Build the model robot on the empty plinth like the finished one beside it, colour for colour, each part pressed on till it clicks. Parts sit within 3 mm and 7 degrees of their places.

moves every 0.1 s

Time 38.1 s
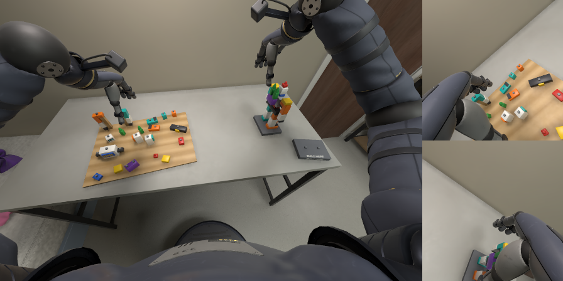C553 R544557363500600500493500600096t515488623i521606624m504606625r487607622l472604602e604554307 L435570336500600500507500400096t515512623i521394624m504394625r487393622l472396602e373555274 E496553

hold
hold
Li501500500r500511501l500502501
Li502500500m501500500r500542494l502524507
Li502500500m502500500r502563467l506554496
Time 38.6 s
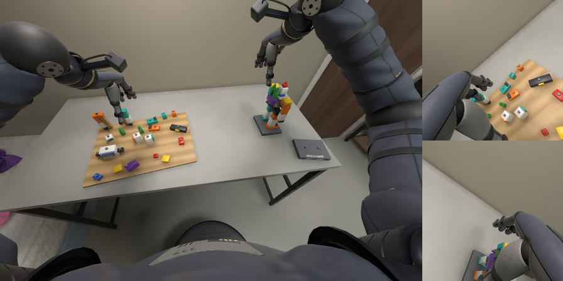C553 R544557363500600500493500600096t515488623i521606624m504606625r487607622l472604602e604554307 L435570336500600500507500400096t515512623i523395624m505394625r487425619l473412608e373555274 E496553

Lr503549448l507560468
Ll505537455
Ll501510466
Ll500500486
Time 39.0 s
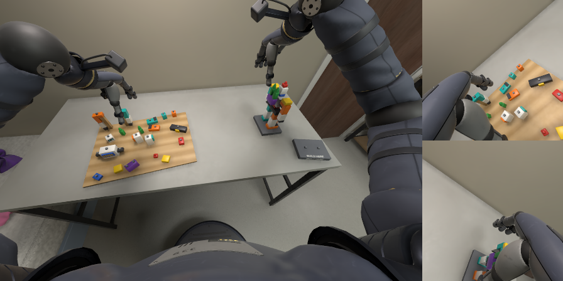C553 R544557363500600500493500600096t515488623i521606624m504606625r487607622l472604602e604554307 L435570336500600500507500400096t515512623i523394624m506394625r490460571l479462564e373555274 E496553

Lt500499500i501502501m500501500r500500495l500499494
R504499497 L496502498500501500500t500491501i500508501m500509500
R511498492500499500500e514493490 L488505496500502500500t500489501i500507501m500512500
R522495483500498500500e525490480 L475509492500504500500t500493501i500505500m500510500
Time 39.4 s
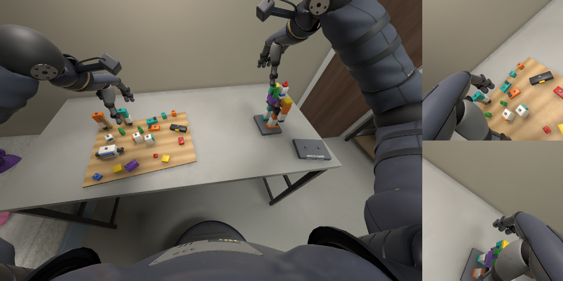C553 R547556361500600500492500600096t515488623i521606624m504606625r487607622l472604602e607552304 L432572335500600500505500400085t515503624i523402626m506404625r490460566l479461560e372555270 E496553

R535491474500497500500 L462514488500507500500t500495500i500504500
R543490468500496500500 L454518485500509500500t500499500i500502500m501500500
R546491466500496500500 L450520484500509500500t500490501i500504501m500504500r500499499l500500499
R547490467500496500500 L449520485500509500500t500499500i500502500m500501500r500499500l501500500
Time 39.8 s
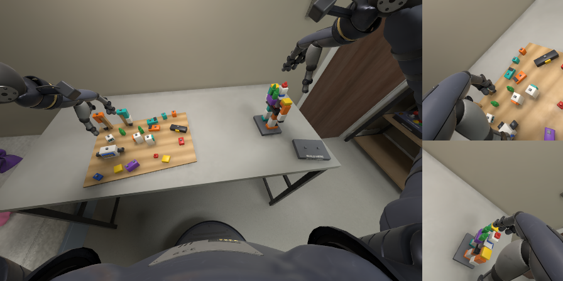C553 R566553347500600501486499599096t515488623i521606624m504606625r487607622l472604602e622552290 L412580329500600500492500400075t515497625i523406626m506408625r490460566l479461559e363554246 E496553

R548490467499496500500 L449521485500509500500t500501500
R546490467499496500500 L448521485501510500500
R544491468500496500500 L448520485501510500500m500499500
R536492474500497500500 L448521485500509500500e504485470
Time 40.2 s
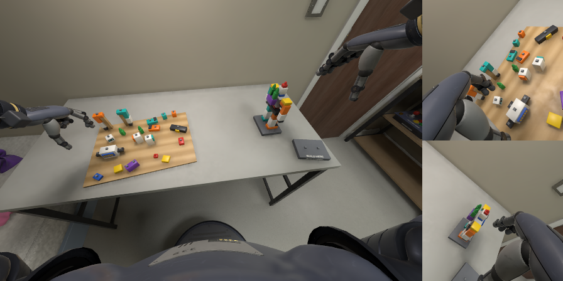C553 R585549333500600501481499598096t515488623i521606624m504606625r487607622l472604602e634549267 L389589322500600500478500403077t515499625i523407626m506407625r490459566l479461560e362545224 E496553

R525495483499498500500 L448521485500509500500e504490478
R513498492 L448522486500510500500e503494483
R504499498 L448522486500510501500e502497490
L450521486500510501500e500502498
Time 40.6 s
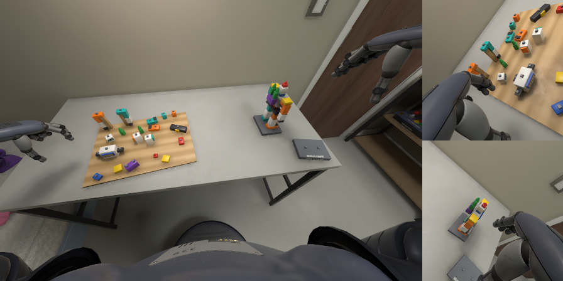C553 R590547330500600500479500598096t515488623i521606624m504606625r487607622l472604602e637548258 L369597317500600500466500406078t515499625i523407626m506407625r490459566l479461560e363541216 E496553

L452520485500509500500
L461515488500508500500
L474511492500506501500
L487506497
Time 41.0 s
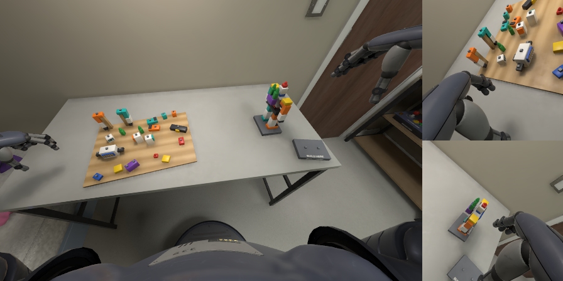C553 R590548330500600500479500598096t515488623i521606624m504606625r487607622l472604602e637548258 L352605311500600500455500411078t515499625i523407626m506407625r490459566l479461560e363543217 E496553

R501500500 L496502499
hold
hold
R500500500
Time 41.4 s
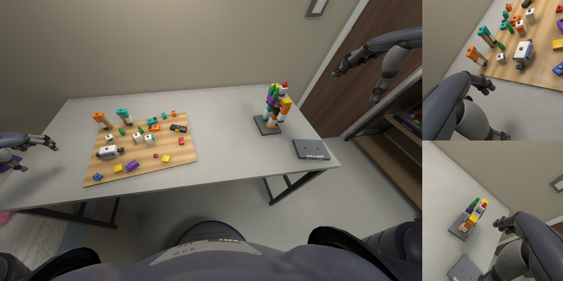C553 R590548330500600500479500598096t515488623i521606624m504606625r487607622l472604602e637548258 L351605311500600500455500411078t515499625i523407626m506407625r490459566l479461560e363544218 E496553

B499500497
B496500489
L500500499 B492500478
L501499499 B488500466
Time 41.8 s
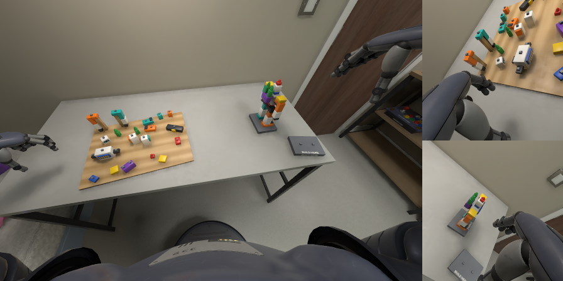C553 R590548330500600499479501598096t515488623i521606624m504606625r487607622l472604602e637548260 L351605311500600500455500411078t515499625i523407626m506407625r490459566l479461560e363543216 E496553

R502499498 B484501456
R502500498 L501499500 B481501447
L501500501500501500500 B479501441
B476501435
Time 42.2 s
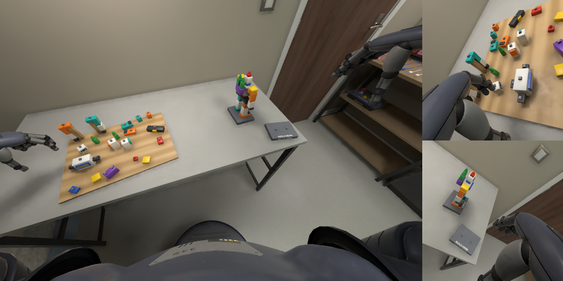C553 R590548330500600500479500598096t515488623i521606624m504606625r487607622l472604602e636548262 L351605312500600500454500411078t515499625i523407626m506407625r490459566l479461560e363544216 E496553

R500499499 B474502428
B473502423
L501499500 B472502422
B471502423
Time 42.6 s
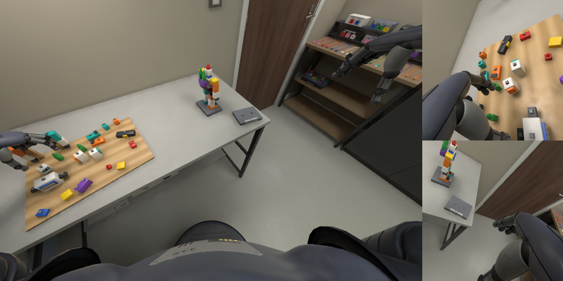C553 R590548329500600500479500598096t515488623i521606624m504606625r487607622l472604602e635548263 L351605312500600500454500411078t515499625i523407626m506407625r490459566l479461560e362544216 E496553

B472502423
B473502425
B474502429
L500500500 B476502435
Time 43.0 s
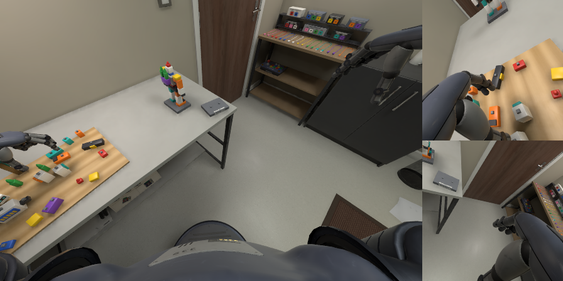C553 R590548329500600500479500598096t515488623i521606624m504606625r487607622l472604602e636548262 L351605312500600500454500411078t515499625i523407626m506407625r490459566l479461560e363544216 E496553

L500500499 B479502442
L499500499 B482501450
B485501460
R498500502 B488501469
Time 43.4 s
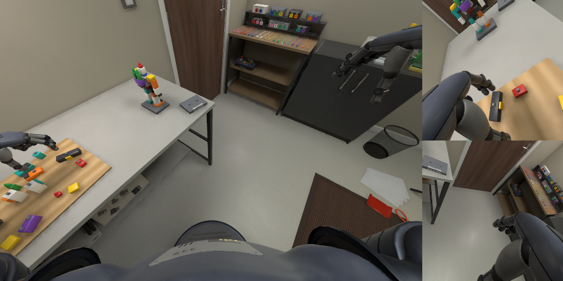C553 R590548329500600500479500598096t515488623i521606624m504606625r487607622l472604602e636548260 L351605312500600500454500411078t515499625i523407626m506407625r490459566l479461560e363544217 E496553

L499501500 B492501479
B497501490
L499500499500499500500
R499501502
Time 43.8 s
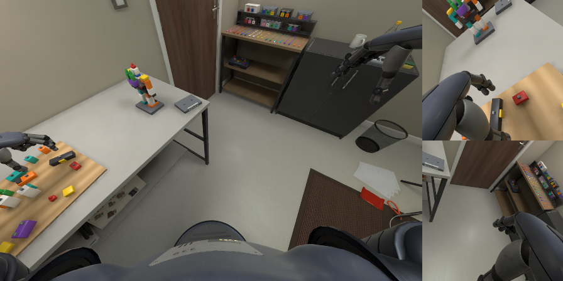C553 R590548330500600500479500598096t515488623i521606624m504606625r487607622l472604602e637548258 L351605311500600500455500411078t515499625i523407626m506407625r490459566l479461560e363543218 E496553

hold
hold
B500500500
E512500
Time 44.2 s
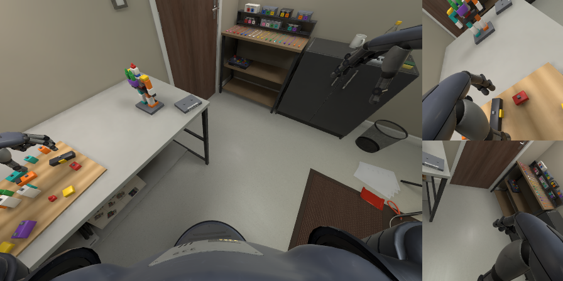C553 R590548330500600500479500598096t515488623i521606624m504606625r487607622l472604602e637548258 L351605311500600500455500411078t515499625i523407626m506407625r490459566l479461560e363543218 E496553

E539500
E573500
E601500
E614500
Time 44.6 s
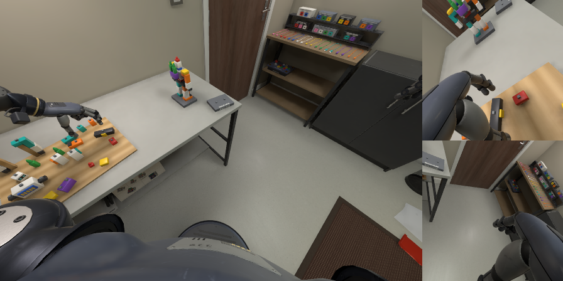C553 R616548297500600500510500599096t515488623i521606624m504606625r487607622l472604602e639548215 L383605353500600500430500429078t515499625i523407626m506407625r490459566l479461560e366543261 E514553

E607500
E582500
hold
hold
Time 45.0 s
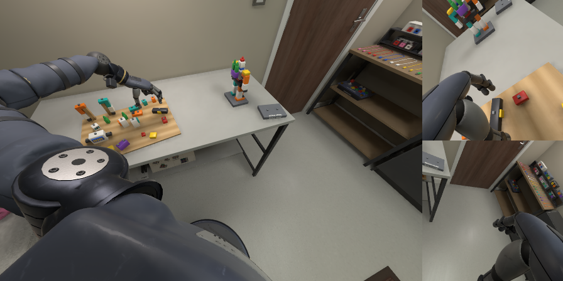C553 R632548255500600500543500590096t515488623i521606624m504606625r487607622l472604602e626548170 L430605385500600500410500456078t515499625i523407626m506407625r490459566l479461560e383543304 E533553

hold
hold
hold
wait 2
L493503502500501500500
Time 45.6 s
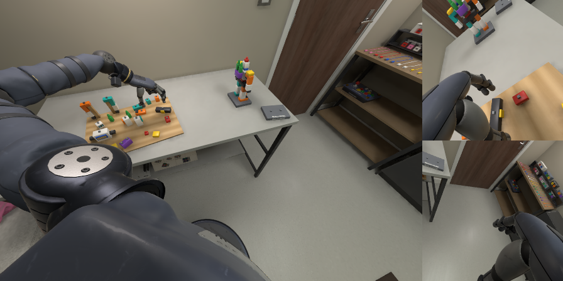C553 R632548254500600500544500590096t515488623i521606624m504606625r487607622l472604602e625548168 L432605386500600500409500458078t515499625i523407626m506407625r490459566l479461560e384543305 E534553

L483507506500503500500
L470512511500506500500
L459517515500508500500
L453520516500508500500
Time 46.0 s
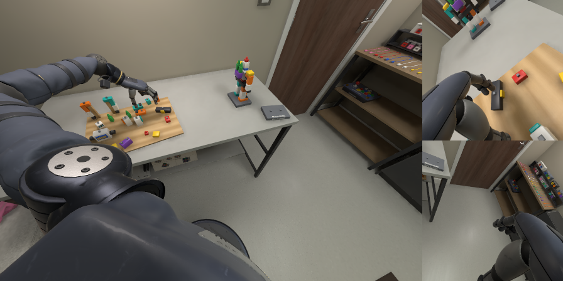C553 R632548254500600500544500590096t515488623i521606624m504606625r487607622l472604602e625548168 L418611392500600500406500466078t515499625i523407626m506407625r490459566l479461560e386546309 E534553

L454519516500508500500
L466514512500507500500
L479509507500504501500
L490504503500502501500
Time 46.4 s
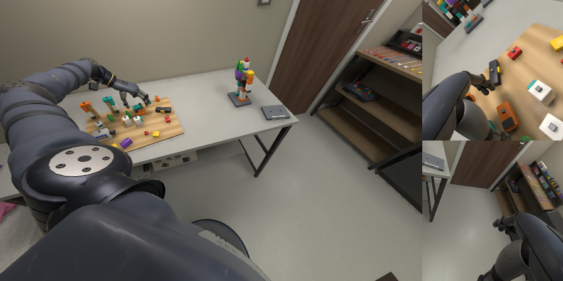C553 R632548253500600500544500590096t515488623i521606624m504606625r487607622l472604602e625548168 L405616396500600500403500474078t515499625i523407626m506407625r490459566l479461560e392552317 E534553

hold
L500499500
hold
hold
hold
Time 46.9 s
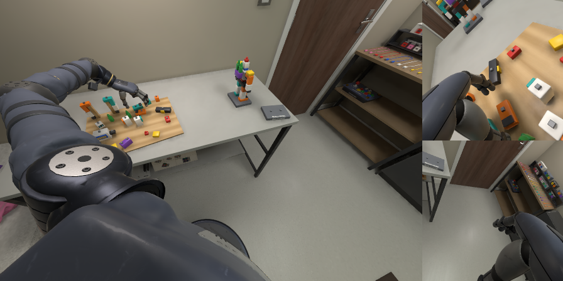C553 R632548254500600500544500590096t515488623i521606624m504606625r487607622l472604602e625548168 L405616396500600500403500475078t515499625i523407626m506407625r490459566l479461560e393552318 E534553

L500505501t500496500i500504500m500505500
L500510501
L501515501i500504500m500505500
L501518501t500496500i500504500m500505500
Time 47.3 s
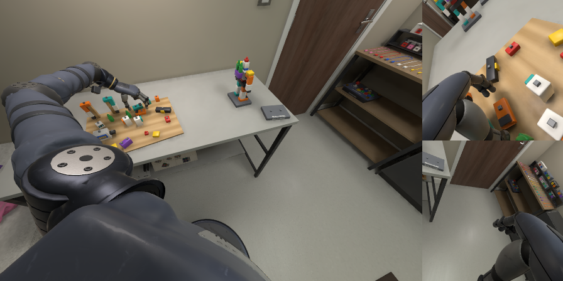C553 R632548254500600500544500590096t515488623i521606624m504606625r487607622l472604602e625548168 L405621396500600500403500475069t515496625i523411626m506412625r490459566l479461560e394553319 E534553

L500517501i500504500m500505500
L500513500t500496500i500504500m500505500
L500508500t500497500i500504500m500505500
L500505500t500496500i500504500m500505500
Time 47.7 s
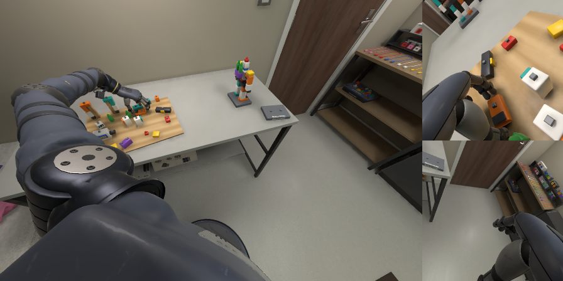C553 R632548254500600500544500590096t515488623i521606624m504606625r487607622l472604602e625548168 L405626397500600500403500475059t515491625i523416626m506419625r490459566l479461560e395556321 E534553

Li500504500m500505500
Lt500496500i500505500m500505500
Lt500496500i500505500m500505500
Lt500496500i500505500m500505500
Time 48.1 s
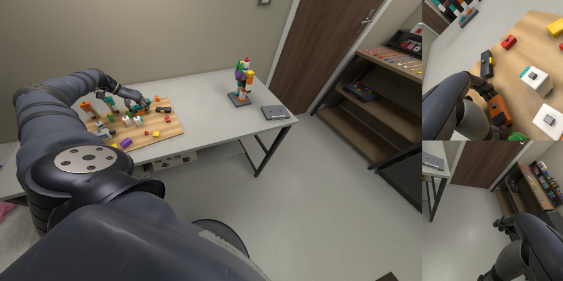C553 R632548254500600500544500590096t515488623i521606624m504606625r487607622l472604602e625548168 L405627397500600500403500475050t515488625i523422626m506424626r490459566l479461560e395556321 E534553

Lt500501500i500505500m501500500
Li500505500m500499500
Lt500488499i500504499m500506498r500500499l500500499
Lt501474496i499509498m499512497r500500497l500500498
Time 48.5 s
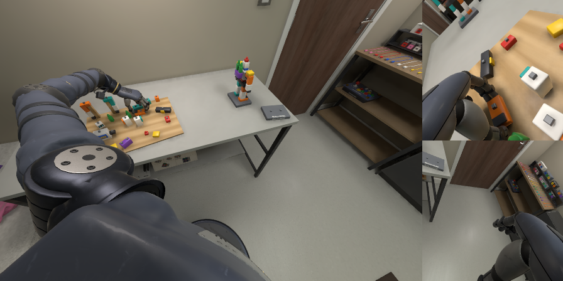C553 R632548254500600500544500590096t515488623i521606624m504606625r487607622l472604602e625548168 L405627397500600500403500475048t515488625i524425625m506425625r490459566l479461559e395556321 E534553

L500499499t503465492i499514497m499516495l500500497
L501495499t503467492r500500497
L503489499t503467492i499517497m500517495r500500497l501500497
L512479495500498500500i498517496
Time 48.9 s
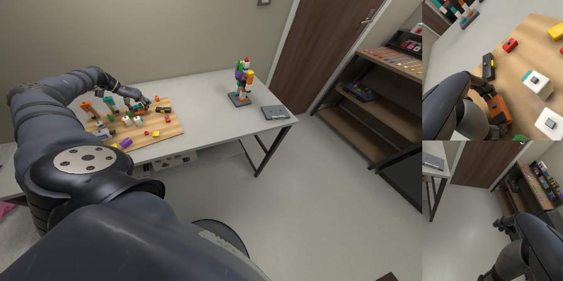C553 R632548253500600500544500590096t515488623i521606624m504606625r487607622l472604602e625548168 L406623396500600500403500474046t515486624i524425626m506425625r491460562l479461556e395555320 E534553

L522471490500496500500r500500497l501499498
L533467485500494500500l500500498
L543469481500492500500r499500497l500500498
L550478479500492500500
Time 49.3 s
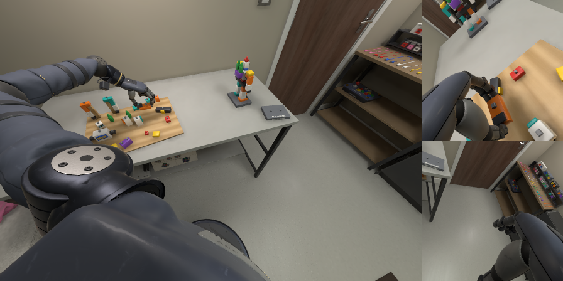C553 R632548254500600500544500590096t515488623i521606624m504606625r487607622l472604602e625548168 L421610389499600500406499465046t515486625i523425625m506426625r490460559l479461553e387546310 E534553

L554488477500492499500r500499498l500499498
L556496476500492499500e494493488
L557499475500492499500e497497494
L558500475500491499500r499499499l500499499
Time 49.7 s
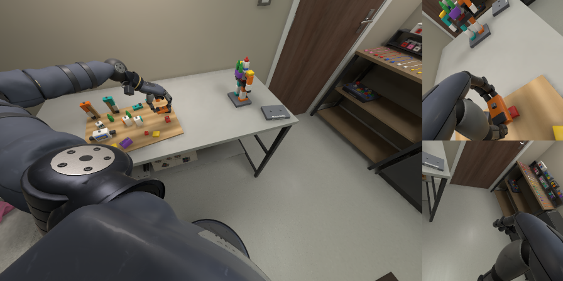C553 R632548254500600500544500590096t515488623i521606624m504606625r487607622l472604602e625548168 L446608379499600501411500454046t515486625i523425625m506426625r490459557l479460552e384542304 E534553

L557500475500491499500
L557500475499492499500
L557500475499492499500r500498499l500499500
L557500476500491500500
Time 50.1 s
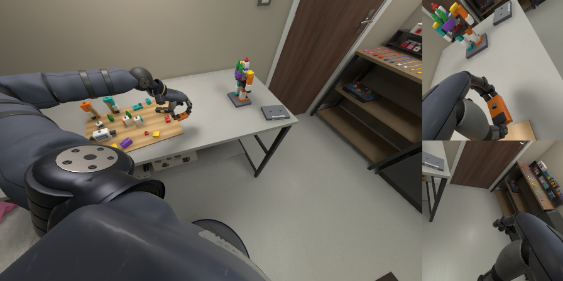C553 R632548254500600500544500590096t515488623i521606624m504606625r487607622l472604602e625548168 L471609368500600500418500443046t515486625i523425625m506426625r490457556l478458551e386544309 E534553

L556500476500491500500
L556500476500491499500
L556500476500491499500
L557500477500491500500
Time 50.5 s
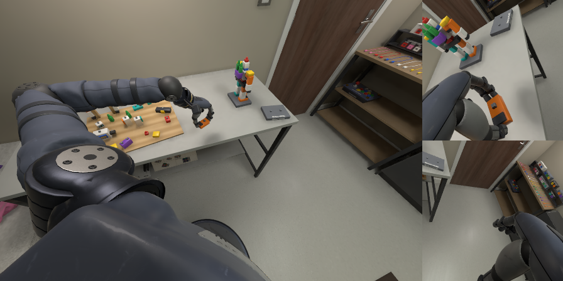C553 R632548254500600500544500590096t515488623i521606624m504606625r487607622l472604602e625548168 L495609357500600500426500433046t515486625i523425625m506426625r490457556l478458551e396555322 E534553

L557500477500491500500e549534539
L557500476500492500500e556531537
L556500475500492500500
L556500475500492500500
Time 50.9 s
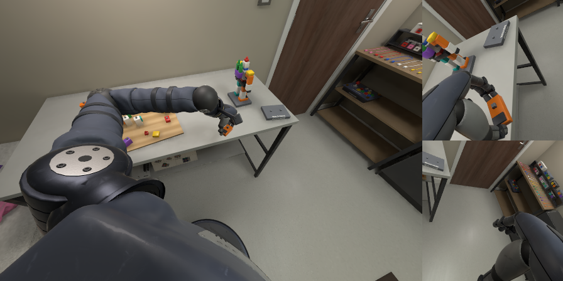C553 R632548254500600500544500590096t515488623i521606624m504606625r487607622l472604602e625548168 L520608347500600500435500424046t515486625i523425625m506426625r490457556l478458551e420569337 E534553

L557500476500491500500
L557500475500491500500
L557500475501492500500e576513507
L557500475501492500500e573507501
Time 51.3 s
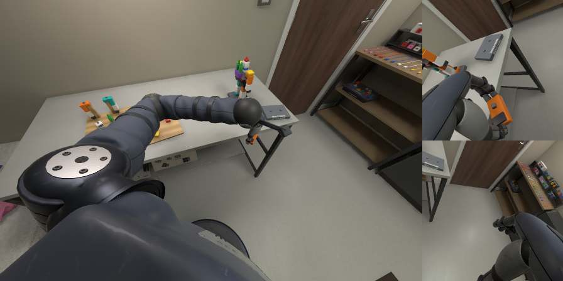C553 R632548254500600500544500590096t515488623i521606624m504606625r487607622l472604602e625548168 L545608336500600501445501416046t515486625i523425625m506426625r490457556l478458551e453578344 E534553

L557500475500492499500
L556500475500492499500
L556500475500492500500e567499482
L555500475500493500500e563485482
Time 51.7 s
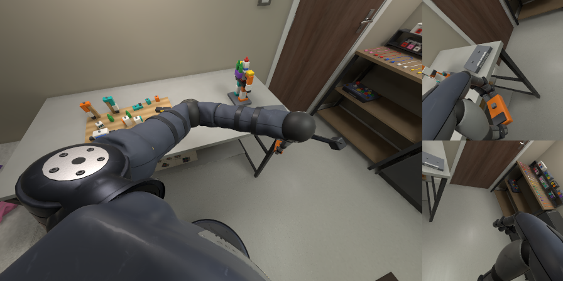C553 R632548254500600500544500590096t515488623i521606624m504606625r487607622l472604602e625548168 L570609326500600500456500410046t515486625i523425625m506426625r490457556l478458551e484579338 E534553

L550500477500493499500e555484480
L537499484501495499500
L523499490500497499500
L510499496
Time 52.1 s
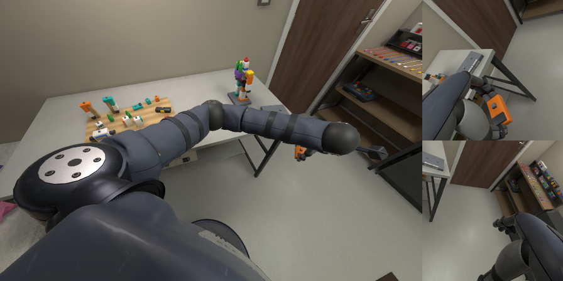C553 R632548254500600500544500590096t515488623i521606624m504606625r487607622l472604602e625548169 L584608319500600501463501407046t515486625i523425625m506426625r490457556l478458551e501575331 E534553

L502500499
L500500500500500500500
hold
hold
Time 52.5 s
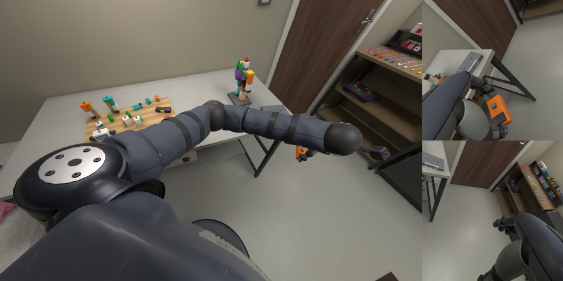C553 R632548254500600500544500590096t515488623i521606624m504606625r487607622l472604602e625548168 L584609319500600501463501407046t515486625i523425625m506426625r490457556l478458551e502575330 E534553

hold
B506500493
B517500482
B530499468
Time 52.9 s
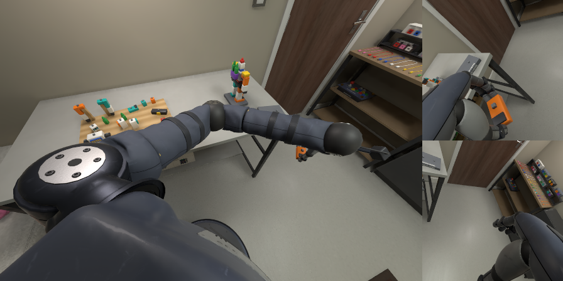C553 R632547254500600500544500590096t515488623i521606624m504606625r487607622l472604602e626548169 L585608320501600501463501407046t515486625i523425625m506426625r490457556l478458551e501575330 E534553

R504502502 L503503501 B541498456
B550498447
B557497441
L501500500 B561496435
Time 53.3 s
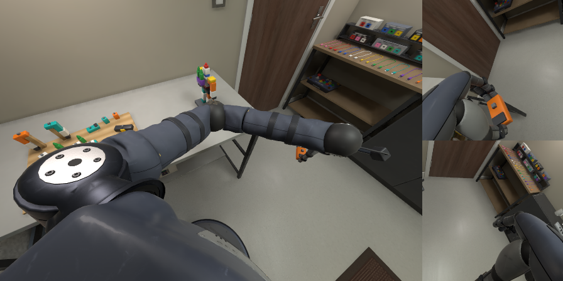C553 R632547253500600500544500590096t515488623i521606624m504606625r487607622l472604602e625548169 L584609319501600501463501407046t515486625i523425625m506426625r490457556l478458551e498575328 E534553

B564496433
R501501499 B564496435
B561496437
B556497442
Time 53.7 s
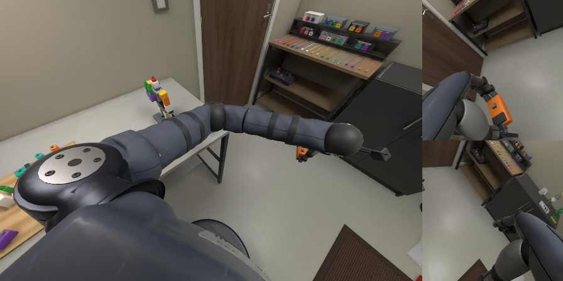C553 R632548253500600500544501590096t515488623i521606624m504606625r487607622l472604602e624548168 L584609319500600500463500407046t515486625i523425625m506426625r490457556l478458551e498575327 E534553

R499499498 B548497451
B539498460
L498498499 B528499471
R498498499 B517499485
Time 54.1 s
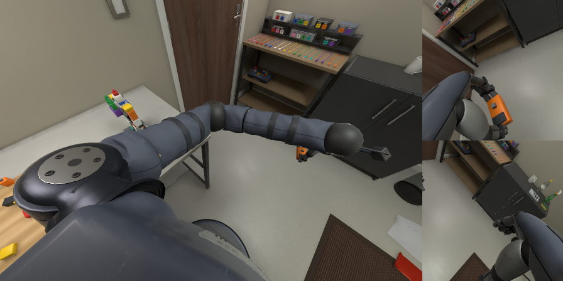C553 R632548253499600500544501590096t515488623i521606624m504606625r487607622l472604602e624548168 L584609319500600500463500407046t515486625i523425625m506426625r490457556l478458551e501575329 E534553

R497498500 L497498500 B506499496
B500499507
B499499517
B499499528
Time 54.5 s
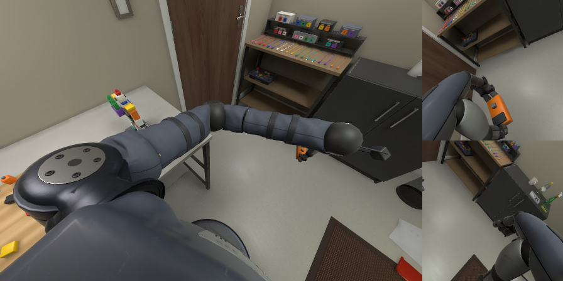C553 R632547254500600500544500590096t515488623i521606624m504606625r487607622l472604602e625548168 L584608319500600501463501407046t515486625i523425625m506426625r490457556l478458551e504575331 E534553

R500501503 L500501502 B500499538
L499501502 B500499547
B500499555
B500499563
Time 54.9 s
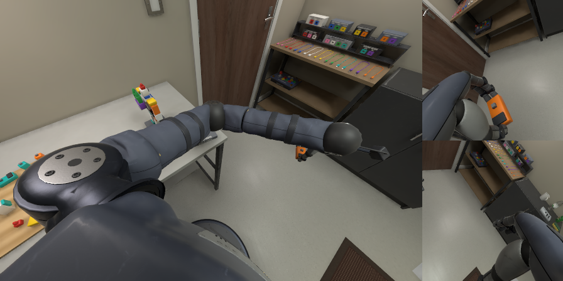C553 R632548254500600500544500590096t515488623i521606624m504606625r487607622l472604602e624548166 L584609319500600501463501407046t515486625i523425625m506426625r490457556l478458551e505575330 E534553

R499499500 L499499500500499500500 B500499568
L499500501 B500499573
R500500501 B501499577
B501499579
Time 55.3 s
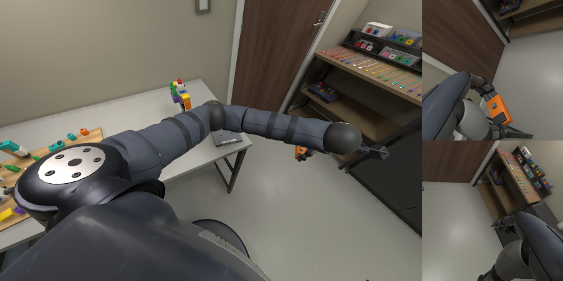C553 R632548254500600500544500590096t515488623i521606624m504606625r487607622l472604602e623548165 L584609320500600501464501407046t515486625i523425625m506426625r490457556l478458551e505575330 E534553

R499500501 B500499580
B500499579
B501499576
Lt501467492i499516497 B501499572
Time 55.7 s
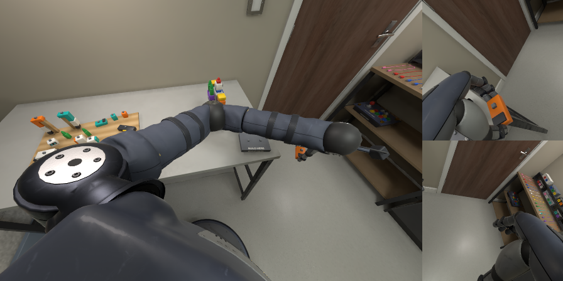C553 R632548254500600500544500590096t515488623i521606624m504606625r487607622l472604602e624548165 L584609320500600501464501407046t515486625i523425625m506426625r490457556l478458551e505575330 E534553

B501499568
B501499562
R499499499 B501499555
B500499546
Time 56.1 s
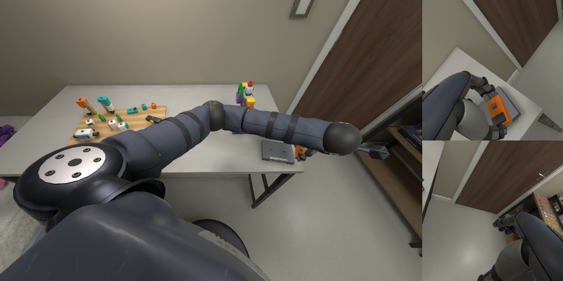C553 R632548254500600500544500590096t515488623i521606624m504606625r487607622l472604602e624548166 L584609319500600501464501407046t514486625i524425626m506425625r490457556l478458551e504575330 E534553

L501500499 B500499536
R500500498 B501499526
R501500498 Lt503467491 B501499517
R501500498 L501500499
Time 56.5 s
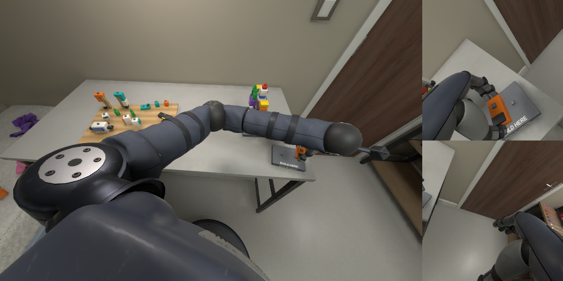C553 R632548254500600500544500590096t515488623i521606624m504606625r487607622l472604602e625548168 L584609319500600501464501407046t514486624i524425626m506425625r490457556l478458551e503575330 E534553

hold
hold
L500499499
L500499500500501500500t504467492
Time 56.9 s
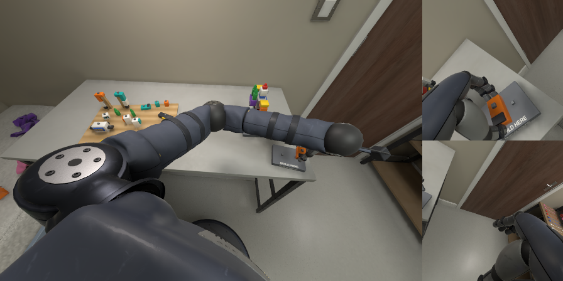C553 R632548253500600500544500590096t515488623i521606624m504606625r487607622l472604602e625548168 L584609319500600501463501407046t514486624i524425626m506425625r490457556l478458551e503575330 E534553

R500500501
hold
hold
hold
L496503503500499500500 B500500500
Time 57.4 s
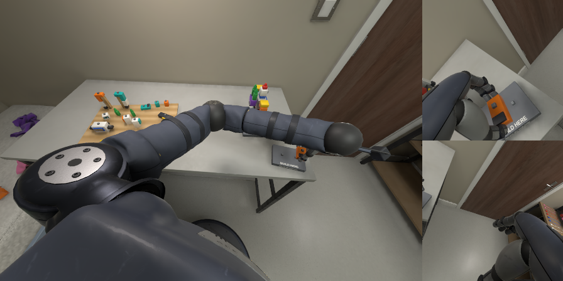C553 R632548254500600500544500590096t515488623i521606624m504606625r487607622l472604602e625548168 L584609319500600501463501407046t516486624i524425626m506426625r490457556l478458551e503575330 E534553

L491507508500497500500
L484513513500496500500
L480518516500495500500
L484520513500496500500
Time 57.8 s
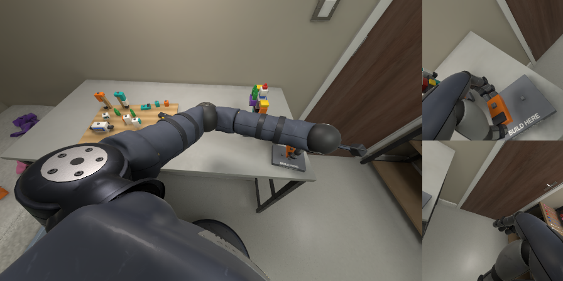C553 R632548254500600500544500590096t515488623i521606624m504606625r487607622l472604602e625548168 L577615325500600501469501405046t516486624i524425626m506426625r490457556l478458551e497578333 E534553

L491520508500497500500
L496515504
L499510501
hold
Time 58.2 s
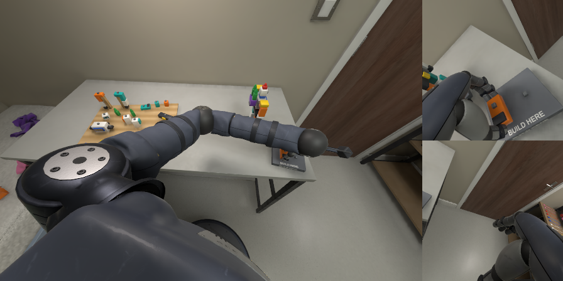C553 R632548254500600500544500590096t515488623i521606624m504606625r487607622l472604602e625548168 L576621326500600501471501404046t516486624i524425626m506426625r490457556l478458551e493582333 E534553

L500501500
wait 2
L499501500
L499502500500499500500
L499503501
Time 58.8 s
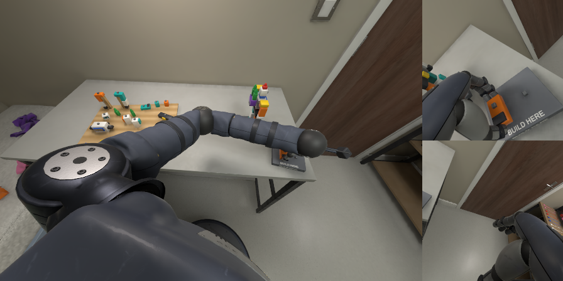C553 R632548254500600500544500590096t515488623i521606624m504606625r487607622l472604602e625548168 L576621326500600501471501404046t516486624i524425626m506426625r490457556l478458551e493582333 E534553

L500504500
L500505500
L500506500
L500507500e499500501
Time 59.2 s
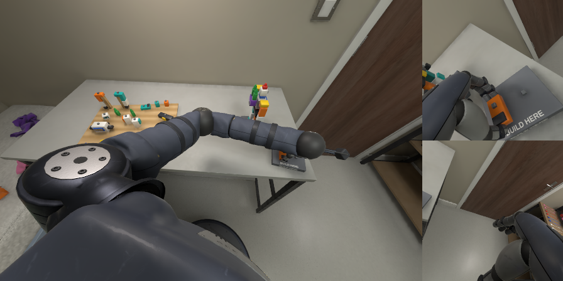C553 R632548254500600500544500590096t515488623i521606624m504606625r487607622l472604602e625548168 L576623327500600501471501404046t516486624i524425626m506426625r490457556l478458551e493583332 E534553

L499508500
L499509500
L499513500
L499516500
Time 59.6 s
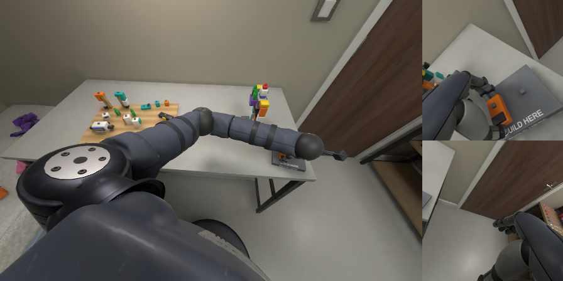C553 R632547254500600500544500590096t515488623i521606624m504606625r487607622l472604602e625548169 L576624327501600502471502404046t516486624i524425625m506426625r490457556l478458551e493583333 E534553

L499519500
hold
hold
hold
L498517500
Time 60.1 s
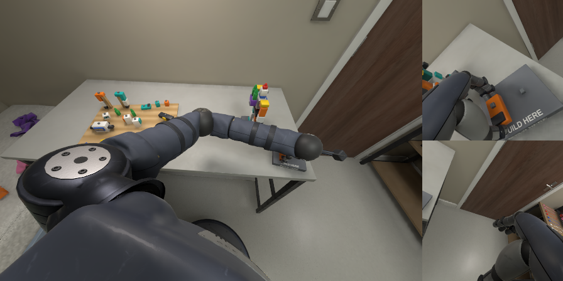C553 R632547254500600500544500590096t515488623i521606624m504606625r487607622l472604602e626548169 L577625327502600501471502404046t516487624i524426625m506426625r490457556l478458551e494584333 E534553

hold
L498516500t501476496i499511498m499512497
L498512500t500493500i500503500m500504500
L497507500t500501500i500499500m500499500
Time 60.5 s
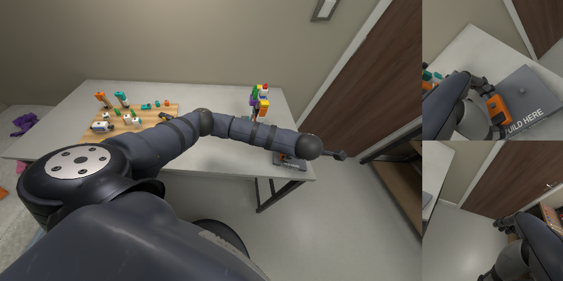C553 R632547254500600500544500590096t515488623i521606624m504606625r487607622l472604602e625548169 L577625327502600501471502404047t517487624i524425625m506426625r490457556l478458551e494584333 E534553

L497503500t499502500i500498500m500498500
L498499500t499503500i500497500m500497500
L498494500t499504500i500495500m500495500
L499490500t499502500i500494500m500495500r500500503l500501501
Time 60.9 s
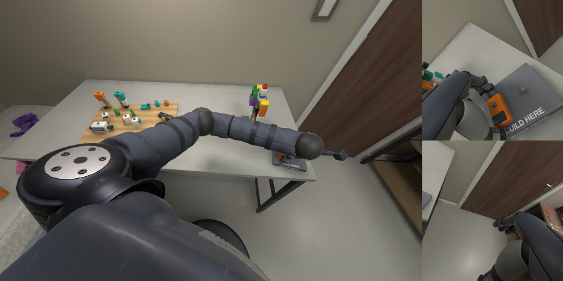C553 R632547254500600500544500590096t515488623i521606624m504606625r487607622l472604602e625548169 L575624326500600501471501404054t516491624i524421626m506422625r490457556l478458551e493583332 E534553

L500488501t499499500i500497500r500502506l501502505
L501488501t499497500r500503507l500501504
L503491503499500501500r500501504l501501506
L503495504498500501500r500500502
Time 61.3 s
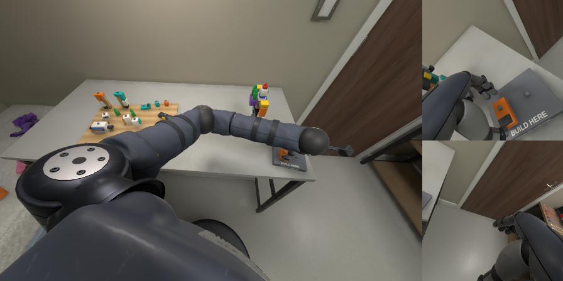C553 R632547254500600500544500590096t515488623i521606624m504606625r487607622l472604602e625548169 L576619327500600500471500404056t515489624i524418625m506419625r490459563l478460556e494581333 E534553

L502498503498500500500r500500502l501501503
Lr500501503
Lr500500502l500500501
Lr500500501
Lt500495500i500505500m500505500
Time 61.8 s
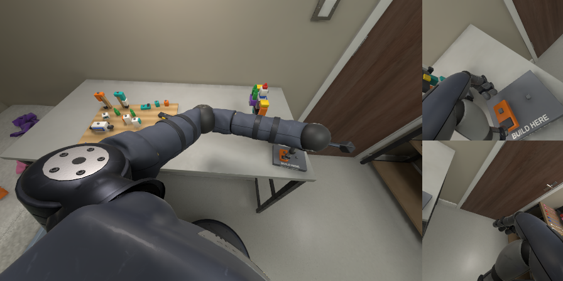C553 R632547254500600500544500590096t515488623i521606624m504606625r487607622l472604602e625548169 L577619328500600498471498404055t515489624i524418625m506418625r490459566l479461559e494581333 E534553

Lt500488500i500512500m500512500
Lt500488500i500512500m500512500
Lt500489500i500513500m500512500
Lt500491500i500513500m500512500
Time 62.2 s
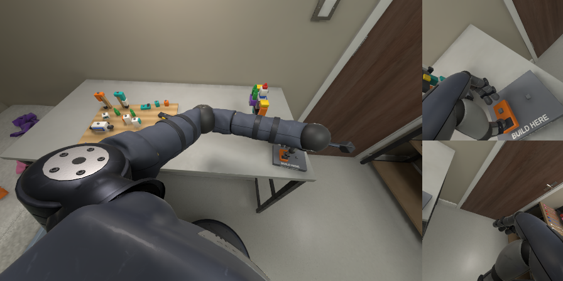C553 R632547254500600500544500590096t515488623i521606624m504606625r487607622l472604602e625548169 L577619328500600498471498404029t515476624i524432626m506432625r490459566l479461559e494581333 E534553

Lt500491500i500506500m500507500
Lt500492500i499505500m500505500
Lt500499499i499504499
Lt500494498i499506498m500505498r500500498l500500498
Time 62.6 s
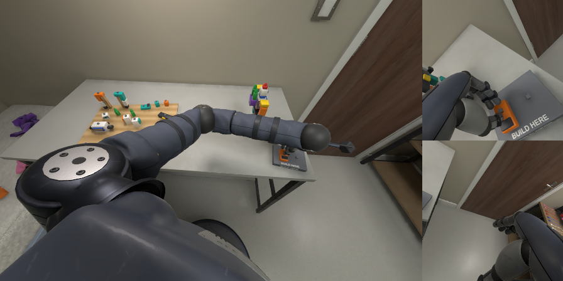C553 R632547254500600500544500590096t515488623i521606624m504606625r487607622l472604602e625548169 L577619328500600498471498404012t516467624i523441626m506440625r490459566l479461559e494581333 E534553

Lt500499500i500502500m500501500r500501500l501500500
Lt500493499i500502499m500502499r500500499l500500499
Lt501489496i499505498m499504498r500500497l500500498
Lt500501500i500499500m500500501r500500501l500500501
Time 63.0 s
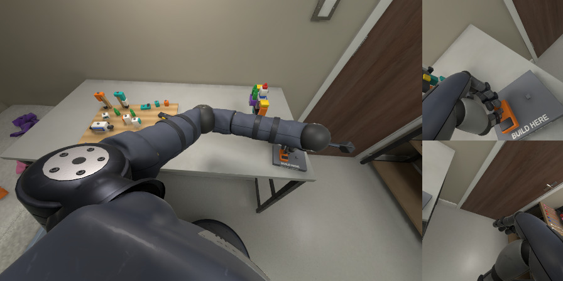C553 R632547254500600500544500590096t515488623i521606624m504606625r487607622l472604602e625548169 L577619328500600498471498404001t516460622i523446624m506444624r490459564l478461558e494581333 E534553

L500501500t500499500i500500501m500501500r500500501l501500500
Lt499508503i501495502m500497502r500500503l500500502
Lt499504502m500497501l500500501
L500501500r500500501
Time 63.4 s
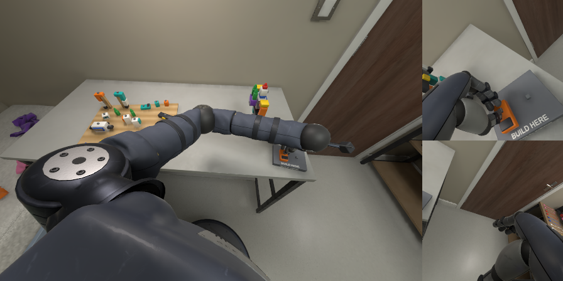C553 R632547254500600500544500590096t515488623i521606624m504606625r487607622l472604602e625548169 L577619328500600498471498404008t515465624i523442625m506442625r490460566l478461559e494581333 E534553

hold
hold
hold
L500501500
hold
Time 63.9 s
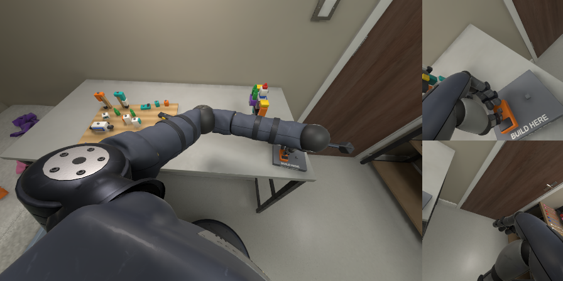C553 R632547254500600500544500590096t515488623i521606624m504606625r487607622l472604602e625548169 L577620328500600498471498404010t515466624i524441626m506441625r490460566l478461560e494581333 E534553

hold
L499500500
L499501500
hold
L500501500
L500505500e500499500
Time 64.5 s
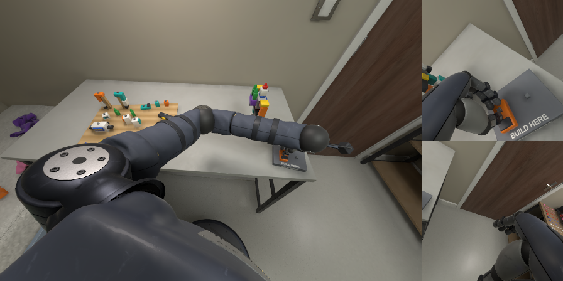C553 R632547254500600500544500590096t515488623i521606624m504606625r487607622l472604602e625548169 L576620328500600498471498404010t515466624i524441626m506441625r490460566l478461560e494582333 E534553

L500508500
L499511500
L499515500
L499519500
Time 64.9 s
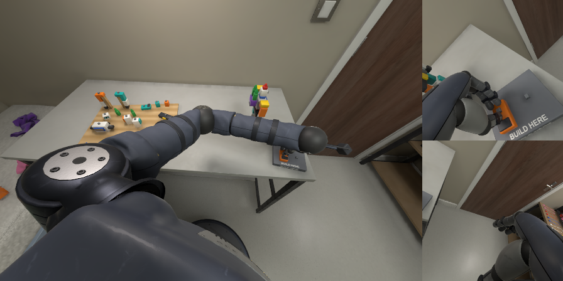C553 R632548254500600500544500590096t515488623i521606624m504606625r487607622l472604602e626548169 L577621329501600499471500404009t515466624i523442625m506441625r490460566l478461560e494582334 E534553

L499522500
L499522500t501500500
hold
hold
L499520500m501500501
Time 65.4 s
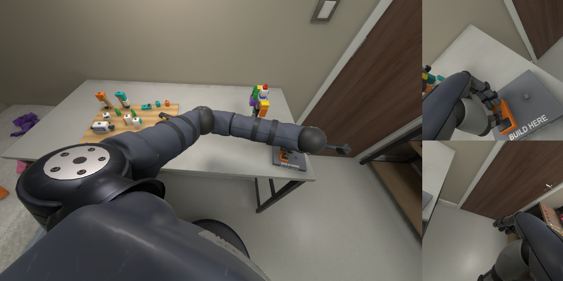C553 R632548254500600500544500590096t515488623i521606624m504606625r487607622l472604602e626548169 L578621329502600499471500404009t514466624i523442625m506441625r490460566l478461560e494582334 E534553

L499513500i501499500
L499504499m501499501
L500499499t501499501m500499501
L500495499i500499501
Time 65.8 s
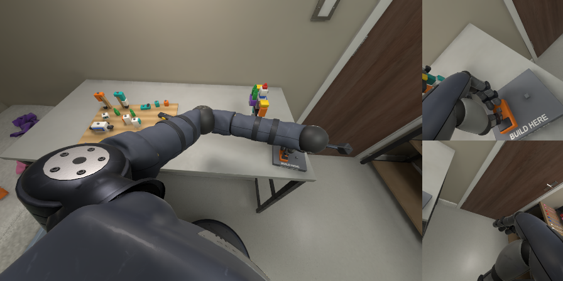C553 R632548254500600500544500590096t515488623i521606624m504606625r487607622l472604602e625548168 L577620328500600498471498404009t515465625i524441625m507441626r490460566l478461560e494582332 E534553

L499494499
hold
Lt500500499i500501499m500500499
hold
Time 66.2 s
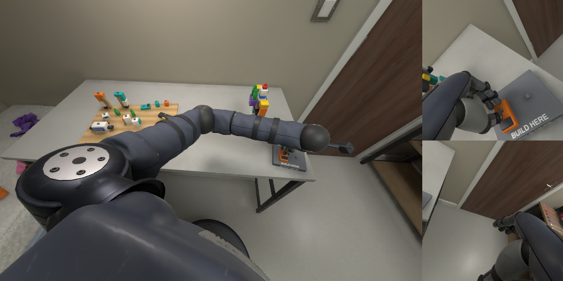C553 R632548254500600500544500590096t515488623i521606624m504606625r487607622l472604602e625548169 L576619328500600498471498404008t516465624i524441625m507441625r490460566l478461560e494581333 E534553

L500499500t499503500i500498500m500498500
L499496500t499512500i500489500m500489500
L496492501t500519500i500481500m500481500
L485489503500499500500t500520500i500480500m500480500e489490510
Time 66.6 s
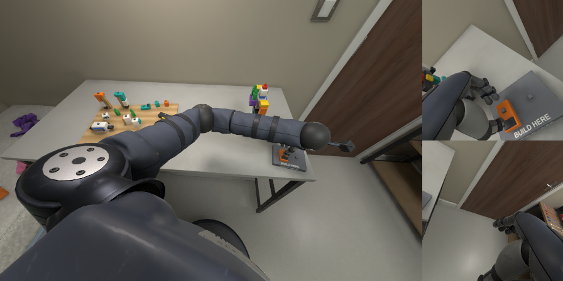C553 R632548254500600500544500590096t515488623i521606624m504606625r487607622l472604602e625548169 L575617328500600498471498404037t515479624i524427625m507426625r490460566l478461560e494581333 E534553

L471488505e477484518
L455492507500498500500e464489520
L444498509500497500500e452498518
L439500510500496501500e447502514
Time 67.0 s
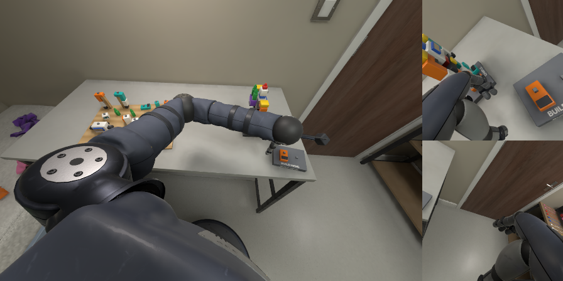C553 R632548254500600500544500590096t515488623i521606624m504606625r487607622l472604602e625548168 L555614331500600499475499403056t515488624i524418625m507418625r490460566l478461560e479577341 E534553

L439500511500496501500e445502510
L442501514500497501500e442499507
L446502520500497500500e440495504
L452503531499497500500e441490500
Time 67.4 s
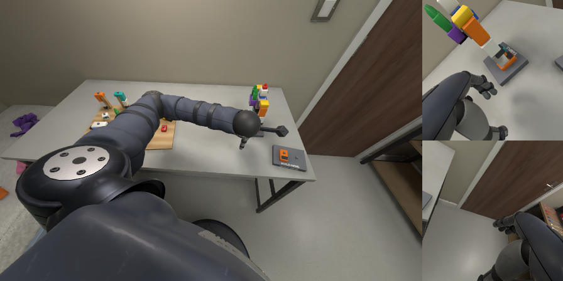C553 R632548254500600500544500590096t515488623i521606624m504606625r487607622l472604602e625548169 L530615339500600499480499402056t515489624i524418625m507418625r490460566l478461560e453576345 E534553

L458504541499497501500
L463504547500496501500
L465505548501496500500
L465504547501497500500
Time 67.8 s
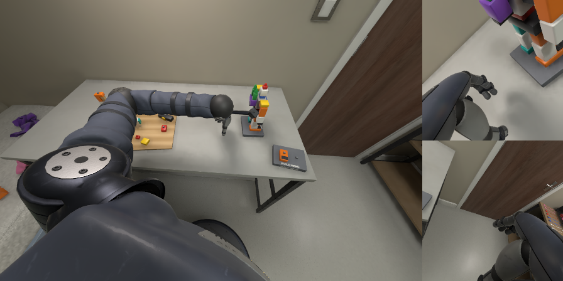C553 R632548254500600500544500590096t515488623i521606624m504606625r487607622l472604602e625548168 L514617359500600499485499401056t515489624i524418625m507418625r490460566l478461560e431571342 E534553

L467504545500497500500
L476503534
L485502521501499500500
L493501509501499500500
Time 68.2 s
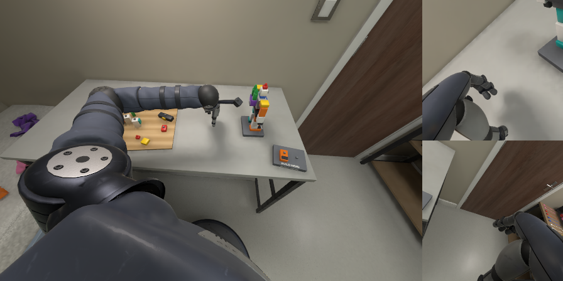C553 R632548254500600500544500590096t515488623i521606624m504606625r487607622l472604602e625548168 L505618372500600499488499401056t515489624i524418625m507418625r490460566l478461560e421568338 E534553

hold
hold
hold
B500500505
B500500519
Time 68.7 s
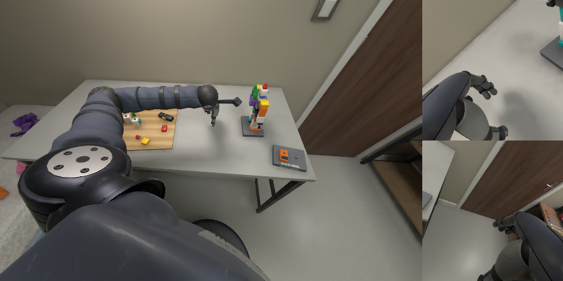C553 R632548254500600500544500590096t515488623i521606624m504606625r487607622l472604602e625548169 L505618372500600499488499401056t515489624i524418625m507418625r490460566l478461560e421568338 E534553

B500500536
R499500502 L498500501 B500500545
B500500541
B500500527
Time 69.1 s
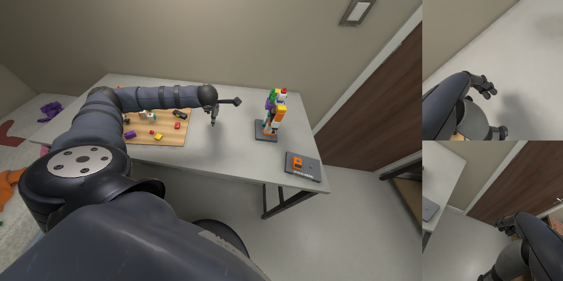C553 R632548254500600500544500590096t515488623i521606624m504606625r487607622l472604602e625548168 L504618372500600499488499401056t515489624i524418625m507418625r490460566l478461560e421568338 E534553

hold
R501500497 L503499499
hold
L500500500
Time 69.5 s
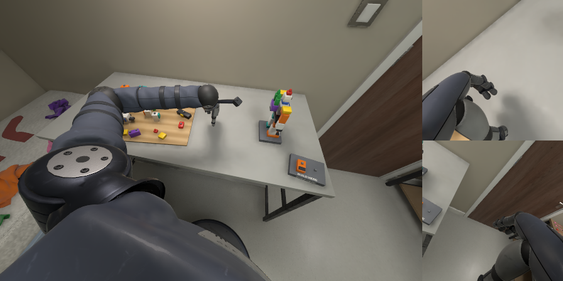C553 R632548254500600500544500590096t515488623i521606624m504606625r487607622l472604602e625548169 L505618372500600499488499401056t515489624i524418625m507418625r490460566l478461560e420568338 E534553

hold
hold
hold
L493498504
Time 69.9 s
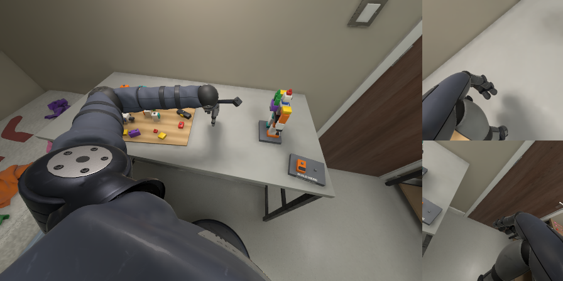C553 R632548254500600500544500590096t515488623i521606624m504606625r487607622l472604602e625548169 L505618372500600499488499401056t515489624i524418625m507418625r490460566l478461560e421568338 E534553

L484495510500499500500
L470491518500498500500
L458488525500497500500
L451486529500496500500
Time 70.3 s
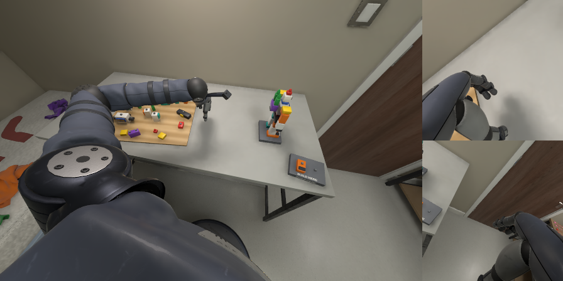C553 R632548254500600500544500590096t515488623i521606624m504606625r487607622l472604602e625548168 L493614380500600499491499400056t515489624i524418625m507418625r490460566l478461560e412564334 E534553

L450485531500496500500
L450487531500497500500
L450491531501497500500
L449498531501497500500
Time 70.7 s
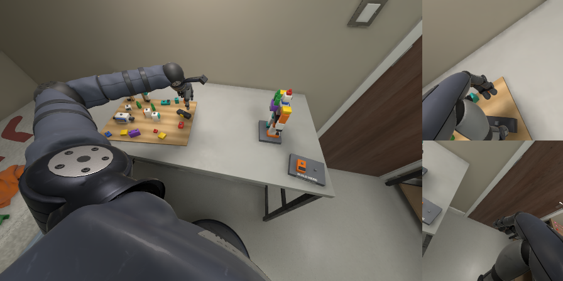C553 R632548254500600500544500590096t515488623i521606624m504606625r487607622l472604602e625548169 L471609393500600500496500400056t515489624i524418625m507418625r490460566l478461560e400557326 E534553

L449504531500496500500
L449509531500496500500
L449511531500497500500
L451512530501497500500
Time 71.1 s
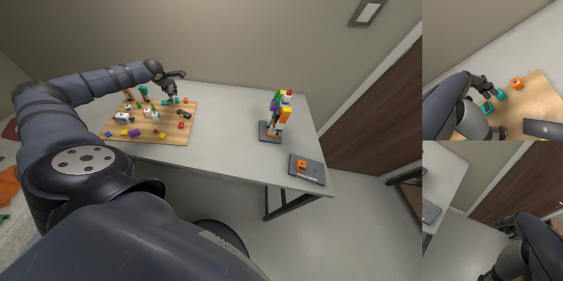C553 R632548254500600500544500590096t515488623i521606624m504606625r487607622l472604602e625548168 L448612407500600499501499400056t515489624i524418625m507418625r490460566l478461560e396554322 E534553

L454511527501497500500
L466508520501497500500
L479505513
L491502506
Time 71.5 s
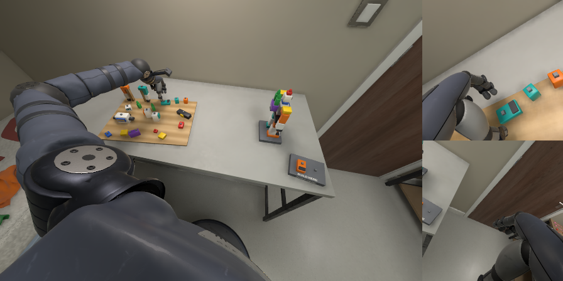C553 R632547254500600500544500590096t515488623i521606624m504606625r487607622l472604602e625548168 L433616416501600500504500400056t515489624i524418625m507418625r490460566l478461560e396555321 E534553

hold
hold
hold
L500506500t500494500i500504500m500504500
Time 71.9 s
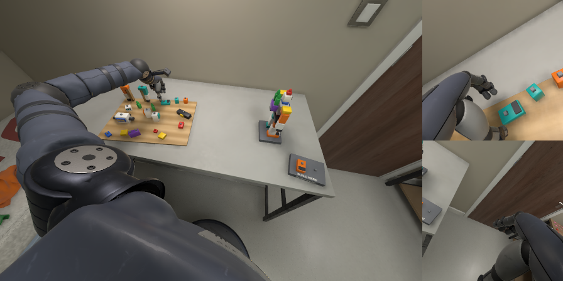C553 R632548254500600500544500590096t515488623i521606624m504606625r487607622l472604602e625548169 L433616417500600500505500400056t515489624i524418625m507418625r490460566l478461560e396555321 E534553

L501512500499499501500t500493500i500505500m500505500
L501516500i500505500m500505500
L500518501t500496500i500505500m500505500
L500517500t500496500i500505500m500505500
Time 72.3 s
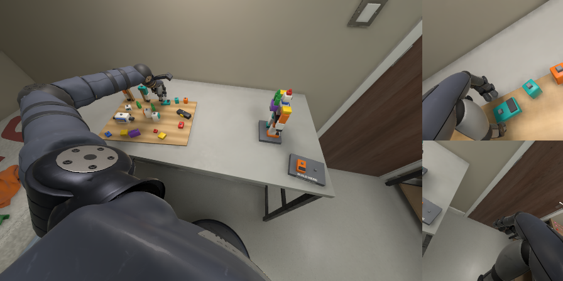C553 R632548254500600500544500590096t515488623i521606624m504606625r487607622l472604602e625548168 L433622417499600499505499400043t515482625i524424625m507424625r490460566l478461560e397557323 E534553

L501513500t500496500i500505500m500505500
L500508500t500496500i500505500m500505500
L499505500t500496500i500505500m500505500
Lt500496500i500505500m500505500
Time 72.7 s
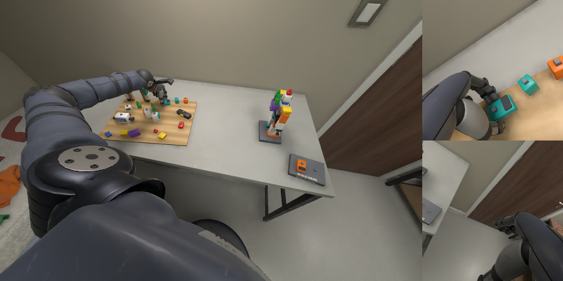C553 R632548254500600500544500590096t515488623i521606624m504606625r487607622l472604602e625548168 L433626417499600499505499400032t515477625i524430625m507430625r490460566l478461560e398558323 E534553

L500500500t500495500i500505500m500505500
Lt500495500i500505500m500505500
Lt500495499i499503499m500503499
Lt501482495i498507498m499507497r500500498l500500498
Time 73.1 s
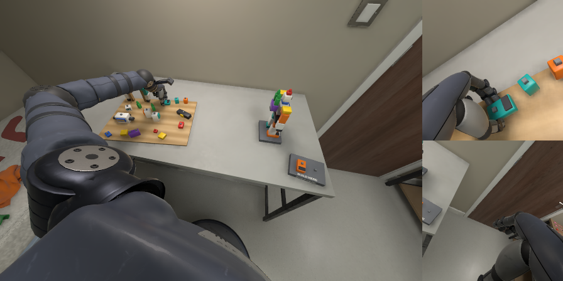C553 R632548254500600500544500590096t515488623i521606624m504606625r487607622l472604602e625548169 L433626417499600500505500400027t515476625i524434626m507434626r490460566l478461560e398558323 E534553

Lt503471490i498512496m499512495r500500497l501500497
Lt503469488i498515495m499514494r500500497
Lt503469488i498517494m499516493r500500497l501499497
L500499500r500500497
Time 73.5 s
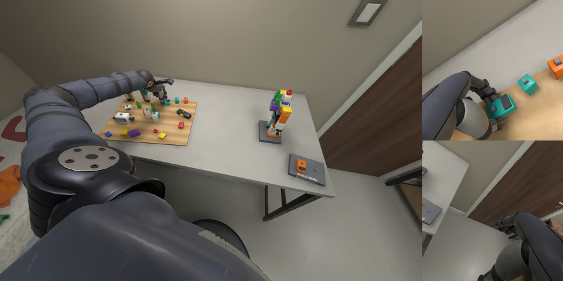C553 R632548254500600500544500590096t515488623i521606624m504606625r487607622l472604602e625548169 L433627417499600499505500400024t515473624i523434625m506434625r490460563l479461556e398558323 E534553

L501495499r500500497l500500498
L502490497500501500500i498517495r500500497l500500498
L506482488500504500500
L513476477500507500500r500499497l500499498
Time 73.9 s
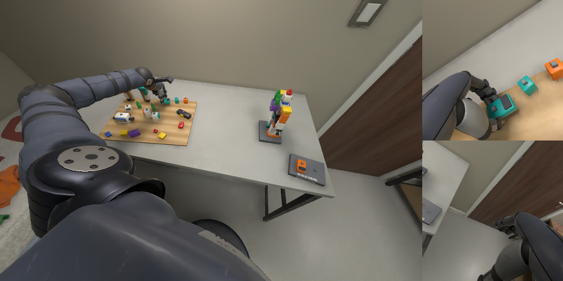C553 R632548254500600500544500590096t515488623i521606624m504606625r487607622l472604602e625548168 L434622414499600500503500400024t515473624i523434626m506434625r490460559l479460553e396556321 E534553

L520473464500511500500
L525474456500515499500
L526475452499516500500r499499499l500499499
L527475452499516500500e484484477
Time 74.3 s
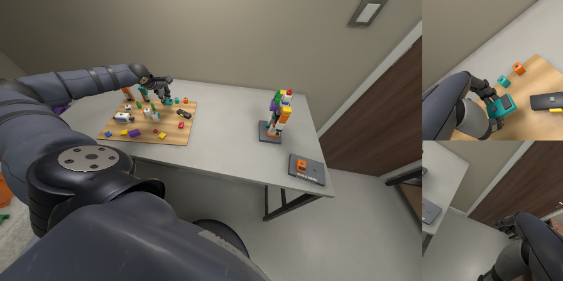C553 R632548254500600500544500590096t515488623i521606624m504606625r487607622l472604602e625548169 L444611397499600500483500401024t515473624i523434626m506434625r490459557l478459552e388547313 E534553

L528474452499516499500e487488478
L528474452499516499500t502470488r500499499e489490480
L528475452500516500500
L530478453500516500500
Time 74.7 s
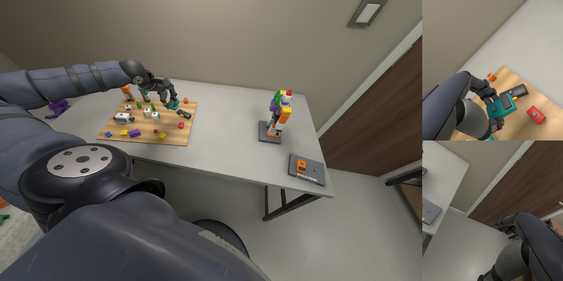C553 R632548254500600500544500590096t515488623i521606624m504606625r487607622l472604602e625548168 L456600376499600501461501408024t515473624i523434626m506434625r490458556l478458551e383542303 E534553

L536484457499516500500
L543490462499516500500
L548495466499516499500
L550499468499516499500
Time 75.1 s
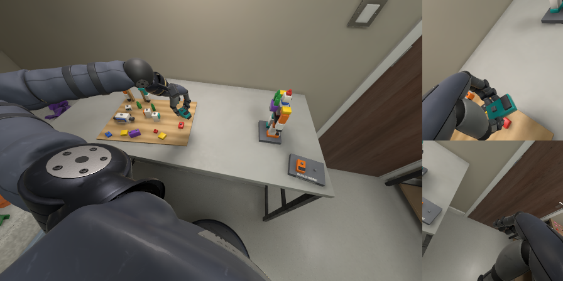C553 R632548254500600500544500590096t515488623i521606624m504606625r487607622l472604602e625548168 L474595359500600501440500420024t514473624i523434626m506434625r490458556l478458551e385544307 E534553

L551500468499516500500
L552500467500516500500
L552500468500516500500
L552500468499516499500
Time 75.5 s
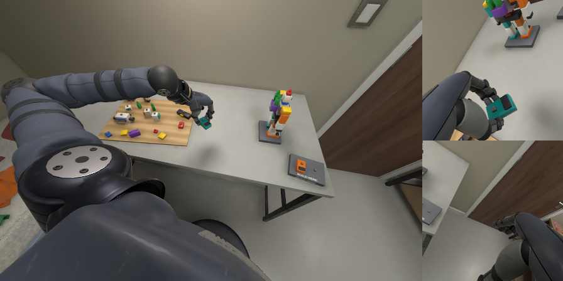C553 R632548254500600500544500590096t515488623i521606624m504606625r487607622l472604602e625548168 L493595346500600501424500435024t514473624i523434626m506434625r490458556l478458551e397553323 E534553

L552500468499515499500
L551500468500515499500e552520536
L551500468500516500500
L552499469500516500500
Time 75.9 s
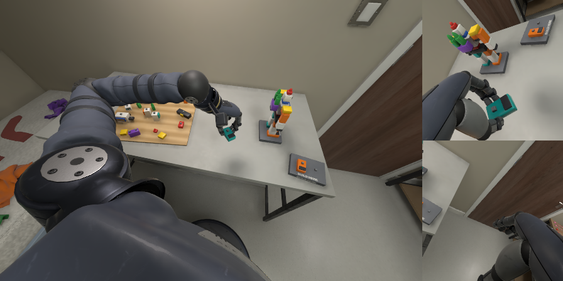C553 R632547254500600500544500590096t515488623i521606624m504606625r487607622l472604602e625548169 L519594331500600500410500457024t514473624i523434626m506434625r490458556l478458551e419562339 E534553

L552499468500516499500
L551500468500516499500
L551503471500515500500
L553505475500515499500
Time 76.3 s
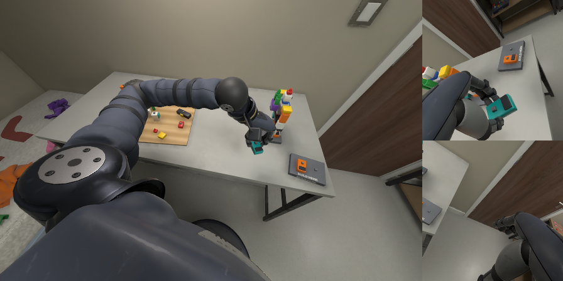C553 R632547254500600500544500590096t515488623i521606624m504606625r487607622l472604602e625548169 L541595317500600500402500479024t514473624i523434626m506434625r490458556l478458551e447567346 E534553

L555510482500516499500
L556515490500516499500
L556518495500516499500e546506493
L556520497500515499500
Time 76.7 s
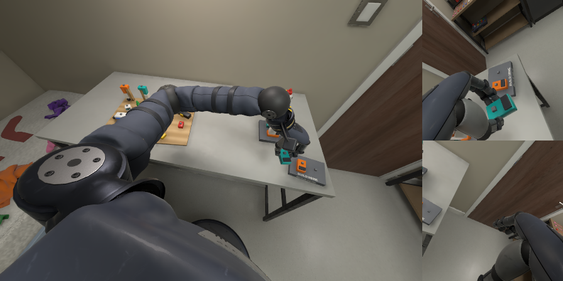C553 R632547254500600500544500590096t515488623i521606624m504606625r487607622l472604602e625548169 L565601311500600500400500504024t514473624i523434626m506434625r490458556l478458551e470571345 E534553

L557520497500515499500
L557521497500515499500
L556520498500515499500
L553521499500515499500
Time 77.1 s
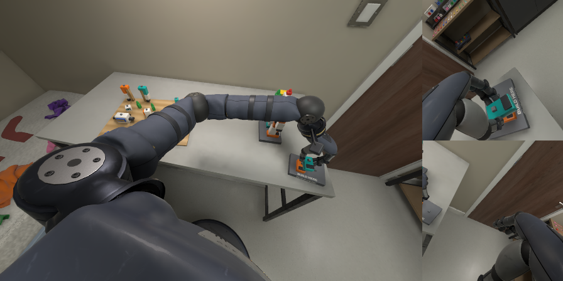C553 R632548254500600500544500590096t515488623i521606624m504606625r487607622l472604602e625548169 L590610310500600500404500526024t514473624i523434626m506434625r490458556l478458551e491574337 E534553

L542522499500512499500
L530523500500508498500
L515519501
L504513501500501499500
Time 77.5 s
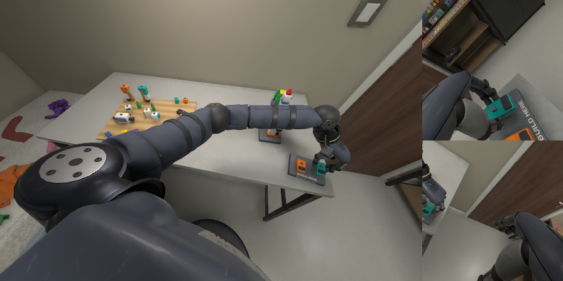C553 R632548254500600500544500590096t515488623i521606624m504606625r487607622l472604602e625548169 L604618309500600500408500539024t514473624i523434626m506434625r490458556l478458551e504576329 E534553

L500507501
L500502501
hold
hold
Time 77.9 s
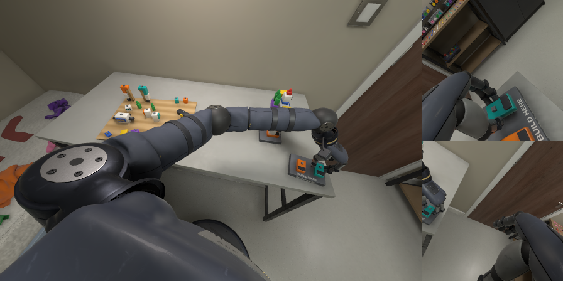C553 R632548254500600500544500590096t515488623i521606624m504606625r487607622l472604602e625548169 L604621309501600500408501539024t514473624i523434626m506434625r490458556l478458551e504577328 E534553

L499501501499499500500
L499502502499498500500
L499503502499498500500
L499504500
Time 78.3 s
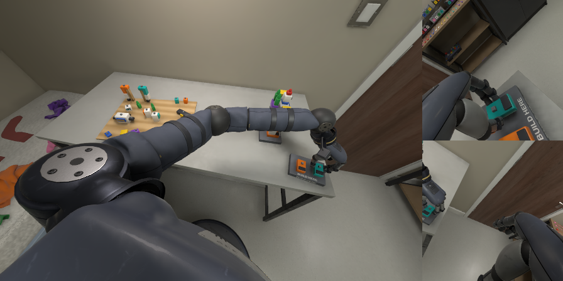C553 R632548254500600500544500590096t515488623i521606624m504606625r487607622l472604602e625548169 L604622310501600499407501537024t514473624i523434626m506434625r490458556l478458551e504578328 E534553

L499505500
L500506500
L500507500
L500509500
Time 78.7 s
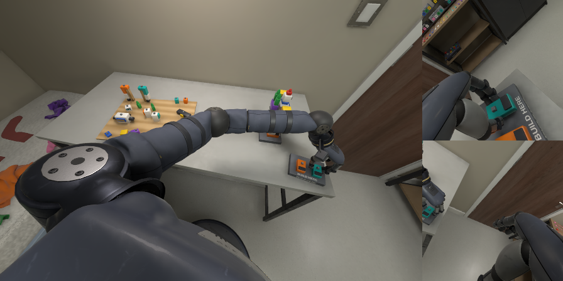C553 R632548254500600500544500590096t515488623i521606624m504606625r487607622l472604602e625548169 L604624310501600498407501537024t514473624i523434626m506434625r490458556l478458551e503579328 E534553

L499511500
L499514500
L499518501
L499521501
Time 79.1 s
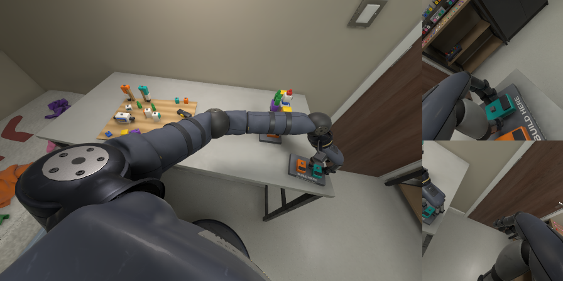C553 R632547254500600500544500590096t515488623i521606624m504606625r487607622l472604602e626548169 L605625310502600498407503537024t514474624i523436625m506435624r490458556l478458551e504580328 E534553

L499521501
hold
hold
hold
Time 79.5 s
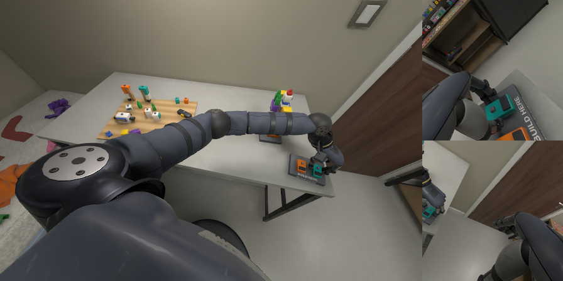C553 R632547254500600500544500590096t515488623i521606624m504606625r487607622l472604602e626548169 L606625310502600499407502537024t513475624i523436625m506435624r490458556l478458551e505580328 E534553

L498514502t502483496i499507498m500507498
L498508502t500499500i500500501m500500501e497500502
L499504502t500502500i500499500m500499500e499498502
L499499502t500503500i500498500m500498500e498497502
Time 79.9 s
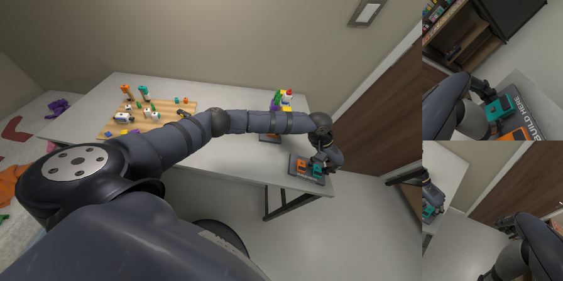C553 R632548254500600500544500590096t515488623i521606624m504606625r487607622l472604602e625548169 L604625310501600498407501537027t513476624i523435626m506434625r490458556l478458551e504579328 E534553

L498493501t500503500i500497500m500497500
L499488500i500498500m500498500
L500486500501500501500
L501487500501500503500i500498500r500501501l500501501
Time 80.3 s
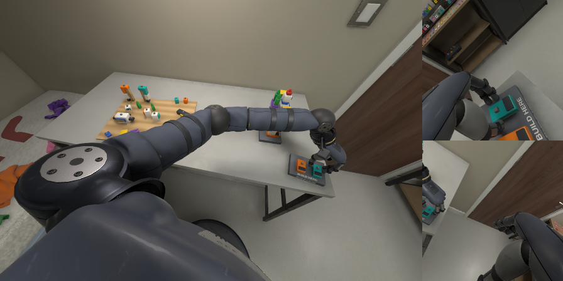C553 R632547254500600500544500590096t515488623i521606624m504606625r487607622l472604602e625548169 L604621310500600499407500537032t513479624i523432626m506431624r490458556l478458551e504577328 E534553

L501492500t501500500m500499500r500503503l500502504
Lt501499501r500501506l500501503
L499500500i500499500m500499501r500501505l501502503
Ll501501504
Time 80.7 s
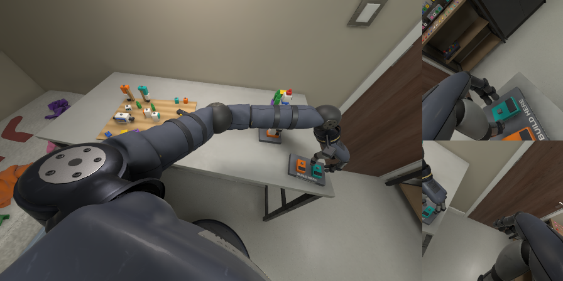C553 R632548254500600500544500590096t515488623i521606624m504606625r487607622l472604602e625548169 L604619310498600499407498537033t514478625i523430626m506430625r490460561l478460555e505575328 E534553

Lt501495500i500505500m501503501r500500505l501501505
L500501500t501487500i500512500m501511500
Lt501494499i500503499m500502499r500500502l500500501
L500501500t500498500i500504500m500503500
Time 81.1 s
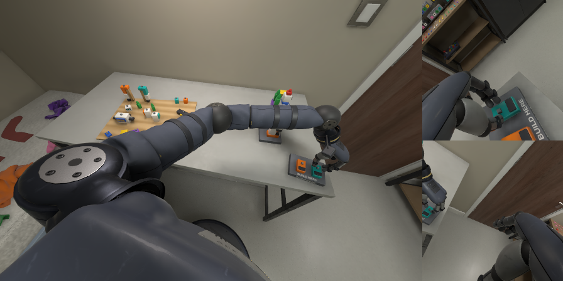C553 R632548254500600500544500590096t515488623i521606624m504606625r487607622l472604602e625548169 L604619310498600499407498537017t515469625i524438626m507437625r490460566l479461560e505575328 E534553

L500502500t500499500i500502500m500502500
Lt501492498i500507499m500506499r500500499
L500501500t500497500i500503500m500503500r500500501
L500501500t500497499i500502499m500502499r500500501
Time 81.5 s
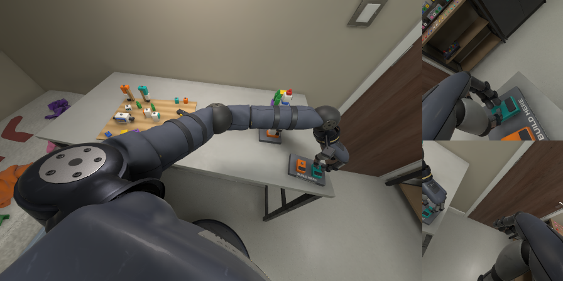C553 R632548254500600500544500590096t515488623i521606624m504606625r487607622l472604602e625548169 L604620310498600499407498537009t515465624i524442625m506440625r490460565l478461559e505576328 E534553

L500502500t500492498i499504499m500504499r500499498l501499498
L499505500t500499500i500501500m500501500r500499500l500500501
L499507500t500496499i500503499m500502499r500500499l500500499
L500508500t500504502i501497501m500499501r500500501l500500501
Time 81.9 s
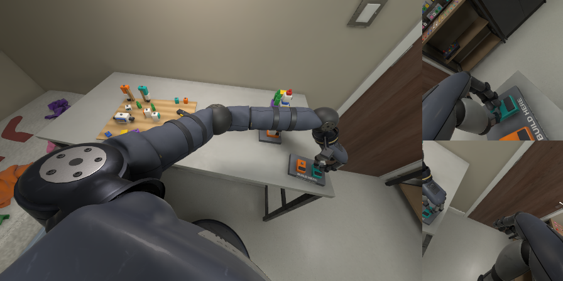C553 R632548254500600500544500590096t515488623i521606624m504606625r487607622l472604602e625548169 L604621310498600499407499537004t515462623i523444625m506442624r490459565l478461559e505576328 E534553

L500510500t500504502
L499513501t500505501i500496501r500500501
L500517501t500505501i500495501m500498501
L500520501t500506502i501495502
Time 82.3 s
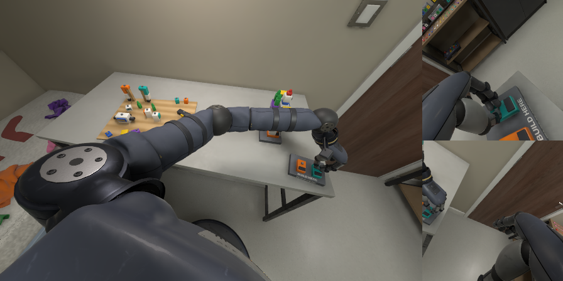C553 R632547254500600500544500590096t515488623i521606624m504606625r487607622l472604602e626548169 L605621310499600499407499537004t515463623i523444624m506443624r490460566l479461559e506577328 E534553

L499522501i501494502m500497502
Lt500500501i500498501m500500501
L500523501t500497499i500499500m500502499r500500498l500500498
L500523501r500500497
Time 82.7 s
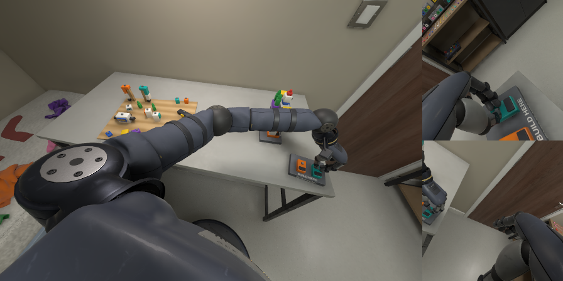C553 R632547254500600500544500590096t515488623i521606624m504606625r487607622l472604602e626548169 L606621310499600500407500537004t515463623i523444624m506443625r490460566l479461559e507577328 E534553

Lr500500497l501500497
L499521501r500500498
L499514501t500503501i501494501m500494501l501500500
L500507501t500515502i501483502m500483502r500500502l500500502
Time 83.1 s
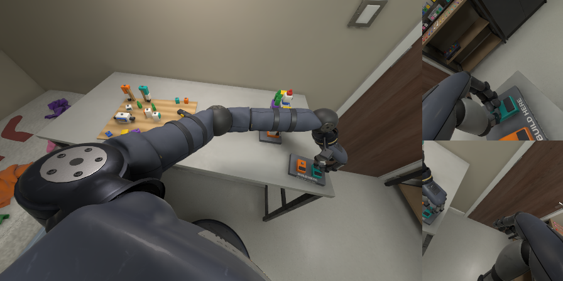C553 R632547254500600500544500590096t515488623i521606624m504606625r487607622l472604602e626548169 L605621310499600499407499537005t515463623i523443624m506443624r490460562l479461556e506577328 E534553

L500501501t500524502i502477502m500477502l500500503
L499496501t500525501i501477501m500478501r500500502l500500502
L499490501t500514500i500489500m500489500r500500502l500500502
L496487501500499499500t500505500l500500501
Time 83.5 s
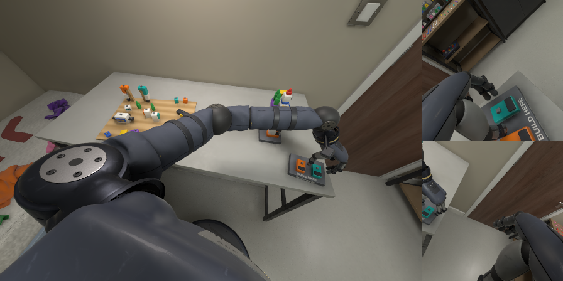C553 R632548254500600500544500590096t515488623i521606624m504606625r487607622l472604602e625548169 L604620310498600499407498537053t515487624i524419625m506419625r490460565l479461559e505576328 E534553

L485484503500495500500
L472481506500491500500t500499500i500501500m500501500e472492522
L457482510500488500500
L446484511500485500500
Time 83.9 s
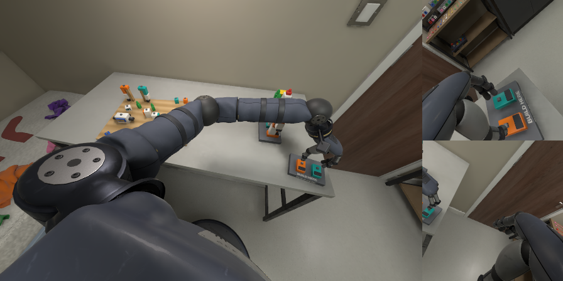C553 R632548254500600500544500590096t515488623i521606624m504606625r487607622l472604602e625548169 L593612313498600500403499526053t515487624i524419626m506419625r490460566l479461560e493573336 E534553

L442485512500483500500
L442485512500482500500
L442485512500482501500
L442485512499482501500
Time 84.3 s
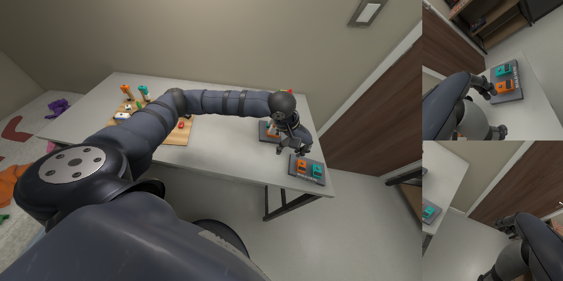C553 R632548254500600500544500590096t515488623i521606624m504606625r487607622l472604602e625548169 L568606318499600500400499499053t515487624i524419626m506419625r490460566l479461560e469573345 E534553

L442485513499483501500e446490507
L442486513500483501500
L442485513500482501500
L442485513500482501500
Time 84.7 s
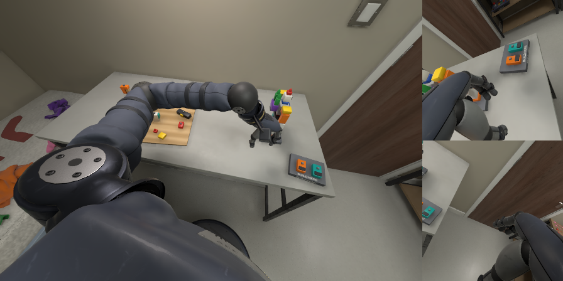C553 R632547254500600500544500590096t515488623i521606624m504606625r487607622l472604602e625548169 L542599323500600499404500473053t515487624i524419626m506419625r490460566l479461560e445568346 E534553

L442485513500483501500
L442486513500483501500
L442488515500482501500
L443492518500482501500
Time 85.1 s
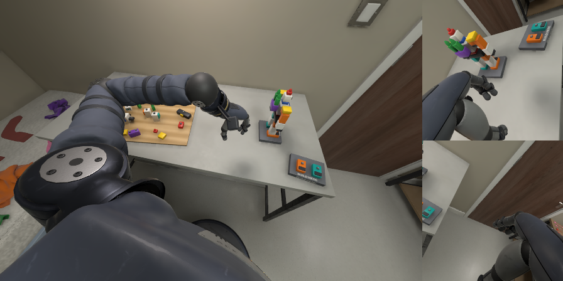C553 R632547254500600500544500590096t515488623i521606624m504606625r487607622l472604602e625548169 L517593329500600500414500448053t515487624i524419626m506419625r490460566l479461560e420562339 E534553

L446499523499483501500
L448506528499483500500
L449510531500482500500
L450512533501482501500
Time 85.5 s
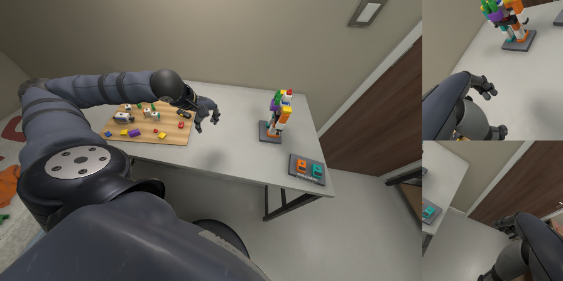C553 R632547254500600500544500590096t515488623i521606624m504606625r487607622l472604602e625548169 L494594340500600499431500428053t515487624i524419626m506419625r490460566l479461560e396553322 E534553

L450512533500483501500
L450512533500483500500
L450513533500482500500e480481467
L450513533501482501500e487486474
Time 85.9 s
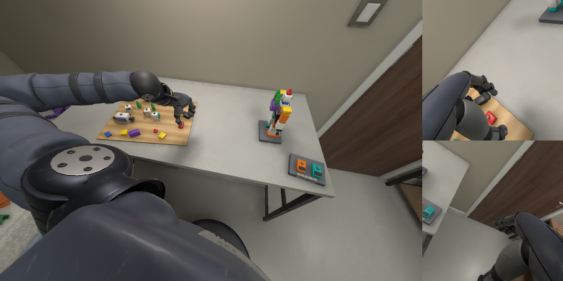C553 R632547254500600500544500590096t515488623i521606624m504606625r487607622l472604602e625548169 L472600355500600499452499412053t515487624i524419626m506419625r490460566l479461560e385543306 E534553

L450512533501482501500e489490478
L450512532500483500500
L450512532501483500500
L450513532501482501500
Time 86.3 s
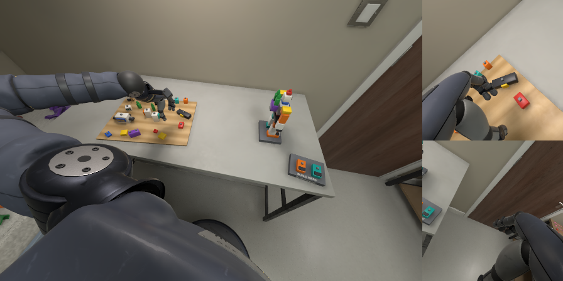C553 R632548254500600500544500590096t515488623i521606624m504606625r487607622l472604602e625548169 L450605369500600499477500403053t515487624i524419626m506419625r490460566l479461560e381539298 E534553

L452512531500483500500
L456511529500484500500
L467508522500488501500
L480505514501493501500
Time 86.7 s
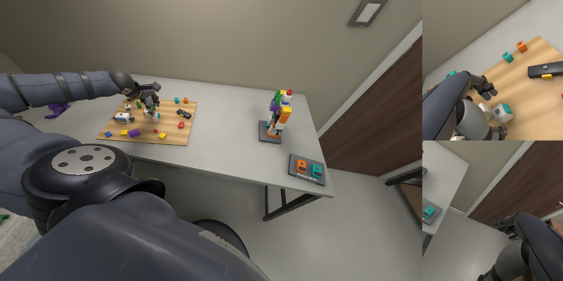C553 R632548254500600500544500590096t515488623i521606624m504606625r487607622l472604602e625548168 L432610381500600499500499400053t515487624i524419626m506419625r490460566l479461560e381538298 E534553

L490502506501497500500
hold
hold
hold
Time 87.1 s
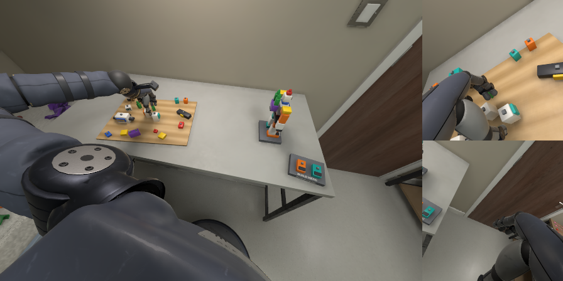C553 R632548254500600500544500590096t515488623i521606624m504606625r487607622l472604602e625548169 L429611383500600500502500400053t515487624i524419626m506419625r490460566l479461560e381538298 E534553

L501505501t500496500i500504500m500504500
L501511501500500501500t500495500i500505500m500505500
L501516501t500495500i500505500m500505500
L501518501t500496500i500506500m500505500
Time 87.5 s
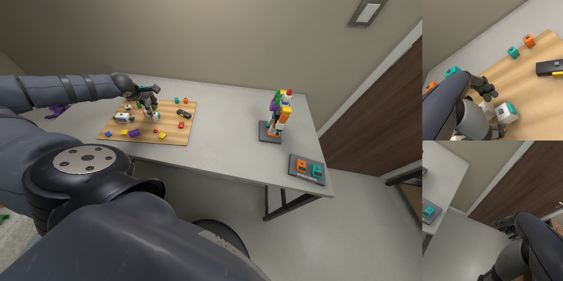C553 R632548254500600500544500590096t515488623i521606624m504606625r487607622l472604602e625548168 L429615383499600500502500400044t515483624i524424626m506424625r490460566l479461560e382539300 E534553

L501516500t500496500i500506500m500505500
L500513499t500496500i500506500m500505500
L500509500t500496500i500506500m500505500
L500505500t500496500i500506500m500505500
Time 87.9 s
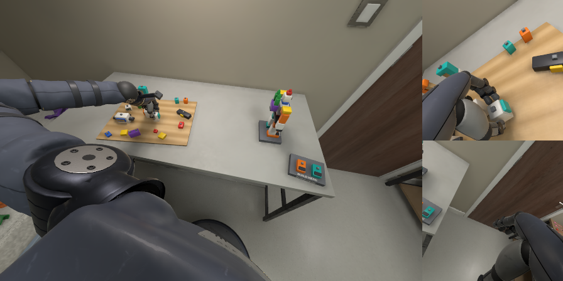C553 R632548254500600500544500590096t515488623i521606624m504606625r487607622l472604602e625548168 L430621383500600500502500400032t515478624i524432626m506430625r490460566l479461560e383540302 E534553

L500502500t500496500i500506500m500505500
Lt500496500i500506500m500505500
Lt500495500i500502500m500505500
Lt500501500m500502500
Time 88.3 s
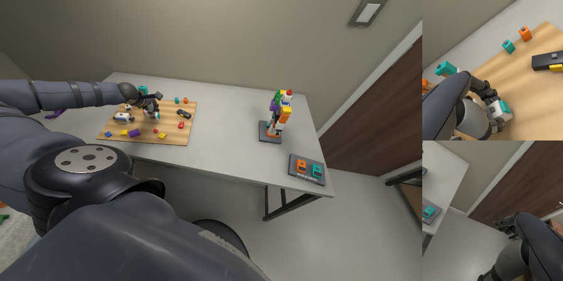C553 R632548254500600500544500590096t515488623i521606624m504606625r487607622l472604602e625548168 L430621383500600500502500400024t515475625i524436626m506436626r490460566l479461560e383540302 E534553

Lt501488497i499508498m500505498r500500499l500500499
Lt502476492i498513495m500510495r500500497l500500497
Lt503468488i497517494m499514493l501500497
Lr500500497
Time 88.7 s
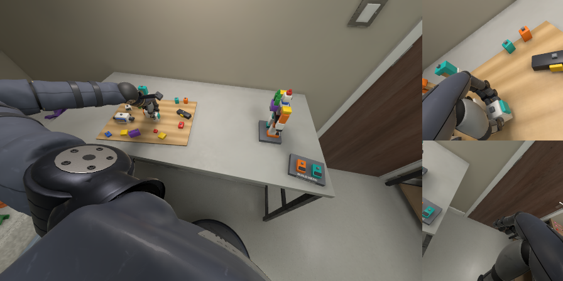C553 R632548254500600500544500590096t515488623i521606624m504606625r487607622l472604602e625548168 L430621383499600500502500400021t515474624i524438625m506437625r490460564l479461557e383540302 E534553

L500499500t504469489i497517494m499514494r500500497l501499497
L501495500
L503490498500501500500r500500497l500500498
L512486492500504500500r500500497l500500498
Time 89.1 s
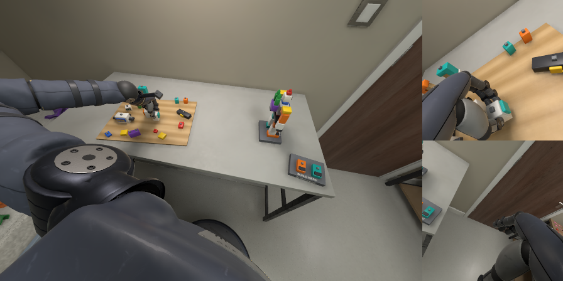C553 R632548254500600500544500590096t515488623i521606624m504606625r487607622l472604602e625548168 L430619383499600500502500400021t515474624i524438626m506437625r490460560l479460554e383540301 E534553

L524483484500508500500
L536484477500512500500e498500496
L544486471499516500500r499499498l500499498e499503499
L548488468499517500500
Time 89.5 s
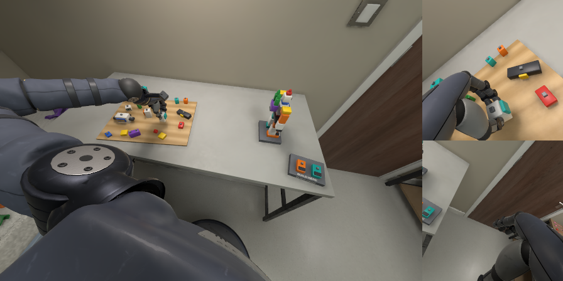C553 R632548254500600500544500590096t515488623i521606624m504606625r487607622l472604602e625548168 L444613374499600500485500401021t515474624i524438626m506437625r490460558l479460552e382540300 E534553

L549489468500517500500
L549489468500517500500r500498499l500499499
L549488468499518499500
L549488468499518499500
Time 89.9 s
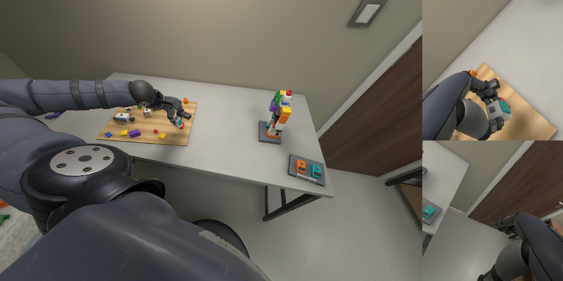C553 R632548254500600500544500590096t515488623i521606624m504606625r487607622l472604602e625548168 L466608360499600500460500409021t515474624i524438626m506437625r490458556l478458551e384542304 E534553

L549488468500517500500
L549488468500517500500
L549488468499517500500
L549488468499517500500
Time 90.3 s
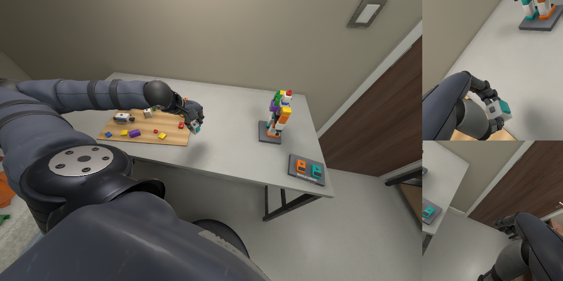C553 R632548254500600500544500590096t515488623i521606624m504606625r487607622l472604602e625548168 L487603345499600500437499422021t515474624i524438626m506437625r490457556l478458551e392550317 E534553

L549489469500517499500
L550490470500517499500
L551491472499517500500e551521539
L553496477499517500500e557519535
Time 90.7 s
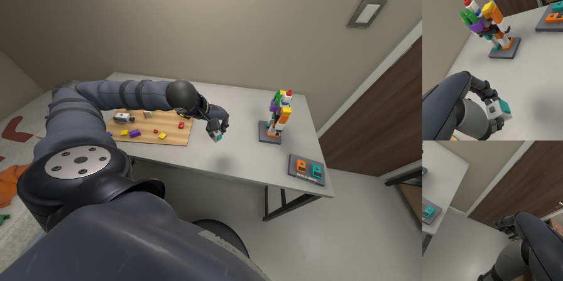C553 R632548254500600500544500590096t515488623i521606624m504606625r487607622l472604602e625548168 L509598332499600500419499441021t515474624i524438626m506437625r490457556l478458551e411560334 E534553

L555501482500517500500e559516530
L557504485500517500500
L558504486500517499500
L558505487500518499500
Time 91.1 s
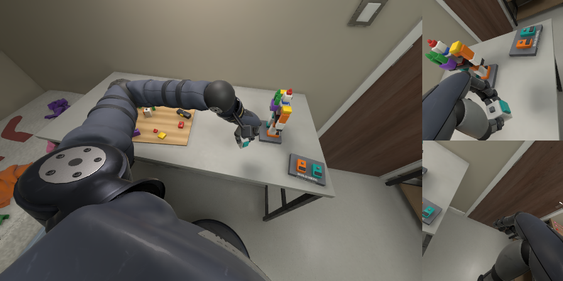C553 R632547254500600500544500590096t515488623i521606624m504606625r487607622l472604602e625548169 L534598325499600500407499463021t515474624i524438626m506437625r490457556l478458551e437566345 E534553

L558506487500518499500
L558505487500517499500
L558505487500517499500
L558505488500517499500e553499496
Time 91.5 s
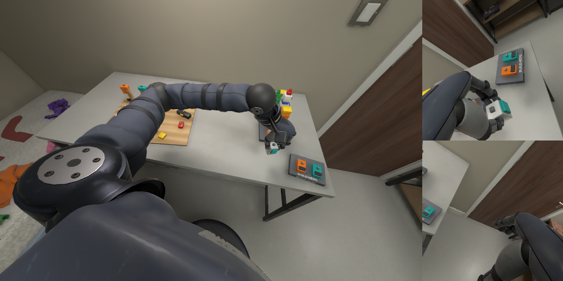C553 R632547254500600500544500590096t515488623i521606624m504606625r487607622l472604602e625548169 L556600320499600500401499486021t515474624i524438626m506437625r490457556l478458551e462570346 E534553

L558506488500517499500
L558505488500517499500
L557506488500517499500
L557506489500516499500
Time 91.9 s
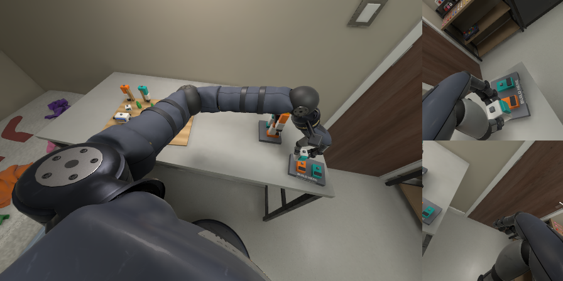C553 R632548254500600500544500590096t515488623i521606624m504606625r487607622l472604602e625548169 L584603314498600500401498516021t515474624i524438626m506437625r490457556l478458551e486569341 E534553

L554507489500515499500
L543511491500513499500
L530515495500509499500
L515515499500504499500
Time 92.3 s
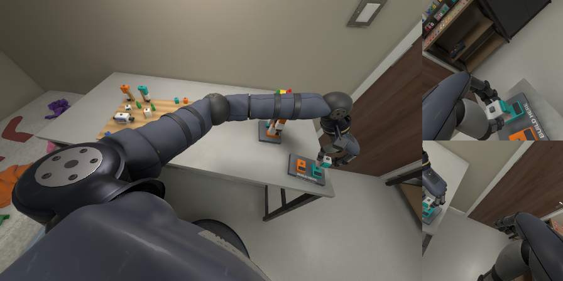C553 R632548254500600500544500590096t515488623i521606624m504606625r487607622l472604602e625548169 L603608309498600500406498535021t515474624i524438626m506437625r490457556l478458551e504570331 E534553

L504512501
L500506501
hold
hold
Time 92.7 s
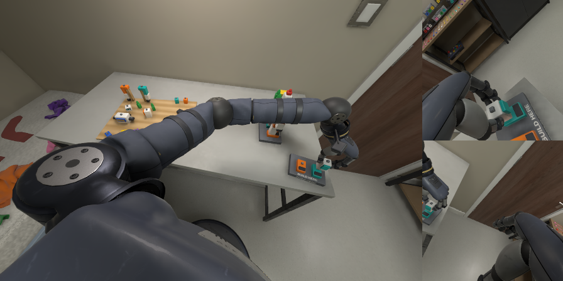C553 R632548254500600500544500590096t515488623i521606624m504606625r487607622l472604602e625548169 L605611309499600500406499535021t515474624i524438626m506437625r490457556l478458551e505571329 E534553

L500502501499499500500
L499504502t505469488
L499504501499499500500
L500503500
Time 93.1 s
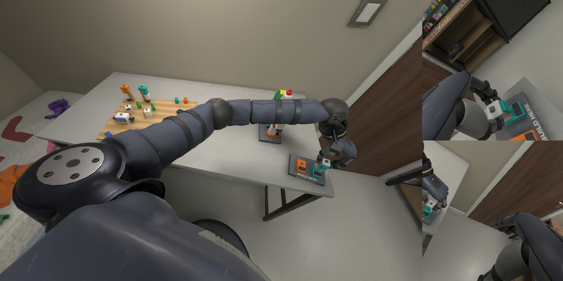C553 R632548254500600500544500590096t515488623i521606624m504606625r487607622l472604602e625548168 L605613310499600499406499534021t515473624i524438626m506437625r490457556l478458551e505572329 E534553

L500504500
L500506500
L499508500
L499510500
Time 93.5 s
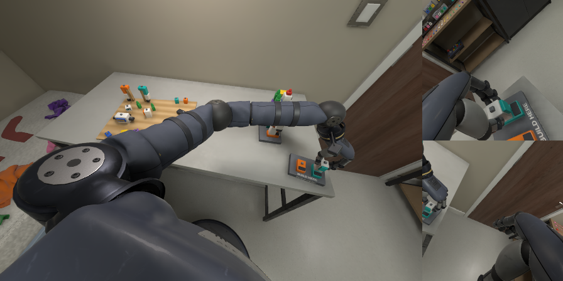C553 R632548254500600500544500590096t515488623i521606624m504606625r487607622l472604602e625548169 L605615310499600499406500534021t515473624i524438626m506437625r490457556l478458551e505573329 E534553

L500512500
L500516501
L500520501t503469489
L499523501
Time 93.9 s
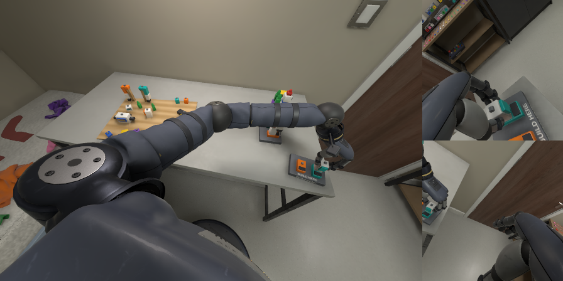C553 R632547254500600500544500590096t515488623i521606624m504606625r487607622l472604602e626548169 L606615310501600499406501534021t515474624i524439625m506438624r490457556l478458551e506574329 E534553

hold
L499521501
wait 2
L499515502t503475492i498512496m500509497
L499509502t501491498i499504499m500503499
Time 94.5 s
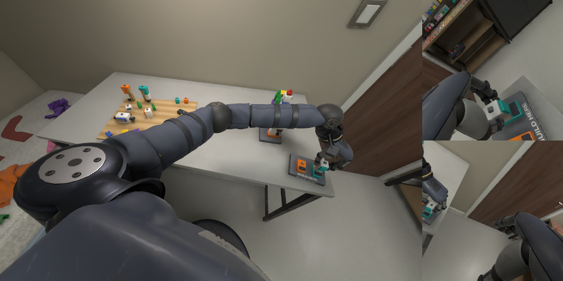C553 R632547254500600500544500590096t515488623i521606624m504606625r487607622l472604602e626548169 L606616310501600499406501534021t515475624i524439625m506439623r490457556l478458551e506575329 E534553

L499505501t500501500i500499500m500499500e499497502
L499502501t500502500i500498500m500498500
L499500501t500503500i500497500m500497500
L499498501t500503500i500496500m500496500
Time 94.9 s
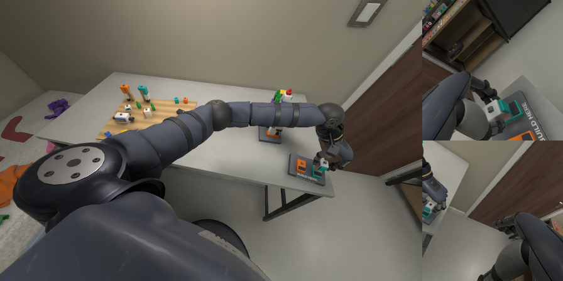C553 R632548254500600500544500590096t515488623i521606624m504606625r487607622l472604602e625548169 L605616309499600499406499534026t515478624i524436625m506436624r490457556l478458551e505573329 E534553

L499494500t500507500i500488500m500489501r500500503l500501504
L500489500t500504500m500491501r500501504l500501503
L499482500i500493500m500494501r500502507l501502505
L497476501500499500500m500498501l500500503
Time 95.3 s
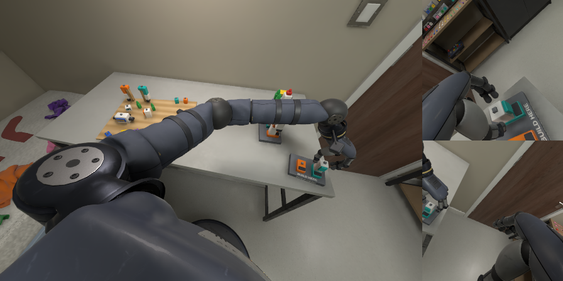C553 R632548254500600500544500590096t515488623i521606624m504606625r487607622l472604602e625548169 L604612310499600499406499534042t515483624i524425625m506426625r490459561l478460554e505571330 E534553

L488474505501496500500t500499500r500499503l500500503
L477476509502492500500r500500502l500500502
L465479514503488499500r500500502
L456482517504485499500l500500501
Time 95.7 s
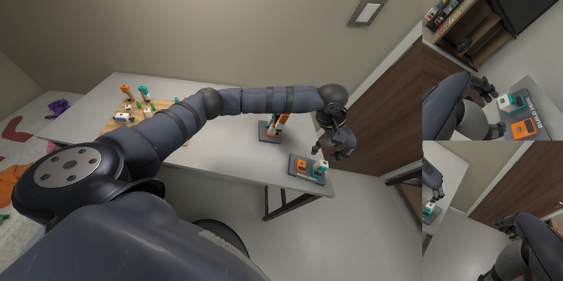C553 R632548254500600500544500590096t515488623i521606624m504606625r487607622l472604602e625548169 L595601313500600502403499523042t515482624i524425625m507425625r490459565l478460558e496567337 E534553

L452486518504483500500r500501501l500500501
L452491518504483500500e457492518
L452501518505483501500e458496514
L452510518505483501500e458501510
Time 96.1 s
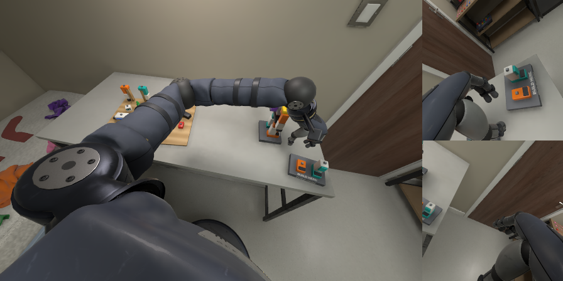C553 R632548254500600500544500590096t515488623i521606624m504606625r487607622l472604602e625548169 L574597322499600509400499497042t515482624i524425625m507425625r490460566l478460559e477565345 E534553

L454515518504484501500l501501501
L457515517504485501500
L468512512503489501500
L480507507502493501500
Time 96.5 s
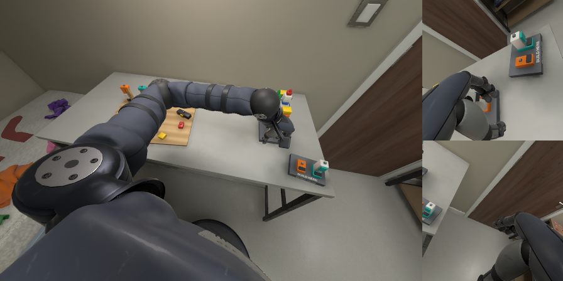C553 R632548254500600500544500590096t515488623i521606624m504606625r487607622l472604602e625548168 L557603329497599514403500476042t515482624i524425625m507425625r490460566l479461559e461567347 E534553

L491503504
L498501501500499501500
hold
hold
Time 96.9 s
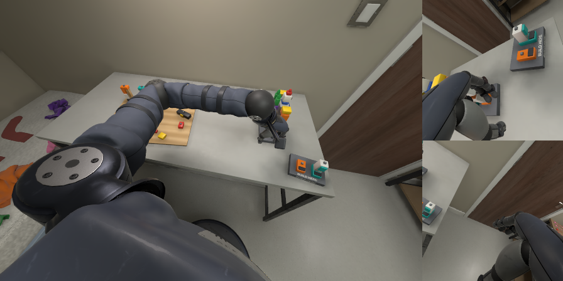C553 R632548254500600500544500590096t515488623i521606624m504606625r487607622l472604602e625548168 L554604330495599515404499473042t515482624i524425625m507425625r490460566l479461559e459568347 E534553

hold
B500500505
B500500515
B500500527
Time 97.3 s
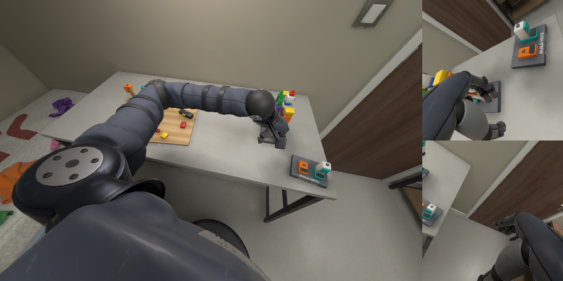C553 R632548254500600500544500590096t515488623i521606624m504606625r487607622l472604602e624548167 L554604330495599515404499473042t515482624i524425625m507425625r490460566l479461559e460568348 E534553

R499500502 B500500538
L498501501 B500500547
B500500555
R499499501 L499500500 B500500562
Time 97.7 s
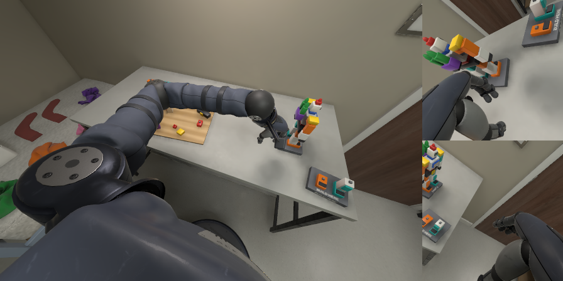C553 R632548254500600500544500590096t515488623i521606624m504606625r487607622l472604602e624548166 L554604330495599515404499473042t515482624i524425625m507425625r490460566l479461559e462568348 E534553

B500500568
B500500573
L499500501 B500500576
R499500500 B500500578
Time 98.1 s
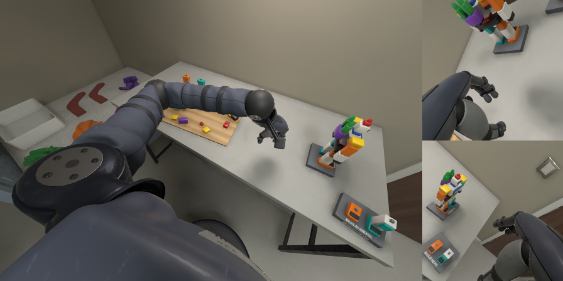C553 R632548254500600500544500590096t515488623i521606624m504606625r487607622l472604602e624548165 L554604330495599515404499473042t515482624i524425625m507425625r490460566l479461559e462568348 E534553

R499500500 B500500579
B500500578
B500500575
B500500571
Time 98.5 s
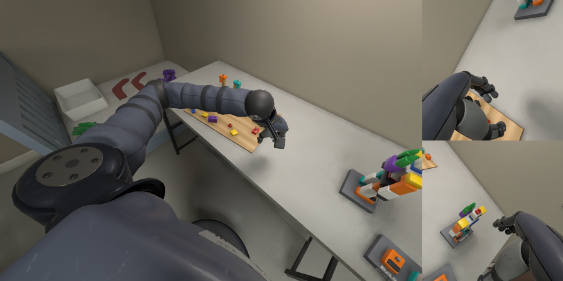C553 R632548254500600500544500590096t515488623i521606624m504606625r487607622l472604602e624548165 L554604330495599514404499473042t515482624i524425625m507425625r490460566l479461559e462568348 E534553

B500500565
B500500558
R500500499 B500500550
B500500541
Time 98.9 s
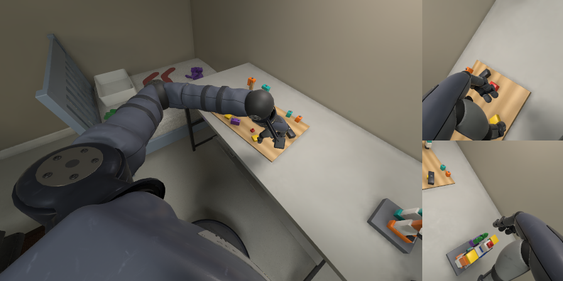C553 R632548254500600500544500590096t515488623i521606624m504606625r487607622l472604602e625548167 L554604330495599514404499473042t515482624i524425625m507425625r490460566l479461559e461568347 E534553

L501500499 B500500531
R501500498 B500500521
B500500510
L501499499
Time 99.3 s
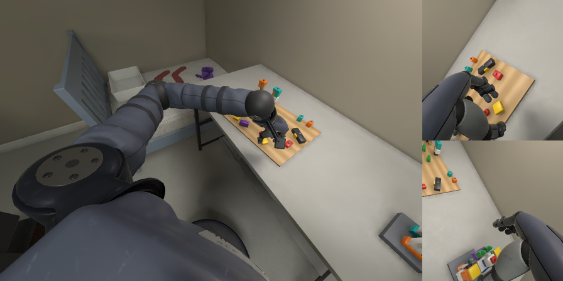C553 R632548254500600500544500590096t515488623i521606624m504606625r487607622l472604602e625548169 L554604330495599514404499473042t515482624i524425625m507425625r490460566l479461559e459568347 E534553

hold
R500500499
hold
hold
hold
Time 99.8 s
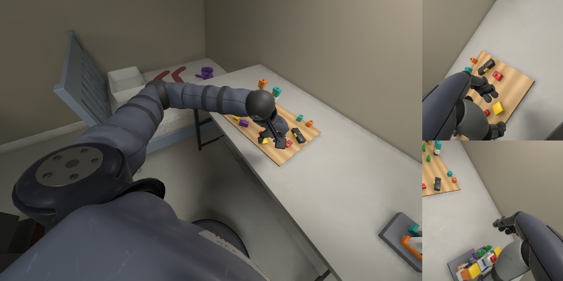C553 R632548254500600500544500590096t515488623i521606624m504606625r487607622l472604602e625548168 L554604330495599515404499473042t515482624i524425625m507425625r490460566l479461559e459568347 E534553

E490500
E466500
E433500
E400500
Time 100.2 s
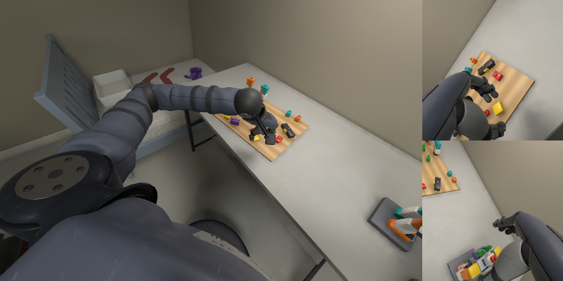C553 R628548269500600500533500594096t515488623i521606624m504606625r487607622l472604602e631548184 L542604335493599514408499462042t515482624i524425625m507425625r490460566l479461559e445568341 E527553

E375500
E361500
E360500
E372500
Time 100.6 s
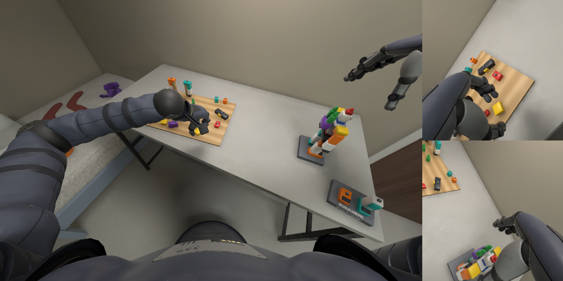C553 R588548332500600500477500597096t515488623i521606624m504606625r487607622l472604602e636548261 L480604341487599508443499418042t515482624i524425625m507425625r490460566l479461559e395568294 E495553

E397500
E432500
hold
hold
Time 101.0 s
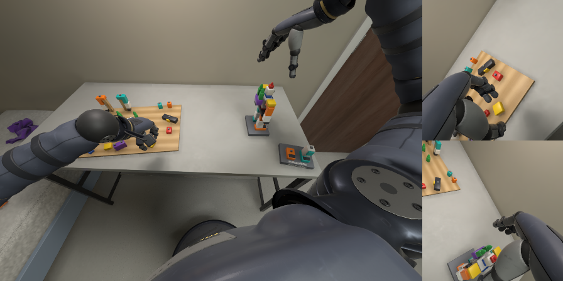C553 R547548356500600500444500583096t515488623i521606624m504606625r487607622l472604602e617548307 L442604327485599503475499403042t515482624i524425625m507425625r490460566l479461559e379568253 E474553

hold
hold
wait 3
Lt500501501i499498501m500501499
Lt500508502i498490502m499512493
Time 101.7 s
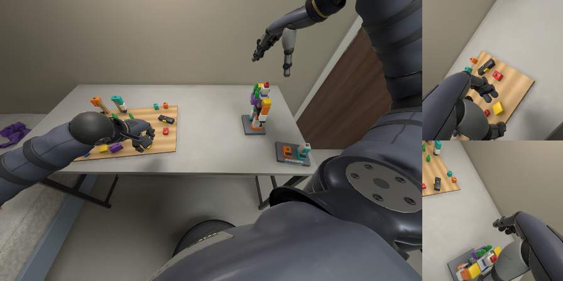C553 R545548357500600500443500582096t515488623i521606624m504606625r487607622l472604602e615548309 L440604326485599503477499403043t515483625i523423626m506426624r490460566l479461559e379568251 E473553

Lt500519501i495480501m498525477
Lt500525499i494475498m500528459
Lt501522497i494481496m502517462
Lm501505479
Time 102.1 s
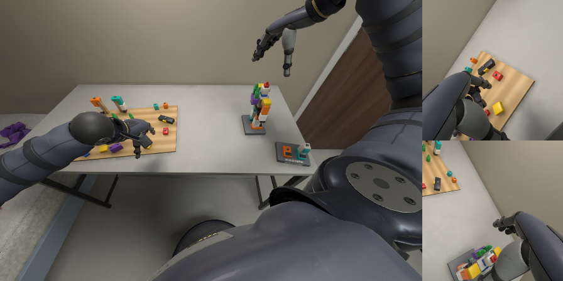C553 R545548357500600500443500582096t515488623i521606624m504606625r487607622l472604602e615548309 L440604326485599503477499403068t515510624i517396624m506456581r490460566l479461559e379568251 E473553

Lm500502493
Lm500500495
hold
hold
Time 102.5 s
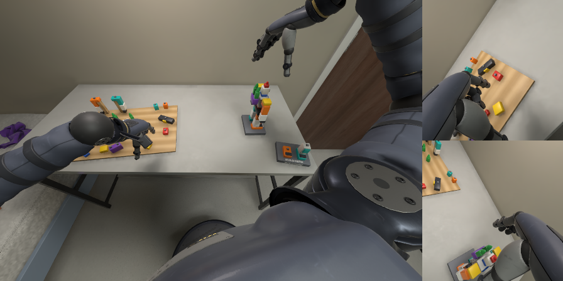C553 R545548357500600500443500582096t515488623i521606624m504606625r487607622l472604602e615548309 L440604326485599503477499403072t515512623i516394624m506456575r490460566l479461559e379568251 E473553

L494501495500497501500t499497501i499508502
L485502488500494502500t499489502i499517502
L473503479499489503500t500489501i500516501
L463504471499484504500t500488500i500511500
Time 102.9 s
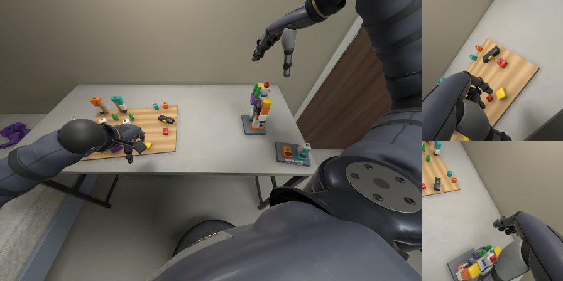C553 R545548357500600500443500582096t515488623i521606624m504606625r487607622l472604602e615548309 L431605319481598500489498401052t515501625i515411626m506456574r490460566l479461559e376568246 E473553

L457505466499482505500t500490500i500510500
L455505465499481506500t500489500i500512500
L454505465498481506500t500488500e487493463
L454506465498481505500t500490500e490491463
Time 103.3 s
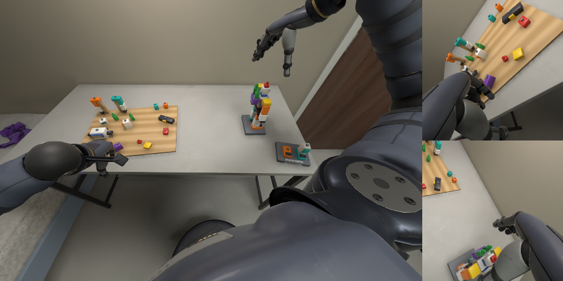C553 R545548357500600500443500582096t515488623i521606624m504606625r487607622l472604602e616548309 L411607303475596492518497402033t515488625i515424626m506456574r490460566l479461559e370566229 E473553

L454506465498480505500t500497500i500506499
L454506465498480506500t502479496i503524494m500500498r500499498l500500498
L454505465498481506500t500497500i500499500m500501500r500499500l500500501
L454505465499481506500m500500501r500500501l500500501
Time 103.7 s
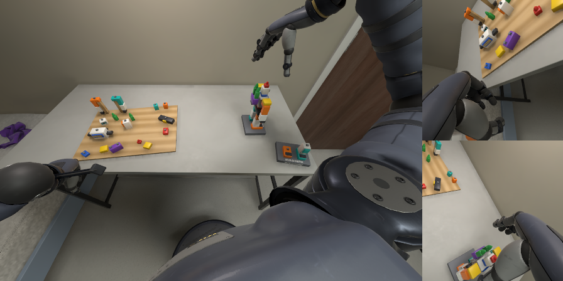C553 R545548357500600500443500582096t515488623i521606624m504606625r487607622l472604602e616548309 L391610288471594482546497411017t516477624i516433624m506457574r490459565l479461559e367564212 E473553

L454506465498481506500m500500501
L454506466498481505500
L454505466497480504500
L454505465496480504500
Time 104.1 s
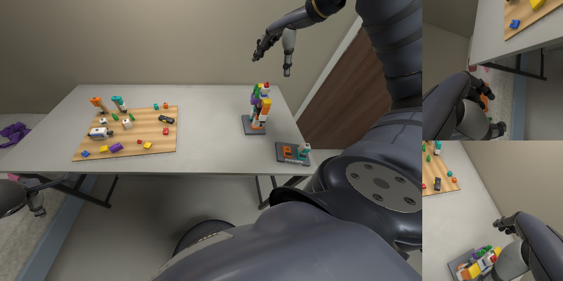C553 R545548357500600500443500582096t515488623i521606624m504606625r487607622l472604602e616548309 L371612272472591470570498429026t515482625i515424625m506457574r490460566l479461560e367560197 E473553

L453506465495481503500
L453506466494481503500
L453506466494481503500
L453505466495481502500
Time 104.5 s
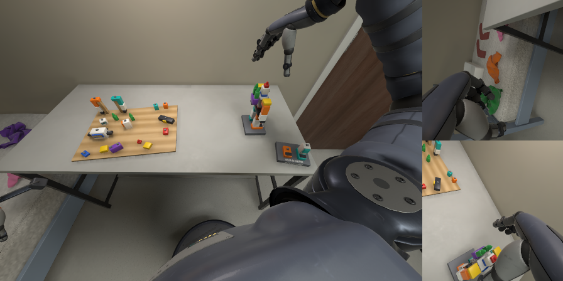C553 R545548357500600500443500582096t515488623i521606624m504606625r487607622l472604602e616548309 L350615256479587455588497452026t515482625i515424625m506457574r490460566l479461560e369557188 E473553

L452505465495481502500
L453506465495481503500
L453506465495481503500
L453506466495481503500
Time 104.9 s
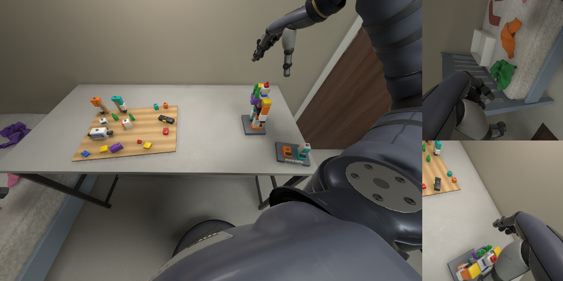C553 R545548357500600500443500582096t515488623i521606624m504606625r487607622l472604602e616548309 L330617240491583445598497480026t515482625i515424625m506457574r490460566l479461560e370556184 E473553

L454505467495482503500e498500505
L457505469495483503500e497501509
L468503477496487502500
L480502486498492501500
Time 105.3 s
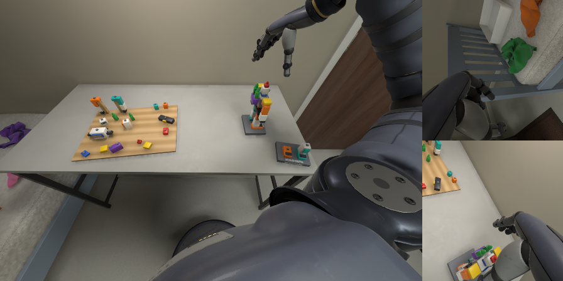C553 R545548357500600500443500582096t515488623i521606624m504606625r487607622l472604602e616548309 L314619228503579439600499503026t515482625i515424625m506457574r490460566l479461560e369556187 E473553

L491501494499497501500
hold
hold
hold
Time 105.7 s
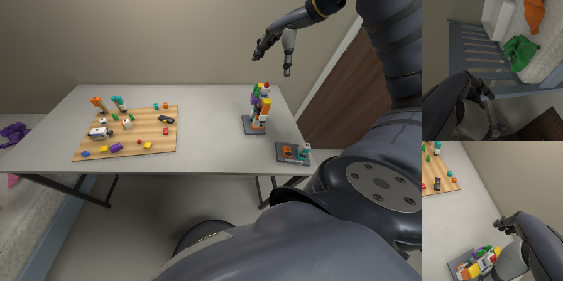C553 R545548357500600500443500582096t515488623i521606624m504606625r487607622l472604602e615548309 L313619227503579438600500505026t515482625i515424625m506457574r490460566l479461560e369556188 E473553

L500500501499504500500
L500500501498509501500
L500500501496517501500
L499501500494524501500
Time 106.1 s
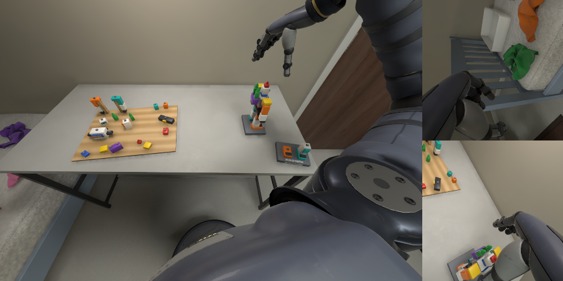C553 R545548357500600500443500582096t515488623i521606624m504606625r487607622l472604602e616548309 L312619228490576435599501486026t515482625i515424625m506457574r490460566l479461560e370555185 E473553

L499501500493526502500
L499501500494525502500
L499501500496520501500
L500500500497513500500
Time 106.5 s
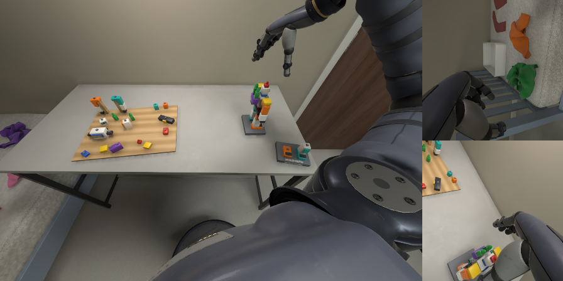C553 R545548357500600500443500582096t515488623i521606624m504606625r487607622l472604602e615548309 L311619228469570436590500456026t515482625i515424625m506457574r490460566l479461560e372552177 E473553

hold
L500500500500501500500
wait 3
Lt500503500i500496501m500500504
Lt500512501i503486502m499495522
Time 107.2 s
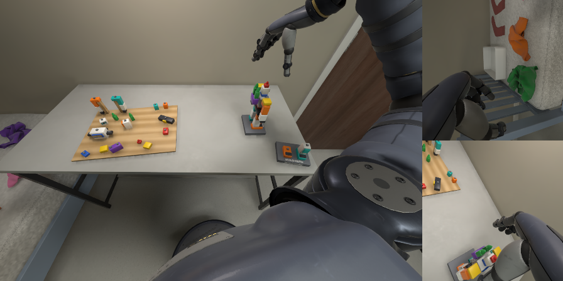C553 R545548357500600500443500582096t515488623i521606624m504606625r487607622l472604602e615548309 L311619228465570437588500452027t515482625i515423626m506457575r490460566l479461560e373551176 E473553

Lt500522500i505476500m498476542
Lt500525498i506477498m500445543
Lt501518497i506485497m501445525
Lm502465506
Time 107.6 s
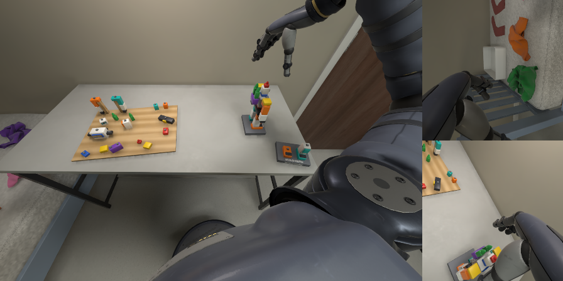C553 R545548357500600500443500582096t515488623i521606624m504606625r487607622l472604602e615548309 L311619228465570437588500452091t515508624i522396625m505408625r490460566l479461560e373551176 E473553

Lt500504499m501485500
hold
hold
hold
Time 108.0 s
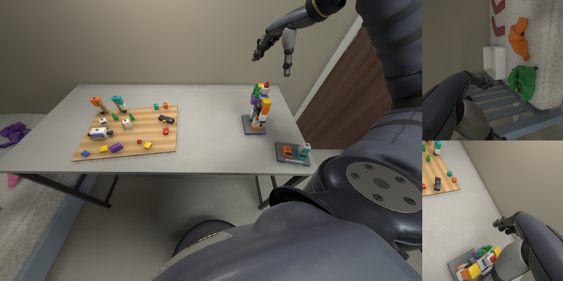C553 R545548357500600500443500582096t515488623i521606624m504606625r487607622l472604602e615548309 L311619228465570437588500452096t515513623i524397625m506394625r490460566l479461560e373551176 E473553

L501497500501504499500t500486502i500506500m500508500
L502493501503509497500t500482502i500510500m500512500
L504486502506515493500t500484501i500510500m500512500
L506481503509521490500t500490500i500510500m500512500
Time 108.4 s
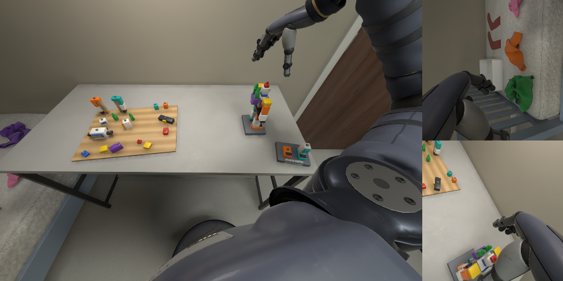C553 R545548357500600500443500582096t515488623i521606624m504606625r487607622l472604602e616548309 L312615229461576448578497438072t515495625i523408626m506406625r490460566l479461560e376548171 E473553

L507478503510525489500i500504500m500510500
L507477504510526488500i500504500m500505500
L506478504510525488500i500499500m500500499e519485477
L505479504510523490500t500492500i500503500m500503500r500500499l500500499e516490482
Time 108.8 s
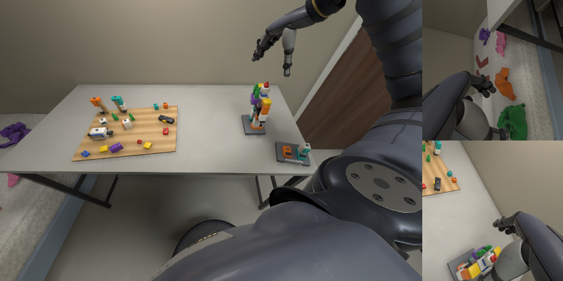C553 R545548357500600500443500582096t515488623i521606624m504606625r487607622l472604602e615548309 L315607232460587471553496415063t515491625i523412626m506413625r490460566l479461560e384540159 E473553

L503483503508518493500t500499500i500499500m500501500r499500500
L502488502505512495500t501489499i500506500m500507500r500500498l500500498
L501495501503506497500t500504500i500502500m501500500r500500501l500500501
L500499501m500499500r500500501
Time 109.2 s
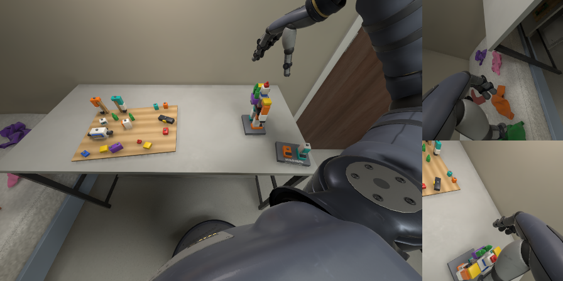C553 R545548357500600500443500582096t515488623i521606624m504606625r487607622l472604602e615548309 L316602233463592487535500406055t515487624i523416626m507417625r490460566l478461559e387537155 E473553

Lr500500501
L500500500l501500500
hold
B500500495
B500500486
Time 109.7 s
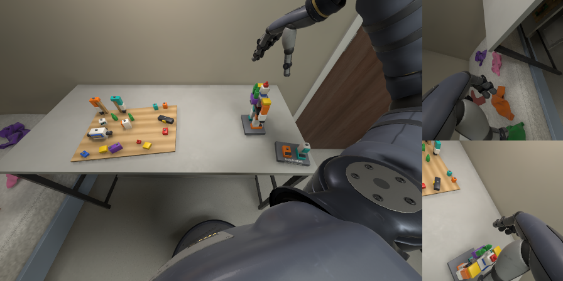C553 R545547357500600500443500582096t515488623i521606624m504606625r487607622l472604602e615548310 L316602233463592487535501406061t515491625i523415626m506415625r490460566l479461560e388538155 E473553

B500500474
R501500500 L501499501 B500500463
R502500500 L501499502 B500500453
B500500444
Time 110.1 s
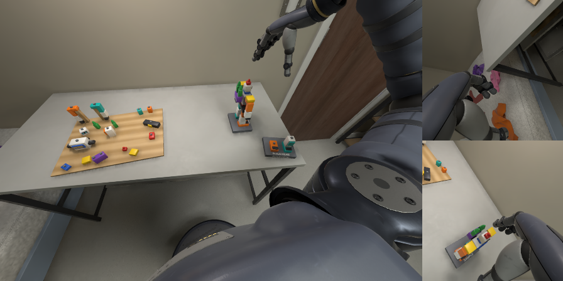C553 R545547357500600500443500582096t515488623i521606624m504606625r487607622l472604602e614548311 L316602234463592487535501406061t515491625i523415626m506415625r490460566l479461560e389538153 E473553

R501500500 L500500501 B500500437
R501500500 B500500431
B500500426
B500500423
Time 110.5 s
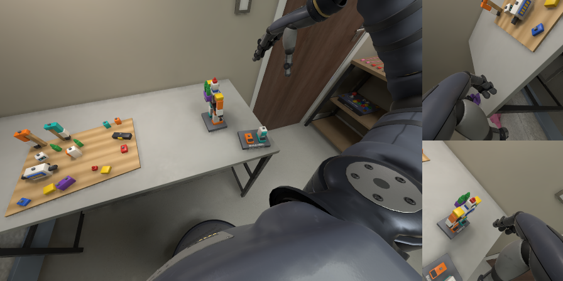C553 R545547357500600500443500582096t515488623i521606624m504606625r487607622l472604602e613548312 L316602234463592487535500406061t515491625i523415626m506415625r490460566l479461560e389538152 E473553

B500500422
B500500422
L500500500 B500500423
B500500426
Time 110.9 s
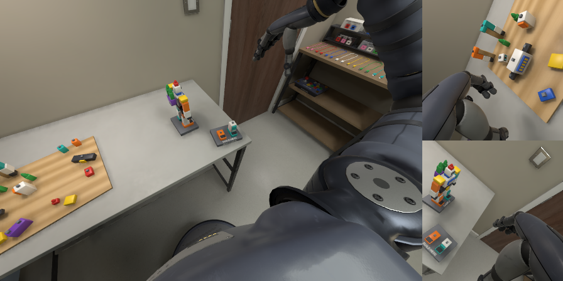C553 R545547357500600500443500582096t515488623i521606624m504606625r487607622l472604602e613548312 L316602234463592487535500406061t515491625i523415626m506415625r490460566l479461560e389538152 E473553

B500500432
B500500439
B500500446
L500500499 B500500454
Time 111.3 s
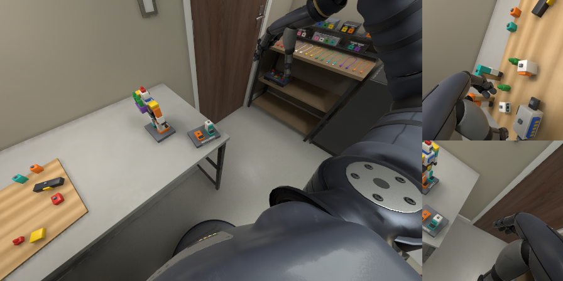C553 R545548357500600500443500582096t515488623i521606624m504606625r487607622l472604602e614548311 L316602234463592487535500406061t515491625i523415626m506415625r490460566l479461560e388538153 E473553

B500500465
R499500500 L500500499 B500500476
B500500487
R498500500 L499500498
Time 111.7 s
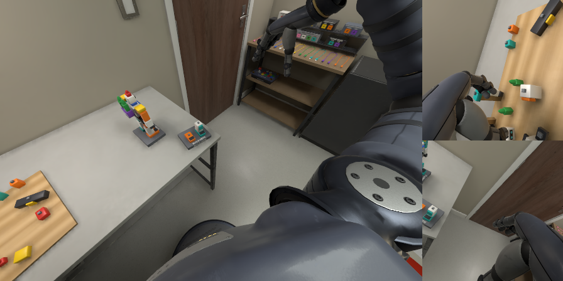C553 R545548357500600500443500582096t515488623i521606624m504606625r487607622l472604602e615548309 L316602233463592487535500406061t515491625i523415626m506415625r490460566l479461560e387538155 E473553

hold
L500500499
hold
hold
hold
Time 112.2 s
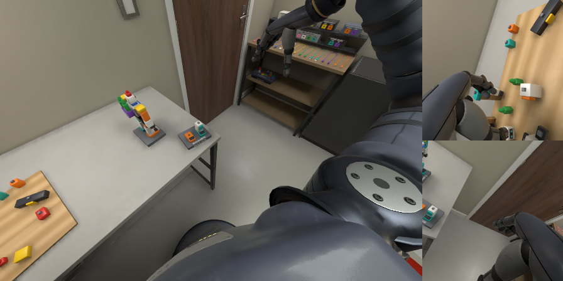C553 R545548357500600500443500582096t515488623i521606624m504606625r487607622l472604602e615548309 L316602233463592487535500406061t515491625i523415626m506415625r490460566l479461560e387537155 E473553

E506500
E528500
E560500
E593500
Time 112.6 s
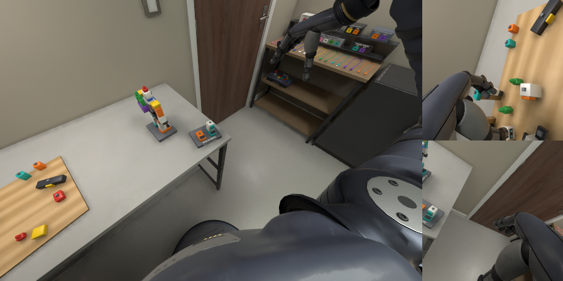C553 R563548349500600500456500590096t515488623i521606624m504606625r487607622l472604602e626548291 L318602260462592492521500402061t515491625i523415626m506415625r490460566l479461560e377537173 E482553

E616500
E624500
E616500
E591500
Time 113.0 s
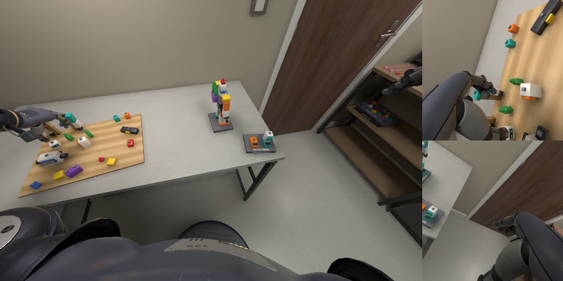C553 R613548303500600500505500600096t515488623i521606624m504606625r487607622l472604602e640548222 L356602346463592512470500405061t515491625i523415626m506415625r490460566l479461560e365537241 E511553

E556500
hold
hold
hold
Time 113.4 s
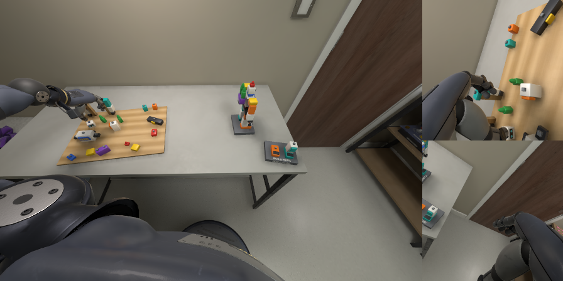C553 R622548287500600500519500598096t515488623i521606624m504606625r487607622l472604602e637548203 L374602365465592517457500410061t515491625i523415626m506415625r490460566l479461560e368537260 E519553

hold
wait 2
L501501500498504499500
L503503501496509497500
L506507502493515494500
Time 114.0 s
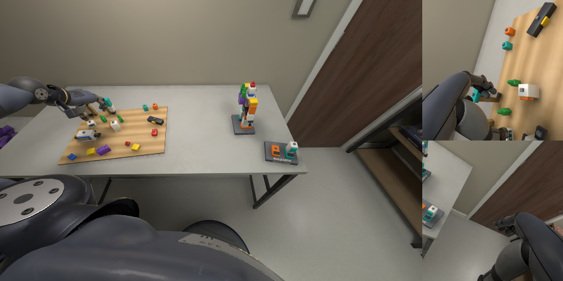C553 R622548287500600500519500598096t515488623i521606624m504606625r487607622l472604602e637548203 L375603365468593517451499413061t515491625i523415626m506415625r490460566l479461560e368538261 E519553

L508510502491521491500
L509510503490525490500
L510510504489527489500
L511510504489527489500
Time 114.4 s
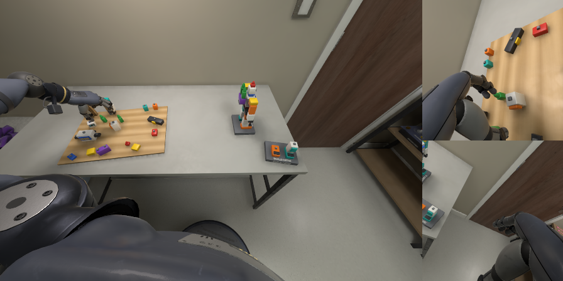C553 R622548287500600500519500598096t515488623i521606624m504606625r487607622l472604602e637548203 L379607366487599510424496435061t515491625i523415626m506415625r490460566l479461560e368545271 E519553

L511509504490525490500
L508507503493518493500
L505504501495511496500
L502502500497506498500
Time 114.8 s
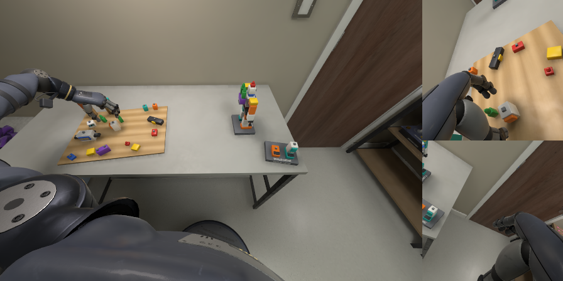C553 R622548287500600500519500598096t515488623i521606624m504606625r487607622l472604602e637548203 L383611367500600501409500459061t515491625i523415626m506415625r490460566l479461560e372550284 E519553

hold
hold
hold
L500505500500499501500t500496500i500504500m500505500
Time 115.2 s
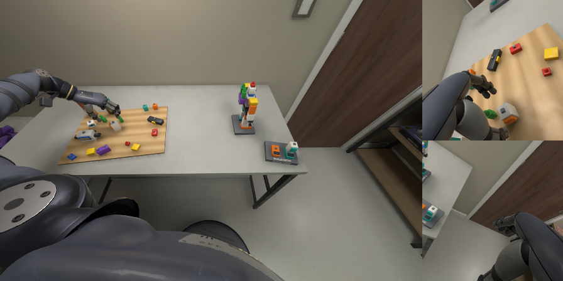C553 R622548287500600500519500598096t515488623i521606624m504606625r487607622l472604602e637548203 L383611367500600500408500461061t515491625i523415626m506415625r490460566l479461560e373550285 E519553

L500511500
L501515499t500496500i500504500m500505500
L501517500t500496500i500505500m500505500
L500517500t500496500i500505500m500505500
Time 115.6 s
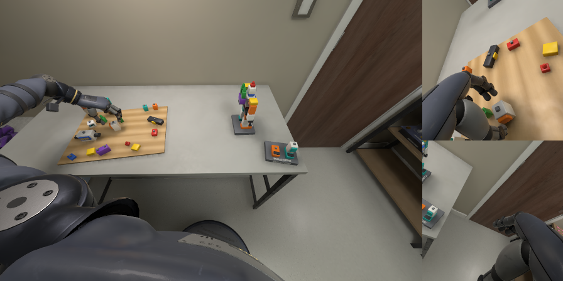C553 R622548287500600500519500598096t515488623i521606624m504606625r487607622l472604602e637548203 L384617367500600500408499460050t515486625i523421626m506422625r490460566l479461560e373551286 E519553

L500513500t500496500i500505500m500505500
L500509499t500496500i500506500m500505500
L500505500t500496500i500506500m500505500
Lt500496500i500506500m500505500
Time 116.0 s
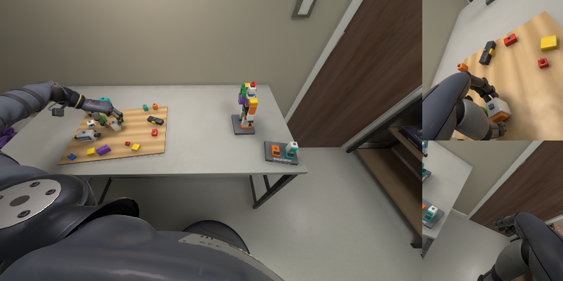C553 R622548287500600500519500598096t515488623i521606624m504606625r487607622l472604602e637548203 L384621367500600500408500460038t515482625i523428626m506428625r490460566l479461560e373552287 E519553

Lt500495500i500506500m500505500
Lt500495500i500506500m500505500
Lt500499500i500502500m500501500
Lt501488497i499506498m500505498r500500498l500500499
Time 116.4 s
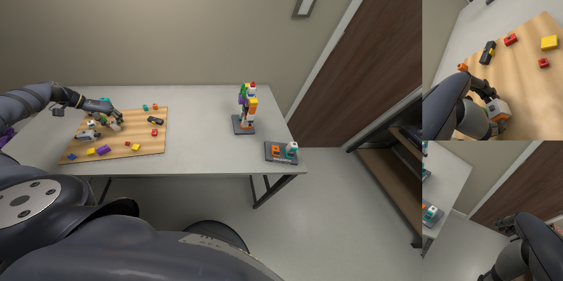C553 R622548287500600500519500598096t515488623i521606624m504606625r487607622l472604602e637548203 L384621367500600500408500460032t515480625i524432626m506432626r490460566l479461560e373552287 E519553

Lt502475493i499512496m500510496r500500497l500500497
Lt503467489i498516494m500514494r500500497
Lt503469490r500500497l501500497
L500499500t503469490i498517495m499515494r500500497
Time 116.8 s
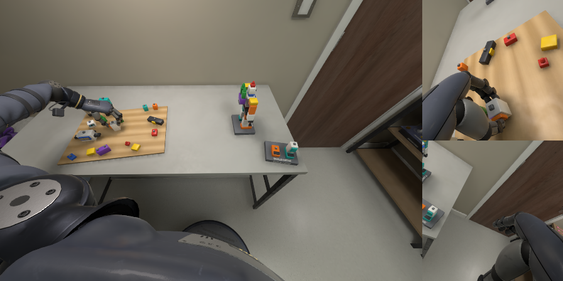C553 R622548287500600500519500598096t515488623i521606624m504606625r487607622l472604602e637548203 L384621367500600500408500460029t515477624i524433625m507433625r490460563l479461557e374552287 E519553

L501495499r500500497l501499498
L503491499500499500500r500500497l500500498
L513487495500497500500
L526485490500496500500t504468489r500499497l500500498
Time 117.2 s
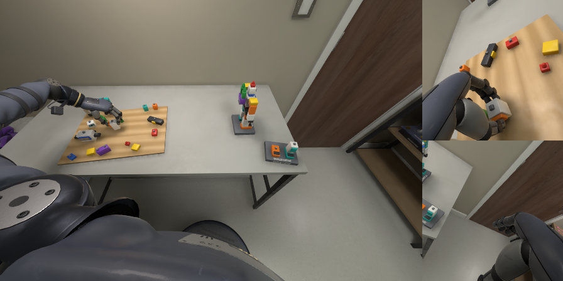C553 R622548287500600500519500598096t515488623i521606624m504606625r487607622l472604602e637548203 L386618366499600500409499458029t515477624i524434626m507433625r490460559l479461554e372550284 E519553

L540487484500494500500
L550491481500492500500
L555493479500492500500r499499499l500499499
L556493479500492500500
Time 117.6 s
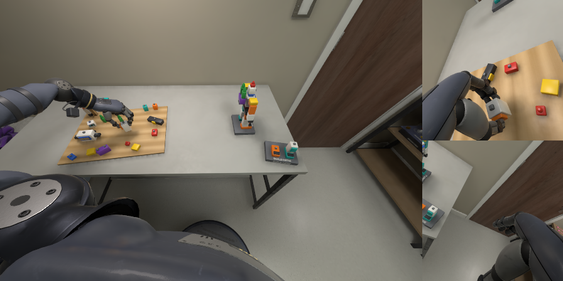C553 R622548287500600500519500598096t515488623i521606624m504606625r487607622l472604602e637548203 L406613359499600500414499449029t515477624i524433626m507433625r490459557l479460552e369546275 E519553

L555494479499491500500e497497489
L556493479499491499500r500499499l500499499
L556493479500491499500
L555494479500491499500
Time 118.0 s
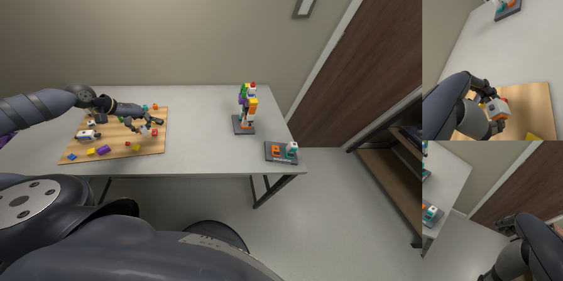C553 R622548287500600500519500598096t515488623i521606624m504606625r487607622l472604602e637548203 L430611349498600499421498438029t515477624i524433626m507433625r490458556l478459551e369544272 E519553

L555493479500491499500
L555494479499491500500
L555494480499491500500
L555494480499491500500
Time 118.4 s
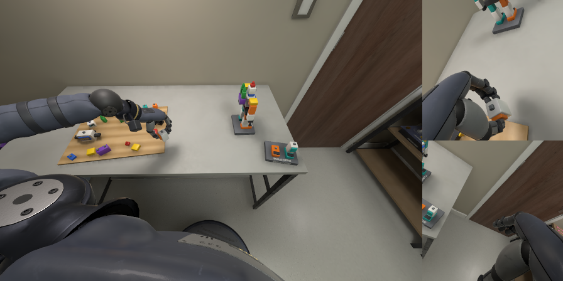C553 R622548287500600500519500598096t515488623i521606624m504606625r487607622l472604602e637548203 L454608340498600499430498429029t515477624i524433626m507433625r490458556l478459551e371548281 E519553

L556494482500491500500
L556495485500491500500
L557496490500490499500e542527560
L558498495500490499500e552524561
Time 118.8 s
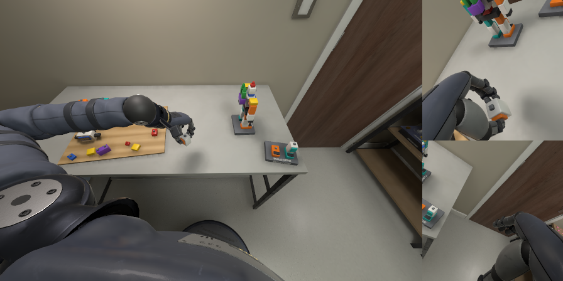C553 R622548287500600500519500598096t515488623i521606624m504606625r487607622l472604602e637548203 L479606334499600499440498420029t515477624i524433626m507433625r490458556l478459551e384559304 E519553

L559499498499491500500e562523558
L559500499499492500500t505468489i497517494r500499499e570521550
L560500499500492500500e573516542
L560500500500491500500e575512533
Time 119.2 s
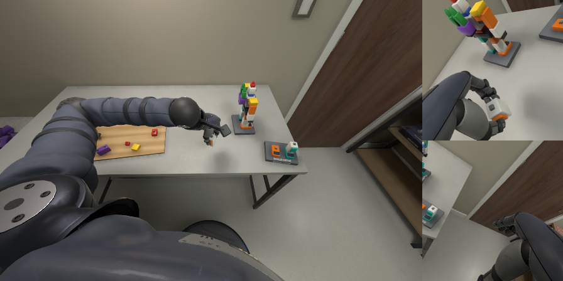C553 R622548287500600500519500598096t515488623i521606624m504606625r487607622l472604602e637548203 L504606333499600498451498413029t516477624i523433626m507433625r490457556l478459551e413568326 E519553

L559500500500491500500e574508524
L559500499500492500500e572505516
L559500499500492500500e571503509
L559500500500491500500e568501503
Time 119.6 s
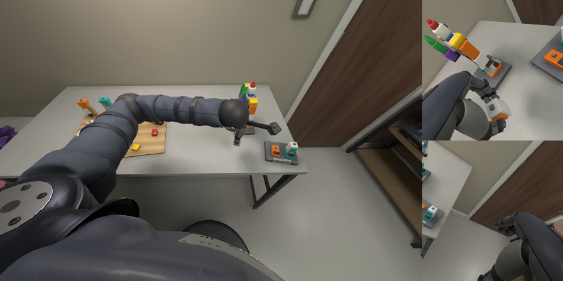C553 R622548287500600500519500598096t515488623i521606624m504606625r487607622l472604602e637548203 L530606333499600497464497407029t516477624i523433626m506433625r490457556l478459551e444570333 E519553

L559500500500491499500e566499497
L559500500500492499500
L558500499500492500500
L555501499500492500500e557494484
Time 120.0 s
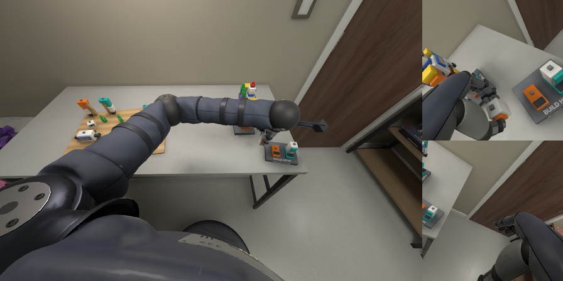C553 R622548287500600500519500598096t515488623i521606624m504606625r487607622l472604602e637548203 L556606333499600496476496403029t516477624i523433626m506433625r490457556l478459551e473570330 E519553

L544507500501494499500e543488487
L530513500501496499500e528485491
L514513501500498499500e514488496
L504510501e502494500
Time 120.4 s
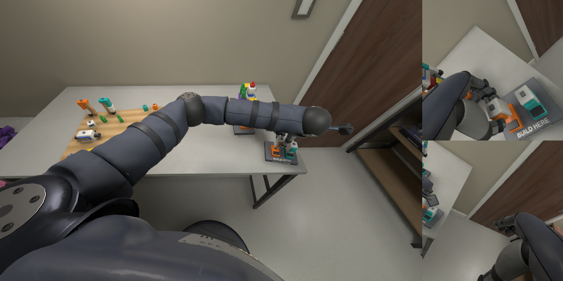C553 R622548287500600500519500598096t515488623i521606624m504606625r487607622l472604602e637548203 L570610333499600497483497401029t516477624i523433626m506433625r490457556l478459551e486564326 E519553

L499506500t502468489
L499502500
hold
hold
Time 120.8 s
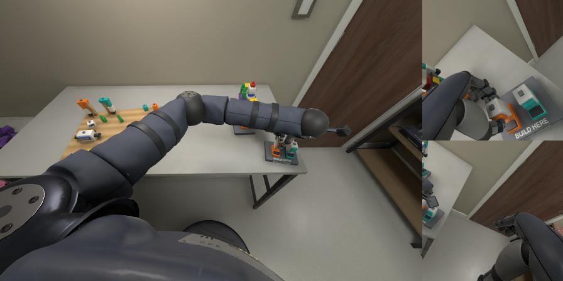C553 R622548287500600500519500598096t515488623i521606624m504606625r487607622l472604602e637548203 L570612333500600496483496402029t516477624i523433625m506433625r490457556l478459551e486564326 E519553

L499500500
L498501500499501500500
L499502500
L500504500
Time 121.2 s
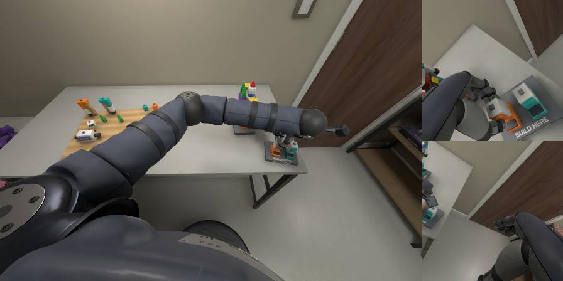C553 R622548287500600500519500598096t515488623i521606624m504606625r487607622l472604602e637548203 L570612333500600496482496402029t515477624i523433625m506433625r490457556l478459551e486564326 E519553

L500505499
L500506499
L500507500
L499508500
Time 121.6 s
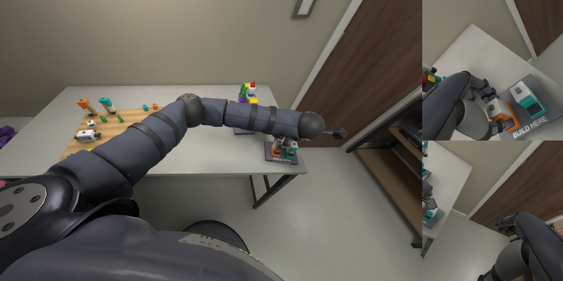C553 R622548287500600500519500598096t515488623i521606624m504606625r487607622l472604602e637548203 L570615333500600496482496402029t515477624i523434625m506433625r490457556l478459551e486566326 E519553

L499510500
L499514500
L499517500
L499520501
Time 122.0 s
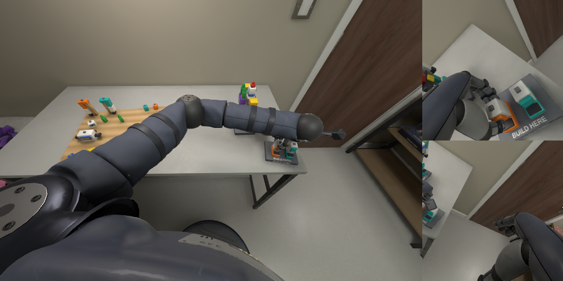C553 R622547287500600500519500598096t515488623i521606624m504606625r487607622l472604602e637548204 L571616334501600497482497402029t515478624i523435625m506435623r490457556l478459551e486567327 E519553

L499520501499500501500
L499519500
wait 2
L499513499t501482496i499508498m500506498
L499508499t501500500i500501500m500501500
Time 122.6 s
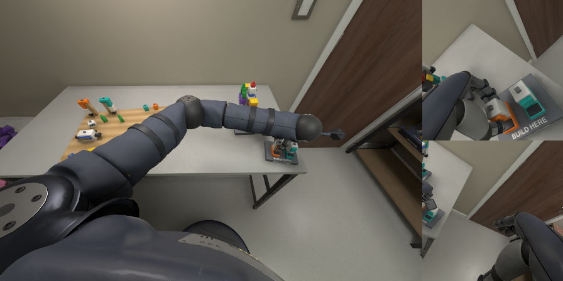C553 R622547287500600500519500598096t515488623i521606624m504606625r487607622l472604602e637548204 L571616334501600497482497402029t515479624i523435625m506435623r490457556l478459551e486567327 E519553

L499505499t500502500i500499500m500499500
L499501499t500502500i500498500m500498500
L499497499t500503500i500497500m500497500
L500496499t500506500i500491500m500492501r500501502l500501501
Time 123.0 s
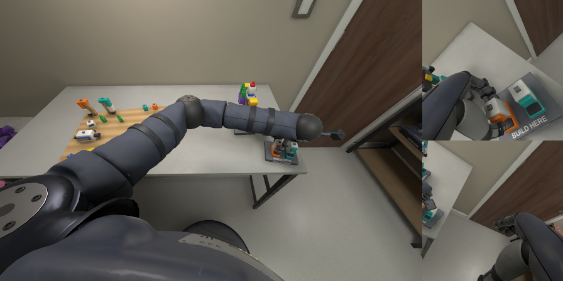C553 R622548287500600500519500598096t515488623i521606624m504606625r487607622l472604602e637548203 L570616333500600496482496402035t515482624i523432625m506432623r490457556l478459551e485567326 E519553

L500493499t500504500i500490500m500491501r500502506l501503503
L500489500r500501504l501502505e500491502
L498481501m500496501r500501503e500487503
L493476500500499500500t500499500r500501505l500500502e495479506
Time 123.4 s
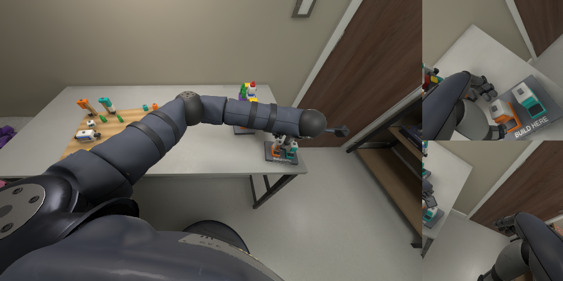C553 R622548287500600500519500598096t515488623i521606624m504606625r487607622l472604602e637548203 L570611333500600496482496402048t515486624i523422625m507423624r490459560l479461555e485564326 E519553

L478479500500498500500l500500502e484477511
L463486500500496500500r500500504e471486514
L449493500500494500500l501500502e459498515
L441498501500494500500e452501514
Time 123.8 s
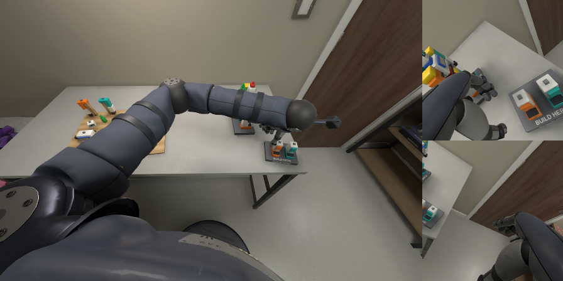C553 R622548287500600500519500598096t515488623i521606624m504606625r487607622l472604602e637548203 L555605333501600496488496401048t515485624i523422625m507422625r490460565l479461558e473558332 E519553

L438500501500493501500l500500502e448501512
L437500500500493501500e447491509
L437500500500493501500e448486505
L437500500500493501500e445479502
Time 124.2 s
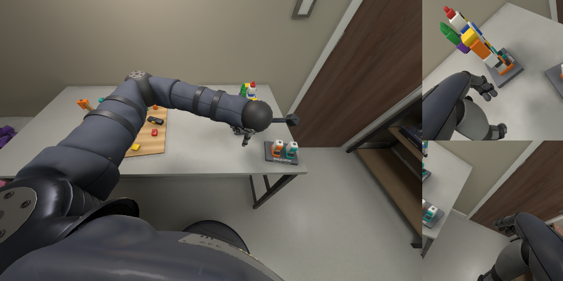C553 R622548287500600500519500598096t515488623i521606624m504606625r487607622l472604602e637548203 L528604333501600497498497400048t515485624i523422625m507422625r490460566l478461559e451555336 E519553

L437501500500493501500e445482497
L437501500500493501500
L437501500500493501500
L437500500500493501500
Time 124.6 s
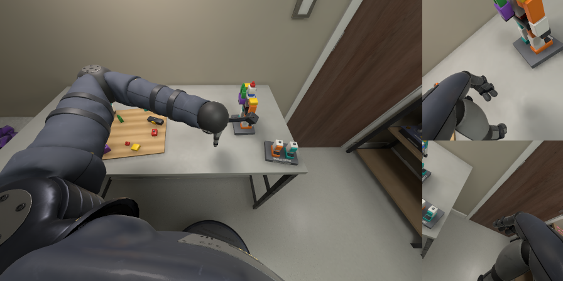C553 R622548287500600500519500598096t515488623i521606624m504606625r487607622l472604602e637548203 L501605333501600498508498400048t515485624i523422625m507422625r490460566l478461559e425551333 E519553

L438500502500493501500e438496475
L440501505500493500500
L445502515500493500500
L450504526500493501500
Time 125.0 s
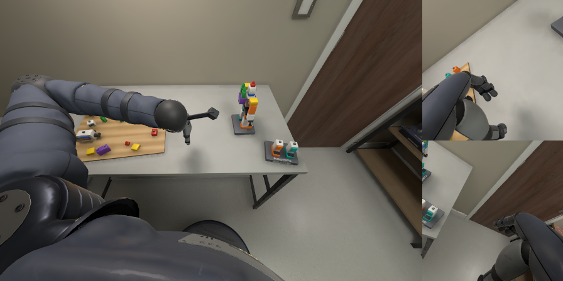C553 R622547287500600500519500598096t515488623i521606624m504606625r487607622l472604602e637548203 L475605336502600498519498402048t515485624i523422625m507422625r490460566l478461559e399550319 E519553

L454505537500493501500
L457505543500493501500
L458506545501494501500
L458506545501494501500
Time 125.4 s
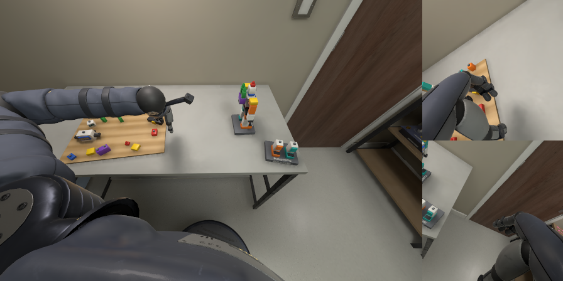C553 R622547287500600500519500598096t515488623i521606624m504606625r487607622l472604602e637548203 L456607354501600498528498404048t515485624i523422625m507422625r490460566l478461559e385551306 E519553

L457505545501493500500
L458505545501493500500
L458506545501493500500
L458506545501493500500e501498502
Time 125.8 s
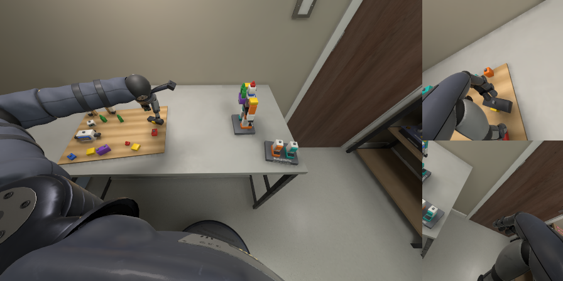C553 R622547287500600500519500598096t515488623i521606624m504606625r487607622l472604602e637548203 L437610374501600498538498408048t515485624i523422625m507422625r490460566l478461559e382552302 E519553

L458506545501493501500
L459506545501493501500
L461506544501493500500
L464505541501494500500
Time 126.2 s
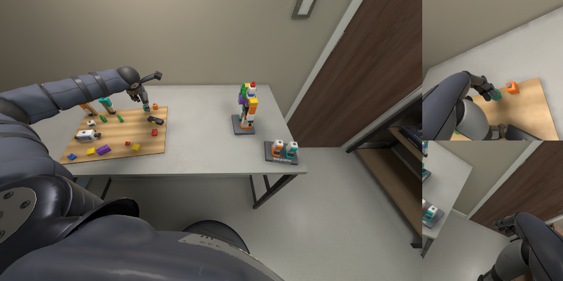C553 R622548287500600500519500598096t515488623i521606624m504606625r487607622l472604602e637548203 L418612393500600499548499412048t515485624i523422625m507422625r490460566l478461559e384552305 E519553

L473503531501495500500
L484502519
L494501509501499501500
hold
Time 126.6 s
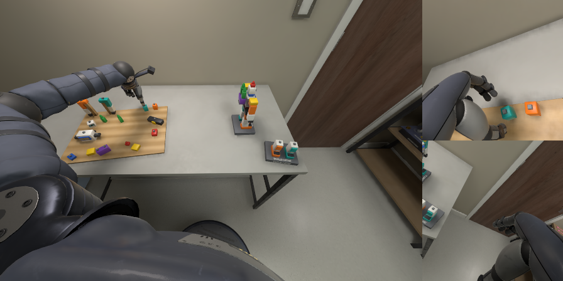C553 R622548287500600500519500598096t515488623i521606624m504606625r487607622l472604602e637548203 L410614402500600499552499414048t515485624i523422625m507422625r490460566l478461559e388553309 E519553

hold
hold
hold
hold
L501500501
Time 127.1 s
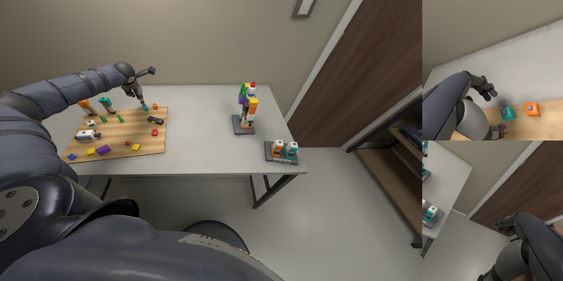C553 R622548287500600500519500598096t515488623i521606624m504606625r487607622l472604602e637548203 L410614402500600500552500414048t515485624i523422625m507422625r490460566l478461559e388553309 E519553

hold
L501500500
hold
hold
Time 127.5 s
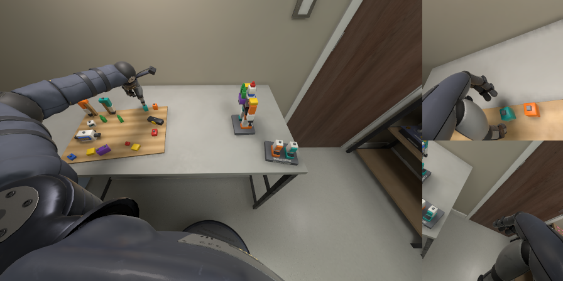C553 R622548287500600500519500598096t515488623i521606624m504606625r487607622l472604602e637548203 L410614403500600500552500414048t515485624i523422625m507422625r490460566l478461559e388553309 E519553

L500505500501506499500t500496500i500503500m500504500
L500511500501511499500t500495500i500504500m500505500
L499516500500512500500t500495500i500504500
L499518500500510500500t500495500i500504500m500504500
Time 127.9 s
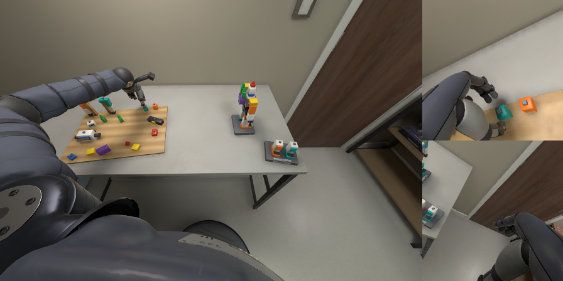C553 R622548287500600500519500598096t515488623i521606624m504606625r487607622l472604602e637548203 L410619403500600500539500408039t515480624i523426625m506427625r490460566l478461559e387554308 E519553

L500516500t500496500m500504500
L500513500t500496500i501503500m500504500e502500503
L500509500t500496500i501503500m500504500
L500504500t500496500i500503501m500504501
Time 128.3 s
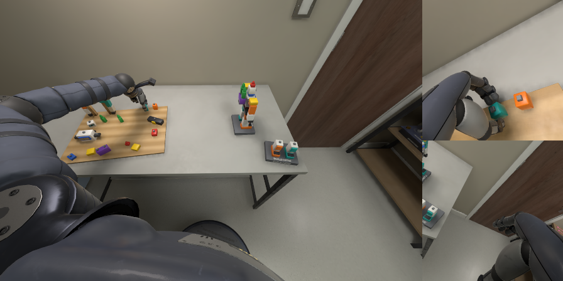C553 R622548287500600500519500598096t515488623i521606624m504606625r487607622l472604602e637548203 L410624403501600500536500407029t515475625i524430625m506432625r490460566l478461559e387555308 E519553

Lt500495500i500503501m500504501
Lt500495500i500504500m500505500
L500500500t500495500i500506500m500506500
Lt500496500i500506500m500506500
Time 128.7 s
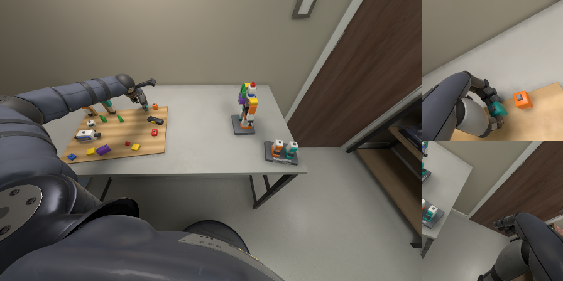C553 R622548287500600500519500598096t515488623i521606624m504606625r487607622l472604602e637548203 L410624403500600500537500407020t515471625i524435626m507437626r490460566l478461559e387555308 E519553

Lt500501500i500506500m500501500
Lt500493498i499503499m500504498
Lt502480493i498507497m499509495r500500498l501499498
Lt503469488i498512495m499514493r500500497
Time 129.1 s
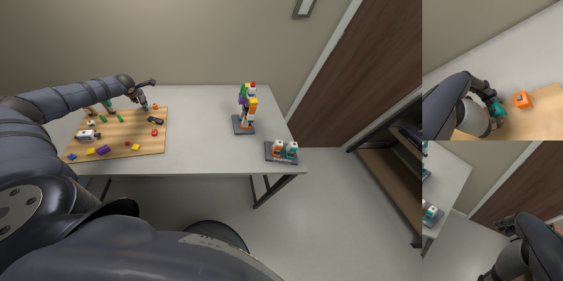C553 R622548287500600500519500598096t515488623i521606624m504606625r487607622l472604602e637548203 L410624403500600500537500407017t515469624i523437625m506438625r490460565l479461558e387555308 E519553

Lt504468487i498514495m499515493r500500497l501500497
Lt503469487r500500497l500500498
Lm499516493r500500497l500500498
L499500500r500500497l500500498
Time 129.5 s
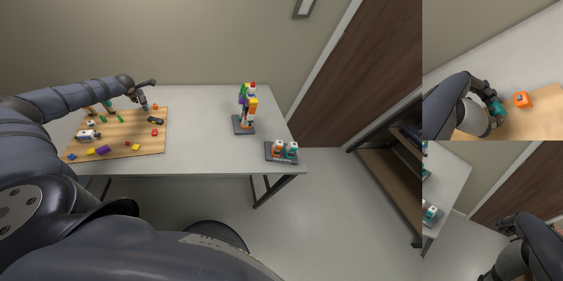C553 R622548287500600500519500598096t515488623i521606624m504606625r487607622l472604602e637548203 L410624403500600500537500407016t515469624i523437625m506438626r490460561l479460555e387555308 E519553

Lr500500497l501499498
hold
Li498515495r500499497l500499498
hold
L500497500500501500500
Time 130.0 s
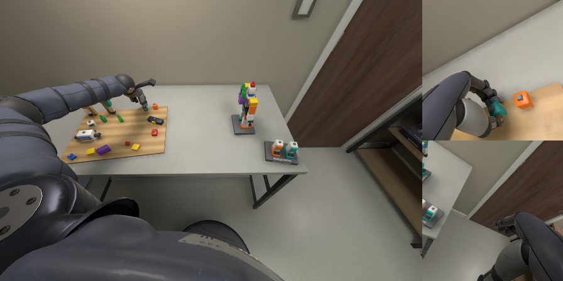C553 R622548287500600500519500598096t515488623i521606624m504606625r487607622l472604602e637548203 L410624403500600500537500407016t515468624i523437625m506438626r491459557l479459553e387555308 E519553

L500493499r499499499l500499498
L505486493500503500500
L512480484500506500500
L520476474500510500500t503470488r500498499
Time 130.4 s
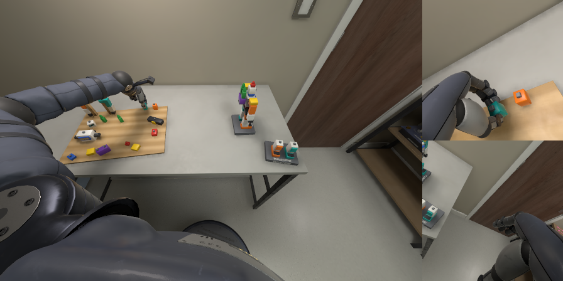C553 R622548287500600500519500598096t515488623i521606624m504606625r487607622l472604602e637548203 L413619399500600500532500405016t515468624i524437625m506438626r490458556l478458551e384553305 E519553

L527476464500514500500
L532477458500517500500
L534478456500518500500
L534478456499518500500
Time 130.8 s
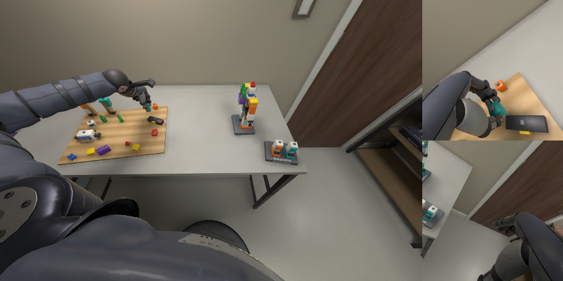C553 R622548287500600500519500598096t515488623i521606624m504606625r487607622l472604602e637548203 L425609382500600501509501400016t515469624i524437625m506438626r490457556l478458551e377551294 E519553

L534478456499518499500
L535479457499518499500
L536480458499518500500
L541485463499518500500
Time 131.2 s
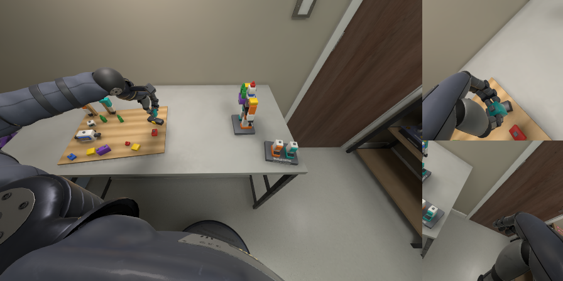C553 R622548287500600500519500598096t515488623i521606624m504606625r487607622l472604602e637548203 L440599364500600501482501402016t515469624i524437625m506438626r490457556l478458551e374550287 E519553

L547492469499518499500
L552496474499518499500
L554499476500517500500e515498528
Re499501499 L555500477500517500500e519498532
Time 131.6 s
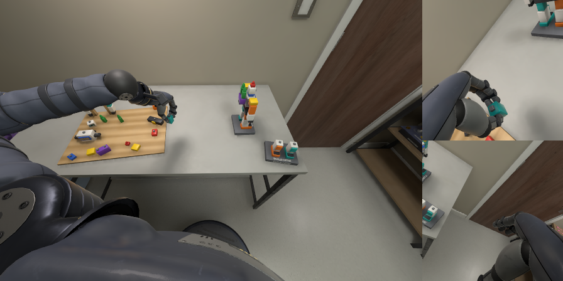C553 R622548287500600500519500598096t515488623i521606624m504606625r487607622l472604602e637548203 L462597351500600501457501410016t515469624i524437625m506438626r490457556l478458551e378550295 E519553

L555500477499518499500e523498534
L555500477499518499500e527499535
L555500478500517499500e531498536
L555500478500517500500e536500538
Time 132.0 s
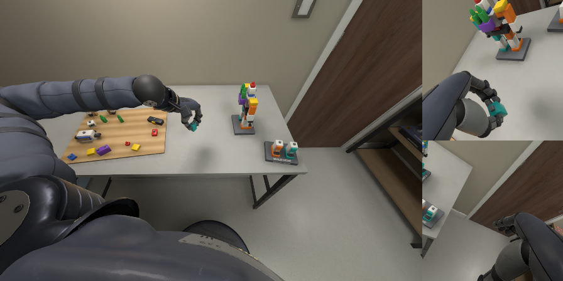C553 R622548287500600500519500598096t515488623i521606624m504606625r487607622l472604602e637548203 L486597341501600500435501424016t515469624i524437625m506438626r490457556l478458551e389549311 E519553

L555500477500518500500e541500536
L555500477500518499500e544499533
L554500478500517499500e547499530
L554500478500517499500e549500527
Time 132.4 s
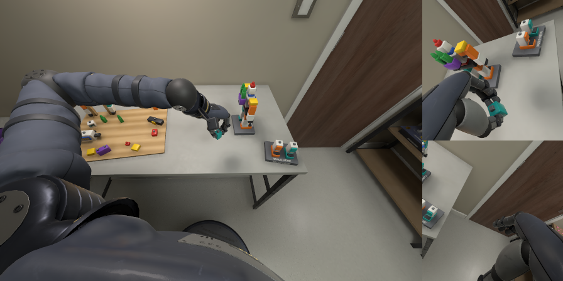C553 R622548287500600500519500598096t515488623i521606624m504606625r487607622l472604602e637548203 L510597331501600500417500444016t515469624i524437625m506438626r490457556l478458551e409549326 E519553

L555500479500517499500e552499523
L556500484500518500500
L557499492500518500500
L557499500500517499500
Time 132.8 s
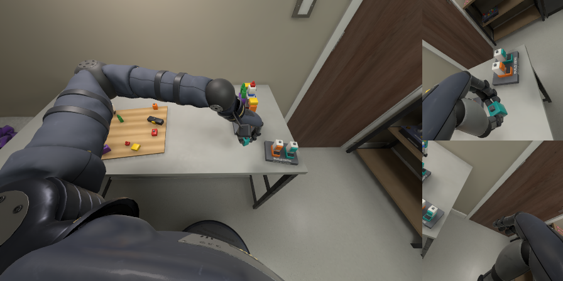C553 R622547287500600500519500598096t515488623i521606624m504606625r487607622l472604602e637548203 L535597325500600500405500468016t515469624i524437625m506438626r490457556l478458551e432548335 E519553

L557500505500517499500
L558500508500517499500
L558500509500517499500e556505499
L558500509500517499500e555504495
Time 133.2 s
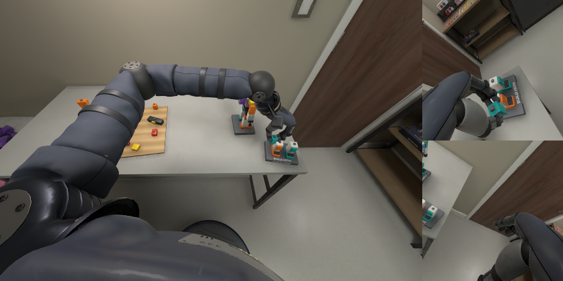C553 R622548287500600500519500598096t515488623i521606624m504606625r487607622l472604602e637548203 L560597327500600499400500494016t515469624i524437625m506438626r490457556l478458551e456550336 E519553

Re500499499 L557500509500517499500
L549504508500515499500
L536510507501511499500t502470488
L521514505501506499500
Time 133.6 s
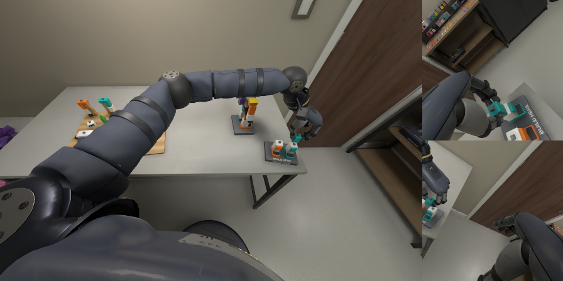C553 R622548287500600500519500598096t515488623i521606624m504606625r487607622l472604602e637548203 L581600330500600499401500516016t515469624i523437625m506438626r490457556l478458551e479554331 E519553

L509512503500503499500
L501508502
L499504501
hold
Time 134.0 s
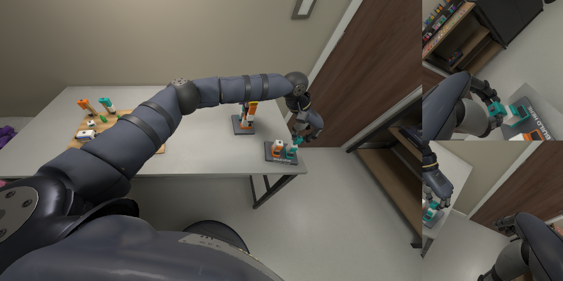C553 R622548287500600500519500598096t515488623i521606624m504606625r487607622l472604602e637548203 L584603331501600499402501519016t515469624i523437625m506438626r490457556l478458551e482557329 E519553

hold
hold
L499501500
L499502500
L500503500
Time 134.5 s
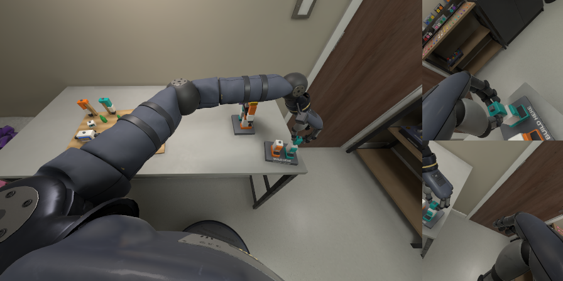C553 R622548287500600500519500598096t515488623i521606624m504606625r487607622l472604602e637548203 L584604331501600499402501519016t515469624i523437625m506438626r490457556l478458551e481557329 E519553

L500504500
L500505500
L500506500
L500508500
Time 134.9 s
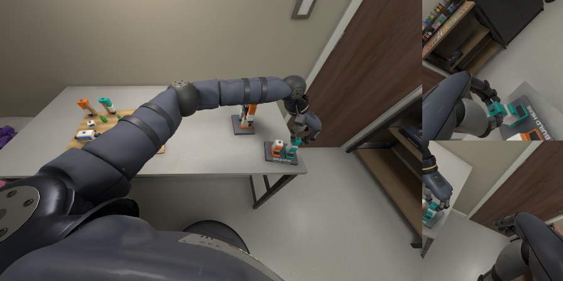C553 R622548287500600500519500598096t515488623i521606624m504606625r487607622l472604602e637548203 L584606331501600499402501519016t515469624i523437625m506438626r490457556l478458551e482558329 E519553

L499509500
L499511500499500501500
L499515500
L499519501
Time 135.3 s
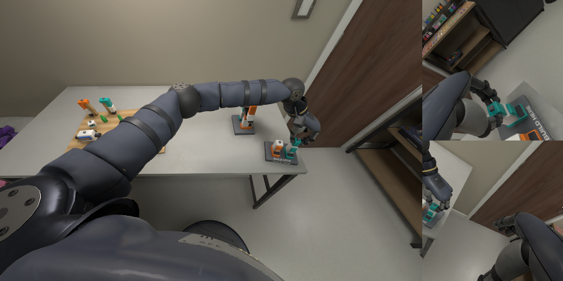C553 R622548287500600500519500598096t515488623i521606624m504606625r487607622l472604602e637548203 L585607331502600498402502519016t514469624i523438625m506438625r490457556l478458551e482560329 E519553

L499521501500500501500t504470487
L499522500
hold
hold
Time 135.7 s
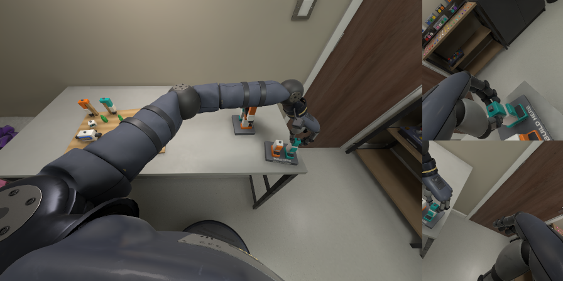C553 R622548287500600500519500598096t515488623i521606624m504606625r487607622l472604602e638548204 L585608331503600499402503518016t514469624i523438625m506439624r490457556l478458551e482561330 E519553

L499520501
L499519501t503476492i499510497m499511496
L499514501t501492498i500504499m500504499
L499509501t500501500i500499500m500499500
L499504501t500502500i500498500m500498500
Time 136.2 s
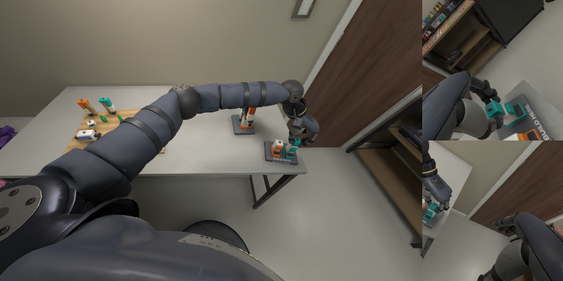C553 R622548287500600500519500598096t515488623i521606624m504606625r487607622l472604602e637548203 L584609331501600498402501518019t514471624i524437625m506437625r490457556l478458551e482561329 E519553

L499497500t500503500i499497500m500497500
L499494500t500503500i500496500m500497500
L499494499t500511500i500488500m500488500r500502503l500502504
L500494500t500514500i500485500m500484500r500504505l500501503
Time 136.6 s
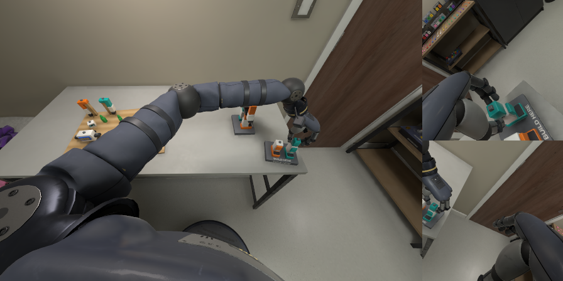C553 R622548287500600500519500598096t515488623i521606624m504606625r487607622l472604602e637548203 L584607331501600498402501519036t514479624i524428625m506429625r490458558l478460553e482560329 E519553

L500490500r500501505l501502505
L499482500i500494500r500500503l501501503
L495476500500499500500r500500502l500500502e497482504
L484477503501497500500r500500502l500500502e483483508
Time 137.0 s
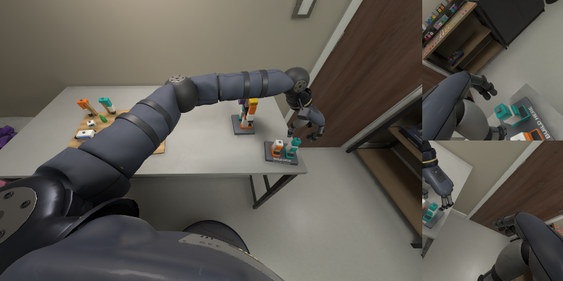C553 R622548287500600500519500598096t515488623i521606624m504606625r487607622l472604602e637548203 L582599331501600499402501517053t514487624i523419625m506419625r490459562l478460556e481555330 E519553

L472481506501494500500r500500502e470485512
Re500499499 L458487509502491500500r500500502l500500502e456488514
L448491510502489501500r500500502l500500502e447489512
L444492510502489501500r500500502e444490509
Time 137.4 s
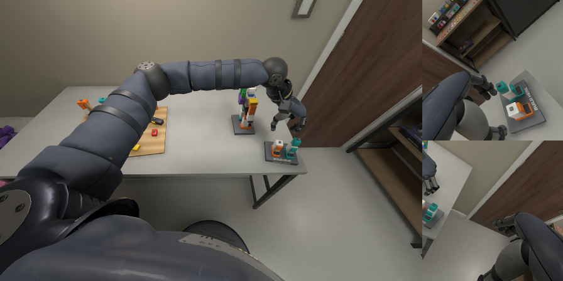C553 R622548287500600500519500598096t515488623i521606624m504606625r487607622l472604602e637548203 L563594335500600502400500503053t514487624i524419625m506419625r490459565l478461559e463550335 E519553

L444493510502489501500e443490504
Re500501500 L445493511502488500500
L446493511503488501500
L445492511503488501500
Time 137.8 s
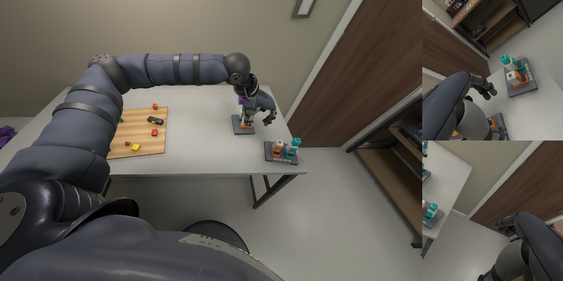C553 R622548287500600500519500598096t515488623i521606624m504606625r487607622l472604602e637548203 L539590340499600506401500485053t514487624i524419625m506419625r490459566l478461559e438545335 E519553

L445494510502489501500
L447499511502489501500
L451507510502488501500
L457521509502488501500
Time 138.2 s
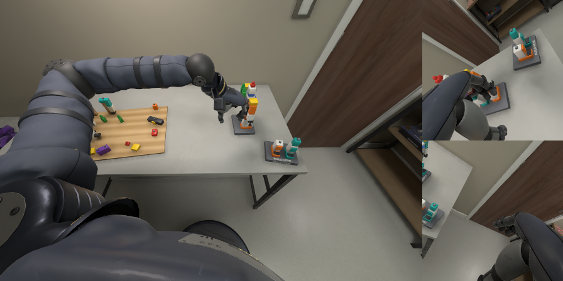C553 R622548287500600500519500598096t515488623i521606624m504606625r487607622l472604602e637548203 L517591344498600509405501468053t514487624i524419625m506419625r490459566l478461559e417546330 E519553

L463534507502489502500
L468540506502489502500e477514487
L471540506502490501500e479514487
L478531504502492501500e485513490
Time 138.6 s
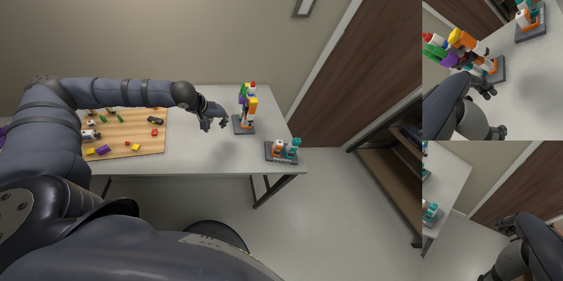C553 R622547287500600500519500598096t515488623i521606624m504606625r487607622l472604602e637548203 L503608347494599512412500453053t514487624i524419625m506419625r490459566l478461559e405552323 E519553

L486520502501495501500e491507494
L494509501e498502498
hold
hold
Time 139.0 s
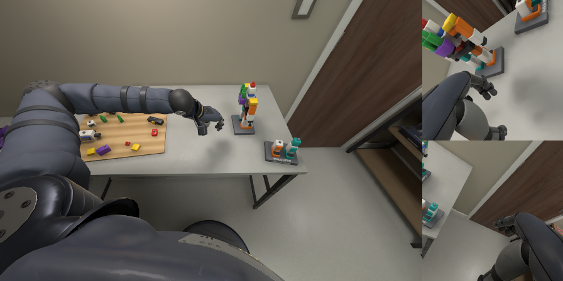C553 R622548287500600500519500598096t515488623i521606624m504606625r487607622l472604602e637548203 L500612348493599512413500451053t514487624i524419625m506419625r490459566l478461559e402554322 E519553

hold
B501500500
B510500500
B524500499
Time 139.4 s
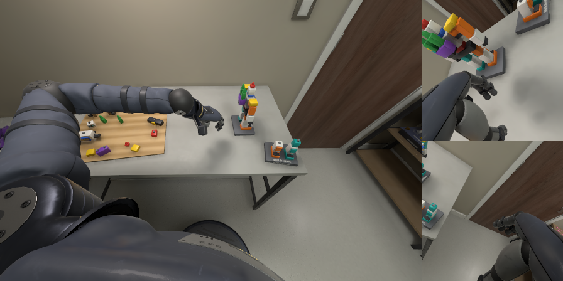C553 R622547287500600500519500598096t515488623i521606624m504606625r487607622l472604602e637548204 L501611348493599512413500451053t514487624i524419625m506419625r490459566l478461559e403554323 E519553

B536500499
B538500499
B531500500
B515500500
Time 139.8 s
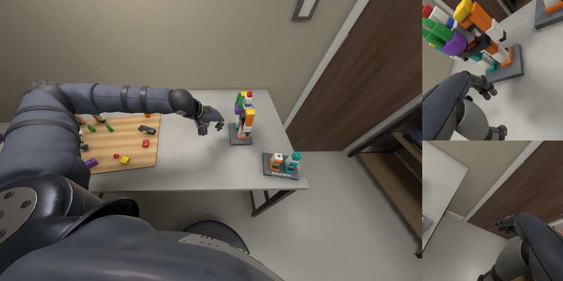C554 R622548287499600499519501598096t515488623i521606624m504606625r487607622l472604602e636548200 L500612347493599511413499451053t514487624i524419625m506419625r490459566l478461559e402554319 E519553

hold
hold
hold
hold
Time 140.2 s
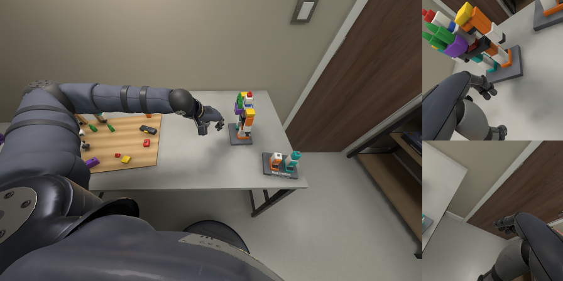C553 R622547287500600500519500598096t515488623i521606624m504606625r487607622l472604602e637548203 L501611348493599512413500451053t514487624i524419625m506419625r490459566l478461559e403554323 E519553

L501502503500499500500
hold
hold
hold
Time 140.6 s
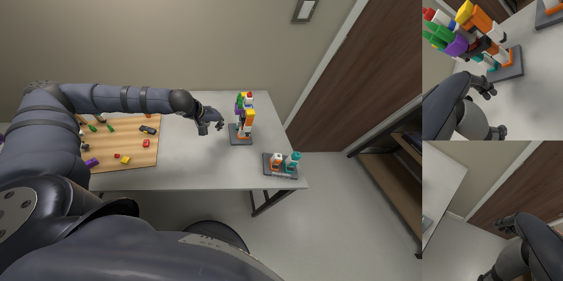C553 R622548287500600500519500598096t515488623i521606624m504606625r487607622l472604602e637548203 L501611348493599512413501450053t514487624i524419625m506419625r490459566l478461559e403554322 E519553

hold
L492501503500498500500
L481501504501495501500
L465501506501492502500
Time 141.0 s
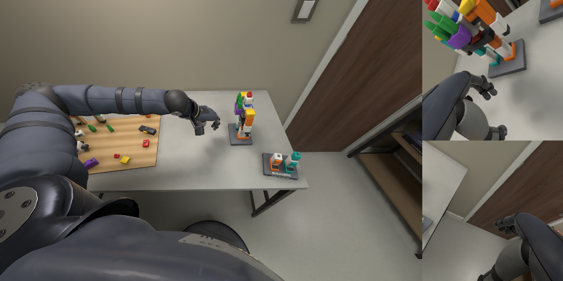C553 R622548287500600500519500598096t515488623i521606624m504606625r487607622l472604602e637548203 L495612349492599513416500446053t514487624i524419625m506419625r490459566l478461559e400554320 E519553

L452502509501489502500
L445503512502487502500
L443503512502486502500
L443503512502486503500
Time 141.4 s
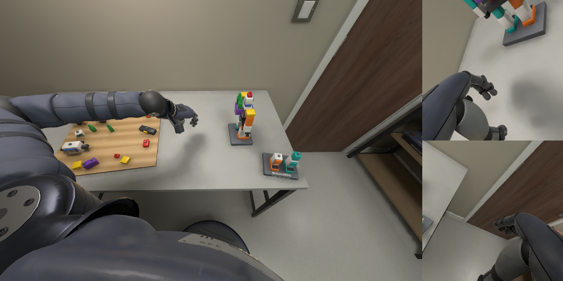C553 R622548287500600500519500598096t515488623i521606624m504606625r487607622l472604602e637548203 L471613354486598513428499430053t514487624i524419625m506419625r490459566l478461559e386553306 E519553

L442503512502486503500
L442503513502486503500
L442504513502485503500
L442504512502485503500
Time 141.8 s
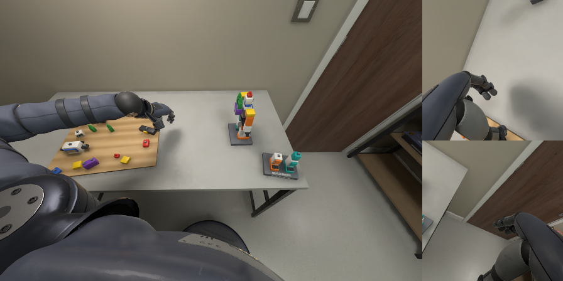C553 R622548287500600500519500598096t515488623i521606624m504606625r487607622l472604602e637548203 L445615359480597512445499416053t514487624i524419625m506419625r490459566l478461559e376552292 E519553

L442503512502486503500
L444503512502487503500
L448503512502487503500
L462502509501490502500
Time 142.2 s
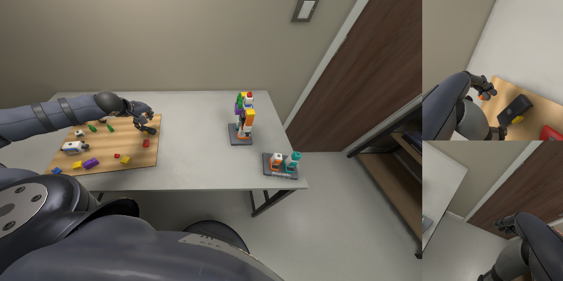C553 R622548287500600500519500598096t515488623i521606624m504606625r487607622l472604602e637548203 L421616364474596510463500407053t514487624i524419625m506419625r490459566l478461559e371550281 E519553

L476501505501494501500
L489500502
L497500501500499501500
L500500500
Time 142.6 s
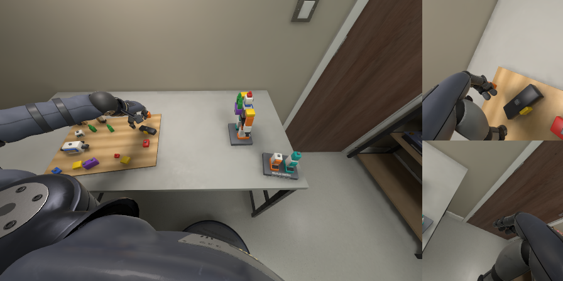C553 R622548287500600500519500598096t515488623i521606624m504606625r487607622l472604602e637548203 L417616365472596510466500406053t514487624i524419625m506419625r490459566l478461559e370549279 E519553

hold
L500501500t501495500i500504500m500504500
L501505500i500505500
L501510500t501495500i500505500m500504500
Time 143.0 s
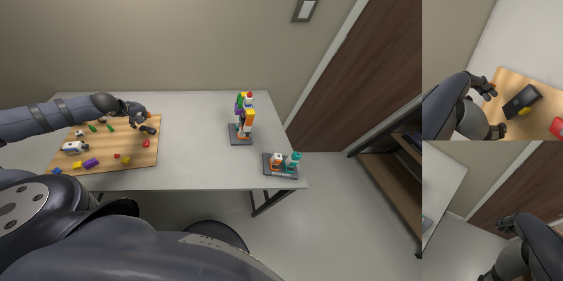C553 R622548287500600500519500598096t515488623i521606624m504606625r487607622l472604602e637548203 L417617365472596510466500406046t515483624i524423625m506423625r490459566l478461559e371549279 E519553

L501515501t500496500i500505500m500504500
L501518501i500505500m500504500
L501516500t500497500i500505500m500504500
L500513499t500497500i500505500m500504500
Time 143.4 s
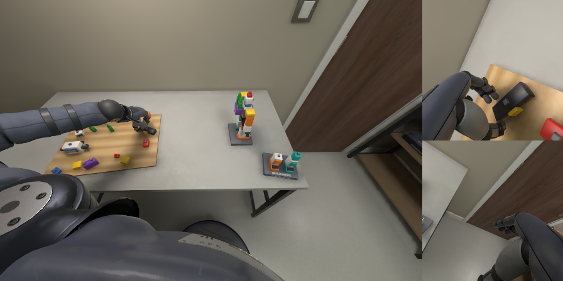C553 R622548287500600500519500598096t515488623i521606624m504606625r487607622l472604602e637548203 L417624365472596509466499406036t515480624i523429625m506427625r490459566l478461559e371550282 E519553

L500508500t500497500i500505500m500504500
L500504500t500497500i500505500m500504500
L500502500t500497500i500505500m500504500
Lt500497500i500505500m500504500
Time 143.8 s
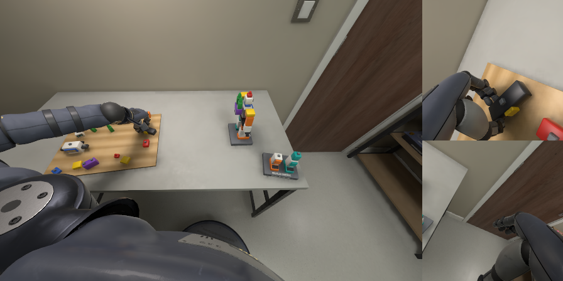C553 R622548287500600500519500598096t515488623i521606624m504606625r487607622l472604602e637548203 L417626366472596510466500406028t515476624i524435625m506433625r490459566l478461559e372551282 E519553

Lt500497500i500505500m500504500
Lt500501500i500499500m500504500
Lm500504500
Lt500499500i500502499m500499500
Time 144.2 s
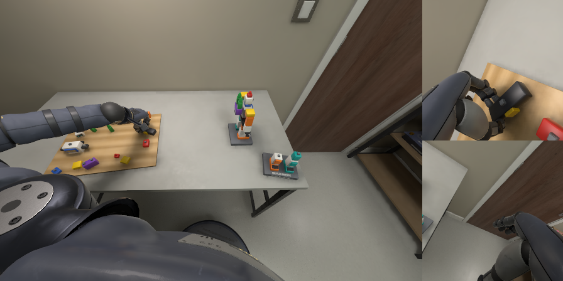C553 R622548287500600500519500598096t515488623i521606624m504606625r487607622l472604602e637548203 L417626366472596510466500406027t515478624i524435626m506437625r490459566l478461559e372551282 E519553

Lt501486497i499508498m500503498r500500499l501500499
Lt502474493i498514496m500509496r500500497l501500497
Lt503468489i498516494m499514494
L500496500t503470489i498516494r500500497l501500497
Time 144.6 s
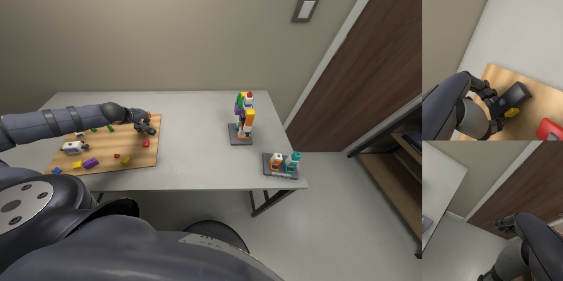C553 R622548287500600500519500598096t515488623i521606624m504606625r487607622l472604602e637548203 L417626365472596509466499406022t515474624i524437625m506437624r490459563l479461557e372551282 E519553

L500489500500501500500i497517494r500500497
L500477499501507500500l500500498
L500466499501514500500r500500497l500500498
L499458500500522500500
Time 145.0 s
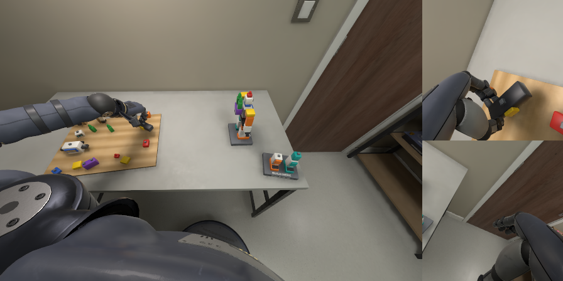C553 R622548287500600500519500598096t515488623i521606624m504606625r487607622l472604602e637548203 L417615365474595514453500412022t515474624i523437625m506436624r490459560l479460554e370549278 E519553

L499456502499528500500r500499497l500499498
L499463512500530500500
L499475523500531500500
L499488536500532500500i498518494r499499498l500499499
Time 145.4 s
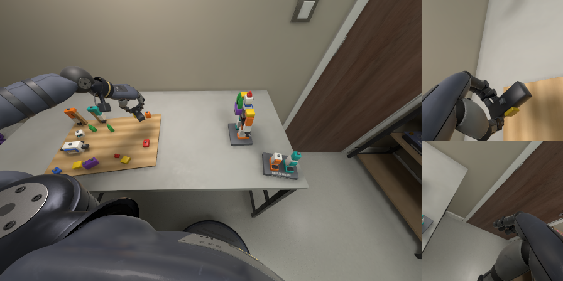C553 R622548287500600500519500598096t515488623i521606624m504606625r487607622l472604602e637548203 L417601373482595524419500441022t515474624i523437625m506436624r490459557l479459552e370548277 E519553

L500498544500532499500
L501509539501531499500
L500518529501529500500
L499527516501523500500
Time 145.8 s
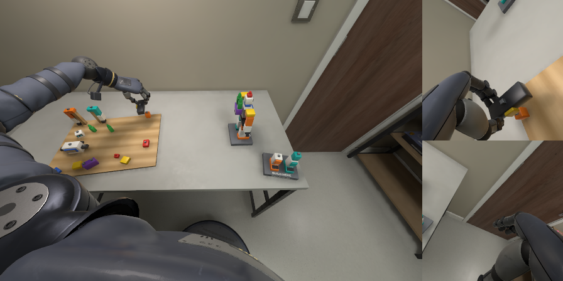C553 R622548287500600500519500598096t515488623i521606624m504606625r487607622l472604602e637548203 L418606388496596529402501482022t515474624i523437626m506436624r490458556l478459551e378552295 E519553

L499530506501516500500
L499524500501508501500
L499514499
L499506499
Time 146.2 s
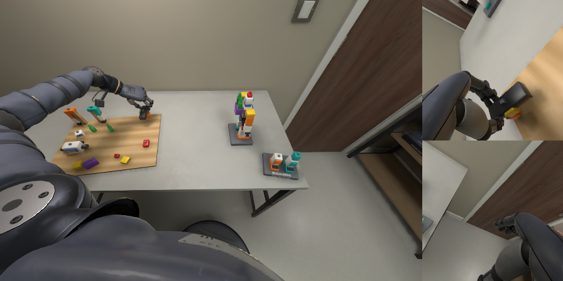C553 R622548287500600500519500598096t515488623i521606624m504606625r487607622l472604602e637548203 L418615389498595530400501492022t515474624i523437626m506436624r490458556l478459551e381556299 E519553

L500502500500500500500
hold
hold
L499500500497500495500e503499506
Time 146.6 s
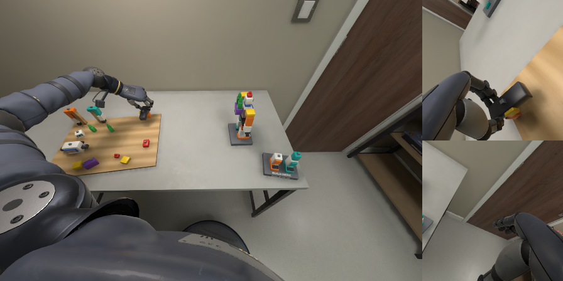C553 R622548287500600500519500598096t515488623i521606624m504606625r487607622l472604602e637548203 L418615389499596530400502493022t515474624i523437626m506436624r490458556l478459551e381556300 E519553

L499500500494501492500
L499502501496501494500
L499505500
L500505500
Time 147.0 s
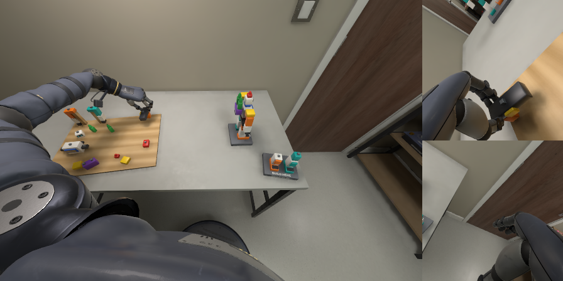C553 R622548287500600500519500598096t515488623i521606624m504606625r487607622l472604602e637548202 L418617388507597525401508493022t515474624i523437626m506436624r490458556l478459551e383557302 E519553

L500505500
L500505500
L500505500
L500505500
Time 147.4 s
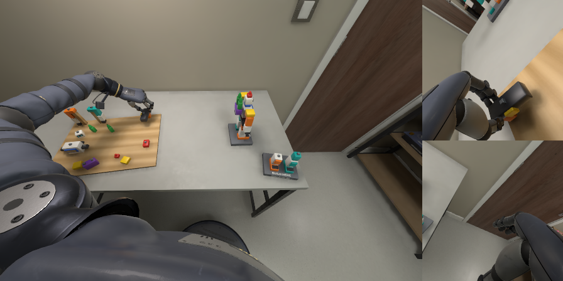C553 R622548287500600500519500598096t515488623i521606624m504606625r487607622l472604602e637548203 L418619389507597525401509493022t514474624i523437626m506436624r490458556l478459551e383557303 E519553

L500505499
L500506499
L499505500499500500500
L499505500
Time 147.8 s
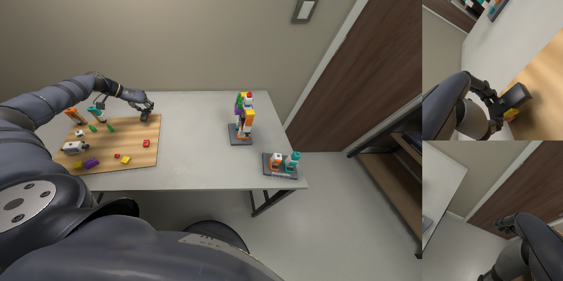C553 R622548287500600500519500598096t515488623i521606624m504606625r487607622l472604602e637548203 L418619389507597525401509493022t513474624i523437626m506436625r490458556l478459551e383558303 E519553

hold
L499504500
L499501500
L500497500t506471490i498518493r500499500l500499499
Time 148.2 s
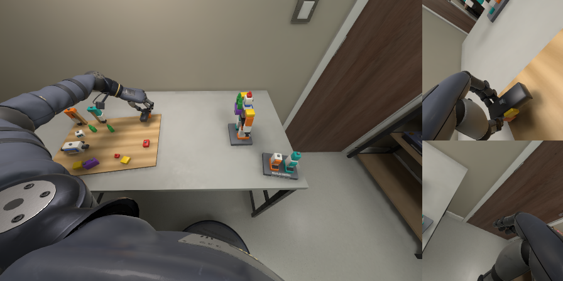C553 R622548287500600500519500598096t515488623i521606624m504606625r487607622l472604602e637548203 L418619389506597525401508493022t514474624i523437626m506436625r490458556l478459551e383557303 E519553

L500493500
L500489500500499500500
L500490499500495500500
L501493499500490500500
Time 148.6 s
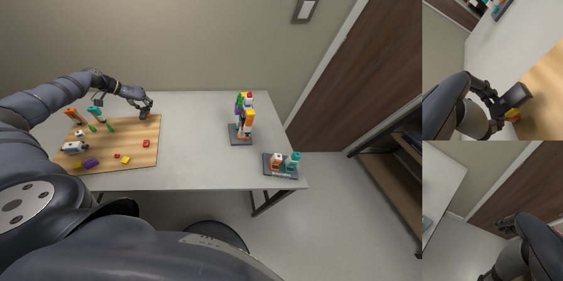C553 R622548287500600500519500598096t515488623i521606624m504606625r487607622l472604602e637548203 L418615389505597525401508488022t515474624i525438626m506437624r490457556l478458551e382556301 E519553

L500492500500482500500
L500489500500475500500
L501487499500470500500
L502487499500468500500
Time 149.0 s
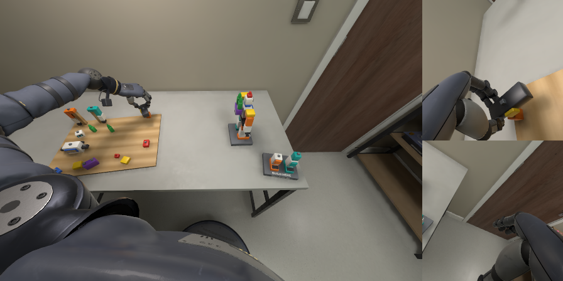C553 R622548287500600500519500598096t515488623i521606624m504606625r487607622l472604602e637548203 L418611388495597525413508451022t515474624i525438626m506437624r490457556l478458551e377553294 E519553

L502488501501469500500
L501491502501469500500m500512495
L501497502500469500500
L501503502500469500500
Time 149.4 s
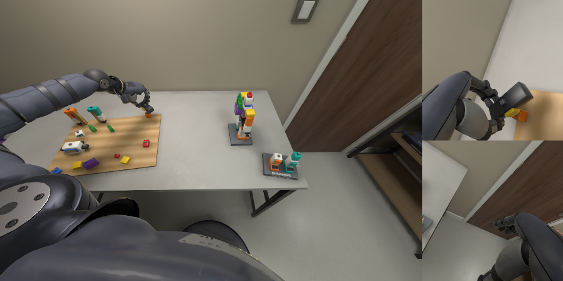C553 R622548287500600500519500598096t515488623i521606624m504606625r487607622l472604602e637548203 L418608389484597520444508418022t515474624i525438626m507437625r490457556l478458551e375551290 E519553

L501509502500469500500
L500511502500468500500
L500512502501468500500
L501512502501469500500e511504520
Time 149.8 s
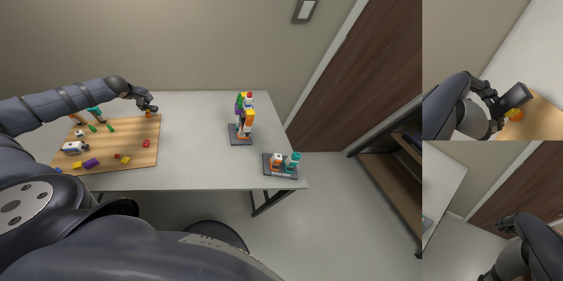C553 R622548287500600500519500598096t515488623i521606624m504606625r487607622l472604602e637548203 L418613389477597511487508401022t515474624i525438626m507437625r490457556l478458551e377554295 E519553

L500509502500476500500
L500504502500485500500
L500503500500492500500
hold
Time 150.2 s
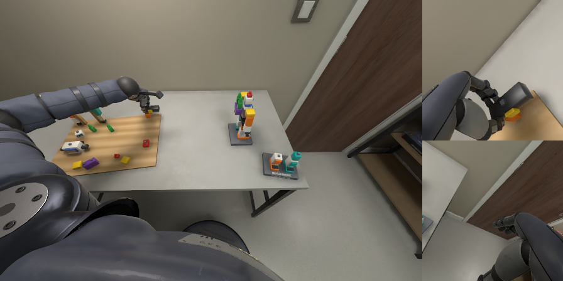C553 R622548287500600500519500598096t515488623i521606624m504606625r487607622l472604602e637548203 L418615389475597506507509401022t515474624i525438626m507437625r490457556l478458551e381554300 E519553

hold
hold
L501501500500498501500
L501503501499497502500
L500504501
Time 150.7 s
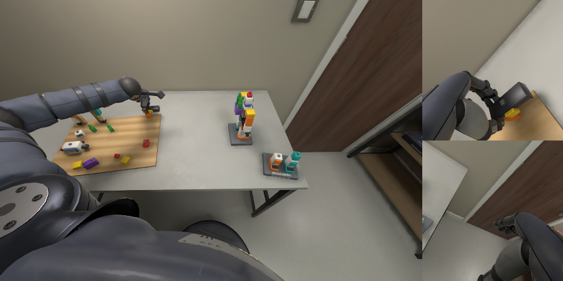C553 R622548287500600500519500598096t515488623i521606624m504606625r487607622l472604602e637548203 L418616390473596505510508401022t515474624i525438626m507437625r490457556l478458551e382555301 E519553

L499504500
L500505499t505470489i496519492
L500505499
L500505500
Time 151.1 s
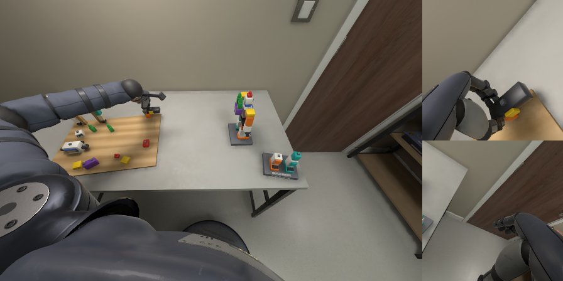C553 R622548287500600500519500598096t515488623i521606624m504606625r487607622l472604602e637548203 L418618390473596505510508401022t515474624i524438625m507437624r490457556l478458551e382555302 E519553

L500505500
L500506500
L500506500
L500506500
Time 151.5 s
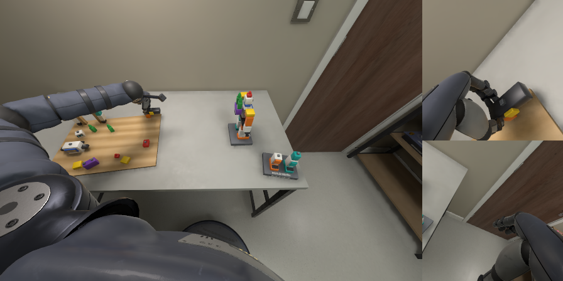C553 R622548287500600500519500598096t515488623i521606624m504606625r487607622l472604602e637548203 L418619390473596505510508401022t515474624i524438625m507437625r490457556l478458551e382556302 E519553

hold
hold
L499501500
L499497499
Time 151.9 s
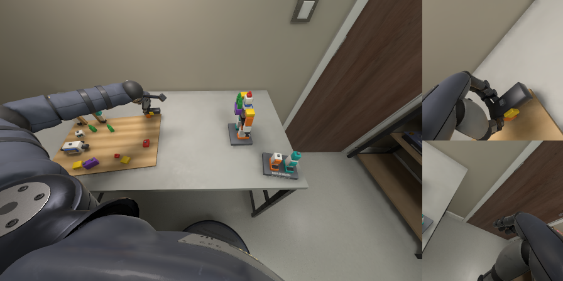C553 R622548287500600500519500598096t515488623i521606624m504606625r487607622l472604602e637548203 L418619390473596505510508401022t515474624i524438625m507437625r490457556l478458551e382556302 E519553

L500494500
L500490500501499500500
L500490500501495500500
L500492500500490500500
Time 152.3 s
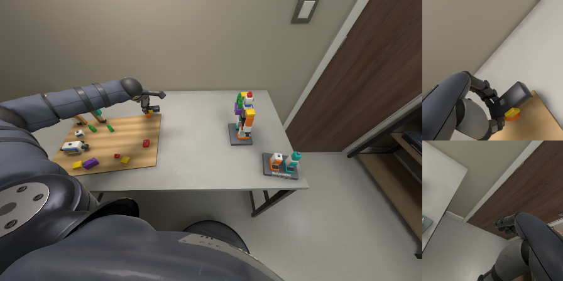C553 R622548287500600500519500598096t515488623i521606624m504606625r487607622l472604602e637548203 L418615390473596505513509401022t516474624i524438625m507437624r490457556l478458551e382555302 E519553

L501492501500482500500
L501489502500475500500
L500487502500470500500
L500487501500468500500e523498525
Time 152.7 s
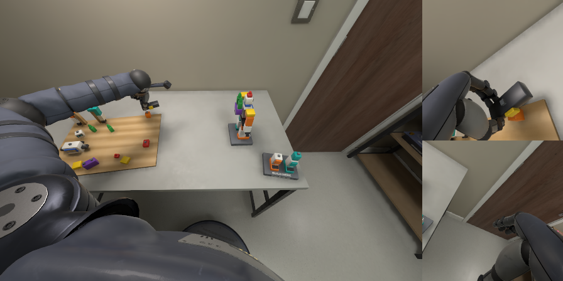C553 R622548287500600500519500598096t515488623i521606624m504606625r487607622l472604602e637548203 L418611390473596495546508412022t516474624i524438625m507437624r490457556l478458551e388556309 E519553

L499488501500468501500
L498490501499468501500
L497497501499468500500
L497504501500468500500
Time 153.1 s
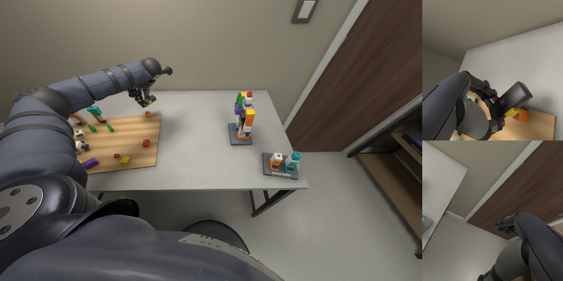C553 R622548287500600500519500598096t515488623i521606624m504606625r487607622l472604602e637548203 L417607390479596483582508443022t516474624i524438625m507437624r490457556l478458551e399556319 E519553

L498509501500468500500
L499512501500469501500
L499513500500470501500
L498512500500472500500e528503515
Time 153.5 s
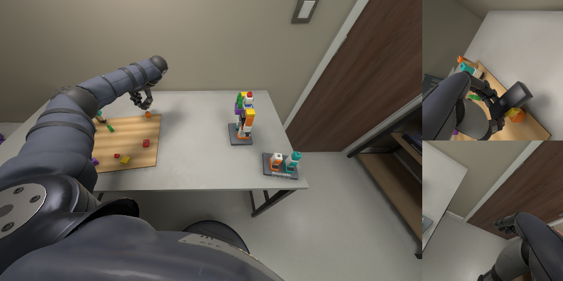C553 R622548287500600500519500598096t515488623i521606624m504606625r487607622l472604602e637548203 L417612390488596475599509487022t516474624i524438625m507437624r490457556l478458551e411561326 E519553

L499508500500479500500e522497511
L499504501500487500500e516497508
L499502500500494500500e507499503
hold
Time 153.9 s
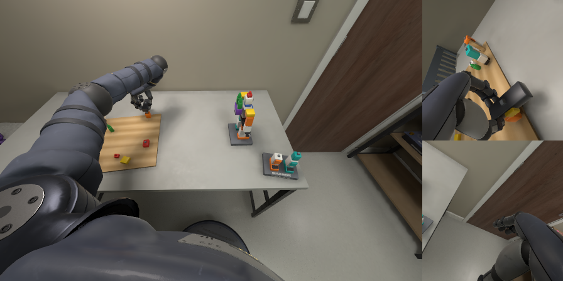C553 R622548287500600500519500598096t515488623i521606624m504606625r487607622l472604602e637548203 L417615390495596473599508510022t516474624i524438625m507437624r490457556l478458551e419560330 E519553

hold
L500502500500501499500m499511496
L500503500500501497500
L499504500
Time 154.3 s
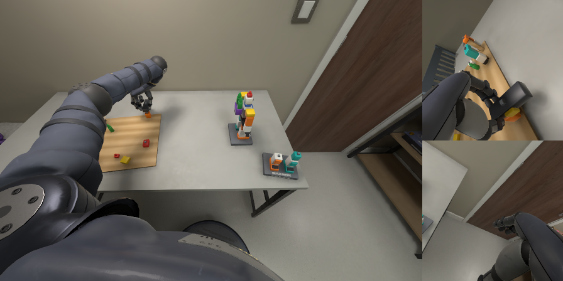C553 R622548287500600500519500598096t515488623i521606624m504606625r487607622l472604602e637548203 L417616390496596473599506509022t516474624i524438625m506437625r490457556l478458551e418560329 E519553

L499504500
L500505499
L501506499
L500506500
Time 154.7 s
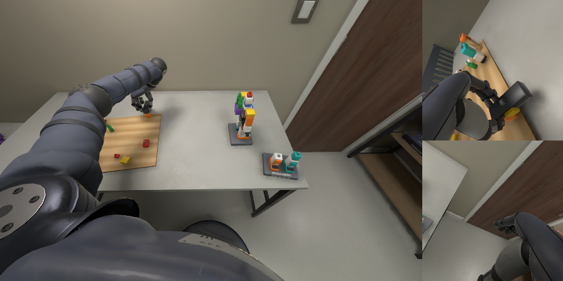C553 R622548287500600500519500598096t515488623i521606624m504606625r487607622l472604602e637548203 L417618389497596473599506509022t516474624i524438625m506437625r490457556l478458551e418561329 E519553

L500505501
L500505500
L500506500
hold
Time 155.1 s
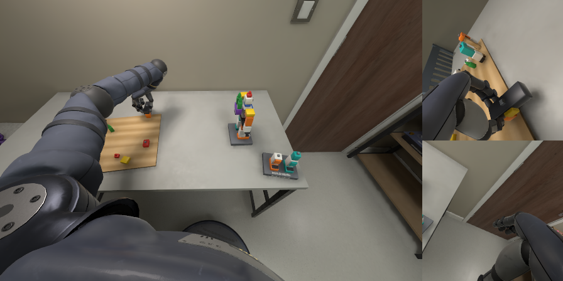C553 R622548287500600500519500598096t515488623i521606624m504606625r487607622l472604602e637548203 L417619390497596473599506509022t515474624i524438625m506437625r490457556l478458551e418562330 E519553

L500506500
hold
hold
L500502500
L500498500
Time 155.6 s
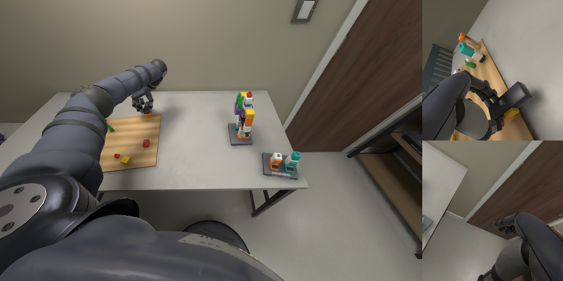C553 R622548287500600500519500598096t515488623i521606624m504606625r487607622l472604602e637548203 L417619390497596473599505509022t515474624i524438625m506437625r490457556l478458551e418562330 E519553

L499494500
L499489500
L500485499500503500500
L498482497500506500500
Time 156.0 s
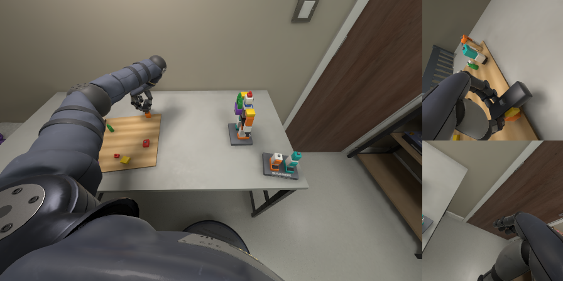C553 R622548287500600500519500598096t515488623i521606624m504606625r487607622l472604602e637548203 L417615390497596473600505508022t516474624i524438625m506437625r490457556l478458551e417560329 E519553

L490480491500510500500e473486488
L481480484500514500500e461483481
L470488474500516500500
L464497467500517500500
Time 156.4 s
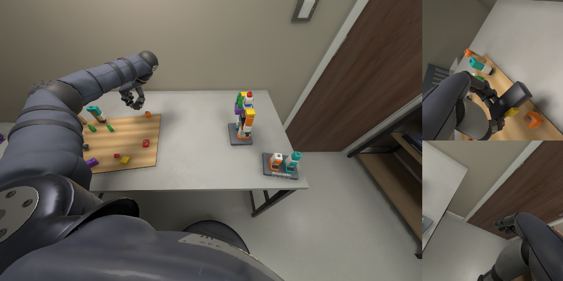C553 R622548287500600500519500598096t515488623i521606624m504606625r487607622l472604602e637548203 L409607383491596474599506488022t516474624i524438625m506437625r490457556l478458551e401554321 E519553

L467509469499517499500
L476520477499516499500
L487532487499514500500
L496537496500512500500
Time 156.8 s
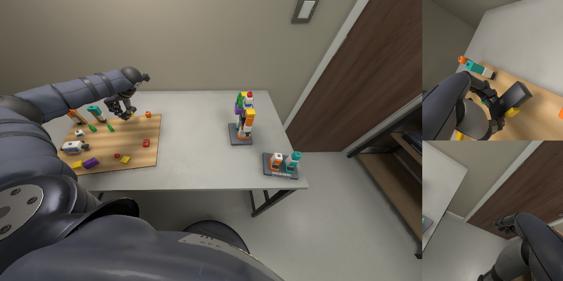C553 R622547287500600500519500598096t515488623i521606624m504606625r487607622l472604602e637548203 L398615373486596476593505465022t516474624i524438625m506437625r490457556l478458551e387555308 E519553

L500529499500507500500
L500517500
L500510500
L500507500
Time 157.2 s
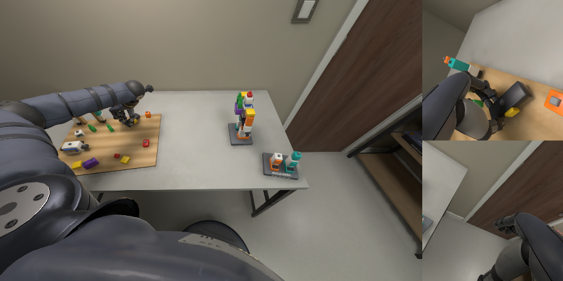C553 R622547287500600500519500598096t515488623i521606624m504606625r487607622l472604602e637548203 L397624372484596477591505459022t516474624i524438625m506437625r490457556l478458551e386557307 E519553

L500505500t503470490
L500504500500501500500
hold
L500502500500500500500
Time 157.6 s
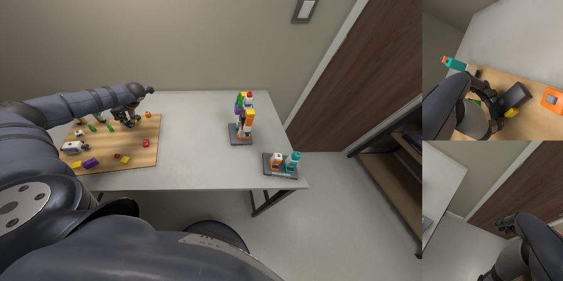C553 R622548287500600500519500598096t515488623i521606624m504606625r487607622l472604602e637548203 L397626373484596477591505458022t515474624i524438625m506437625r490457556l478458551e386558307 E519553

hold
hold
L500500500
hold
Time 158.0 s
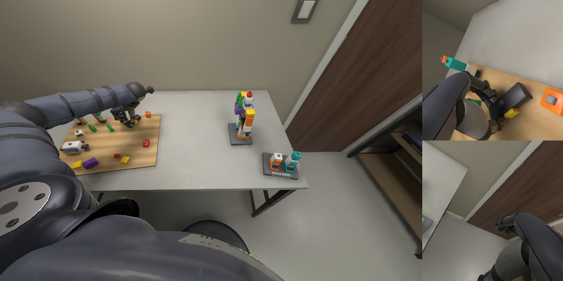C553 R622548287500600500519500598096t515488623i521606624m504606625r487607622l472604602e637548203 L397626373484596477591505459022t514474624i524438625m506437625r490457556l478458551e387558307 E519553

hold
hold
L500500500
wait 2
Lt506470489
Lt505471490i497518493
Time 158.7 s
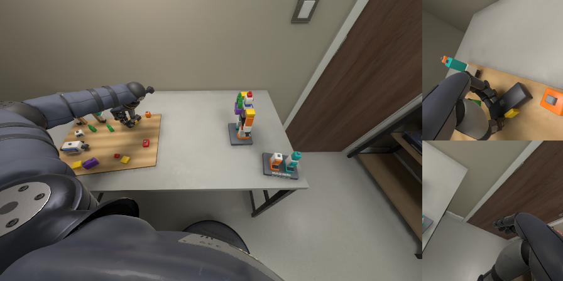C553 R622547287500600500519500598096t515488623i521606624m504606625r487607622l472604602e637548203 L397626373484596477591505459022t515475624i524438625m506437625r490457556l478458551e387558307 E519553

Lt502486496i499509497m500505498
L500501500t499500500i501500500m500499500
L499501499t500502500i500498500m500498500
Lt500502500i500497500m500497500
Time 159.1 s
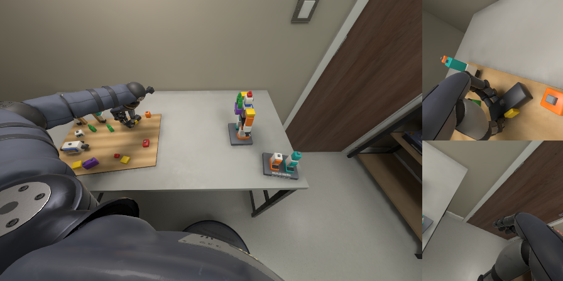C553 R622547287500600500519500598096t515488623i521606624m504606625r487607622l472604602e637548203 L397626373484596477591505459027t514477624i524436626m506435625r490457556l478458551e387558307 E519553

Lt500503500i499497500m500497500
Lt500507500i500491500m500492500r500501502l501502502
L500500500t501509500i500487500m500489500r500503504l500501503
Lt501506500i500490500m500491500r500502506l501503504
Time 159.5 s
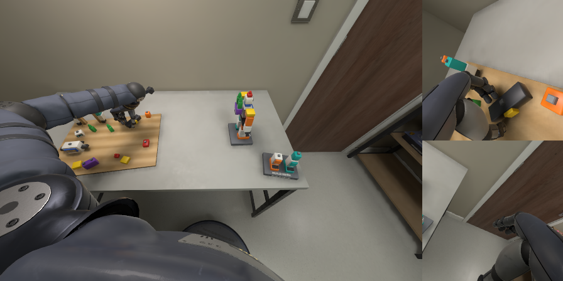C553 R622547287500600500519500598096t515488623i521606624m504606625r487607622l472604602e637548203 L397626372484596477591505459045t515484624i524425626m506425625r490459559l478459553e387558307 E519553

Lm500495500r500500504l501501505
Lr500500503l500500503
Lt500499500r500500502l500500503
Lt500499500r500500502
Lr500500502
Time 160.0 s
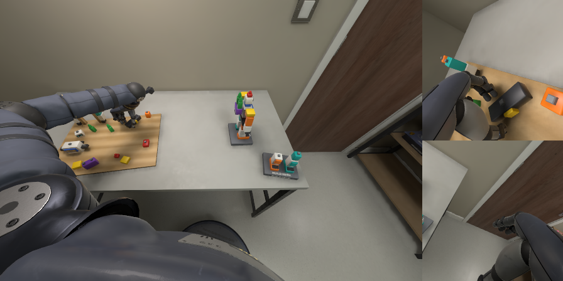C553 R622547287500600500519500598096t515488623i521606624m504606625r487607622l472604602e637548203 L397626373484596477591505459048t515485624i524422626m506422625r490459565l478461558e387558307 E519553

Lr500500502l501500501
Ll501500501
hold
L500497500l500500501
L500492500
L500482500501504499500
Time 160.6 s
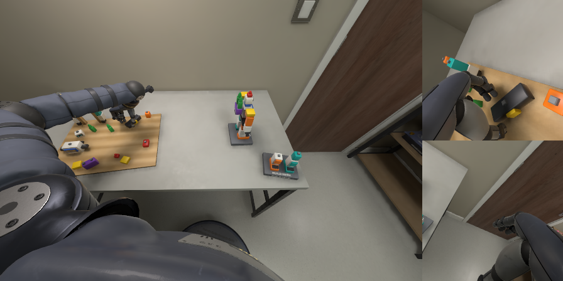C553 R622547287500600500519500598096t515488623i521606624m504606625r487607622l472604602e637548203 L397625373484596477591505459048t515485624i524422626m506422625r490459566l479461560e386557307 E519553

L500471499502511498500
L502464500503518497500
L504461502504524495500
L512468509505528494500
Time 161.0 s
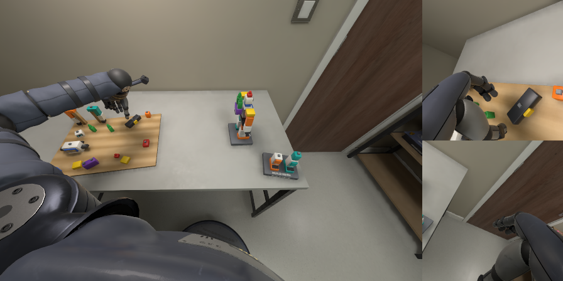C553 R622547287500600500519500598096t515488623i521606624m504606625r487607622l472604602e637548203 L399608374485598488574503433048t515485624i524422626m506422625r490459566l479461560e380553298 E519553

L522480517504529493500
L530492524503530493500
L533498528503530493500
L530507525502529492500
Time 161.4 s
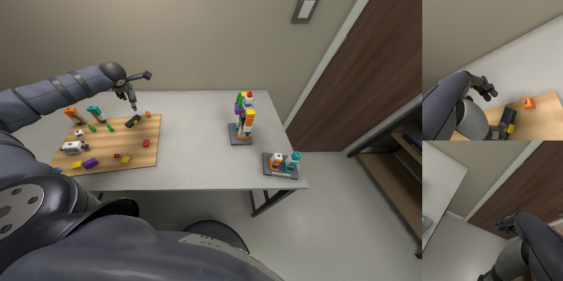C553 R622548287500600500519500598096t515488623i521606624m504606625r487607622l472604602e637548203 L412605384491600497538501407048t515485624i524422626m506422625r490459566l479461560e378552296 E519553

L522516519502527492500
L512521511502522493500
L504519505501515495500
L501513501500509497500
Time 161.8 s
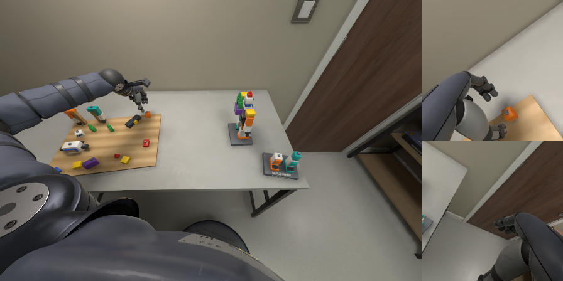C553 R622547287500600500519500598096t515488623i521606624m504606625r487607622l472604602e637548203 L417613389499600500510500400048t515485624i524422626m506422625r490459566l479461560e378553296 E519553

L500506500
L500502499
hold
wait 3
L500501500
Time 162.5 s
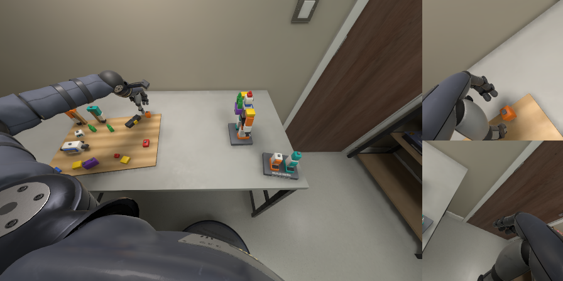C553 R622547287500600500519500598096t515488623i521606624m504606625r487607622l472604602e637548203 L417614389500600500508500400048t515485624i524422626m506422625r490459566l479461560e378553295 E519553

hold
hold
L500501500t500499500i500501500m500501500
L500505500t500495500i500505500m500505500
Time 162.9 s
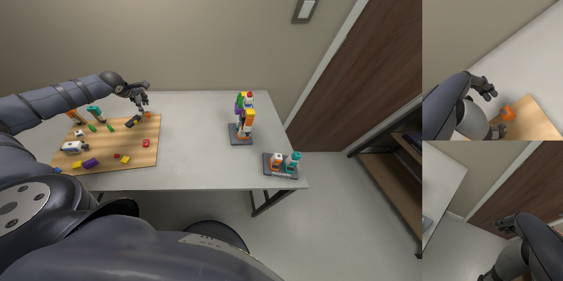C553 R622547287500600500519500598096t515488623i521606624m504606625r487607622l472604602e637548203 L417614389500600500508500400047t515484624i524423626m506423625r490459566l479461560e378553295 E519553

L500510501500499500500
L500514501t500495500i500505500m500505500
L501517501t500496500i500505500m500505500
L501516501t500496500i500505500m500505500
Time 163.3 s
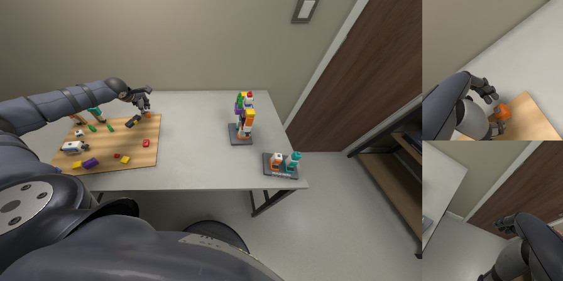C553 R622547287500600500519500598096t515488623i521606624m504606625r487607622l472604602e637548203 L417621389500600500509500400034t515478624i524430626m506430625r490459566l479461560e379554296 E519553

L500513500t500496500i500506500m500505500
L500509500t500496500i500506500m500505500
L500505500t500496500i500506500m500505500
Lt500496500i500506500m500505500
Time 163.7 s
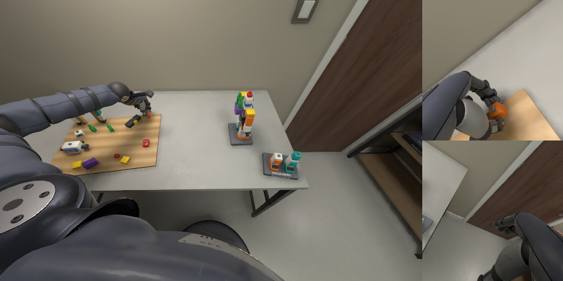C553 R622547287500600500519500598096t515488623i521606624m504606625r487607622l472604602e637548203 L417624389500600500509500400022t515474624i524437626m506436625r490459566l479461560e379555297 E519553

Lt500496500i500506500m500505500
Lt500501500i500506500m500505500
Lt500495499i499504499m500502499
Lt501481495i498508497m500506497r500500498l500500498
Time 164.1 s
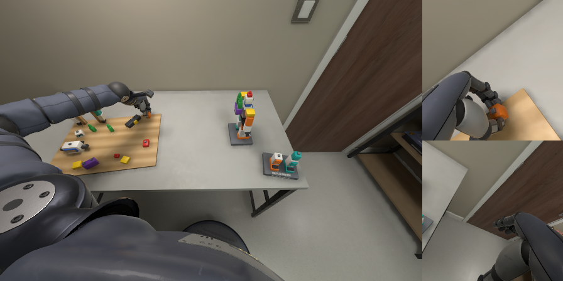C553 R622548287500600500519500598096t515488623i521606624m504606625r487607622l472604602e637548203 L417624389500600500509500400019t515474625i524441626m506439625r490459566l479461560e379555297 E519553

Lt503469489i498512494m499510494r500500497
Lt504468488i498514494m499513494r500500497l501500497
Li497517493m499515493r500500497
L500499500r500500497l501499498
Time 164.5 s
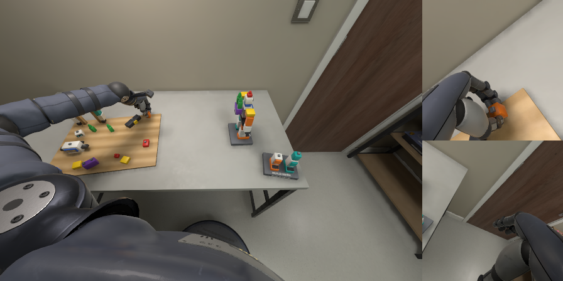C553 R622547287500600500519500598096t515488623i521606624m504606625r487607622l472604602e637548203 L417624389500600500509500400016t515471624i523440625m506439625r490460562l479461556e379556297 E519553

L500495500t504469488r500500497l501499498
L503490498500502500500r500500497l500500498
L512483491500508500500l500500498
L522478482500516500500r500499497l500500498
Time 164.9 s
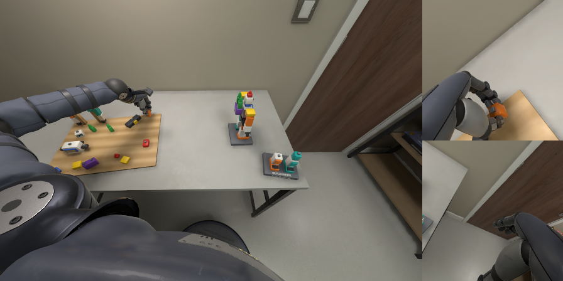C553 R622547287500600500519500598096t515488623i521606624m504606625r487607622l472604602e637548203 L421619387500600500500500400016t515471624i523440625m506440625r490460559l479460554e378554296 E519553

L532477473500525500500
L540478467499531500500m499514494l500499498
L545479465499533500500
L546480465500534499500r500499499
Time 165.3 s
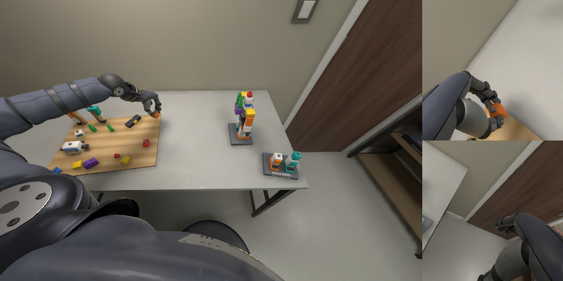C553 R622547287500600500519500598096t515488623i521606624m504606625r487607622l472604602e637548203 L438609373499600500456500410016t515471624i523440625m505440625r490459557l478459551e375552291 E519553

L546479465500534499500
L545479465499534499500
L546479464499535500500e505497511
Re499501500 L546479464499535500500e508497517
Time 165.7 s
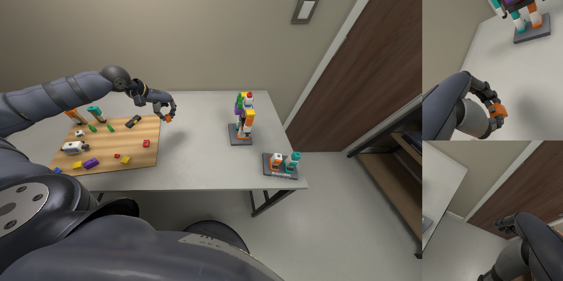C553 R622548287500600500519500598096t515488623i521606624m504606625r487607622l472604602e637548203 L458601357499600500417500443016t515471624i523440625m505440625r490458556l478459551e376552292 E519553

L546479464499534499500e512498522
L546480465499534499500
L547481466499534500500
L548483467499534500500
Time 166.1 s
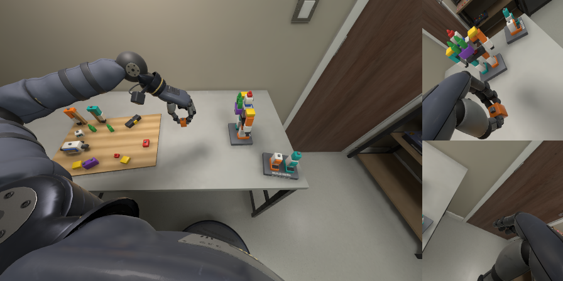C553 R622547287500600500519500598096t515488623i521606624m504606625r487607622l472604602e637549203 L478592342499600500400499491016t515471624i523440625m505440625r490458556l478459551e383551303 E519553

L551490472499534500500
L555497478499534500500e548501546
L558502483499534500500e555501545
L558505485499533499500
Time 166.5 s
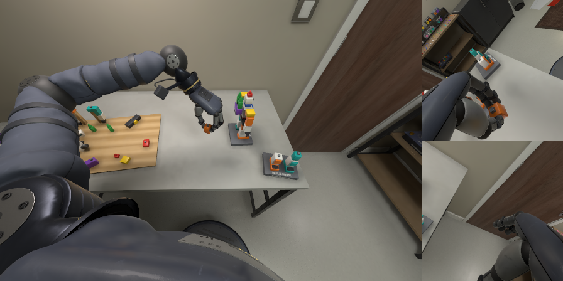C553 R622547287500600500519500598096t515488623i521606624m504606625r487607622l472604602e637548203 L502590333499600499409499542016t515471624i523440625m505440625r490458556l478459551e403551322 E519553

L559506485499533499500
L559506485500534500500t503469487r499499499l500499499
L559506485500534500500e579505521
L559507484500533500500e581503512
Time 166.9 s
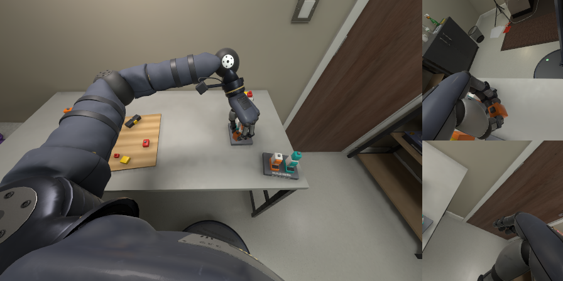C553 R622547287500600500519500598096t515488623i521606624m504606625r487607622l472604602e637549203 L527593326498600499441500581016t515471624i523440625m505440625r490457556l478458551e436554335 E519553

L559507484500533500500e585501503
L559506484500534500500e589499493
L559506485501534499500e588498482
L556508485501532499500e586488473
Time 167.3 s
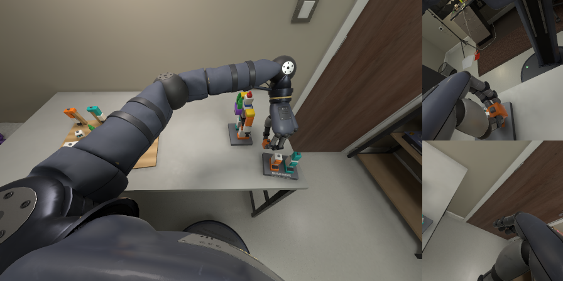C553 R622548287500600500519500598096t515488623i521606624m504606625r487607622l472604602e637549203 L553597319498600499488501599016t515471624i523440626m505440625r490457555l478458550e474555332 E519553

L545512487500525500500e571490469
L531515492501517500500
L516515497501509499500
L505511500500503499500
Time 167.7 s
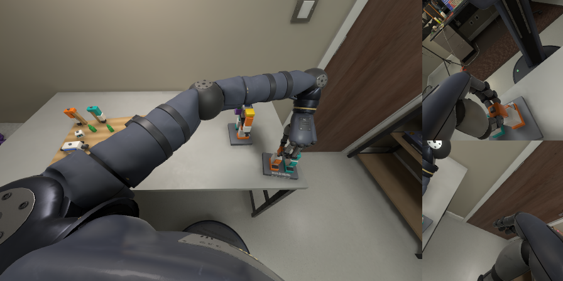C553 R622548287500600500519500598096t515488623i521606624m504606625r487607622l472604602e637549203 L564603317498600500510500599016t515471624i523440626m505440625r490457555l478458550e497553321 E519553

L499506501
Lt502469488
L500500500501500500500
hold
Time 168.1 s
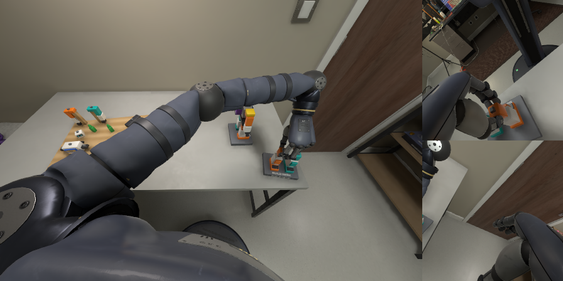C553 R622548287500600500519500598096t515488623i521606624m504606625r487607622l472604602e637549203 L564604317498600500511500599016t515471624i523440625m505440625r490457555l478458550e497554321 E519553

hold
L500500500500501500500
L500501500500502499500
L500503500
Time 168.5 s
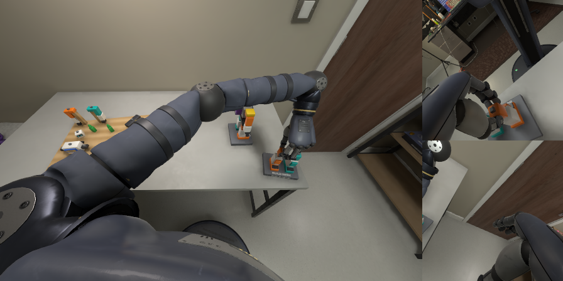C553 R622548287500600500519500598096t515488623i521606624m504606625r487607622l472604602e637549203 L564604317499600500512500599016t515471624i523440625m505440625r490457555l478458550e497554320 E519553

L500504500
L499505500
L499506500
L500506501
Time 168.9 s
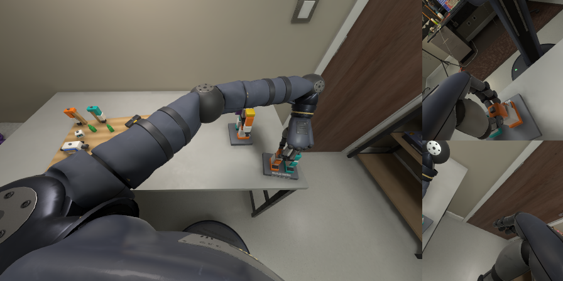C553 R622548287500600500519500598096t515488623i521606624m504606625r487607622l472604602e637549203 L564606317499600500512500599016t515471624i523440625m505440625r490457555l478458550e497555321 E519553

L500505501
L500506500
L500507500
L500507501
L500507501
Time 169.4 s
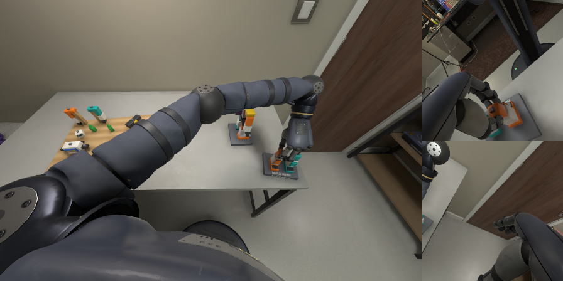C553 R622548287500600500519500598096t515488623i521606624m504606625r487607622l472604602e637549204 L565607317499600500513500599016t514471624i523440625m505440625r490457555l478458550e498556321 E519553

L500507501499500501500
hold
hold
L500509500
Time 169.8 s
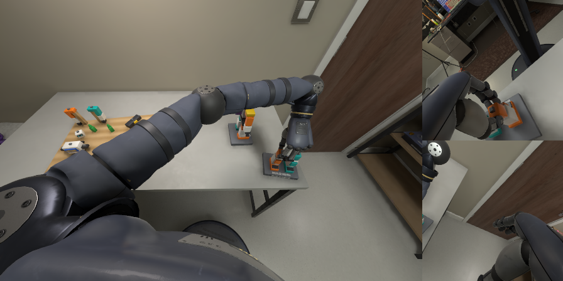C553 R622548287500600500519500598096t515488623i521606624m504606625r487607622l472604602e637549204 L565607317499600500513500599016t514471624i523440625m505440625r490457555l478458550e498556320 E519553

L500511500
hold
Lt504469488
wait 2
L500507501t502484495i499509497m500507497
L500505501t499500500i500501500m500501500
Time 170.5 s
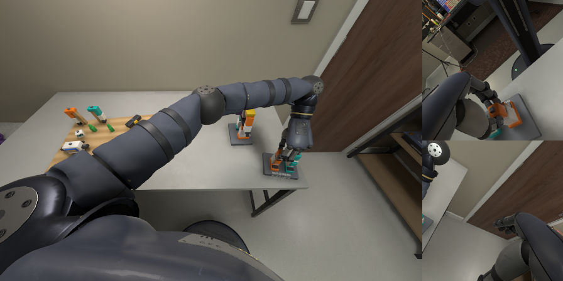C553 R622548287500600500519500598096t515488623i521606624m504606625r487607622l472604602e637549204 L565607317499600500513500599017t515472624i523440625m505440625r490457555l478458550e498556320 E519553

L500503501t500501500i500498500m500499500
L500501501500500500500t500502500i500497500m500497500
Lt500503500i500496500m500496500
L500498500t500507500i500491500m500492500r500501502l500501501
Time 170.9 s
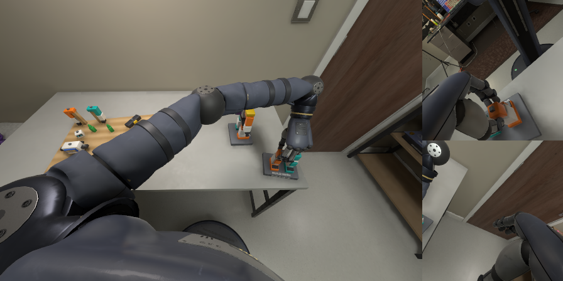C553 R622548287500600500519500598096t515488623i521606624m504606625r487607622l472604602e637549203 L564607317498600500513500599024t515475624i523436626m505435625r490457555l478458550e498556320 E519553

L499494500t500513500i500484500m500484500r500502506l501502505
L497489500500498500500t500515500i500481500m501482500r500501504l500501504
L487484502500491500500m501487500r501503504l501501505e476490517
Re499500499 L476480504500483500500r500501505l501501504
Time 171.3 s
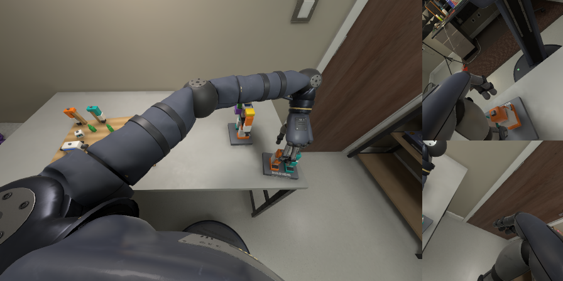C553 R622547287500600500519500598096t515488623i521606624m504606625r487607622l472604602e637548204 L560601317498600500504500600059t514490624i523416626m506417625r490460561l478460556e493554324 E519553

L463478507500475500500
L454479508500469500500t501500500r500499503l500501502
L450480508499466499500
L449480507499465499500r500500501l500500501e417492513
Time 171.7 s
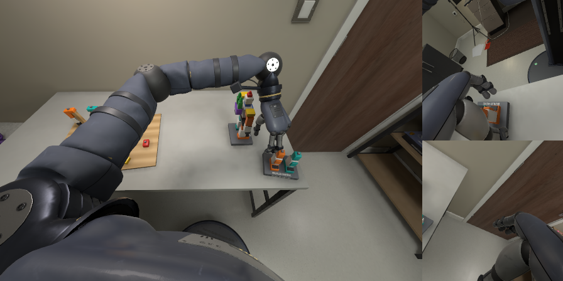C553 R622548287500600500519500598096t515488623i521606624m504606625r487607622l472604602e637548203 L541593321499600500458500591060t515491624i523416626m506416625r490460565l478461559e462551335 E519553

L450480507499465500500e421488503
L450481507499466500500e423484494
L450481507499466500500e427487487
Re500499499 L450480507500466501500e431488480
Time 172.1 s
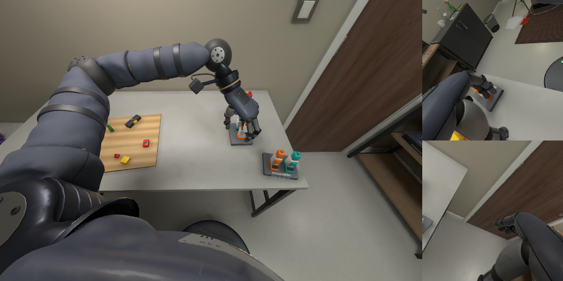C553 R622548287500600500519500598096t515488623i521606624m504606625r487607622l472604602e637549203 L520585324500600499418501558060t515491624i523416626m506416625r490460566l478461559e428546333 E519553

L451480507500466501500e435486474
L451481507499466500500e437487467
L451480508499466500500e442491463
L450481508500465501500
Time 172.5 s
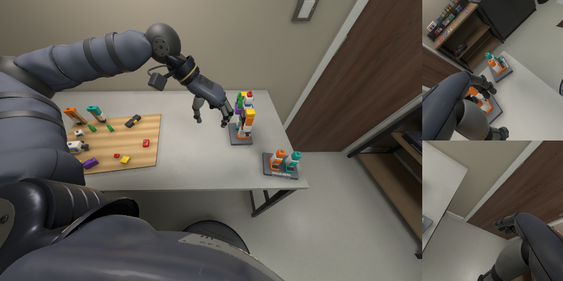C553 R622547287500600500519500598096t515488623i521606624m504606625r487607622l472604602e637548203 L498575327501600499400501510060t515491624i523416626m506416625r490460566l478461559e400540320 E519553

L451481508500465501500
L452482508500466500500
L453489511500466500500
L455498515500466501500
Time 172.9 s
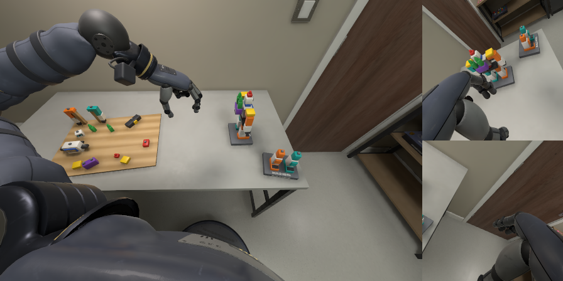C553 R622547287500600500519500598096t515488623i521606624m504606625r487607622l472604602e637548203 L477569332501600500409501458060t515491624i523416626m506416625r490460566l478461559e382542302 E519553

L457511519499466501500
L459521523499466501500
L460525524500466501500
L461525525500466501500
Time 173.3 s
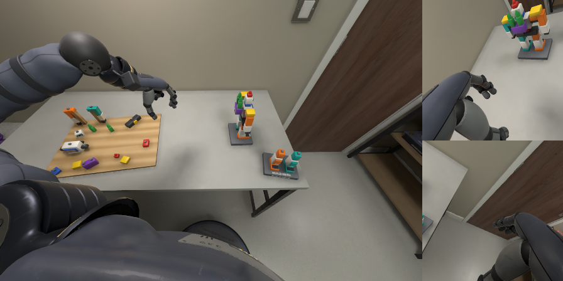C553 R622547287500600500519500598096t515488623i521606624m504606625r487607622l472604602e637548203 L459578341501600500442500419060t515491624i523416626m506416625r490460566l478461559e374547288 E519553

L461526525500466500500
L461527525500465501500
L460526525500465501500
L460526525500466501500
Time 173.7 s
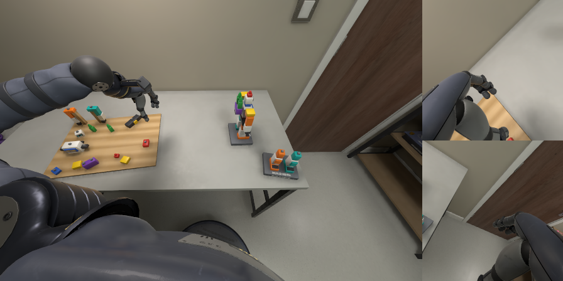C553 R622547287500600500519500598096t515488623i521606624m504606625r487607622l472604602e637548203 L442589352501600500490500400060t515491624i523416626m506416625r490460566l478461559e372549283 E519553

L461527525500466501500
L461527525500466501500
L461527525500466501500
L461527525500465501500
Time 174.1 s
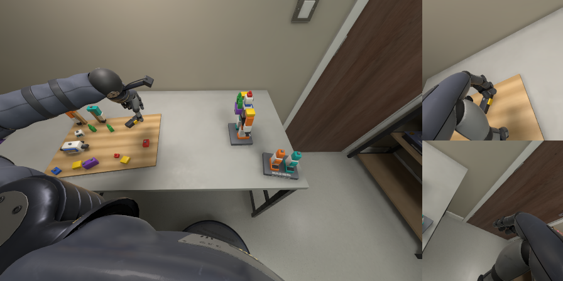C553 R622547287500600500519500598096t515488623i521606624m504606625r487607622l472604602e637548203 L424601363501600500541499409060t515491624i523416626m506416625r490460566l478461559e373550285 E519553

L461526525500465501500
Re500501500 L461526525500466501500e511499523
L462526525500467501500e512499524
L465523523500469500500e513501524
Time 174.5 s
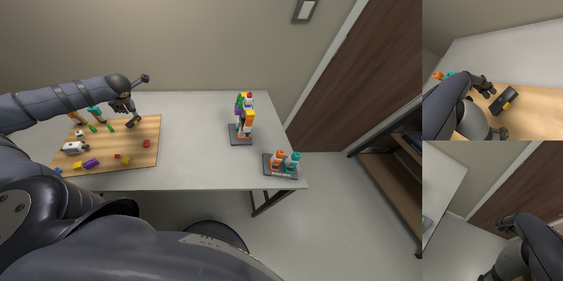C553 R622548287500600500519500598096t515488623i521606624m504606625r487607622l472604602e637549203 L407612374500600500580500440060t515491624i523416626m506416625r490460566l478461559e377550294 E519553

L475518517500477500500e511502519
L485511511500486501500e507501513
Re499499498 L493505505500493501500e504501507
L498501501e501501502
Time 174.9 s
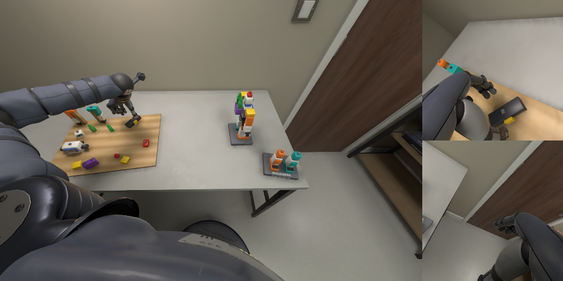C553 R622548287500600500519500598096t515488623i521606624m504606625r487607622l472604602e637549203 L401616378500600500590500457060t515491624i523416626m506416625r490460566l478461559e381551300 E519553

Le499499500
hold
hold
hold
hold
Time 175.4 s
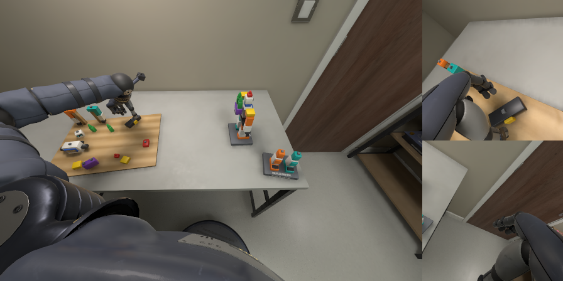C553 R622547287500600500519500598096t515488623i521606624m504606625r487607622l472604602e637549203 L401616378500600500590500456060t515491624i523416626m506416625r490460566l478461559e381550300 E519553

L500505500t500495500i501504500m500505500
L500510501
L500515501t500495500i500505500m500505500
L500517500t500496500i500505500m500505500
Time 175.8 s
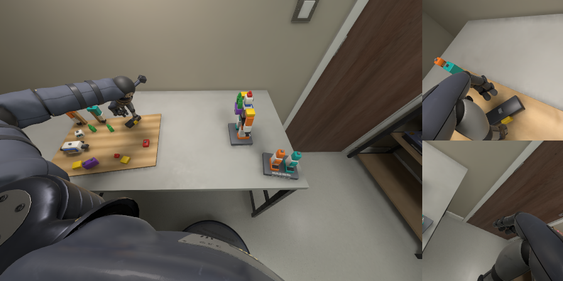C553 R622547287500600500519500598096t515488623i521606624m504606625r487607622l472604602e637549204 L401620378500600500590500456051t515486624i524420626m506421625r490460566l478461559e381551301 E519553

L500516500t500496500i500505500m500505500
L500513500t499496500i500506500m500505500
L500509500t499496500i500506500m500505500
L500505500t500496500i500506500m500505500
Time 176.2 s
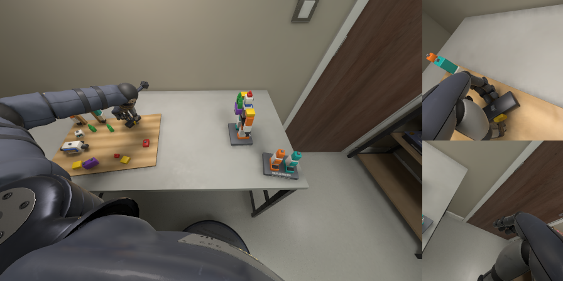C553 R622547287500600500519500598096t515488623i521606624m504606625r487607622l472604602e637549204 L401626378500600500590500456039t515481624i524427626m506427625r490460566l478461559e382552302 E519553

Lt500496500i500506500m500505500
L500500500t500496500i500506500m500505500
Lt500496500i500506500m500505500
Lt500498500i500502500m500501500
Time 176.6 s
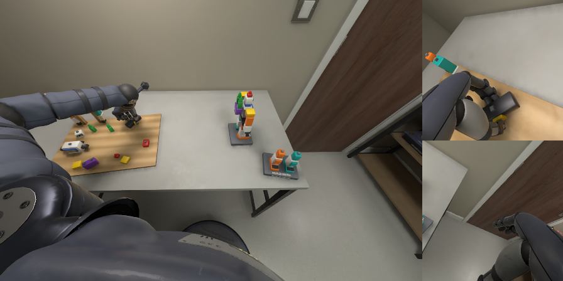C553 R622547287500600500519500598096t515488623i521606624m504606625r487607622l472604602e637549204 L401626378500600500590500456031t515479625i524433626m506432626r490460566l478461559e382552302 E519553

Lt501486497i499506498m500504498r500500499l501500499
Lt502474493i498511496m500509496r500500497l501500497
Lt503468489i498515495m500514494
Li498516495r500500497l501500497
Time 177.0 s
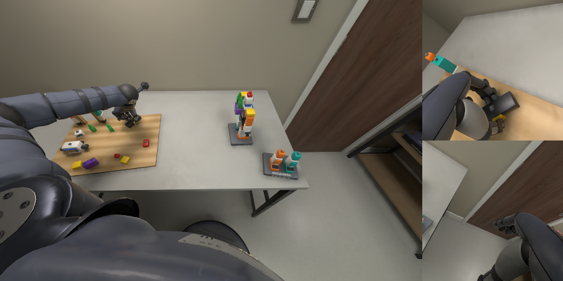C553 R622547287500600500519500598096t515488623i521606624m504606625r487607622l472604602e637549203 L401626378500600500590500456028t515476624i524433625m507433625r490460563l479461557e382552302 E519553

L500499500t504469489i498517494m499515494r500500497
L501495499l500500498
L503490498500501500500r500500497l500500498
L513484492500503500500
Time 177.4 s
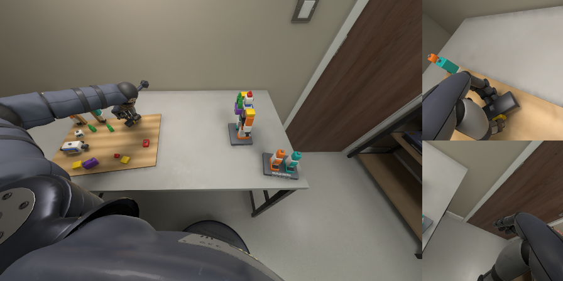C553 R622547287500600500519500598096t515488623i521606624m504606625r487607622l472604602e637549203 L402623377500600500589500455028t515476624i524434625m506433625r490460560l479461554e382552301 E519553

L525480485500506500500i497517495r500499497l500499498
L537478478500509500500
L546479473500511500500
L550481470500511500500r500499499l500499499e501496503
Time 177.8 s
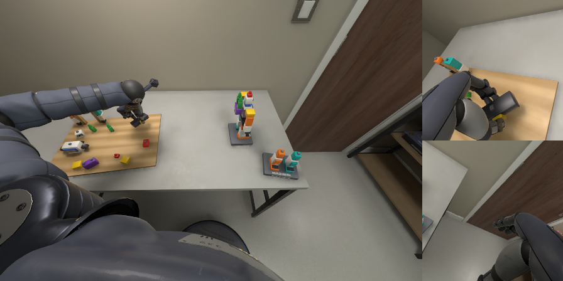C553 R622547287500600500519500598096t515488623i521606624m504606625r487607622l472604602e637549204 L419614367500600501582501443028t515476624i524433626m506433625r490459557l479460552e380551300 E519553

L551482470500512500500e505495509
L551482470499512500500e509495512
L551482469499512500500r499499499l500499499e513494515
L551482470500512499500e516493520
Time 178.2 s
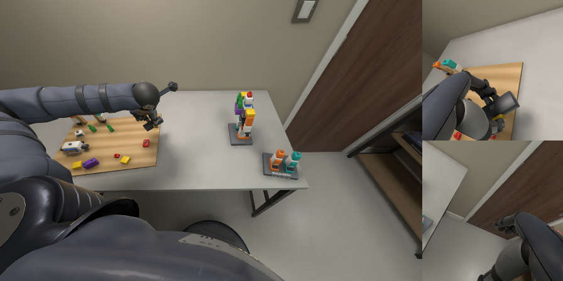C553 R622548287500600500519500598096t515488623i521606624m504606625r487607622l472604602e637548203 L441606354500600501571501429028t515476624i524433626m506433625r490458556l478458551e384549305 E519553

L551482470500512500500
L551481470499512500500
L551481470499512500500e534489531
L551481470500512499500e541474530
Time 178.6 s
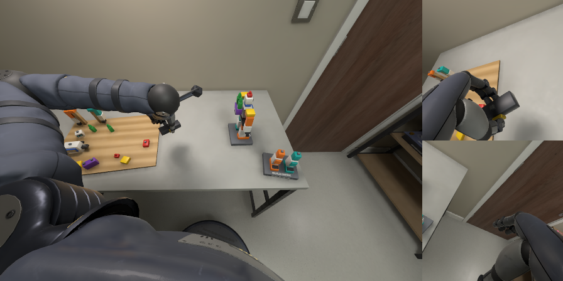C553 R622548287500600500519500598096t515488623i521606624m504606625r487607622l472604602e637549203 L464598340500600501557501418028t515476624i524433626m506433625r490458556l478458551e396545317 E519553

L552482470500512499500e548459528
L553485473499512500500e556449523
L555488478499512500500e562450517
L557493484500511500500e564465514
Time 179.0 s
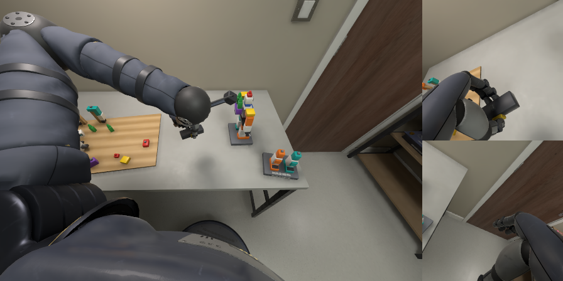C553 R622547287500600500519500598096t515488623i521606624m504606625r487607622l472604602e637549204 L487592330500600502541502409028t515476624i524433626m506433625r490458556l478458551e420525327 E519553

L559497488500511500500e563483512
Re500498498 L560500490500512500500e561494509
L561500490500512499500e556498506
L561500490500512499500e554500502
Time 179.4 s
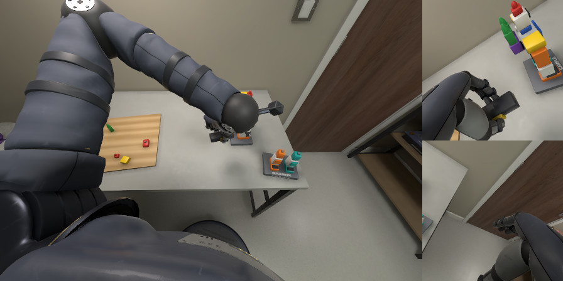C553 R622547287500600500519500598096t515488623i521606624m504606625r487607622l472604602e637548203 L510592326500600502527502404028t515476624i524433626m506433625r490458556l478458551e447520331 E519553

L560499490500512499500e551501498
L560499490500512499500e549502494
L560500491500512499500e547504492
L561500491500512499500e546505489
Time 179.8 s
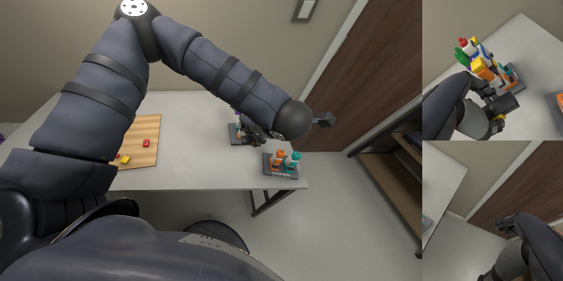C553 R622548287500600500519500598096t515488623i521606624m504606625r487607622l472604602e637548203 L540592321500600502507502400028t515476624i524433626m506433625r490458556l478458551e469521329 E519553

L561499491501512499500e543514490
L560500491501512499500e540533494
L557502492500512499500e537540494
L545507495500509499500e530538493
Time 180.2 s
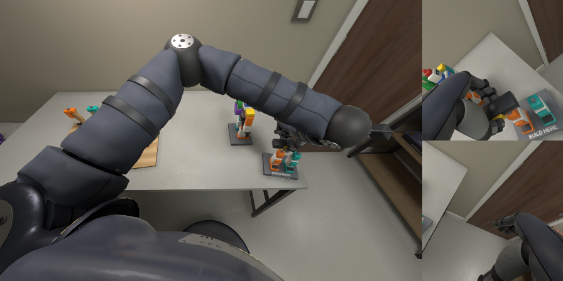C553 R622548287500600500519500598096t515488623i521606624m504606625r487607622l472604602e637548203 L565593316500600501490502401028t515476624i524433626m506433625r490458556l478458551e488533325 E519553

L531512497501506499500e521528493
L515513499501503499500
L504511500
L500507501
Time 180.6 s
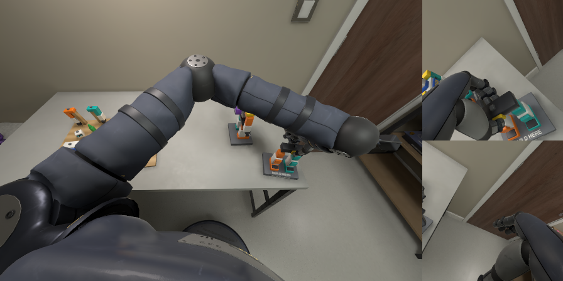C553 R622547287500600500519500598096t515488623i521606624m504606625r487607622l472604602e637548203 L571598316501600502486502401028t515476624i524433626m506433625r490458556l478458551e494540323 E519553

hold
hold
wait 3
L499499501
hold
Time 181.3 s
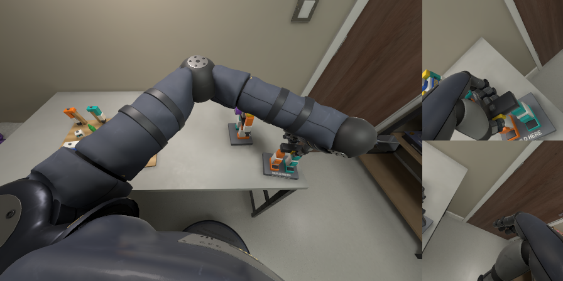C553 R622547287500600500519500598096t515488623i521606624m504606625r487607622l472604602e637548203 L571598316501600502486502401028t515476624i524433626m506433625r490458556l478458551e494541323 E519553

hold
hold
L499500499500501500500
L499502499e498508502
L499503499500501499500e497512503
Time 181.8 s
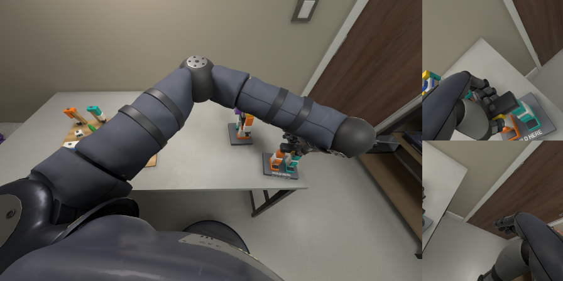C553 R622547287500600500519500598096t515488623i521606624m504606625r487607622l472604602e637548203 L571598316501600502485503401028t515476624i524433626m506433625r490458556l478458551e493542323 E519553

L499504500e499513502
L500504500
L499506500
L500508500
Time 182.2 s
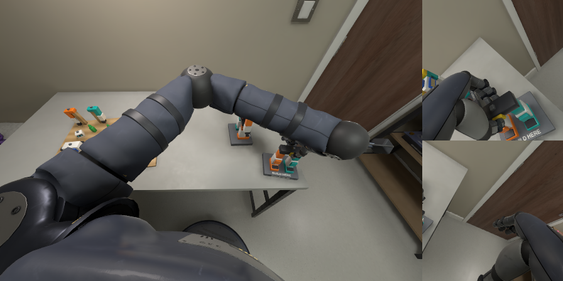C553 R622548287500600500519500598096t515488623i521606624m504606625r487607622l472604602e637548203 L571600316502600502484503401028t515476624i524433626m506433625r490458556l478458551e493546324 E519553

L500509500
L500509500
L499512500500501501500
L499515500500501501500
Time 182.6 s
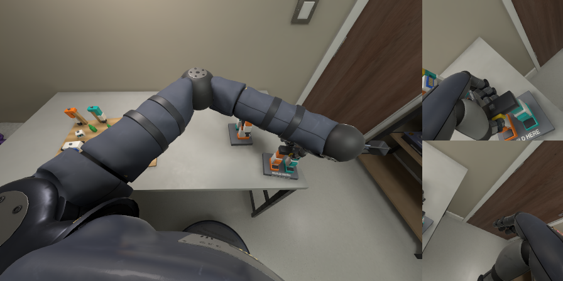C553 R622548287500600500519500598096t515488623i521606624m504606625r487607622l472604602e637548203 L572602316503600503484503401028t515476624i524433626m506433625r490458556l478458551e493548324 E519553

L499518500e500514500
L499518500e500515500
hold
hold
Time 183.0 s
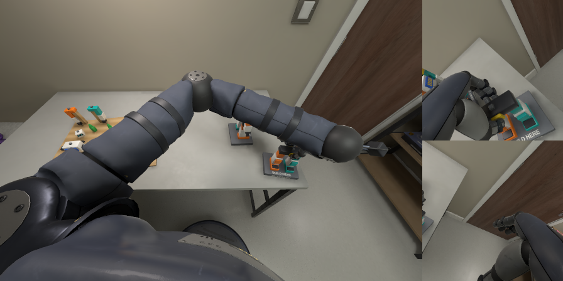C553 R622547287500600500519500598096t515488623i521606624m504606625r487607622l472604602e637548204 L572602316503600504484504401028t515476624i524434626m506433624r490458556l478458551e493549324 E519553

hold
L500512500t501484496i499509498m500507498
L500507500t500501500i500501500m500501500
L500504500t500501500i500499500m500499500
L499501500t500502500i500497500m500498500
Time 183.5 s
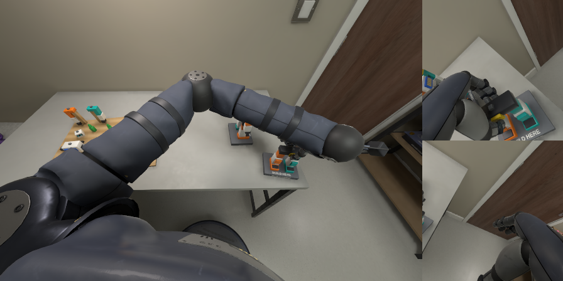C553 R622547287500600500519500598096t515488623i521606624m504606625r487607622l472604602e637548203 L571602316502600503484503401031t515479624i524432626m506432624r490458556l478458551e493549324 E519553

L499498499500499500500t500502500i500496500m500496500
L499496499t500507500i500490500m500492501r500501502l500501501
L499493500t500507501i500490500m500491501r501503503l500500503
L498488501500501500500r500501506l500501503
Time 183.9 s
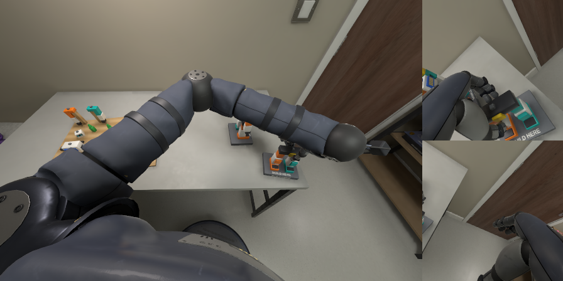C553 R622547287500600500519500598096t515488623i521606624m504606625r487607622l472604602e637548203 L571601316502600503484503401046t515484624i524423626m506424625r490460558l478459552e493549324 E519553

L490477502500504500500r500500504l501502506
L480466503500507500500r500501503e478477511
L470460506500510500500t500499500r500500502l500500503e464462514
L462460507499513500500r500500502l500500502e454465515
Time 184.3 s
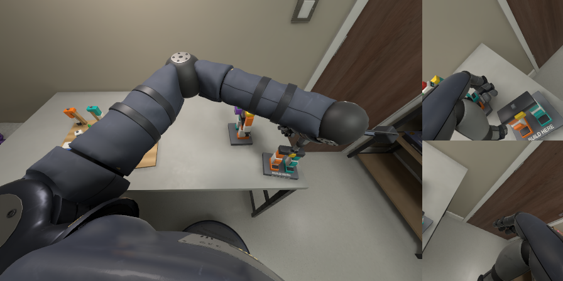C553 R622547287500600500519500598096t515488623i521606624m504606625r487607622l472604602e637548203 L563588317502600503475503403050t515486625i524420626m506421625r490461563l478460558e483538328 E519553

L455470508499514501500r500500502e445480516
L451484510499514501500r500500502e440493515
L446499511500514501500e433505513
L443510511500514501500r500499501
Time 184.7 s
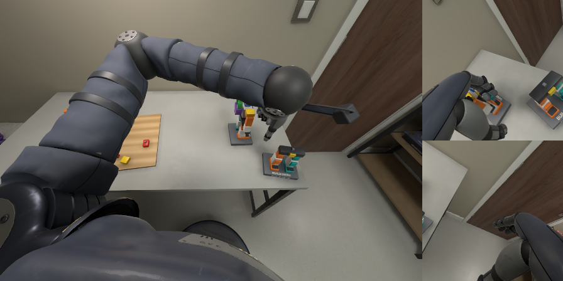C553 R622548287500600500519500598096t515488623i521606624m504606625r487607622l472604602e637548203 L542580321502600502455503411050t515486625i524420626m506421625r490460565l478461559e457534335 E519553

L442515511499514501500
L442515511499514500500
L441515511500514500500
L441515512500514501500
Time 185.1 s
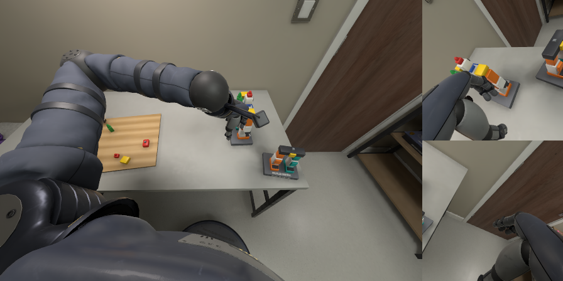C553 R622547287500600500519500598096t515488623i521606624m504606625r487607622l472604602e637548203 L517586326502600501437502423050t515486625i524420626m506421625r490460566l478461559e423543331 E519553

L441515512499514501500
L441515511500514501500
L441515511500514501500
L442515512500514501500
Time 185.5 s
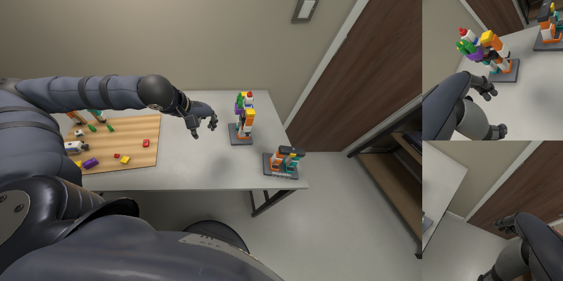C553 R622547287500600500519500598096t515488623i521606624m504606625r487607622l472604602e637548203 L491593331501600500422501438050t515486625i524420626m506421625r490460566l478461559e391549312 E519553

L442515512500514500500
L441515512500515501500
L441515512500515501500
L441515512500514501500
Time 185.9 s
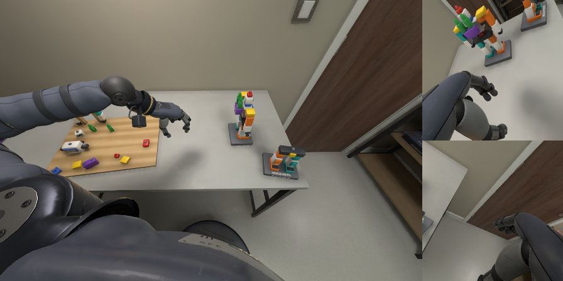C553 R622547287500600500519500598096t515488623i521606624m504606625r487607622l472604602e637548203 L466599336501600500410501456050t515486625i524420626m506421625r490460566l478461559e374550288 E519553

L441515511500514501500
L442515511500515501500
L443515511500515501500
L446516510500514501500e496502489
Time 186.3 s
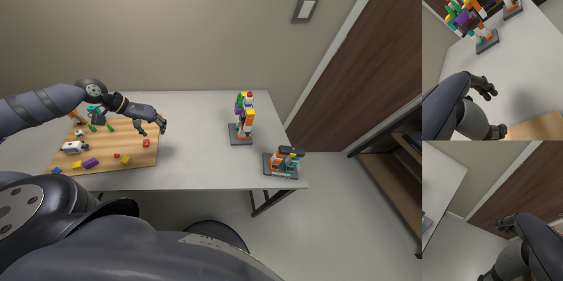C553 R622547287500600500519500598096t515488623i521606624m504606625r487607622l472604602e637548203 L440606341500600500403500475050t515486625i524420626m506421625r490460566l478461559e369548275 E519553

L457519508501512500500
L471520506501508500500
L485518503500504501500
L496513501
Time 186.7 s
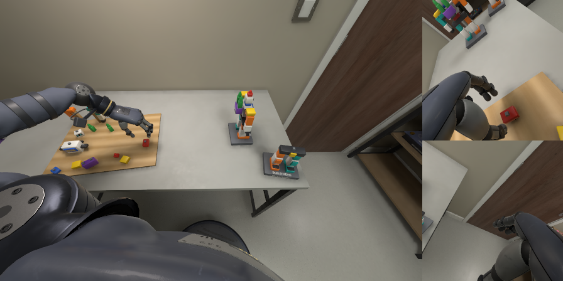C553 R622547287500600500519500598096t515488623i521606624m504606625r487607622l472604602e637548204 L426613343501600500401501487050t515486625i524420626m506421625r490460566l478461559e369548274 E519553

L500507500
hold
hold
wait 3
L501499500
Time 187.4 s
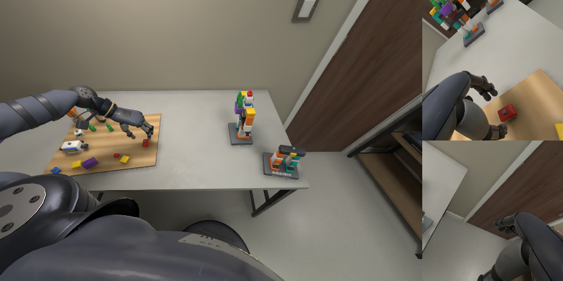C553 R622547287500600500519500598096t515488623i521606624m504606625r487607622l472604602e637548204 L426615343500600500401500488050t515486625i524420626m506421625r490460566l478461559e369549275 E519553

hold
L501500499
hold
hold
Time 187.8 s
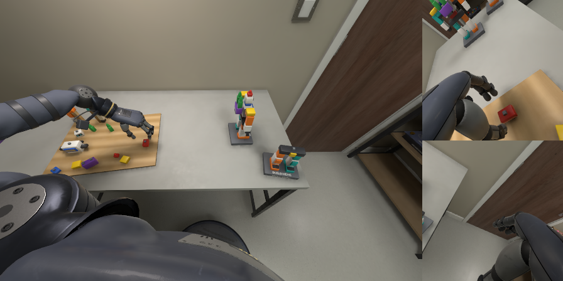C553 R622547287500600500519500598096t515488623i521606624m504606625r487607622l472604602e637548204 L427615343500600500401500488050t515486625i524420626m506421625r490460566l478461559e369549275 E519553

L500505500t500496500i500505500m500504501
L501511500t500495500
L502516500t500495500i500506500m500505500
L501518500t500495500i500506500m500506500
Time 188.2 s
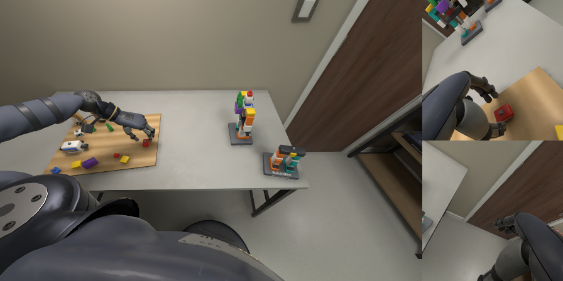C553 R622547287500600500519500598096t515488623i521606624m504606625r487607622l472604602e637548204 L427620343500600500401500488039t515481625i524426626m506426626r490460566l478461559e370549276 E519553

L500517500t500495500i500506500m500506500
L500513500t500495500i500507500m500506500
L500508500t500495500i500507500m500506500
L500505500t500494500i500507500m500506500
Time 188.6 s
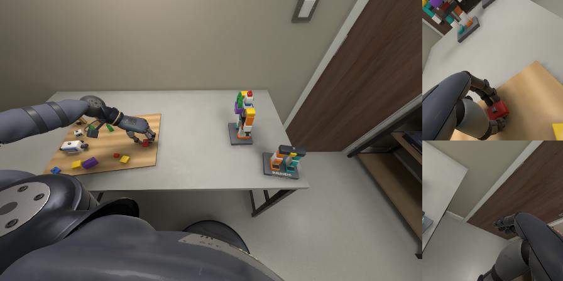C553 R622547287500600500519500598096t515488623i521606624m504606625r487607622l472604602e637548204 L427625343500600500401500488025t515475625i524435626m506434626r490460566l478461559e370549278 E519553

L500502500t500494500i500507500m500506500
Lt500494499i500507499m500506499
Lt500493498i499504498m500504498l501500500
Lt502480494i498509497m499508496r500500498l501500498
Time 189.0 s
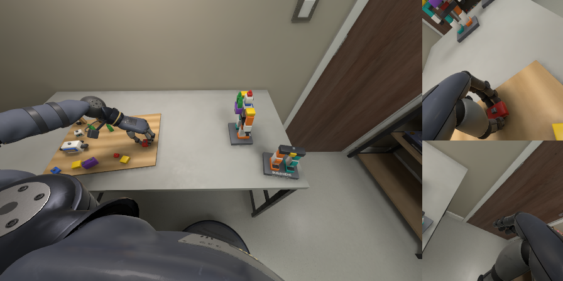C553 R622547287500600500519500598096t515488623i521606624m504606625r487607622l472604602e637548204 L427626343500600500401500488020t515473625i524439626m507438626r490460566l479461559e370549278 E519553

Lt503469489i497513495m499512494r500500497
Lt504468487i497515494m499514493r500500497l501500497
Lt504468487i497517493m499515493r500500497
Lr500500497l500500498
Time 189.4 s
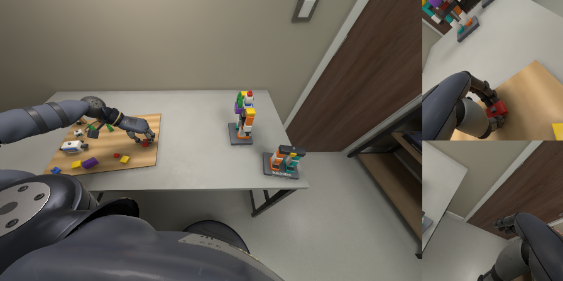C553 R622547287500600500519500598096t515488623i521606624m504606625r487607622l472604602e637548204 L427626343500600500401500488018t515471624i523438626m506438625r490460562l479460556e370549278 E519553

L500499500r500500497l500500498
L501495500r500500497l500500498
L503490499500499500500
L513483497500496500500t503469487r500499497l500499498
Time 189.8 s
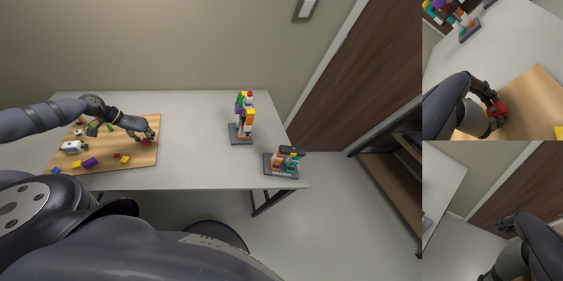C553 R622547287500600500519500598096t515488623i521606624m504606625r487607622l472604602e637548204 L428623343500600500401500486018t515471624i523438626m505438625r490460559l479460554e370549277 E519553

L525477495499493500500
L538474493499490500500
L547474492500488500500r499499499l500499499
L552475490500486500500
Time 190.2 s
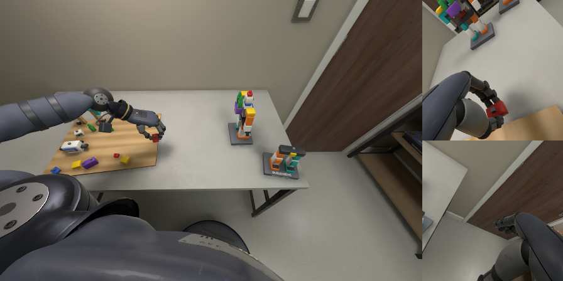C553 R622547287500600500519500598096t515488623i521606624m504606625r487607622l472604602e637548204 L446612340500600500404499471018t515471624i523438626m505438625r490459557l478459552e370549277 E519553

L553475490500485499500
L553475490500485499500r500498499
L553475490500486499500e514502534
Re498496496 L553475491500486499500e520498542
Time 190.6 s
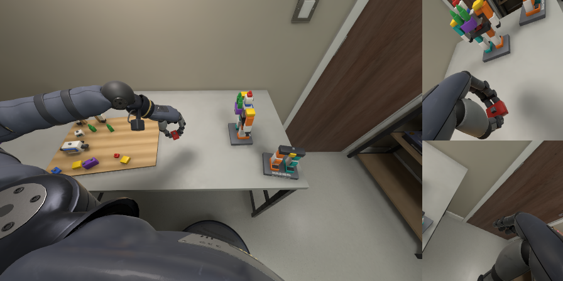C553 R622548287500600500519500598096t515488623i521606624m504606625r487607622l472604602e637549203 L469602335500600500412500452018t515471624i523438626m505438625r490457556l478459551e374551288 E519553

L553475491500485499500e527496549
L553475490500485500500e536496553
L553475490499485500500e544492555
L553478490499485499500t502469488e555488554
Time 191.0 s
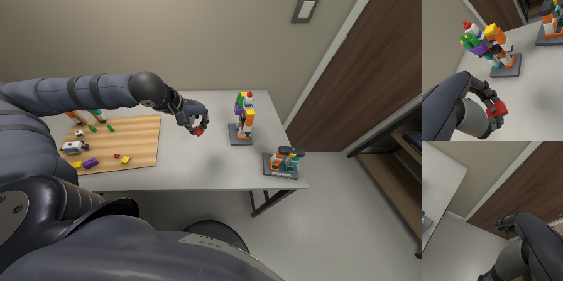C553 R622548287500600500519500598096t515488623i521606624m504606625r487607622l472604602e637549203 L492591331500600500425500434018t515471624i523438626m505438625r490457556l478459551e389548311 E519553

L554483490500485499500e563486550
Re500500500 L556490489500486499500e572489545
L558495489500486500500e578492539
L559498489500485500500e582491530
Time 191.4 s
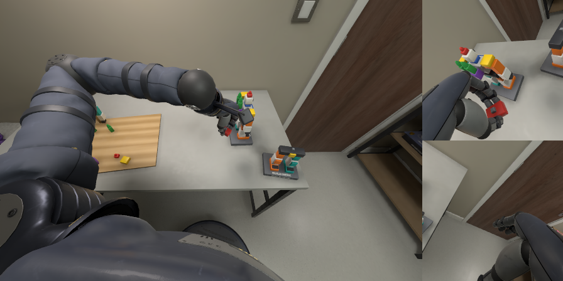C553 R622547287500600500519500598096t515488623i521606624m504606625r487607622l472604602e637548203 L516587327501600500441500419018t514471624i523438625m505438625r490457556l478459551e420543330 E519553

L558501488500486500500e582492519
L558500488500486499500e580492509
L558500488500486499500
L558500489500486500500
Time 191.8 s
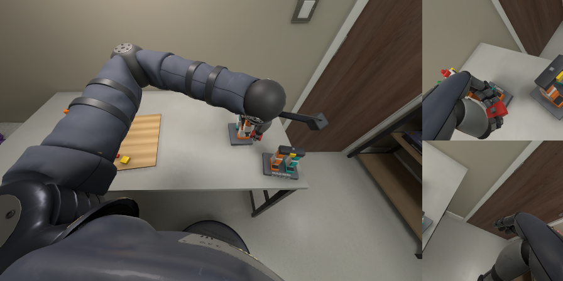C553 R622547287500600500519500598096t515488623i521606624m504606625r487607622l472604602e637548203 L542587322501600500460500408018t514471624i523438625m505438625r490457556l478459551e454540336 E519553

L558500489500486500500
L558500488500486499500e567496481
L554502488501487499500e560490476
L543507491501490499500
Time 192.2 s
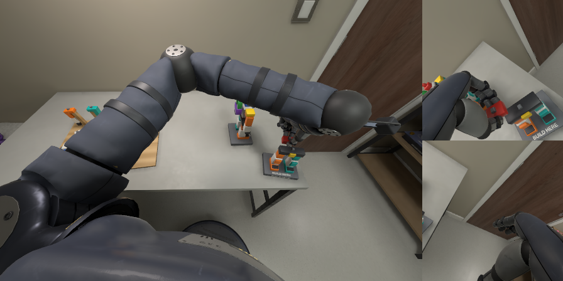C553 R622548287500600500519500598096t515488623i521606624m504606625r487607622l472604602e637548203 L566588317501600500480501402018t514471624i523438625m505438625r490457556l478459551e484538328 E519553

L530512494500493499500
L514513498
L503511500
L499506500
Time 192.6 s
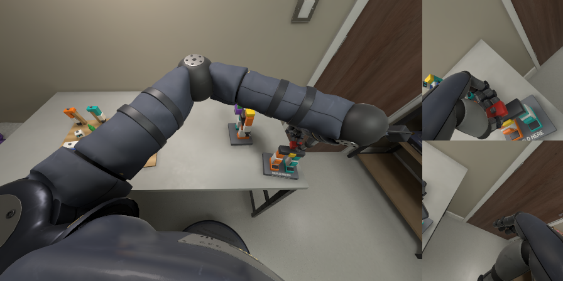C553 R622547287500600500519500598096t515488623i521606624m504606625r487607622l472604602e637548203 L572593316501600500484500401018t514471624i523438625m505438625r490457556l478459551e493541323 E519553

hold
L500500500
hold
hold
hold
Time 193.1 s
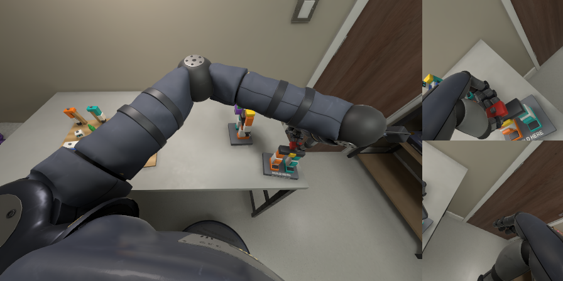C553 R622547287500600500519500598096t515488623i521606624m504606625r487607622l472604602e637548203 L572593316501600500484500401018t514471624i523438625m505438625r490457556l478459551e492541323 E519553

L499500500
L499500500
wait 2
L499501500500499500500
L499503500499498500500
L499504500
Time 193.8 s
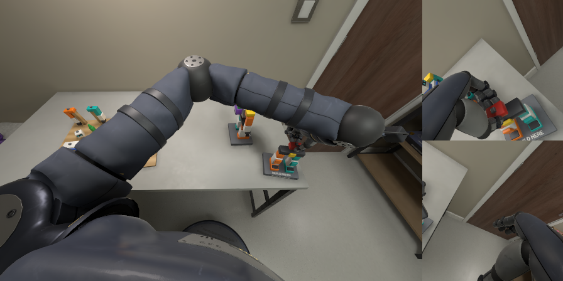C553 R622547287500600500519500598096t515488623i521606624m504606625r487607622l472604602e637548203 L571593316501600500485500401018t514471624i523438625m505438625r490457556l478459551e492542324 E519553

L500504500
L500505500
L500506500
L499507500
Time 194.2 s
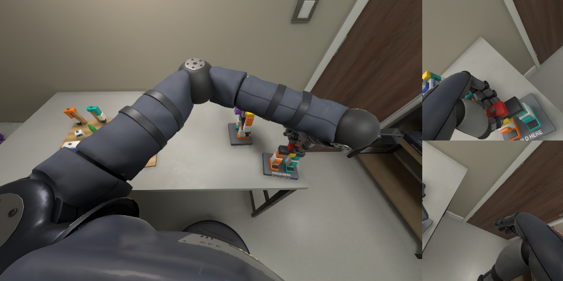C553 R622547287500600500519500598096t515488623i521606624m504606625r487607622l472604602e637548203 L571595316501600499485500401018t514471624i523438625m505438625r490457556l478459551e493543324 E519553

L499508500
L499510500500500500500
L499513500
L499516500t504469487
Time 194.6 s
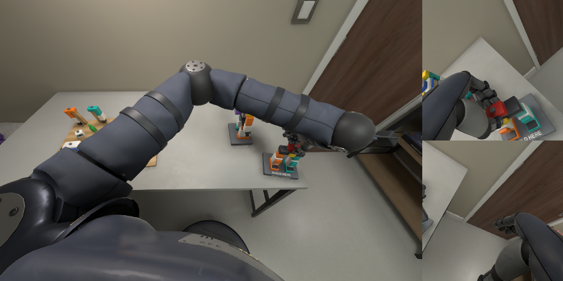C553 R622547287500600500519500598096t515488623i521606624m504606625r487607622l472604602e637548204 L572597317502600500485501401018t514471624i523439625m505438625r490457556l478459551e493544324 E519553

L499519500
L499518500e500504500
Le500503500
hold
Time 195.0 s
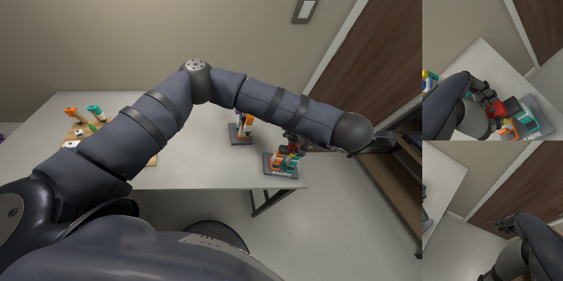C553 R622547287500600500519500598096t515488623i521606624m504606625r487607622l472604602e638548204 L572597317503600501485501401018t514472624i522439625m505439624r490457556l478459551e493543324 E519553

hold
L499512500t503475492i499512496m500510496
L499508500t501491498i500504499m500504499
L499505500t500501500i500499500m500499500
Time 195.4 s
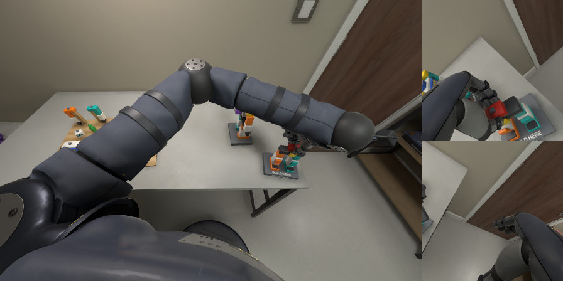C553 R622547287500600500519500598096t515488623i521606624m504606625r487607622l472604602e637548204 L572597317502600500485500401019t514473624i523439625m506439624r490457556l478459551e493543324 E519553

L499502499t500502500i499498500m500498500
L499500499t500503500i499497500m500497500
L499497499t500503500i500496500m500496500
L499494500t500511500i501487500m500487501r500502504l500501502
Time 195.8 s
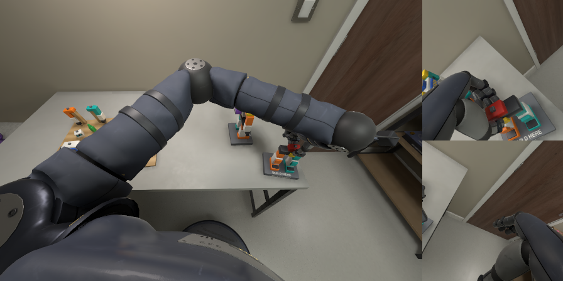C553 R622547287500600500519500598096t515488623i521606624m504606625r487607622l472604602e637548204 L571597316502600499485500401028t514477624i522434625m506434624r490457556l478459551e493543324 E519553

L499489500t501517500i501480500m500480501r500501503l501502506
L498480500t501515500i501481500m500482501r500502507
L494474501m501489500r500501504l500500502
L481473502r500500503l500500502e483476506
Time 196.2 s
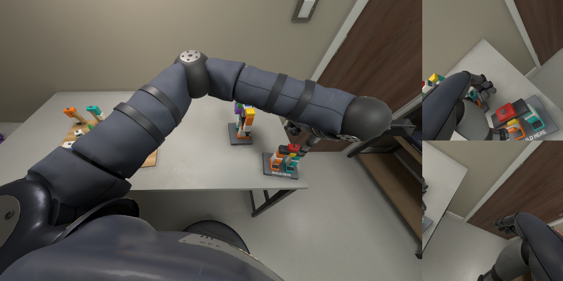C553 R622547287500600500519500598096t515488623i521606624m504606625r487607622l472604602e637548204 L570589317502600500485500401063t515492624i524414625m506414625r490459562l479460557e491539324 E519553

L466475503500499500500r500500502e473470509
L453478504500498500500r500501503l501501503e461470512
L444481505500498500500r500500502e452471511
L441481505500498501500r500500502e447470508
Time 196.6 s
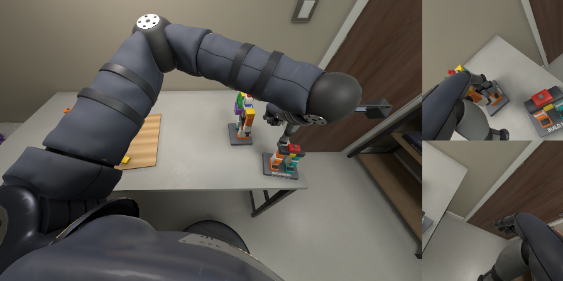C553 R622547287500600500519500598096t515488623i521606624m504606625r487607622l472604602e637548203 L548579319502600500488501401066t515494624i524413625m507413625r490460565l479461560e475526329 E519553

L441481505499498501500r500500501e445471503
L441481504499497501500e443478501
L441482504e442488500
L441482505500498501500e440494498
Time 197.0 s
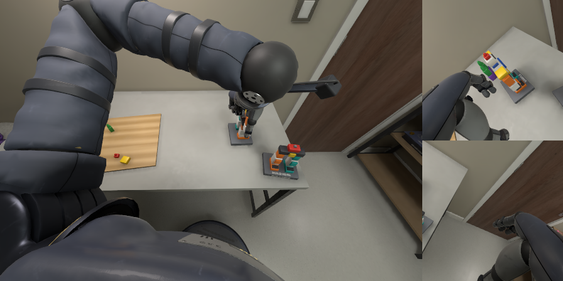C553 R622548287500600500519500598096t515488623i521606624m504606625r487607622l472604602e637548203 L523571320502600500491500400066t515494624i524413625m507413625r490460566l479461560e450517330 E519553

L441482506500498501500e438498493
L441482506500498501500e434492483
L441481505500498501500e432492476
L441481504500498501500e433502474
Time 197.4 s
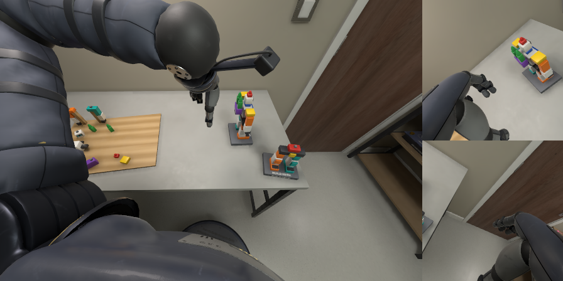C553 R622547287500600500519500598096t515488623i521606624m504606625r487607622l472604602e637548203 L497562323501600501494501400066t515494624i524413625m507413625r490460566l479461560e421514323 E519553

L441482504499498500500
L442481505499498500500
L442482506500498501500
L442487505500498501500
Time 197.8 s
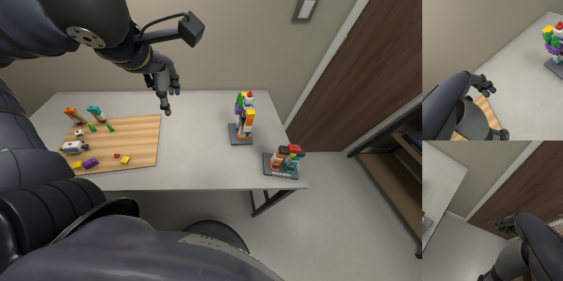C553 R622547287500600500519500598096t515488623i521606624m504606625r487607622l472604602e637548203 L472555325502600500497500400066t515494624i524413625m507413625r490460566l479461560e394523309 E519553

L443494504500497501500
L444506505
L445518505500498501500
L446526505500498501500
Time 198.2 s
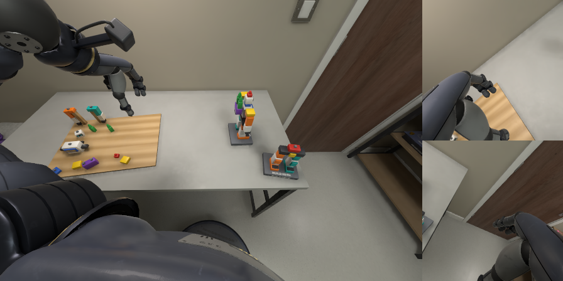C553 R622547287500600500519500598096t515488623i521606624m504606625r487607622l472604602e637548203 L447559327501600500500500400066t515494624i524413625m507413625r490460566l479461560e376541290 E519553

L447528504500498501500
L447529504500498501500
L446529504500498500500e492541440
L446530504500497500500
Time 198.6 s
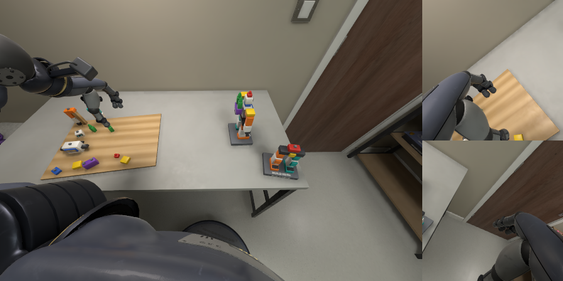C553 R622547287500600500519500598096t515488623i521606624m504606625r487607622l472604602e637548203 L427570329501600499503499400066t515494624i524413625m507413625r490460566l479461560e368560264 E519553

L447530505
L446530504500498501500e506523452
L446529504501498501500e509521461
L447529504501498501500e509517467
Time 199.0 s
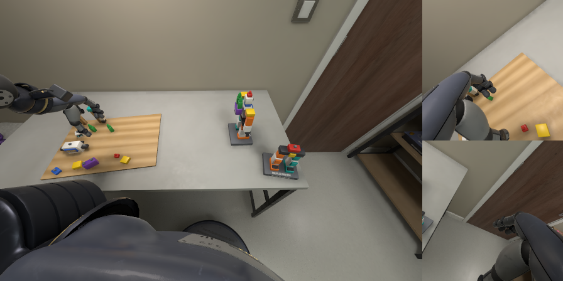C553 R622548287500600500519500598096t515488623i521606624m504606625r487607622l472604602e637548203 L400585331501600500506500400066t515494624i524413625m507413625r490460566l479461560e370571243 E519553

L447529505500498501500e507512472
L447529505500498501500e507509480
L446529504501497500500e507509486
L446529504e505507491
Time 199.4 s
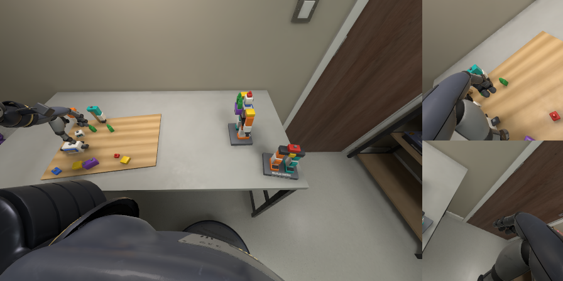C553 R622548287500600500519500598096t515488623i521606624m504606625r487607622l472604602e637548203 L377598333501600500510500400066t515494624i524413625m507413625r490460566l479461560e373575234 E519553

L447529504500498501500e502505497
L449528505500498501500e501504502
L453526505500498501500e500503505
L465519503e499502506
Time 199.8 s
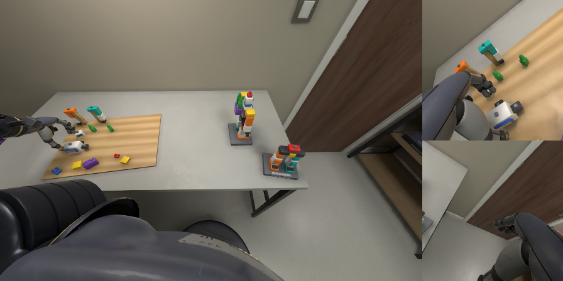C553 R622548287500600500519500598096t515488623i521606624m504606625r487607622l472604602e637548203 L355610334500600499512499401066t515494624i524413625m507413625r490460566l479461560e374577234 E519553

L478511502
L490504502501499500500
hold
hold
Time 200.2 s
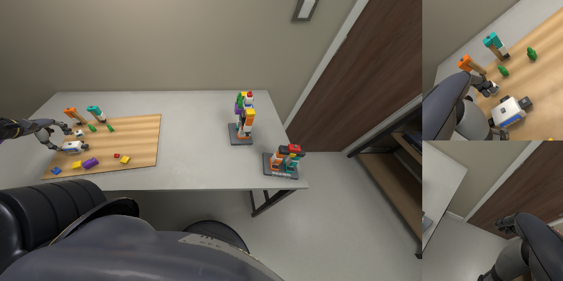C553 R622547287500600500519500598096t515488623i521606624m504606625r487607622l472604602e637548203 L351612335501600500513500401066t515494624i524413625m507413625r490460566l479461560e373577236 E519553

L500500500500500501500
hold
L500501500t500495500i500505500m500504500
L501504500t500494500i500506500m500505500
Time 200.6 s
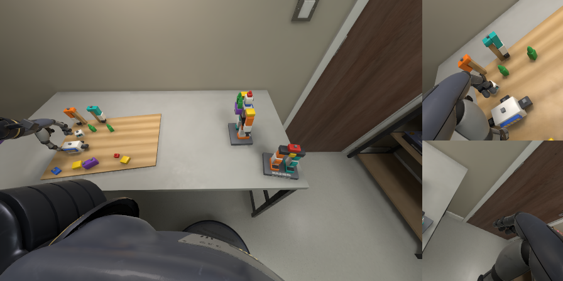C553 R622547287500600500519500598096t515488623i521606624m504606625r487607622l472604602e637548203 L351612335500600500513500401061t515491624i524416625m507415625r490460566l479461560e373577236 E519553

L502510500t500494500i500506500m500505500
L502515501t500495500i500505500m500505500
L501517501t500495500i500505500m500505500
L500516500i500505500m500505500
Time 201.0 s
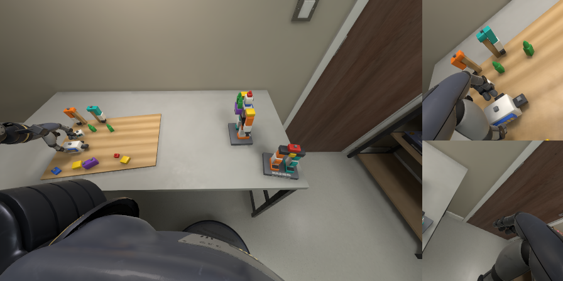C553 R622547287500600500519500598096t515488623i521606624m504606625r487607622l472604602e637548203 L352618335500600500513500401048t515485624i524422625m506421625r490460566l479461560e374578235 E519553

L500513500t500496500i500505500m500505500
L500509500t500496500i500504500m500505500
L500505500i500504500m500505500
Lt500496500i500504500m500505500
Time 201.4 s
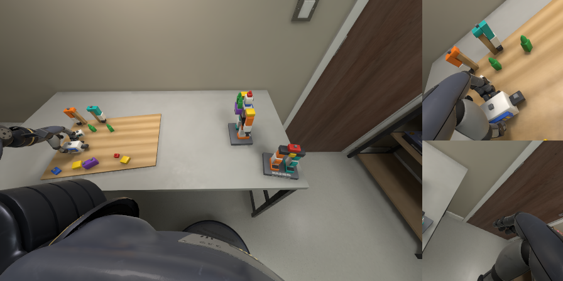C553 R622547287500600500519500598096t515488623i521606624m504606625r487607622l472604602e637548203 L352622335500600500513500401039t515481624i524428625m506427625r490460566l479461560e374579235 E519553

Li500504500m500505500
Lt500496500i500501500m500502500
Lt501483497i499506499m500506498r500500498l500499498
Lt502472492i499512497m499511495r500500497l501500497
Lt503470490i498514496m499514494r500500497l501500497
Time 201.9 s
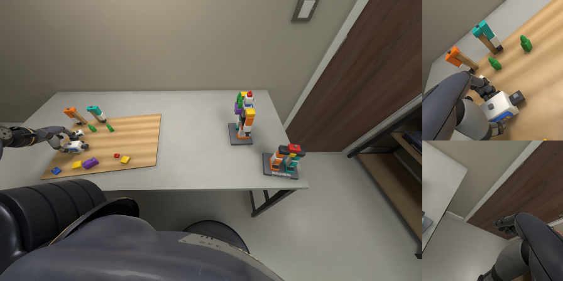C553 R622547287500600500519500598096t515488623i521606624m504606625r487607622l472604602e637548203 L352622335500600500513500401034t515478624i524429625m506429625r490460564l479461558e374579235 E519553

Lt503469490i498517495m499516494r500500497l501500497
Lr500500497
L500499500i499517496r500500497l500500498
L501495500r500500497l500500498e501502501
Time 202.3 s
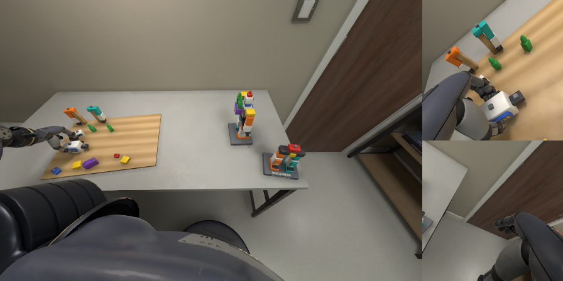C553 R622547287500600500519500598096t515488623i521606624m504606625r487607622l472604602e637548203 L352622335500600500513500401034t515478624i524429625m506429625r490460560l479461555e374579235 E519553

L504490500
L514482501r500499497l500499498
L525475502500501500500
L539471503500502500500e498495500
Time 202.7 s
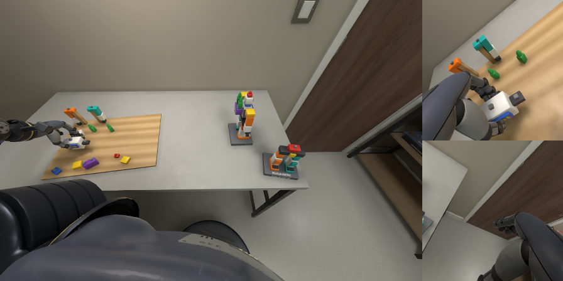C553 R622548287500600500519500598096t515488623i521606624m504606625r487607622l472604602e637548203 L360613336500600500512500401034t515479624i524430625m506429625r490459557l479460552e374578234 E519553

L549470503500502500500m500515495r499499499l500499499e498496502
L553471504500502500500e497496506
L554472504500503499500e495493511
L554472504r500499499l500499499e494492517
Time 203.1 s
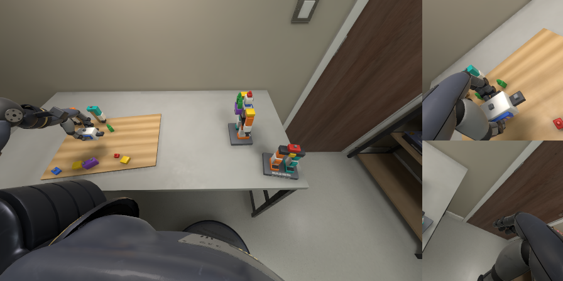C553 R622547287500600500519500598096t515488623i521606624m504606625r487607622l472604602e637548203 L383601337500600500509500400034t515478624i524430625m507429625r490458557l478459551e373576236 E519553

L553472504499502500500e492490521
L553472504499503500500e492488528
L553472504500503499500e492484531
L553471504500502499500e493481538
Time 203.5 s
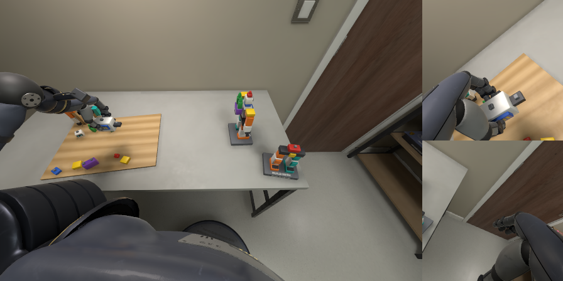C553 R622547287500600500519500598096t515488623i521606624m504606625r487607622l472604602e637548203 L406588339500600500505500400034t515478624i524430625m507429625r490458556l478458551e369570248 E519553

L554472503500502500500e495478544
L554471504500503500500e498473549
L554472504e501469552
L554472504500502499500
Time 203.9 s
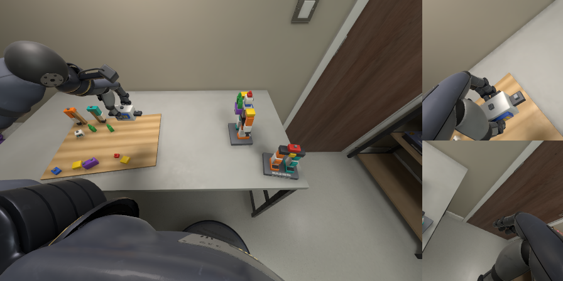C553 R622547287500600500519500598096t515488623i521606624m504606625r487607622l472604602e637548203 L430576340499600500502500400034t515478624i524430625m507429625r490458556l478458551e368559269 E519553

L553472504500502499500
L553472504500502499500
L554472503500503500500
L554475502500503500500e530456546
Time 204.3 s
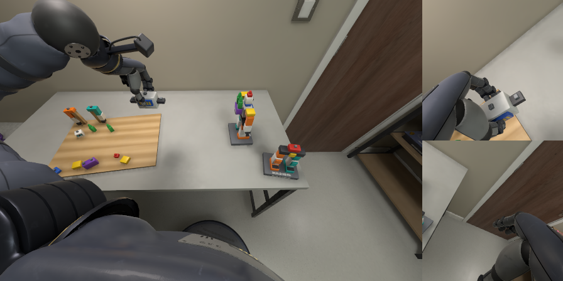C553 R622547287500600500519500598096t515488623i521606624m504606625r487607622l472604602e637548203 L453564342500600500498500400034t515478624i524430625m507429625r490458556l478458551e377541292 E519553

L555480500
L556491495500502499500
L557501489500503499500
L557507487500503499500e547472532
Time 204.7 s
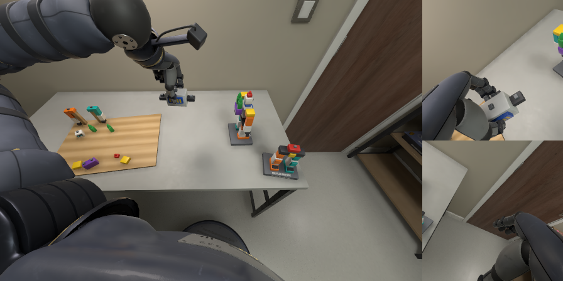C553 R622548287500600500519500598096t515488623i521606624m504606625r487607622l472604602e637548203 L478561339500600500495500400034t515478624i524430625m507429625r490458556l478458551e393525310 E519553

L557510486500502500500e552473530
L558510485500502500500e556477528
L558510485500503499500e559481524
L558510486e561485520
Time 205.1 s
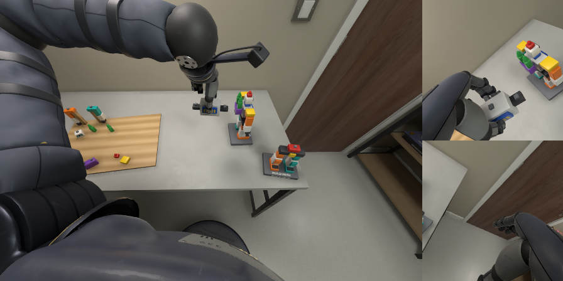C553 R622548287500600500519500598096t515488623i521606624m504606625r487607622l472604602e637548203 L503566333500600500492500400034t515478624i524430625m507429625r490458556l478458551e418515322 E519553

L557511485500502500500e563489516
L557511485500503500500e564493511
L558510485e562496506
L558510485500502499500e561500502
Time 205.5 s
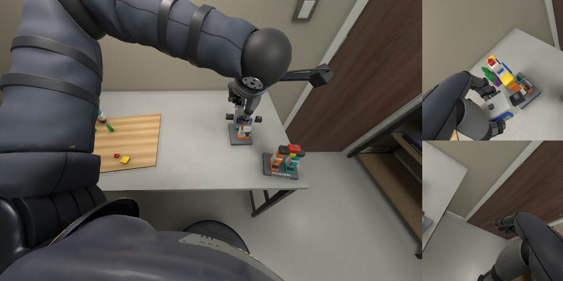C553 R622547287500600500519500598096t515488623i521606624m504606625r487607622l472604602e637548203 L528571326500600500489500401034t515478624i524430625m507429625r490458556l478458551e446511327 E519553

L557510485500503499500e560503498
L557510485500503499500e558504494
L557510486e557507490
L556511486501502499500e555515489
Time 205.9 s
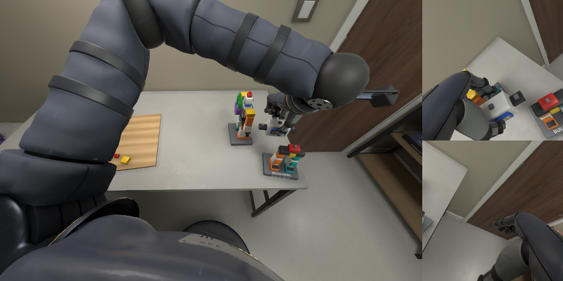C553 R622548287500600500519500598096t515488623i521606624m504606625r487607622l472604602e637548203 L554576320500600500486500401034t515478624i524430625m507429625r490458556l478458551e472513324 E519553

L554512486501503500500e551532493
L543515489e541536495
L529518494500501499500
L514515497
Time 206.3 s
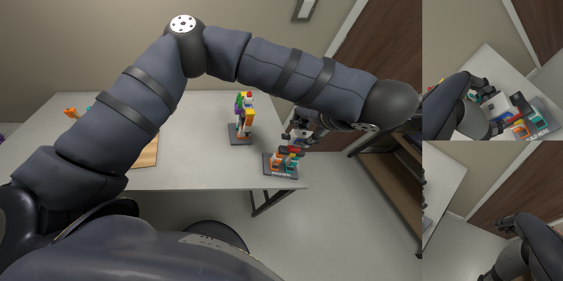C553 R622548287500600500519500598096t515488623i521606624m504606625r487607622l472604602e637548203 L570582316500600500483500401034t515478624i524430625m507429625r490458556l478458551e490525321 E519553

L503511499t504469490r500499500
L499506500
hold
L500500500
hold
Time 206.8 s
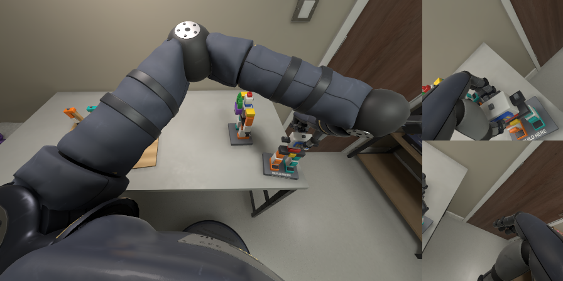C553 R622548287500600500519500598096t515488623i521606624m504606625r487607622l472604602e637548203 L571585315501600501483501401034t516479624i524430625m507429625r490457556l478458551e492527321 E519553

hold
hold
L499500501
L499501501499499499500
L499503500
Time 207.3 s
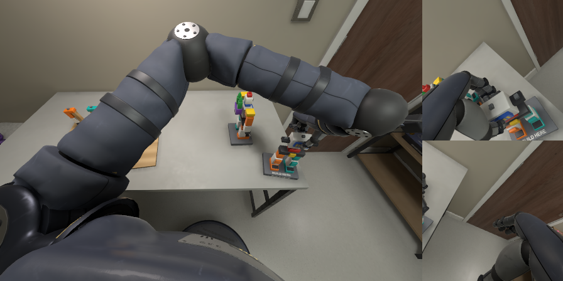C553 R622548287500600500519500598096t515488623i521606624m504606625r487607622l472604602e637548203 L571585316501600500484500401034t516479624i524430625m507429625r490457556l478458551e491527321 E519553

L500504500e500509503
L500505500e501513503
L500506500e500512503
L500507500e501510502
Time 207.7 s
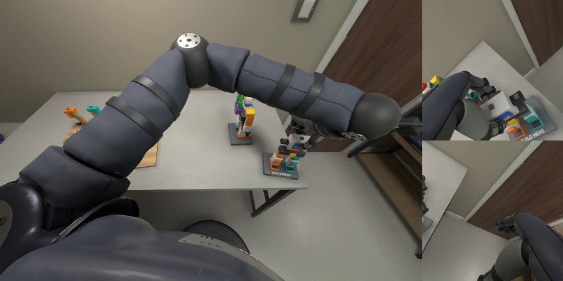C553 R622547287500600500519500598096t515488623i521606624m504606625r487607622l472604602e637548203 L571587316502600500484500401034t516479624i524430625m507429625r490457556l478458551e491532322 E519553

L500508500e501506501
L499510499
L499513500
L500516500
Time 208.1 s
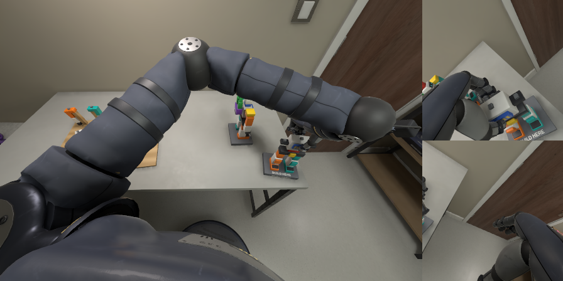C553 R622547287500600500519500598096t515488623i521606624m504606625r487607622l472604602e637548204 L571588316503600501484501401034t516479624i524430625m507430625r490457556l478458551e492533323 E519553

L500519500e502515502
L500519500e502516502
hold
hold
hold
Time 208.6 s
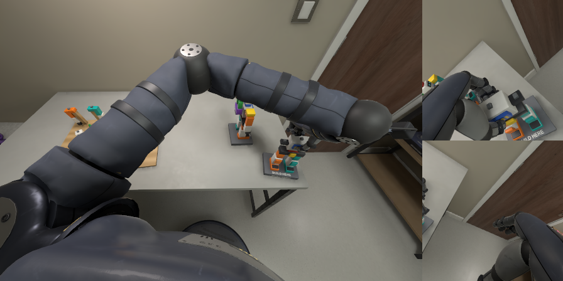C553 R622547287500600500519500598096t515488623i521606624m504606625r487607622l472604602e637548204 L572589316503600501484501401034t516479624i524430625m507430624r490457556l478458551e492536324 E519553

L500511500t501484496i499508498m499507498
L500507500t500501500i500501500m500501500
L500504500t500501500i500499500m500499500
L499501500t500502500i500497500m500498500
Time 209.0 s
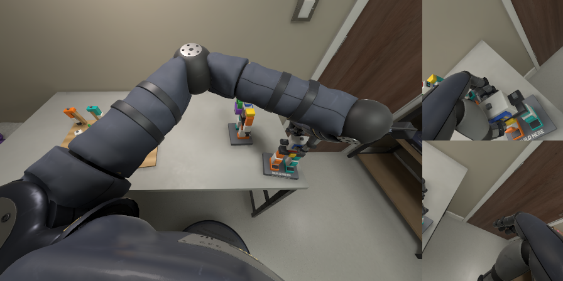C553 R622548287500600500519500598096t515488623i521606624m504606625r487607622l472604602e637548203 L571590316502600500484500401038t516482624i524429625m507429624r490457556l478458551e492536323 E519553

L499498499t500502500i500496500m500496500
L499496499t500506500i500493500m500493500r500501502l500501501
L500493500t500504500m500494501r500500504l501503503
L500489500r500501504l500501504
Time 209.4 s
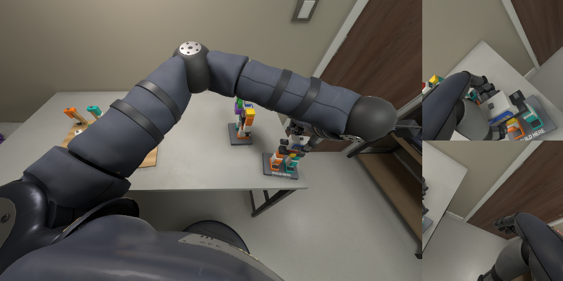C553 R622547287500600500519500598096t515488623i521606624m504606625r487607622l472604602e637548203 L571588316502600500484500401049t516486624i524422625m507422625r490457559l478460553e492535323 E519553

L498481501i499498500r500502506l500501503
L494476502r500502505l501501505
L481477505t499500500r500501504e483482505
L467483510500499500500l501500504e469475509
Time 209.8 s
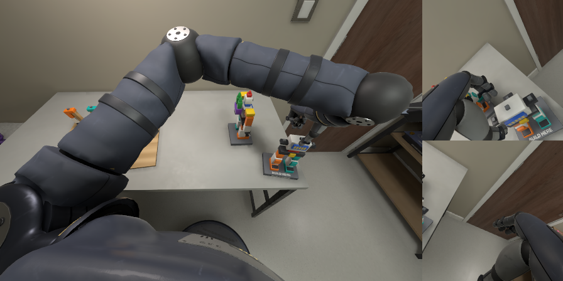C553 R622548287500600500519500598096t515488623i521606624m504606625r487607622l472604602e637548203 L565578317502600500484500401050t515486624i523421625m507421625r490460565l479461558e487530324 E519553

L454489514500498499500r500500502e456480514
L445494517500497499500e447491517
L441495518e443497516
L441495517499498500500e439500513
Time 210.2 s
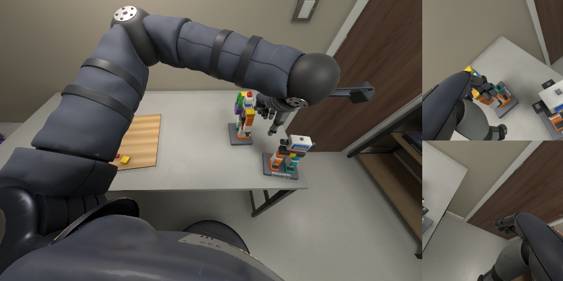C553 R622548287500600500519500598096t515488623i521606624m504606625r487607622l472604602e637549203 L542575324503600500487501401050t515486624i523421625m507421625r490460566l479461560e466524330 E519553

L442495517499497499500e438502508
L442496517e438503502
L442496517500498500500e437504497
L442495517500497500500e436506492
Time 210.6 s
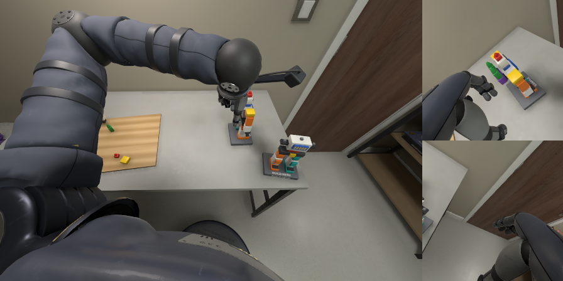C553 R622548287500600500519500598096t515488623i521606624m504606625r487607622l472604602e637548203 L516574332505600500491500400050t515486624i523421625m507421625r490460566l479461560e438525332 E519553

L442495517500497500500e435507486
L442495517500498500500
L442495517500498499500
L442495517500497499500
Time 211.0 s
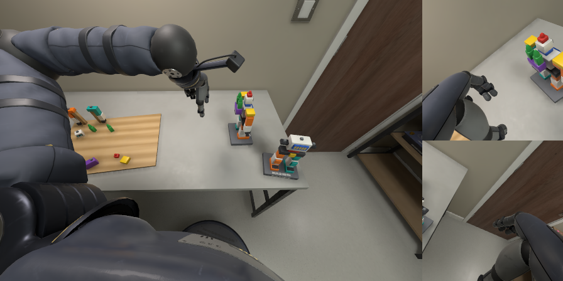C553 R622547287500600500519500598096t515488623i521606624m504606625r487607622l472604602e637548203 L491571339507600500494500400050t515486624i523421625m507421625r490460566l479461560e409530323 E519553

L442496517500497500500
L442496518500497500500
L443498517500498499500
L443502517500498499500
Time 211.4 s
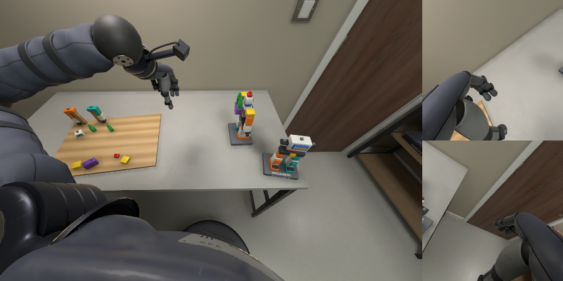C553 R622547287500600500519500598096t515488623i521606624m504606625r487607622l472604602e637548203 L469570346508600500498500400050t515486624i523421625m507421625r490460566l479461560e386539307 E519553

L443507517500497500500
L443512517500497500500
L444514517500498499500
L443514517500498499500
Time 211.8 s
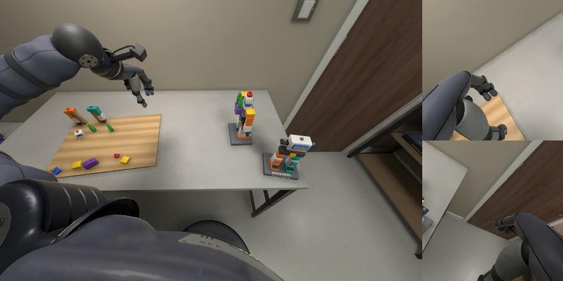C553 R622547287500600500519500598096t515488623i521606624m504606625r487607622l472604602e637548203 L441575354509600500501500400050t515486624i523421625m507421625r490460566l479461560e374547287 E519553

L443514516500497499500
L444514516
L444514517501498500500e494509473
L444514517501497499500e496508479
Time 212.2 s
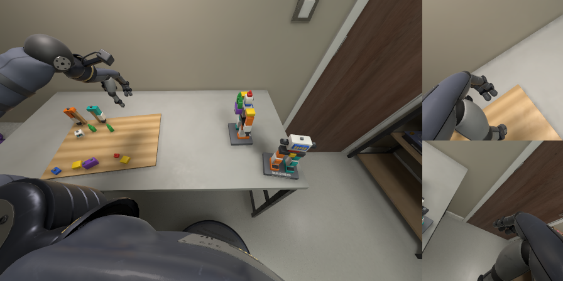C553 R622547287500600500519500598096t515488623i521606624m504606625r487607622l472604602e637548204 L416581362510599500505500400050t515486624i523421625m507421625r490460566l479461560e369551273 E519553

L444514517500497499500e497505485
L444515516500497500500e498502489
L444515516501497500500e499502493
L444514517501498499500e500502499
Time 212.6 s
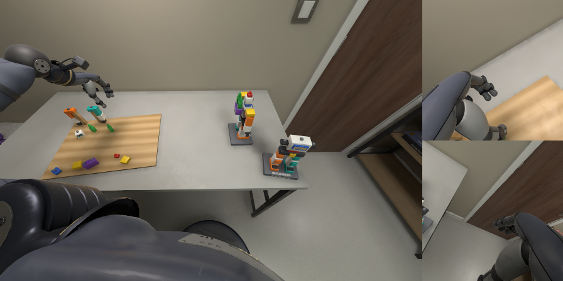C553 R622548287500600500519500598096t515488623i521606624m504606625r487607622l472604602e637548203 L395587368512599501509500400050t515486624i523421625m507421625r490460566l479461560e368553268 E519553

L444513517500498499500
L444514517500497499500
L446514516
L449513514501498500500
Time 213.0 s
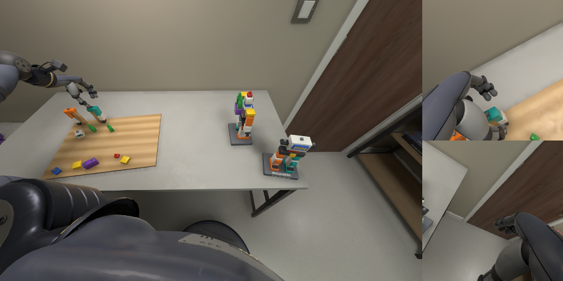C553 R622548287500600500519500598096t515488623i521606624m504606625r487607622l472604602e637548203 L368594376514599501512499401050t515486624i523421625m507421625r490460566l479461560e368552271 E519553

L462509511501498500500
L476505507
L489502503500499501500
hold
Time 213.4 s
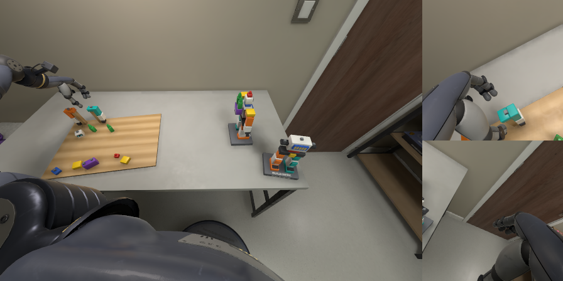C553 R622548287500600500519500598096t515488623i521606624m504606625r487607622l472604602e637548203 L359596379514599502514500401050t515486624i523421625m507421625r490460566l479461560e370551276 E519553

hold
hold
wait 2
L501500500
hold
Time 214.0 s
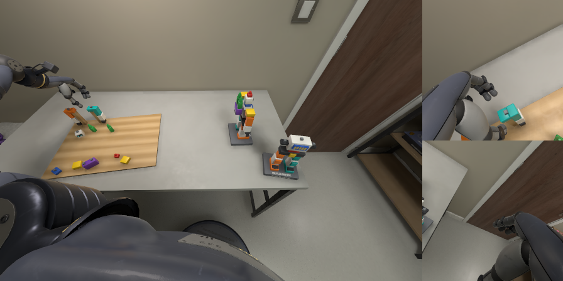C553 R622548287500600500519500598096t515488623i521606624m504606625r487607622l472604602e637548203 L359596379513599502514500401050t515486624i523421625m507421625r490460566l479461560e370551276 E519553

L501500500
hold
hold
L500505500t500496500i500504500m500504500
L501511501500500499500t500495500i500505500m500505500
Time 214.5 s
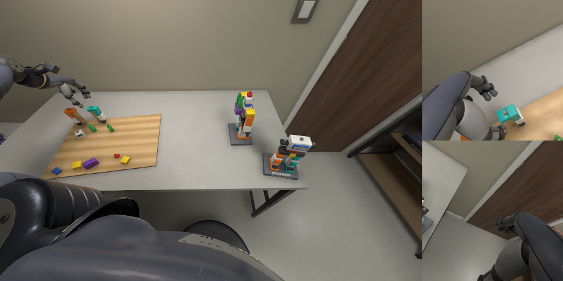C553 R622548287500600500519500598096t515488623i521606624m504606625r487607622l472604602e637548203 L359597379513599502514500401049t515485624i523421625m507422625r490460566l479461560e370551276 E519553

L501516501t500495500i500505500
L501517501t500496500i500505500m500505500
L500516500t500496500i500505500m500505500
L500513500i500505500m500505500
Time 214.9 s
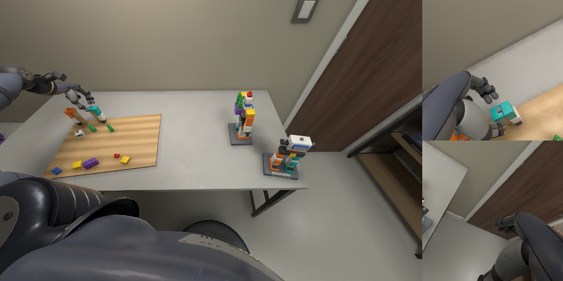C553 R622548287500600500519500598096t515488623i521606624m504606625r487607622l472604602e637548203 L360604379514599502514500401036t515480624i523428625m507429625r490460566l479461560e370551276 E519553

L500509500t500497500i500505500m500505500
L500505500t500497500i500505500m500505500
Lt500496500i500505500m500505500
Li500505500m500505500
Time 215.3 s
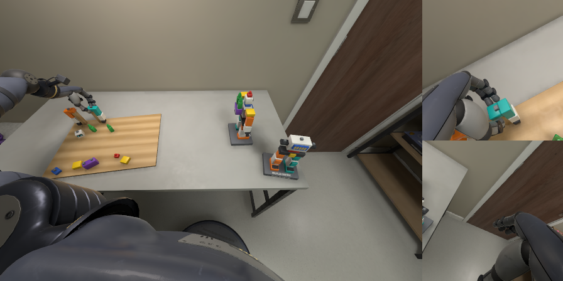C553 R622548287500600500519500598096t515488623i521606624m504606625r487607622l472604602e637548203 L360607379514599502514500401026t515476624i523435625m507435625r490460566l479461560e370551277 E519553

Lt500496500i500505500m500505500
Lt500496500i501500500m499500500
Li500499500
Lt501491498i499507498m499506498r500500499l500500499
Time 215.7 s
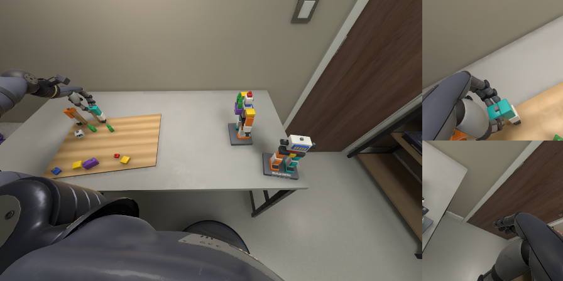C553 R622548287500600500519500598096t515488623i521606624m504606625r487607622l472604602e637548203 L360607379514599502514500401022t515473624i524436626m506436626r490460566l479461560e370551277 E519553

Lt502480494i498513496m500513495r500500497l500500497
Lt503472489i497518494m499517492
Lt503472489m499516493r500500497l501500497
L500495499t503471489m499516493r500500497
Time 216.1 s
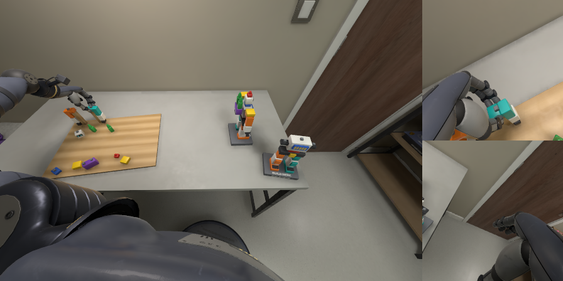C553 R622548287500600500519500598096t515488623i521606624m504606625r487607622l472604602e637548203 L360607379514599502514500401018t515471624i523438625m505438625r490460563l479461557e370551277 E519553

L500489499i498517494r500500497l501499498
L502480499r500500497l500500498
L506474498
L519474494r500499497l500500498
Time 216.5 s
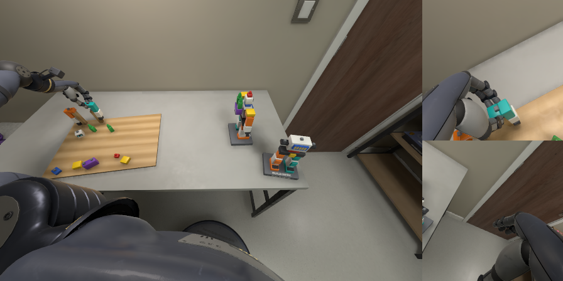C553 R622548287500600500519500598096t515488623i521606624m504606625r487607622l472604602e637548203 L361599379514599502514500401018t515472624i523438625m506439625r490460560l479461554e370551276 E519553

L533477491500501499500e498505487
L545482488500502499500
L553485485500503499500t502471488r499499498l500499499
L557487483
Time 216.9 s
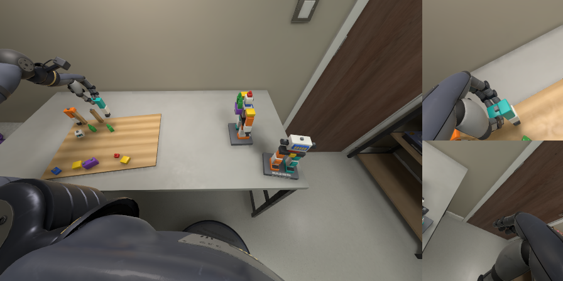C553 R622547287500600500519500598096t515488623i521606624m504606625r487607622l472604602e637548203 L379591374515599502511500401018t515472624i523438625m506439625r490459557l479460552e368552269 E519553

L558487483500502499500
L558487484500503499500r500499499l500499499
L558487484499503499500e501501504
L557487484499503499500e502501509
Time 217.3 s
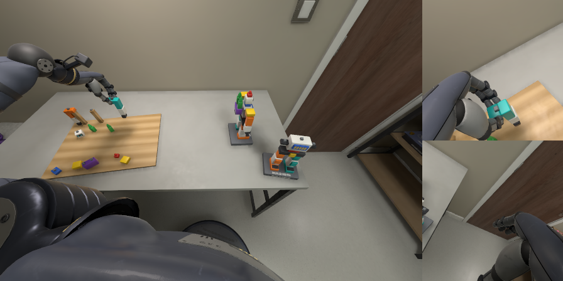C553 R622547287500600500519500598096t515488623i521606624m504606625r487607622l472604602e637548203 L404585367516599501508500400018t515472624i523439625m506439625r490458556l478459551e368552268 E519553

L557487484e503499514
L557487484500502499500
L557487484500503499500
L557487484499503499500
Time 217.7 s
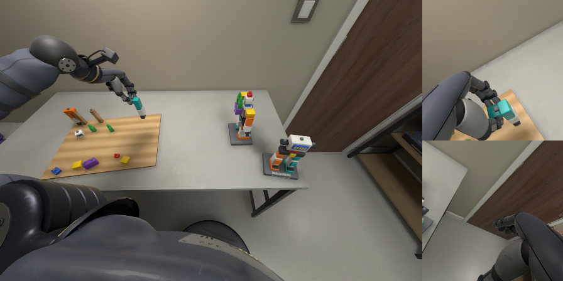C553 R622547287500600500519500598096t515488623i521606624m504606625r487607622l472604602e637548203 L429579359516599501505500400018t515472624i523439625m506439625r490458556l478458551e369551276 E519553

L557487484499503499500
L558486484
L558486483500502499500
L557487483500503499500
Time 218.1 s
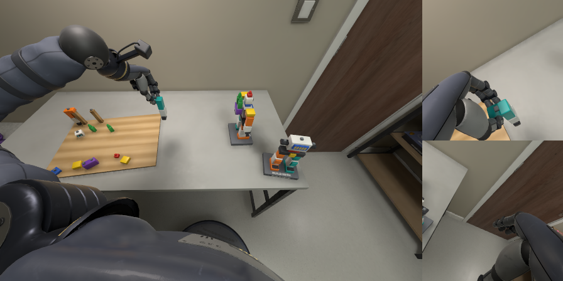C553 R622547287500600500519500598096t515488623i521606624m504606625r487607622l472604602e637548203 L454573352517599500501500400018t515472624i523439625m506439625r490458556l478458551e376546292 E519553

L557487484e529480544
L557486484499502499500e535476544
L557486484499503499500
L557487484500503499500
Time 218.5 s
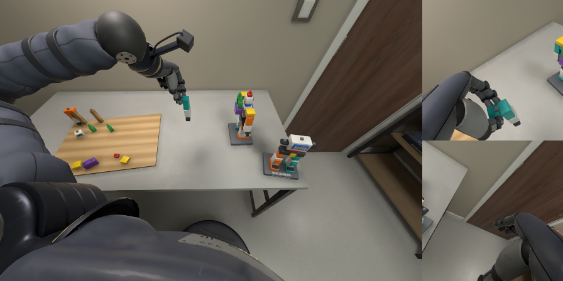C553 R622547287500600500519500598096t515488623i521606624m504606625r487607622l472604602e637548203 L479567345518598499498499400018t515472624i523439625m506439625r490458556l478458551e391537311 E519553

L557487484500503499500
L557487483e554475532
L557487483500502500500e557474526
L557486483500503499500e557477520
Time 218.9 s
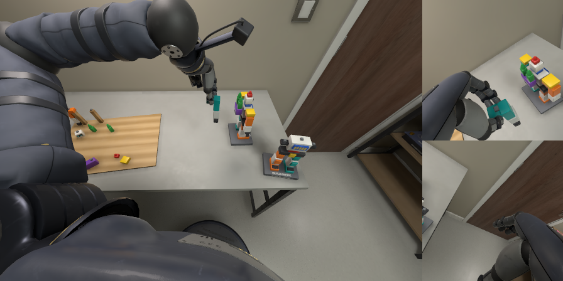C553 R622547287500600500519500598096t515488623i521606624m504606625r487607622l472604602e637548203 L504562338518598499494500400018t515472624i523439625m506439625r490458556l478458551e414526325 E519553

L557487483500503499500
L557487484500502499500
L557487484500502499500
L557486483500503499500e558483499
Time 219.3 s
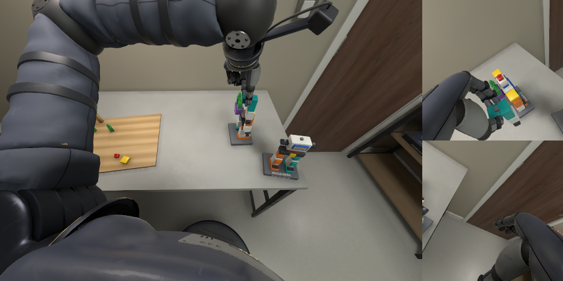C553 R622547287500600500519500598096t515488623i521606624m504606625r487607622l472604602e637548203 L529556330519598498491499400018t515472624i523439625m506439625r490458556l478458551e441519330 E519553

L557486483500503499500t501471489m500515493r500499500e556484494
L556487483500502499500e555488491
L556487484500502499500e554490487
L555491484500503499500
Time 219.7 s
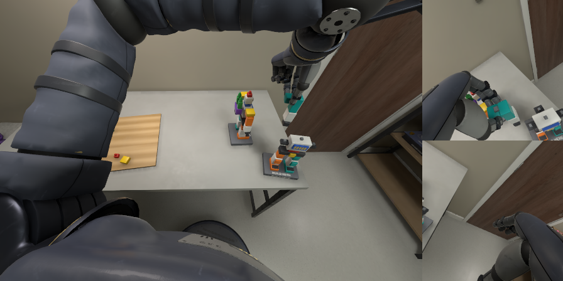C553 R622547287500600500519500598096t515488623i521606624m504606625r487607622l472604602e637548203 L554550323519598496487499401018t513472624i523439625m507438625r490457556l478458551e465513326 E519553

L553497484e549496482
L549511486500502499500e542494480
L544526488501503498500e536501484
L537537490t504471489e533516491
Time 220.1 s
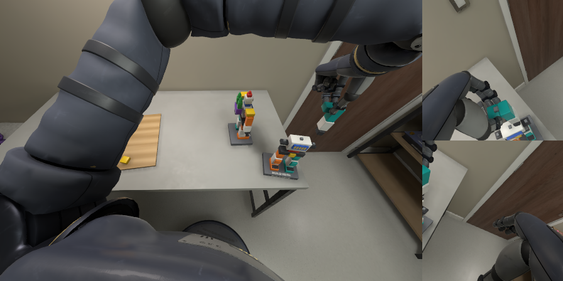C553 R622548287500600500519500598096t515488623i521606624m504606625r487607622l472604602e637548203 L576555317520598496483499401018t513472624i523439625m507438625r490457556l478458551e485512318 E519553

L531542492500502499500e530527496
L521542495
L512538497
L504534498
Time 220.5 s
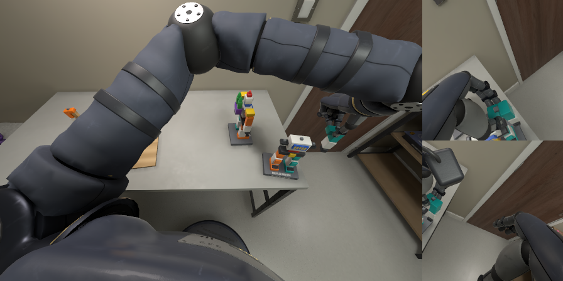C553 R622548287500600500519500598096t515488623i521606624m504606625r487607622l472604602e637548203 L586572314520598496482499402018t513472624i523439625m507438625r490457556l478458551e494522317 E519553

L500530499t505470489e503527508
L499522500e502527508
L499514501e500517505
L500506500e500508502
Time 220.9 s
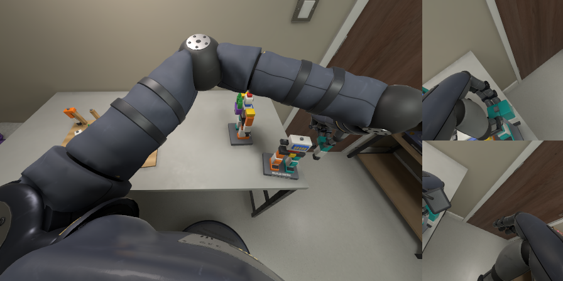C553 R622548287500600500519500598096t515488623i521606624m504606625r487607622l472604602e637548203 L586583314521598496482499402018t514472624i523439625m507439625r490457556l478458551e496531319 E519553

hold
L499500499
hold
L499500501
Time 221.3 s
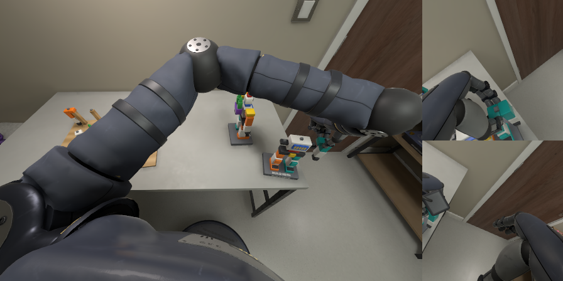C553 R622547287500600500519500598096t515488623i521606624m504606625r487607622l472604602e637548203 L586583314521598496482499402018t514472624i523439625m507439625r490457556l478458551e496532320 E519553

L495500502500499500500
L491500503499498499500
L491500502499497499500
L493501502
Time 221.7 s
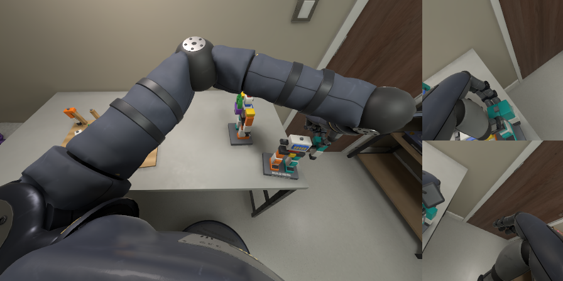C553 R622547287500600500519500598096t515488623i521606624m504606625r487607622l472604602e637548203 L584583315522598495485499401018t514472624i523439625m507439625r490457556l478458551e494532321 E519553

L497502501
L499503500
L500502500
L500502500
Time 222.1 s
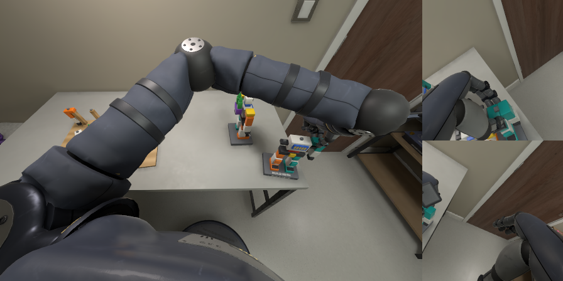C553 R622548287500600500519500598096t515488623i521606624m504606625r487607622l472604602e637548203 L583584315521598495485499401018t514472624i523439625m507439625r490457556l478458551e493533322 E519553

L500503500t505470488
L499506500
L499508500
L500509500e502510501
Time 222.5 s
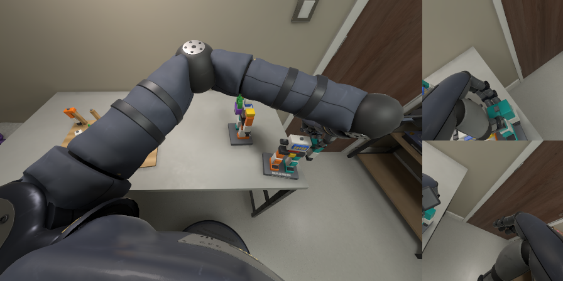C553 R622548287500600500519500598096t515488623i521606624m504606625r487607622l472604602e637548203 L583586315522598496485499401018t515472624i523439625m507439625r490457556l478458551e493534322 E519553

L499511500e501513502
L499514500e501515502
L499517500e502513501
L498519500e501511501
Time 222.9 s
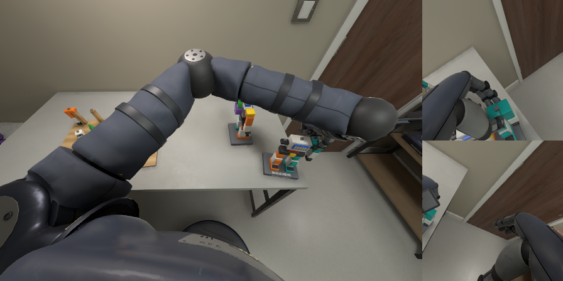C553 R622547287500600500519500598096t515488623i521606624m504606625r487607622l472604602e637548204 L584588315523597496485500401018t516472624i523440625m507439624r490457556l478458551e494538323 E519553

L498518500
L499516500
hold
hold
L499509500t501484496i499508498m499507498
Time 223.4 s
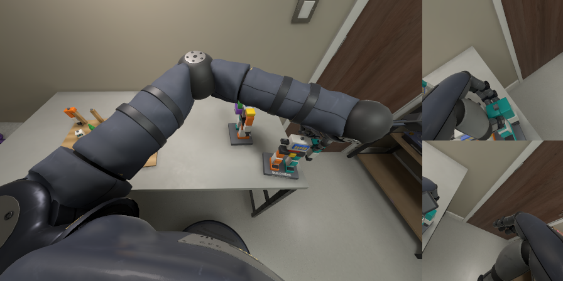C553 R622547287500600500519500598096t515488623i521606624m504606625r487607622l472604602e637548204 L583589315523597496485500401018t517472624i523440625m507439624r490457556l478458551e494539323 E519553

L500506500t500501500i500501500m500501500
L500504500t500501500i500499500m500499500
L500502500t500502500i500497500m500497500
L500498499t500502500i500496500m500496500
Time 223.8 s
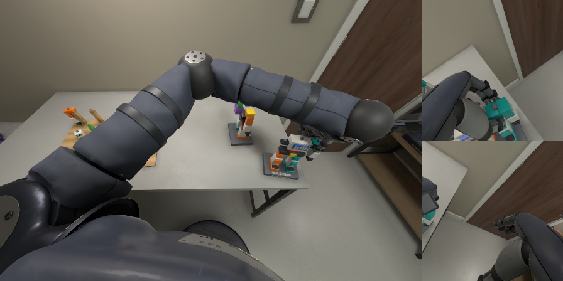C553 R622547287500600500519500598096t515488623i521606624m504606625r487607622l472604602e637548203 L583589315522598495485499401022t517475624i524438625m507438625r490457556l478458551e493539322 E519553

L500497499t500507500i500490500m500491500r500501502l500501501
L499493500t499512500i500484500m500485500r500500504l501503503
L497488501t499509500i500487500r500501504l501502505
L490477503500499501500t499504500r500503504l500501503
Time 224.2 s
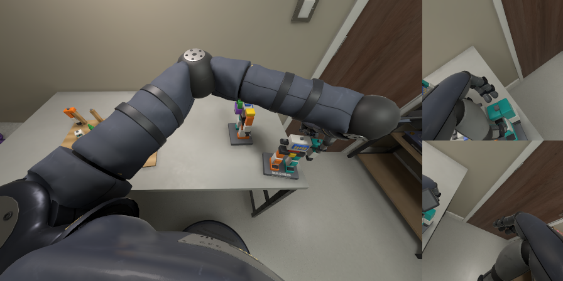C553 R622547287500600500519500598096t515488623i521606624m504606625r487607622l472604602e637548204 L582586315521598495485499401047t516485624i524423626m507423625r490457560l479461554e493537323 E519553

L481467505m500497501r500502504l500500502
L471460507500499501500r500501505l500500502e474468507
L463459509500498501500e466462507
L456467510500498501500l501500502e460472509
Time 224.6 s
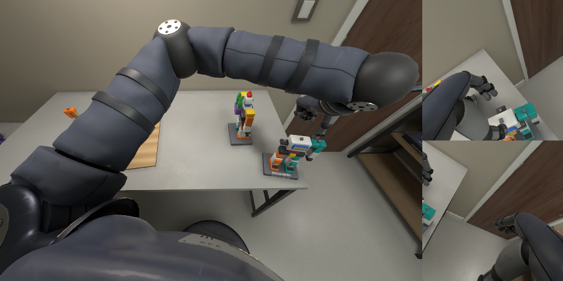C553 R622548287500600500519500598096t515488623i521606624m504606625r487607622l472604602e637548203 L571571318520598496487499401050t515486624i524421625m507420626r490460565l478461557e483526325 E519553

L451480512500498501500e456487512
L446494514500498501500l500500502e451497514
L443504515500498501500e446504514
L441509514500498502500l500500501e444507511
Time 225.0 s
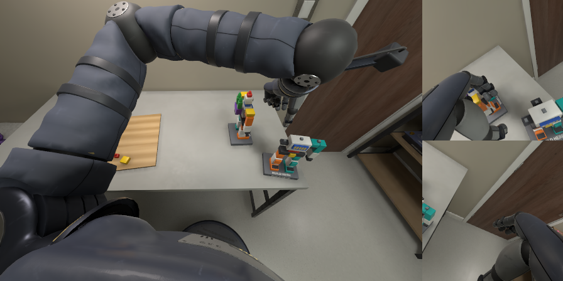C553 R622548287500600500519500598096t515488623i521606624m504606625r487607622l472604602e637548203 L548566324520598497490499400050t515486624i524421625m507420626r490460566l478461559e461523331 E519553

L441509514e443508506
L442509514500498502500e439510503
L442509514e439511497
L442508515499498502500e437512492
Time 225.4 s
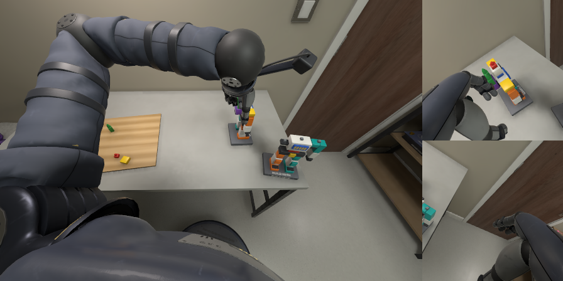C553 R622548287500600500519500598096t515488623i521606624m504606625r487607622l472604602e637548203 L522570330518598498493499400050t515486624i524421625m507420626r490460566l478461559e435527332 E519553

L441508515e437513485
L441508514500498501500
L442508514500498501500
L442508514500498502500
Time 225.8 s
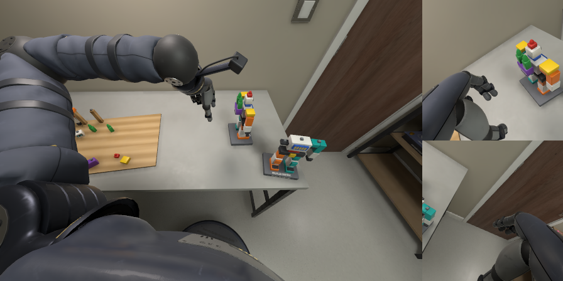C553 R622548287500600500519500598096t515488623i521606624m504606625r487607622l472604602e637548203 L497574336517599498495499400050t515486624i524421625m507420626r490460566l478461559e407534323 E519553

L442508515500498502500
L441508515500498501500
L441508514500498501500
L441508514501498502500
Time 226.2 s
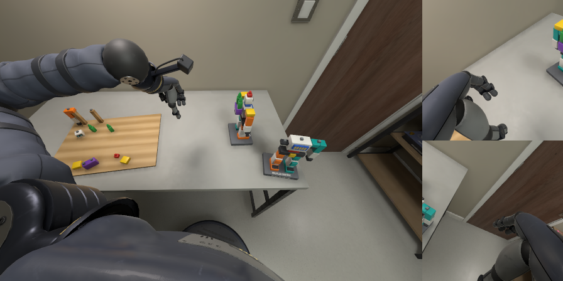C553 R622548287500600500519500598096t515488623i521606624m504606625r487607622l472604602e637548203 L471577343515599498498499400050t515486624i524421625m507420626r490460566l479461559e384543304 E519553

L442508514501498502500
L442508514500498501500
L442508515500498501500
L442508515500498501500
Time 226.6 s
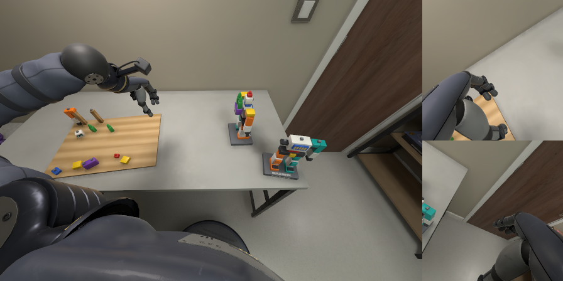C553 R622548287500600500519500598096t515488623i521606624m504606625r487607622l472604602e637548203 L445581349514599499501499400050t515486624i524421625m507420626r490460566l479461559e372549282 E519553

L442508515500498501500
L442508514500498501500e493508465
L441508514501498502500e495508472
L442508514501498502500e497505479
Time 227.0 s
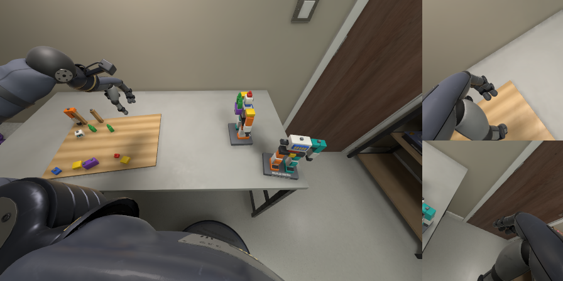C553 R622548287500600500519500598096t515488623i521606624m504606625r487607622l472604602e637548203 L420584355512599500504499400050t515486624i524421625m507420626r490460566l479461559e368552267 E519553

L442509514500498501500e498504483
L442509514500498501500
L441508515501498501500
L441508515500498502500
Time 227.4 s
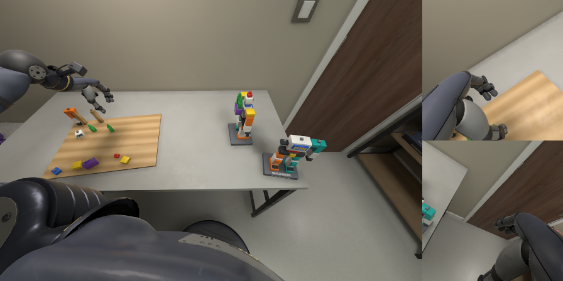C553 R622548287500600500519500598096t515488623i521606624m504606625r487607622l472604602e637548203 L394588362511599500507499400050t515486624i524421625m507420626r490460566l479461559e367553261 E519553

L442508514500498502500
L443508514501498501500e501502507
L442508515501498501500e501501512
L442508515500498502500e503500517
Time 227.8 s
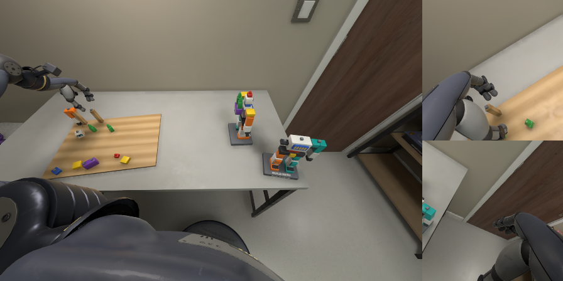C553 R622547287500600500519500598096t515488623i521606624m504606625r487607622l472604602e637548203 L369591368510599501509500400050t515486624i524421625m507420626r490460566l479461559e367552265 E519553

L442508514500498502500
L444507514501498502500
L448507513500498502500
L461505510500498501500
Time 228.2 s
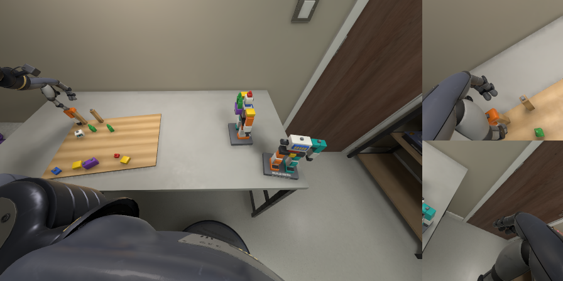C553 R622547287500600500519500598096t515488623i521606624m504606625r487607622l472604602e637548203 L344595374508600501512500401050t515486624i524421625m507420626r490460566l479461559e370551276 E519553

L476504506
L489502503
hold
L500499500
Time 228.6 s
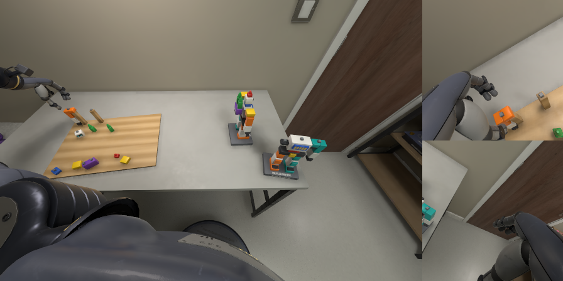C553 R622547287500600500519500598096t515488623i521606624m504606625r487607622l472604602e637548203 L338596376508600501513500401050t515486624i524421625m507420626r490460566l479461559e371550281 E519553

hold
L500501500t500496500i500504500m499505500
L500505500t500495500i500505500m499506500
L500510500500500501500t500495500i500505500m500506500
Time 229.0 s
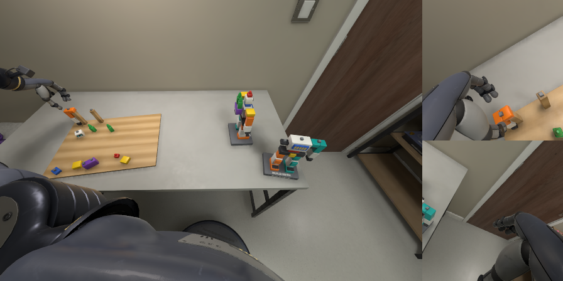C553 R622547287500600500519500598096t515488623i521606624m504606625r487607622l472604602e637548203 L337597376507600501513500401042t515482624i524425626m506425626r490460566l479461559e371550281 E519553

L500515501t500496500i500505500m500506500
L500518501t500496500i500505500m500506500
L500516501t500496500i500505500m500506500
L500513500t500496500i500506500m500506500
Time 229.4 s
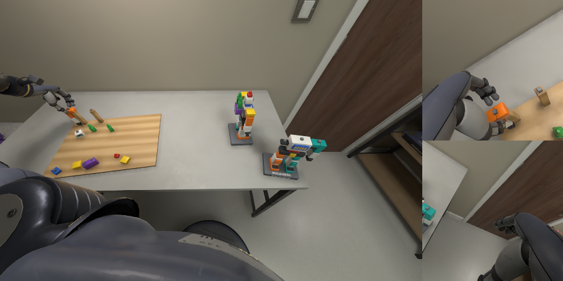C553 R622547287500600500519500598096t515488623i521606624m504606625r487607622l472604602e637548203 L338604376507600501513500401031t516477624i524431626m506433626r490460566l479461559e371550282 E519553

L500508500t499496500i500506500m500506500
L500504500t499496500i500506500m500506500
L500502500t500496500i500506500m500506500
Lt500495500i500504500m500500499
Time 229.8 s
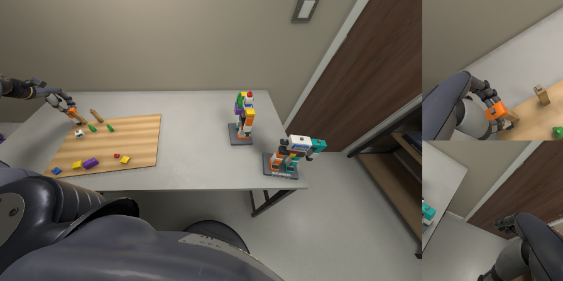C553 R622547287500600500519500598096t515488623i521606624m504606625r487607622l472604602e637548203 L337606376507600501513500401021t515474625i524437626m506438626r490460566l479461559e371550282 E519553

Lt501495499i499503499m500504498
Lt502483495i498509497m500510496r500500498l500499498
Lt503473490i498514494m499515493r500500497l501500497
Lt503470489i498516494m499516493r500500497l501499497
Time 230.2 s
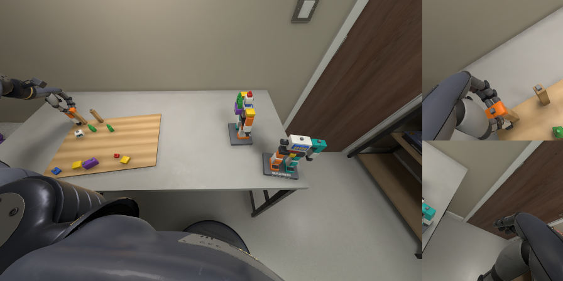C553 R622547287500600500519500598096t515488623i521606624m504606625r487607622l472604602e637548203 L337606376507600501513500401018t515471624i524438625m506438625r490460563l479461557e372550282 E519553

Lt503470488i498517494m499517492r500500497l501499498
Lr500500497l500500498
L500499499i497516494r500500497l500500498
L500495499r500500497l500500498
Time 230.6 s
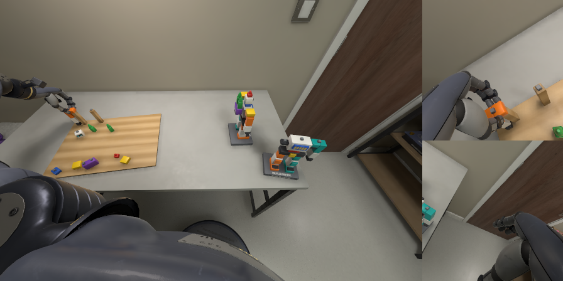C553 R622547287500600500519500598096t515488623i521606624m504606625r487607622l472604602e637548203 L337606376507600501513500401018t515471624i524438625m508438625r490460560l479460554e372550282 E519553

L500489499
L501479500r500499497l500499498
L501472500
L500468500
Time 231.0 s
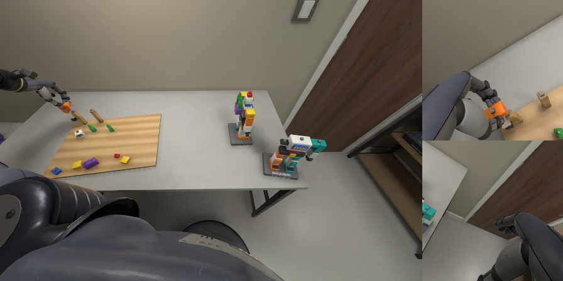C553 R622547287500600500519500598096t515488623i521606624m504606625r487607622l472604602e637548203 L337597376507600501513500401018t515471624i524438625m508439625r490459557l478459552e371550281 E519553

L500467500r499499499l500499499
L500467500
L501467500
L503468500r500499499
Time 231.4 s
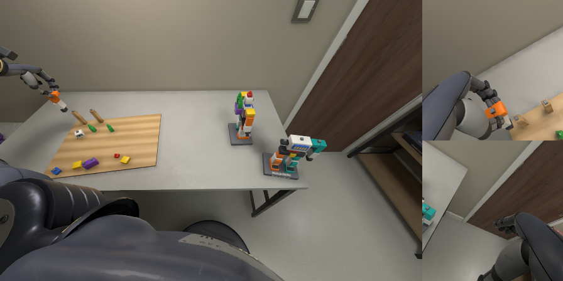C553 R622547287500600500519500598096t515488623i521606624m504606625r487607622l472604602e637548203 L338582376507600501513500401018t515471624i524438625m508439625r490458556l478458551e372549283 E519553

L508471499
L521478495
L534487490500501501500
Re501500500 L547494487500502500500e492511473
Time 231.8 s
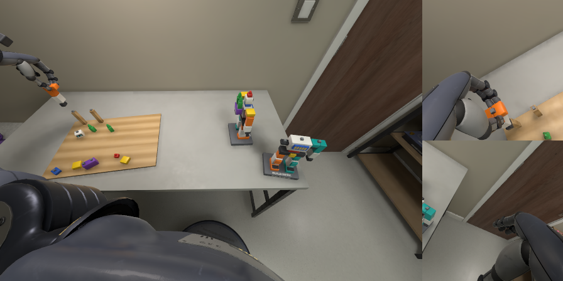C553 R622547287500600500519500598096t515488623i521606624m504606625r487607622l472604602e637548203 L349574373506600501512500401018t515471624i524438625m508439625r490457556l478458551e370549278 E519553

L555499485500503500500e494512474
L558501485500503500500
L559501485500503500500
L559502485499503499500
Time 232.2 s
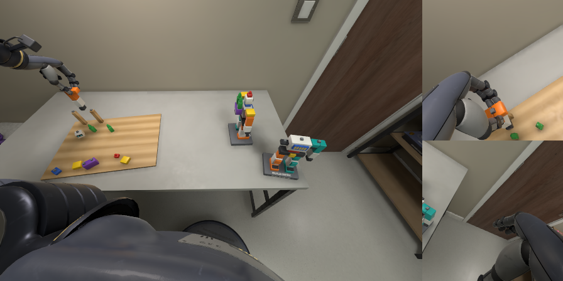C553 R622548287500600500519500598096t515488623i521606624m504606625r487607622l472604602e637548203 L374574367505600501508501400018t515471624i524438625m508439625r490457556l478458551e368553268 E519553

L559501485499503499500
L559501485500503499500
L559501485500503500500e501502502
L558501485499503500500
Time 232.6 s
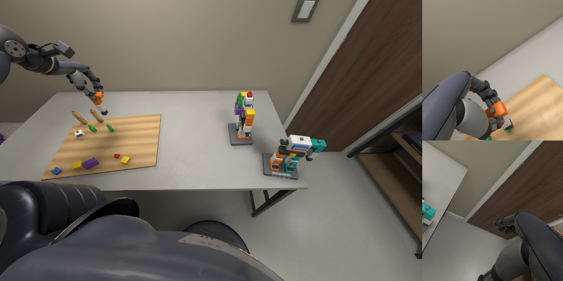C553 R622548287500600500519500598096t515488623i521606624m504606625r487607622l472604602e637548203 L399575360505600501504501400018t515471624i524438625m508439625r490457556l478458551e367554265 E519553

L558501486499503500500
L559501485499503500500
L559501485500503499500
L558501485500503499500
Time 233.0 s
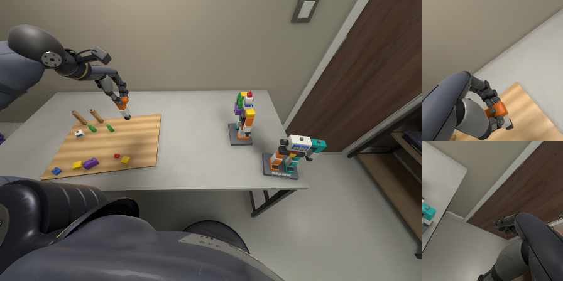C553 R622548287500600500519500598096t515488623i521606624m504606625r487607622l472604602e637548203 L425575353505600501500501400018t515471624i524438625m508439625r490457556l478458551e368552271 E519553

L558500485500503500500
L558501485
L558501485499502500500
L558500486500503500500
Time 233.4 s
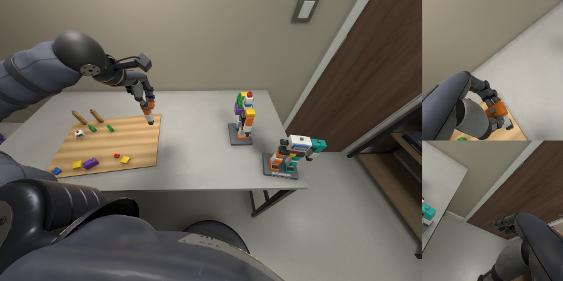C553 R622548287500600500519500598096t515488623i521606624m504606625r487607622l472604602e637548203 L450576347504600500497500400018t515471624i524438625m508439625r490457556l478458551e374547287 E519553

L558501485500503500500e527485548
L558501485500503500500e534480549
L558500485500503500500
L558500485
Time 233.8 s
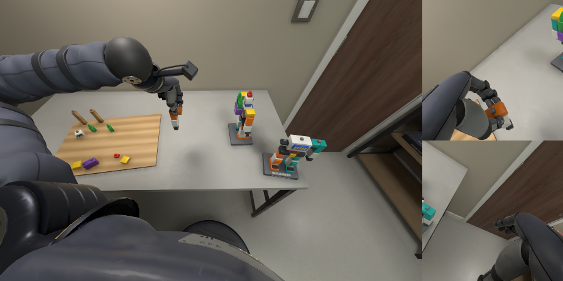C553 R622547287500600500519500598096t515488623i521606624m504606625r487607622l472604602e637548203 L475576340504600501492501400018t515471624i524438625m508439625r490457556l478458551e388539309 E519553

L558501485499502500500
L558501485499503500500e558483539
L558501485500503500500e562484533
L558500485500503499500e565486526
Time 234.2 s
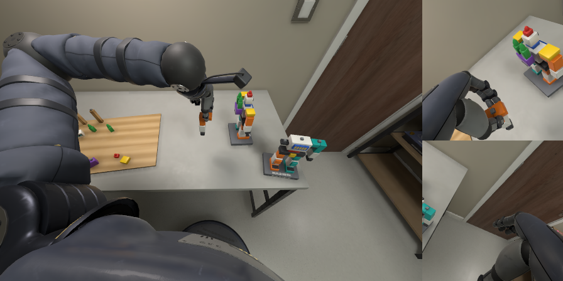C553 R622547287500600500519500598096t515488623i521606624m504606625r487607622l472604602e637548203 L501576334503600500489500401018t515471624i524438625m508439625r490457556l478458551e414532326 E519553

L558500484500503499500
L558501484500503500500
L558501485500503500500
L558500485500503500500e564492502
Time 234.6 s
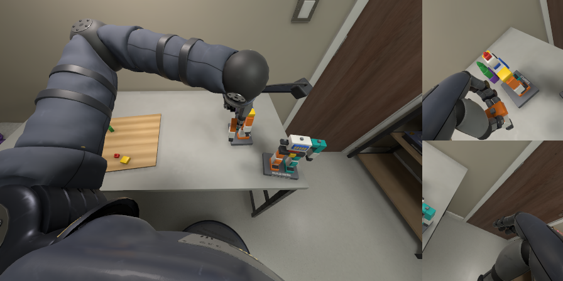C553 R622548287500600500519500598096t515488623i521606624m504606625r487607622l472604602e637548203 L526577327503600499485500401018t515471624i524438625m508439625r490457556l478458551e442529333 E519553

L558500484
L557501484500502500500
L554503486500503500500
L543508489
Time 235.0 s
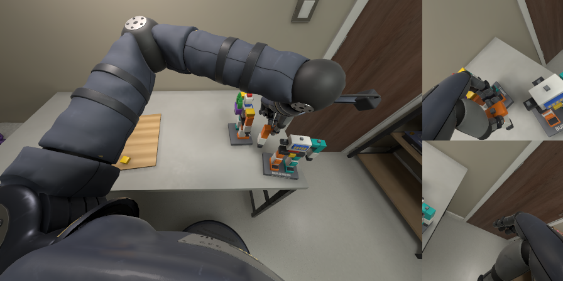C553 R622548287500600500519500598096t515488623i521606624m504606625r487607622l472604602e637548203 L550578321502600499481500402018t515471624i524438625m508439625r490457556l478458551e468528331 E519553

L529513492500502499500
L514513496
L504510499
L500506501
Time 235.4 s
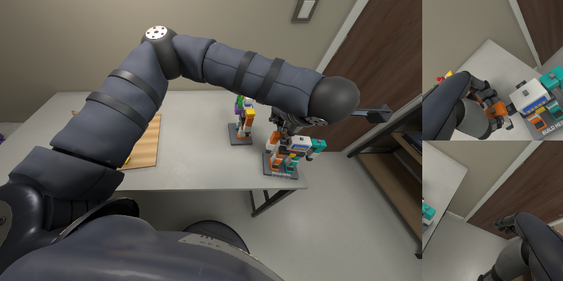C553 R622547287500600500519500598096t515488623i521606624m504606625r487607622l472604602e637548203 L556583319503600499480500402018t515471624i524438625m508439625r490457556l478458551e477531329 E519553

L499502500
Li498515495r500499500
hold
hold
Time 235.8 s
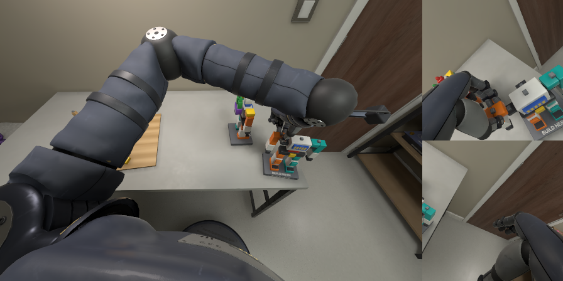C553 R622548287500600500519500598096t515488623i521606624m504606625r487607622l472604602e637548203 L556583319503600499480500402018t515471624i524438626m508439625r490457556l478458551e476531329 E519553

hold
hold
hold
L499500500
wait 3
L504500500501499500500e505496497
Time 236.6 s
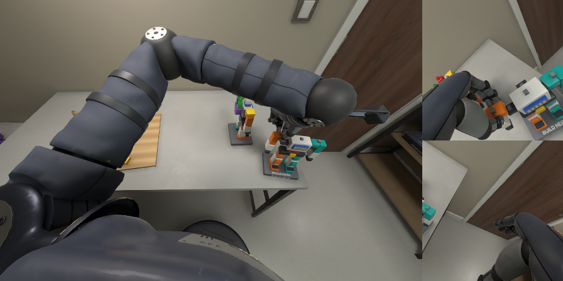C553 R622547287500600500519500598096t515488623i521606624m504606625r487607622l472604602e637548203 L556583319503600499480500402018t515471624i524438626m508439625r490457556l478458551e476531330 E519553

L508500499
L509500499
L506501499500499500500
L502502500
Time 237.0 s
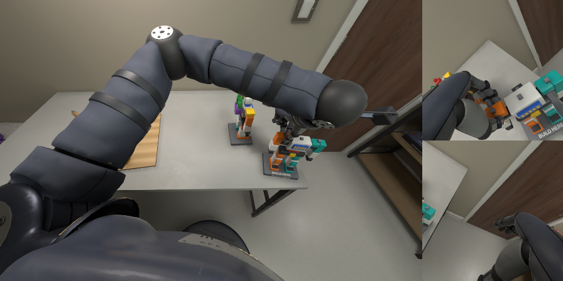C553 R622547287500600500519500598096t515488623i521606624m504606625r487607622l472604602e637548203 L559583319503600500482501402018t515471624i524438626m508439625r490457556l478458551e479530328 E519553

L500502500
L500502500
L500503499t504470488m497517493
L500504500
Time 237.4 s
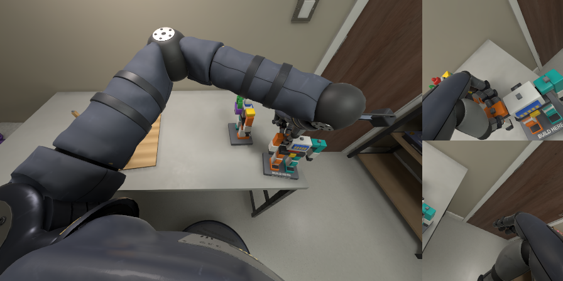C553 R622547287500600500519500598096t515488623i521606624m504606625r487607622l472604602e637548203 L559585319503600500482501402018t515471624i524438626m506439626r490457556l478458551e480531328 E519553

L499506500
L499507500m500515493
L500508500
L500510500
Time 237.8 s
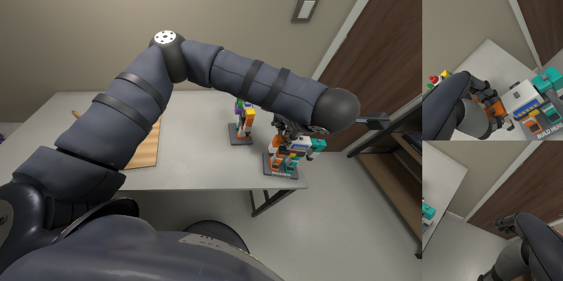C553 R622547287500600500519500598096t515488623i521606624m504606625r487607622l472604602e637548203 L559586319503600501482501402018t516472624i524438626m505439626r490457556l478458551e480532329 E519553

L500512500
L501515500
L501517500t503470488i497516494m500516492
L501516500
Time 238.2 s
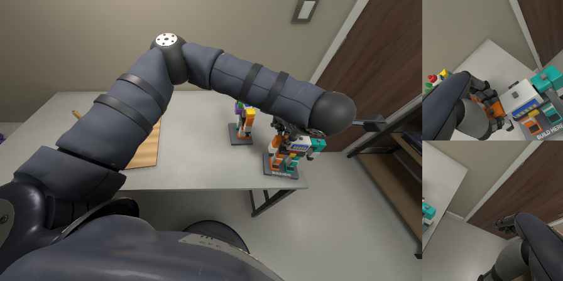C553 R622547287500600500519500598096t515488623i521606624m504606625r487607622l472604602e637548203 L560588319504600501482502402018t516473624i523440625m505441624r490457556l478458551e481533329 E519553

hold
hold
L501510500t501483496i499507498m500507498
L500506500t500499500i500500501m500501500
L500504500t500501500i500499500m500499500
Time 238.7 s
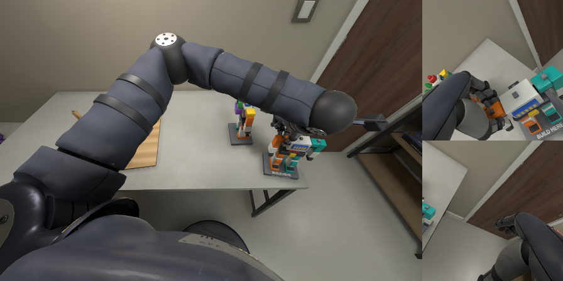C553 R622547287500600500519500598096t515488623i521606624m504606625r487607622l472604602e637548203 L559588319503600500482501402020t516475625i523438626m505440624r490457556l478458551e480533329 E519553

L500502500t500502500i500498500m500498500
L499498499t500503500i500496500m500497500
L499496499t500506500i500490500m500490501r500501502l500501501
L499493500t500514500i500483500m500482501r500500504l501502505
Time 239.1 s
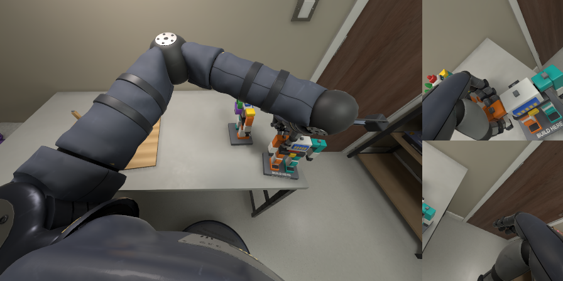C553 R622547287500600500519500598096t515488623i521606624m504606625r487607622l472604602e637548203 L559587319503600500482501402033t516480624i523431626m505433625r490457557l478459552e480533329 E519553

L497489501500501499500t500511500i500485500m501483501r500501504l500501503
L486482501500505499500i500490500m501489500r500503504l501502503e481487504
L473477500500509499500t499502500r500502504l501502503
L458477500500513499500r500501505
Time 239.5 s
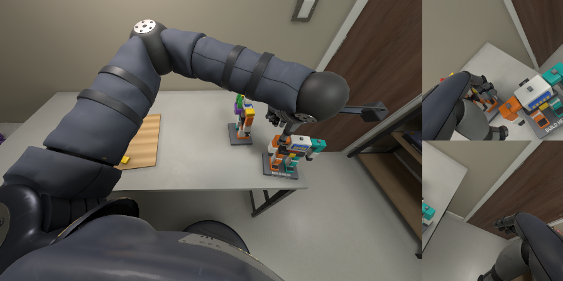C553 R622547287500600500519500598096t515488623i521606624m504606625r487607622l472604602e637548203 L551579319504600500472501404056t515489625i523418626m506418625r490460563l479462557e472529330 E519553

L448483501499516498500
L443496502498518498500t500499500l500500501
L442508502498519499500r500500501e420515503
L442516502498518499500l500499501e419520494
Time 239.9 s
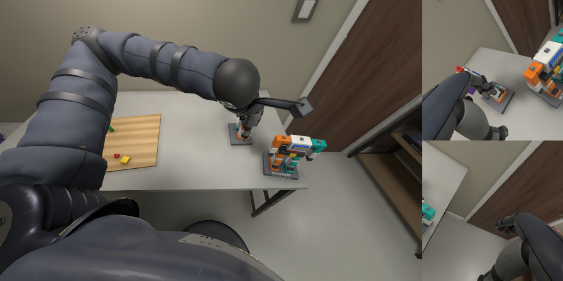C553 R622548287500600500519500598096t515488623i521606624m504606625r487607622l472604602e637548203 L527579319507600497448501415056t515489625i523418626m506418625r490460566l479462558e441532334 E519553

L442518502498518499500e416525484
L442519502498518499500l500499501e415525472
L442519502499518499500
L442519501499518499500
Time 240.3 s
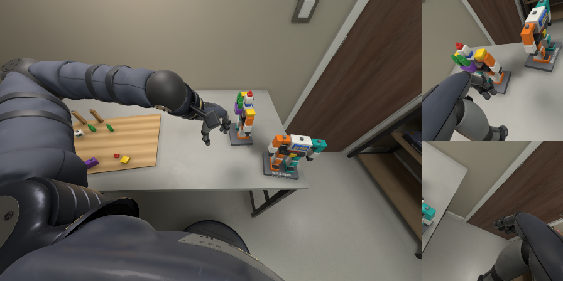C553 R622547287500600500519500598096t515488623i521606624m504606625r487607622l472604602e637548203 L502587320507599493426500432056t515489625i523418626m506418625r490460566l478461559e404542322 E519553

L441519502498518499500
L441519502498518499500
L442518502499518499500
L442518503499518500500
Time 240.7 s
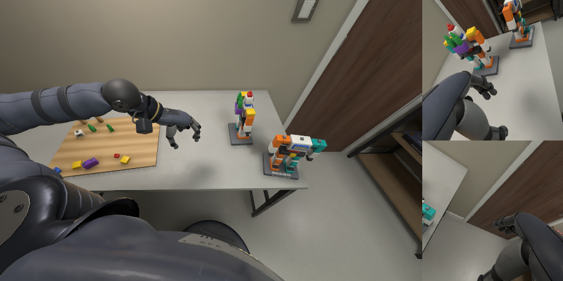C553 R622547287500600500519500598096t515488623i521606624m504606625r487607622l472604602e637548203 L476595320507599488411501454056t515489625i523418626m506418625r490460566l478461559e377549294 E519553

L442519503498519500500
L442519502498519500500
L442519502498519500500
L443519502498519501500
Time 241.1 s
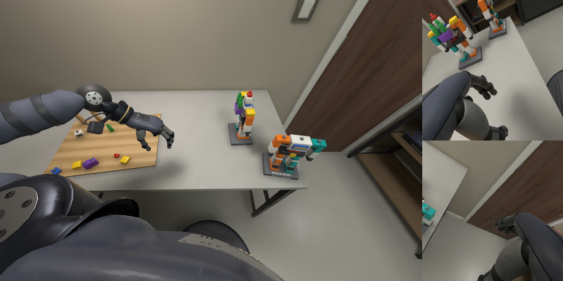C553 R622547287500600500519500598096t515488623i521606624m504606625r487607622l472604602e637548203 L451603321503599484402500480056t515489625i523418626m506418625r490460566l478461559e369549273 E519553

L443519501498519501500e496502483
Re501499500 L443519501498519500500e497503489
L443519502498519500500e498501495
L444518502498519501500e499499501
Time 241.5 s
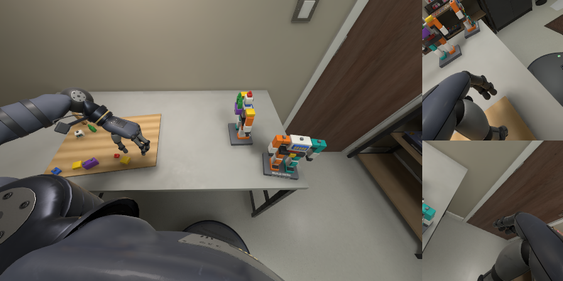C553 R622547287500600500519500598096t515488623i521606624m504606625r487607622l472604602e637548203 L426612321499598481400500507056t515489625i523418626m506418625r490460566l478461559e368549267 E519553

L449518501498518501500e501500506
L462513502499513501500e501500506
L476508501499508501500e501500505
L489504500500505501500e501501504
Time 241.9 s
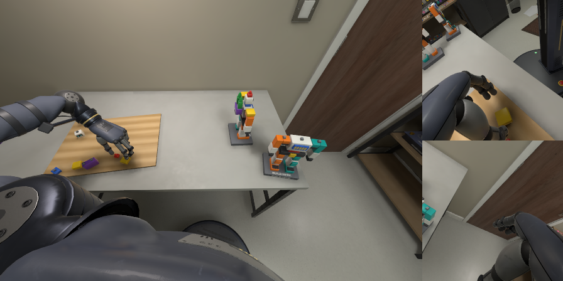C553 R622547287500600500519500598096t515488623i521606624m504606625r487607622l472604602e637548203 L411616322496598480403501523056t515489625i523418626m506418625r490460566l478461559e368549269 E519553

hold
hold
L501499501
hold
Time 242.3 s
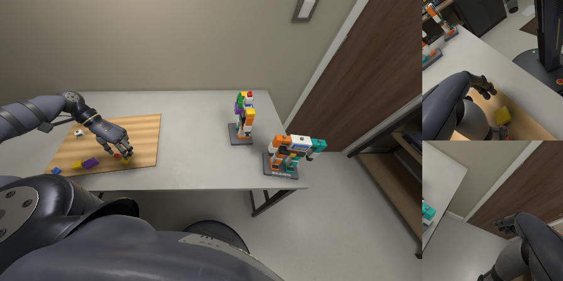C553 R622547287500600500519500598096t515488623i521606624m504606625r487607622l472604602e637548203 L411616322495598480403500524056t515489625i523418626m506418625r490460566l478461559e368549269 E519553

hold
L501505500t500495500i500505500m500505500
L502511500
L502516501499500501500t500495500i501505500m500505500
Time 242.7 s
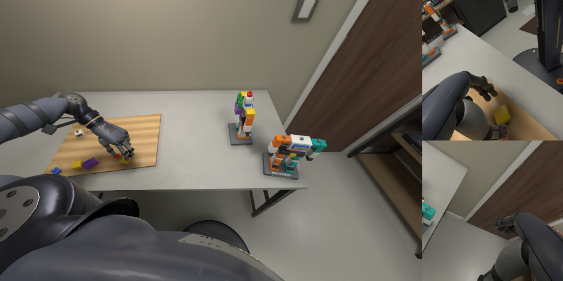C553 R622547287500600500519500598096t515488623i521606624m504606625r487607622l472604602e637548203 L411619322495598480403500524047t515485625i523422626m506422625r490460566l478461559e368549270 E519553

L501518501t500496500i501505500m500505500
L500516500t500496500i500505500m500505500
L500513500t500496500i500506500m500505500
L500509500t500496500i500506500m500505500
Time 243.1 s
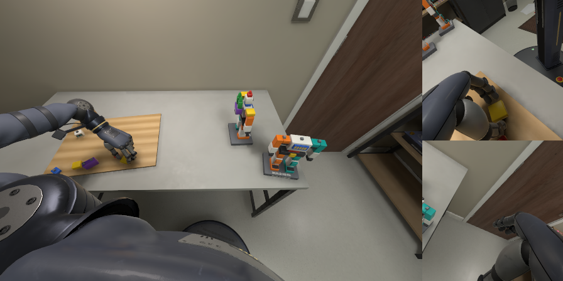C553 R622547287500600500519500598096t515488623i521606624m504606625r487607622l472604602e637548203 L411626322494598479403499524036t515480625i524429626m506428625r490460566l478461559e369550273 E519553

L500505500t500496500i500506500m500505500
Lt500495500i500506500m500505500
Lt500495500i500506500m500505500
Lt500495500i500506500m500505500
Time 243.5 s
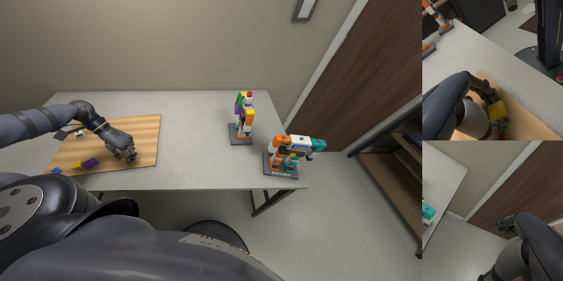C553 R622547287500600500519500598096t515488623i521606624m504606625r487607622l472604602e637548203 L411626322495598479403500524028t515476625i524434626m506432626r490460566l478461559e369550274 E519553

Lt500500499i500501500m500506500
Li499500499
Lt500494499i499505499m500502499
Lt501486498i499509498m500505498r500500498l500500499
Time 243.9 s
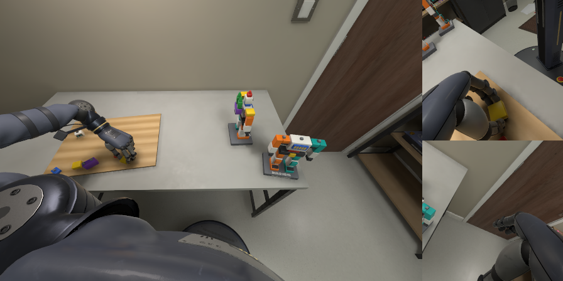C553 R622547287500600500519500598096t515488623i521606624m504606625r487607622l472604602e637548203 L411626322495598479403500524027t515476624i524435626m506434626r490460566l478461559e369550274 E519553

Lt502479495i499512497m500508496r500500497l501500497
L499500500t502478494i498512496m499510496r500500497
L500496500r500500497l501499497
L503491499500499500500i498512496r500500497
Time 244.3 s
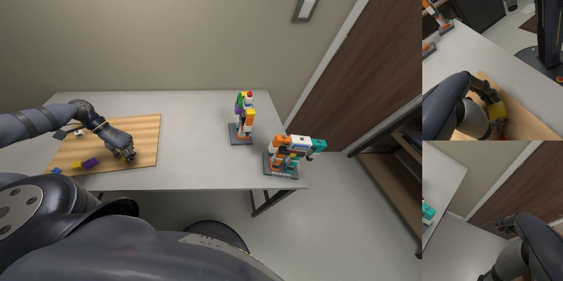C553 R622547287500600500519500598096t515488623i521606624m504606625r487607622l472604602e637548203 L412625322494598479403500524025t514475624i524436626m506434625r490460562l479460556e369550273 E519553

L514484499500496500500t503482495i499511497m500507497r500500497l500500498
L527478499500493500500t503485497i499509498m500506498r500500497l500500498
L541477498500489500500l500500498
L551478498500485500500r500499497l500499498
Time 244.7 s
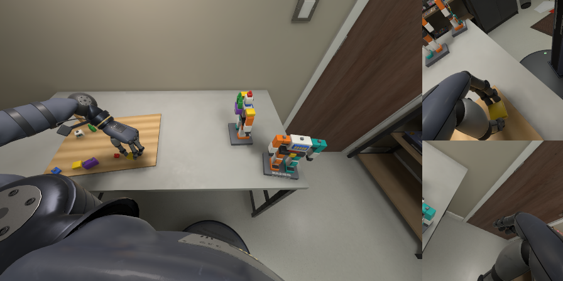C553 R622547287500600500519500598096t515488623i521606624m504606625r487607622l472604602e637548203 L425616321497598479401499511025t515475625i525436626m506434625r490460559l479460553e368549271 E519553

L555479498500484500500t502483496i498510497l500499498
L556479498501484499500t502481495i498511496m500507497
L557479498501484499500t502479494i498512496m500508497r499499499l500499499
L557479497500484499500
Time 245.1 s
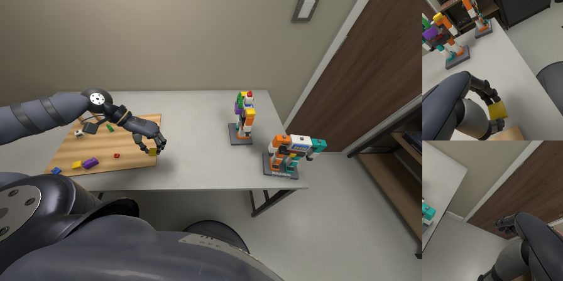C553 R622547287500600500519500598096t515488623i521606624m504606625r487607622l472604602e637548203 L450607321502598479401499487025t515475625i524436626m507434625r490459557l478458551e369549275 E519553

L556479497500484499500r500498499
L556479498500484499500
L556479498500484499500
Re500501500 L556479497500483500500e521497544
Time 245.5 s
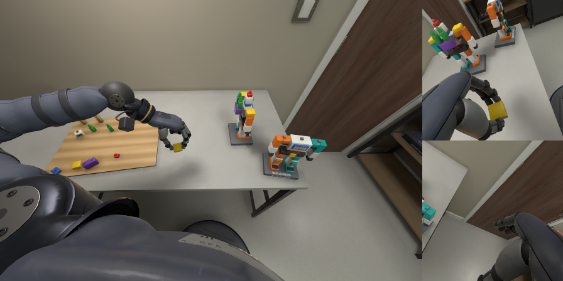C553 R622547287500600500519500598096t515488623i521606624m504606625r487607622l472604602e637548203 L475598320507598481406500465025t514475625i524436626m507434625r490457556l478458551e374550288 E519553

L556479497500483500500e528493550
L557478497500484499500e537490553
L557479497500484499500e544487554
Re500500500 L556479497500483500500t503484496i498509497m499506498e554485553
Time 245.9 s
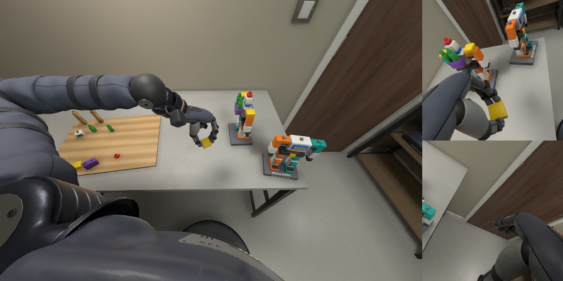C553 R622548287500600500519500598096t515488623i521606624m504606625r487607622l472604602e637549204 L500589318511598483417500444025t515475625i524436626m507434625r490457556l478458551e390546311 E519553

L556479497500483500500t503483495i498510497r499500500e562483549
L557478497500483499500t503480495i498511497m499507498e568479542
L556479497500484499500t502482495e571478533
L556479497500484499500t502485496i499510497m500506498e573477524
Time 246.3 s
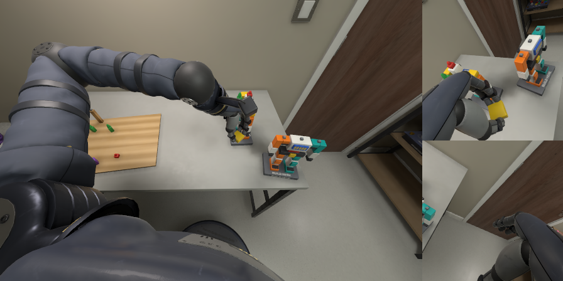C553 R622548287500600500519500598096t515488623i521606624m504606625r487607622l472604602e637548203 L524580317515598487434500425025t515475625i524436626m506434625r490457556l478458551e419537330 E519553

L557479497500484500500e576475515
L557479496500484500500e574476507
L556479496500484499500t502483496e570478499
L556480496500484499500t502481495i498511497m499507497e568479492
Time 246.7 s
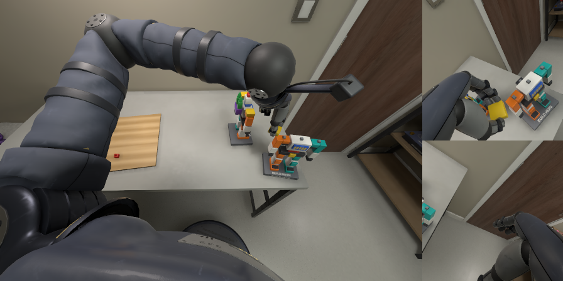C553 R622548287500600500519500598096t515488623i521606624m504606625r487607622l472604602e637548203 L549571316518598490454500411025t515475625i525436626m506434625r490457556l478458551e451527333 E519553

L555483497500484500500t502484496i498509497m499506498e568482485
L555489497501484500500t502482496i498510497e565488481
L554502497501485500500t502483496e562496478
L551515497501486500500t502481495i498511497m500507498e557504477
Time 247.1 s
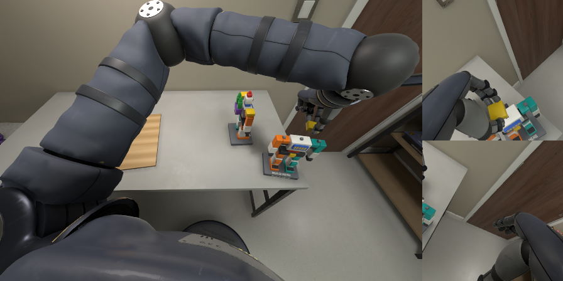C553 R622548287500600500519500598096t515488623i521606624m504606625r487607622l472604602e637548203 L573569315519598495476500403025t515475625i524436626m506434625r490457556l478458551e479522325 E519553

L540523498500488499500t502479494i498512496m500508497
L528525498500492499500
L514521500500496499500
L504514500t503482495i499511497m500507497
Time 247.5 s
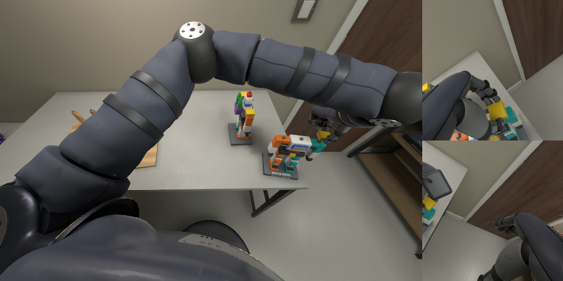C553 R622548287500600500519500598096t515488623i521606624m504606625r487607622l472604602e637548203 L584578315520598497486500401025t515475625i524436626m506435625r490457556l478458551e494527319 E519553

L499507500t502484496i499509497m500505498
hold
hold
hold
L499501500500499500500
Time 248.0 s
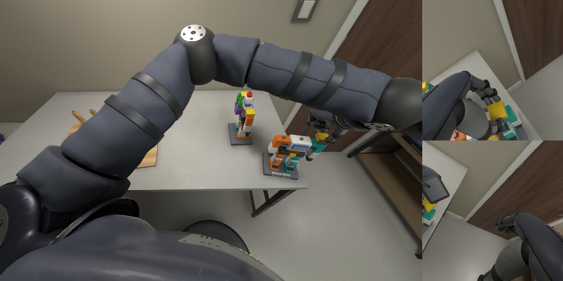C553 R622548287500600500519500598096t515488623i521606624m504606625r487607622l472604602e637548203 L584579315520598497486500401025t515475625i525436626m506434625r490457556l478458551e494528319 E519553

L499503501500498500500
L500504500
L500504500
L500504500
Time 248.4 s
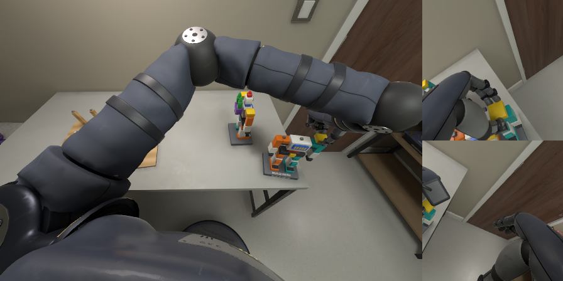C553 R622548287500600500519500598096t515488623i521606624m504606625r487607622l472604602e637548203 L584581315520598498488500401025t515475625i525436626m506434625r490457556l478458551e495529319 E519553

L499505500e501508502
L499506500e501512503
L500506500e501510502
Le501506501
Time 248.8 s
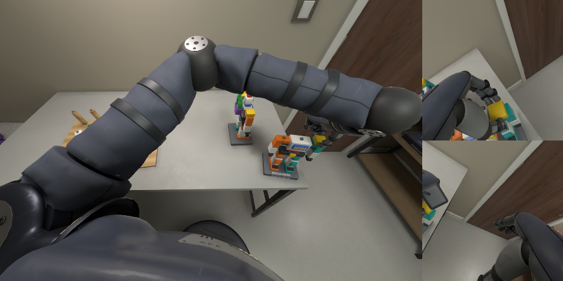C553 R622548287500600500519500598096t515488623i521606624m504606625r487607622l472604602e637548203 L584583315521598497488500401025t515475624i525436626m506434625r490457556l478458551e495532320 E519553

Lt502482496i498510498m500507498
Lt503481495i498511497
Lt503479494i498513496m499508497
Lt502484496i498510497m499506498
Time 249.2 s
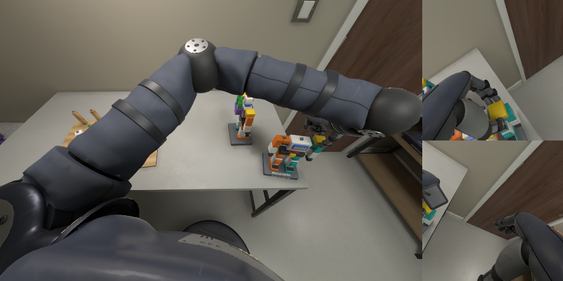C553 R622548287500600500519500598096t515488623i521606624m504606625r487607622l472604602e637548203 L584583315521598498488500401025t515475624i525436626m507434625r490457556l478458551e495533320 E519553

Lt500495499i499503499m500502499
L499501500t500501500i500499500m501499500
L499500500t500502500i500498500m500497500
L500499500t500503500i500497500m500496500
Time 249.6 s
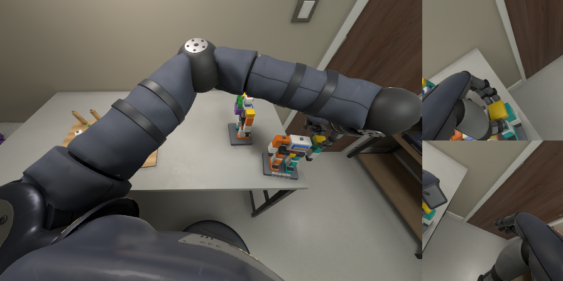C553 R622548287500600500519500598096t515488623i521606624m504606625r487607622l472604602e637548203 L583583315520598497488500401029t515477625i524434626m507432625r490457556l478458551e495533320 E519553

L500494500t500503500i500496500m500496500
L500489500i500496500m500498500
L500488499499500500500t500499500i500496500r500501502l500500503
L500490499r500502506l501502505
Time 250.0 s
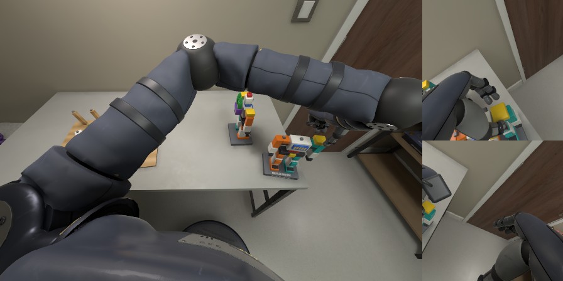C553 R622548287500600500519500598096t515488623i521606624m504606625r487607622l472604602e637548203 L584579314520598497488499401035t515479625i524429626m507429625r490458557l478458553e495531320 E519553

L500495499499500500500i499500500r500501504l500501503
Lr501503504l501502504
Lr500502504
Lr500501503l501501503
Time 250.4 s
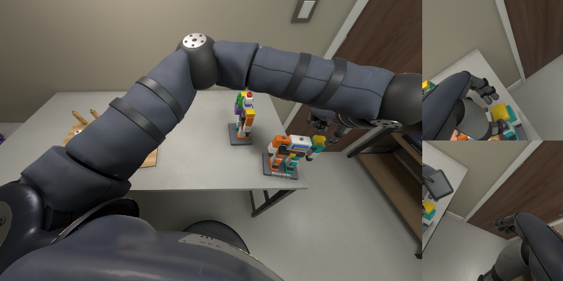C553 R622548287500600500519500598096t515488623i521606624m504606625r487607622l472604602e637548203 L584578314520598496488499401033t515478625i523429626m507429625r490461564l479461558e495531320 E519553

Lt500495500i500506499m500504500r500499503l500500502
Lt500494500i500507499m500505500
Li500506500m500505500
Lt500495500i500504500m500505500
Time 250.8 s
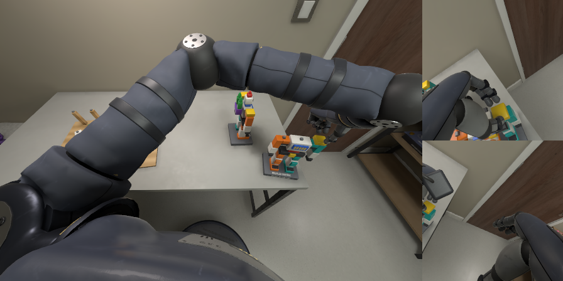C553 R622548287500600500519500598096t515488623i521606624m504606625r487607622l472604602e637548203 L584578314520598496488499401022t516472625i523436626m507435625r490460566l478461559e495531320 E519553

Lt499495500i500505500m500505500
Lt499495500i500505500m500505500
Lt500495500i500505500m500505500
Lt500495500i500505500m500505500
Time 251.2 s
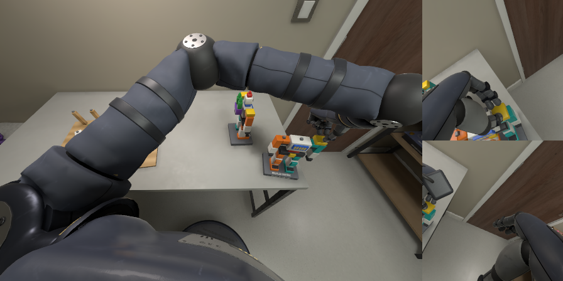C553 R622548287500600500519500598096t515488623i521606624m504606625r487607622l472604602e637548203 L584578314520598496488499401009t515466625i524442626m507441625r490460566l478461559e495531320 E519553

Lt500495500i500505500m500505500
Lt500495500i500505500m500505500
Lt500495500i500505500m500505500
Lt500495500m500505500
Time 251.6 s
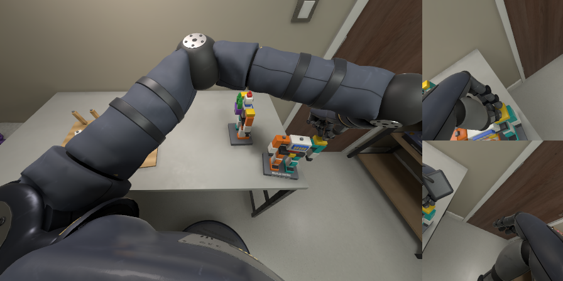C553 R622548287500600500519500598096t515488623i521606624m504606625r487607622l472604602e637548203 L584578314520598496488499401000t515460625i524448626m507447625r490460566l478461559e495531320 E519553

Lt500495498i499504499m500503499
Lt501490497i499505498m499504498r500499498l501500498
L500501500t501492497r500500497
Lt500495499i500502499m500502499r500500497l501500497
L500501500r500500497
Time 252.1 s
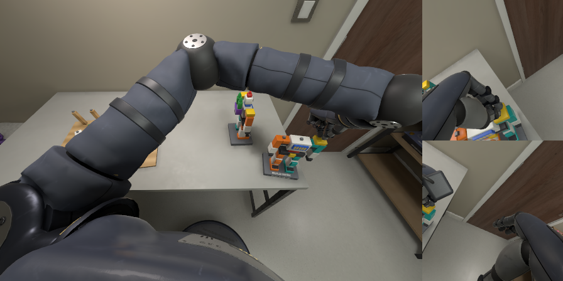C553 R622548287500600500519500598096t515488623i521606624m504606625r487607622l472604602e637548203 L584578314520598496488499401000t515458624i524450625m506449625r490460563l479461557e495531320 E519553

L500501500l500499498
Lr500499498
L499501500
L499501500
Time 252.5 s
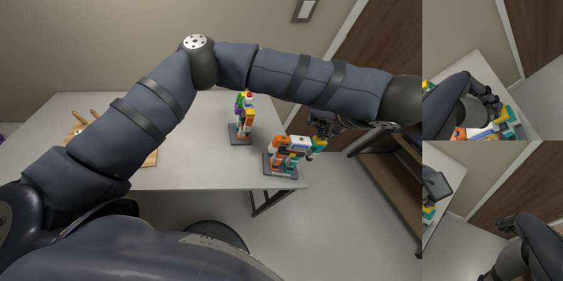C553 R622548287500600500519500598096t515488623i521606624m504606625r487607622l472604602e637548203 L584579314520598496488499401000t515458625i524449625m507449625r490459561l479460555e495531320 E519553

hold
L500501500
hold
hold
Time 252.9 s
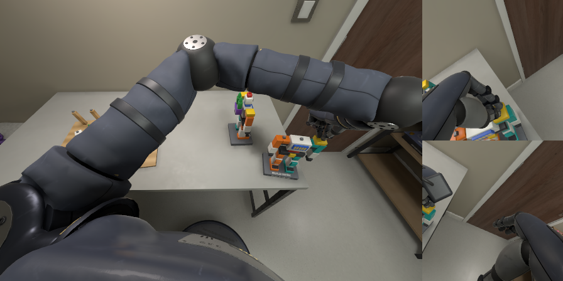C553 R622548287500600500519500598096t515488623i521606624m504606625r487607622l472604602e637548203 L584579314520598496488499401000t515458625i524449625m507449625r490459560l479460555e495532320 E519553

L499503500
L499506500
L499509500
L499511500
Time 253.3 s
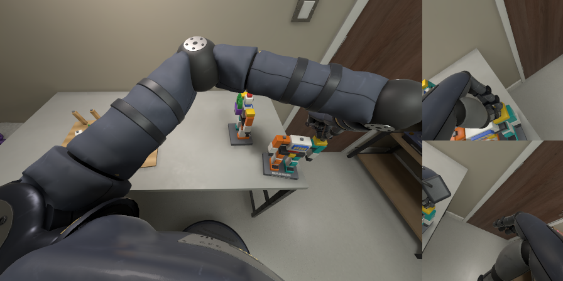C553 R622548287500600500519500598096t515488623i521606624m504606625r487607622l472604602e637548203 L584580314521598496488499401000t515458625i524449625m507450624r490459560l479460555e495532321 E519553

L499514500t501492497i498504499m499503500
L499517500t501488496i498506498m499504499r499499498l500500498
L498520501
L498522501t501489496r500499497l500499498
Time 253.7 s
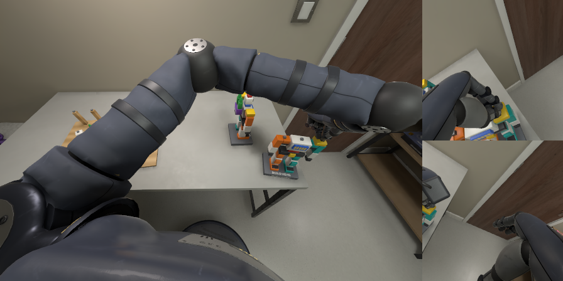C553 R622548287500600500519500598096t515488623i521606624m504606625r487607622l472604602e637548204 L584580315522597497488500401000t516457624i524449626m506451623r490458559l478460553e495533321 E519553

L498522501l500499498
hold
L498518502r500499498
L497514502
L497509502
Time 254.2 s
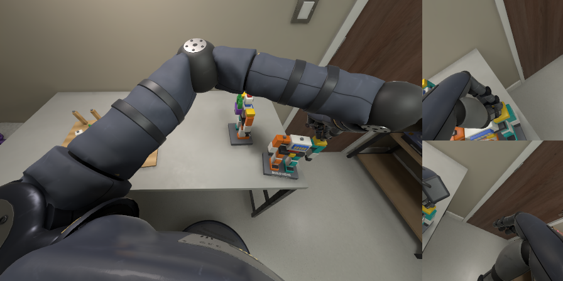C553 R622548287500600500519500598096t515488623i521606624m504606625r487607622l472604602e637548204 L584580315522598496487499401000t517457624i524449626m506451622r490457556l478459551e495533321 E519553

L498505502
L498500501e500496499
L498496501e499493499
L498496500
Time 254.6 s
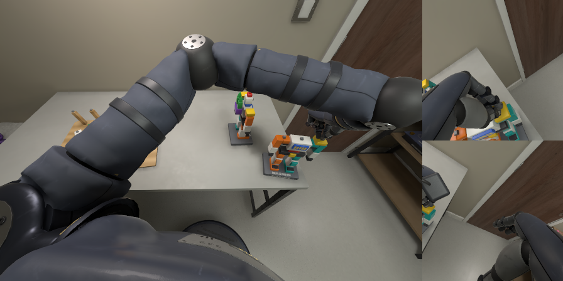C553 R622548287500600500519500598096t515488623i521606624m504606625r487607622l472604602e637548203 L583579314520598496488498401000t516456624i524449626m506452624r490457556l478459551e494531320 E519553

hold
L500499500
hold
hold
hold
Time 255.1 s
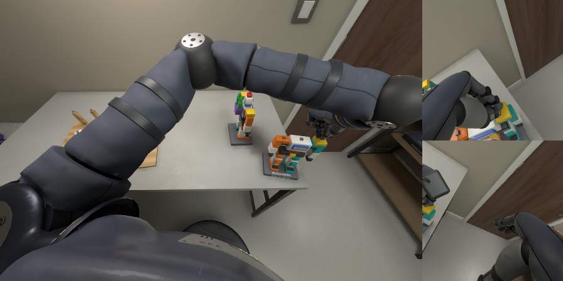C553 R622548287500600500519500598096t515488623i521606624m504606625r487607622l472604602e637548203 L583579314520598496488499401000t516456624i524449626m506451624r490457556l478459551e494531320 E519553

hold
Lt500497499i499502499m500499500
Lt499498499m500499501r500501502l501500501
Lr500501503l501501502
L500498500t499500499i500499500m500497501r500501503
L500495500t499513501i502487502m501485502r500501504l501501504
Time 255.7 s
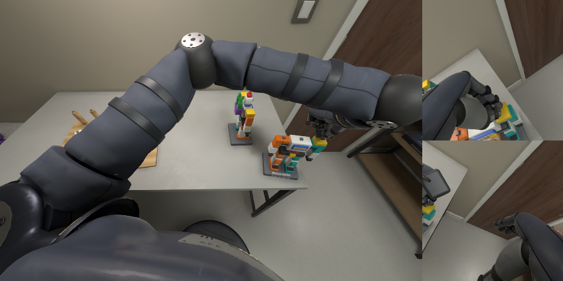C553 R622548287500600500519500598096t515488623i521606624m504606625r487607622l472604602e637548203 L583578314520598496488498401000t515458624i524448626m506449625r490458559l479460553e494531320 E519553

L499492500t499527501i501474501m501474502r500501504l500501503
L498491500t500529500i499477500m500472500
L490489500500503500500t500519499i499482498m500482499r500500502l500500502
L478488500500508501500r500500502l500500502
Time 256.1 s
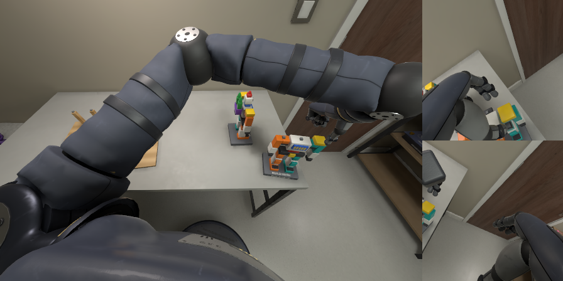C553 R622548287500600500519500598096t515488623i521606624m504606625r487607622l472604602e637548203 L580574314520598496484499401052t515487624i524421626m506419625r490459563l479460557e492529321 E519553

L463492501500513501500i500495499
L449498501500517501500r499500502l500500502e445500525
L441505501501520502500e436504524
L440509501501521502500e432509520
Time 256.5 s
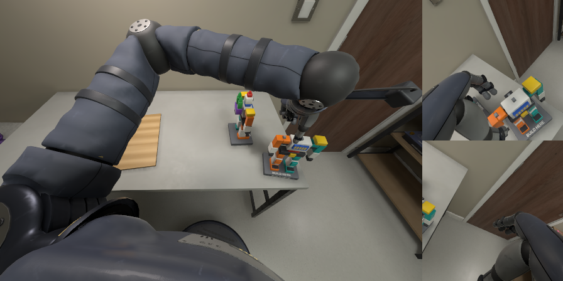C553 R622547287500600500519500598096t515488623i521606624m504606625r487607622l472604602e637548203 L558573315516598492459500409056t515489624i524418625m506418625r490459565l478460559e471528331 E519553

L441512501501521502500r500501501e429514515
L441513501501521501500e426516508
L440513500500521502500
L440513500500521502500
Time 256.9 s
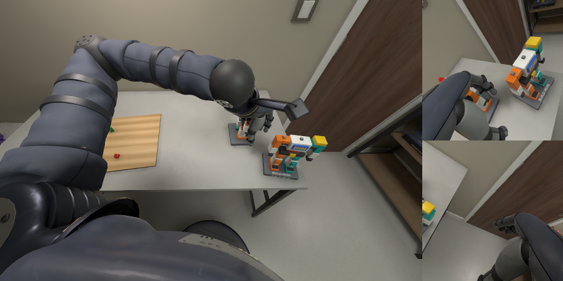C553 R622548287500600500519500598096t515488623i521606624m504606625r487607622l472604602e637548203 L532579315512599489433500426056t515489624i524418625m506418625r490460566l478460559e439535334 E519553

L441514501501521502500
L441513501501521502500
L441513501501521501500
L441513501501521501500e429514455
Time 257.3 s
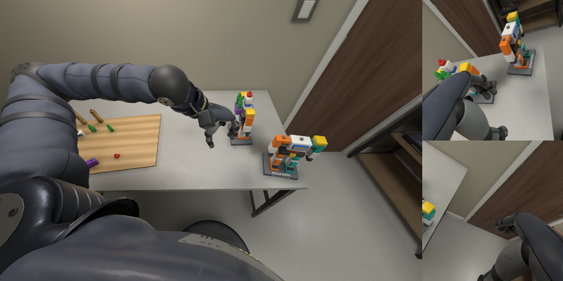C553 R622548287500600500519500598096t515488623i521606624m504606625r487607622l472604602e637548203 L506585315506599488413500451056t515489624i524418625m506418625r490460566l478460559e405544323 E519553

L441513500501521501500e435510448
L441513500502521501500
L441513501502521501500
L441513501502521501500
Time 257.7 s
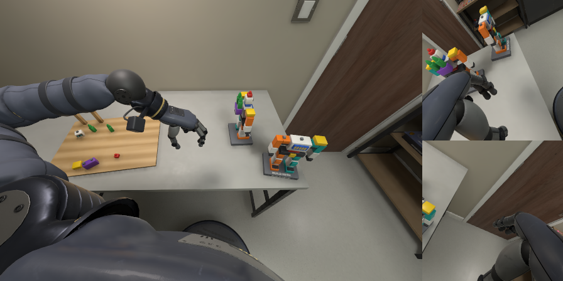C553 R622547287500600500519500598096t515488623i521606624m504606625r487607622l472604602e637548203 L480591315502599489402500480056t515489624i524418625m506418625r490460566l478460559e380549299 E519553

L440513501502521501500
L440513501502522501500
L440514501501522501500
L440514501501522501500
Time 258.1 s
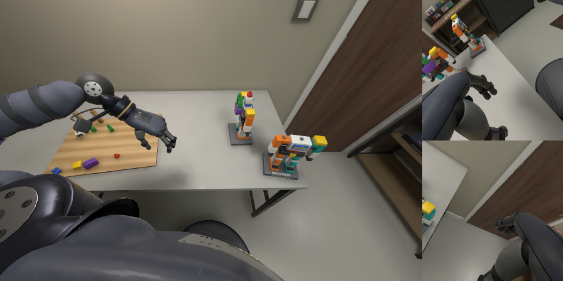C553 R622547287500600500519500598096t515488623i521606624m504606625r487607622l472604602e637548203 L454597315499600492401500511056t515489624i524418625m506418625r490460566l478460559e370549278 E519553

L440514501501522501500e492501472
Re500499499 L440514501502522501500
L440513501501521500500e496501483
L439513501501521500500
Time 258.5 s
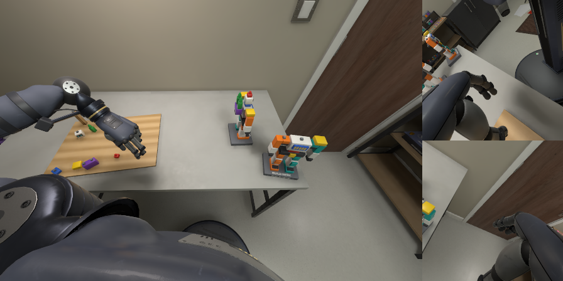C553 R622547287500600500519500598096t515488623i521606624m504606625r487607622l472604602e637548203 L428602315499600495409501541056t515489624i524418625m506418625r490460566l478460559e367548266 E519553

L439514501501522501500
L439514501501522501500
L439514501501522500500
L439514500501522500500
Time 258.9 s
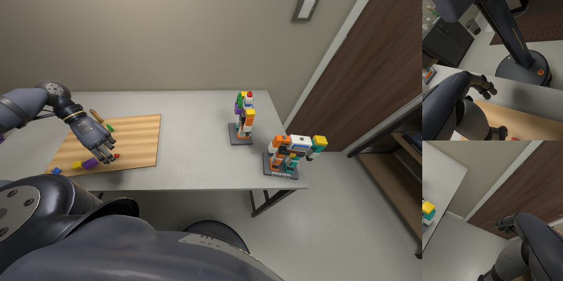C553 R622547287500600500519500598096t515488623i521606624m504606625r487607622l472604602e637548203 L402608316500600498426501568056t515489624i524418625m506418625r490460566l478460559e367547263 E519553

L439514500500522501500
L439513501500522501500e500503507
L441513502501522501500
L443513502501521500500
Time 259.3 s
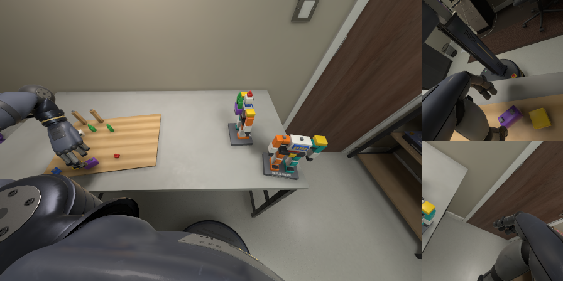C553 R622547287500600500519500598096t515488623i521606624m504606625r487607622l472604602e637548203 L376614316501600500451500587056t515489624i524418625m506418625r490460566l478460559e367548264 E519553

L451511500500517501500
L466507501500512501500
L481503501500508502500
L493501501
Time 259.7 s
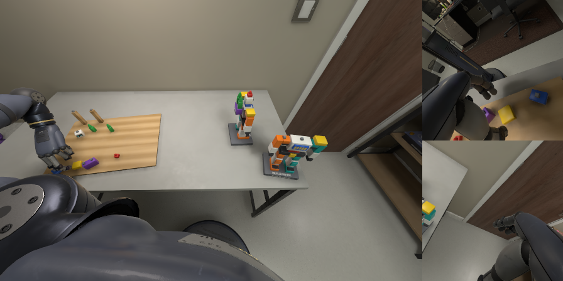C553 R622547287500600500519500598096t515488623i521606624m504606625r487607622l472604602e637548203 L364616316501600500465500594056t515489624i524418625m506418625r490460566l478460559e368548267 E519553

L499500501500501501500
hold
hold
L500505501t500495500i500505500m500505500
L501511500
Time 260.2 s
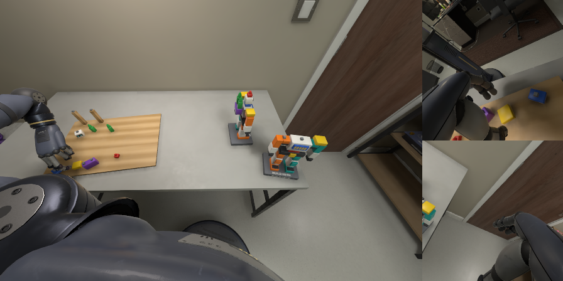C553 R622547287500600500519500598096t515488623i521606624m504606625r487607622l472604602e637548203 L364617316500600500465500594054t515488624i524419625m506419625r490460566l478460559e368548267 E519553

L501515500t500495500i500505500m500505500
L501517500t500496500i500505500m500505500
L500516500500500501500t500496500i500505500m500505500
L500513500t500496500i500505500m500505500
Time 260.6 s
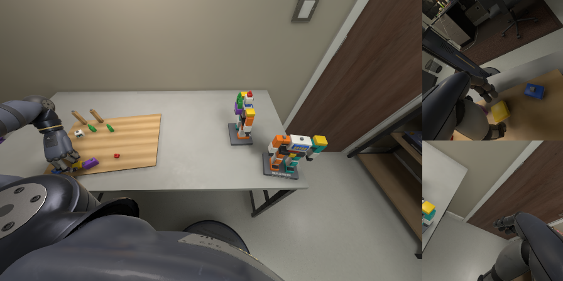C553 R622547287500600500519500598096t515488623i521606624m504606625r487607622l472604602e637548203 L364624316499600500465500594041t515482624i524426625m506426625r490460566l478460559e368548270 E519553

L500509500500500500500t500496500i500504500m500505500
L500505500t500496500i500504500m500505500
Lt500496500i500504500m500505500
Lt500496500i500504500m500505500
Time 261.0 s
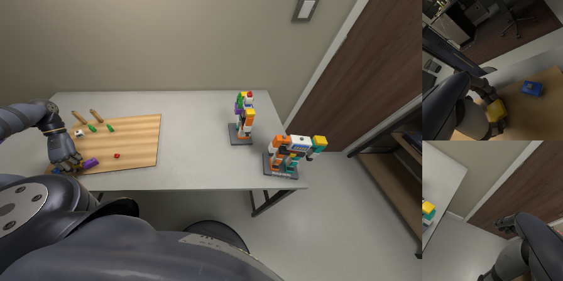C553 R622547287500600500519500598096t515488623i521606624m504606625r487607622l472604602e637548203 L364627316499600500465500594031t515477624i524431625m506432625r490460566l478460559e368548271 E519553

Lt500496500i500504500m500505500
Lt500501500i500504500m500501500
Lt500497500i500501500m500502499
Lt501489498i499503499m500505498r500500498l501500499
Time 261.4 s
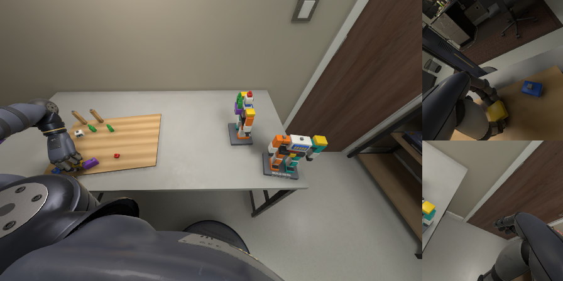C553 R622547287500600500519500598096t515488623i521606624m504606625r487607622l472604602e637548203 L364627316499600500465500594028t515478625i524434625m506435626r490460566l478460559e368548271 E519553

Lt502481495i499506498m499508497r500500497l501500497
Lt502481495i499508498m499509497
Lt501481495i499509498m499511496r500500497l501500497
L500495500m500511496r500500497
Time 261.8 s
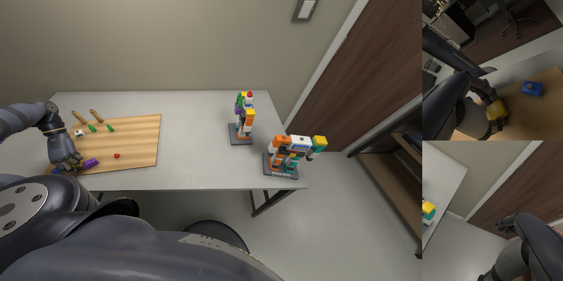C553 R622547287500600500519500598096t515488623i521606624m504606625r487607622l472604602e637548203 L364627316499600500465500594025t515474624i524434625m506435625r490460563l479460556e368548271 E519553

L501489500l500500498
L502481499i499509497m500510496r500500497l500500498
L506475499
L518475500500502500500r500499497l500499498
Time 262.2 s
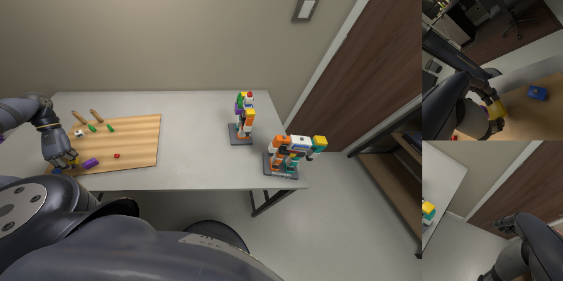C553 R622547287500600500519500598096t515488623i521606624m504606625r487607622l472604602e637548203 L365619316499600500465500594025t515475624i524435625m507435625r490460559l479460554e368547268 E519553

L533478500500503500500e498503494
L546482501499504500500
L555485501499504500500r500499499l500499498
L559486500500504500500
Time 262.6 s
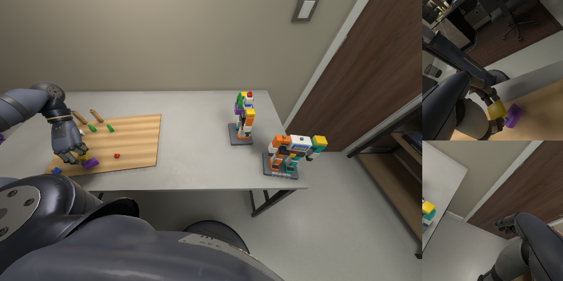C553 R622547287500600500519500598096t515488623i521606624m504606625r487607622l472604602e637548203 L384611316499600500471500596025t515475624i524435625m507435625r490459557l478459552e368548267 E519553

L559486500500505499500
L559486501499505499500r500499499
L559487501499504499500
L559487501500504499500
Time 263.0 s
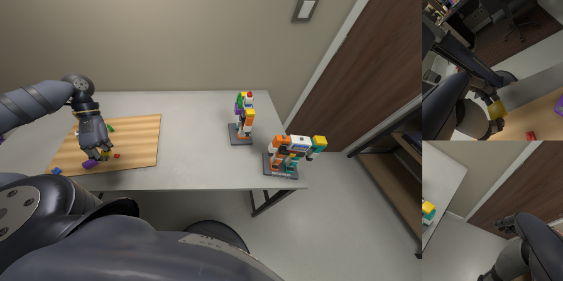C553 R622548287500600500519500598096t515488623i521606624m504606625r487607622l472604602e637548203 L409605316499600500478500598025t515475624i524435625m507435625r490458556l478458551e369549275 E519553

L559486501500505499500
L560486501500505499500
L560487501499504499500
Re500501500 L560487501499504499500e525500546
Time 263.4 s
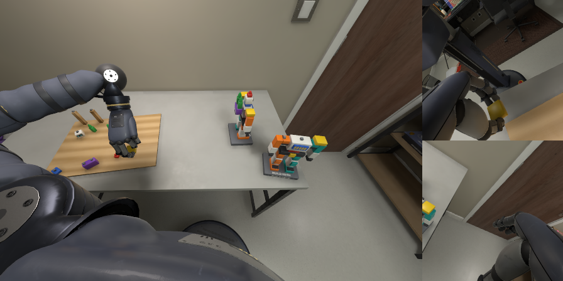C553 R622548287500600500519500598096t515488623i521606624m504606625r487607622l472604602e637548203 L435599317499600500485500599025t515475624i524435625m507435625r490458556l478458551e376550292 E519553

L559486501500505499500e530498548
Re499500499 L559486501500505499500e535497547
L559486500500504499500e540497545
L559486500500504499500e545495542
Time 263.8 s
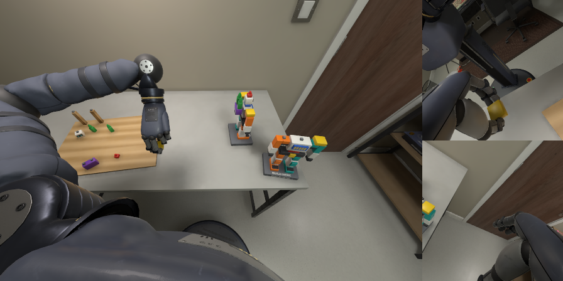C553 R622548287500600500519500598096t515488623i521606624m504606625r487607622l472604602e637549203 L460593317499600500492500600025t515475624i524435625m507435625r490458556l478458551e391549313 E519553

L559486501500505499500e548493539
L559486501500505499500e552491535
Re499500499 L559486501500504499500
L558486500500504499500
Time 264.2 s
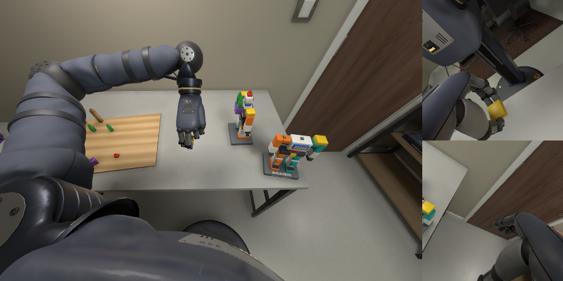C553 R622547287500600500519500598096t515488623i521606624m504606625r487607622l472604602e637549204 L486586317499600500499500600025t515475624i524435625m507435625r490458556l478458551e414545328 E519553

L558486500500505499500
L558487500500505500500
L559487501500505500500e562491510
L559486501500505499500e560488504
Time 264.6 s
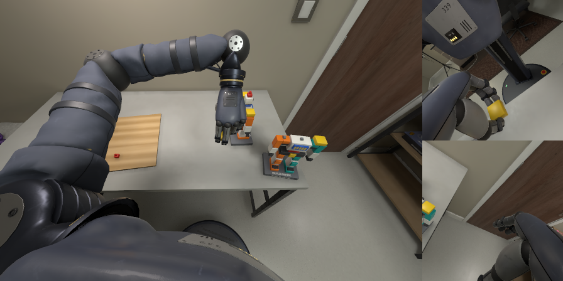C553 R622548287500600500519500598096t515488623i521606624m504606625r487607622l472604602e637549203 L509581317499600499506501600025t515475624i524435625m507435625r490458556l478458551e441542336 E519553

L558486500500505499500e561489499
L557487500500504499500e561490494
L558488501501504499500
L558492501501505500500
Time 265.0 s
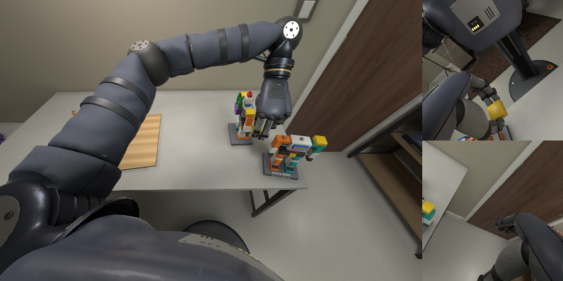C553 R622548287500600500519500598096t515488623i521606624m504606625r487607622l472604602e637548203 L537575317499600499513501599025t515475624i524435625m507435625r490458556l478458551e469538333 E519553

L556498501500505500500e562489475
L544506501500504499500e549492477
L530511501e534501483
L514513501501501499500e516504491
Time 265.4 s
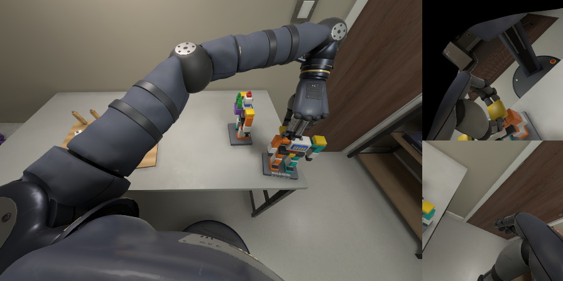C553 R622548287500600500519500598096t515488623i521606624m504606625r487607622l472604602e636548203 L557576317499600498519502598025t515475624i524435625m507435625r490458556l478458551e491536324 E519553

L504511502e505505498
L500506502
hold
hold
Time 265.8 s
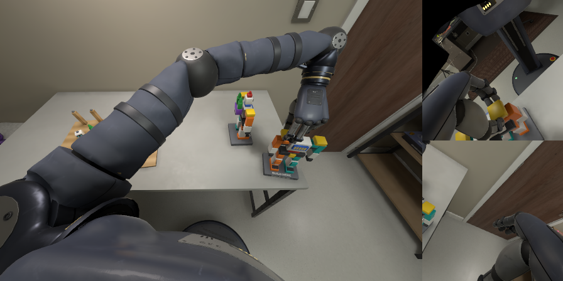C553 R622548287500600500519500598096t515488623i521606624m504606625r487607622l472604602e637548203 L558580317499600499519501598025t515475624i524435625m507435625r490458556l478458551e493538323 E519553

hold
L500501501500502504500
L501503501499503507500
L502504500
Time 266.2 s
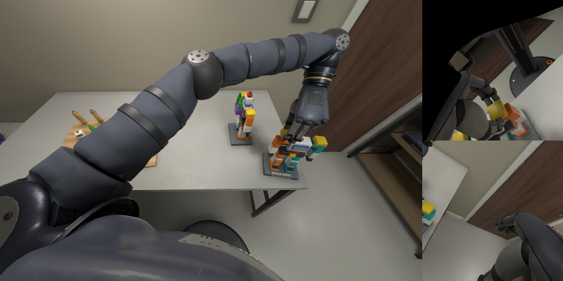C553 R622548287500600500519500598096t515488623i521606624m504606625r487607622l472604602e637548203 L559580318494600499521503598025t515475624i524435625m507435625r490458556l478458551e497538320 E519553

L501504500
L499505500
L499506500
L499506500
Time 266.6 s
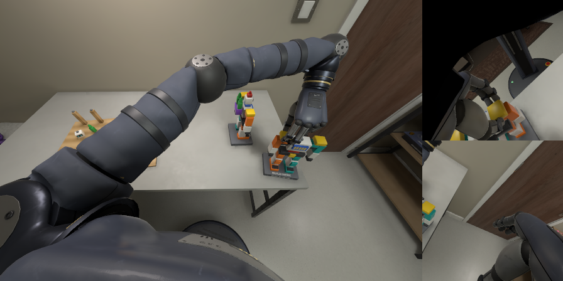C553 R622548287500600500519500598096t515488623i521606624m504606625r487607622l472604602e637548203 L559582318493600498522503598025t515475624i524435625m507435625r490458556l478458551e497540320 E519553

L500505500
hold
hold
L500503500500500501500
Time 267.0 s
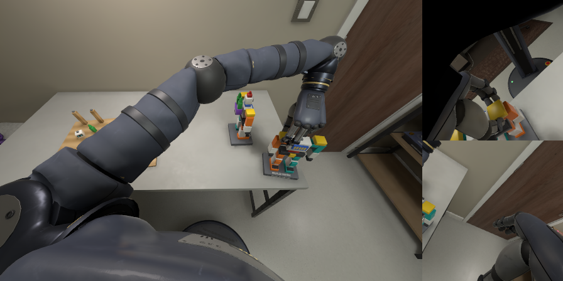C553 R622548287500600500519500598096t515488623i521606624m504606625r487607622l472604602e637548203 L559583318493600499522503598025t515475624i524435625m507436625r490458556l478458551e497540321 E519553

hold
hold
L501502500t502485497i499506499m499507498r500499500
L501501501t500495499i500502499m500502499
L500500501t500501500i500499500m500499500r500501500
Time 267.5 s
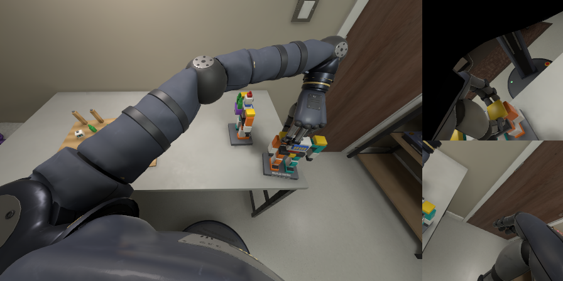C553 R622548287500600500519500598096t515488623i521606624m504606625r487607622l472604602e637548203 L559583318493600499522503598026t515475624i524434625m506435625r490457556l478458551e498540320 E519553

L500499500t500502500i500498500m500498500r500501500
L500495500t500503500i500497500m500497500
L500490500
L499488499503500499500m500497500r500500501l500500501
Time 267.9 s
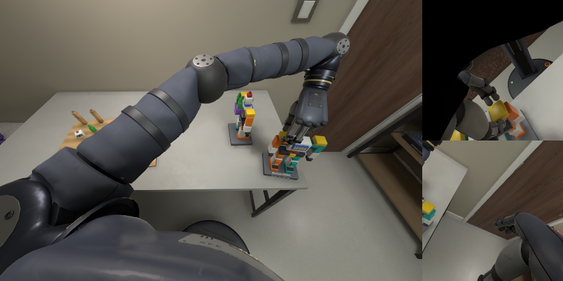C553 R622548287500600500519500598096t515488623i521606624m504606625r487607622l472604602e637548203 L559581318493600499522503598032t515478624i524431625m506432625r490458556l478458551e498539320 E519553

L499489499505500499500t500499500m500497500r500502503l500501501
L499493500i500499500r500501506l501502505
Lr500501504l500501503
Lr500500503l501501505
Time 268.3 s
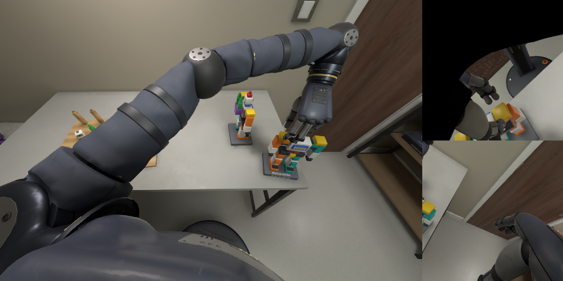C553 R622548287500600500519500598096t515488623i521606624m504606625r487607622l472604602e637548203 L558578318494600503522498598033t515477624i524430625m506429625r491460561l478460554e496536320 E519553

Lr500500502l500501504
L500500500t500496500i499503500m500504500r500500504l501501504
Lt500495500i499504500m500505500
Lt500495500i500504500m500505500
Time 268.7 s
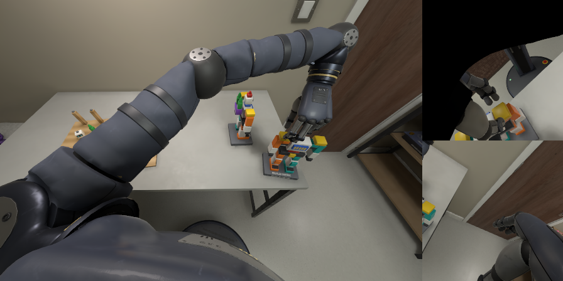C553 R622548287500600500519500598096t515488623i521606624m504606625r487607622l472604602e637548203 L559578318493600503522498598027t515474624i523432625m506432625r491460565l479461559e497537320 E519553

L500501500t500496500i500504500m500505500
Lt500496500i500504500m500505500
Lt499496500i500504500m500505500
Lt499496500i500504500m500505500
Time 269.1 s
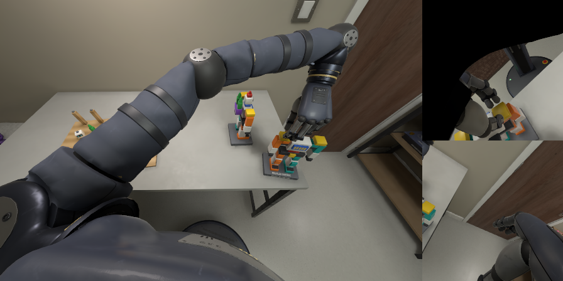C553 R622548287500600500519500598096t515488623i521606624m504606625r487607622l472604602e637548203 L559578318493600503522498598016t515469624i524437625m506438625r491460565l479461559e497537320 E519553

Lt500496500i500504500m500505500
Lt500496500i500504500m500505500
Lt500495500i500505500m500505500
Lt500495500i500505500m500505500
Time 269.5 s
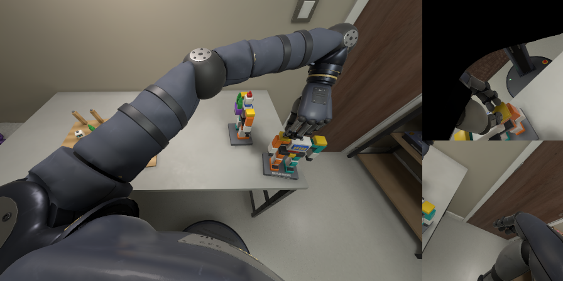C553 R622548287500600500519500598096t515488623i521606624m504606625r487607622l472604602e637548203 L559578318493600503522498598006t515464624i524442625m506445625r491460565l479461559e497537320 E519553

Lt500495500i500505500m500505500
Lt500495500i500505500
Lt500499500i500501500
Lt500494498i499503499m500503498r499500499
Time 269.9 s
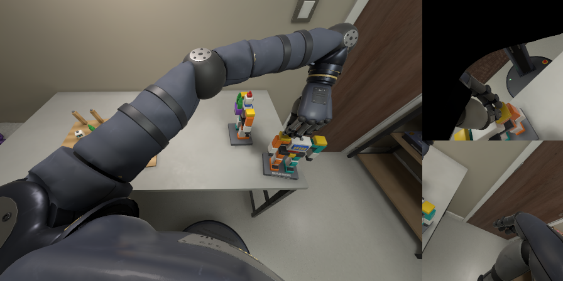C553 R622548287500600500519500598096t515488623i521606624m504606625r487607622l472604602e637548203 L559578318493600503522498598000t515460625i524447625m507449626r491460565l479461559e497537320 E519553

L500501500t501489496i499505498m499505497r500500497l500500498
Lt501488496i499506498m499506497r500500497l501500497
L500501500t500497499i500501500m500502499r500500497
L499501500r500500497l500500497
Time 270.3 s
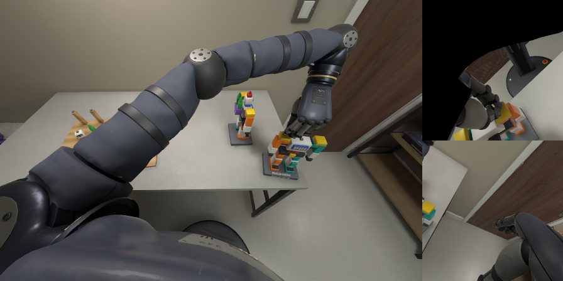C553 R622548287500600500519500598096t515488623i521606624m504606625r487607622l472604602e637548203 L559578318493600503522498598000t515458624i524448625m506450625r490460562l480461556e497537320 E519553

L499501500t500497499r500499498l500499498
L500501500l500499499
L500501500
hold
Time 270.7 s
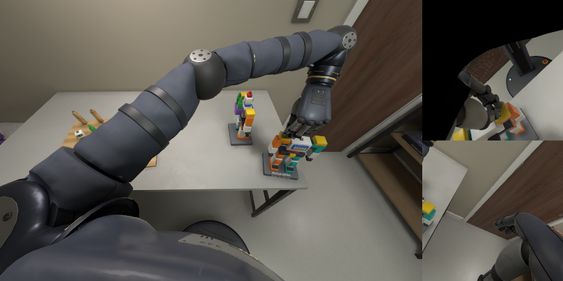C553 R622548287500600500519500598096t515488623i521606624m504606625r487607622l472604602e637548203 L559579318493600503522498598000t515458624i524448625m507450625r491459560l479460555e497537320 E519553

hold
hold
L500503500e499497499
L500506500e499499500
L500506500
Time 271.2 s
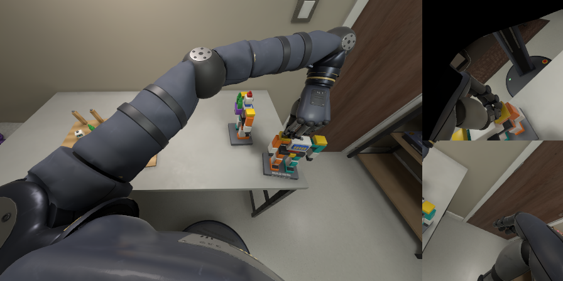C553 R622548287500600500519500598096t515488623i521606624m504606625r487607622l472604602e637549203 L559580318494600503522498598000t515458624i524449625m507450624r491459560l479460555e497537320 E519553

L501509500t500492498i499503499m499503499
L501511501t501489496i499505498m499505498r499499498l500499499
L502514501l500499498
L503516501500500500500r500499497
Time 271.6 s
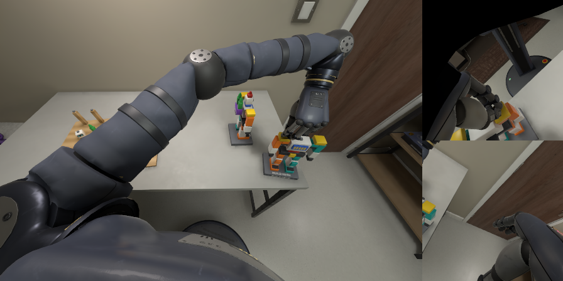C553 R622548287500600500519500598096t515488623i521606624m504606625r487607622l472604602e638548204 L559581318494600503522498598000t516458624i524449625m506451624r490459559l479459553e497537321 E519553

L503517501l500499498
L503517501
Lr499499498l500499498
L505514502
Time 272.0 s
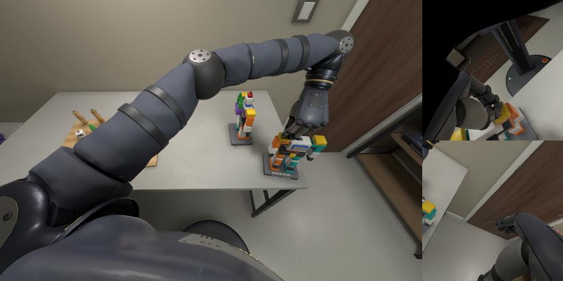C553 R622548287500600500519500598096t515488623i521606624m504606625r487607622l472604602e638548204 L559581318494600504522498598000t516458624i524449625m506452623r490458556l478458551e497537321 E519553

L505511501
L504507501
L504503501
L503499501
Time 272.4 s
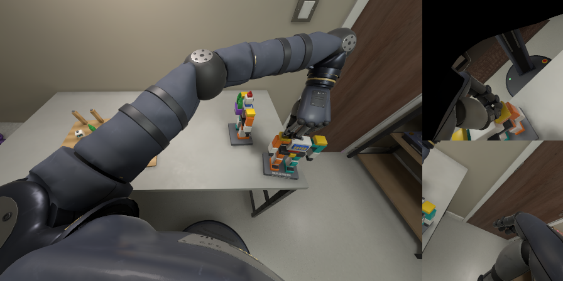C553 R622548287500600500519500598096t515488623i521606624m504606625r487607622l472604602e637548203 L559580318494600503522498598000t516457624i524449625m506452624r489457556l478458551e497537320 E519553

L502496500r500499500
L501496500
Lm500504498
hold
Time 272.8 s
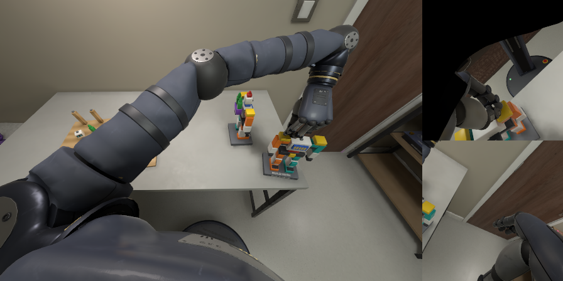C553 R622548287500600500519500598096t515488623i521606624m504606625r487607622l472604602e637548203 L559579318494600503522498598000t516457624i524449625m506451624r490457556l478458551e497537319 E519553

hold
L500496500i498503498m499503498
L500493500t500499499i500496500m500496500r500501502l500501501
L499491500t499515501i502484501m501481501r500501504l501502505
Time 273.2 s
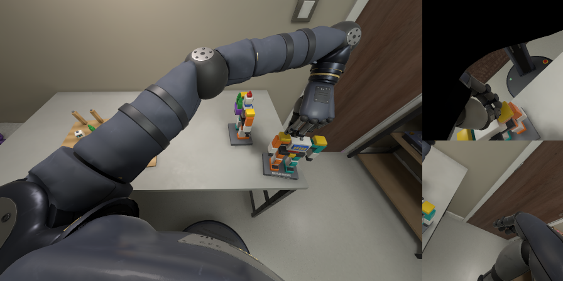C553 R622548287500600500519500598096t515488623i521606624m504606625r487607622l472604602e637548203 L559577318494600503522498598000t516457623i524446625m506448624r490458557l478459551e498536319 E519553

L496491500500499500500t499527501i502479501m500475501r501503507l501503506
L485492500500494500500t499525501i500478500m500477501r500502507l501502506e477492513
L473494499500489499500t500515500r500501505e457491524
L458501499500484499500
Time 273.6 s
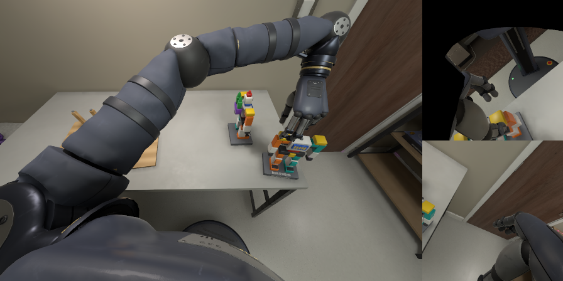C553 R622547287500600500519500598096t515488623i521606624m504606625r487607622l472604602e637549204 L551574317494600503511498599046t515484625i524422625m506422626r490460565l479461558e488533325 E519553

L447507499500481499500r500500502l500500501
L442512498499478500500l500500501e419503523
L441513497499477500500
L441512497499477500500
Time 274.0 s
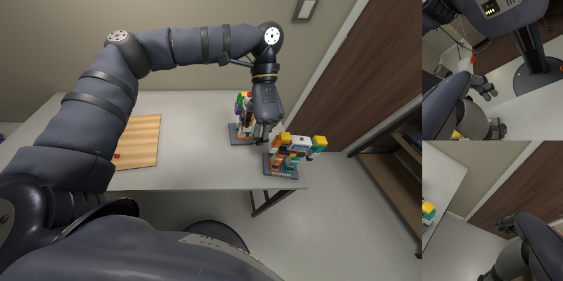C553 R622547287500600500519500598096t515488623i521606624m504606625r487607622l472604602e637548203 L527579316494600501478498598048t515485625i524421625m506422626r490460566l478461559e455534335 E519553

L441512498499478499500e420507497
L441513498499478499500e421506488
L441512498500477500500e424507480
L441512498500477500500e424509471
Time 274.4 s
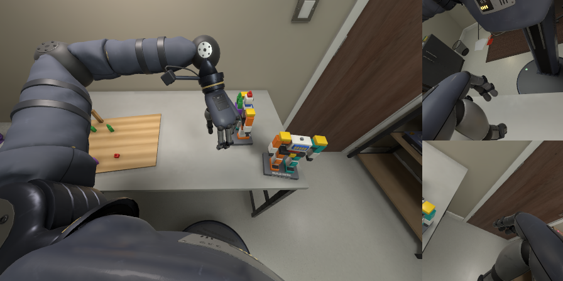C553 R622547287500600500519500598096t515488623i521606624m504606625r487607622l472604602e637549203 L501584316495600499446498584048t515485625i524421625m506422626r490460566l478461559e420537330 E519553

L442512497500478500500e426511463
L442512497500478500500e431513455
L441512498500478500500e436515447
L441512498500478500500e443516440
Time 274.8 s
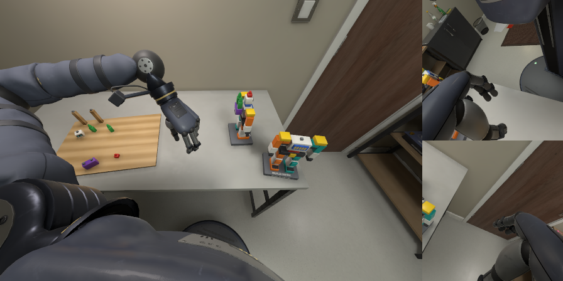C553 R622548287500600500519500598096t515488623i521606624m504606625r487607622l472604602e637549203 L476590314497600498421499562048t515485625i524421625m506422626r490460566l478461559e390543311 E519553

L442512498500478500500
L442512498500478500500
L441512498500478500500
L441512498500478500500
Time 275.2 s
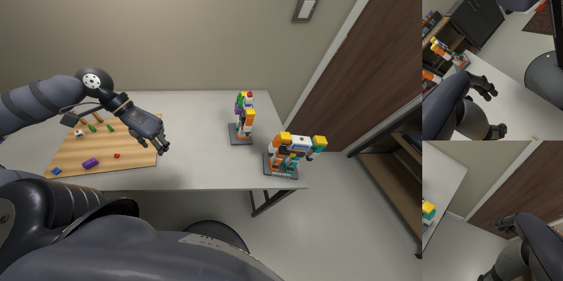C553 R622547287500600500519500598096t515488623i521606624m504606625r487607622l472604602e637548203 L454594314498600497407500536048t515485625i524421625m506422626r490460566l478461559e371550280 E519553

L442512497500478501500
L442512498500477501500e493515432
L442512498501478500500
L442512498501478500500
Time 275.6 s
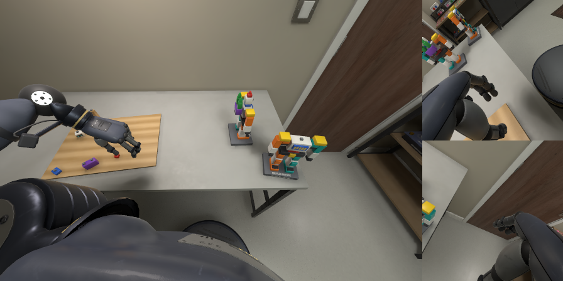C553 R622548287500600500519500598096t515488623i521606624m504606625r487607622l472604602e637548203 L425600313500600498400500499048t515485625i524421625m506422626r490460566l478461559e367557249 E519553

L442512498500478501500
L442512498500478501500e508506460
L442512498501478501500e509506466
L442512498501478501500e509506471
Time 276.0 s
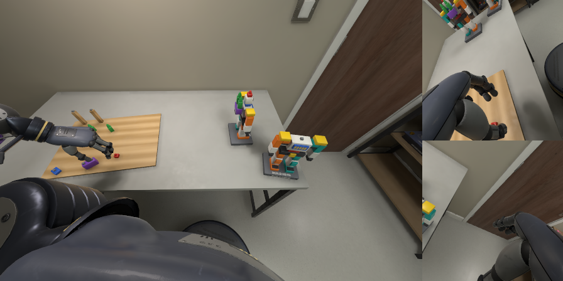C553 R622547287500600500519500598096t515488623i521606624m504606625r487607622l472604602e637549203 L399605312500600498406500466048t515485625i524421625m506422626r490460566l478461559e370559231 E519553

L442512498500478501500
L442512498500478500500
L442513498500478501500
L443512498501477501500
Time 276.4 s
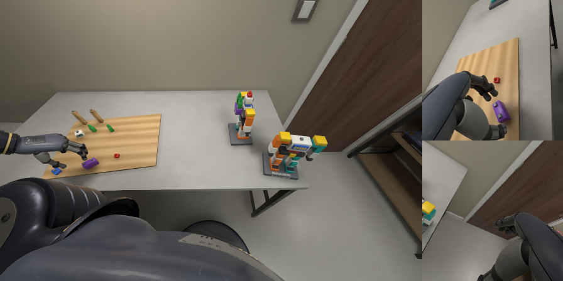C553 R622548287500600500519500598096t515488623i521606624m504606625r487607622l472604602e637548203 L374611311501600499423500436048t515485625i524421625m506422626r490460566l478461559e373560223 E519553

L443512497501477501500
L444512498501479501500e501507500
L448511498500480501500
L460508499500484501500
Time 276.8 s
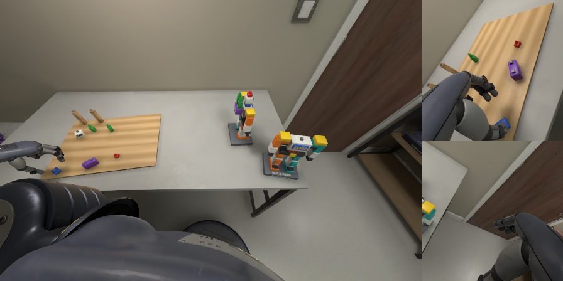C553 R622547287500600500519500598096t515488623i521606624m504606625r487607622l472604602e637549203 L351616309501600499447500415048t515485625i524421625m506422626r490460566l478461559e374562223 E519553

L475505500500490501500
L488502501
L497500501500499501500
hold
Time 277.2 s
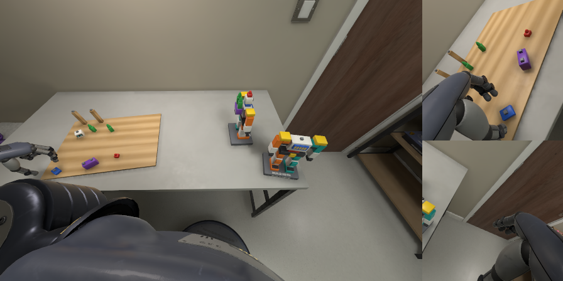C553 R622547287500600500519500598096t515488623i521606624m504606625r487607622l472604602e637548203 L346617309500600500452500412048t515485625i524421625m506422626r490460566l478461559e373562224 E519553

hold
L501504500t500496500i499503500m500504500
L501510501t500494500i499505500m500506500
L502515501i500505500m500506500
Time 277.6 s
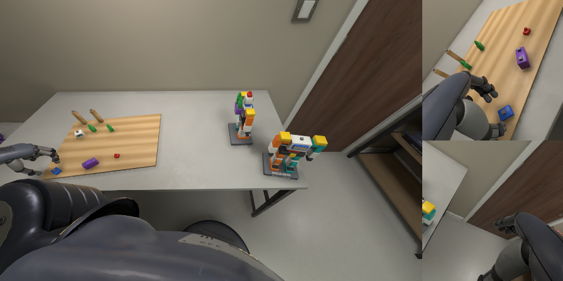C553 R622547287500600500519500598096t515488623i521606624m504606625r487607622l472604602e637548204 L346619310500600500452500412040t515481625i523425625m506426626r490460566l478461559e373563224 E519553

L502517501t500495499i500505500m500506499
L501516500t500495499i500504500m500506499
L500513500t500496500i500504500m500505500
L500509500i500504500m500504500
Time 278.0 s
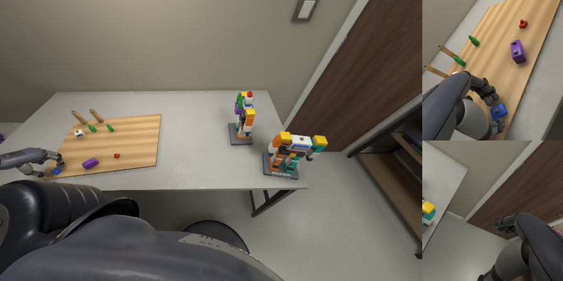C553 R622547287500600500519500598096t515488623i521606624m504606625r487607622l472604602e637548203 L346626310500600500452500412029t515476624i524430625m506433625r490460566l478461559e373566225 E519553

L500505501t500497500i500504500m500504500
Lt500496500i500504500m500505500
Lt500496500i500504500m500505500
Lt500496500i500504500m500505500
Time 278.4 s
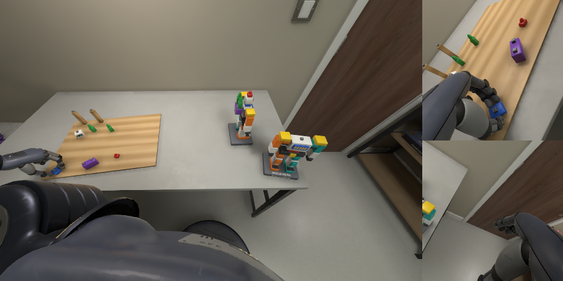C553 R622547287500600500519500598096t515488623i521606624m504606625r487607622l472604602e637548203 L346627310500600500452500412021t515472624i524436625m506438626r490460566l478461559e373566225 E519553

Lt500501500i500504500m500500499
Li500505500m500499500
Li500505500
Lt500494499i500501500m500502500
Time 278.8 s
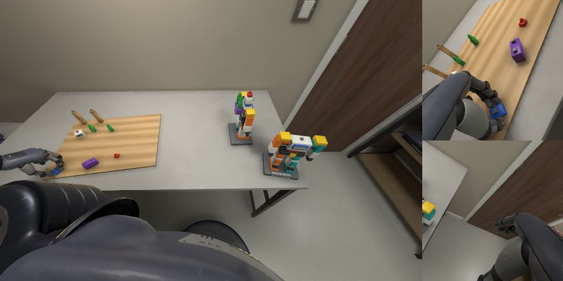C553 R622547287500600500519500598096t515488623i521606624m504606625r487607622l472604602e637548203 L346627310500600500452500412021t515474625i524440626m506437626r490460566l478461559e373566225 E519553

Lt501486497i499503499m500506498r500500497l500499498
Lt502479494i499506497m499509496l501500497
Li498508496r500500497l501499497
L501498500i498510496m499510496r500500497l501499498
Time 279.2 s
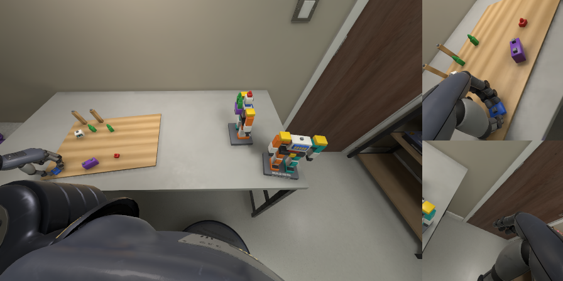C553 R622547287500600500519500598096t515488623i521606624m504606625r487607622l472604602e637548203 L347627310500600500452500412017t515470624i523438625m506439625r490460563l479460556e373566225 E519553

L501493500m500510496r500500497l501499498
L508486499501503499500i499510497r500500497l500500498
L520478499501508499500t502481494r500500497l500500498
L533474498500512500500
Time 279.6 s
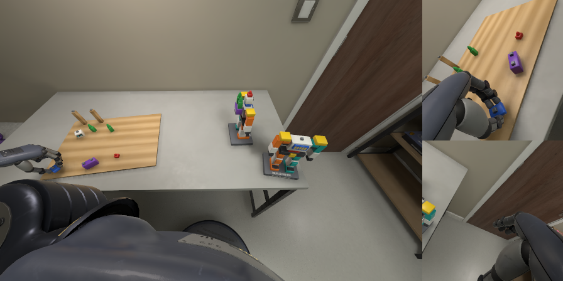C553 R622547287500600500519500598096t515488623i521606624m504606625r487607622l472604602e637549203 L353619310500600501445501416017t515471624i524439625m506439625r490460559l479460554e374564223 E519553

L545472498499517500500r500499497l500499498
L551472498500520500500
L553473498500521500500
L554473497500521499500r500499499l500499499
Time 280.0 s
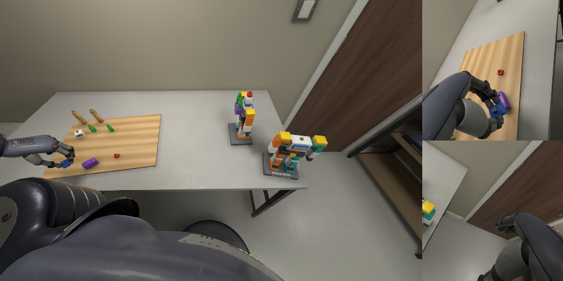C553 R622547287500600500519500598096t515488623i521606624m504606625r487607622l472604602e637549204 L375607309499600500423500436017t515471624i524439625m506439625r490459557l478459552e374560220 E519553

L554473497500521499500e498496504
L555474498500521499500e496497509
L555476498500521499500r499499499e494496514
Re499500499 L556484498499521499500e493499517
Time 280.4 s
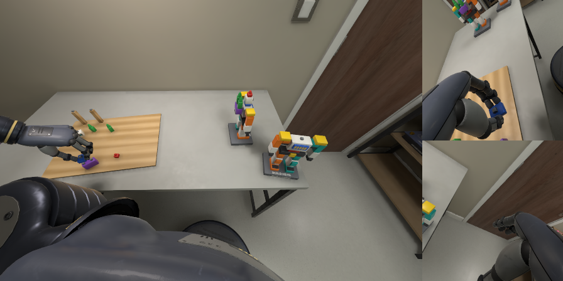C553 R622547287500600500519500598096t515488623i521606624m504606625r487607622l472604602e637548204 L398597307500600500407500463017t515471624i524439625m506439625r490458556l478458551e373557223 E519553

L557494498499521499500
L558501498500521499500
L559507497500521499500
L560509497500520499500
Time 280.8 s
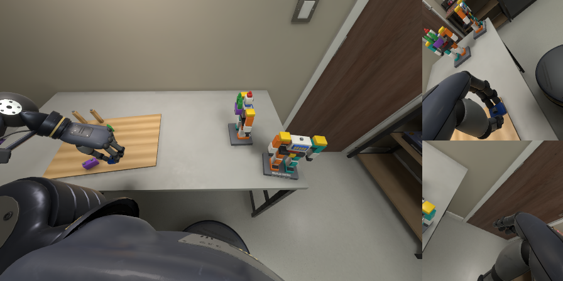C553 R622548287500600500519500598096t515488623i521606624m504606625r487607622l472604602e637549203 L424598306500600500400500494017t515471624i524439625m506439625r490458556l478458551e369556235 E519553

L560509498500520499500e492497549
L558509498500520500500e495496559
L556509498500520500500
L547508498500516499500
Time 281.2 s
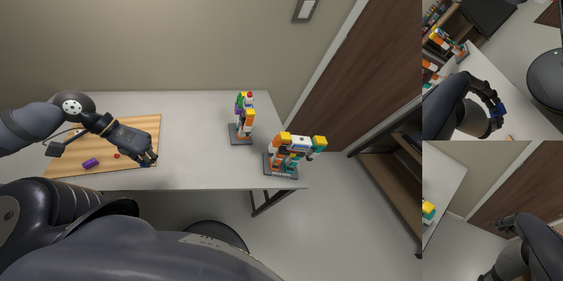C553 R622547287500600500519500598096t515488623i521606624m504606625r487607622l472604602e637549203 L449602305499600499403500524017t515471624i524439625m506439625r490458556l478458551e367553259 E519553

L533506499501511499500
L518503500501506499500
L507501500
L501500500
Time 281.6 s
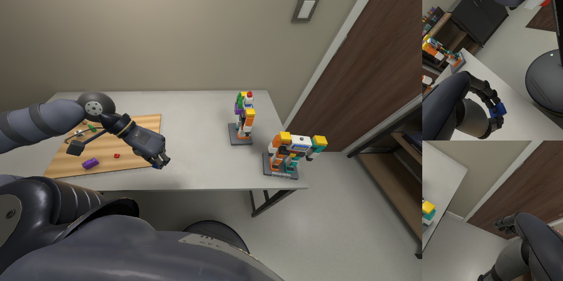C553 R622547287500600500519500598096t515488623i521606624m504606625r487607622l472604602e637549203 L456603305500600500405500531017t515471624i524439625m506439625r490458556l478458551e369551272 E519553

hold
hold
B504500500
B517500499
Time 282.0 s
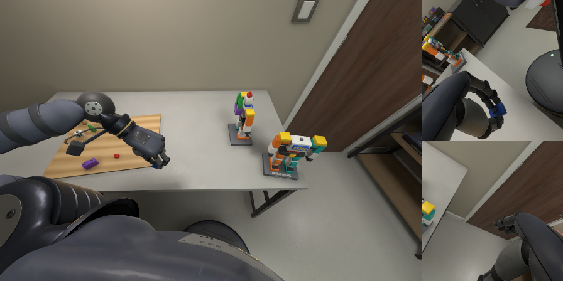C553 R622547287500600500519500598096t515488623i521606624m504606625r487607622l472604602e637549204 L456603305500600500405500531017t515471624i524439625m506439625r490458556l478458551e368552272 E519553

B531500498
B540500497
B538500497
B527500498
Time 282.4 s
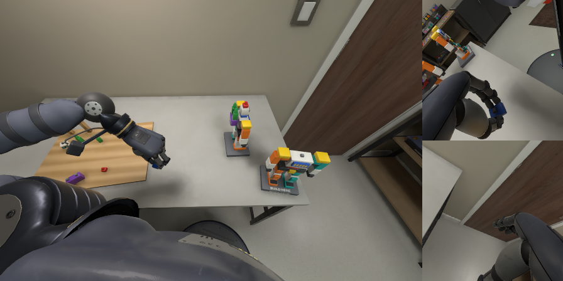C554 R622548287500600499519501598096t515488623i521606624m504606625r487607622l472604602e636548200 L455603304500600500405500531017t515471624i524439625m506439625r490458556l478458551e367551268 E519553

hold
hold
hold
hold
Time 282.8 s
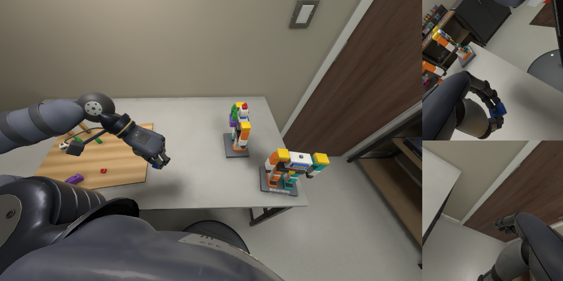C553 R622547287500600500519500598096t515488623i521606624m504606625r487607622l472604602e637549205 L456603305500600500405500531017t515471624i524439625m506439625r490458556l478458551e369552273 E519553

hold
hold
hold
hold
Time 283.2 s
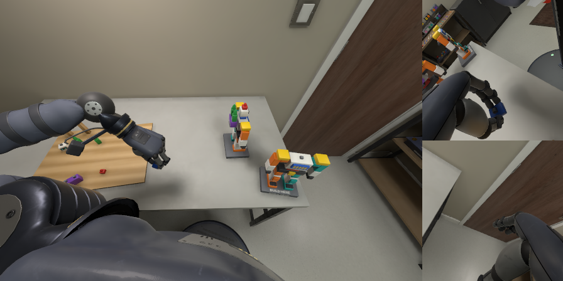C553 R622547287500600500519500598096t515488623i521606624m504606625r487607622l472604602e637549204 L456603305500600500405500531017t515471624i524439625m506439625r490458556l478458551e369551272 E519553

hold
hold
L508496500500503500500
L517490499500507500500
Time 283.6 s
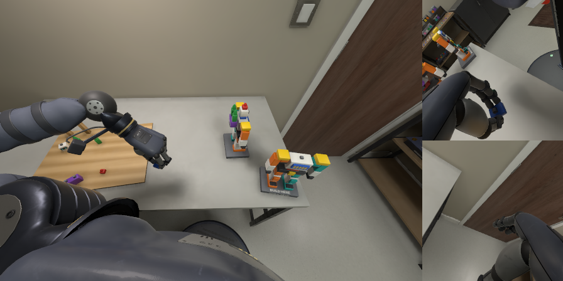C553 R622547287500600500519500598096t515488623i521606624m504606625r487607622l472604602e637549204 L458602305500600500406500534017t515471624i524439625m506439625r490458556l478458551e369551273 E519553

L531482498500512500500
L544476498500517500500
L552473498500520500500
L554471498499521500500
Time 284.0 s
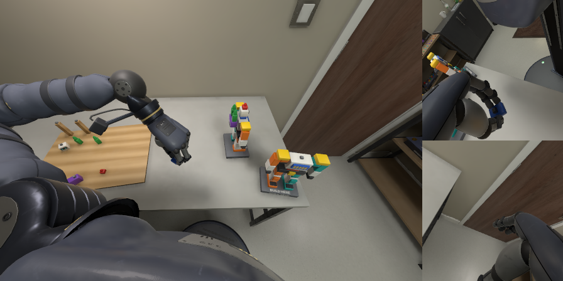C553 R622547287500600500519500598096t515488623i521606624m504606625r487607622l472604602e637549203 L477591304500600500418500557017t515471624i524439625m506439625r490458556l478458551e380547299 E519553

L554470497499521500500e556476564
L554470496500521499500e563476555
L554471496500521499500e566479546
L554473496500521499500e570480537
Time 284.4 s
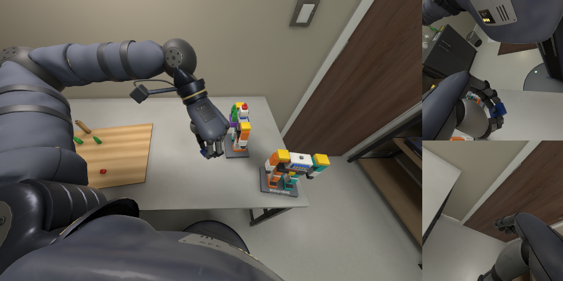C553 R622548287500600500519500598096t515488623i521606624m504606625r487607622l472604602e637548203 L501578302500600499440500580017t515471624i524439625m506439625r490458556l478458551e407537324 E519553

L556479497500521500500e574484530
L558486497500521500500e577490523
L560493496500521499500e579495515
L560498496500521499500e581498507
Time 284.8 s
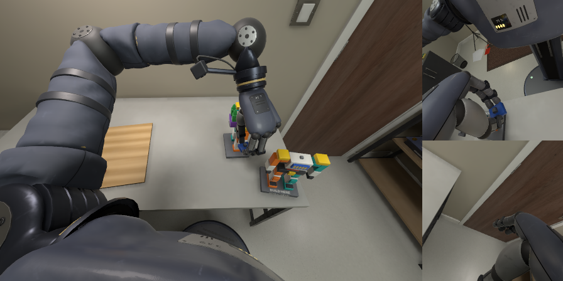C553 R622547287500600500519500598096t515488623i521606624m504606625r487607622l472604602e637549204 L526573301500600499469501595017t515471624i524439625m506439625r490458556l478458551e440532334 E519553

L561500496500521500500e582501499
L561500496500521500500e581504491
L561501496500521499500e579505482
L558502497501520499500e575504474
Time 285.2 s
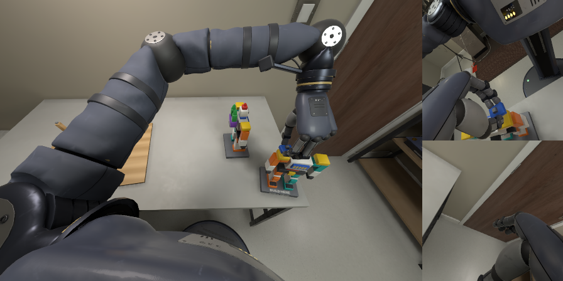C553 R622548287500600500519500598096t515488623i521606624m504606625r487607622l472604602e637548203 L553573299499600498500502600017t515471624i524439625m506439625r490458556l478458551e475533330 E519553

L546508497501516500500e560505473
L532513498501511500500
L516514500501506499500
L504511501
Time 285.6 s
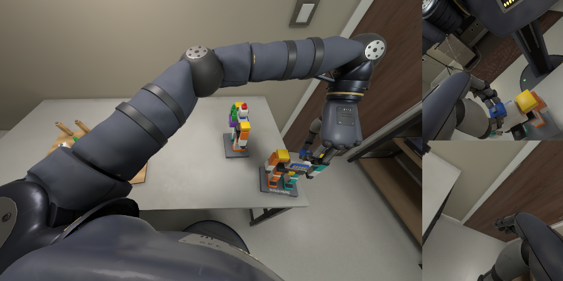C553 R622548287500600500519500598096t515488623i521606624m504606625r487607622l472604602e637549204 L565578299499600499515501599017t515471624i524439625m506439625r490458556l478458551e495536321 E519553

L499506501
hold
hold
hold
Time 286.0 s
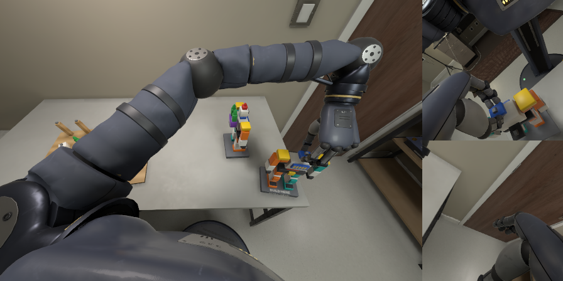C553 R622548287500600500519500598096t515488623i521606624m504606625r487607622l472604602e637549204 L565579298500600500515500599017t515471624i524439625m506439625r490458556l478458551e495537321 E519553

L499500502497501498500
L499501504494503497500
L499503503495502498500
L500504500
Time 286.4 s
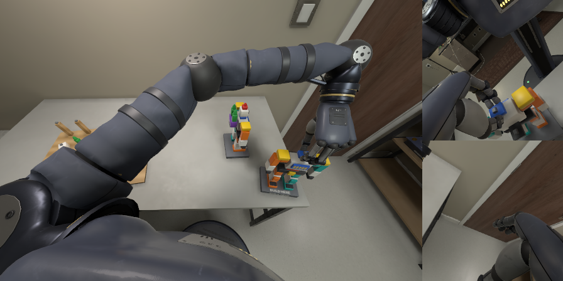C553 R622548287500600500519500598096t515488623i521606624m504606625r487607622l472604602e637549203 L565580299502600493517506598017t515471624i524439625m506439625r490458556l478458551e495539322 E519553

L500505500
L500505500
L499505500
L499505500
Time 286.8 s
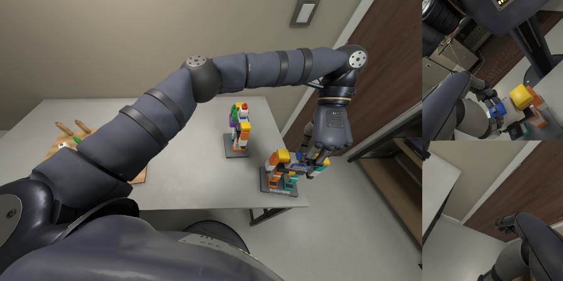C553 R622548287500600500519500598096t515488623i521606624m504606625r487607622l472604602e637549203 L565582299502600494517506598017t515471624i524439625m506439625r490458556l478458551e494541322 E519553

hold
L500502500
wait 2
L500501500t501486496i499507498m499507497
Lt500495499i500502499m500503499
L500500500t500501500i500499500m500499500
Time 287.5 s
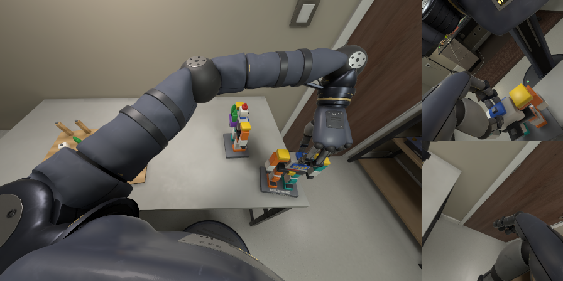C553 R622548287500600500519500598096t515488623i521606624m504606625r487607622l472604602e637549204 L565582299502600494517506598018t515471624i524438625m506438625r490458556l478458551e494541322 E519553

L500499500t500502500i500498500m500498500
L500495500t500503500i500497500m500497500
L499490500501500500500t500502500i500498500
L500489499504500499500t500501500i500498500m500497500r500500501l500500501
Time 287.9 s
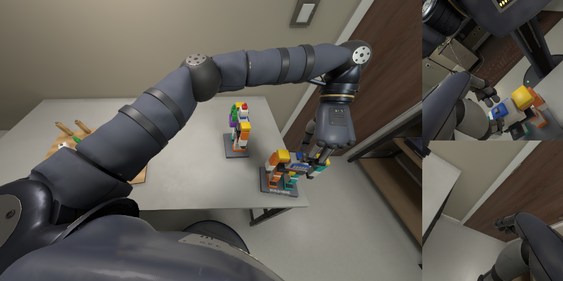C553 R622548287500600500519500598096t515488623i521606624m504606625r487607622l472604602e637549203 L565579299502600495517505598024t515474624i524435625m506435625r490458556l478458551e494540322 E519553

L500491499507500498500t500499500r500500503l501502503e499484499
L500495499i500499500r500501503l501503504
L500498500502500500500i500499500r500502507l500501504
Lr500501505l500500503
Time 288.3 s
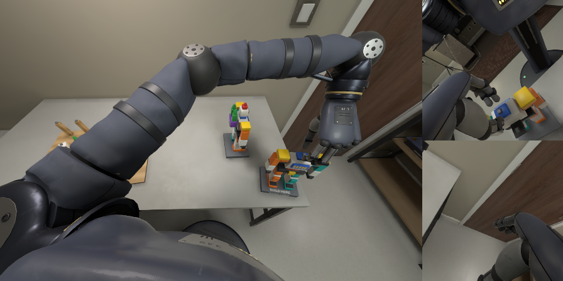C553 R622547287500600500519500598096t515488623i521606624m504606625r487607622l472604602e637549204 L565577299504600501517498598025t515473624i524434625m506433625r490460562l478460556e494536322 E519553

Ll500500503
Lt500496500i500503500m500504500r500500503l501501503
L499501500t500495500i500504500m500505500
L499502500i500504500m500505500
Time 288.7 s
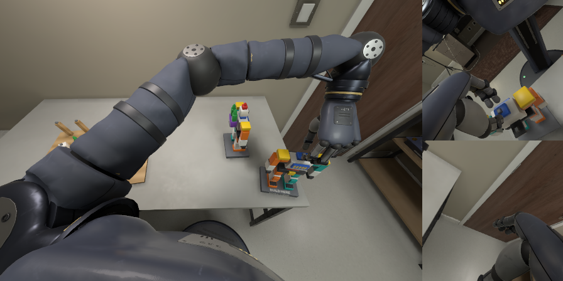C553 R622547287500600500519500598096t515488623i521606624m504606625r487607622l472604602e637549204 L565578299504600501517498598017t515469624i524437625m506437625r490460566l479461559e494536322 E519553

L500502500t500496500i500504500m500505500
L500502500t500501500i499500500m500501500
Lt500495499i499502500m500503499r500500499
L499502500t500498500i500502500m500501500r500500501
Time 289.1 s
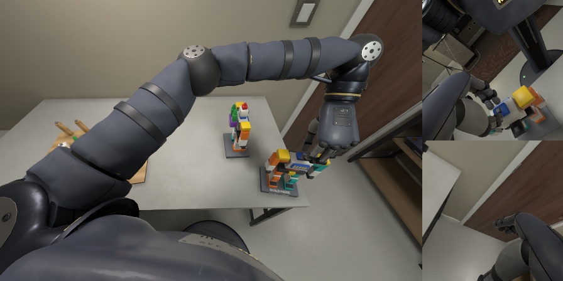C553 R622547287500600500519500598096t515488623i521606624m504606625r487607622l472604602e637549204 L565578299504600501517498598011t515466624i523439625m506441625r490460566l479461559e494536322 E519553

L500504500t500495499i500502499m500503499r500500499
L500506500t501490497i500505498m500505498r500500497l500499498
L500507500t500499500i500501500m500501500r501500500l500500501
L499507500t500495499i500503500m500502500r500500499l500500499
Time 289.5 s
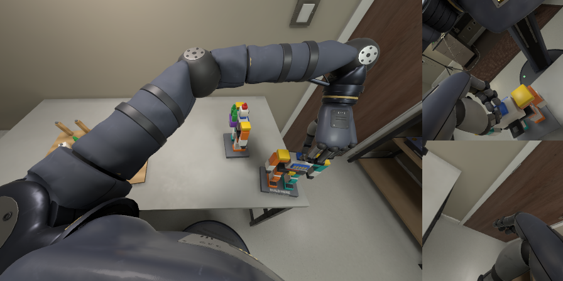C553 R622547287500600500519500598096t515488623i521606624m504606625r487607622l472604602e637549204 L565580299504600501517499598005t515463623i523442624m506445624r490460565l478461559e494537322 E519553

L500509500t500497499i500502500m500499500r500500499l501500498
L500512501t501494498i500502500m500500501r500500497
L500515501t501493498i500503499m500501500r500500497l501500498
L501516502t501491498r500500497l500500498
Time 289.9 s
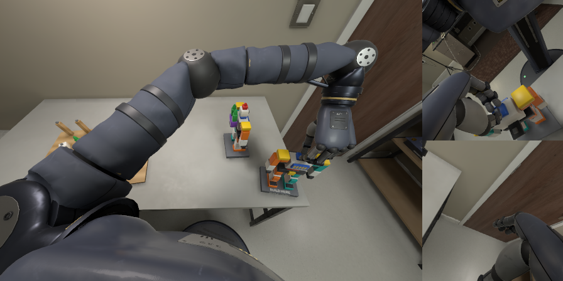C553 R622547287500600500519500598096t515488623i521606624m504606625r487607622l472604602e637549204 L565581299504600501517499599004t515464624i523444624m506446623r490460562l479461556e494538323 E519553

Lt501490497m500501499r500500497l500500498
L501516502i499502500m500501500r500500497l500499498
Ll501499498
Lt502490497i499503500m500501500r500499498l500499498
L501515502t501492498i500502500
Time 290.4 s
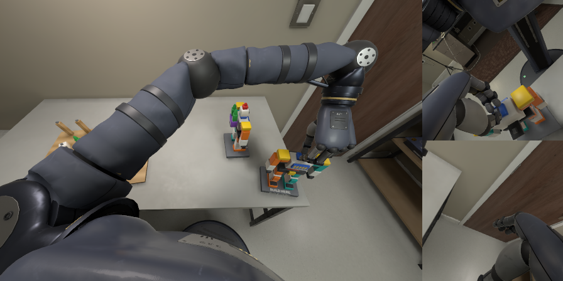C553 R622547287500600500519500598096t515488623i521606624m504606625r487607622l472604602e638549204 L565580299504600501517499599004t514464623i523444624m506447623r491459558l479459553e494538323 E519553

L501510503t501497499i500501500r500500501l500500501
L501505503t500501500i500499500m500499500
L501501502t500502500i500497500m500497500
L501497501t500504500i500496500m500496500
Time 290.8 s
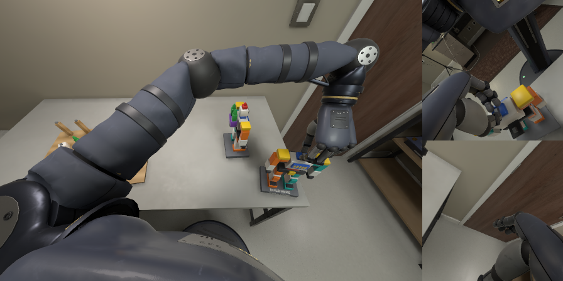C553 R622547287500600500519500598096t515488623i521606624m504606625r487607622l472604602e637549204 L565580299503600501517499598007t514465623i523442624m506445623r491460559l479460554e494538322 E519553

Lt500505500i500495500m500495500
Lt500513500i501486501m500484501r500500502l500501502
L499499500t501520501i501478502m500476502r500500504l500501504
Lt501525501i500473501m500472502l500501504
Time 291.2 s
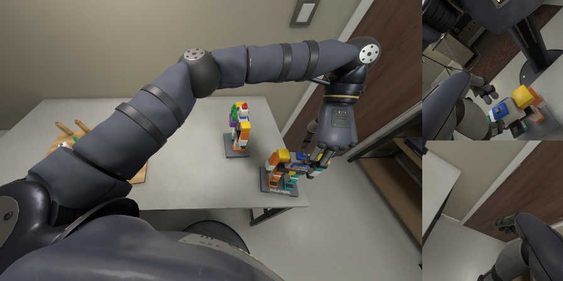C553 R622547287500600500519500598096t515488623i521606624m504606625r487607622l472604602e637549204 L565579299504600501517498598044t515482624i524423626m506424625r491460562l478461557e494538322 E519553

Li500483500m500484501l500500502
Lt500511500i499491500m500492500r500501501
Lt500508500i498493500m499511496
Lt500511500i495489500m499532480r500501501
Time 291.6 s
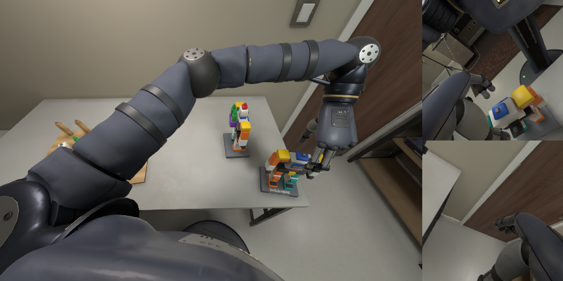C553 R622547287500600500519500598096t515488623i521606624m504606625r487607622l472604602e637549204 L565579299504600501517498598071t515500625i522406626m506421623r491460564l478461558e494538322 E519553

Lt500513499i493487499m500538462r499500502l500500501
Lt500510498i494491498m501527461
hold
Lr500499501l501500501
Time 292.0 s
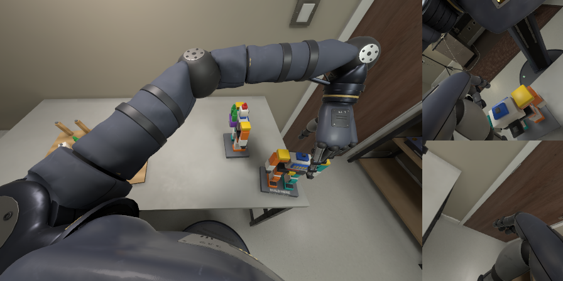C553 R622547287500600500519500598096t515488623i521606624m504606625r487607622l472604602e637549204 L565579299504600501517498598071t515511623i515395624m506456580r490460565l478461559e494538322 E519553

Lm500501493
Lt500501500
hold
hold
hold
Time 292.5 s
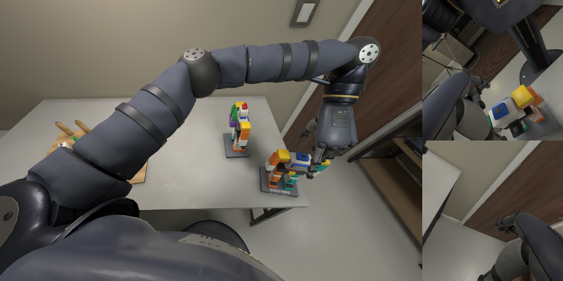C553 R622547287500600500519500598096t515488623i521606624m504606625r487607622l472604602e637549204 L565579299504600501517498598072t515513623i515395624m506456575r490460566l479461560e494538322 E519553

L493496499500497500500t500486502i500511502e491494505
L483492499500493500500t500484502e478491512
L468486500500488500500t500490501e459491520
L455483501500484500500t500497500i500505500e443489523
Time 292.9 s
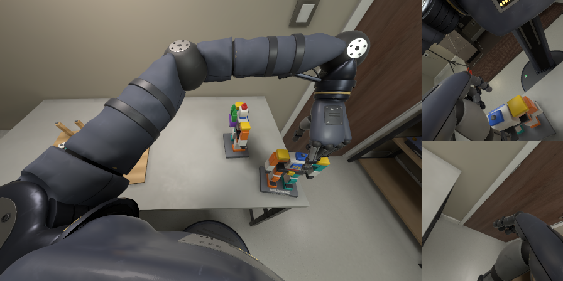C553 R622548287500600500519500598096t515488623i521606624m504606625r487607622l472604602e637549204 L557576299503600502507498600052t515498625i515405626m506456575r490460566l479461560e484535327 E519553

L447487501499481500500t500498500i500504500e434489521
L444496500499479500500t500496500i500503500
L443506500499479500500t501480499i501518500m500500497r500500498l500500498
L442512500499479501500t500496500i500505500m500500499r500500499l500501500e424504504
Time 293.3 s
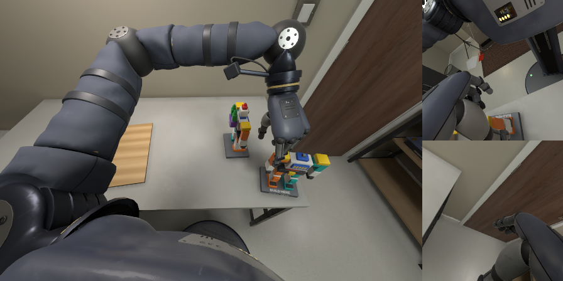C553 R622548287500600500519500598096t515488623i521606624m504606625r487607622l472604602e637549203 L534574299503600502477498597041t515491625i516414626m506456574r490460566l479461559e453533334 E519553

L442514499499480501500t500505499i500496499r500500501l500500501e425503496
L442513499500480500500m500500501r500500501l500500501e425505488
L442514499499480501500t500506500m500500501e424507480
L442514499499480501500
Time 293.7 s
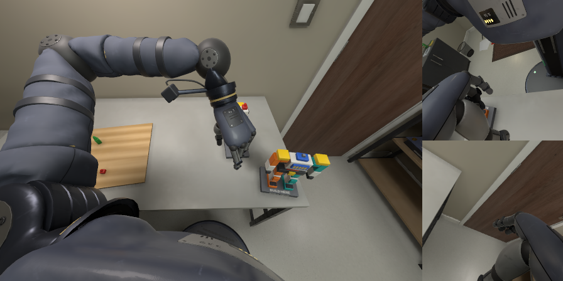C553 R622547287500600500519500598096t515488623i521606624m504606625r487607622l472604602e637549204 L509580299502600502448499586047t515496624i516410625m506456574r490460566l479461560e420534330 E519553

L442514500499479501500
L442514500500479500500
L442514500500480501500
L442514500499480501500
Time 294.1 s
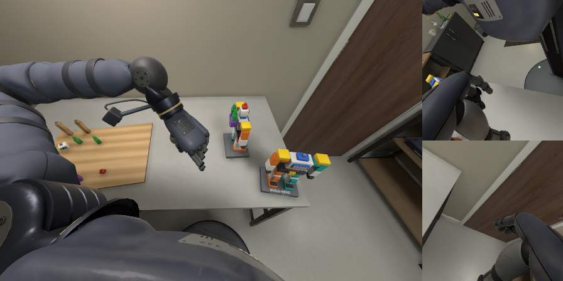C553 R622547287500600500519500598096t515488623i521606624m504606625r487607622l472604602e637549204 L483586299501600502424499565048t515497625i516410625m506456574r490460566l479461560e389542309 E519553

L443514500499479501500
L443513500500479501500
L442513500500480501500
L442514500500480501500e481520411
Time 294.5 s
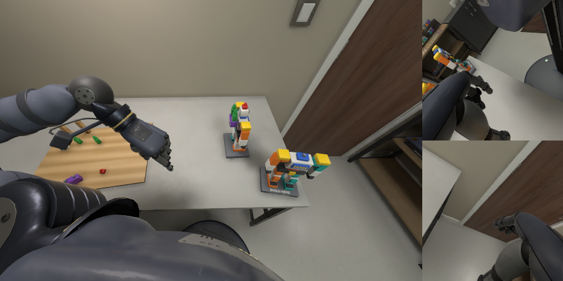C553 R622547287500600500519500598096t515488623i521606624m504606625r487607622l472604602e637549204 L458592299501600502408500539048t515497625i516410625m506456574r490460566l479461560e369551273 E519553

L442514500499479500500e493519413
L442514501499479500500e502516420
L442514501500480501500e509510432
L441514501500480501500e513508441
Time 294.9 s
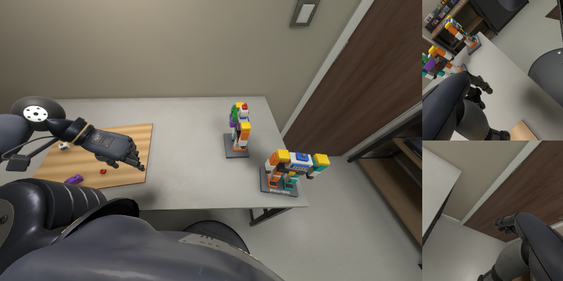C553 R622548287500600500519500598096t515488623i521606624m504606625r487607622l472604602e637549204 L434599299501600501400501509048t515497625i516410625m506456574r490460566l479461560e369559238 E519553

L441514501500479501500e515505449
L441514500499479501500e515505461
L442514501499479501500
L442514501500480500500
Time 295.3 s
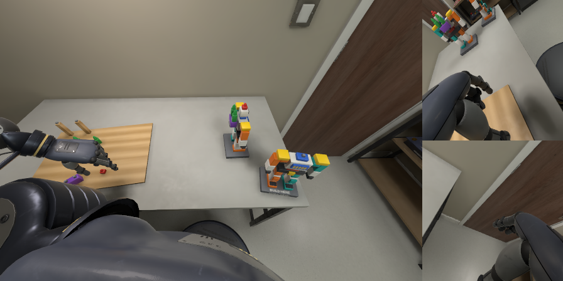C553 R622548287500600500519500598096t515488623i521606624m504606625r487607622l472604602e637549203 L408605299500600500403500477048t515497625i516410625m506456574r490460566l479461560e375561219 E519553

L441514500500480500500
L442513500500479501500e507505489
L444513501500480501500
L449512501500482501500
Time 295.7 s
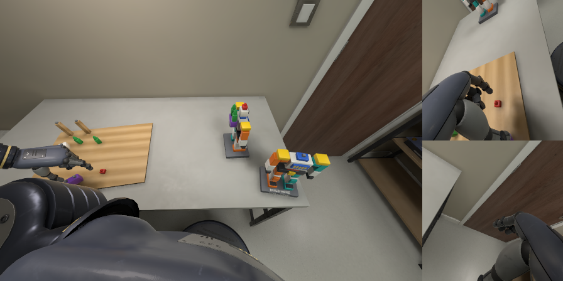C553 R622547287500600500519500598096t515488623i521606624m504606625r487607622l472604602e637549204 L383611299501600500414501448048t515497625i516410625m506456574r490460566l479461560e378562213 E519553

L461509501500486501500
L475506500500491501500
L489503500500496500500
hold
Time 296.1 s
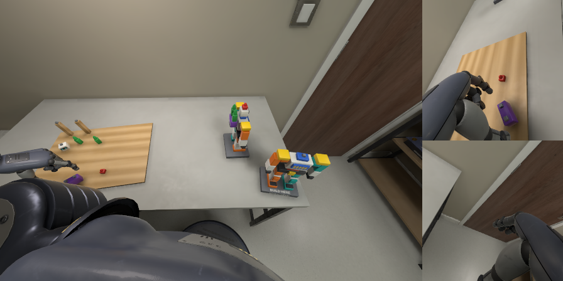C553 R622547287500600500519500598096t515488623i521606624m504606625r487607622l472604602e637549204 L371614299501600500423501436048t515497625i516410625m506456574r490460566l479461560e378563213 E519553

hold
hold
hold
L501504501500500501500t500496500i500507501
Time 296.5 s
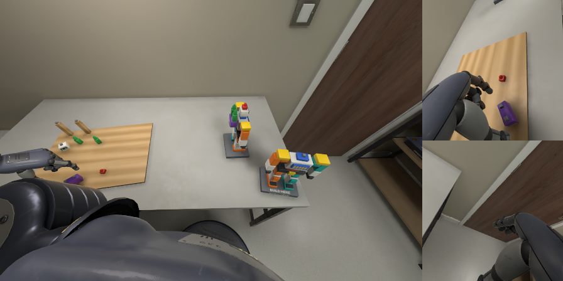C553 R622547287500600500519500598096t515488623i521606624m504606625r487607622l472604602e637549204 L371614299500600500423500436048t515497625i516410625m506456574r490460566l479461560e378563213 E519553

L501509502
L502514501
L501517501t500497500i500504500
L500516501t500497500
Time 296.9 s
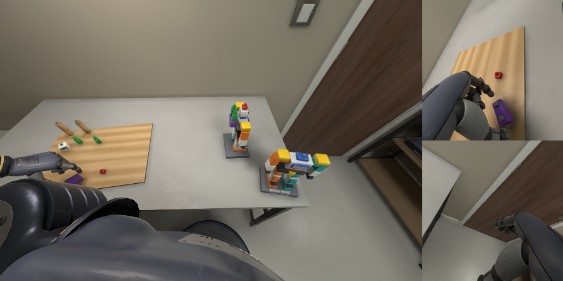C553 R622547287500600500519500598096t515488623i521606624m504606625r487607622l472604602e637549204 L372619299500600500423500436041t515493625i516417626m506456574r490460566l479461560e378565214 E519553

L500513500t500497500i500504500
L501509500t500497500i500505500
L501505500t500496500
Li500506500
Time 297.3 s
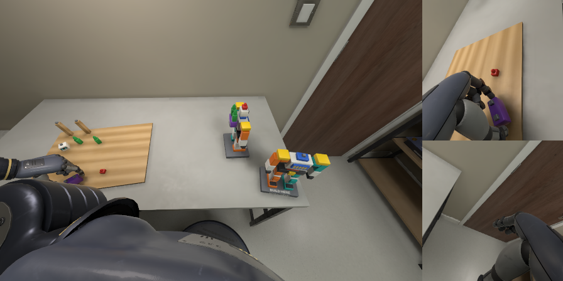C553 R622547287500600500519500598096t515488623i521606624m504606625r487607622l472604602e637549204 L372624299500600500423500436033t515488625i516423626m506456574r490460566l479461560e378566214 E519553

Lt500496500i500506500
Lt500496500i500506500
Lt500496500i499507500
Lt500495499i500507498
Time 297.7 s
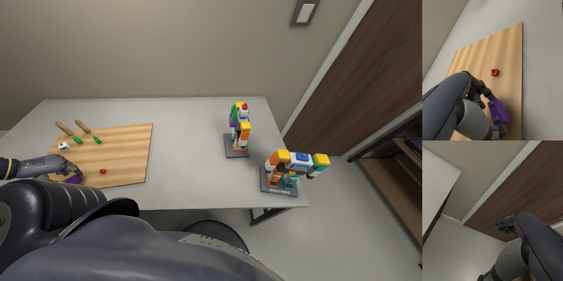C553 R622547287500600500519500598096t515488623i521606624m504606625r487607622l472604602e637549204 L372624299500600500423500436029t515486625i515428626m506456574r490460566l479461560e378566214 E519553

Lt501483497i502517495m500500497r500500497l500500498
Lt502471494i504527491l501500497
Lt502468492i504528490m500500497r500500497
L500499500t502468492i504529490m500500497r500500497l501499497
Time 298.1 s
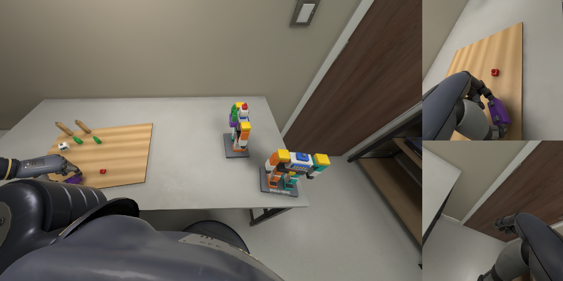C553 R622547287500600500519500598096t515488623i521606624m504606625r487607622l472604602e637549204 L372624299500600500423500436026t515485624i515430625m506456571r490460563l479461557e378566214 E519553

L500495500m500500497r500500497
L503489500499501500500m500500497r500500497l500500498
L513481503499502500500m500500497r500500497l500500498
L524473506500503500500e499494500
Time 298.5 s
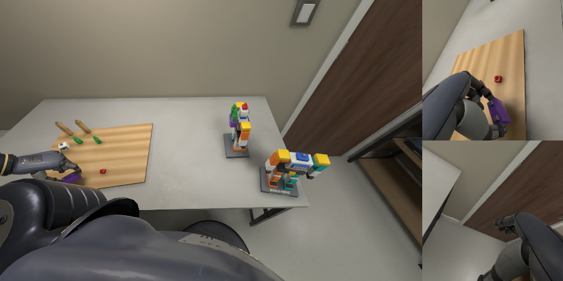C553 R622547287500600500519500598096t515488623i521606624m504606625r487607622l472604602e637549204 L376617300500600499422499438026t515484624i514430625m506456567r490460559l479460554e378564214 E519553

L537468509500505500500i505530489m500500497r500499498l500499498
L546467510500506500500
L549467511500507500500
L549467512500507499500m500499498r500499499l500499499
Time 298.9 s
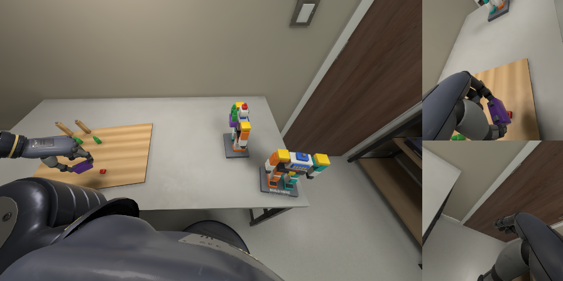C553 R622547287500600500519500598096t515488623i521606624m504606625r487607622l472604602e637549204 L395603305499600500416499446026t515484624i514430625m506456564r490459558l478459552e376560216 E519553

L550467512500507499500e490494520
L550467512500507499500e488494524
L549467511500506499500r499499499l500500499e488492532
Re500500500 L550467511499506499500e486492538
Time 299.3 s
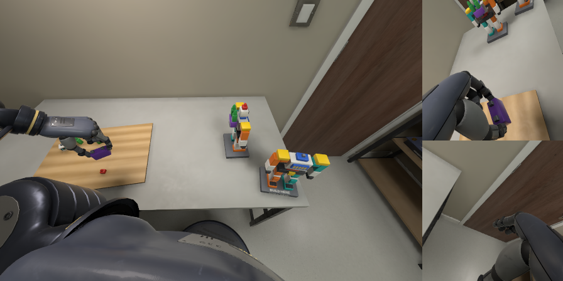C553 R622548287500600500519500598096t515488623i521606624m504606625r487607622l472604602e637549203 L417589310499600499411499454027t515484624i514430625m506455563r490458556l478458551e371557227 E519553

L550467512500507500500e487490547
L550468512500507500500e488492552
L549467512500507499500e493490560
L549467512500507499500e498491567
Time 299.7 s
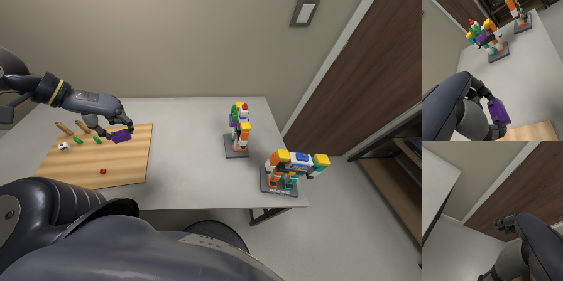C553 R622548287500600500519500598096t515488623i521606624m504606625r487607622l472604602e637548203 L439574315499600499407499464027t515484624i514430625m506455563r490458556l478458551e367552250 E519553

L550466512500506499500
L550467511500506499500
L550468511500507499500
L551471510500507499500
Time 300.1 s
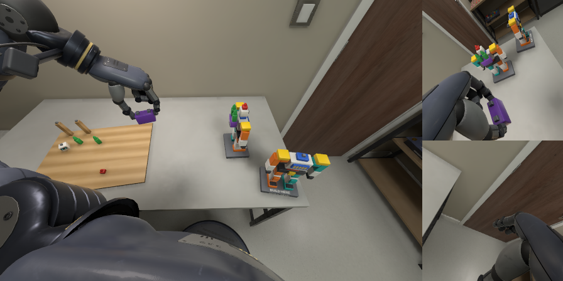C553 R622547287500600500519500598096t515488623i521606624m504606625r487607622l472604602e637548203 L461560320499600499404499474027t515484624i514430625m506455563r490458556l478458551e372547282 E519553

L553480506500507500500
L556491501500507500500t501469492r500499499
L558502496500506499500e537488548
L558510493500506499500e539489542
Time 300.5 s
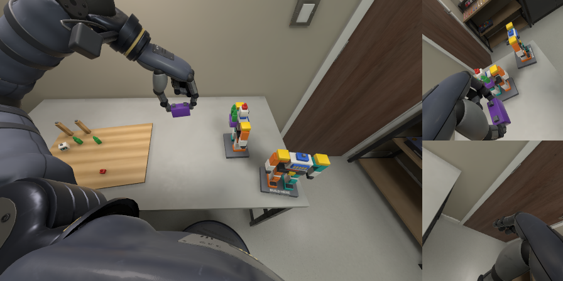C553 R622548287500600500519500598096t515488623i521606624m504606625r487607622l472604602e637548203 L485557320499600499401499483027t514484624i514430625m506455563r490457556l478458551e387542308 E519553

L558512492500507500500e544491541
L559513492500507499500e550492538
L560513492500507499500
L560512493500507499500
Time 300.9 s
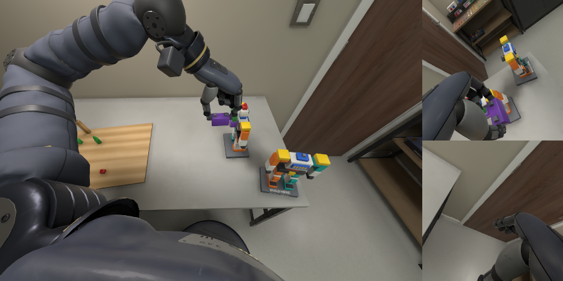C553 R622547287500600500519500598096t515488623i521606624m504606625r487607622l472604602e637548203 L511562316499600498400499494027t514484624i514430625m506455563r490457556l478458551e409538325 E519553

L560512493500507499500
L559513492500506499500
L559513492500506499500
L559513493501507499500e557500510
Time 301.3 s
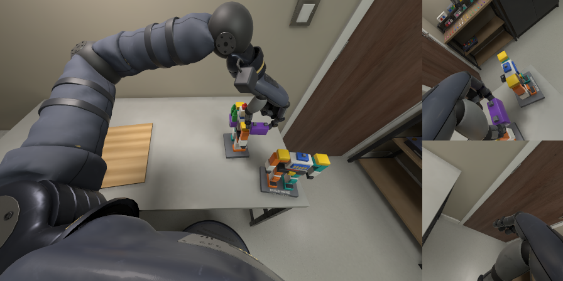C553 R622547287500600500519500598096t515488623i521606624m504606625r487607622l472604602e637548203 L537568312499600498400499504027t514484624i514430625m506455563r490457556l478458551e435538334 E519553

L559512493501507499500e558500505
L558513493500507500500e557503501
L553515494500506500500e552505497
L545518496501505499500
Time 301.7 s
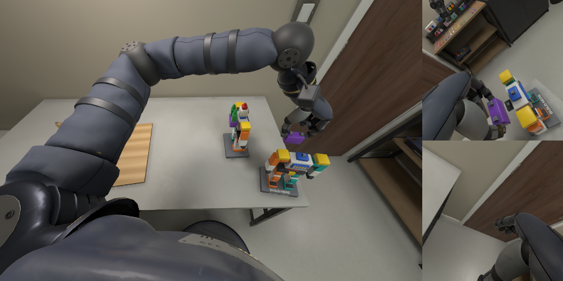C553 R622547287500600500519500598096t515488623i521606624m504606625r487607622l472604602e637548203 L561573309498600498401498514027t514484624i514430625m506455563r490457556l478458551e460538335 E519553

L529522498
L514525500500501499500
L503521501500501499500
L499514501
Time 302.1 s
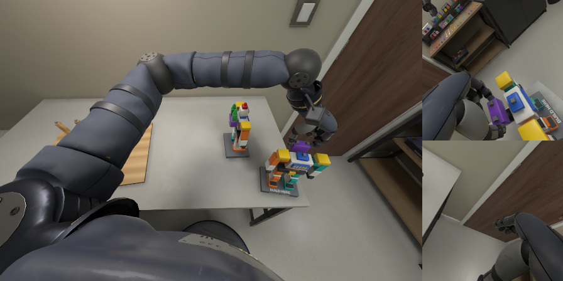C553 R622547287500600500519500598096t515488623i521606624m504606625r487607622l472604602e637548204 L567582309499600498401499516027t514484624i514430625m506455563r490457556l478458551e468544334 E519553

L499507501
L500502500
hold
hold
L499500498500499500500
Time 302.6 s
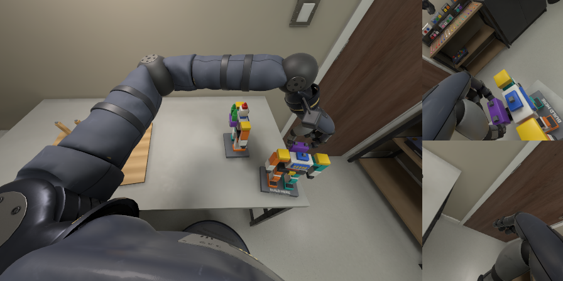C553 R622547287500600500519500598096t515488623i521606624m504606625r487607622l472604602e637548204 L567583309499600498401499516027t514484624i515430625m506455563r490457556l478458551e467545334 E519553

L499500496
L499501496500499500500
L499501497
L499502499
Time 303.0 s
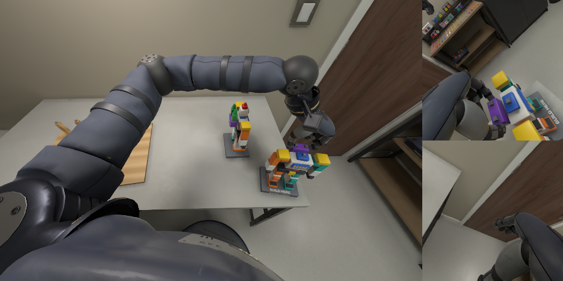C553 R622547287500600500519500598096t515488623i521606624m504606625r487607622l472604602e637548204 L567584307499600498401499515027t513484624i515430625m506455563r490457556l478458551e467545334 E519553

L499502500
L499502500
L500503500
L500504500
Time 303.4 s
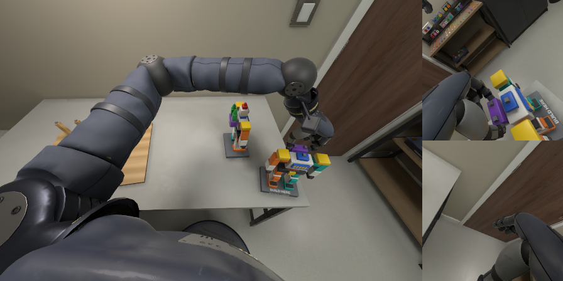C553 R622547287500600500519500598096t515488623i521606624m504606625r487607622l472604602e637548204 L567585307499600498401499515027t513484624i515430625m506455563r490457556l478458551e467545334 E519553

L500505500
L500507499
L500508499
L499509499
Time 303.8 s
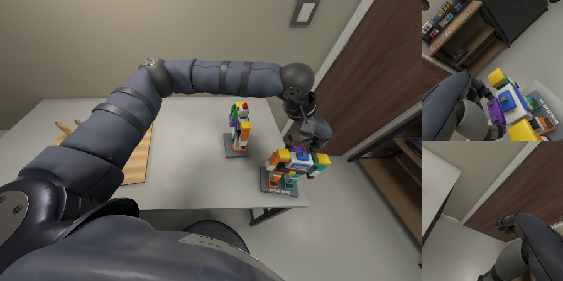C553 R622547287500600500519500598096t515488623i521606624m504606625r487607622l472604602e637548204 L567587307499600498401500515027t513484624i515430625m506455563r490457556l478458551e467547334 E519553

L499512499t505469492i505530490
L500515499
L500518499
L499517499499500501500
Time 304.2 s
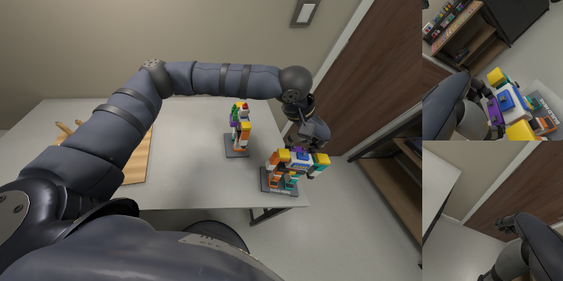C553 R622547287500600500519500598096t515488623i521606624m504606625r487607622l472604602e638548204 L568588307500600499401501514027t513484624i516430625m506455563r490457556l478458551e468548335 E519553

hold
hold
hold
L499510499t502484498i501516496
L500506499t500501500i500501500e500498500
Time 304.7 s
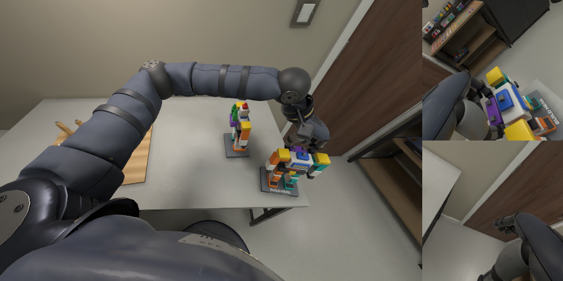C553 R622547287500600500519500598096t515488623i521606624m504606625r487607622l472604602e637548204 L567589307500600498401501514027t512484624i516430625m506455563r490457556l478458551e467548335 E519553

L500504500t500502500i500499500
L499501500t501502500i501497500
L499498501t500502500i500496500
L499496501t501506500i500491500m500501503r500501502l500501501
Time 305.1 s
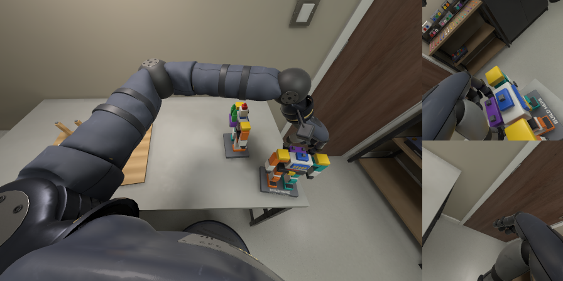C553 R622547287500600500519500598096t515488623i521606624m504606625r487607622l472604602e637548203 L567589307499600498401500515032t512488624i516426625m506455563r490457556l478458551e467547334 E519553

L500493500t501503500m500500506r501503503l501502505
L500489500t502500500i499495500m500500506r500502506l501501504
L499481500t502497500i499498500m500500506r500501504l501502504
L494473501m500501505l500501504
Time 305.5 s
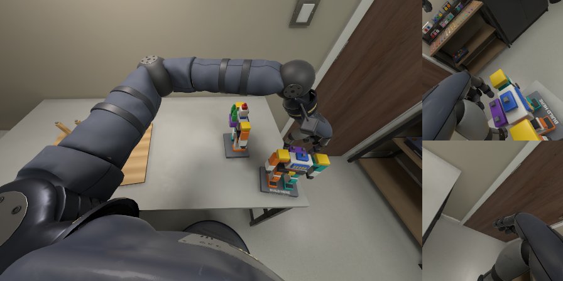C553 R622547287500600500519500598096t515488623i521606624m504606625r487607622l472604602e637548203 L567584307499600498401500515037t514490624i515419625m506456570r490460561l478460555e467545334 E519553

L482470503501500500500m500501504r500500502l500501504
L469471505r500500502l500500503
L456477507501500500500m500500501r500500502
L447485509502500500500r500500502e449493502
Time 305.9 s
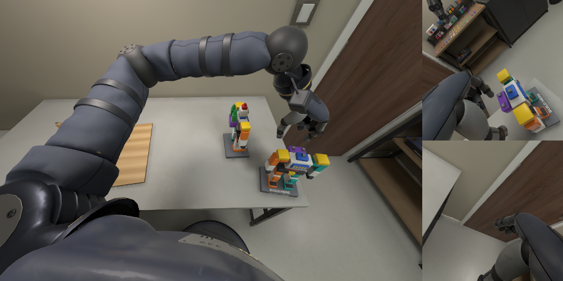C553 R622548287500600500519500598096t515488623i521606624m504606625r487607622l472604602e637548203 L554572309500600499401500514036t515488624i515419625m506457574r490460563l478461559e455540336 E519553

L442497510r500500502e443499499
L441506510501500500500r500500502l501500500
L441511510501500500500
L441514510502500500500
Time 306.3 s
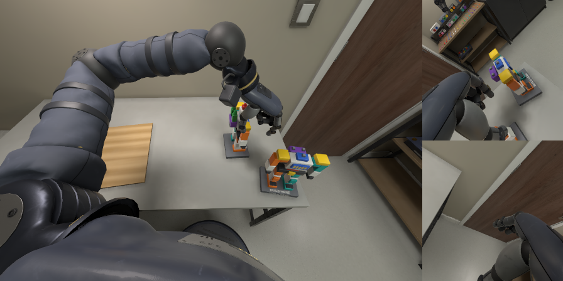C553 R622548287500600500519500598096t515488623i521606624m504606625r487607622l472604602e637548203 L529573314501600502401501514036t515488624i515419625m506457574r490460566l479461559e429543334 E519553

L441514510
L440514509501500501500e438512472
L440514509502500501500e440507465
L441514510
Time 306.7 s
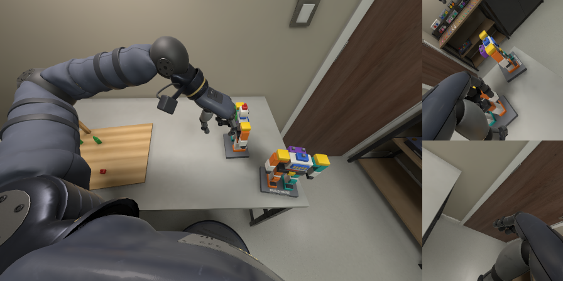C553 R622548287500600500519500598096t515488623i521606624m504606625r487607622l472604602e637548203 L503579318501600505401500514036t515488624i515419625m506457574r490460566l479461559e402548321 E519553

L441514510501500500500
L441513510501500500500
L442513510502500501500
L442513510502500501500
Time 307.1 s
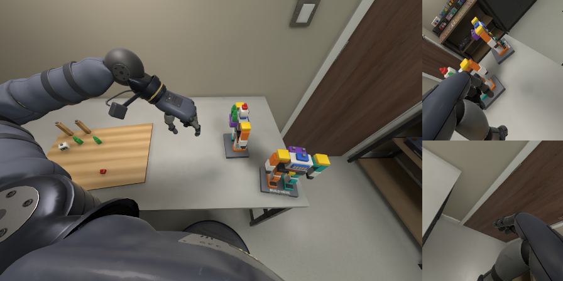C553 R622548287500600500519500598096t515488623i521606624m504606625r487607622l472604602e637548203 L478585323501600508401500514036t515488624i515419625m506457574r490460566l479461559e380550299 E519553

L441513510
L441513510501500500500
L441513510502500500500
L441513510502500500500e488495458
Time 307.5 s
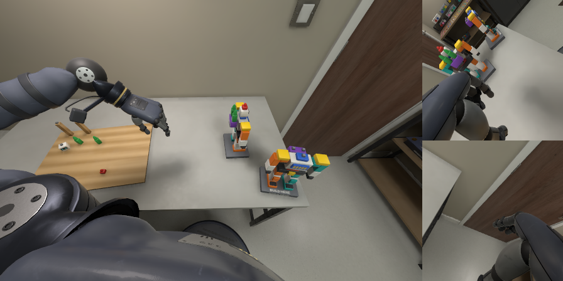C553 R622548287500600500519500598096t515488623i521606624m504606625r487607622l472604602e637548203 L452591327502600510401501513036t515488624i515419625m506457574r490460566l479461559e370547276 E519553

L442513510502500501500
L442513511502501501500
L441514510502501500500
L441513510502500500500
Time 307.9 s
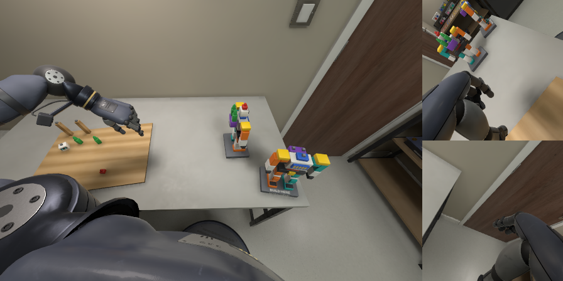C553 R622547287500600500519500598096t515488623i521606624m504606625r487607622l472604602e637548203 L426596332502599513401501514036t515488624i515419625m506457574r490460566l479461559e367545262 E519553

L441513510
L442513510501500501500
L442513510502500501500e499505498
Re500500500 L441513510502500500500
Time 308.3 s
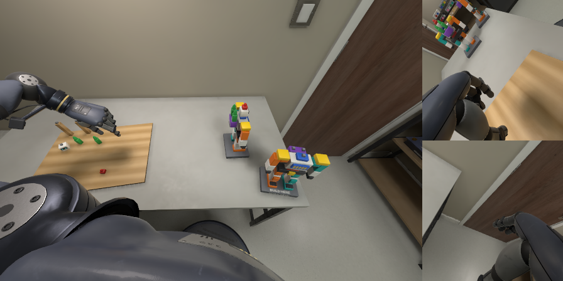C553 R622548287500600500519500598096t515488623i521606624m504606625r487607622l472604602e637548203 L400602336502599515401500513036t515488624i515419625m506457574r490460566l479461559e367546259 E519553

L441513510502500500500
L442513510502500501500
L442513511502500501500
L442513511
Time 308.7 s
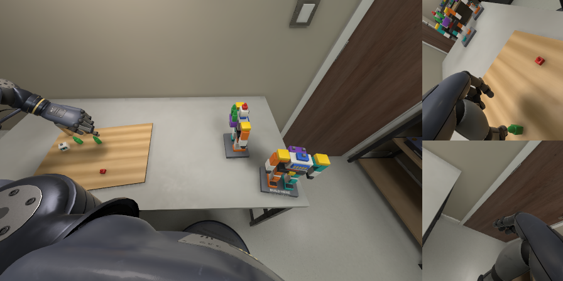C553 R622547287500600500519500598096t515488623i521606624m504606625r487607622l472604602e637548203 L374608340503598518401501513036t515488624i515419625m506457574r490460566l479461559e367547265 E519553

L445513510501500501500
L449512510502500501500
L461509508
L475506505
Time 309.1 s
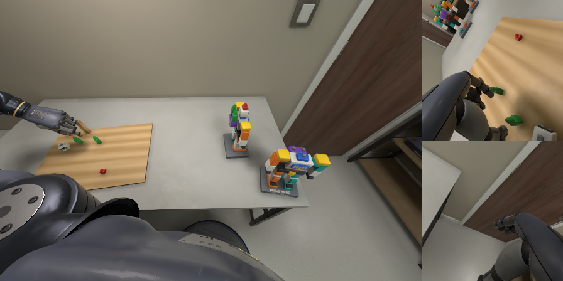C553 R622547287500600500519500598096t515488623i521606624m504606625r487607622l472604602e637548203 L353613344503598520401501513036t515488624i515419625m506457574r490460566l479461559e371550279 E519553

L489503503
L497500502
hold
L500500500
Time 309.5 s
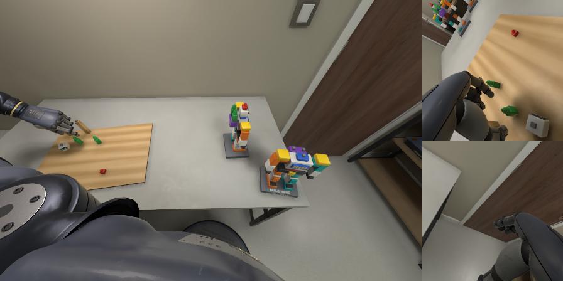C553 R622547287500600500519500598096t515488623i521606624m504606625r487607622l472604602e637548203 L350613345502598520401500513036t515488624i515419625m506457574r490460566l479461559e372551284 E519553

Lt500497501i500503500
L501501500501499500500t500495501i500505500
L502501500t500495500i500505500
L501502500t500496500i500505500
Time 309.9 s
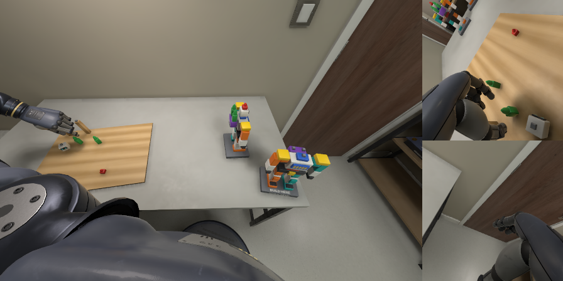C553 R622547287500600500519500598096t515488623i521606624m504606625r487607622l472604602e637548203 L350614345502598521401500512028t515483625i515423625m506457574r490460566l479461559e372551282 E519553

L500503500t500496500i500505500
L500505500t500496500i500505500
L500506500t500496500i500505500
L501511500500499500500t500495500i500505500
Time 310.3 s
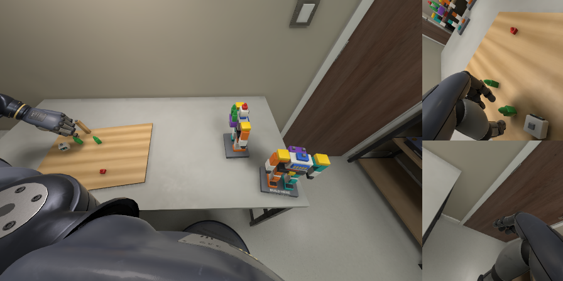C553 R622547287500600500519500598096t515488623i521606624m504606625r487607622l472604602e637548203 L350616345502598521401500512021t515479625i515430626m506457574r490460566l479461559e372551283 E519553

L501516500t500495500i500505500
L501516500t500495500i500505500
L500514500t500495500i500505500
L500509500t500495500i500506500
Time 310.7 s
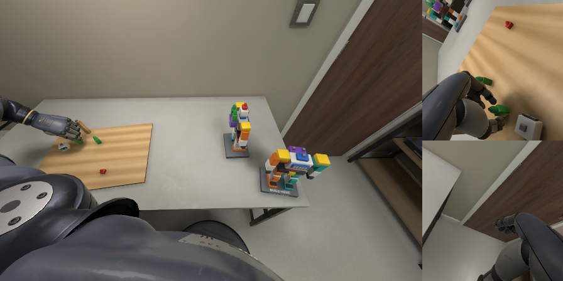C553 R622547287500600500519500598096t515488623i521606624m504606625r487607622l472604602e637548203 L350623345502598521401500511012t515473625i515436626m506457574r490460566l479461559e373552285 E519553

L500505500t500495500i500506500
Lt500495500i501506500
Lt500495500i501506500
Lt499499500i500502500
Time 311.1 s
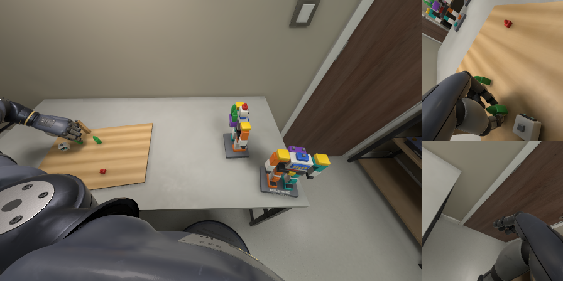C553 R622547287500600500519500598096t515488623i521606624m504606625r487607622l472604602e637548203 L350623345502598521401500511005t515469625i516441626m506457574r490460566l479461559e373553286 E519553

Lt501489497i502511496m500500499r500500499l500500499
Lt502478492i504522491m500500497r500500497l500500498
Lt504470487i506529486l501500497
Li503528485m500500497r500500497
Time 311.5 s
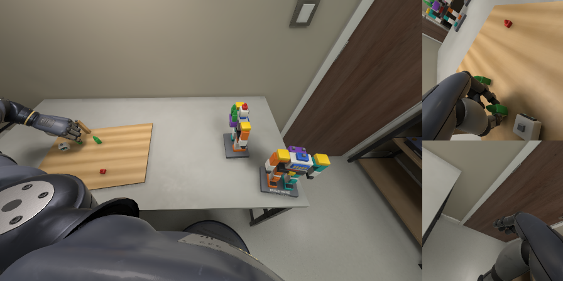C553 R622547287500600500519500598096t515488623i521606624m504606625r487607622l472604602e637548203 L350623345502598521401500511002t514466624i518442626m506457571r490460563l479461557e373553286 E519553

Lt505471488i502530485m500500497r500500497l501499497
Lt506471488m500500497r500500497
L500496500m500500497r500500497l500500498
L500490500m500500497r500499497l500500498
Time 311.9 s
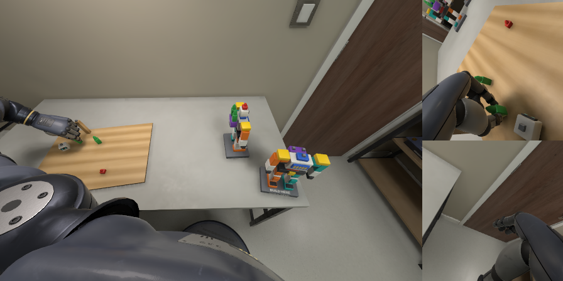C553 R622547287500600500519500598096t515488623i521606624m504606625r487607622l472604602e637548203 L350622345502598521401500511002t514467624i516442626m506457567r490460559l479461554e373552285 E519553

L502481499
L505474498t506470487i505529485m500500497r500499498l500499498
L517472497
L531473495
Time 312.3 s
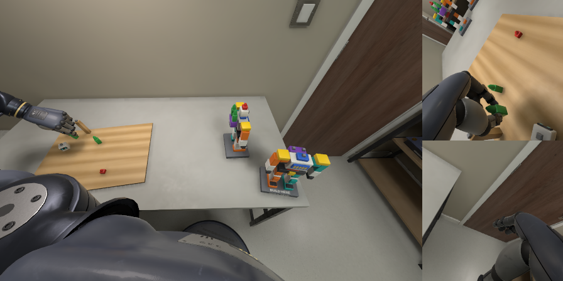C553 R622547287500600500519500598096t515488623i521606624m504606625r487607622l472604602e637548203 L356612344502598521401499511002t514467624i516442626m507456564r491459557l479460552e370549278 E519553

L544475492t506471487m500499498r499499499l500499499
L553477490500499499500
L557478490
L557478490t506471487m500499500r500499499
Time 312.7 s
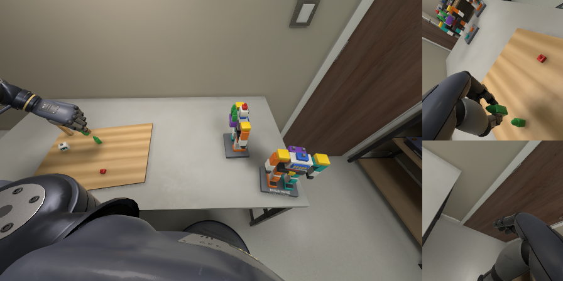C553 R622547287500600500519500598096t515488623i521606624m504606625r487607622l472604602e637548203 L378601340501598521401499510003t515466624i516442626m507455563r490458556l478459551e367546262 E519553

L558479491e499498480
L558479491e499502485
L557479490e500499492
L557479490500500498500e500498496
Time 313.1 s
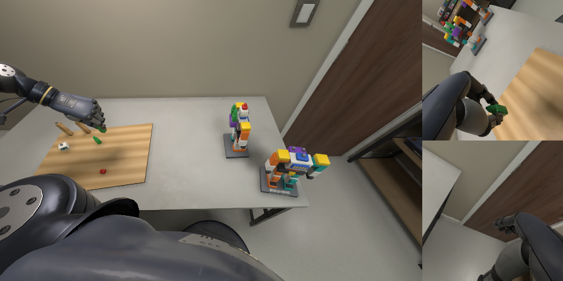C553 R622547287500600500519500598096t515488623i521606624m504606625r487607622l472604602e637548203 L403592336502598521401499510003t516466624i516442626m507455563r490457556l478459551e367545255 E519553

L557479490
L557478491
L557479490499499499500
L557479490
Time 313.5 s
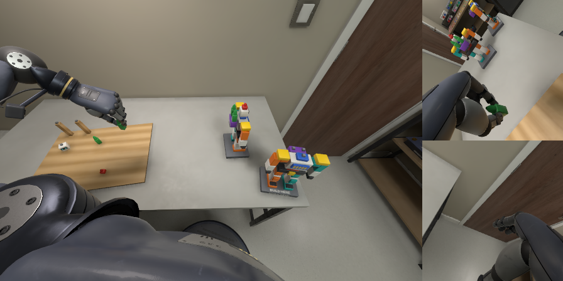C553 R622548287500600500519500598096t515488623i521606624m504606625r487607622l472604602e637548203 L428583331502598521400500509003t516466624i516442626m507455563r490457556l478459551e367545258 E519553

L557479490
L556479491
L556480490
L557481490
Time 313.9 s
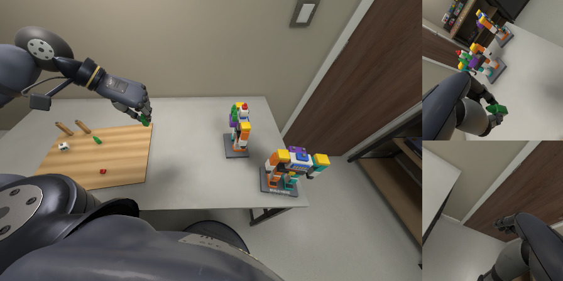C553 R622548287500600500519500598096t515488623i521606624m504606625r487607622l472604602e637548203 L453574327502598520400500509003t516466624i516442626m507455563r490457556l478459551e369546272 E519553

L558486490500499498500
L559492490
L559496490e530506559
Re500501501 L560499490t506471488e537502560
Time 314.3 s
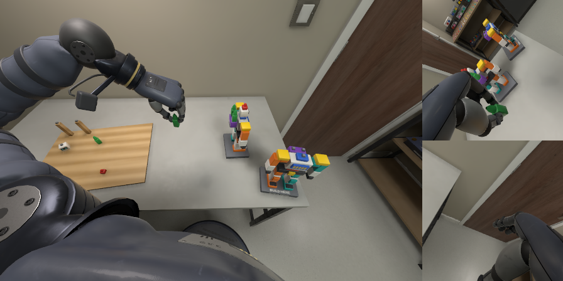C553 R622548287500600500519500598096t515488623i521606624m504606625r487607622l472604602e637548203 L475571323503598520400501509003t516466624i516442626m507455563r490457556l478459551e378549296 E519553

L560500489e544500558
L560500489e552498555
L560500489500499499500e556495549
L561500489e560493543
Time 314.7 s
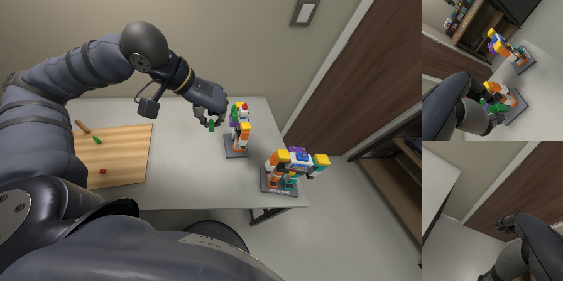C553 R622547287500600500519500598096t515488623i521606624m504606625r487607622l472604602e637549204 L505571318503598520400502508003t519467624i516442626m507455563r490457556l478459551e401547320 E519553

L561500489e565491536
L560500489t501471487
L560499490
L560500490500499499500
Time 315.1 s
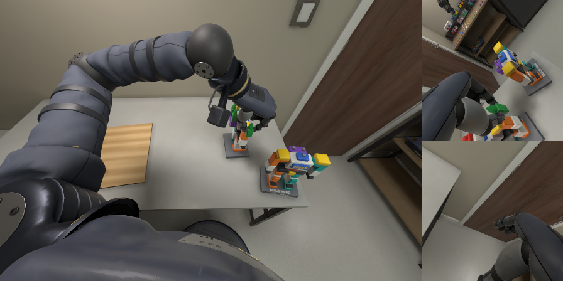C553 R622547287500600500519500598096t515488623i521606624m504606625r487607622l472604602e637549204 L531570313503598520400502508003t519467624i516442626m507455563r490457556l478459551e430543334 E519553

L560500490
L560500490
L559500490
L557502491e554495494
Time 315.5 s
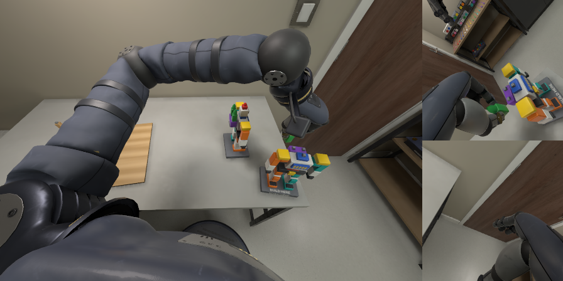C553 R622547287500600500519500598096t515488623i521606624m504606625r487607622l472604602e637549204 L557570308503598520400502507003t519467624i516442626m507455563r490457556l478459551e458541335 E519553

L546507493t500471488e541497493
L533512496500499499500
L517513499
L505512500
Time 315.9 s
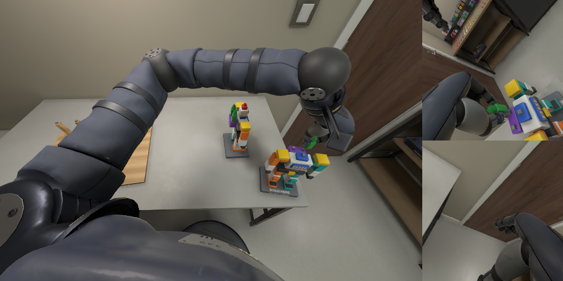C553 R622548287500600500519500598096t515488623i521606624m504606625r487607622l472604602e637549204 L569575306504598520400502506003t518467624i516442626m507455563r490457556l478459551e472541333 E519553

L500507501500500499500
hold
hold
L500500500501505500500
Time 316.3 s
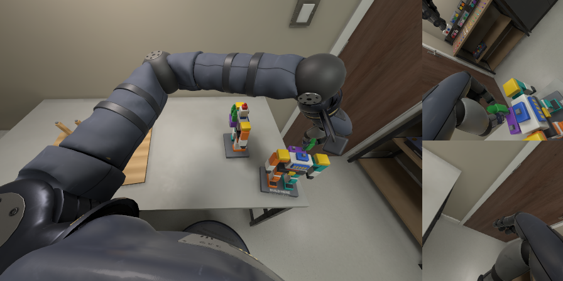C553 R622548287500600500519500598096t515488623i521606624m504606625r487607622l472604602e637549204 L570576306505598521400503507003t518467624i516442626m507455563r490457556l478459551e472543333 E519553

L499500500503509500500
L499500501503510500500
L499500500503510501500
hold
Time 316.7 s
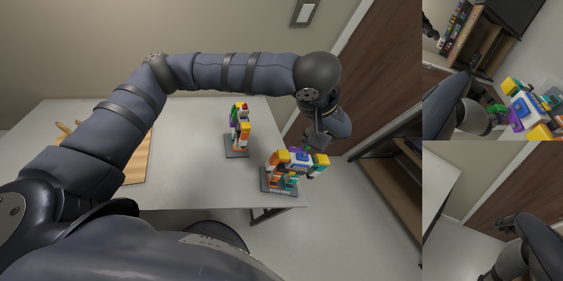C553 R622547287500600500519500598096t515488623i521606624m504606625r487607622l472604602e637549204 L570577307507597524402502522003t518467624i516442626m507455563r490457556l478459551e471543333 E519553

L500500499501502500500t500471488i506530485
hold
hold
L499501500
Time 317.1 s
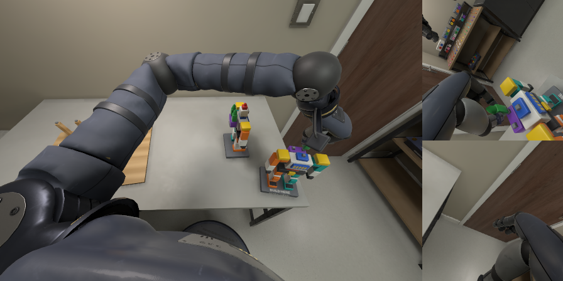C553 R622547287500600500519500598096t515488623i521606624m504606625r487607622l472604602e637549204 L570577307507597525403502522003t516467624i516443626m507455563r490457556l478459551e471543333 E519553

L499502500500501499500
L499503500
L500504500
L500505500
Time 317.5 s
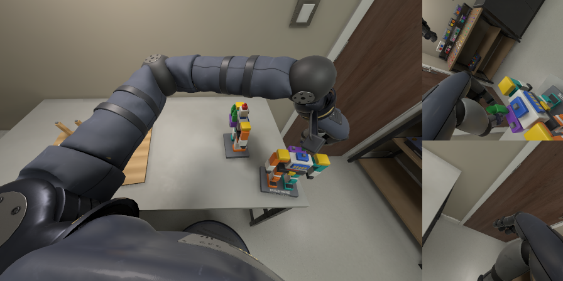C553 R622547287500600500519500598096t515488623i521606624m504606625r487607622l472604602e637549204 L570578307508597524403503523003t516467624i516443626m507455563r490457556l478459551e470545333 E519553

L500506500
L500506500
L500505500
L499505500
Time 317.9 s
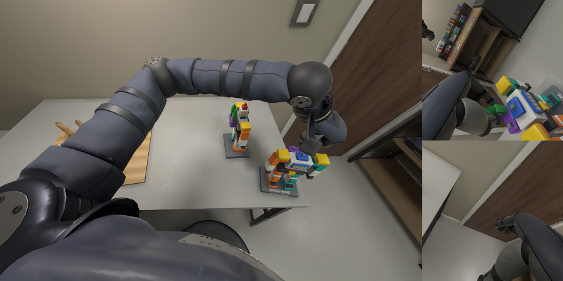C553 R622547287500600500519500598096t515488623i521606624m504606625r487607622l472604602e637549204 L570580307509597525403503523003t515467624i516442626m507455563r490457556l478459551e470546334 E519553

L499506499
hold
hold
hold
L499508500
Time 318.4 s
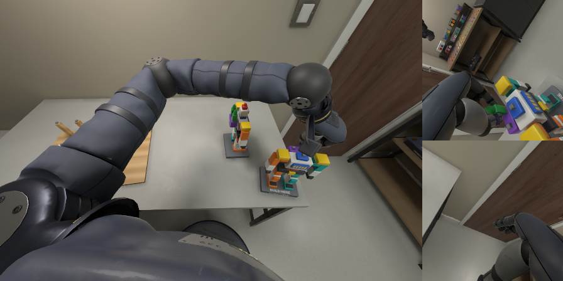C553 R622548287500600500519500598096t515488623i521606624m504606625r487607622l472604602e637549204 L570580306509596525403503523003t514467624i516442626m507455563r490457556l478459551e470546334 E519553

L499510500
L499512500
L499514500
L499515500
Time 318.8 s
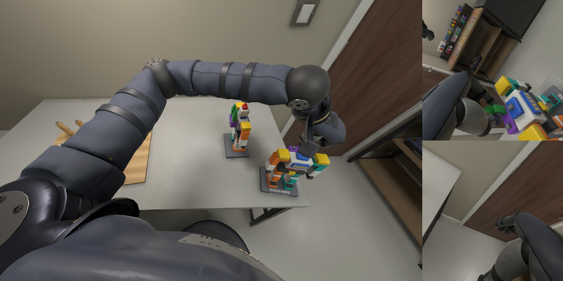C553 R622547287500600500519500598096t515488623i521606624m504606625r487607622l472604602e637549204 L570581307510596525403504523003t513466624i516442626m507455563r490457556l478459551e470547334 E519553

L499517500
L499519499
L499519499
hold
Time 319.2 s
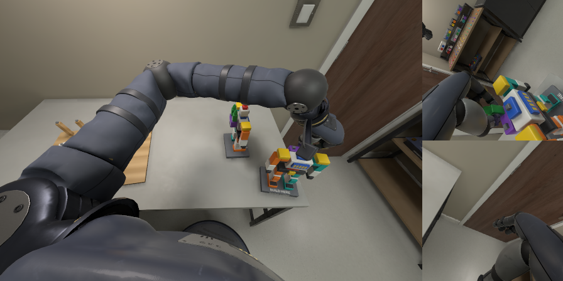C553 R622547287500600500519500598096t515488623i521606624m504606625r487607622l472604602e637549204 L570582307510596525403504523002t511466624i516442626m507455563r490457556l478459551e470548334 E519553

hold
L499512500t504485495i503516494
L499507501t501500500i500501500
L500504501t500502500i500499500
L500500502t500502500i500498500
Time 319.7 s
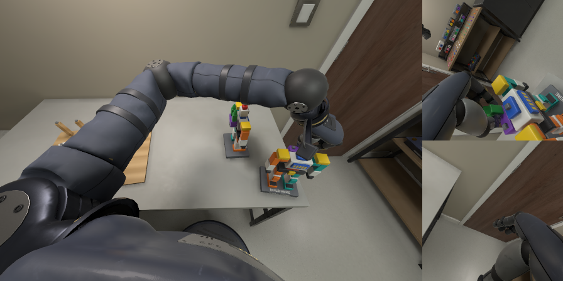C553 R622547287500600500519500598096t515488623i521606624m504606625r487607622l472604602e637549204 L570583306509597525403503523006t511468624i516441626m507455563r490457556l478459551e470548334 E519553

L500497501t500503500i500497500
L499496501t501507500i499491499m500500502r500501502l500501502
L499493500t503514500i499485499m500502507r500503503l501503503
L500489500t503510500m500501504r500502506l501502505
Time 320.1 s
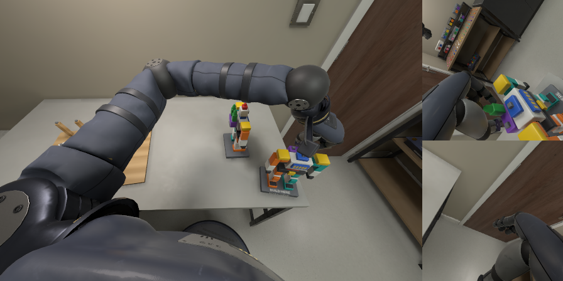C553 R622547287500600500519500598096t515488623i521606624m504606625r487607622l472604602e637549204 L569581307508597524403503523018t512476624i515431625m507455566r490459558l478460553e470547334 E519553

L499481500t503506500i500493500m500501507r500501504
L495474501500499500500m500500506e496483500
L483470503499497500500r500500502l500500502e485481502
L470471506499495500500r500500502e476483503
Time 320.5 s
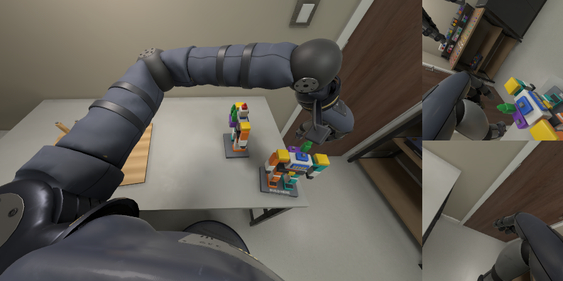C553 R622548287500600500519500598096t515488623i521606624m504606625r487607622l472604602e637549204 L566571307508597524402503521027t515482624i515424625m507456573r490460562l479461557e467540334 E519553

L457478509498494501500r500500502l500500502e463489505
L449486510498493501500r500500502
L444497511498492500500r500500502l500500502
L443508511497492500500r500500502
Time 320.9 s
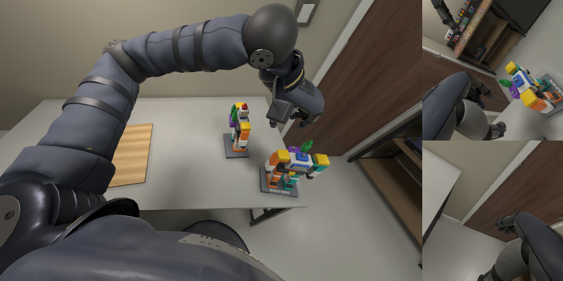C553 R622548287500600500519500598096t515488623i521606624m504606625r487607622l472604602e637549203 L545564311506597523401503511027t515482624i515424625m507456574r490460565l478461559e448538336 E519553

L443515511497493500500
L443517512498493500500
L442517512498492501500e436513483
L442517511497492501500e435512476
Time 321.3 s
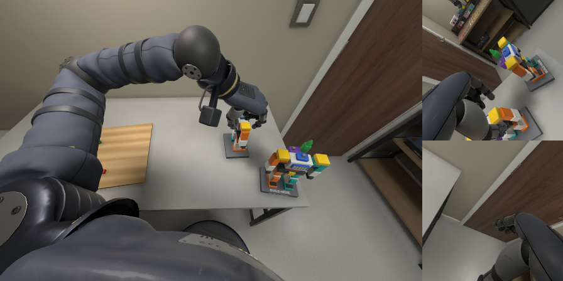C553 R622548287500600500519500598096t515488623i521606624m504606625r487607622l472604602e637549203 L524570316504598520400504501027t515482624i515424625m507456574r490460566l478461560e421545331 E519553

L443516511497492500500e435511468
L443516511498492500500
L443517511498492500500
L444517511497493500500
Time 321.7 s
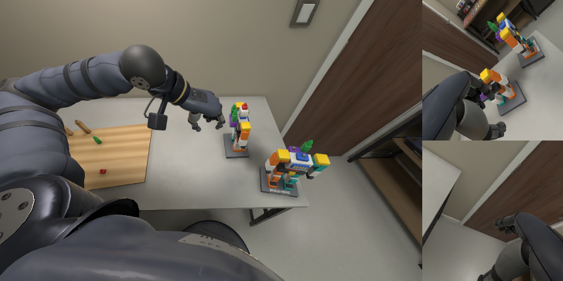C553 R622547287500600500519500598096t515488623i521606624m504606625r487607622l472604602e637549203 L495578321502599517401505487027t515482624i515424625m507456574r490460566l478461560e393550314 E519553

L443516511497493500500
L443516512498492501500
L443516512498492501500
L443516512498492500500
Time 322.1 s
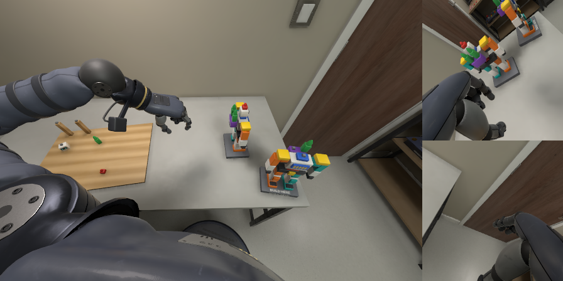C553 R622547287500600500519500598096t515488623i521606624m504606625r487607622l472604602e637549204 L471585326501599513403504476027t515482624i515424625m507456574r490460566l478461560e373549287 E519553

L443516512498492500500
L443516511497492500500e488491449
L443516511497492500500
L443516512498492500500
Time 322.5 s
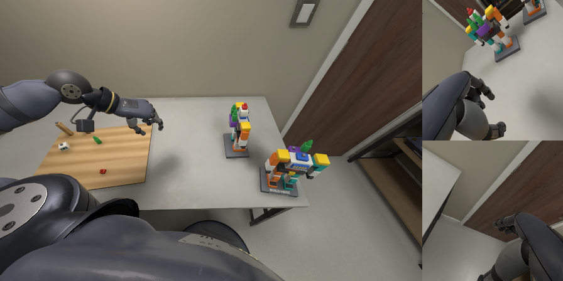C553 R622548287500600500519500598096t515488623i521606624m504606625r487607622l472604602e637549204 L446592331500600509407504464027t515482624i515424625m507456574r490460566l478461560e367544263 E519553

L443517512498493500500
L443516512498493500500
L443516511498492500500e500502483
L443516511498492500500
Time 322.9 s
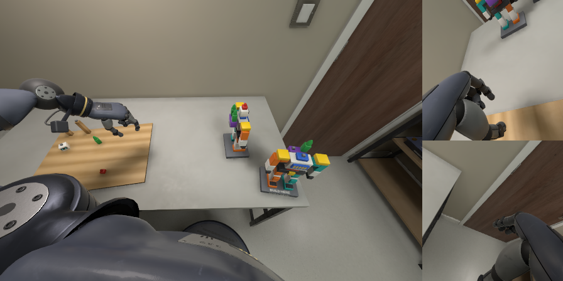C553 R622548287500600500519500598096t515488623i521606624m504606625r487607622l472604602e637549203 L421599336500600506412503453027t515482624i515424625m507456574r490460566l478461560e367543252 E519553

L443516512498493500500
L443516512498493501500
L443516511498492501500
L444516511498492500500
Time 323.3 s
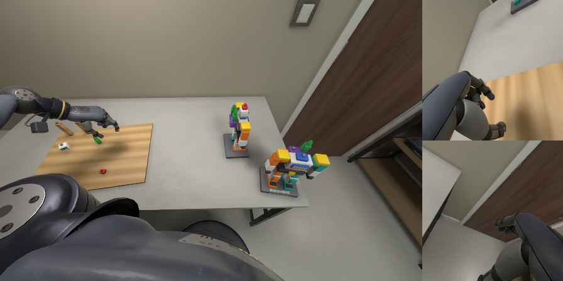C553 R622548287500600500519500598096t515488623i521606624m504606625r487607622l472604602e637549203 L395607341500600503418502443027t515482624i515424625m507456574r490460566l478461560e367544251 E519553

L445516511498492500500
L449515511498493500500
L462511508498495500500
L477506505499497501500
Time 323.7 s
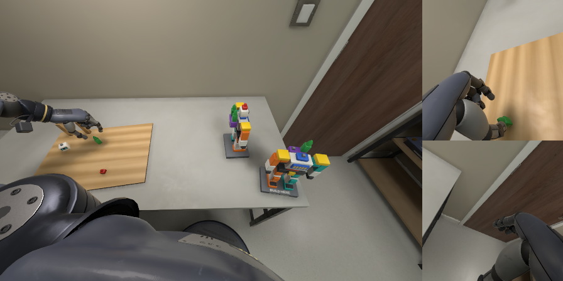C553 R622548287500600500519500598096t515488623i521606624m504606625r487607622l472604602e637549203 L375613345501600500424501436027t515482624i515424625m507456574r490460566l478461560e367546257 E519553

L489502502
hold
hold
hold
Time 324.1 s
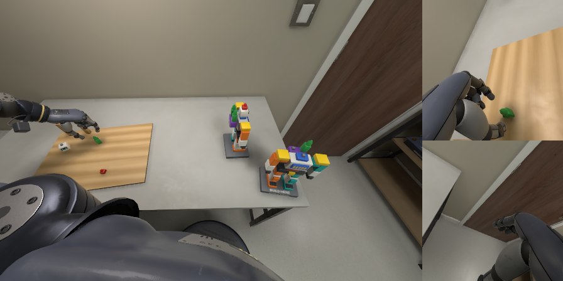C553 R622548287500600500519500598096t515488623i521606624m504606625r487607622l472604602e637549203 L371613345500600500424500435027t515482624i515424625m507456574r490460566l478461560e367546258 E519553

hold
hold
L501500500
hold
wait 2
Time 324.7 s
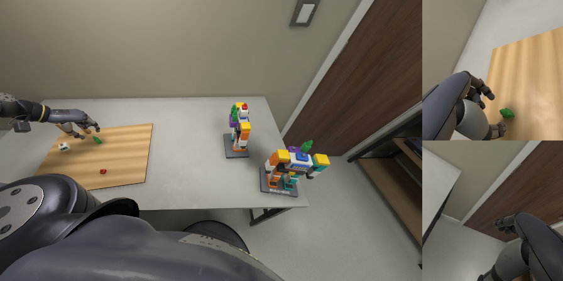C553 R622548287500600500519500598096t515488623i521606624m504606625r487607622l472604602e637549203 L372613345500600500424500435027t515482624i515424625m507456574r490460566l478461560e367546258 E519553

L501505500t500496500i500505500
L501511500
L501515501t500496500i500505500
L500517501t500496500i500505500
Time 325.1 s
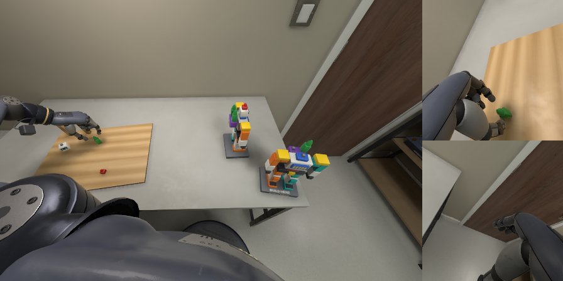C553 R622548287500600500519500598096t515488623i521606624m504606625r487607622l472604602e637549203 L372617346500600500424500435022t515479624i515428625m507456574r490460566l478461560e367547259 E519553

L500516500i500505500
L501513500t500497500i500505500
L500509500t500497500i500505500
L500505500t500497500i500505500
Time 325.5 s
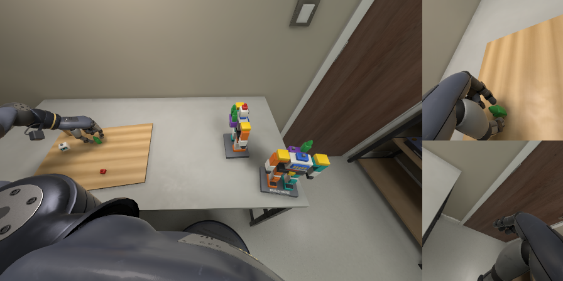C553 R622548287500600500519500598096t515488623i521606624m504606625r487607622l472604602e637549203 L372623346500600500424500435014t515475624i515435625m507456574r490460566l478461560e367548261 E519553

Lt500496500i500505500
Lt500496500i500505500
Lt500496500i501505500
Lt500496500i501505500
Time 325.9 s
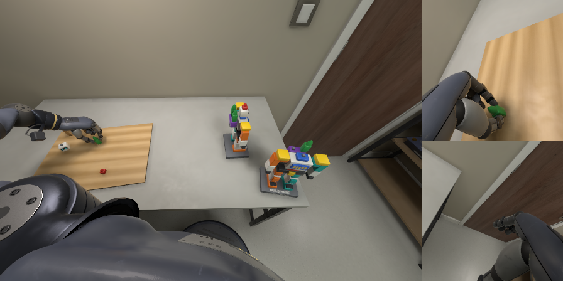C553 R622548287500600500519500598096t515488623i521606624m504606625r487607622l472604602e637549203 L372624346500600500424500435007t515471624i516441626m507456574r490460566l478461560e367548261 E519553

Lt500501500i500503500
Lt501490497i502511496m500500499r500500499l501500499
Lt502479493i504521491m500500497r500500497l501500497
Lt503470488i505527486
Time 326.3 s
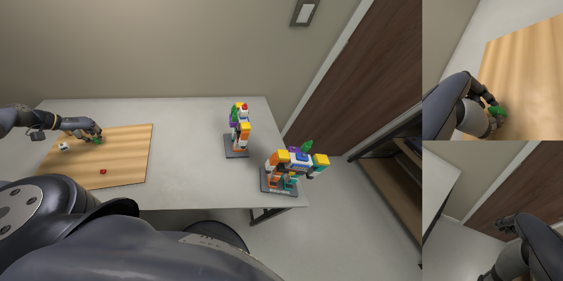C553 R622548287500600500519500598096t515488623i521606624m504606625r487607622l472604602e637549203 L372624346500600500424500435004t515469624i519444625m507456573r490460565l479461559e367548261 E519553

L500499500m500500497r500500497l501500497
L501495499t507472489i500527486m500500497r500500497l501499497
L503490499m500500497r500500497
L513482497500499499500t510472489m500500497r500500497l500500498
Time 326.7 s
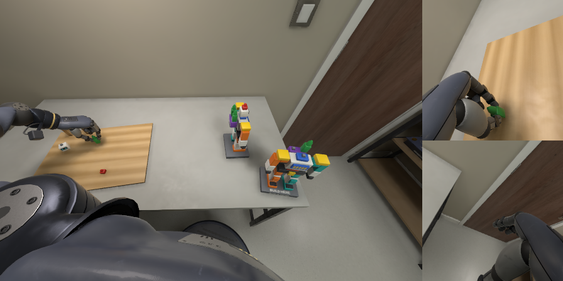C553 R622548287500600500519500598096t515488623i521606624m504606625r487607622l472604602e637549203 L373622345500600500424500434003t512468624i516444625m507456569r490460561l479460555e367547260 E519553

L525474495500497499500t509471488m500500497r500500497l500500498
L537470493500495500500
L546469491500495500500t505471488m500500497r500499498l500499498e501489480
L551469490500494500500e501491481
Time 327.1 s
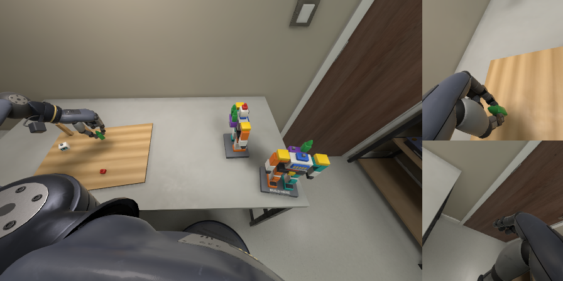C553 R622548287500600500519500598096t515488623i521606624m504606625r487607622l472604602e637549204 L385611343500600500428500431004t517469624i516444625m507456566r490460558l479460553e367543252 E519553

L551470491500494500500e502488488
L551470491500494499500t502471488m500499498r499499499l500499499e502486491
L551471490499494499500e502488496
L551469490499494499500e501491500
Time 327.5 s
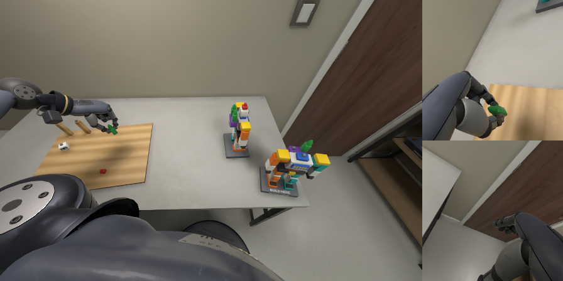C553 R622547287500600500519500598096t515488623i521606624m504606625r487607622l472604602e637549204 L410596339500600500435500424004t517469624i516444625m507455563r490459557l478459551e368537247 E519553

L551470490499494499500r500498499e500494505
L551470490500494499500e500497512
L551470490500494499500e500501521
L551470491500493499500e500506532
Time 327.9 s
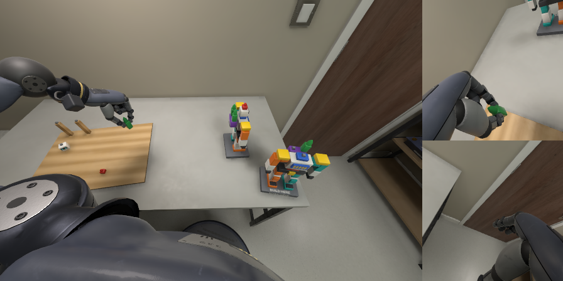C553 R622547287500600500519500598096t515488623i521606624m504606625r487607622l472604602e637549204 L432583334500600500442500419004t517469624i516444625m507455563r490457556l478459551e368536253 E519553

L551471491500493500500
L550471491499494499500
L549472491499494499500
L548474491500494499500
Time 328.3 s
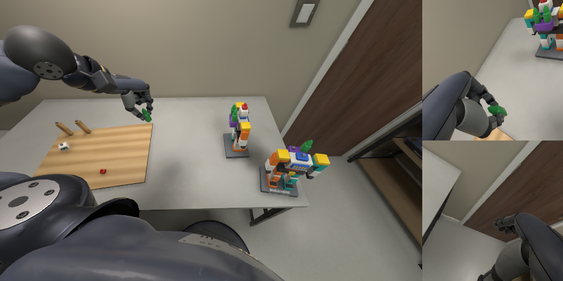C553 R622548287500600500519500598096t515488623i521606624m504606625r487607622l472604602e637549204 L454570330500600500450500414004t517469624i516444625m507455563r490457556l478459551e370544278 E519553

L548477492500494500500
L551485491499494500500e558513588
L556493490499494500500e561489571
L559499488500494501500e562473556
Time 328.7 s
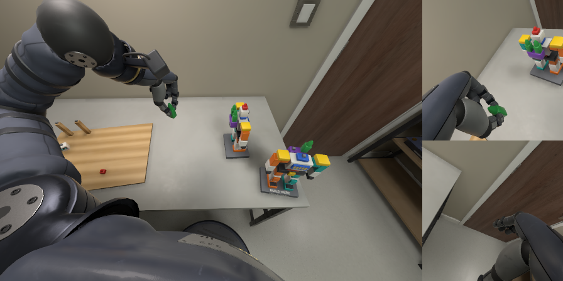C553 R622548287500600500519500598096t515488623i521606624m504606625r487607622l472604602e637549203 L476563326501600500458500409004t517469624i516444625m507455563r490457556l478459551e393550314 E519553

L559503487500494500500e561463542
L559505488500494500500e559457531
L559506488500495500500e561451520
L559506488500494499500e561450511
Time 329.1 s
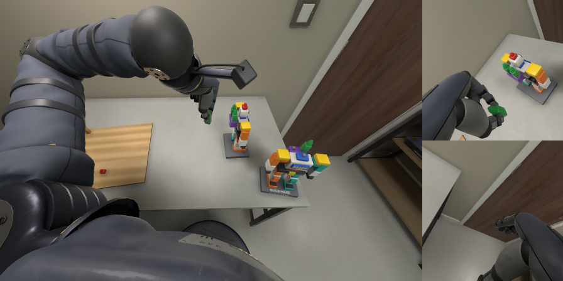C553 R622547287500600500519500598096t515488623i521606624m504606625r487607622l472604602e637549204 L502565321500600500466500406004t517469624i516444625m507455563r490457556l478459551e421532329 E519553

L558505488500494499500e566462506
L558505488500494499500e568472502
L559506488499494500500t501471488l500499500e567476496
L559506489500494500500e566483492
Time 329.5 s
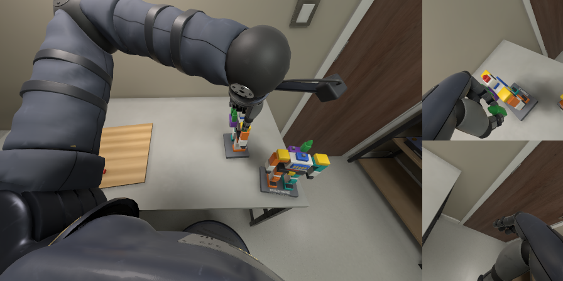C553 R622548287500600500519500598096t515488623i521606624m504606625r487607622l472604602e637549204 L527567316500600500475500403004t516468624i516444625m507455563r490457556l478458551e450517330 E519553

L559505488500494499500
L558505488500495499500
L556506488500495499500
L547510490500495499500
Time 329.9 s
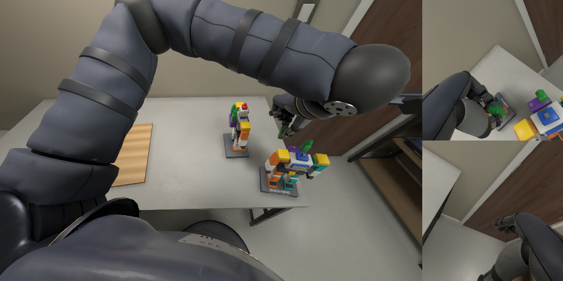C553 R622548287500600500519500598096t515488623i521606624m504606625r487607622l472604602e637549204 L553570311500600500484500401004t514468624i516444625m507455563r490457556l478458551e477516324 E519553

L534514493500497499500
L519515497500498499500
L506513499e507504498
L500508500
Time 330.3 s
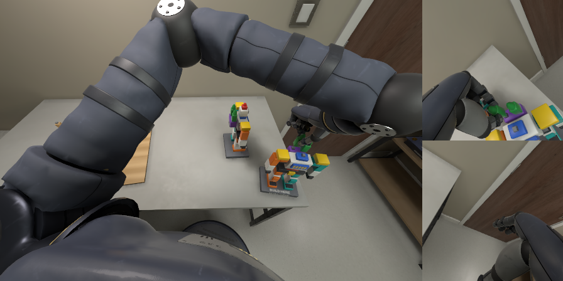C553 R622548287500600500519500598096t515488623i521606624m504606625r487607622l472604602e637549204 L563576309500600500488500401004t514468624i516444625m507455563r490457556l478458551e488520320 E519553

hold
Lt505472488
hold
hold
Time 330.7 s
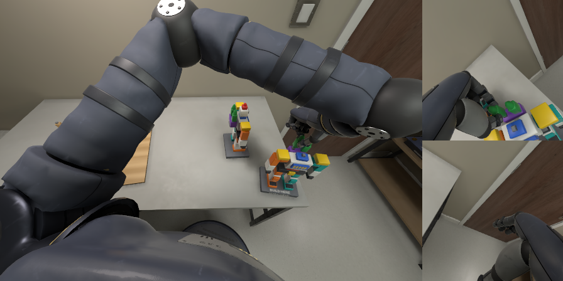C553 R622548287500600500519500598096t515488623i521606624m504606625r487607622l472604602e637549204 L563577309500600500487500401004t515468624i516444625m507455563r490457556l478458551e488520320 E519553

L499501500500501499500
L499502499500502499500
L500502499500502499500
L500503500
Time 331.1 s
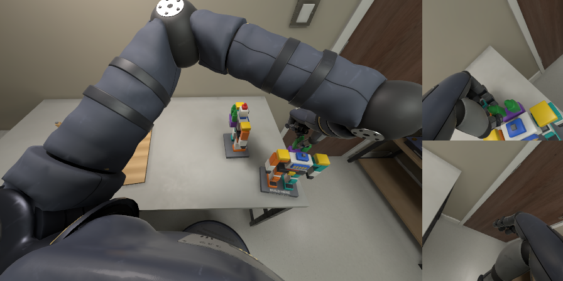C553 R622548287500600500519500598096t515488623i521606624m504606625r487607622l472604602e637549204 L563577309502600500485500401004t515468624i516444625m507455563r490457556l478458551e487520321 E519553

L500505500
L500506500
L499505500
L499507499
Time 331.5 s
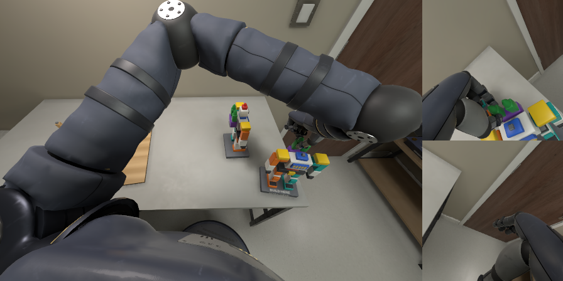C553 R622548287500600500519500598096t515488623i521606624m504606625r487607622l472604602e637549204 L563579309502600500485501401004t515468624i516444625m507455563r490457556l478458551e487521321 E519553

L499508499
L500508499
L500506498
hold
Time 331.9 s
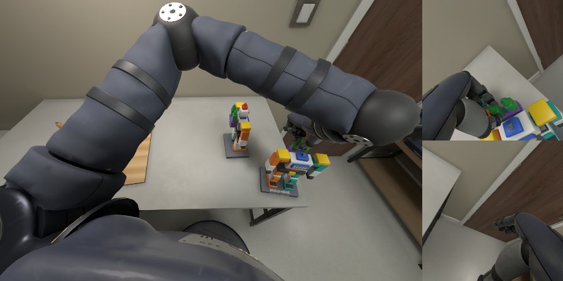C553 R622548287500600500519500598096t515488623i521606624m504606625r487607622l472604602e637549204 L563580309502600501485501401004t515468624i516443625m507455563r490457556l478458551e488522321 E519553

hold
hold
L500507498
L499509498
L499511497
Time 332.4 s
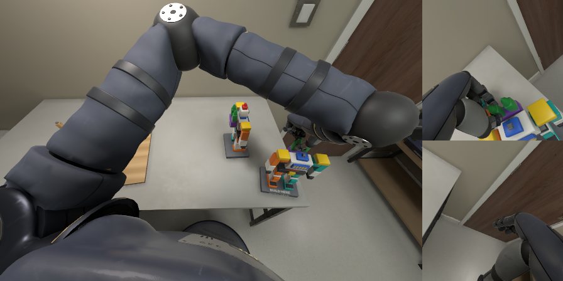C553 R622547287500600500519500598096t515488623i521606624m504606625r487607622l472604602e637549204 L563581309503600501485501401003t515467623i516443625m507455563r490457556l478458551e488522322 E519553

L500512496
L500514496
L500516496
L500517495t504474490i506530485
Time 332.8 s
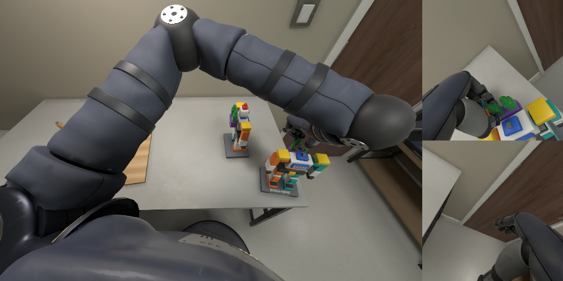C553 R622547287500600500519500598096t515488623i521606624m504606625r487607622l472604602e637549204 L563581309503600502486502401002t515465622i516441626m507455563r490457556l478458551e488522322 E519553

L500518495
hold
hold
hold
L500510498t502488496i503517494
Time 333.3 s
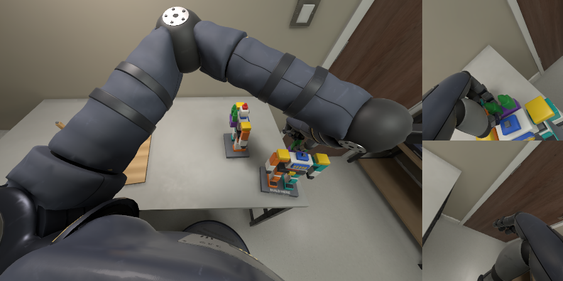C553 R622547287500600500519500598096t515488623i521606624m504606625r487607622l472604602e637549204 L563582308503600502486502401002t514464622i516440626m507455563r490457556l478458551e489523322 E519553

L500507500t500501500i500501500
L500504501t500501500i500499500
L500502501t500503500i500498499
L500500502t500505500i500497499
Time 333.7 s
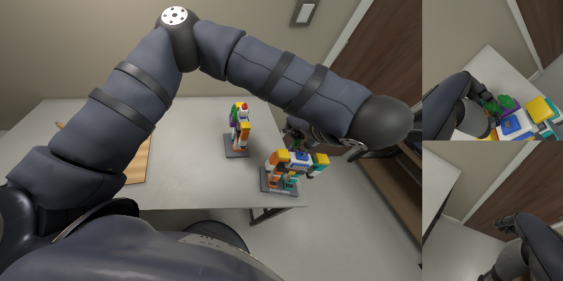C553 R622547287500600500519500598096t515488623i521606624m504606625r487607622l472604602e637549204 L563582308502600500485501401004t514465622i516438626m507455562r490457556l478458551e488523322 E519553

L500499502t500510501i499491499m500500502r500501502l500501501
L500495501t500522502i499484500m500503504r500503503l501502505
L499489500t501529502i500484500m500501506r500501505l500501503
L498481500t501529501m499500506r500501503l501502505
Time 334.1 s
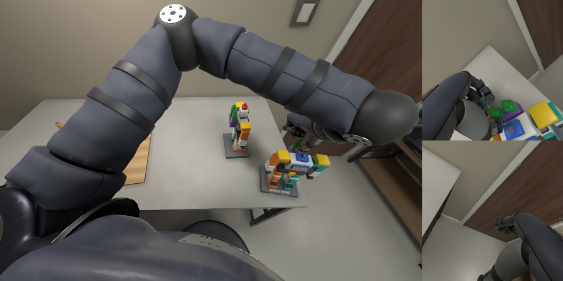C553 R622547287500600500519500598096t515488623i521606624m504606625r487607622l472604602e637549204 L563580309502600500485501401026t515481624i515423626m507457567r490459559l478460554e487522321 E519553

L494476500500501500500t501517500m499500506r500500502l501501504e491486499
L481479505500502500500t500497500i500499500m500500505r500500502l501501504e478486505
L467486509500504500500t500490501r500500502l500500502e465491512
L454493514500505500500m500500502r500500502e452497517
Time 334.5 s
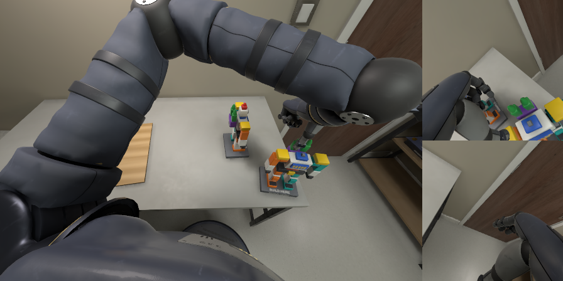C553 R622548287500600500519500598096t515488623i521606624m504606625r487607622l472604602e637549204 L555571311502600500482501402040t515492624i515419625m506456573r490459563l479461559e478517324 E519553

L445497517500505500500r500500502l500500501e441501518
L441500517500506500500r500500502e435504515
L441500516499506501500t500499500r500500502e432506510
L442500516499506501500e431509503
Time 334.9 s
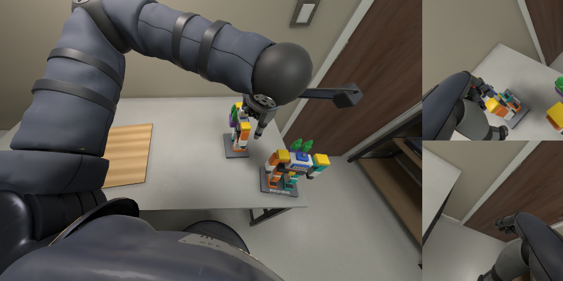C553 R622548287500600500519500598096t515488623i521606624m504606625r487607622l472604602e637549203 L530571318502600500474501404036t515488625i515419625m506457574r490459565l478461560e450518330 E519553

L443500517500506501500
L442500517500506501500
L441500517500506501500
L441500517500506500500
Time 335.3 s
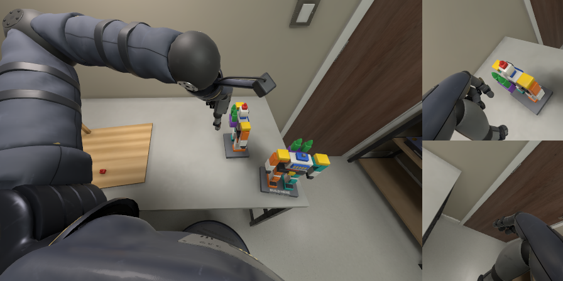C553 R622548287500600500519500598096t515488623i521606624m504606625r487607622l472604602e637549204 L505571325501600500464500407035t515488625i515419625m506457574r490459565l478461560e418526326 E519553

L442500517500506500500e428524464
L442500517500505501500e433522456
L442500517500505501500
L442500516500506500500
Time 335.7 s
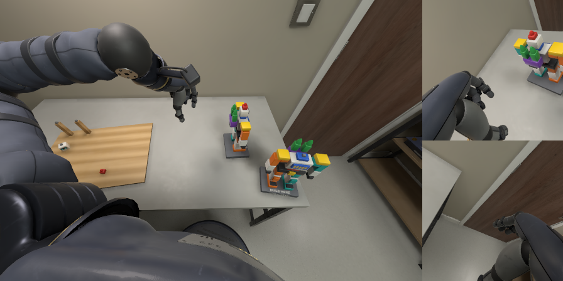C553 R622547287500600500519500598096t515488623i521606624m504606625r487607622l472604602e637549204 L480571333501600500457500410035t515488625i515419625m506457574r490459565l478461560e388536308 E519553

L442501516500506500500
L441502516500506501500
L442504514500506501500
L443510508500506501500
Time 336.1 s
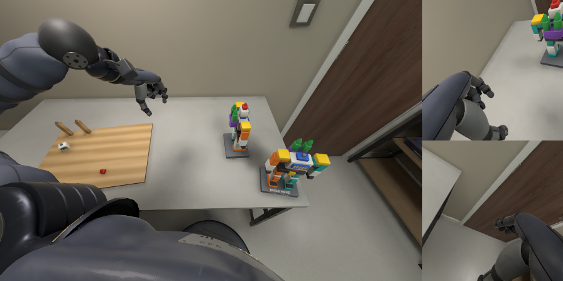C553 R622547287500600500519500598096t515488623i521606624m504606625r487607622l472604602e637549204 L455572339501600499449500414035t515488625i515419625m506457574r490459565l478461560e372548284 E519553

L443516503500506501500
L443519500500507500500e490520450
L443520499501507500500
L444521499501506501500
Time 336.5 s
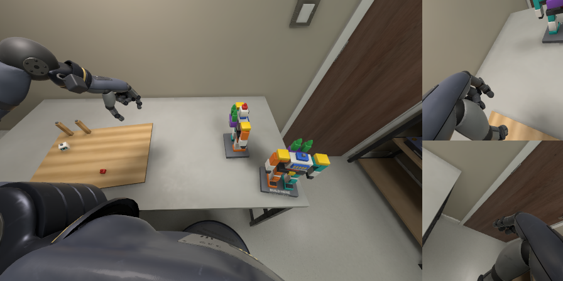C553 R622547287500600500519500598096t515488623i521606624m504606625r487607622l472604602e637549204 L430579340502600500441501420035t515488625i515419625m506457574r490459565l478461560e367556262 E519553

L444522499500506501500
L444522499500506501500e501512473
L443521499500506501500e502512481
L443521499500507501500
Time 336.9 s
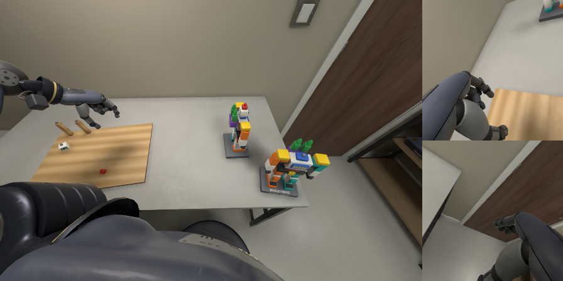C553 R622548287500600500519500598096t515488623i521606624m504606625r487607622l472604602e637549204 L405589340501600500434500425035t515488625i515419625m506457574r490459565l478461560e367561250 E519553

L444521498500507501500
L444522498500506501500
L444521499500506501500e500503504
L444521499500506501500e500504509
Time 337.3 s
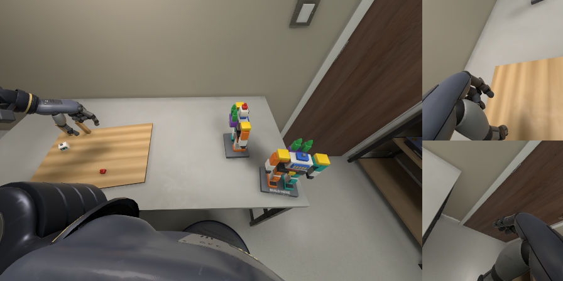C553 R622547287500600500519500598096t515488623i521606624m504606625r487607622l472604602e637549204 L380598339501600499427500432035t515488625i515419625m506457574r490459565l478461560e368562248 E519553

L444521499500506500500e500502513
L444521499500506501500
L444521499500506501500
L446520499500506501500
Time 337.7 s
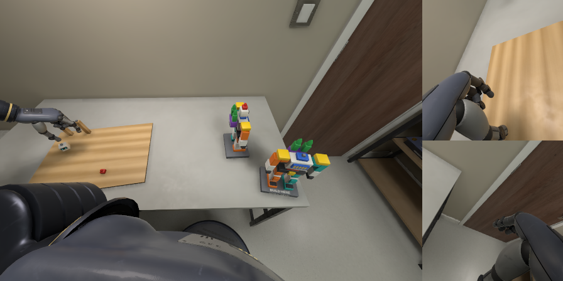C553 R622547287500600500519500598096t515488623i521606624m504606625r487607622l472604602e637549204 L356608338501600499421500438035t515488625i515419625m506457574r490459565l478461560e367561256 E519553

L450519499500506501500
L462515499500504501500
L475509500501502501500
L487504499
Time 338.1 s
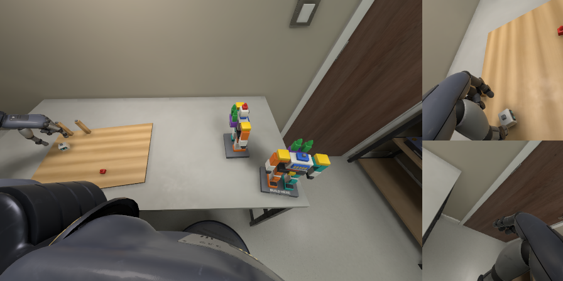C553 R622547287500600500519500598096t515488623i521606624m504606625r487607622l472604602e637549203 L339614338501600500417501444035t515488625i515419625m506457574r490459565l478461560e369557271 E519553

L496500499500501501500
hold
hold
L500506501t500497500i500503500
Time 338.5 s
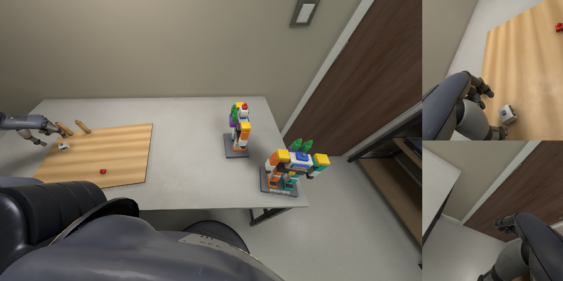C553 R622548287500600500519500598096t515488623i521606624m504606625r487607622l472604602e637549204 L338614338500600500417500444035t515488625i515419625m506457574r490459565l478461560e369557272 E519553

L500511501499499500500t500496500i500505500
L501515501t500496500i500505500
L501517501500499501500t500496500i500505500
L500516501t500496500i500505500
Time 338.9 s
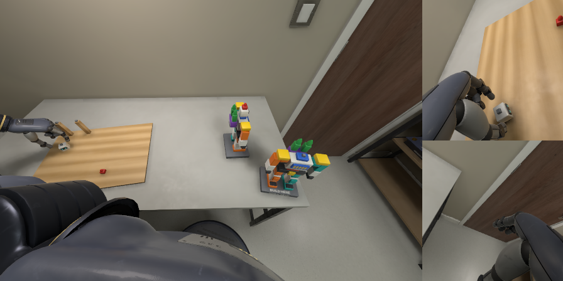C553 R622548287500600500519500598096t515488623i521606624m504606625r487607622l472604602e637549204 L338620338500600499418499443028t515483625i515424626m506457574r490459565l478461560e369557274 E519553

L500513500t500496500i500505500
L500508500t500495500i500505500
L500505500t500495500i500505500
Lt500495500i500505500
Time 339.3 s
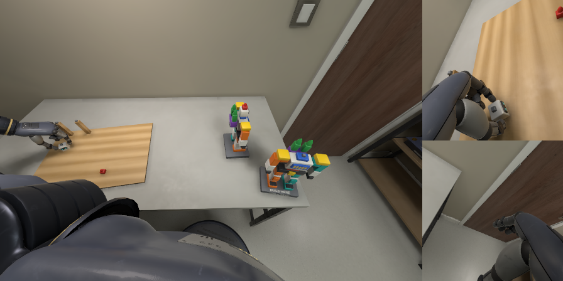C553 R622547287500600500519500598096t515488623i521606624m504606625r487607622l472604602e637549204 L338624338499600499418499443019t516478625i515430626m506457574r490459565l478461560e370557275 E519553

Lt500495500i500505500
Lt500495500i500506500
Lt499494500i500506500
Lt500493498i501507498
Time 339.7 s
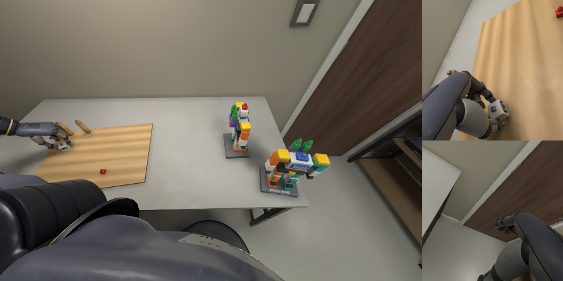C553 R622548287500600500519500598096t515488623i521606624m504606625r487607622l472604602e637549204 L338625338499600499418499443014t515474625i515434626m506457574r490459565l478461560e370557275 E519553

Lt501482495i502517494m500500497r500500498l501500498
Lt503472489i505527488r500500497
Lt503470489i505528488m500500497l501500497
L500499500t503470488i503529487m500500497r500500497
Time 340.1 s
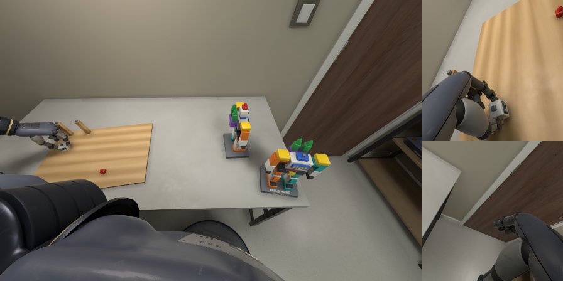C553 R622547287500600500519500598096t515488623i521606624m504606625r487607622l472604602e637549204 L338625338499600499418499443011t514472624i520436626m506457571r490459563l479461557e370557275 E519553

L501496500t505470489m500500497r500500497l501500497
L504491499500500499500m500500497
L514487497500501499500i505528488m500500497r500500497l500500498e495508478
L524483496500503500500t504469488m500500497l500500498e495511468
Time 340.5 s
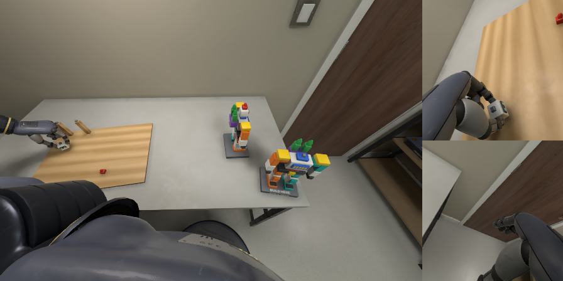C553 R622548287500600500519500598096t515488623i521606624m504606625r487607622l472604602e637549204 L341621338501600499417500444011t515473625i516436625m506456567r490460560l479461554e369559270 E519553

L537482494500504501500
L550483492500505500500m500500497r500499498l500499498
L557484490500505500500
L558485490500505499500
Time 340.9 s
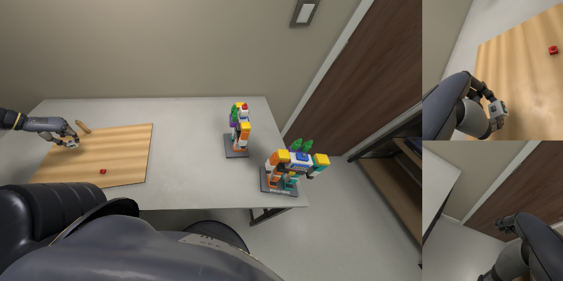C553 R622548287500600500519500598096t515488623i521606624m504606625r487607622l472604602e637549204 L360614334499600499414498450011t515472624i518436625m506456564r491459557l479460552e368562254 E519553

L559486490500506499500t505470488m500499499r499499499l500499499
L559487490500506499500e502505483
L559486491500506499500e502506488
L559486491500506498500
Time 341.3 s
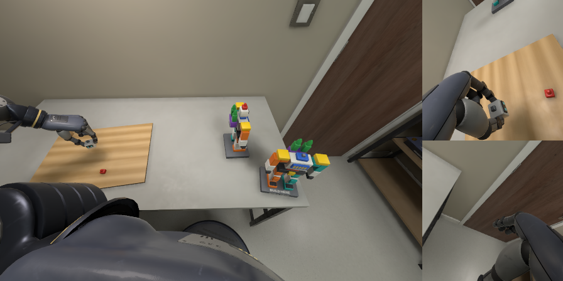C553 R622548287500600500519500598096t515488623i521606624m504606625r487607622l472604602e637549204 L385608330498600500410498457011t516472624i518436625m506456563r490458556l478459551e368564245 E519553

L559486490499506498500
L559486490499506499500
L559486491500506499500e499498507
L558487491500505499500e499500511
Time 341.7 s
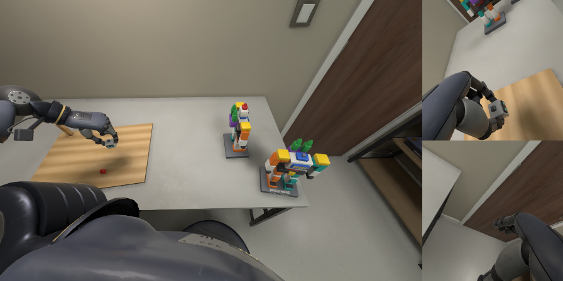C553 R622548287500600500519500598096t515488623i521606624m504606625r487607622l472604602e637549204 L411601326499600499406499465011t516472624i518436625m506455563r490458556l478459551e368563246 E519553

L558487490500505499500e499496518
L558486490500506499500e498492523
L558486490500506499500t506470489r500499499l500499500e499491530
L557485491500506499500e500490536
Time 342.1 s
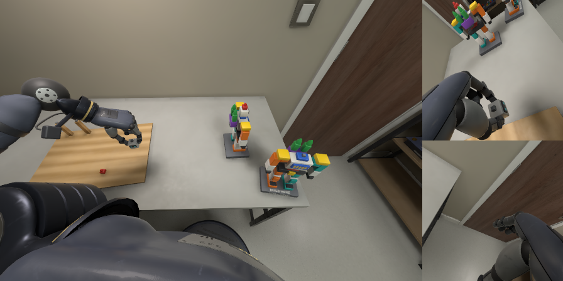C553 R622547287500600500519500598096t515488623i521606624m504606625r487607622l472604602e637549204 L436595322499600500404499473011t516472624i518436625m506455563r490458556l478459551e367560255 E519553

L557485491499506499500
L558486490499505499500
L558486490500505499500
L557486490500506499500
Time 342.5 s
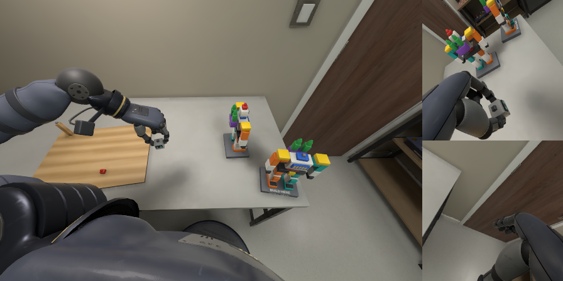C553 R622547287500600500519500598096t515488623i521606624m504606625r487607622l472604602e637549204 L461589317499600499402499481012t519472624i517436625m506455563r490457556l478458551e370552277 E519553

L557486491500506500500
L558486491500505500500
L558486490500505499500e540470558
L558486490500505499500e547467553
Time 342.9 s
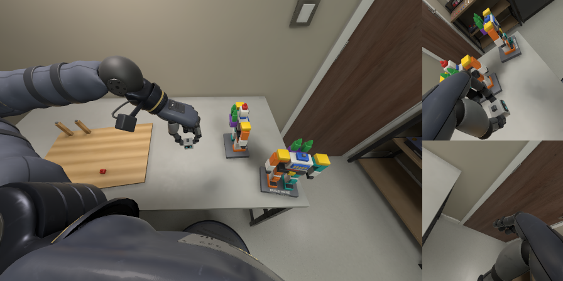C553 R622548287500600500519500598096t515488623i521606624m504606625r487607622l472604602e637549204 L487583313499600499401498490012t519472624i517436625m506455563r490457556l478458551e384540304 E519553

L557485490500505499500e553468547
L558485491500506499500e557472541
L558485491500506499500t502470489e561474534
L557486491500505499500e561477527
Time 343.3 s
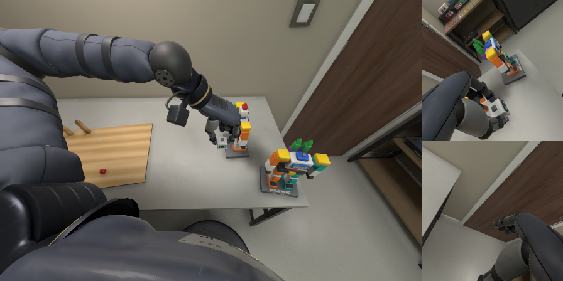C553 R622547287500600500519500598096t515488623i521606624m504606625r487607622l472604602e637549204 L512577309499600499400499499012t519472624i517436625m506455563r490457556l478458551e409527322 E519553

L557486491500505499500e560481521
L557485490500505499500e562484515
L557486490500505500500e562487510
L558487491500506500500e562489505
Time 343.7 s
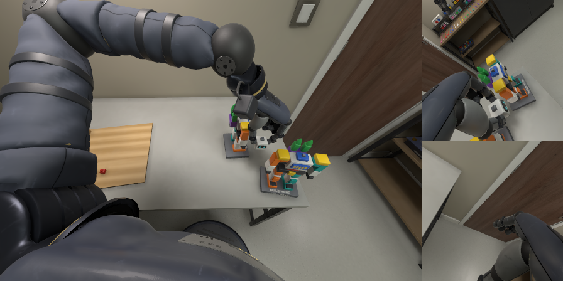C553 R622547287500600500519500598096t515488623i521606624m504606625r487607622l472604602e637549204 L537571304498600499400498506012t518472624i517436625m506455563r490457556l478458551e437519330 E519553

L557491491500506499500
L556496491501505499500
L546504492500504499500
L533511495500503499500
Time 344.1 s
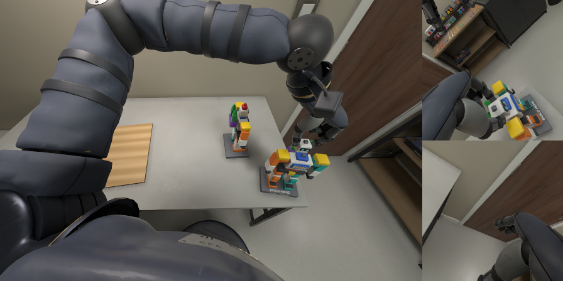C553 R622548287500600500519500598096t515488623i521606624m504606625r487607622l472604602e637549204 L560569300498600499401498514012t518472624i517436625m506455563r490457556l478458551e461519330 E519553

L517513498e517505499
L505512500e506501499
L500507500
hold
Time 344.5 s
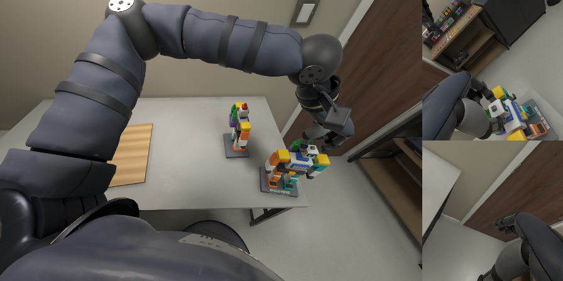C553 R622547287500600500519500598096t515488623i521606624m504606625r487607622l472604602e637549204 L565574299499600499401499515012t518472624i517436625m506455563r490457556l478458551e466520329 E519553

hold
hold
L499502502502503500500t501470488
L499503503503505500500
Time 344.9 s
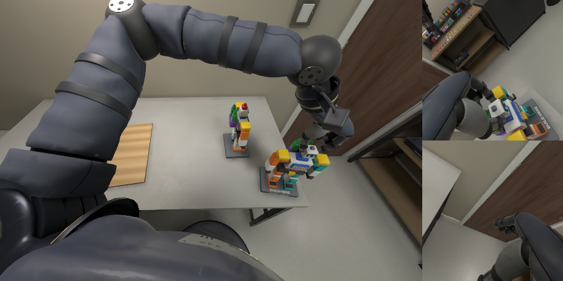C553 R622547287500600500519500598096t515488623i521606624m504606625r487607622l472604602e637549204 L565574300499600500401499517012t518472624i517436625m506455563r490457556l478458551e466521329 E519553

L499503502502503500500
L500504501
L500505500
L500506500
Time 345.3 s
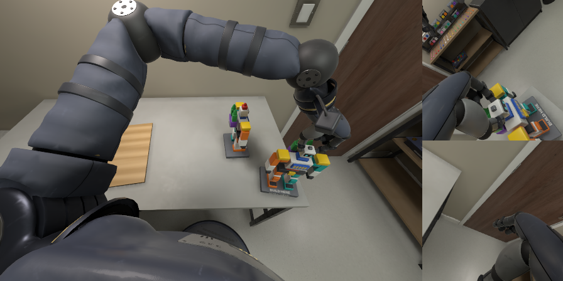C553 R622547287500600500519500598096t515488623i521606624m504606625r487607622l472604602e637549204 L565576300499600502402499520011t517472624i517436625m506455563r490457556l478458551e466522330 E519553

L499508500
L499511500
L499514499
L499517499
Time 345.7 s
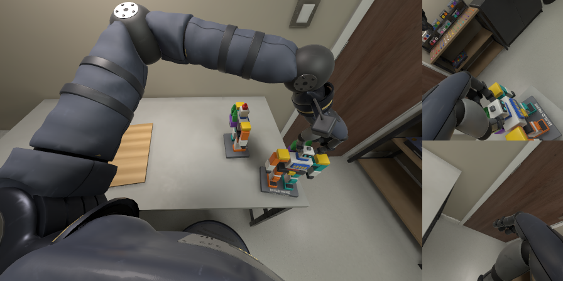C553 R622547287500600500519500598096t515488623i521606624m504606625r487607622l472604602e637549204 L565578300500600502402499520011t516472624i517436625m506455563r490457556l478458551e467523330 E519553

L500515501
L499517501
hold
L500517502
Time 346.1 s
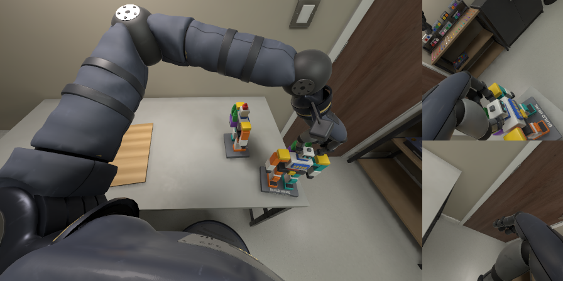C553 R622547287500600500519500598096t515488623i521606624m504606625r487607622l472604602e638549204 L566578300501600502402500520012t516473624i517437625m506455563r490457556l478458551e467524331 E519553

hold
hold
L499511502t502476493i502521492
L499507502t500492498i500508498
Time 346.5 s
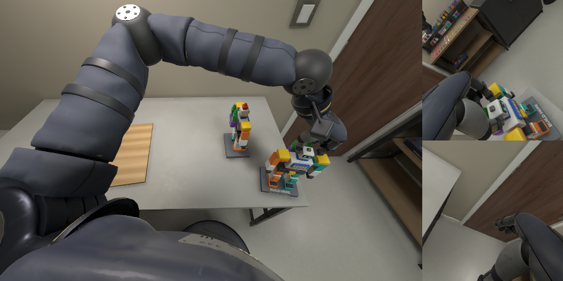C553 R622547287500600500519500598096t515488623i521606624m504606625r487607622l472604602e637549204 L566578300500600502402500520012t516473624i517437625m506455563r490457556l478458551e467524331 E519553

L499504502t500501500i500499500
L499502501t500502500i500498500
L499500501t500503500i500498500
L500498501t500504500i500497500
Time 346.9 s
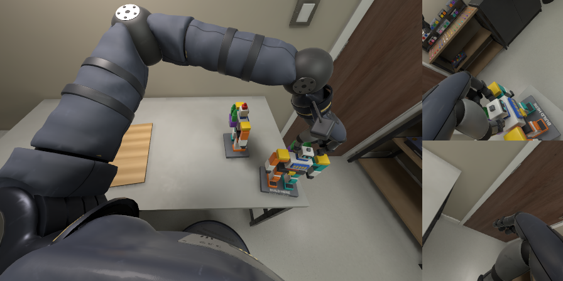C553 R622547287500600500519500598096t515488623i521606624m504606625r487607622l472604602e637549204 L565578300499600502402498520017t515476624i517433625m506455563r490457556l478458551e466524330 E519553

L500494500t500508500i500491500m500501505r500502504l501502503
L499489500t500506500i499491500m500502507r500501504l500501503e499493498
L498481500t500503500m500501507r500502507l500501504e497489497
L495476500500501500500i499498500m500500506r500501505e494489497
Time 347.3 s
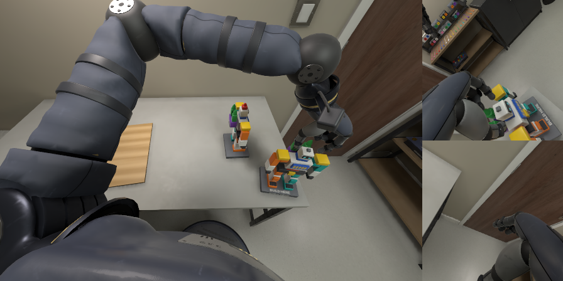C553 R622548287500600500519500598096t515488623i521606624m504606625r487607622l472604602e637549204 L565572300499600502402498520027t515482624i516424625m506457570r490460562l478459555e466521329 E519553

L482479501500504500500i499500500m500499504r500500504
L468485502500507500500m500499503r500500502l500500502
L454495503500510500500r500500502
L445504503500512500500e450516508
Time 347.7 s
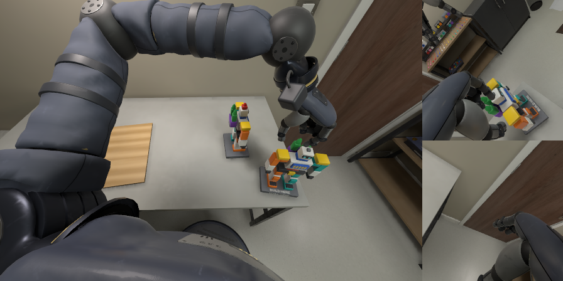C553 R622547287500600500519500598096t515488623i521606624m504606625r487607622l472604602e637549204 L549568301499600503405499531027t515482624i515424625m506456574r490460565l478460557e454522331 E519553

L442512503499513500500r500500501l501500501e447520505
L443516503499513501500e447524502
L443518502499513501500e449525497
L443519502500513501500l500501501e448526493
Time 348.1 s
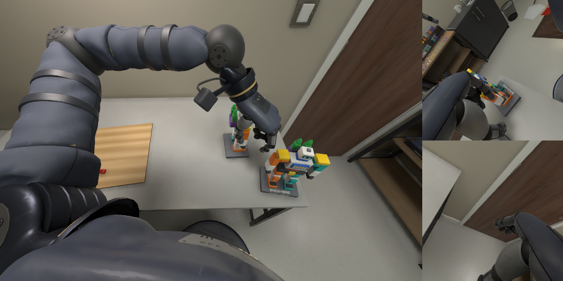C553 R622547287500600500519500598096t515488623i521606624m504606625r487607622l472604602e637549204 L524574302500600502413499549027t515482624i515424625m506456574r490460566l479460558e430531332 E519553

L443519503500513501500e448525488
L443519503499513501500e449523483
L443518503499513500500l501500501e450520477
L444518503499513500500
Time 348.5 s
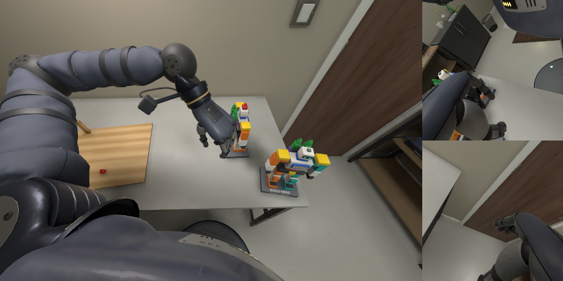C553 R622547287500600500519500598096t515488623i521606624m504606625r487607622l472604602e637549204 L500582304501600502424500565027t515482624i515424625m506456574r490460566l479461559e407541324 E519553

L444519502500513501500
L443519502500513501500
L443519503499513501500
L443519503499513501500
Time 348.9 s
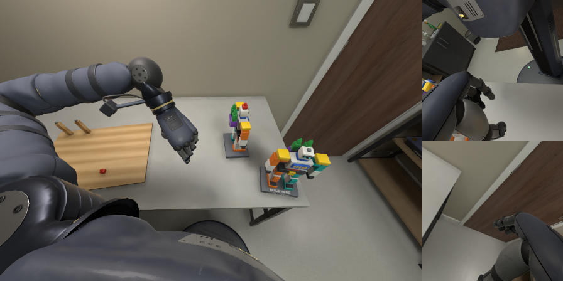C553 R622547287500600500519500598096t515488623i521606624m504606625r487607622l472604602e637549204 L475590305501600501437500578027t515482624i515424625m506456574r490460566l479460559e388548310 E519553

L443519503500513501500
L443518503500513501500
L443518503499513501500
L443519503499513501500
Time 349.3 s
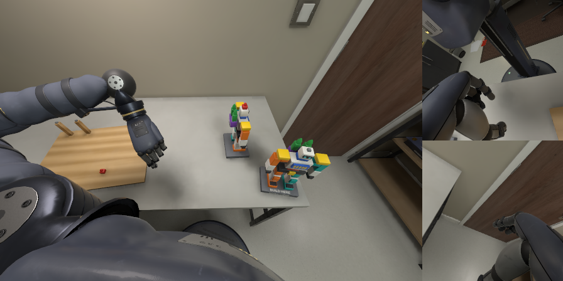C553 R622547287500600500519500598096t515488623i521606624m504606625r487607622l472604602e637549204 L451598306501600500454500589027t515482624i515424625m506456574r490460566l479460559e376550292 E519553

L443519504500513502500
L443519504500513502500
L443519503500514501500
L443519503500514501500
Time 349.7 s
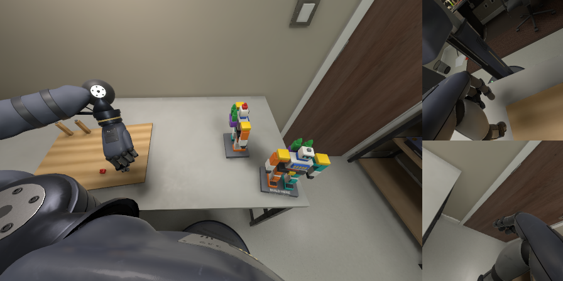C553 R622547287500600500519500598096t515488623i521606624m504606625r487607622l472604602e637549204 L426606307501600501472500596027t515482624i515424625m506456574r490460566l479460559e370549278 E519553

L443518503500513501500e493499478
Re500498498 L443518504500513501500e495500480
L445518504500512501500e497499484
L448517503500511502500
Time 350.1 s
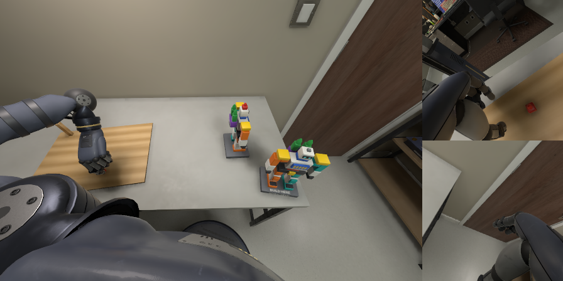C553 R622547287500600500519500598096t515488623i521606624m504606625r487607622l472604602e637549204 L402613309501600500490500599027t515482624i515424625m506456574r490460566l479460559e368548269 E519553

L461513502500509502500
L475508501500506501500
L488504501500503501500
L496502501
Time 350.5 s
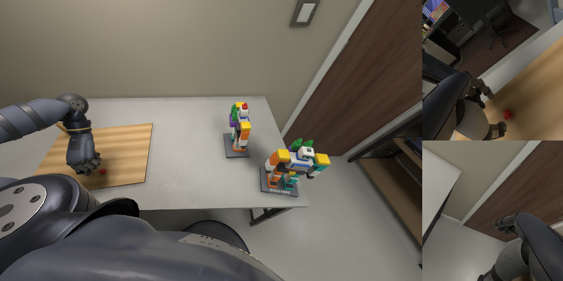C553 R622547287500600500519500598096t515488623i521606624m504606625r487607622l472604602e637549204 L393616309500600500498500600027t515482624i515424625m506456574r490460566l479460559e367547266 E519553

hold
L500500500
L500501500t500496500i500503500
L500505500t500495500i500504500
L500510500500499500500i500504500
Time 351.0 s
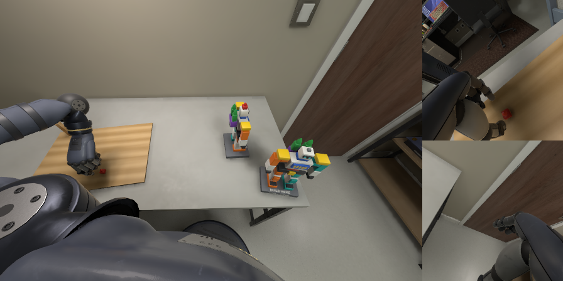C553 R622547287500600500519500598096t515488623i521606624m504606625r487607622l472604602e637549204 L393617309500600500498500600023t515479624i515427625m506456574r490460566l479460559e368547266 E519553

L500515500t500496500i500504500
L500518500500499500500i499504500
L500516499t499497500i499504500
L500513500t500497500i500504500
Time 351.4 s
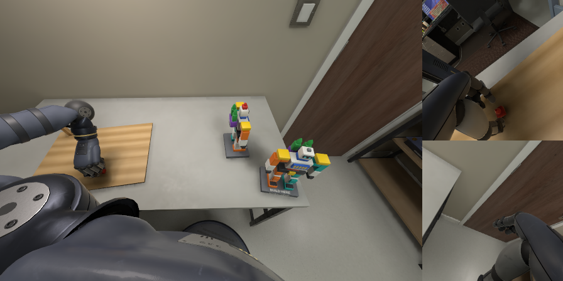C553 R622547287500600500519500598096t515488623i521606624m504606625r487607622l472604602e637549204 L393624309500600500496500600017t515476624i515431625m506456574r490460566l479460559e368547268 E519553

L500509500t500497500i500505500
L500504500t500496500i500505500
L500501500t500496500i500505500
Lt500496500i501505500
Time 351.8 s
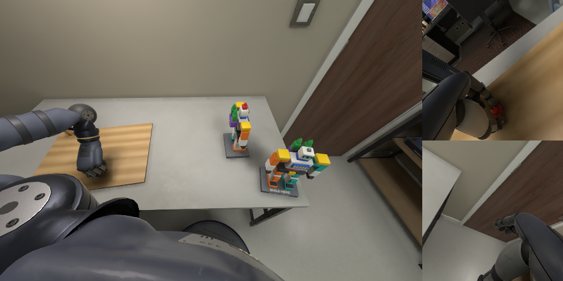C553 R622547287500600500519500598096t515488623i521606624m504606625r487607622l472604602e637549204 L393627309500600500496500600010t515471624i515437625m506456574r490460566l479460559e368547269 E519553

Lt500496500i501505500
Lt500496500i501505500
Lt500498499i500503499
Lt500491497i501509496m500500498r500500498l500500498
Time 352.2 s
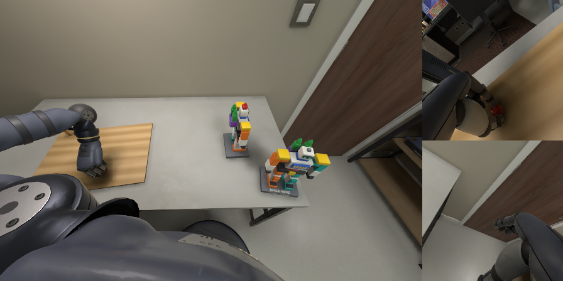C553 R622547287500600500519500598096t515488623i521606624m504606625r487607622l472604602e637549204 L393627309500600500496500600006t515469624i516440626m506456574r490460566l479460559e368547270 E519553

Lt501484495i502516494m500500497r500500497
Lt502482494i503516493m500500497r500500497l500500497
Li503516494m500500497r500500497
L501496500t502482494i503516494m500500497r500500497l501500498
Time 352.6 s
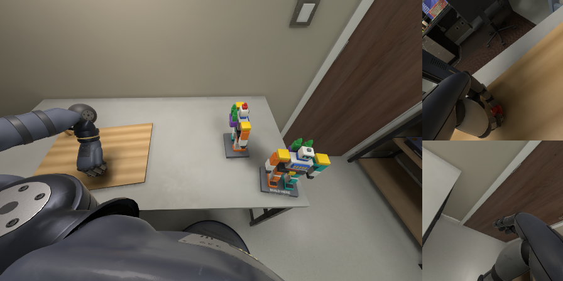C553 R622547287500600500519500598096t515488623i521606624m504606625r487607622l472604602e637549204 L393627309500600500496500600004t515468624i516442625m506456571r490460562l479460556e368547269 E519553

L503490499500499500500m500500497r500500497l501499498
L514484499500497500500m500500497r500500497l500499498
L527480499500494500500
L541479498500491500500m500500497r500499497l500500498
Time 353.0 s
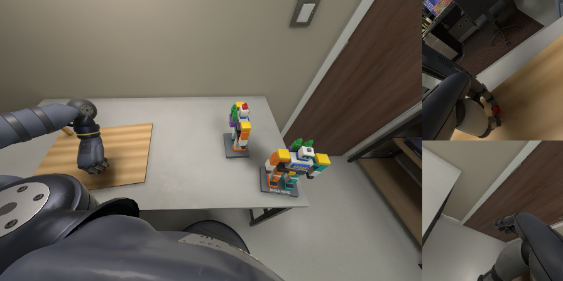C553 R622547287500600500519500598096t515488623i521606624m504606625r487607622l472604602e637549204 L399620309500600500491500600004t515468624i517441625m506456567r490460559l479459554e368547269 E519553

L551480497499488500500
L555481497499487500500m500500497l500499498
L556481497500487500500
L557481497500487499500t503483495m500499498r499499499l500499499
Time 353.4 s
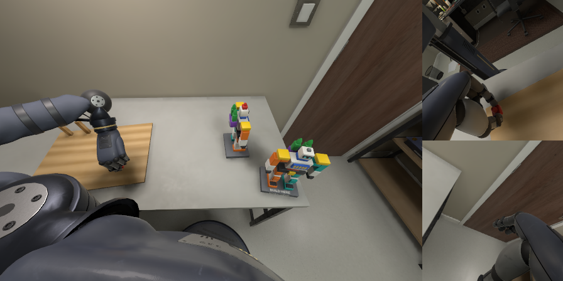C553 R622547287500600500519500598096t515488623i521606624m504606625r487607622l472604602e637549204 L422612307499600500474500596004t515468624i517441625m507456564r490459557l478459552e369548276 E519553

L557481497500487499500
L557481497500487499500
L558481497500486499500r500498499
L558481498500486499500e516500535
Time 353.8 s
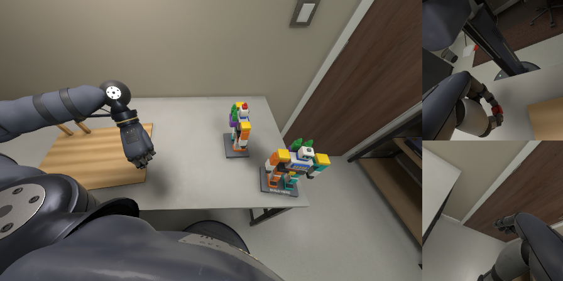C553 R622547287500600500519500598096t515488623i521606624m504606625r487607622l472604602e637549204 L447603306499600500455500589005t516468624i516441625m507455563r490458556l478458551e374550288 E519553

Re500500499 L557481498500487499500e520498538
L557481497500487499500e523497539
L557482497500487499500e527497539
L558481497500487499500e530494538
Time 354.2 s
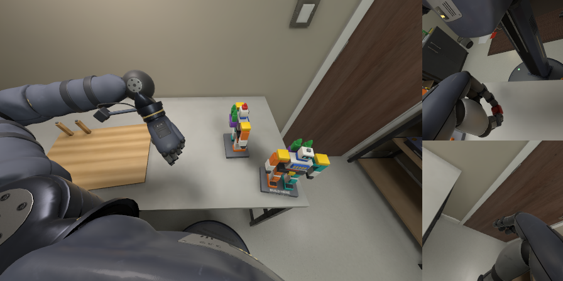C553 R622548287500600500519500598096t515488623i521606624m504606625r487607622l472604602e637549204 L471596305499600500439500579005t516468624i516441625m507455563r490457556l478458551e384550305 E519553

L558481497500487499500e534492538
Re500498498 L557481497500486499500e539489535
L558481498500486499500e543487534
L558481498500487499500e546485531
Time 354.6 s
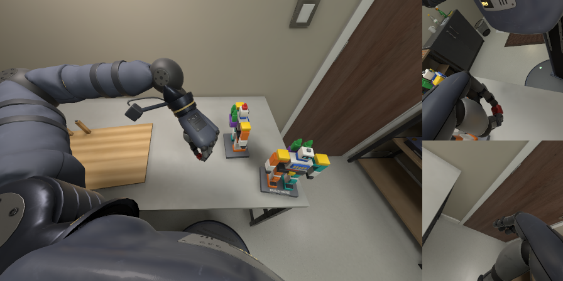C553 R622548287500600500519500598096t515488623i521606624m504606625r487607622l472604602e637549203 L496587303499600499424500566005t516468624i516441625m507455563r490457556l478458551e402545321 E519553

L558481497500487498500e549482526
L558481498501487499500e549479522
L558480498501487499500e551475517
L558480497500486499500
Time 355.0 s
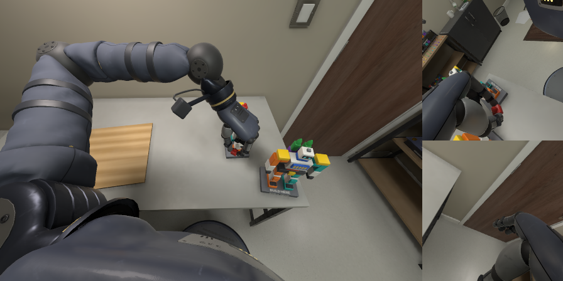C553 R622547287500600500519500598096t515488623i521606624m504606625r487607622l472604602e637549203 L520579302499600499413500550005t516468624i516441625m507455563r490457556l478458551e424535331 E519553

L558481497500486499500
L558481498501487499500
L557481498501487499500e552472497
L557481498501487499500e551473493
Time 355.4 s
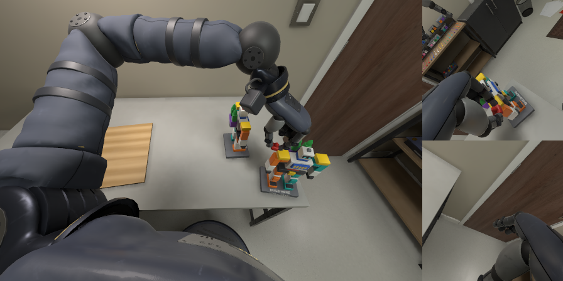C553 R622547287500600500519500598096t515488623i521606624m504606625r487607622l472604602e637549204 L545570300499600499405500532005t516468624i516441625m507455563r490457556l478458551e447525332 E519553

L554484498501487499500e548478490
L544493498501490499500e538486491
L531503500501493499500e527493493
L516508501500496499500
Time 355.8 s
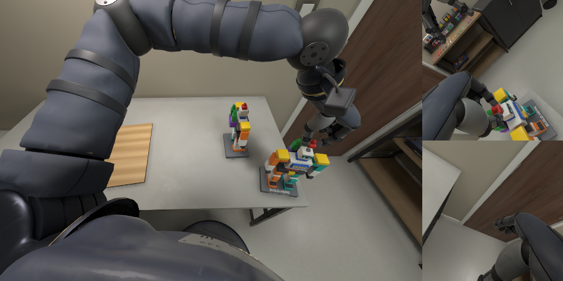C553 R622548287500600500519500598096t515488623i521606624m504606625r487607622l472604602e637549204 L564567299500600500402500518005t516468624i516441625m507455563r490457556l478458551e464518329 E519553

L505509501
L500506501
hold
L500500500501500499500
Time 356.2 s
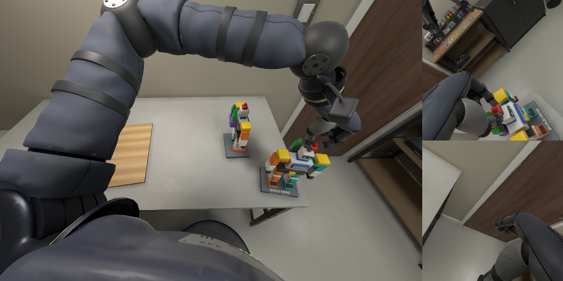C553 R622547287500600500519500598096t515488623i521606624m504606625r487607622l472604602e637549204 L565570299500600499401500517005t516468624i516441625m507455563r490457556l478458551e465519329 E519553

hold
hold
L499501501
L499502501501500499500
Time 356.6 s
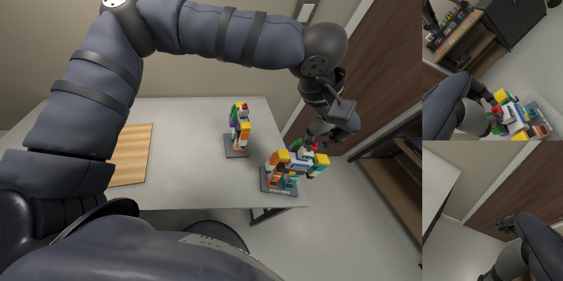C553 R622547287500600500519500598096t515488623i521606624m504606625r487607622l472604602e637549204 L565570299501600500401501517005t516468624i516441625m507455563r490457556l478458551e465519329 E519553

L499504500
L499504500
L500505500
L500506500
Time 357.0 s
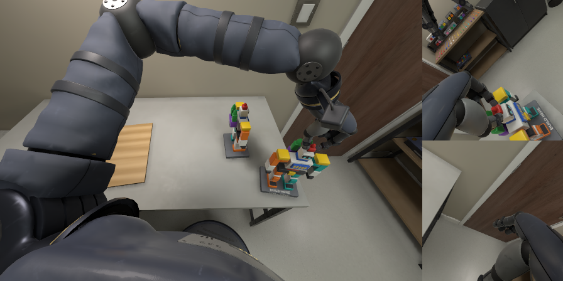C553 R622547287500600500519500598096t515488623i521606624m504606625r487607622l472604602e637549204 L565572300502600501401502517005t516468624i516441625m507455563r490457556l478458551e465520329 E519553

L500506500
L500505500
hold
hold
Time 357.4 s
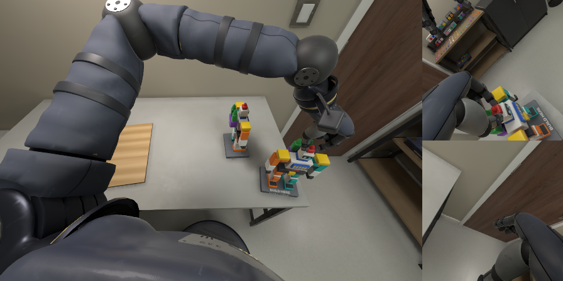C553 R622547287500600500519500598096t515488623i521606624m504606625r487607622l472604602e637549204 L565573300502600501401502516005t516467624i516441625m507455563r490457556l478458551e465520330 E519553

hold
Lt502491497i501509497
L499501500t500499500i500501500
L499500500t500501500i500499500
L500499500t500502500i500497500
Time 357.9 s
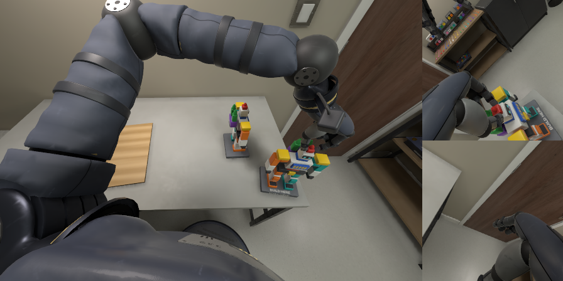C553 R622547287500600500519500598096t515488623i521606624m504606625r487607622l472604602e637549204 L565573299502600501401502517007t516469624i516440626m507455563r490457556l478458551e465520329 E519553

L500495500t500502500
L500491500
L499489501t499500500i500499500m500500502r500501502l500501501
L499490501500500499500i499499500m500502504r500502504l501502503
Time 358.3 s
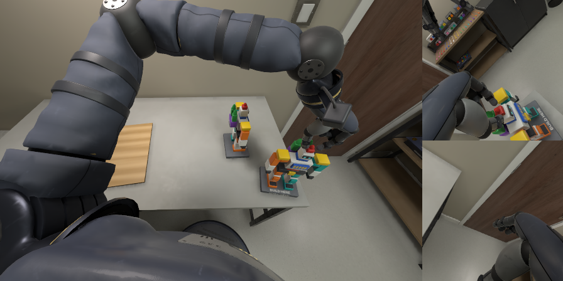C553 R622547287500600500519500598096t515488623i521606624m504606625r487607622l472604602e637549204 L565570300502600501401502517009t516471624i516438625m507455563r490457556l478458551e464519329 E519553

L499494501i499499500m500501508r500503505l501503504
L499498500i499499500m500501504r500501506l501501505
Lm500500502
Lm500500502r500499503l500500502
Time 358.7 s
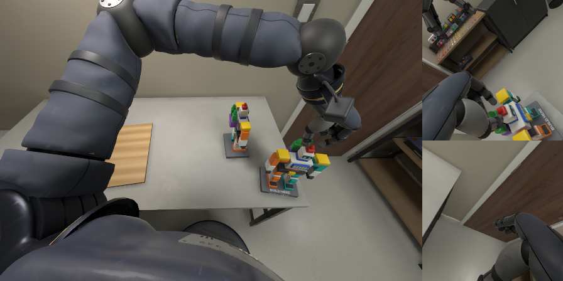C553 R622547287500600500519500598096t515488623i521606624m504606625r487607622l472604602e637549204 L565568300503600501401502517009t515470624i515436625m507456569r490459563l479461557e464519329 E519553

Lt500496500i500504500m500500505r500501503l500500503
L500501500i500505500
L500503500t500496500i500505500
L500503500i500502500
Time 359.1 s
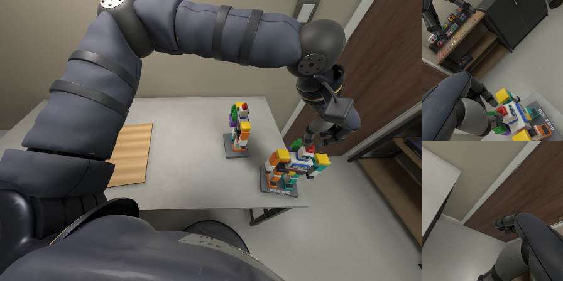C553 R622547287500600500519500598096t515488623i521606624m504606625r487607622l472604602e637549204 L565569300503600501401503517003t515467624i516440626m507456574r490460566l478461560e464519329 E519553

L500503500t501496499i501505499l500500499
L500504500t500498500i500502500l501500500e500498499
L500506500t500496499i501505499l501500500
L499507499t500495499i501506498m500500498r500499498l500500498
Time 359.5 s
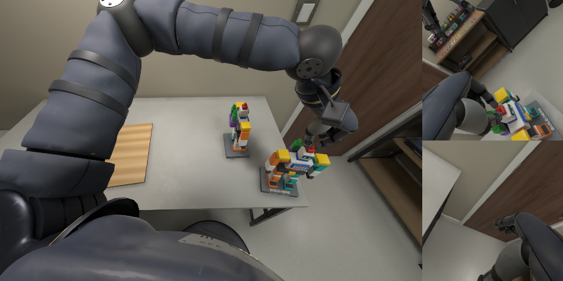C553 R622547287500600500519500598096t515488623i521606624m504606625r487607622l472604602e637549204 L565570300503600501401503517000t515464624i516443626m507456574r490460566l479461560e464519329 E519553

L499508500t501493498i502508497m500500497r500500497
L499509500t501491497i501509497m500500497r500500497l500500497
L499512500t501490497i501509497m500500497r500500497
L500513500t502490497i502511496m500500497r500500497l501499498
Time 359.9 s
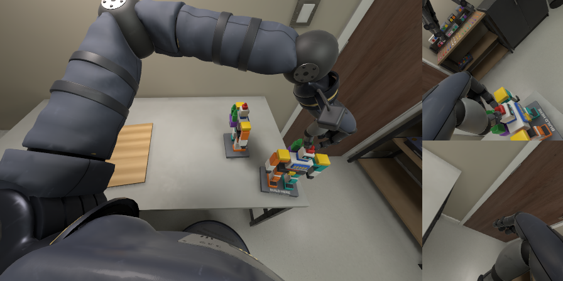C553 R622547287500600500519500598096t515488623i521606624m504606625r487607622l472604602e637549204 L565571300504600501401504517000t514464624i516444625m507456571r490460562l479461556e464520330 E519553

L499515500t502489497i502512496m500500497l501499498
L499516500t502488496i502513495m500500497r500499498l500499498
Lt502487496i502514495m500500497r500499498l500500498
Lt502486495i502515494m500500497r500499498l500500498
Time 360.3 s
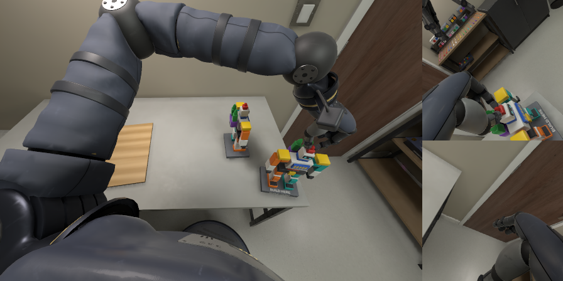C553 R622547287500600500519500598096t515488623i521606624m504606625r487607622l472604602e638549204 L566571300505600501401504516000t514463623i516444625m507456567r490459559l479459554e464520330 E519553

Lt503485495i503516494m500500497r500499498l500499498
L499515500t502489497i502512496l500499499
L499510500t501496499i501503499m500500501r500500501l500500501
L499505500t500501500i500499500
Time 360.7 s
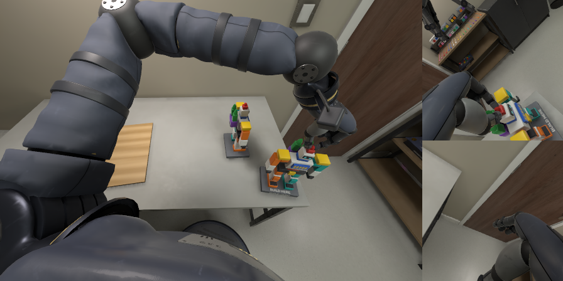C553 R622547287500600500519500598096t515488623i521606624m504606625r487607622l472604602e637549204 L565571300504600501401504516000t514464624i516445625m507456564r490459558l478459553e464520330 E519553

L500501501t500502500i500497500
L500497500t500504500i499496500
L499493499t500504500i499495500
L498488500t501513500i499486500m500500502r500500502l501501502
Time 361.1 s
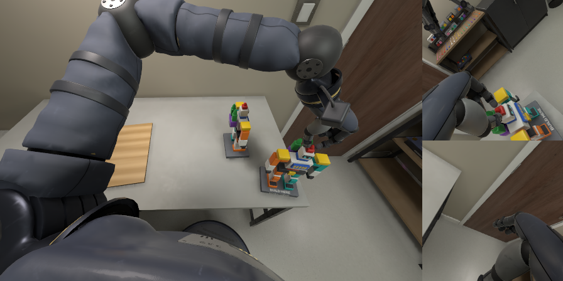C553 R622547287500600500519500598096t515488623i521606624m504606625r487607622l472604602e637549204 L565570300503600501401502517004t514467624i516441625m507456566r490459559l478459554e464519329 E519553

L493483503t500520501i499479501m499499504l501502503
L486480506t501526501i500475501m499500504e483492500
L472483511t500527500i500474500m500500505r500500502l500501503e469494502
L458487516t500526498i500475498m500501505l500500502e456500504
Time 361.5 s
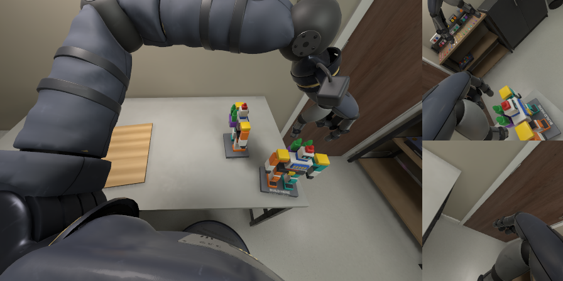C553 R622548287500600500519500598096t515488623i521606624m504606625r487607622l472604602e637549204 L558563302503600501401503517046t515495625i515411626m506456571r490459562l479461557e456517329 E519553

L449490520i500483498r500500502l500500502e448506503
L447491521r499500502e446509500
L449492520l500500502e448511497
L453493518r500500502e453513495
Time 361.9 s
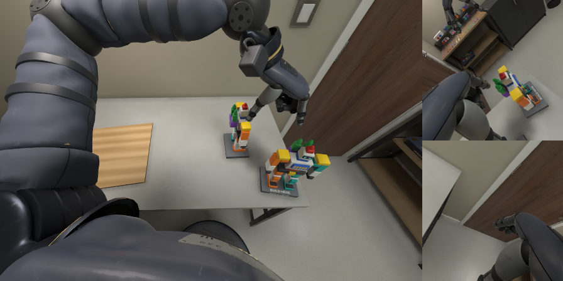C553 R622547287500600500519500598096t515488623i521606624m504606625r487607622l472604602e637549203 L536558311503600501401503516071t515512623i515396624m506457574r490459564l479461559e433520329 E519553

L465495513e465509494
L478497508r500501501
L490498504r500501501
hold
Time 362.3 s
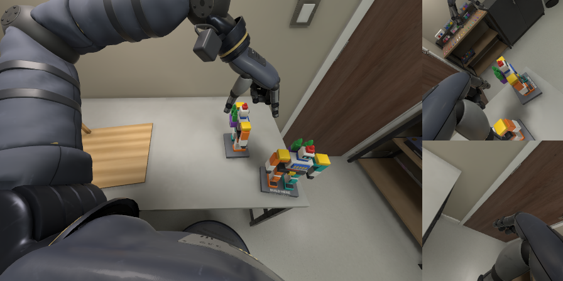C553 R622547287500600500519500598096t515488623i521606624m504606625r487607622l472604602e637549204 L525557315503600501401503517071t515512623i515396624m506457574r490460566l478461560e423523327 E519553

hold
hold
hold
hold
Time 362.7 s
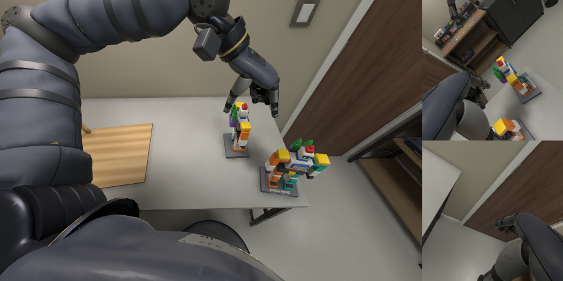C553 R622547287500600500519500598096t515488623i521606624m504606625r487607622l472604602e637549204 L525557315503600501401502517071t515512623i515396624m506457574r490460566l478461560e423523327 E519553

hold
hold
hold
hold
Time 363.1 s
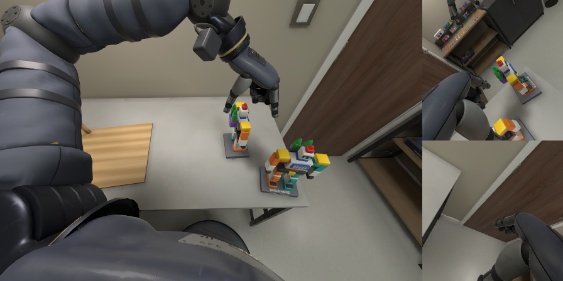C553 R622547287500600500519500598096t515488623i521606624m504606625r487607622l472604602e637549204 L525557315503600501401502517071t515512623i515396624m506457574r490460566l478461560e423523327 E519553

hold
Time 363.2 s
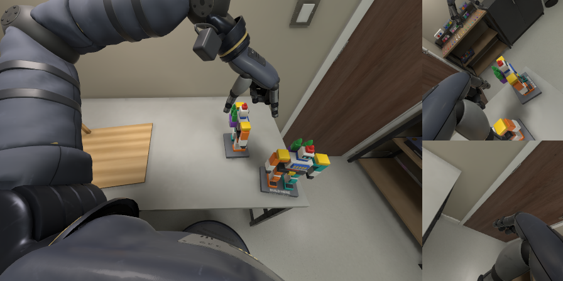C553 R622547287500600500519500598096t515488623i521606624m504606625r487607622l472604602e637549204 L525557315503600501401502517071t515512623i515396624m506457574r490460566l478461560e423523327 E519553

hold
hold
hold
hold
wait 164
done
